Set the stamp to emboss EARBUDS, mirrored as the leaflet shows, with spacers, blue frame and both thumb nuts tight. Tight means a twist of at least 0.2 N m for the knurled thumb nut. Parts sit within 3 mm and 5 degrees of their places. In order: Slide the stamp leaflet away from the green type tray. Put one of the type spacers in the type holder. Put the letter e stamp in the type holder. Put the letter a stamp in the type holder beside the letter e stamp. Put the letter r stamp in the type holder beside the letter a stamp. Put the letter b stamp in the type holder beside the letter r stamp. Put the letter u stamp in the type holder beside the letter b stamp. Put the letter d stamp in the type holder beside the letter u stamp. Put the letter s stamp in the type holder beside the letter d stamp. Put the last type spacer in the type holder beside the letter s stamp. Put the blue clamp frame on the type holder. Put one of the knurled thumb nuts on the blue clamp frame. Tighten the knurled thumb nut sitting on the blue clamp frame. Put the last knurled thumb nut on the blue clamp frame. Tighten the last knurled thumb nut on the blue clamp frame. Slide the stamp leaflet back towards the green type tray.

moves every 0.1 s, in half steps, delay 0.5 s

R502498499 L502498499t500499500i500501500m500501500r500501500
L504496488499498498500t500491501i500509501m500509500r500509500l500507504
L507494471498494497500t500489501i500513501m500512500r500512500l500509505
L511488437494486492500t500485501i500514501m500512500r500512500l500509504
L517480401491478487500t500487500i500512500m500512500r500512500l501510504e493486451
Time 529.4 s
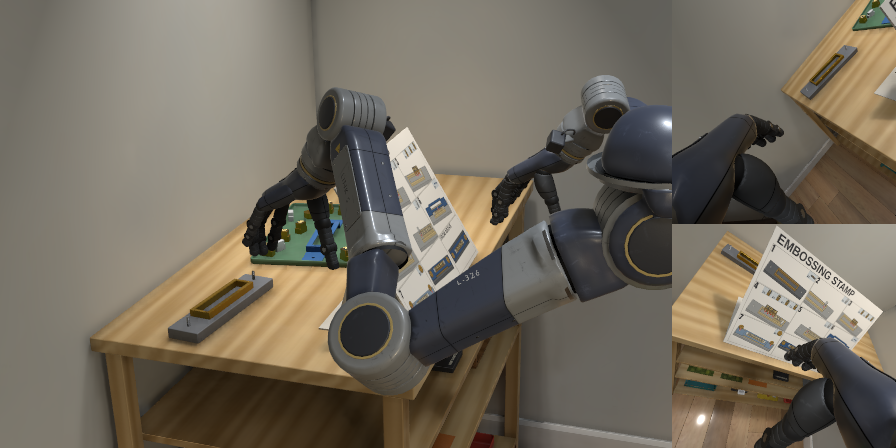C520 R577634612500600500422500563096t515488623i521606624m504606625r487607622l472604602e661626614 L487620555500600500578500437096t515512623i521394624m504394625r487393622l472396602e513616476

L521474382490472485500t500487500i500512500m500512500r500512500l501508503e485460418
L523474373490470482500t500487500i500511500m500512500r500512500l500513502e487440395
L522476372489470481500t500487500i500512500m500512500r500512500l500513501e496428384
L520476373491472480500i500505500m500511500r500511500e511424381
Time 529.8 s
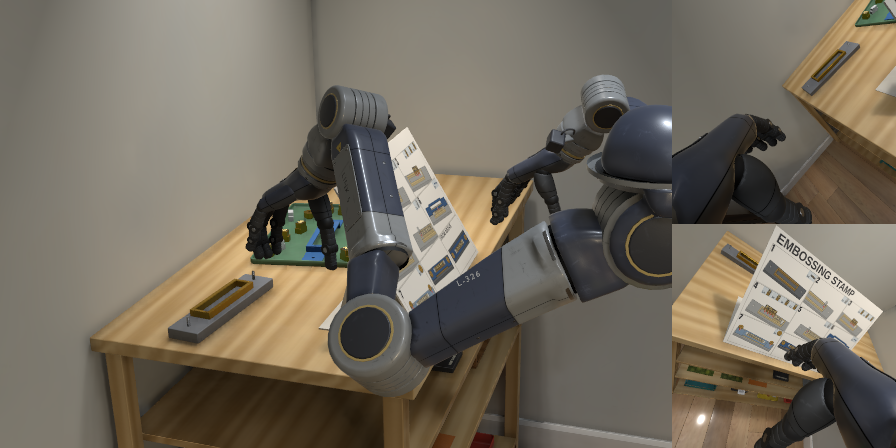C520 R577634613500600500422500563096t515488623i521606624m504606625r487607622l472604602e661626614 L488619550502600499580498440083t515503624i521405625m504403625r488403622l472403606e513616475

R502500499 L523474373493472478500t500498500i500505500m500505500r500505500l500502499e529422376
L523474373494470480500t500498500i500503500m500504500r500503500l500503499e546418379
L523474373494470480500t500497500i500504500m500501500e565418379
Re498500501 L523476373495472479500t501487498i500508499m500504499l500502500e584414385
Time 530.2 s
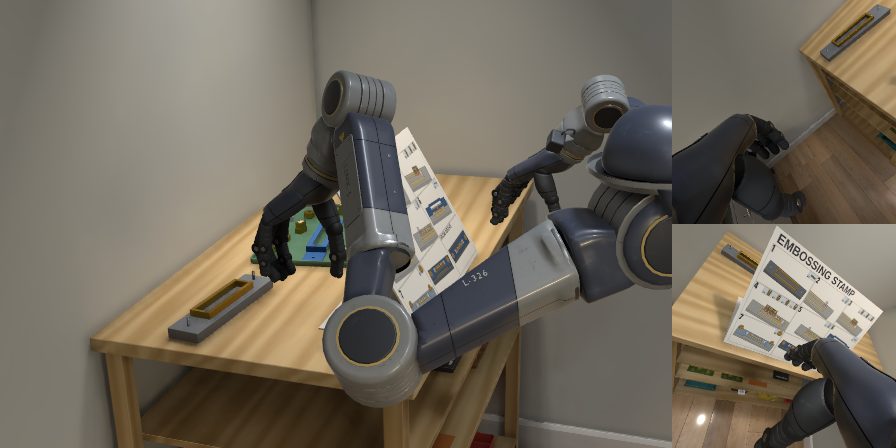C520 R577634612500600500422500563096t515488623i521606624m504606625r487607622l472604602e661626614 L493614525514599494590484458053t515487624i521420626m504418625r488417622l473416610e512610459

L523476373497472478500t500497500i500502500m500502500r500501500e602412397
L523476373497470478500t500502500i500498500m499500500e613412414
L520480394500476483500m500499501e600424444
L513486431500484490500m500499500e566456470
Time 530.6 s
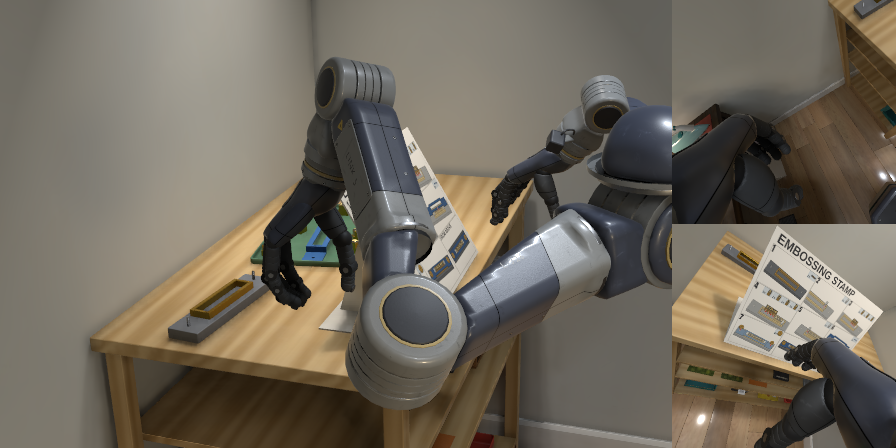C520 R577634612500600500422500563096t515488623i521606624m504606625r487607622l472604602e661626614 L498609498530595494593470480040t515481624i521426626m504426625r488425622l473423609e518593432

L508492466498492494500e528484488
L504496488t500501500e504494499
hold
hold
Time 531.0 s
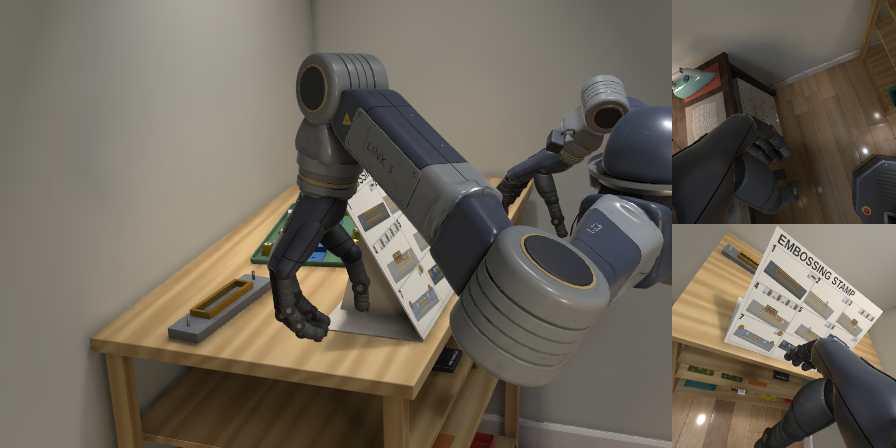C520 R577634612500600500422500563096t515488623i521606624m504606625r487607622l472604602e661626614 L503604471545589500589455500034t515477624i521429625m504428625r488426622l472424609e539575409

hold
hold
hold
L503498501
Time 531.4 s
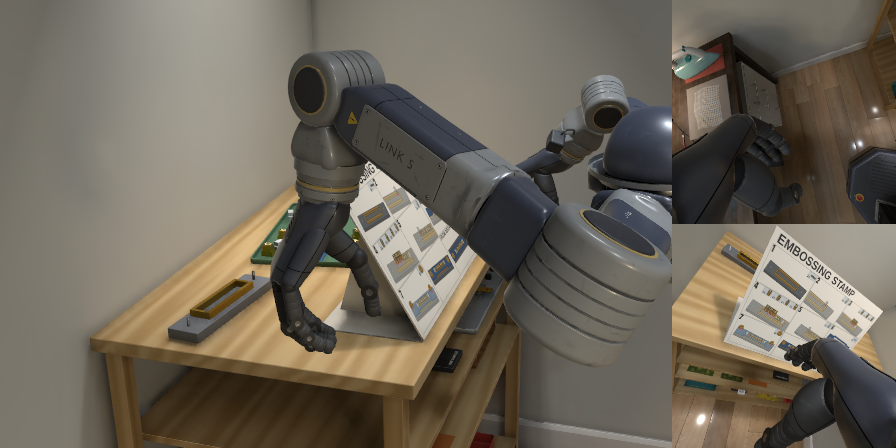C520 R577634612500600500422500563096t515488623i521606624m504606625r487607622l472604602e661626614 L504603465549587502587451505037t515479624i521427625m504427625r488426622l472424609e549569405

hold
L504498499
hold
hold
hold
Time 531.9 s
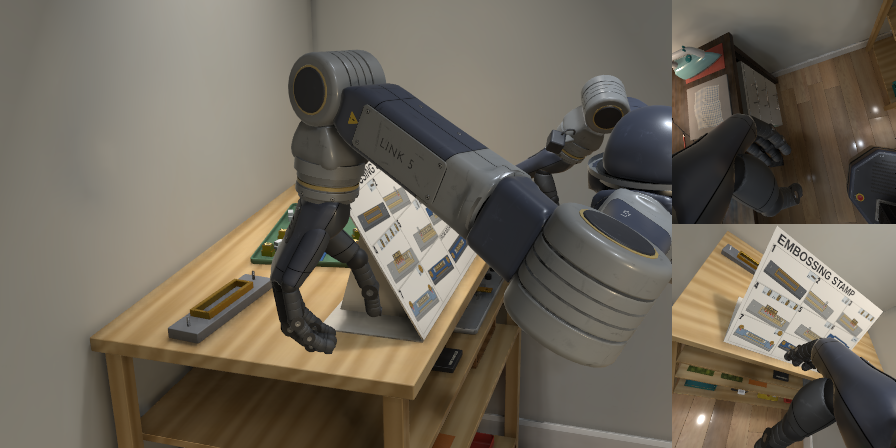C520 R577634612500600500422500563096t515488623i521606624m504606625r487607622l472604602e661626614 L505603465549587502587451505037t515479624i521427625m504427625r488426622l472424609e549569405

Le488522501
Le478542503
Le476540507
hold
hold
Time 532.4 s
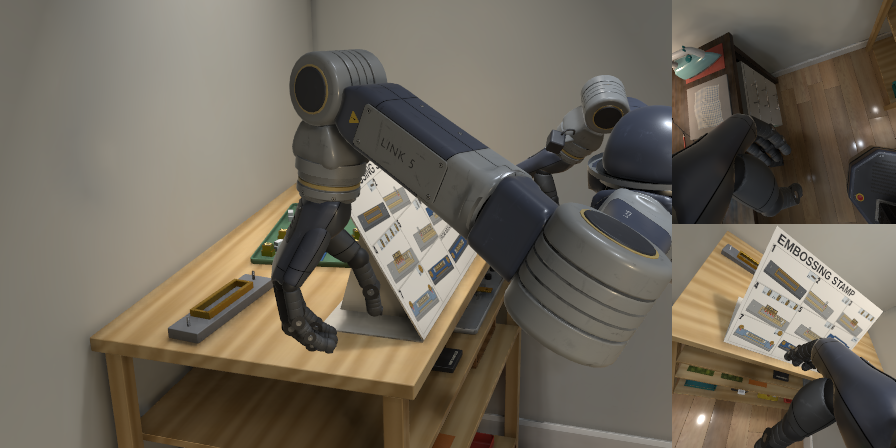C520 R577634612500600500422500563096t515488623i521606624m504606625r487607622l472604602e661626614 L505603464549587502587451505037t515479624i521427625m504427625r488426622l472424609e549569405

hold
B501499500
B504496498
B509492495
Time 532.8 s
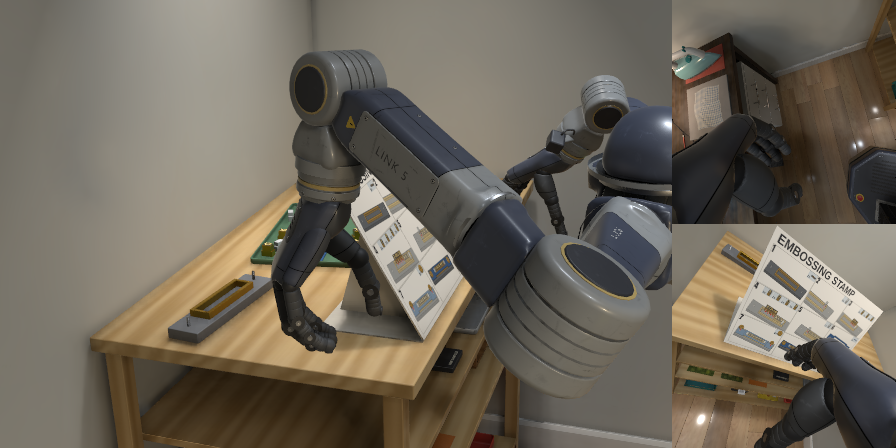C520 R577634612500600500422500563096t515488623i521606624m504606625r487607622l472604602e661626614 L505603465549587502587451505037t515479624i521427625m504427625r488426622l472424609e545576406

B515487492
L502498506500500500500 B521482489
B526477486
B531472483
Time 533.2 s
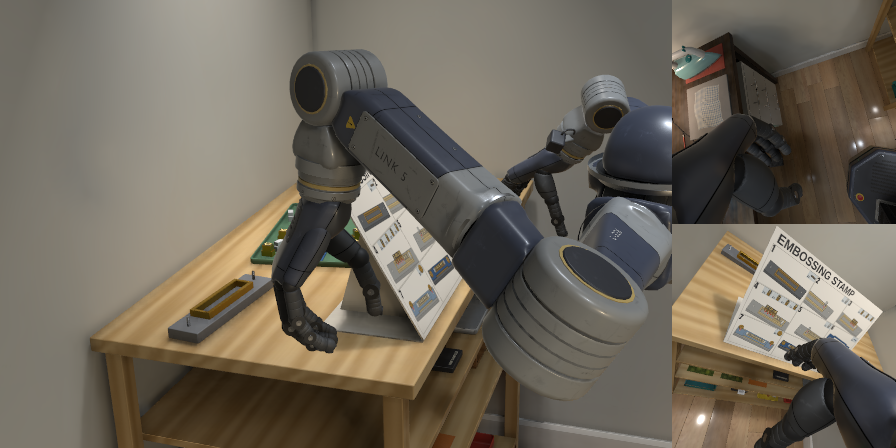C520 R577634612500600500422500563096t515488623i521606624m504606625r487607622l472604602e661626614 L505603465549587502587451505037t515479624i521427625m504427625r488426622l472424609e545576406

B535468481
B539465479
B542461477
B545458475
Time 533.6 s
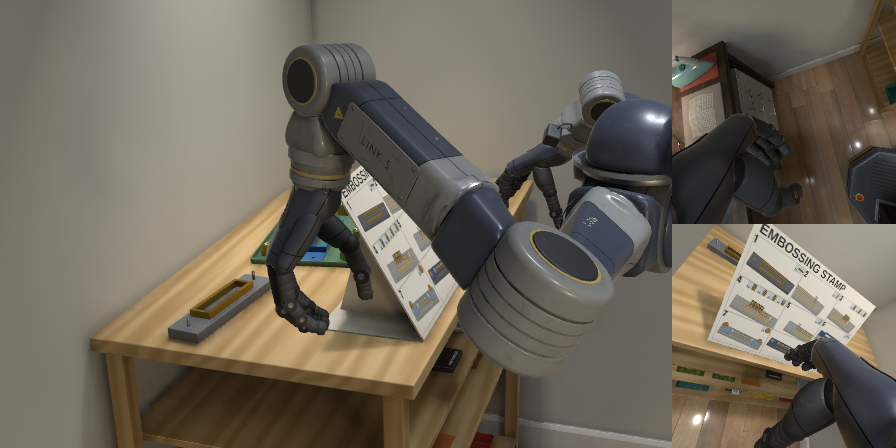C520 R579634623500600500424500565096t515488623i521606624m504606625r487607622l472604602e662626621 L502603477549587501587451502037t515479624i521427625m504427625r488426622l472424609e541576416

B548456474
B550454473
B552452472
B553452471
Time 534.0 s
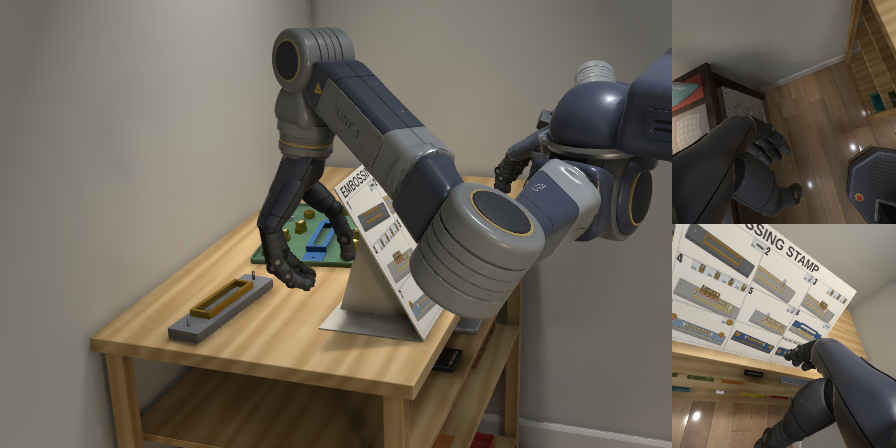C520 R583634647500600500428500569096t515488623i521606624m504606625r487607622l472604602e666626639 L498603506549587498587451497037t515479624i521427625m504427625r488426622l472424609e534576441

B553452471
B552452472
B551452472
B550453472
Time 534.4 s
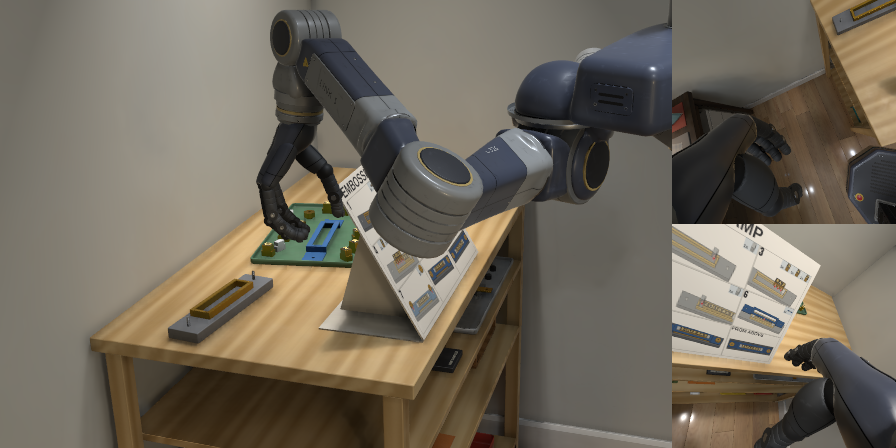C520 R591634679500600500434500575096t515488623i521606624m504606625r487607622l472604602e673626664 L495603546549587494587451490037t515479624i521427625m504427625r488426622l472424609e526576476

B549455473
B546458475
B543461477
B540464479
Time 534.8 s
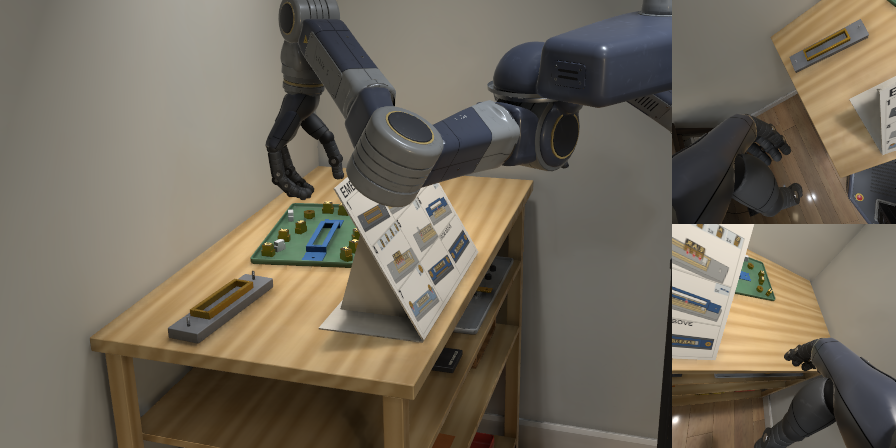C520 R602634713500600500440500580096t515488623i521606624m504606625r487607622l472604602e683626690 L495603588548587490585451482037t515479624i521427625m504427625r488426622l472424609e520576516

B536468481
B531472483
B526476485
B521480488
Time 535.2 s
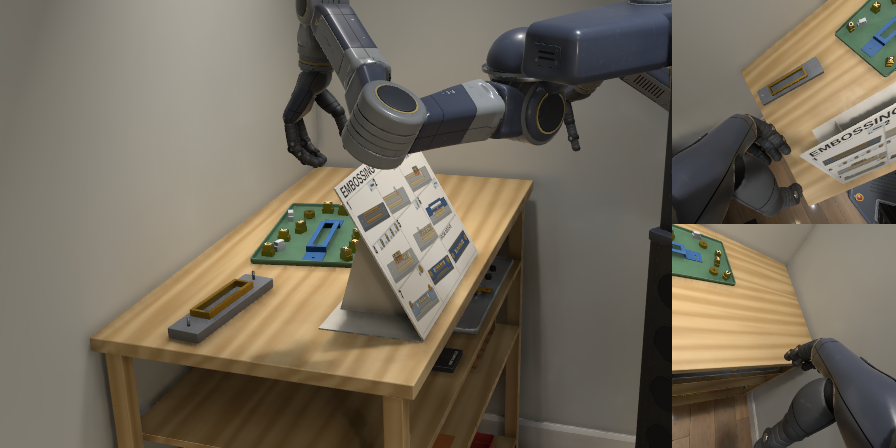C520 R616634743500600500447500585096t515488623i521606624m504606625r487607622l472604602e694626714 L499603627547587486584451476037t515479624i521427625m504427625r488426622l472424609e518576554

B516486492
B511491495
B505496497
hold
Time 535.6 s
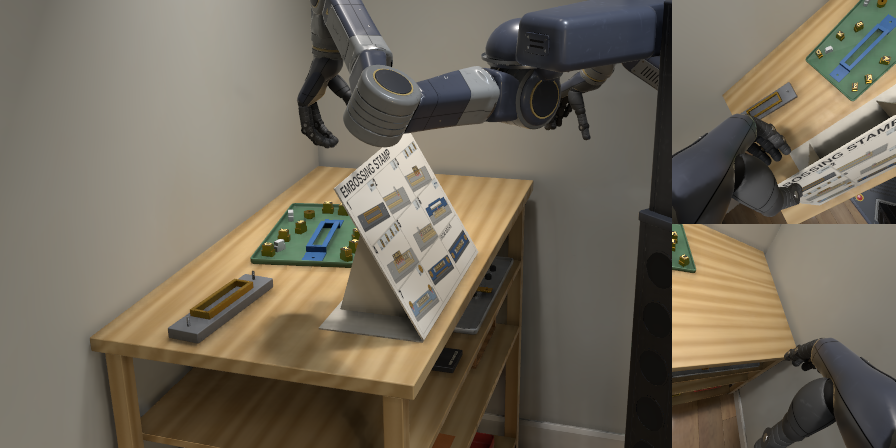C520 R627634763500600500452500588096t515488623i521606624m504606625r487607622l472604602e704626731 L504603654546587483582451471037t515479624i521427625m504427625r488426622l472424609e518576581

hold
hold
hold
hold
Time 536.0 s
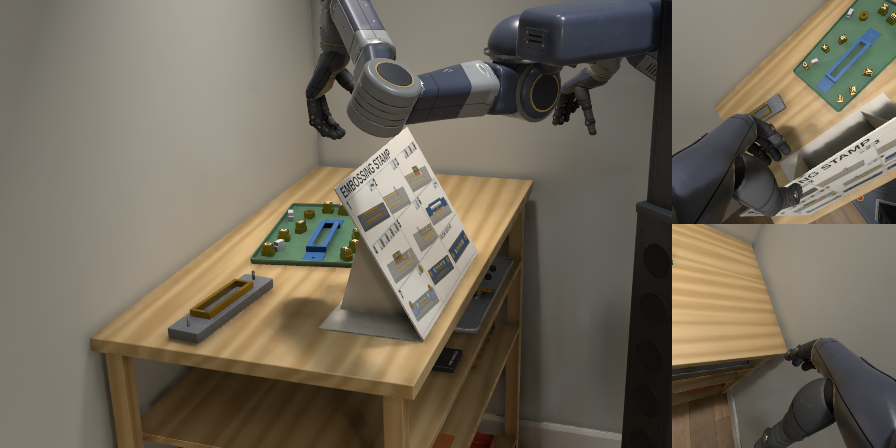C520 R632634772500600500454500589096t515488623i521606624m504606625r487607622l472604602e709626739 L506603665545587482582451469037t515479624i521427625m504427625r488426622l472424609e519576594

hold
hold
hold
E504501
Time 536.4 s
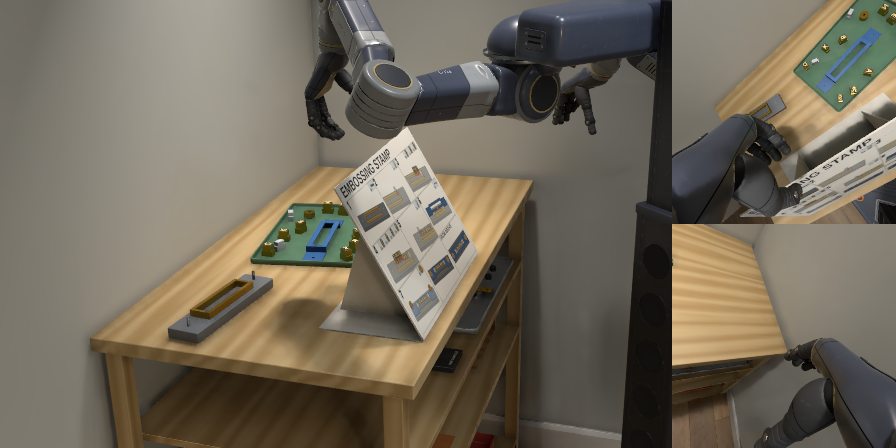C520 R632634771500600500454500589096t515488623i521606624m504606625r487607622l472604602e709626739 L506603664546587483582451469037t515479624i521427625m504427625r488426622l472424609e519576595

E524507
E555517
E587528
E609535
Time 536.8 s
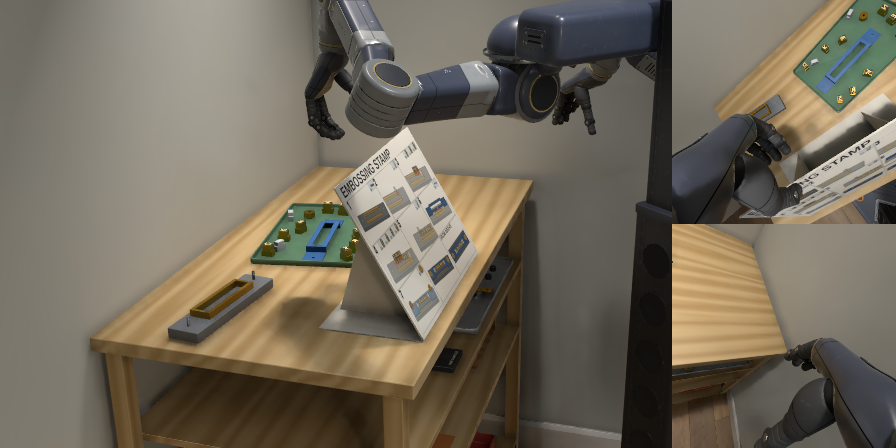C520 R632634771500600500454500589096t515488623i521606624m504606625r487607622l472604602e709626739 L506603665546587483582451469037t515479624i521427625m504427625r488426622l472424609e519576595

E612536
E597530
E564520
hold
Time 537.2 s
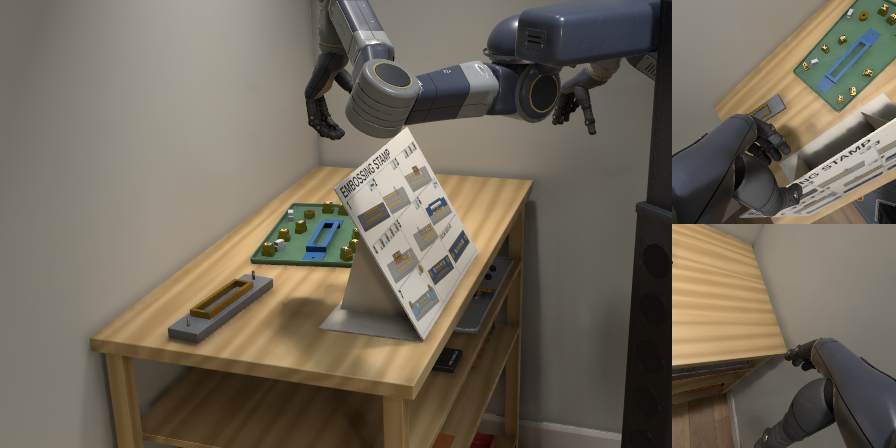C520 R632634771500600500454500589096t515488623i521606624m504606625r487607622l472604602e709626739 L506603665546587483582451469037t515479624i521427625m504427625r488426622l472424609e519576595

hold
hold
hold
hold
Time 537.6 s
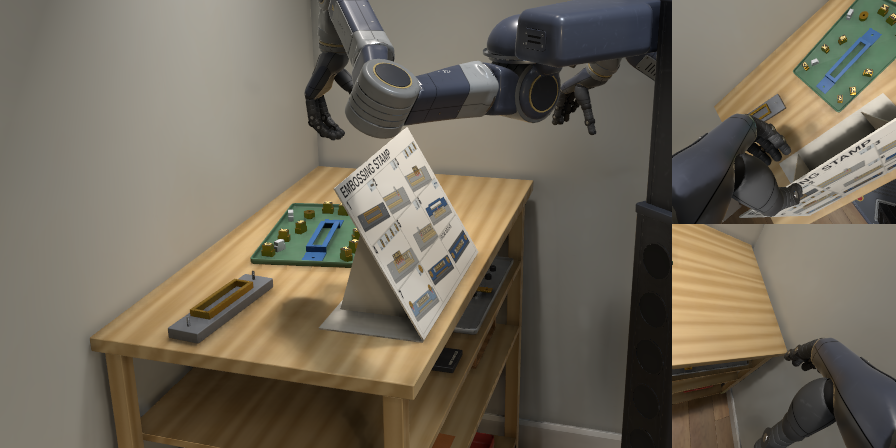C520 R632634771500600500454500589096t515488623i521606624m504606625r487607622l472604602e709626739 L506603665546587483582451469037t515479624i521427625m504427625r488426622l472424609e519576595

hold
L502516506499500498500t500498500i500502500m500501500r500502500l500502500e501496497
L506536511t500496500i500503500r500504500l500504500e505488496
L516548503t500497500i500503500m500503500r500503500e510500488
L527552492t500495500i500503500m500502500r500505500l500505500
L533552486t501487497i500507498m500504499
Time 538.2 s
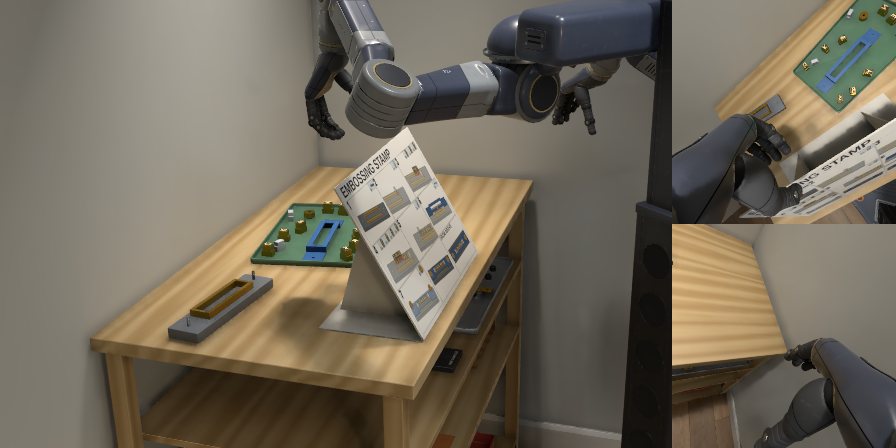C520 R632634771500600500454500589096t515488623i521606624m504606625r487607622l472604602e709626739 L506603665546587483582451469037t515479624i521427625m504427625r488426622l472424609e519576595

L533552486t500496500i500505500m500505500r500505500l500504500
L528548490r500503500
L523540492t499502502i500502501m500504501r500504500l500504500
L517528494t499500500i500501500m500501500
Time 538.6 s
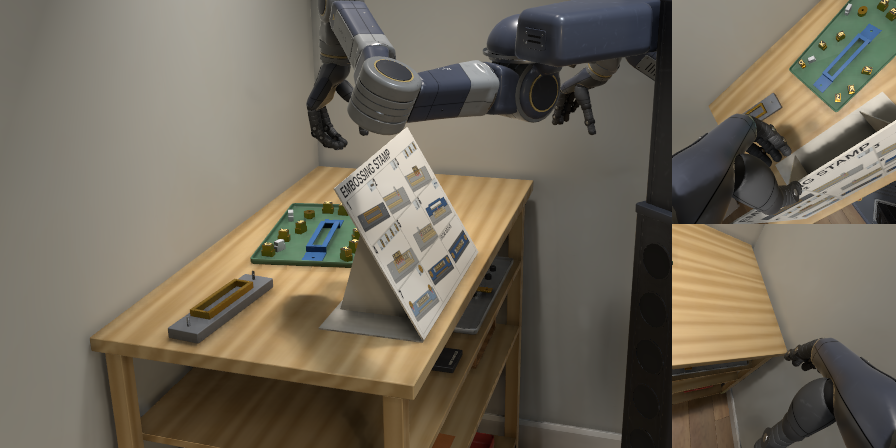C520 R632634771500600500454500589096t515488623i521606624m504606625r487607622l472604602e709626739 L507609666546587482581450469033t515476624i521429625m504428625r488429622l472428609e520575594

L513518495t500491498i500505499m500502499
L507508495t500498500i500501500m500502500
Lt501493498i500504499m500502499
Lt501488496i500507498m500504499
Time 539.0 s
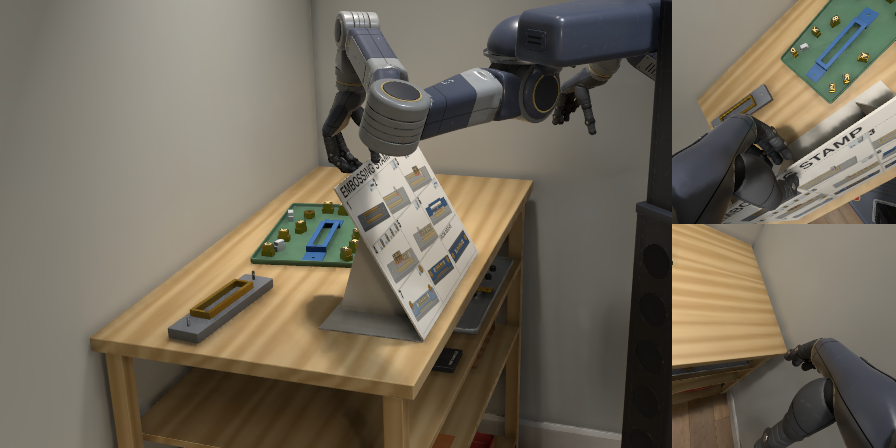C520 R632634771500600500454500589096t515488623i521606624m504606625r487607622l472604602e709626739 L513621664546587482581450469021t516470624i521435625m504434625r488434622l472432609e523583589

Lt500500501i500501500m500501500r500504500l500504500
Lt500495499i500502500m500501500r500505500l500505500
Lt501488496i500505498m500503499
Lt503478490i499512496m500507498r500504500l500504500
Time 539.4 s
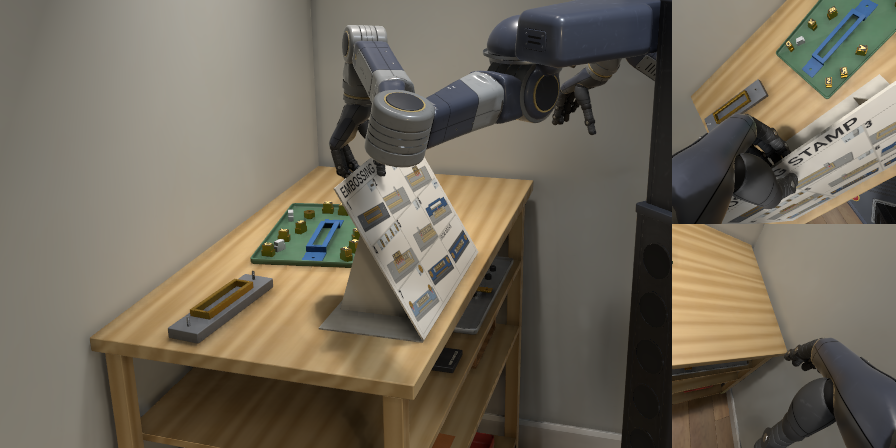C520 R632634771500600500454500589096t515488623i521606624m504606625r487607622l472604602e709626739 L516625663546587482581450469014t515466623i521438625m504436625r488437622l472435609e525586588

hold
Lt502484493i499511496
Lt502484493i500512496m500504499r500505498l501502500
L502498499t502483492
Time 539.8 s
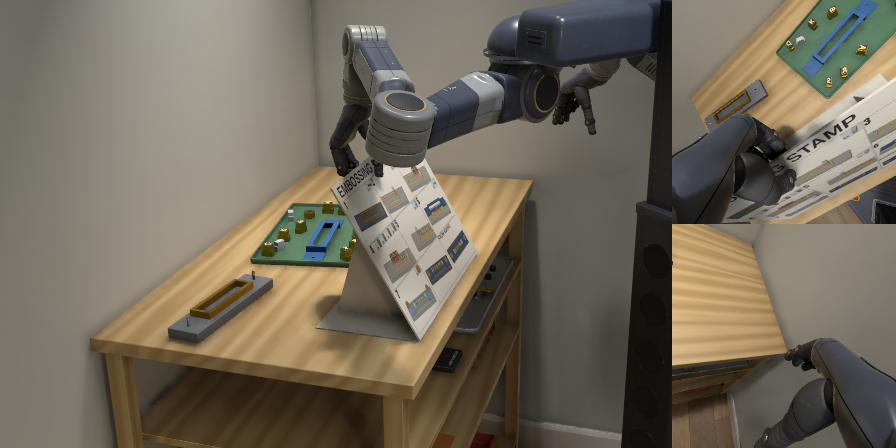C520 R632634771500600500454500589096t515488623i521606624m504606625r487607622l472604602e709626739 L516625663546587482581450469008t515463623i521441624m504438625r488440622l472438609e525586588

L504496499t502482492i500513495m501505498l500502500
L504494499i499513495l500502500
Lt502481492
hold
hold
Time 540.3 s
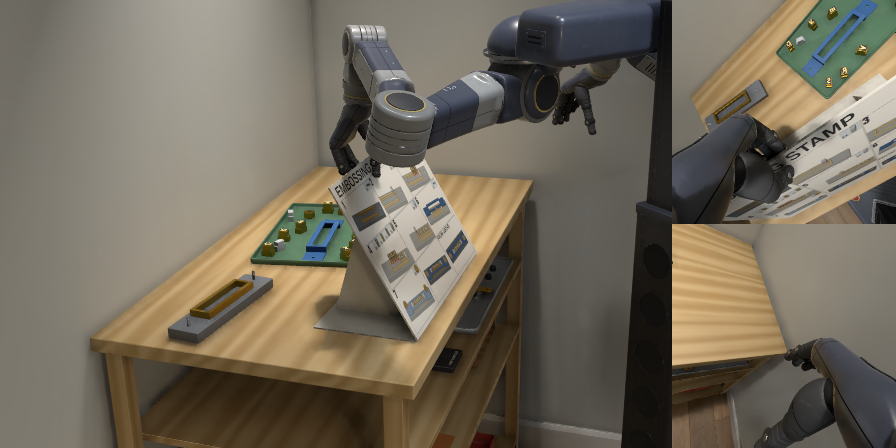C520 R632634771500600500454500589096t515488623i521606624m504606625r487607622l472604602e709626739 L516625663546587482581451469000t516457621i521444624m504443624r487443622l472442609e525586588

L501494497t502480490i499514494m500506498l501502499
L502488499
L504486505e494484507
L507488512
L511490526i498515494r501503499l500499500
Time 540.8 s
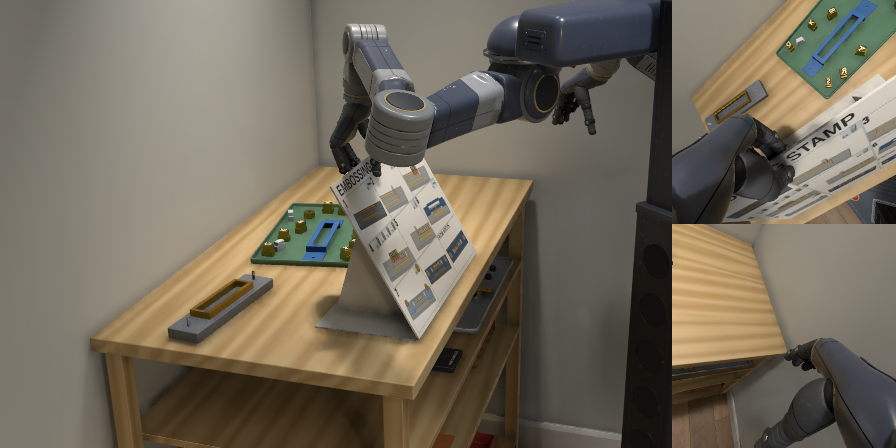C520 R632634771500600500454500589096t515488623i521606624m504606625r487607622l472604602e709626739 L516625663546587482581450469000t516457622i521444625m505443624r487444622l472444610e525586588

L516492539
L524494555
L529496568
L533498578e457458573
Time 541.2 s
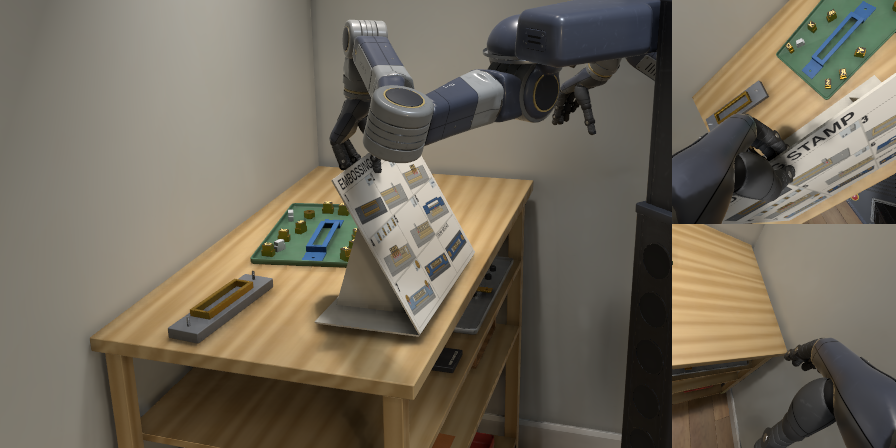C520 R632634771500600500454500589096t515488623i521606624m504606625r487607622l472604602e709626739 L516623664546587482581450469000t516457622i522444625m505444624r487444621l473445609e524584588

L535498583e461446580
L537496584e465456590
L537496584502498499500e468478599
L535498585e475484601
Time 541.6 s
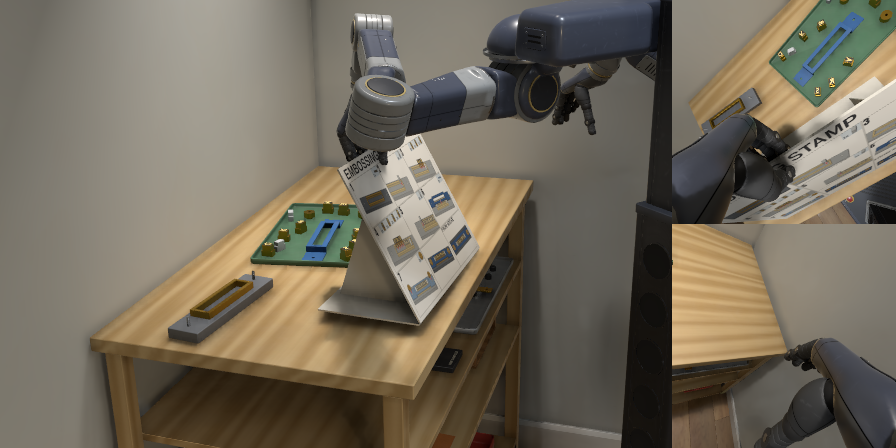C520 R632634771500600500454500589096t515488623i521606624m504606625r487607622l472604602e709626739 L520622674546587482581450469000t516457622i523445625m505444624r488444621l473444609e518582596

L535498585e480494603
L535498585e485508605
L535498585e494508605
L535498585e502510604
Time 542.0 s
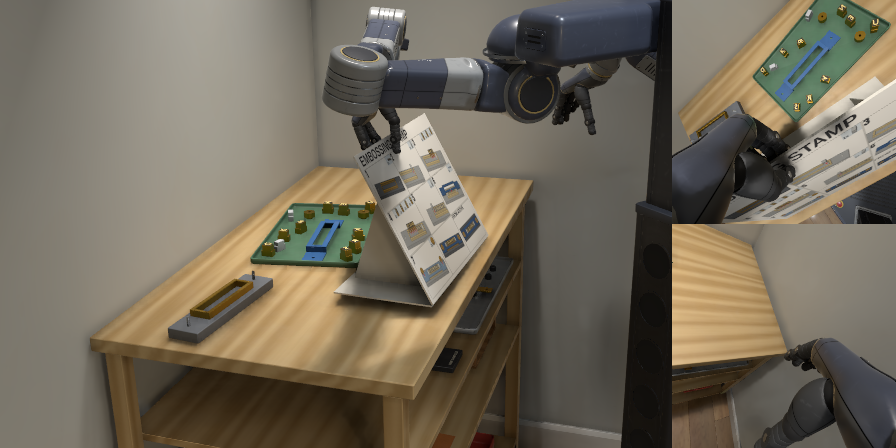C520 R632634771500600500454500589096t515488623i521606624m504606625r487607622l472604602e709626739 L527622692546587482581450469000t516457622i523445625m505444624r488444621l473444609e509573614

L535496585
L537498584
L537498584
L535498583i497516493r500502499
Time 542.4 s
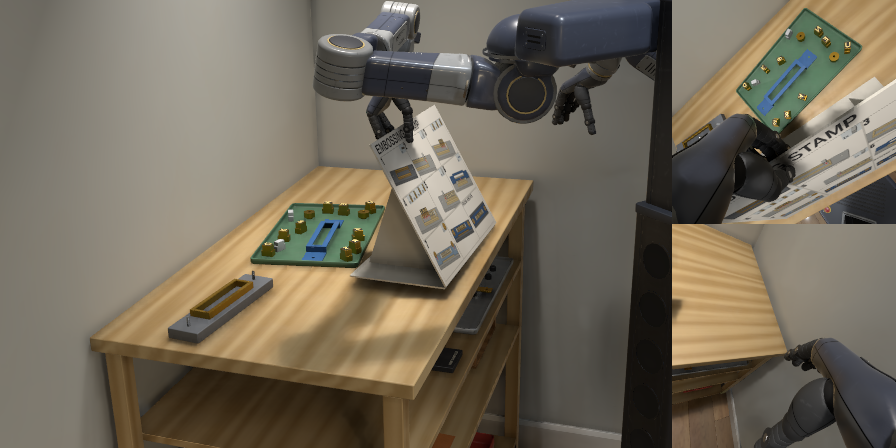C520 R632634771500600500454500589096t515488623i521606624m504606625r487607622l472604602e709626739 L535622711547587482581450470000t516457622i523445625m505444624r488444621l473444609e504571636

L535498583
L535498585e541494583
L535498585e546496579
L535496583e552498577
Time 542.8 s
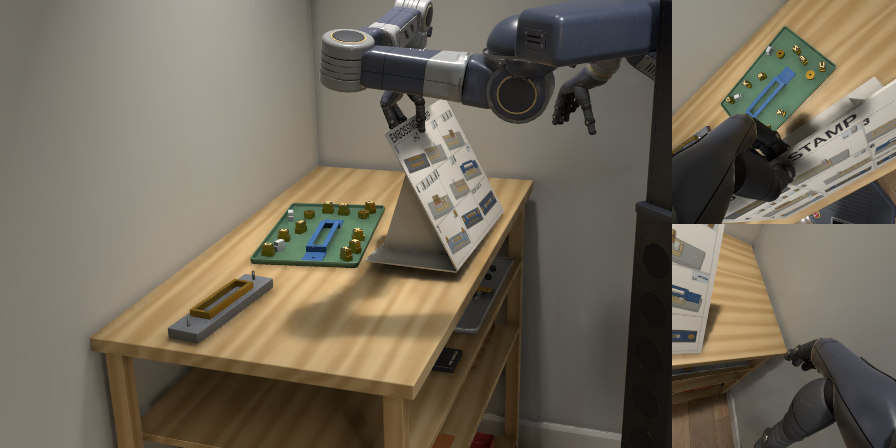C520 R632634771500600500454500589096t515488623i521606624m504606625r487607622l472604602e709626739 L542622730547587482581450469000t516457622i523445625m505444624r488444621l473444609e506573658

L535498583e560498578
L535496583
L535496583
L531500578
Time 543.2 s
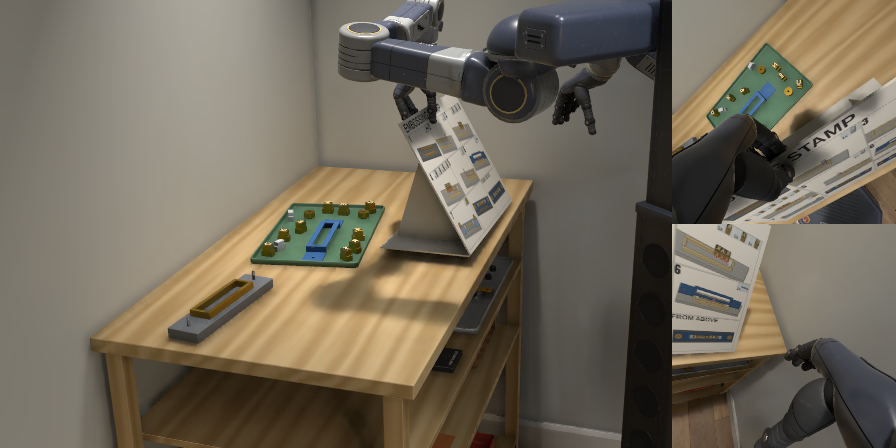C520 R632634771500600500454500589096t515488623i521606624m504606625r487607622l472604602e709626739 L550622750547587482581450470000t516457622i520445625m505444624r487444621l473444609e513572677

L528502571
L523504558
L518506543
L511508526
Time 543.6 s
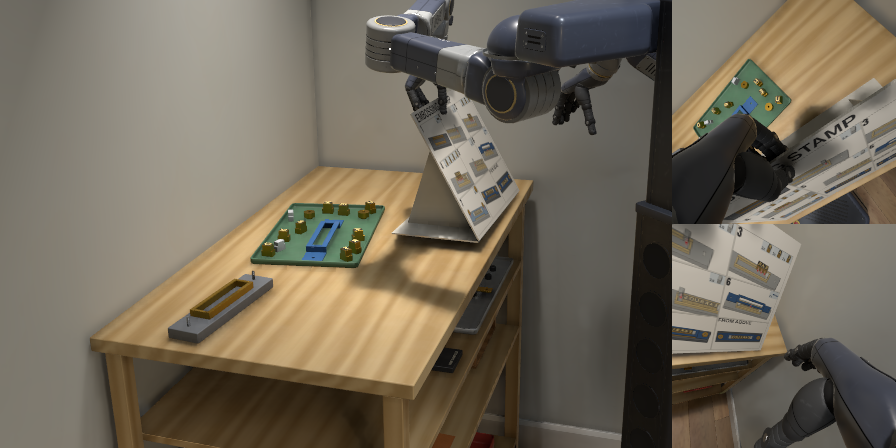C520 R632634771500600500454500589096t515488623i521606624m504606625r487607622l472604602e709626739 L557622768547587482581450470000t515457622i520445625m505444624r487444621l473444609e526572693

L505506513
L501506504
L499508498t503480491m500506497r500501500
hold
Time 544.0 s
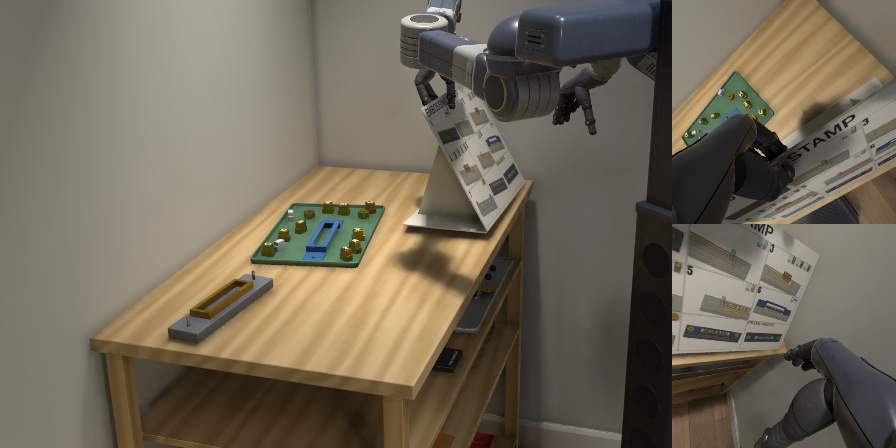C520 R632634771500600500454500589096t515488623i521606624m504606625r487607622l472604602e709626739 L563623783547587482581450469000t515457622i520445625m505444624r487444621l473444609e543573706

L499500496
hold
hold
Lt501489496i500508497m500503499
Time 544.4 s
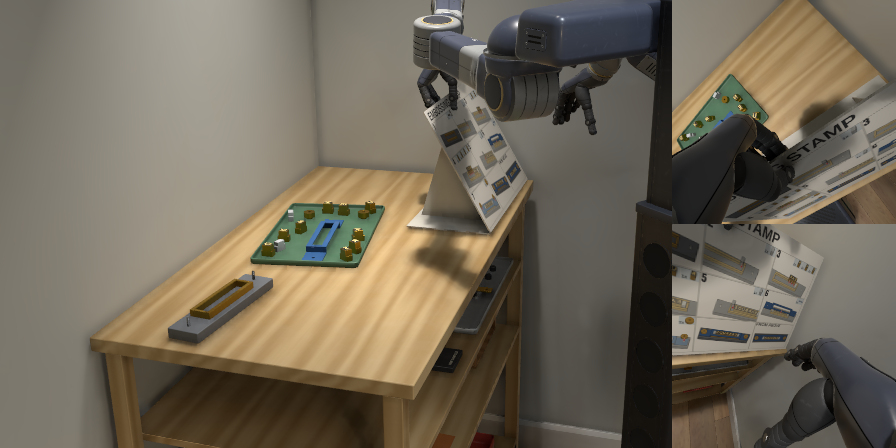C520 R632634771500600500454500589096t515488623i521606624m504606625r487607622l472604602e709626739 L564625787547587483581450469000t515457622i520445625m505444624r487444621l473443609e549575709

Lt500500499i500500501m500501500r500499500
Lt500501500i500498500m500498500r500498500l500498500
Lt500502500i500497500m500497500r500497500l500497500
L501500496t500503500i500496499m500496500r500496500l500495500
Lt500507500i500495500m500495500r500494500l500493500
Lt500508501
Li500497501m500497501
L496494495t500508501i501494500m500495501r500495500l499494500
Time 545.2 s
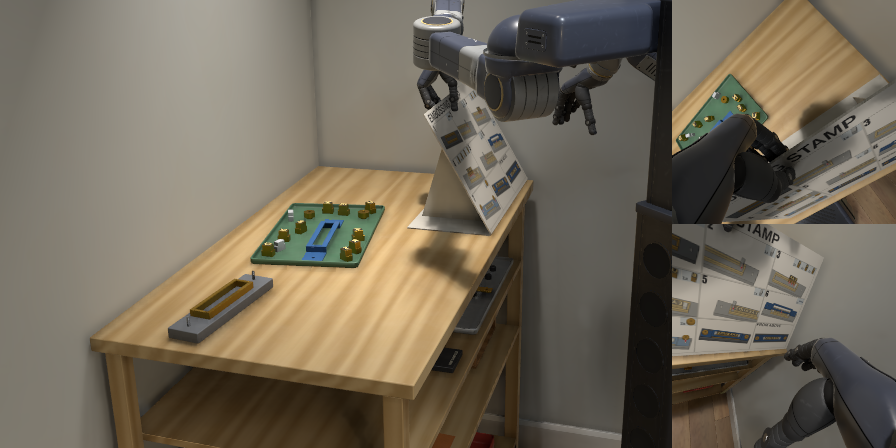C520 R632634771500600500454500589096t515488623i521606624m504606625r487607622l472604602e709626739 L564625787547587483581450469001t515459623i520444626m504444625r487443622l473443609e549575709

L490486491t500506501m500495501
L479474484t500509501i501492500m500492500r500493500l500492500
L470464477i500494500
L462456467t500507500i500493500m500493500r500494500l500494500e465470479
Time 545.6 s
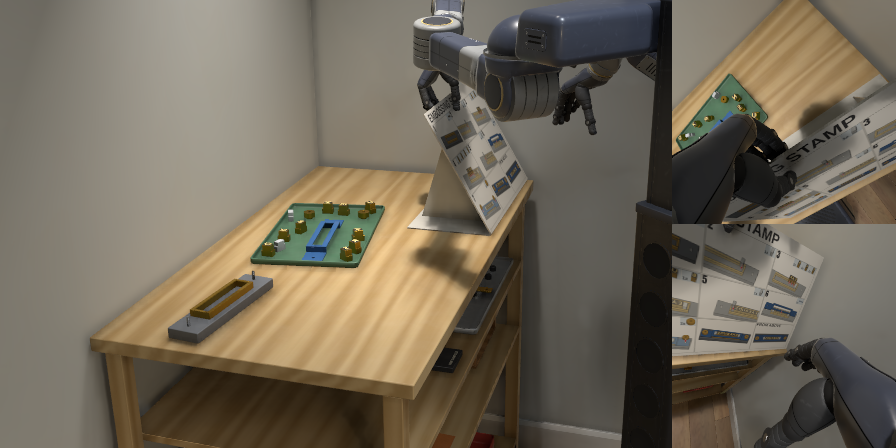C520 R632634771500600500454500589096t515488623i521606624m504606625r487607622l472604602e709626739 L564625787547587483581450470012t515465623i520439625m504438624r487437622l473436609e549575709

L456452456t500507500i500494500m500494500r500494500l500494500e452470468
L453454447t500506500i500494500m500494500r500494500l500494500e446476462
L453458441t500507500i500493500m500493500r500493500l500494500
L456466439t500506500i500494500m500494500r500494500l500495500
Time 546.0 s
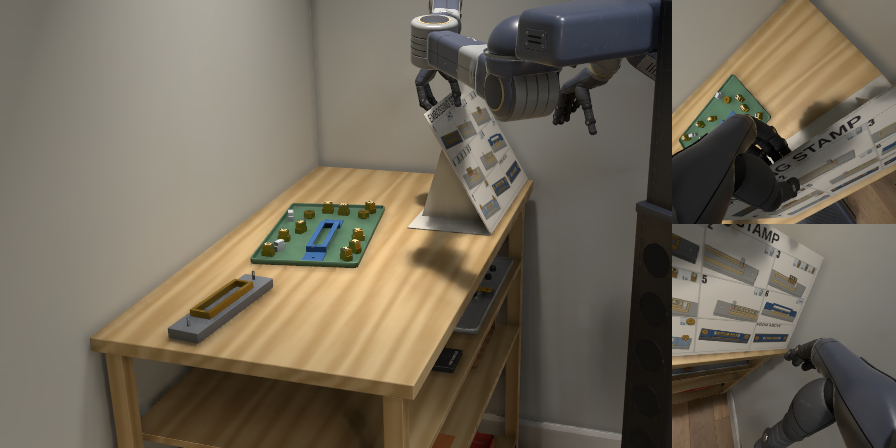C520 R632634771500600500454500589096t515488623i521606624m504606625r487607622l472604602e709626739 L562623786547587483581450470026t515473624i521433625m504433625r487432622l472430609e547574708

L464476443t500507500i500494500m500494500r500494500l500494500
L478486457
L492494477
hold
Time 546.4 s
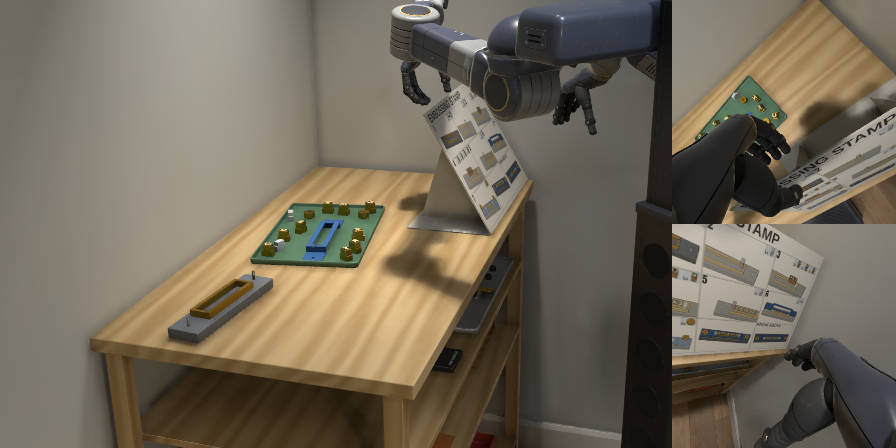C520 R632634771500600500454500589096t515488623i521606624m504606625r487607622l472604602e709626739 L553613777546587483581451470042t515482624i521425625m504424625r487424622l473422609e536568701

hold
hold
Li499498500m500501500
L499498496t500505500i498493501m500510497r500506498l500501500
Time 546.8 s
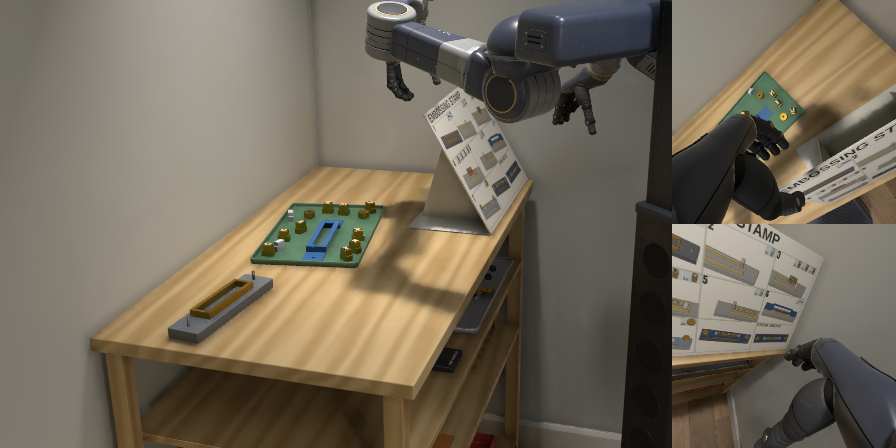C520 R632634771500600500454500589096t515488623i521606624m504606625r487607622l472604602e709626739 L546608766547587483581451469057t515489625i521418625m504417625r487417622l473415609e526566691

Lt500513501i496486501m501530481r501524489l502517500
Lt500519499i495481499m502536462r502541467l506541485
Lt501517498i496486498m502528458r503536453l506544464
Li498492498r501517460l503529456
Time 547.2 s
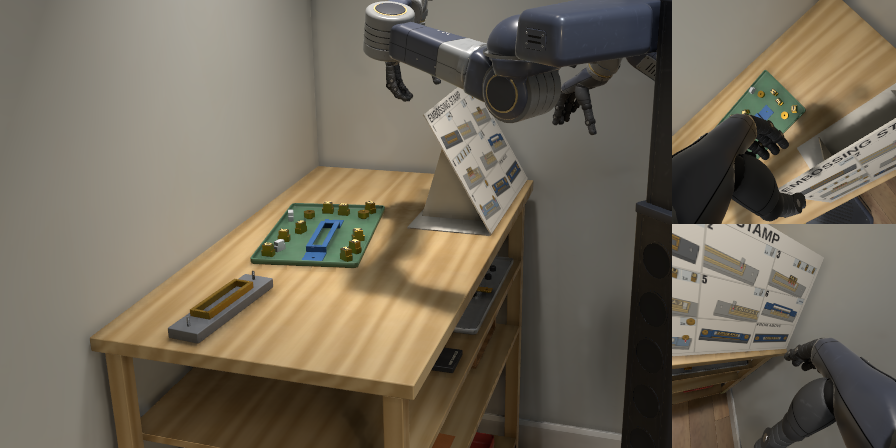C520 R632634771500600500454500589096t515488623i521606624m504606625r487607622l472604602e709626739 L546608766547587483581450470058t515490625i521417625m504417625r487416622l473414609e525566691

Lr501504479l501508467
Lm500501494l500500484
Lm500499495r500500498l500498495
L493502494500504500500t500489501i500508501r500500496l500499497
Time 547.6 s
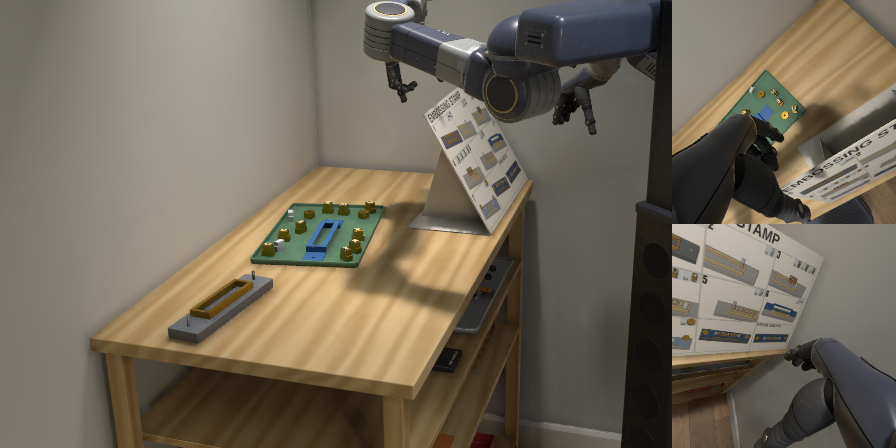C520 R632634771500600500454500589096t515488623i521606624m504606625r487607622l472604602e709626739 L545608766547587483581450470065t515505625i517399625m505451598r489451601l477444603e525566691

L483510487501510504500i500511501
L460522472503518508500t499487501i499513501e471504468
L433538456506530511500t499488500i499514500e452512443
L414546446509538514500t500488500i500514500e442524428
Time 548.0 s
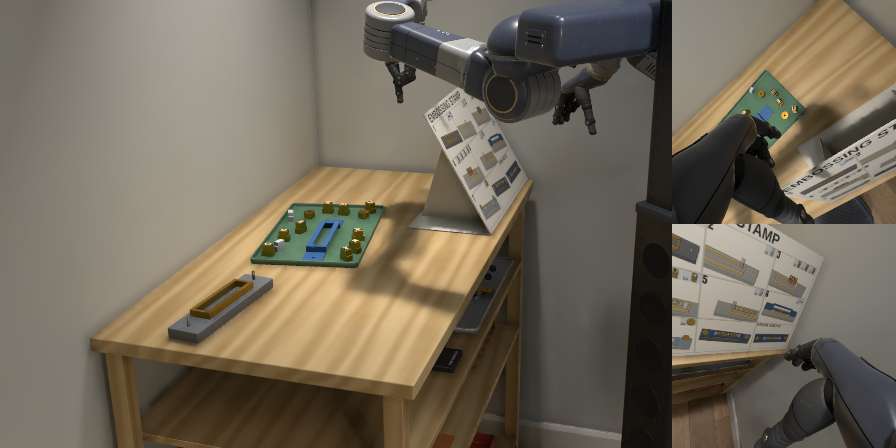C520 R632634771500600500454500589096t515488623i521606624m504606625r487607622l472604602e709626739 L545608766547587483581450470071t515512623i516395624m506457577r490460570l478462562e525566691

L408550442510540516500t500488500i500512500e443530421
L410550441512542515500t500488500i500513500e449530414
L413550442513542512500t500489500i500511500e456534410
L413550442513540512500t500491500i500505500e464540409
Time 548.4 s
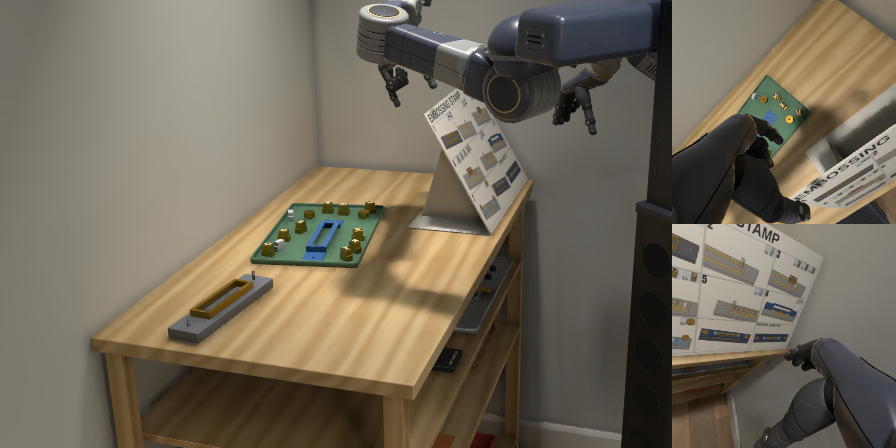C520 R632634771500600500454500589096t515488623i521606624m504606625r487607622l472604602e709626739 L539611762541589479579454460053t515499624i515407625m506456574r490460566l478461560e522566687

L411550443515540512500t500501500e473544408
L411550443516540509500t501495499i501508499m500500499r500499499l501500499e481546407
L410548441516542509500t500498500i500502500m500500501r500499500l501500500
L412550441516542509500t501491499i501507499m500501500r500500499l501500499
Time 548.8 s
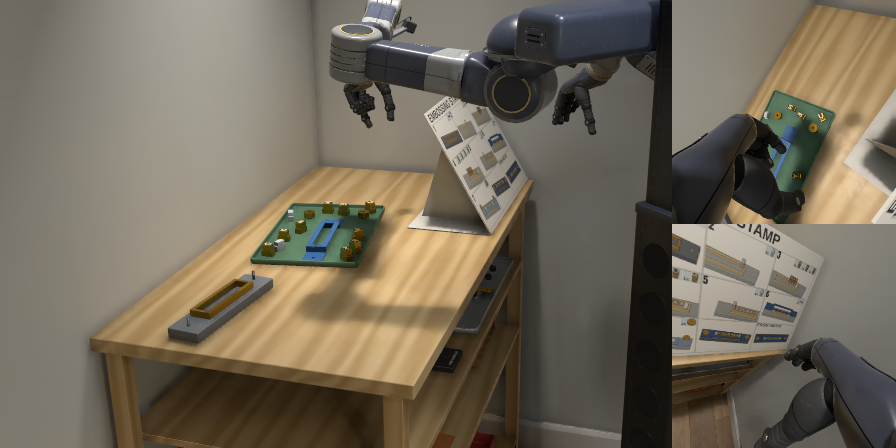C520 R632634771500600500454500589096t515488623i521606624m504606625r487607622l472604602e709626739 L519623750524594476567466434030t515485625i515424625m506456574r490460566l478461560e510572669

L412550441517540506500t501482496i502515496m500500497r500500497l500500498
L411550443518540504500t500501500i500498500m500500501r500500501l500500501e512562438
L410550441518542504500t499505501i499494501m500500501r500500501l500500501
L424542449515536505500m500500502
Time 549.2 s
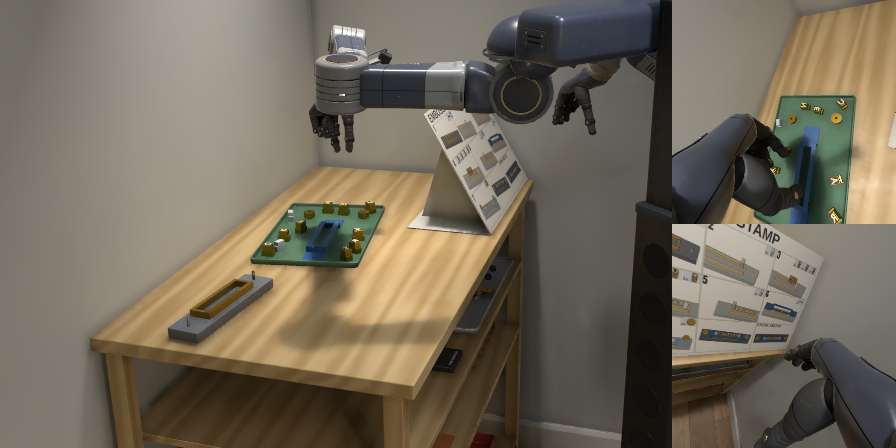C520 R632634771500600500454500589096t515488623i521606624m504606625r487607622l472604602e709626739 L499634738510598482546479414021t515479624i515431625m506456573r490460566l479461559e504581648

R502500499 L449530465510524503500i499496501
L474514482505514502500
L493504494503506501500
hold
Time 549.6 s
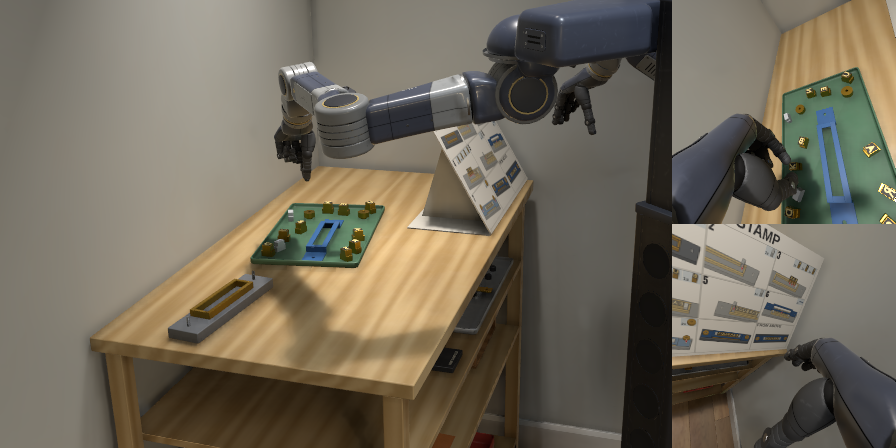C520 R632634771500600500454500589096t515488623i521606624m504606625r487607622l472604602e709626739 L479645726503600493518493402008t516470623i516437624m506457573r490460565l479461559e504595631

hold
hold
hold
L500500500500490500500t500498500
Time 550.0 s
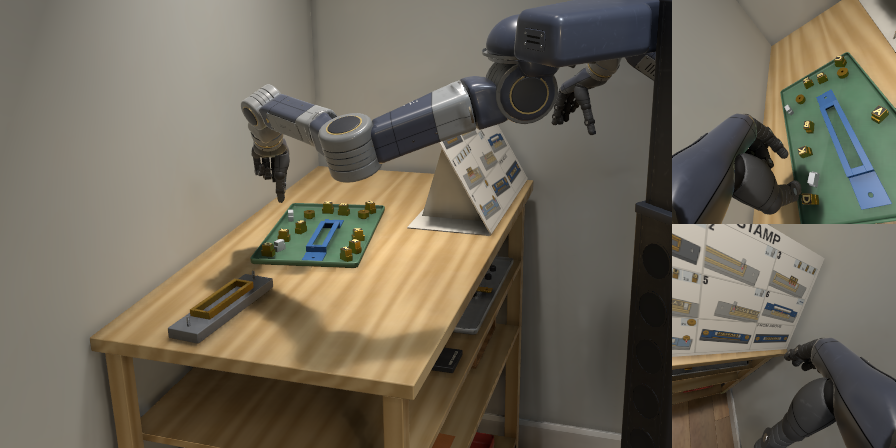C520 R631634771500600500454500589096t515488623i521606624m504606625r487607622l472604602e709626739 L468651720500600500502500400019t515476624i515429625m506457574r490460566l479461559e507603629

L500504500500476500500t500494499i500505499r500500499
L499510498500456500500t500498500i500502500r500500501e501492480
L500516500501438502500t500495499i500505499r500500499
L500518500501430502500t500502500i500499500r500500501
L501518502500428500500
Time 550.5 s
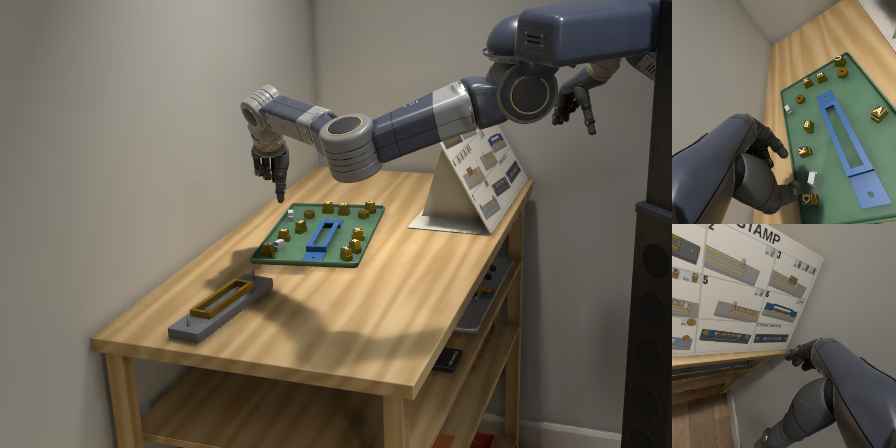C520 R632634771500600500454500589096t515488623i521606624m504606625r487607622l472604602e709626739 L468651720500600500503500400019t515477624i515429625m506457574r490460566l479461559e507604628

L499518503500428500500
L499516504501428502500e493496528
L499516504501426502500e494502541
L497516503500426500500e496512553
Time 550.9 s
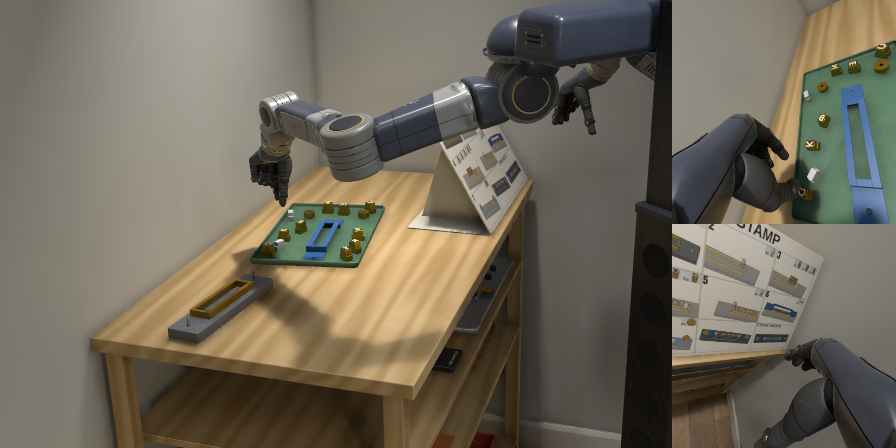C520 R632634771500600500454500589096t515488623i521606624m504606625r487607622l472604602e709626739 L468654720500600500539500408012t515472624i515433625m506457574r490460566l479461559e507602624

L498518501500428500500e497514561
L498520501500428500500e499512568
L499518503500428500500e502512576
L499518503500426500500e507512583
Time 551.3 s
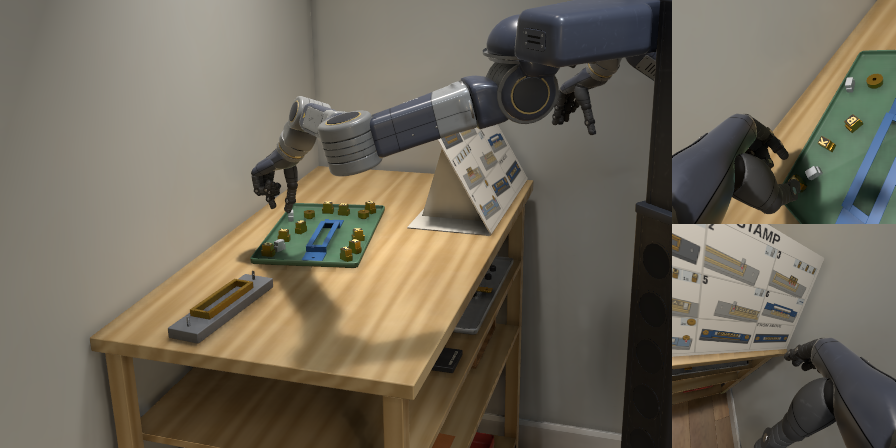C520 R632634771500600500454500589096t515488623i521606624m504606625r487607622l472604602e709626739 L467658721500600500580500440016t515475624i515431625m506457574r490460567l479461559e506601627

L499520503498426501500e513512583
L499518503498428501500e518510585
L498518501500428500500e523508585
L500518500500432500500r500500499e526504584
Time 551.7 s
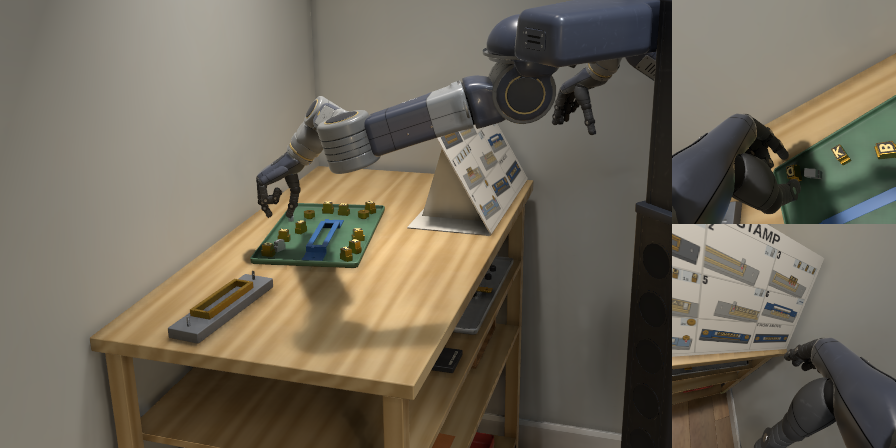C520 R632634771500600500454500589096t515488623i521606624m504606625r487607622l472604602e709626739 L466663722500600500600500491016t515475624i515431625m506457574r490460567l479461559e506604638

L502514499500450500500
L502510499498468501500
L501512497500484500500
L502514499
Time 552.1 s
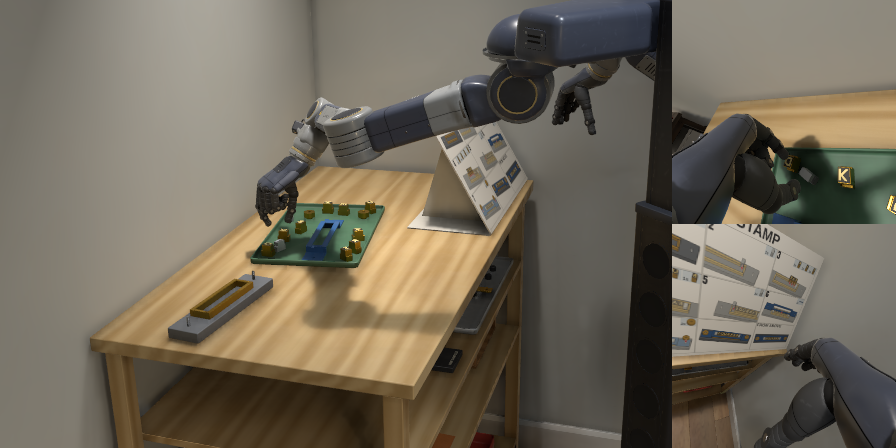C520 R632634771500600500454500589096t515488623i521606624m504606625r487607622l472604602e709626739 L465667722500600500590500544016t515475624i515431625m506457574r490460567l479461559e508606656

L499510498
hold
hold
hold
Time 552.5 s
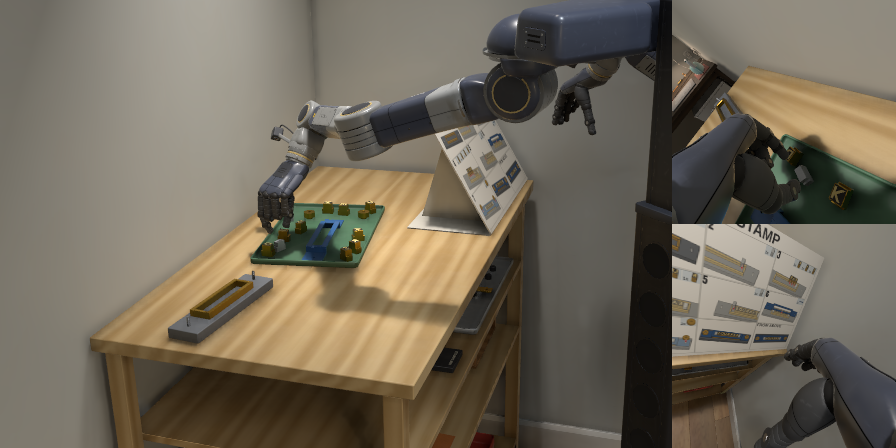C520 R632634771500600500454500589096t515488623i521606624m504606625r487607622l472604602e709626739 L465670723500600500570500572016t515475624i515431625m506457574r490460566l479461559e513607669

L504500499500496500500
L506504500500494500500
L506512500500496500500
L504520499
L501520497
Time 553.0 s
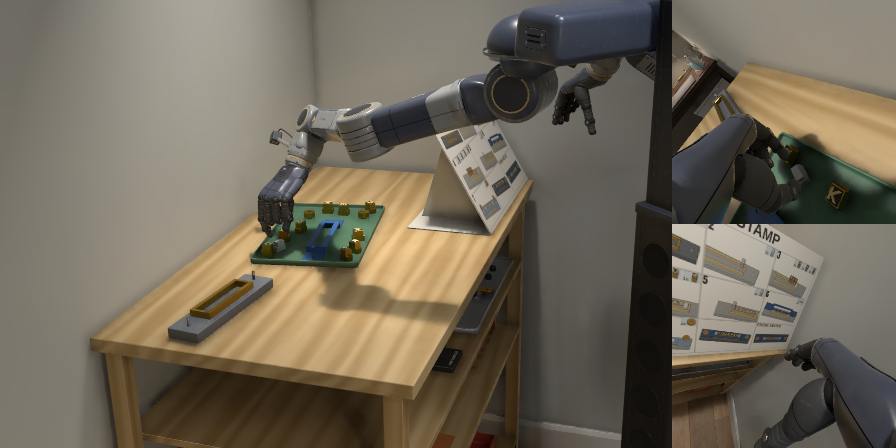C520 R632634771500600500454500589096t515488623i521606624m504606625r487607622l472604602e709626739 L465672723500600500570500572016t515475624i515431625m506457574r490460566l479461559e514608670

L501514497t500499500i499501500
L501508496t501496500i500503500
Lt501498500i500502500
L499500496t500497500i501508500
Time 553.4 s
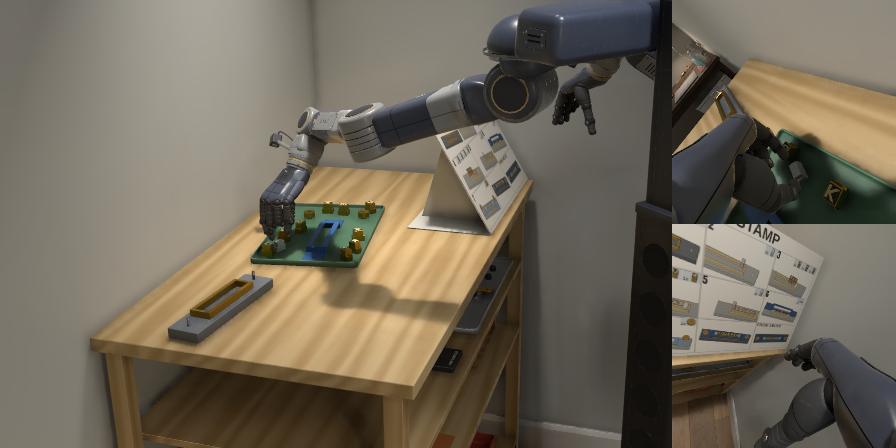C520 R632634771500600500454500589096t515488623i521606624m504606625r487607622l472604602e709626739 L466674723500600500567500574016t515475624i515431625m506457574r490460566l479461559e514608671

Lt500497500i500503500
Li500503500
Lt500497500i500504500
Li500504499
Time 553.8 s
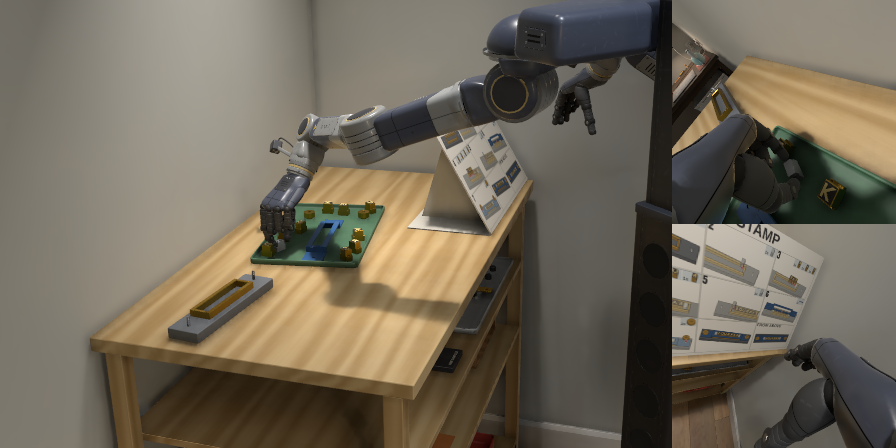C520 R632634771500600500454500589096t515488623i521606624m504606625r487607622l472604602e709626739 L466677723500600500567500574013t515473624i515433625m506457574r490460566l479461559e515610672

Lt500492498i501510497m500500497r500500498l500500498
Lt501485495i502514494r500500497
Lt501484495i502514495m500500497l501500497
L504496499t502483495i503514496m500500497r500500497
L504490499i502514496m500500497r500500497l501499498
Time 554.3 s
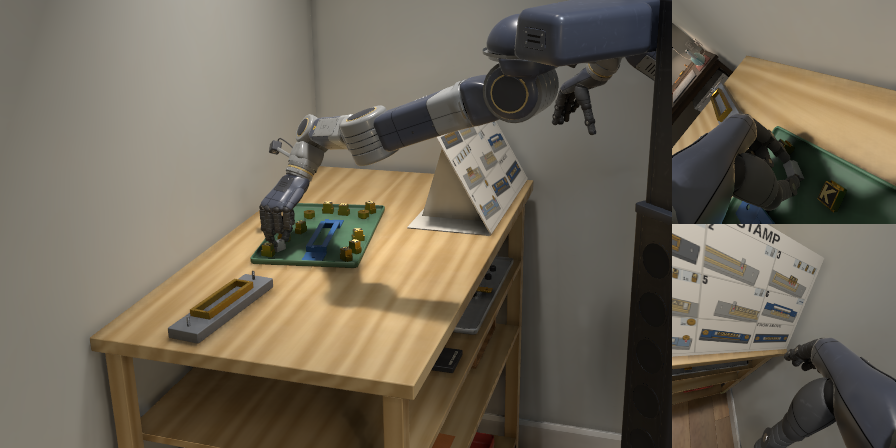C520 R632634771500600500454500589096t515488623i521606624m504606625r487607622l472604602e709626739 L465678723500600500567500574008t515470624i516437625m506457574r490460566l479461559e515610672

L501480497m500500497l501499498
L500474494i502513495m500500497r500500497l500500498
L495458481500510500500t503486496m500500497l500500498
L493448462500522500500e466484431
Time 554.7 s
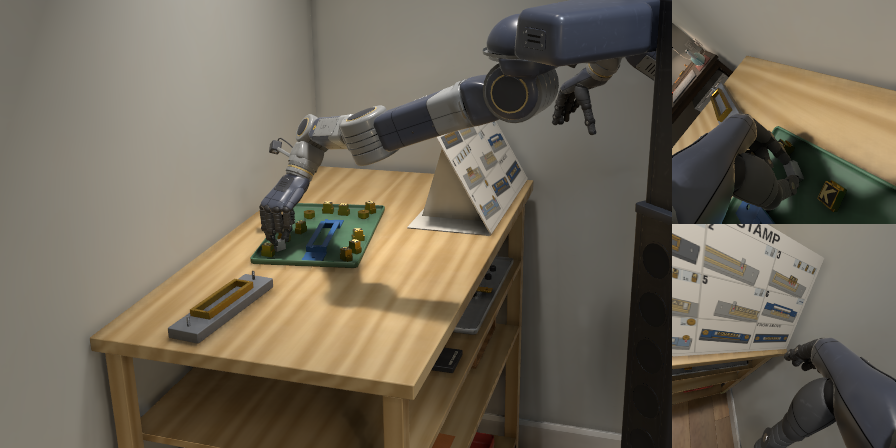C520 R632634771500600500454500589096t515488623i521606624m504606625r487607622l472604602e709626739 L465678723500600500567500574006t515469624i516440624m507456571r490460563l479461557e515610672

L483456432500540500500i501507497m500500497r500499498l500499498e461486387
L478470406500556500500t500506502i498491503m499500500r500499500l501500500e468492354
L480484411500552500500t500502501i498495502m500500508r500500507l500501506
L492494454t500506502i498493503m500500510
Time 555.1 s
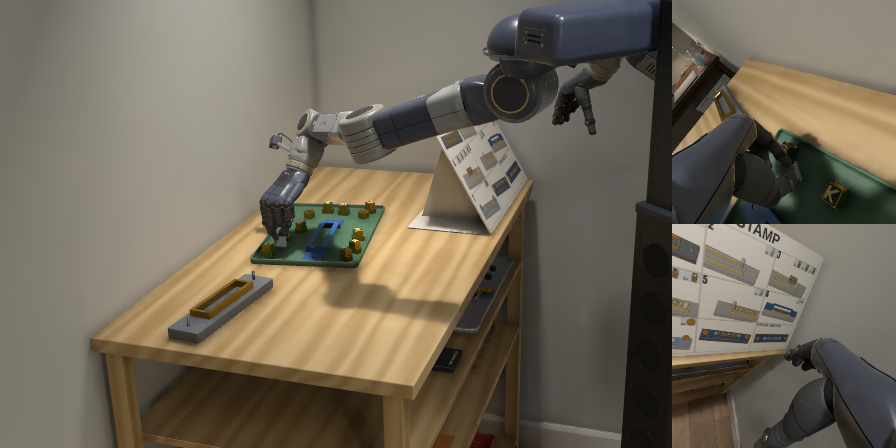C520 R632634771500600500454500589096t515488623i521606624m504606625r487607622l472604602e709626739 L466674722500600500567500574000t514465623i516444624m507456568r490460560l479460555e514609671

L501500491500506500500
L504500505t500503501m500500502
hold
L501498497500500500500
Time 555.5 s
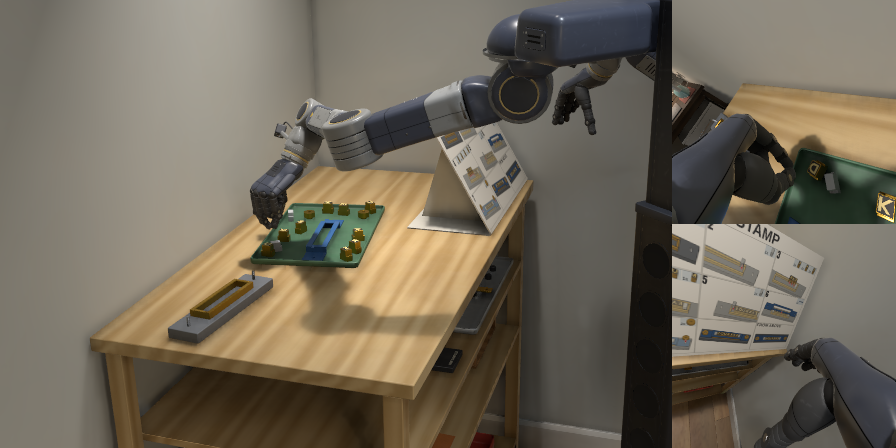C520 R632634771500600500454500589096t515488623i521606624m504606625r487607622l472604602e709626739 L462665709500600500585500552000t515460622i518448623m506456565r490459558l479460553e507606647

hold
hold
L502498499
Lt500501500i500498500
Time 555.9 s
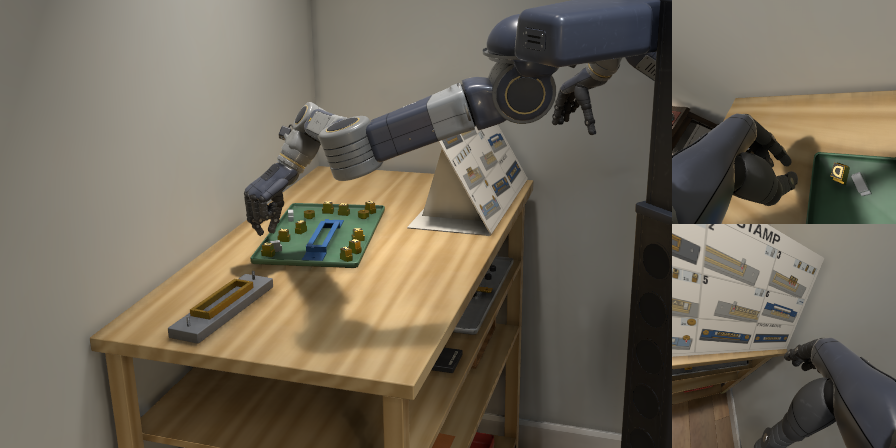C520 R632634771500600500454500589096t515488623i521606624m504606625r487607622l472604602e709626739 L461665704500600500591500541001t515465624i516441626m506456574r490460566l478461559e507606639

L503504509498508501500t500510500i499490500m500500501
L504512522496518499500t500511500i499488500
L509512548492538496500
L512504574488560496500
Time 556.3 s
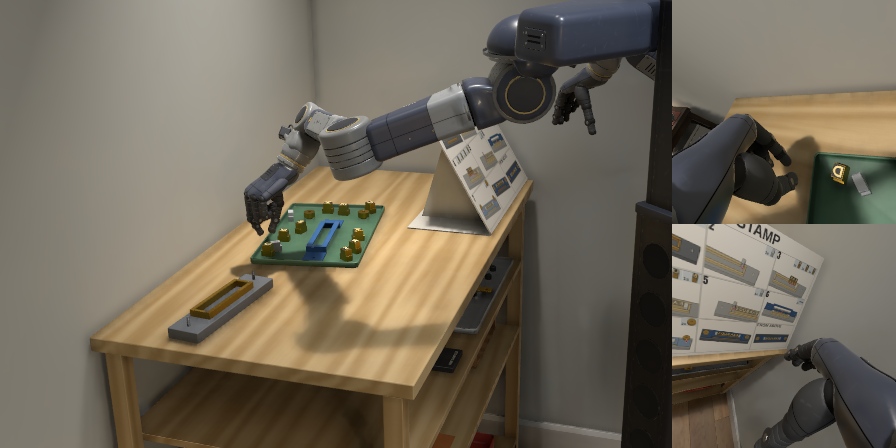C520 R632634771500600500454500589096t515488623i521606624m504606625r487607622l472604602e709626739 L461665703500600500591500541002t515466624i516441626m507457574r490460566l478461559e507606638

L514498591485572499500i500499500e496480548
L515498594484574502500e499478549
L515498594484576504500e501484551
L517496592485576505500e505488547
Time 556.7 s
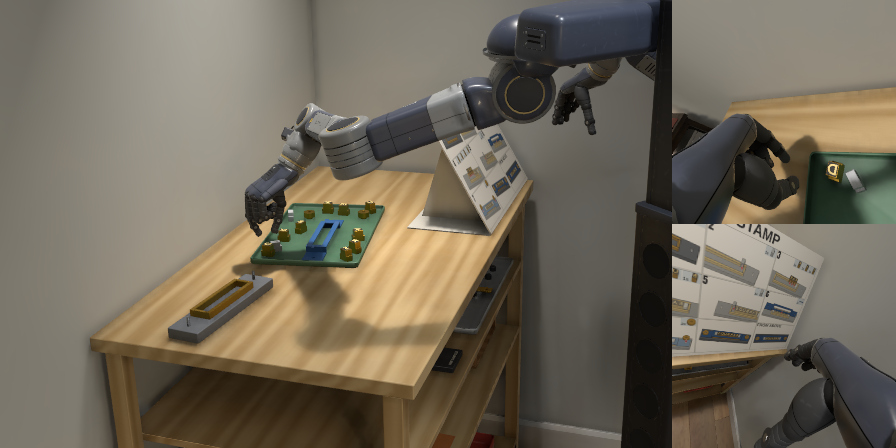C520 R632634771500600500454500589096t515488623i521606624m504606625r487607622l472604602e709626739 L461666706500600498594501535012t515472624i515434626m507457575r490460566l478461559e507607640

L517496592486574507500e508488550
L517498592488574509500e511494547
L517500592490576512500e513496546
L518500589492576514500e514498544
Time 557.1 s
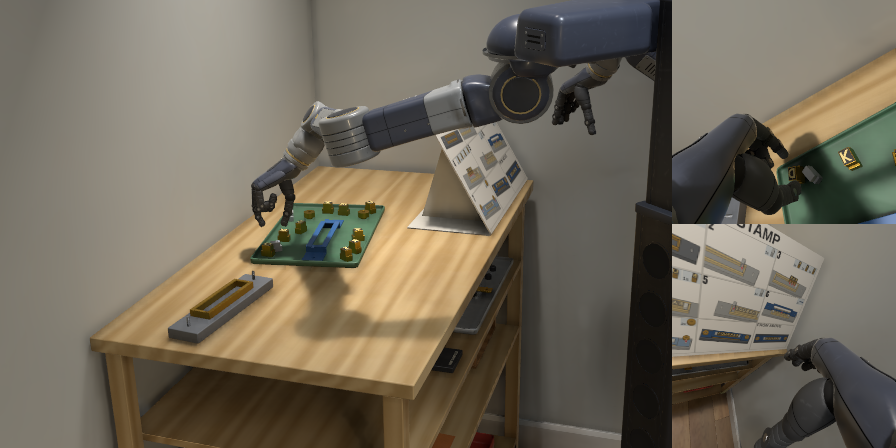C520 R632634771500600500454500589096t515488623i521606624m504606625r487607622l472604602e709626739 L463667724498599487599500487018t515476624i515430626m507457575r490460566l478461559e506603649

L517506587494574513500
L516518586495572515500
L513522570497560514500
L510520545500540511500
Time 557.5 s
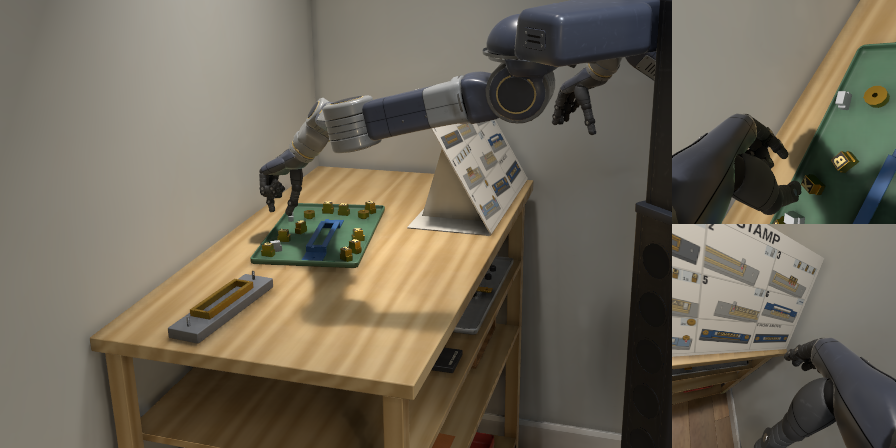C520 R632634771500600500454500589096t515488623i521606624m504606625r487607622l472604602e709626739 L466667744484597480577499436019t515477624i515430626m507457575r490460566l478461559e508601660

L504512522502522506500
hold
hold
hold
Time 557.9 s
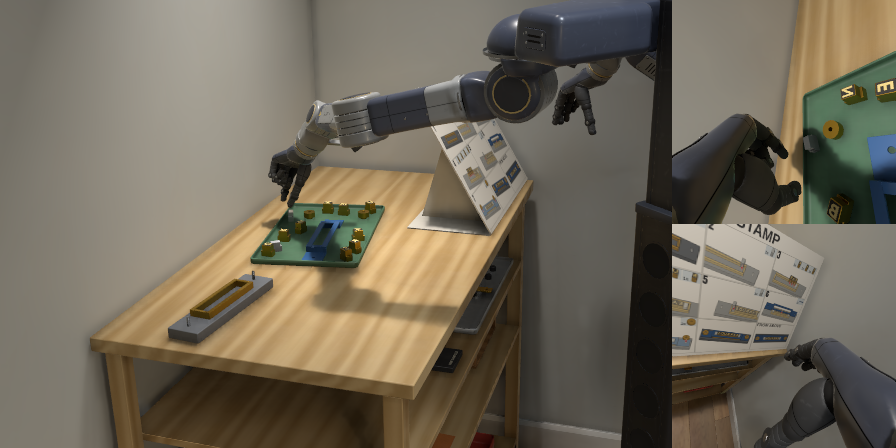C520 R632634771500600500454500589096t515488623i521606624m504606625r487607622l472604602e709626739 L469669764466593488531499405019t515477624i515430626m507457575r490460566l478461559e512602671

L503502497500502500500
L504514499500504500500
L504524499500506500500
L504524499500506500500
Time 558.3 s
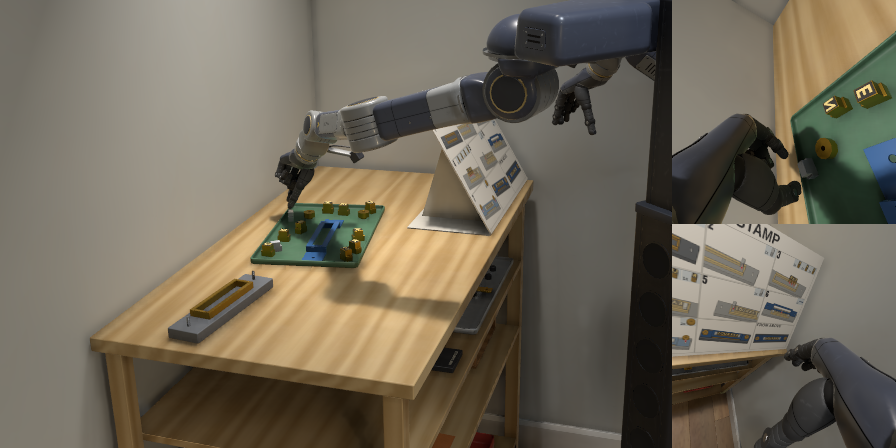C520 R632634771500600500454500589096t515488623i521606624m504606625r487607622l472604602e709626739 L469672771459591495512500401019t515477624i515430626m507457575r490460566l478461559e515605675

L503516497t500497500i500503500
L503508497t500495499i500506499m500500499
Lt500497500i500504500
L501500497t500491500i500505500
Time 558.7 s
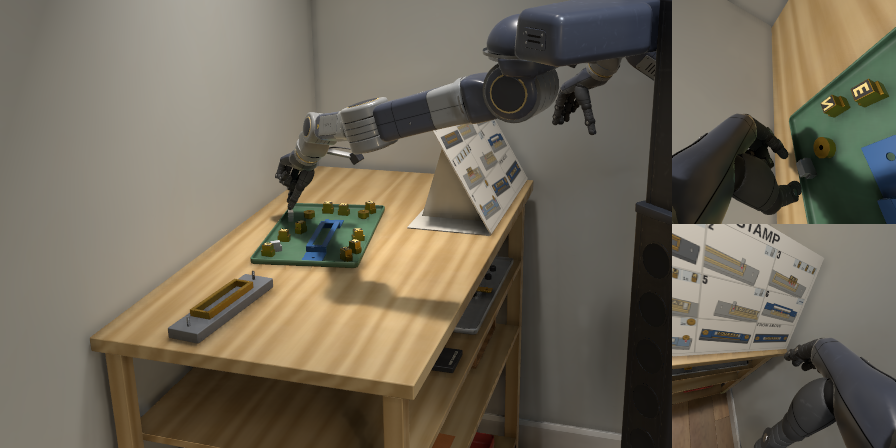C520 R632634771500600500454500589096t515488623i521606624m504606625r487607622l472604602e709626739 L470673771459591496510500401019t515477624i515430626m507457575r490460566l478461559e515606675

Li500504500
Lt500497500i500505500
Lt500501500i500502500
Lt501495498i502508498m500500499r500500499
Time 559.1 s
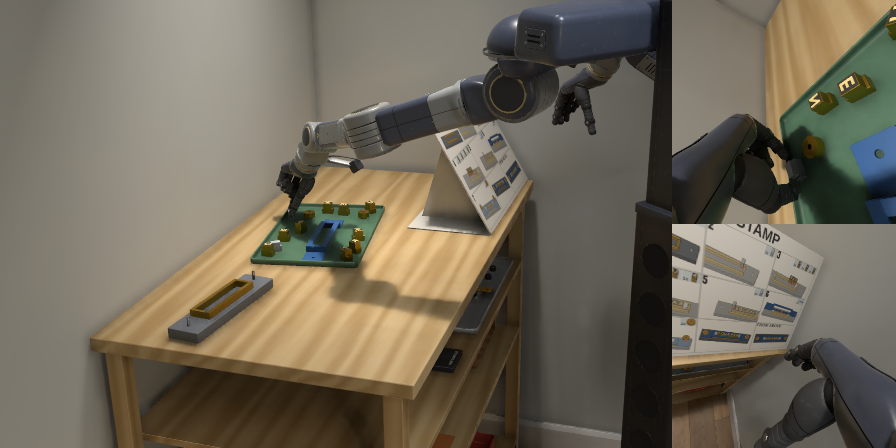C520 R632634771500600500454500589096t515488623i521606624m504606625r487607622l472604602e709626739 L470678771459591497508500400015t515474624i515432626m507457575r490460566l478461559e517609676

Lt501487496i502513495m500500497r500500497l501500497
Lt502483494i503516494
Lm500500497r500500497
L504494499m500500497r500500497l501500498
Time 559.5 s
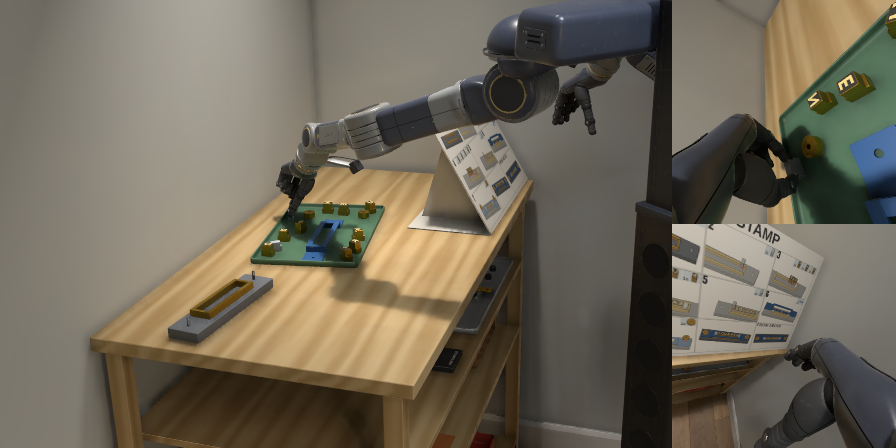C520 R632634771500600500454500589096t515488623i521606624m504606625r487607622l472604602e709626739 L470678771459591497507500400007t515468624i515436626m507457574r490460566l478461559e517609676

L504490499i502515495m500500497l500500498
L501480497m500500497r500500497l500500498
L500468494t502484495m500500497r500500497l500500498e489480493
L498456482502496499500
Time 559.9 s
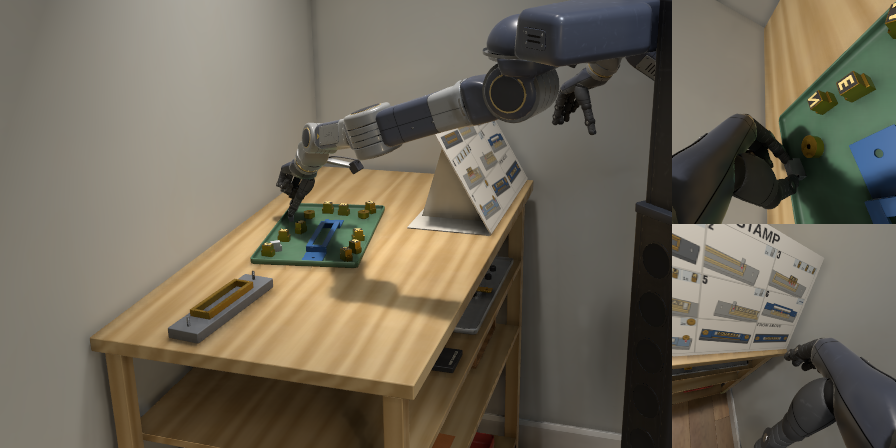C520 R632634771500600500454500589096t515488623i521606624m504606625r487607622l472604602e709626739 L470678771459591497508500400006t515468624i516439625m507457571r490460563l479461557e517609676

L497450463502490499500t501493498i501507497m500500497r500499498l500499498
L489456429500480500500t500494498i501507497m500500497
L486470422500478500500t499508503i498493503m499500508r499500508l500500507
L492486454t500501501i500499501m499500508r499500507l500501506
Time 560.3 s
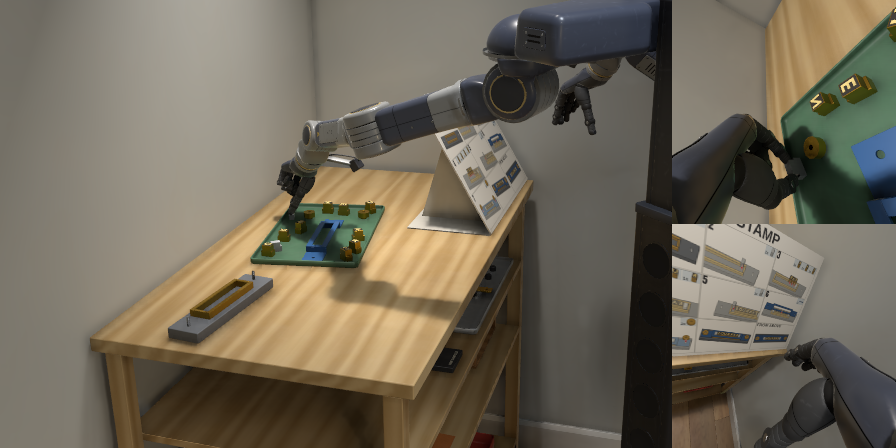C520 R632634771500600500454500589096t515488623i521606624m504606625r487607622l472604602e709626739 L470676771459591497507500400005t515468623i516438625m507456568r491460560l479461555e516608675

L500498487497496499500t499507503i498493503m500500509r500500507l500501506
Lt500497500i500502500m500499502r500499501l500500501
Lt499503501i499497501m500500502r500500501l500500501
Lt500502501r500500501
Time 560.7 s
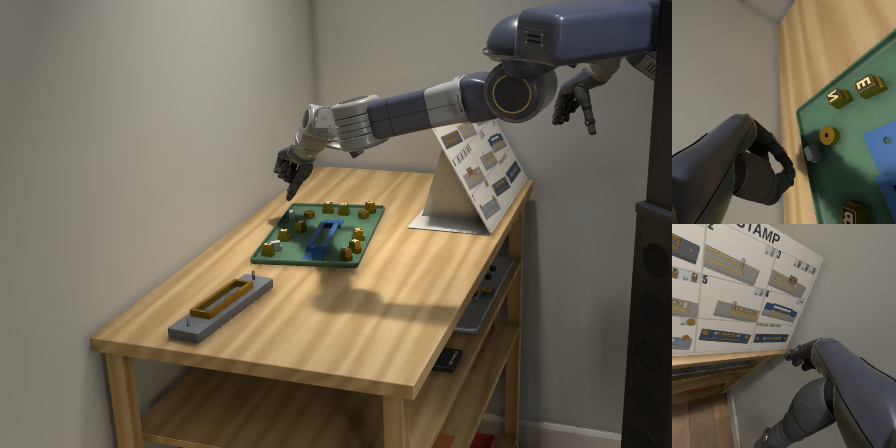C520 R632634771500600500454500589096t515488623i521606624m504606625r487607622l472604602e709626739 L469667763459591494515500401000t516459621i517448622m507456565r491460558l479460552e510602665

hold
L504504505500504500500t500507500i499493500
L508526529500516500500t500512500i499488500
L514540550500526500500
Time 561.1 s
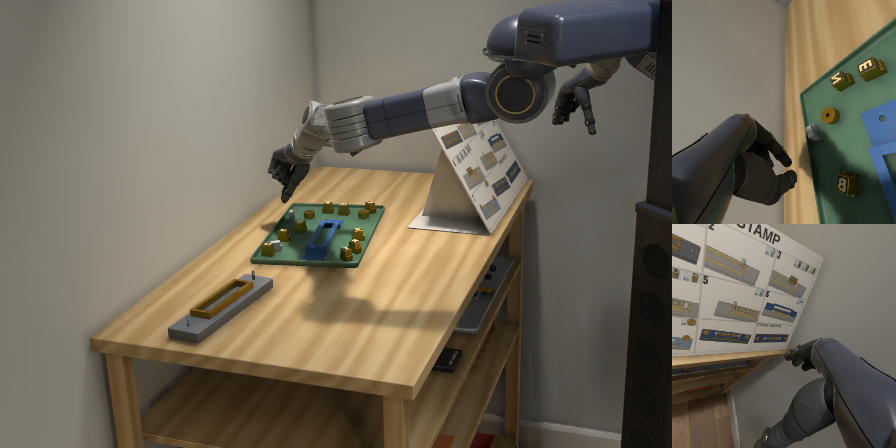C520 R632634771500600500454500589096t515488623i521606624m504606625r487607622l472604602e709626739 L467665757460591491521500402000t515463624i516443625m506457574r490460565l479461559e508602661

L518530560502532499500
L517512551503528501500
L510500526501516502500i500499500
hold
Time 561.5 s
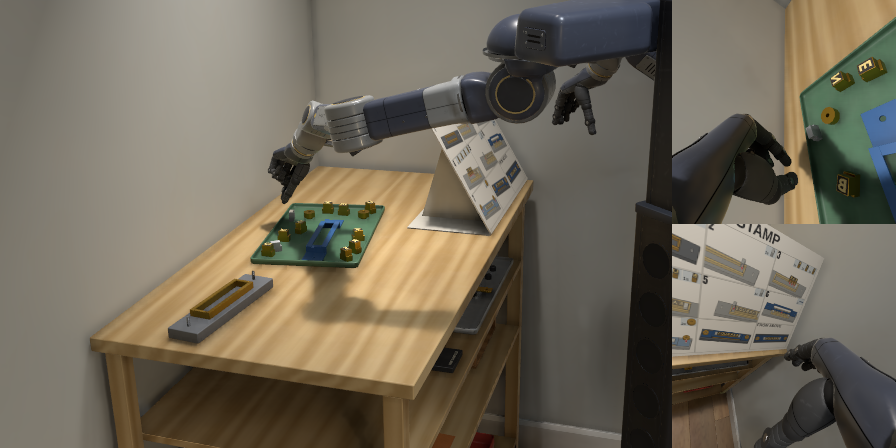C520 R632634771500600500454500589096t515488623i521606624m504606625r487607622l472604602e709626739 L467666757460591492520500402002t515466624i516441625m506457575r490460566l478461559e508602661

hold
hold
L501500497
hold
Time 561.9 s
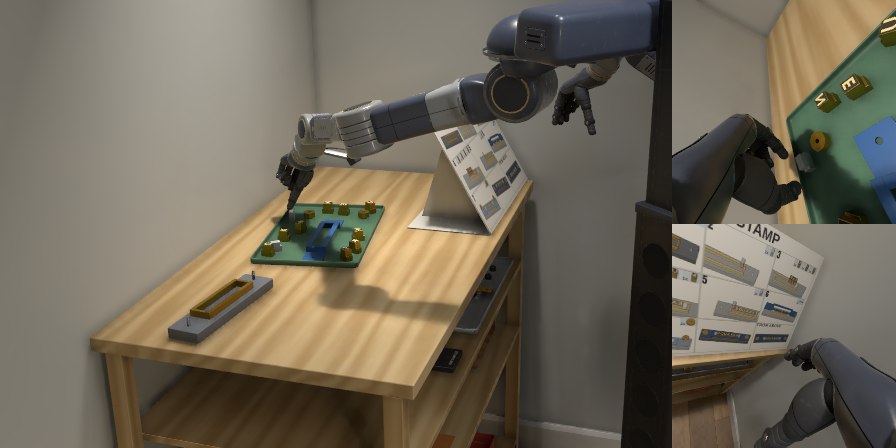C520 R632634772500600500454500589096t515488623i521606624m504606625r487607622l472604602e709626739 L470672770460591500500500400018t515476624i515430625m506457575r490460566l478461559e514607671

L501510497500502500500
L501524497500504500500
L502526499500504500500
L502520499t500498500i500501500
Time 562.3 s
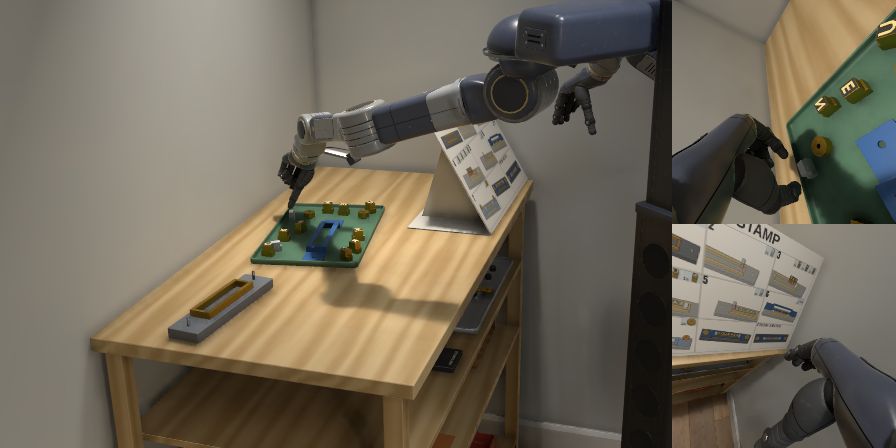C520 R632634771500600500454500589096t515488623i521606624m504606625r487607622l472604602e709626739 L471672770459591501497500400019t515477624i515430625m506457575r490460566l478461559e514607672

L501512497t500497500i500502500
L503506497t500499500i500499500
Lt500497500i500502500
Lt501491498i501508498m500500498r500500498l501500498
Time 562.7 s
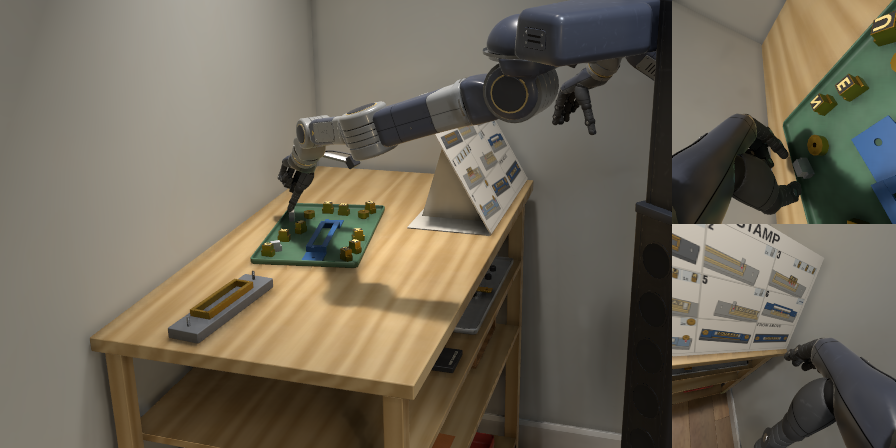C520 R632634771500600500454500589096t515488623i521606624m504606625r487607622l472604602e709626739 L470675770459591501496500400019t515477624i515430625m506457575r490460566l478461559e515609673

Lt500497500i500504500m500499500r499500500l501500500
Lt500496500i500508500m500499500r500500501
Li499501501m500500501r500500501l500500501
Lt500497500i500503500
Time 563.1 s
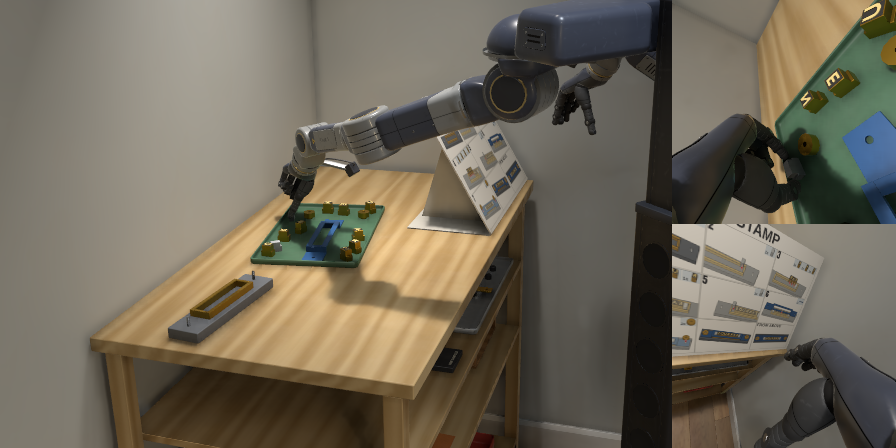C520 R632634771500600500454500589096t515488623i521606624m504606625r487607622l472604602e709626739 L470678771459591502495500400016t515475624i515431625m506457575r490460566l478461559e517611674

Li500502499
Lt501491497i502509497m500500498r500500498l500500498
Lt501485495i502515495m500500497r500500497
Lt501485495i502515495m500500497l501500497
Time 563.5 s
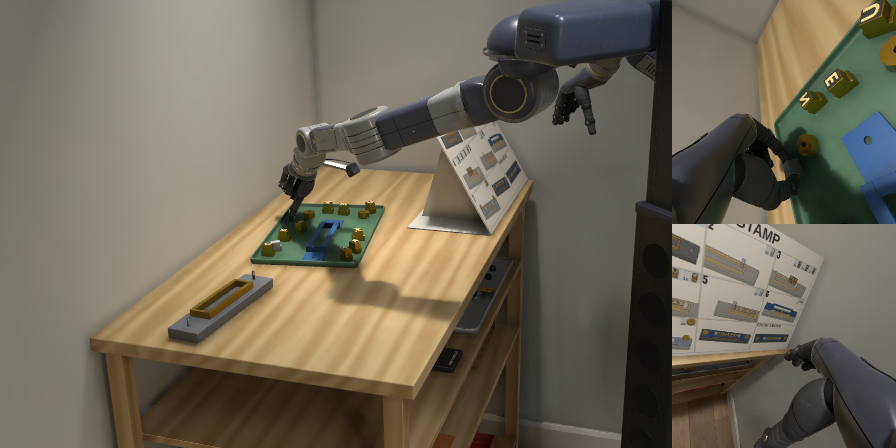C520 R632634771500600500454500589096t515488623i521606624m504606625r487607622l472604602e709626739 L471678771459591502495500400010t515470624i516436625m506456574r490460566l479461559e517611674

Lt501485495i502515495m500500497r500500497
Lm500500497r500500497l501499497
Lm500500497
Lm500500497r500500497l500500498
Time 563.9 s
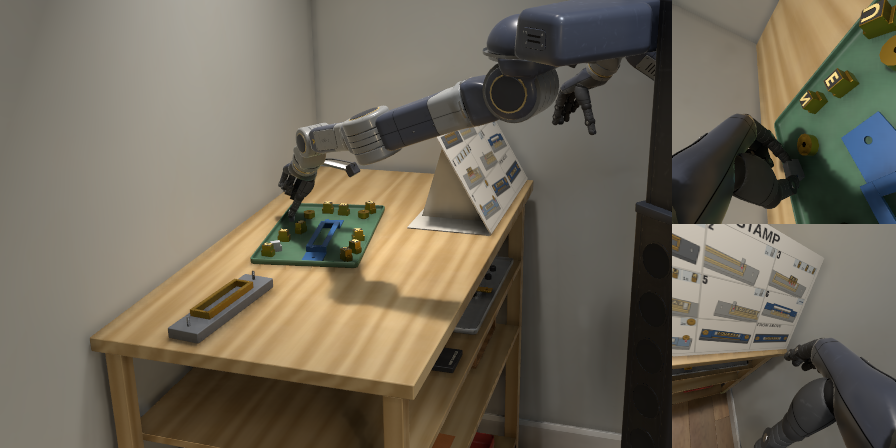C520 R632634771500600500454500589096t515488623i521606624m504606625r487607622l472604602e709626739 L471678771459591502495500400007t515469624i516438625m506456574r490460566l479461559e517611674

L501496497m500500497l500500498
L501492497m500500497r500499497l500500498
L501482497
L501472497m500500497r500499498l500499498
L500458487502496499500e480476482
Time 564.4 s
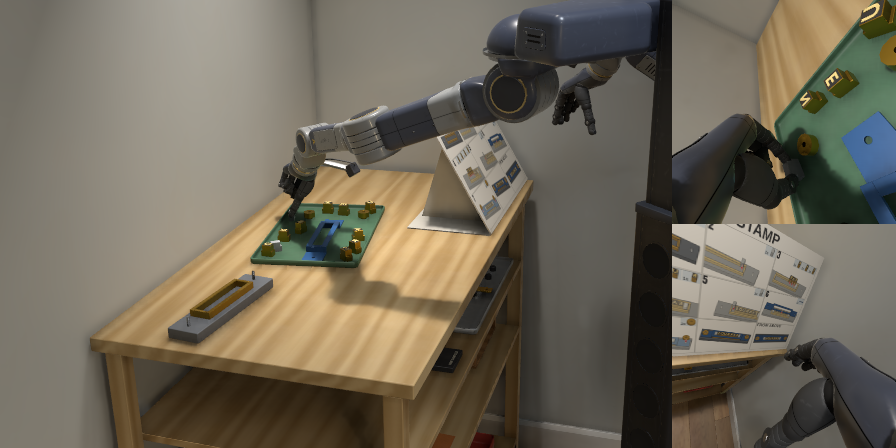C520 R632634771500600500454500589096t515488623i521606624m504606625r487607622l472604602e709626739 L470678771459591502495500400006t515468624i515438625m506456569r490460561l479460555e517611674

L498450471500492500500m500499498r499499498
L491452440500482500500
L485462407500472500500
L480478388500466500500m500500499r500498499l500499500
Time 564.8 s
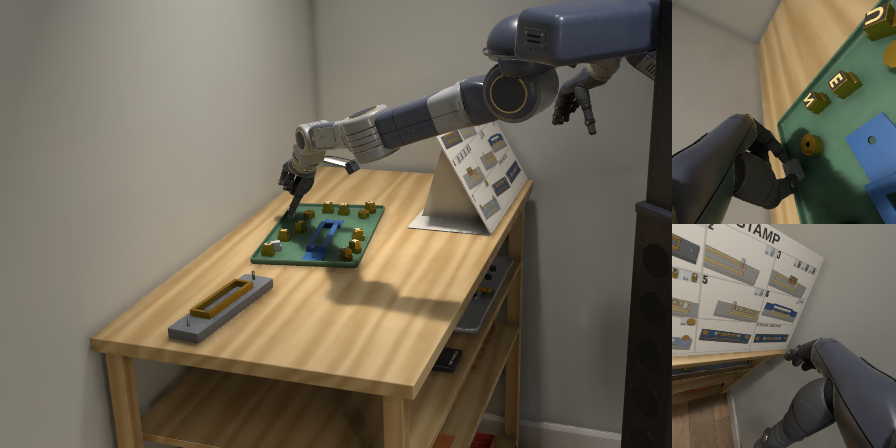C520 R632634771500600500454500589096t515488623i521606624m504606625r487607622l472604602e709626739 L470676771459591502495500400006t515468624i515438625m507456566r490459558l479460553e516610674

L480490386500464500500e481490413
L480498388499462498500e490496421
L480500388499462498500e497504422
L480502388499464498500e502508425
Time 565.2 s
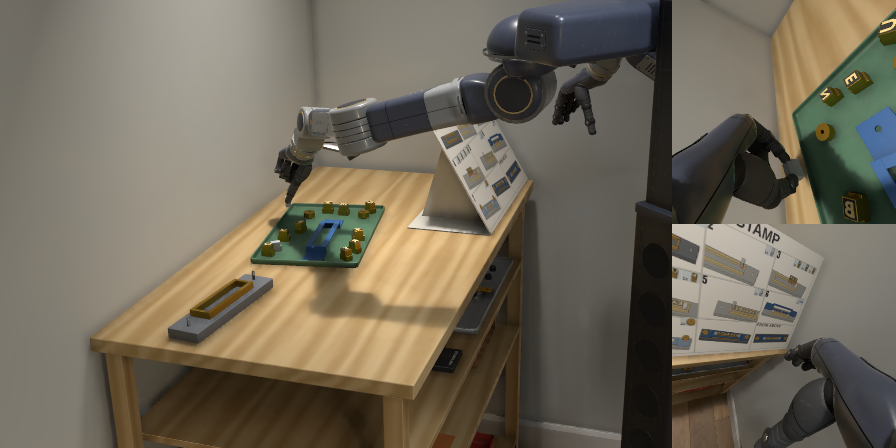C520 R632634771500600500454500589096t515488623i521606624m504606625r487607622l472604602e709626739 L469666761459591498505500400006t515468624i515438625m507455563r490458556l478459551e510604665

L480500388500464500500e507508427
L480500388498464501500e511504430
L480500388497464499500
R502500499 L480500388499464498500
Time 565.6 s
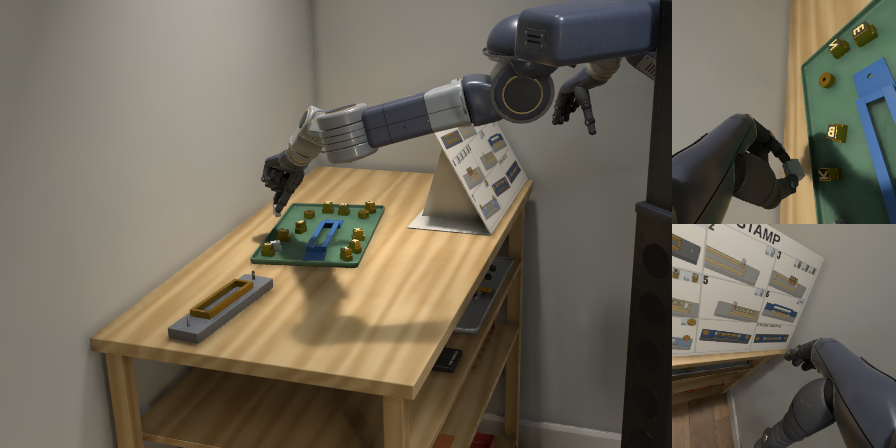C520 R632634771500600500454500589096t515488623i521606624m504606625r487607622l472604602e709626739 L464664737461591488532501405006t515468624i515438625m507455562r490457556l478458551e505601644

L478498389500464500500
L478498389498464501500e522502443
L480498388497464499500e522496445
L480498386500464500500e524498449
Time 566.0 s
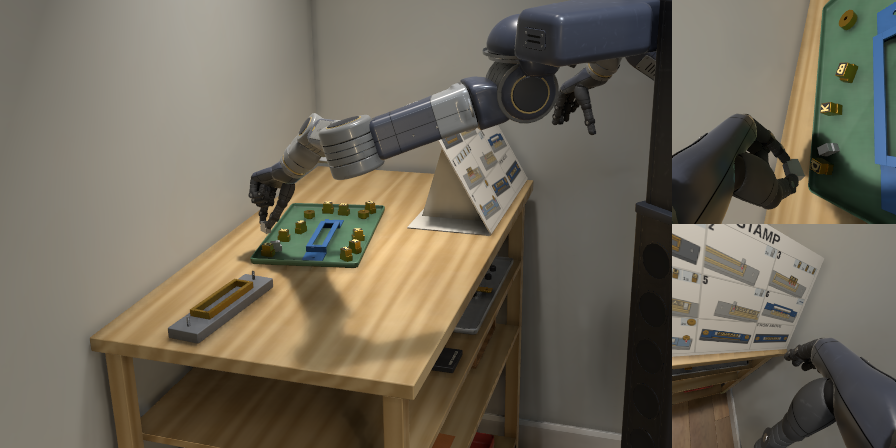C520 R632634771500600500454500589096t515488623i521606624m504606625r487607622l472604602e709626739 L460665712466591478556501417006t515468624i515438625m507455562r490457556l478458551e507603627

L478500389500466500500e526500450
L482502411500472500500
L489506442498480501500
L498506471497490499500
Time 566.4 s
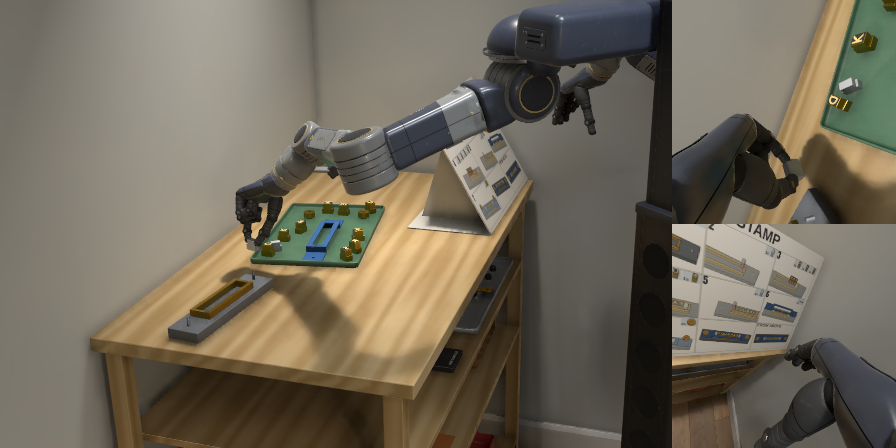C520 R632634771500600500454500589096t515488623i521606624m504606625r487607622l472604602e709626739 L455665687473591469576500435006t515468624i515438625m507455562r490457556l478458551e512605613

L500502489
hold
hold
hold
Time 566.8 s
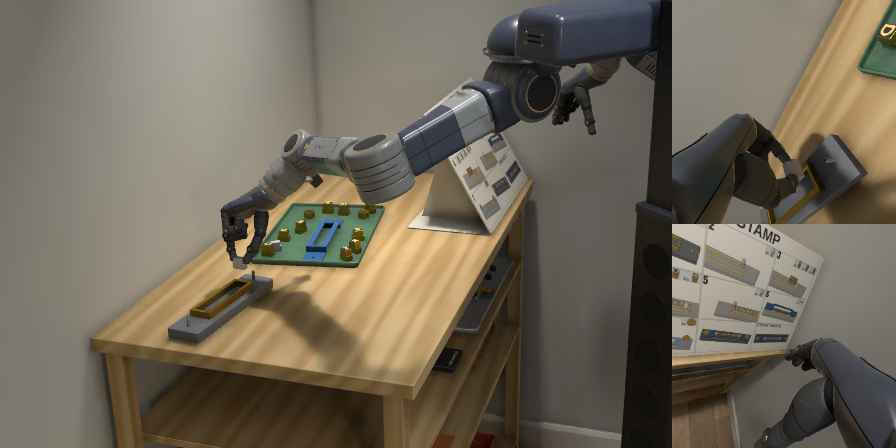C520 R632634771500600500454500589096t515488623i521606624m504606625r487607622l472604602e709626739 L451665666481592465589501454006t515468624i515438625m507455562r490457556l478458551e518605602

hold
hold
L503498501
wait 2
L502502495501502502500
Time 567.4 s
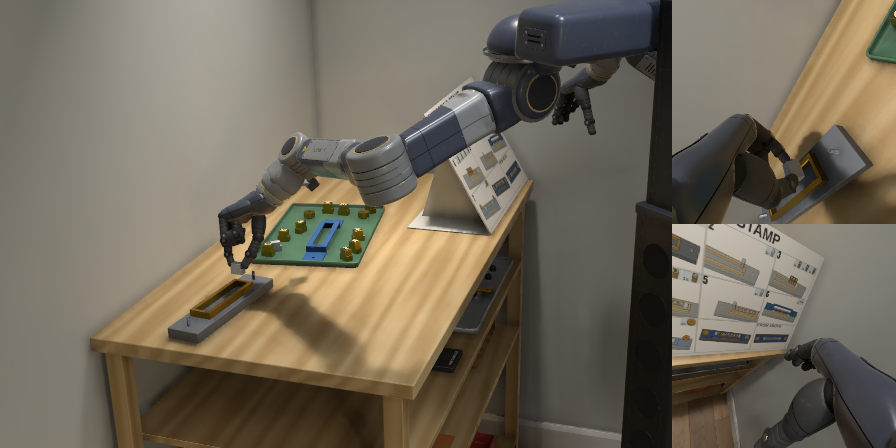C520 R632634771500600500454500589096t515488623i521606624m504606625r487607622l472604602e709626739 L451666664483591463590500457006t515468624i515438625m507455562r490457556l478458551e518605601

L503506490499502503500
L504512492499502503500
L503516497
L502520499
L502520499
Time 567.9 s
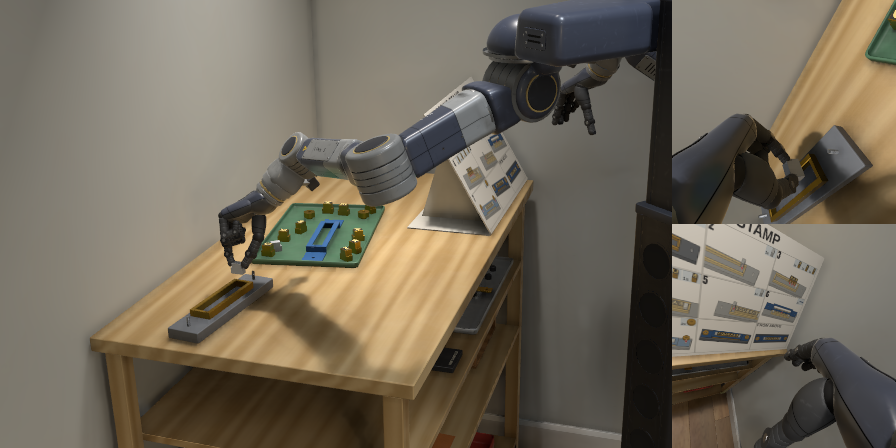C520 R631634771500600500454500589096t515488623i521606624m504606625r487607622l472604602e709626739 L451666664482591463590500456006t515468624i515438625m507455562r490457556l478458551e518605601

L502518499
L502512499
L503510501
hold
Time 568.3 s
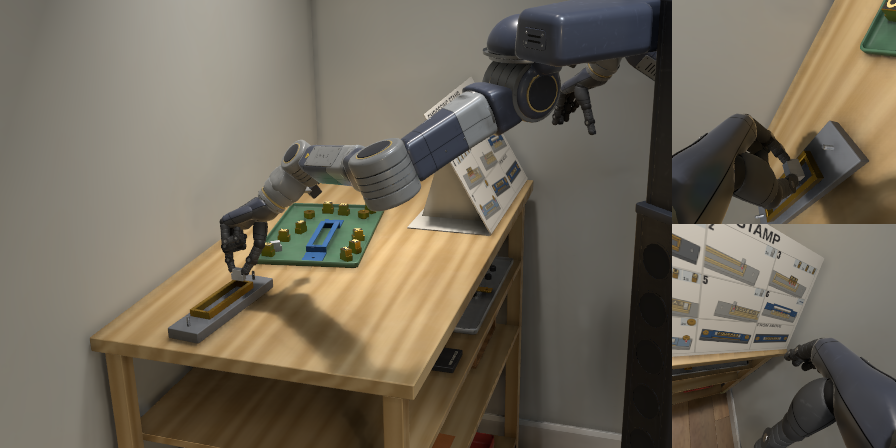C520 R632634771500600500454500589096t515488623i521606624m504606625r487607622l472604602e709626739 L451669663481591463589501455006t515468624i515438625m507455562r490457556l478458551e519607600

L503500501
hold
hold
Lt501492498i501507498
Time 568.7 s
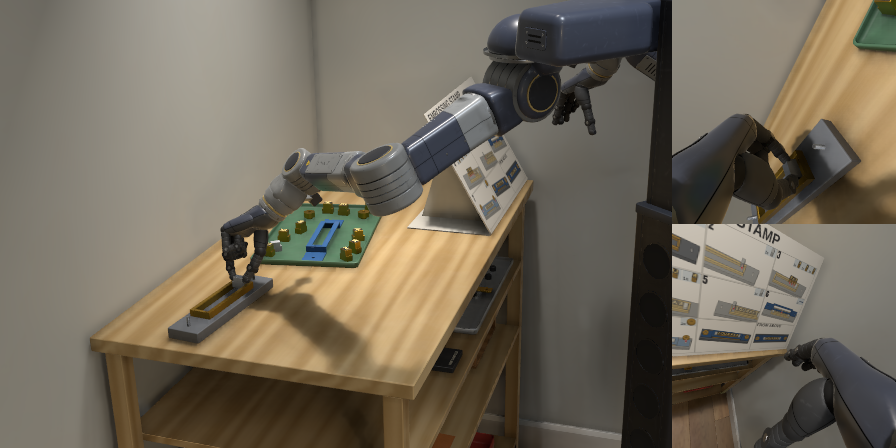C520 R632634771500600500454500589096t515488623i521606624m504606625r487607622l472604602e709626739 L451673663481591463589501455006t515468624i516439625m507455562r490457556l478458551e520609601

Lt500501500i500501500
Lt500502500i500498500
Lt500503500i500497500
hold
hold
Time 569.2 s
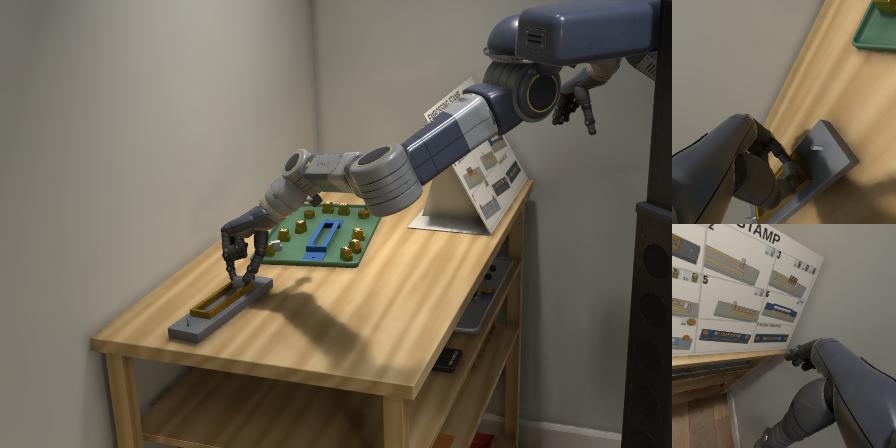C520 R632634771500600500454500589096t515488623i521606624m504606625r487607622l472604602e709626739 L451673663481591463589501455006t514468624i516439625m507455562r490457556l478458551e520610601

Li500498500
hold
L502492499t501502500i500497500e496490499
L502478499
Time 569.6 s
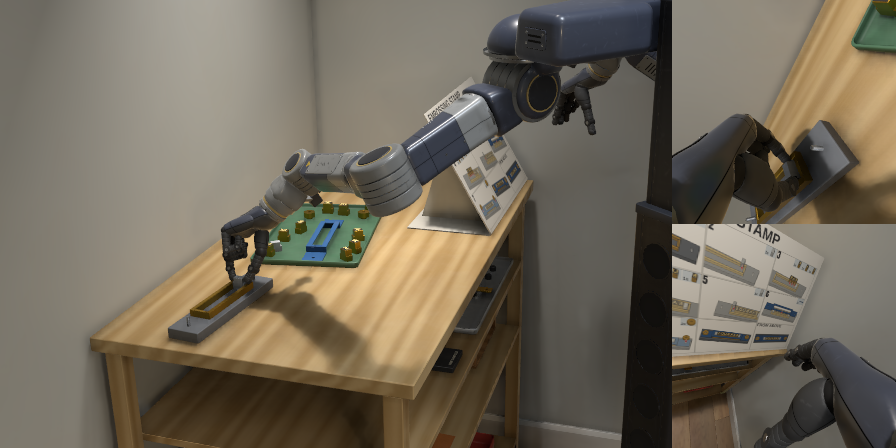C520 R632634771500600500454500589096t515488623i521606624m504606625r487607622l472604602e709626739 L451673663481591463589501455010t514471624i515437625m507455562r490457556l478458551e520610601

L505468507502500499500m500501503r500502502l500501502
L511468519506500498500t500501501i500499501m500501506r500501504l501502503
L523476547509498497500t500501501i500499501r500502507l501502506
L535486579514496493500m500500506l500501503e478506540
L545494599517496489500m500500505r500500504l500500502e475512554
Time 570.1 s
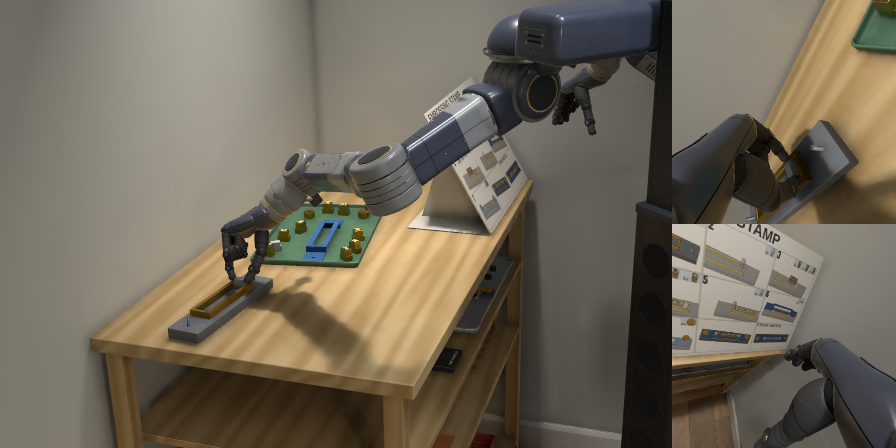C520 R632634771500600500454500589096t515488623i521606624m504606625r487607622l472604602e709626739 L451673663481591463589501455012t514472624i515435624m507455562r490457556l478458551e519609601

L547496604520496491500i499499500m500500505r500500502l500500502e477518560
L547498604520496491500r500500502e481522560
L546498602520496491500m499500502e483520564
L548498602521496492500r500500502l501500502e486518567
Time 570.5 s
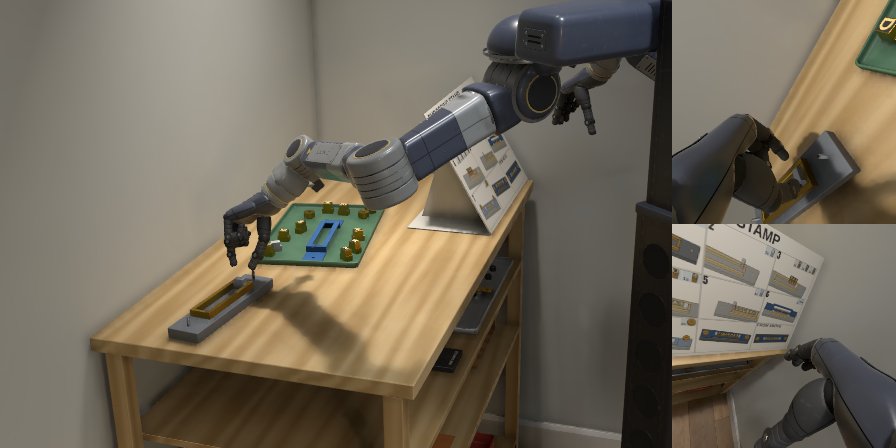C520 R632634771500600500454500589096t515488623i521606624m504606625r487607622l472604602e709626739 L454667669482593467590501456014t515474624i515433625m507456567r490458560l478460554e518607602

L548498602521496492500r500501501
L546498602521496492500m500500501r500501501
L546498602521496492500
L546498602521496492500e497510573
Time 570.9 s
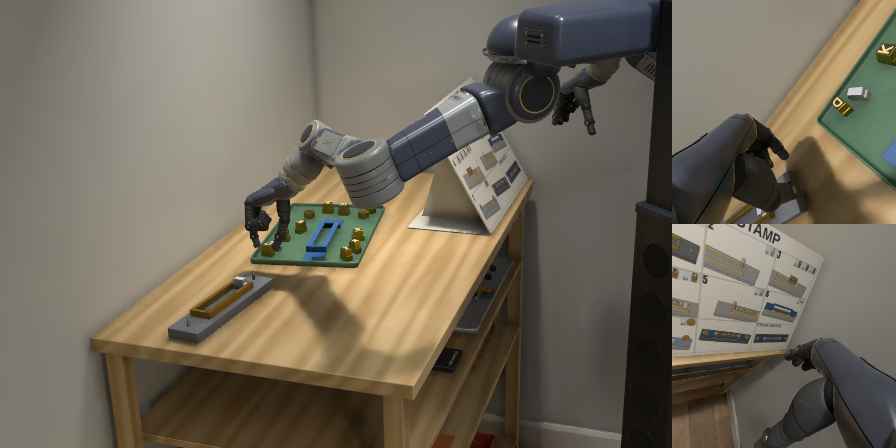C520 R631634771500600500454500589096t515488623i521606624m504606625r487607622l472604602e709626739 L463667692490597480591500459015t515474625i515432625m507457573r490459564l478461558e513611614

L548498602521496492500e499506573
L547496600521496492500e503508573
L546498602521496492500e510510575
L546500602521496492500e515508575
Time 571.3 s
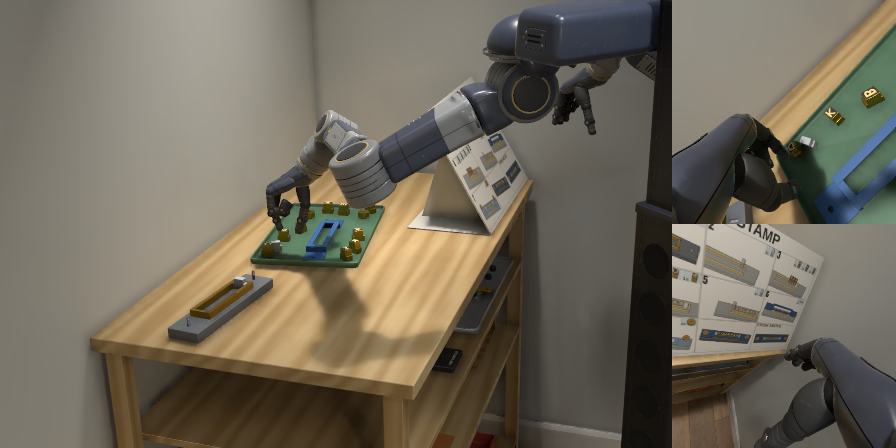C520 R632634771500600500454500589096t515488623i521606624m504606625r487607622l472604602e709626739 L473667715497600494592500462015t515474625i515431625m506457574r490460566l479461559e511615629

L548500602521496492500e519508574
L548506602521496494500e523508575
L546518602521496494500e530510576
L540522586519496495500e532510565
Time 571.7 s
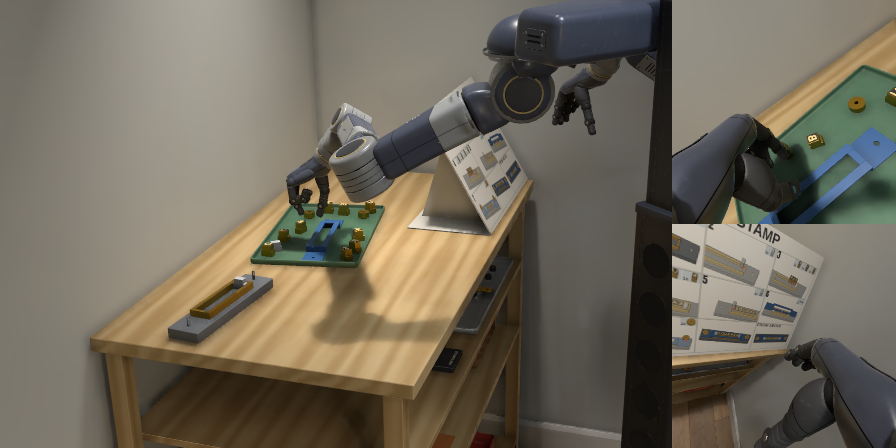C520 R632634771500600500454500589096t515488623i521606624m504606625r487607622l472604602e709626739 L484667738503600509594500465015t515474625i515431625m506457574r490460566l479461559e511617644

L527520556514498497500e525508544
L515512529508498499500
L505506509
L502500499502500499500
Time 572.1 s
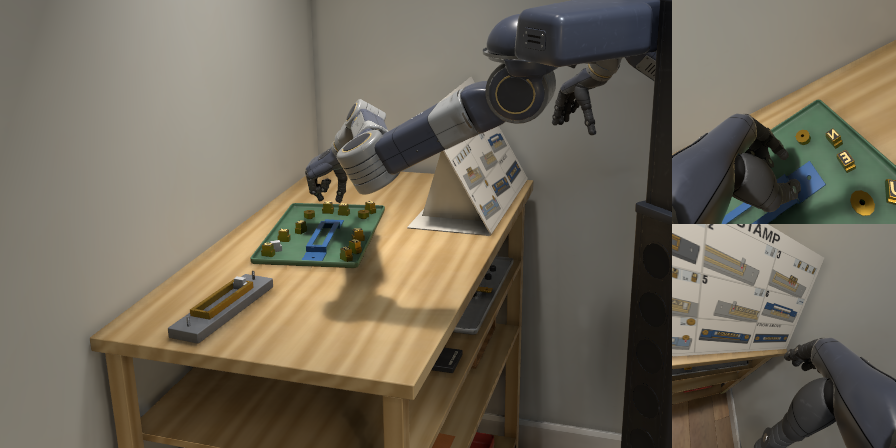C520 R632634771500600500454500589096t515488623i521606624m504606625r487607622l472604602e709626739 L494667762508597524595500468015t515474625i515431625m506457574r490460566l479461559e515619661

hold
hold
hold
hold
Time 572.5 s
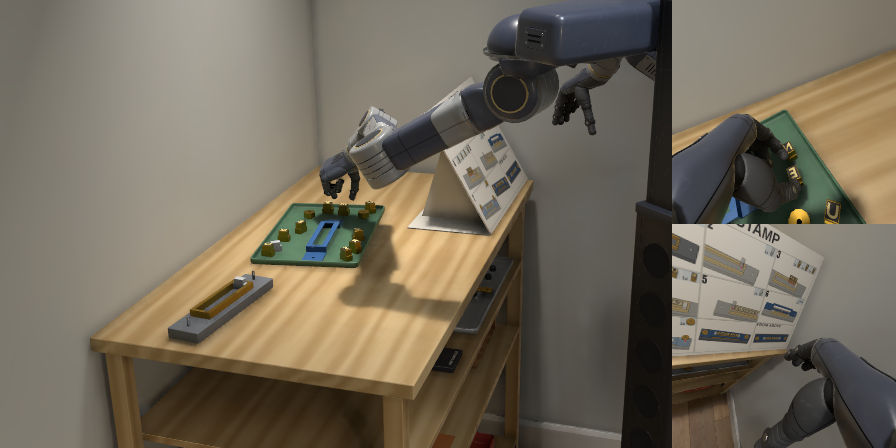C520 R632634771500600500454500589096t515488623i521606624m504606625r487607622l472604602e709626739 L500672776511594534595500470015t515474625i515431625m506457574r490460566l479461559e520621671

L499498496
hold
hold
hold
L501514497500494500500
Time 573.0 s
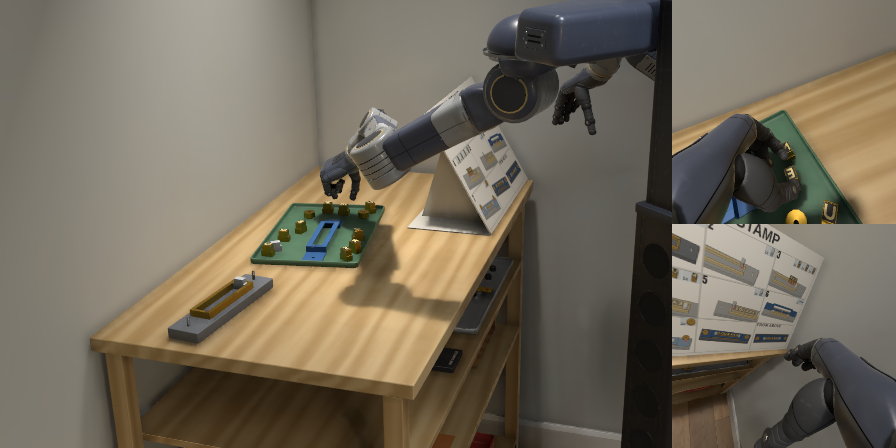C520 R632634771500600500454500589096t515488623i521606624m504606625r487607622l472604602e709626739 L500672776511593534595500470015t515474625i515431625m506457574r490460566l479461559e520621671

L503526497500488500500
L504524499
L502516499i500502500
L499510498
L497504499t500495500i500505500
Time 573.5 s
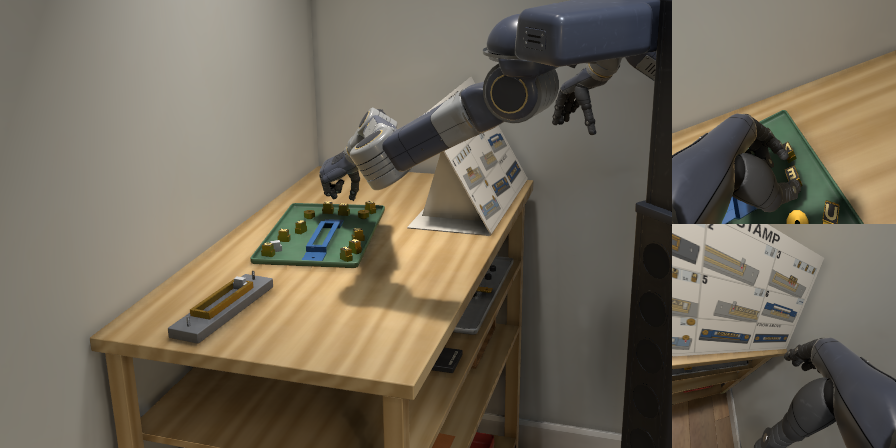C520 R632634771500600500454500589096t515488623i521606624m504606625r487607622l472604602e709626739 L500672776511593534595500470015t515474625i515431625m506457574r490460566l479461559e520621671

Lt500494500i500506500
Lt500494500i500506500
Lt500495500i501506500
Lt501495498i501505498m500500499
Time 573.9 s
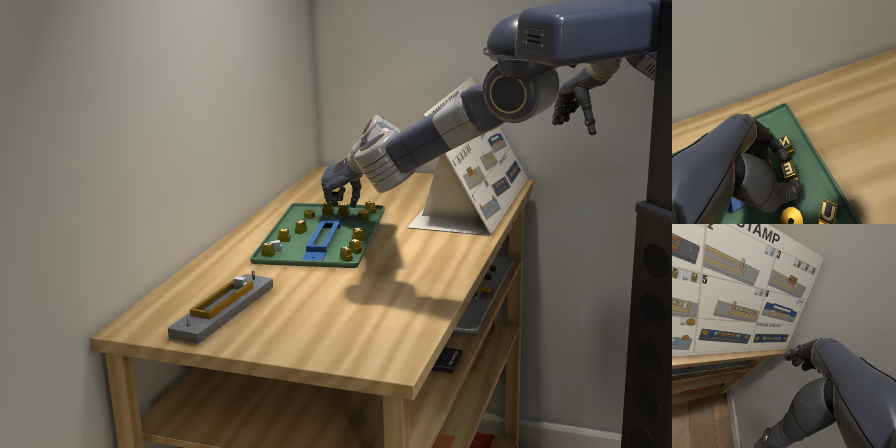C520 R632634771500600500454500589096t515488623i521606624m504606625r487607622l472604602e709626739 L500677776509593535597500475015t515474625i515431626m506457574r490460566l479461559e522623672

Lt501489496i502511496m500500497r500500497l500500498
L501496497t502483494i503516494
L501484497m500500497r500500497l501500497
L498470494m500500497r500500497
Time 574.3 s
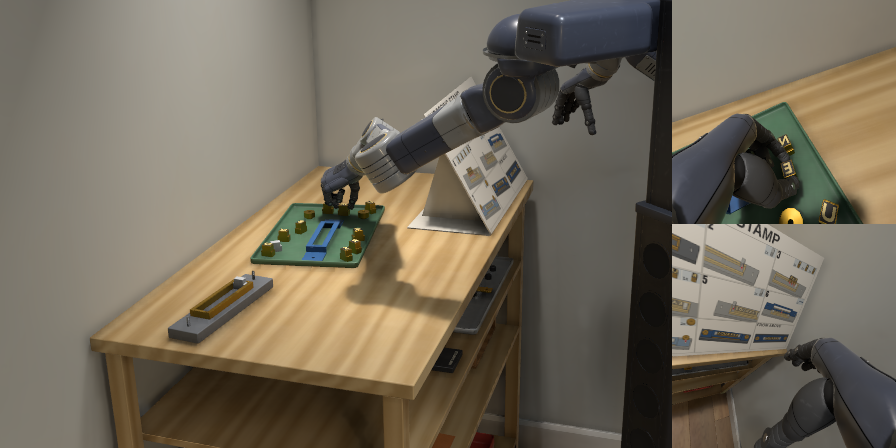C520 R632634771500600500454500589096t515488623i521606624m504606625r487607622l472604602e709626739 L500678776509593535597500475008t515470625i515436626m506457574r490460566l479461559e522623672

L493456481m500500497r500500497l501499498e482484485
L486448462500502500500m500500497r500500497l500500498
L470452430500504500500
L457464401500504500500t502484495m500500497r500499497l500500498
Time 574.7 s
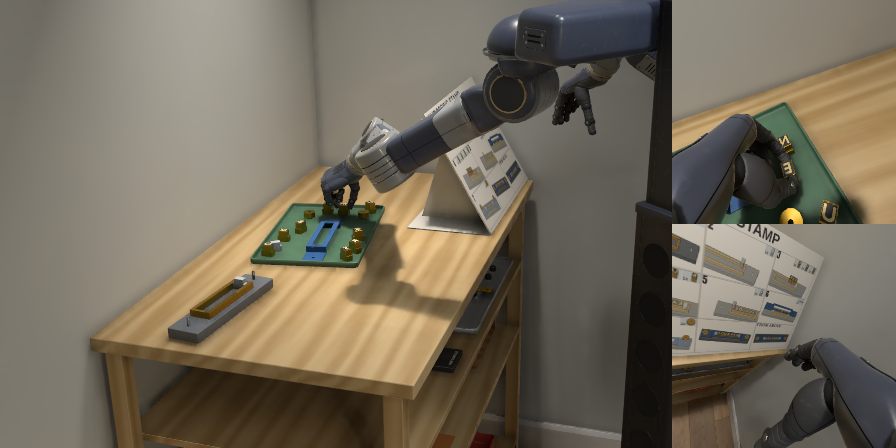C520 R632634771500600500454500589096t515488623i521606624m504606625r487607622l472604602e709626739 L500677776509593535597500475006t515468624i516438625m506457572r490460564l479461558e522623672

L452480386500504500500e477510391
L452492386500506500500m500500497r500499498l500499498e487508390
L452500387499506498500e499510394
L454500387499506498500m500499498r499499498l500499498e509510397
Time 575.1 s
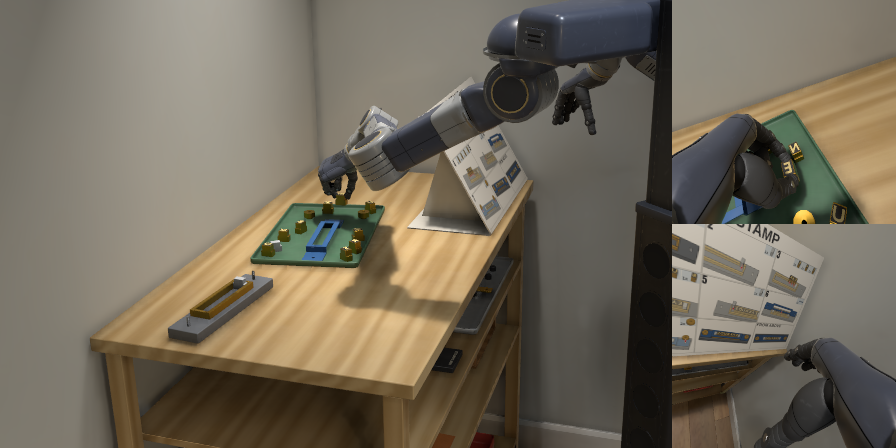C520 R632634771500600500454500589096t515488623i521606624m504606625r487607622l472604602e709626739 L498669772509593535597500474006t515468624i517438625m506457569r490460561l479460555e519621668

L454498387500506500500e515504401
L452498387500506500500e521498405
L452500387500506500500t503484495m500499499r500498499l500499499e523494411
L452500387499506498500e525490416
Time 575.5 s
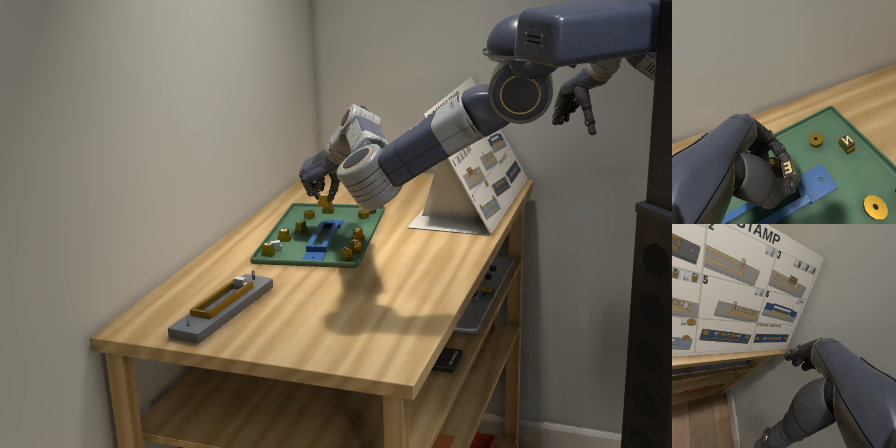C520 R632634771500600500454500589096t515488623i521606624m504606625r487607622l472604602e709626739 L488664750510593535596501471006t515468624i517438625m506457566r490459558l479460553e514623645

L452498387499506498500e528486424
L452498387498506501500e530486431
L454498387500506500500e529484438
L455498389500506500500e527482445
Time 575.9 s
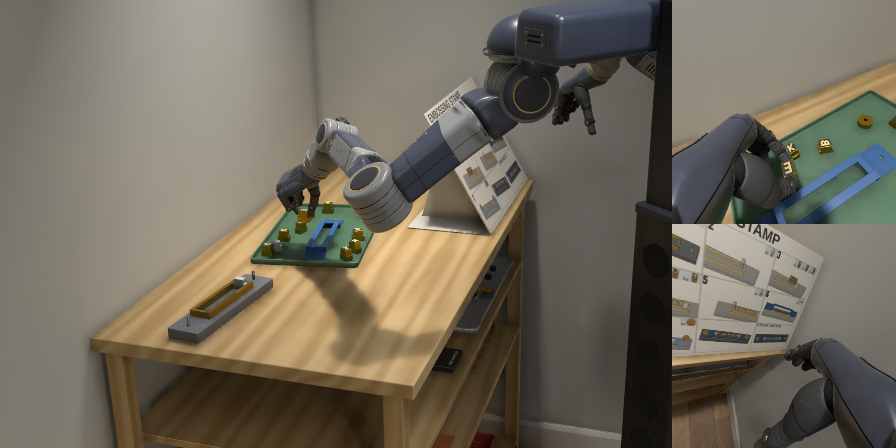C520 R632634771500600500454500589096t515488623i521606624m504606625r487607622l472604602e709626739 L478664725511593534594501467006t515468624i517438625m506456564r490458556l478459551e518624622

L452498387e526484454
L452498387500506500500
L452498387500506500500
L455498395500506500500
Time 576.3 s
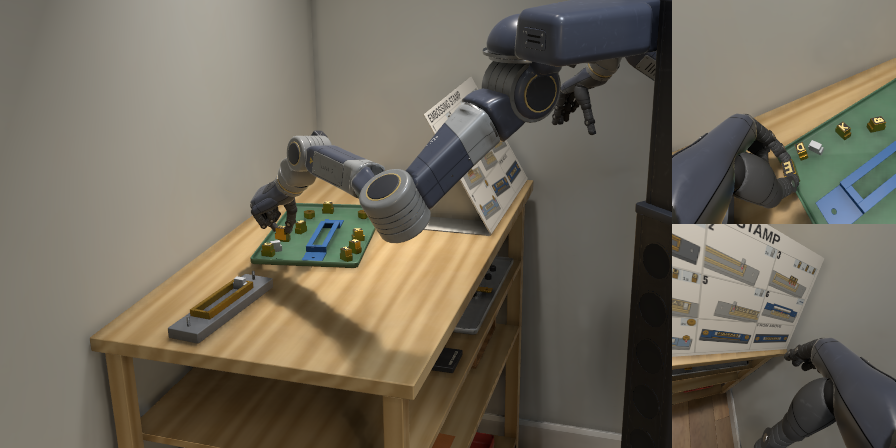C520 R632634771500600500454500589096t515488623i521606624m504606625r487607622l472604602e709626739 L467664701513593533593500463006t516468624i517438625m506455563r490457556l478458551e524622605

L469502420
L481506449498502501500
L492504477
L500500494
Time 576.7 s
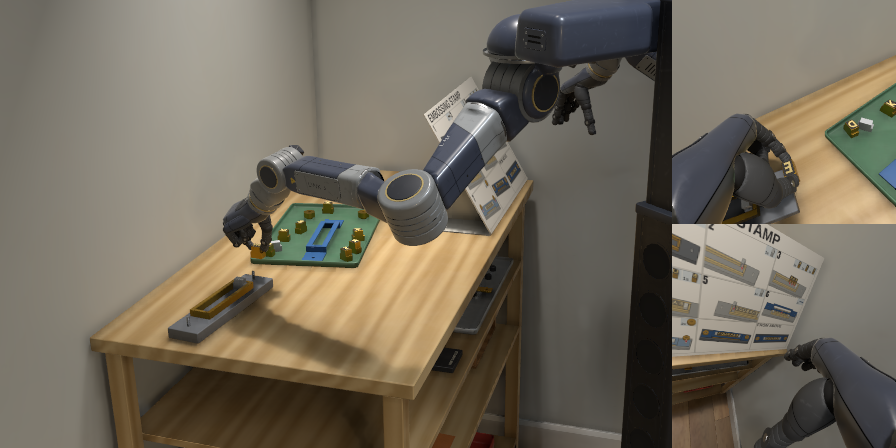C520 R632634771500600500454500589096t515488623i521606624m504606625r487607622l472604602e709626739 L457665676515593533591500459006t516468624i517438625m506455563r490457556l478458551e530619595

hold
hold
hold
hold
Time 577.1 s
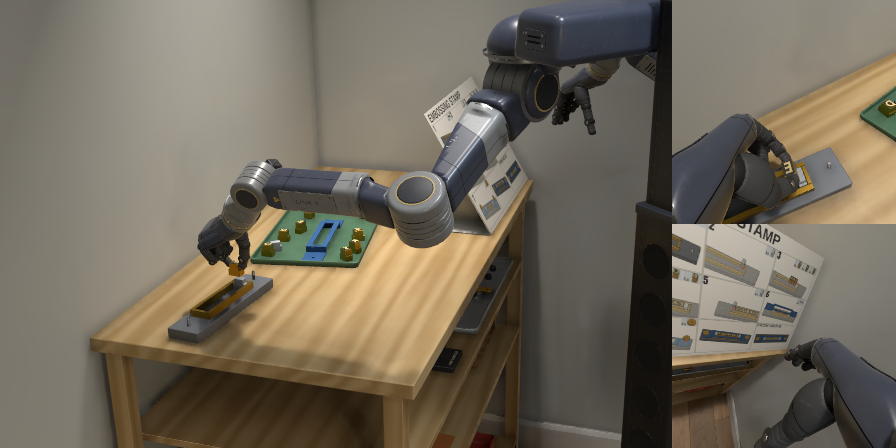C520 R631634771500600500454500589096t515488623i521606624m504606625r487607622l472604602e709626739 L449665659516593533590500457006t516468624i517438625m506455563r490457556l478458551e533619592

L503498501
hold
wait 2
L504508499503498501500e505500496
L506518498503494503500e509508497
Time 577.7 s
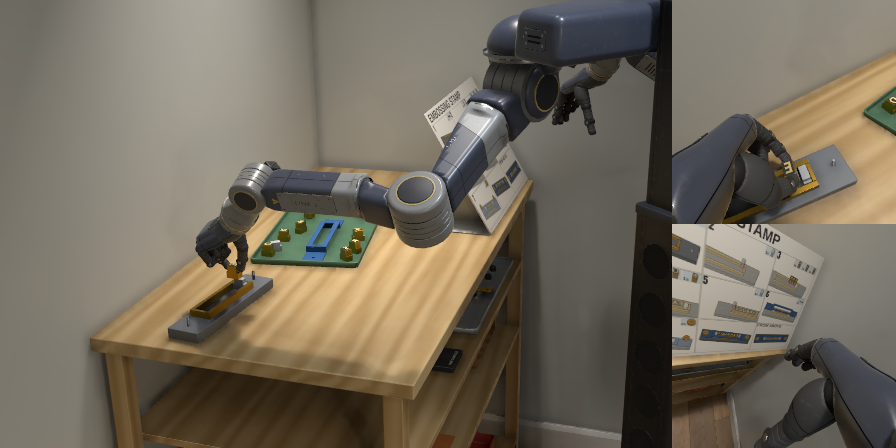C520 R631634771500600500454500589096t515488623i521606624m504606625r487607622l472604602e709626739 L449666658516593532590500457006t516468624i517438625m506455563r490457556l478458551e533619592

L504522499
L502522499
L502520499
L502514499
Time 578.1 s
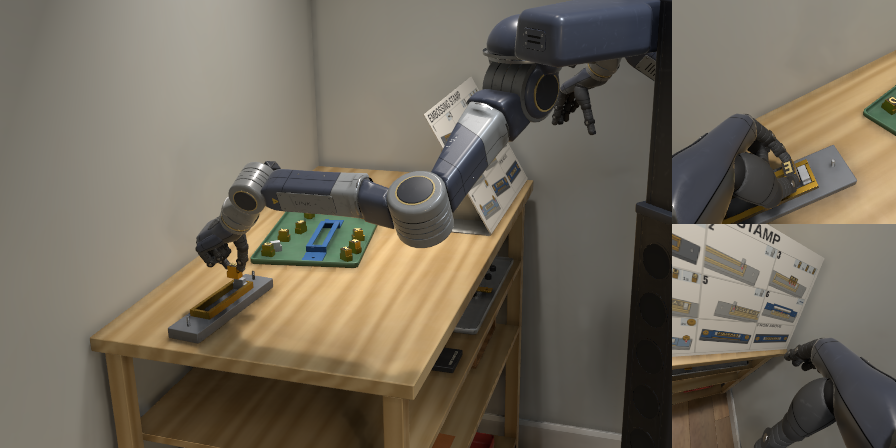C520 R631634771500600500454500589096t515488623i521606624m504606625r487607622l472604602e709626739 L449666658516593532590500457006t516468624i517438625m506455563r490457556l478458551e532619592

L503506501
L505502502
L505500502
hold
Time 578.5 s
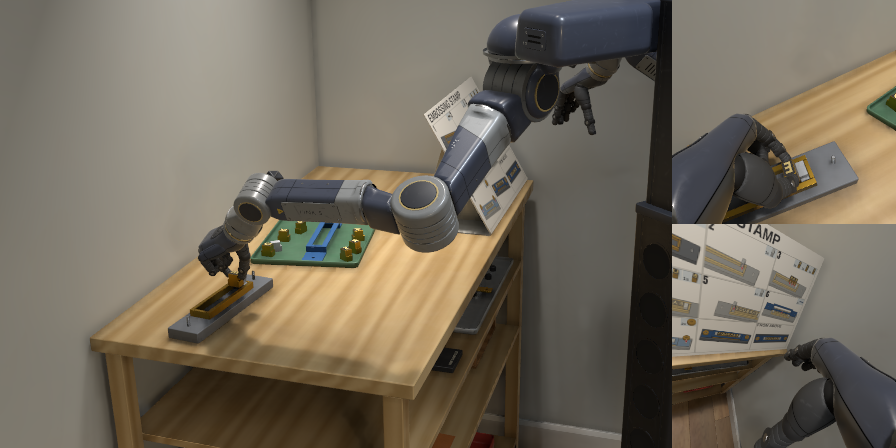C520 R632634771500600500454500589096t515488623i521606624m504606625r487607622l472604602e709626739 L449671658514593534591501459006t516468624i517438625m506455563r490457556l478458551e534621593

hold
Lt501492498i500508498
Lt501500500i500501500
Lt500502500i500499500
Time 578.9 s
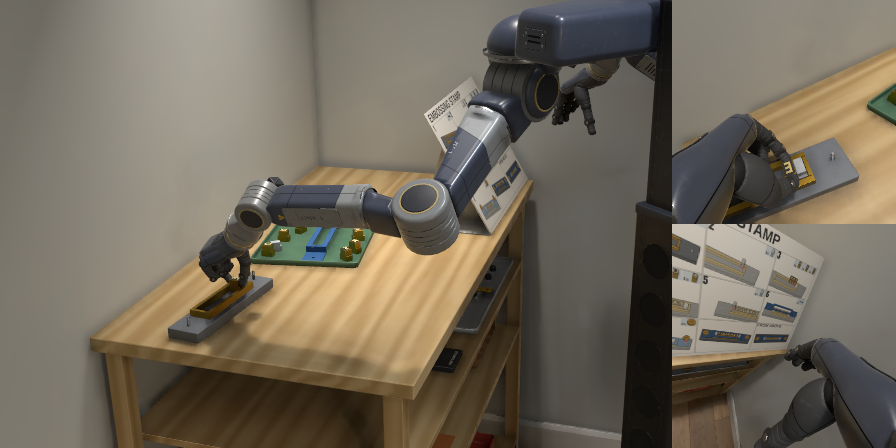C520 R631634771500600500454500589096t515488623i521606624m504606625r487607622l472604602e709626739 L449673659514593534591501459006t516468624i517438625m506455563r490457556l478458551e535623593

Lt500503500i501498500
Lt500504500i501497500
hold
Lt500504500
hold
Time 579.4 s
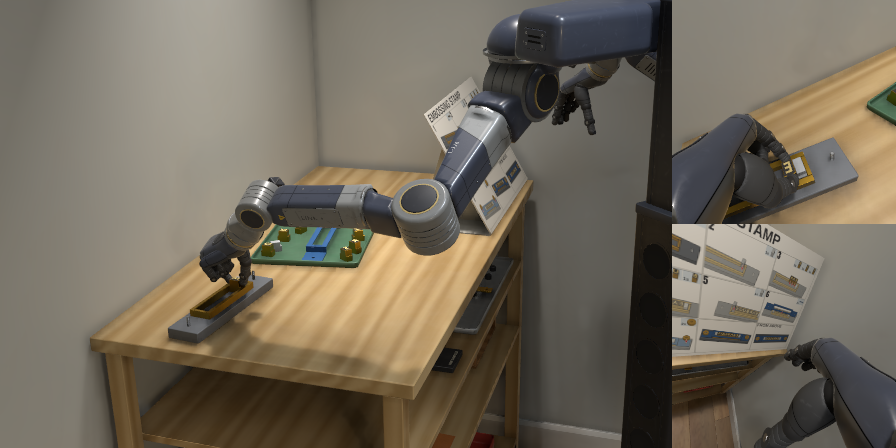C520 R631634771500600500454500589096t515488623i521606624m504606625r487607622l472604602e709626739 L449673659514593534591501459007t516468624i516437626m506455563r490457556l478458551e535623593

Lt500503500
Lt500501500i499499499m500501504r500502504l500502503
L502492499t499503500i498496499m500500506r500501504l500501503
L502478499i498496500m500500506r500502507l501502506
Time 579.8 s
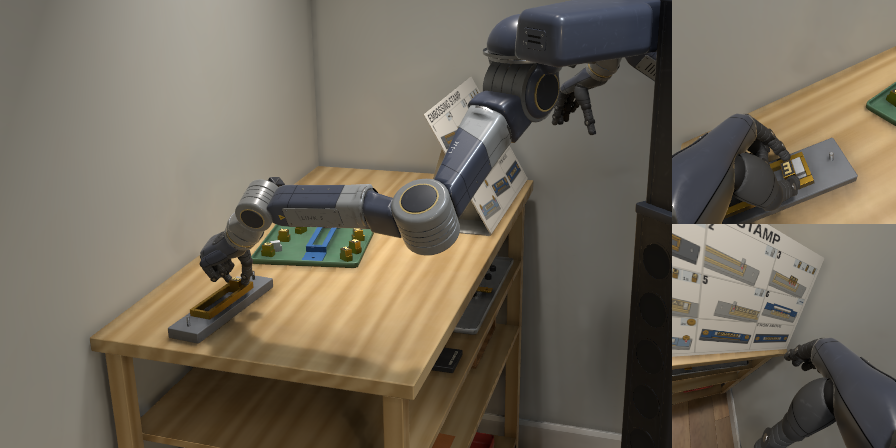C520 R632634771500600500454500589096t515488623i521606624m504606625r487607622l472604602e709626739 L450673659514593534591501459012t516471624i517434626m506455563r490457556l478458551e535623593

L506468504500506500500m500500506l501500504
L514468516498516501500m500500502r500500504l500500503
L528476537494534502500m500500502r500500502l500500502
L546486562491556505500m500500502r500500502e471486519
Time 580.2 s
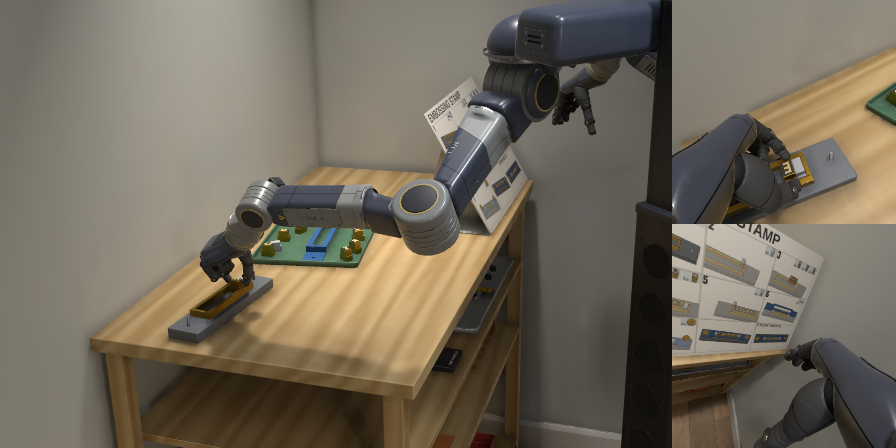C520 R632634771500600500454500589096t515488623i521606624m504606625r487607622l472604602e709626739 L450673659514593534591501459015t516474624i517434626m506455564r490457556l478458551e535623593

L559494579492570507500e464488530
L564498581493574509500l500500501e461494540
L564498581495576508500m500500502r500501501e460494547
L566498580495576510500e457490552
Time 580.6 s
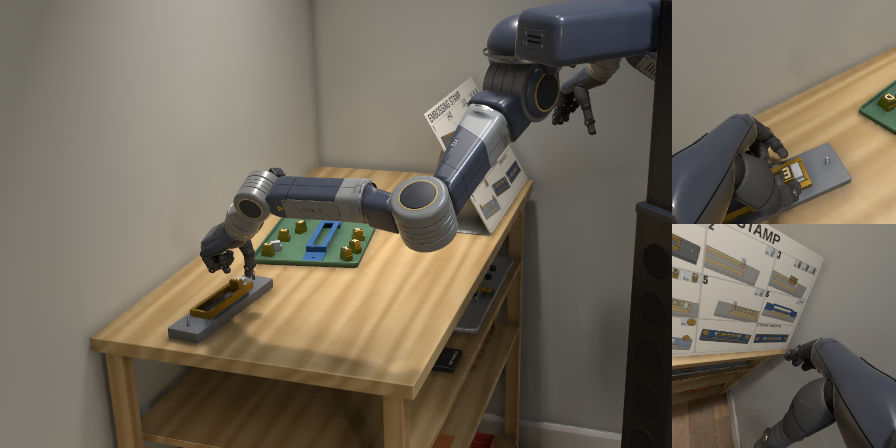C520 R632634771500600500454500589096t515488623i521606624m504606625r487607622l472604602e709626739 L451668661516593532589501454019t515477624i515429626m506456571r490459563l478460557e533621593

L566496580498574511500m500501501l501501501e459490556
L565498578498574511500e459490564
L565498578500574511500e460490572
L565498578502574510500e464488577
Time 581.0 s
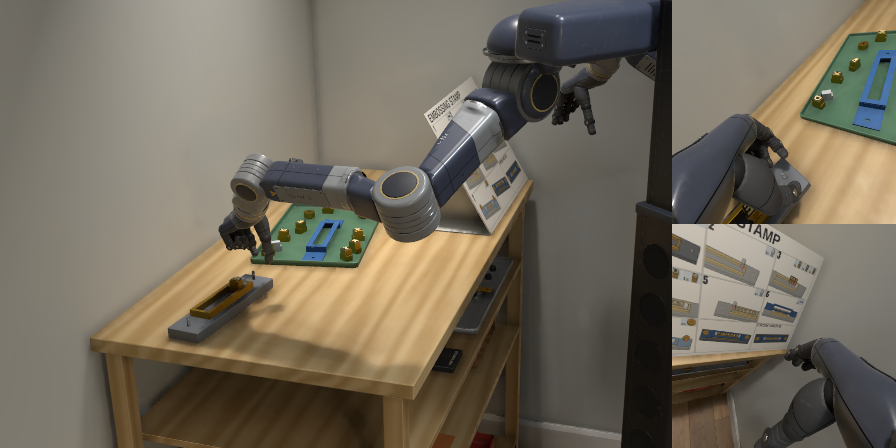C520 R631634771500600500454500589096t515488623i521606624m504606625r487607622l472604602e709626739 L462667675522596517558501418019t515477624i515429626m506456573r490459565l478460558e526619599

L567498578503574509500e468488582
L567498578504574511500e472486587
L567498578506574511500e477484594
L566498576508574510500
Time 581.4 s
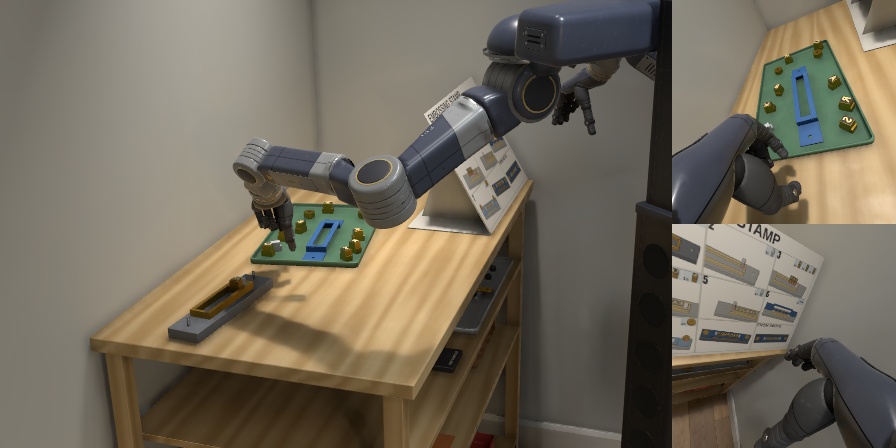C520 R631634771500600500454500589096t515488623i521606624m504606625r487607622l472604602e709626739 L476667693520598501504501400019t515477624i515429626m507456574r490460566l479461559e518617611

L564504577509574507500
L564516575509574507500
L555522563508564505500
L539520543506544504500
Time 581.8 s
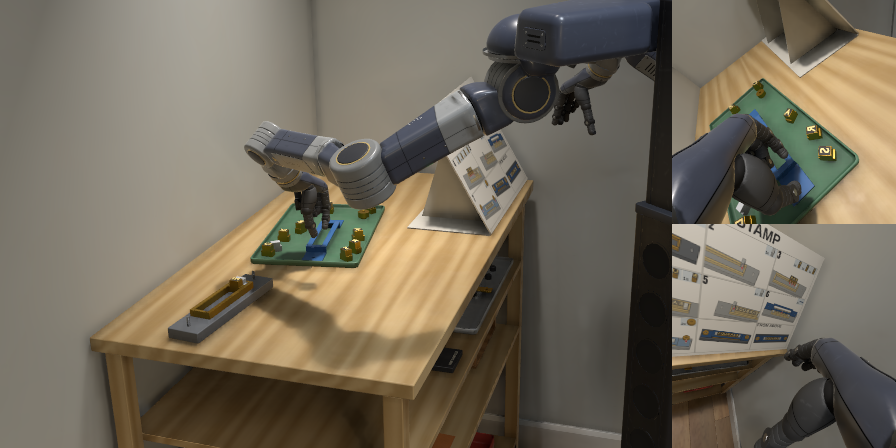C520 R631634771500600500454500589096t515488623i521606624m504606625r487607622l472604602e709626739 L490667710510599494450500413019t515477624i515429626m507457574r490460566l479461560e511614628

L521512522504522501500
L508504505502508499500
hold
hold
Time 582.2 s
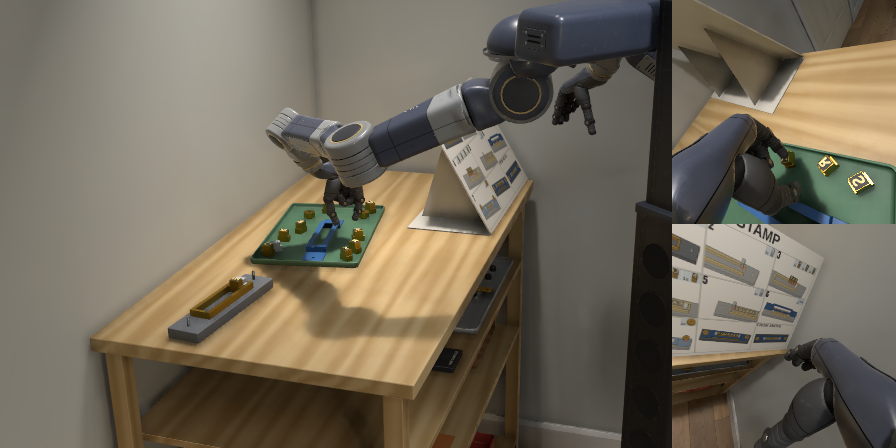C520 R632634771500600500454500589096t515488623i521606624m504606625r487607622l472604602e709626739 L503668727502600497411500454019t515477624i515429626m507457574r490460566l479461560e509612651

hold
hold
L499514498501504502500e502496510
L499528498501506502500
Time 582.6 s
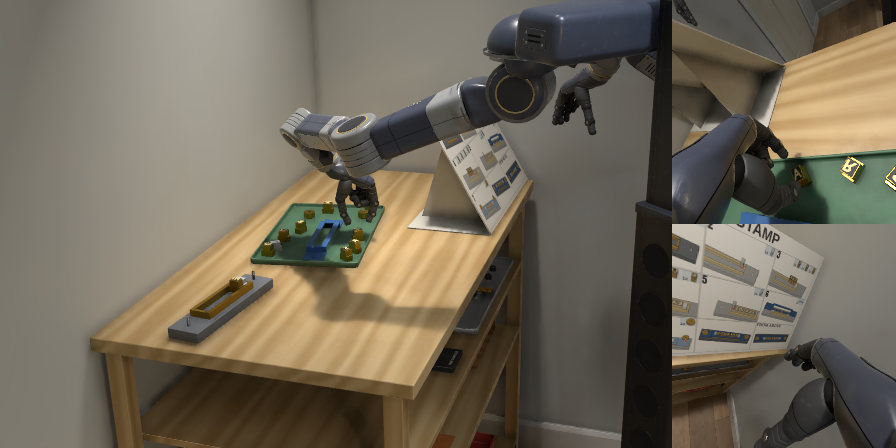C520 R632634771500600500454500589096t515488623i521606624m504606625r487607622l472604602e709626739 L508672733500600500403500474019t515477624i515429626m507457574r490460566l479461560e511611661

L499526498
L502516499t500497501i500503500
L502508499t500497500i500505499
L501504497t500498500i500504500
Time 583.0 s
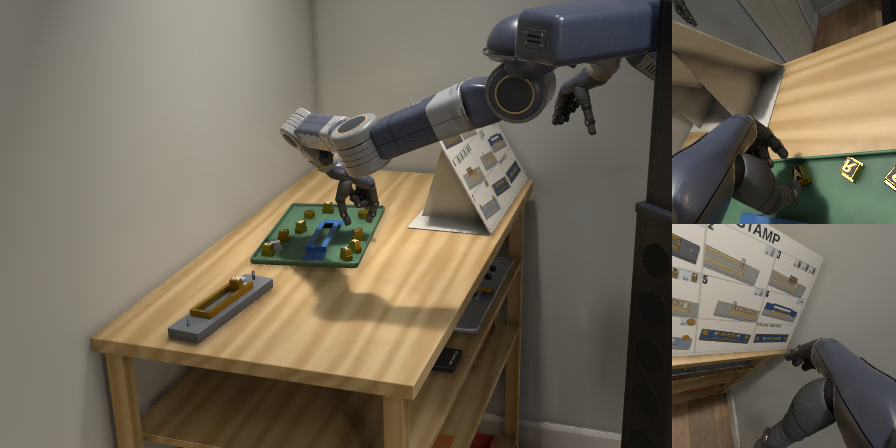C520 R632634771500600500454500589096t515488623i521606624m504606625r487607622l472604602e709626739 L508672733500600500403500474019t515477624i515429626m507457574r490460566l479461560e511611661

Lt500495500i500505500
hold
Lt500496500i500505500
Lt500495500i501506500
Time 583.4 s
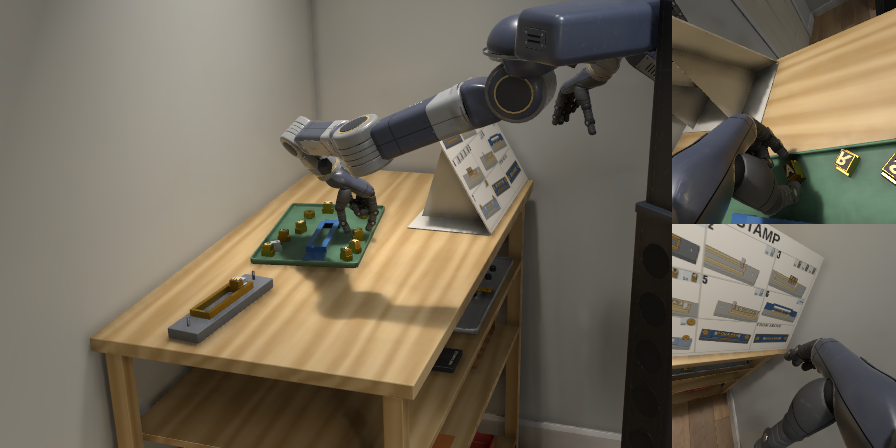C520 R632634771500600500454500589096t515488623i521606624m504606625r487607622l472604602e709626739 L508677733499600500403499476018t515476624i515430626m507457574r490460566l479461560e512612663

Lt500495500
Lt500497499i501504499
Lt500491497i501510497m500500498r500499498l500500498
L502498499t501485495i502515494m500500497r500500497
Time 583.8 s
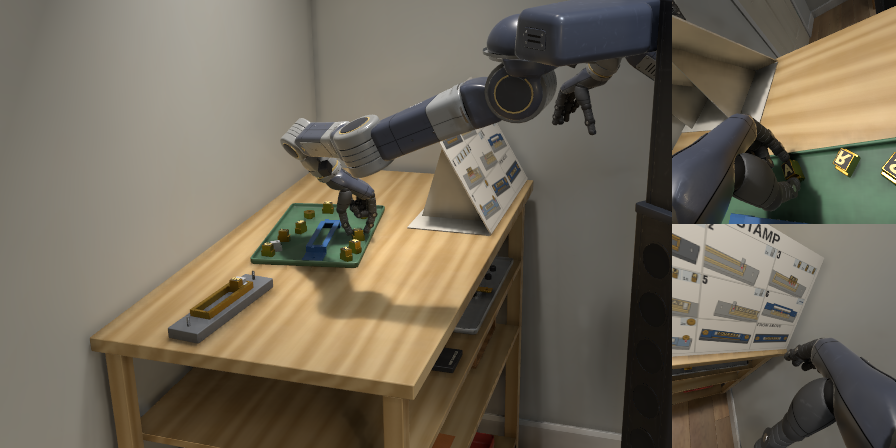C520 R632634771500600500454500589096t515488623i521606624m504606625r487607622l472604602e709626739 L508678733499600500403499476011t515472625i515435626m507457574r490460566l479461560e513613663

L502486499t502483495i503516494m500500497l501500497
L501470496i503516494m500500497r500500497
L493456486500490500500t502483494m500500497r500500497l501499497
L481448473500476500500m500500497
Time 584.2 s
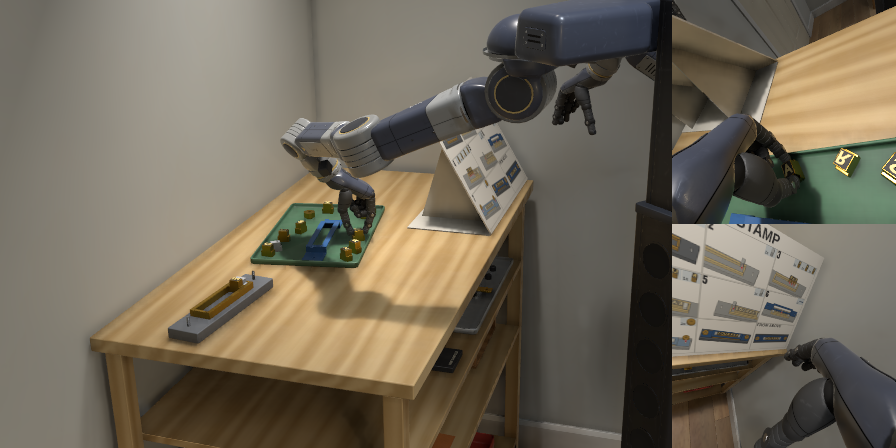C520 R632634771500600500454500589096t515488623i521606624m504606625r487607622l472604602e709626739 L508677733499600500403499476008t515470625i516438626m507457574r490460566l479461559e513612663

L461450446500454500500m500500497r500500497l500500498e480496409
L445462424502436499500t502484495m500500497l500500498e486504380
L439478414501426497500e500512372
L439492416501424497500m500500497r500499498l500499498
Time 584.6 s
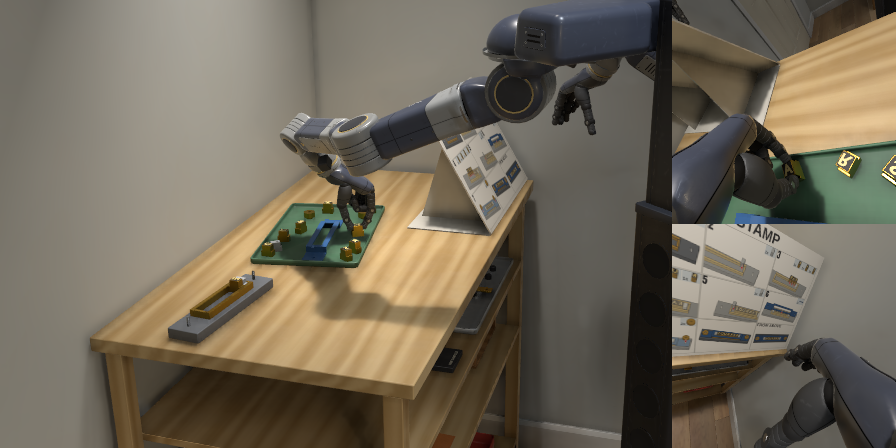C520 R632634771500600500454500589096t515488623i521606624m504606625r487607622l472604602e709626739 L508674733499600500403499476006t515469624i516440625m507457570r490460562l479461556e512612662

L438498418500426500500
L438500418500426500500e532514401
L440498418500426500500m500499498r499499498l500499499
L439498416500426500500
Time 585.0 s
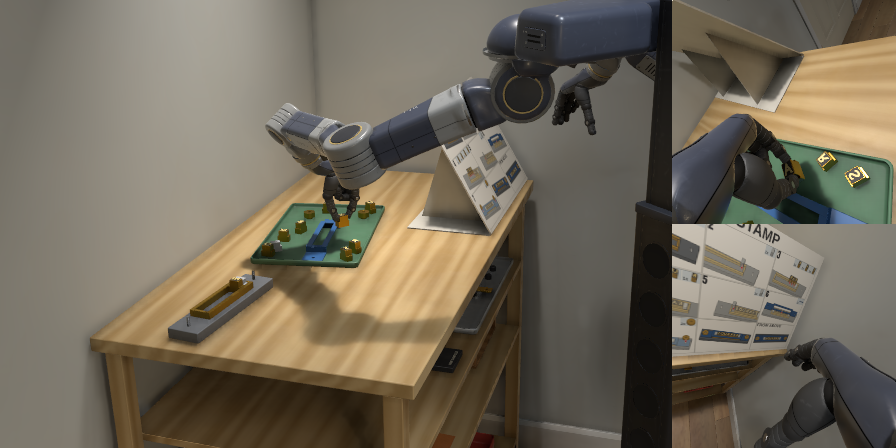C520 R632634771500600500454500589096t515488623i521606624m504606625r487607622l472604602e709626739 L498665721499600500419499441006t515469624i516439625m507456566r490460559l479460554e508611643

L437498416500426500500
L437498416500426500500t503484495r500498499e539502439
L438498418500426500500e535496445
L440498418500426500500e532496454
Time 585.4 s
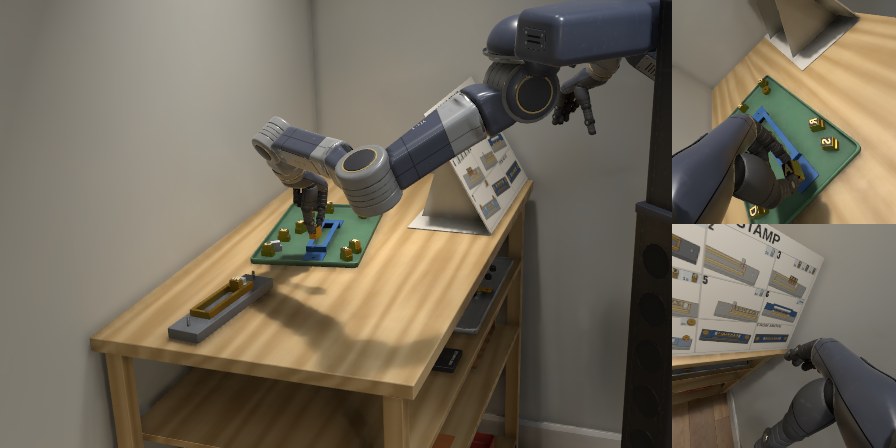C520 R632634771500600500454500589096t515488623i521606624m504606625r487607622l472604602e709626739 L484664703500600500464500407006t515469624i516439625m507456564r490459558l479459552e514615618

L440498418500426500500e529498464
L437498416500426500500e524496472
L437498416498424501500e516496479
L441498421498428501500e509496488
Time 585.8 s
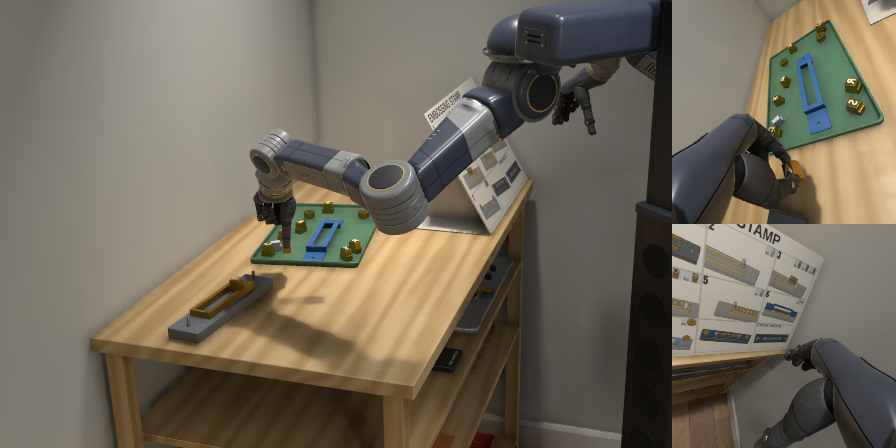C520 R631634771500600500454500589096t515488623i521606624m504606625r487607622l472604602e709626739 L470664684500600500519500402007t516469624i516439625m507455563r490458556l478458551e523617602

L457502441501446502500e504500494
L474504463501466502500
L489504483498484501500
hold
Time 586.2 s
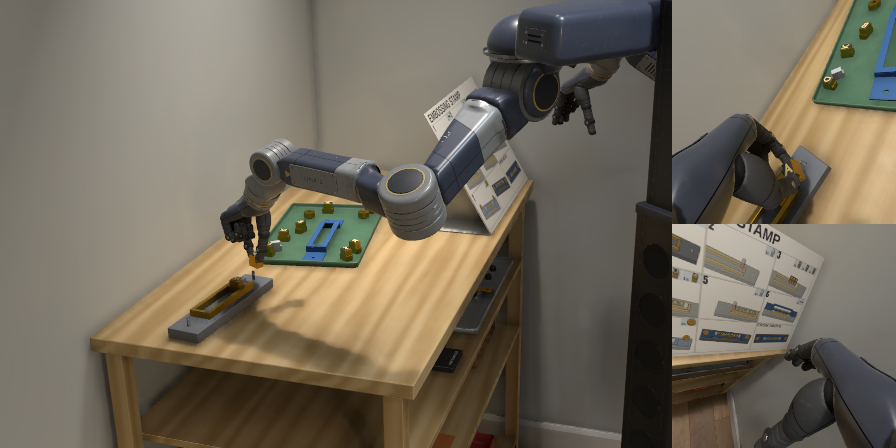C520 R632634771500600500454500589096t515488623i521606624m504606625r487607622l472604602e709626739 L456664666500600501569500427007t516469624i516439625m507455563r490457556l478458551e529617594

hold
hold
L502508499501500502500
L500520500
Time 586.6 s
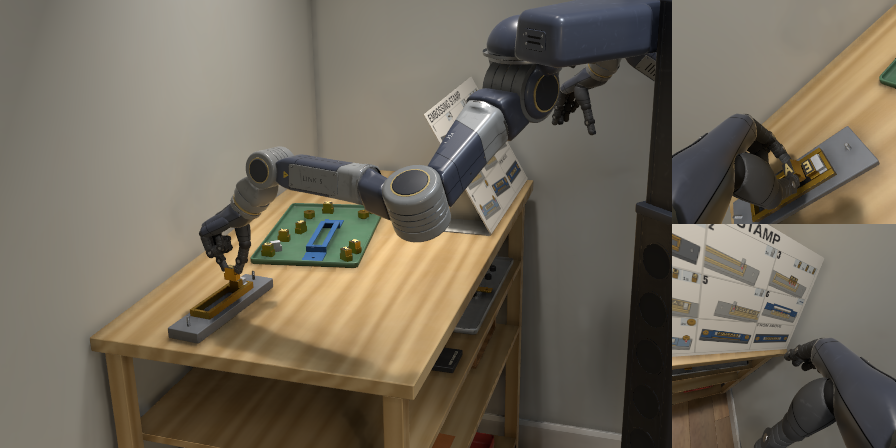C520 R631634771500600500454500589096t515488623i521606624m504606625r487607622l472604602e709626739 L448665655500600501590501456007t516469624i516439625m507455563r490457556l478458551e531617592

L501526497503500501500
L502522499
L502518499
L502514499
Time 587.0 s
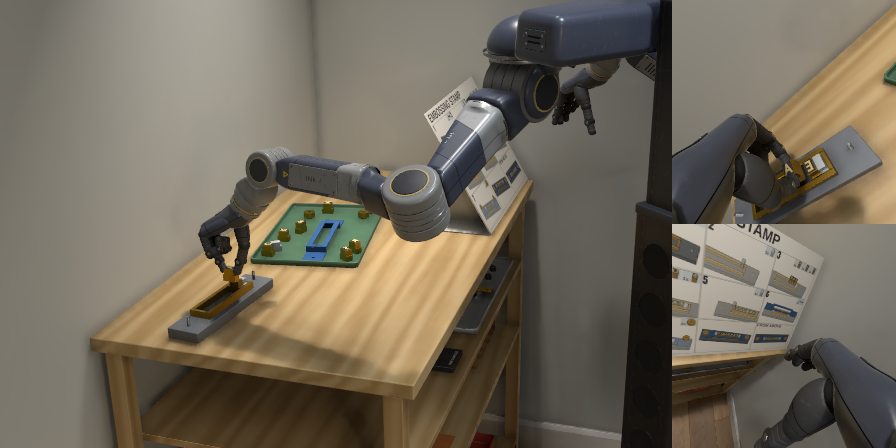C520 R631634771500600500454500589096t515488623i521606624m504606625r487607622l472604602e709626739 L448666655499600500590501456007t516469624i516439625m507455563r490457556l478458551e531617592

L504508501
L506504504
hold
hold
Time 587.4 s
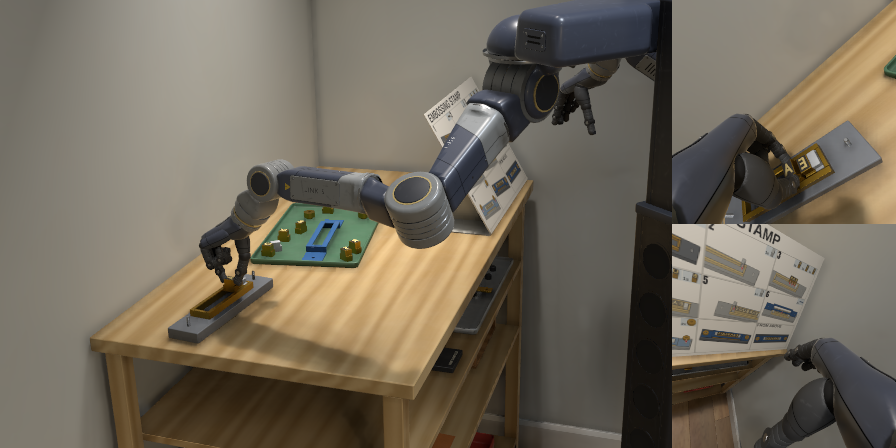C520 R631634771500600500454500589096t515488623i521606624m504606625r487607622l472604602e709626739 L447671655499600501590502456007t516469624i516439625m507455563r490457556l478458551e532620593

hold
Lt501492498i501508498
Lt501500500i500501500
Lt500502500i500499500
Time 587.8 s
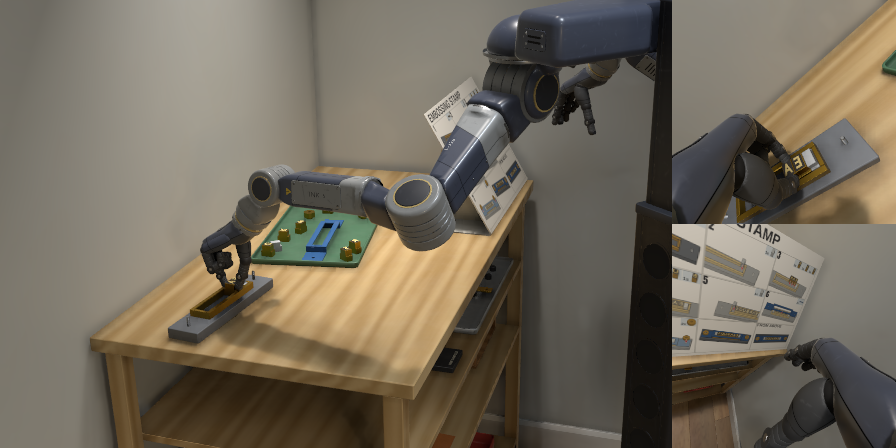C520 R631634771500600500454500589096t515488623i521606624m504606625r487607622l472604602e709626739 L448673656499600501590502456007t516469624i516439625m507455563r490457556l478458551e533621594

Lt500503500i500497500
Lt500503500i500496500
Lt500504500
Li500497500
Lt501501500i500497500
hold
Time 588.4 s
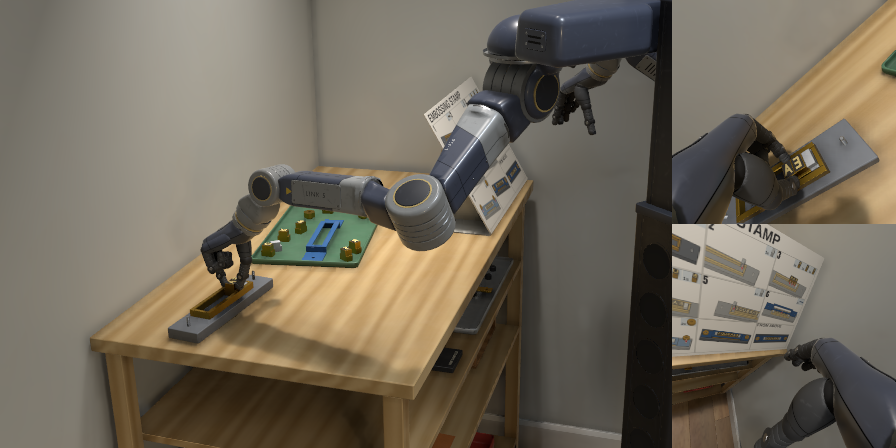C520 R632634771500600500454500589096t515488623i521606624m504606625r487607622l472604602e709626739 L448673656499600501590502456009t515471624i516438626m507455563r490457556l478458551e532621594

hold
L502490499t500502500i500496500m500501505r500501502l500501503
L502478499t499503500i499497500m500501506r500502506
L508468504m500500506r500502504l501502506
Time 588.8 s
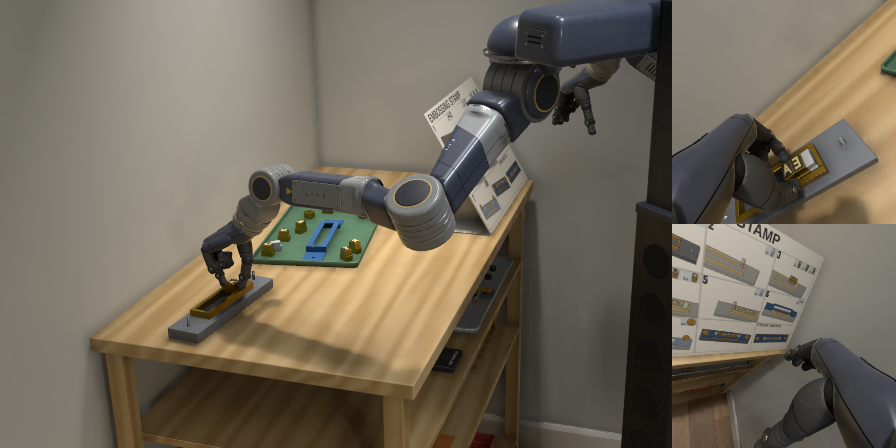C520 R632634771500600500454500589096t515488623i521606624m504606625r487607622l472604602e709626739 L448673656499600501590502456014t515474624i516435625m507455563r490457556l478458551e533621594

L518468515500502500500m499500506r500503504e495484493
L537476538500508500500m499500506r500502504l500500503e497490497
L561488563500512500500m500501504l500500502e501504504
L579498577499514498500m500500502l500500502e502514510
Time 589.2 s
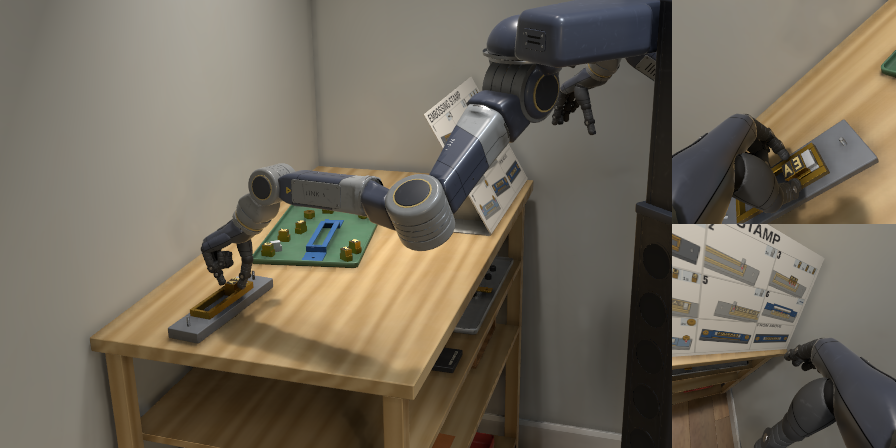C520 R631634771500600500454500589096t515488623i521606624m504606625r487607622l472604602e709626739 L448672656499600501590502456016t516475624i516431626m507456565r490458557l478459553e532621594

L583498582500514500500r500499502e498516513
L583500582500516500500e492516520
L583498580499516498500e488516526
L583498580499516498500m500500501e484514531
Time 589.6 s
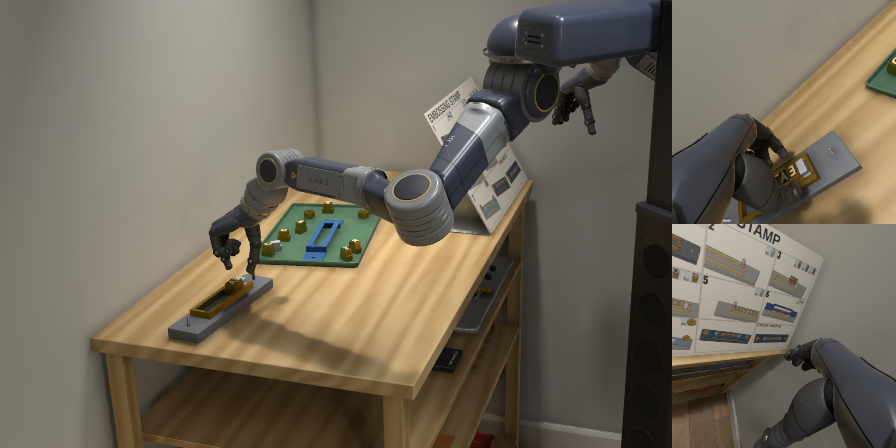C520 R631634771500600500454500589096t515488623i521606624m504606625r487607622l472604602e709626739 L453667662499600502588502453019t515477624i515429626m506457573r490461563l478460558e532618592

L581500581500516500500r500500501e481514537
L581500581500514500500e478516544
L583500582500514500500e476516551
L583506582500516500500e476516556
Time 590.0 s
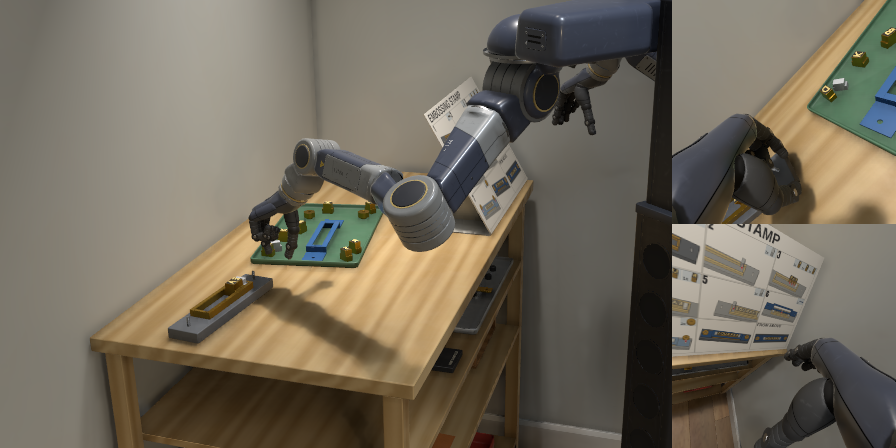C520 R632634771500600500454500589096t515488623i521606624m504606625r487607622l472604602e709626739 L471667680499600501582501443019t515477624i515429626m506457573r490460565l478461559e532622595

L581518581499516498500
L569522566500512500500
L549520546500508500500
L526514525500506500500
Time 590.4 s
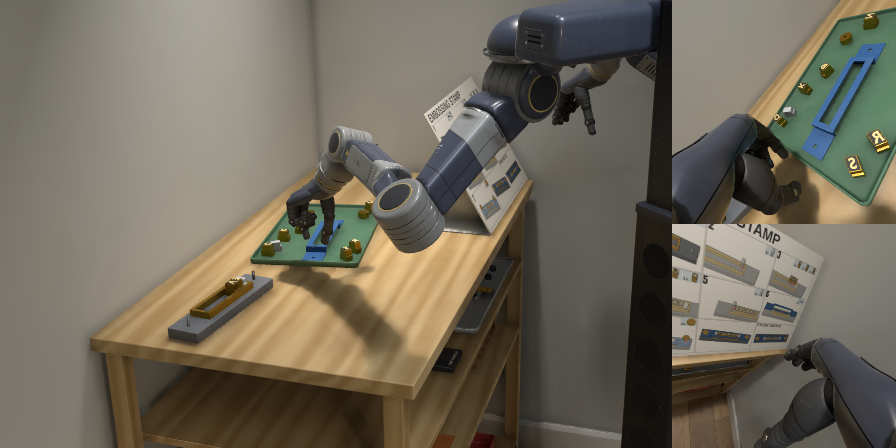C520 R632634771500600500454500589096t515488623i521606624m504606625r487607622l472604602e709626739 L488667698499600501576501435019t515477624i515429626m506457574r490460566l478461559e528625603

L509506507
hold
L501498497
hold
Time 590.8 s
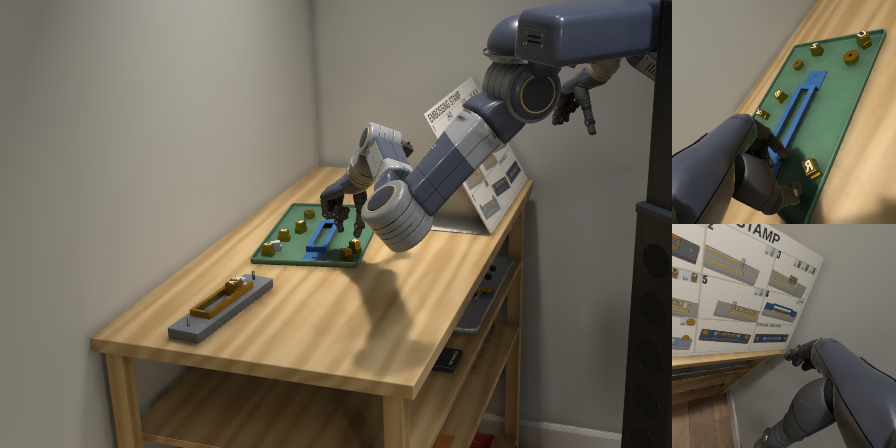C520 R632634771500600500454500589096t515488623i521606624m504606625r487607622l472604602e709626739 L504671714500600500569500427019t515477624i515429626m506457574r490460566l478461559e524630615

L501506497
L499520498
L499526498
L499520498
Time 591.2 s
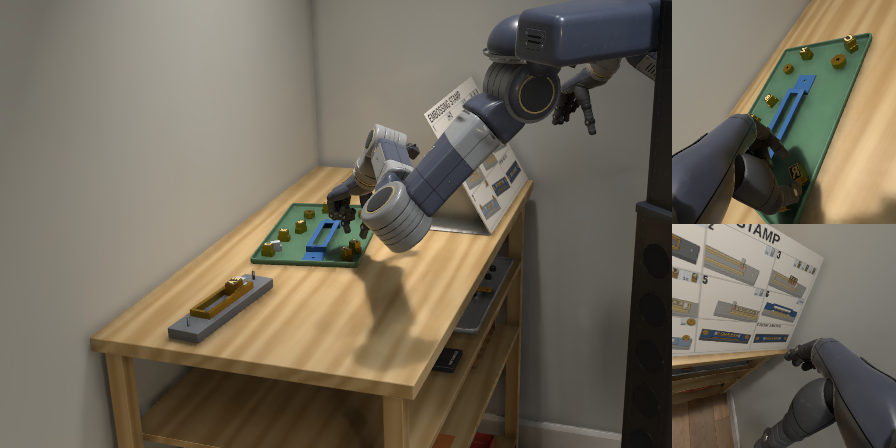C520 R632634771500600500454500589096t515488623i521606624m504606625r487607622l472604602e709626739 L506672716500600500567500426019t515477624i515429626m506457574r490460566l478461559e524631618

L499512498t500499500i500503500e500498500
L501506497t500493499i501508498m500499499r500500499l501500499
L501502497t500493500i500508500m500499500r500499500l501500500
Lt500490500i500504500
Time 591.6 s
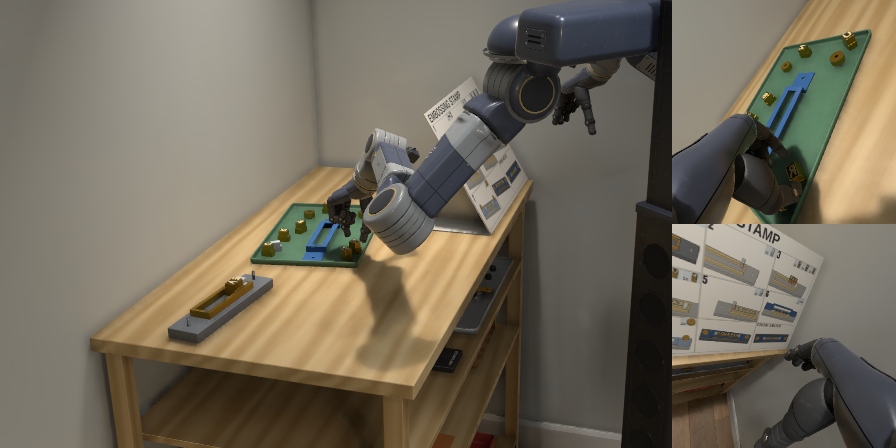C520 R632634771500600500454500589096t515488623i521606624m504606625r487607622l472604602e709626739 L506675716500600500567500426019t515477624i515429626m506457574r490460566l478461559e525632617

Lt500498501i500502501m500500501l500500501
Li500505500
Lt500497499i501507498m500500499r500500499
Lt501490496i502512496m500500497r500500497l500500497
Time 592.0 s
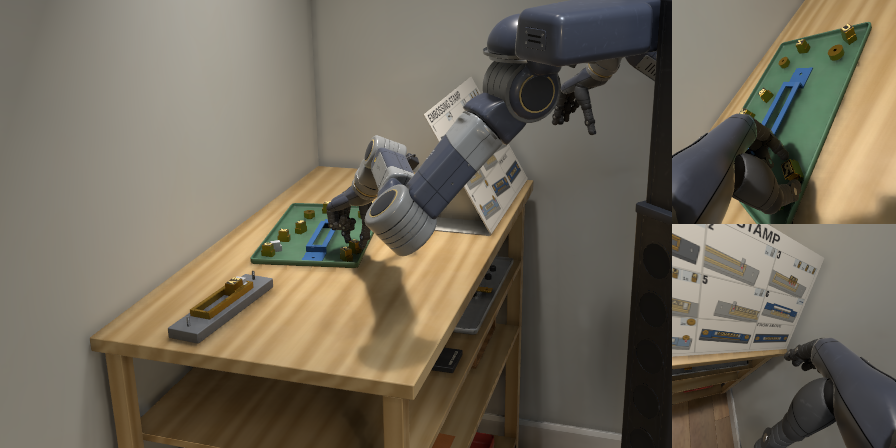C520 R632634771500600500454500589096t515488623i521606624m504606625r487607622l472604602e709626739 L506677716500600500567500426013t515474624i516434625m506457574r490460566l479461559e526632617

Lt502483494i503515494
Li502513495m500500497r500500497
L501492497t502483495i502515495m500500497r500500497l501499498
L502478499t501484495m500500497l501499498
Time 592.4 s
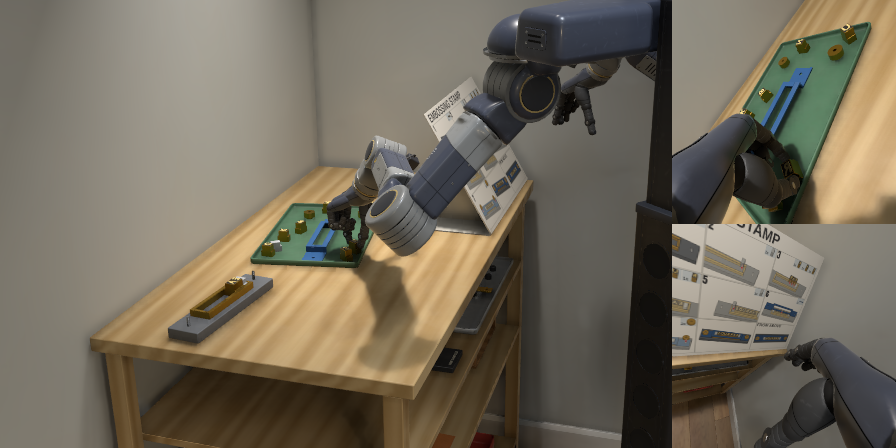C520 R632634771500600500454500589096t515488623i521606624m504606625r487607622l472604602e709626739 L506677716500600500567500426008t515470625i515437626m506456574r490459566l479461560e526632617

L495462491m500500497r500500497l501499498
L484452480500498500500m500500497r500500497l500500498
L463450458500492500500
L437454432500488500500t502484495m500500497r500499497l500500498e501470451
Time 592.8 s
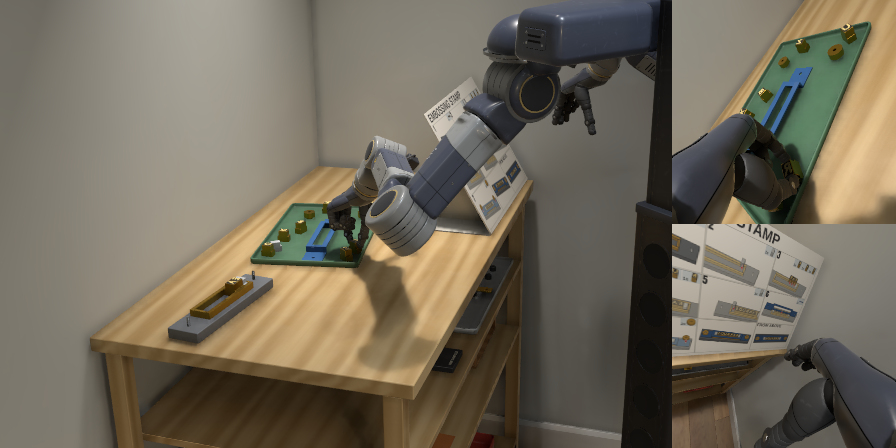C520 R632634771500600500454500589096t515488623i521606624m504606625r487607622l472604602e709626739 L506678716500600500567500426006t516469624i516439625m506456571r490459563l479460557e526632617

L422470414500486500500e510470439
L418486411500484500500m500500497l500499498e519478442
L418496411500484500500m500499498r499499498e524484449
L418498411500486500500e522484456
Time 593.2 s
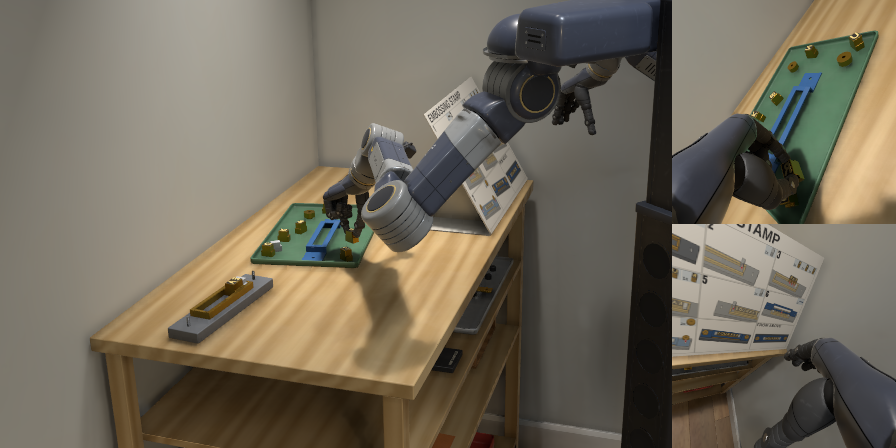C520 R632634771500600500454500589096t515488623i521606624m504606625r487607622l472604602e709626739 L503669713500600500568500427006t515468624i516439625m507456567r490459560l479460554e524630616

L421500412500486500500e520484463
L421498412500484500500e514482469
L418498411500484500500e510484475
L418498411500484500500e506484481
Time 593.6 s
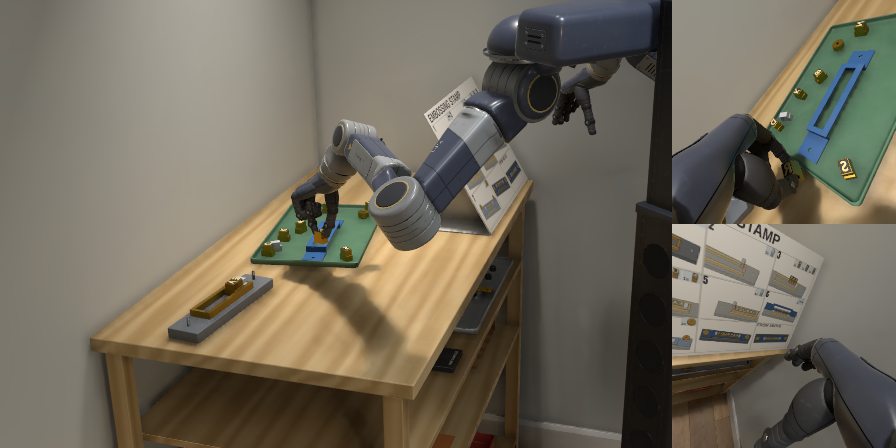C520 R632634771500600500454500589096t515488623i521606624m504606625r487607622l472604602e709626739 L487664695500600500576500435006t515468624i516439625m507456564r490459557l479459552e527625604

L419498412501484502500e502484487
L420498410499484503500e497482491
L434500424500488500500
L455504448500492500500
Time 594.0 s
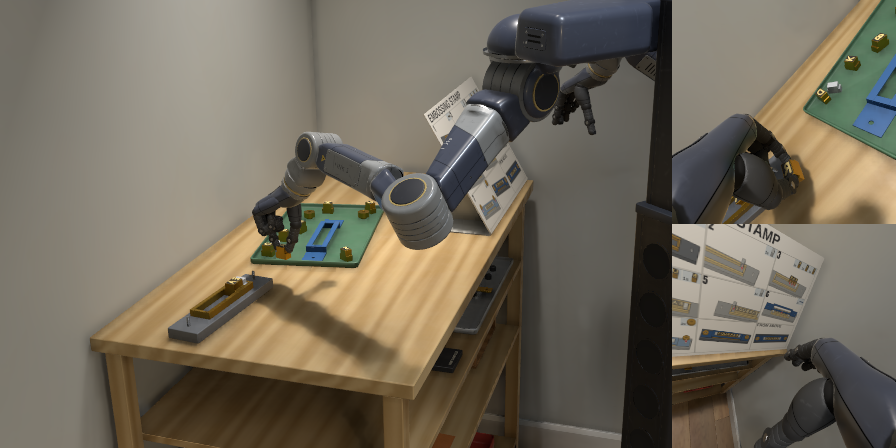C520 R632634771500600500454500589096t515488623i521606624m504606625r487607622l472604602e709626739 L469664676500600500583500444007t515468624i516439625m507455563r490458556l478459551e531621595

L477504472
L492500490499498503500
hold
L504498501
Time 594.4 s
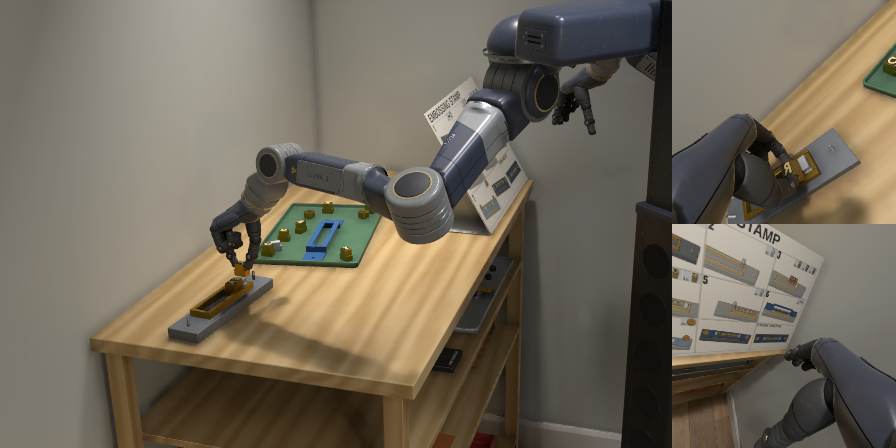C520 R631634771500600500454500589096t515488623i521606624m504606625r487607622l472604602e709626739 L451665657500600500589500454007t515468624i516439625m507455563r490458556l478459551e532617592

hold
hold
L502508499501496502500
L502520499503492503500
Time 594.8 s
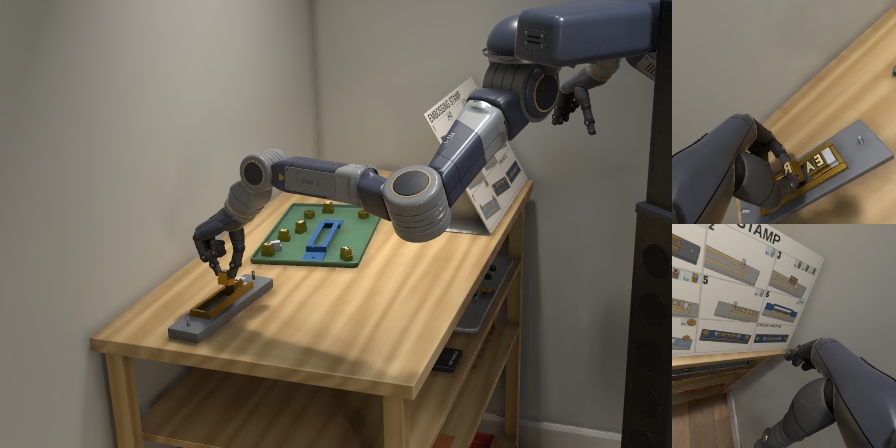C520 R631634771500600500454500589096t515488623i521606624m504606625r487607622l472604602e709626739 L446666652500600500590500456007t515468624i516439625m507455563r490458556l478459551e531617592

L504524499
L504522499
L502518499t503484495m500500499r500499500
L502514499
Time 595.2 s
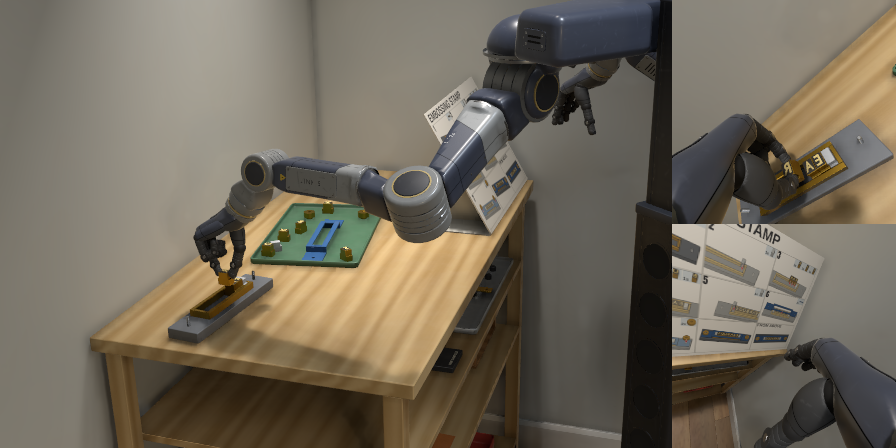C520 R631634771500600500454500589096t515488623i521606624m504606625r487607622l472604602e709626739 L446666652500600500590500457007t515468624i516439625m507455563r490458556l478459551e531617592

L503508503
L506504504
hold
hold
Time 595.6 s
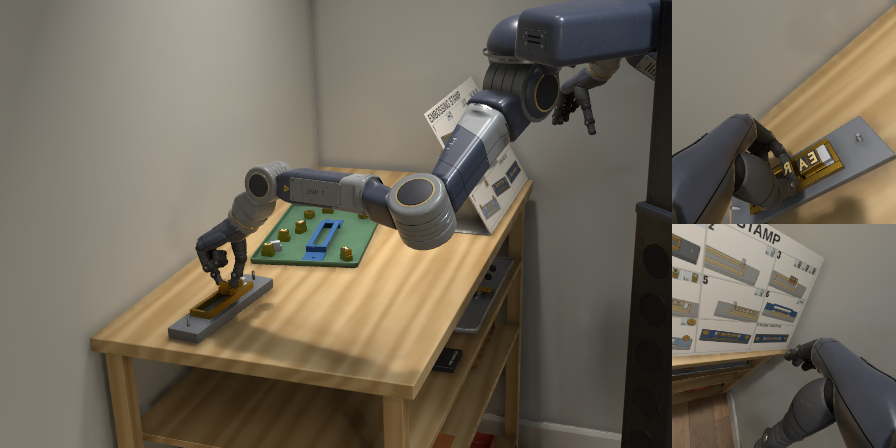C520 R631634771500600500454500589096t515488623i521606624m504606625r487607622l472604602e709626739 L446671652498600501591502460006t515468624i516439625m507455563r490458556l478459551e533620593

hold
Lt502492498i501508498
Lt501500500i500501500
Lt500502500i500499500
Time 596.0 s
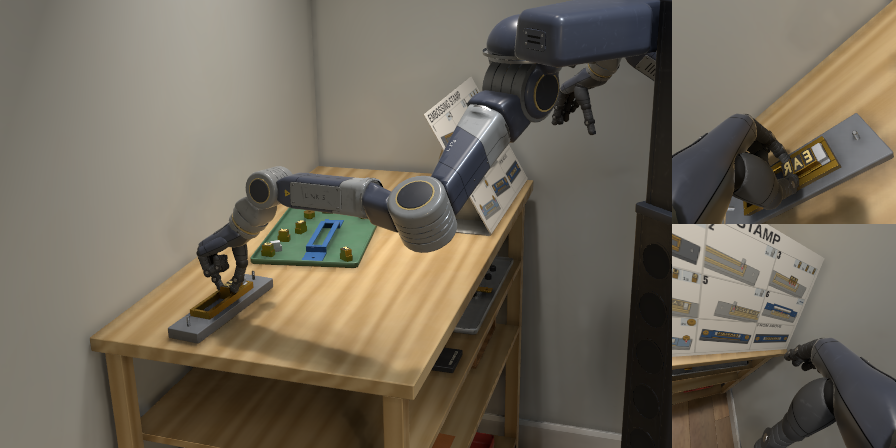C520 R631634771500600500454500589096t515488623i521606624m504606625r487607622l472604602e709626739 L446673652498600501591502460006t516468624i516439625m507455562r490457556l478459551e533621593

Lt500503500i500497500
Lt500503500i500496500
Lt500503500
Lt500502500
Li500498500
L500492500t500503500i500494500m500501504r500502502l500501502
L500478500i499493500m500501506r500501504l500501503e494486496
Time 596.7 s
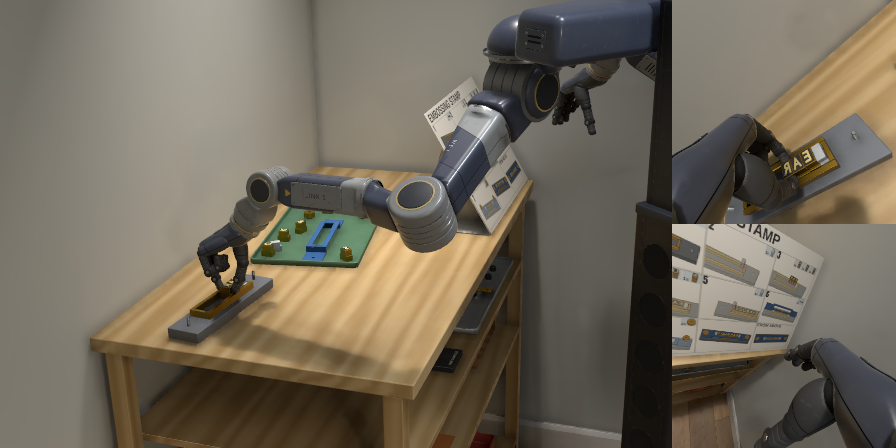C520 R632634771500600500454500589096t515488623i521606624m504606625r487607622l472604602e709626739 L446673652498600501591502460010t515470624i516437626m507455562r490457556l478459551e533621593

L505468507498504501500t500503501i499496500l500501503e490480495
L510468522498512501500m500500506r500501506l501503503e487482498
L519476553498528501500t500501500i500501500m500500506r500501505l501501505e480486509
L530488587496544501500r500501505e470490524
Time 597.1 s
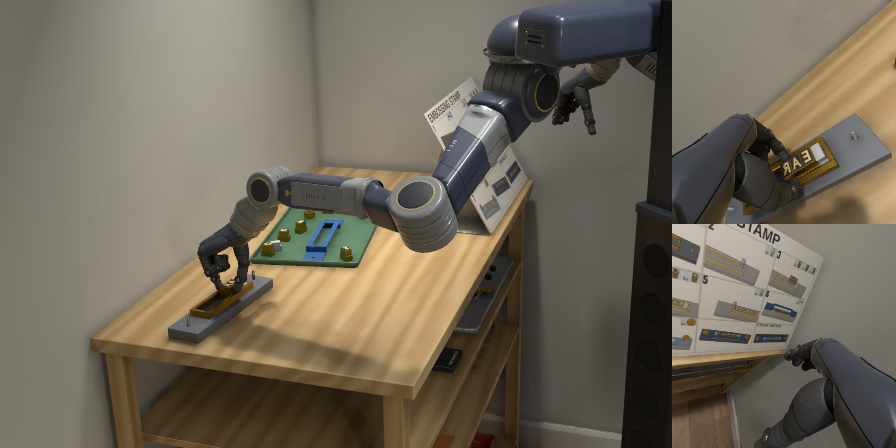C520 R632634771500600500454500589096t515488623i521606624m504606625r487607622l472604602e709626739 L446673652498600501591502460013t515473624i516434625m507455562r490457556l478459551e533622593

L536496610493556505500r500500502e464492535
L538498616494558507500m499500501r500500502e460492542
L538498616496558506500r500500501l500500501e460492549
L539498613498560505500m500500501e459494557
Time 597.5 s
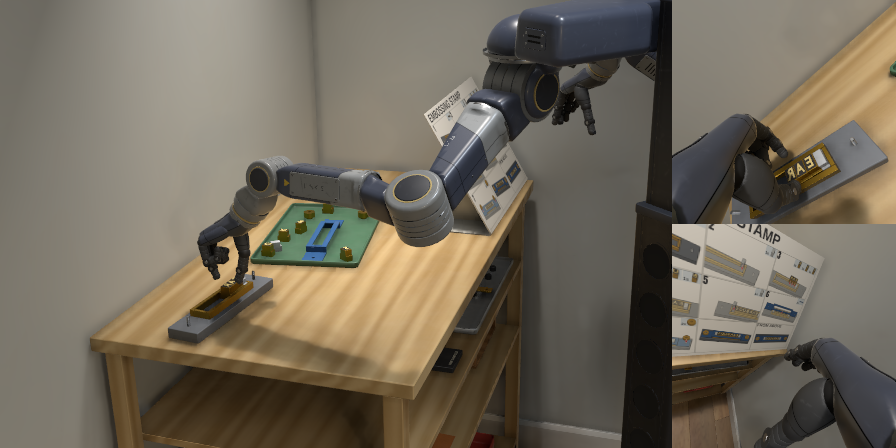C520 R632634771500600500454500589096t515488623i521606624m504606625r487607622l472604602e709626739 L447668655498600500590502456019t515476625i515428625m507456569r490459561l478460555e532618593

L539498613498560505500e460494566
L539498613498558507500e461496574
L539498613498558507500e464496581
L539498612498558507500e468494588
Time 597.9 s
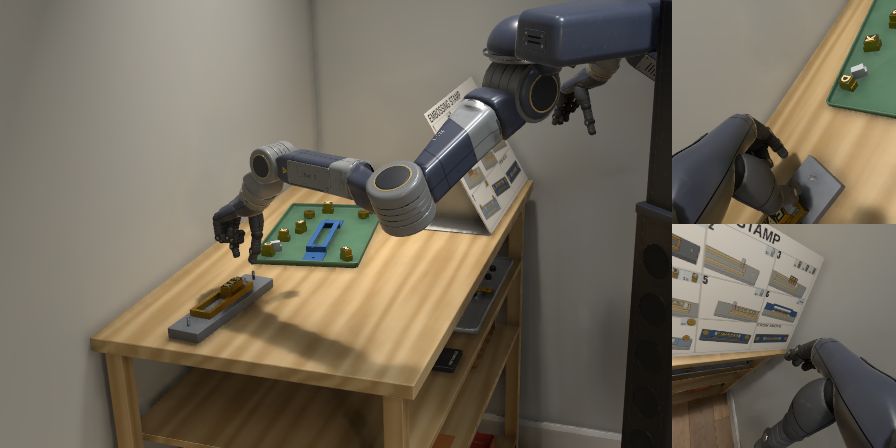C520 R631634771500600500454500589096t515488623i521606624m504606625r487607622l472604602e709626739 L454667677495600497567501426019t515476624i515429625m507456573r490460565l479461559e524616599

L539498612501558508500e474496597
L539498612501560508500e481494605
L539504612501560508500e489492615
L537516612503558508500e500492628
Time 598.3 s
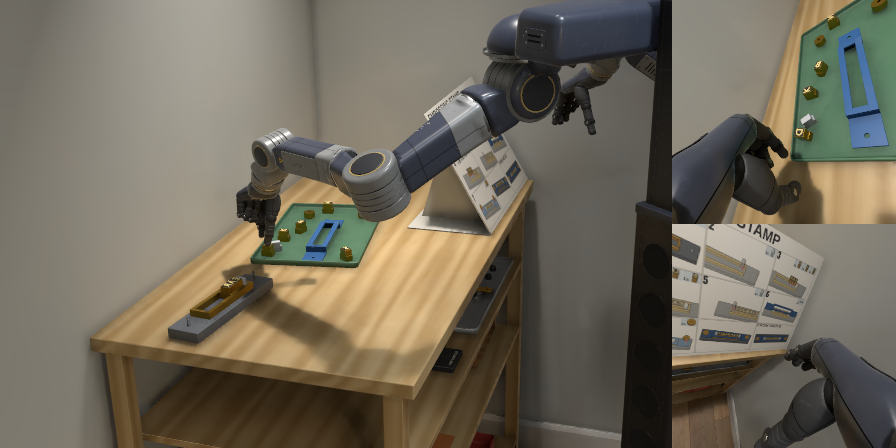C520 R631634771500600500454500589096t515488623i521606624m504606625r487607622l472604602e709626739 L461667702490599498528501404019t515476624i515429625m507456574r490460566l478461560e515615613

L532522595505550507500e511494617
L523520564504534505500
L512512532501518504500
L505504509501508502500
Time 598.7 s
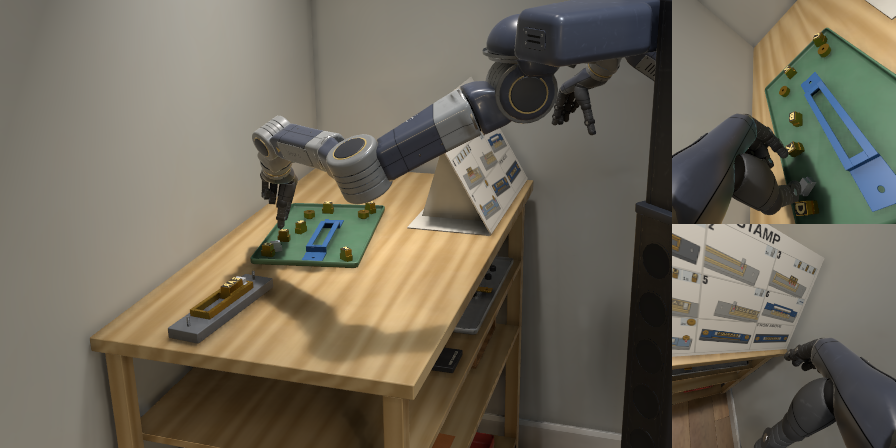C520 R631634771500600500454500589096t515488623i521606624m504606625r487607622l472604602e709626739 L469667727485599503483500401019t515476624i515429625m507456574r490460566l478461560e509613634

L502498499
hold
hold
L502514499
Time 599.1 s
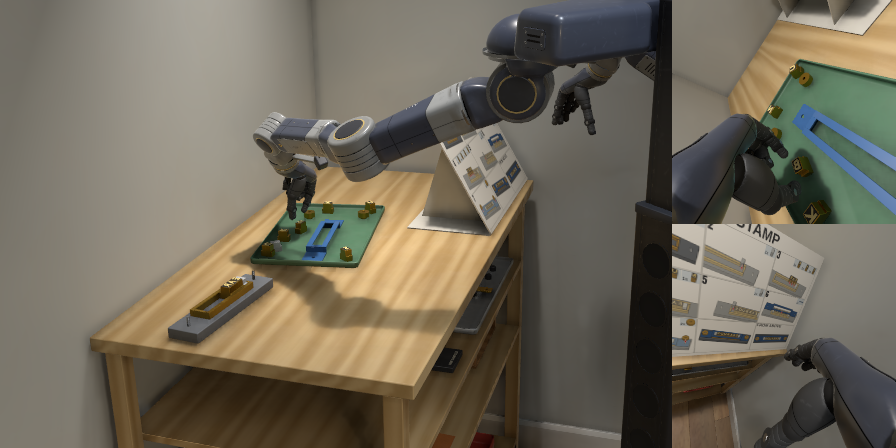C520 R632634772500600500454500589096t515488623i521606624m504606625r487607622l472604602e709626739 L476671748483598510450500414019t515476624i515429625m507456574r490460566l478461560e511612658

L502526499
L504526499
L503516497t500497500i500504500
L501508497i500504499
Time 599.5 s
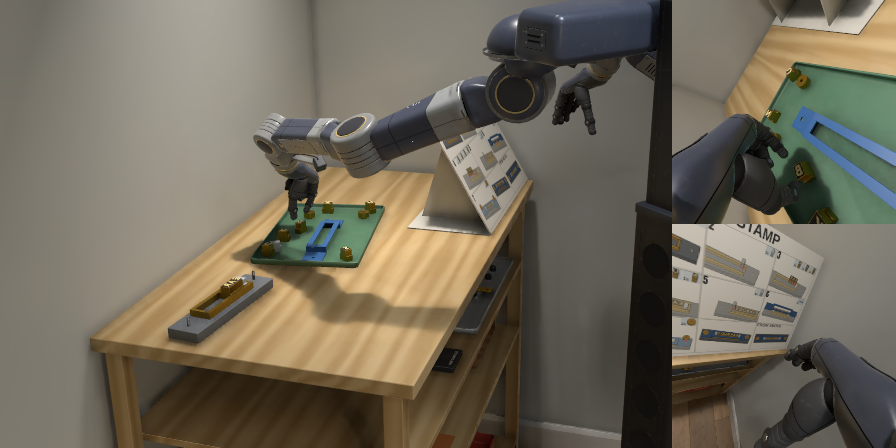C520 R632634771500600500454500589096t515488623i521606624m504606625r487607622l472604602e709626739 L476672749483598511447500415019t515476624i515429625m507456574r490460566l478461560e511612660

L501504497t500498500i500503500
Lt500491500i500505500
Lt500494500i500506500
Lt500495499i500505499m500500499r500500499l500500499
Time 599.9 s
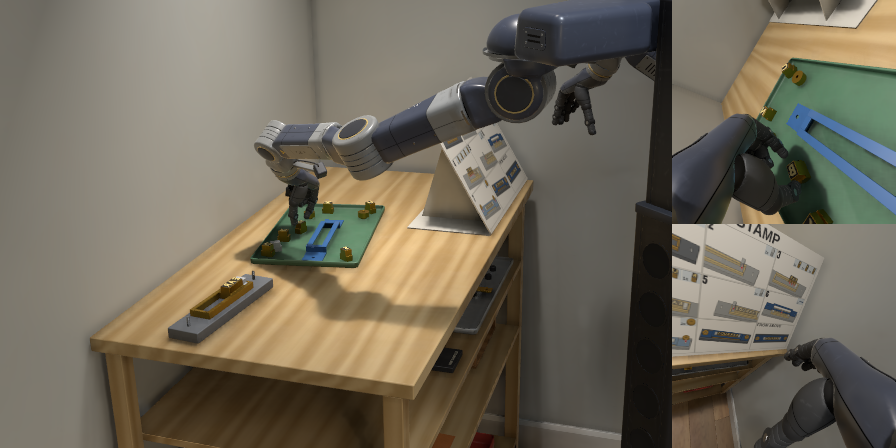C520 R632634771500600500454500589096t515488623i521606624m504606625r487607622l472604602e709626739 L476676749483598511447500415019t515476624i515429625m507456574r490460566l478461560e513613662

Lt500502500i499500500m499500500r499500500l501500500
Lt501495499i501506499m500500499r500500499l501500499
Lt501488497i502511497m500500497r500500497l501500498
Lt502483495i503517494
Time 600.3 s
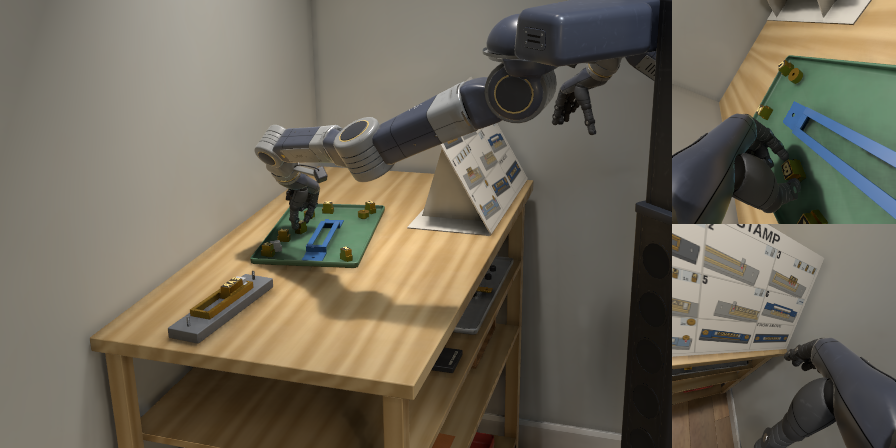C520 R632634771500600500454500589096t515488623i521606624m504606625r487607622l472604602e709626739 L476678749483598511447500415013t515473624i515433625m507456574r490460566l478461560e513614662

L502494499t501485495m500500497r500500497l501500497
L502484499t501484495m500500497r500500497
L501470496501498502500i502515495m500500497l501500498
L497456480500492500500m500500497r500500497l500500498
L491448458500482500500m500500497l500500498e479488437
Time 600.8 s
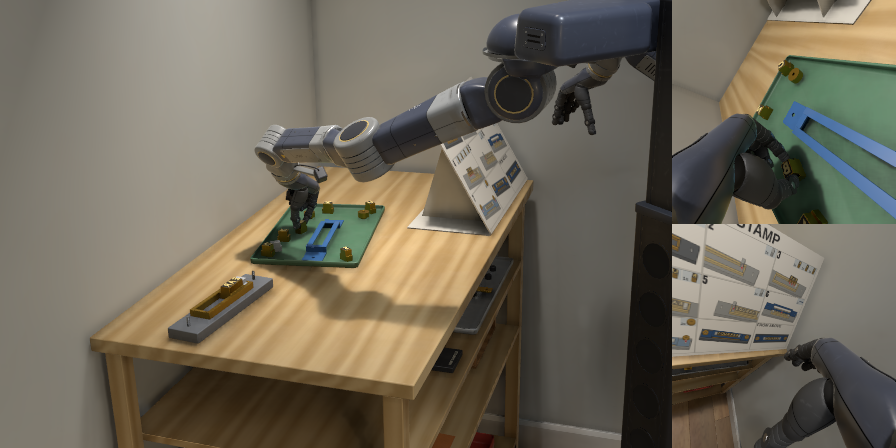C520 R632634771500600500454500589096t515488623i521606624m504606625r487607622l472604602e709626739 L476678749483598511447500415007t515468624i516437625m506456573r490460565l479461559e513614662

L479452425500464500500e480494399
L470462394500450500500m500500497r500499497l500499498e490502374
L464478379502444499500e505506373
L465492381502442499500e516506386
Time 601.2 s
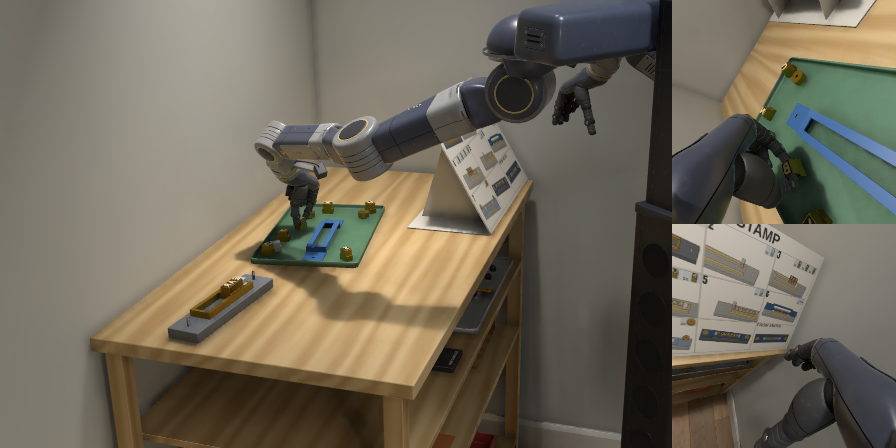C520 R632634771500600500454500589096t515488623i521606624m504606625r487607622l472604602e709626739 L476675749482598511447500415006t515468624i516438625m507456569r490460561l479461556e512613661

L466498383499442498500m500499498r500499499l500499499e522502398
L466498383499442498500
L463498381500442500500
L465498381500442500500r499499499l500499499
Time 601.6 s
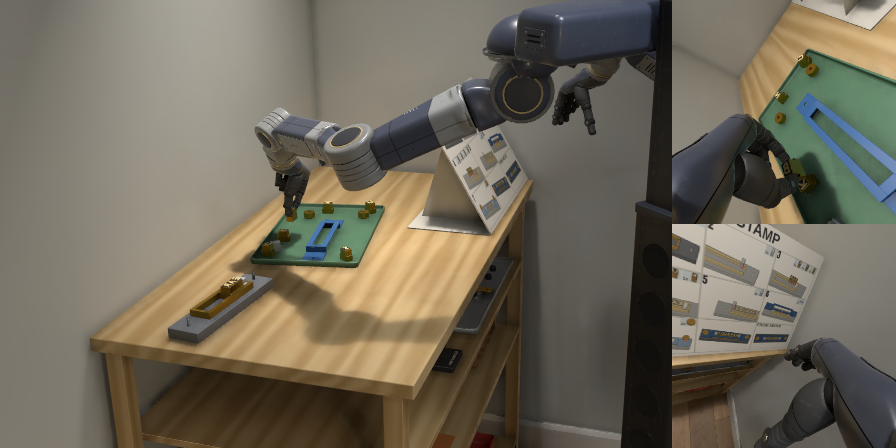C520 R632634771500600500454500589096t515488623i521606624m504606625r487607622l472604602e709626739 L471665734480598506470500405006t515468624i515438625m507456566r490460559l479460553e509612639

L465498381500442500500
L463498381499442498500e535500445
L463498381499442498500e532498454
L463498381498442501500e531500461
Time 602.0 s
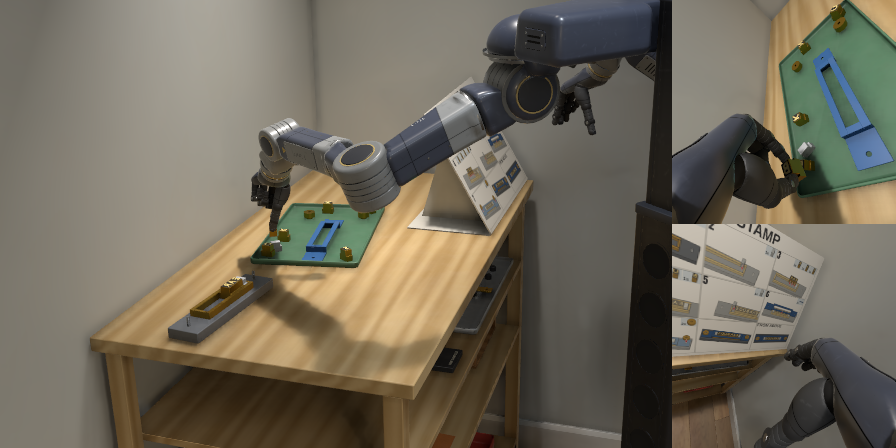C520 R632634771500600500454500589096t515488623i521606624m504606625r487607622l472604602e709626739 L463664707479598498513500401006t515468624i515438625m507455563r490459557l478459552e514613616

L463500381498442501500e529504468
L464500385500446500500e523504477
L475502413500458500500
L485504448500474500500
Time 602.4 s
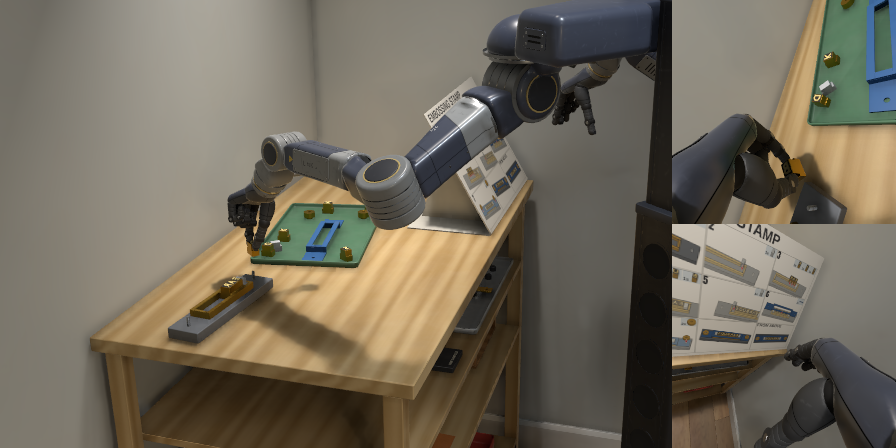C520 R632634771500600500454500589096t515488623i521606624m504606625r487607622l472604602e709626739 L455664681482598490554501416006t515468624i515438625m507455563r490458556l478458551e522615601

L494504477498488501500
L500500494
hold
hold
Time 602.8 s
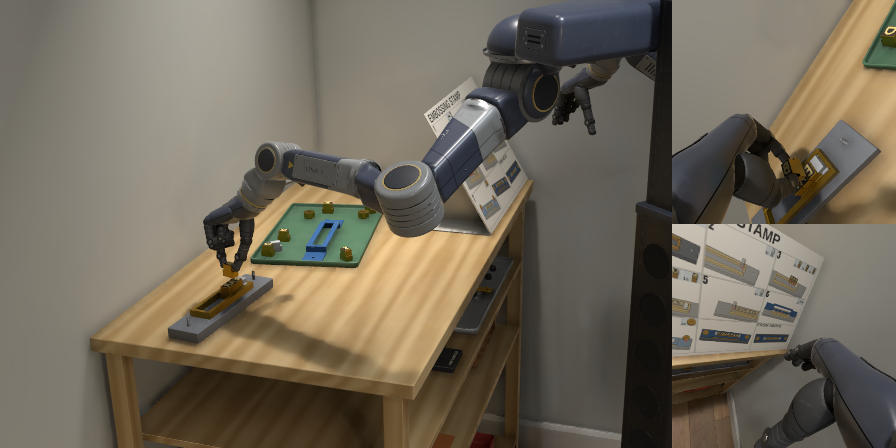C520 R632634771500600500454500589096t515488623i521606624m504606625r487607622l472604602e709626739 L447665655489598483584500446006t515468624i515438625m507455563r490458556l478458551e529615593

L503508501
L504518501499502503500
L504522501
L502522499
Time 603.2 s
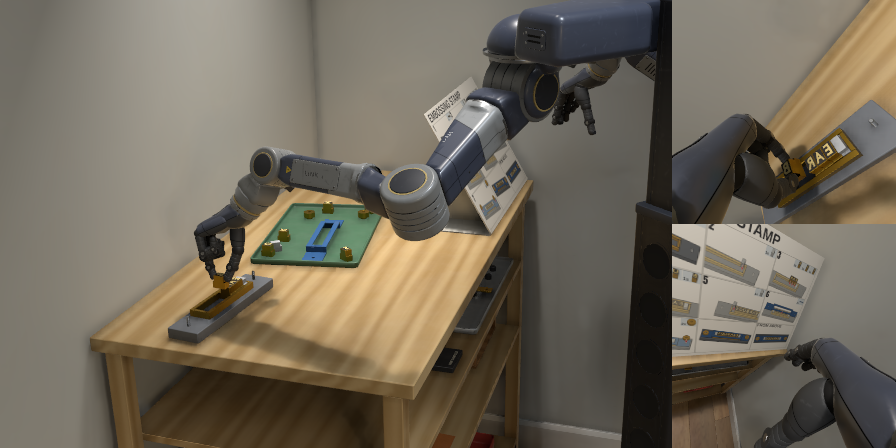C520 R631634771500600500454500589096t515488623i521606624m504606625r487607622l472604602e709626739 L444666648491598482590500457006t515468624i515438625m507455563r490458556l478458551e530616593

L502520499
L502514499
L504508501
L506504504
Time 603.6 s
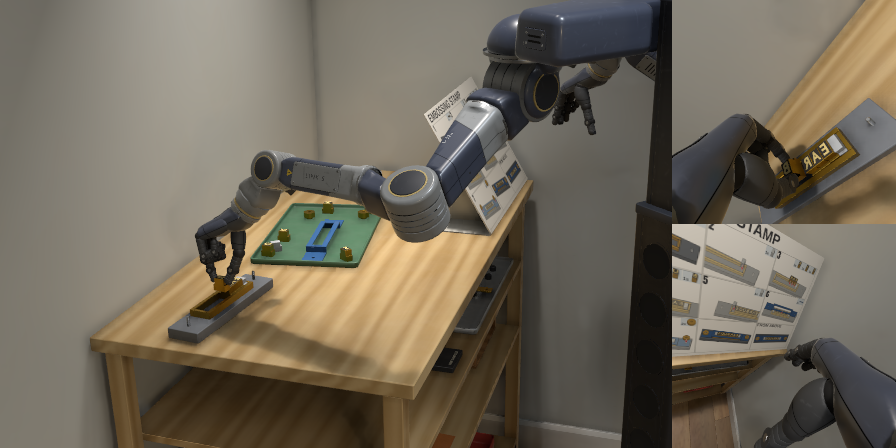C520 R631634771500600500454500589096t515488623i521606624m504606625r487607622l472604602e709626739 L445668648490598481590501456006t515468624i515438625m507455563r490458556l478458551e531617593

hold
hold
hold
Lt501492498i501508498
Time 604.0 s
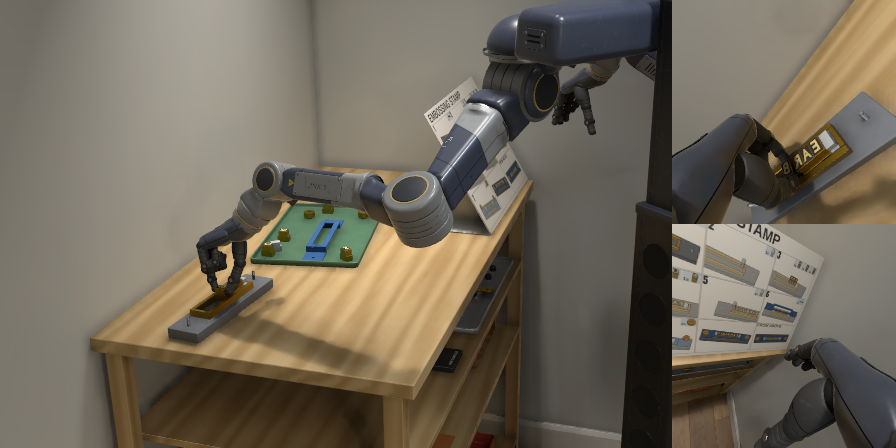C520 R631634771500600500454500589096t515488623i521606624m504606625r487607622l472604602e709626739 L445672648490598481590501456006t515468624i515438625m507455563r490458556l478458551e532620594

Lt501500500i500501500
Lt500502500i500499500
Lt500503500i500497500
Lt500503500i500497500
hold
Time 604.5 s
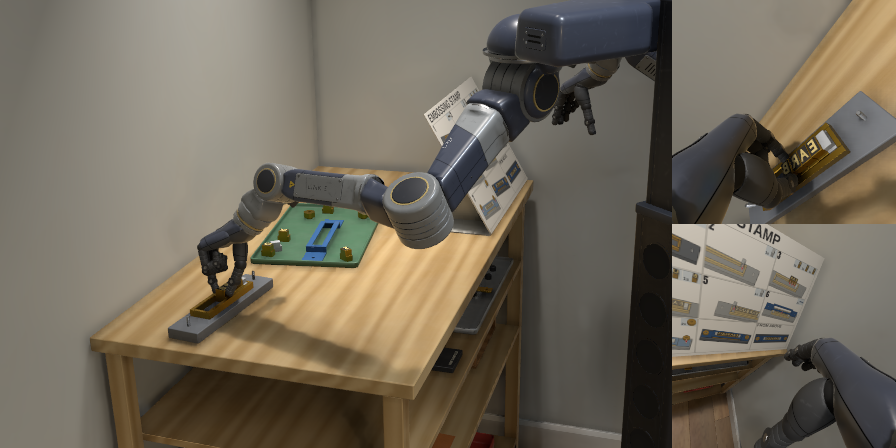C520 R631634771500600500454500589096t515488623i521606624m504606625r487607622l472604602e709626739 L445673649489598481590501456006t515467624i515438625m507455563r490458556l478458551e532620594

Li500497500
Lt500501500
hold
Li500498500
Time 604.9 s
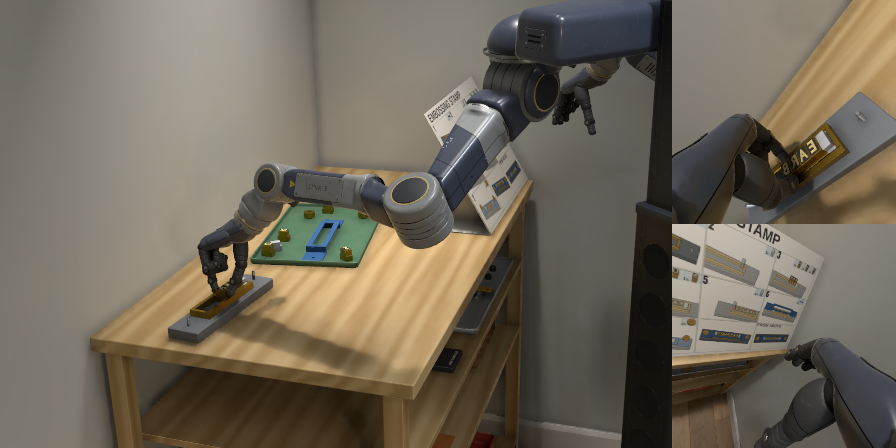C520 R632634771500600500454500589096t515488623i521606624m504606625r487607622l472604602e709626739 L445673649490598481590501456009t514469624i515436625m507455563r490458556l478458551e532620594

L502492499t500504500i500495500m500501504r500500503l501502502
L502478499t500505500i500494500m500501506r500501504l500501503
L505470507502500499500i500497500r500502508l501502506e492482495
L514468520502502499500t501502500m500500506l500500504
L531476548504506499500i500501500m500500506l500500502
L547488583507510495500r500500502l500500502
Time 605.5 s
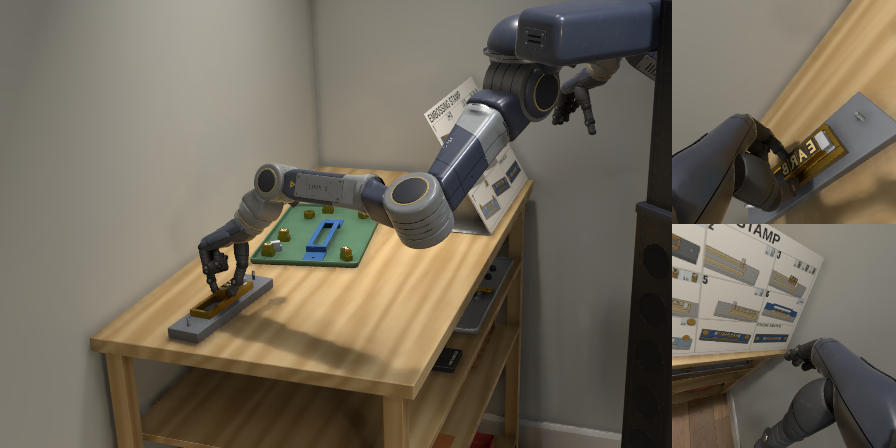C520 R632634771500600500454500589096t515488623i521606624m504606625r487607622l472604602e709626739 L445673649490598481590501456013t514472624i515433625m507455563r490458556l478458551e532620594

L559496604509514495500r500500502e482512528
L561498610509514495500e478510534
L563498607509514495500l501500501e476512541
L563498609509514495500e476514545
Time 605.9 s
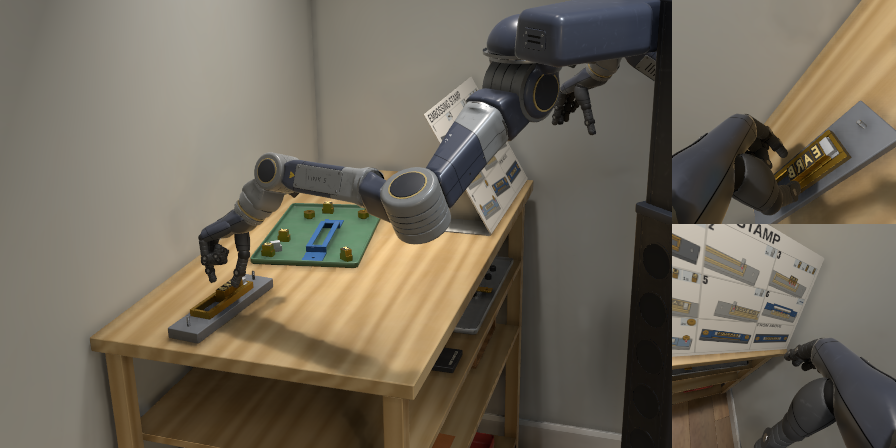C520 R631634771500600500454500589096t515488623i521606624m504606625r487607622l472604602e709626739 L446668651490598482589501455019t514476624i515428625m507456569r490460563l478460556e531618593

L563498609508514493500e474512552
L561496608508514493500l500501501e472510557
L561498608508514493500e473508561
L561498610509512495500e475508567
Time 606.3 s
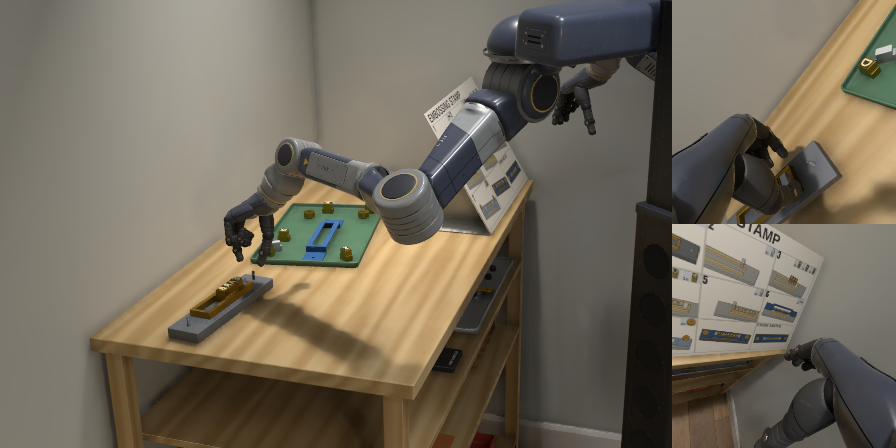C520 R632634771500600500454500589096t515488623i521606624m504606625r487607622l472604602e709626739 L458667672492599488585501447019t515477624i515429625m507456574r490460566l478460558e527620599

L561498610509512495500e475504571
L561498608508514493500
L561498608508514493500
L561498608508514493500
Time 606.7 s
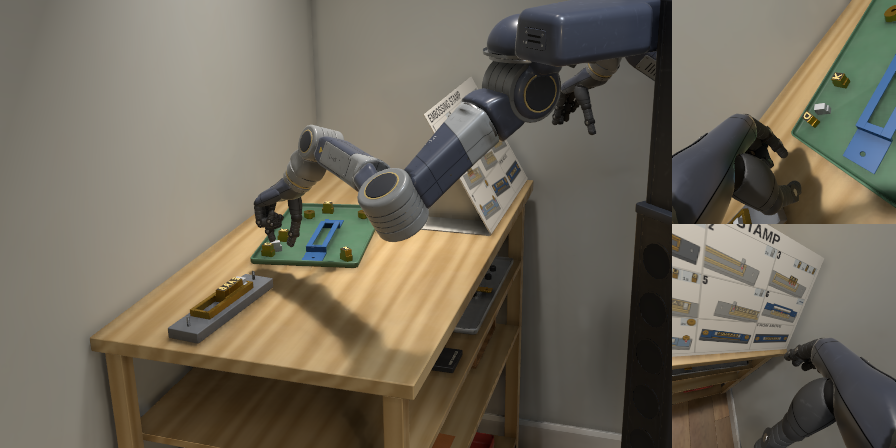C520 R632634771500600500454500589096t515488623i521606624m504606625r487607622l472604602e709626739 L471667697496600495579500439019t515477624i515429625m507456574r490460566l479460559e522622609

L561498608508514493500e489494585
L561498608508514493500e492488588
L561498608508514493500e499488590
L561500608508514493500e506490593
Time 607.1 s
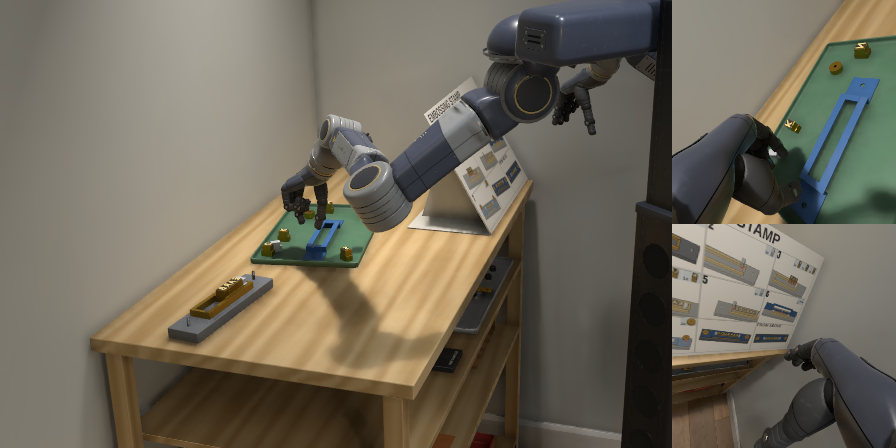C520 R632634771500600500454500589096t515488623i521606624m504606625r487607622l472604602e709626739 L484667721501600501573500431019t515477624i515429625m507456574r490460566l478461559e516624625

L561506608508512493500e515492594
L561516608508512493500e522490596
L551522592506512493500
L533520562505508496500
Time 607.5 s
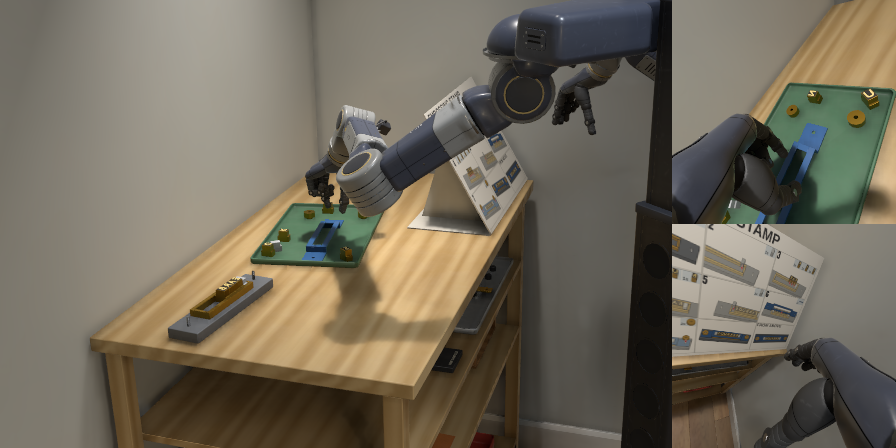C520 R632634771500600500454500589096t515488623i521606624m504606625r487607622l472604602e709626739 L497667745507600505565500424019t515477624i515429625m507456574r490460566l478461559e514623643

L518512532504504499500
hold
L499500498
hold
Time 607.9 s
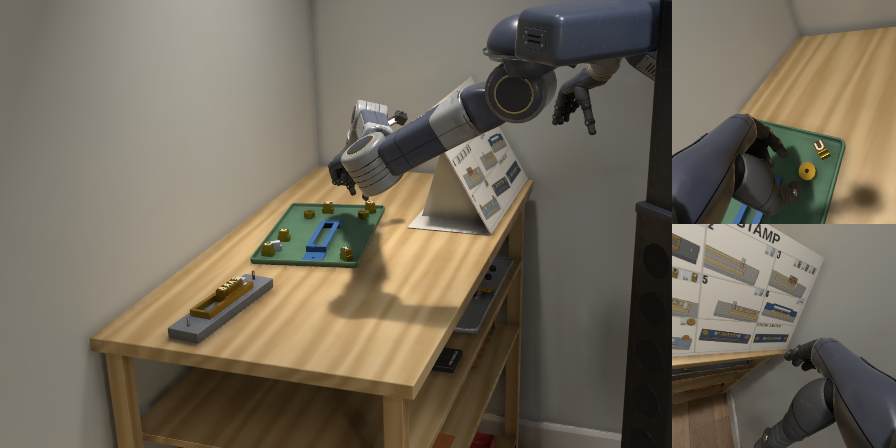C520 R632634771500600500454500589096t515488623i521606624m504606625r487607622l472604602e709626739 L511669770514599509557500418019t515477624i515429625m507456574r490460566l478461559e517620664

hold
hold
hold
L499498496
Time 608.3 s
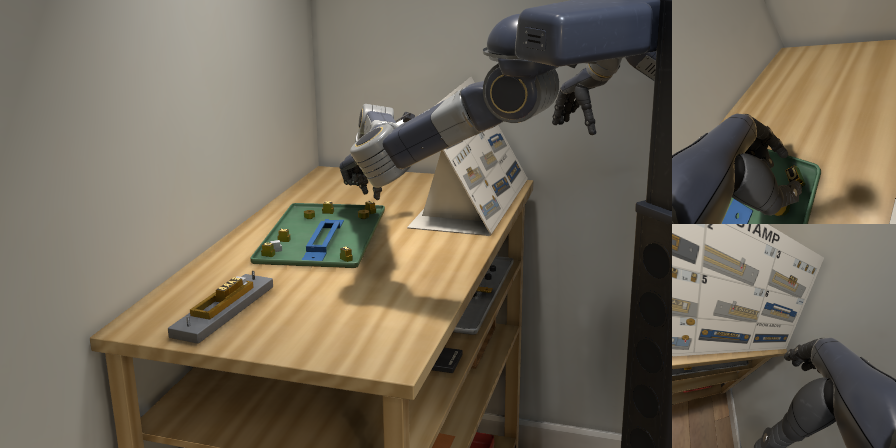C520 R632634771500600500454500589096t515488623i521606624m504606625r487607622l472604602e709626739 L516672779516598510553500415019t515477624i515429625m507456574r490460566l478461559e520620672

hold
hold
hold
L499496492495522508500
L497494486490544519500
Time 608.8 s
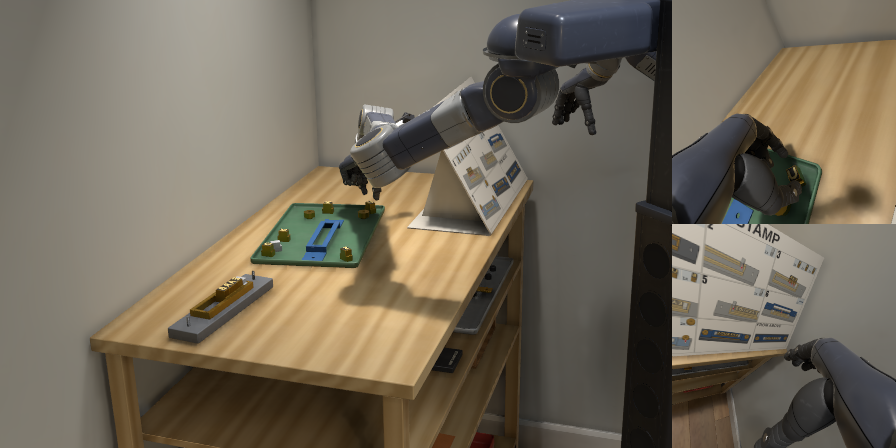C520 R632634771500600500454500589096t515488623i521606624m504606625r487607622l472604602e709626739 L516672779516598510554500416019t515477624i515429625m507456574r490460566l478461559e520620672

L496498482491554522500
L498502484493550522500
L500502489497532514500
hold
hold
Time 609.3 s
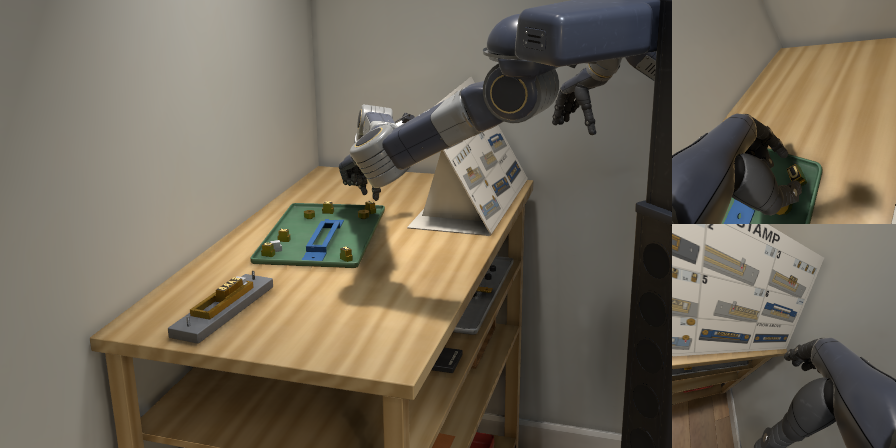C520 R632634771500600500454500589096t515488623i521606624m504606625r487607622l472604602e709626739 L515672778514599508548500412019t515477624i515429625m507456574r490460566l478461559e520619672

hold
L501494504506472481500e501500502
L502494510512446462500
L503498514518436457500
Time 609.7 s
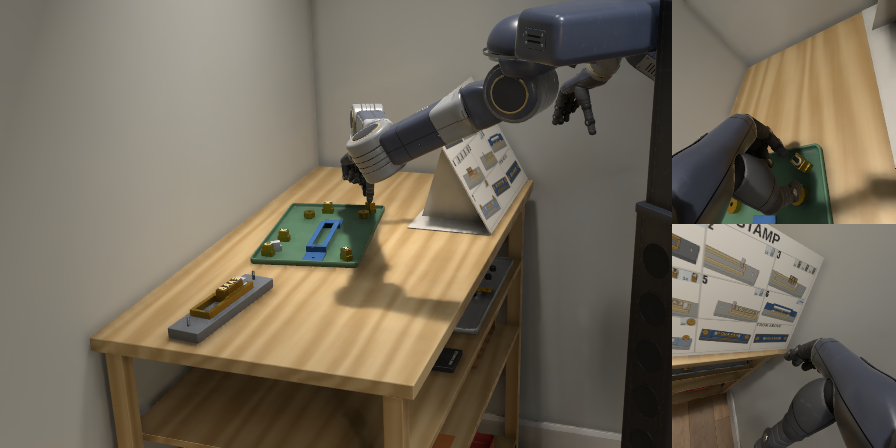C520 R632634771500600500454500589096t515488623i521606624m504606625r487607622l472604602e709626739 L514672775501600500517500401019t515477624i515429625m507456574r490460566l478461559e518618671

L504504511522438460500
L504504505514462476500
hold
hold
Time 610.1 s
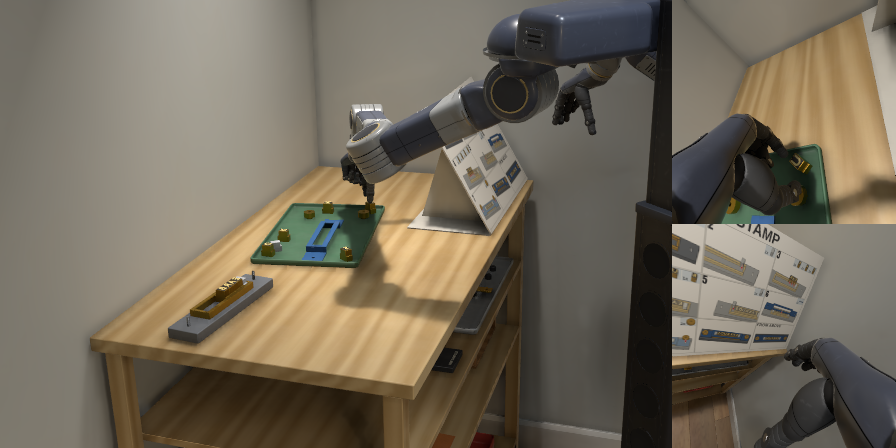C520 R632634771500600500454500589096t515488623i521606624m504606625r487607622l472604602e709626739 L515672776506600502524500403019t515477624i515429625m507456574r490460566l478461559e518618671

L502498499500500500500
hold
hold
L497502497500504500500
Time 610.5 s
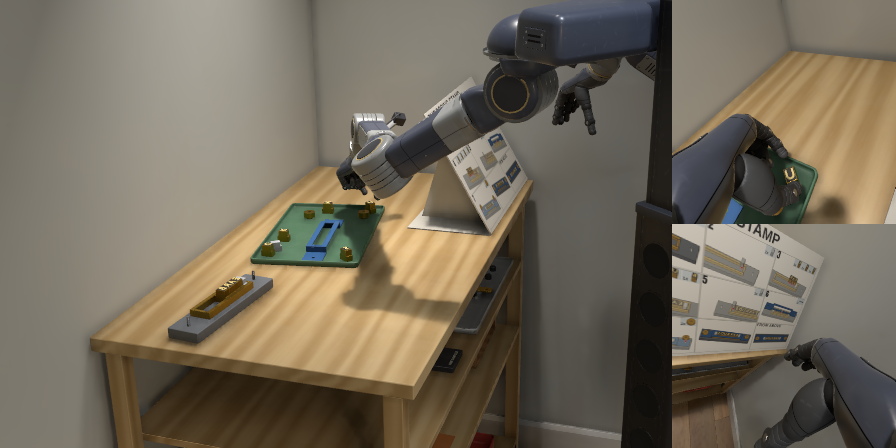C520 R632634771500600500454500589096t515488623i521606624m504606625r487607622l472604602e709626739 L516672779528594521560500420019t515477624i515429625m507456574r490460566l478461559e521624668

L493506494500508500500
L496512495
L501520496
L503520497
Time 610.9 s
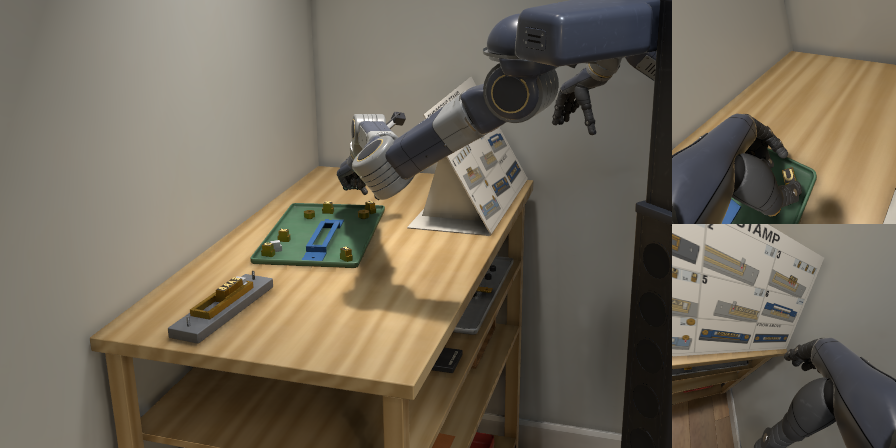C520 R632634771500600500454500589096t515488623i521606624m504606625r487607622l472604602e709626739 L516672779529593521561500420019t515477624i515429625m507456574r490460566l478461559e521624668

L501516497t500497500i500503500
L502510499
Lt500493500i500507500
L499500498t500493500i500508500
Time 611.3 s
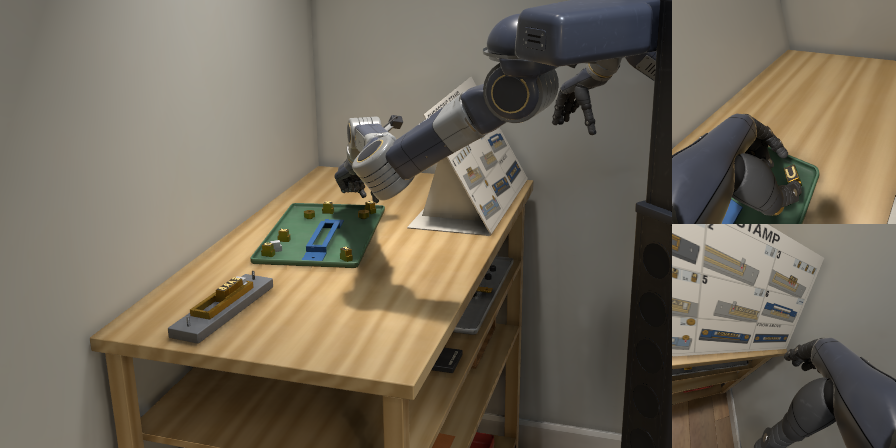C520 R632634771500600500454500589096t515488623i521606624m504606625r487607622l472604602e709626739 L515674779529593520558500418019t515477624i515429625m507456574r490460566l478461559e521625668

Lt500497499i500503499r500500499
Lt500499500i500501500r500499500
L501498497t500499500i500503500
Lt500492498i501509498m500500498r500499498l501499498
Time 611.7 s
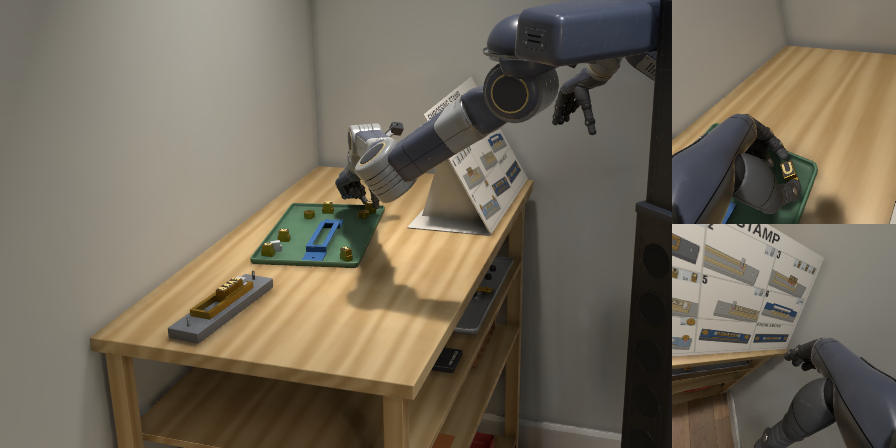C520 R632634771500600500454500589096t515488623i521606624m504606625r487607622l472604602e709626739 L515678779530593520558500418015t515474624i515431625m507456574r490460566l478461559e522626668

Lt501485496i502515496m500500497r500500497
Lt501485495i502515495r500500497l501500497
L501496497t502485495m500500497r500500497l501500498
L501484497t502484495i503515495m500500497r500500497l500500498e492490501
L499470496m500500497l500500498e489486498
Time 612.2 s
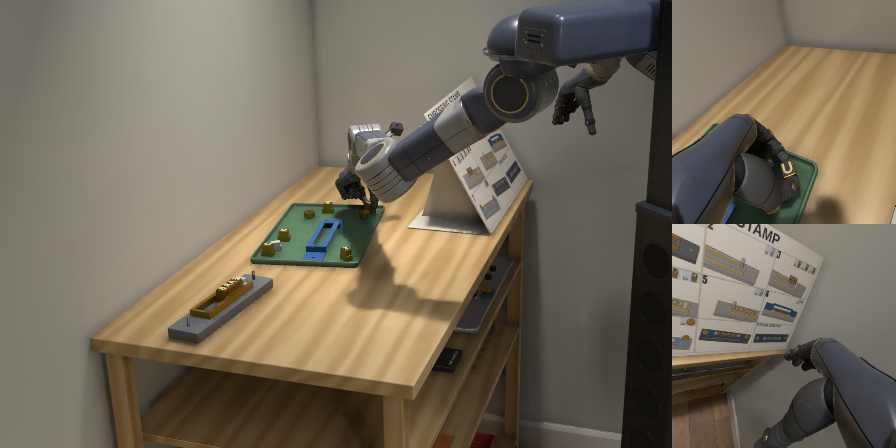C520 R632634771500600500454500589096t515488623i521606624m504606625r487607622l472604602e709626739 L515678779529593520558500418009t515470624i515436625m507456574r490460566l478461559e523626668

L492456484m500500497r500500497l500500498e486488486
L483448464500498500500e482490468
L464450432500492500500m500500497r500499497l500499498e478498440
L452462405500490500500e480508416
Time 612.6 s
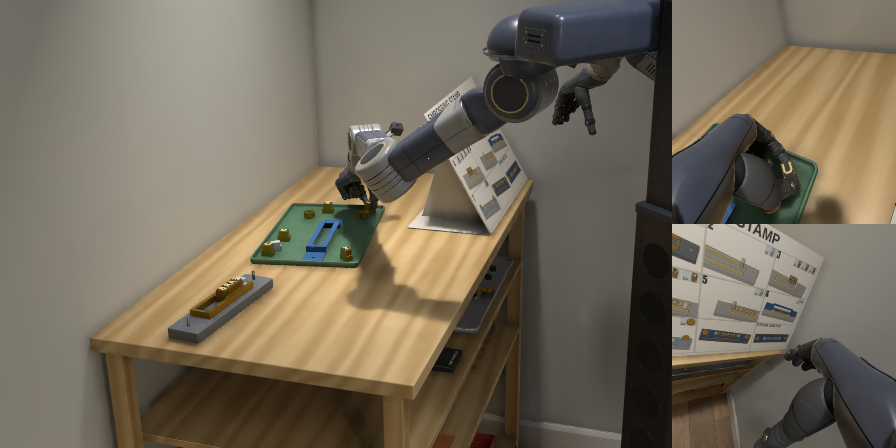C520 R632634771500600500454500589096t515488623i521606624m504606625r487607622l472604602e709626739 L515678779529593520558500418006t515468624i515438625m507456571r490459563l479461556e522626668

L446480392500490500500m500500497r500499498l500499498e489516406
L443492391500490500500e501520408
L444498393499488498500e510520411
L446500392499488498500m500499498r500499499l500499499e514516416
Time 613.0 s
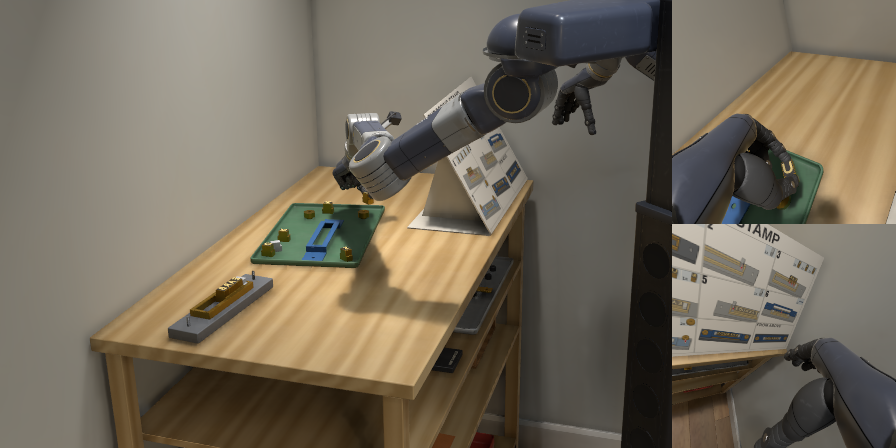C520 R632634771500600500454500589096t515488623i521606624m504606625r487607622l472604602e709626739 L513669775529593521558500419006t515468624i517438625m507456567r490460560l479460554e519624664

L446500392500490500500e519512418
L446500392500490500500e523510423
L444500393499490498500e524506432
L444500395497490499500e526504437
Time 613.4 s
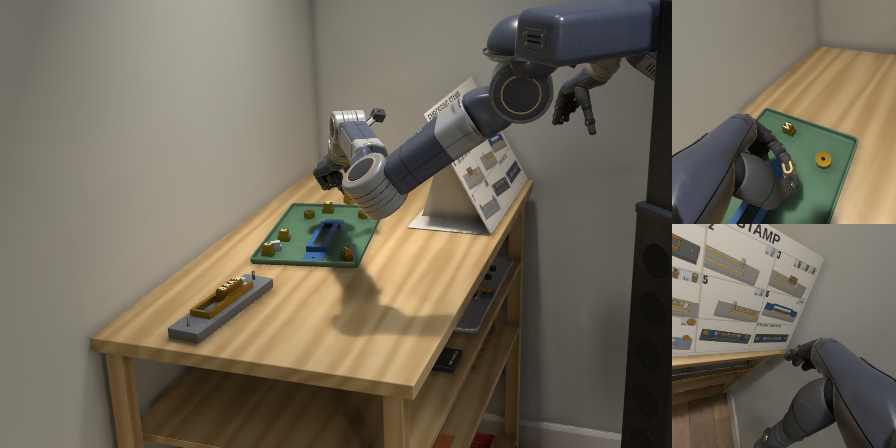C520 R632634771500600500454500589096t515488623i521606624m504606625r487607622l472604602e709626739 L501664754527593524565501424006t515468624i517438625m507456564r490459557l478459552e517627644

L444498395498488501500e527502441
L446498392500488500500e526500444
L446498392500488500500e526498450
L444498393500488500500e523496458
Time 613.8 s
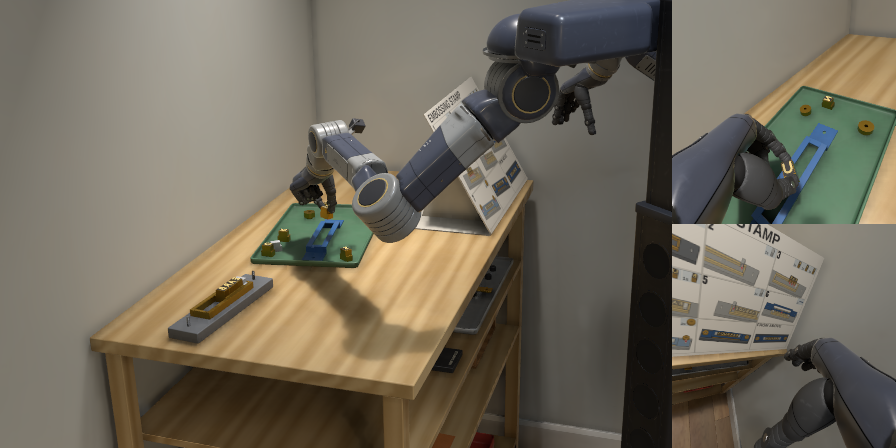C520 R632634771500600500454500589096t515488623i521606624m504606625r487607622l472604602e709626739 L489664730525593526571501430006t515468624i517438625m507455562r490458557l478458551e521630625

L444498395500490500500e520494463
L444498395500490500500t503485496i501515495r500499499e515492467
L446498392498488501500e513488472
L446498392498488501500e510486475
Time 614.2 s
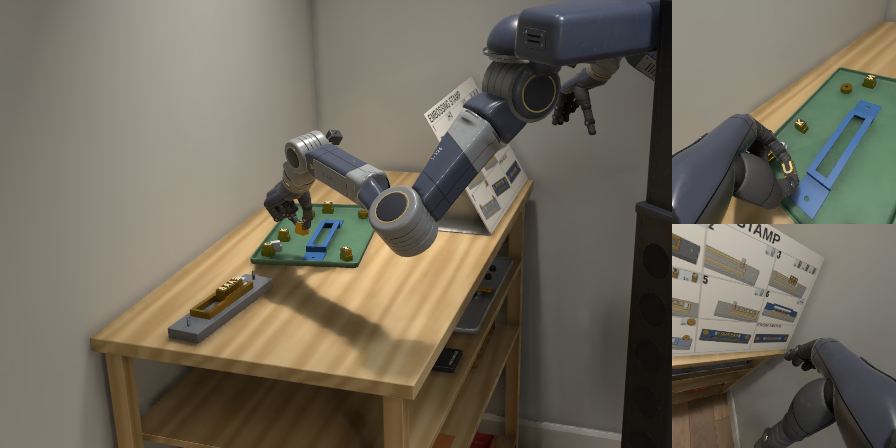C520 R632634771500600500454500589096t515488623i521606624m504606625r487607622l472604602e709626739 L477664707523593528577500436006t515468624i517438625m507455562r490458557l478458551e528631611

L446498392500488500500e503486480
L444498393500488500500e498484484
L444498395500488500500e493480486
L448498400500488500500e490478489
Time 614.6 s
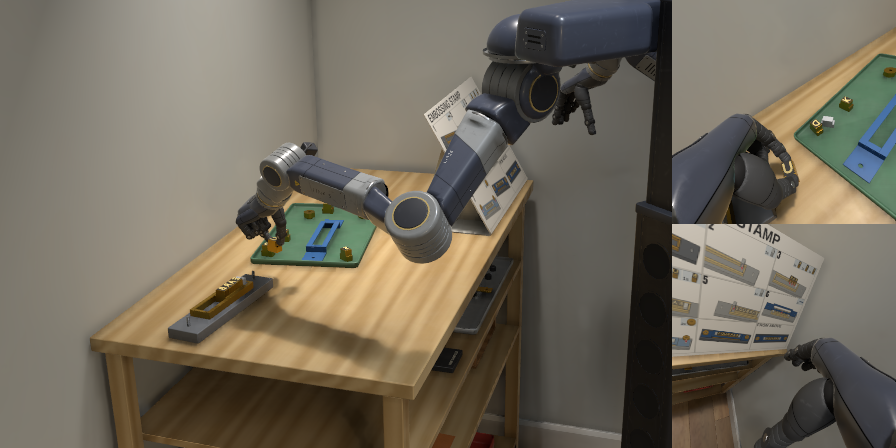C520 R632634771500600500454500589096t515488623i521606624m504606625r487607622l472604602e709626739 L464664684520593530582500443006t516468624i516438625m507455562r490458556l478458551e533630603

L464502424498492501500
L478506453498496501500
L491504480
hold
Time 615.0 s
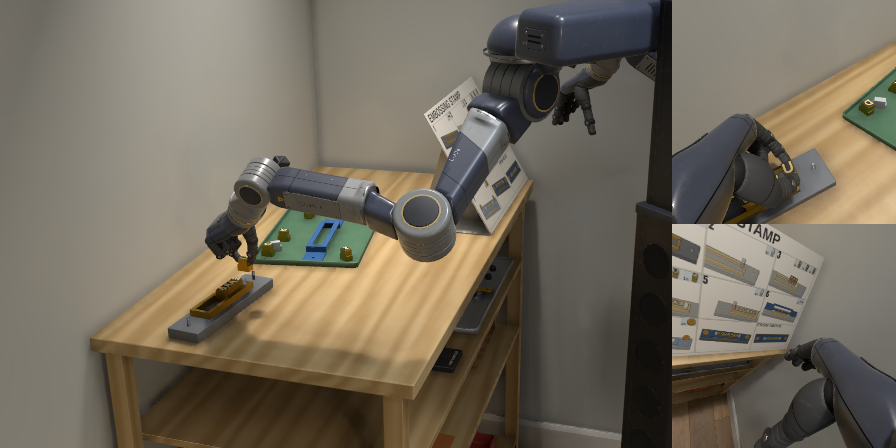C520 R632634771500600500454500589096t515488623i521606624m504606625r487607622l472604602e709626739 L452664661518593531587500451006t517468624i515438625m507455562r490457556l478458551e534627598

L502498499t500485495
L504498499
hold
hold
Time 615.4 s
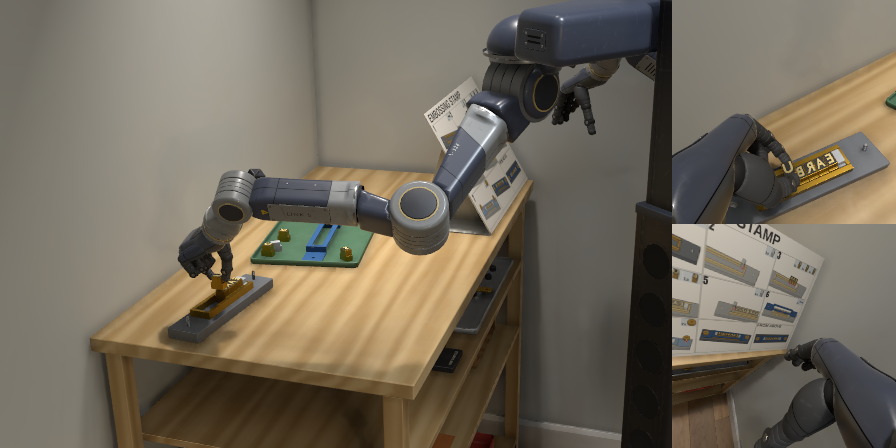C520 R631634771500600500454500589096t515488623i521606624m504606625r487607622l472604602e709626739 L443665644516593532590500456006t517468624i515438625m507455562r490457556l478458551e532624597

hold
L504496501
hold
L504498501
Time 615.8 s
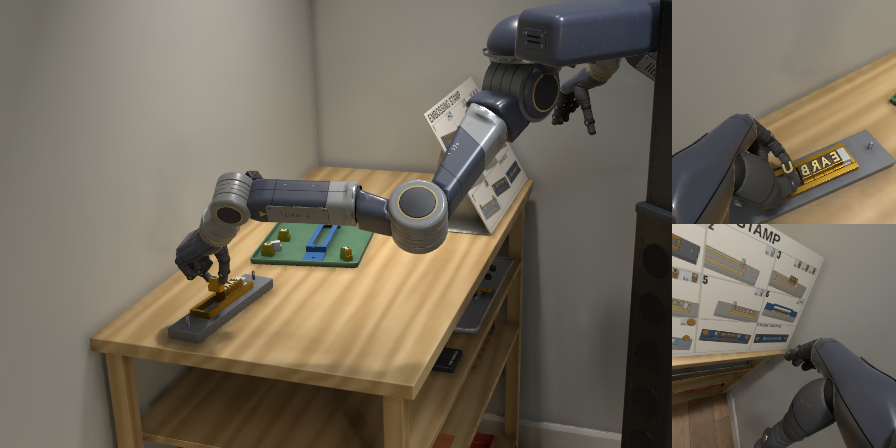C520 R631634771500600500454500589096t515488623i521606624m504606625r487607622l472604602e709626739 L442666644516593532590500456006t516468624i515438625m507455562r490457556l478458551e532624597

hold
hold
L502508499503498501500
L502520499
L504524499501498502500
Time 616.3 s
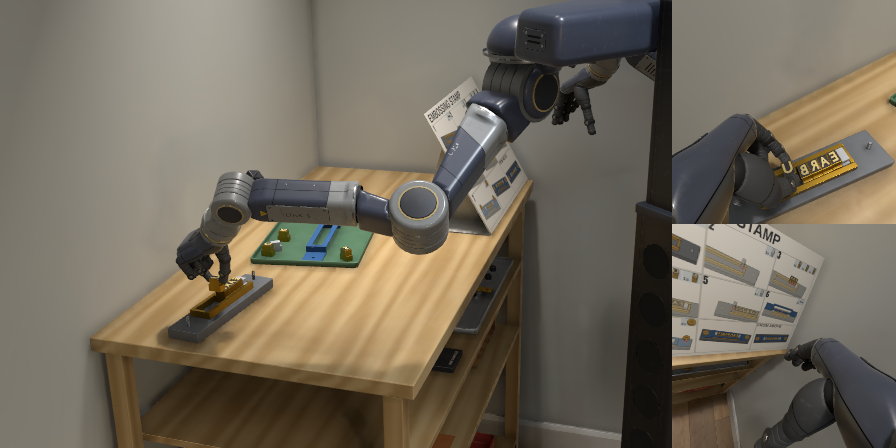C520 R631634771500600500454500589096t515488623i521606624m504606625r487607622l472604602e709626739 L443666644516593532590500456006t516468624i515438625m507455562r490457556l478458551e532624597

L502522499
L502518499
L504514499
L504508501
L505504502
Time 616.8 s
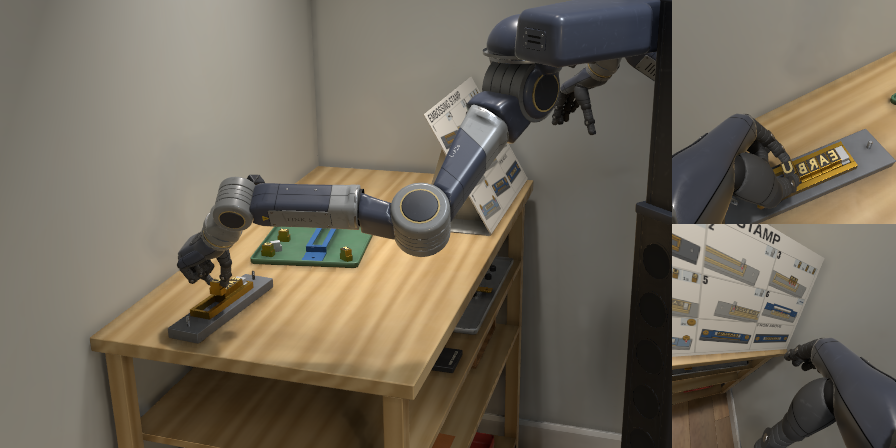C520 R631634771500600500454500589096t515488623i521606624m504606625r487607622l472604602e709626739 L443668644515593533590500457006t516468624i515438625m507455562r490457556l478458551e533625597

hold
hold
Lt501490497i502513496
Lt500497499i500504499
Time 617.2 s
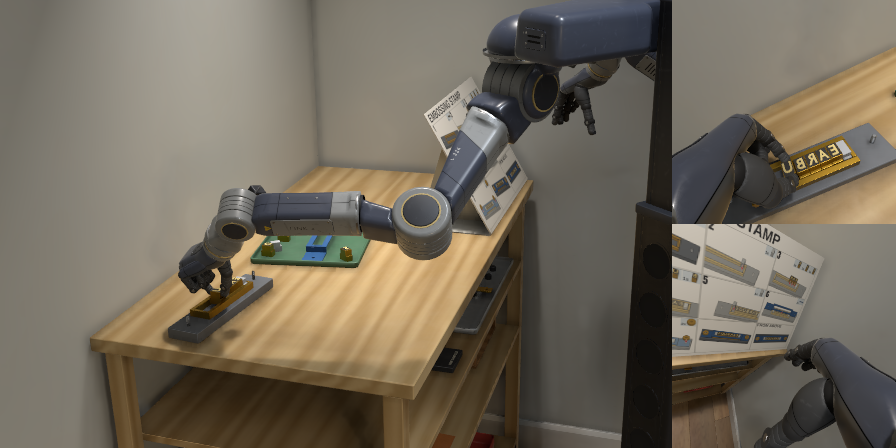C520 R631634771500600500454500589096t515488623i521606624m504606625r487607622l472604602e709626739 L443672644515593533591501458006t516467624i515438625m507455562r490457556l478458551e534627598

L504500501t500501500i500499500
Lt500502500i500498500
Lt500503500i500497500
Lt500504500i500497500
Lt500504500
Lt500504500i500498500
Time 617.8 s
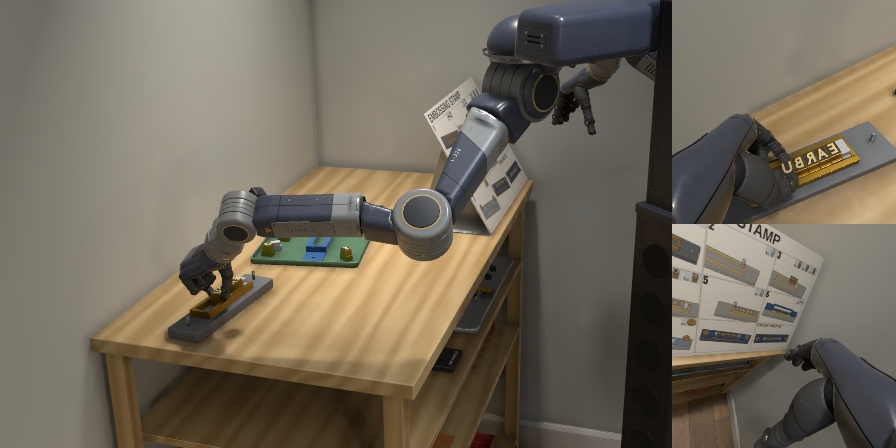C520 R631634771500600500454500589096t515488623i521606624m504606625r487607622l472604602e709626739 L443673644514593533591501458007t515468624i515437625m507455562r490457556l478458551e534628599

L502496499t500505500i500495500m500501502r500501501l500501501
L502486499i500494500m500501506r500501502l500500503
L501472502t500503501i500496500r500502506l500501504
L505466515499500503500i500499500m499500506r500501504l501503504e498488490
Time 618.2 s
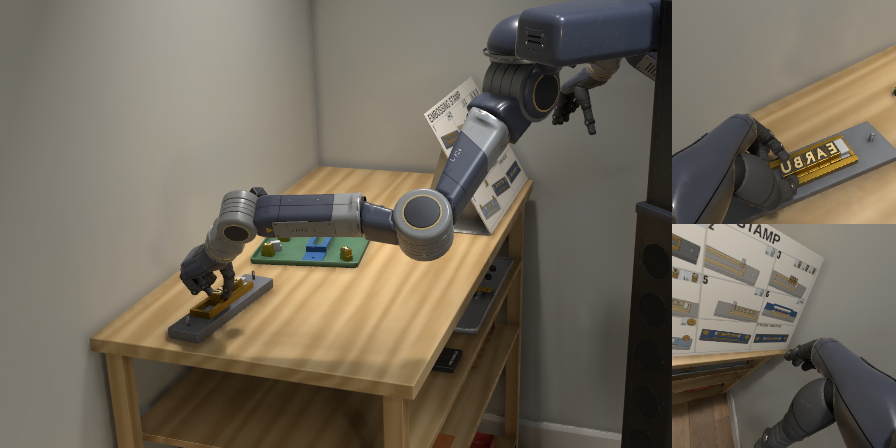C520 R632634771500600500454500589096t515488623i521606624m504606625r487607622l472604602e709626739 L443673645515593533591501458011t515470624i515434625m507455562r490457556l478458551e534628599

L511468536495500504500i500501500m499500506r500503504l501502505
L519480570491498503500m499500505r500502503l500500503
L526492601487498505500m500501503r500501503l500499503
L532498616485498505500m500500502r500500502l500500502
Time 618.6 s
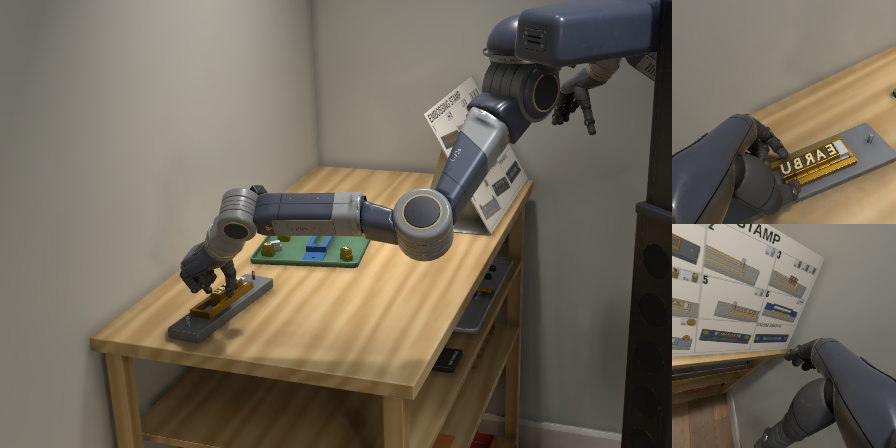C520 R631634771500600500454500589096t515488623i521606624m504606625r487607622l472604602e709626739 L443672645515593533591501458018t515475624i515429625m507456566r490458557l478459553e534628598

L531496619484498508500r500500502e470496530
L532496616484498508500r500500502e463492539
L531496614486496507500r500499501e457490552
L531498614486496507500r500499501l501500500
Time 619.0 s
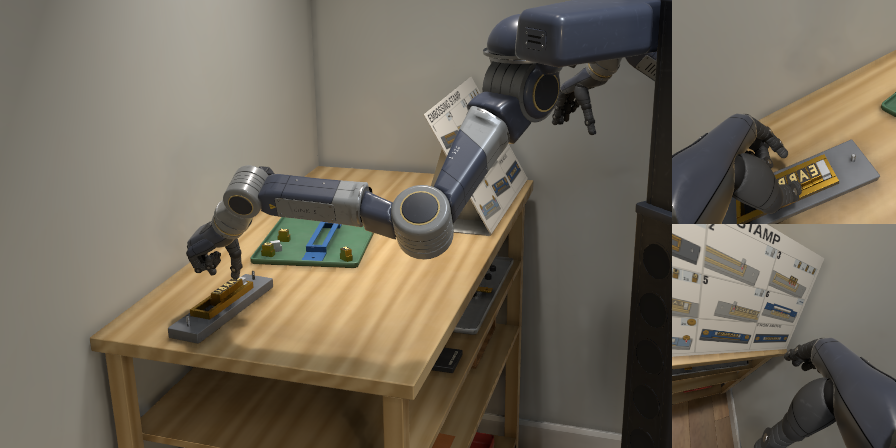C520 R632634771500600500454500589096t515488623i521606624m504606625r487607622l472604602e709626739 L446667656512595528591501458019t515476625i515429625m506456572r490461563l478460558e534626598

L529502615485498505500
L530510617485498505500
L530520610486498507500e462488593
L524520583489498506500
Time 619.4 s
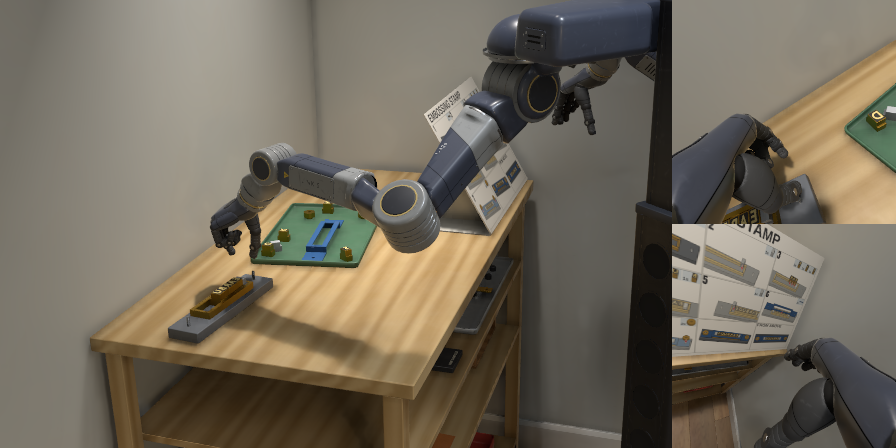C520 R631634771500600500454500589096t515488623i521606624m504606625r487607622l472604602e709626739 L452667681507598516591500460019t515476625i515429625m506456574r490461565l478461559e528626604

L513516548492498503500
L508508521
hold
hold
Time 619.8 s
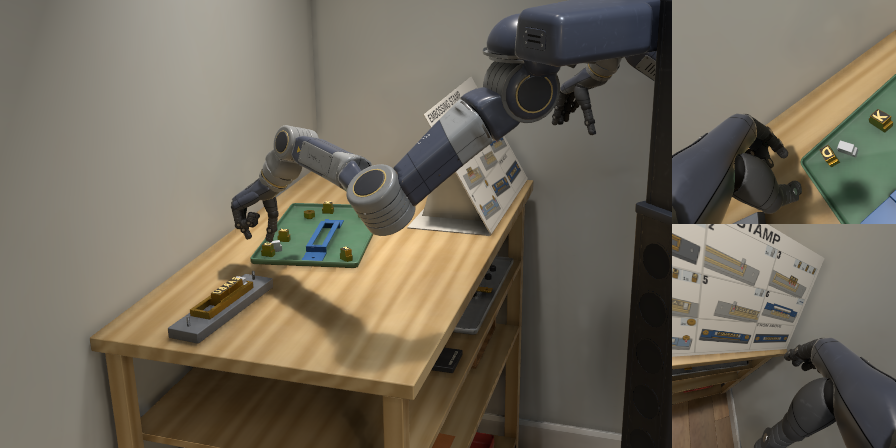C520 R631634771500600500454500589096t515488623i521606624m504606625r487607622l472604602e709626739 L458668706502600505592500461019t515476625i515429625m506456574r490460566l479461559e518624620

hold
hold
hold
hold
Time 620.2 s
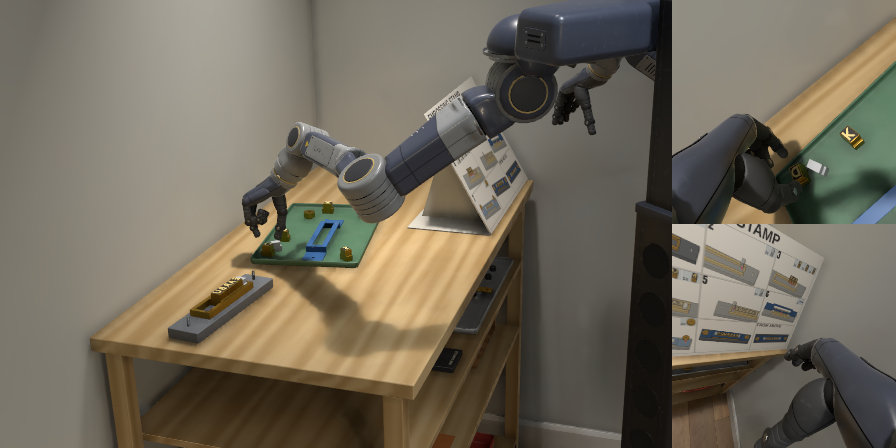C520 R632634771500600500454500589096t515488623i521606624m504606625r487607622l472604602e709626739 L460672716500600500593500462019t515476625i515429625m506456574r490460566l479461559e515623632

L501500497
hold
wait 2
L499512498501496502500
L499526498501492502500
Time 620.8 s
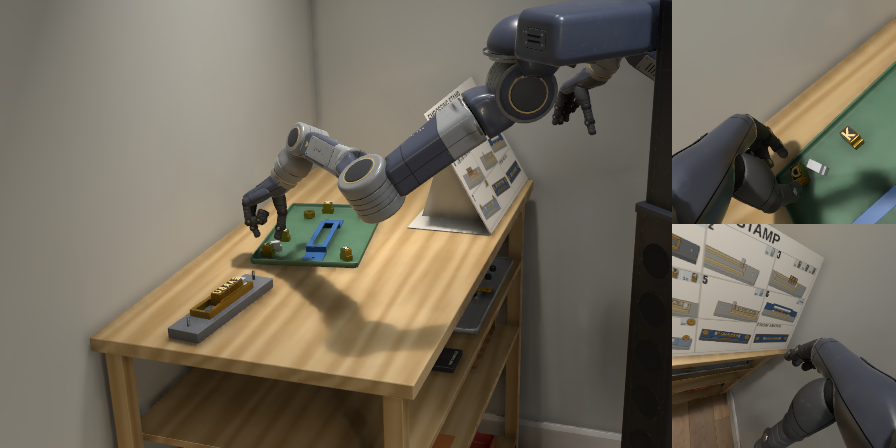C520 R632634771500600500454500589096t515488623i521606624m504606625r487607622l472604602e709626739 L460672716500600500593500462019t515476625i515429625m506456574r490460566l479461559e515623632

L502526499
L502516499t500497500i500504500
L502508499t500496499i500503500
L502504499t501491498i501508499m500500498r500500498l500500498
Lt500495500i500506500m500500501r499500500l500501500
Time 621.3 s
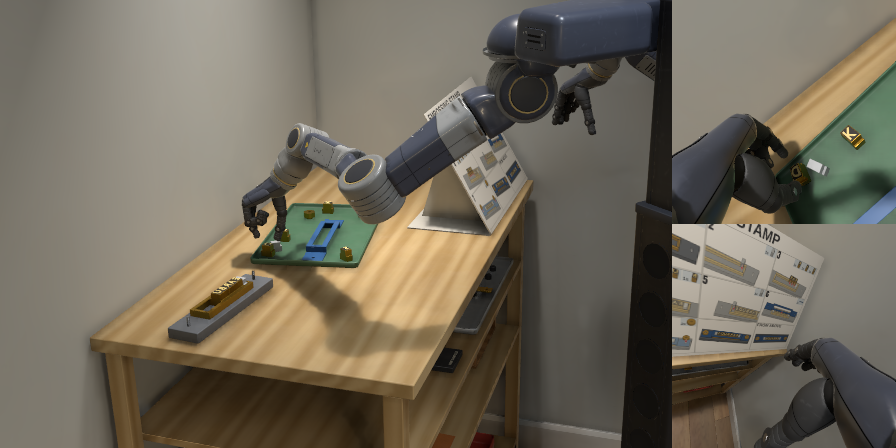C520 R632634771500600500454500589096t515488623i521606624m504606625r487607622l472604602e709626739 L460673716500600500593500463019t515476625i515429625m506456574r490460566l479461559e515624632

Li500504500m500500501l500500501
Lt499499501i499503501r500500501l500500501
L501498497500498500500t499497500i499498500
Lt500499500i500502500
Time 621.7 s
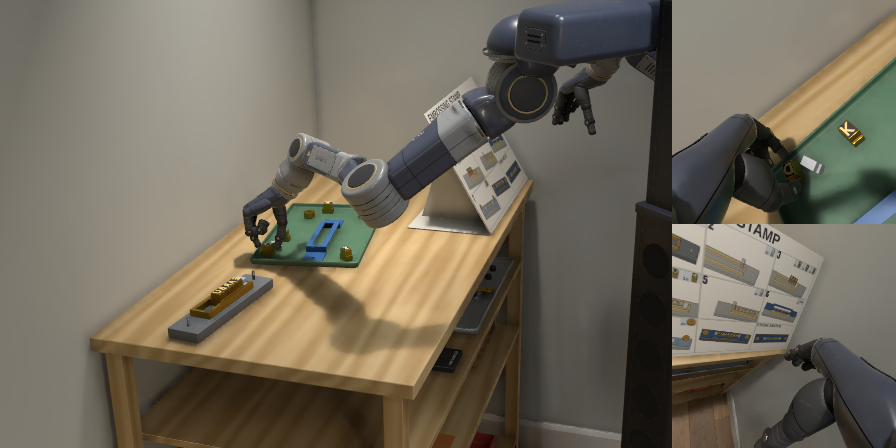C520 R632634771500600500454500589096t515488623i521606624m504606625r487607622l472604602e709626739 L460677716500600500594500465016t515474625i515431625m506456574r490460566l479461559e516625633

Lt500493498i501508498m500500499r500500499l500500499
Lt501488496i502515495m500500497r500500497l500500497
L502496499t502484495i503517494l501500497
L502484499t502484495m500500497r500500497
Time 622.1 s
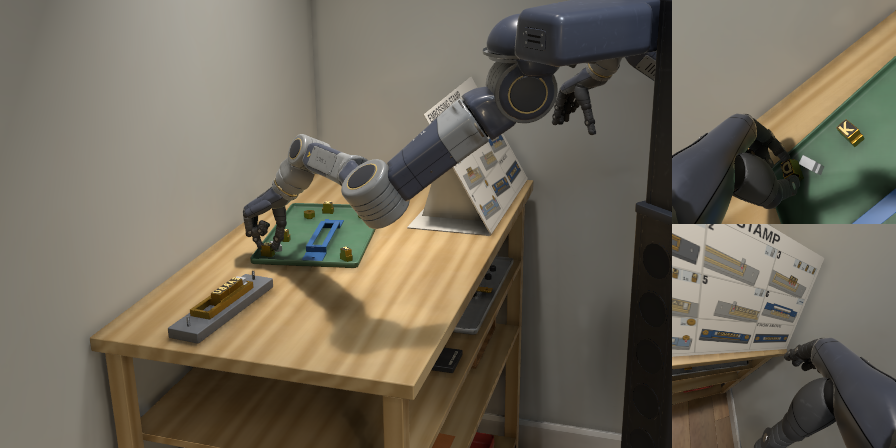C520 R632634771500600500454500589096t515488623i521606624m504606625r487607622l472604602e709626739 L460678716500600500594500465009t515470624i515436626m506457574r490460566l479461560e516626633

L501468496t502483495i503516495m500500497r500500497l501499498
L497456480m500500497l501500498e489482483
L493448462500502500500m500500497r500500497l500500498e492480467
L483452425500504500500m500500497r500500497l500500498e504486441
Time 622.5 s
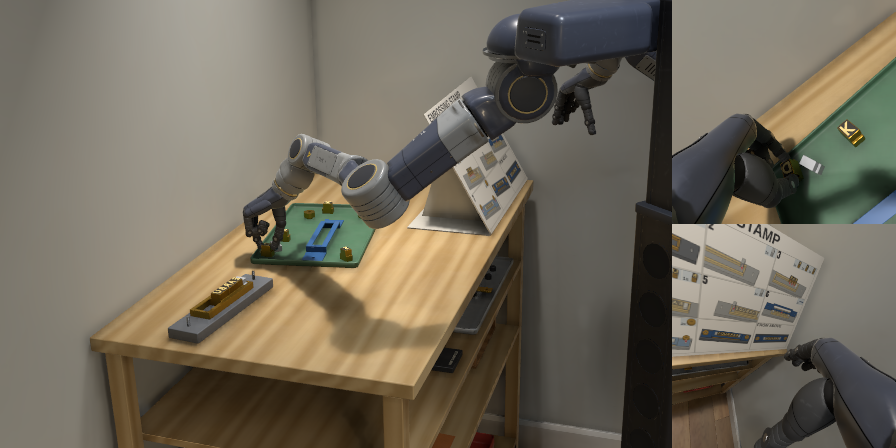C520 R632634771500600500454500589096t515488623i521606624m504606625r487607622l472604602e709626739 L460678716500600500594500466006t515468624i515438625m506456573r490460565l479461558e516626633

L475462392500504500500e517492419
L470478377500504500500t502483494m500500497r500499498l500499498e527498416
L471490379500506500500e533500422
L471498381500506500500m500500497r499499498l500499498e536500429
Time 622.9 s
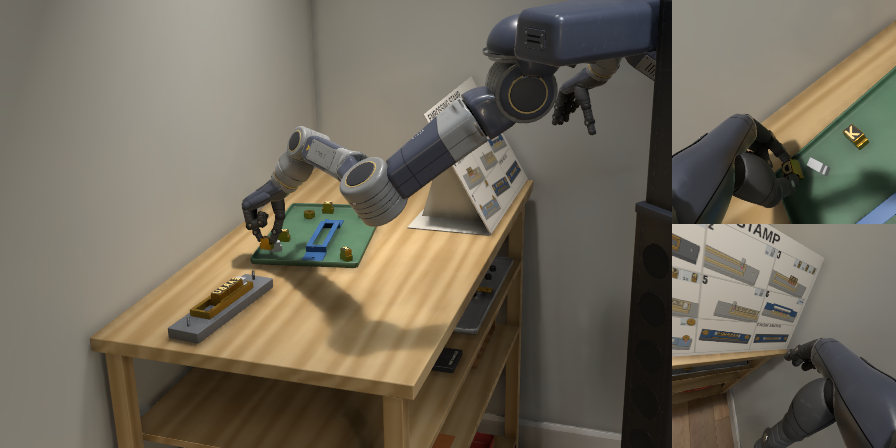C520 R632634771500600500454500589096t515488623i521606624m504606625r487607622l472604602e709626739 L459672714500600500594501466006t515468624i516438625m506456569r490460561l479460555e515624631

L471500381499504498500e536496436
L471498379499504498500e534494443
L470496377500504500500i502517494m500499499r500498499l500499499e535494449
L472498378500504500500e531492457
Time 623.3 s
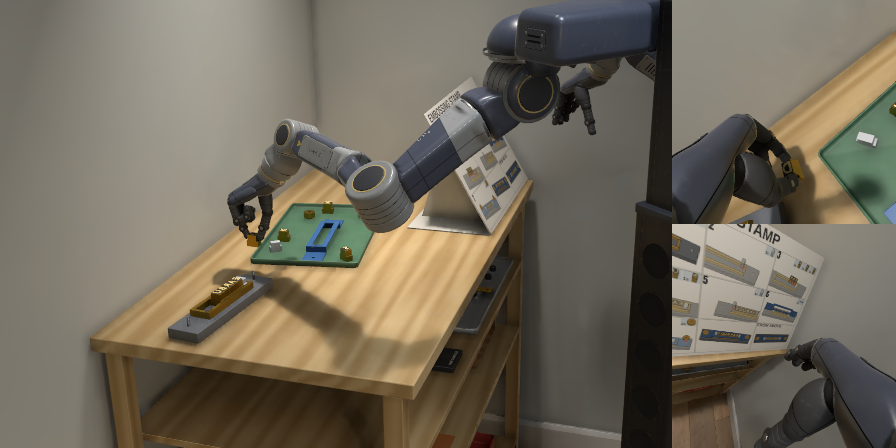C520 R632634771500600500454500589096t515488623i521606624m504606625r487607622l472604602e709626739 L454664694499600500593501464006t515468624i516438625m506456566r491460558l479460553e519622615

L473500384500504500500e526490465
L478502412500504500500
L489504447
L496502476
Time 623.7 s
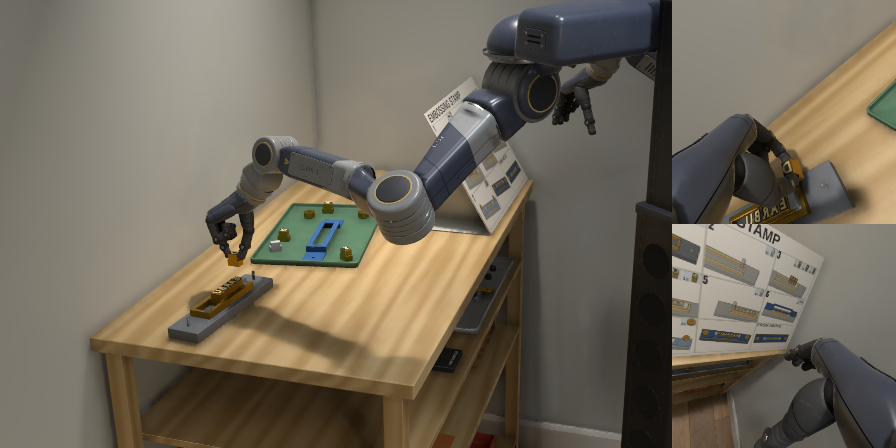C520 R632634771500600500454500589096t515488623i521606624m504606625r487607622l472604602e709626739 L447664668500600500592500460005t515467624i516438626m506456563r490459557l478459551e527621601

hold
hold
hold
hold
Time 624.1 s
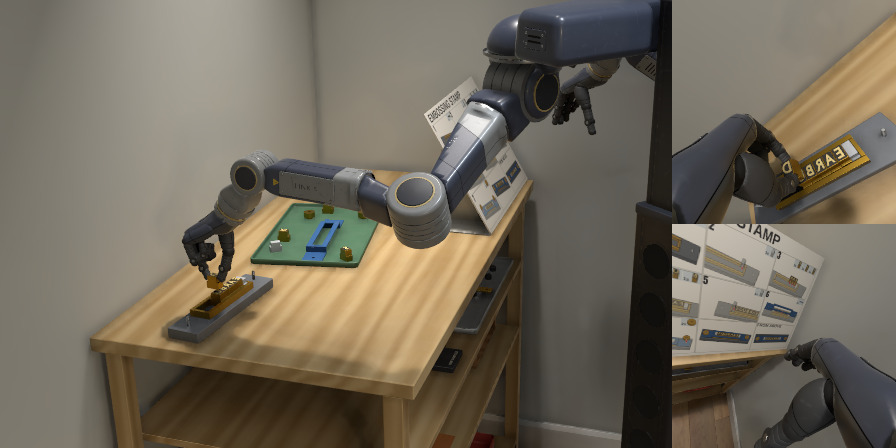C520 R631634771500600500454500589096t515488623i521606624m504606625r487607622l472604602e709626739 L441665644500600501590500457006t515467624i516438625m506455563r490457556l478458551e532620593

hold
L504510499501502502500
L506520498501502504500
L504524499501500504500
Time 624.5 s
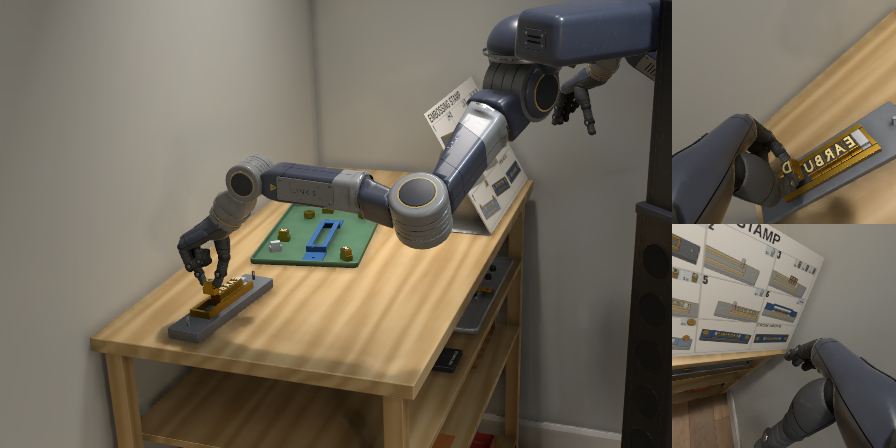C520 R631634771500600500454500589096t515488623i521606624m504606625r487607622l472604602e709626739 L441665641500600500590500457006t515467624i516438625m506455563r490457556l478458551e533620593

L502522499
L502518499
L504514499
L504508501t503484495
L505504502
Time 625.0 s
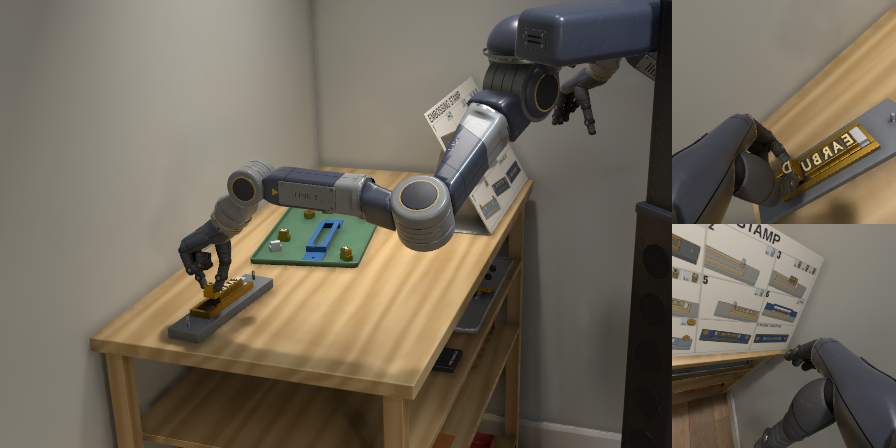C520 R631634771500600500454500589096t515488623i521606624m504606625r487607622l472604602e709626739 L441668641499600501590501456006t515467624i516438625m506455563r490457556l478458551e534622593

hold
hold
L503500501
hold
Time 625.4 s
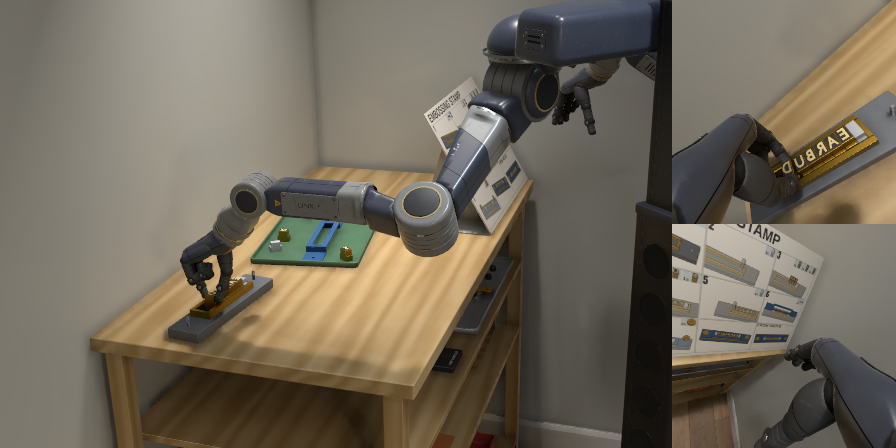C520 R631634771500600500454500589096t515488623i521606624m504606625r487607622l472604602e709626739 L441672641498600501590502456006t515467624i516438625m506455563r490457556l478458551e535624594

hold
Lt501491497i501509497
Lt500499500i500501500
Lt500501500i500499500
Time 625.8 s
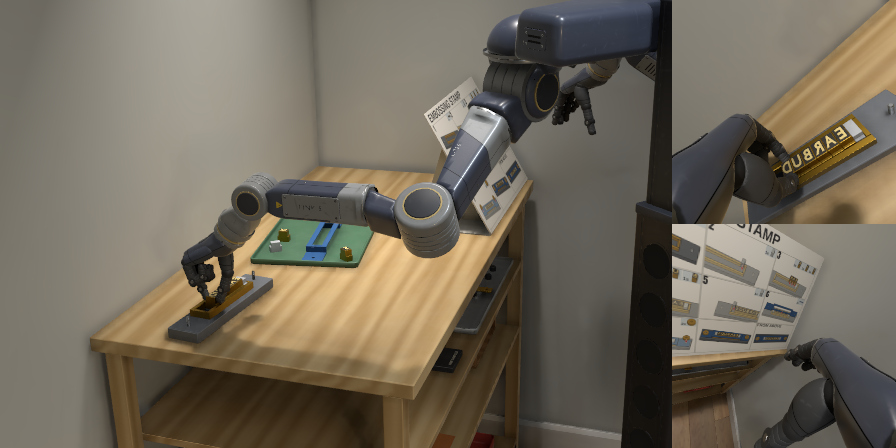C520 R631634771500600500454500589096t515488623i521606624m504606625r487607622l472604602e709626739 L441673641498600501590502456006t516467624i516438625m506455563r490457556l478458551e535624594

Lt500503500i500498500
Lt500504500i500497500
Lt500505500i500496500m500500502r500501502l500501501
Lt500506501i500496500m500501505r500501504l500502504
Lt500505500i500496499m500500506l501503504
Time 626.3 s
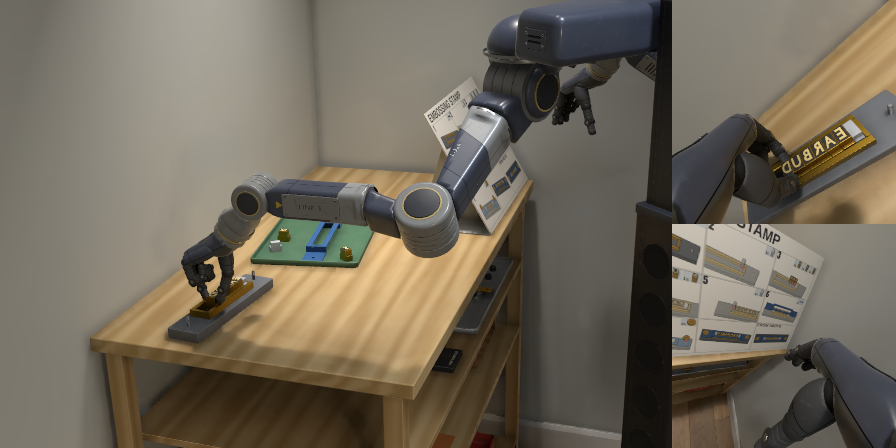C520 R632634771500600500454500589096t515488623i521606624m504606625r487607622l472604602e709626739 L441673641498600501590502456007t516468624i515437626m506455563r490457556l478458551e535624594

Lt500502500m500500504r500501506l501501505
Li499497500m500502505
L502492499t500502500m500502504r500500504l500500502
L502478499m500500502r500500502l500500502
L508468504m500500502r500500502e497484491
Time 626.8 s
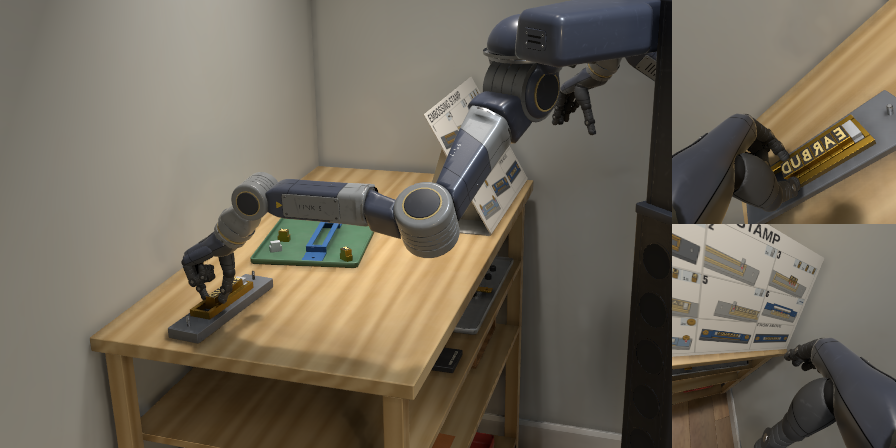C520 R632634771500600500454500589096t515488623i521606624m504606625r487607622l472604602e709626739 L441673641498600501590502456013t515473624i516434625m506455565r490458558l478459552e535624594

L518468515500504500500l500500502
L539476537500510500500m500500502
L562488565500516500500r500500501e519534512
L579496582499520498500m500499501l501500501e526554525
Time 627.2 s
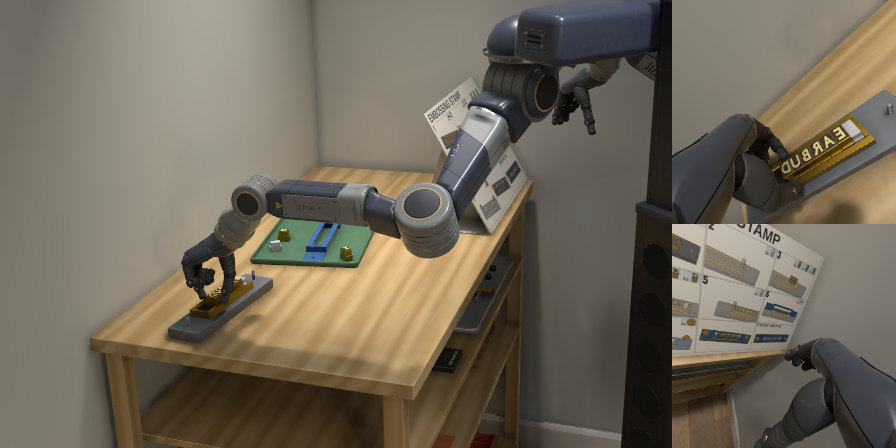C520 R631634771500600500454500589096t515488623i521606624m504606625r487607622l472604602e709626739 L441673642498600501590502456017t515475624i515429625m507457571r490459563l479460557e535624594

L585498586499522498500e525550527
L585498588500522500500e525556540
L585498588500522500500e531570561
L585498588499522498500e535574579
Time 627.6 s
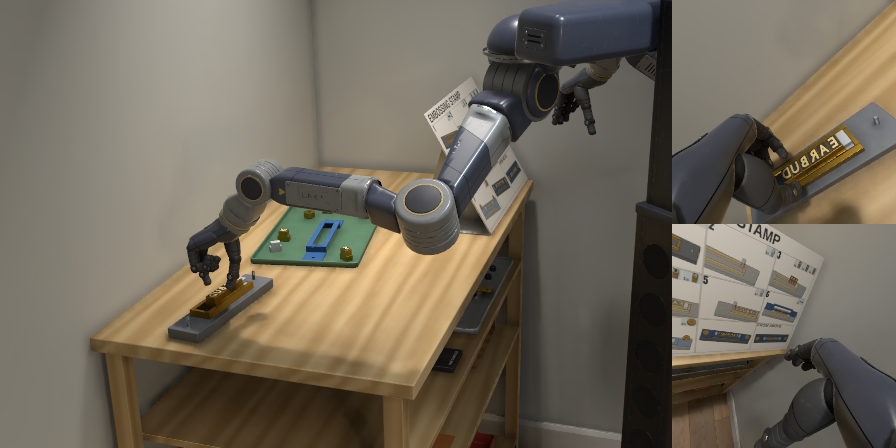C520 R631634771500600500454500589096t515488623i521606624m504606625r487607622l472604602e709626739 L445667646498600501588502453019t515477624i515429625m507457573r490459565l478461559e536623592

L583498587499522498500e535566585
L583500587499522498500e537554582
L585502586500522500500e526536561
L585508586500522500500
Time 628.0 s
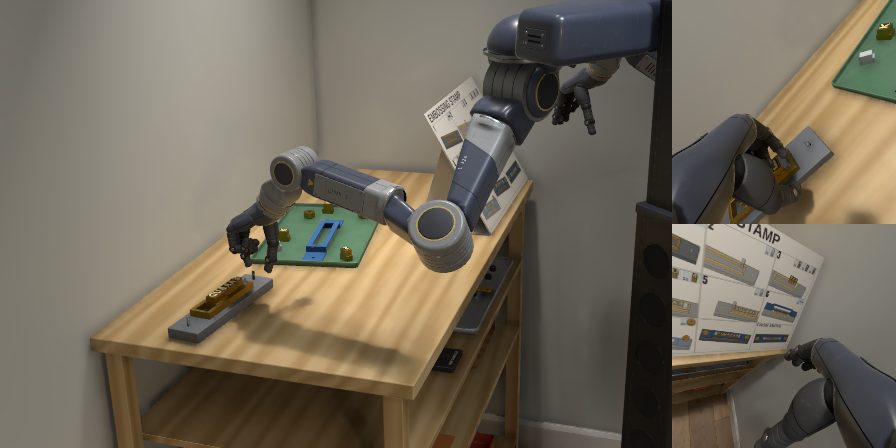C520 R632634771500600500454500589096t515488623i521606624m504606625r487607622l472604602e709626739 L463667664498600501580502440019t515477624i515429625m507457574r490459566l479461560e542635599

L584518584498522501500
L572522574500520500500
L551520552500514500500
L529514528499508498500
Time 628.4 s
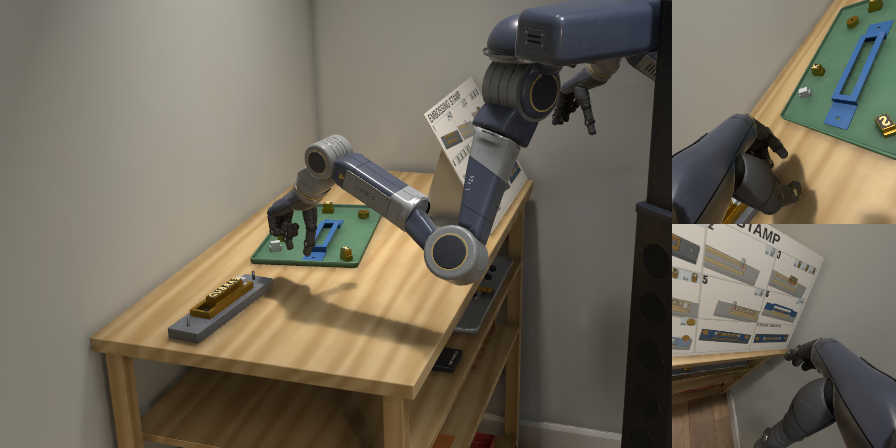C520 R632634771500600500454500589096t515488623i521606624m504606625r487607622l472604602e709626739 L481667684499600501569501428019t515477624i515429625m507457574r490459566l479461560e550649617

L512506510
L503502501
hold
hold
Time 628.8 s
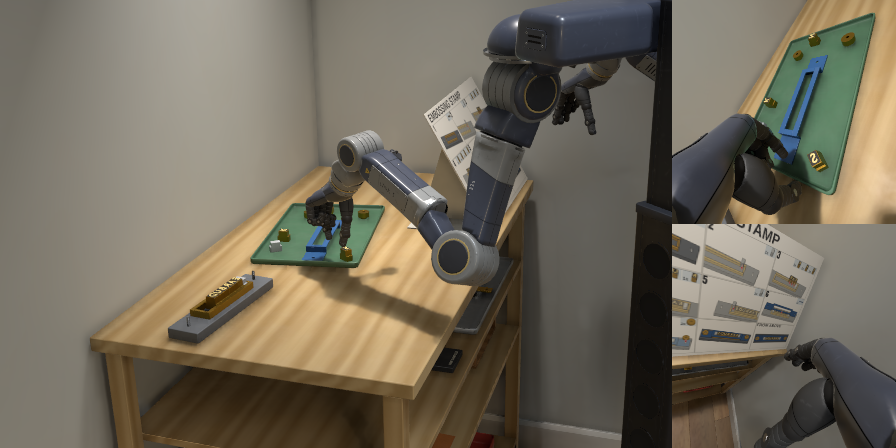C520 R632634771500600500454500589096t515488623i521606624m504606625r487607622l472604602e709626739 L498670702499600500557501418019t515477624i515429625m507457574r490459566l479461560e554653624

L499512498502502499500
L499526498502504499500e511502496
L501526497
L499516498t500497500i500504500
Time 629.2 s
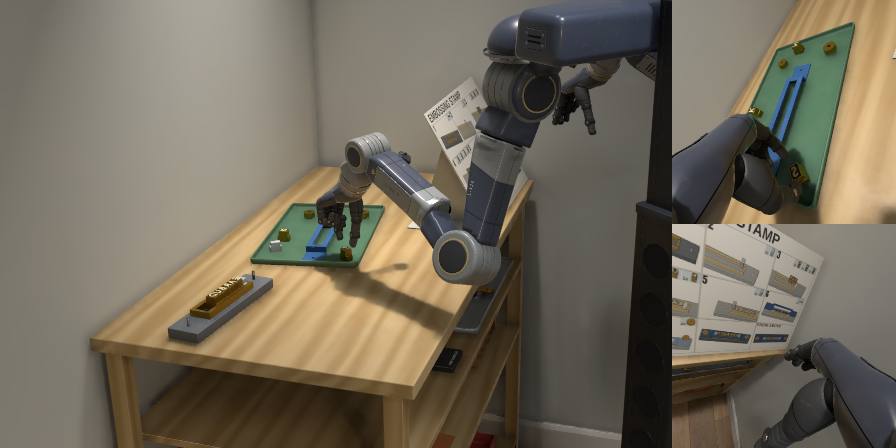C520 R632634771500600500454500589096t515488623i521606624m504606625r487607622l472604602e709626739 L502672706500600500554500416019t515477624i515429625m507457574r490459566l479461560e554653625

L499508498t500496499i501504499
L501504497t500497500i500503500
L501502497t500491500i501509500
Lt500499500i500502500
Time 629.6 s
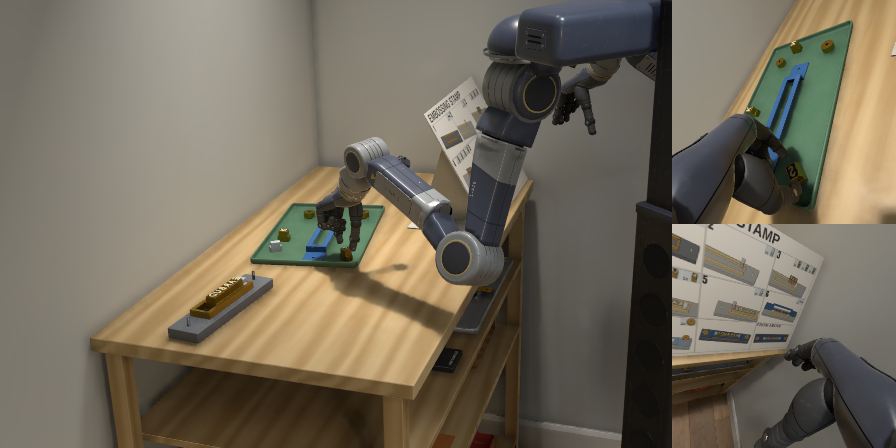C520 R632634771500600500454500589096t515488623i521606624m504606625r487607622l472604602e709626739 L502675706500600500552500415019t515477624i515429625m507457574r490459566l479461560e556654625

Lt500492498i501509498m500500498r500500498l500500498
Lt500500499i500502500m499500500r500501500l500501500
Lt501493499i501508499m500500499r500500499l500500499
Lt501487497i502513496m500500497r500500497l500500498
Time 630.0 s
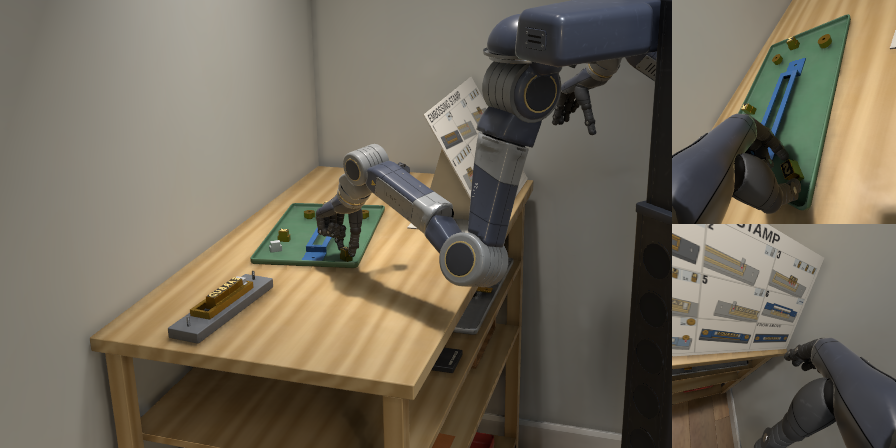C520 R632634771500600500454500589096t515488623i521606624m504606625r487607622l472604602e709626739 L501678706500600500552500415014t515474624i515433625m507457574r490459566l479461560e557654625

Lt501484495i502516494l501500497
L502496499m500500497l501499497
L502486499t501484495i502515495m500500497r500500497l501499498
L499470496m500500497l500500498
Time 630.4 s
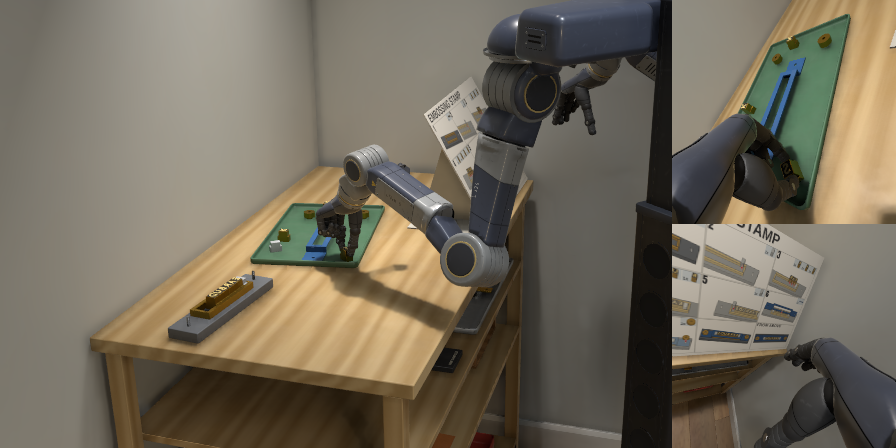C520 R632634771500600500454500589096t515488623i521606624m504606625r487607622l472604602e709626739 L501678706500600500552500415008t515470623i516438625m506457573r490460565l479461559e557654625

L488456485500498500500m500500497r500500497l500500498
L473448467500492500500
L448452440500486500500m500500497r500499497l500499498
L427462416500480500500e476482470
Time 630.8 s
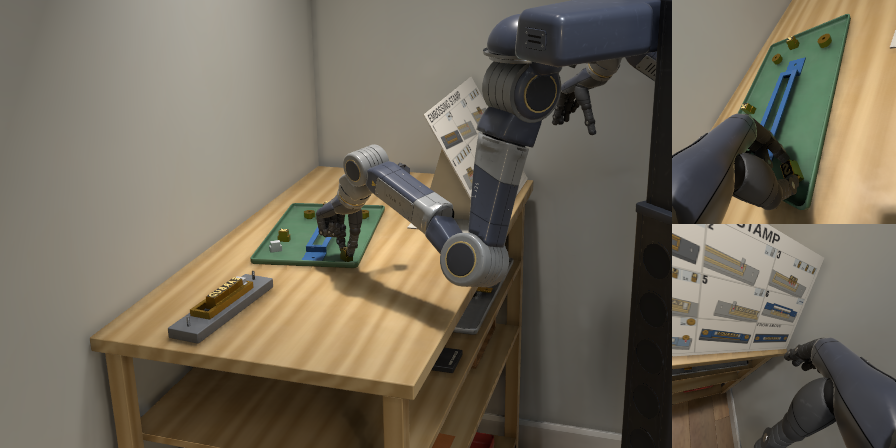C520 R632634771500600500454500589096t515488623i521606624m504606625r487607622l472604602e709626739 L501678706500600500552500415006t515469624i516439625m507456570r490460562l479461556e557654625

L416480405500478500500e482482468
L414492404500478500500i503516494m500499498r499499498l500499499e491490482
L414498406500478500500e494498500
L417500407500478500500e489498506
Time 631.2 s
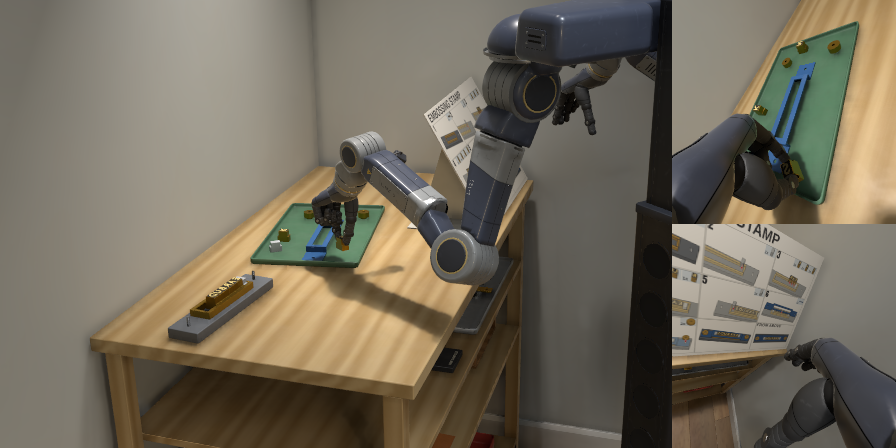C520 R632634771500600500454500589096t515488623i521606624m504606625r487607622l472604602e709626739 L498669702500600500555500416006t515468624i515439625m507456567r490460559l479460554e552652624

L417500407498478501500
L416498405499476503500
L416498403499476503500
L418498404500478500500
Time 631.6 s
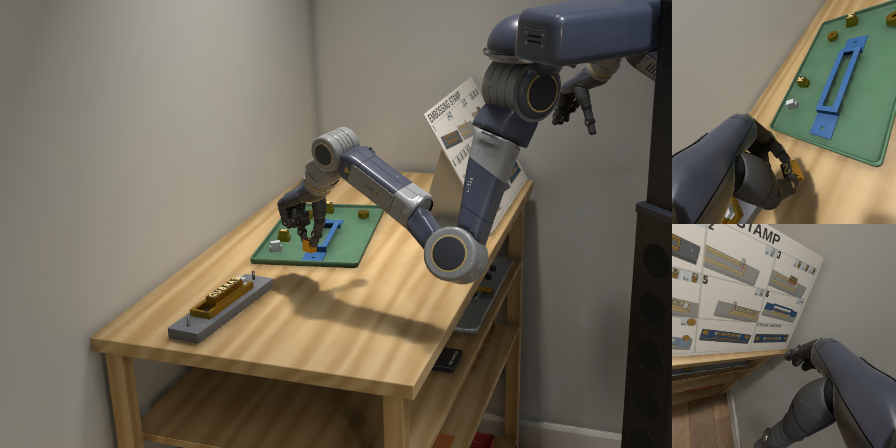C520 R632634771500600500454500589096t515488623i521606624m504606625r487607622l472604602e709626739 L481664683500600501567500426006t515468624i515439625m507456564r490459557l479459552e549649618

L417496407500478500500e461464476
L420498410499478503500e462462478
L441502432499482503500
L466506459499490503500
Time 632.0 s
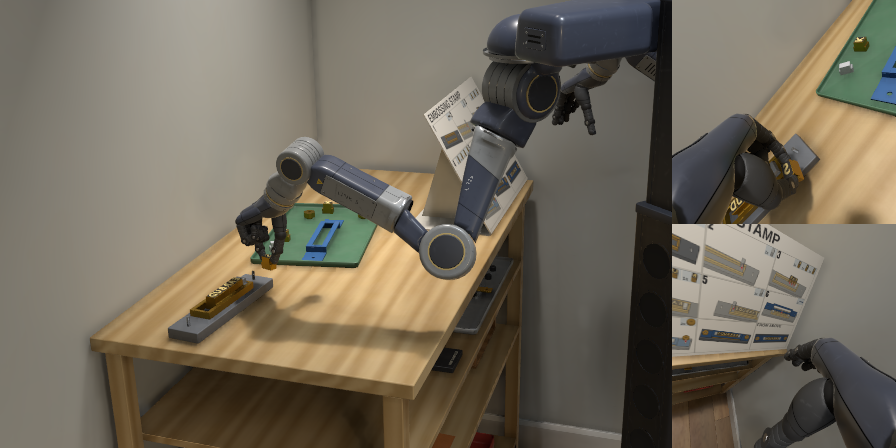C520 R632634771500600500454500589096t515488623i521606624m504606625r487607622l472604602e709626739 L462665663500600500579500438006t515469624i516439625m507455563r490458556l478459552e545647617

L485502482499496503500
hold
Lt503484495r500499499l500499499
hold
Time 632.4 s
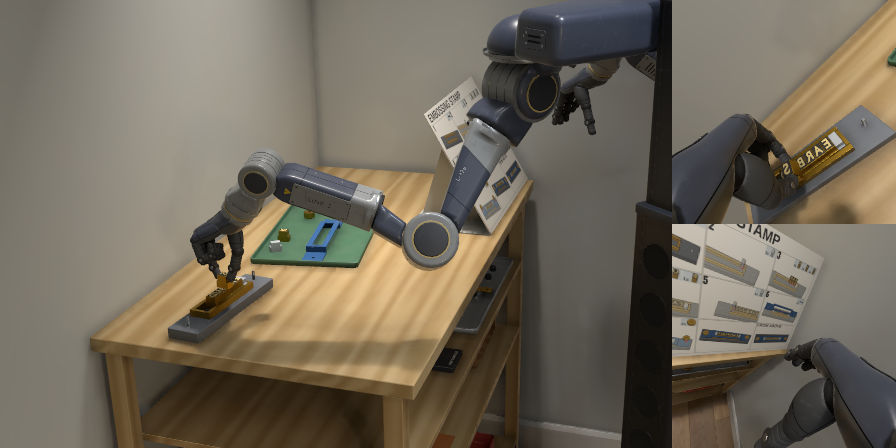C520 R631634771500600500454500589096t515488623i521606624m504606625r487607622l472604602e709626739 L444665643500600501588500452006t515469624i516439625m507455563r490458556l478459552e536639612

hold
hold
L504510499503496501500
L504522499503494501500
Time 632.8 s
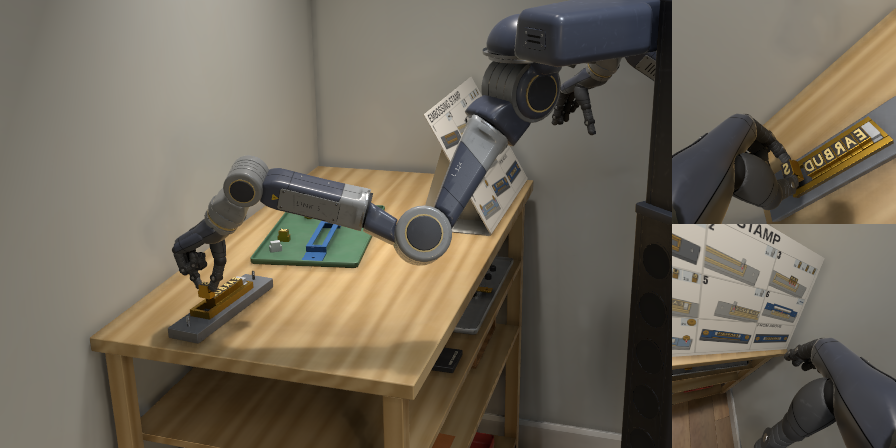C520 R631634771500600500454500589096t515488623i521606624m504606625r487607622l472604602e709626739 L439666637500600500590500456006t515469624i516439625m507455563r490458556l478459552e534637612

L502526499
L500522500
L502518499501500502500
L504514499
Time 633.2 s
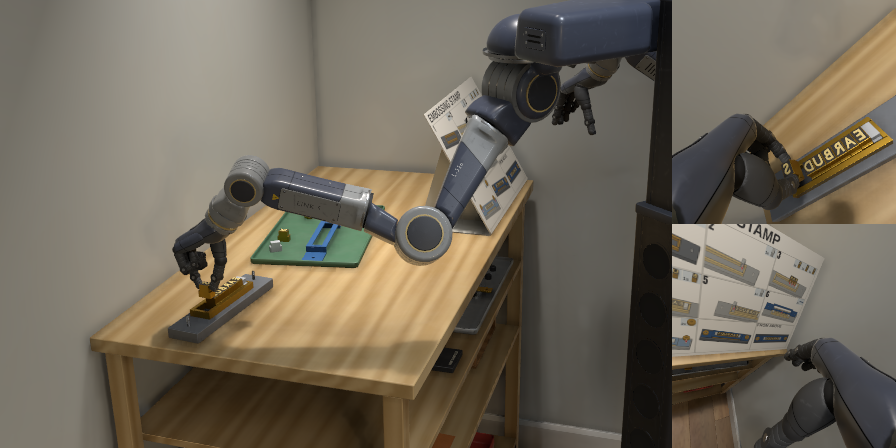C520 R631634771500600500454500589096t515488623i521606624m504606625r487607622l472604602e709626739 L439666637499600500590501456007t516469624i516439625m507455563r490457555l478458551e534637612

L504508501
L503502503
L504500505
hold
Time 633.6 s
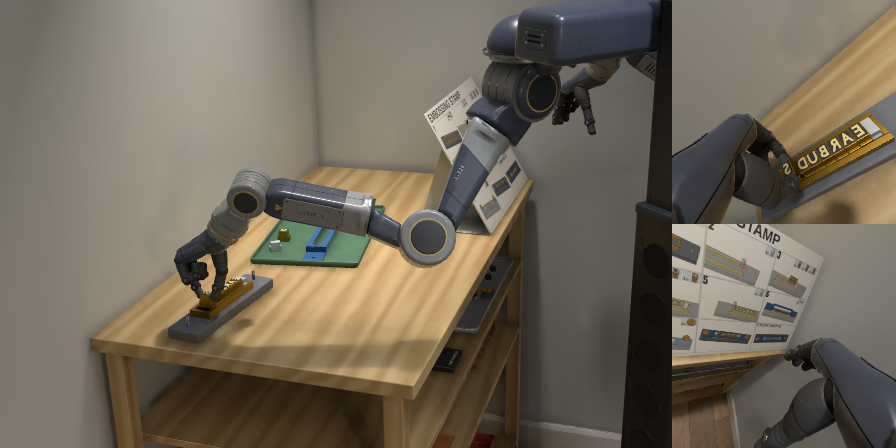C520 R631634771500600500454500589096t515488623i521606624m504606625r487607622l472604602e709626739 L439671637499600501591501459007t516469624i516439625m507455563r490457555l478458551e536639613

hold
Lt502488497i501512496
Lt501496499i501504499
Lt500501500i500499500
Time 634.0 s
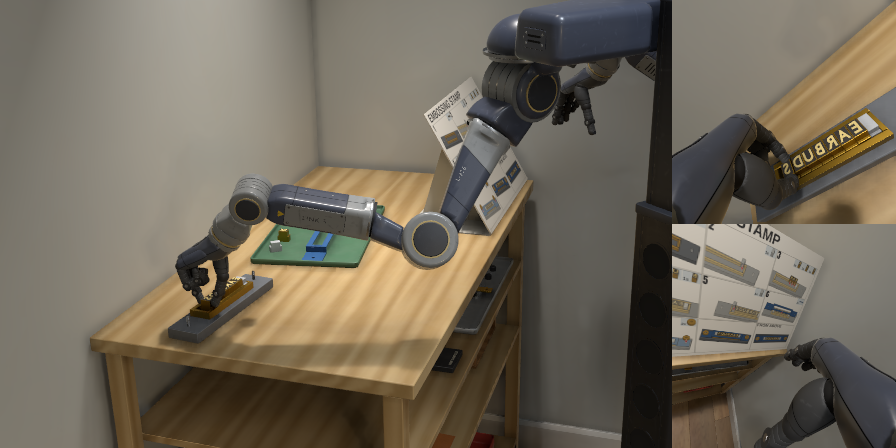C520 R632634771500600500454500589096t515488623i521606624m504606625r487607622l472604602e709626739 L439673638498600501591502459006t515469624i516439625m507455563r490457555l478458551e537640613

Lt500502500i500498500
Lt500504500i500497500
hold
Lt501503500
Lt501503500
L503498497t501506501i500495500m500500501r500500501l500501501
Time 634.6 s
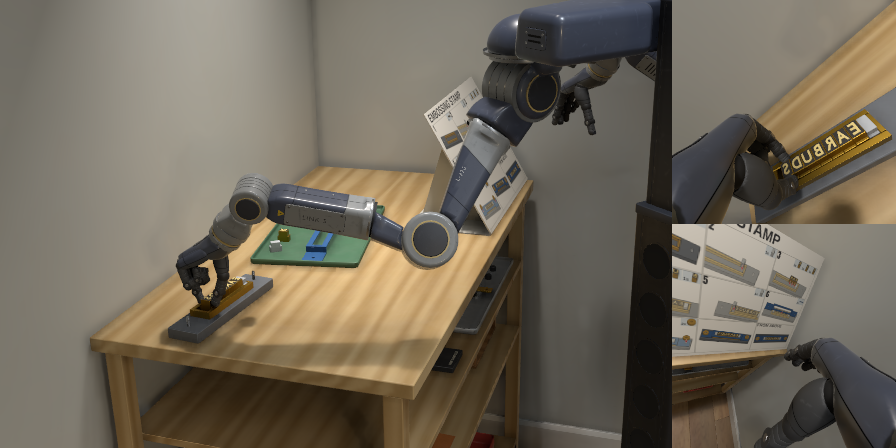C520 R631634771500600500454500589096t515488623i521606624m504606625r487607622l472604602e709626739 L439673638498600501591502459008t515469624i516438625m507455563r490457555l478458551e537640614

L501486497t500504501i499493500m500501505r500501504l500502503
L503474501i499493500m500502507r500503505l501502505
L505466515500496500500i499497500m500501507r500502506l501503504
L512470534500490500500i500501500m499500506r500501503l501501505
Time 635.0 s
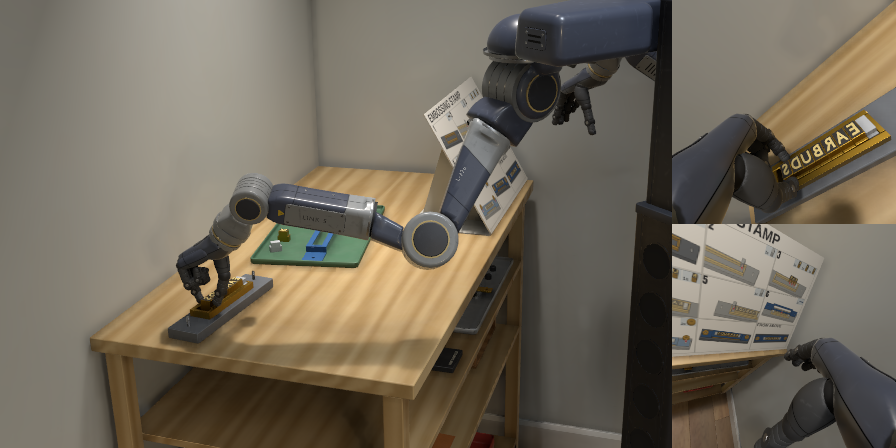C520 R632634771500600500454500589096t515488623i521606624m504606625r487607622l472604602e709626739 L439673638498600501591502459012t515472623i516435625m507455563r490457555l478458551e537641614

L524480570500482500500i500501500r500500502l501501504
L532492599499474498500i500501500r500500502l500499503e505518532
L535498613499472498500m500500502r500500502l500500502e499514539
L536498615500470500500r500500502e493510545
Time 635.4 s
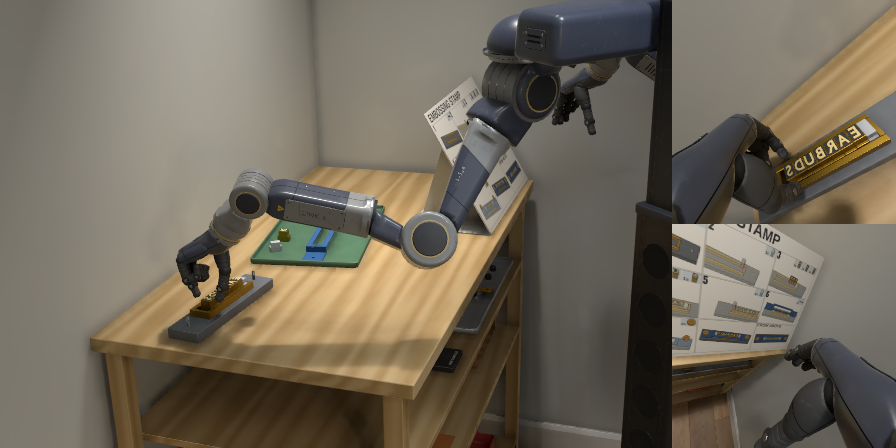C520 R631634771500600500454500589096t515488623i521606624m504606625r487607622l472604602e709626739 L440670639498600501591502459019t515477624i515429625m507457569r490459560l478460554e537640613

L536498615500470500500r500500502
L535498613500470500500r500500502
L535500613500470500500
L535498613499470498500
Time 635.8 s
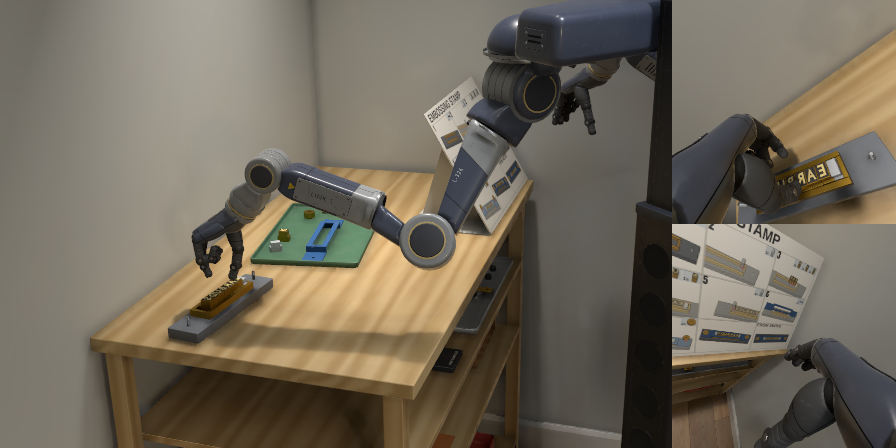C520 R632634771500600500454500589096t515488623i521606624m504606625r487607622l472604602e709626739 L444667655499600501596501473019t515477624i515429625m506457573r490460563l478461559e537643618

L535500613501470497500
L533500614502472499500
L535510613500472500500e471468585
L533520607500472500500
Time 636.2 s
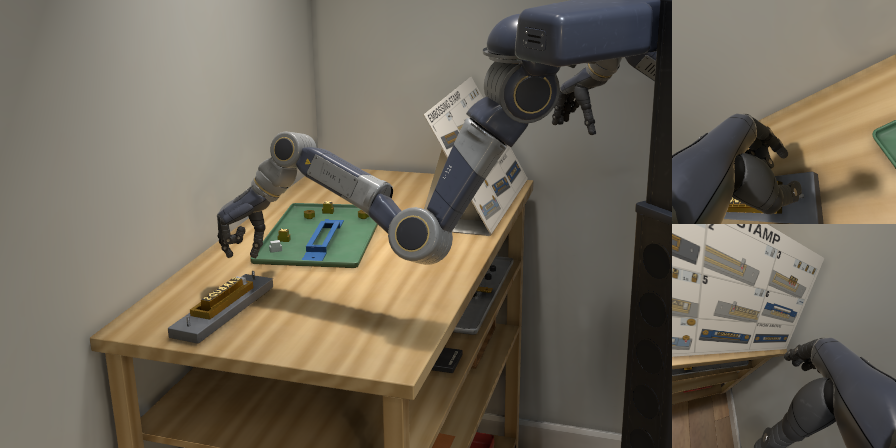C520 R632634771500600500454500589096t515488623i521606624m504606625r487607622l472604602e709626739 L452667681499600500600501495019t515477624i515429625m506457574r490460566l478461560e535644629

L525522580500478500500
L518516549502486499500
L509508520
hold
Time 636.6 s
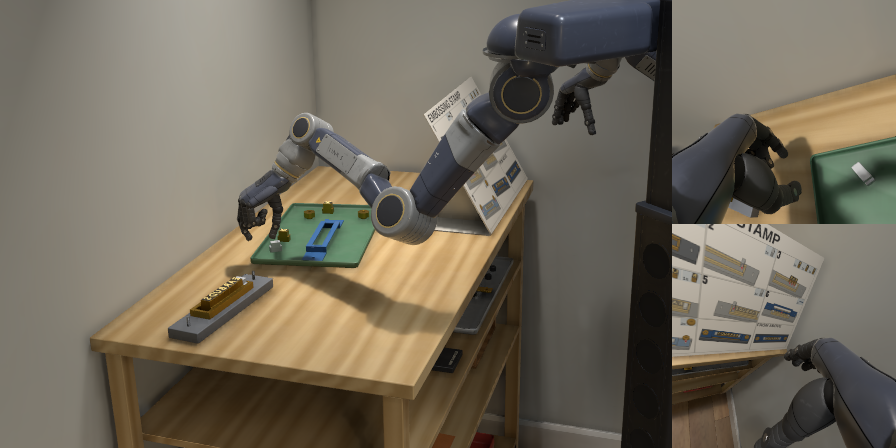C520 R632634771500600500454500589096t515488623i521606624m504606625r487607622l472604602e709626739 L459667706500600500599500517019t515477624i515429625m506457574r490460566l478461560e529640645

hold
hold
L499516498500504500500
L500530500500508500500
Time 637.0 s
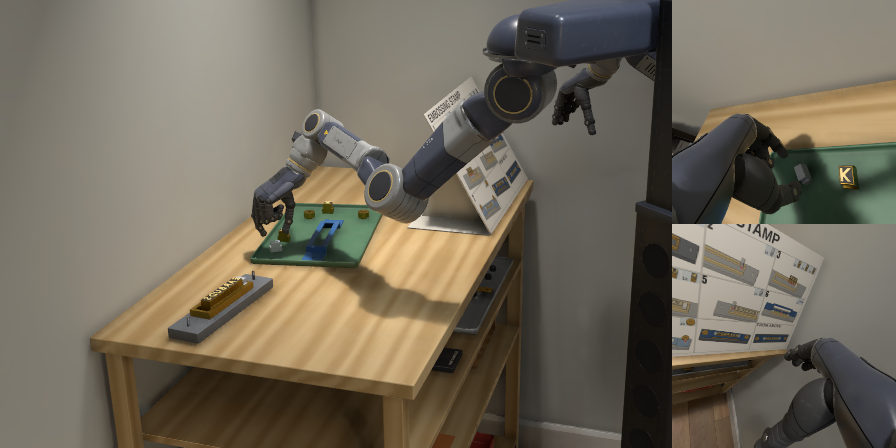C520 R632634772500600500454500589096t515488623i521606624m504606625r487607622l472604602e709626739 L464672721500600500595500531019t515477624i515429625m506457574r490460566l478461560e526635660

L501528497
L501516497500502500500t500497500i500503500
L501510497t500496500
L502504499t501491498i501508498m500500498r500500498l501500498
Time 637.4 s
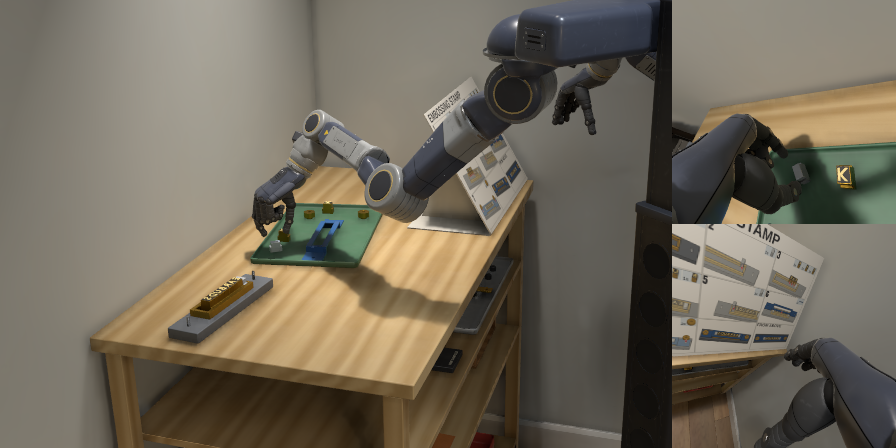C520 R632634771500600500454500589096t515488623i521606624m504606625r487607622l472604602e709626739 L464672721500600501595500531019t515477624i515429625m506457574r490460566l478461560e526635661

Lt500495500i500506500m500499500r500500501l501500500
Li500509500r500500501
Lt499499501i499504501m500500501r500500501l500500501
Lt499500500i500498500
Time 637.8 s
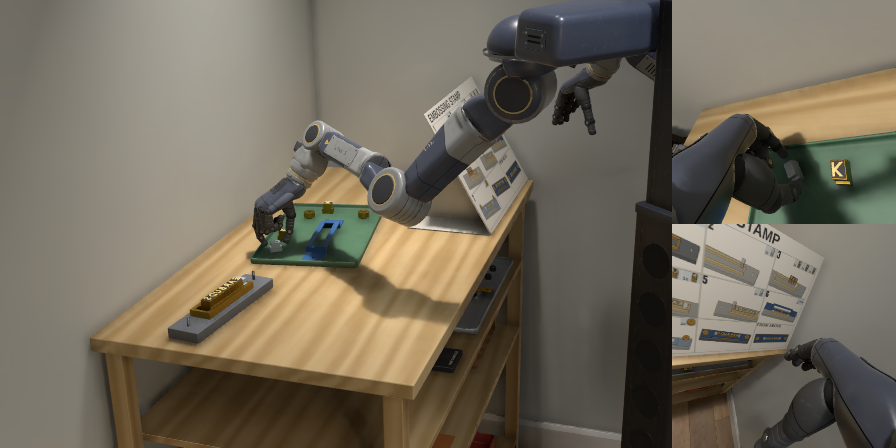C520 R632634771500600500454500589096t515488623i521606624m504606625r487607622l472604602e709626739 L463678721500600500596500528017t515475624i515430625m506457574r490460566l478461560e528636660

Lt501494498i501504498m500500499r500500499l500500499
Lt502487496i502510496m500500497r500500497l500500497
Lt501484495i502516495l501500497
Lm500500497r500500497
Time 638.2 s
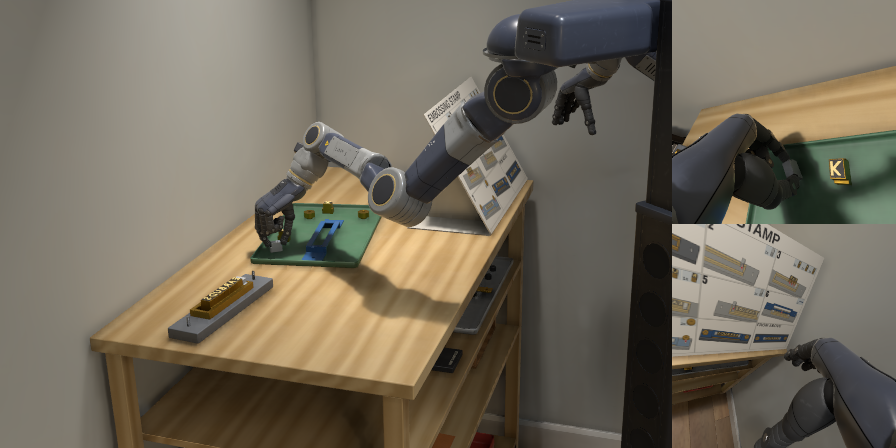C520 R632634771500600500454500589096t515488623i521606624m504606625r487607622l472604602e709626739 L464678721500600500596500528009t515470624i515437625m506456574r490460566l479461559e528636660

L501496497m500500497r500500497l501499497
L501490497m500500497
L502480499m500500497r500500497
L501468496t502485495m500500497r500500497l500500498
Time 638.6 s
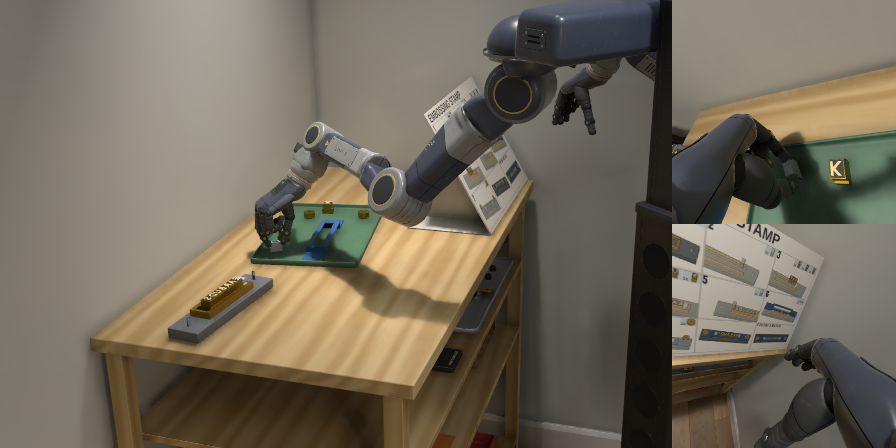C520 R632634771500600500454500589096t515488623i521606624m504606625r487607622l472604602e709626739 L464678721500600500596500528006t516468624i516438625m506456572r490460564l479461558e528636660

L496456482500504500500
L490450461500510500500m500500497r500499497l500500498
L479456425500518500500e494510438
L469470392500524500500m500500497l500499499e503520414
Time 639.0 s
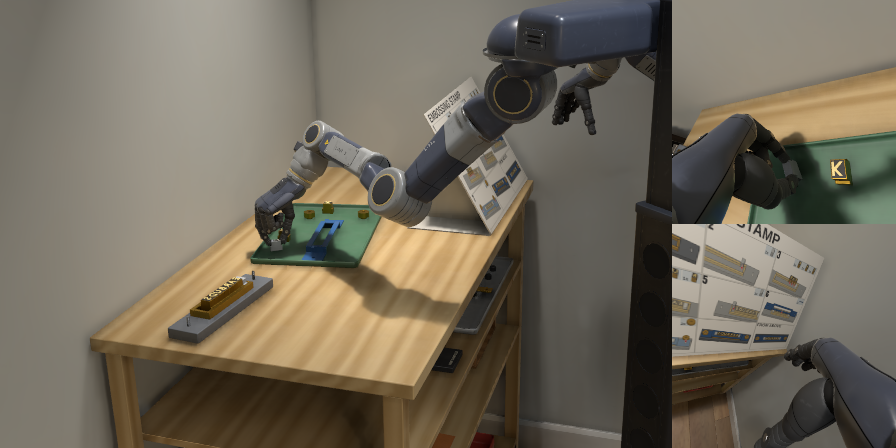C520 R632634771500600500454500589096t515488623i521606624m504606625r487607622l472604602e709626739 L464677721500600500596500528006t515468624i515439625m506456569r490460561l479460555e528636660

L464484379500528500500
L466496378500530500500m500499498r499499499l500499499
L466498378500530500500
L466500378500528500500
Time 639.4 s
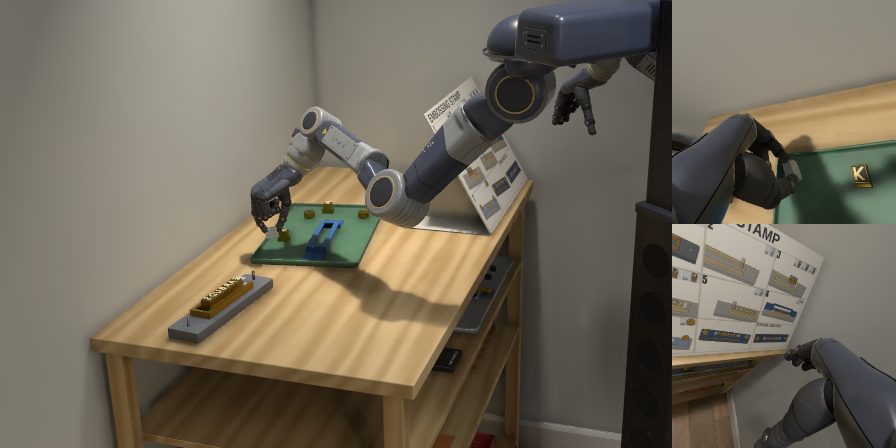C520 R632634771500600500454500589096t515488623i521606624m504606625r487607622l472604602e709626739 L462668716500600500597500522006t515468624i515438625m506456566r490460558l479460553e527636657

L465500381500528500500t501486496r500498499l500499499e520502437
L465498381500528500500e514496439
L466498378500528500500e508490446
L466498378500530500500
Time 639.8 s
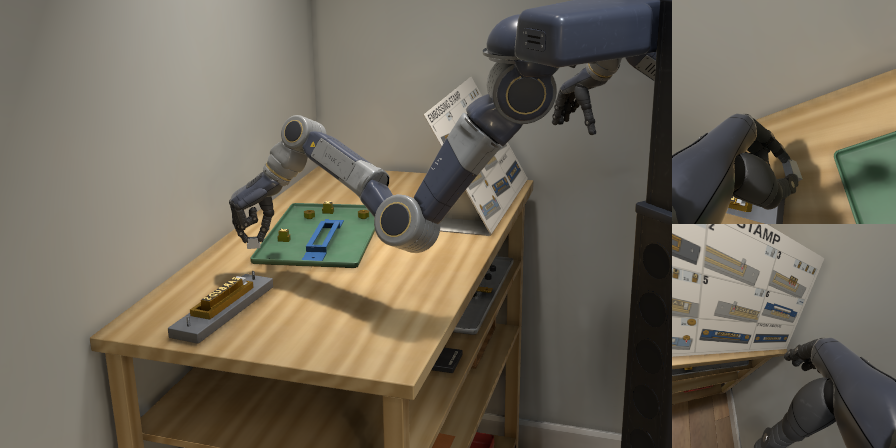C520 R632634771500600500454500589096t515488623i521606624m504606625r487607622l472604602e709626739 L454665690500600500600500501006t515468624i515438625m507455563r490459557l478459551e530641638

L466498378500530500500
L466498385501528502500
L477502413501520502500
L486506445498512501500
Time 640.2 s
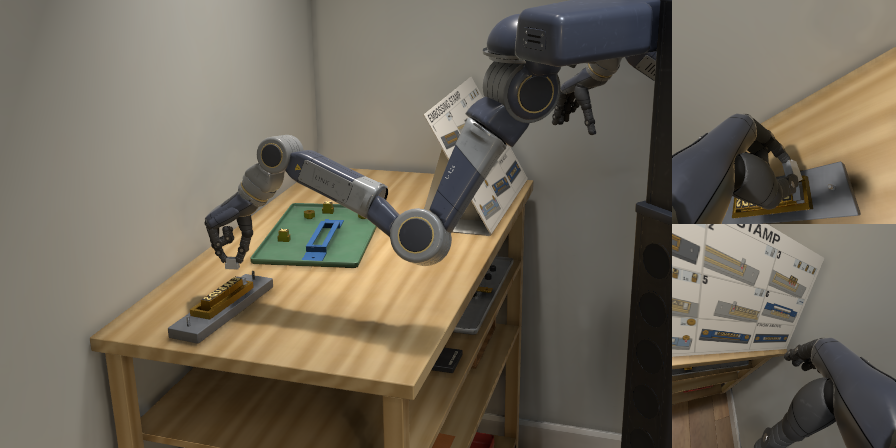C520 R632634771500600500454500589096t515488623i521606624m504606625r487607622l472604602e709626739 L446665664500600500598500480006t515468624i515438625m507455563r490457556l478458550e535643624

L496504476498506501500
hold
hold
hold
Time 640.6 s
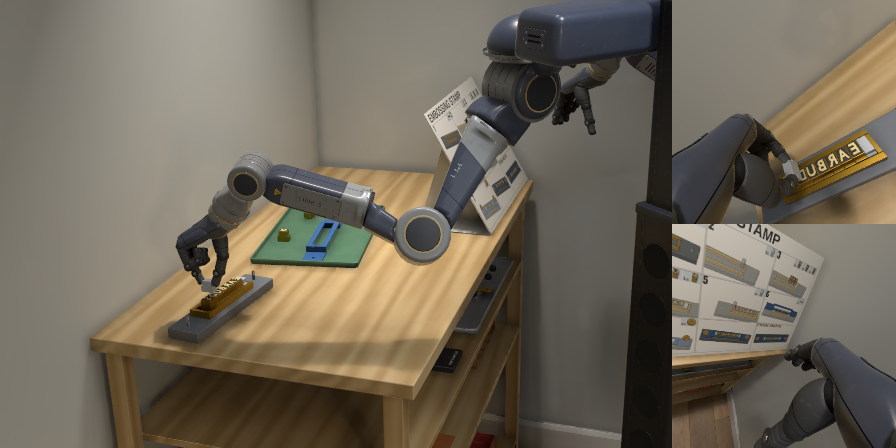C520 R631634771500600500454500589096t515488623i521606624m504606625r487607622l472604602e709626739 L439665639500600501592500461006t515468624i515438625m507455563r490457556l478458550e534638614

hold
hold
L502508499501500502500
L504518499
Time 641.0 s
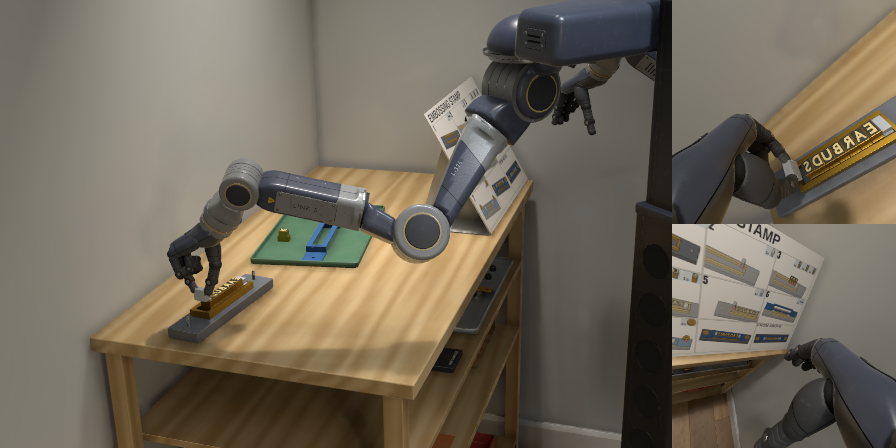C520 R631634771500600500454500589096t515488623i521606624m504606625r487607622l472604602e709626739 L437666634500600500590500457006t515468624i515438625m507455563r490457556l478458550e533636612

L503518497
L502510499499500503500
L503506501
L503504503
L503504501
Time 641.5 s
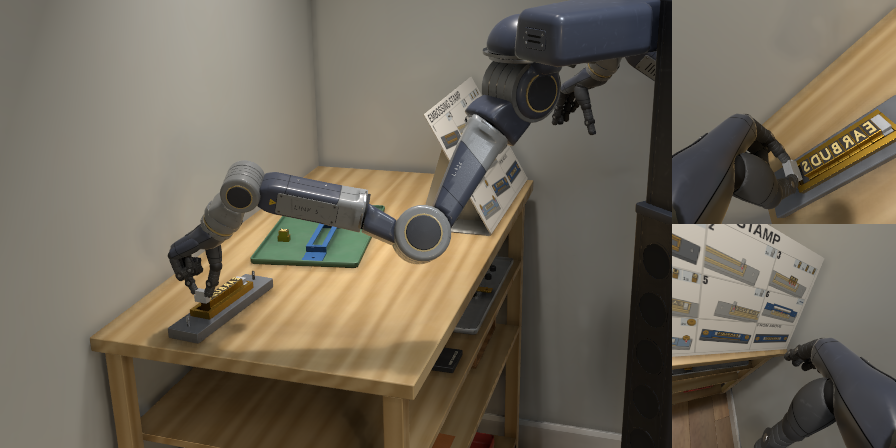C520 R631634771500600500454500589096t515488623i521606624m504606625r487607622l472604602e709626739 L437668634499600500590501457006t515468624i515438625m507455563r490457556l478458550e534637612

L502508499
L504510499
L504508499
L501506497
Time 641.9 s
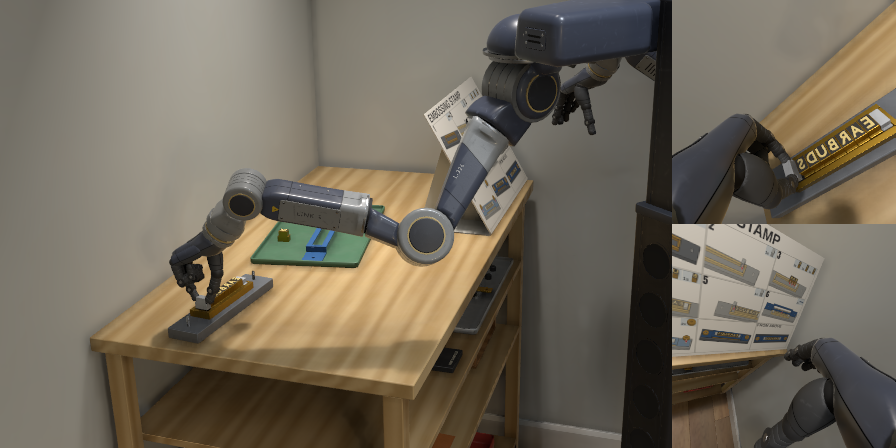C520 R631634771500600500454500589096t515488623i521606624m504606625r487607622l472604602e709626739 L437670634498600500590501457006t515468624i515438625m507455563r490457556l478458550e535638612

L502504499
hold
L502500499
hold
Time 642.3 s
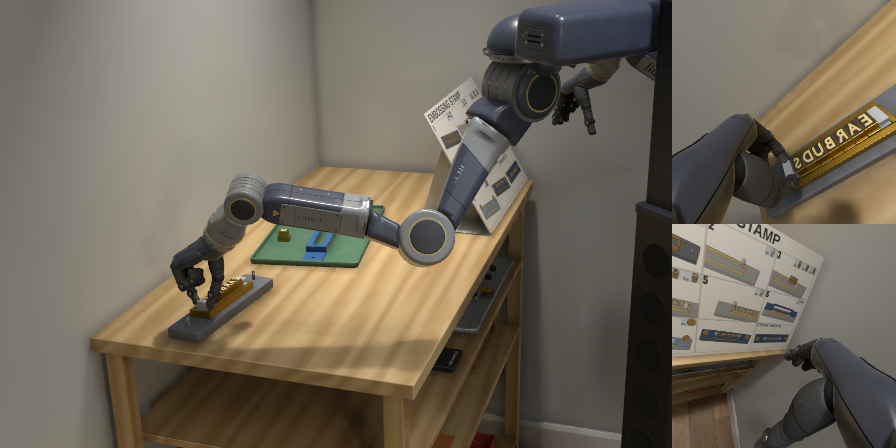C520 R631634771500600500454500589096t515488623i521606624m504606625r487607622l472604602e709626739 L438672635498600500590501457006t515468624i515438625m507455563r490457556l478458550e535639613

hold
Lt501493498i501508498
Lt500501500i500501500
Lt500502500i500499500
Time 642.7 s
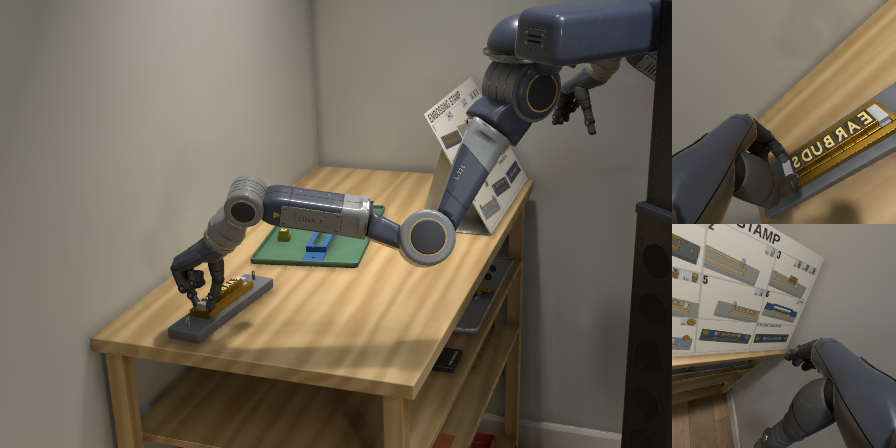C520 R632634771500600500454500589096t515488623i521606624m504606625r487607622l472604602e709626739 L438673634498600500590501457006t514468624i515438625m507455563r490457556l478458550e536639613

Lt500503500i500497500
Lt500503500i500497500
hold
Lt500503500i500498500
Li500498500
L502492499t500508500i500490500m500501504r500501502l500501501
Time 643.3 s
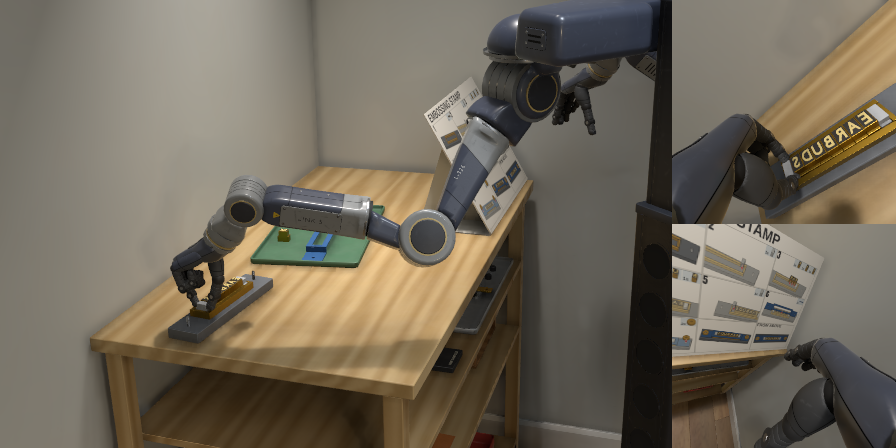C520 R632634771500600500454500589096t515488623i521606624m504606625r487607622l472604602e709626739 L438673634498600500590501457008t514469624i515437625m507455563r490457556l478458550e536639613

L502480499t501516501i500478500m500502507r500502506l501502505
L505468507500498500500t501516501i500482500m500501508r500501504l500502504
L514468520i500491500m500500506r500503505l501502506e501498496
L527474550500496500500m500500505r500502504l500500503
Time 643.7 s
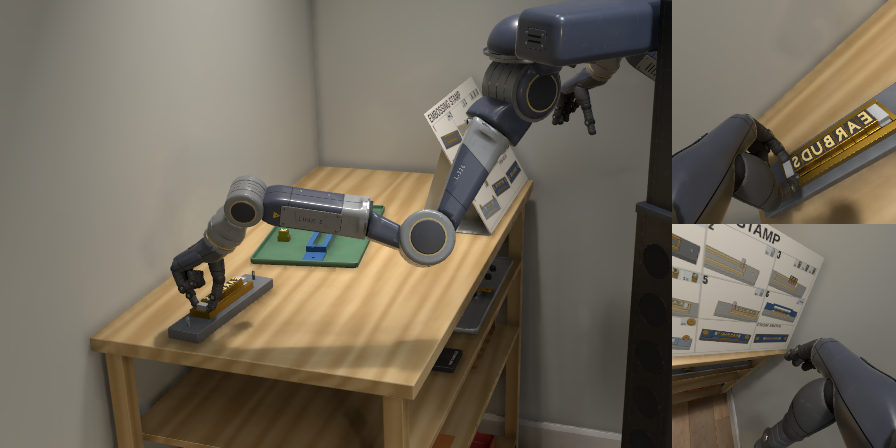C520 R632634771500600500454500589096t515488623i521606624m504606625r487607622l472604602e709626739 L438673634498600500590501457012t514472624i515435625m507455563r490457556l478458550e536639613

L544488580502494499500l500500503
L554496602502492499500r500500502l500500502
L556498605500492500500r500500502
L556498607500492500500
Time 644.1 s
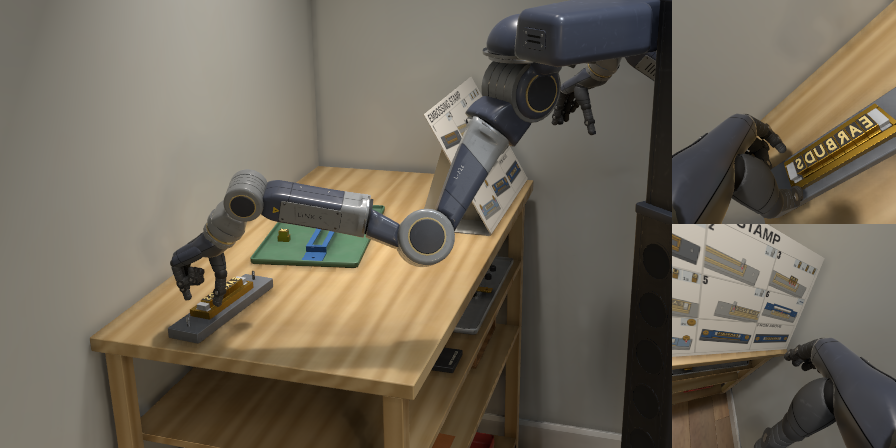C520 R631634771500600500454500589096t515488623i521606624m504606625r487607622l472604602e709626739 L438670635499600500590501457034t515485625i515417625m507457569r490459560l478460554e535639613

L557500605500492500500r500499501l501500501e512518532
L557500603500492500500r500499501e507512530
L557498603500492500500e500508534
L556498605500492500500
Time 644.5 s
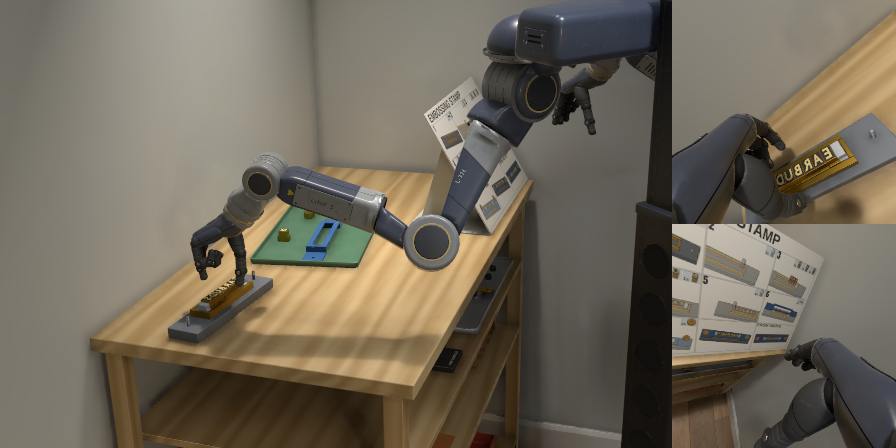C520 R632634771500600500454500589096t515488623i521606624m504606625r487607622l472604602e709626739 L446667651499600500592501461039t515490625i515416625m507457574r490461564l478460558e539643617

L556498605502492499500
L556498605502494499500
L556500605500492500500
L555500603500492500500e472486551
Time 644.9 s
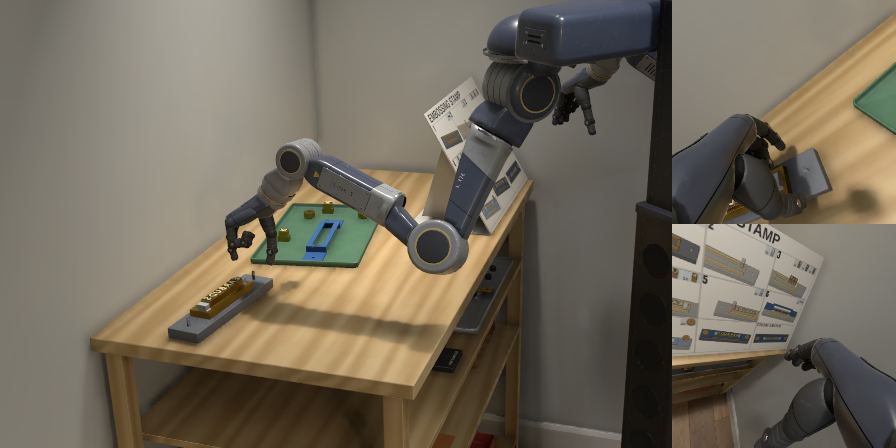C520 R632634771500600500454500589096t515488623i521606624m504606625r487607622l472604602e709626739 L458667674498600500594502467039t515490625i515416625m507457574r490460566l479461559e542648624

L555500603500492500500
L555506603500492500500
L557516605502492499500
L549520588502494499500
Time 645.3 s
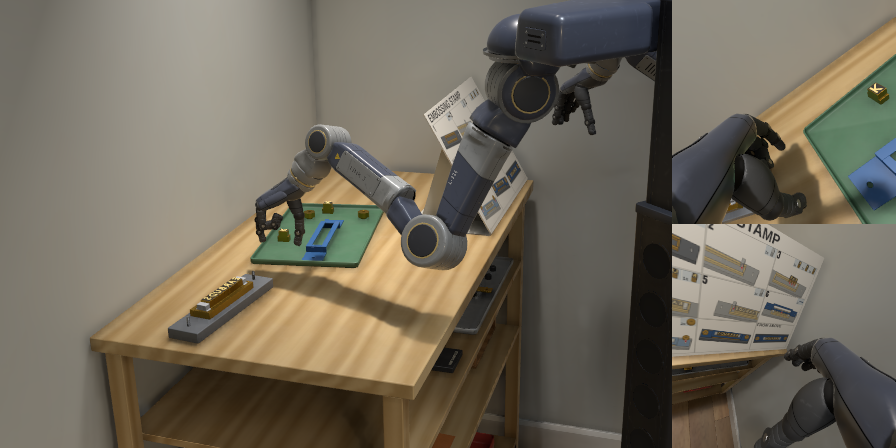C520 R632634771500600500454500589096t515488623i521606624m504606625r487607622l472604602e709626739 L470667697498600500596502473039t515490625i515416625m507457574r490460566l479461559e540648633

L533520560500496500500
L517514530
hold
L502500499
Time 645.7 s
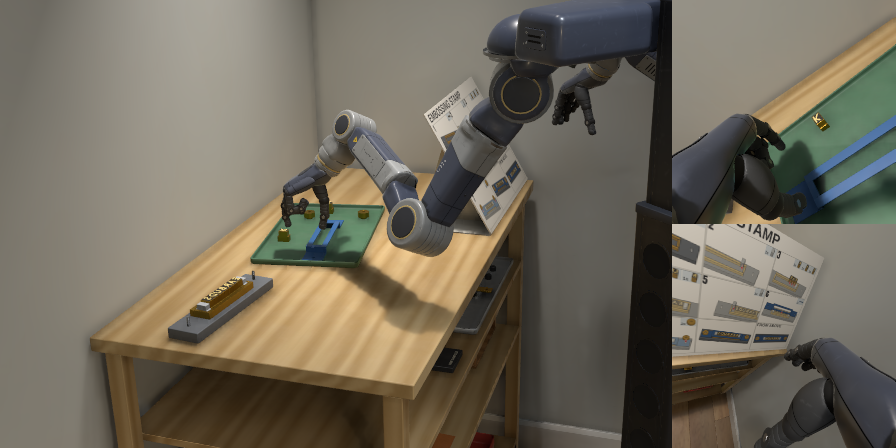C520 R632634771500600500454500589096t515488623i521606624m504606625r487607622l472604602e709626739 L482668720498600500598502479039t515490625i515416625m507457574r490460566l479461559e535645646

L499498498
hold
hold
L500508500
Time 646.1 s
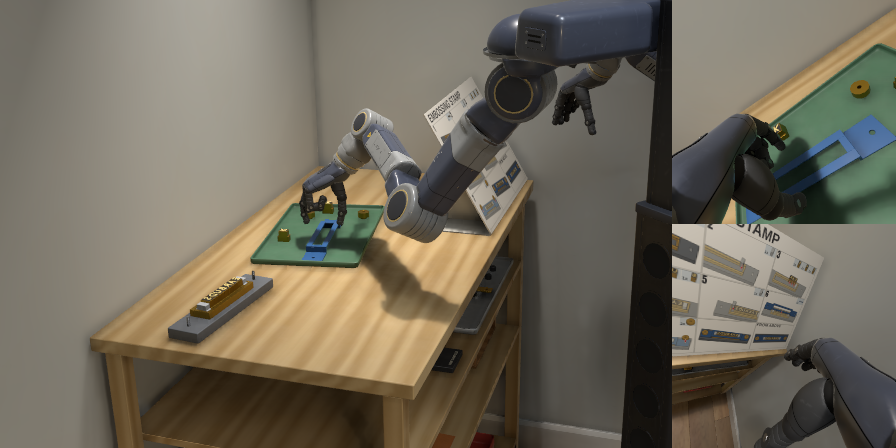C520 R632634771500600500454500589096t515488623i521606624m504606625r487607622l472604602e709626739 L489672735498600499598502482039t515490625i515416625m507457574r490460566l479461559e535643656

L500518500e499500496
L501524497
L501524497
L501520497
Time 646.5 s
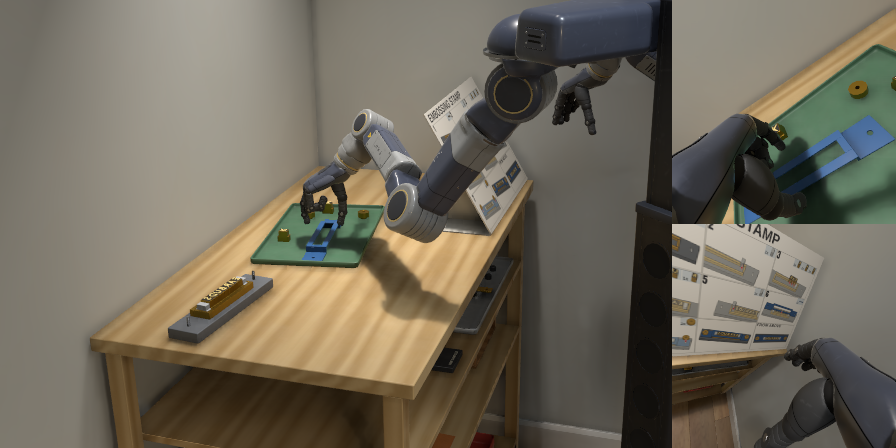C520 R632634771500600500454500589096t515488623i521606624m504606625r487607622l472604602e709626739 L489672735498600500598502482039t515490625i515416625m507457574r490460566l479461559e535643656

L501514497t500497500i500503500
L499508498t500498500i500504500
L499504498t500492500i500509500m500500498r500500498l500500498
Lt500495500i500506500m500500501r499500500l500501500
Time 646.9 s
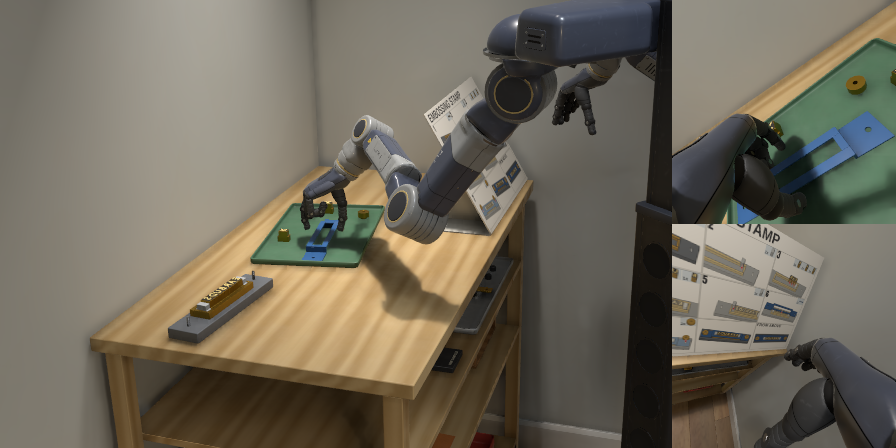C520 R632634771500600500454500589096t515488623i521606624m504606625r487607622l472604602e709626739 L489676735498600500598502482039t515490625i515416625m507457574r490460566l479461559e535643655

Lt500490500i500511500r500500501
L502498499t500491500i500505500r500500501l500500501
Lt500499500i500503500m500499500
Lt500493498i501509498m500500498r500499498l500499498
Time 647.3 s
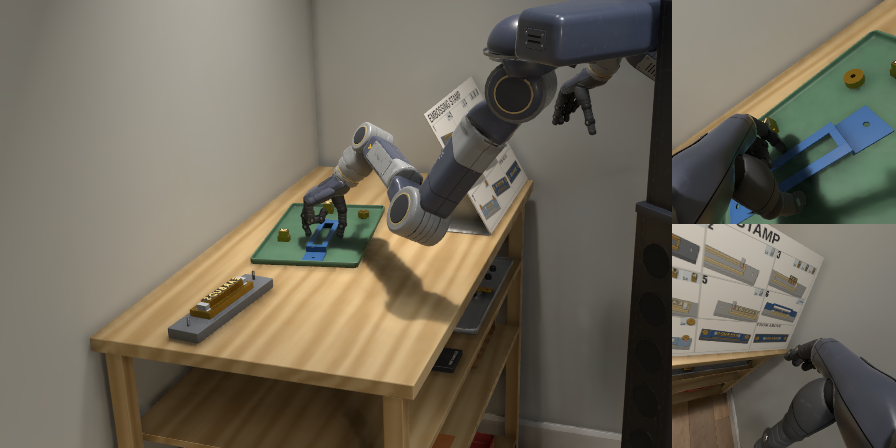C520 R632634771500600500454500589096t515488623i521606624m504606625r487607622l472604602e709626739 L489679735498600500598501482035t515488625i515419625m507457574r490460566l479461559e536644655

Lt501486496i502516496m500500497r500500497l501500497
Lt501484496i502517496m500500497r500500497l501499497
Lt501481496i502519496m500500497r500500497l501499497
L501496497m500500497r500500497
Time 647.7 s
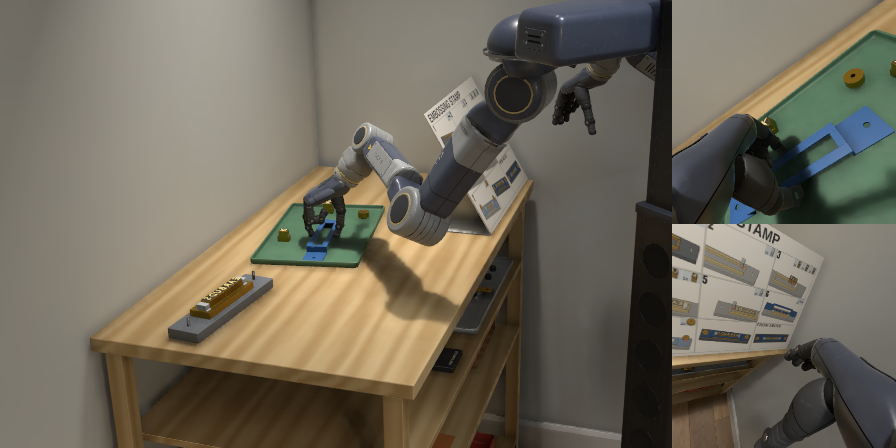C520 R632634771500600500454500589096t515488623i521606624m504606625r487607622l472604602e709626739 L489679735498600500598501482025t515481625i515425626m507457575r490460566l479461559e536644655

L501492497m500500497r500500497l500500498
L501482497t502481496m500500497r500500497l500500498
L499470498
L500464500m500500497r500499497l500499498
L501462496
L494456483m500500497l500499498
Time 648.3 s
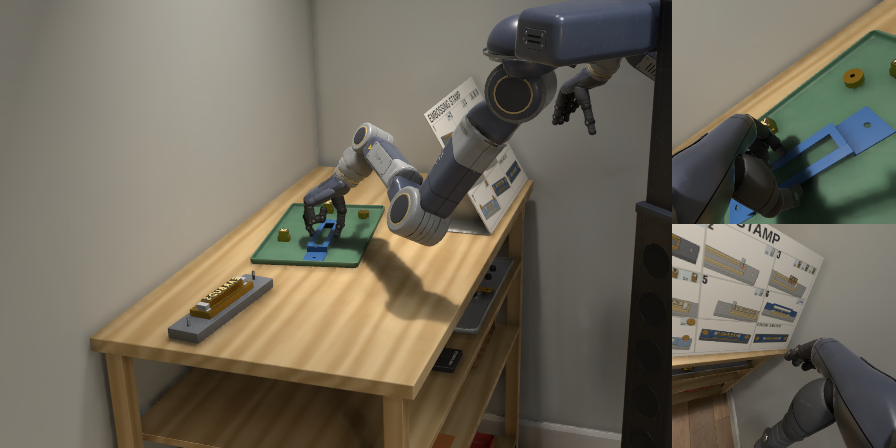C520 R632634771500600500454500589096t515488623i521606624m504606625r487607622l472604602e709626739 L489679735498600500598501482024t515481624i515428625m507457570r490460562l479460555e536644655

L483452466502502499500r500499499
L468468435502506499500e494504455
L456490408500508500500t501481496m500499499r499499499
L448498393500508500500
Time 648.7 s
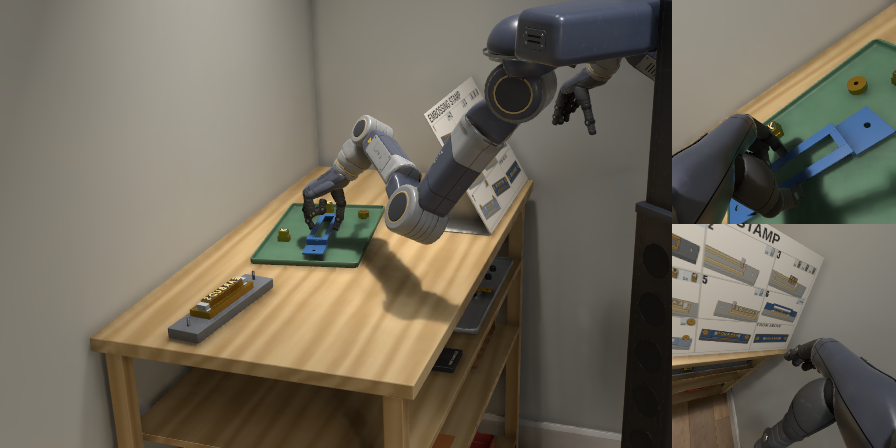C520 R632634771500600500454500589096t515488623i521606624m504606625r487607622l472604602e709626739 L489674735498600500598502482024t515481624i515428625m507457567r490460559l479459553e535643656

L448498393500510500500
L447498396500510500500
L448498398500510500500e517508447
L449498395500508500500e513504448
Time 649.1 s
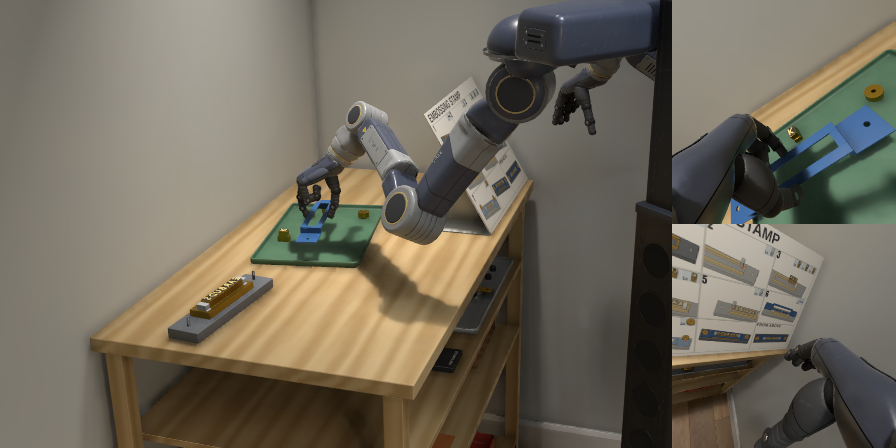C520 R632634771500600500454500589096t515488623i521606624m504606625r487607622l472604602e709626739 L485666728499600501598501480024t515481624i515428625m507457564r490458557l478459551e533643651

L448498393498508501500e511500455
L449498395500510500500e509496461
L447498396500510500500e503492463
L447498396501508502500e497490463
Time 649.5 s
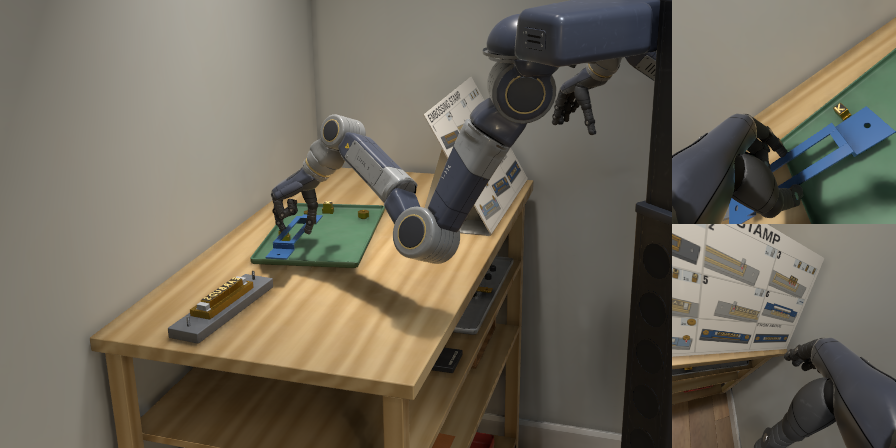C520 R632634771500600500454500589096t515488623i521606624m504606625r487607622l472604602e709626739 L474666705499600501596501473025t515481624i515428625m507456563r490458556l478458551e539648637

L449498395501508502500
L449498395500510500500
L451502401500510500500
L464508424
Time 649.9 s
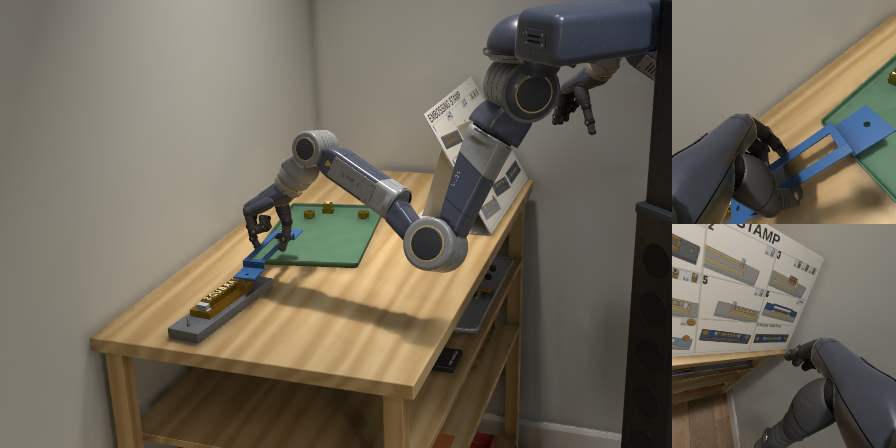C520 R632634771500600500454500589096t515488623i521606624m504606625r487607622l472604602e709626739 L462666682499600501594501466025t515481624i515428625m507456563r490458556l478458551e542648627

L478512453498504501500
L492506479
hold
hold
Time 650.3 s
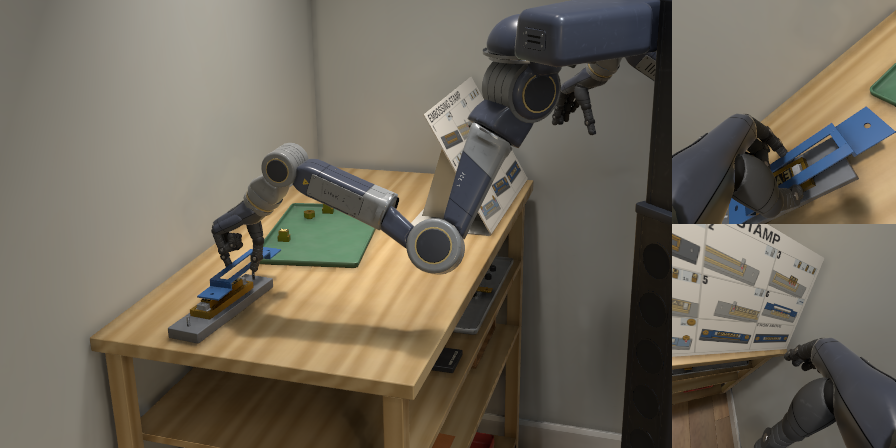C520 R632634771500600500454500589096t515488623i521606624m504606625r487607622l472604602e709626739 L450667660499600501592502460025t515481624i515428625m507456563r490458556l478458551e540645619

hold
L502498499
hold
L500498500
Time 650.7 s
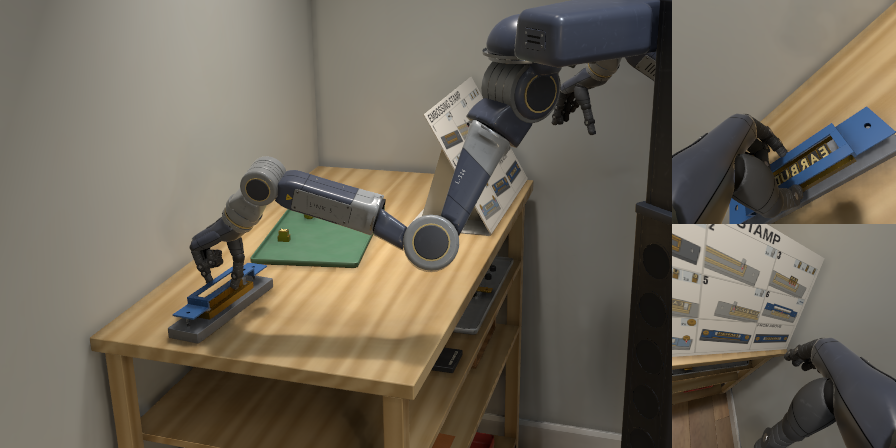C520 R631634771500600500454500589096t515488623i521606624m504606625r487607622l472604602e709626739 L444669648499600501590501456025t515481624i515428625m507456563r490458556l478458551e538642616

L500500500
L500504500
L500504500
L502502499
L502502499
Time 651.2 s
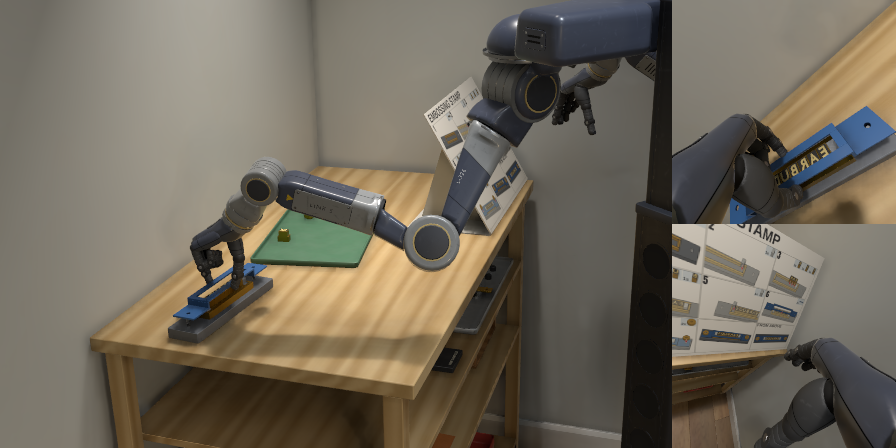C520 R631634771500600500454500589096t515488623i521606624m504606625r487607622l472604602e709626739 L444669648499600500590501457025t515481624i515428625m507456563r490458556l478458551e538643616

hold
hold
hold
L504500499499500503500
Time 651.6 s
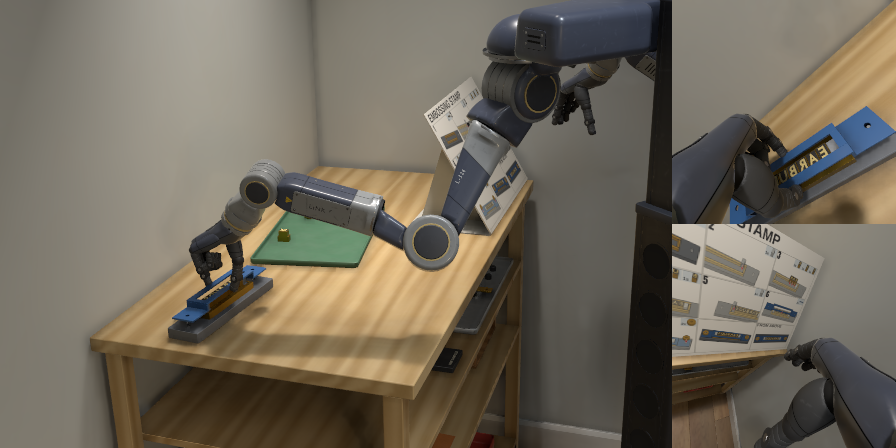C520 R631634771500600500454500589096t515488623i521606624m504606625r487607622l472604602e709626739 L444670648499600500590501457025t515481624i515428625m507456563r490458556l478458551e538643616

L504502501
L503500501
L500498500
hold
L502498499
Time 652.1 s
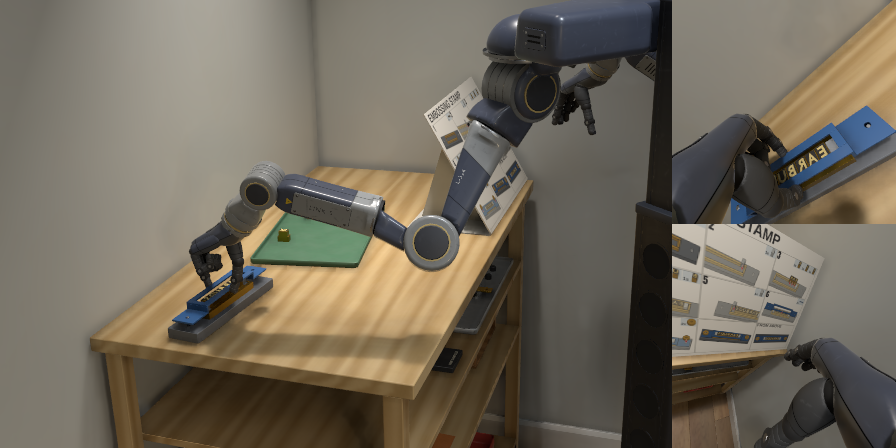C520 R631634771500600500454500589096t515488623i521606624m504606625r487607622l472604602e709626739 L444671648498600500590502457025t515481624i515428625m507456563r490458556l478458551e538643616

hold
hold
L502502499
L501504497
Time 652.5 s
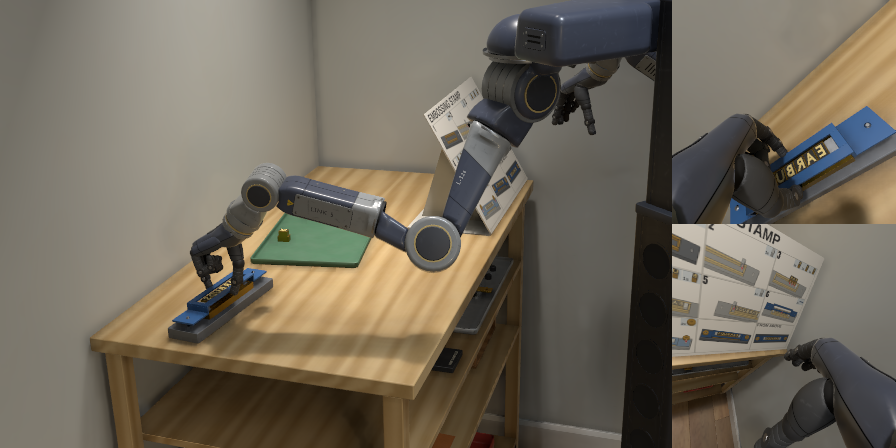C520 R632634771500600500454500589096t515488623i521606624m504606625r487607622l472604602e709626739 L444672649498600500590502457025t515481624i515428625m507456563r490458556l478458551e539643617

L501508497
L501508497
L502506499
L502506499
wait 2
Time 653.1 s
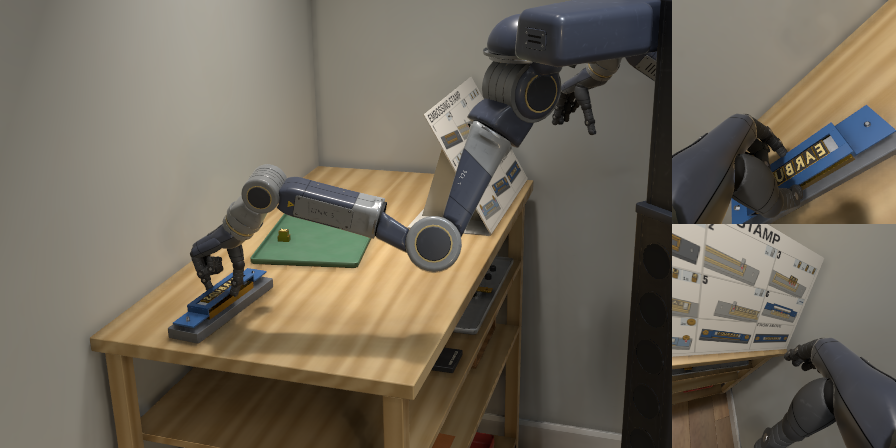C520 R632634771500600500454500589096t515488623i521606624m504606625r487607622l472604602e709626739 L444673648498600500590502457025t515481624i515428625m507456563r490458556l478458551e539643617

hold
L502500499t501490499i501509498
Lt500499500i500501500
Lt500501500i500498500
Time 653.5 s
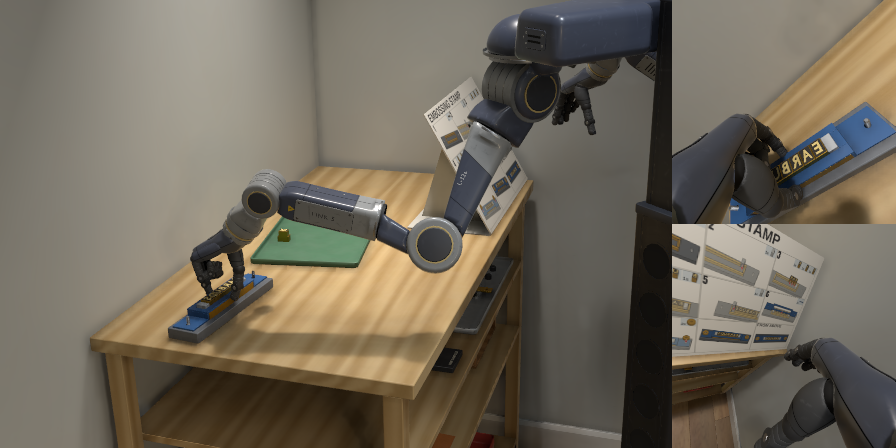C520 R632634771500600500454500589096t515488623i521606624m504606625r487607622l472604602e709626739 L444675648498600500590502457025t515481624i515428625m507456563r490458556l478458551e540644617

Lt500503500i500497500
Lt500504500i500496500
Lt500505500i500494500m500501503r500501502l500501501
Lt500503500m500500506l500501504
Lt500501500m500500506r500501506l500501503
Lm500500506r500501504l501501505
Lm500500505
L501490497t500494500i500505500m500500504r500500505l501501505
L501476497
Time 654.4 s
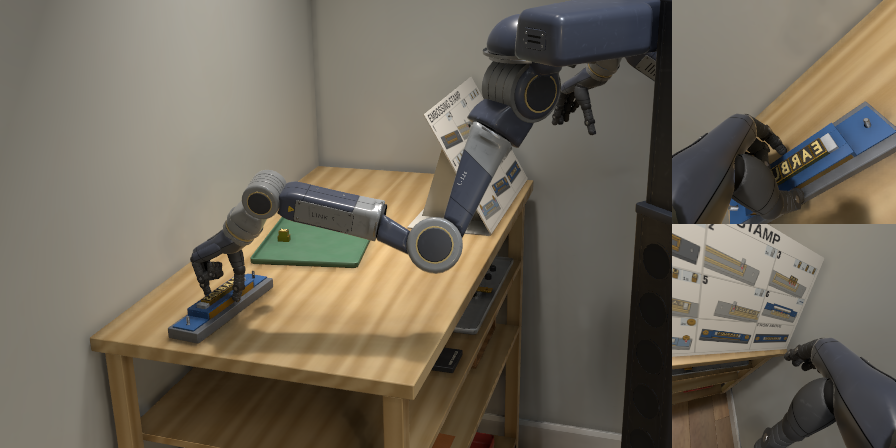C520 R631634771500600500454500589096t515488623i521606624m504606625r487607622l472604602e709626739 L444675648498600500590502457032t515486624i515423625m507456564r490458557l478459551e540644617

L505466507500502500500i500505500e490490491
L509460524500504500500t500496500i500504500
L517466553500506500500t500496499i500505499l500500499
L528484588500510500500t500498500i500502500l500500499
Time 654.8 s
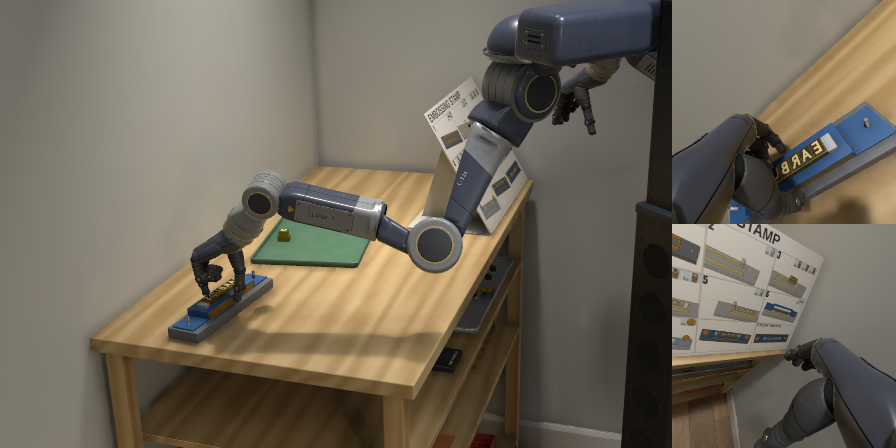C520 R632634771500600500454500589096t515488623i521606624m504606625r487607622l472604602e709626739 L444675648498600500590502457034t515487624i515420625m507456572r490460562l478460557e540644617

L536496610500514500500t500496499i500505499r500500499
L537498619500514500500t501491499i502510499m500500497r500500497l501500498
L537498619502514499500t500501500i500499500m500500501r501500500l501500501e482496532
L536498615502514499500t500503501r500500501
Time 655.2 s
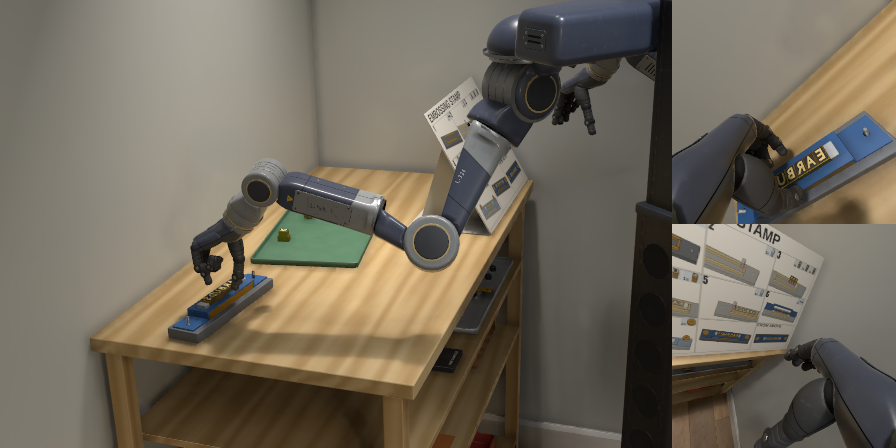C520 R632634771500600500454500589096t515488623i521606624m504606625r487607622l472604602e709626739 L444669651498600500589502455026t515481624i515425625m507456574r490460566l479461560e538642616

L536496615500514500500m500500502
L536498617500516500500
L536498617500516500500
L536498615502514499500
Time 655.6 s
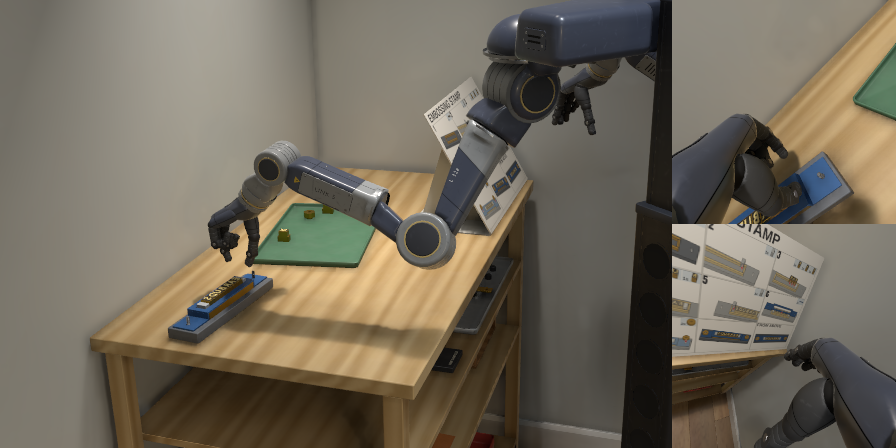C520 R632634771500600500454500589096t515488623i521606624m504606625r487607622l472604602e709626739 L451667673498600500585502448018t515476624i515431625m507456573r490460565l479461559e536644622

L536498615502514499500e471478553
L536498615500514500500e470472558
L536496615500514500500e473470567
L536498617502514499500e480470573
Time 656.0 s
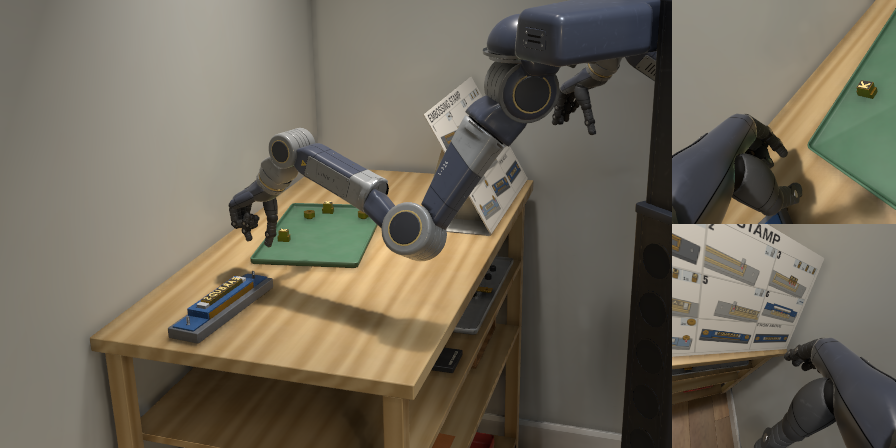C520 R632634771500600500454500589096t515488623i521606624m504606625r487607622l472604602e709626739 L458667699498600500579501438022t515479624i515427625m507456574r490460566l479461560e532642631

L536498617502514499500e484466578
L536498615500514500500e490462583
L536504615501514502500e498460588
L536516615503514501500
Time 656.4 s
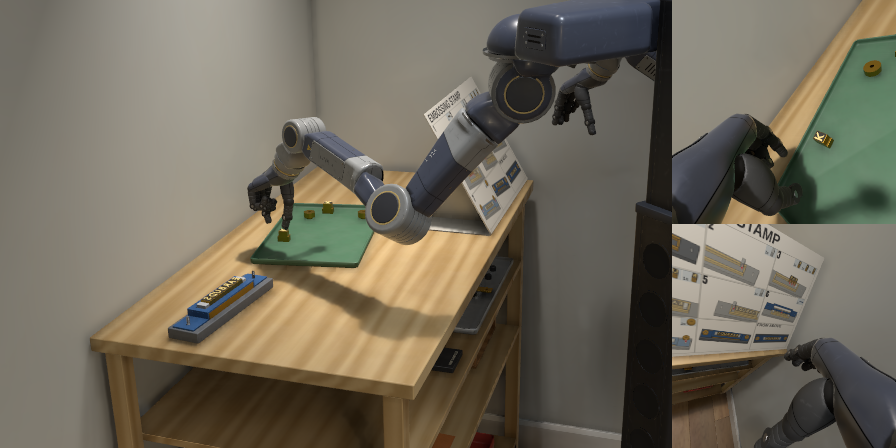C520 R632634771500600500454500589096t515488623i521606624m504606625r487607622l472604602e709626739 L466667724499600500572501430023t515479625i515427625m507456574r490460566l479461560e525637642

L531520597502512499500
L521518565502508499500
L510512533
L503506509
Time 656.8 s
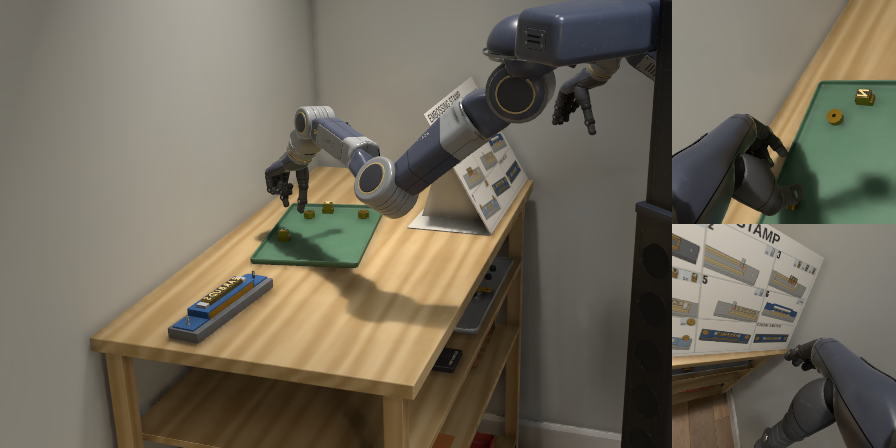C520 R632634771500600500454500589096t515488623i521606624m504606625r487607622l472604602e709626739 L473667750500600500564500423023t515479625i515427625m507456574r490460566l479461560e522630659

hold
hold
hold
hold
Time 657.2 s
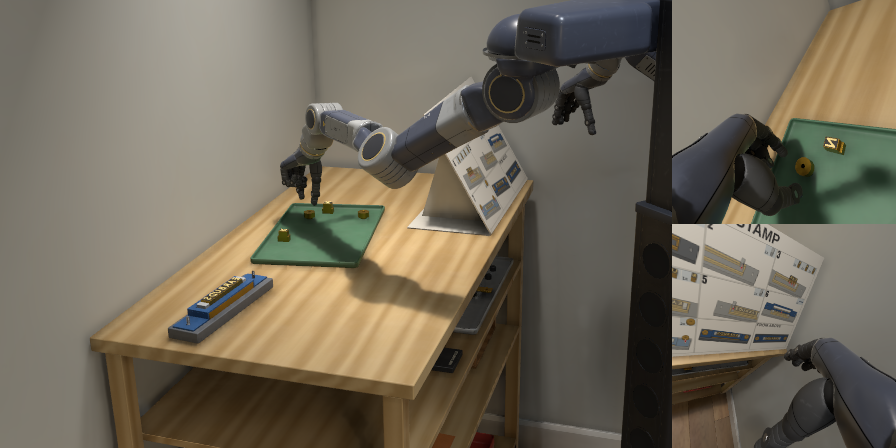C520 R632634772500600500454500589096t515488623i521606624m504606625r487607622l472604602e709626739 L480671771500600500557500418023t515479625i515427625m507456574r490460566l479461560e524622677

L499512498
L499524498
L501528497
L501524497
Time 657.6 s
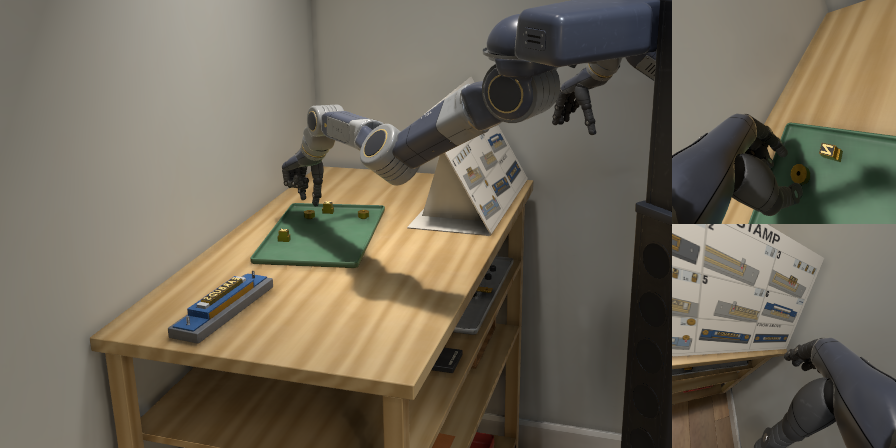C520 R632634771500600500454500589096t515488623i521606624m504606625r487607622l472604602e709626739 L480672773500600501557500417023t515479625i515427625m507456574r490460566l479461560e525621678

L501520497
L501514497t500498500i500499500
L501508497t500494499i500504500m500500499r500500499l500500499
Lt500496500i500502500m499500500r500501500
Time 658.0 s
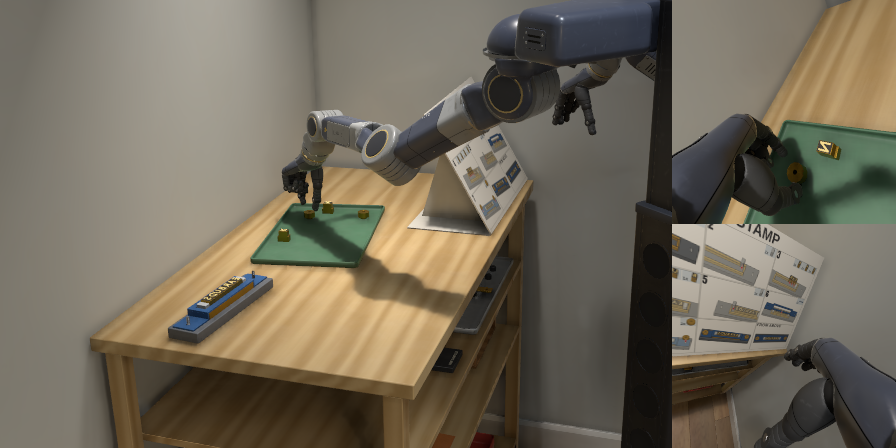C520 R632634771500600500454500589096t515488623i521606624m504606625r487607622l472604602e709626739 L480675773500600500557500417023t515479625i515427625m507456574r490460566l479461560e526622679

L501500497t500490500i500510500r500501500
Lt500498500i500502500r500500501
Lt501492498i501507498m500500498r500499498l500500499
Lt501487496i502513496m500500497r500500497l500500497
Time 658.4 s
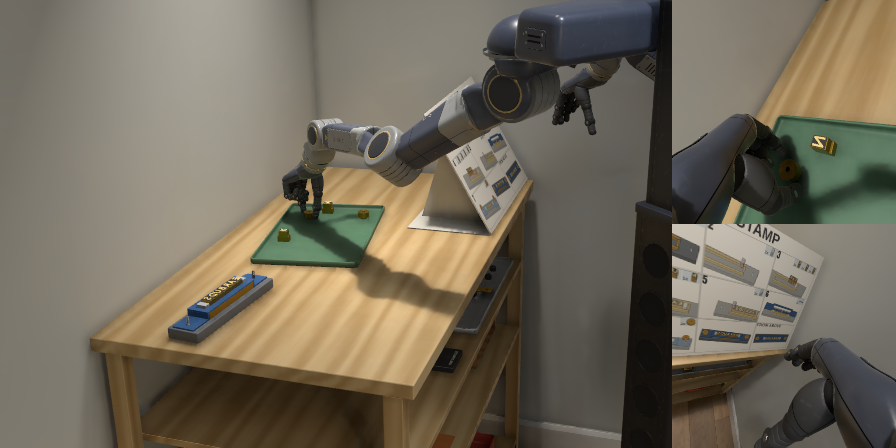C520 R632634771500600500454500589096t515488623i521606624m504606625r487607622l472604602e709626739 L480680773500600501557500418022t515478625i515427625m507456574r490460566l479461560e527623679

Lt501485496i502515496r500500497l501500497
Lm500500497r500500497
L503496497m500500497r500500497l501499498
L503492497t502486496m500500497l501500498
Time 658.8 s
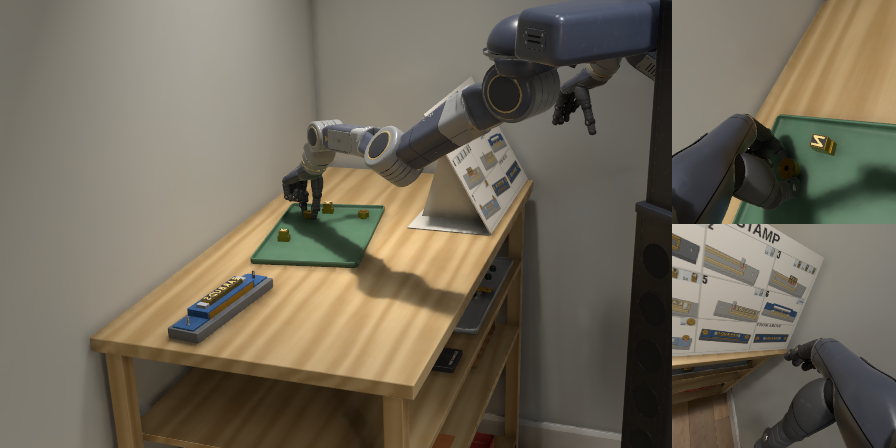C520 R632634771500600500454500589096t515488623i521606624m504606625r487607622l472604602e709626739 L480680773500600501557500418013t515472625i515432625m506456574r490460566l479461559e527623679

L501482497m500500497r500500497l500500498
L501468496t502491497i500508498m500500497l500500498
L497454480500498500500t502493499i500505499m500500497r500499497l500500498
L491448458500496500500m500500497l500499498
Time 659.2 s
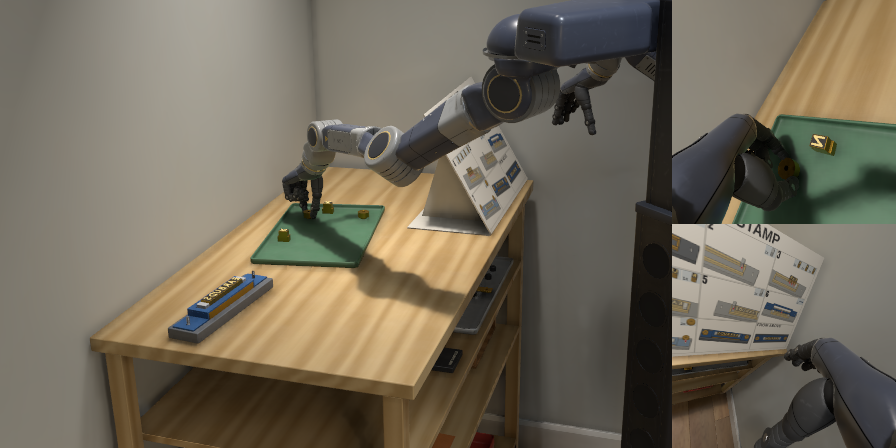C520 R632634771500600500454500589096t515488623i521606624m504606625r487607622l472604602e709626739 L480680773500600501557500418010t514471624i516435625m506456570r490460562l479461556e527623680

L483456425500490500500t502494499e477520436
L476468394499484498500t502492498i501507498m500499498r500499499
L473484380499482498500t501490497i501509498r500499499l500499499
L472494378499482498500t501489497i502511497
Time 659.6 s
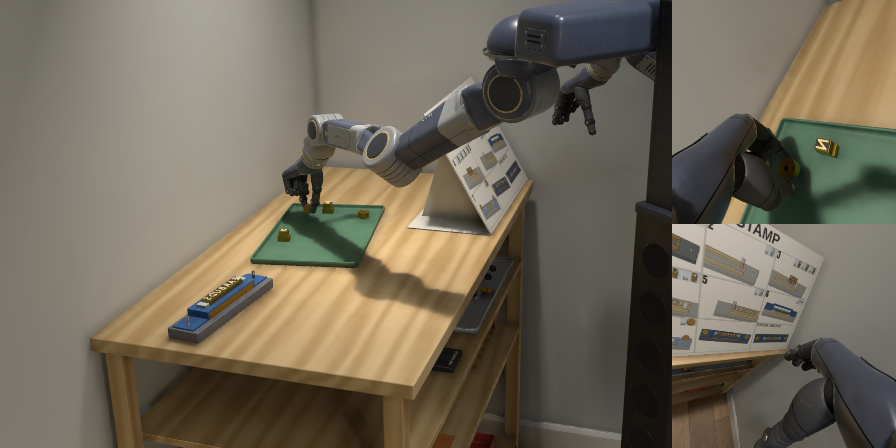C520 R632634771500600500454500589096t515488623i521606624m504606625r487607622l472604602e709626739 L480675772500600501557500418011t515471624i515434625m506456566r490460559l479460553e526622679

L472500378498482501500t501488497i502512497r499499499l500499499
L472500378498482501500t501487496i502514496
L473500380499482498500r500499499e519528429
L471500381499482498500t502485496i502514496r500499499
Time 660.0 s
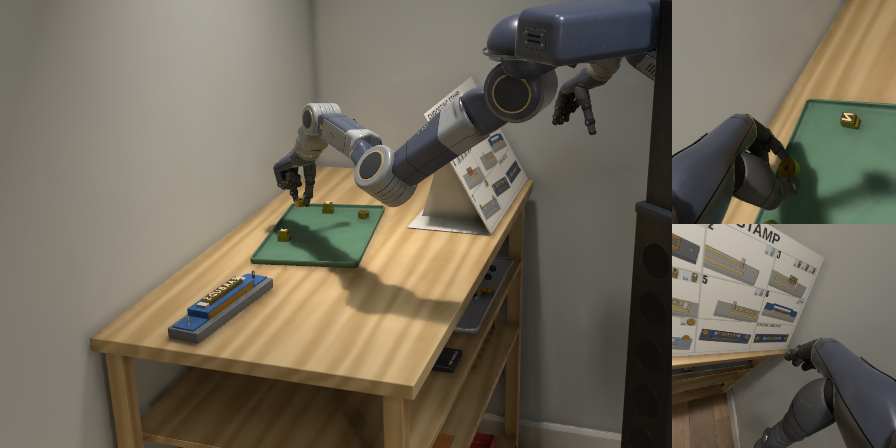C520 R632634771500600500454500589096t515488623i521606624m504606625r487607622l472604602e709626739 L475667754500600501564501423011t516471624i515434625m506456564r490459557l479460552e522628665

L471500379497482499500
L472500378498482501500
L473500380500482500500
L473500380500482500500e528512454
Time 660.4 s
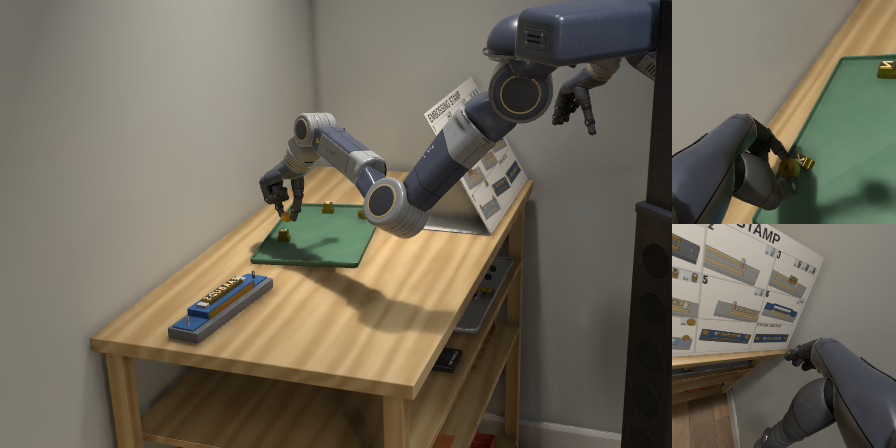C520 R632634771500600500454500589096t515488623i521606624m504606625r487607622l472604602e709626739 L469667728499600501574501433011t515470624i515434625m506455563r490458556l478458551e526637647

L473502380500484500500
L473504386498484501500
L482510415497486499500
L490512448499492498500
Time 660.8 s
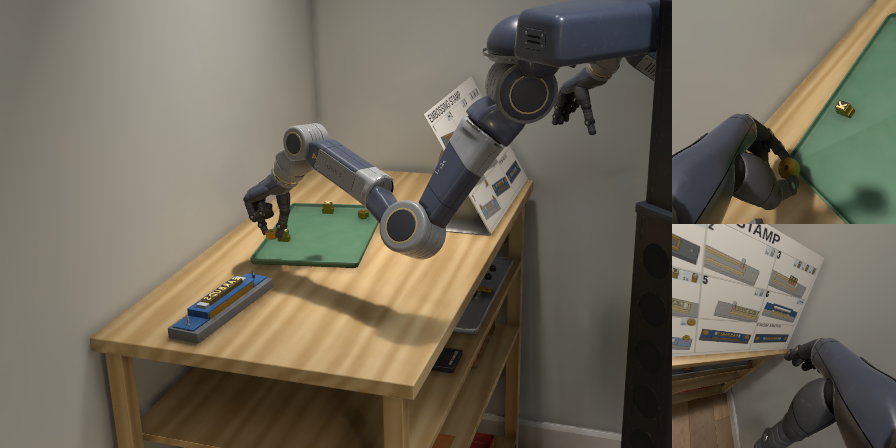C520 R632634771500600500454500589096t515488623i521606624m504606625r487607622l472604602e709626739 L463667702499600501582501443010t515470624i516434625m506455563r490457556l478458551e532643633

L496510476
hold
hold
hold
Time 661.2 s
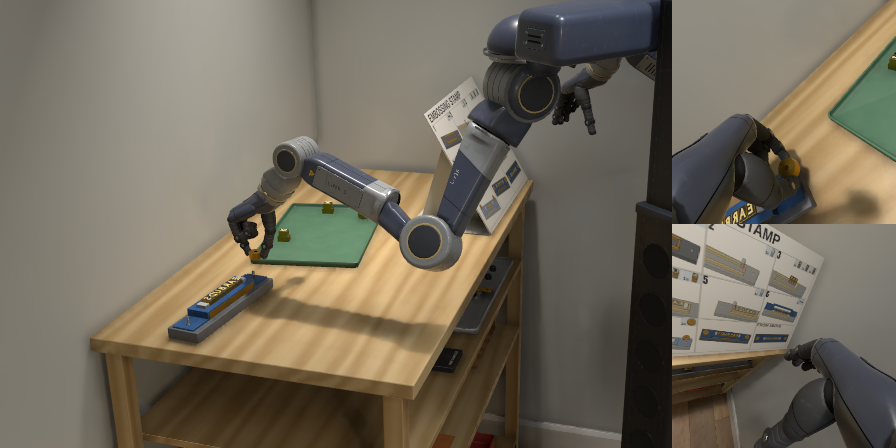C520 R632634771500600500454500589096t515488623i521606624m504606625r487607622l472604602e709626739 L457668678499600500589501454010t515470624i516434625m506455563r490457556l478458551e539646624

L504500499499498503500
L506504498499498504500
L506506498
L502508499
L502510499
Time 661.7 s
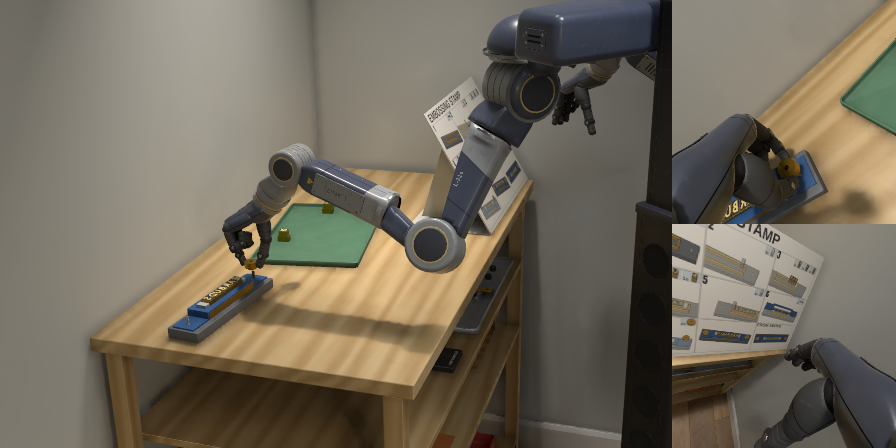C520 R632634771500600500454500589096t515488623i521606624m504606625r487607622l472604602e709626739 L456670673500600500590500456010t515470624i516434625m506455563r490457556l478458551e541647623

L502510499
L501510497
L501508497
hold
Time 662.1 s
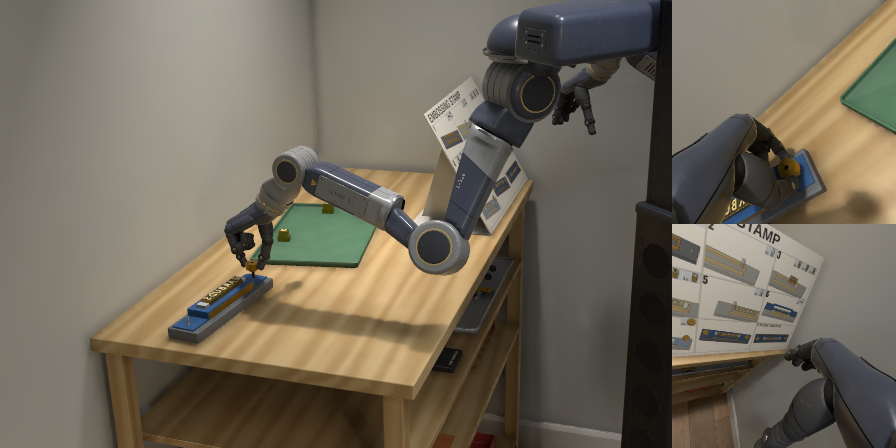C520 R632634771500600500454500589096t515488623i521606624m504606625r487607622l472604602e709626739 L456671673498600500590501457010t515470624i516434625m506455563r490457556l478458551e542648623

hold
hold
Lt501493498i500507498
Lt500499500i500500501
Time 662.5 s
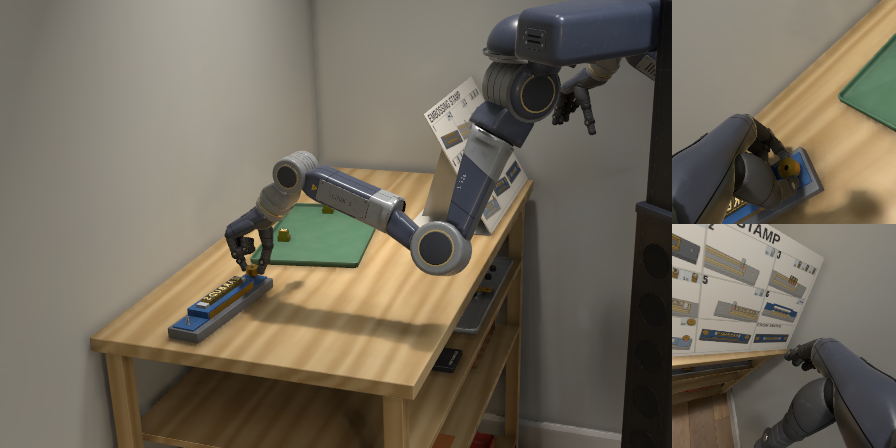C520 R632634771500600500454500589096t515488623i521606624m504606625r487607622l472604602e709626739 L456673673499600500590501457010t515470624i516434625m506455563r490457556l478458551e543648623

Lt500502500i500498500
Lt500503500i500497500
Lt500504500i500497500
L502500499i500497500
Lt500504500i500499500m500501503r500501502l500501501
Li500499500m500501506r500503503l501503503
Lt500503500r500502506l501502505
Lm500500506r500501504
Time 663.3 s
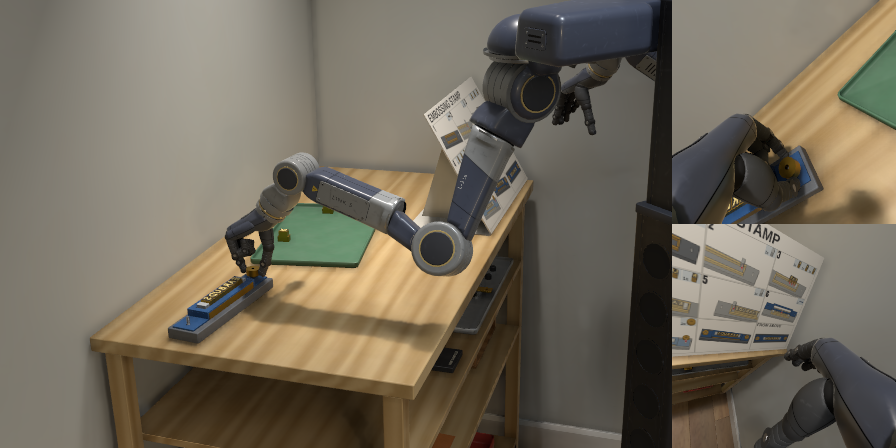C520 R632634771500600500454500589096t515488623i521606624m504606625r487607622l472604602e709626739 L456674673498600500590501457014t515473624i516432625m506455563r490457556l478458551e544648623

L509496501m500500505r500500503l500500502
L523494504499500498500m500501504r500500502l500499503
L537494503m500500502r500500502
L546496498m500500502r500500502l500500503
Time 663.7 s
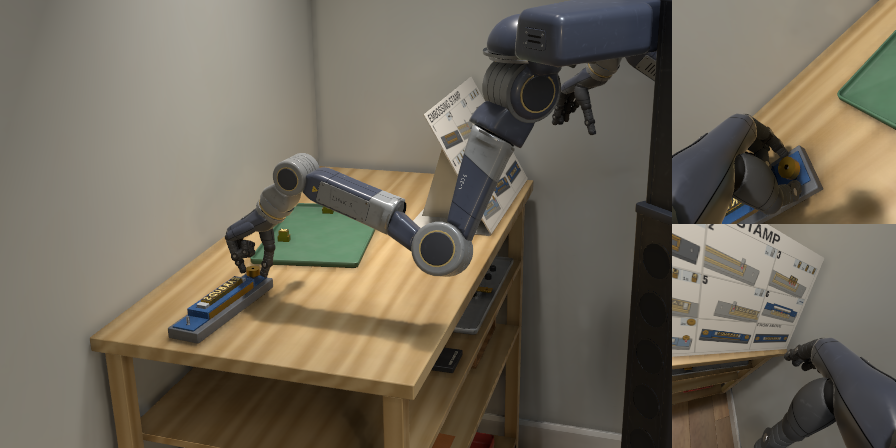C520 R632634771500600500454500589096t515488623i521606624m504606625r487607622l472604602e709626739 L456674673498600500590501457019t515476624i516430625m506456567r490459558l478460553e544648623

L550498480r500500502
L549500452i500508499m500500501r500500502
L517498441i499507499r500500502
L466498453i499502499
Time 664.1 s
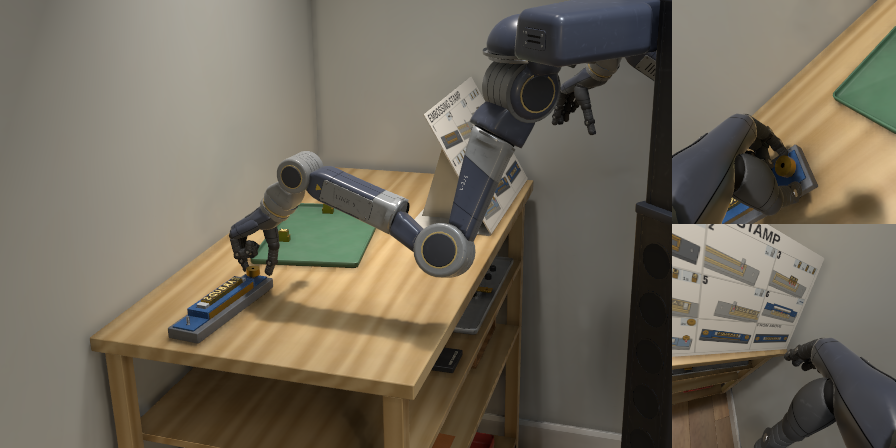C520 R631634771500600500454500589096t515488623i521606624m504606625r487607622l472604602e709626739 L459673674499600500590501457021t515478624i515426626m506457573r490460562l478460557e545649624

L441500483i499500500l501500501
L447502524i500499500
L474500546
L505498547
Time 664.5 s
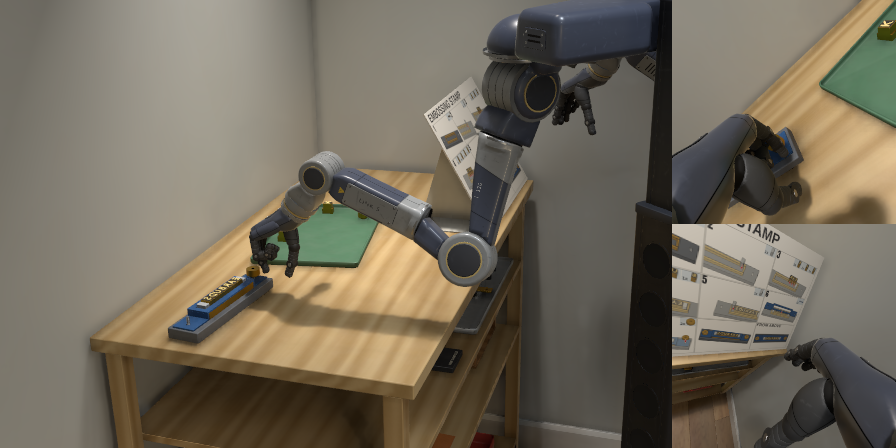C520 R632634771500600500454500589096t515488623i521606624m504606625r487607622l472604602e709626739 L469673668499600500590501457020t515478624i516429625m506457574r490460565l478461559e555653625

L530496536
L549498516
L555500488i501508500
L554500455i501512499
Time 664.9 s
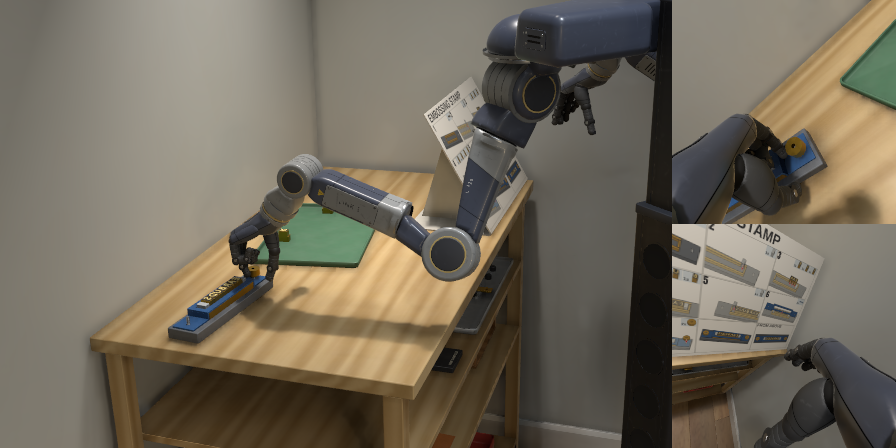C520 R631634771500600500454500589096t515488623i521606624m504606625r487607622l472604602e709626739 L458674668500600499590500457020t515478624i515429625m506457574r490460566l479461560e547650623

L520498439i500512499
L467498450i500504499
L441502483i500499500
L447500524i499497500
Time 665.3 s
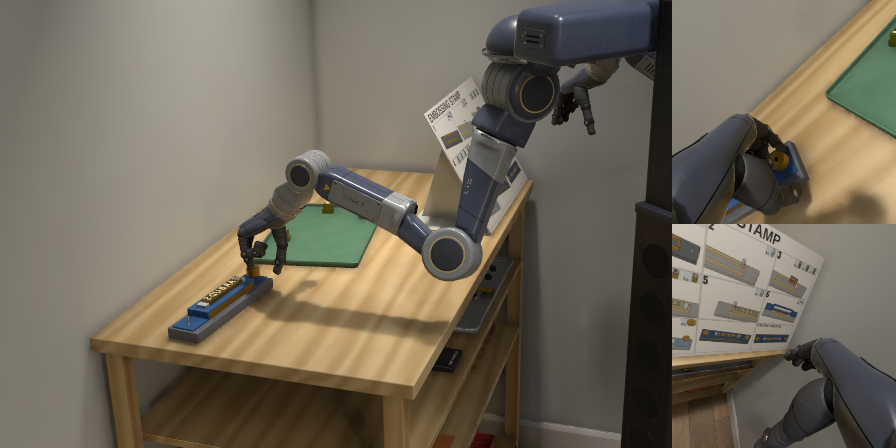C520 R631634771500600500454500589096t515488623i521606624m504606625r487607622l472604602e709626739 L464673674499600500590501456025t515478624i515420626m506457574r490460566l479461560e548651625

L474498546
L505498547
L532498535i501499500
L550498516
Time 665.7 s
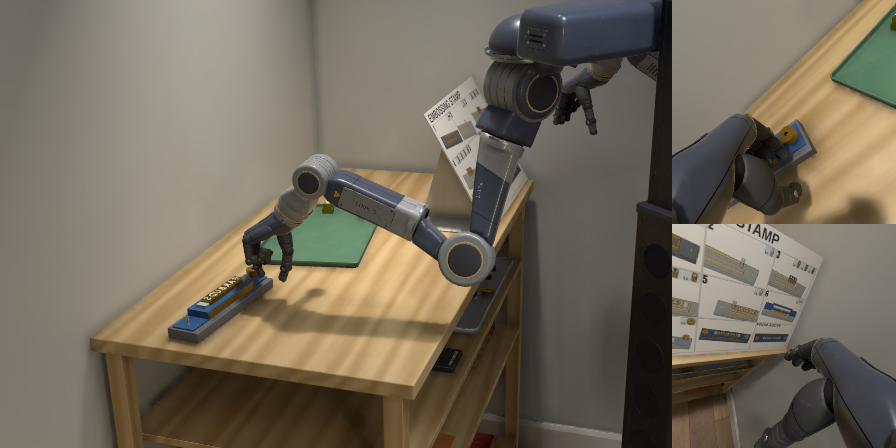C520 R632634771500600500454500589096t515488623i521606624m504606625r487607622l472604602e709626739 L464673664499600500590501457019t515478624i516432625m506457574r490460566l479461560e554653624

L555500486i502507500
L552500455i501511500
L520498439i500511499
L469498450i499504499e482490479
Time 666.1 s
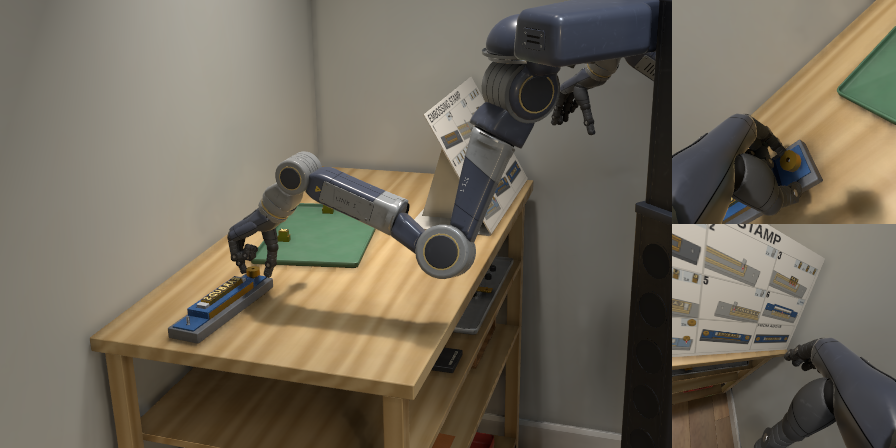C520 R631634771500600500454500589096t515488623i521606624m504606625r487607622l472604602e709626739 L459673672499600499590500457022t515478624i514424625m506457574r490460566l479461560e546650625

L443502483i499499500
L446502522i499497500
L474498546
L506496547
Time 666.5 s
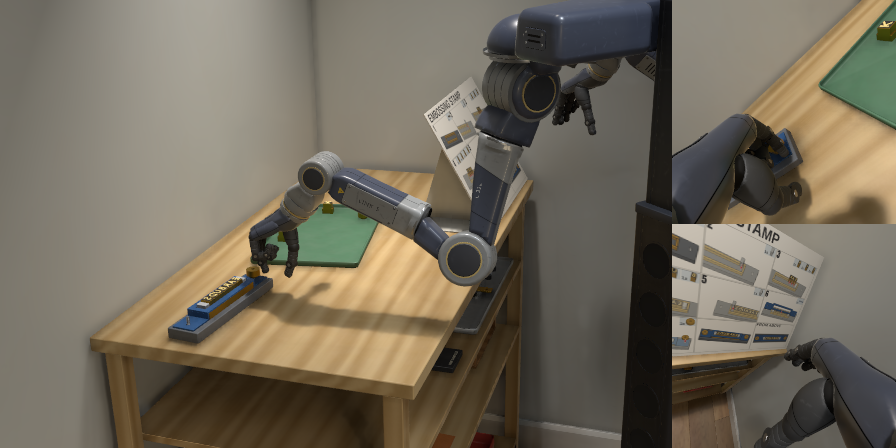C520 R632634771500600500454500589096t515488623i521606624m504606625r487607622l472604602e709626739 L469673668499600500590501457020t515478624i516429626m506457574r490460566l479461560e555654627

L532496535
L549498516i501503500
L555500486i502508500
L554500455i501511499
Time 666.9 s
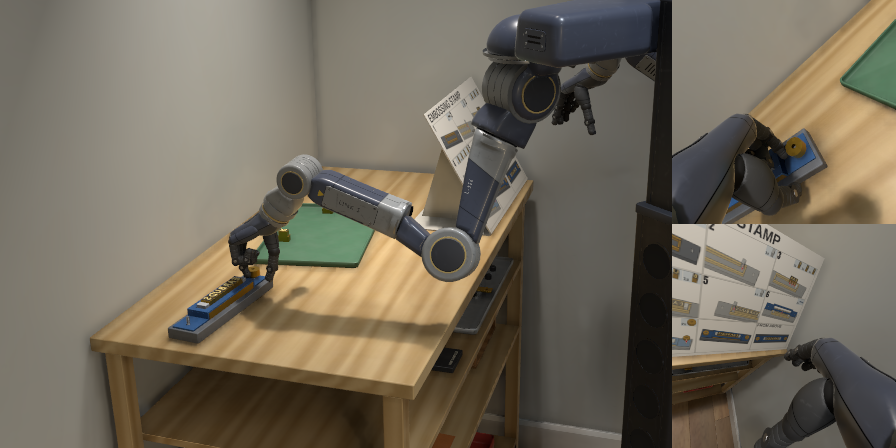C520 R631634771500600500454500589096t515488623i521606624m504606625r487607622l472604602e709626739 L458674668500600499590500457020t515478624i515429625m506457574r490460566l479461560e548650624

L520500439i500512499
L469498450i500504499e482488479
L443500483i500499500
L446500522i499497500
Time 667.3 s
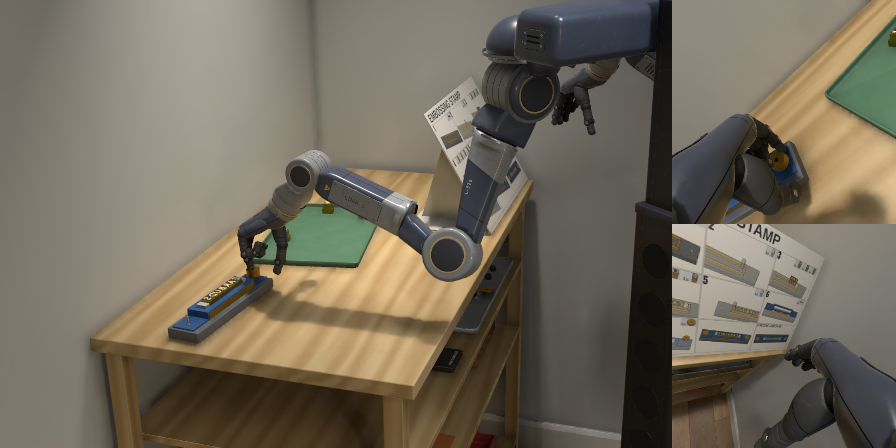C520 R631634771500600500454500589096t515488623i521606624m504606625r487607622l472604602e709626739 L464673674499600500590501456025t515478624i515420626m506457574r490460566l479461560e549651626

L474500546
L505498547
L532498535
L550498516i501503500
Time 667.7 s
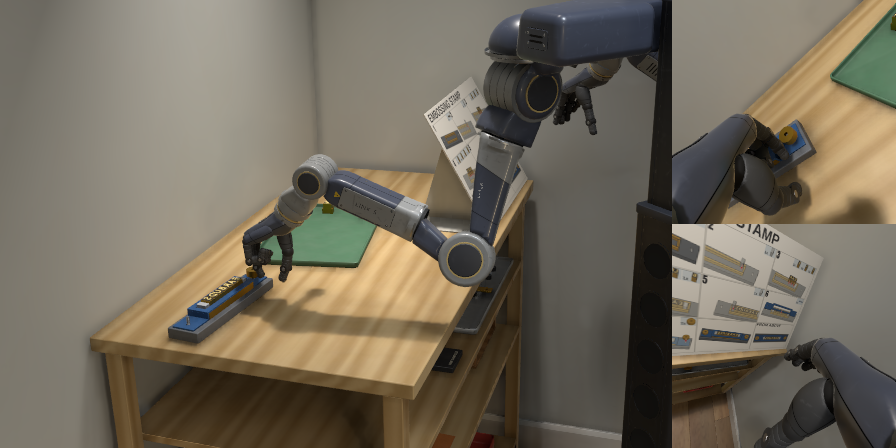C520 R632634771500600500454500589096t515488623i521606624m504606625r487607622l472604602e709626739 L464673664499600500590501457019t515478624i516432625m506457574r490460566l479461560e554653624

L555498486i502507500
L554500455i502511499
L538500446i500512499
L518498468i499504499
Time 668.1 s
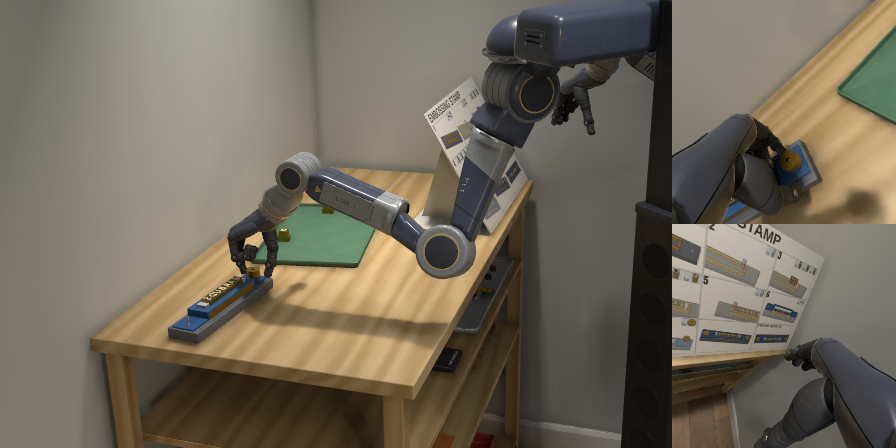C520 R631634771500600500454500589096t515488623i521606624m504606625r487607622l472604602e709626739 L459674672499600499590500457023t515478624i514424625m506457574r490460566l479461560e546650625

Li499499500
hold
hold
L469498486i500499500
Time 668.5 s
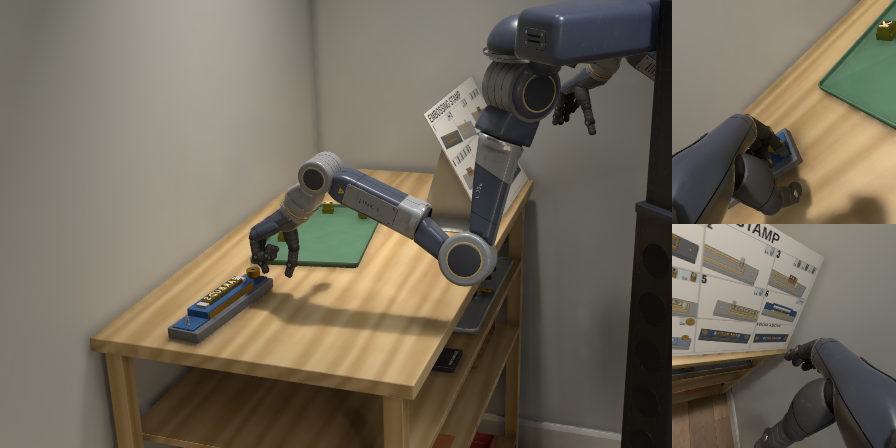C520 R632634772500600500454500589096t515488623i521606624m504606625r487607622l472604602e709626739 L469674668499600500590501457020t515478624i516429625m506457574r490460566l479461560e555654626

L439498478e446476475
L439498503
L459500534
L490500548
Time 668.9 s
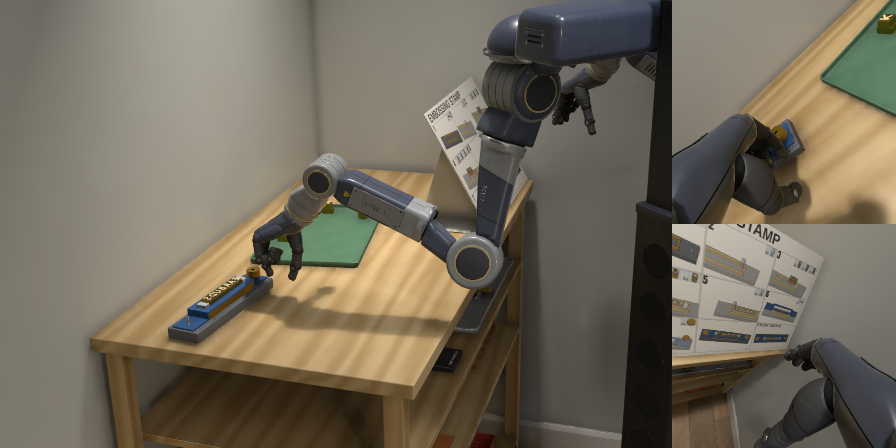C520 R631634771500600500454500589096t515488623i521606624m504606625r487607622l472604602e709626739 L470674666499600500590500457020t515478624i515430625m506457574r490460566l479461560e558655626

L518498544
L542498527
L553498504
L555500469i501509500
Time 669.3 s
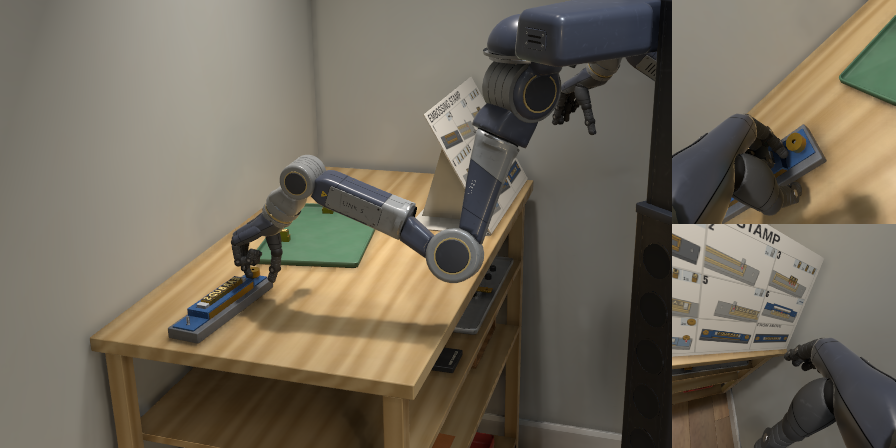C520 R632634771500600500454500589096t515488623i521606624m504606625r487607622l472604602e709626739 L459674666500600500590500457020t515478624i515429625m506457574r490460566l479461560e549651623

L541500444500500500500i500512499
L494498443i499509499
L451500465i500501500
L442500504i500498500e443474483
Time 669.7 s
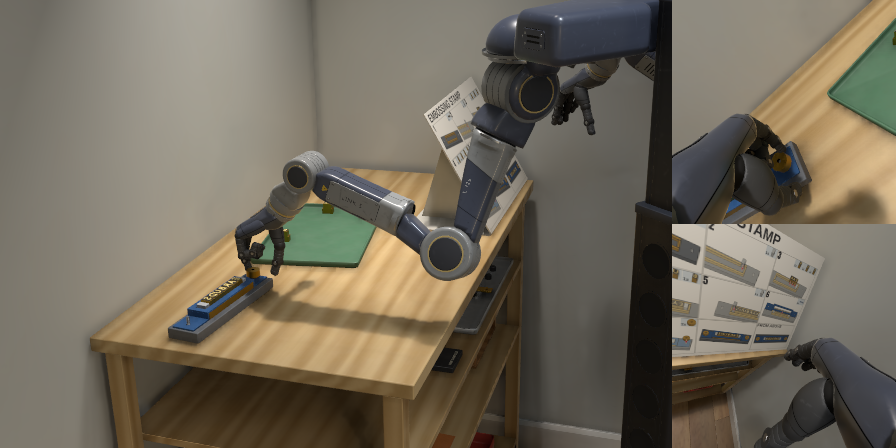C520 R631634771500600500454500589096t515488623i521606624m504606625r487607622l472604602e709626739 L462674674499600500590501457025t515478624i515420626m506457574r490460566l479461560e548651626

L458500537
L489498546
L520498542i500499500
L542498527
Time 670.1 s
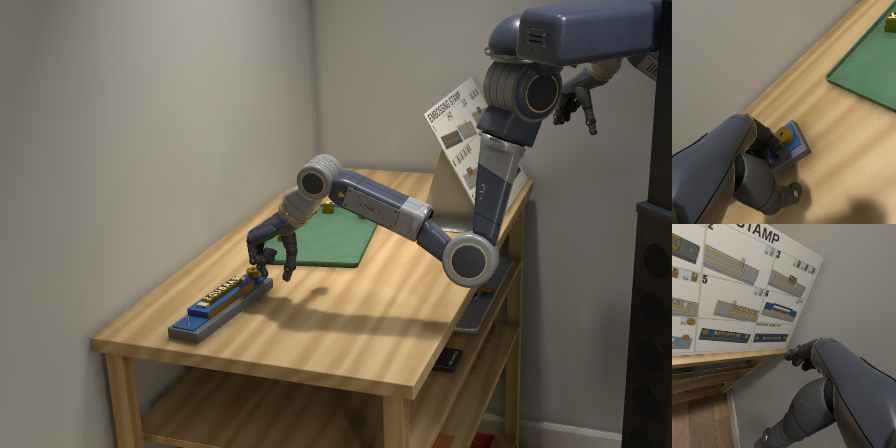C520 R632634771500600500454500589096t515488623i521606624m504606625r487607622l472604602e709626739 L466673664499600500590501457019t515478624i515432625m506457574r490460566l479461560e556654626

L555498504
L555500471i501509499
L541500444i500512499
L494498443i499509499
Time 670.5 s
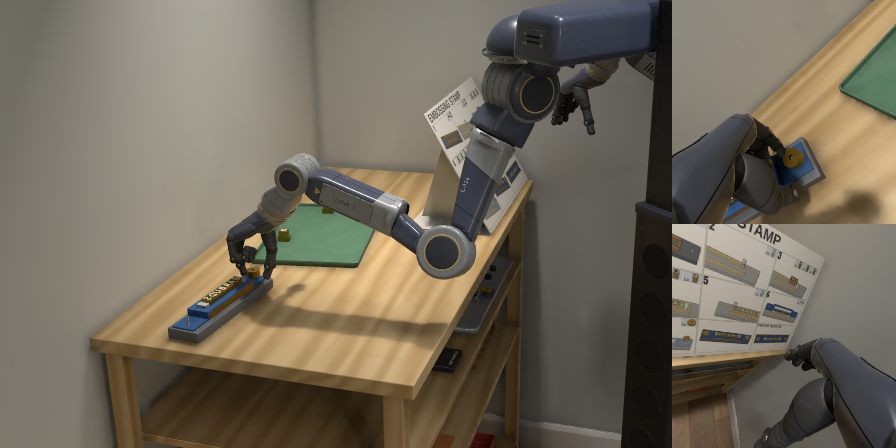C520 R631634771500600500454500589096t515488623i521606624m504606625r487607622l472604602e709626739 L458674671499600500590500457022t515478624i514426625m506457574r490460566l479461560e546650624

L451500465i500501500
L441502502i500498500
L459500539e452478496
L490498548
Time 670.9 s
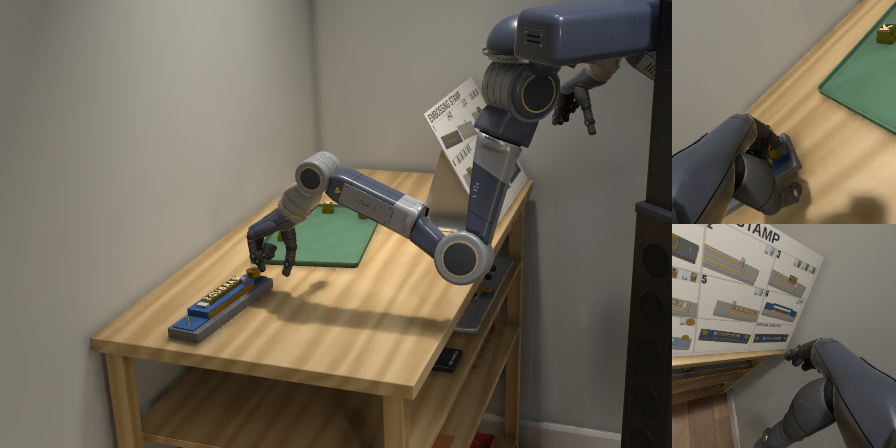C520 R632634772500600500454500589096t515488623i521606624m504606625r487607622l472604602e709626739 L468674670499600500590501456021t515478624i516427625m506457574r490460566l479461560e553653626

L520496542
L542498527i500501500
L552500509i501505500
L555500476i501509500
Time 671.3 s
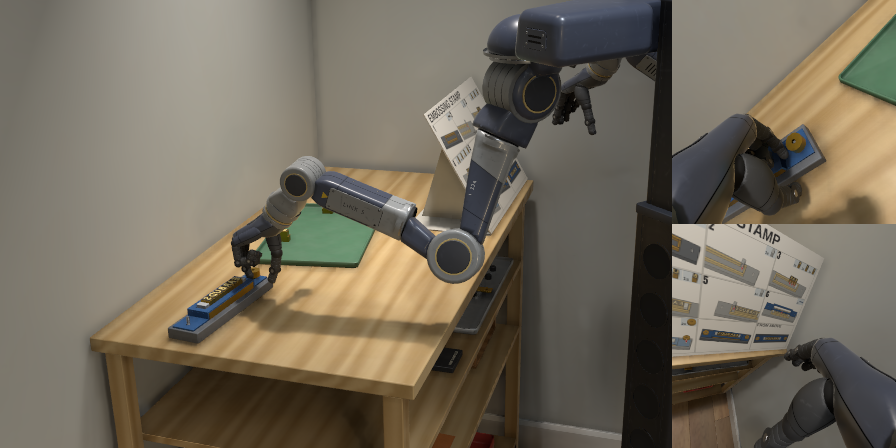C520 R631634771500600500454500589096t515488623i521606624m504606625r487607622l472604602e709626739 L459674666500600500590500456020t515478624i516430625m506457574r490460566l479461560e549651624

L545500447i501511499
L498498441
L449500459i499500500
L438500499
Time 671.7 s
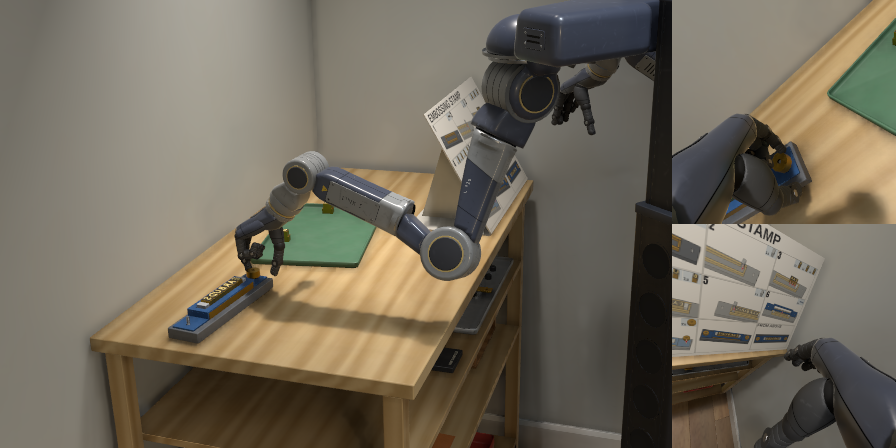C520 R631634771500600500454500589096t515488623i521606624m504606625r487607622l472604602e709626739 L462674674499600500590501457024t515478624i514421626m506457574r490460566l479461560e548651626

L458500537e449478495
L491498550i500499500
L520498544
L542498527
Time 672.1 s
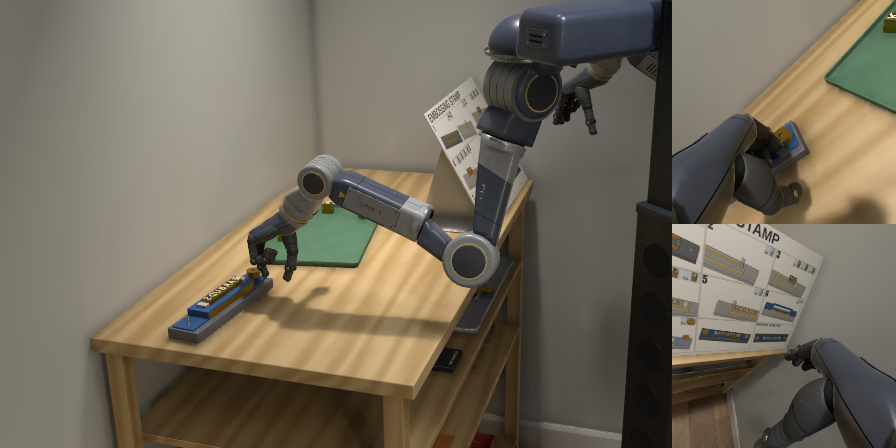C520 R632634771500600500454500589096t515488623i521606624m504606625r487607622l472604602e709626739 L466674665499600500590501457019t515478624i516431625m506457574r490460566l479461560e556654626

L551498507
L554500474i501509499
L552500451i501510499
L532498459i500508499
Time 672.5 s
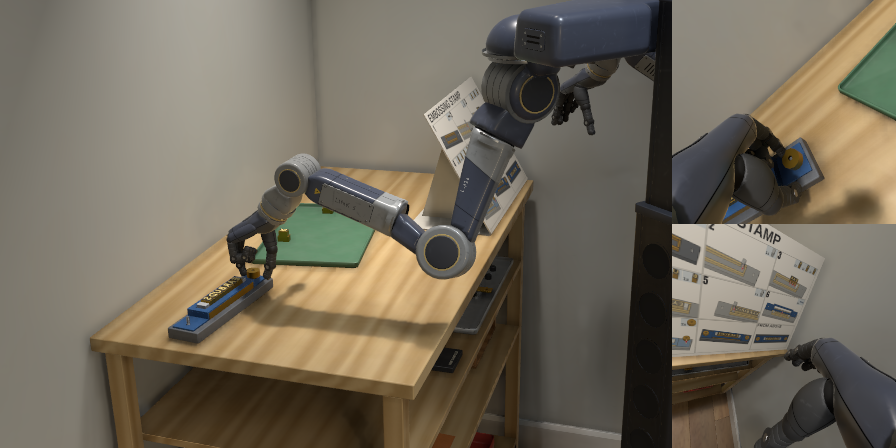C520 R631634771500600500454500589096t515488623i521606624m504606625r487607622l472604602e709626739 L458674671499600500590500457022t515478624i514426626m506457574r490460566l479461560e546650624

Li500501500
Li499498500
L502502499
hold
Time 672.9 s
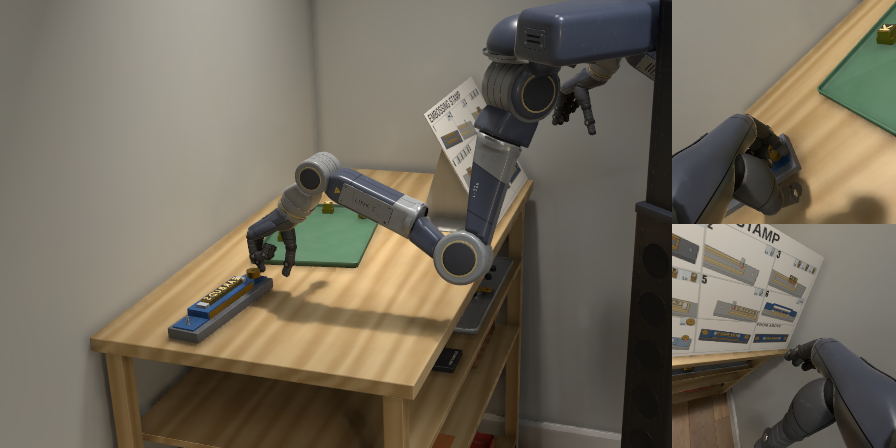C520 R632634772500600500454500589096t515488623i521606624m504606625r487607622l472604602e709626739 L468674671499600500590501456021t515478624i516428625m506457574r490460566l479461560e553653626

L498498494
L467498480
L437498474
L436498500
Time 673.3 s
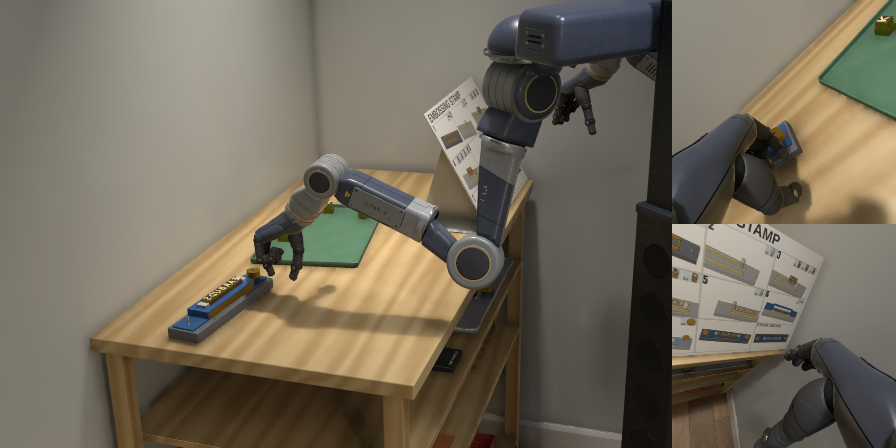C520 R632634771500600500454500589096t515488623i521606624m504606625r487607622l472604602e709626739 L470674667499600500590501457020t515478624i515430625m506457574r490460566l479461560e558655627

L457500535e451478494
L490498548
L521498546
L540498528i501502500
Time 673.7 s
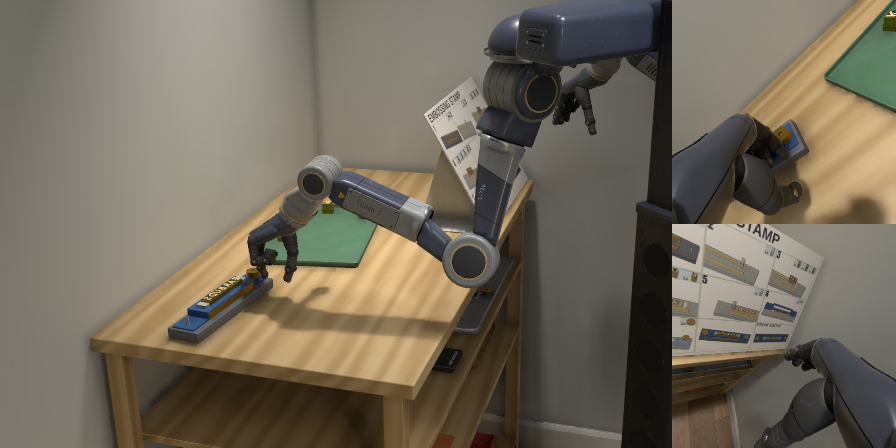C520 R632634771500600500454500589096t515488623i521606624m504606625r487607622l472604602e709626739 L466674665499600500590500457020t515478624i515429625m506457574r490460566l479461560e556654626

L552498509i502506500
L554498474i501509499
L545500447i501510499
L496500444i500504499
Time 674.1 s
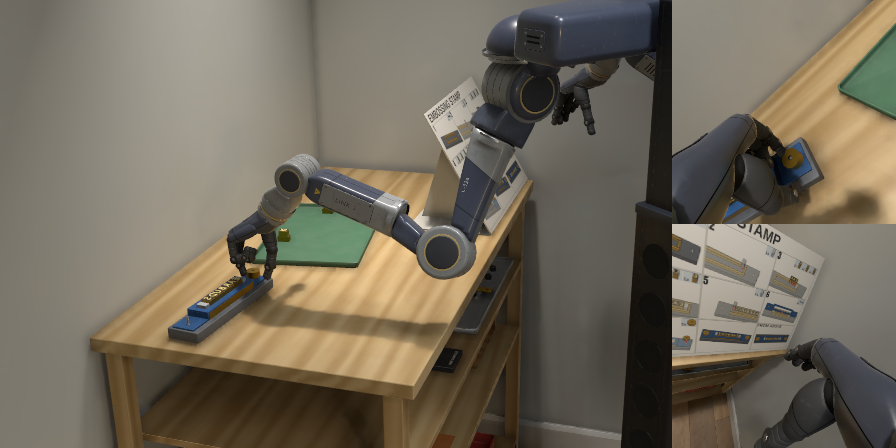C520 R631634771500600500454500589096t515488623i521606624m504606625r487607622l472604602e709626739 L458674671499600499590500457022t515478624i514425625m506457574r490460566l479461560e546650624

L450500461i500499500
L438500499i499498500
L458500537
L490498548e474488503
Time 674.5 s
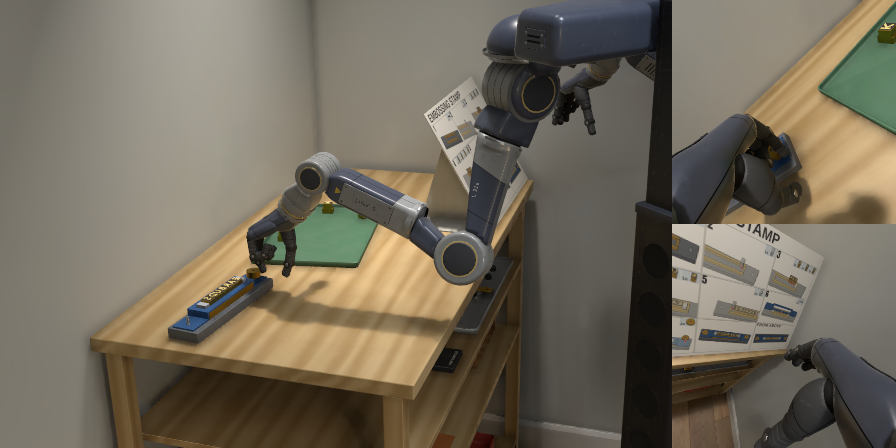C520 R632634771500600500454500589096t515488623i521606624m504606625r487607622l472604602e709626739 L468674671499600500590501456020t515478624i515429625m506457574r490460566l479461560e553653626

L514496544
L507496531i501502500
L489498517
L484498504
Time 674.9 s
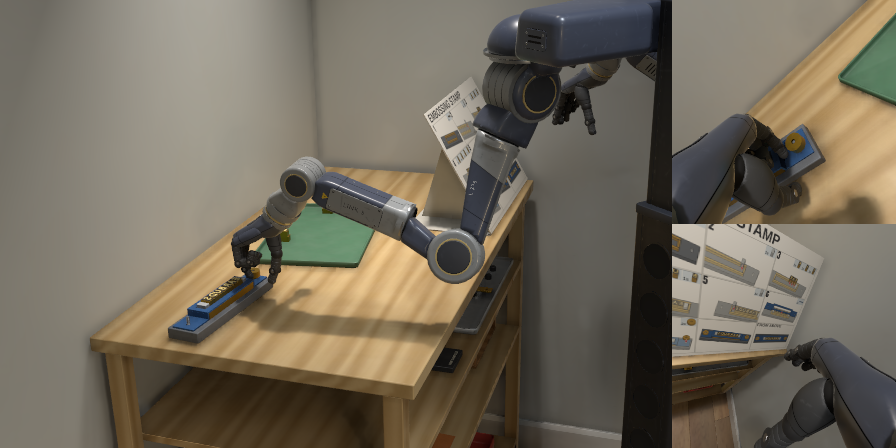C520 R631634771500600500454500589096t515488623i521606624m504606625r487607622l472604602e709626739 L459674666500600500590500456020t515478624i515429625m506457574r490460566l479461560e550651624

hold
hold
hold
hold
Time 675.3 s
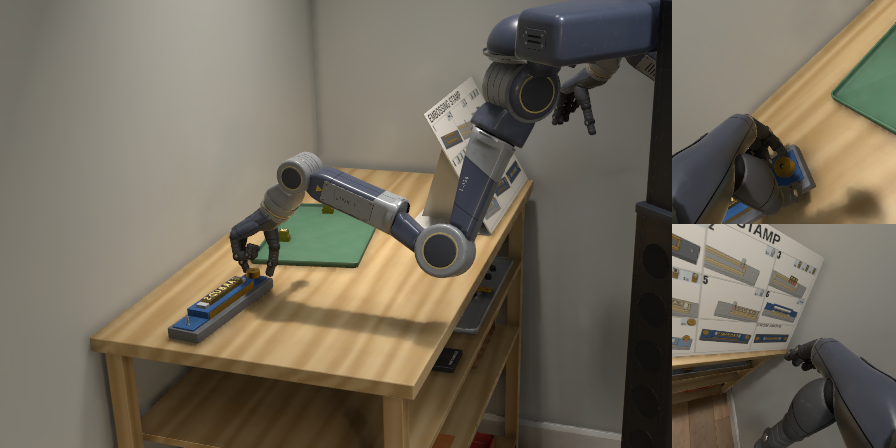C520 R632634771500600500454500589096t515488623i521606624m504606625r487607622l472604602e709626739 L458674674499600500590500457021t515478624i515428625m506457574r490460566l479461560e545650625

hold
L502500493500486500500t500497500i500502500
L500504489500474500500t501489498i501510498m500500498r500500498l500500498
L499502492500480500500t500493500i500507500m500499500r500499500l500501500
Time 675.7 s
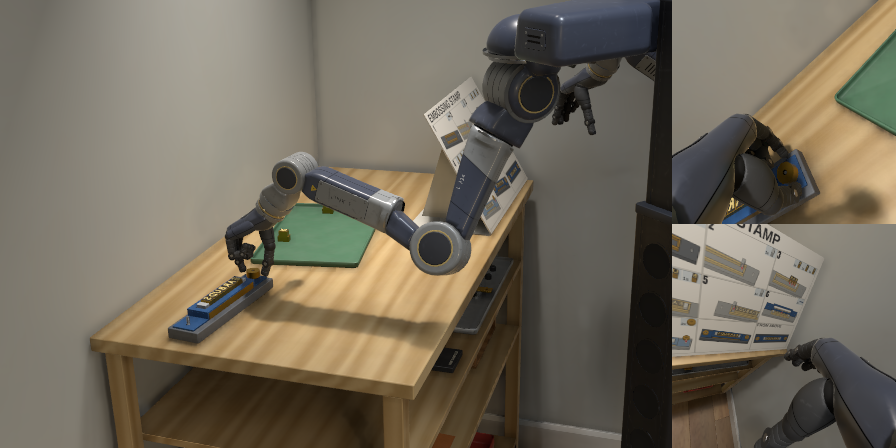C520 R632634771500600500454500589096t515488623i521606624m504606625r487607622l472604602e709626739 L456674674499600500590501457020t515478624i515428625m506457574r490460566l479461560e543649625

Lt499490500i500510500r500500501
Lt500497499i500503499m500500501r500500501
Lt501484495i502515495m500500498r500500498l500499498
Lt503472488i505526488m500500497r500500497l501500497
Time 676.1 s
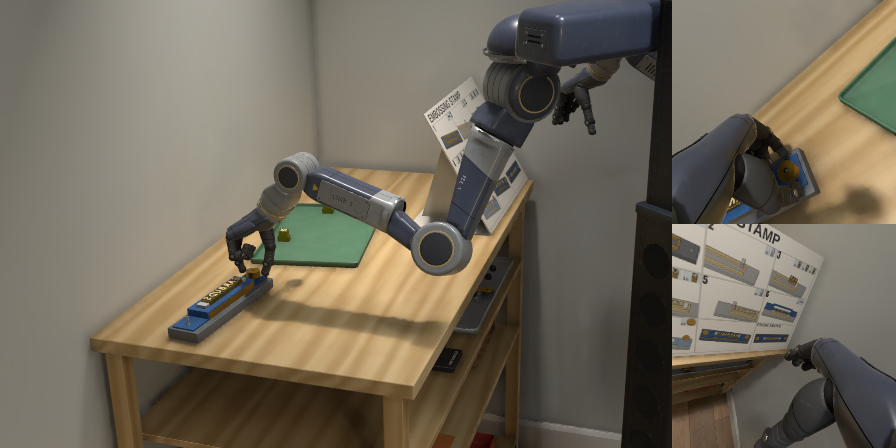C520 R632634771500600500454500589096t515488623i521606624m504606625r487607622l472604602e709626739 L456674674499600500593500463019t515477624i515429625m506457574r490460566l479461560e544649626

Lt503470488i505528488r500500497l501500497
Lt503469487i504530487m500500497r500500497l501499497
L503498501500502500500m500500497r500500497l501500497
L502498499500514500500m500500497r500500497
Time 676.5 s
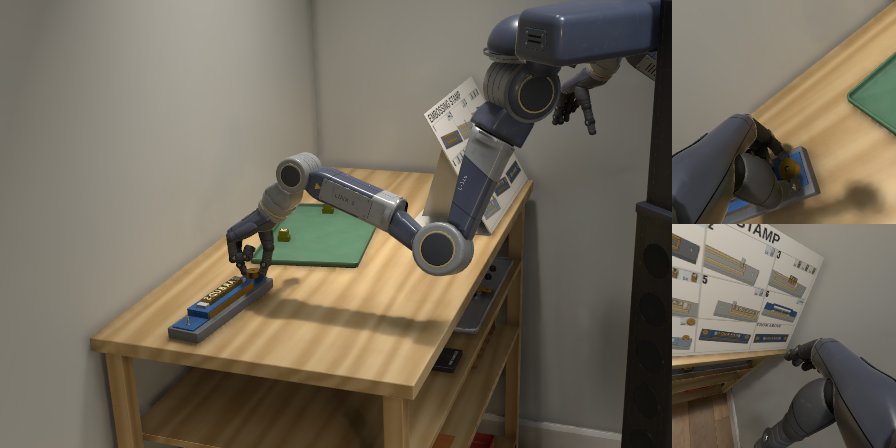C520 R632634771500600500454500589096t515488623i521606624m504606625r487607622l472604602e709626739 L456675673499600500595500469012t516472624i515434625m506456574r490460566l479462560e544649627

L501498497500528500500m500500497r500500497l500500498
L504498499500534500500
L504498501500534500500m500500497r500499497l500499498
L505498502502534499500
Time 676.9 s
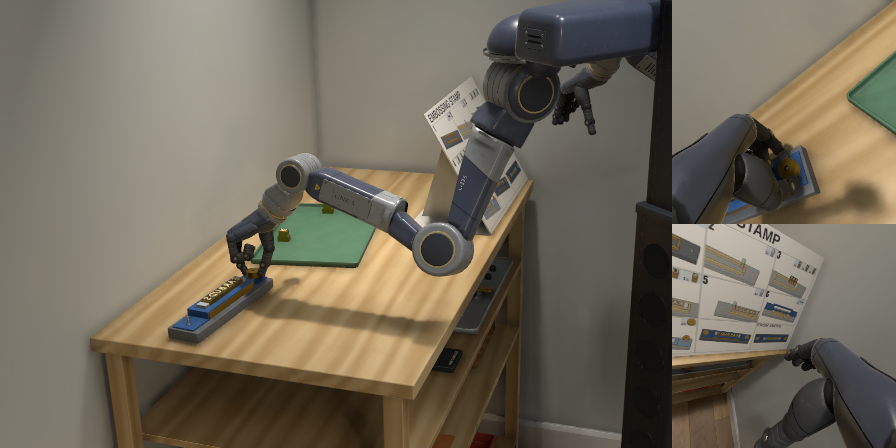C520 R632634771500600500454500589096t515488623i521606624m504606625r487607622l472604602e709626739 L456675673500600500595500468009t514470624i515436624m506456570r490460562l479461556e544650627

L505498502502536499500m500500497
L505498502500536500500m500499498r499499499l500499499
L505498502500534500500
L505498502500534500500e480484486
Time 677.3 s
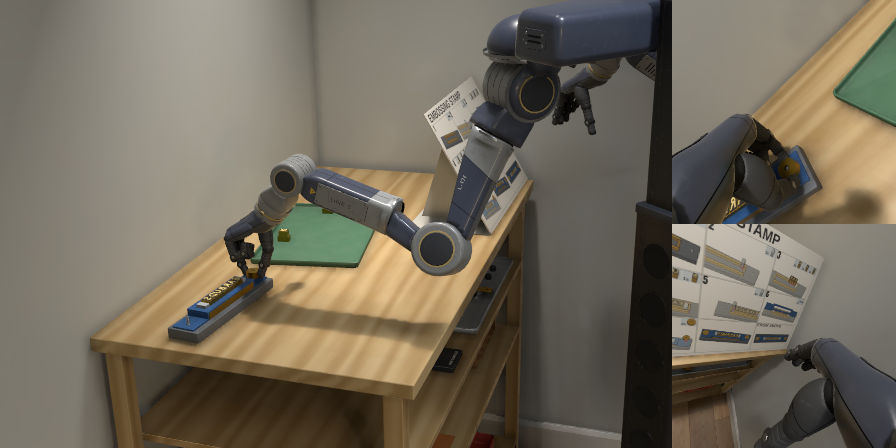C520 R631634771500600500454500589096t515488623i521606624m504606625r487607622l472604602e709626739 L456675673499600499587500450009t517469624i515435625m506456567r490460559l479460553e544649625

L505498502502536499500t500470488m500500499r500499499l500499499
L507498502502536499500
L507498502500534500500
L505498502500522500500
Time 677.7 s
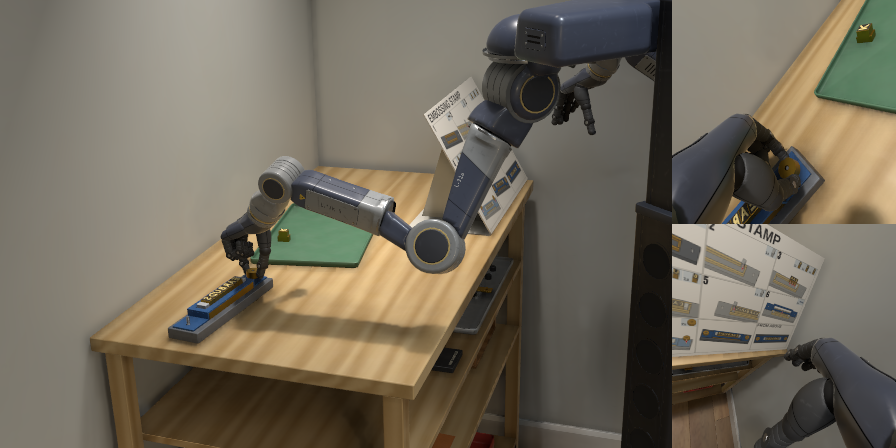C520 R631634771500600500454500589096t515488623i521606624m504606625r487607622l472604602e709626739 L456675673499600499571500430009t518470624i515435625m507455564r490459557l479459552e541647623

hold
hold
L497498497t498472488i505527488r500499500
L496498495t498480492i504520492
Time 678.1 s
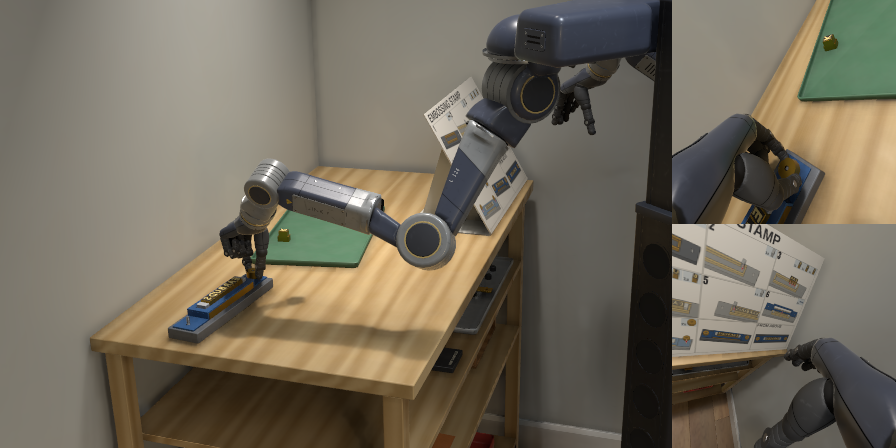C520 R631634771500600500454500589096t515488623i521606624m504606625r487607622l472604602e709626739 L457675673499600500551501414008t518469624i515436625m507455563r490458556l478458551e537643620

L496498495t499493498i501507498
Lt500501500i499500500r500501500
Lt500502500i499498500
Lt499503500i499497500
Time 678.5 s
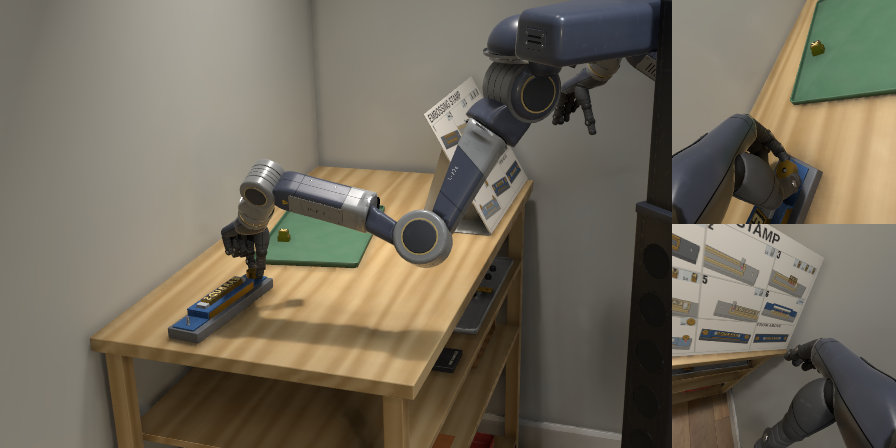C520 R632634771500600500454500589096t515488623i521606624m504606625r487607622l472604602e709626739 L457675674499600500545501411008t518469624i515437625m507455562r490458556l478458551e535642620

Lt499503500i500496500
Lt497505500i500495500m500501505r500500503l500501503
Lt496504500i500495500m500501506r500501504
L502498499499494498500t497503500i500498500m500499507r500501507l501502506
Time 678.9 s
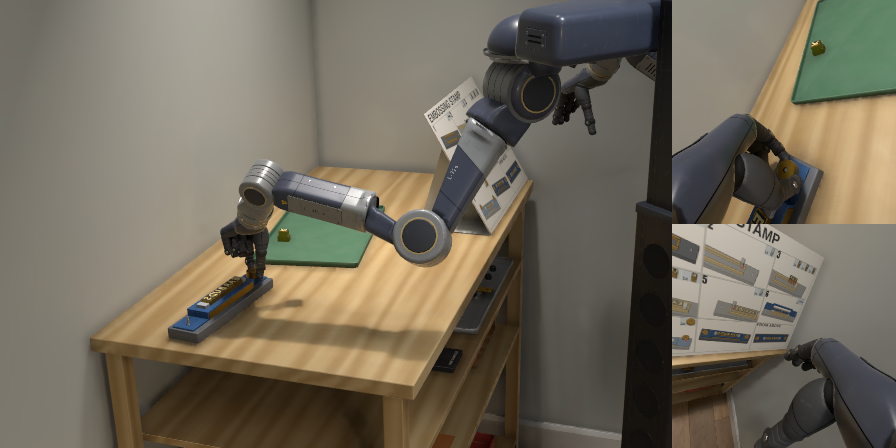C520 R632634771500600500454500589096t515488623i521606624m504606625r487607622l472604602e709626739 L457675673499600500545501411011t519471624i515436625m507455562r490458556l478458551e535642620

L502498499499464498500m500500506l500501503
L502500499500432500500m500500505r500501504
L504500499500416500500m500500502r500500502l500500502
L502498499500420500500m500500502r500500502
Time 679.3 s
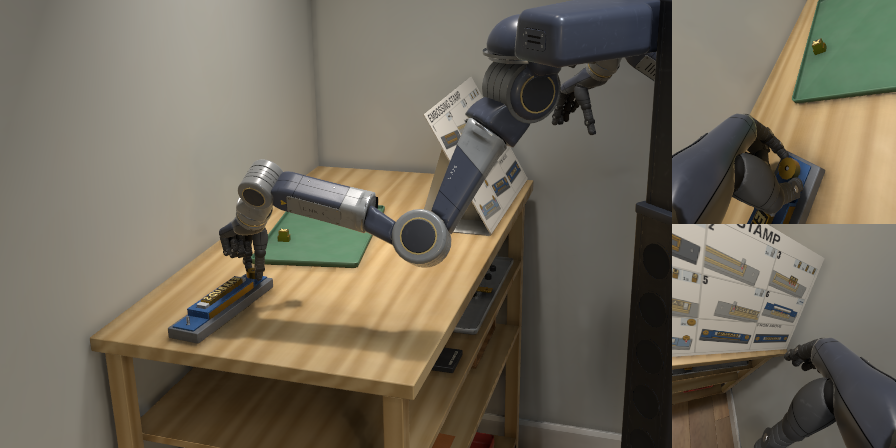C520 R631634771500600500454500589096t515488623i521606624m504606625r487607622l472604602e709626739 L456675673499600500546501411017t518475624i515431625m507456565r490458558l478459552e535642620

L500496500501450502500
Ll500500502
Lr500500501
Lm500500501e496496495
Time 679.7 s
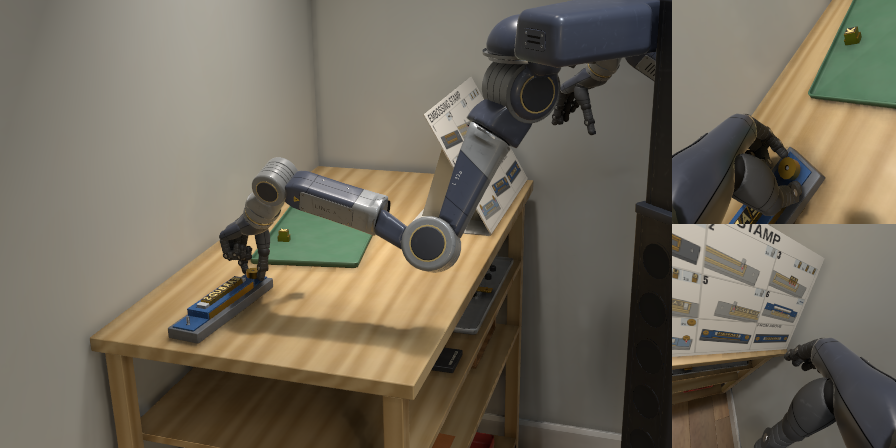C520 R631634771500600500454500589096t515488623i521606624m504606625r487607622l472604602e709626739 L456675673500600500573500431020t515477624i515429625m507456572r490460564l478460556e539645622

hold
L501498497500498500500
hold
L502500499500500500500
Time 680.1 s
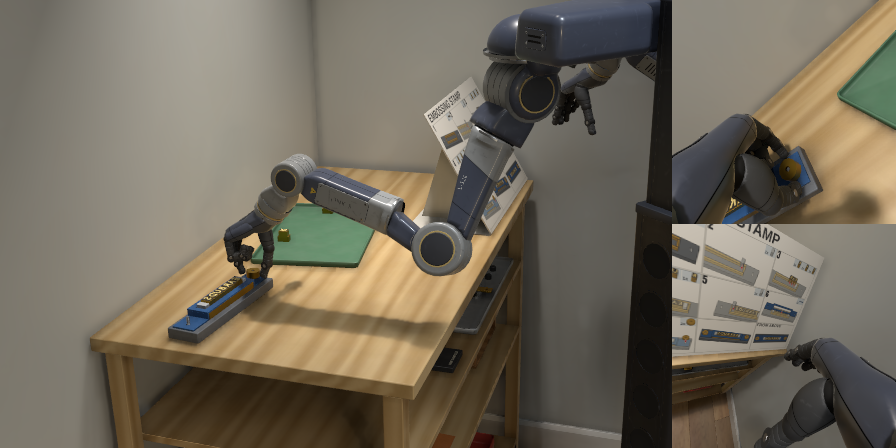C520 R632634771500600500454500589096t515488623i521606624m504606625r487607622l472604602e709626739 L456675673500600501590501456020t515477624i515429625m507456573r490460565l478460559e544649625

L502500499500498500500t500499500i500501500
L504498499500484500500t500494499i501506499m500500499r500500499
L504498499500470500500t500498500i500502500m499500500r499500500
L503498501500476500500t500491501i500509501
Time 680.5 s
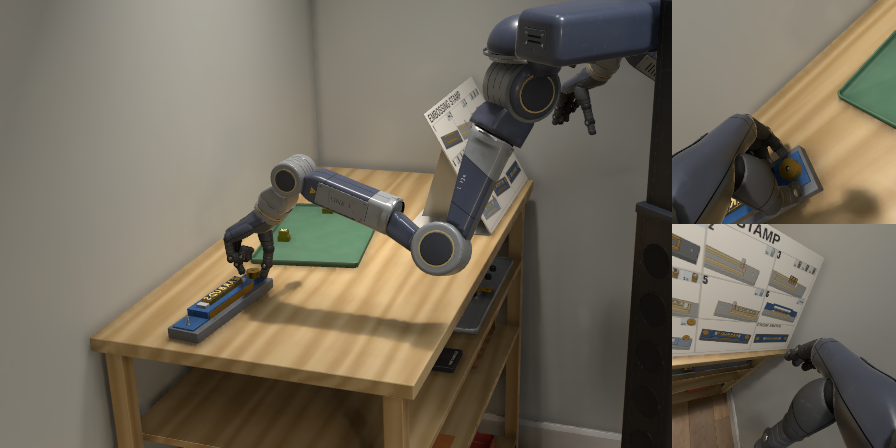C520 R632634771500600500454500589096t515488623i521606624m504606625r487607622l472604602e709626739 L456675673500600500590500457020t515477624i515429625m507456574r490460566l478460559e543649625

L502498499t500491501i500508501m500500501
Lt500490500i501510500l501501500
L501500497t501490496i502510496m500500499r501500499l501500499
Lt502478491i503523490m500500497r501500497l501500497
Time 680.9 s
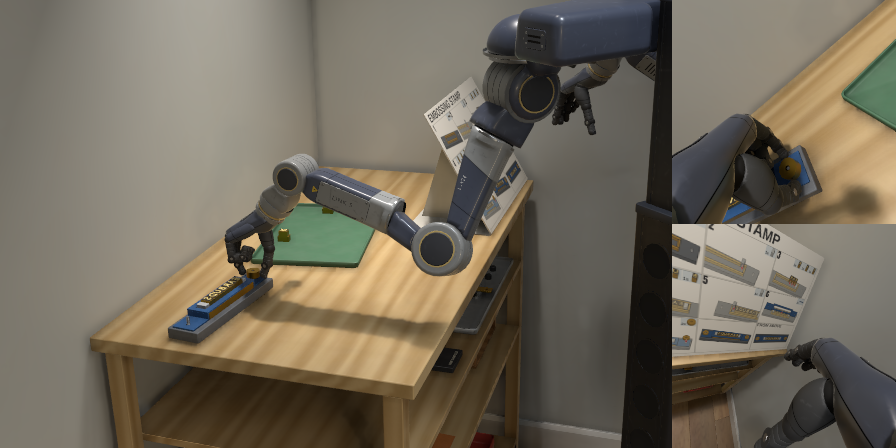C520 R632634771500600500454500589096t515488623i521606624m504606625r487607622l472604602e709626739 L456675673500600500593500464015t515475624i516432625m507456574r490460566l478460559e544649625

Lt504468485i506532484
Lt504469487i506531486m500500497r500500497
L501498497501502502500t505467486i506532485m500500497r500500497l500500498
L501498497501516502500m500500497l501500498
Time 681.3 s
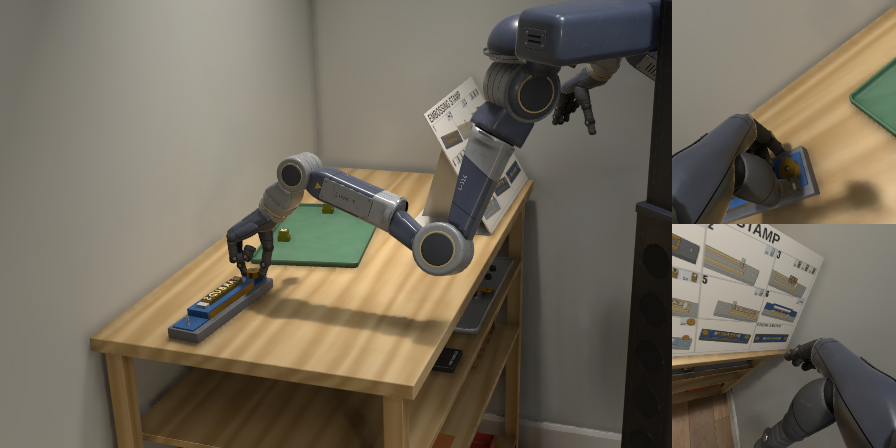C520 R632634771500600500454500589096t515488623i521606624m504606625r487607622l472604602e709626739 L456675673500600500596500471011t515471626i515434627m506456574r490460566l479461559e544649627

L501498497500530500500i506531486m500500497r500500497l501499498
L501498497500538500500m500500497r500500497l500499498
L502498499500540500500
L502498499500538500500t501469487m500500497r499499497l500500498
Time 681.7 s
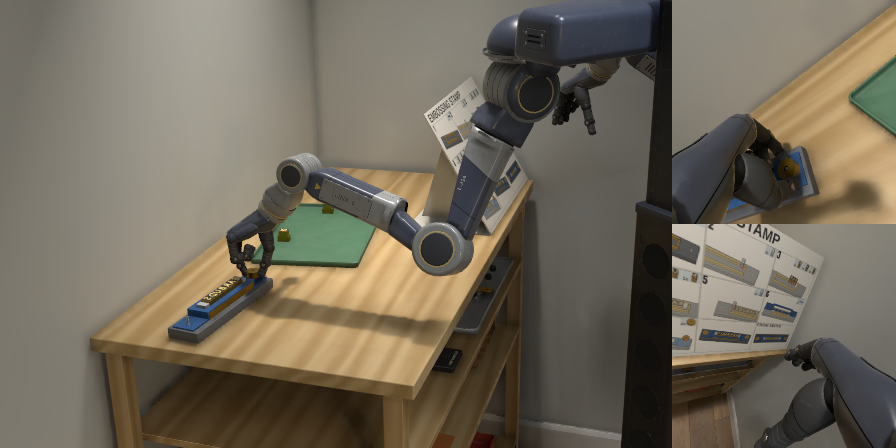C520 R632634771500600500454500589096t515488623i521606624m504606625r487607622l472604602e709626739 L456675673500600500596500471009t514470624i515436625m506456571r490460563l479461557e544650627

L502498499500538500500e480484482
L502498499500540500500t497469487i506532485m500500497l500499498
L502498499500540500500
L502498499500538500500t494470487m500499498r500499499
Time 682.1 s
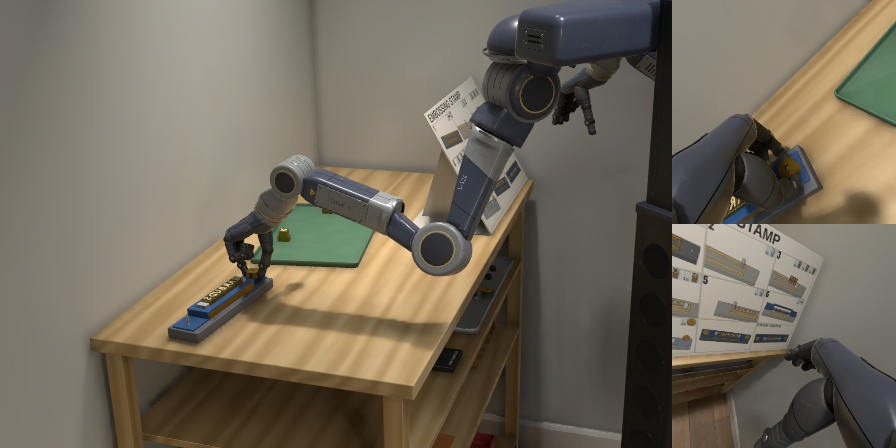C520 R632634771500600500454500589096t515488623i521606624m504606625r487607622l472604602e709626739 L456675673499600500587501450009t518470624i515436625m507456567r491460559l479460554e544649625

L502498499502536499500
L502498499502524499500
L502498499500510500500t492470487r500498499
hold
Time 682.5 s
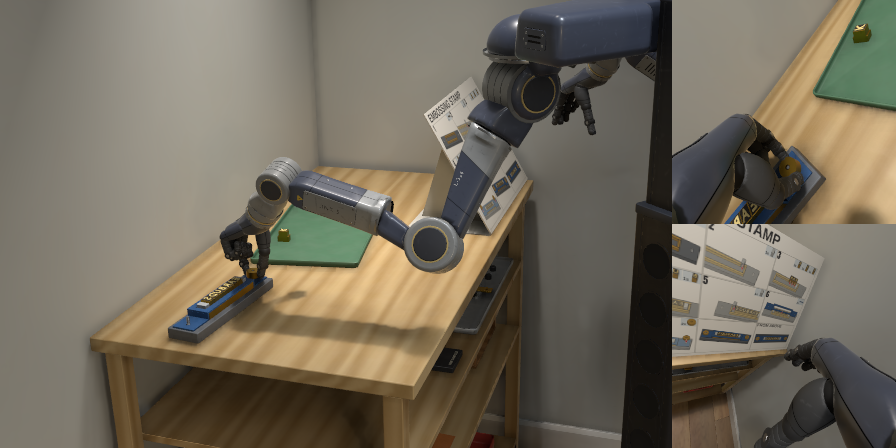C520 R631634771500600500454500589096t515488623i521606624m504606625r487607622l472604602e709626739 L456675673499600500569500427008t522469624i515436625m507456564r490459557l478459552e540646621

hold
L502498499500514500500t490470487
L502498499500526500500
L501498497500520500500
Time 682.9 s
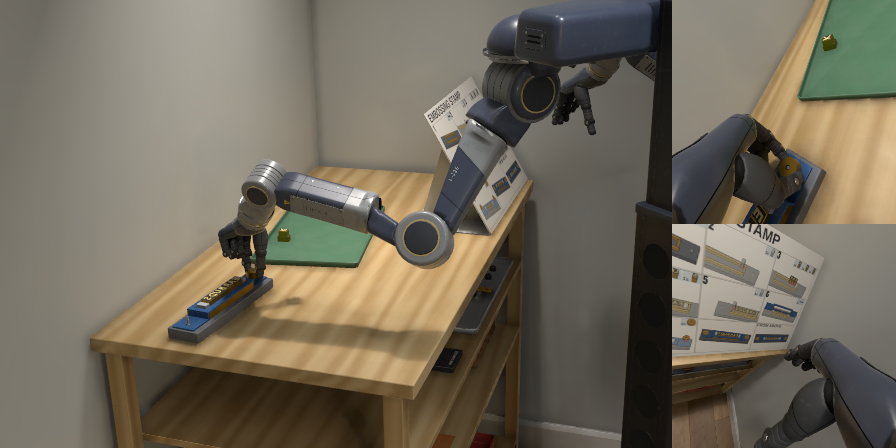C520 R631634771500600500454500589096t515488623i521606624m504606625r487607622l472604602e709626739 L456675673500600500552501415008t523469624i515436625m507455563r490458556l478459551e536643620

hold
Lt488470486i506533484
hold
L504498499t487472488i506532486
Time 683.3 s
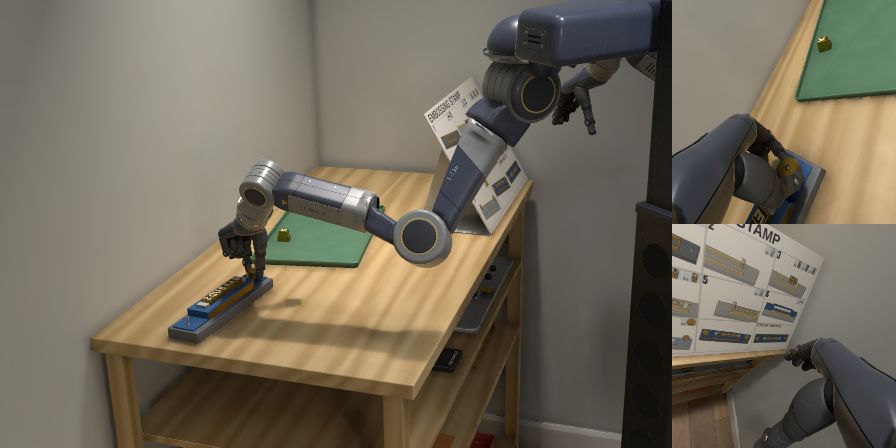C520 R632634771500600500454500589096t515488623i521606624m504606625r487607622l472604602e709626739 L456675673500600500547500412008t523469624i515436625m507455563r490457556l478458551e535642620

Lt486475490i505529488
L504498501t495483494i504522492
Lt498494498i502508498
Lt503500500i500500499
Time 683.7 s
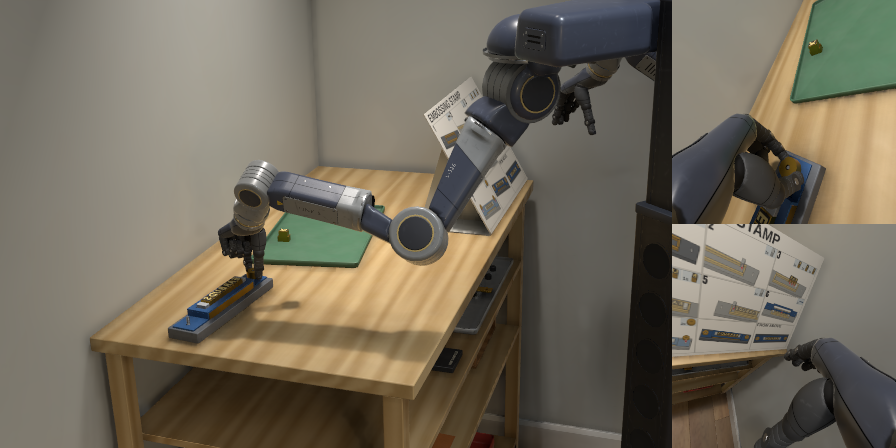C520 R632634771500600500454500589096t515488623i521606624m504606625r487607622l472604602e709626739 L456675673500600500542500409008t522469624i515436625m507455563r490457556l478458551e534641620

Lt502502500i500498500
Lt501503500i500497500
L502498499500502500500t500504500i500497500
L502498499t497505500i500496500m500501505r500502504l500500503
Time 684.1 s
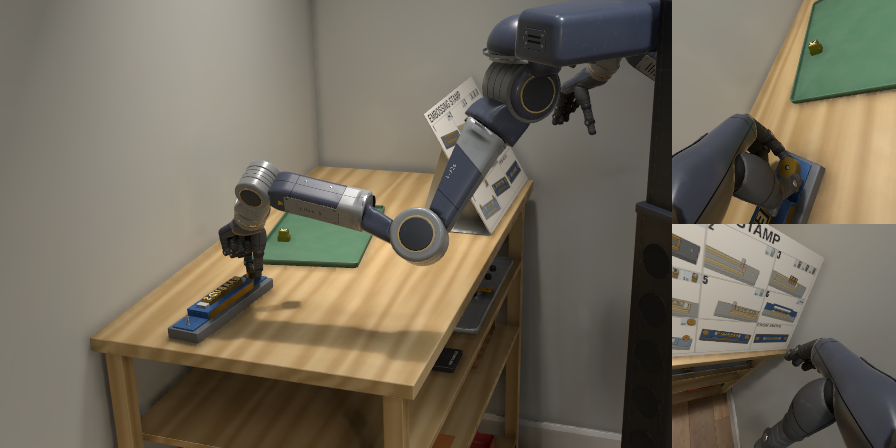C520 R632634771500600500454500589096t515488623i521606624m504606625r487607622l472604602e709626739 L456675673499600500542500409009t520469624i515435625m507455563r490457556l478458551e534641620

Lt495504500i500498500m500501506l500501503
L502496499t495505500i500497500m500500507r500502507l501502506
L501484497t496504500m500500506r500500504
L502470499i500498500m500500505r500500502l500500503
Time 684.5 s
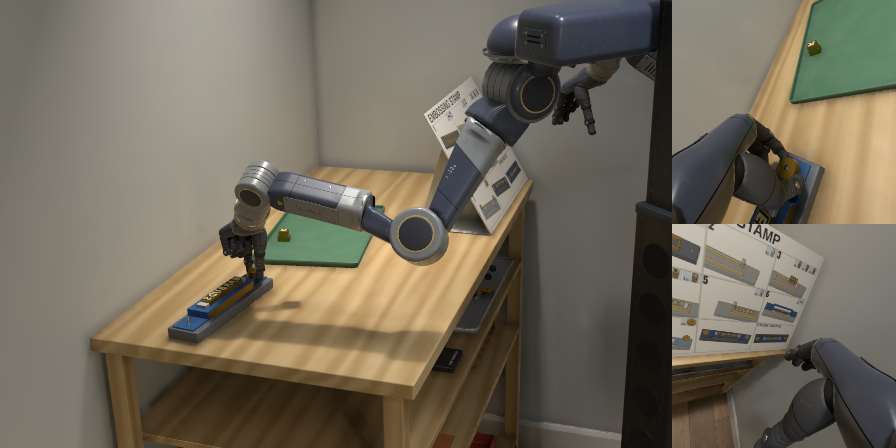C520 R632634771500600500454500589096t515488623i521606624m504606625r487607622l472604602e709626739 L456675673500600500541500409014t522472624i515432625m507455563r490457556l478458551e534641620

L509462512500502500500r500500502l500500502
L519460529500504500500l500500502
L537474561500506500500m500500501r500500502e495500510
L554490589500508500500r500500502e501506521
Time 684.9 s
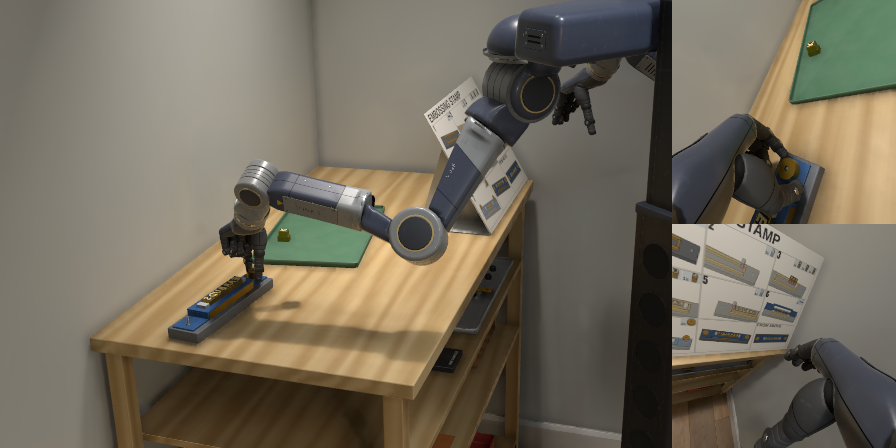C520 R632634771500600500454500589096t515488623i521606624m504606625r487607622l472604602e709626739 L456675673500600500541500409020t517477624i515429625m507456569r490459561l479460556e534641620

L561498601500510500500e500510530
L561498601500512500500r500501501
L560500600500512500500r500501501
L560500600500510500500
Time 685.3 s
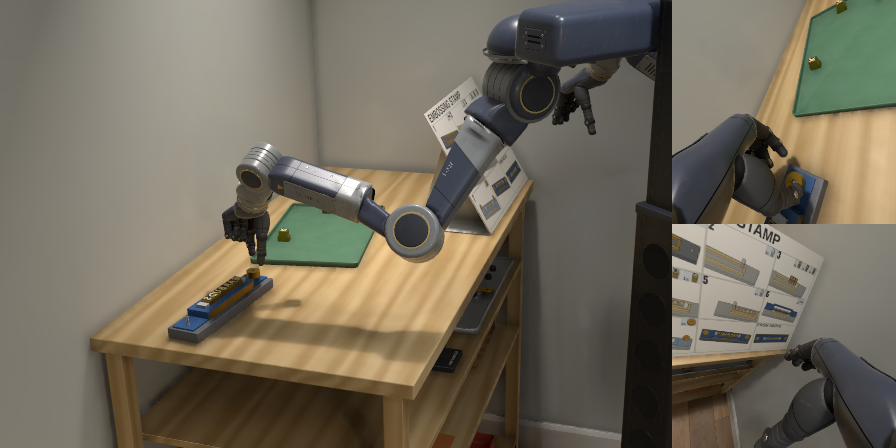C520 R632634771500600500454500589096t515488623i521606624m504606625r487607622l472604602e709626739 L459667678500600500539500408023t515479624i515427625m507456573r490459564l478460559e532639620

L560498600502510499500
L561498601502510499500
L561498601501510502500e483488547
L560498600501512502500
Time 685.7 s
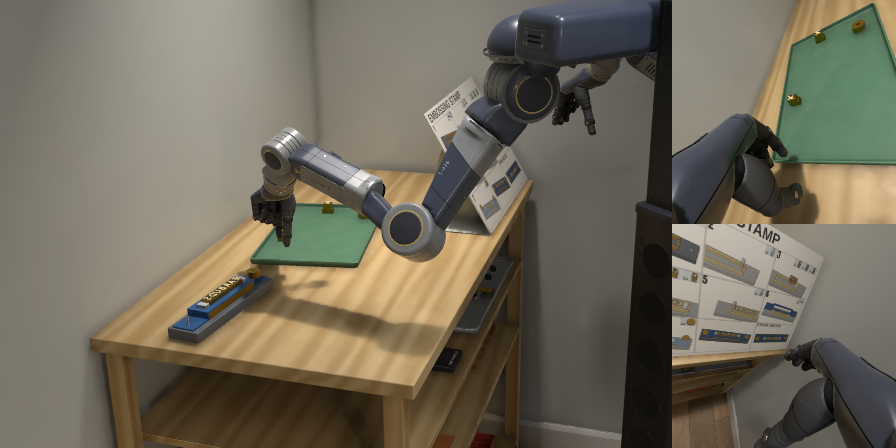C520 R632634771500600500454500589096t515488623i521606624m504606625r487607622l472604602e709626739 L471667700500600500532500405023t515479624i515427625m507456574r490459566l479460559e532641626

L559498598500512500500
L560498600502510499500
L561500601502510499500
L560502600500510500500
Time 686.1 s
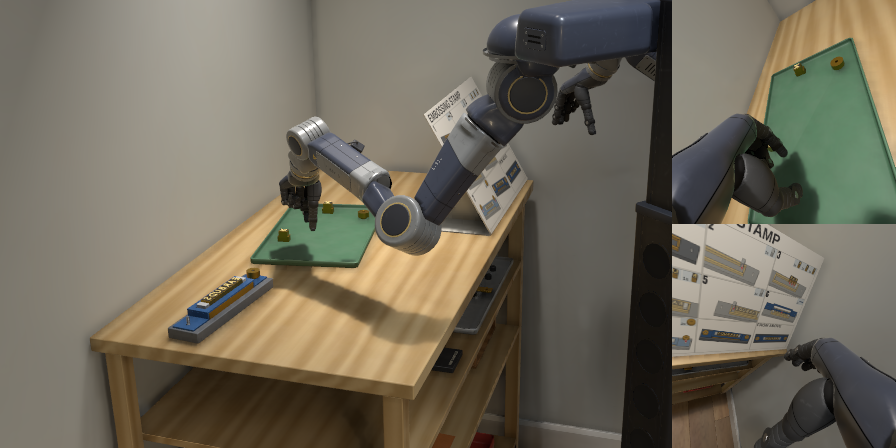C520 R632634771500600500454500589096t515488623i521606624m504606625r487607622l472604602e709626739 L484667722500600500524500403023t515479624i515427625m507456574r490460566l479460559e530641635

L560510600501510502500e495474574
L556520595503510501500e503476571
L543522570502508499500e508482557
L526518542502504499500
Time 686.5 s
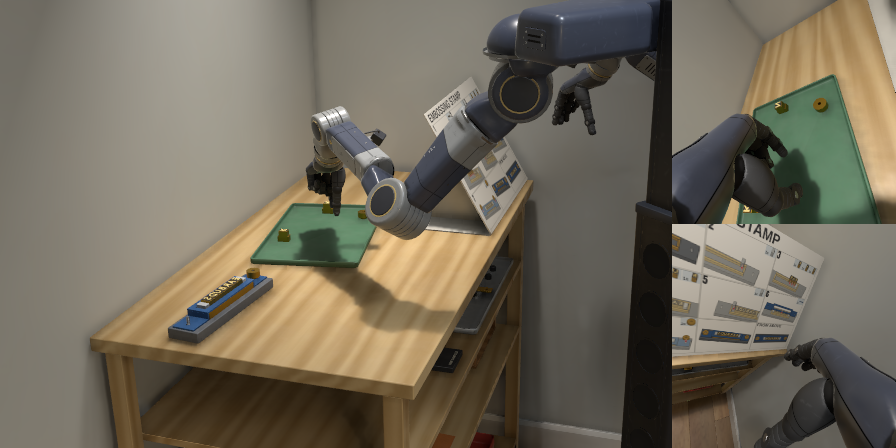C520 R632634771500600500454500589096t515488623i521606624m504606625r487607622l472604602e709626739 L497667744500600500516500401023t515479624i515427625m507456574r490460566l479460559e526638647

L513510517
hold
L499498498
hold
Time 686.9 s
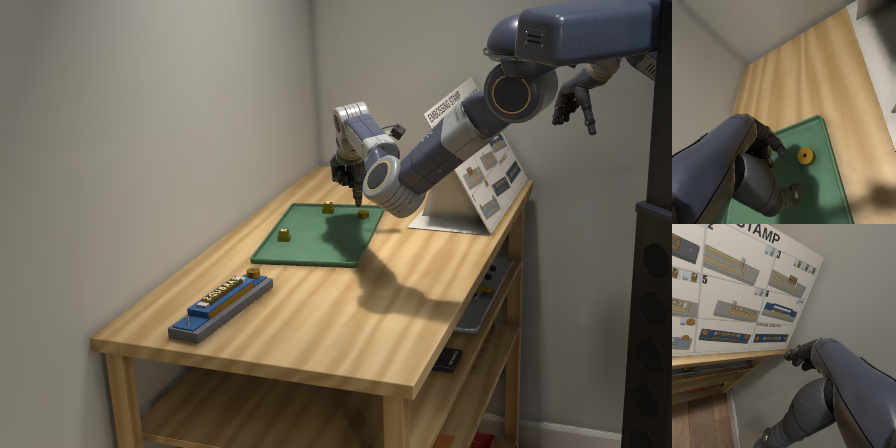C520 R632634771500600500454500589096t515488623i521606624m504606625r487607622l472604602e709626739 L509670766500600499508499400023t515479624i515427625m507456574r490460566l479460559e526632663

L499500498
L501512497
L501524496501502502500
L501528497
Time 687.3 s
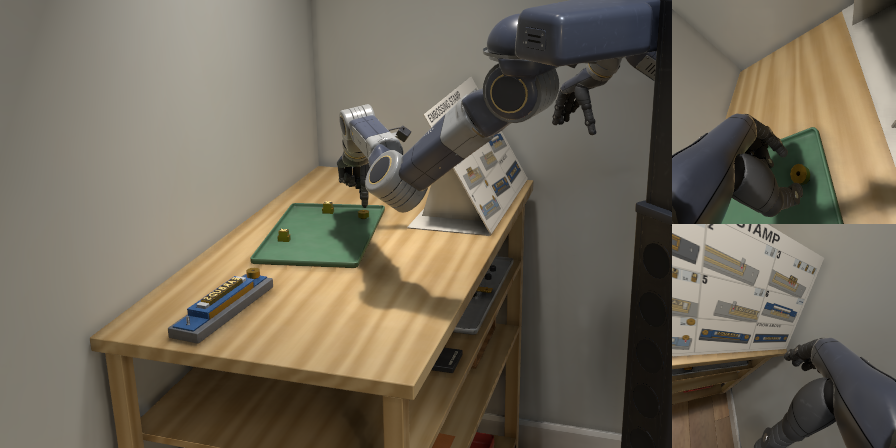C520 R632634771500600500454500589096t515488623i521606624m504606625r487607622l472604602e709626739 L512672769500600500507500400023t515479624i515427625m507456574r490460566l479460559e527631668

L499526498500500500500
L499520498
L501514497
L501508497t500496499i501505499r500500499
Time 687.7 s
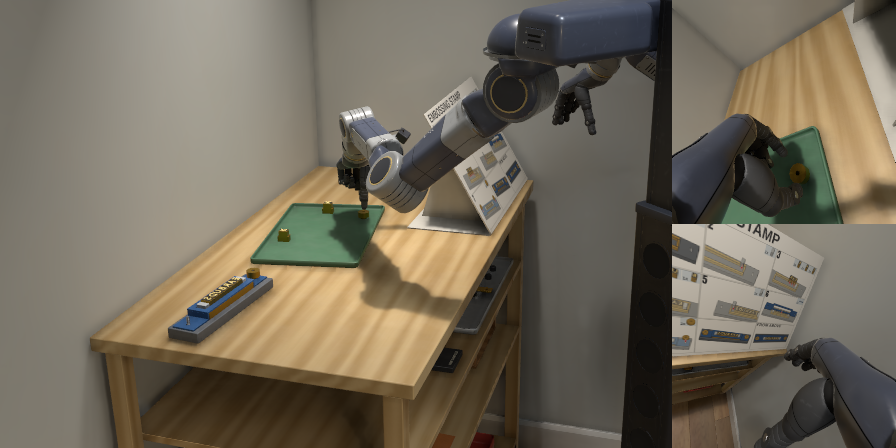C520 R632634771500600500454500589096t515488623i521606624m504606625r487607622l472604602e709626739 L511674770500600500507500400023t515479624i515427625m507456574r490460566l479460559e527632668

Lt500497500i500503500r499500500
L501500497t499489500i500511500
hold
Lt500497500i500504499
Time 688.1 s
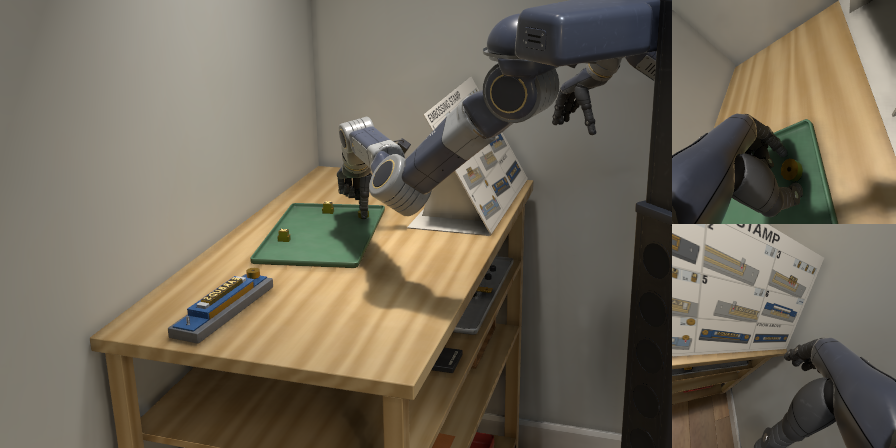C520 R632634771500600500454500589096t515488623i521606624m504606625r487607622l472604602e709626739 L511679769500600500507500400023t515479624i515427625m507456574r490460566l479460559e529633668

Lt501493498i501508497m500500498r501499498l501500498
Lt502486496i503514495m500500497r501500497
Li502513496l501500497
L502496499t501486496i502513496m500500497r500500497
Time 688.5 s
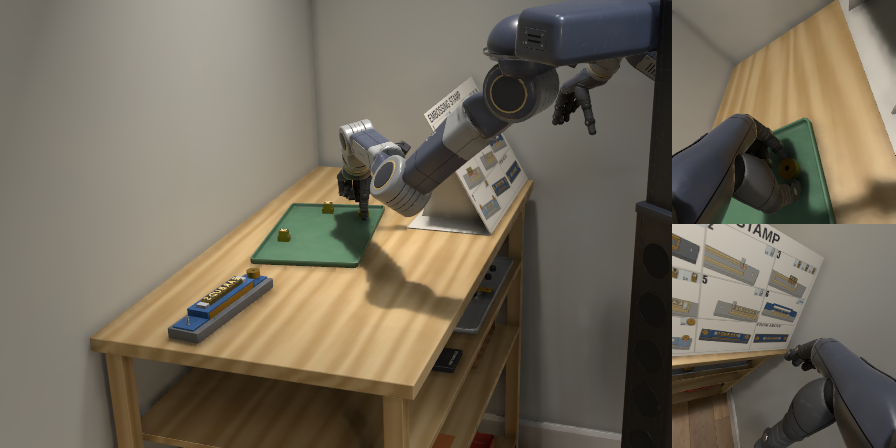C520 R632634771500600500454500589096t515488623i521606624m504606625r487607622l472604602e709626739 L511680769500600500507500400013t515473624i515434625m507456574r490460566l478460559e529634668

L502492499t501486496m500500497r500500497l500500498
L501480497m500500497r500500497l500500498
L498468494m500500497r500500497l500500498
L492456484500496500500
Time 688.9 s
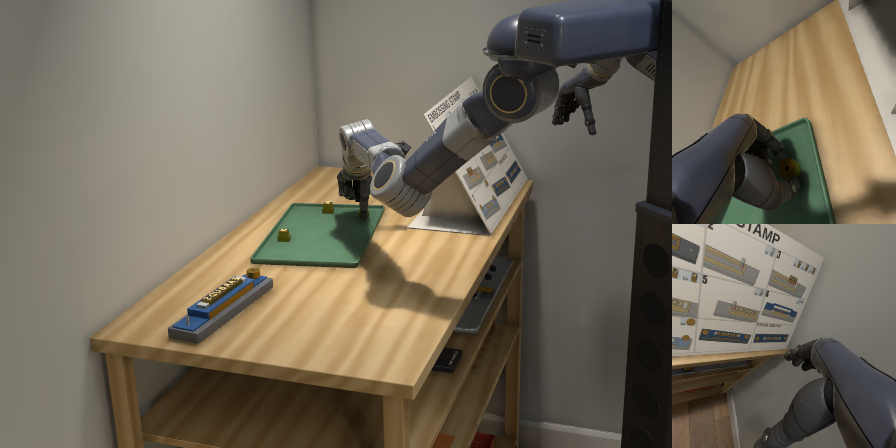C520 R632634771500600500454500589096t515488623i521606624m504606625r487607622l472604602e709626739 L511680769500600500507500400010t515471624i516436625m507456572r490460564l479460558e529634668

L483448466500492500500m500500497r500499497l500499498
L465454434500488500500
L449468406500482500500m500500497l500499498e489518429
L442484393500478500500m500499498r499499499l500499498e499524422
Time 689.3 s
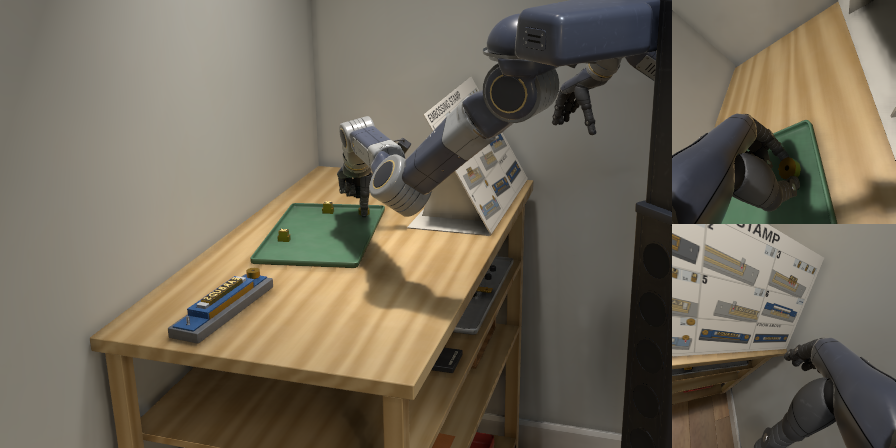C520 R632634771500600500454500589096t515488623i521606624m504606625r487607622l472604602e709626739 L511678769500600500507500400010t515471624i515436625m507456568r490460561l479460555e529633668

L443494391499478498500e509526426
L444500393499478498500e518526432
L444500393498478501500m500500499r500499499e520522437
L444500393498480501500
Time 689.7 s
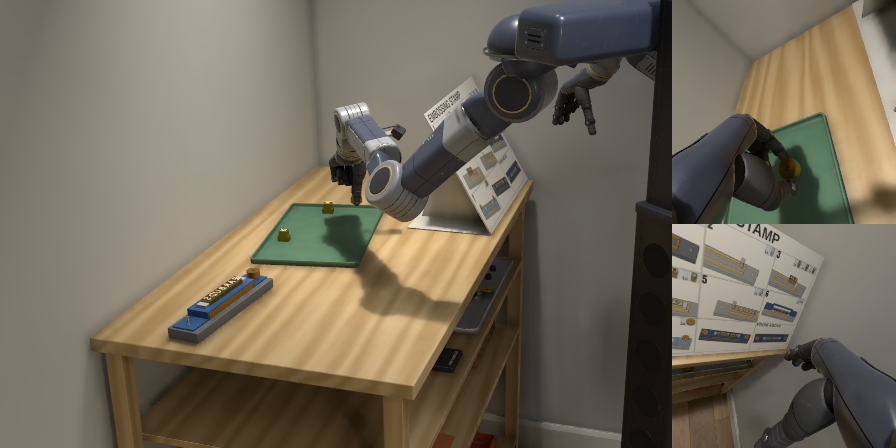C520 R632634771500600500454500589096t515488623i521606624m504606625r487607622l472604602e709626739 L506668759499600500514500401010t515471624i515436625m507456565r491459558l479459553e527634662

L444500393500480500500
L444500393499478498500
L444498395497478499500
L444498395498478501500e515504460
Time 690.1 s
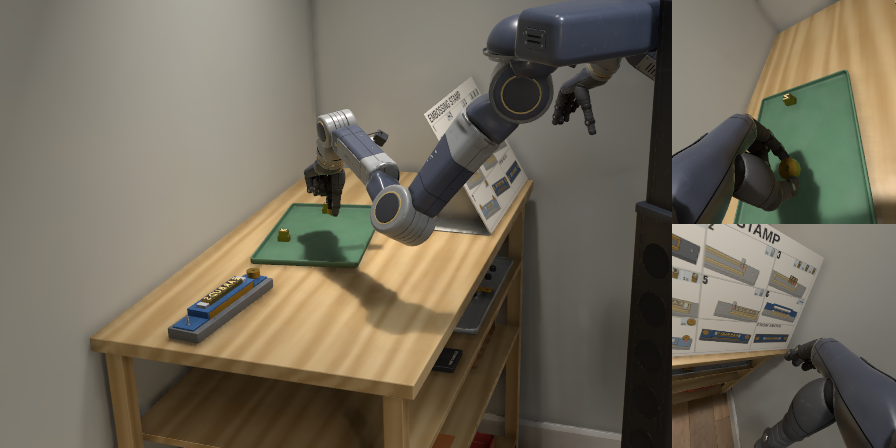C520 R632634771500600500454500589096t515488623i521606624m504606625r487607622l472604602e709626739 L493667736500600501531501405010t515471624i515436625m507455563r490459557l478458551e529640645

L444498395500478500500e513502461
L444498393500478500500e511500466
L444500393500478500500
L444498393498478501500
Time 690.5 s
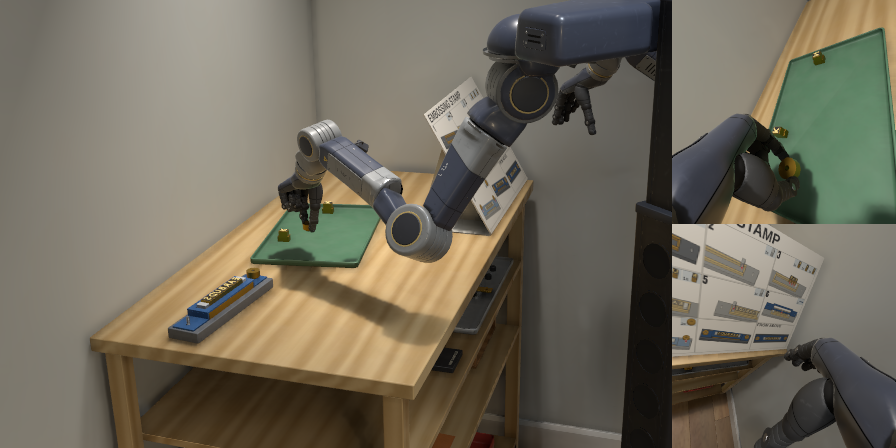C520 R632634771500600500454500589096t515488623i521606624m504606625r487607622l472604602e709626739 L480667713500600501546501411010t515471624i515436625m507455563r490458556l478458551e534644633

L444498395498480501500
L444498395500478500500
L444498395500478500500
L444498395498478501500e487480471
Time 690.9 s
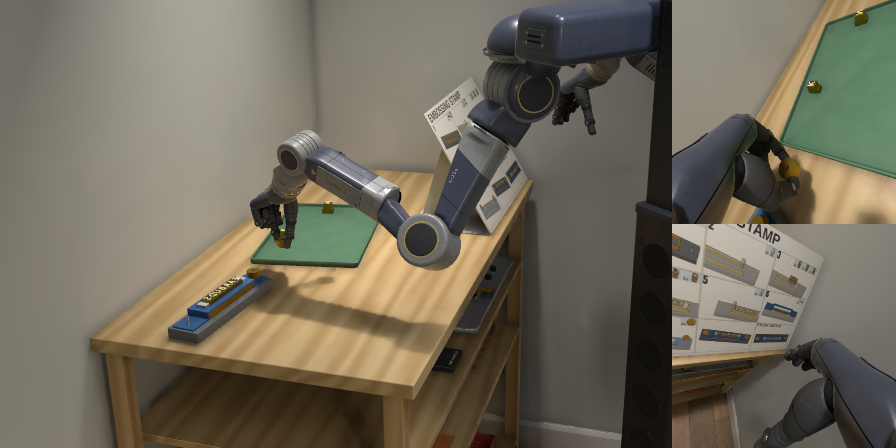C520 R632634771500600500454500589096t515488623i521606624m504606625r487607622l472604602e709626739 L468667690500600501560501420010t515471624i515436625m507455563r490458556l478458551e538645625

L444498395498478501500e483476470
L444496393500478500500e482474475
L444498395500478500500e479472478
L444500395501478502500e477470479
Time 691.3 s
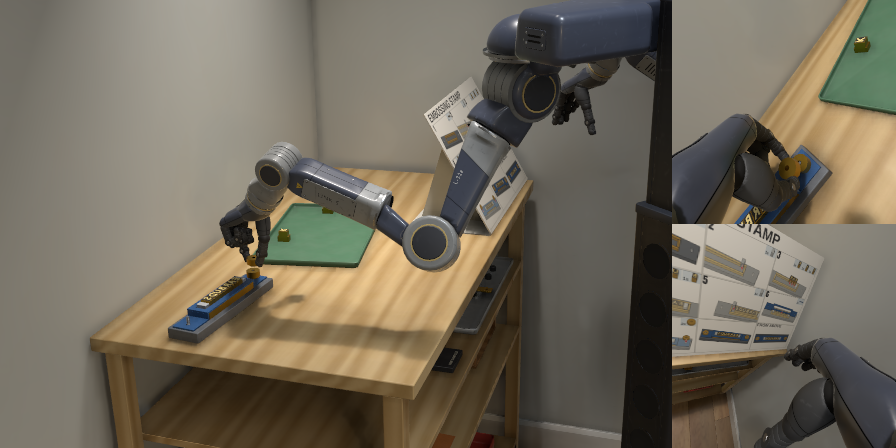C520 R632634771500600500454500589096t515488623i521606624m504606625r487607622l472604602e709626739 L455667667500600501572500431010t515471624i515436625m507455563r490458556l478458551e539644620

L448502398499480503500
L462506425499484503500
L477512455498490501500
L491508480
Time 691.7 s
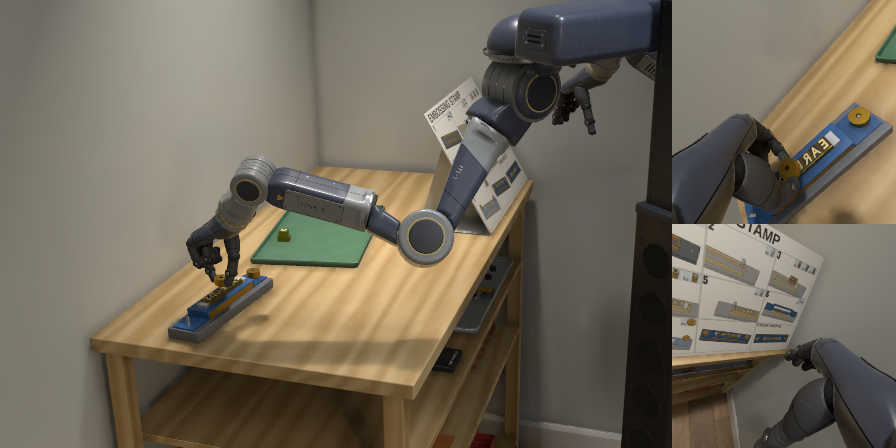C520 R631634771500600500454500589096t515488623i521606624m504606625r487607622l472604602e709626739 L443667644500600500582500443010t515471624i515436625m507455563r490458556l478458551e535639614

hold
L502498499501500502500
hold
hold
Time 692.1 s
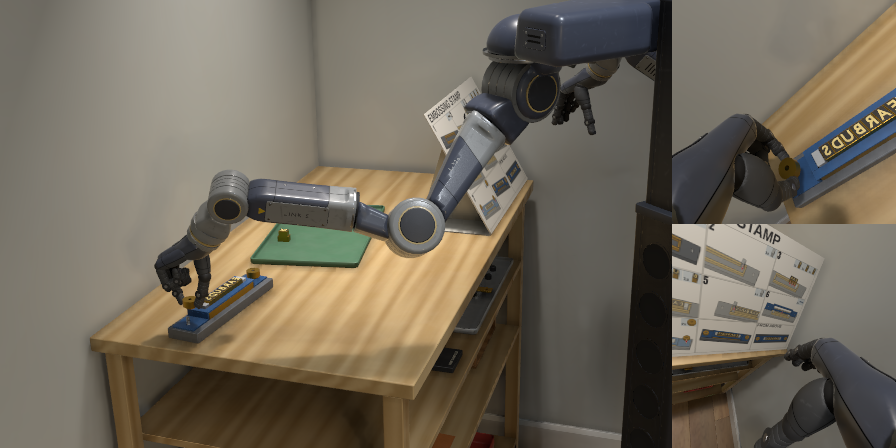C520 R631634771500600500454500589096t515488623i521606624m504606625r487607622l472604602e709626739 L433669625500600500589500455010t515471624i515436625m507455563r490458556l478458551e531633610

L504500499501498502500
L506504498
L504506499
L502506499
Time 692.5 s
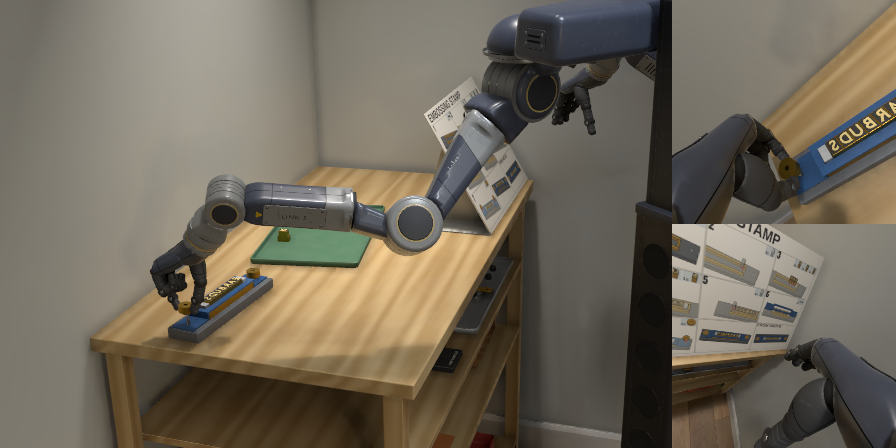C520 R631634771500600500454500589096t515488623i521606624m504606625r487607622l472604602e709626739 L432670623500600500590500456010t515471624i515436625m507455563r490458556l478458551e530632610

L502508499
L504510499
L504510499
L502506499
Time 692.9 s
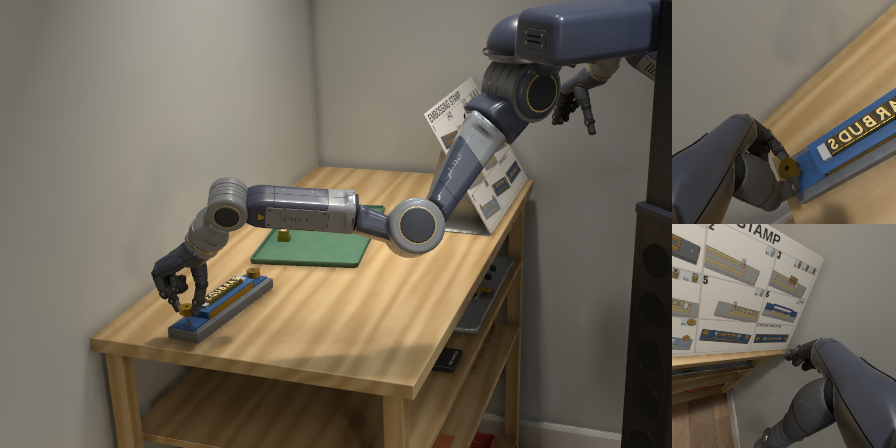C520 R631634771500600500454500589096t515488623i521606624m504606625r487607622l472604602e709626739 L432671623499600500590501457010t515471624i515436625m507455563r490458556l478458551e531633610

L502502499
hold
hold
hold
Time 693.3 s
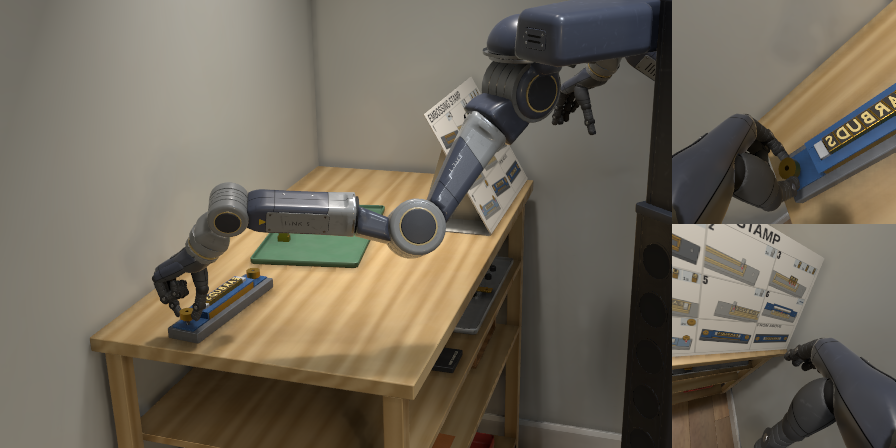C520 R631634771500600500454500589096t515488623i521606624m504606625r487607622l472604602e709626739 L432673623499600501590501457010t515471624i515436625m507455563r490458556l478458551e531634610

hold
hold
L501496497
hold
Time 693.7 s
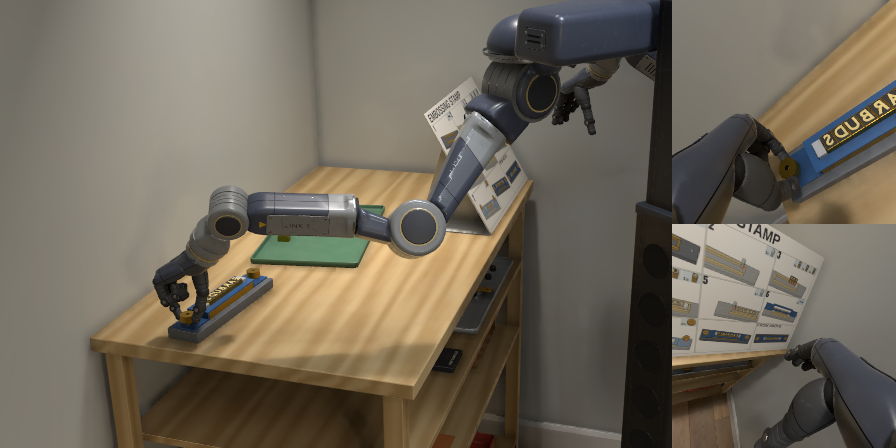C520 R631634771500600500454500589096t515488623i521606624m504606625r487607622l472604602e709626739 L432674623499600500590501457010t515471624i515436625m507455563r490458556l478458551e531634610

hold
Lt500493498i501507498
Lt499500500i500501500
Lt500502500i500498500
Lt500503500i500497500
Lt500503500i500496500
Lt500503500
Lt500503500m500501504r500500503l500500502
Lt500503500i500498500m500502507r500501504l500501503
L511496502m499501509r500503505l501502506
L527492503499500498500r500501506
L539492503i500499500m499499505l500500503
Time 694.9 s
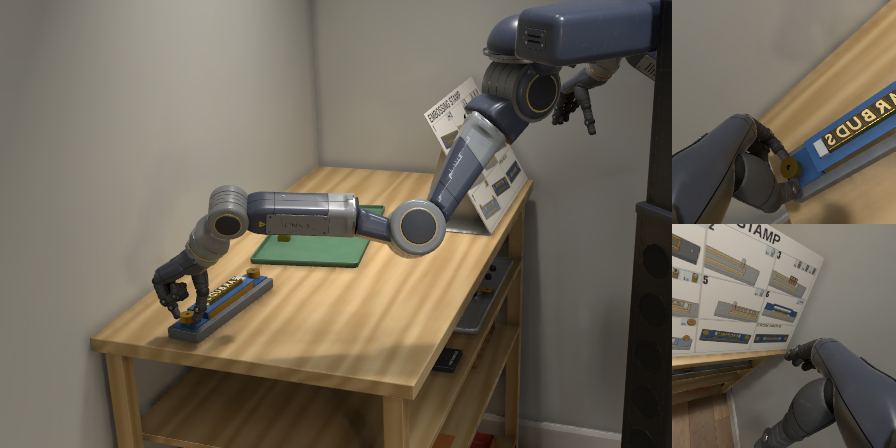C520 R631634771500600500454500589096t515488623i521606624m504606625r487607622l472604602e709626739 L432674623499600500590501457015t515474624i515433625m507455563r490458556l478458551e531634610

L549496499i500501500m500500502r500499503l500500502e534532507
L553498483r500500502l500500502e535536515
L551500454i500511499e531530516
L520500437i499512499e504508511
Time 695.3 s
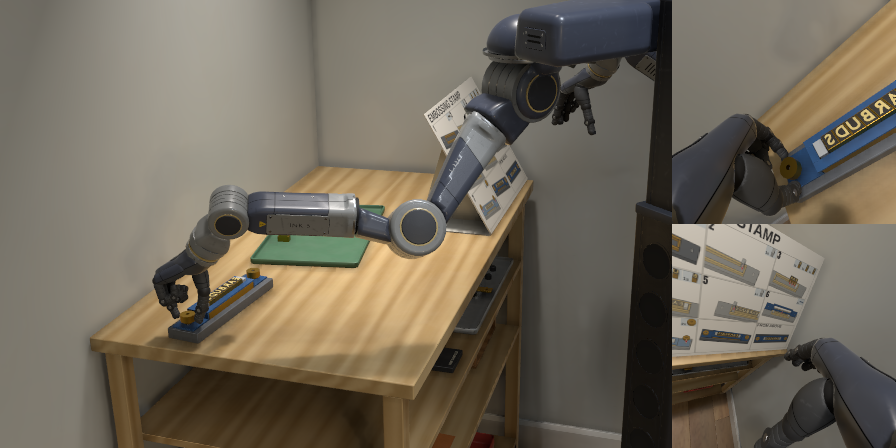C520 R631634771500600500454500589096t515488623i521606624m504606625r487607622l472604602e709626739 L433674623499600500590501457019t515477624i515430625m507457569r490459560l478460554e532634610

L468498448i499505500m500500501l500501501e463474503
L441500485i500499500
L448500526
L475500548
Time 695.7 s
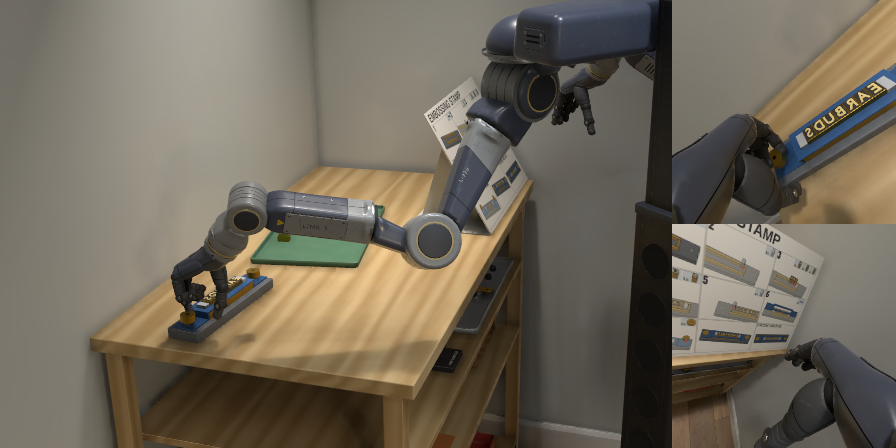C520 R631634771500600500454500589096t515488623i521606624m504606625r487607622l472604602e709626739 L441673624500600500590501456024t515478624i516421626m506457573r490459565l479460558e538641612

L505496547
L529496534
L549498516
L555500486i502508500
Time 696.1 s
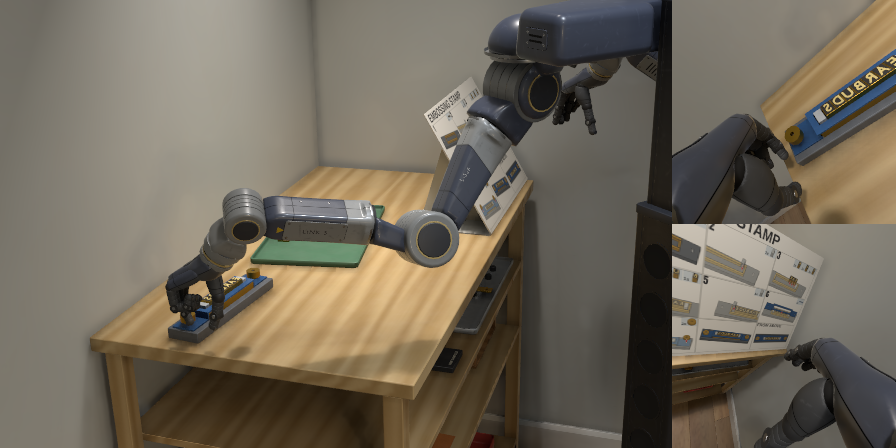C520 R632634771500600500454500589096t515488623i521606624m504606625r487607622l472604602e709626739 L438673614500600501590500457019t515478624i515431625m506457574r490460566l478461560e534638613

L554500455i501512499
L522500439i500514499e506504493
L468500448i499506499e464474494
L441500485i500499500
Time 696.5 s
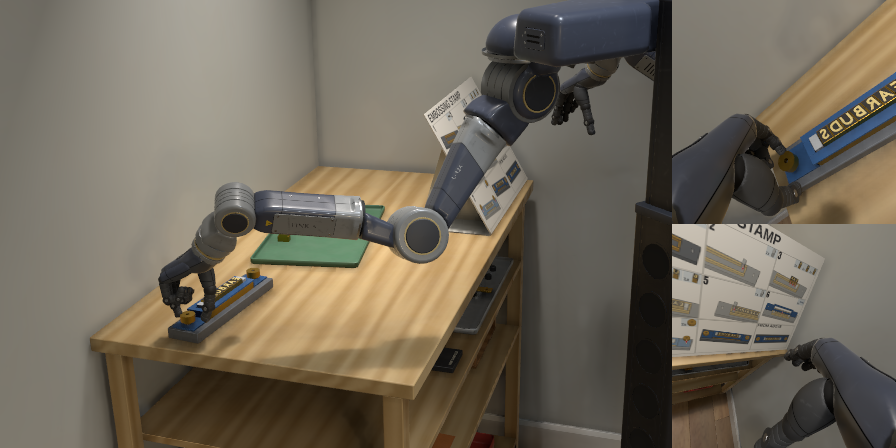C520 R631634771500600500454500589096t515488623i521606624m504606625r487607622l472604602e709626739 L436673623500600500590500457023t515478624i514422626m506457574r490460566l478461560e533639616

L448498526i499497500
L475498548
L506496547
L531496533i501499500
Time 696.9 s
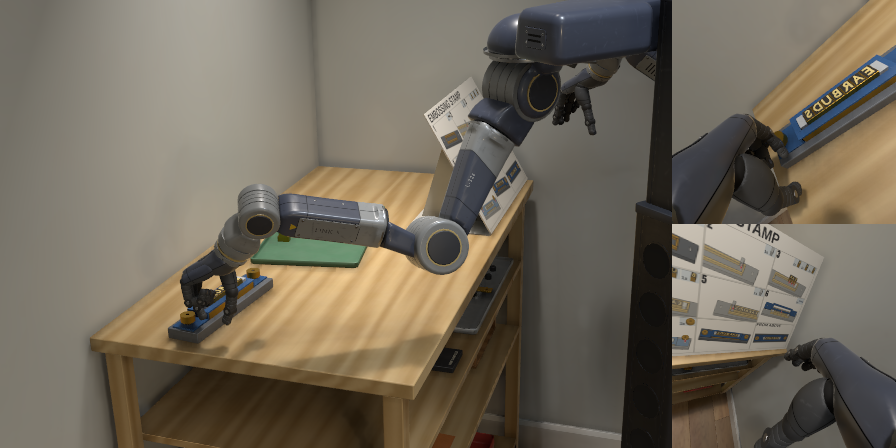C520 R632634771500600500454500589096t515488623i521606624m504606625r487607622l472604602e709626739 L444673617499600500590501457019t515478624i516430625m506457574r490460566l478461560e539643615

L548500514
L555500486i502507500
L554500455i501512499
L522500439i500513499
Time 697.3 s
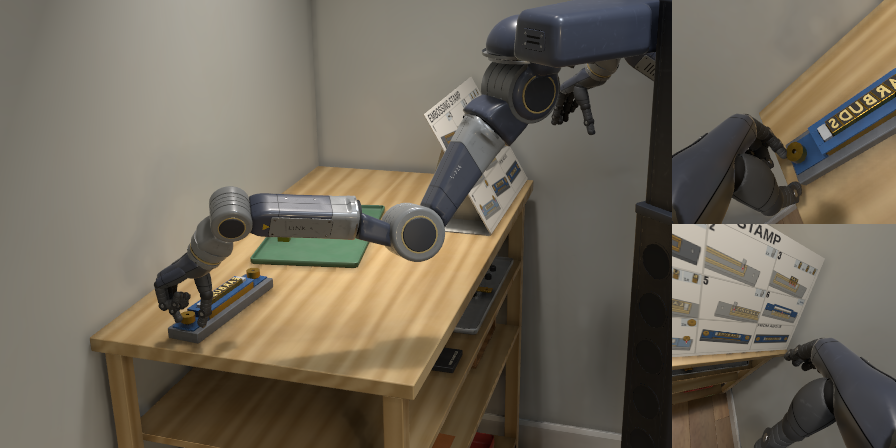C520 R631634771500600500454500589096t515488623i521606624m504606625r487607622l472604602e709626739 L434673619500600500590500457020t515478624i515429625m506457574r490460566l478461560e531637617

L470498447i499506499
L443500483i499499500
L448500526i499497500
L475498548
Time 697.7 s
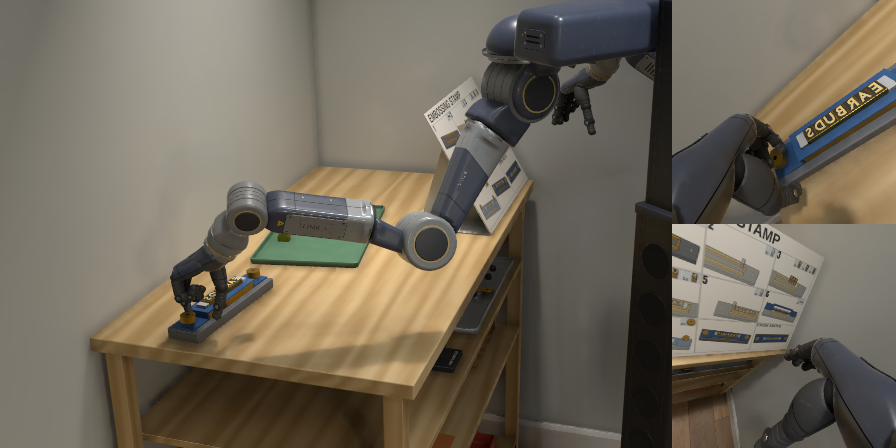C520 R632634771500600500454500589096t515488623i521606624m504606625r487607622l472604602e709626739 L441673624500600500590500456024t515478624i516420626m506457574r490460566l478461560e537643619

L505496547
L532498535i500499500
L549498516i501503500
L555500486i502507500e540526492
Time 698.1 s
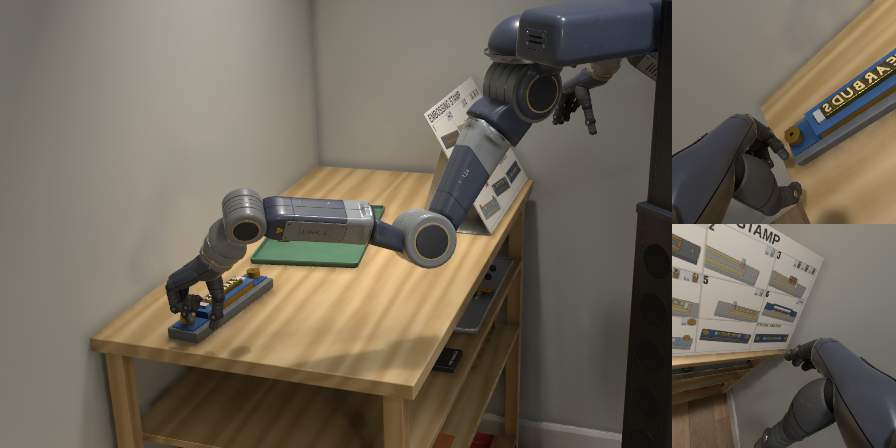C520 R632634771500600500454500589096t515488623i521606624m504606625r487607622l472604602e709626739 L438673614500600500590500457019t515478624i516432625m506457574r490460566l478461560e533639615

L554500455i501512499
L522500439i500513499
L470500447i499506499
L443500483i500499500
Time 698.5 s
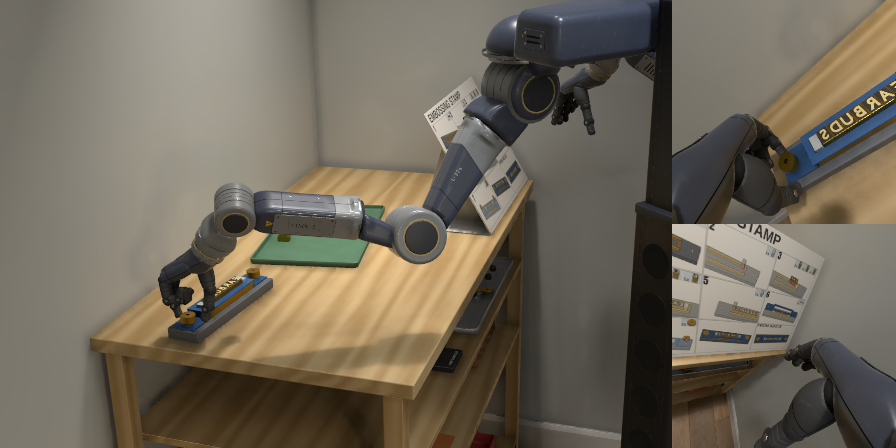C520 R631634771500600500454500589096t515488623i521606624m504606625r487607622l472604602e709626739 L436673623500600500590500457023t515478624i514422626m506457574r490460566l478461560e533640619

L449500523i499497500
L475498548
L505496549
L531496533
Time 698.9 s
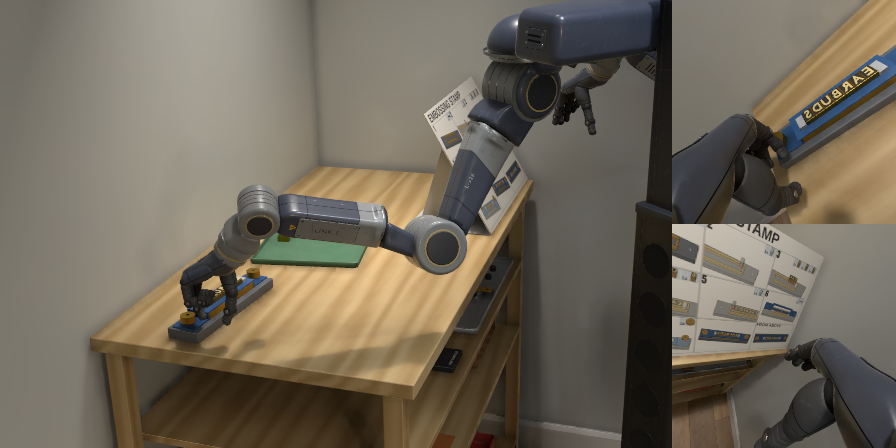C520 R632634771500600500454500589096t515488623i521606624m504606625r487607622l472604602e709626739 L444673617499600500590501457019t515478624i516430625m506457574r490460566l478461560e539643616

L548498514
L555500486i502508500
L554500455i502512499
L541500444i501514499
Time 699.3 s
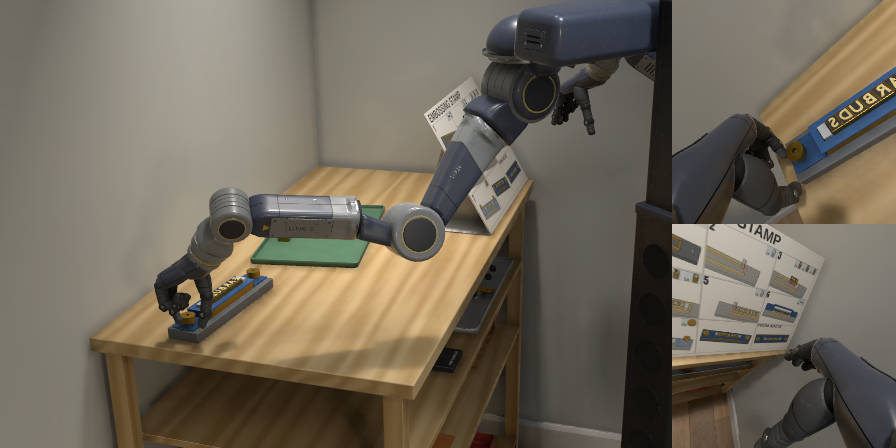C520 R631634771500600500454500589096t515488623i521606624m504606625r487607622l472604602e709626739 L434673619500600500590500457020t515478624i515429625m506457574r490460566l478461560e531637617

L519498465i499506499
Li499499500
hold
hold
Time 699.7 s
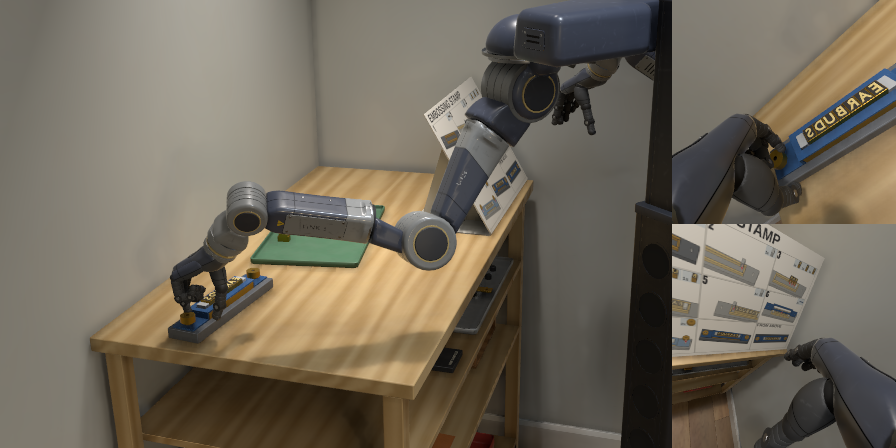C520 R631634771500600500454500589096t515488623i521606624m504606625r487607622l472604602e709626739 L441673624500600500590500456024t515478624i515420626m506457574r490460566l478461560e537643619

Li500498500
hold
L504498499
hold
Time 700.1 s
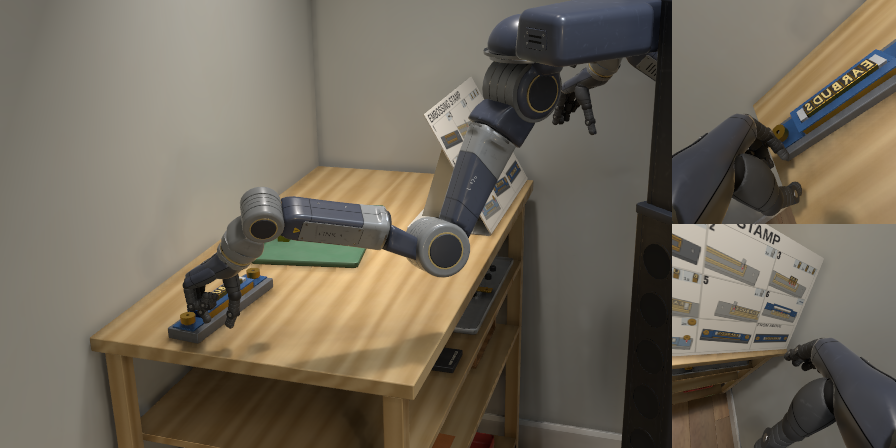C520 R632634771500600500454500589096t515488623i521606624m504606625r487607622l472604602e709626739 L446673616500600500590501457018t515478624i516432625m506457574r490460566l478461560e540644617

hold
hold
L469498486
L439498480
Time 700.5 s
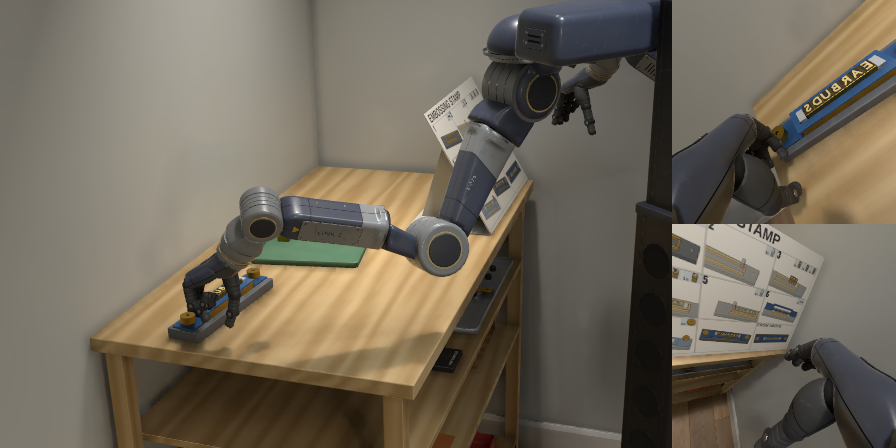C520 R632634771500600500454500589096t515488623i521606624m504606625r487607622l472604602e709626739 L446673617500600500590500457020t515478624i515429625m506457574r490460566l478461560e540644617

L440498505
L460500536
L489498546e495502510
L518496543e516518509
L540498528e532528507
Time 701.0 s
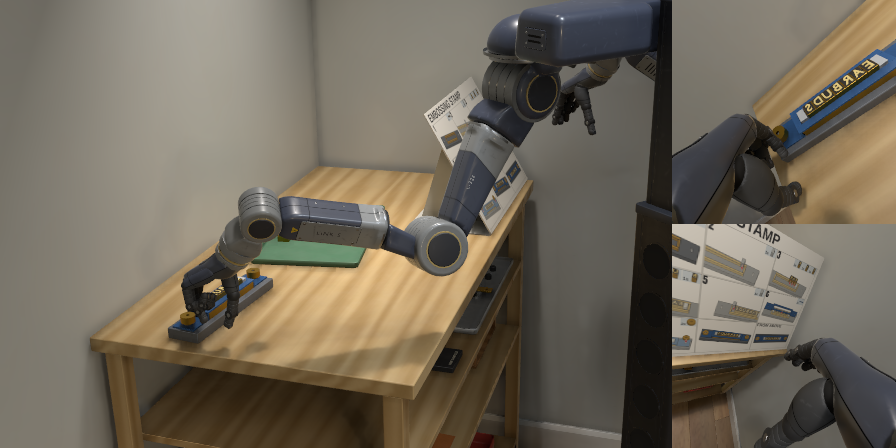C520 R632634771500600500454500589096t515488623i521606624m504606625r487607622l472604602e709626739 L444673616500600500590500457020t515478624i516429625m506457574r490460566l478461560e538643617

L553500504i501507500
L555500469i501510500
L543500444i500512499
L496500442i499508499
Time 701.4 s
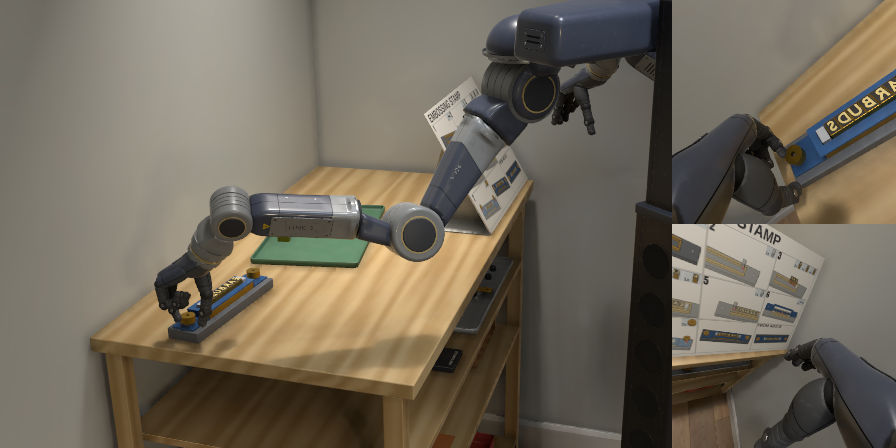C520 R631634771500600500454500589096t515488623i521606624m504606625r487607622l472604602e709626739 L434673620500600500590500457021t515478624i515427625m506457574r490460566l478461560e531637617

L451500465i499500500
L440500505i500497500
L459500539
L491498550i500498500
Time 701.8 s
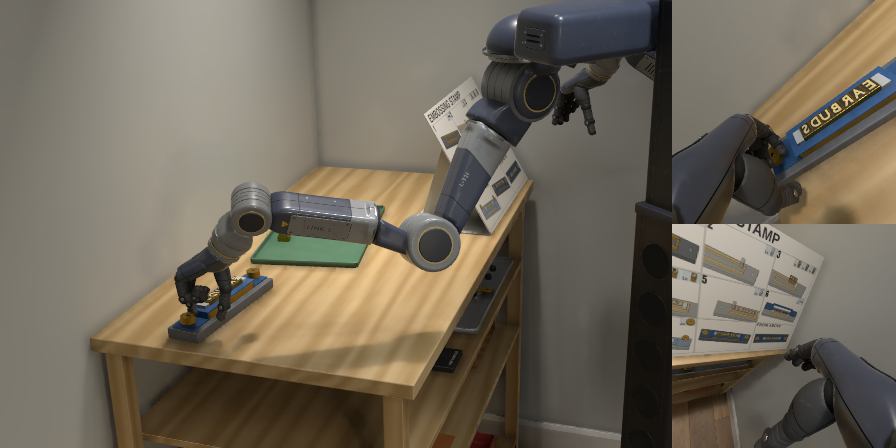C520 R632634772500600500454500589096t515488623i521606624m504606625r487607622l472604602e709626739 L443673623500600500590500456022t515478624i516426626m506457574r490460566l478461560e538643618

L520494542
L541496525
L553500504i501506499
L555500471i501510499
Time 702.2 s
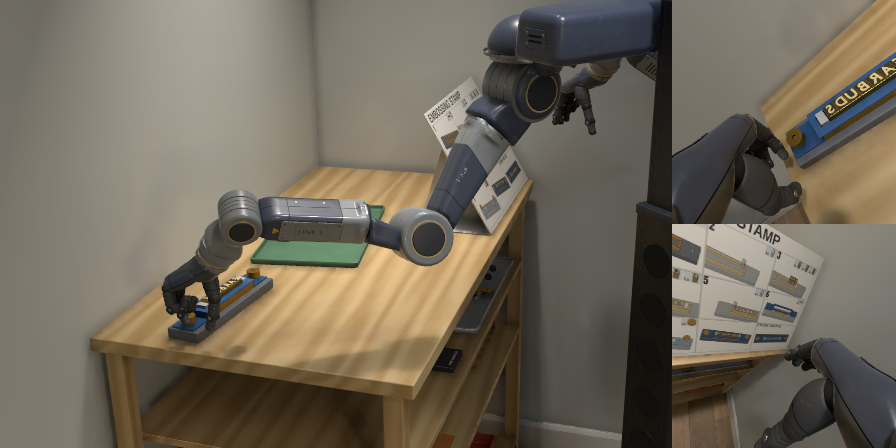C520 R631634771500600500454500589096t515488623i521606624m504606625r487607622l472604602e709626739 L436674615500600501590500457019t515478624i515430625m506457574r490460566l478461560e532638616

L543500444i501513499
L495498440i500509499
L450500463i500501500
L442500504i499498500
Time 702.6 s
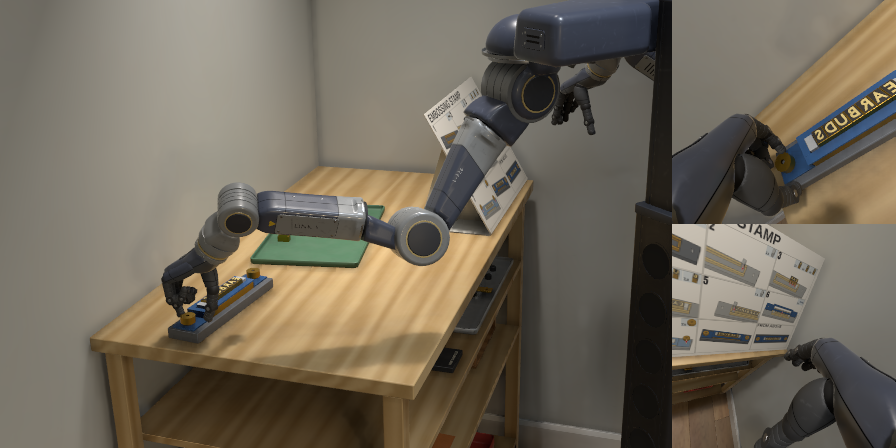C520 R631634771500600500454500589096t515488623i521606624m504606625r487607622l472604602e709626739 L437673624500600500590500457024t515478624i514420626m506457574r490460566l478461560e534640619

L459500540i499496500e470480507
L491498550e497502510
L520496542i500499500
L540498528
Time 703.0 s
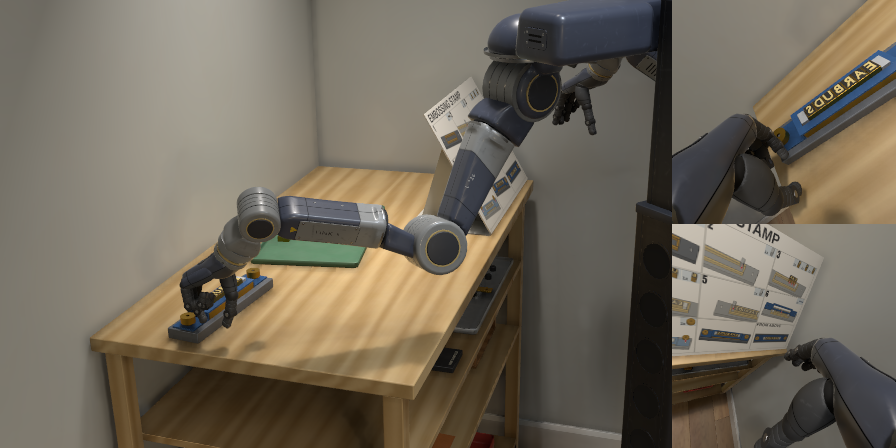C520 R632634771500600500454500589096t515488623i521606624m504606625r487607622l472604602e709626739 L443673616500600500590501457019t515478624i516432625m506457574r490460566l478461560e538642617

L551498507
L557500475i502509500
L547500449i501511499
L498500441i500508499
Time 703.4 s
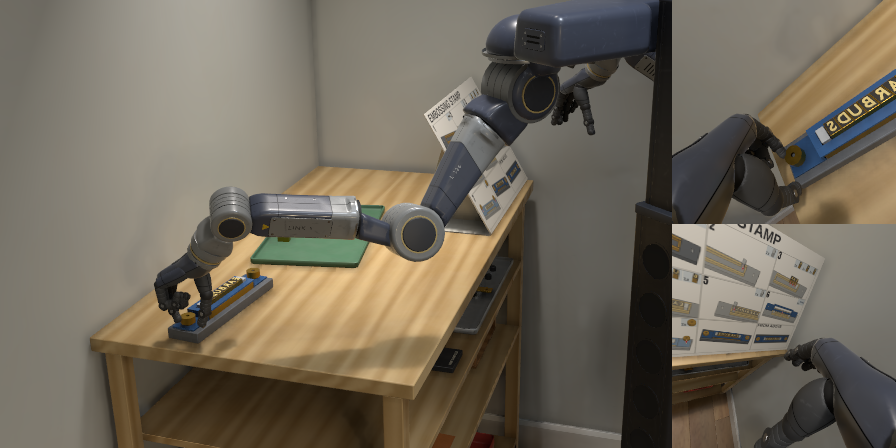C520 R631634771500600500454500589096t515488623i521606624m504606625r487607622l472604602e709626739 L434674620500600500590500457021t515478624i514427625m506457574r490460566l478461560e531637617

L449500459i500501500
L440500499i499498500
L458498537
L491498552i499498500
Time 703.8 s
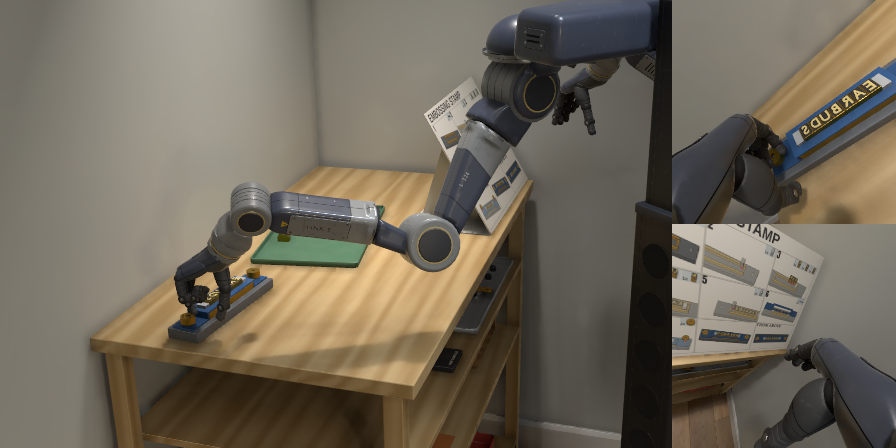C520 R632634772500600500454500589096t515488623i521606624m504606625r487607622l472604602e709626739 L443674623500600500590500456022t515478624i516425626m506457574r490460566l478461560e538643618

L521496546
L541498530
L551500505i502506500
L554500472i502509499
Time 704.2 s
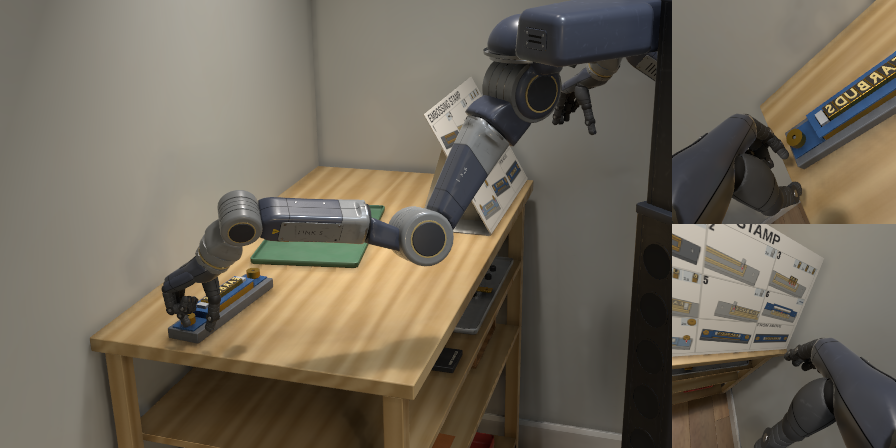C520 R631634771500600500454500589096t515488623i521606624m504606625r487607622l472604602e709626739 L436674615500600501590500457019t515478624i516430625m506457574r490460566l478461560e532638616

L552500449i501512499
L534498458i500507499
Li499500500
Li499498500
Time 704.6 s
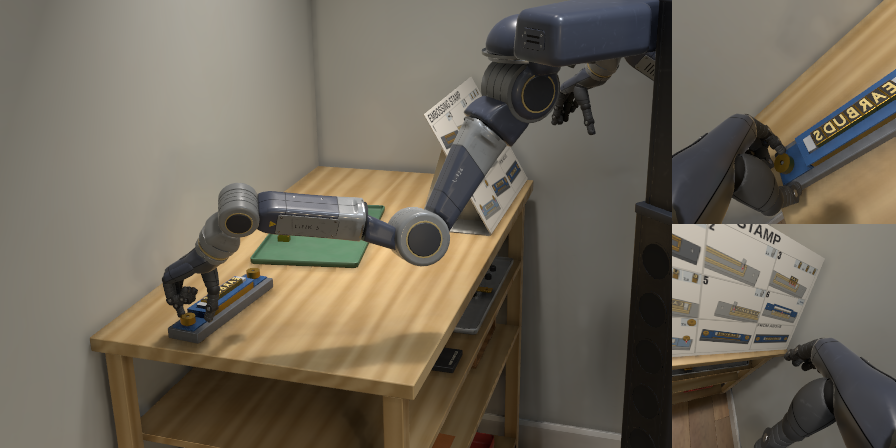C520 R631634771500600500454500589096t515488623i521606624m504606625r487607622l472604602e709626739 L437674624500600500590500457024t515478624i514422626m506457574r490460566l478461560e534641619

Li499497500
hold
hold
L467498480e472476482
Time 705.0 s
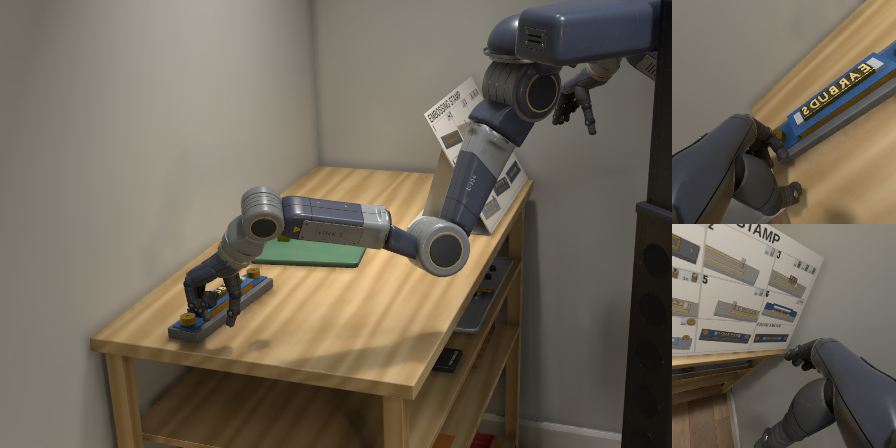C520 R632634771500600500454500589096t515488623i521606624m504606625r487607622l472604602e709626739 L446673618499600500590501457019t515478624i516431625m506457574r490460566l478461560e541645618

L436498470
L435498498
L458500537
L491498550
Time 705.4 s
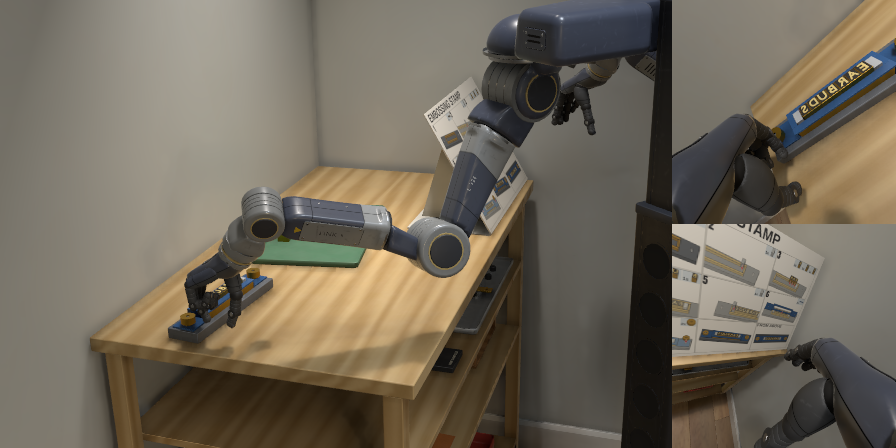C520 R631634771500600500454500589096t515488623i521606624m504606625r487607622l472604602e709626739 L447674618500600500590500457020t515478624i515429625m506457574r490460566l478461560e541645618

L519496546
L541498530
L551500507i502507500
L554500472i502509500
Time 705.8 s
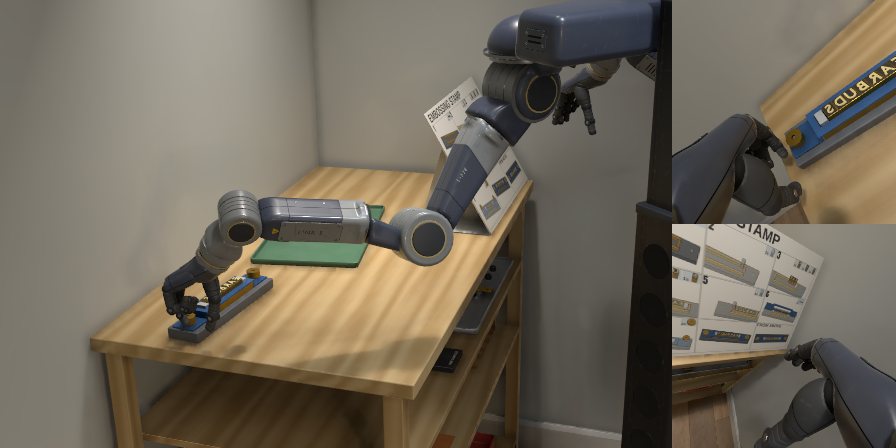C520 R631634771500600500454500589096t515488623i521606624m504606625r487607622l472604602e709626739 L436674615500600500590500457020t515478624i515429625m506457574r490460566l478461560e532638615

L544500446i501510499
L496498444i500504500
L448498462i499499500
L439498501i499497500
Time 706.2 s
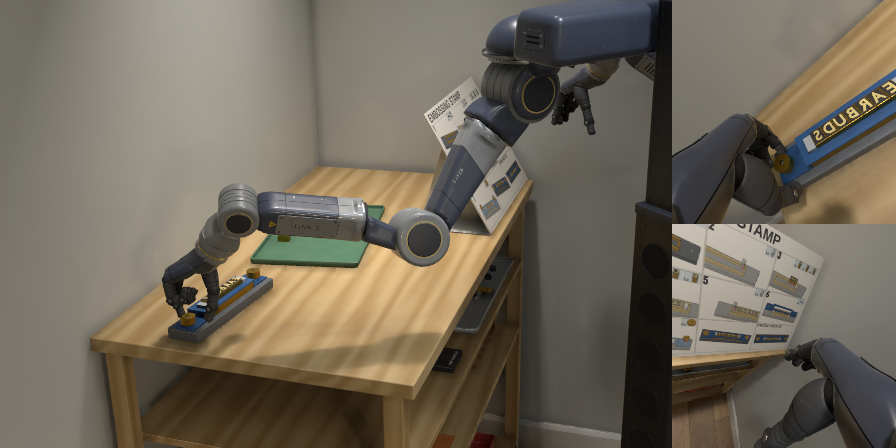C520 R631634771500600500454500589096t515488623i521606624m504606625r487607622l472604602e709626739 L437674624500600500590500457023t515478624i514422626m506457574r490460566l478461560e534641619

L458500537
L491498550
L515496546
L507498531
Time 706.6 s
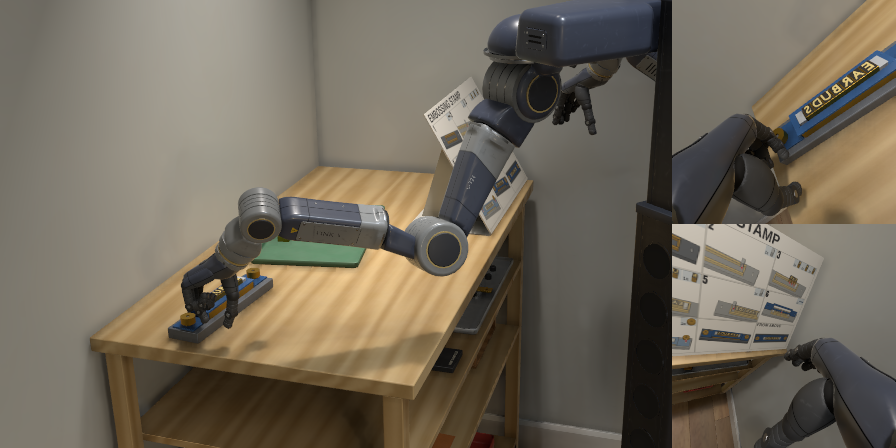C520 R632634771500600500454500589096t515488623i521606624m504606625r487607622l472604602e709626739 L444674616500600500590500457019t515478624i516432625m506457574r490460566l478461560e538643617

L488498515i501505500
L484498504
Li500501500
hold
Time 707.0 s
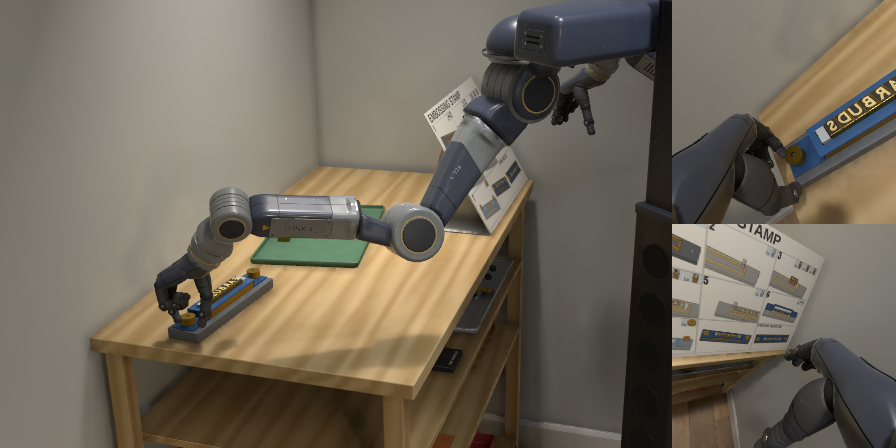C520 R631634771500600500454500589096t515488623i521606624m504606625r487607622l472604602e709626739 L434674620500600500590500457021t515478624i514427625m506457574r490460566l478461560e531638618

hold
L502498495500470500500t500498500i500502500e513512502
L502500493500438500500t500494499i500507499m500500499l501500499
L502502493500426500500t500498500i500502500m500499500l501500500
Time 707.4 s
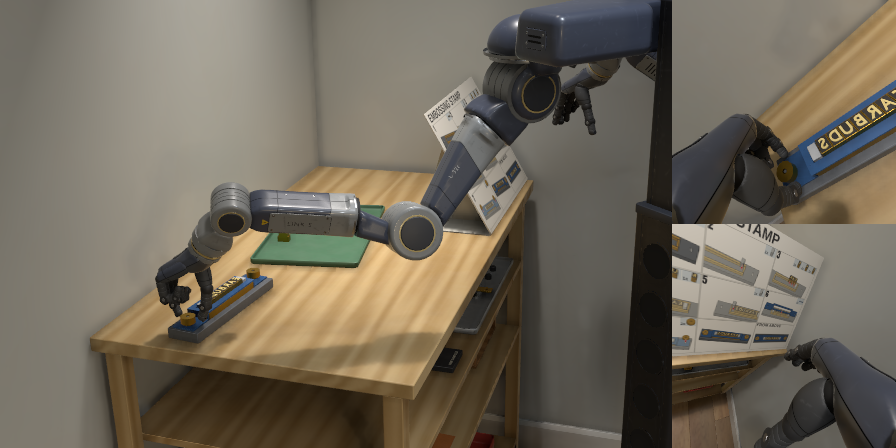C520 R632634771500600500454500589096t515488623i521606624m504606625r487607622l472604602e709626739 L433674625500600500590500457020t515478624i515429626m506457574r490460566l478461560e530637619

L500500494500430500500t500494499i500507498m500500499l500500499
L501498496498456501500t501485497i502516496m500500497r500500497l500499498
L501500497t502473491i504527490l501500497
L502498499500498500500t503471489i505528488m500500497r500500497l501499497
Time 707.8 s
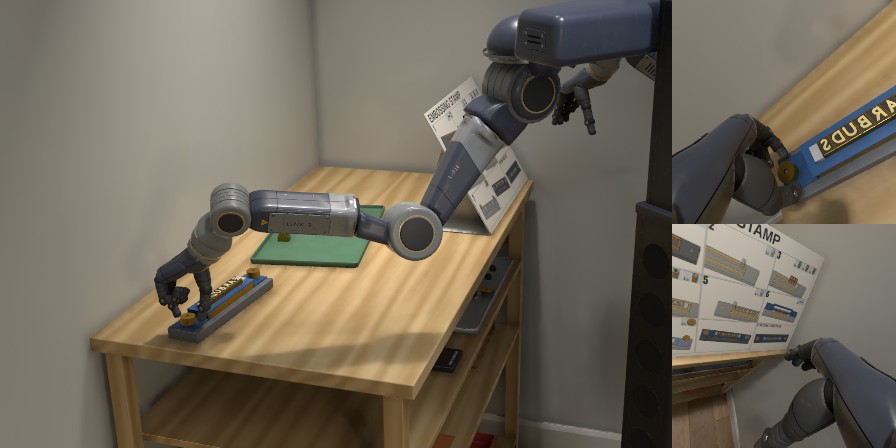C520 R631634771500600500454500589096t515488623i521606624m504606625r487607622l472604602e709626739 L433674624500600500594500465020t515478624i515429625m506457574r490460566l478461560e531638620

L502498499t503470488i505529488m500500497r500500497
Lm500500497r500500497l500500498
L502498499500504500500m500500497l500500498
L502500499500516500500t503470488m500500497r500500497l500500498
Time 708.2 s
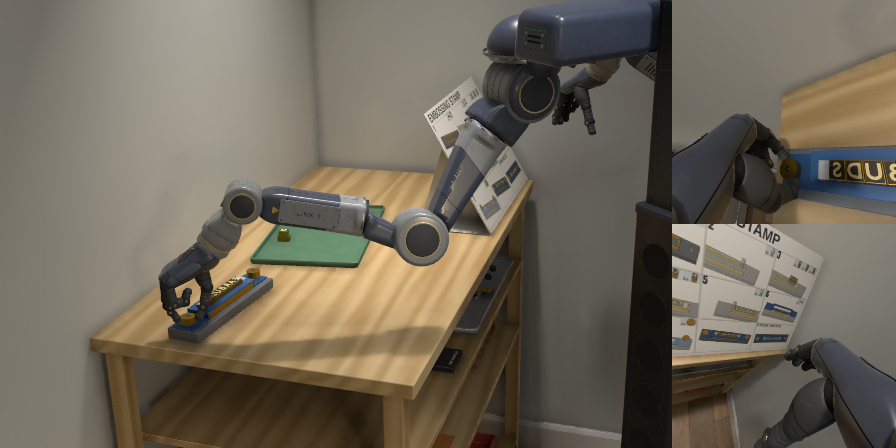C520 R631634771500600500454500589096t515488623i521606624m504606625r487607622l472604602e709626739 L432674623500600500599500510011t515472623i516435624m506457573r490460565l479461559e534642624

L501500497500530500500
L501500497500536500500i505529487m500500497r500499497l500499498
L502500499500538500500
L502500499500538500500
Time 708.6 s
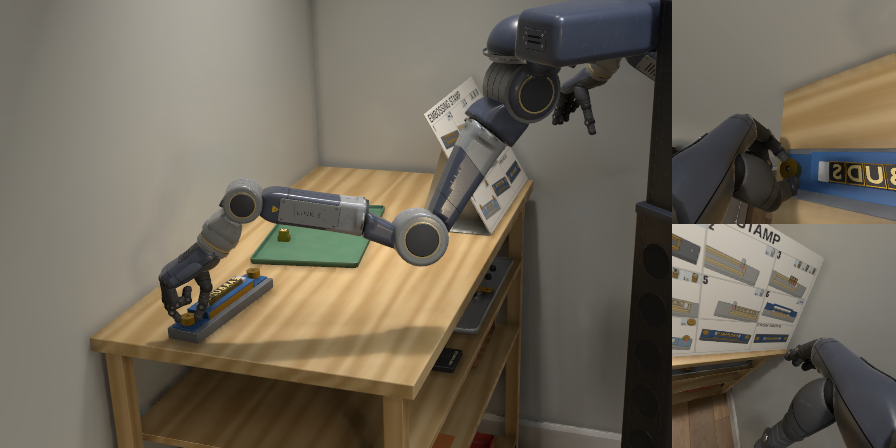C520 R632634771500600500454500589096t515488623i521606624m504606625r487607622l472604602e709626739 L432674623500600500599500511009t516471623i515437624m506457568r490460561l479460555e534642624

L502500499502538499500t501470488m500499499r499499499l500499499
L502500499502538499500
L502500499500538500500
L502500499500538500500t499470488m500499499r500498499
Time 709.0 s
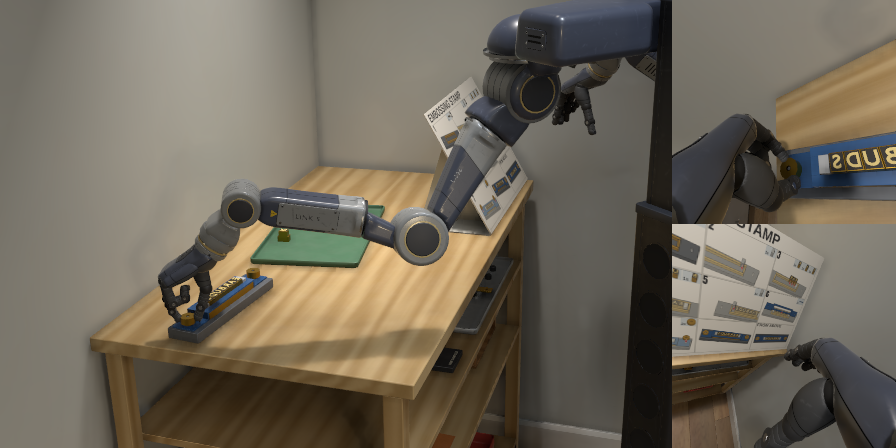C520 R632634771500600500454500589096t515488623i521606624m504606625r487607622l472604602e709626739 L432674623500600500600500493009t517471624i515437625m507457565r490460558l479460553e533641622

L504500499500538500500
L504500501500538500500
L504500501500538500500
L504500501500538500500
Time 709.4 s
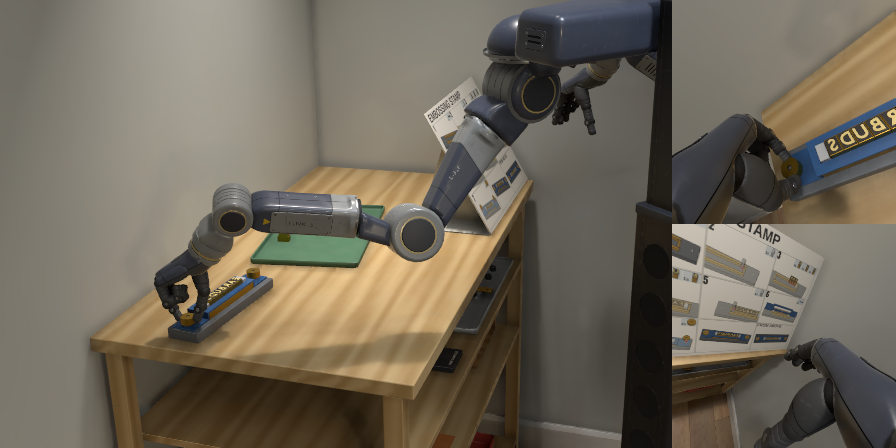C520 R631634771500600500454500589096t515488623i521606624m504606625r487607622l472604602e709626739 L432674623500600500594500466010t518471624i517436625m507456563r490459557l478459552e530638619

L504500501500536500500t495471488
L505500502502524499500
hold
hold
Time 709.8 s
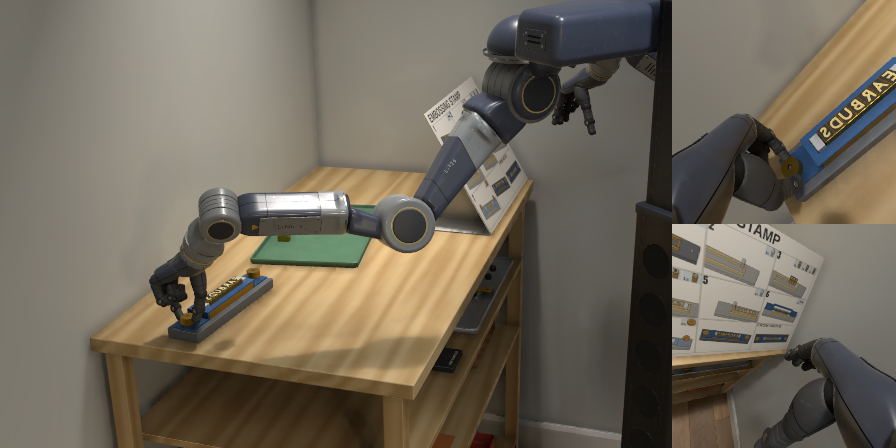C520 R631634771500600500454500589096t515488623i521606624m504606625r487607622l472604602e709626739 L432674623500600500581500441010t521470624i517436625m506455562r490457556l478459551e526633617

L510500505
L511500507t500480493i503522491
L511500507499502498500t500493498i501508498
Lt500501500i500499500
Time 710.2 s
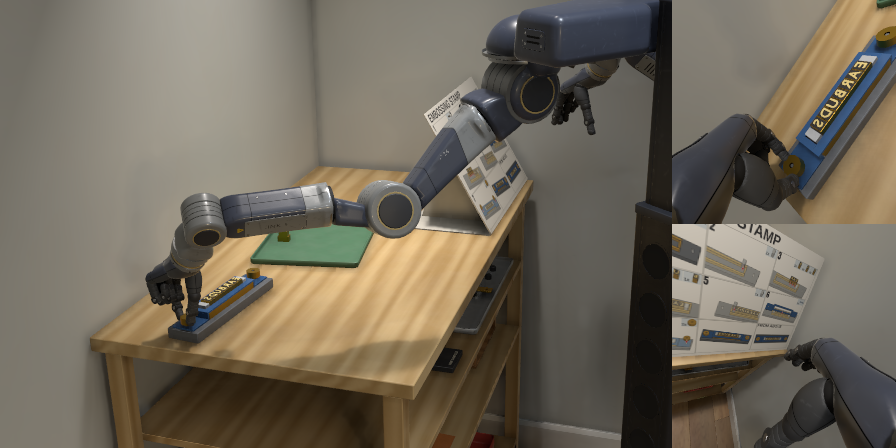C520 R631634771500600500454500589096t515488623i521606624m504606625r487607622l472604602e709626739 L431674622499600500566500424008t516468623i517436625m506455562r490457556l478459551e521626616

Lt500502500i500498500
Lt501503500i501498500
Lt502502500i501497500
Lt501502500i500498500
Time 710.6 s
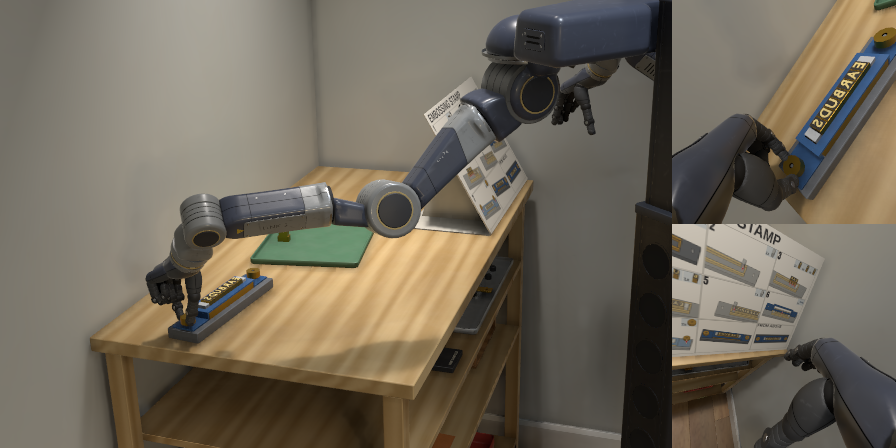C520 R631634771500600500454500589096t515488623i521606624m504606625r487607622l472604602e709626739 L431674622499600500565501424008t516469623i517436625m506455562r490457556l478459551e521626616

Li499500500
L501498497500498500500
L502496499500488500500t500502500i499500500m500501504r500501502l500501502
L504496499500474500500t500502500i500499500m500501506r500502506l500501503e522526496
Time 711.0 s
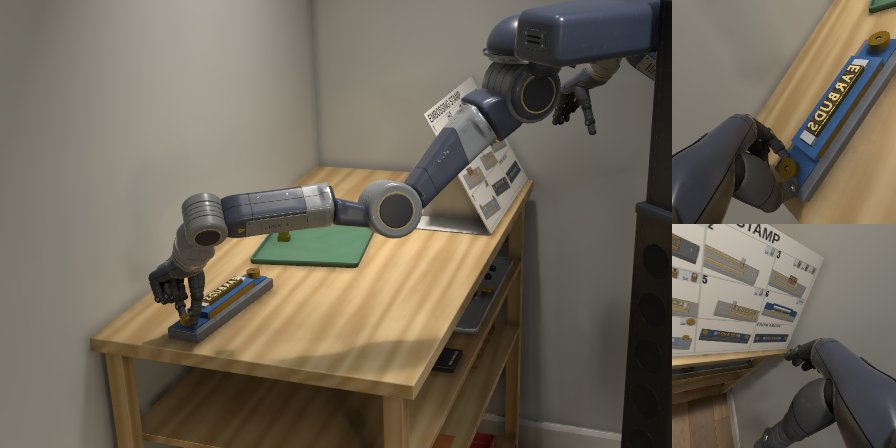C520 R632634771500600500454500589096t515488623i521606624m504606625r487607622l472604602e709626739 L432675624500600500564500424013t515472624i517433625m506455562r490457556l478459551e521626616

L504498499500450500500t499502500i499498500r500501504l501503504
L502500499500430500500m500500506r500503504l501501505
L502498499500420500500m500500506r500502504
L502496499500418500500t500501501
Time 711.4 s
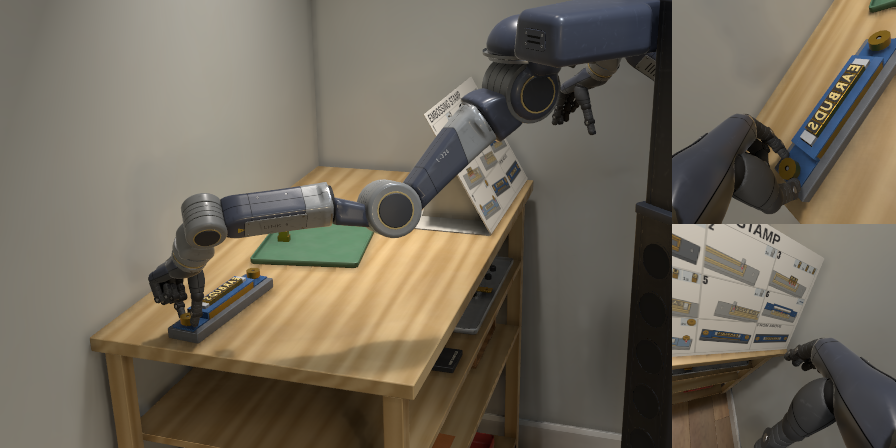C520 R631634771500600500454500589096t515488623i521606624m504606625r487607622l472604602e709626739 L432675623500600500565500424015t516474624i516432625m506455562r490457556l478459551e521626616

L503498501500416500500l500500502
L501498502498416501500m500500501r500500502
L500498500498418501500
L502498499500422500500r500499501l500500501
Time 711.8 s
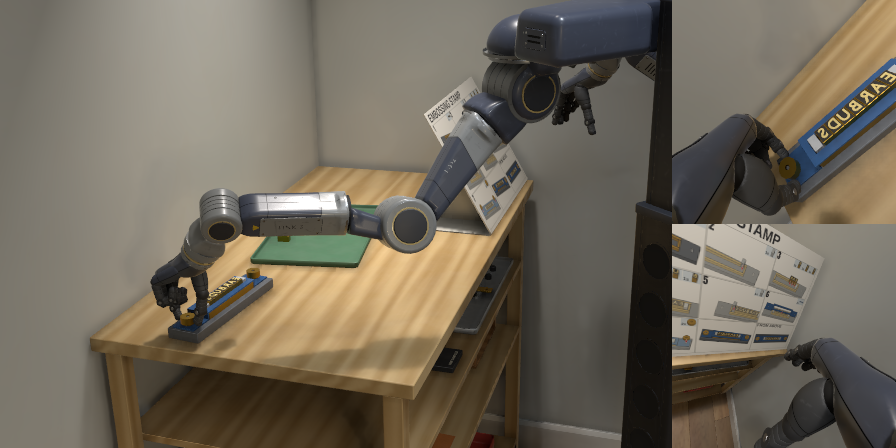C520 R631634771500600500454500589096t515488623i521606624m504606625r487607622l472604602e709626739 L432675623501600500587499451018t515476624i515430625m507456569r490459561l479461556e528635617

L502500499500440500500r500499501
L502498499500462500500
L502498499499482498500
hold
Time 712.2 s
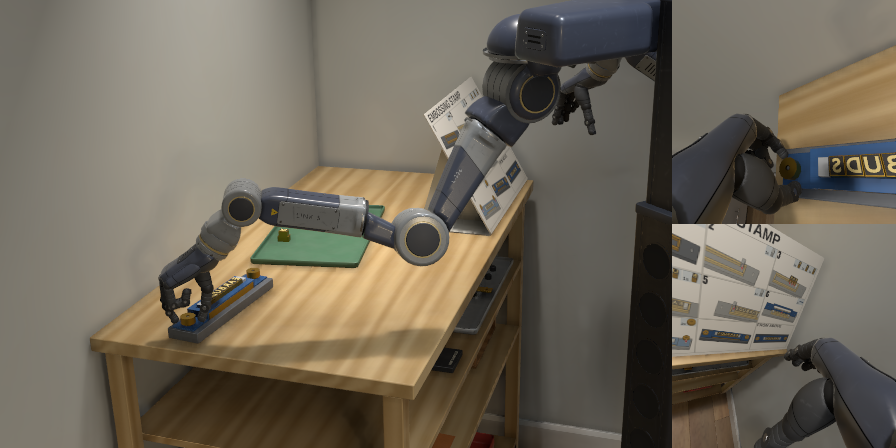C520 R632634771500600500454500589096t515488623i521606624m504606625r487607622l472604602e709626739 L432675623500600500599499511019t515477625i515430625m507456573r490461564l479461559e534642624

hold
hold
L504498499500504500500t500499500i500501500
L504496501501506502500t500495500i500504500
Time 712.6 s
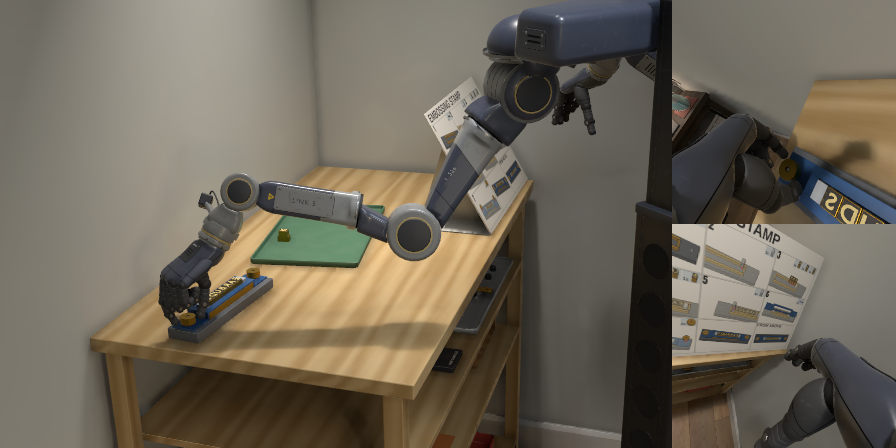C520 R631634771500600500454500589096t515488623i521606624m504606625r487607622l472604602e709626739 L432674623500600501585500553019t515477625i515430625m507456574r490460566l478461560e531641629

Lt500487500i500511500
L503498501500502500500i501511500
Lt500497499i500503499
L502500499t502486495i503514495m500500498r500500498l501500498
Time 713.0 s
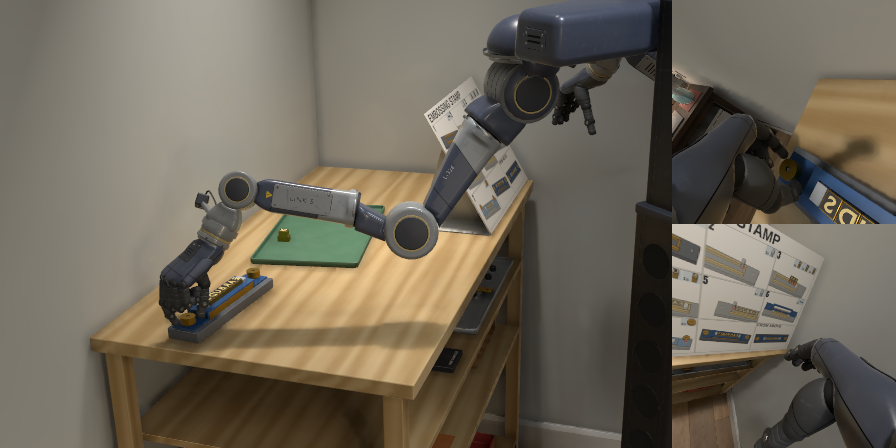C520 R631634771500600500454500589096t515488623i521606624m504606625r487607622l472604602e709626739 L432675623501600500584499555019t515477625i515430625m507456574r490460566l478461560e531641629

Lt503474489i504526489m500500497r500500497
Lt504468486i506531486l501500497
Lm500500497r500500497
L502498499500502500500t504467486i506532486m500500497r500500497l501500498
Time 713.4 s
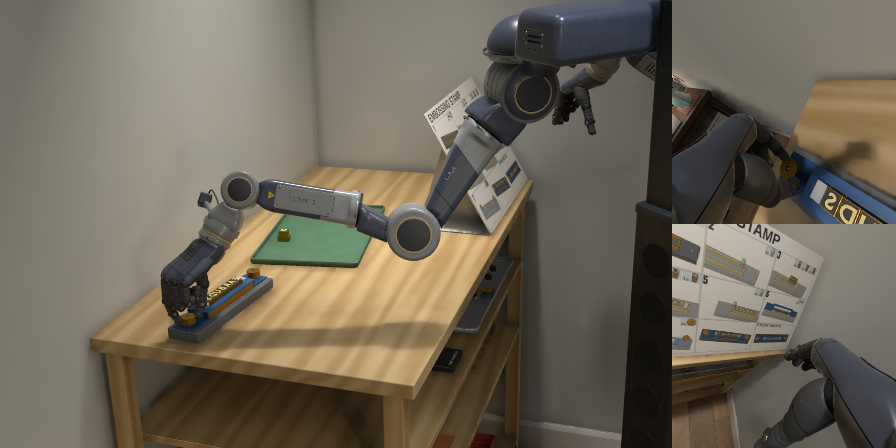C520 R632634771500600500454500589096t515488623i521606624m504606625r487607622l472604602e709626739 L432674624500600500585500552010t515471626i515435626m507456574r490460566l478461560e531642629

L502498499500516500500t504468486m500500497l500500498
L502498499500532500500m500500497r500500497l500500498e510504481
L502498499501538502500
L500498500501540502500t501468486i506532485m500500497r500499497l500499498
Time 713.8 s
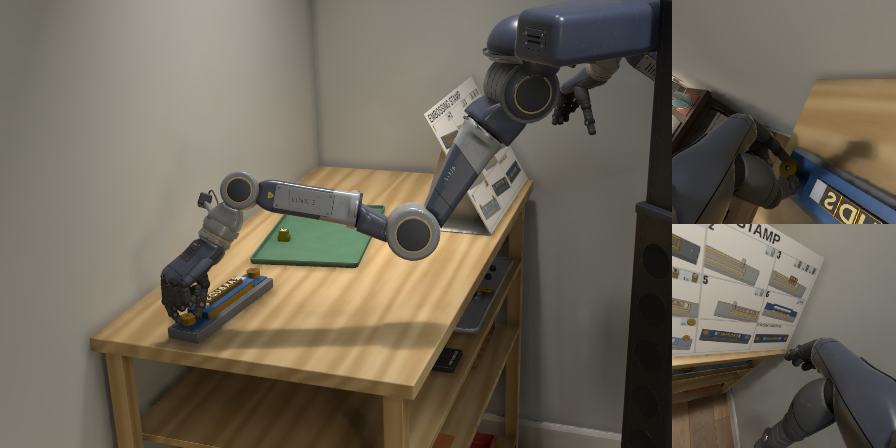C520 R631634771500600500454500589096t515488623i521606624m504606625r487607622l472604602e709626739 L432674624500600500585500552008t515469624i515436625m507456571r490460563l479461557e531641629

L500498500502540499500
L500498500502540499500t497468486m500500497r500499498l500499498
L501498502500540500500
L501498502500540500500t494469486m500499498r499499498l500499498
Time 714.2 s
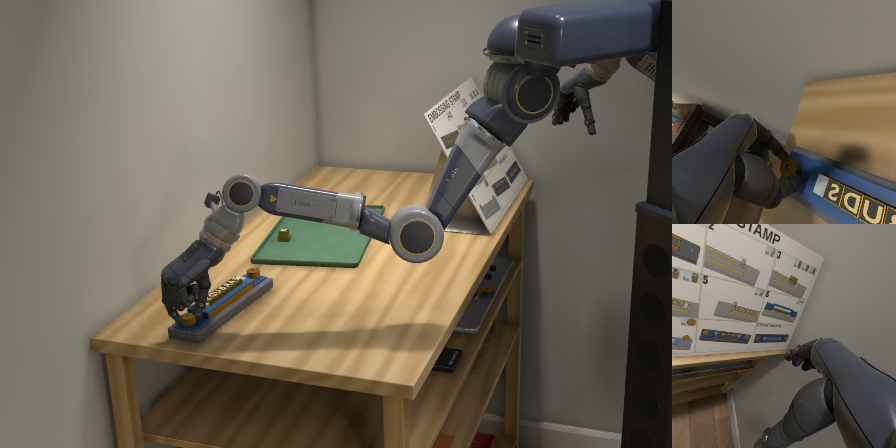C520 R632634771500600500454500589096t515488623i521606624m504606625r487607622l472604602e709626739 L433674623500600500592500538008t518469624i515436625m507456567r490460560l479460555e532642627

L501498504500540500500
L501498504503538501500t491469486r499499499
L501498504503526501500
hold
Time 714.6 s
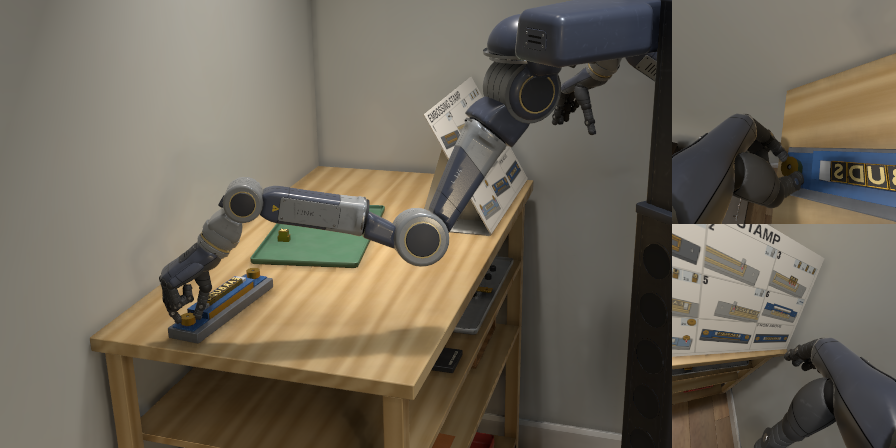C520 R631634771500600500454500589096t515488623i521606624m504606625r487607622l472604602e709626739 L433674623501600500599499510008t523468624i515436625m507456564r490459558l479459553e534642624

Lt488469486i506533484r500498500
hold
L502498499500500500500
hold
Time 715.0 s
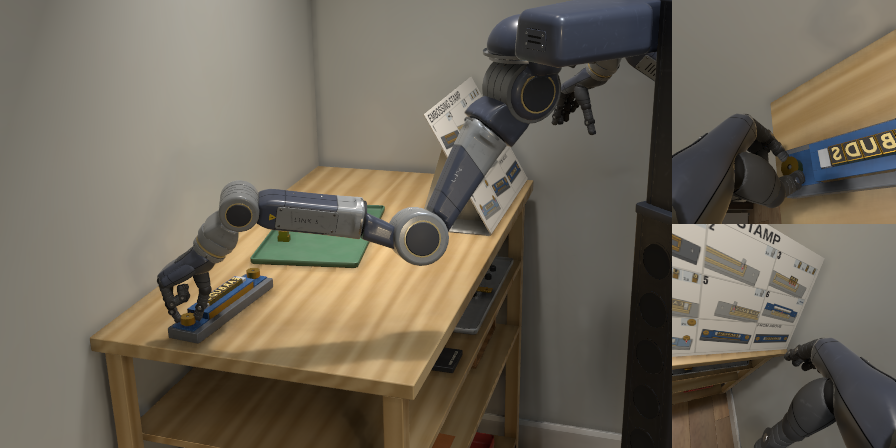C520 R631634771500600500454500589096t515488623i521606624m504606625r487607622l472604602e709626739 L432674623500600500599500484008t524468624i515436625m507455563r490458556l478458551e533641621

Lt486469486
hold
L502498499500500500500
Lt485469486i506534484
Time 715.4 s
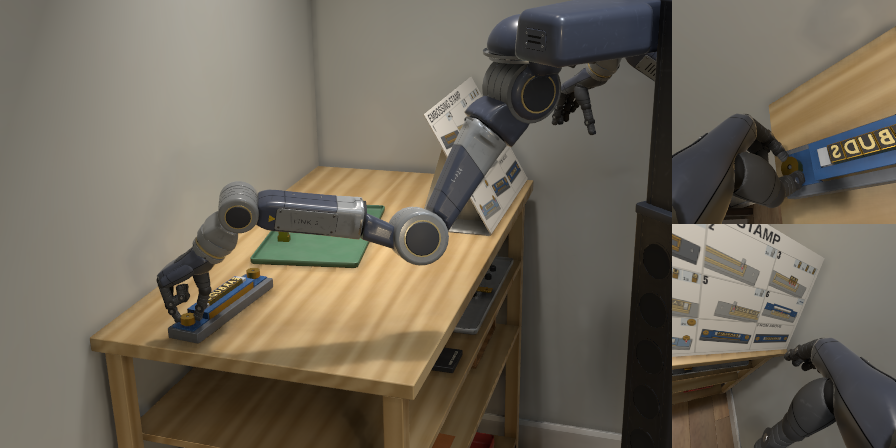C520 R631634771500600500454500589096t515488623i521606624m504606625r487607622l472604602e709626739 L432674623500600500598500483008t524468624i515436625m507455563r490457556l478458551e533640620

hold
hold
Lt484469485i506534483
L503498501500504500500t484474489i505529487
L501498504502506499500t488479492i504524491
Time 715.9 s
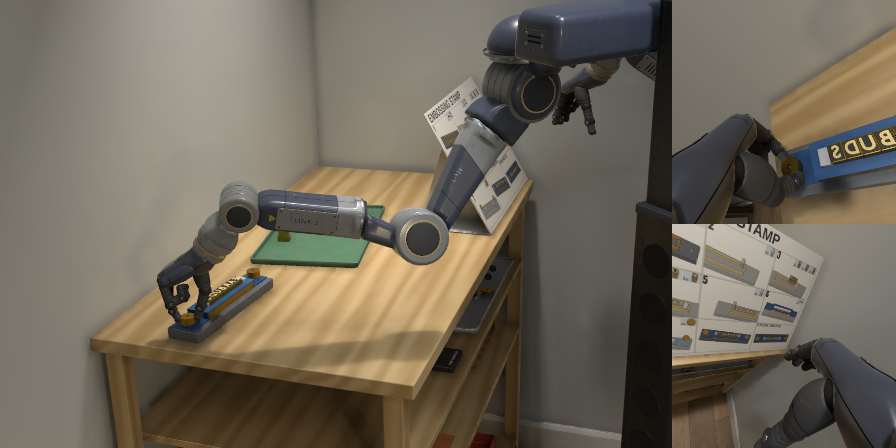C520 R632634771500600500454500589096t515488623i521606624m504606625r487607622l472604602e709626739 L432674623500600500599500484008t524468624i515436625m507455563r490457556l478458551e533640621

L502498506t494490497i502512496
Lt501500500i500501500
L503498503500504500500t501501500i500499500
Lt501502500i500498500
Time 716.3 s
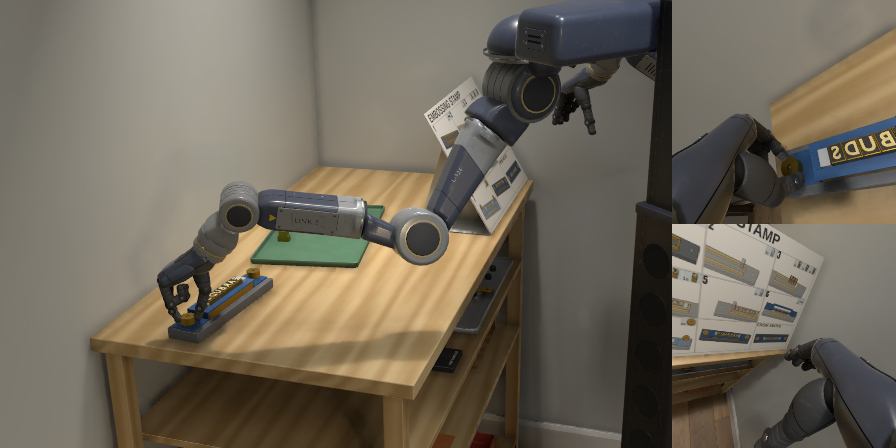C520 R632634771500600500454500589096t515488623i521606624m504606625r487607622l472604602e709626739 L432674623500600500599500484008t523469624i515436625m507455563r490457556l478458551e533640621

Lt501503500i500497500
Lt498506500i500495500m500501503r500502502l500501501
Lt495505500m500501506r500501503l500501503
Lt494504500i500499500m499500507r500502506l501503504
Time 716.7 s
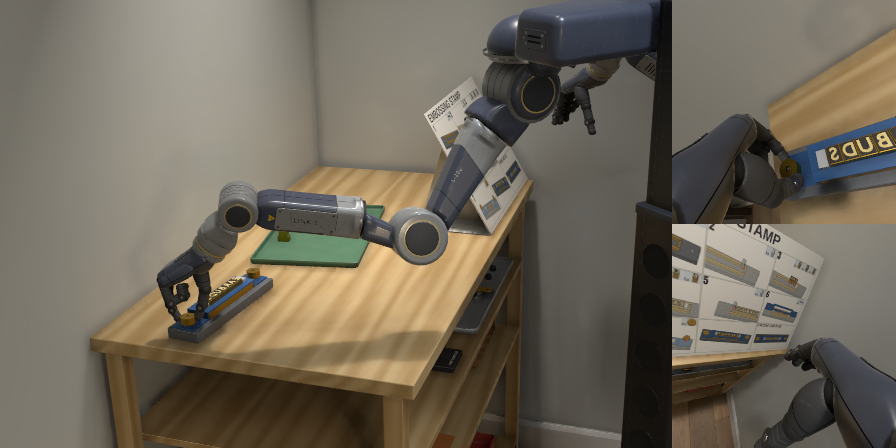C520 R631634771500600500454500589096t515488623i521606624m504606625r487607622l472604602e709626739 L432674624500600501598500482011t521471625i515434625m507455563r490457556l478458551e533640621

Lt495501500m499500506r500500504l501501505
Lt497501500i500501500m500500502r500501503
L502486499t498505500i500496500m500500502r500500502l500500503
L502468499m500500502r500500502
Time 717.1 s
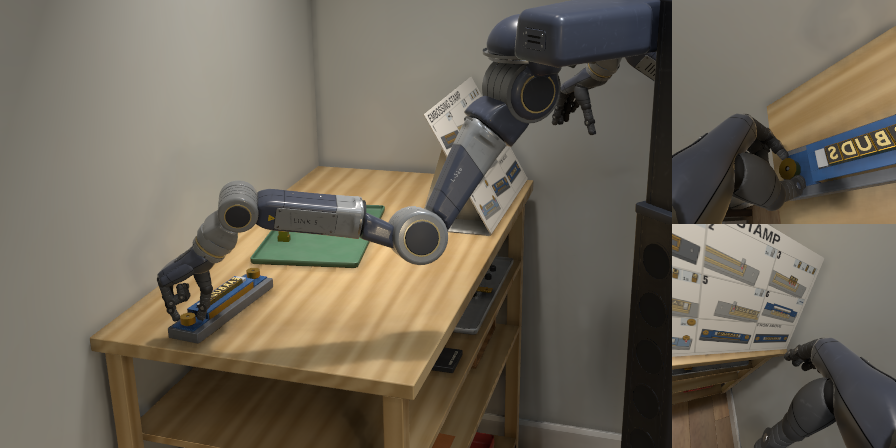C520 R632634771500600500454500589096t515488623i521606624m504606625r487607622l472604602e709626739 L432674624500600500598500481017t522475625i515430626m507456564r490458557l478459551e533640621

L507452506r500500502l500500502
L514446520500502500500m500500502r500500502
L525452546500506500500m500500502
L538466575500512500500r500501501l501500501
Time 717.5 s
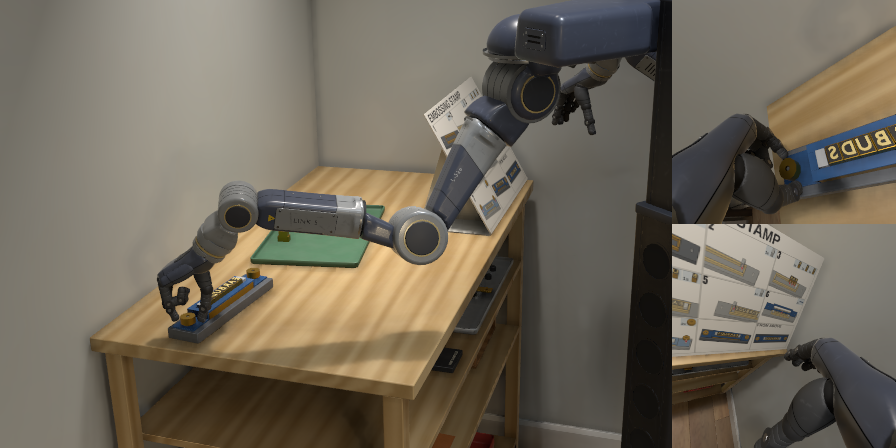C520 R631634771500600500454500589096t515488623i521606624m504606625r487607622l472604602e709626739 L432674624500600500598500481019t516477625i515429626m506456570r490459562l479461557e533640621

L547480594500514500500r500501501
L548492595500512500500
L548498595499512498500
L550500595501514497500e518516519
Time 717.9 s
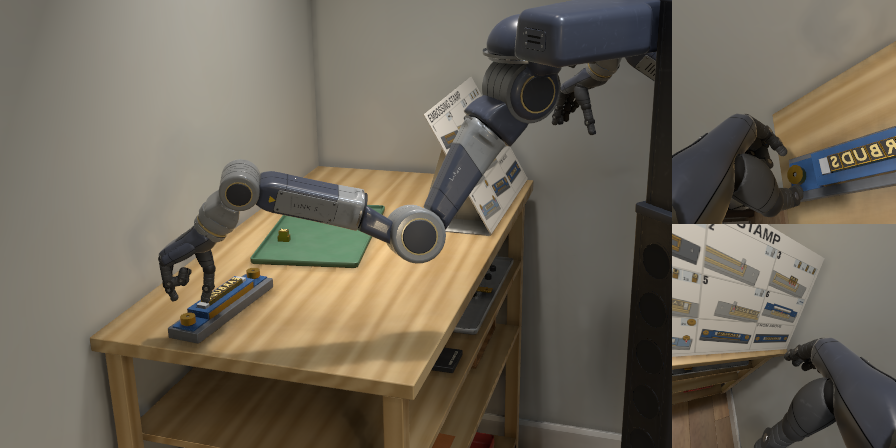C520 R631634771500600500454500589096t515488623i521606624m504606625r487607622l472604602e709626739 L434664627500600500598500480026t515482625i515425626m506456573r490459565l478461559e532639620

L549498593502514499500
L547498594500512500500
L539498577500510500500
L527500552500508500500
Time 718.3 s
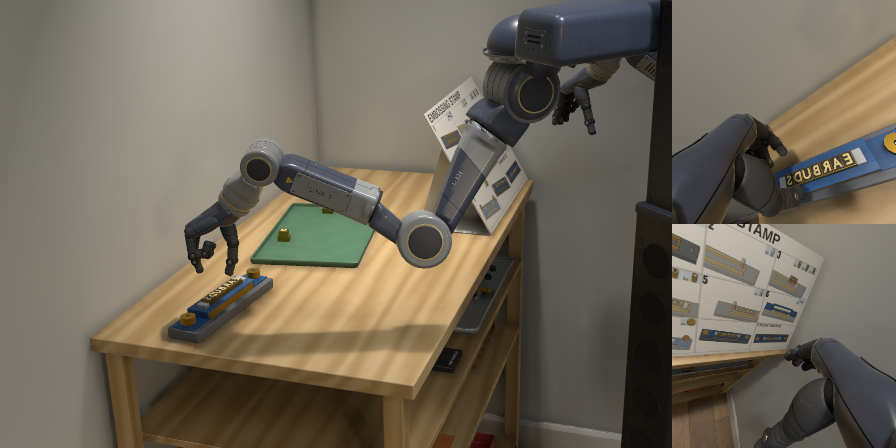C520 R632634771500600500454500589096t515488623i521606624m504606625r487607622l472604602e709626739 L444661647500600500596500472026t515482625i515425626m506456574r490460566l479461560e536644626

L514500527
hold
L502498499
hold
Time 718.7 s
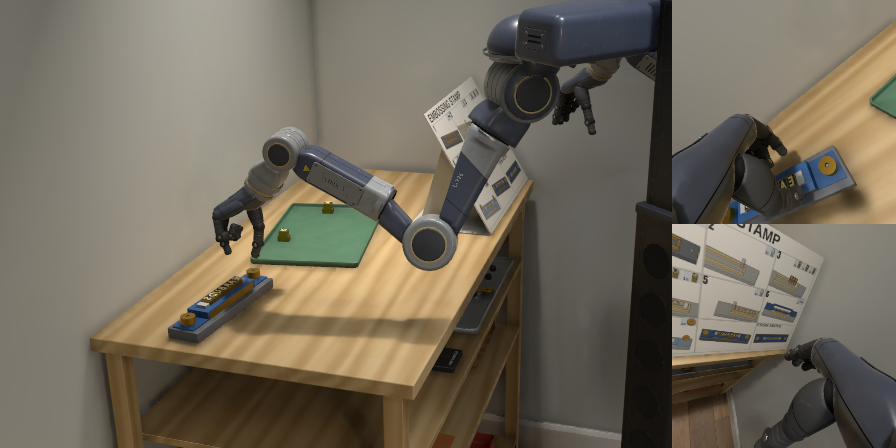C520 R632634771500600500454500589096t515488623i521606624m504606625r487607622l472604602e709626739 L453661667500600500593500462026t515482625i515425626m506456574r490460566l479461560e539647630

hold
hold
hold
hold
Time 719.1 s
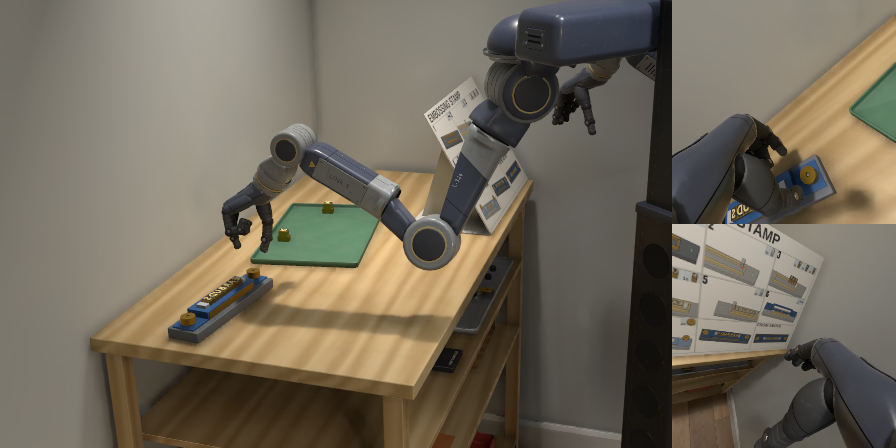C520 R632634771500600500454500589096t515488623i521606624m504606625r487607622l472604602e709626739 L456661672500600500592500460026t515482625i515425626m506456574r490460566l479461560e540648632

L499500498
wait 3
Lt500501500i500498500m500500501
Lt500508501i501490501m499502511r500501505l500501501
Lt500519501i502483501m498487534r499500526l502504514
Lt500524500i504475499m497457548r496468553l498489540
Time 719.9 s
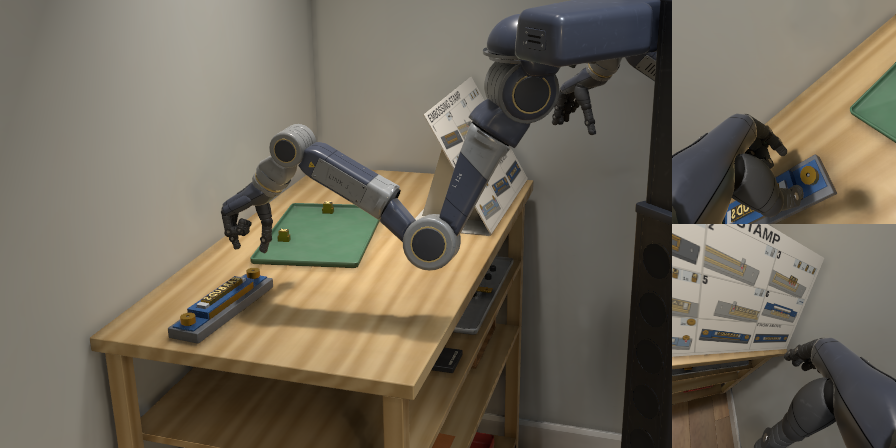C520 R632634771500600500454500589096t515488623i521606624m504606625r487607622l472604602e709626739 L456661672500600500592500460026t515482625i515425626m506456574r490460566l479461560e540648632

Lt500523497i505480498m499445538r495445551l493457547
Lt500514497i504487497m500454517r498435528l490436529
Lm501473503r501465505l492447505
Lm500487500r502482497l499475494
Lr501493498l501490495
hold
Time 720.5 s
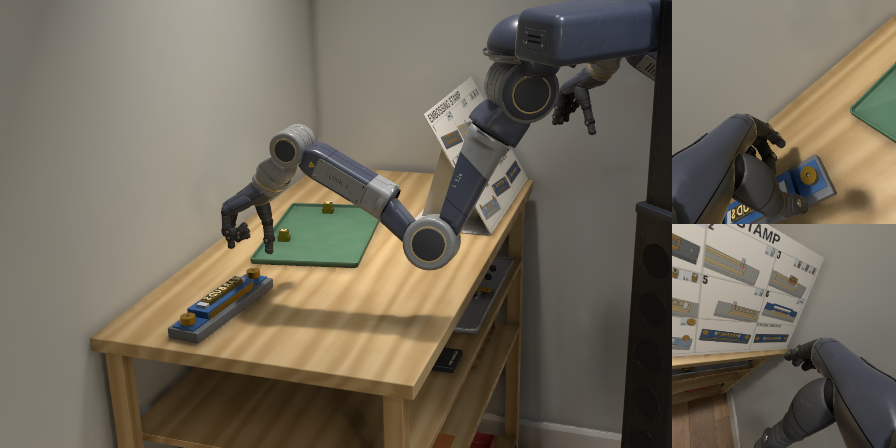C520 R632634771500600500454500589096t515488623i521606624m504606625r487607622l472604602e709626739 L456661672500600500592500460057t515499626i517407627m505445608r489459594l481465576e540648632

L508492504t500488502i500505500m500507500r500508500l501508503
L516482513499500498500t500483502i500509500m500511500r500512500l501510504
L531464531498500494500t500485501m500511500r500512500l501508504
L552440554497500492500t500490499i501504498m500511499r500512500l500508502
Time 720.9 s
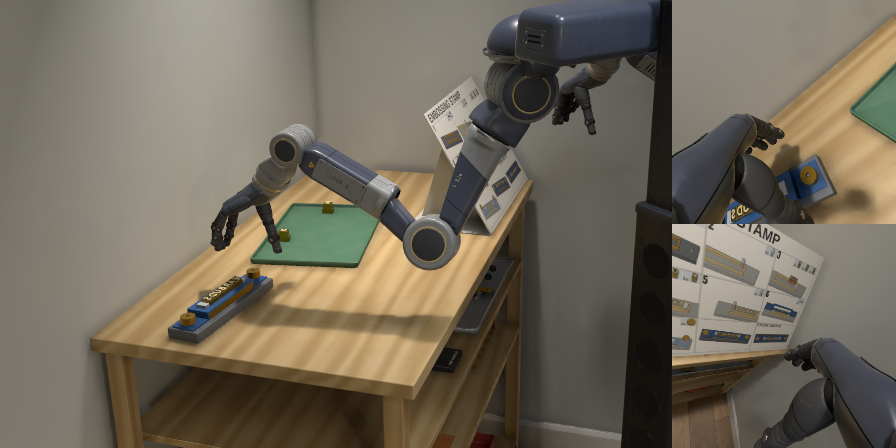C520 R632634771500600500454500589096t515488623i521606624m504606625r487607622l472604602e709626739 L456661672500600500592500460096t515512623i521398625m504396626r488399623l470402606e540648632

L566426570497500491500t500491500i501506499m500511500r500512500l500510501
L572424574496500489500t500487500i500510500m500512500r500512500l500509501e454468532
L572428574493498488500t500494500i500512500m500512500r500511500l500505500e450462538
L571432572493498488500t500497500i500511500m500505500r500505500l500505500
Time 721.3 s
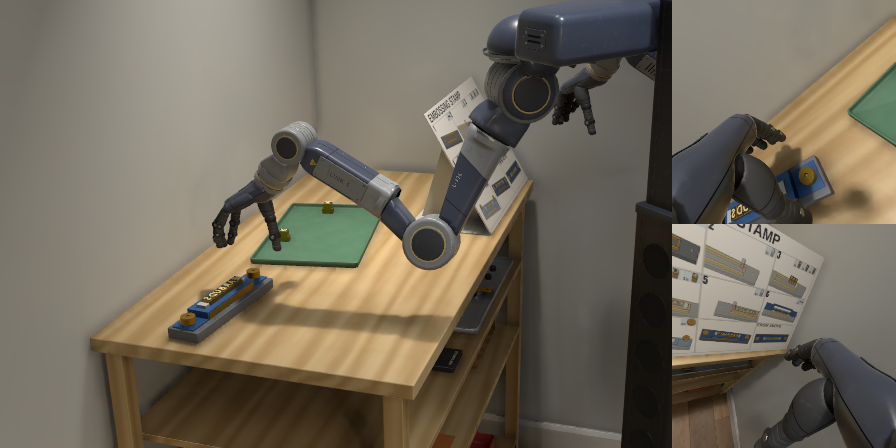C520 R632634771500600500454500589096t515488623i521606624m504606625r487607622l472604602e709626739 L457660674500600500592499460085t515503625i520404627m504400626r488402622l472406607e540648633

L568438569496500489500t500498500i500504500m500505500r500504500l500504500
L557450558497500491500t500497500i500503500m500503500
L548458550499500492500t500501500m499500500e457450516
L549458552499500492500t500493499i500506499m500502499e432418482
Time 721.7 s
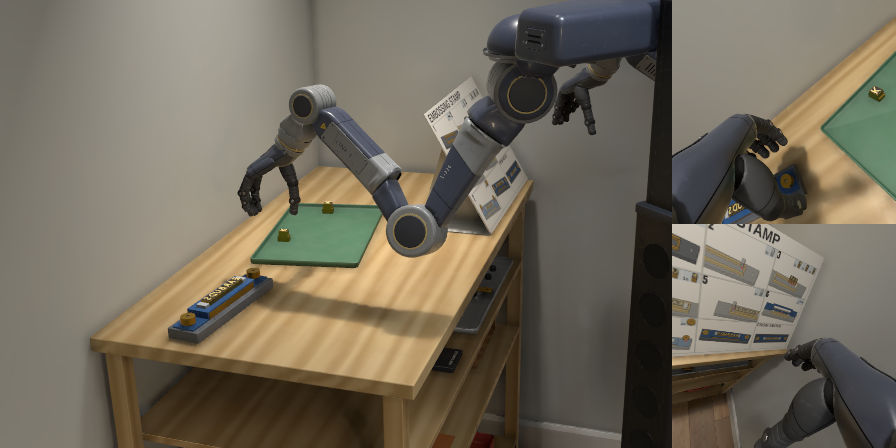C520 R632634771500600500454500589096t515488623i521606624m504606625r487607622l472604602e709626739 L470646687507600497591493460061t515489625i521413626m504414625r488416622l473417609e533643638

L557456558496498489500t500498500i500502500m500501500e424392483
L566456565495498487500t501489498i500505499m500504499e438384510
L571456572496498489500t500502500i500497500m500501500e457394535
L572456574496498489500e475406554
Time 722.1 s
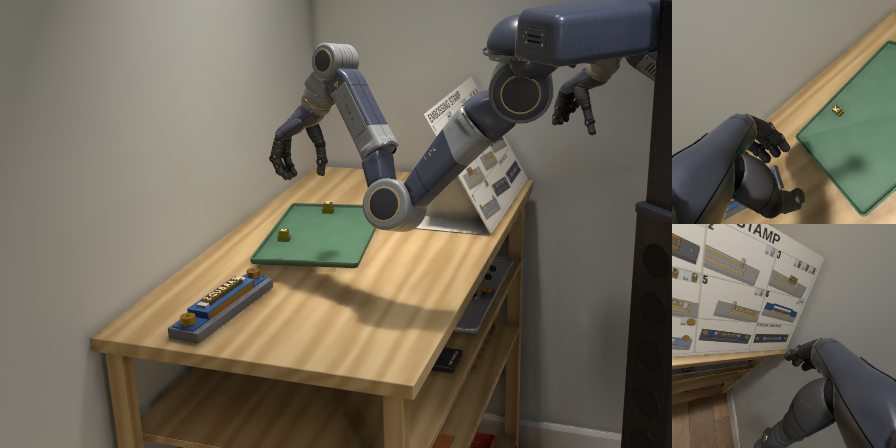C520 R632634771500600500454500589096t515488623i521606624m504606625r487607622l472604602e709626739 L484633702514599493591484462047t515484625i521422626m504422625r488423622l473421609e524635649

L572460574498500488500m500499501e487410564
L572464574498500488500e497416561
L571468572498498488500e506414564
L569472573496498489500e514416563
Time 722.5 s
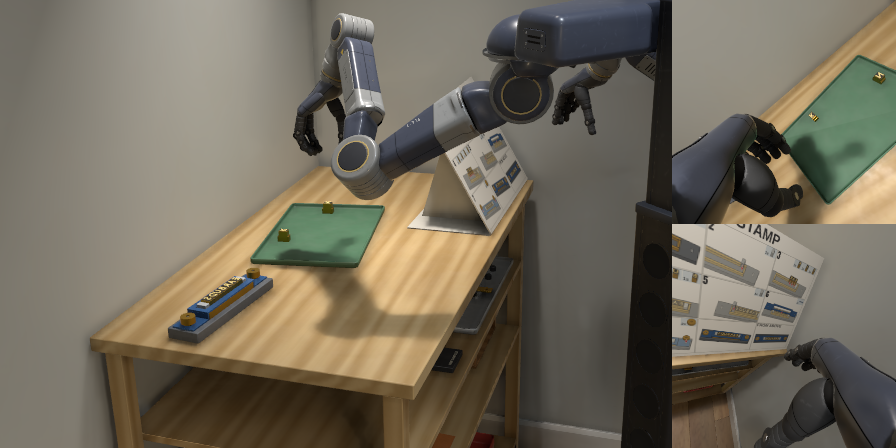C520 R631634771500600500454500589096t515488623i521606624m504606625r487607622l472604602e709626739 L497624715521597491590477463040t515480624i521426625m504424625r488423622l473421609e510615648

Re500500500 L569476573496500489500e523420564
L571478572498500488500e532426565
L571482572498498488500e541432566
L569486573498498488500e550442567
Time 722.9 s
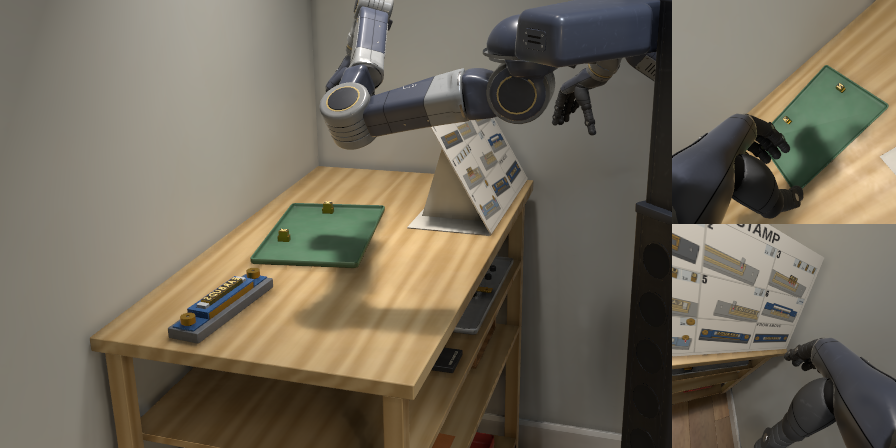C520 R632634771500600500454500589096t515488623i521606624m504606625r487607622l472604602e709626739 L512615732529595488588468465044t515483624i521424625m504424625r488423622l473421609e507595661

L568490571498498488500e557470573
L561492563497498491500e557492569
L544496544498500494500e544500550
L525500523e527500526
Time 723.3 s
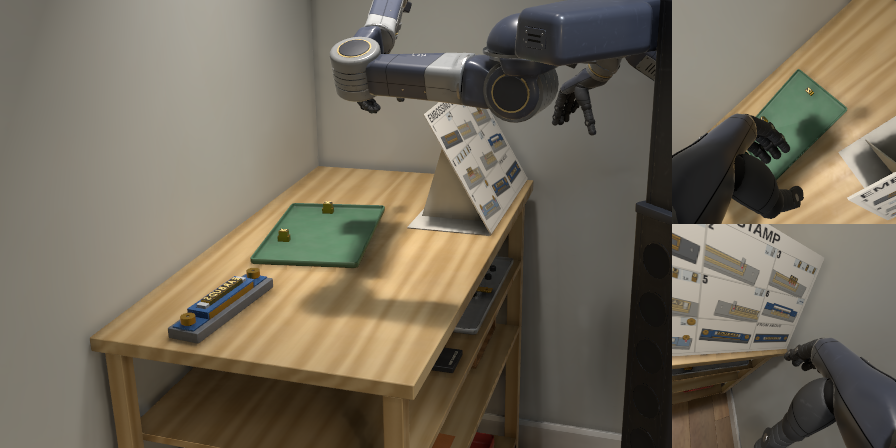C520 R632634771500600500454500589096t515488623i521606624m504606625r487607622l472604602e709626738 L528610748538591484585459467044t515483624i521424625m504424625r488423622l473421609e512577675

L511500507
hold
hold
hold
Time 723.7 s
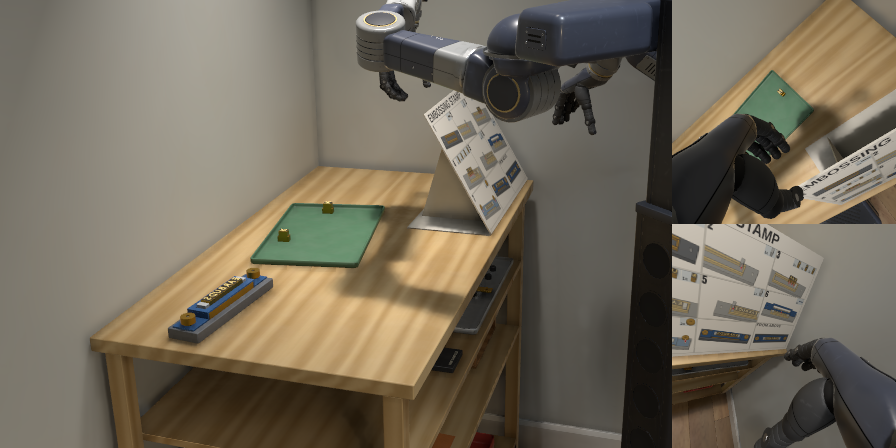C520 R632634771500600500454500589096t515488623i521606624m504606625r487607622l472604602e709626739 L543607763545587482582451469044t515483624i521424625m504424625r488423622l473421609e523569690

hold
hold
L499498496
hold
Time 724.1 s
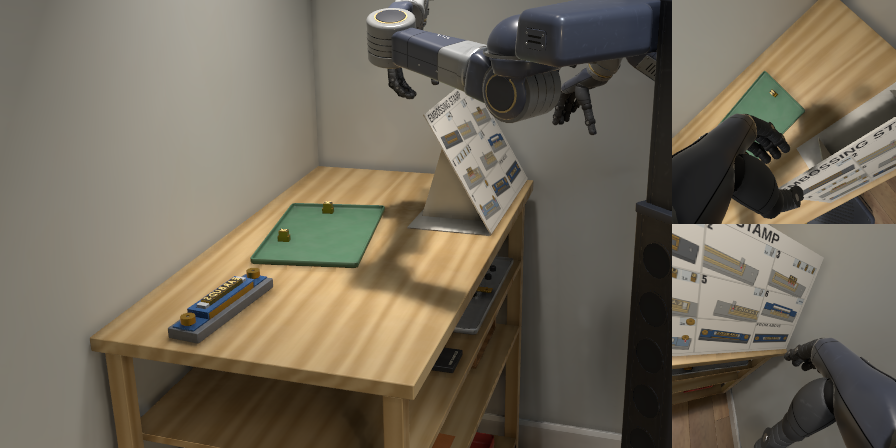C520 R632634771500600500454500589096t515488623i521606624m504606625r487607622l472604602e709626739 L546608767546587482581451469044t515483624i521424625m504424625r488423622l473421609e527569693

hold
L501500496
hold
Lt500498500i500502500m500502500r500502500l500502500
L505506502t500495500
L514514508t500498500i500501500l500502500
L525522521t500498500i500501500m500501500r500504500l500503500
L532528535t501490498i500506499m500504499r500506500l500506500
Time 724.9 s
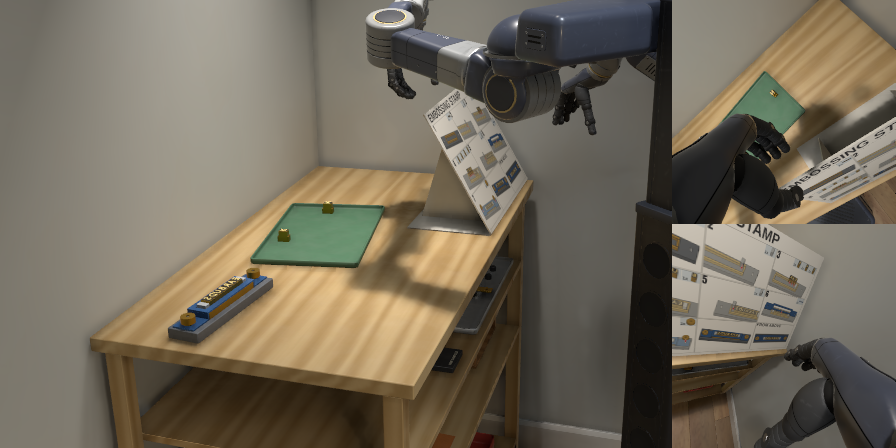C520 R632634771500600500454500589096t515488623i521606624m504606625r487607622l472604602e709626739 L546608767546587482581451469044t515483624i521424625m504424625r488423622l473421609e526569693

L540532545t500496500i500504500m500505500l500505500
L544534550t500497500i500504500m500505500r500505500l500505500
L541534549t499500501i500502501m500504500l500503500
L539534543t499498501i500503501m500505500r500504500l500504500
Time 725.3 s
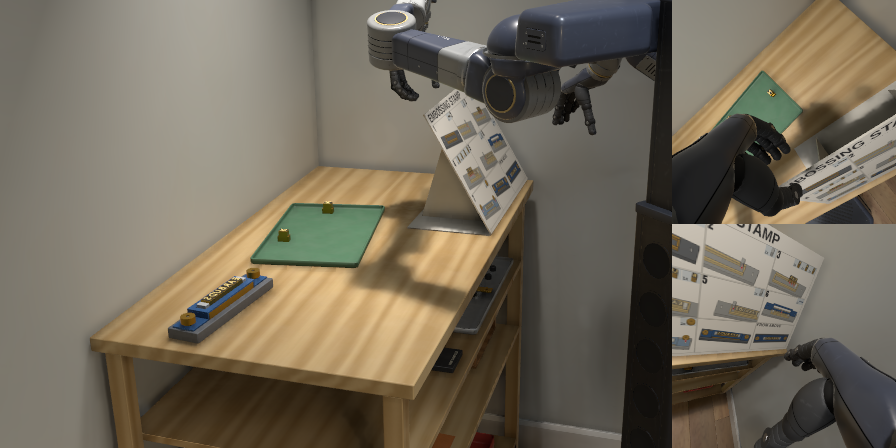C520 R632634771500600500454500589096t515488623i521606624m504606625r487607622l472604602e709626739 L548610768546587482581450469039t515480624i521425625m504426625r488425622l472423609e527570694

L533530533502500499500t500497500i500504500l500503500
L527526520t500496500i500505500m500505500r500504500l500504500
L518522508t500495499i500503499m500501500
L511516502t501488497i500506498m500503499
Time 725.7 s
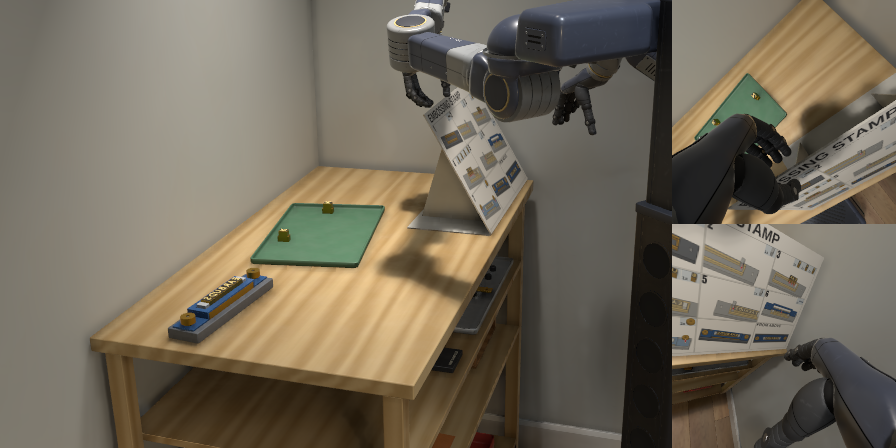C520 R632634771500600500454500589096t515488623i521606624m504606625r487607622l472604602e709626739 L556617779546587482581450469030t515475624i521430625m504431625r488432622l472429609e537573702

Lt500501500i500501500m500501500
L501502497t501493498i500504499m500503499
Lt499505501i500498501m500501500r500502500l500502500
Lt500499501i500503500m500504500r500505500l500505500
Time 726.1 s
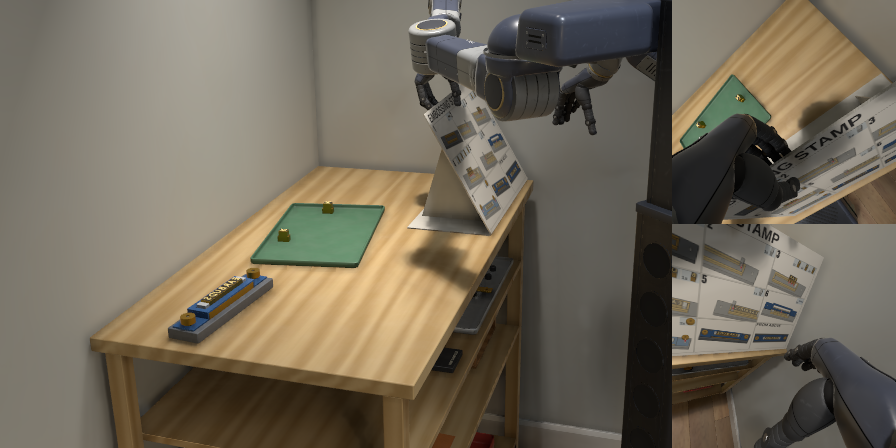C520 R632634771500600500454500589096t515488623i521606624m504606625r487607622l472604602e709626739 L563624786547587482581450469021t515471624i521435625m504436625r488436622l472434609e548577709

Li500501501
Li500503501m500504501r500505500l500505500
Lt500497500i500504500m500504500r500505500l500505500
Lt500496500i500505500m500505500r500505500l500505500
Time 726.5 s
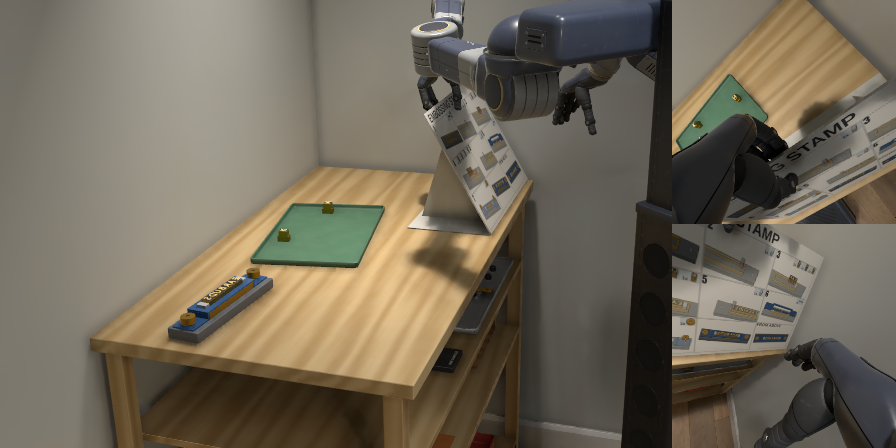C520 R632634771500600500454500589096t515488623i521606624m504606625r487607622l472604602e709626739 L564625787547587482581450469012t516466623i521438624m504438625r488437622l472435609e549578709

Li500506500m500505500r500501500l501505500
Lt500496500i500505500m500505500l501504500
Lt500496500i500506500m500500499
Lm500499499
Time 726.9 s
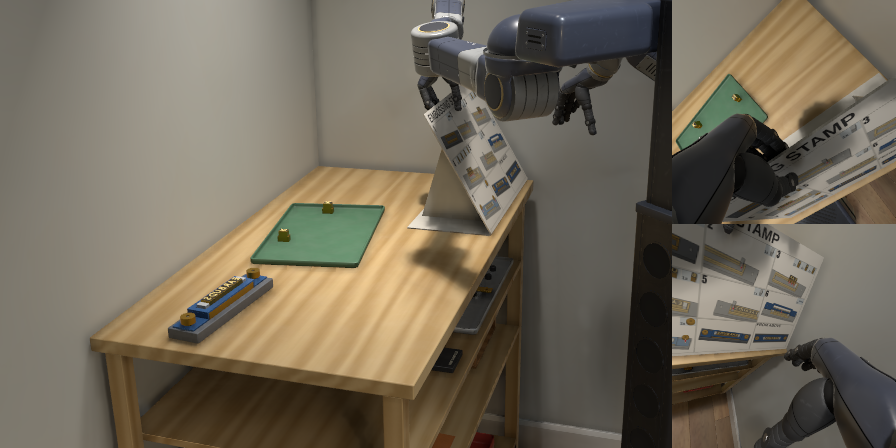C520 R632634771500600500454500589096t515488623i521606624m504606625r487607622l472604602e709626739 L564625787547587482581450469010t515466624i521440626m504442625r488442622l472441609e549578709

L501498496t500492497i500505498m500504498r500502499l500504500
Lt502482493i499510495m500507498r500503499
Lt503473487i498515492m501509496r500504498l500503499
L499496496l501502499
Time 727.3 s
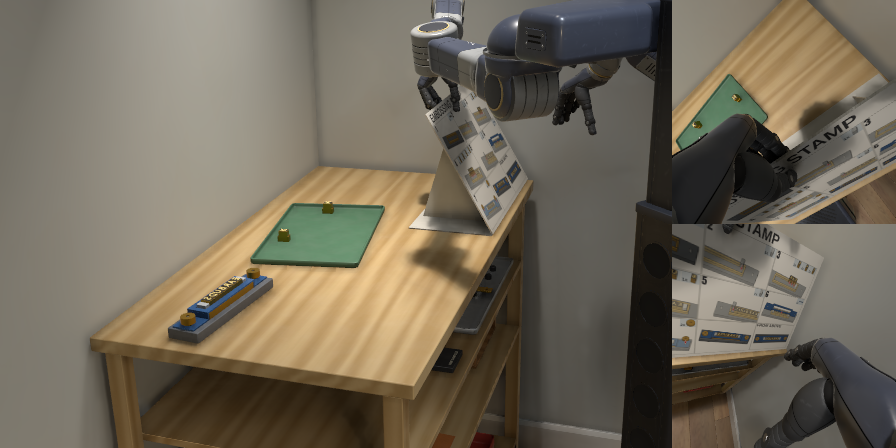C520 R632634771500600500454500589096t515488623i521606624m504606625r487607622l472604602e709626739 L564626787547587482581450469001t515462624i521446626m504446626r488444622l473446609e549578709

L499492496t503473487i499515493m501508496l502502499
Lt503474488m500508497r500501500
hold
Ll500501500
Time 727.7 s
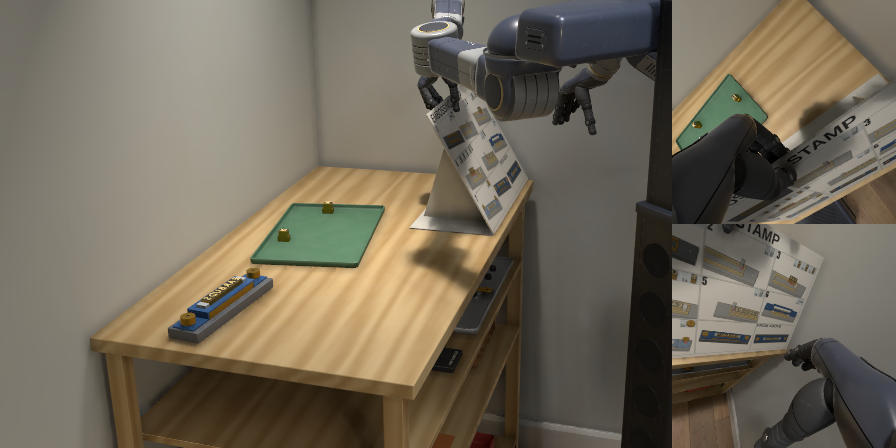C520 R632634771500600500454500589096t515488623i521606624m504606625r487607622l472604602e709626739 L565626787547587482581450469000t515461624i521448625m504447625r488446621l472449610e549578709

hold
hold
L498492494500502500500
L498484494500504500500e508486504
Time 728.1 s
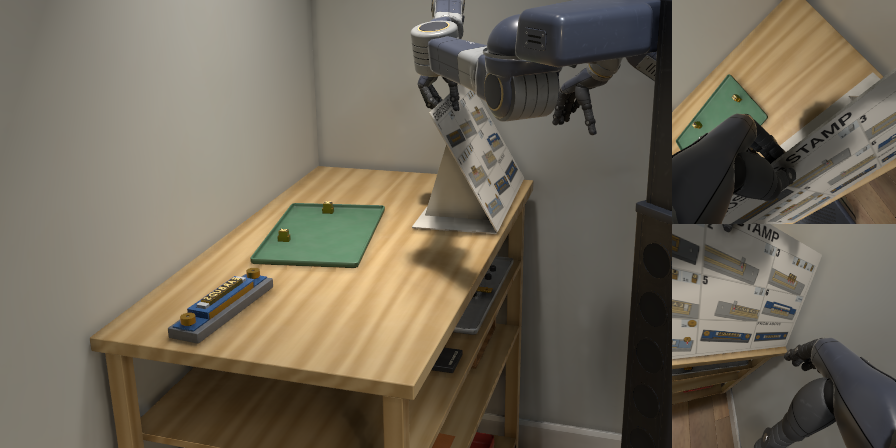C520 R632634771500600500454500589096t515488623i521606624m504606625r487607622l472604602e709626739 L565625787547587482581450469000t515460624i517448625m504448625r488447620l473449609e549578709

L497480491500506500500e499484496
L495478485500508500500
L489484470
L484490457t502475488i503517493m501508496r500501500l500501500
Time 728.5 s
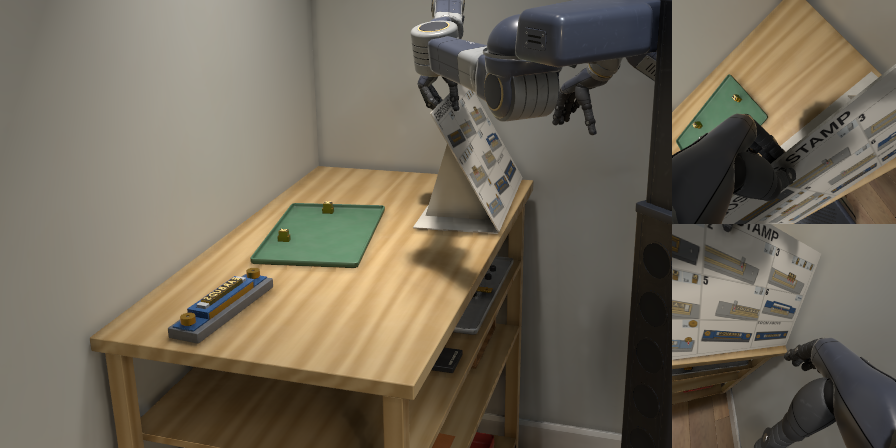C520 R632634771500600500454500589096t515488623i521606624m504606625r487607622l472604602e709626739 L564625787546587482581450468000t515460624i517448625m504448625r488448621l472450609e549577709

L475494439
L470496424
L466498412e420506438
L464498407499502498500i500516493r500501500l501501500e423504428
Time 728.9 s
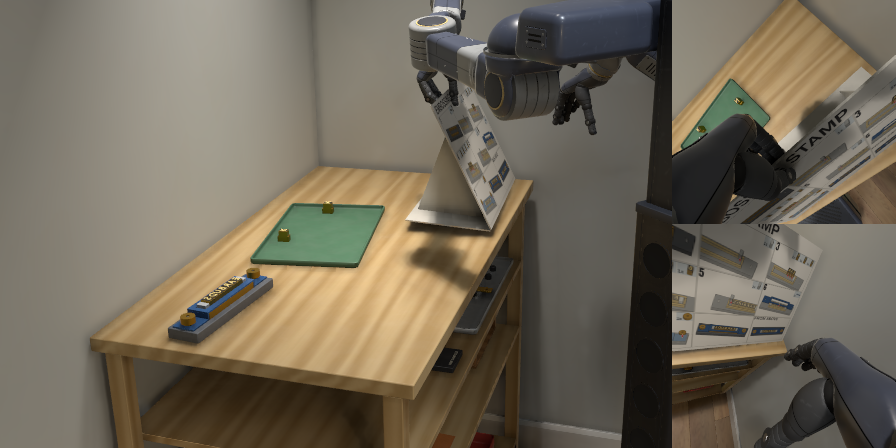C520 R632634771500600500454500589096t515488623i521606624m504606625r487607622l472604602e709626739 L564621785545587480579450465000t515460624i517447625m504448625r488448621l472450609e548575708

L462496403
L464496402
L462498403t501475488i503517492r500501500
L462498403e451486413
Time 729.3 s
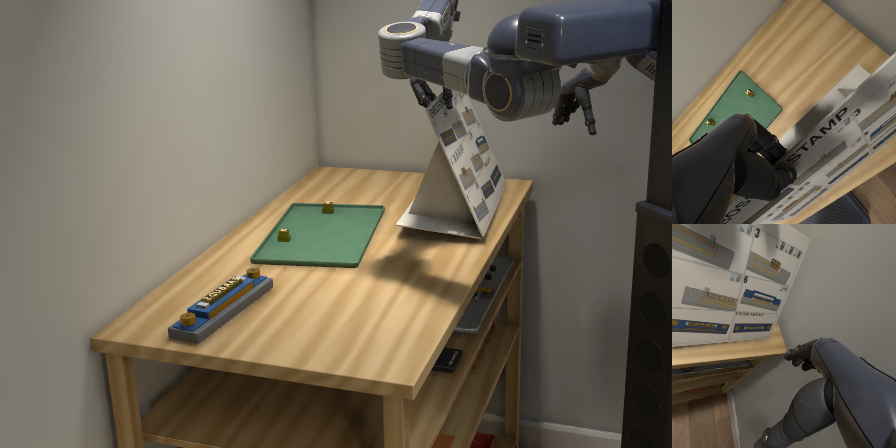C520 R632634771500600500454500589096t515488623i521606624m504606625r487607622l472604602e709626739 L558621771545587480579451465000t516460624i519447625m504448625r488449621l472451609e533576700

L462498403e457474407
L462498403e464492407
L463498405e472494406
L463498405t500475488i503518492r500501500e480478399
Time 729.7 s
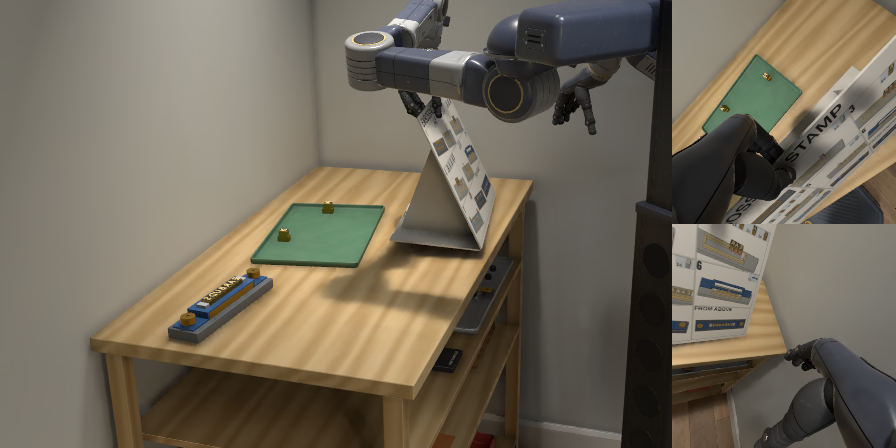C520 R632634771500600500454500589096t515488623i521606624m504606625r487607622l472604602e709626739 L550621751545587480579451464000t515460624i516447625m504449625r488450621l473452609e517578683

L463498405e487482396
L465496404e495498398
L465498404t499475488i500516493r500502499e501510397
L463498405i500515494e508512395
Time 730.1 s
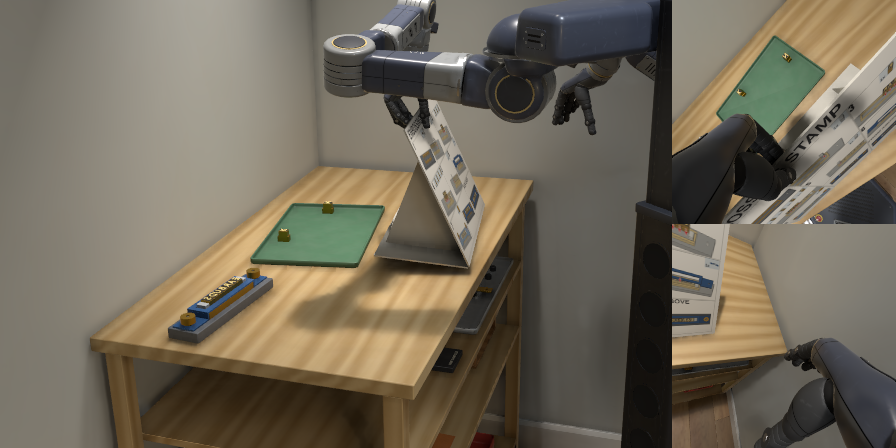C520 R632634771500600500454500589096t515488623i521606624m504606625r487607622l472604602e709626739 L542621730545587480579450464000t515460624i516447625m504449625r488450621l473452609e507576663

L463498405e519504395
L465498404i501517492e532486390
L465496404t498475488i498514494e542488393
L466496406i496511495r501501500e546508398
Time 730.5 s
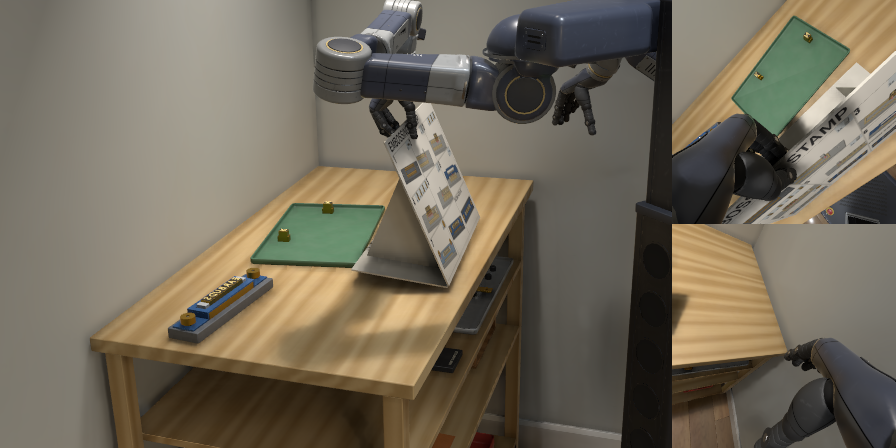C520 R632634771500600500454500589096t515488623i521606624m504606625r487607622l472604602e709626739 L534621709545587480579450464000t516460624i520447625m504449625r488451621l473452609e504573639

L468498412i494505498e548518410
L470498417i498511495
L475498431i498514494
L480498446
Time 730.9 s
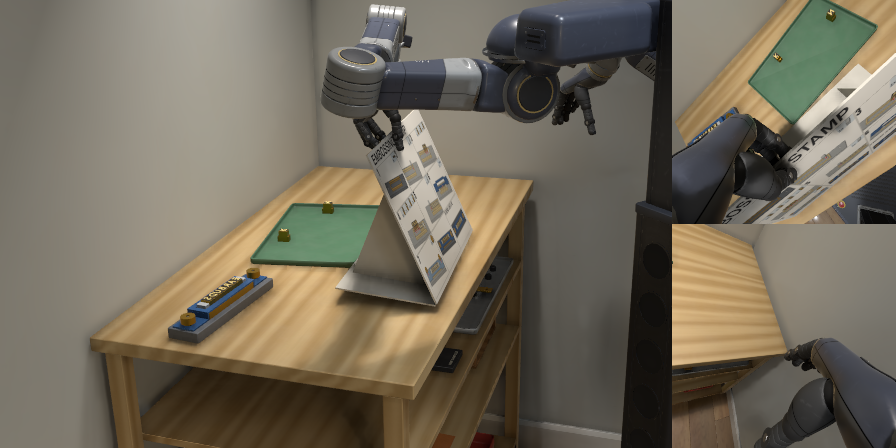C520 R631634771500600500454500589096t515488623i521606624m504606625r487607622l472604602e709626739 L526621688545587480579450464000t517461624i527448625m504449625r487451620l473452609e508574615

L486502462
L494506477
L498510488
L501512496t501475488r500503499
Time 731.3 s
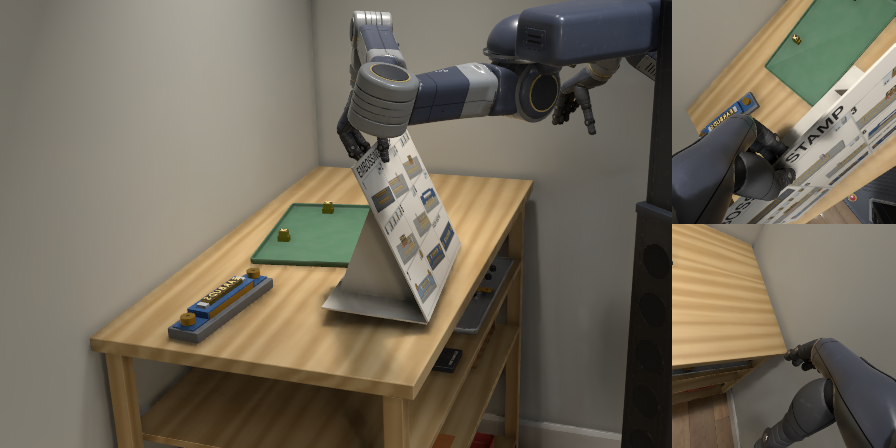C520 R632634771500600500454500589096t515488623i521606624m504606625r487607622l472604602e709626739 L519621670546587480579450464000t515460624i523446626m504449625r488451621l473452609e519576595

L502512499
L502510499
L502512499
L504514499
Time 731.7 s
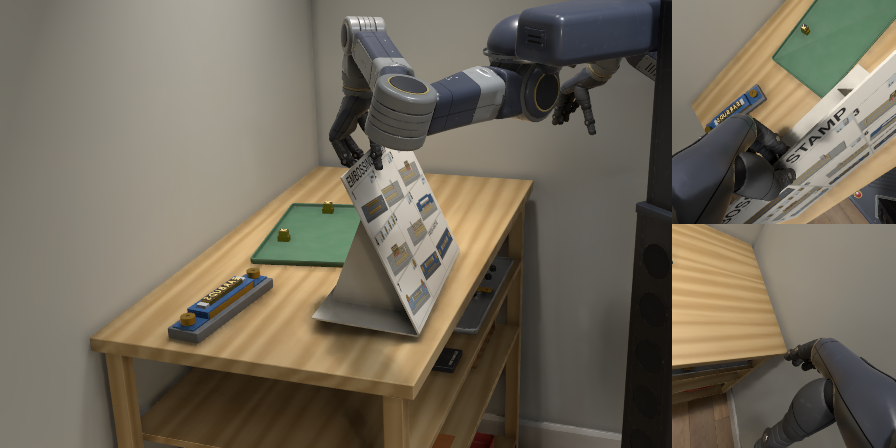C520 R632634771500600500454500589096t515488623i521606624m504606625r487607622l472604602e709626739 L516622663546587480579450464000t515460624i523446626m504449625r488451621l473452609e525580587

Lt503473488i497511495
hold
Lt504472487i497514494
hold
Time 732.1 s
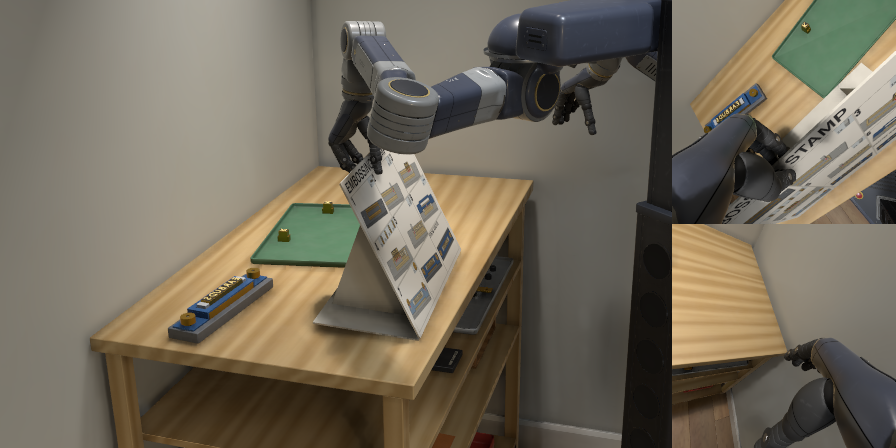C520 R632634771500600500454500589096t515488623i521606624m504606625r487607622l472604602e709626739 L516624663545587480579450464000t514461624i523448625m504450625r488452621l473452609e526581587

hold
L502500495
L504490494
L511486494500502500500e506486493
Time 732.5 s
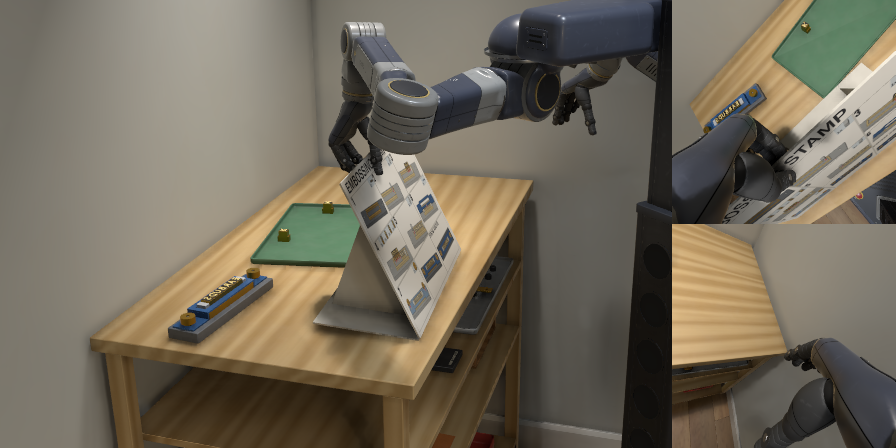C520 R632634771500600500454500589096t515488623i521606624m504606625r487607622l472604602e709626739 L516624663545587480579450464000t514462624i521449625m504450624r488452621l473452609e525581587

L522484496500504500500t503473488i503515493
L530488495500506500500
L531496497500508500500
L519504499t499474488i497515493
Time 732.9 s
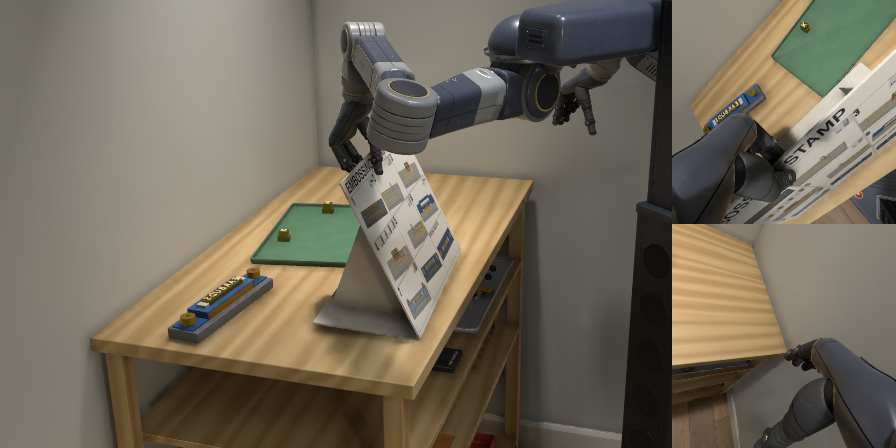C520 R632634771500600500454500589096t515488623i521606624m504606625r487607622l472604602e709626739 L516624663546587479579450464000t514461624i517449625m504450625r488452621l473452609e525581587

L506510500i495513494
L494512502
L486510503
L484510504t499474488i498515493m501507496
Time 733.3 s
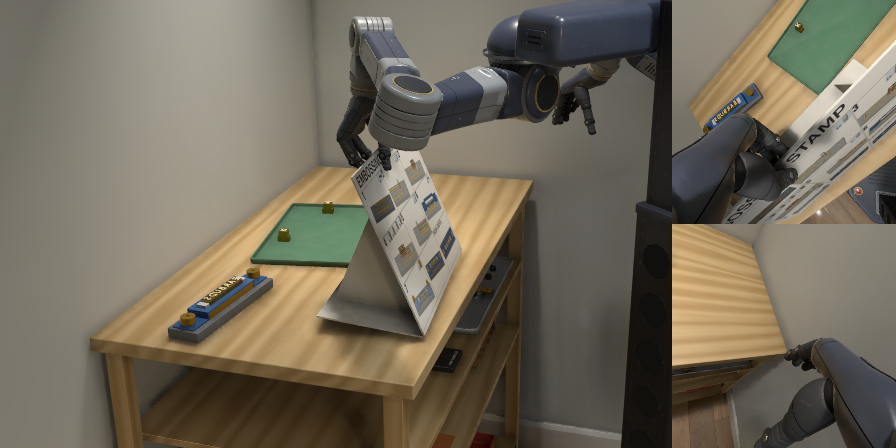C520 R632634771500600500454500589096t515488623i521606624m504606625r487607622l472604602e709626739 L520622662545587478577450461000t518461624i524448625m504450625r488452621l473452609e527579586

L485508505
L491504503i500517493m500508496
Lt499475488i502517492
hold
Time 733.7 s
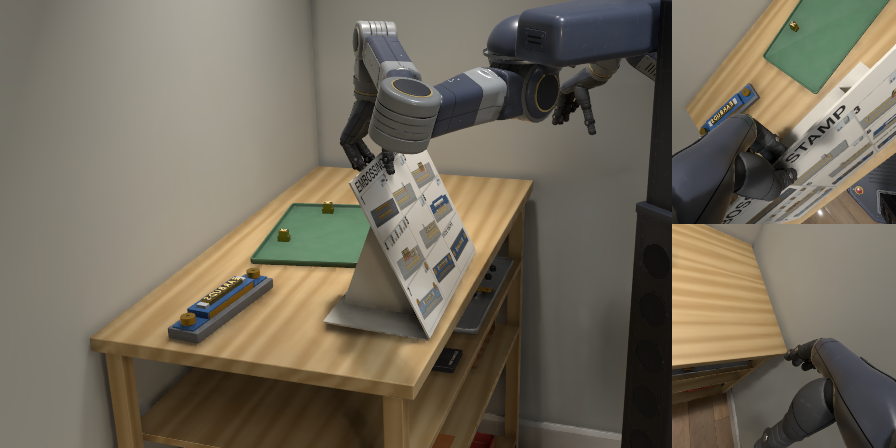C520 R632634771500600500454500589096t515488623i521606624m504606625r487607622l472604602e709626739 L521624662544587477577450460000t516460624i521447625m504450625r488452621l473452609e527581586

Li500516493
Li495512495
L502498499
hold
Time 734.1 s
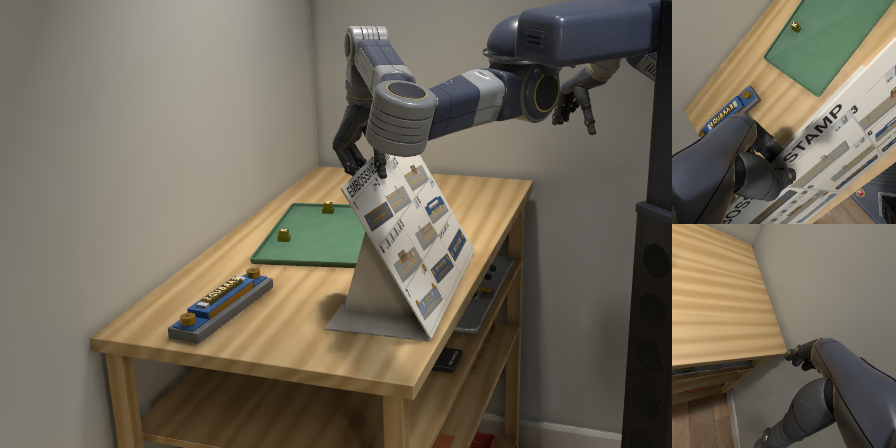C520 R631634771500600500454500589096t515488623i521606624m504606625r487607622l472604602e709626739 L518626663545586477577450460000t515460624i518447625m504449625r488451621l473452609e525582587

L503498501t498475488i498515493r501503499
hold
hold
Li495513494
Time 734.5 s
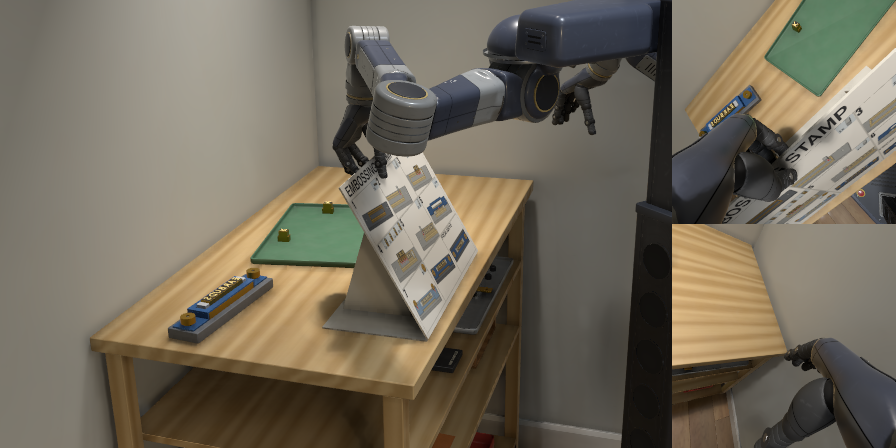C520 R632634771500600500454500589096t515488623i521606624m504606625r487607622l472604602e709626739 L518626663545587477577450460000t516461624i523448626m503450625r488451621l473452609e525582587

hold
hold
Li499515493m502508495r500503498
L501500497t499485494i500510496m501505497r500502499
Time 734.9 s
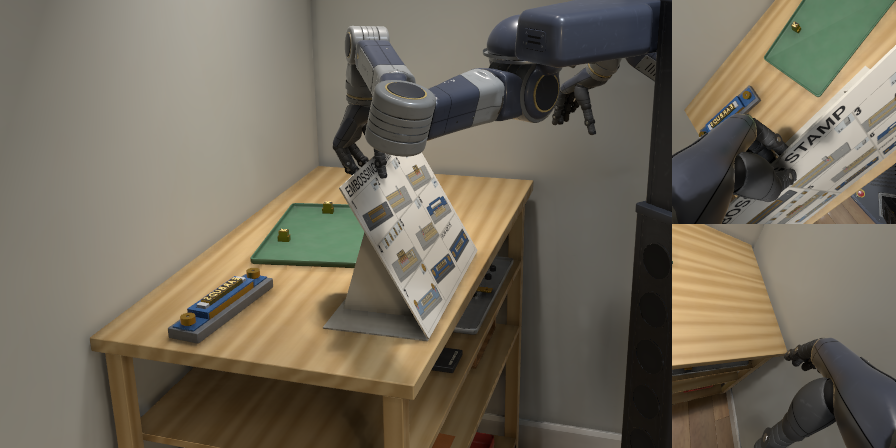C520 R632634771500600500454500589096t515488623i521606624m504606625r487607622l472604602e709626739 L518626664545587477577450460000t515461624i525448625m503450625r488452621l473452609e525582587

Lt500497499i500502499m500501499r500501500
Lt500501500i499499500m499499500r500499500l500499500
Lt500502500i500497500m500497500r500497500l500497500
Lt500503500i500496500m500496500r500496500l499496500
Lt500506500i500493500m500491500r501492500l499493500
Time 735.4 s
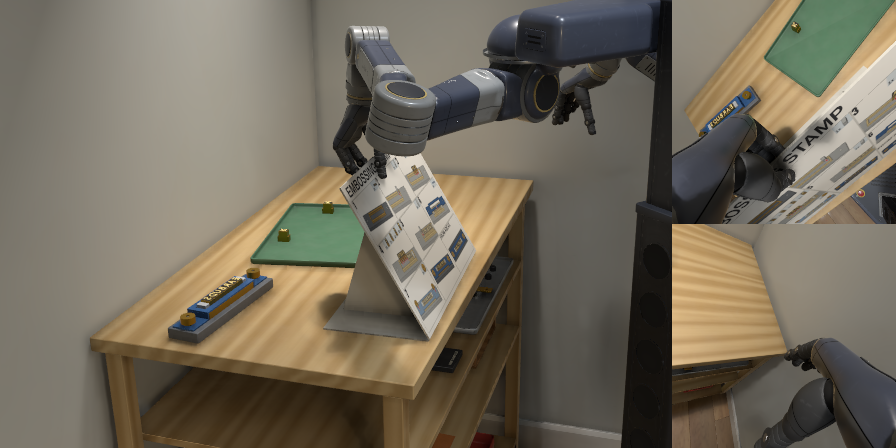C520 R632634771500600500454500589096t515488623i521606624m504606625r487607622l472604602e709626739 L518626664545587477577450460000t514461624i521448625m503450625r488451621l473452609e525582587

L502500499t501509500i500490500m500488500r500489500l499486500
Lt501506500m501491500r500492500
Li501496500r499492500
Ll500494500
L502496499t500505500i501495500m501494500r500491500l500491500
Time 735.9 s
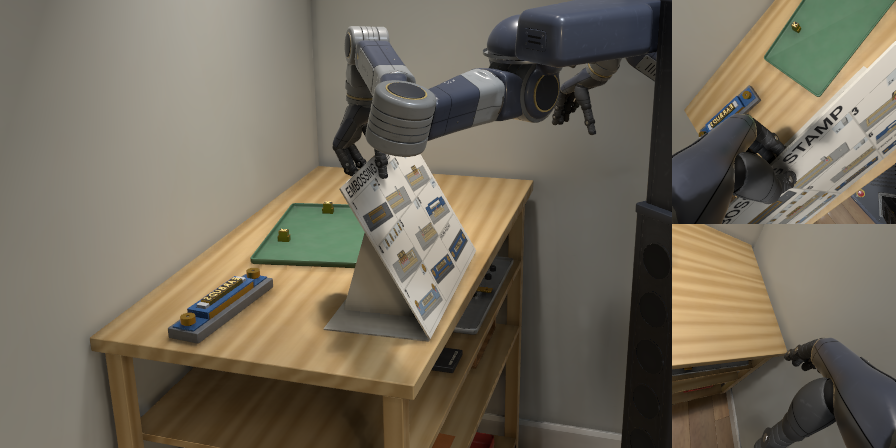C520 R632634771500600500454500589096t515488623i521606624m504606625r487607622l472604602e709626739 L518626663545587477577450460003t514464624i520445625m503447625r488449621l473450609e525582587

L500492500i500495500
L494486502t500506500i500494500m500494500r500494500l500494500
L489476504t500507500i500493500m500493500r500493500l500493500
L486466509t500506500
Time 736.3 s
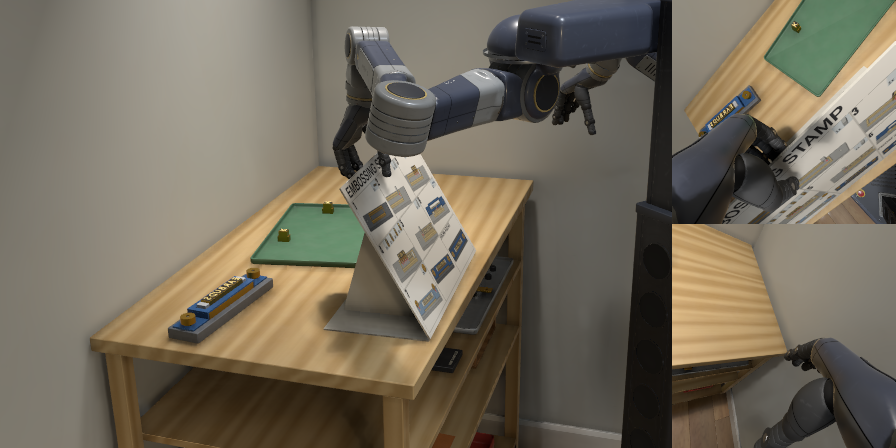C520 R632634771500600500454500589096t515488623i521606624m504606625r487607622l472604602e709626739 L518626664545587477577450460021t515471624i520435625m503436625r488438621l472436609e525582587

L482454515t500509500i500491500m500491500r500491500l500491500e483468523
L479446523t500505500i500495500m500496500r500495500l500495500e479462529
L478440534t500508500i500493500m500493500r500493500l501495500e473460542
L482440538l501496500e472462546
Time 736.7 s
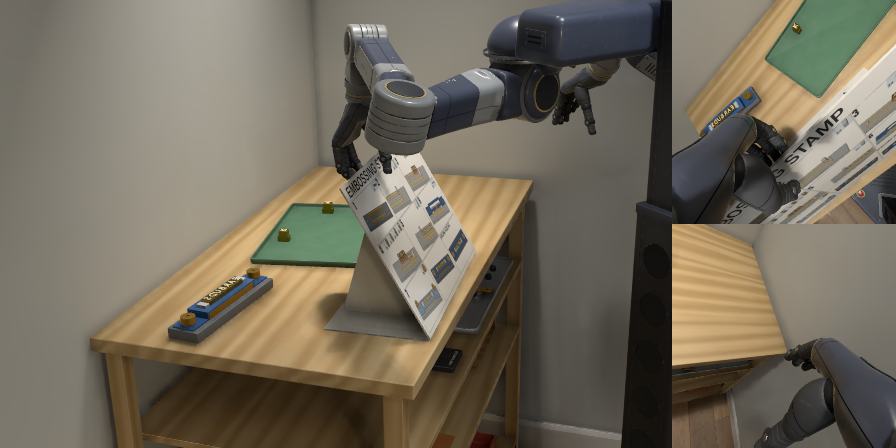C520 R632634771500600500454500589096t515488623i521606624m504606625r487607622l472604602e709626739 L517625664545587477577450460030t515476624i521430625m504430625r488430621l472428609e525581588

L487446541e474468546
L492456537l500498500e474484546
L497470527
L499482515
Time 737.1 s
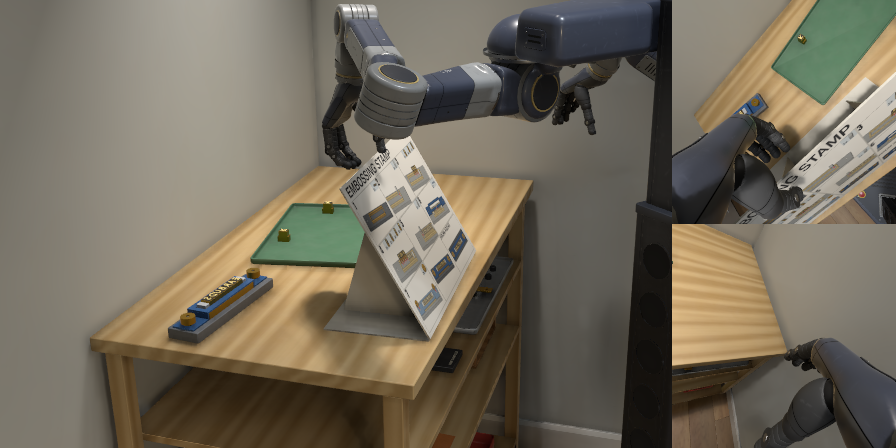C520 R632634771500600500454500589096t515488623i521606624m504606625r487607622l472604602e709626739 L513615667544587477577450460048t515484624i521422625m504421625r488421622l472419609e521575592

hold
hold
L501500497
hold
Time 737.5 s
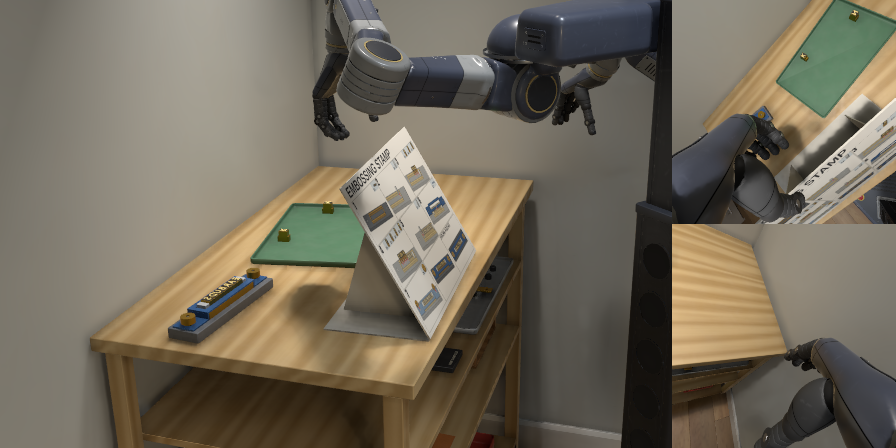C520 R632634771500600500454500589096t515488623i521606624m504606625r487607622l472604602e709626739 L509604676545587477577450460057t514489624i521418625m504417625r488417622l473415609e515569602

hold
hold
hold
hold
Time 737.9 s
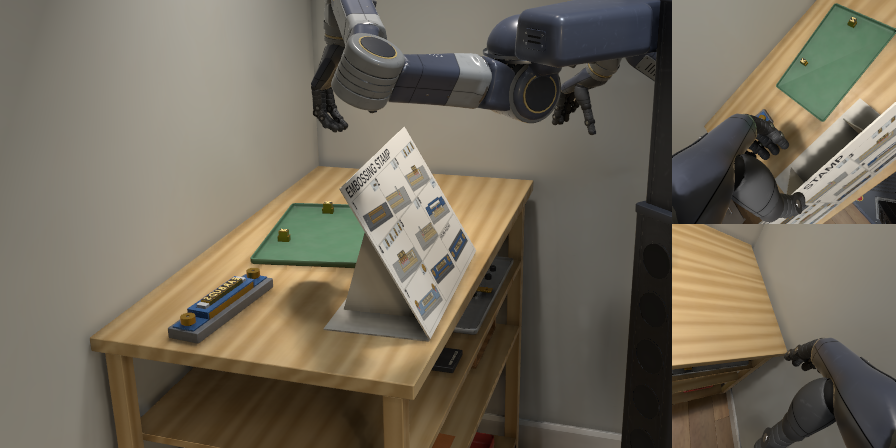C520 R632634771500600500454500589096t515488623i521606624m504606625r487607622l472604602e709626739 L509602678545587477577450460057t515489624i521418625m504417625r488417622l473414609e514568605

hold
hold
hold
hold
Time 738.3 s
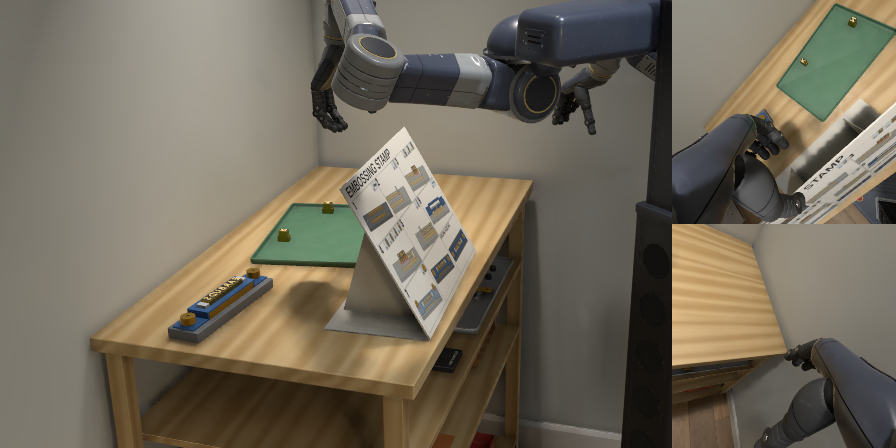C520 R632634771500600500454500589096t515488623i521606624m504606625r487607622l472604602e709626739 L509602678545587477577450460057t515489624i521418625m504417625r488417622l473414609e514568605

hold
hold
hold
hold
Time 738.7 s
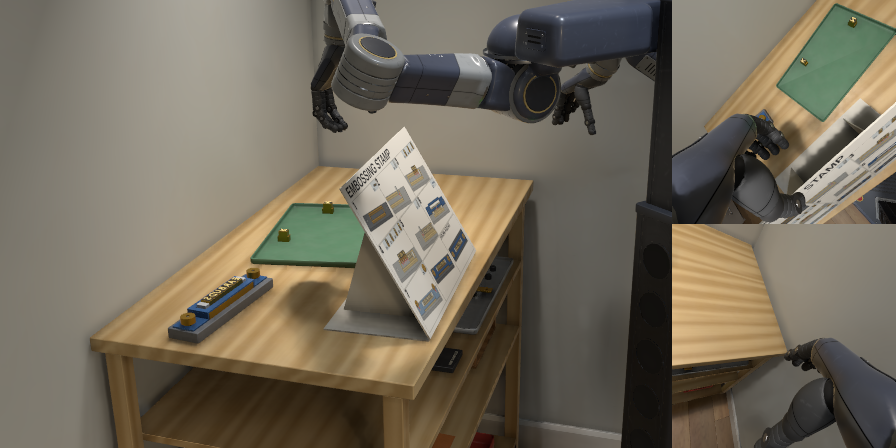C520 R632634771500600500454500589096t515488623i521606624m504606625r487607622l472604602e709626739 L509602678545587477577450460057t515489624i521418625m504417625r488417622l473414609e514568605

done
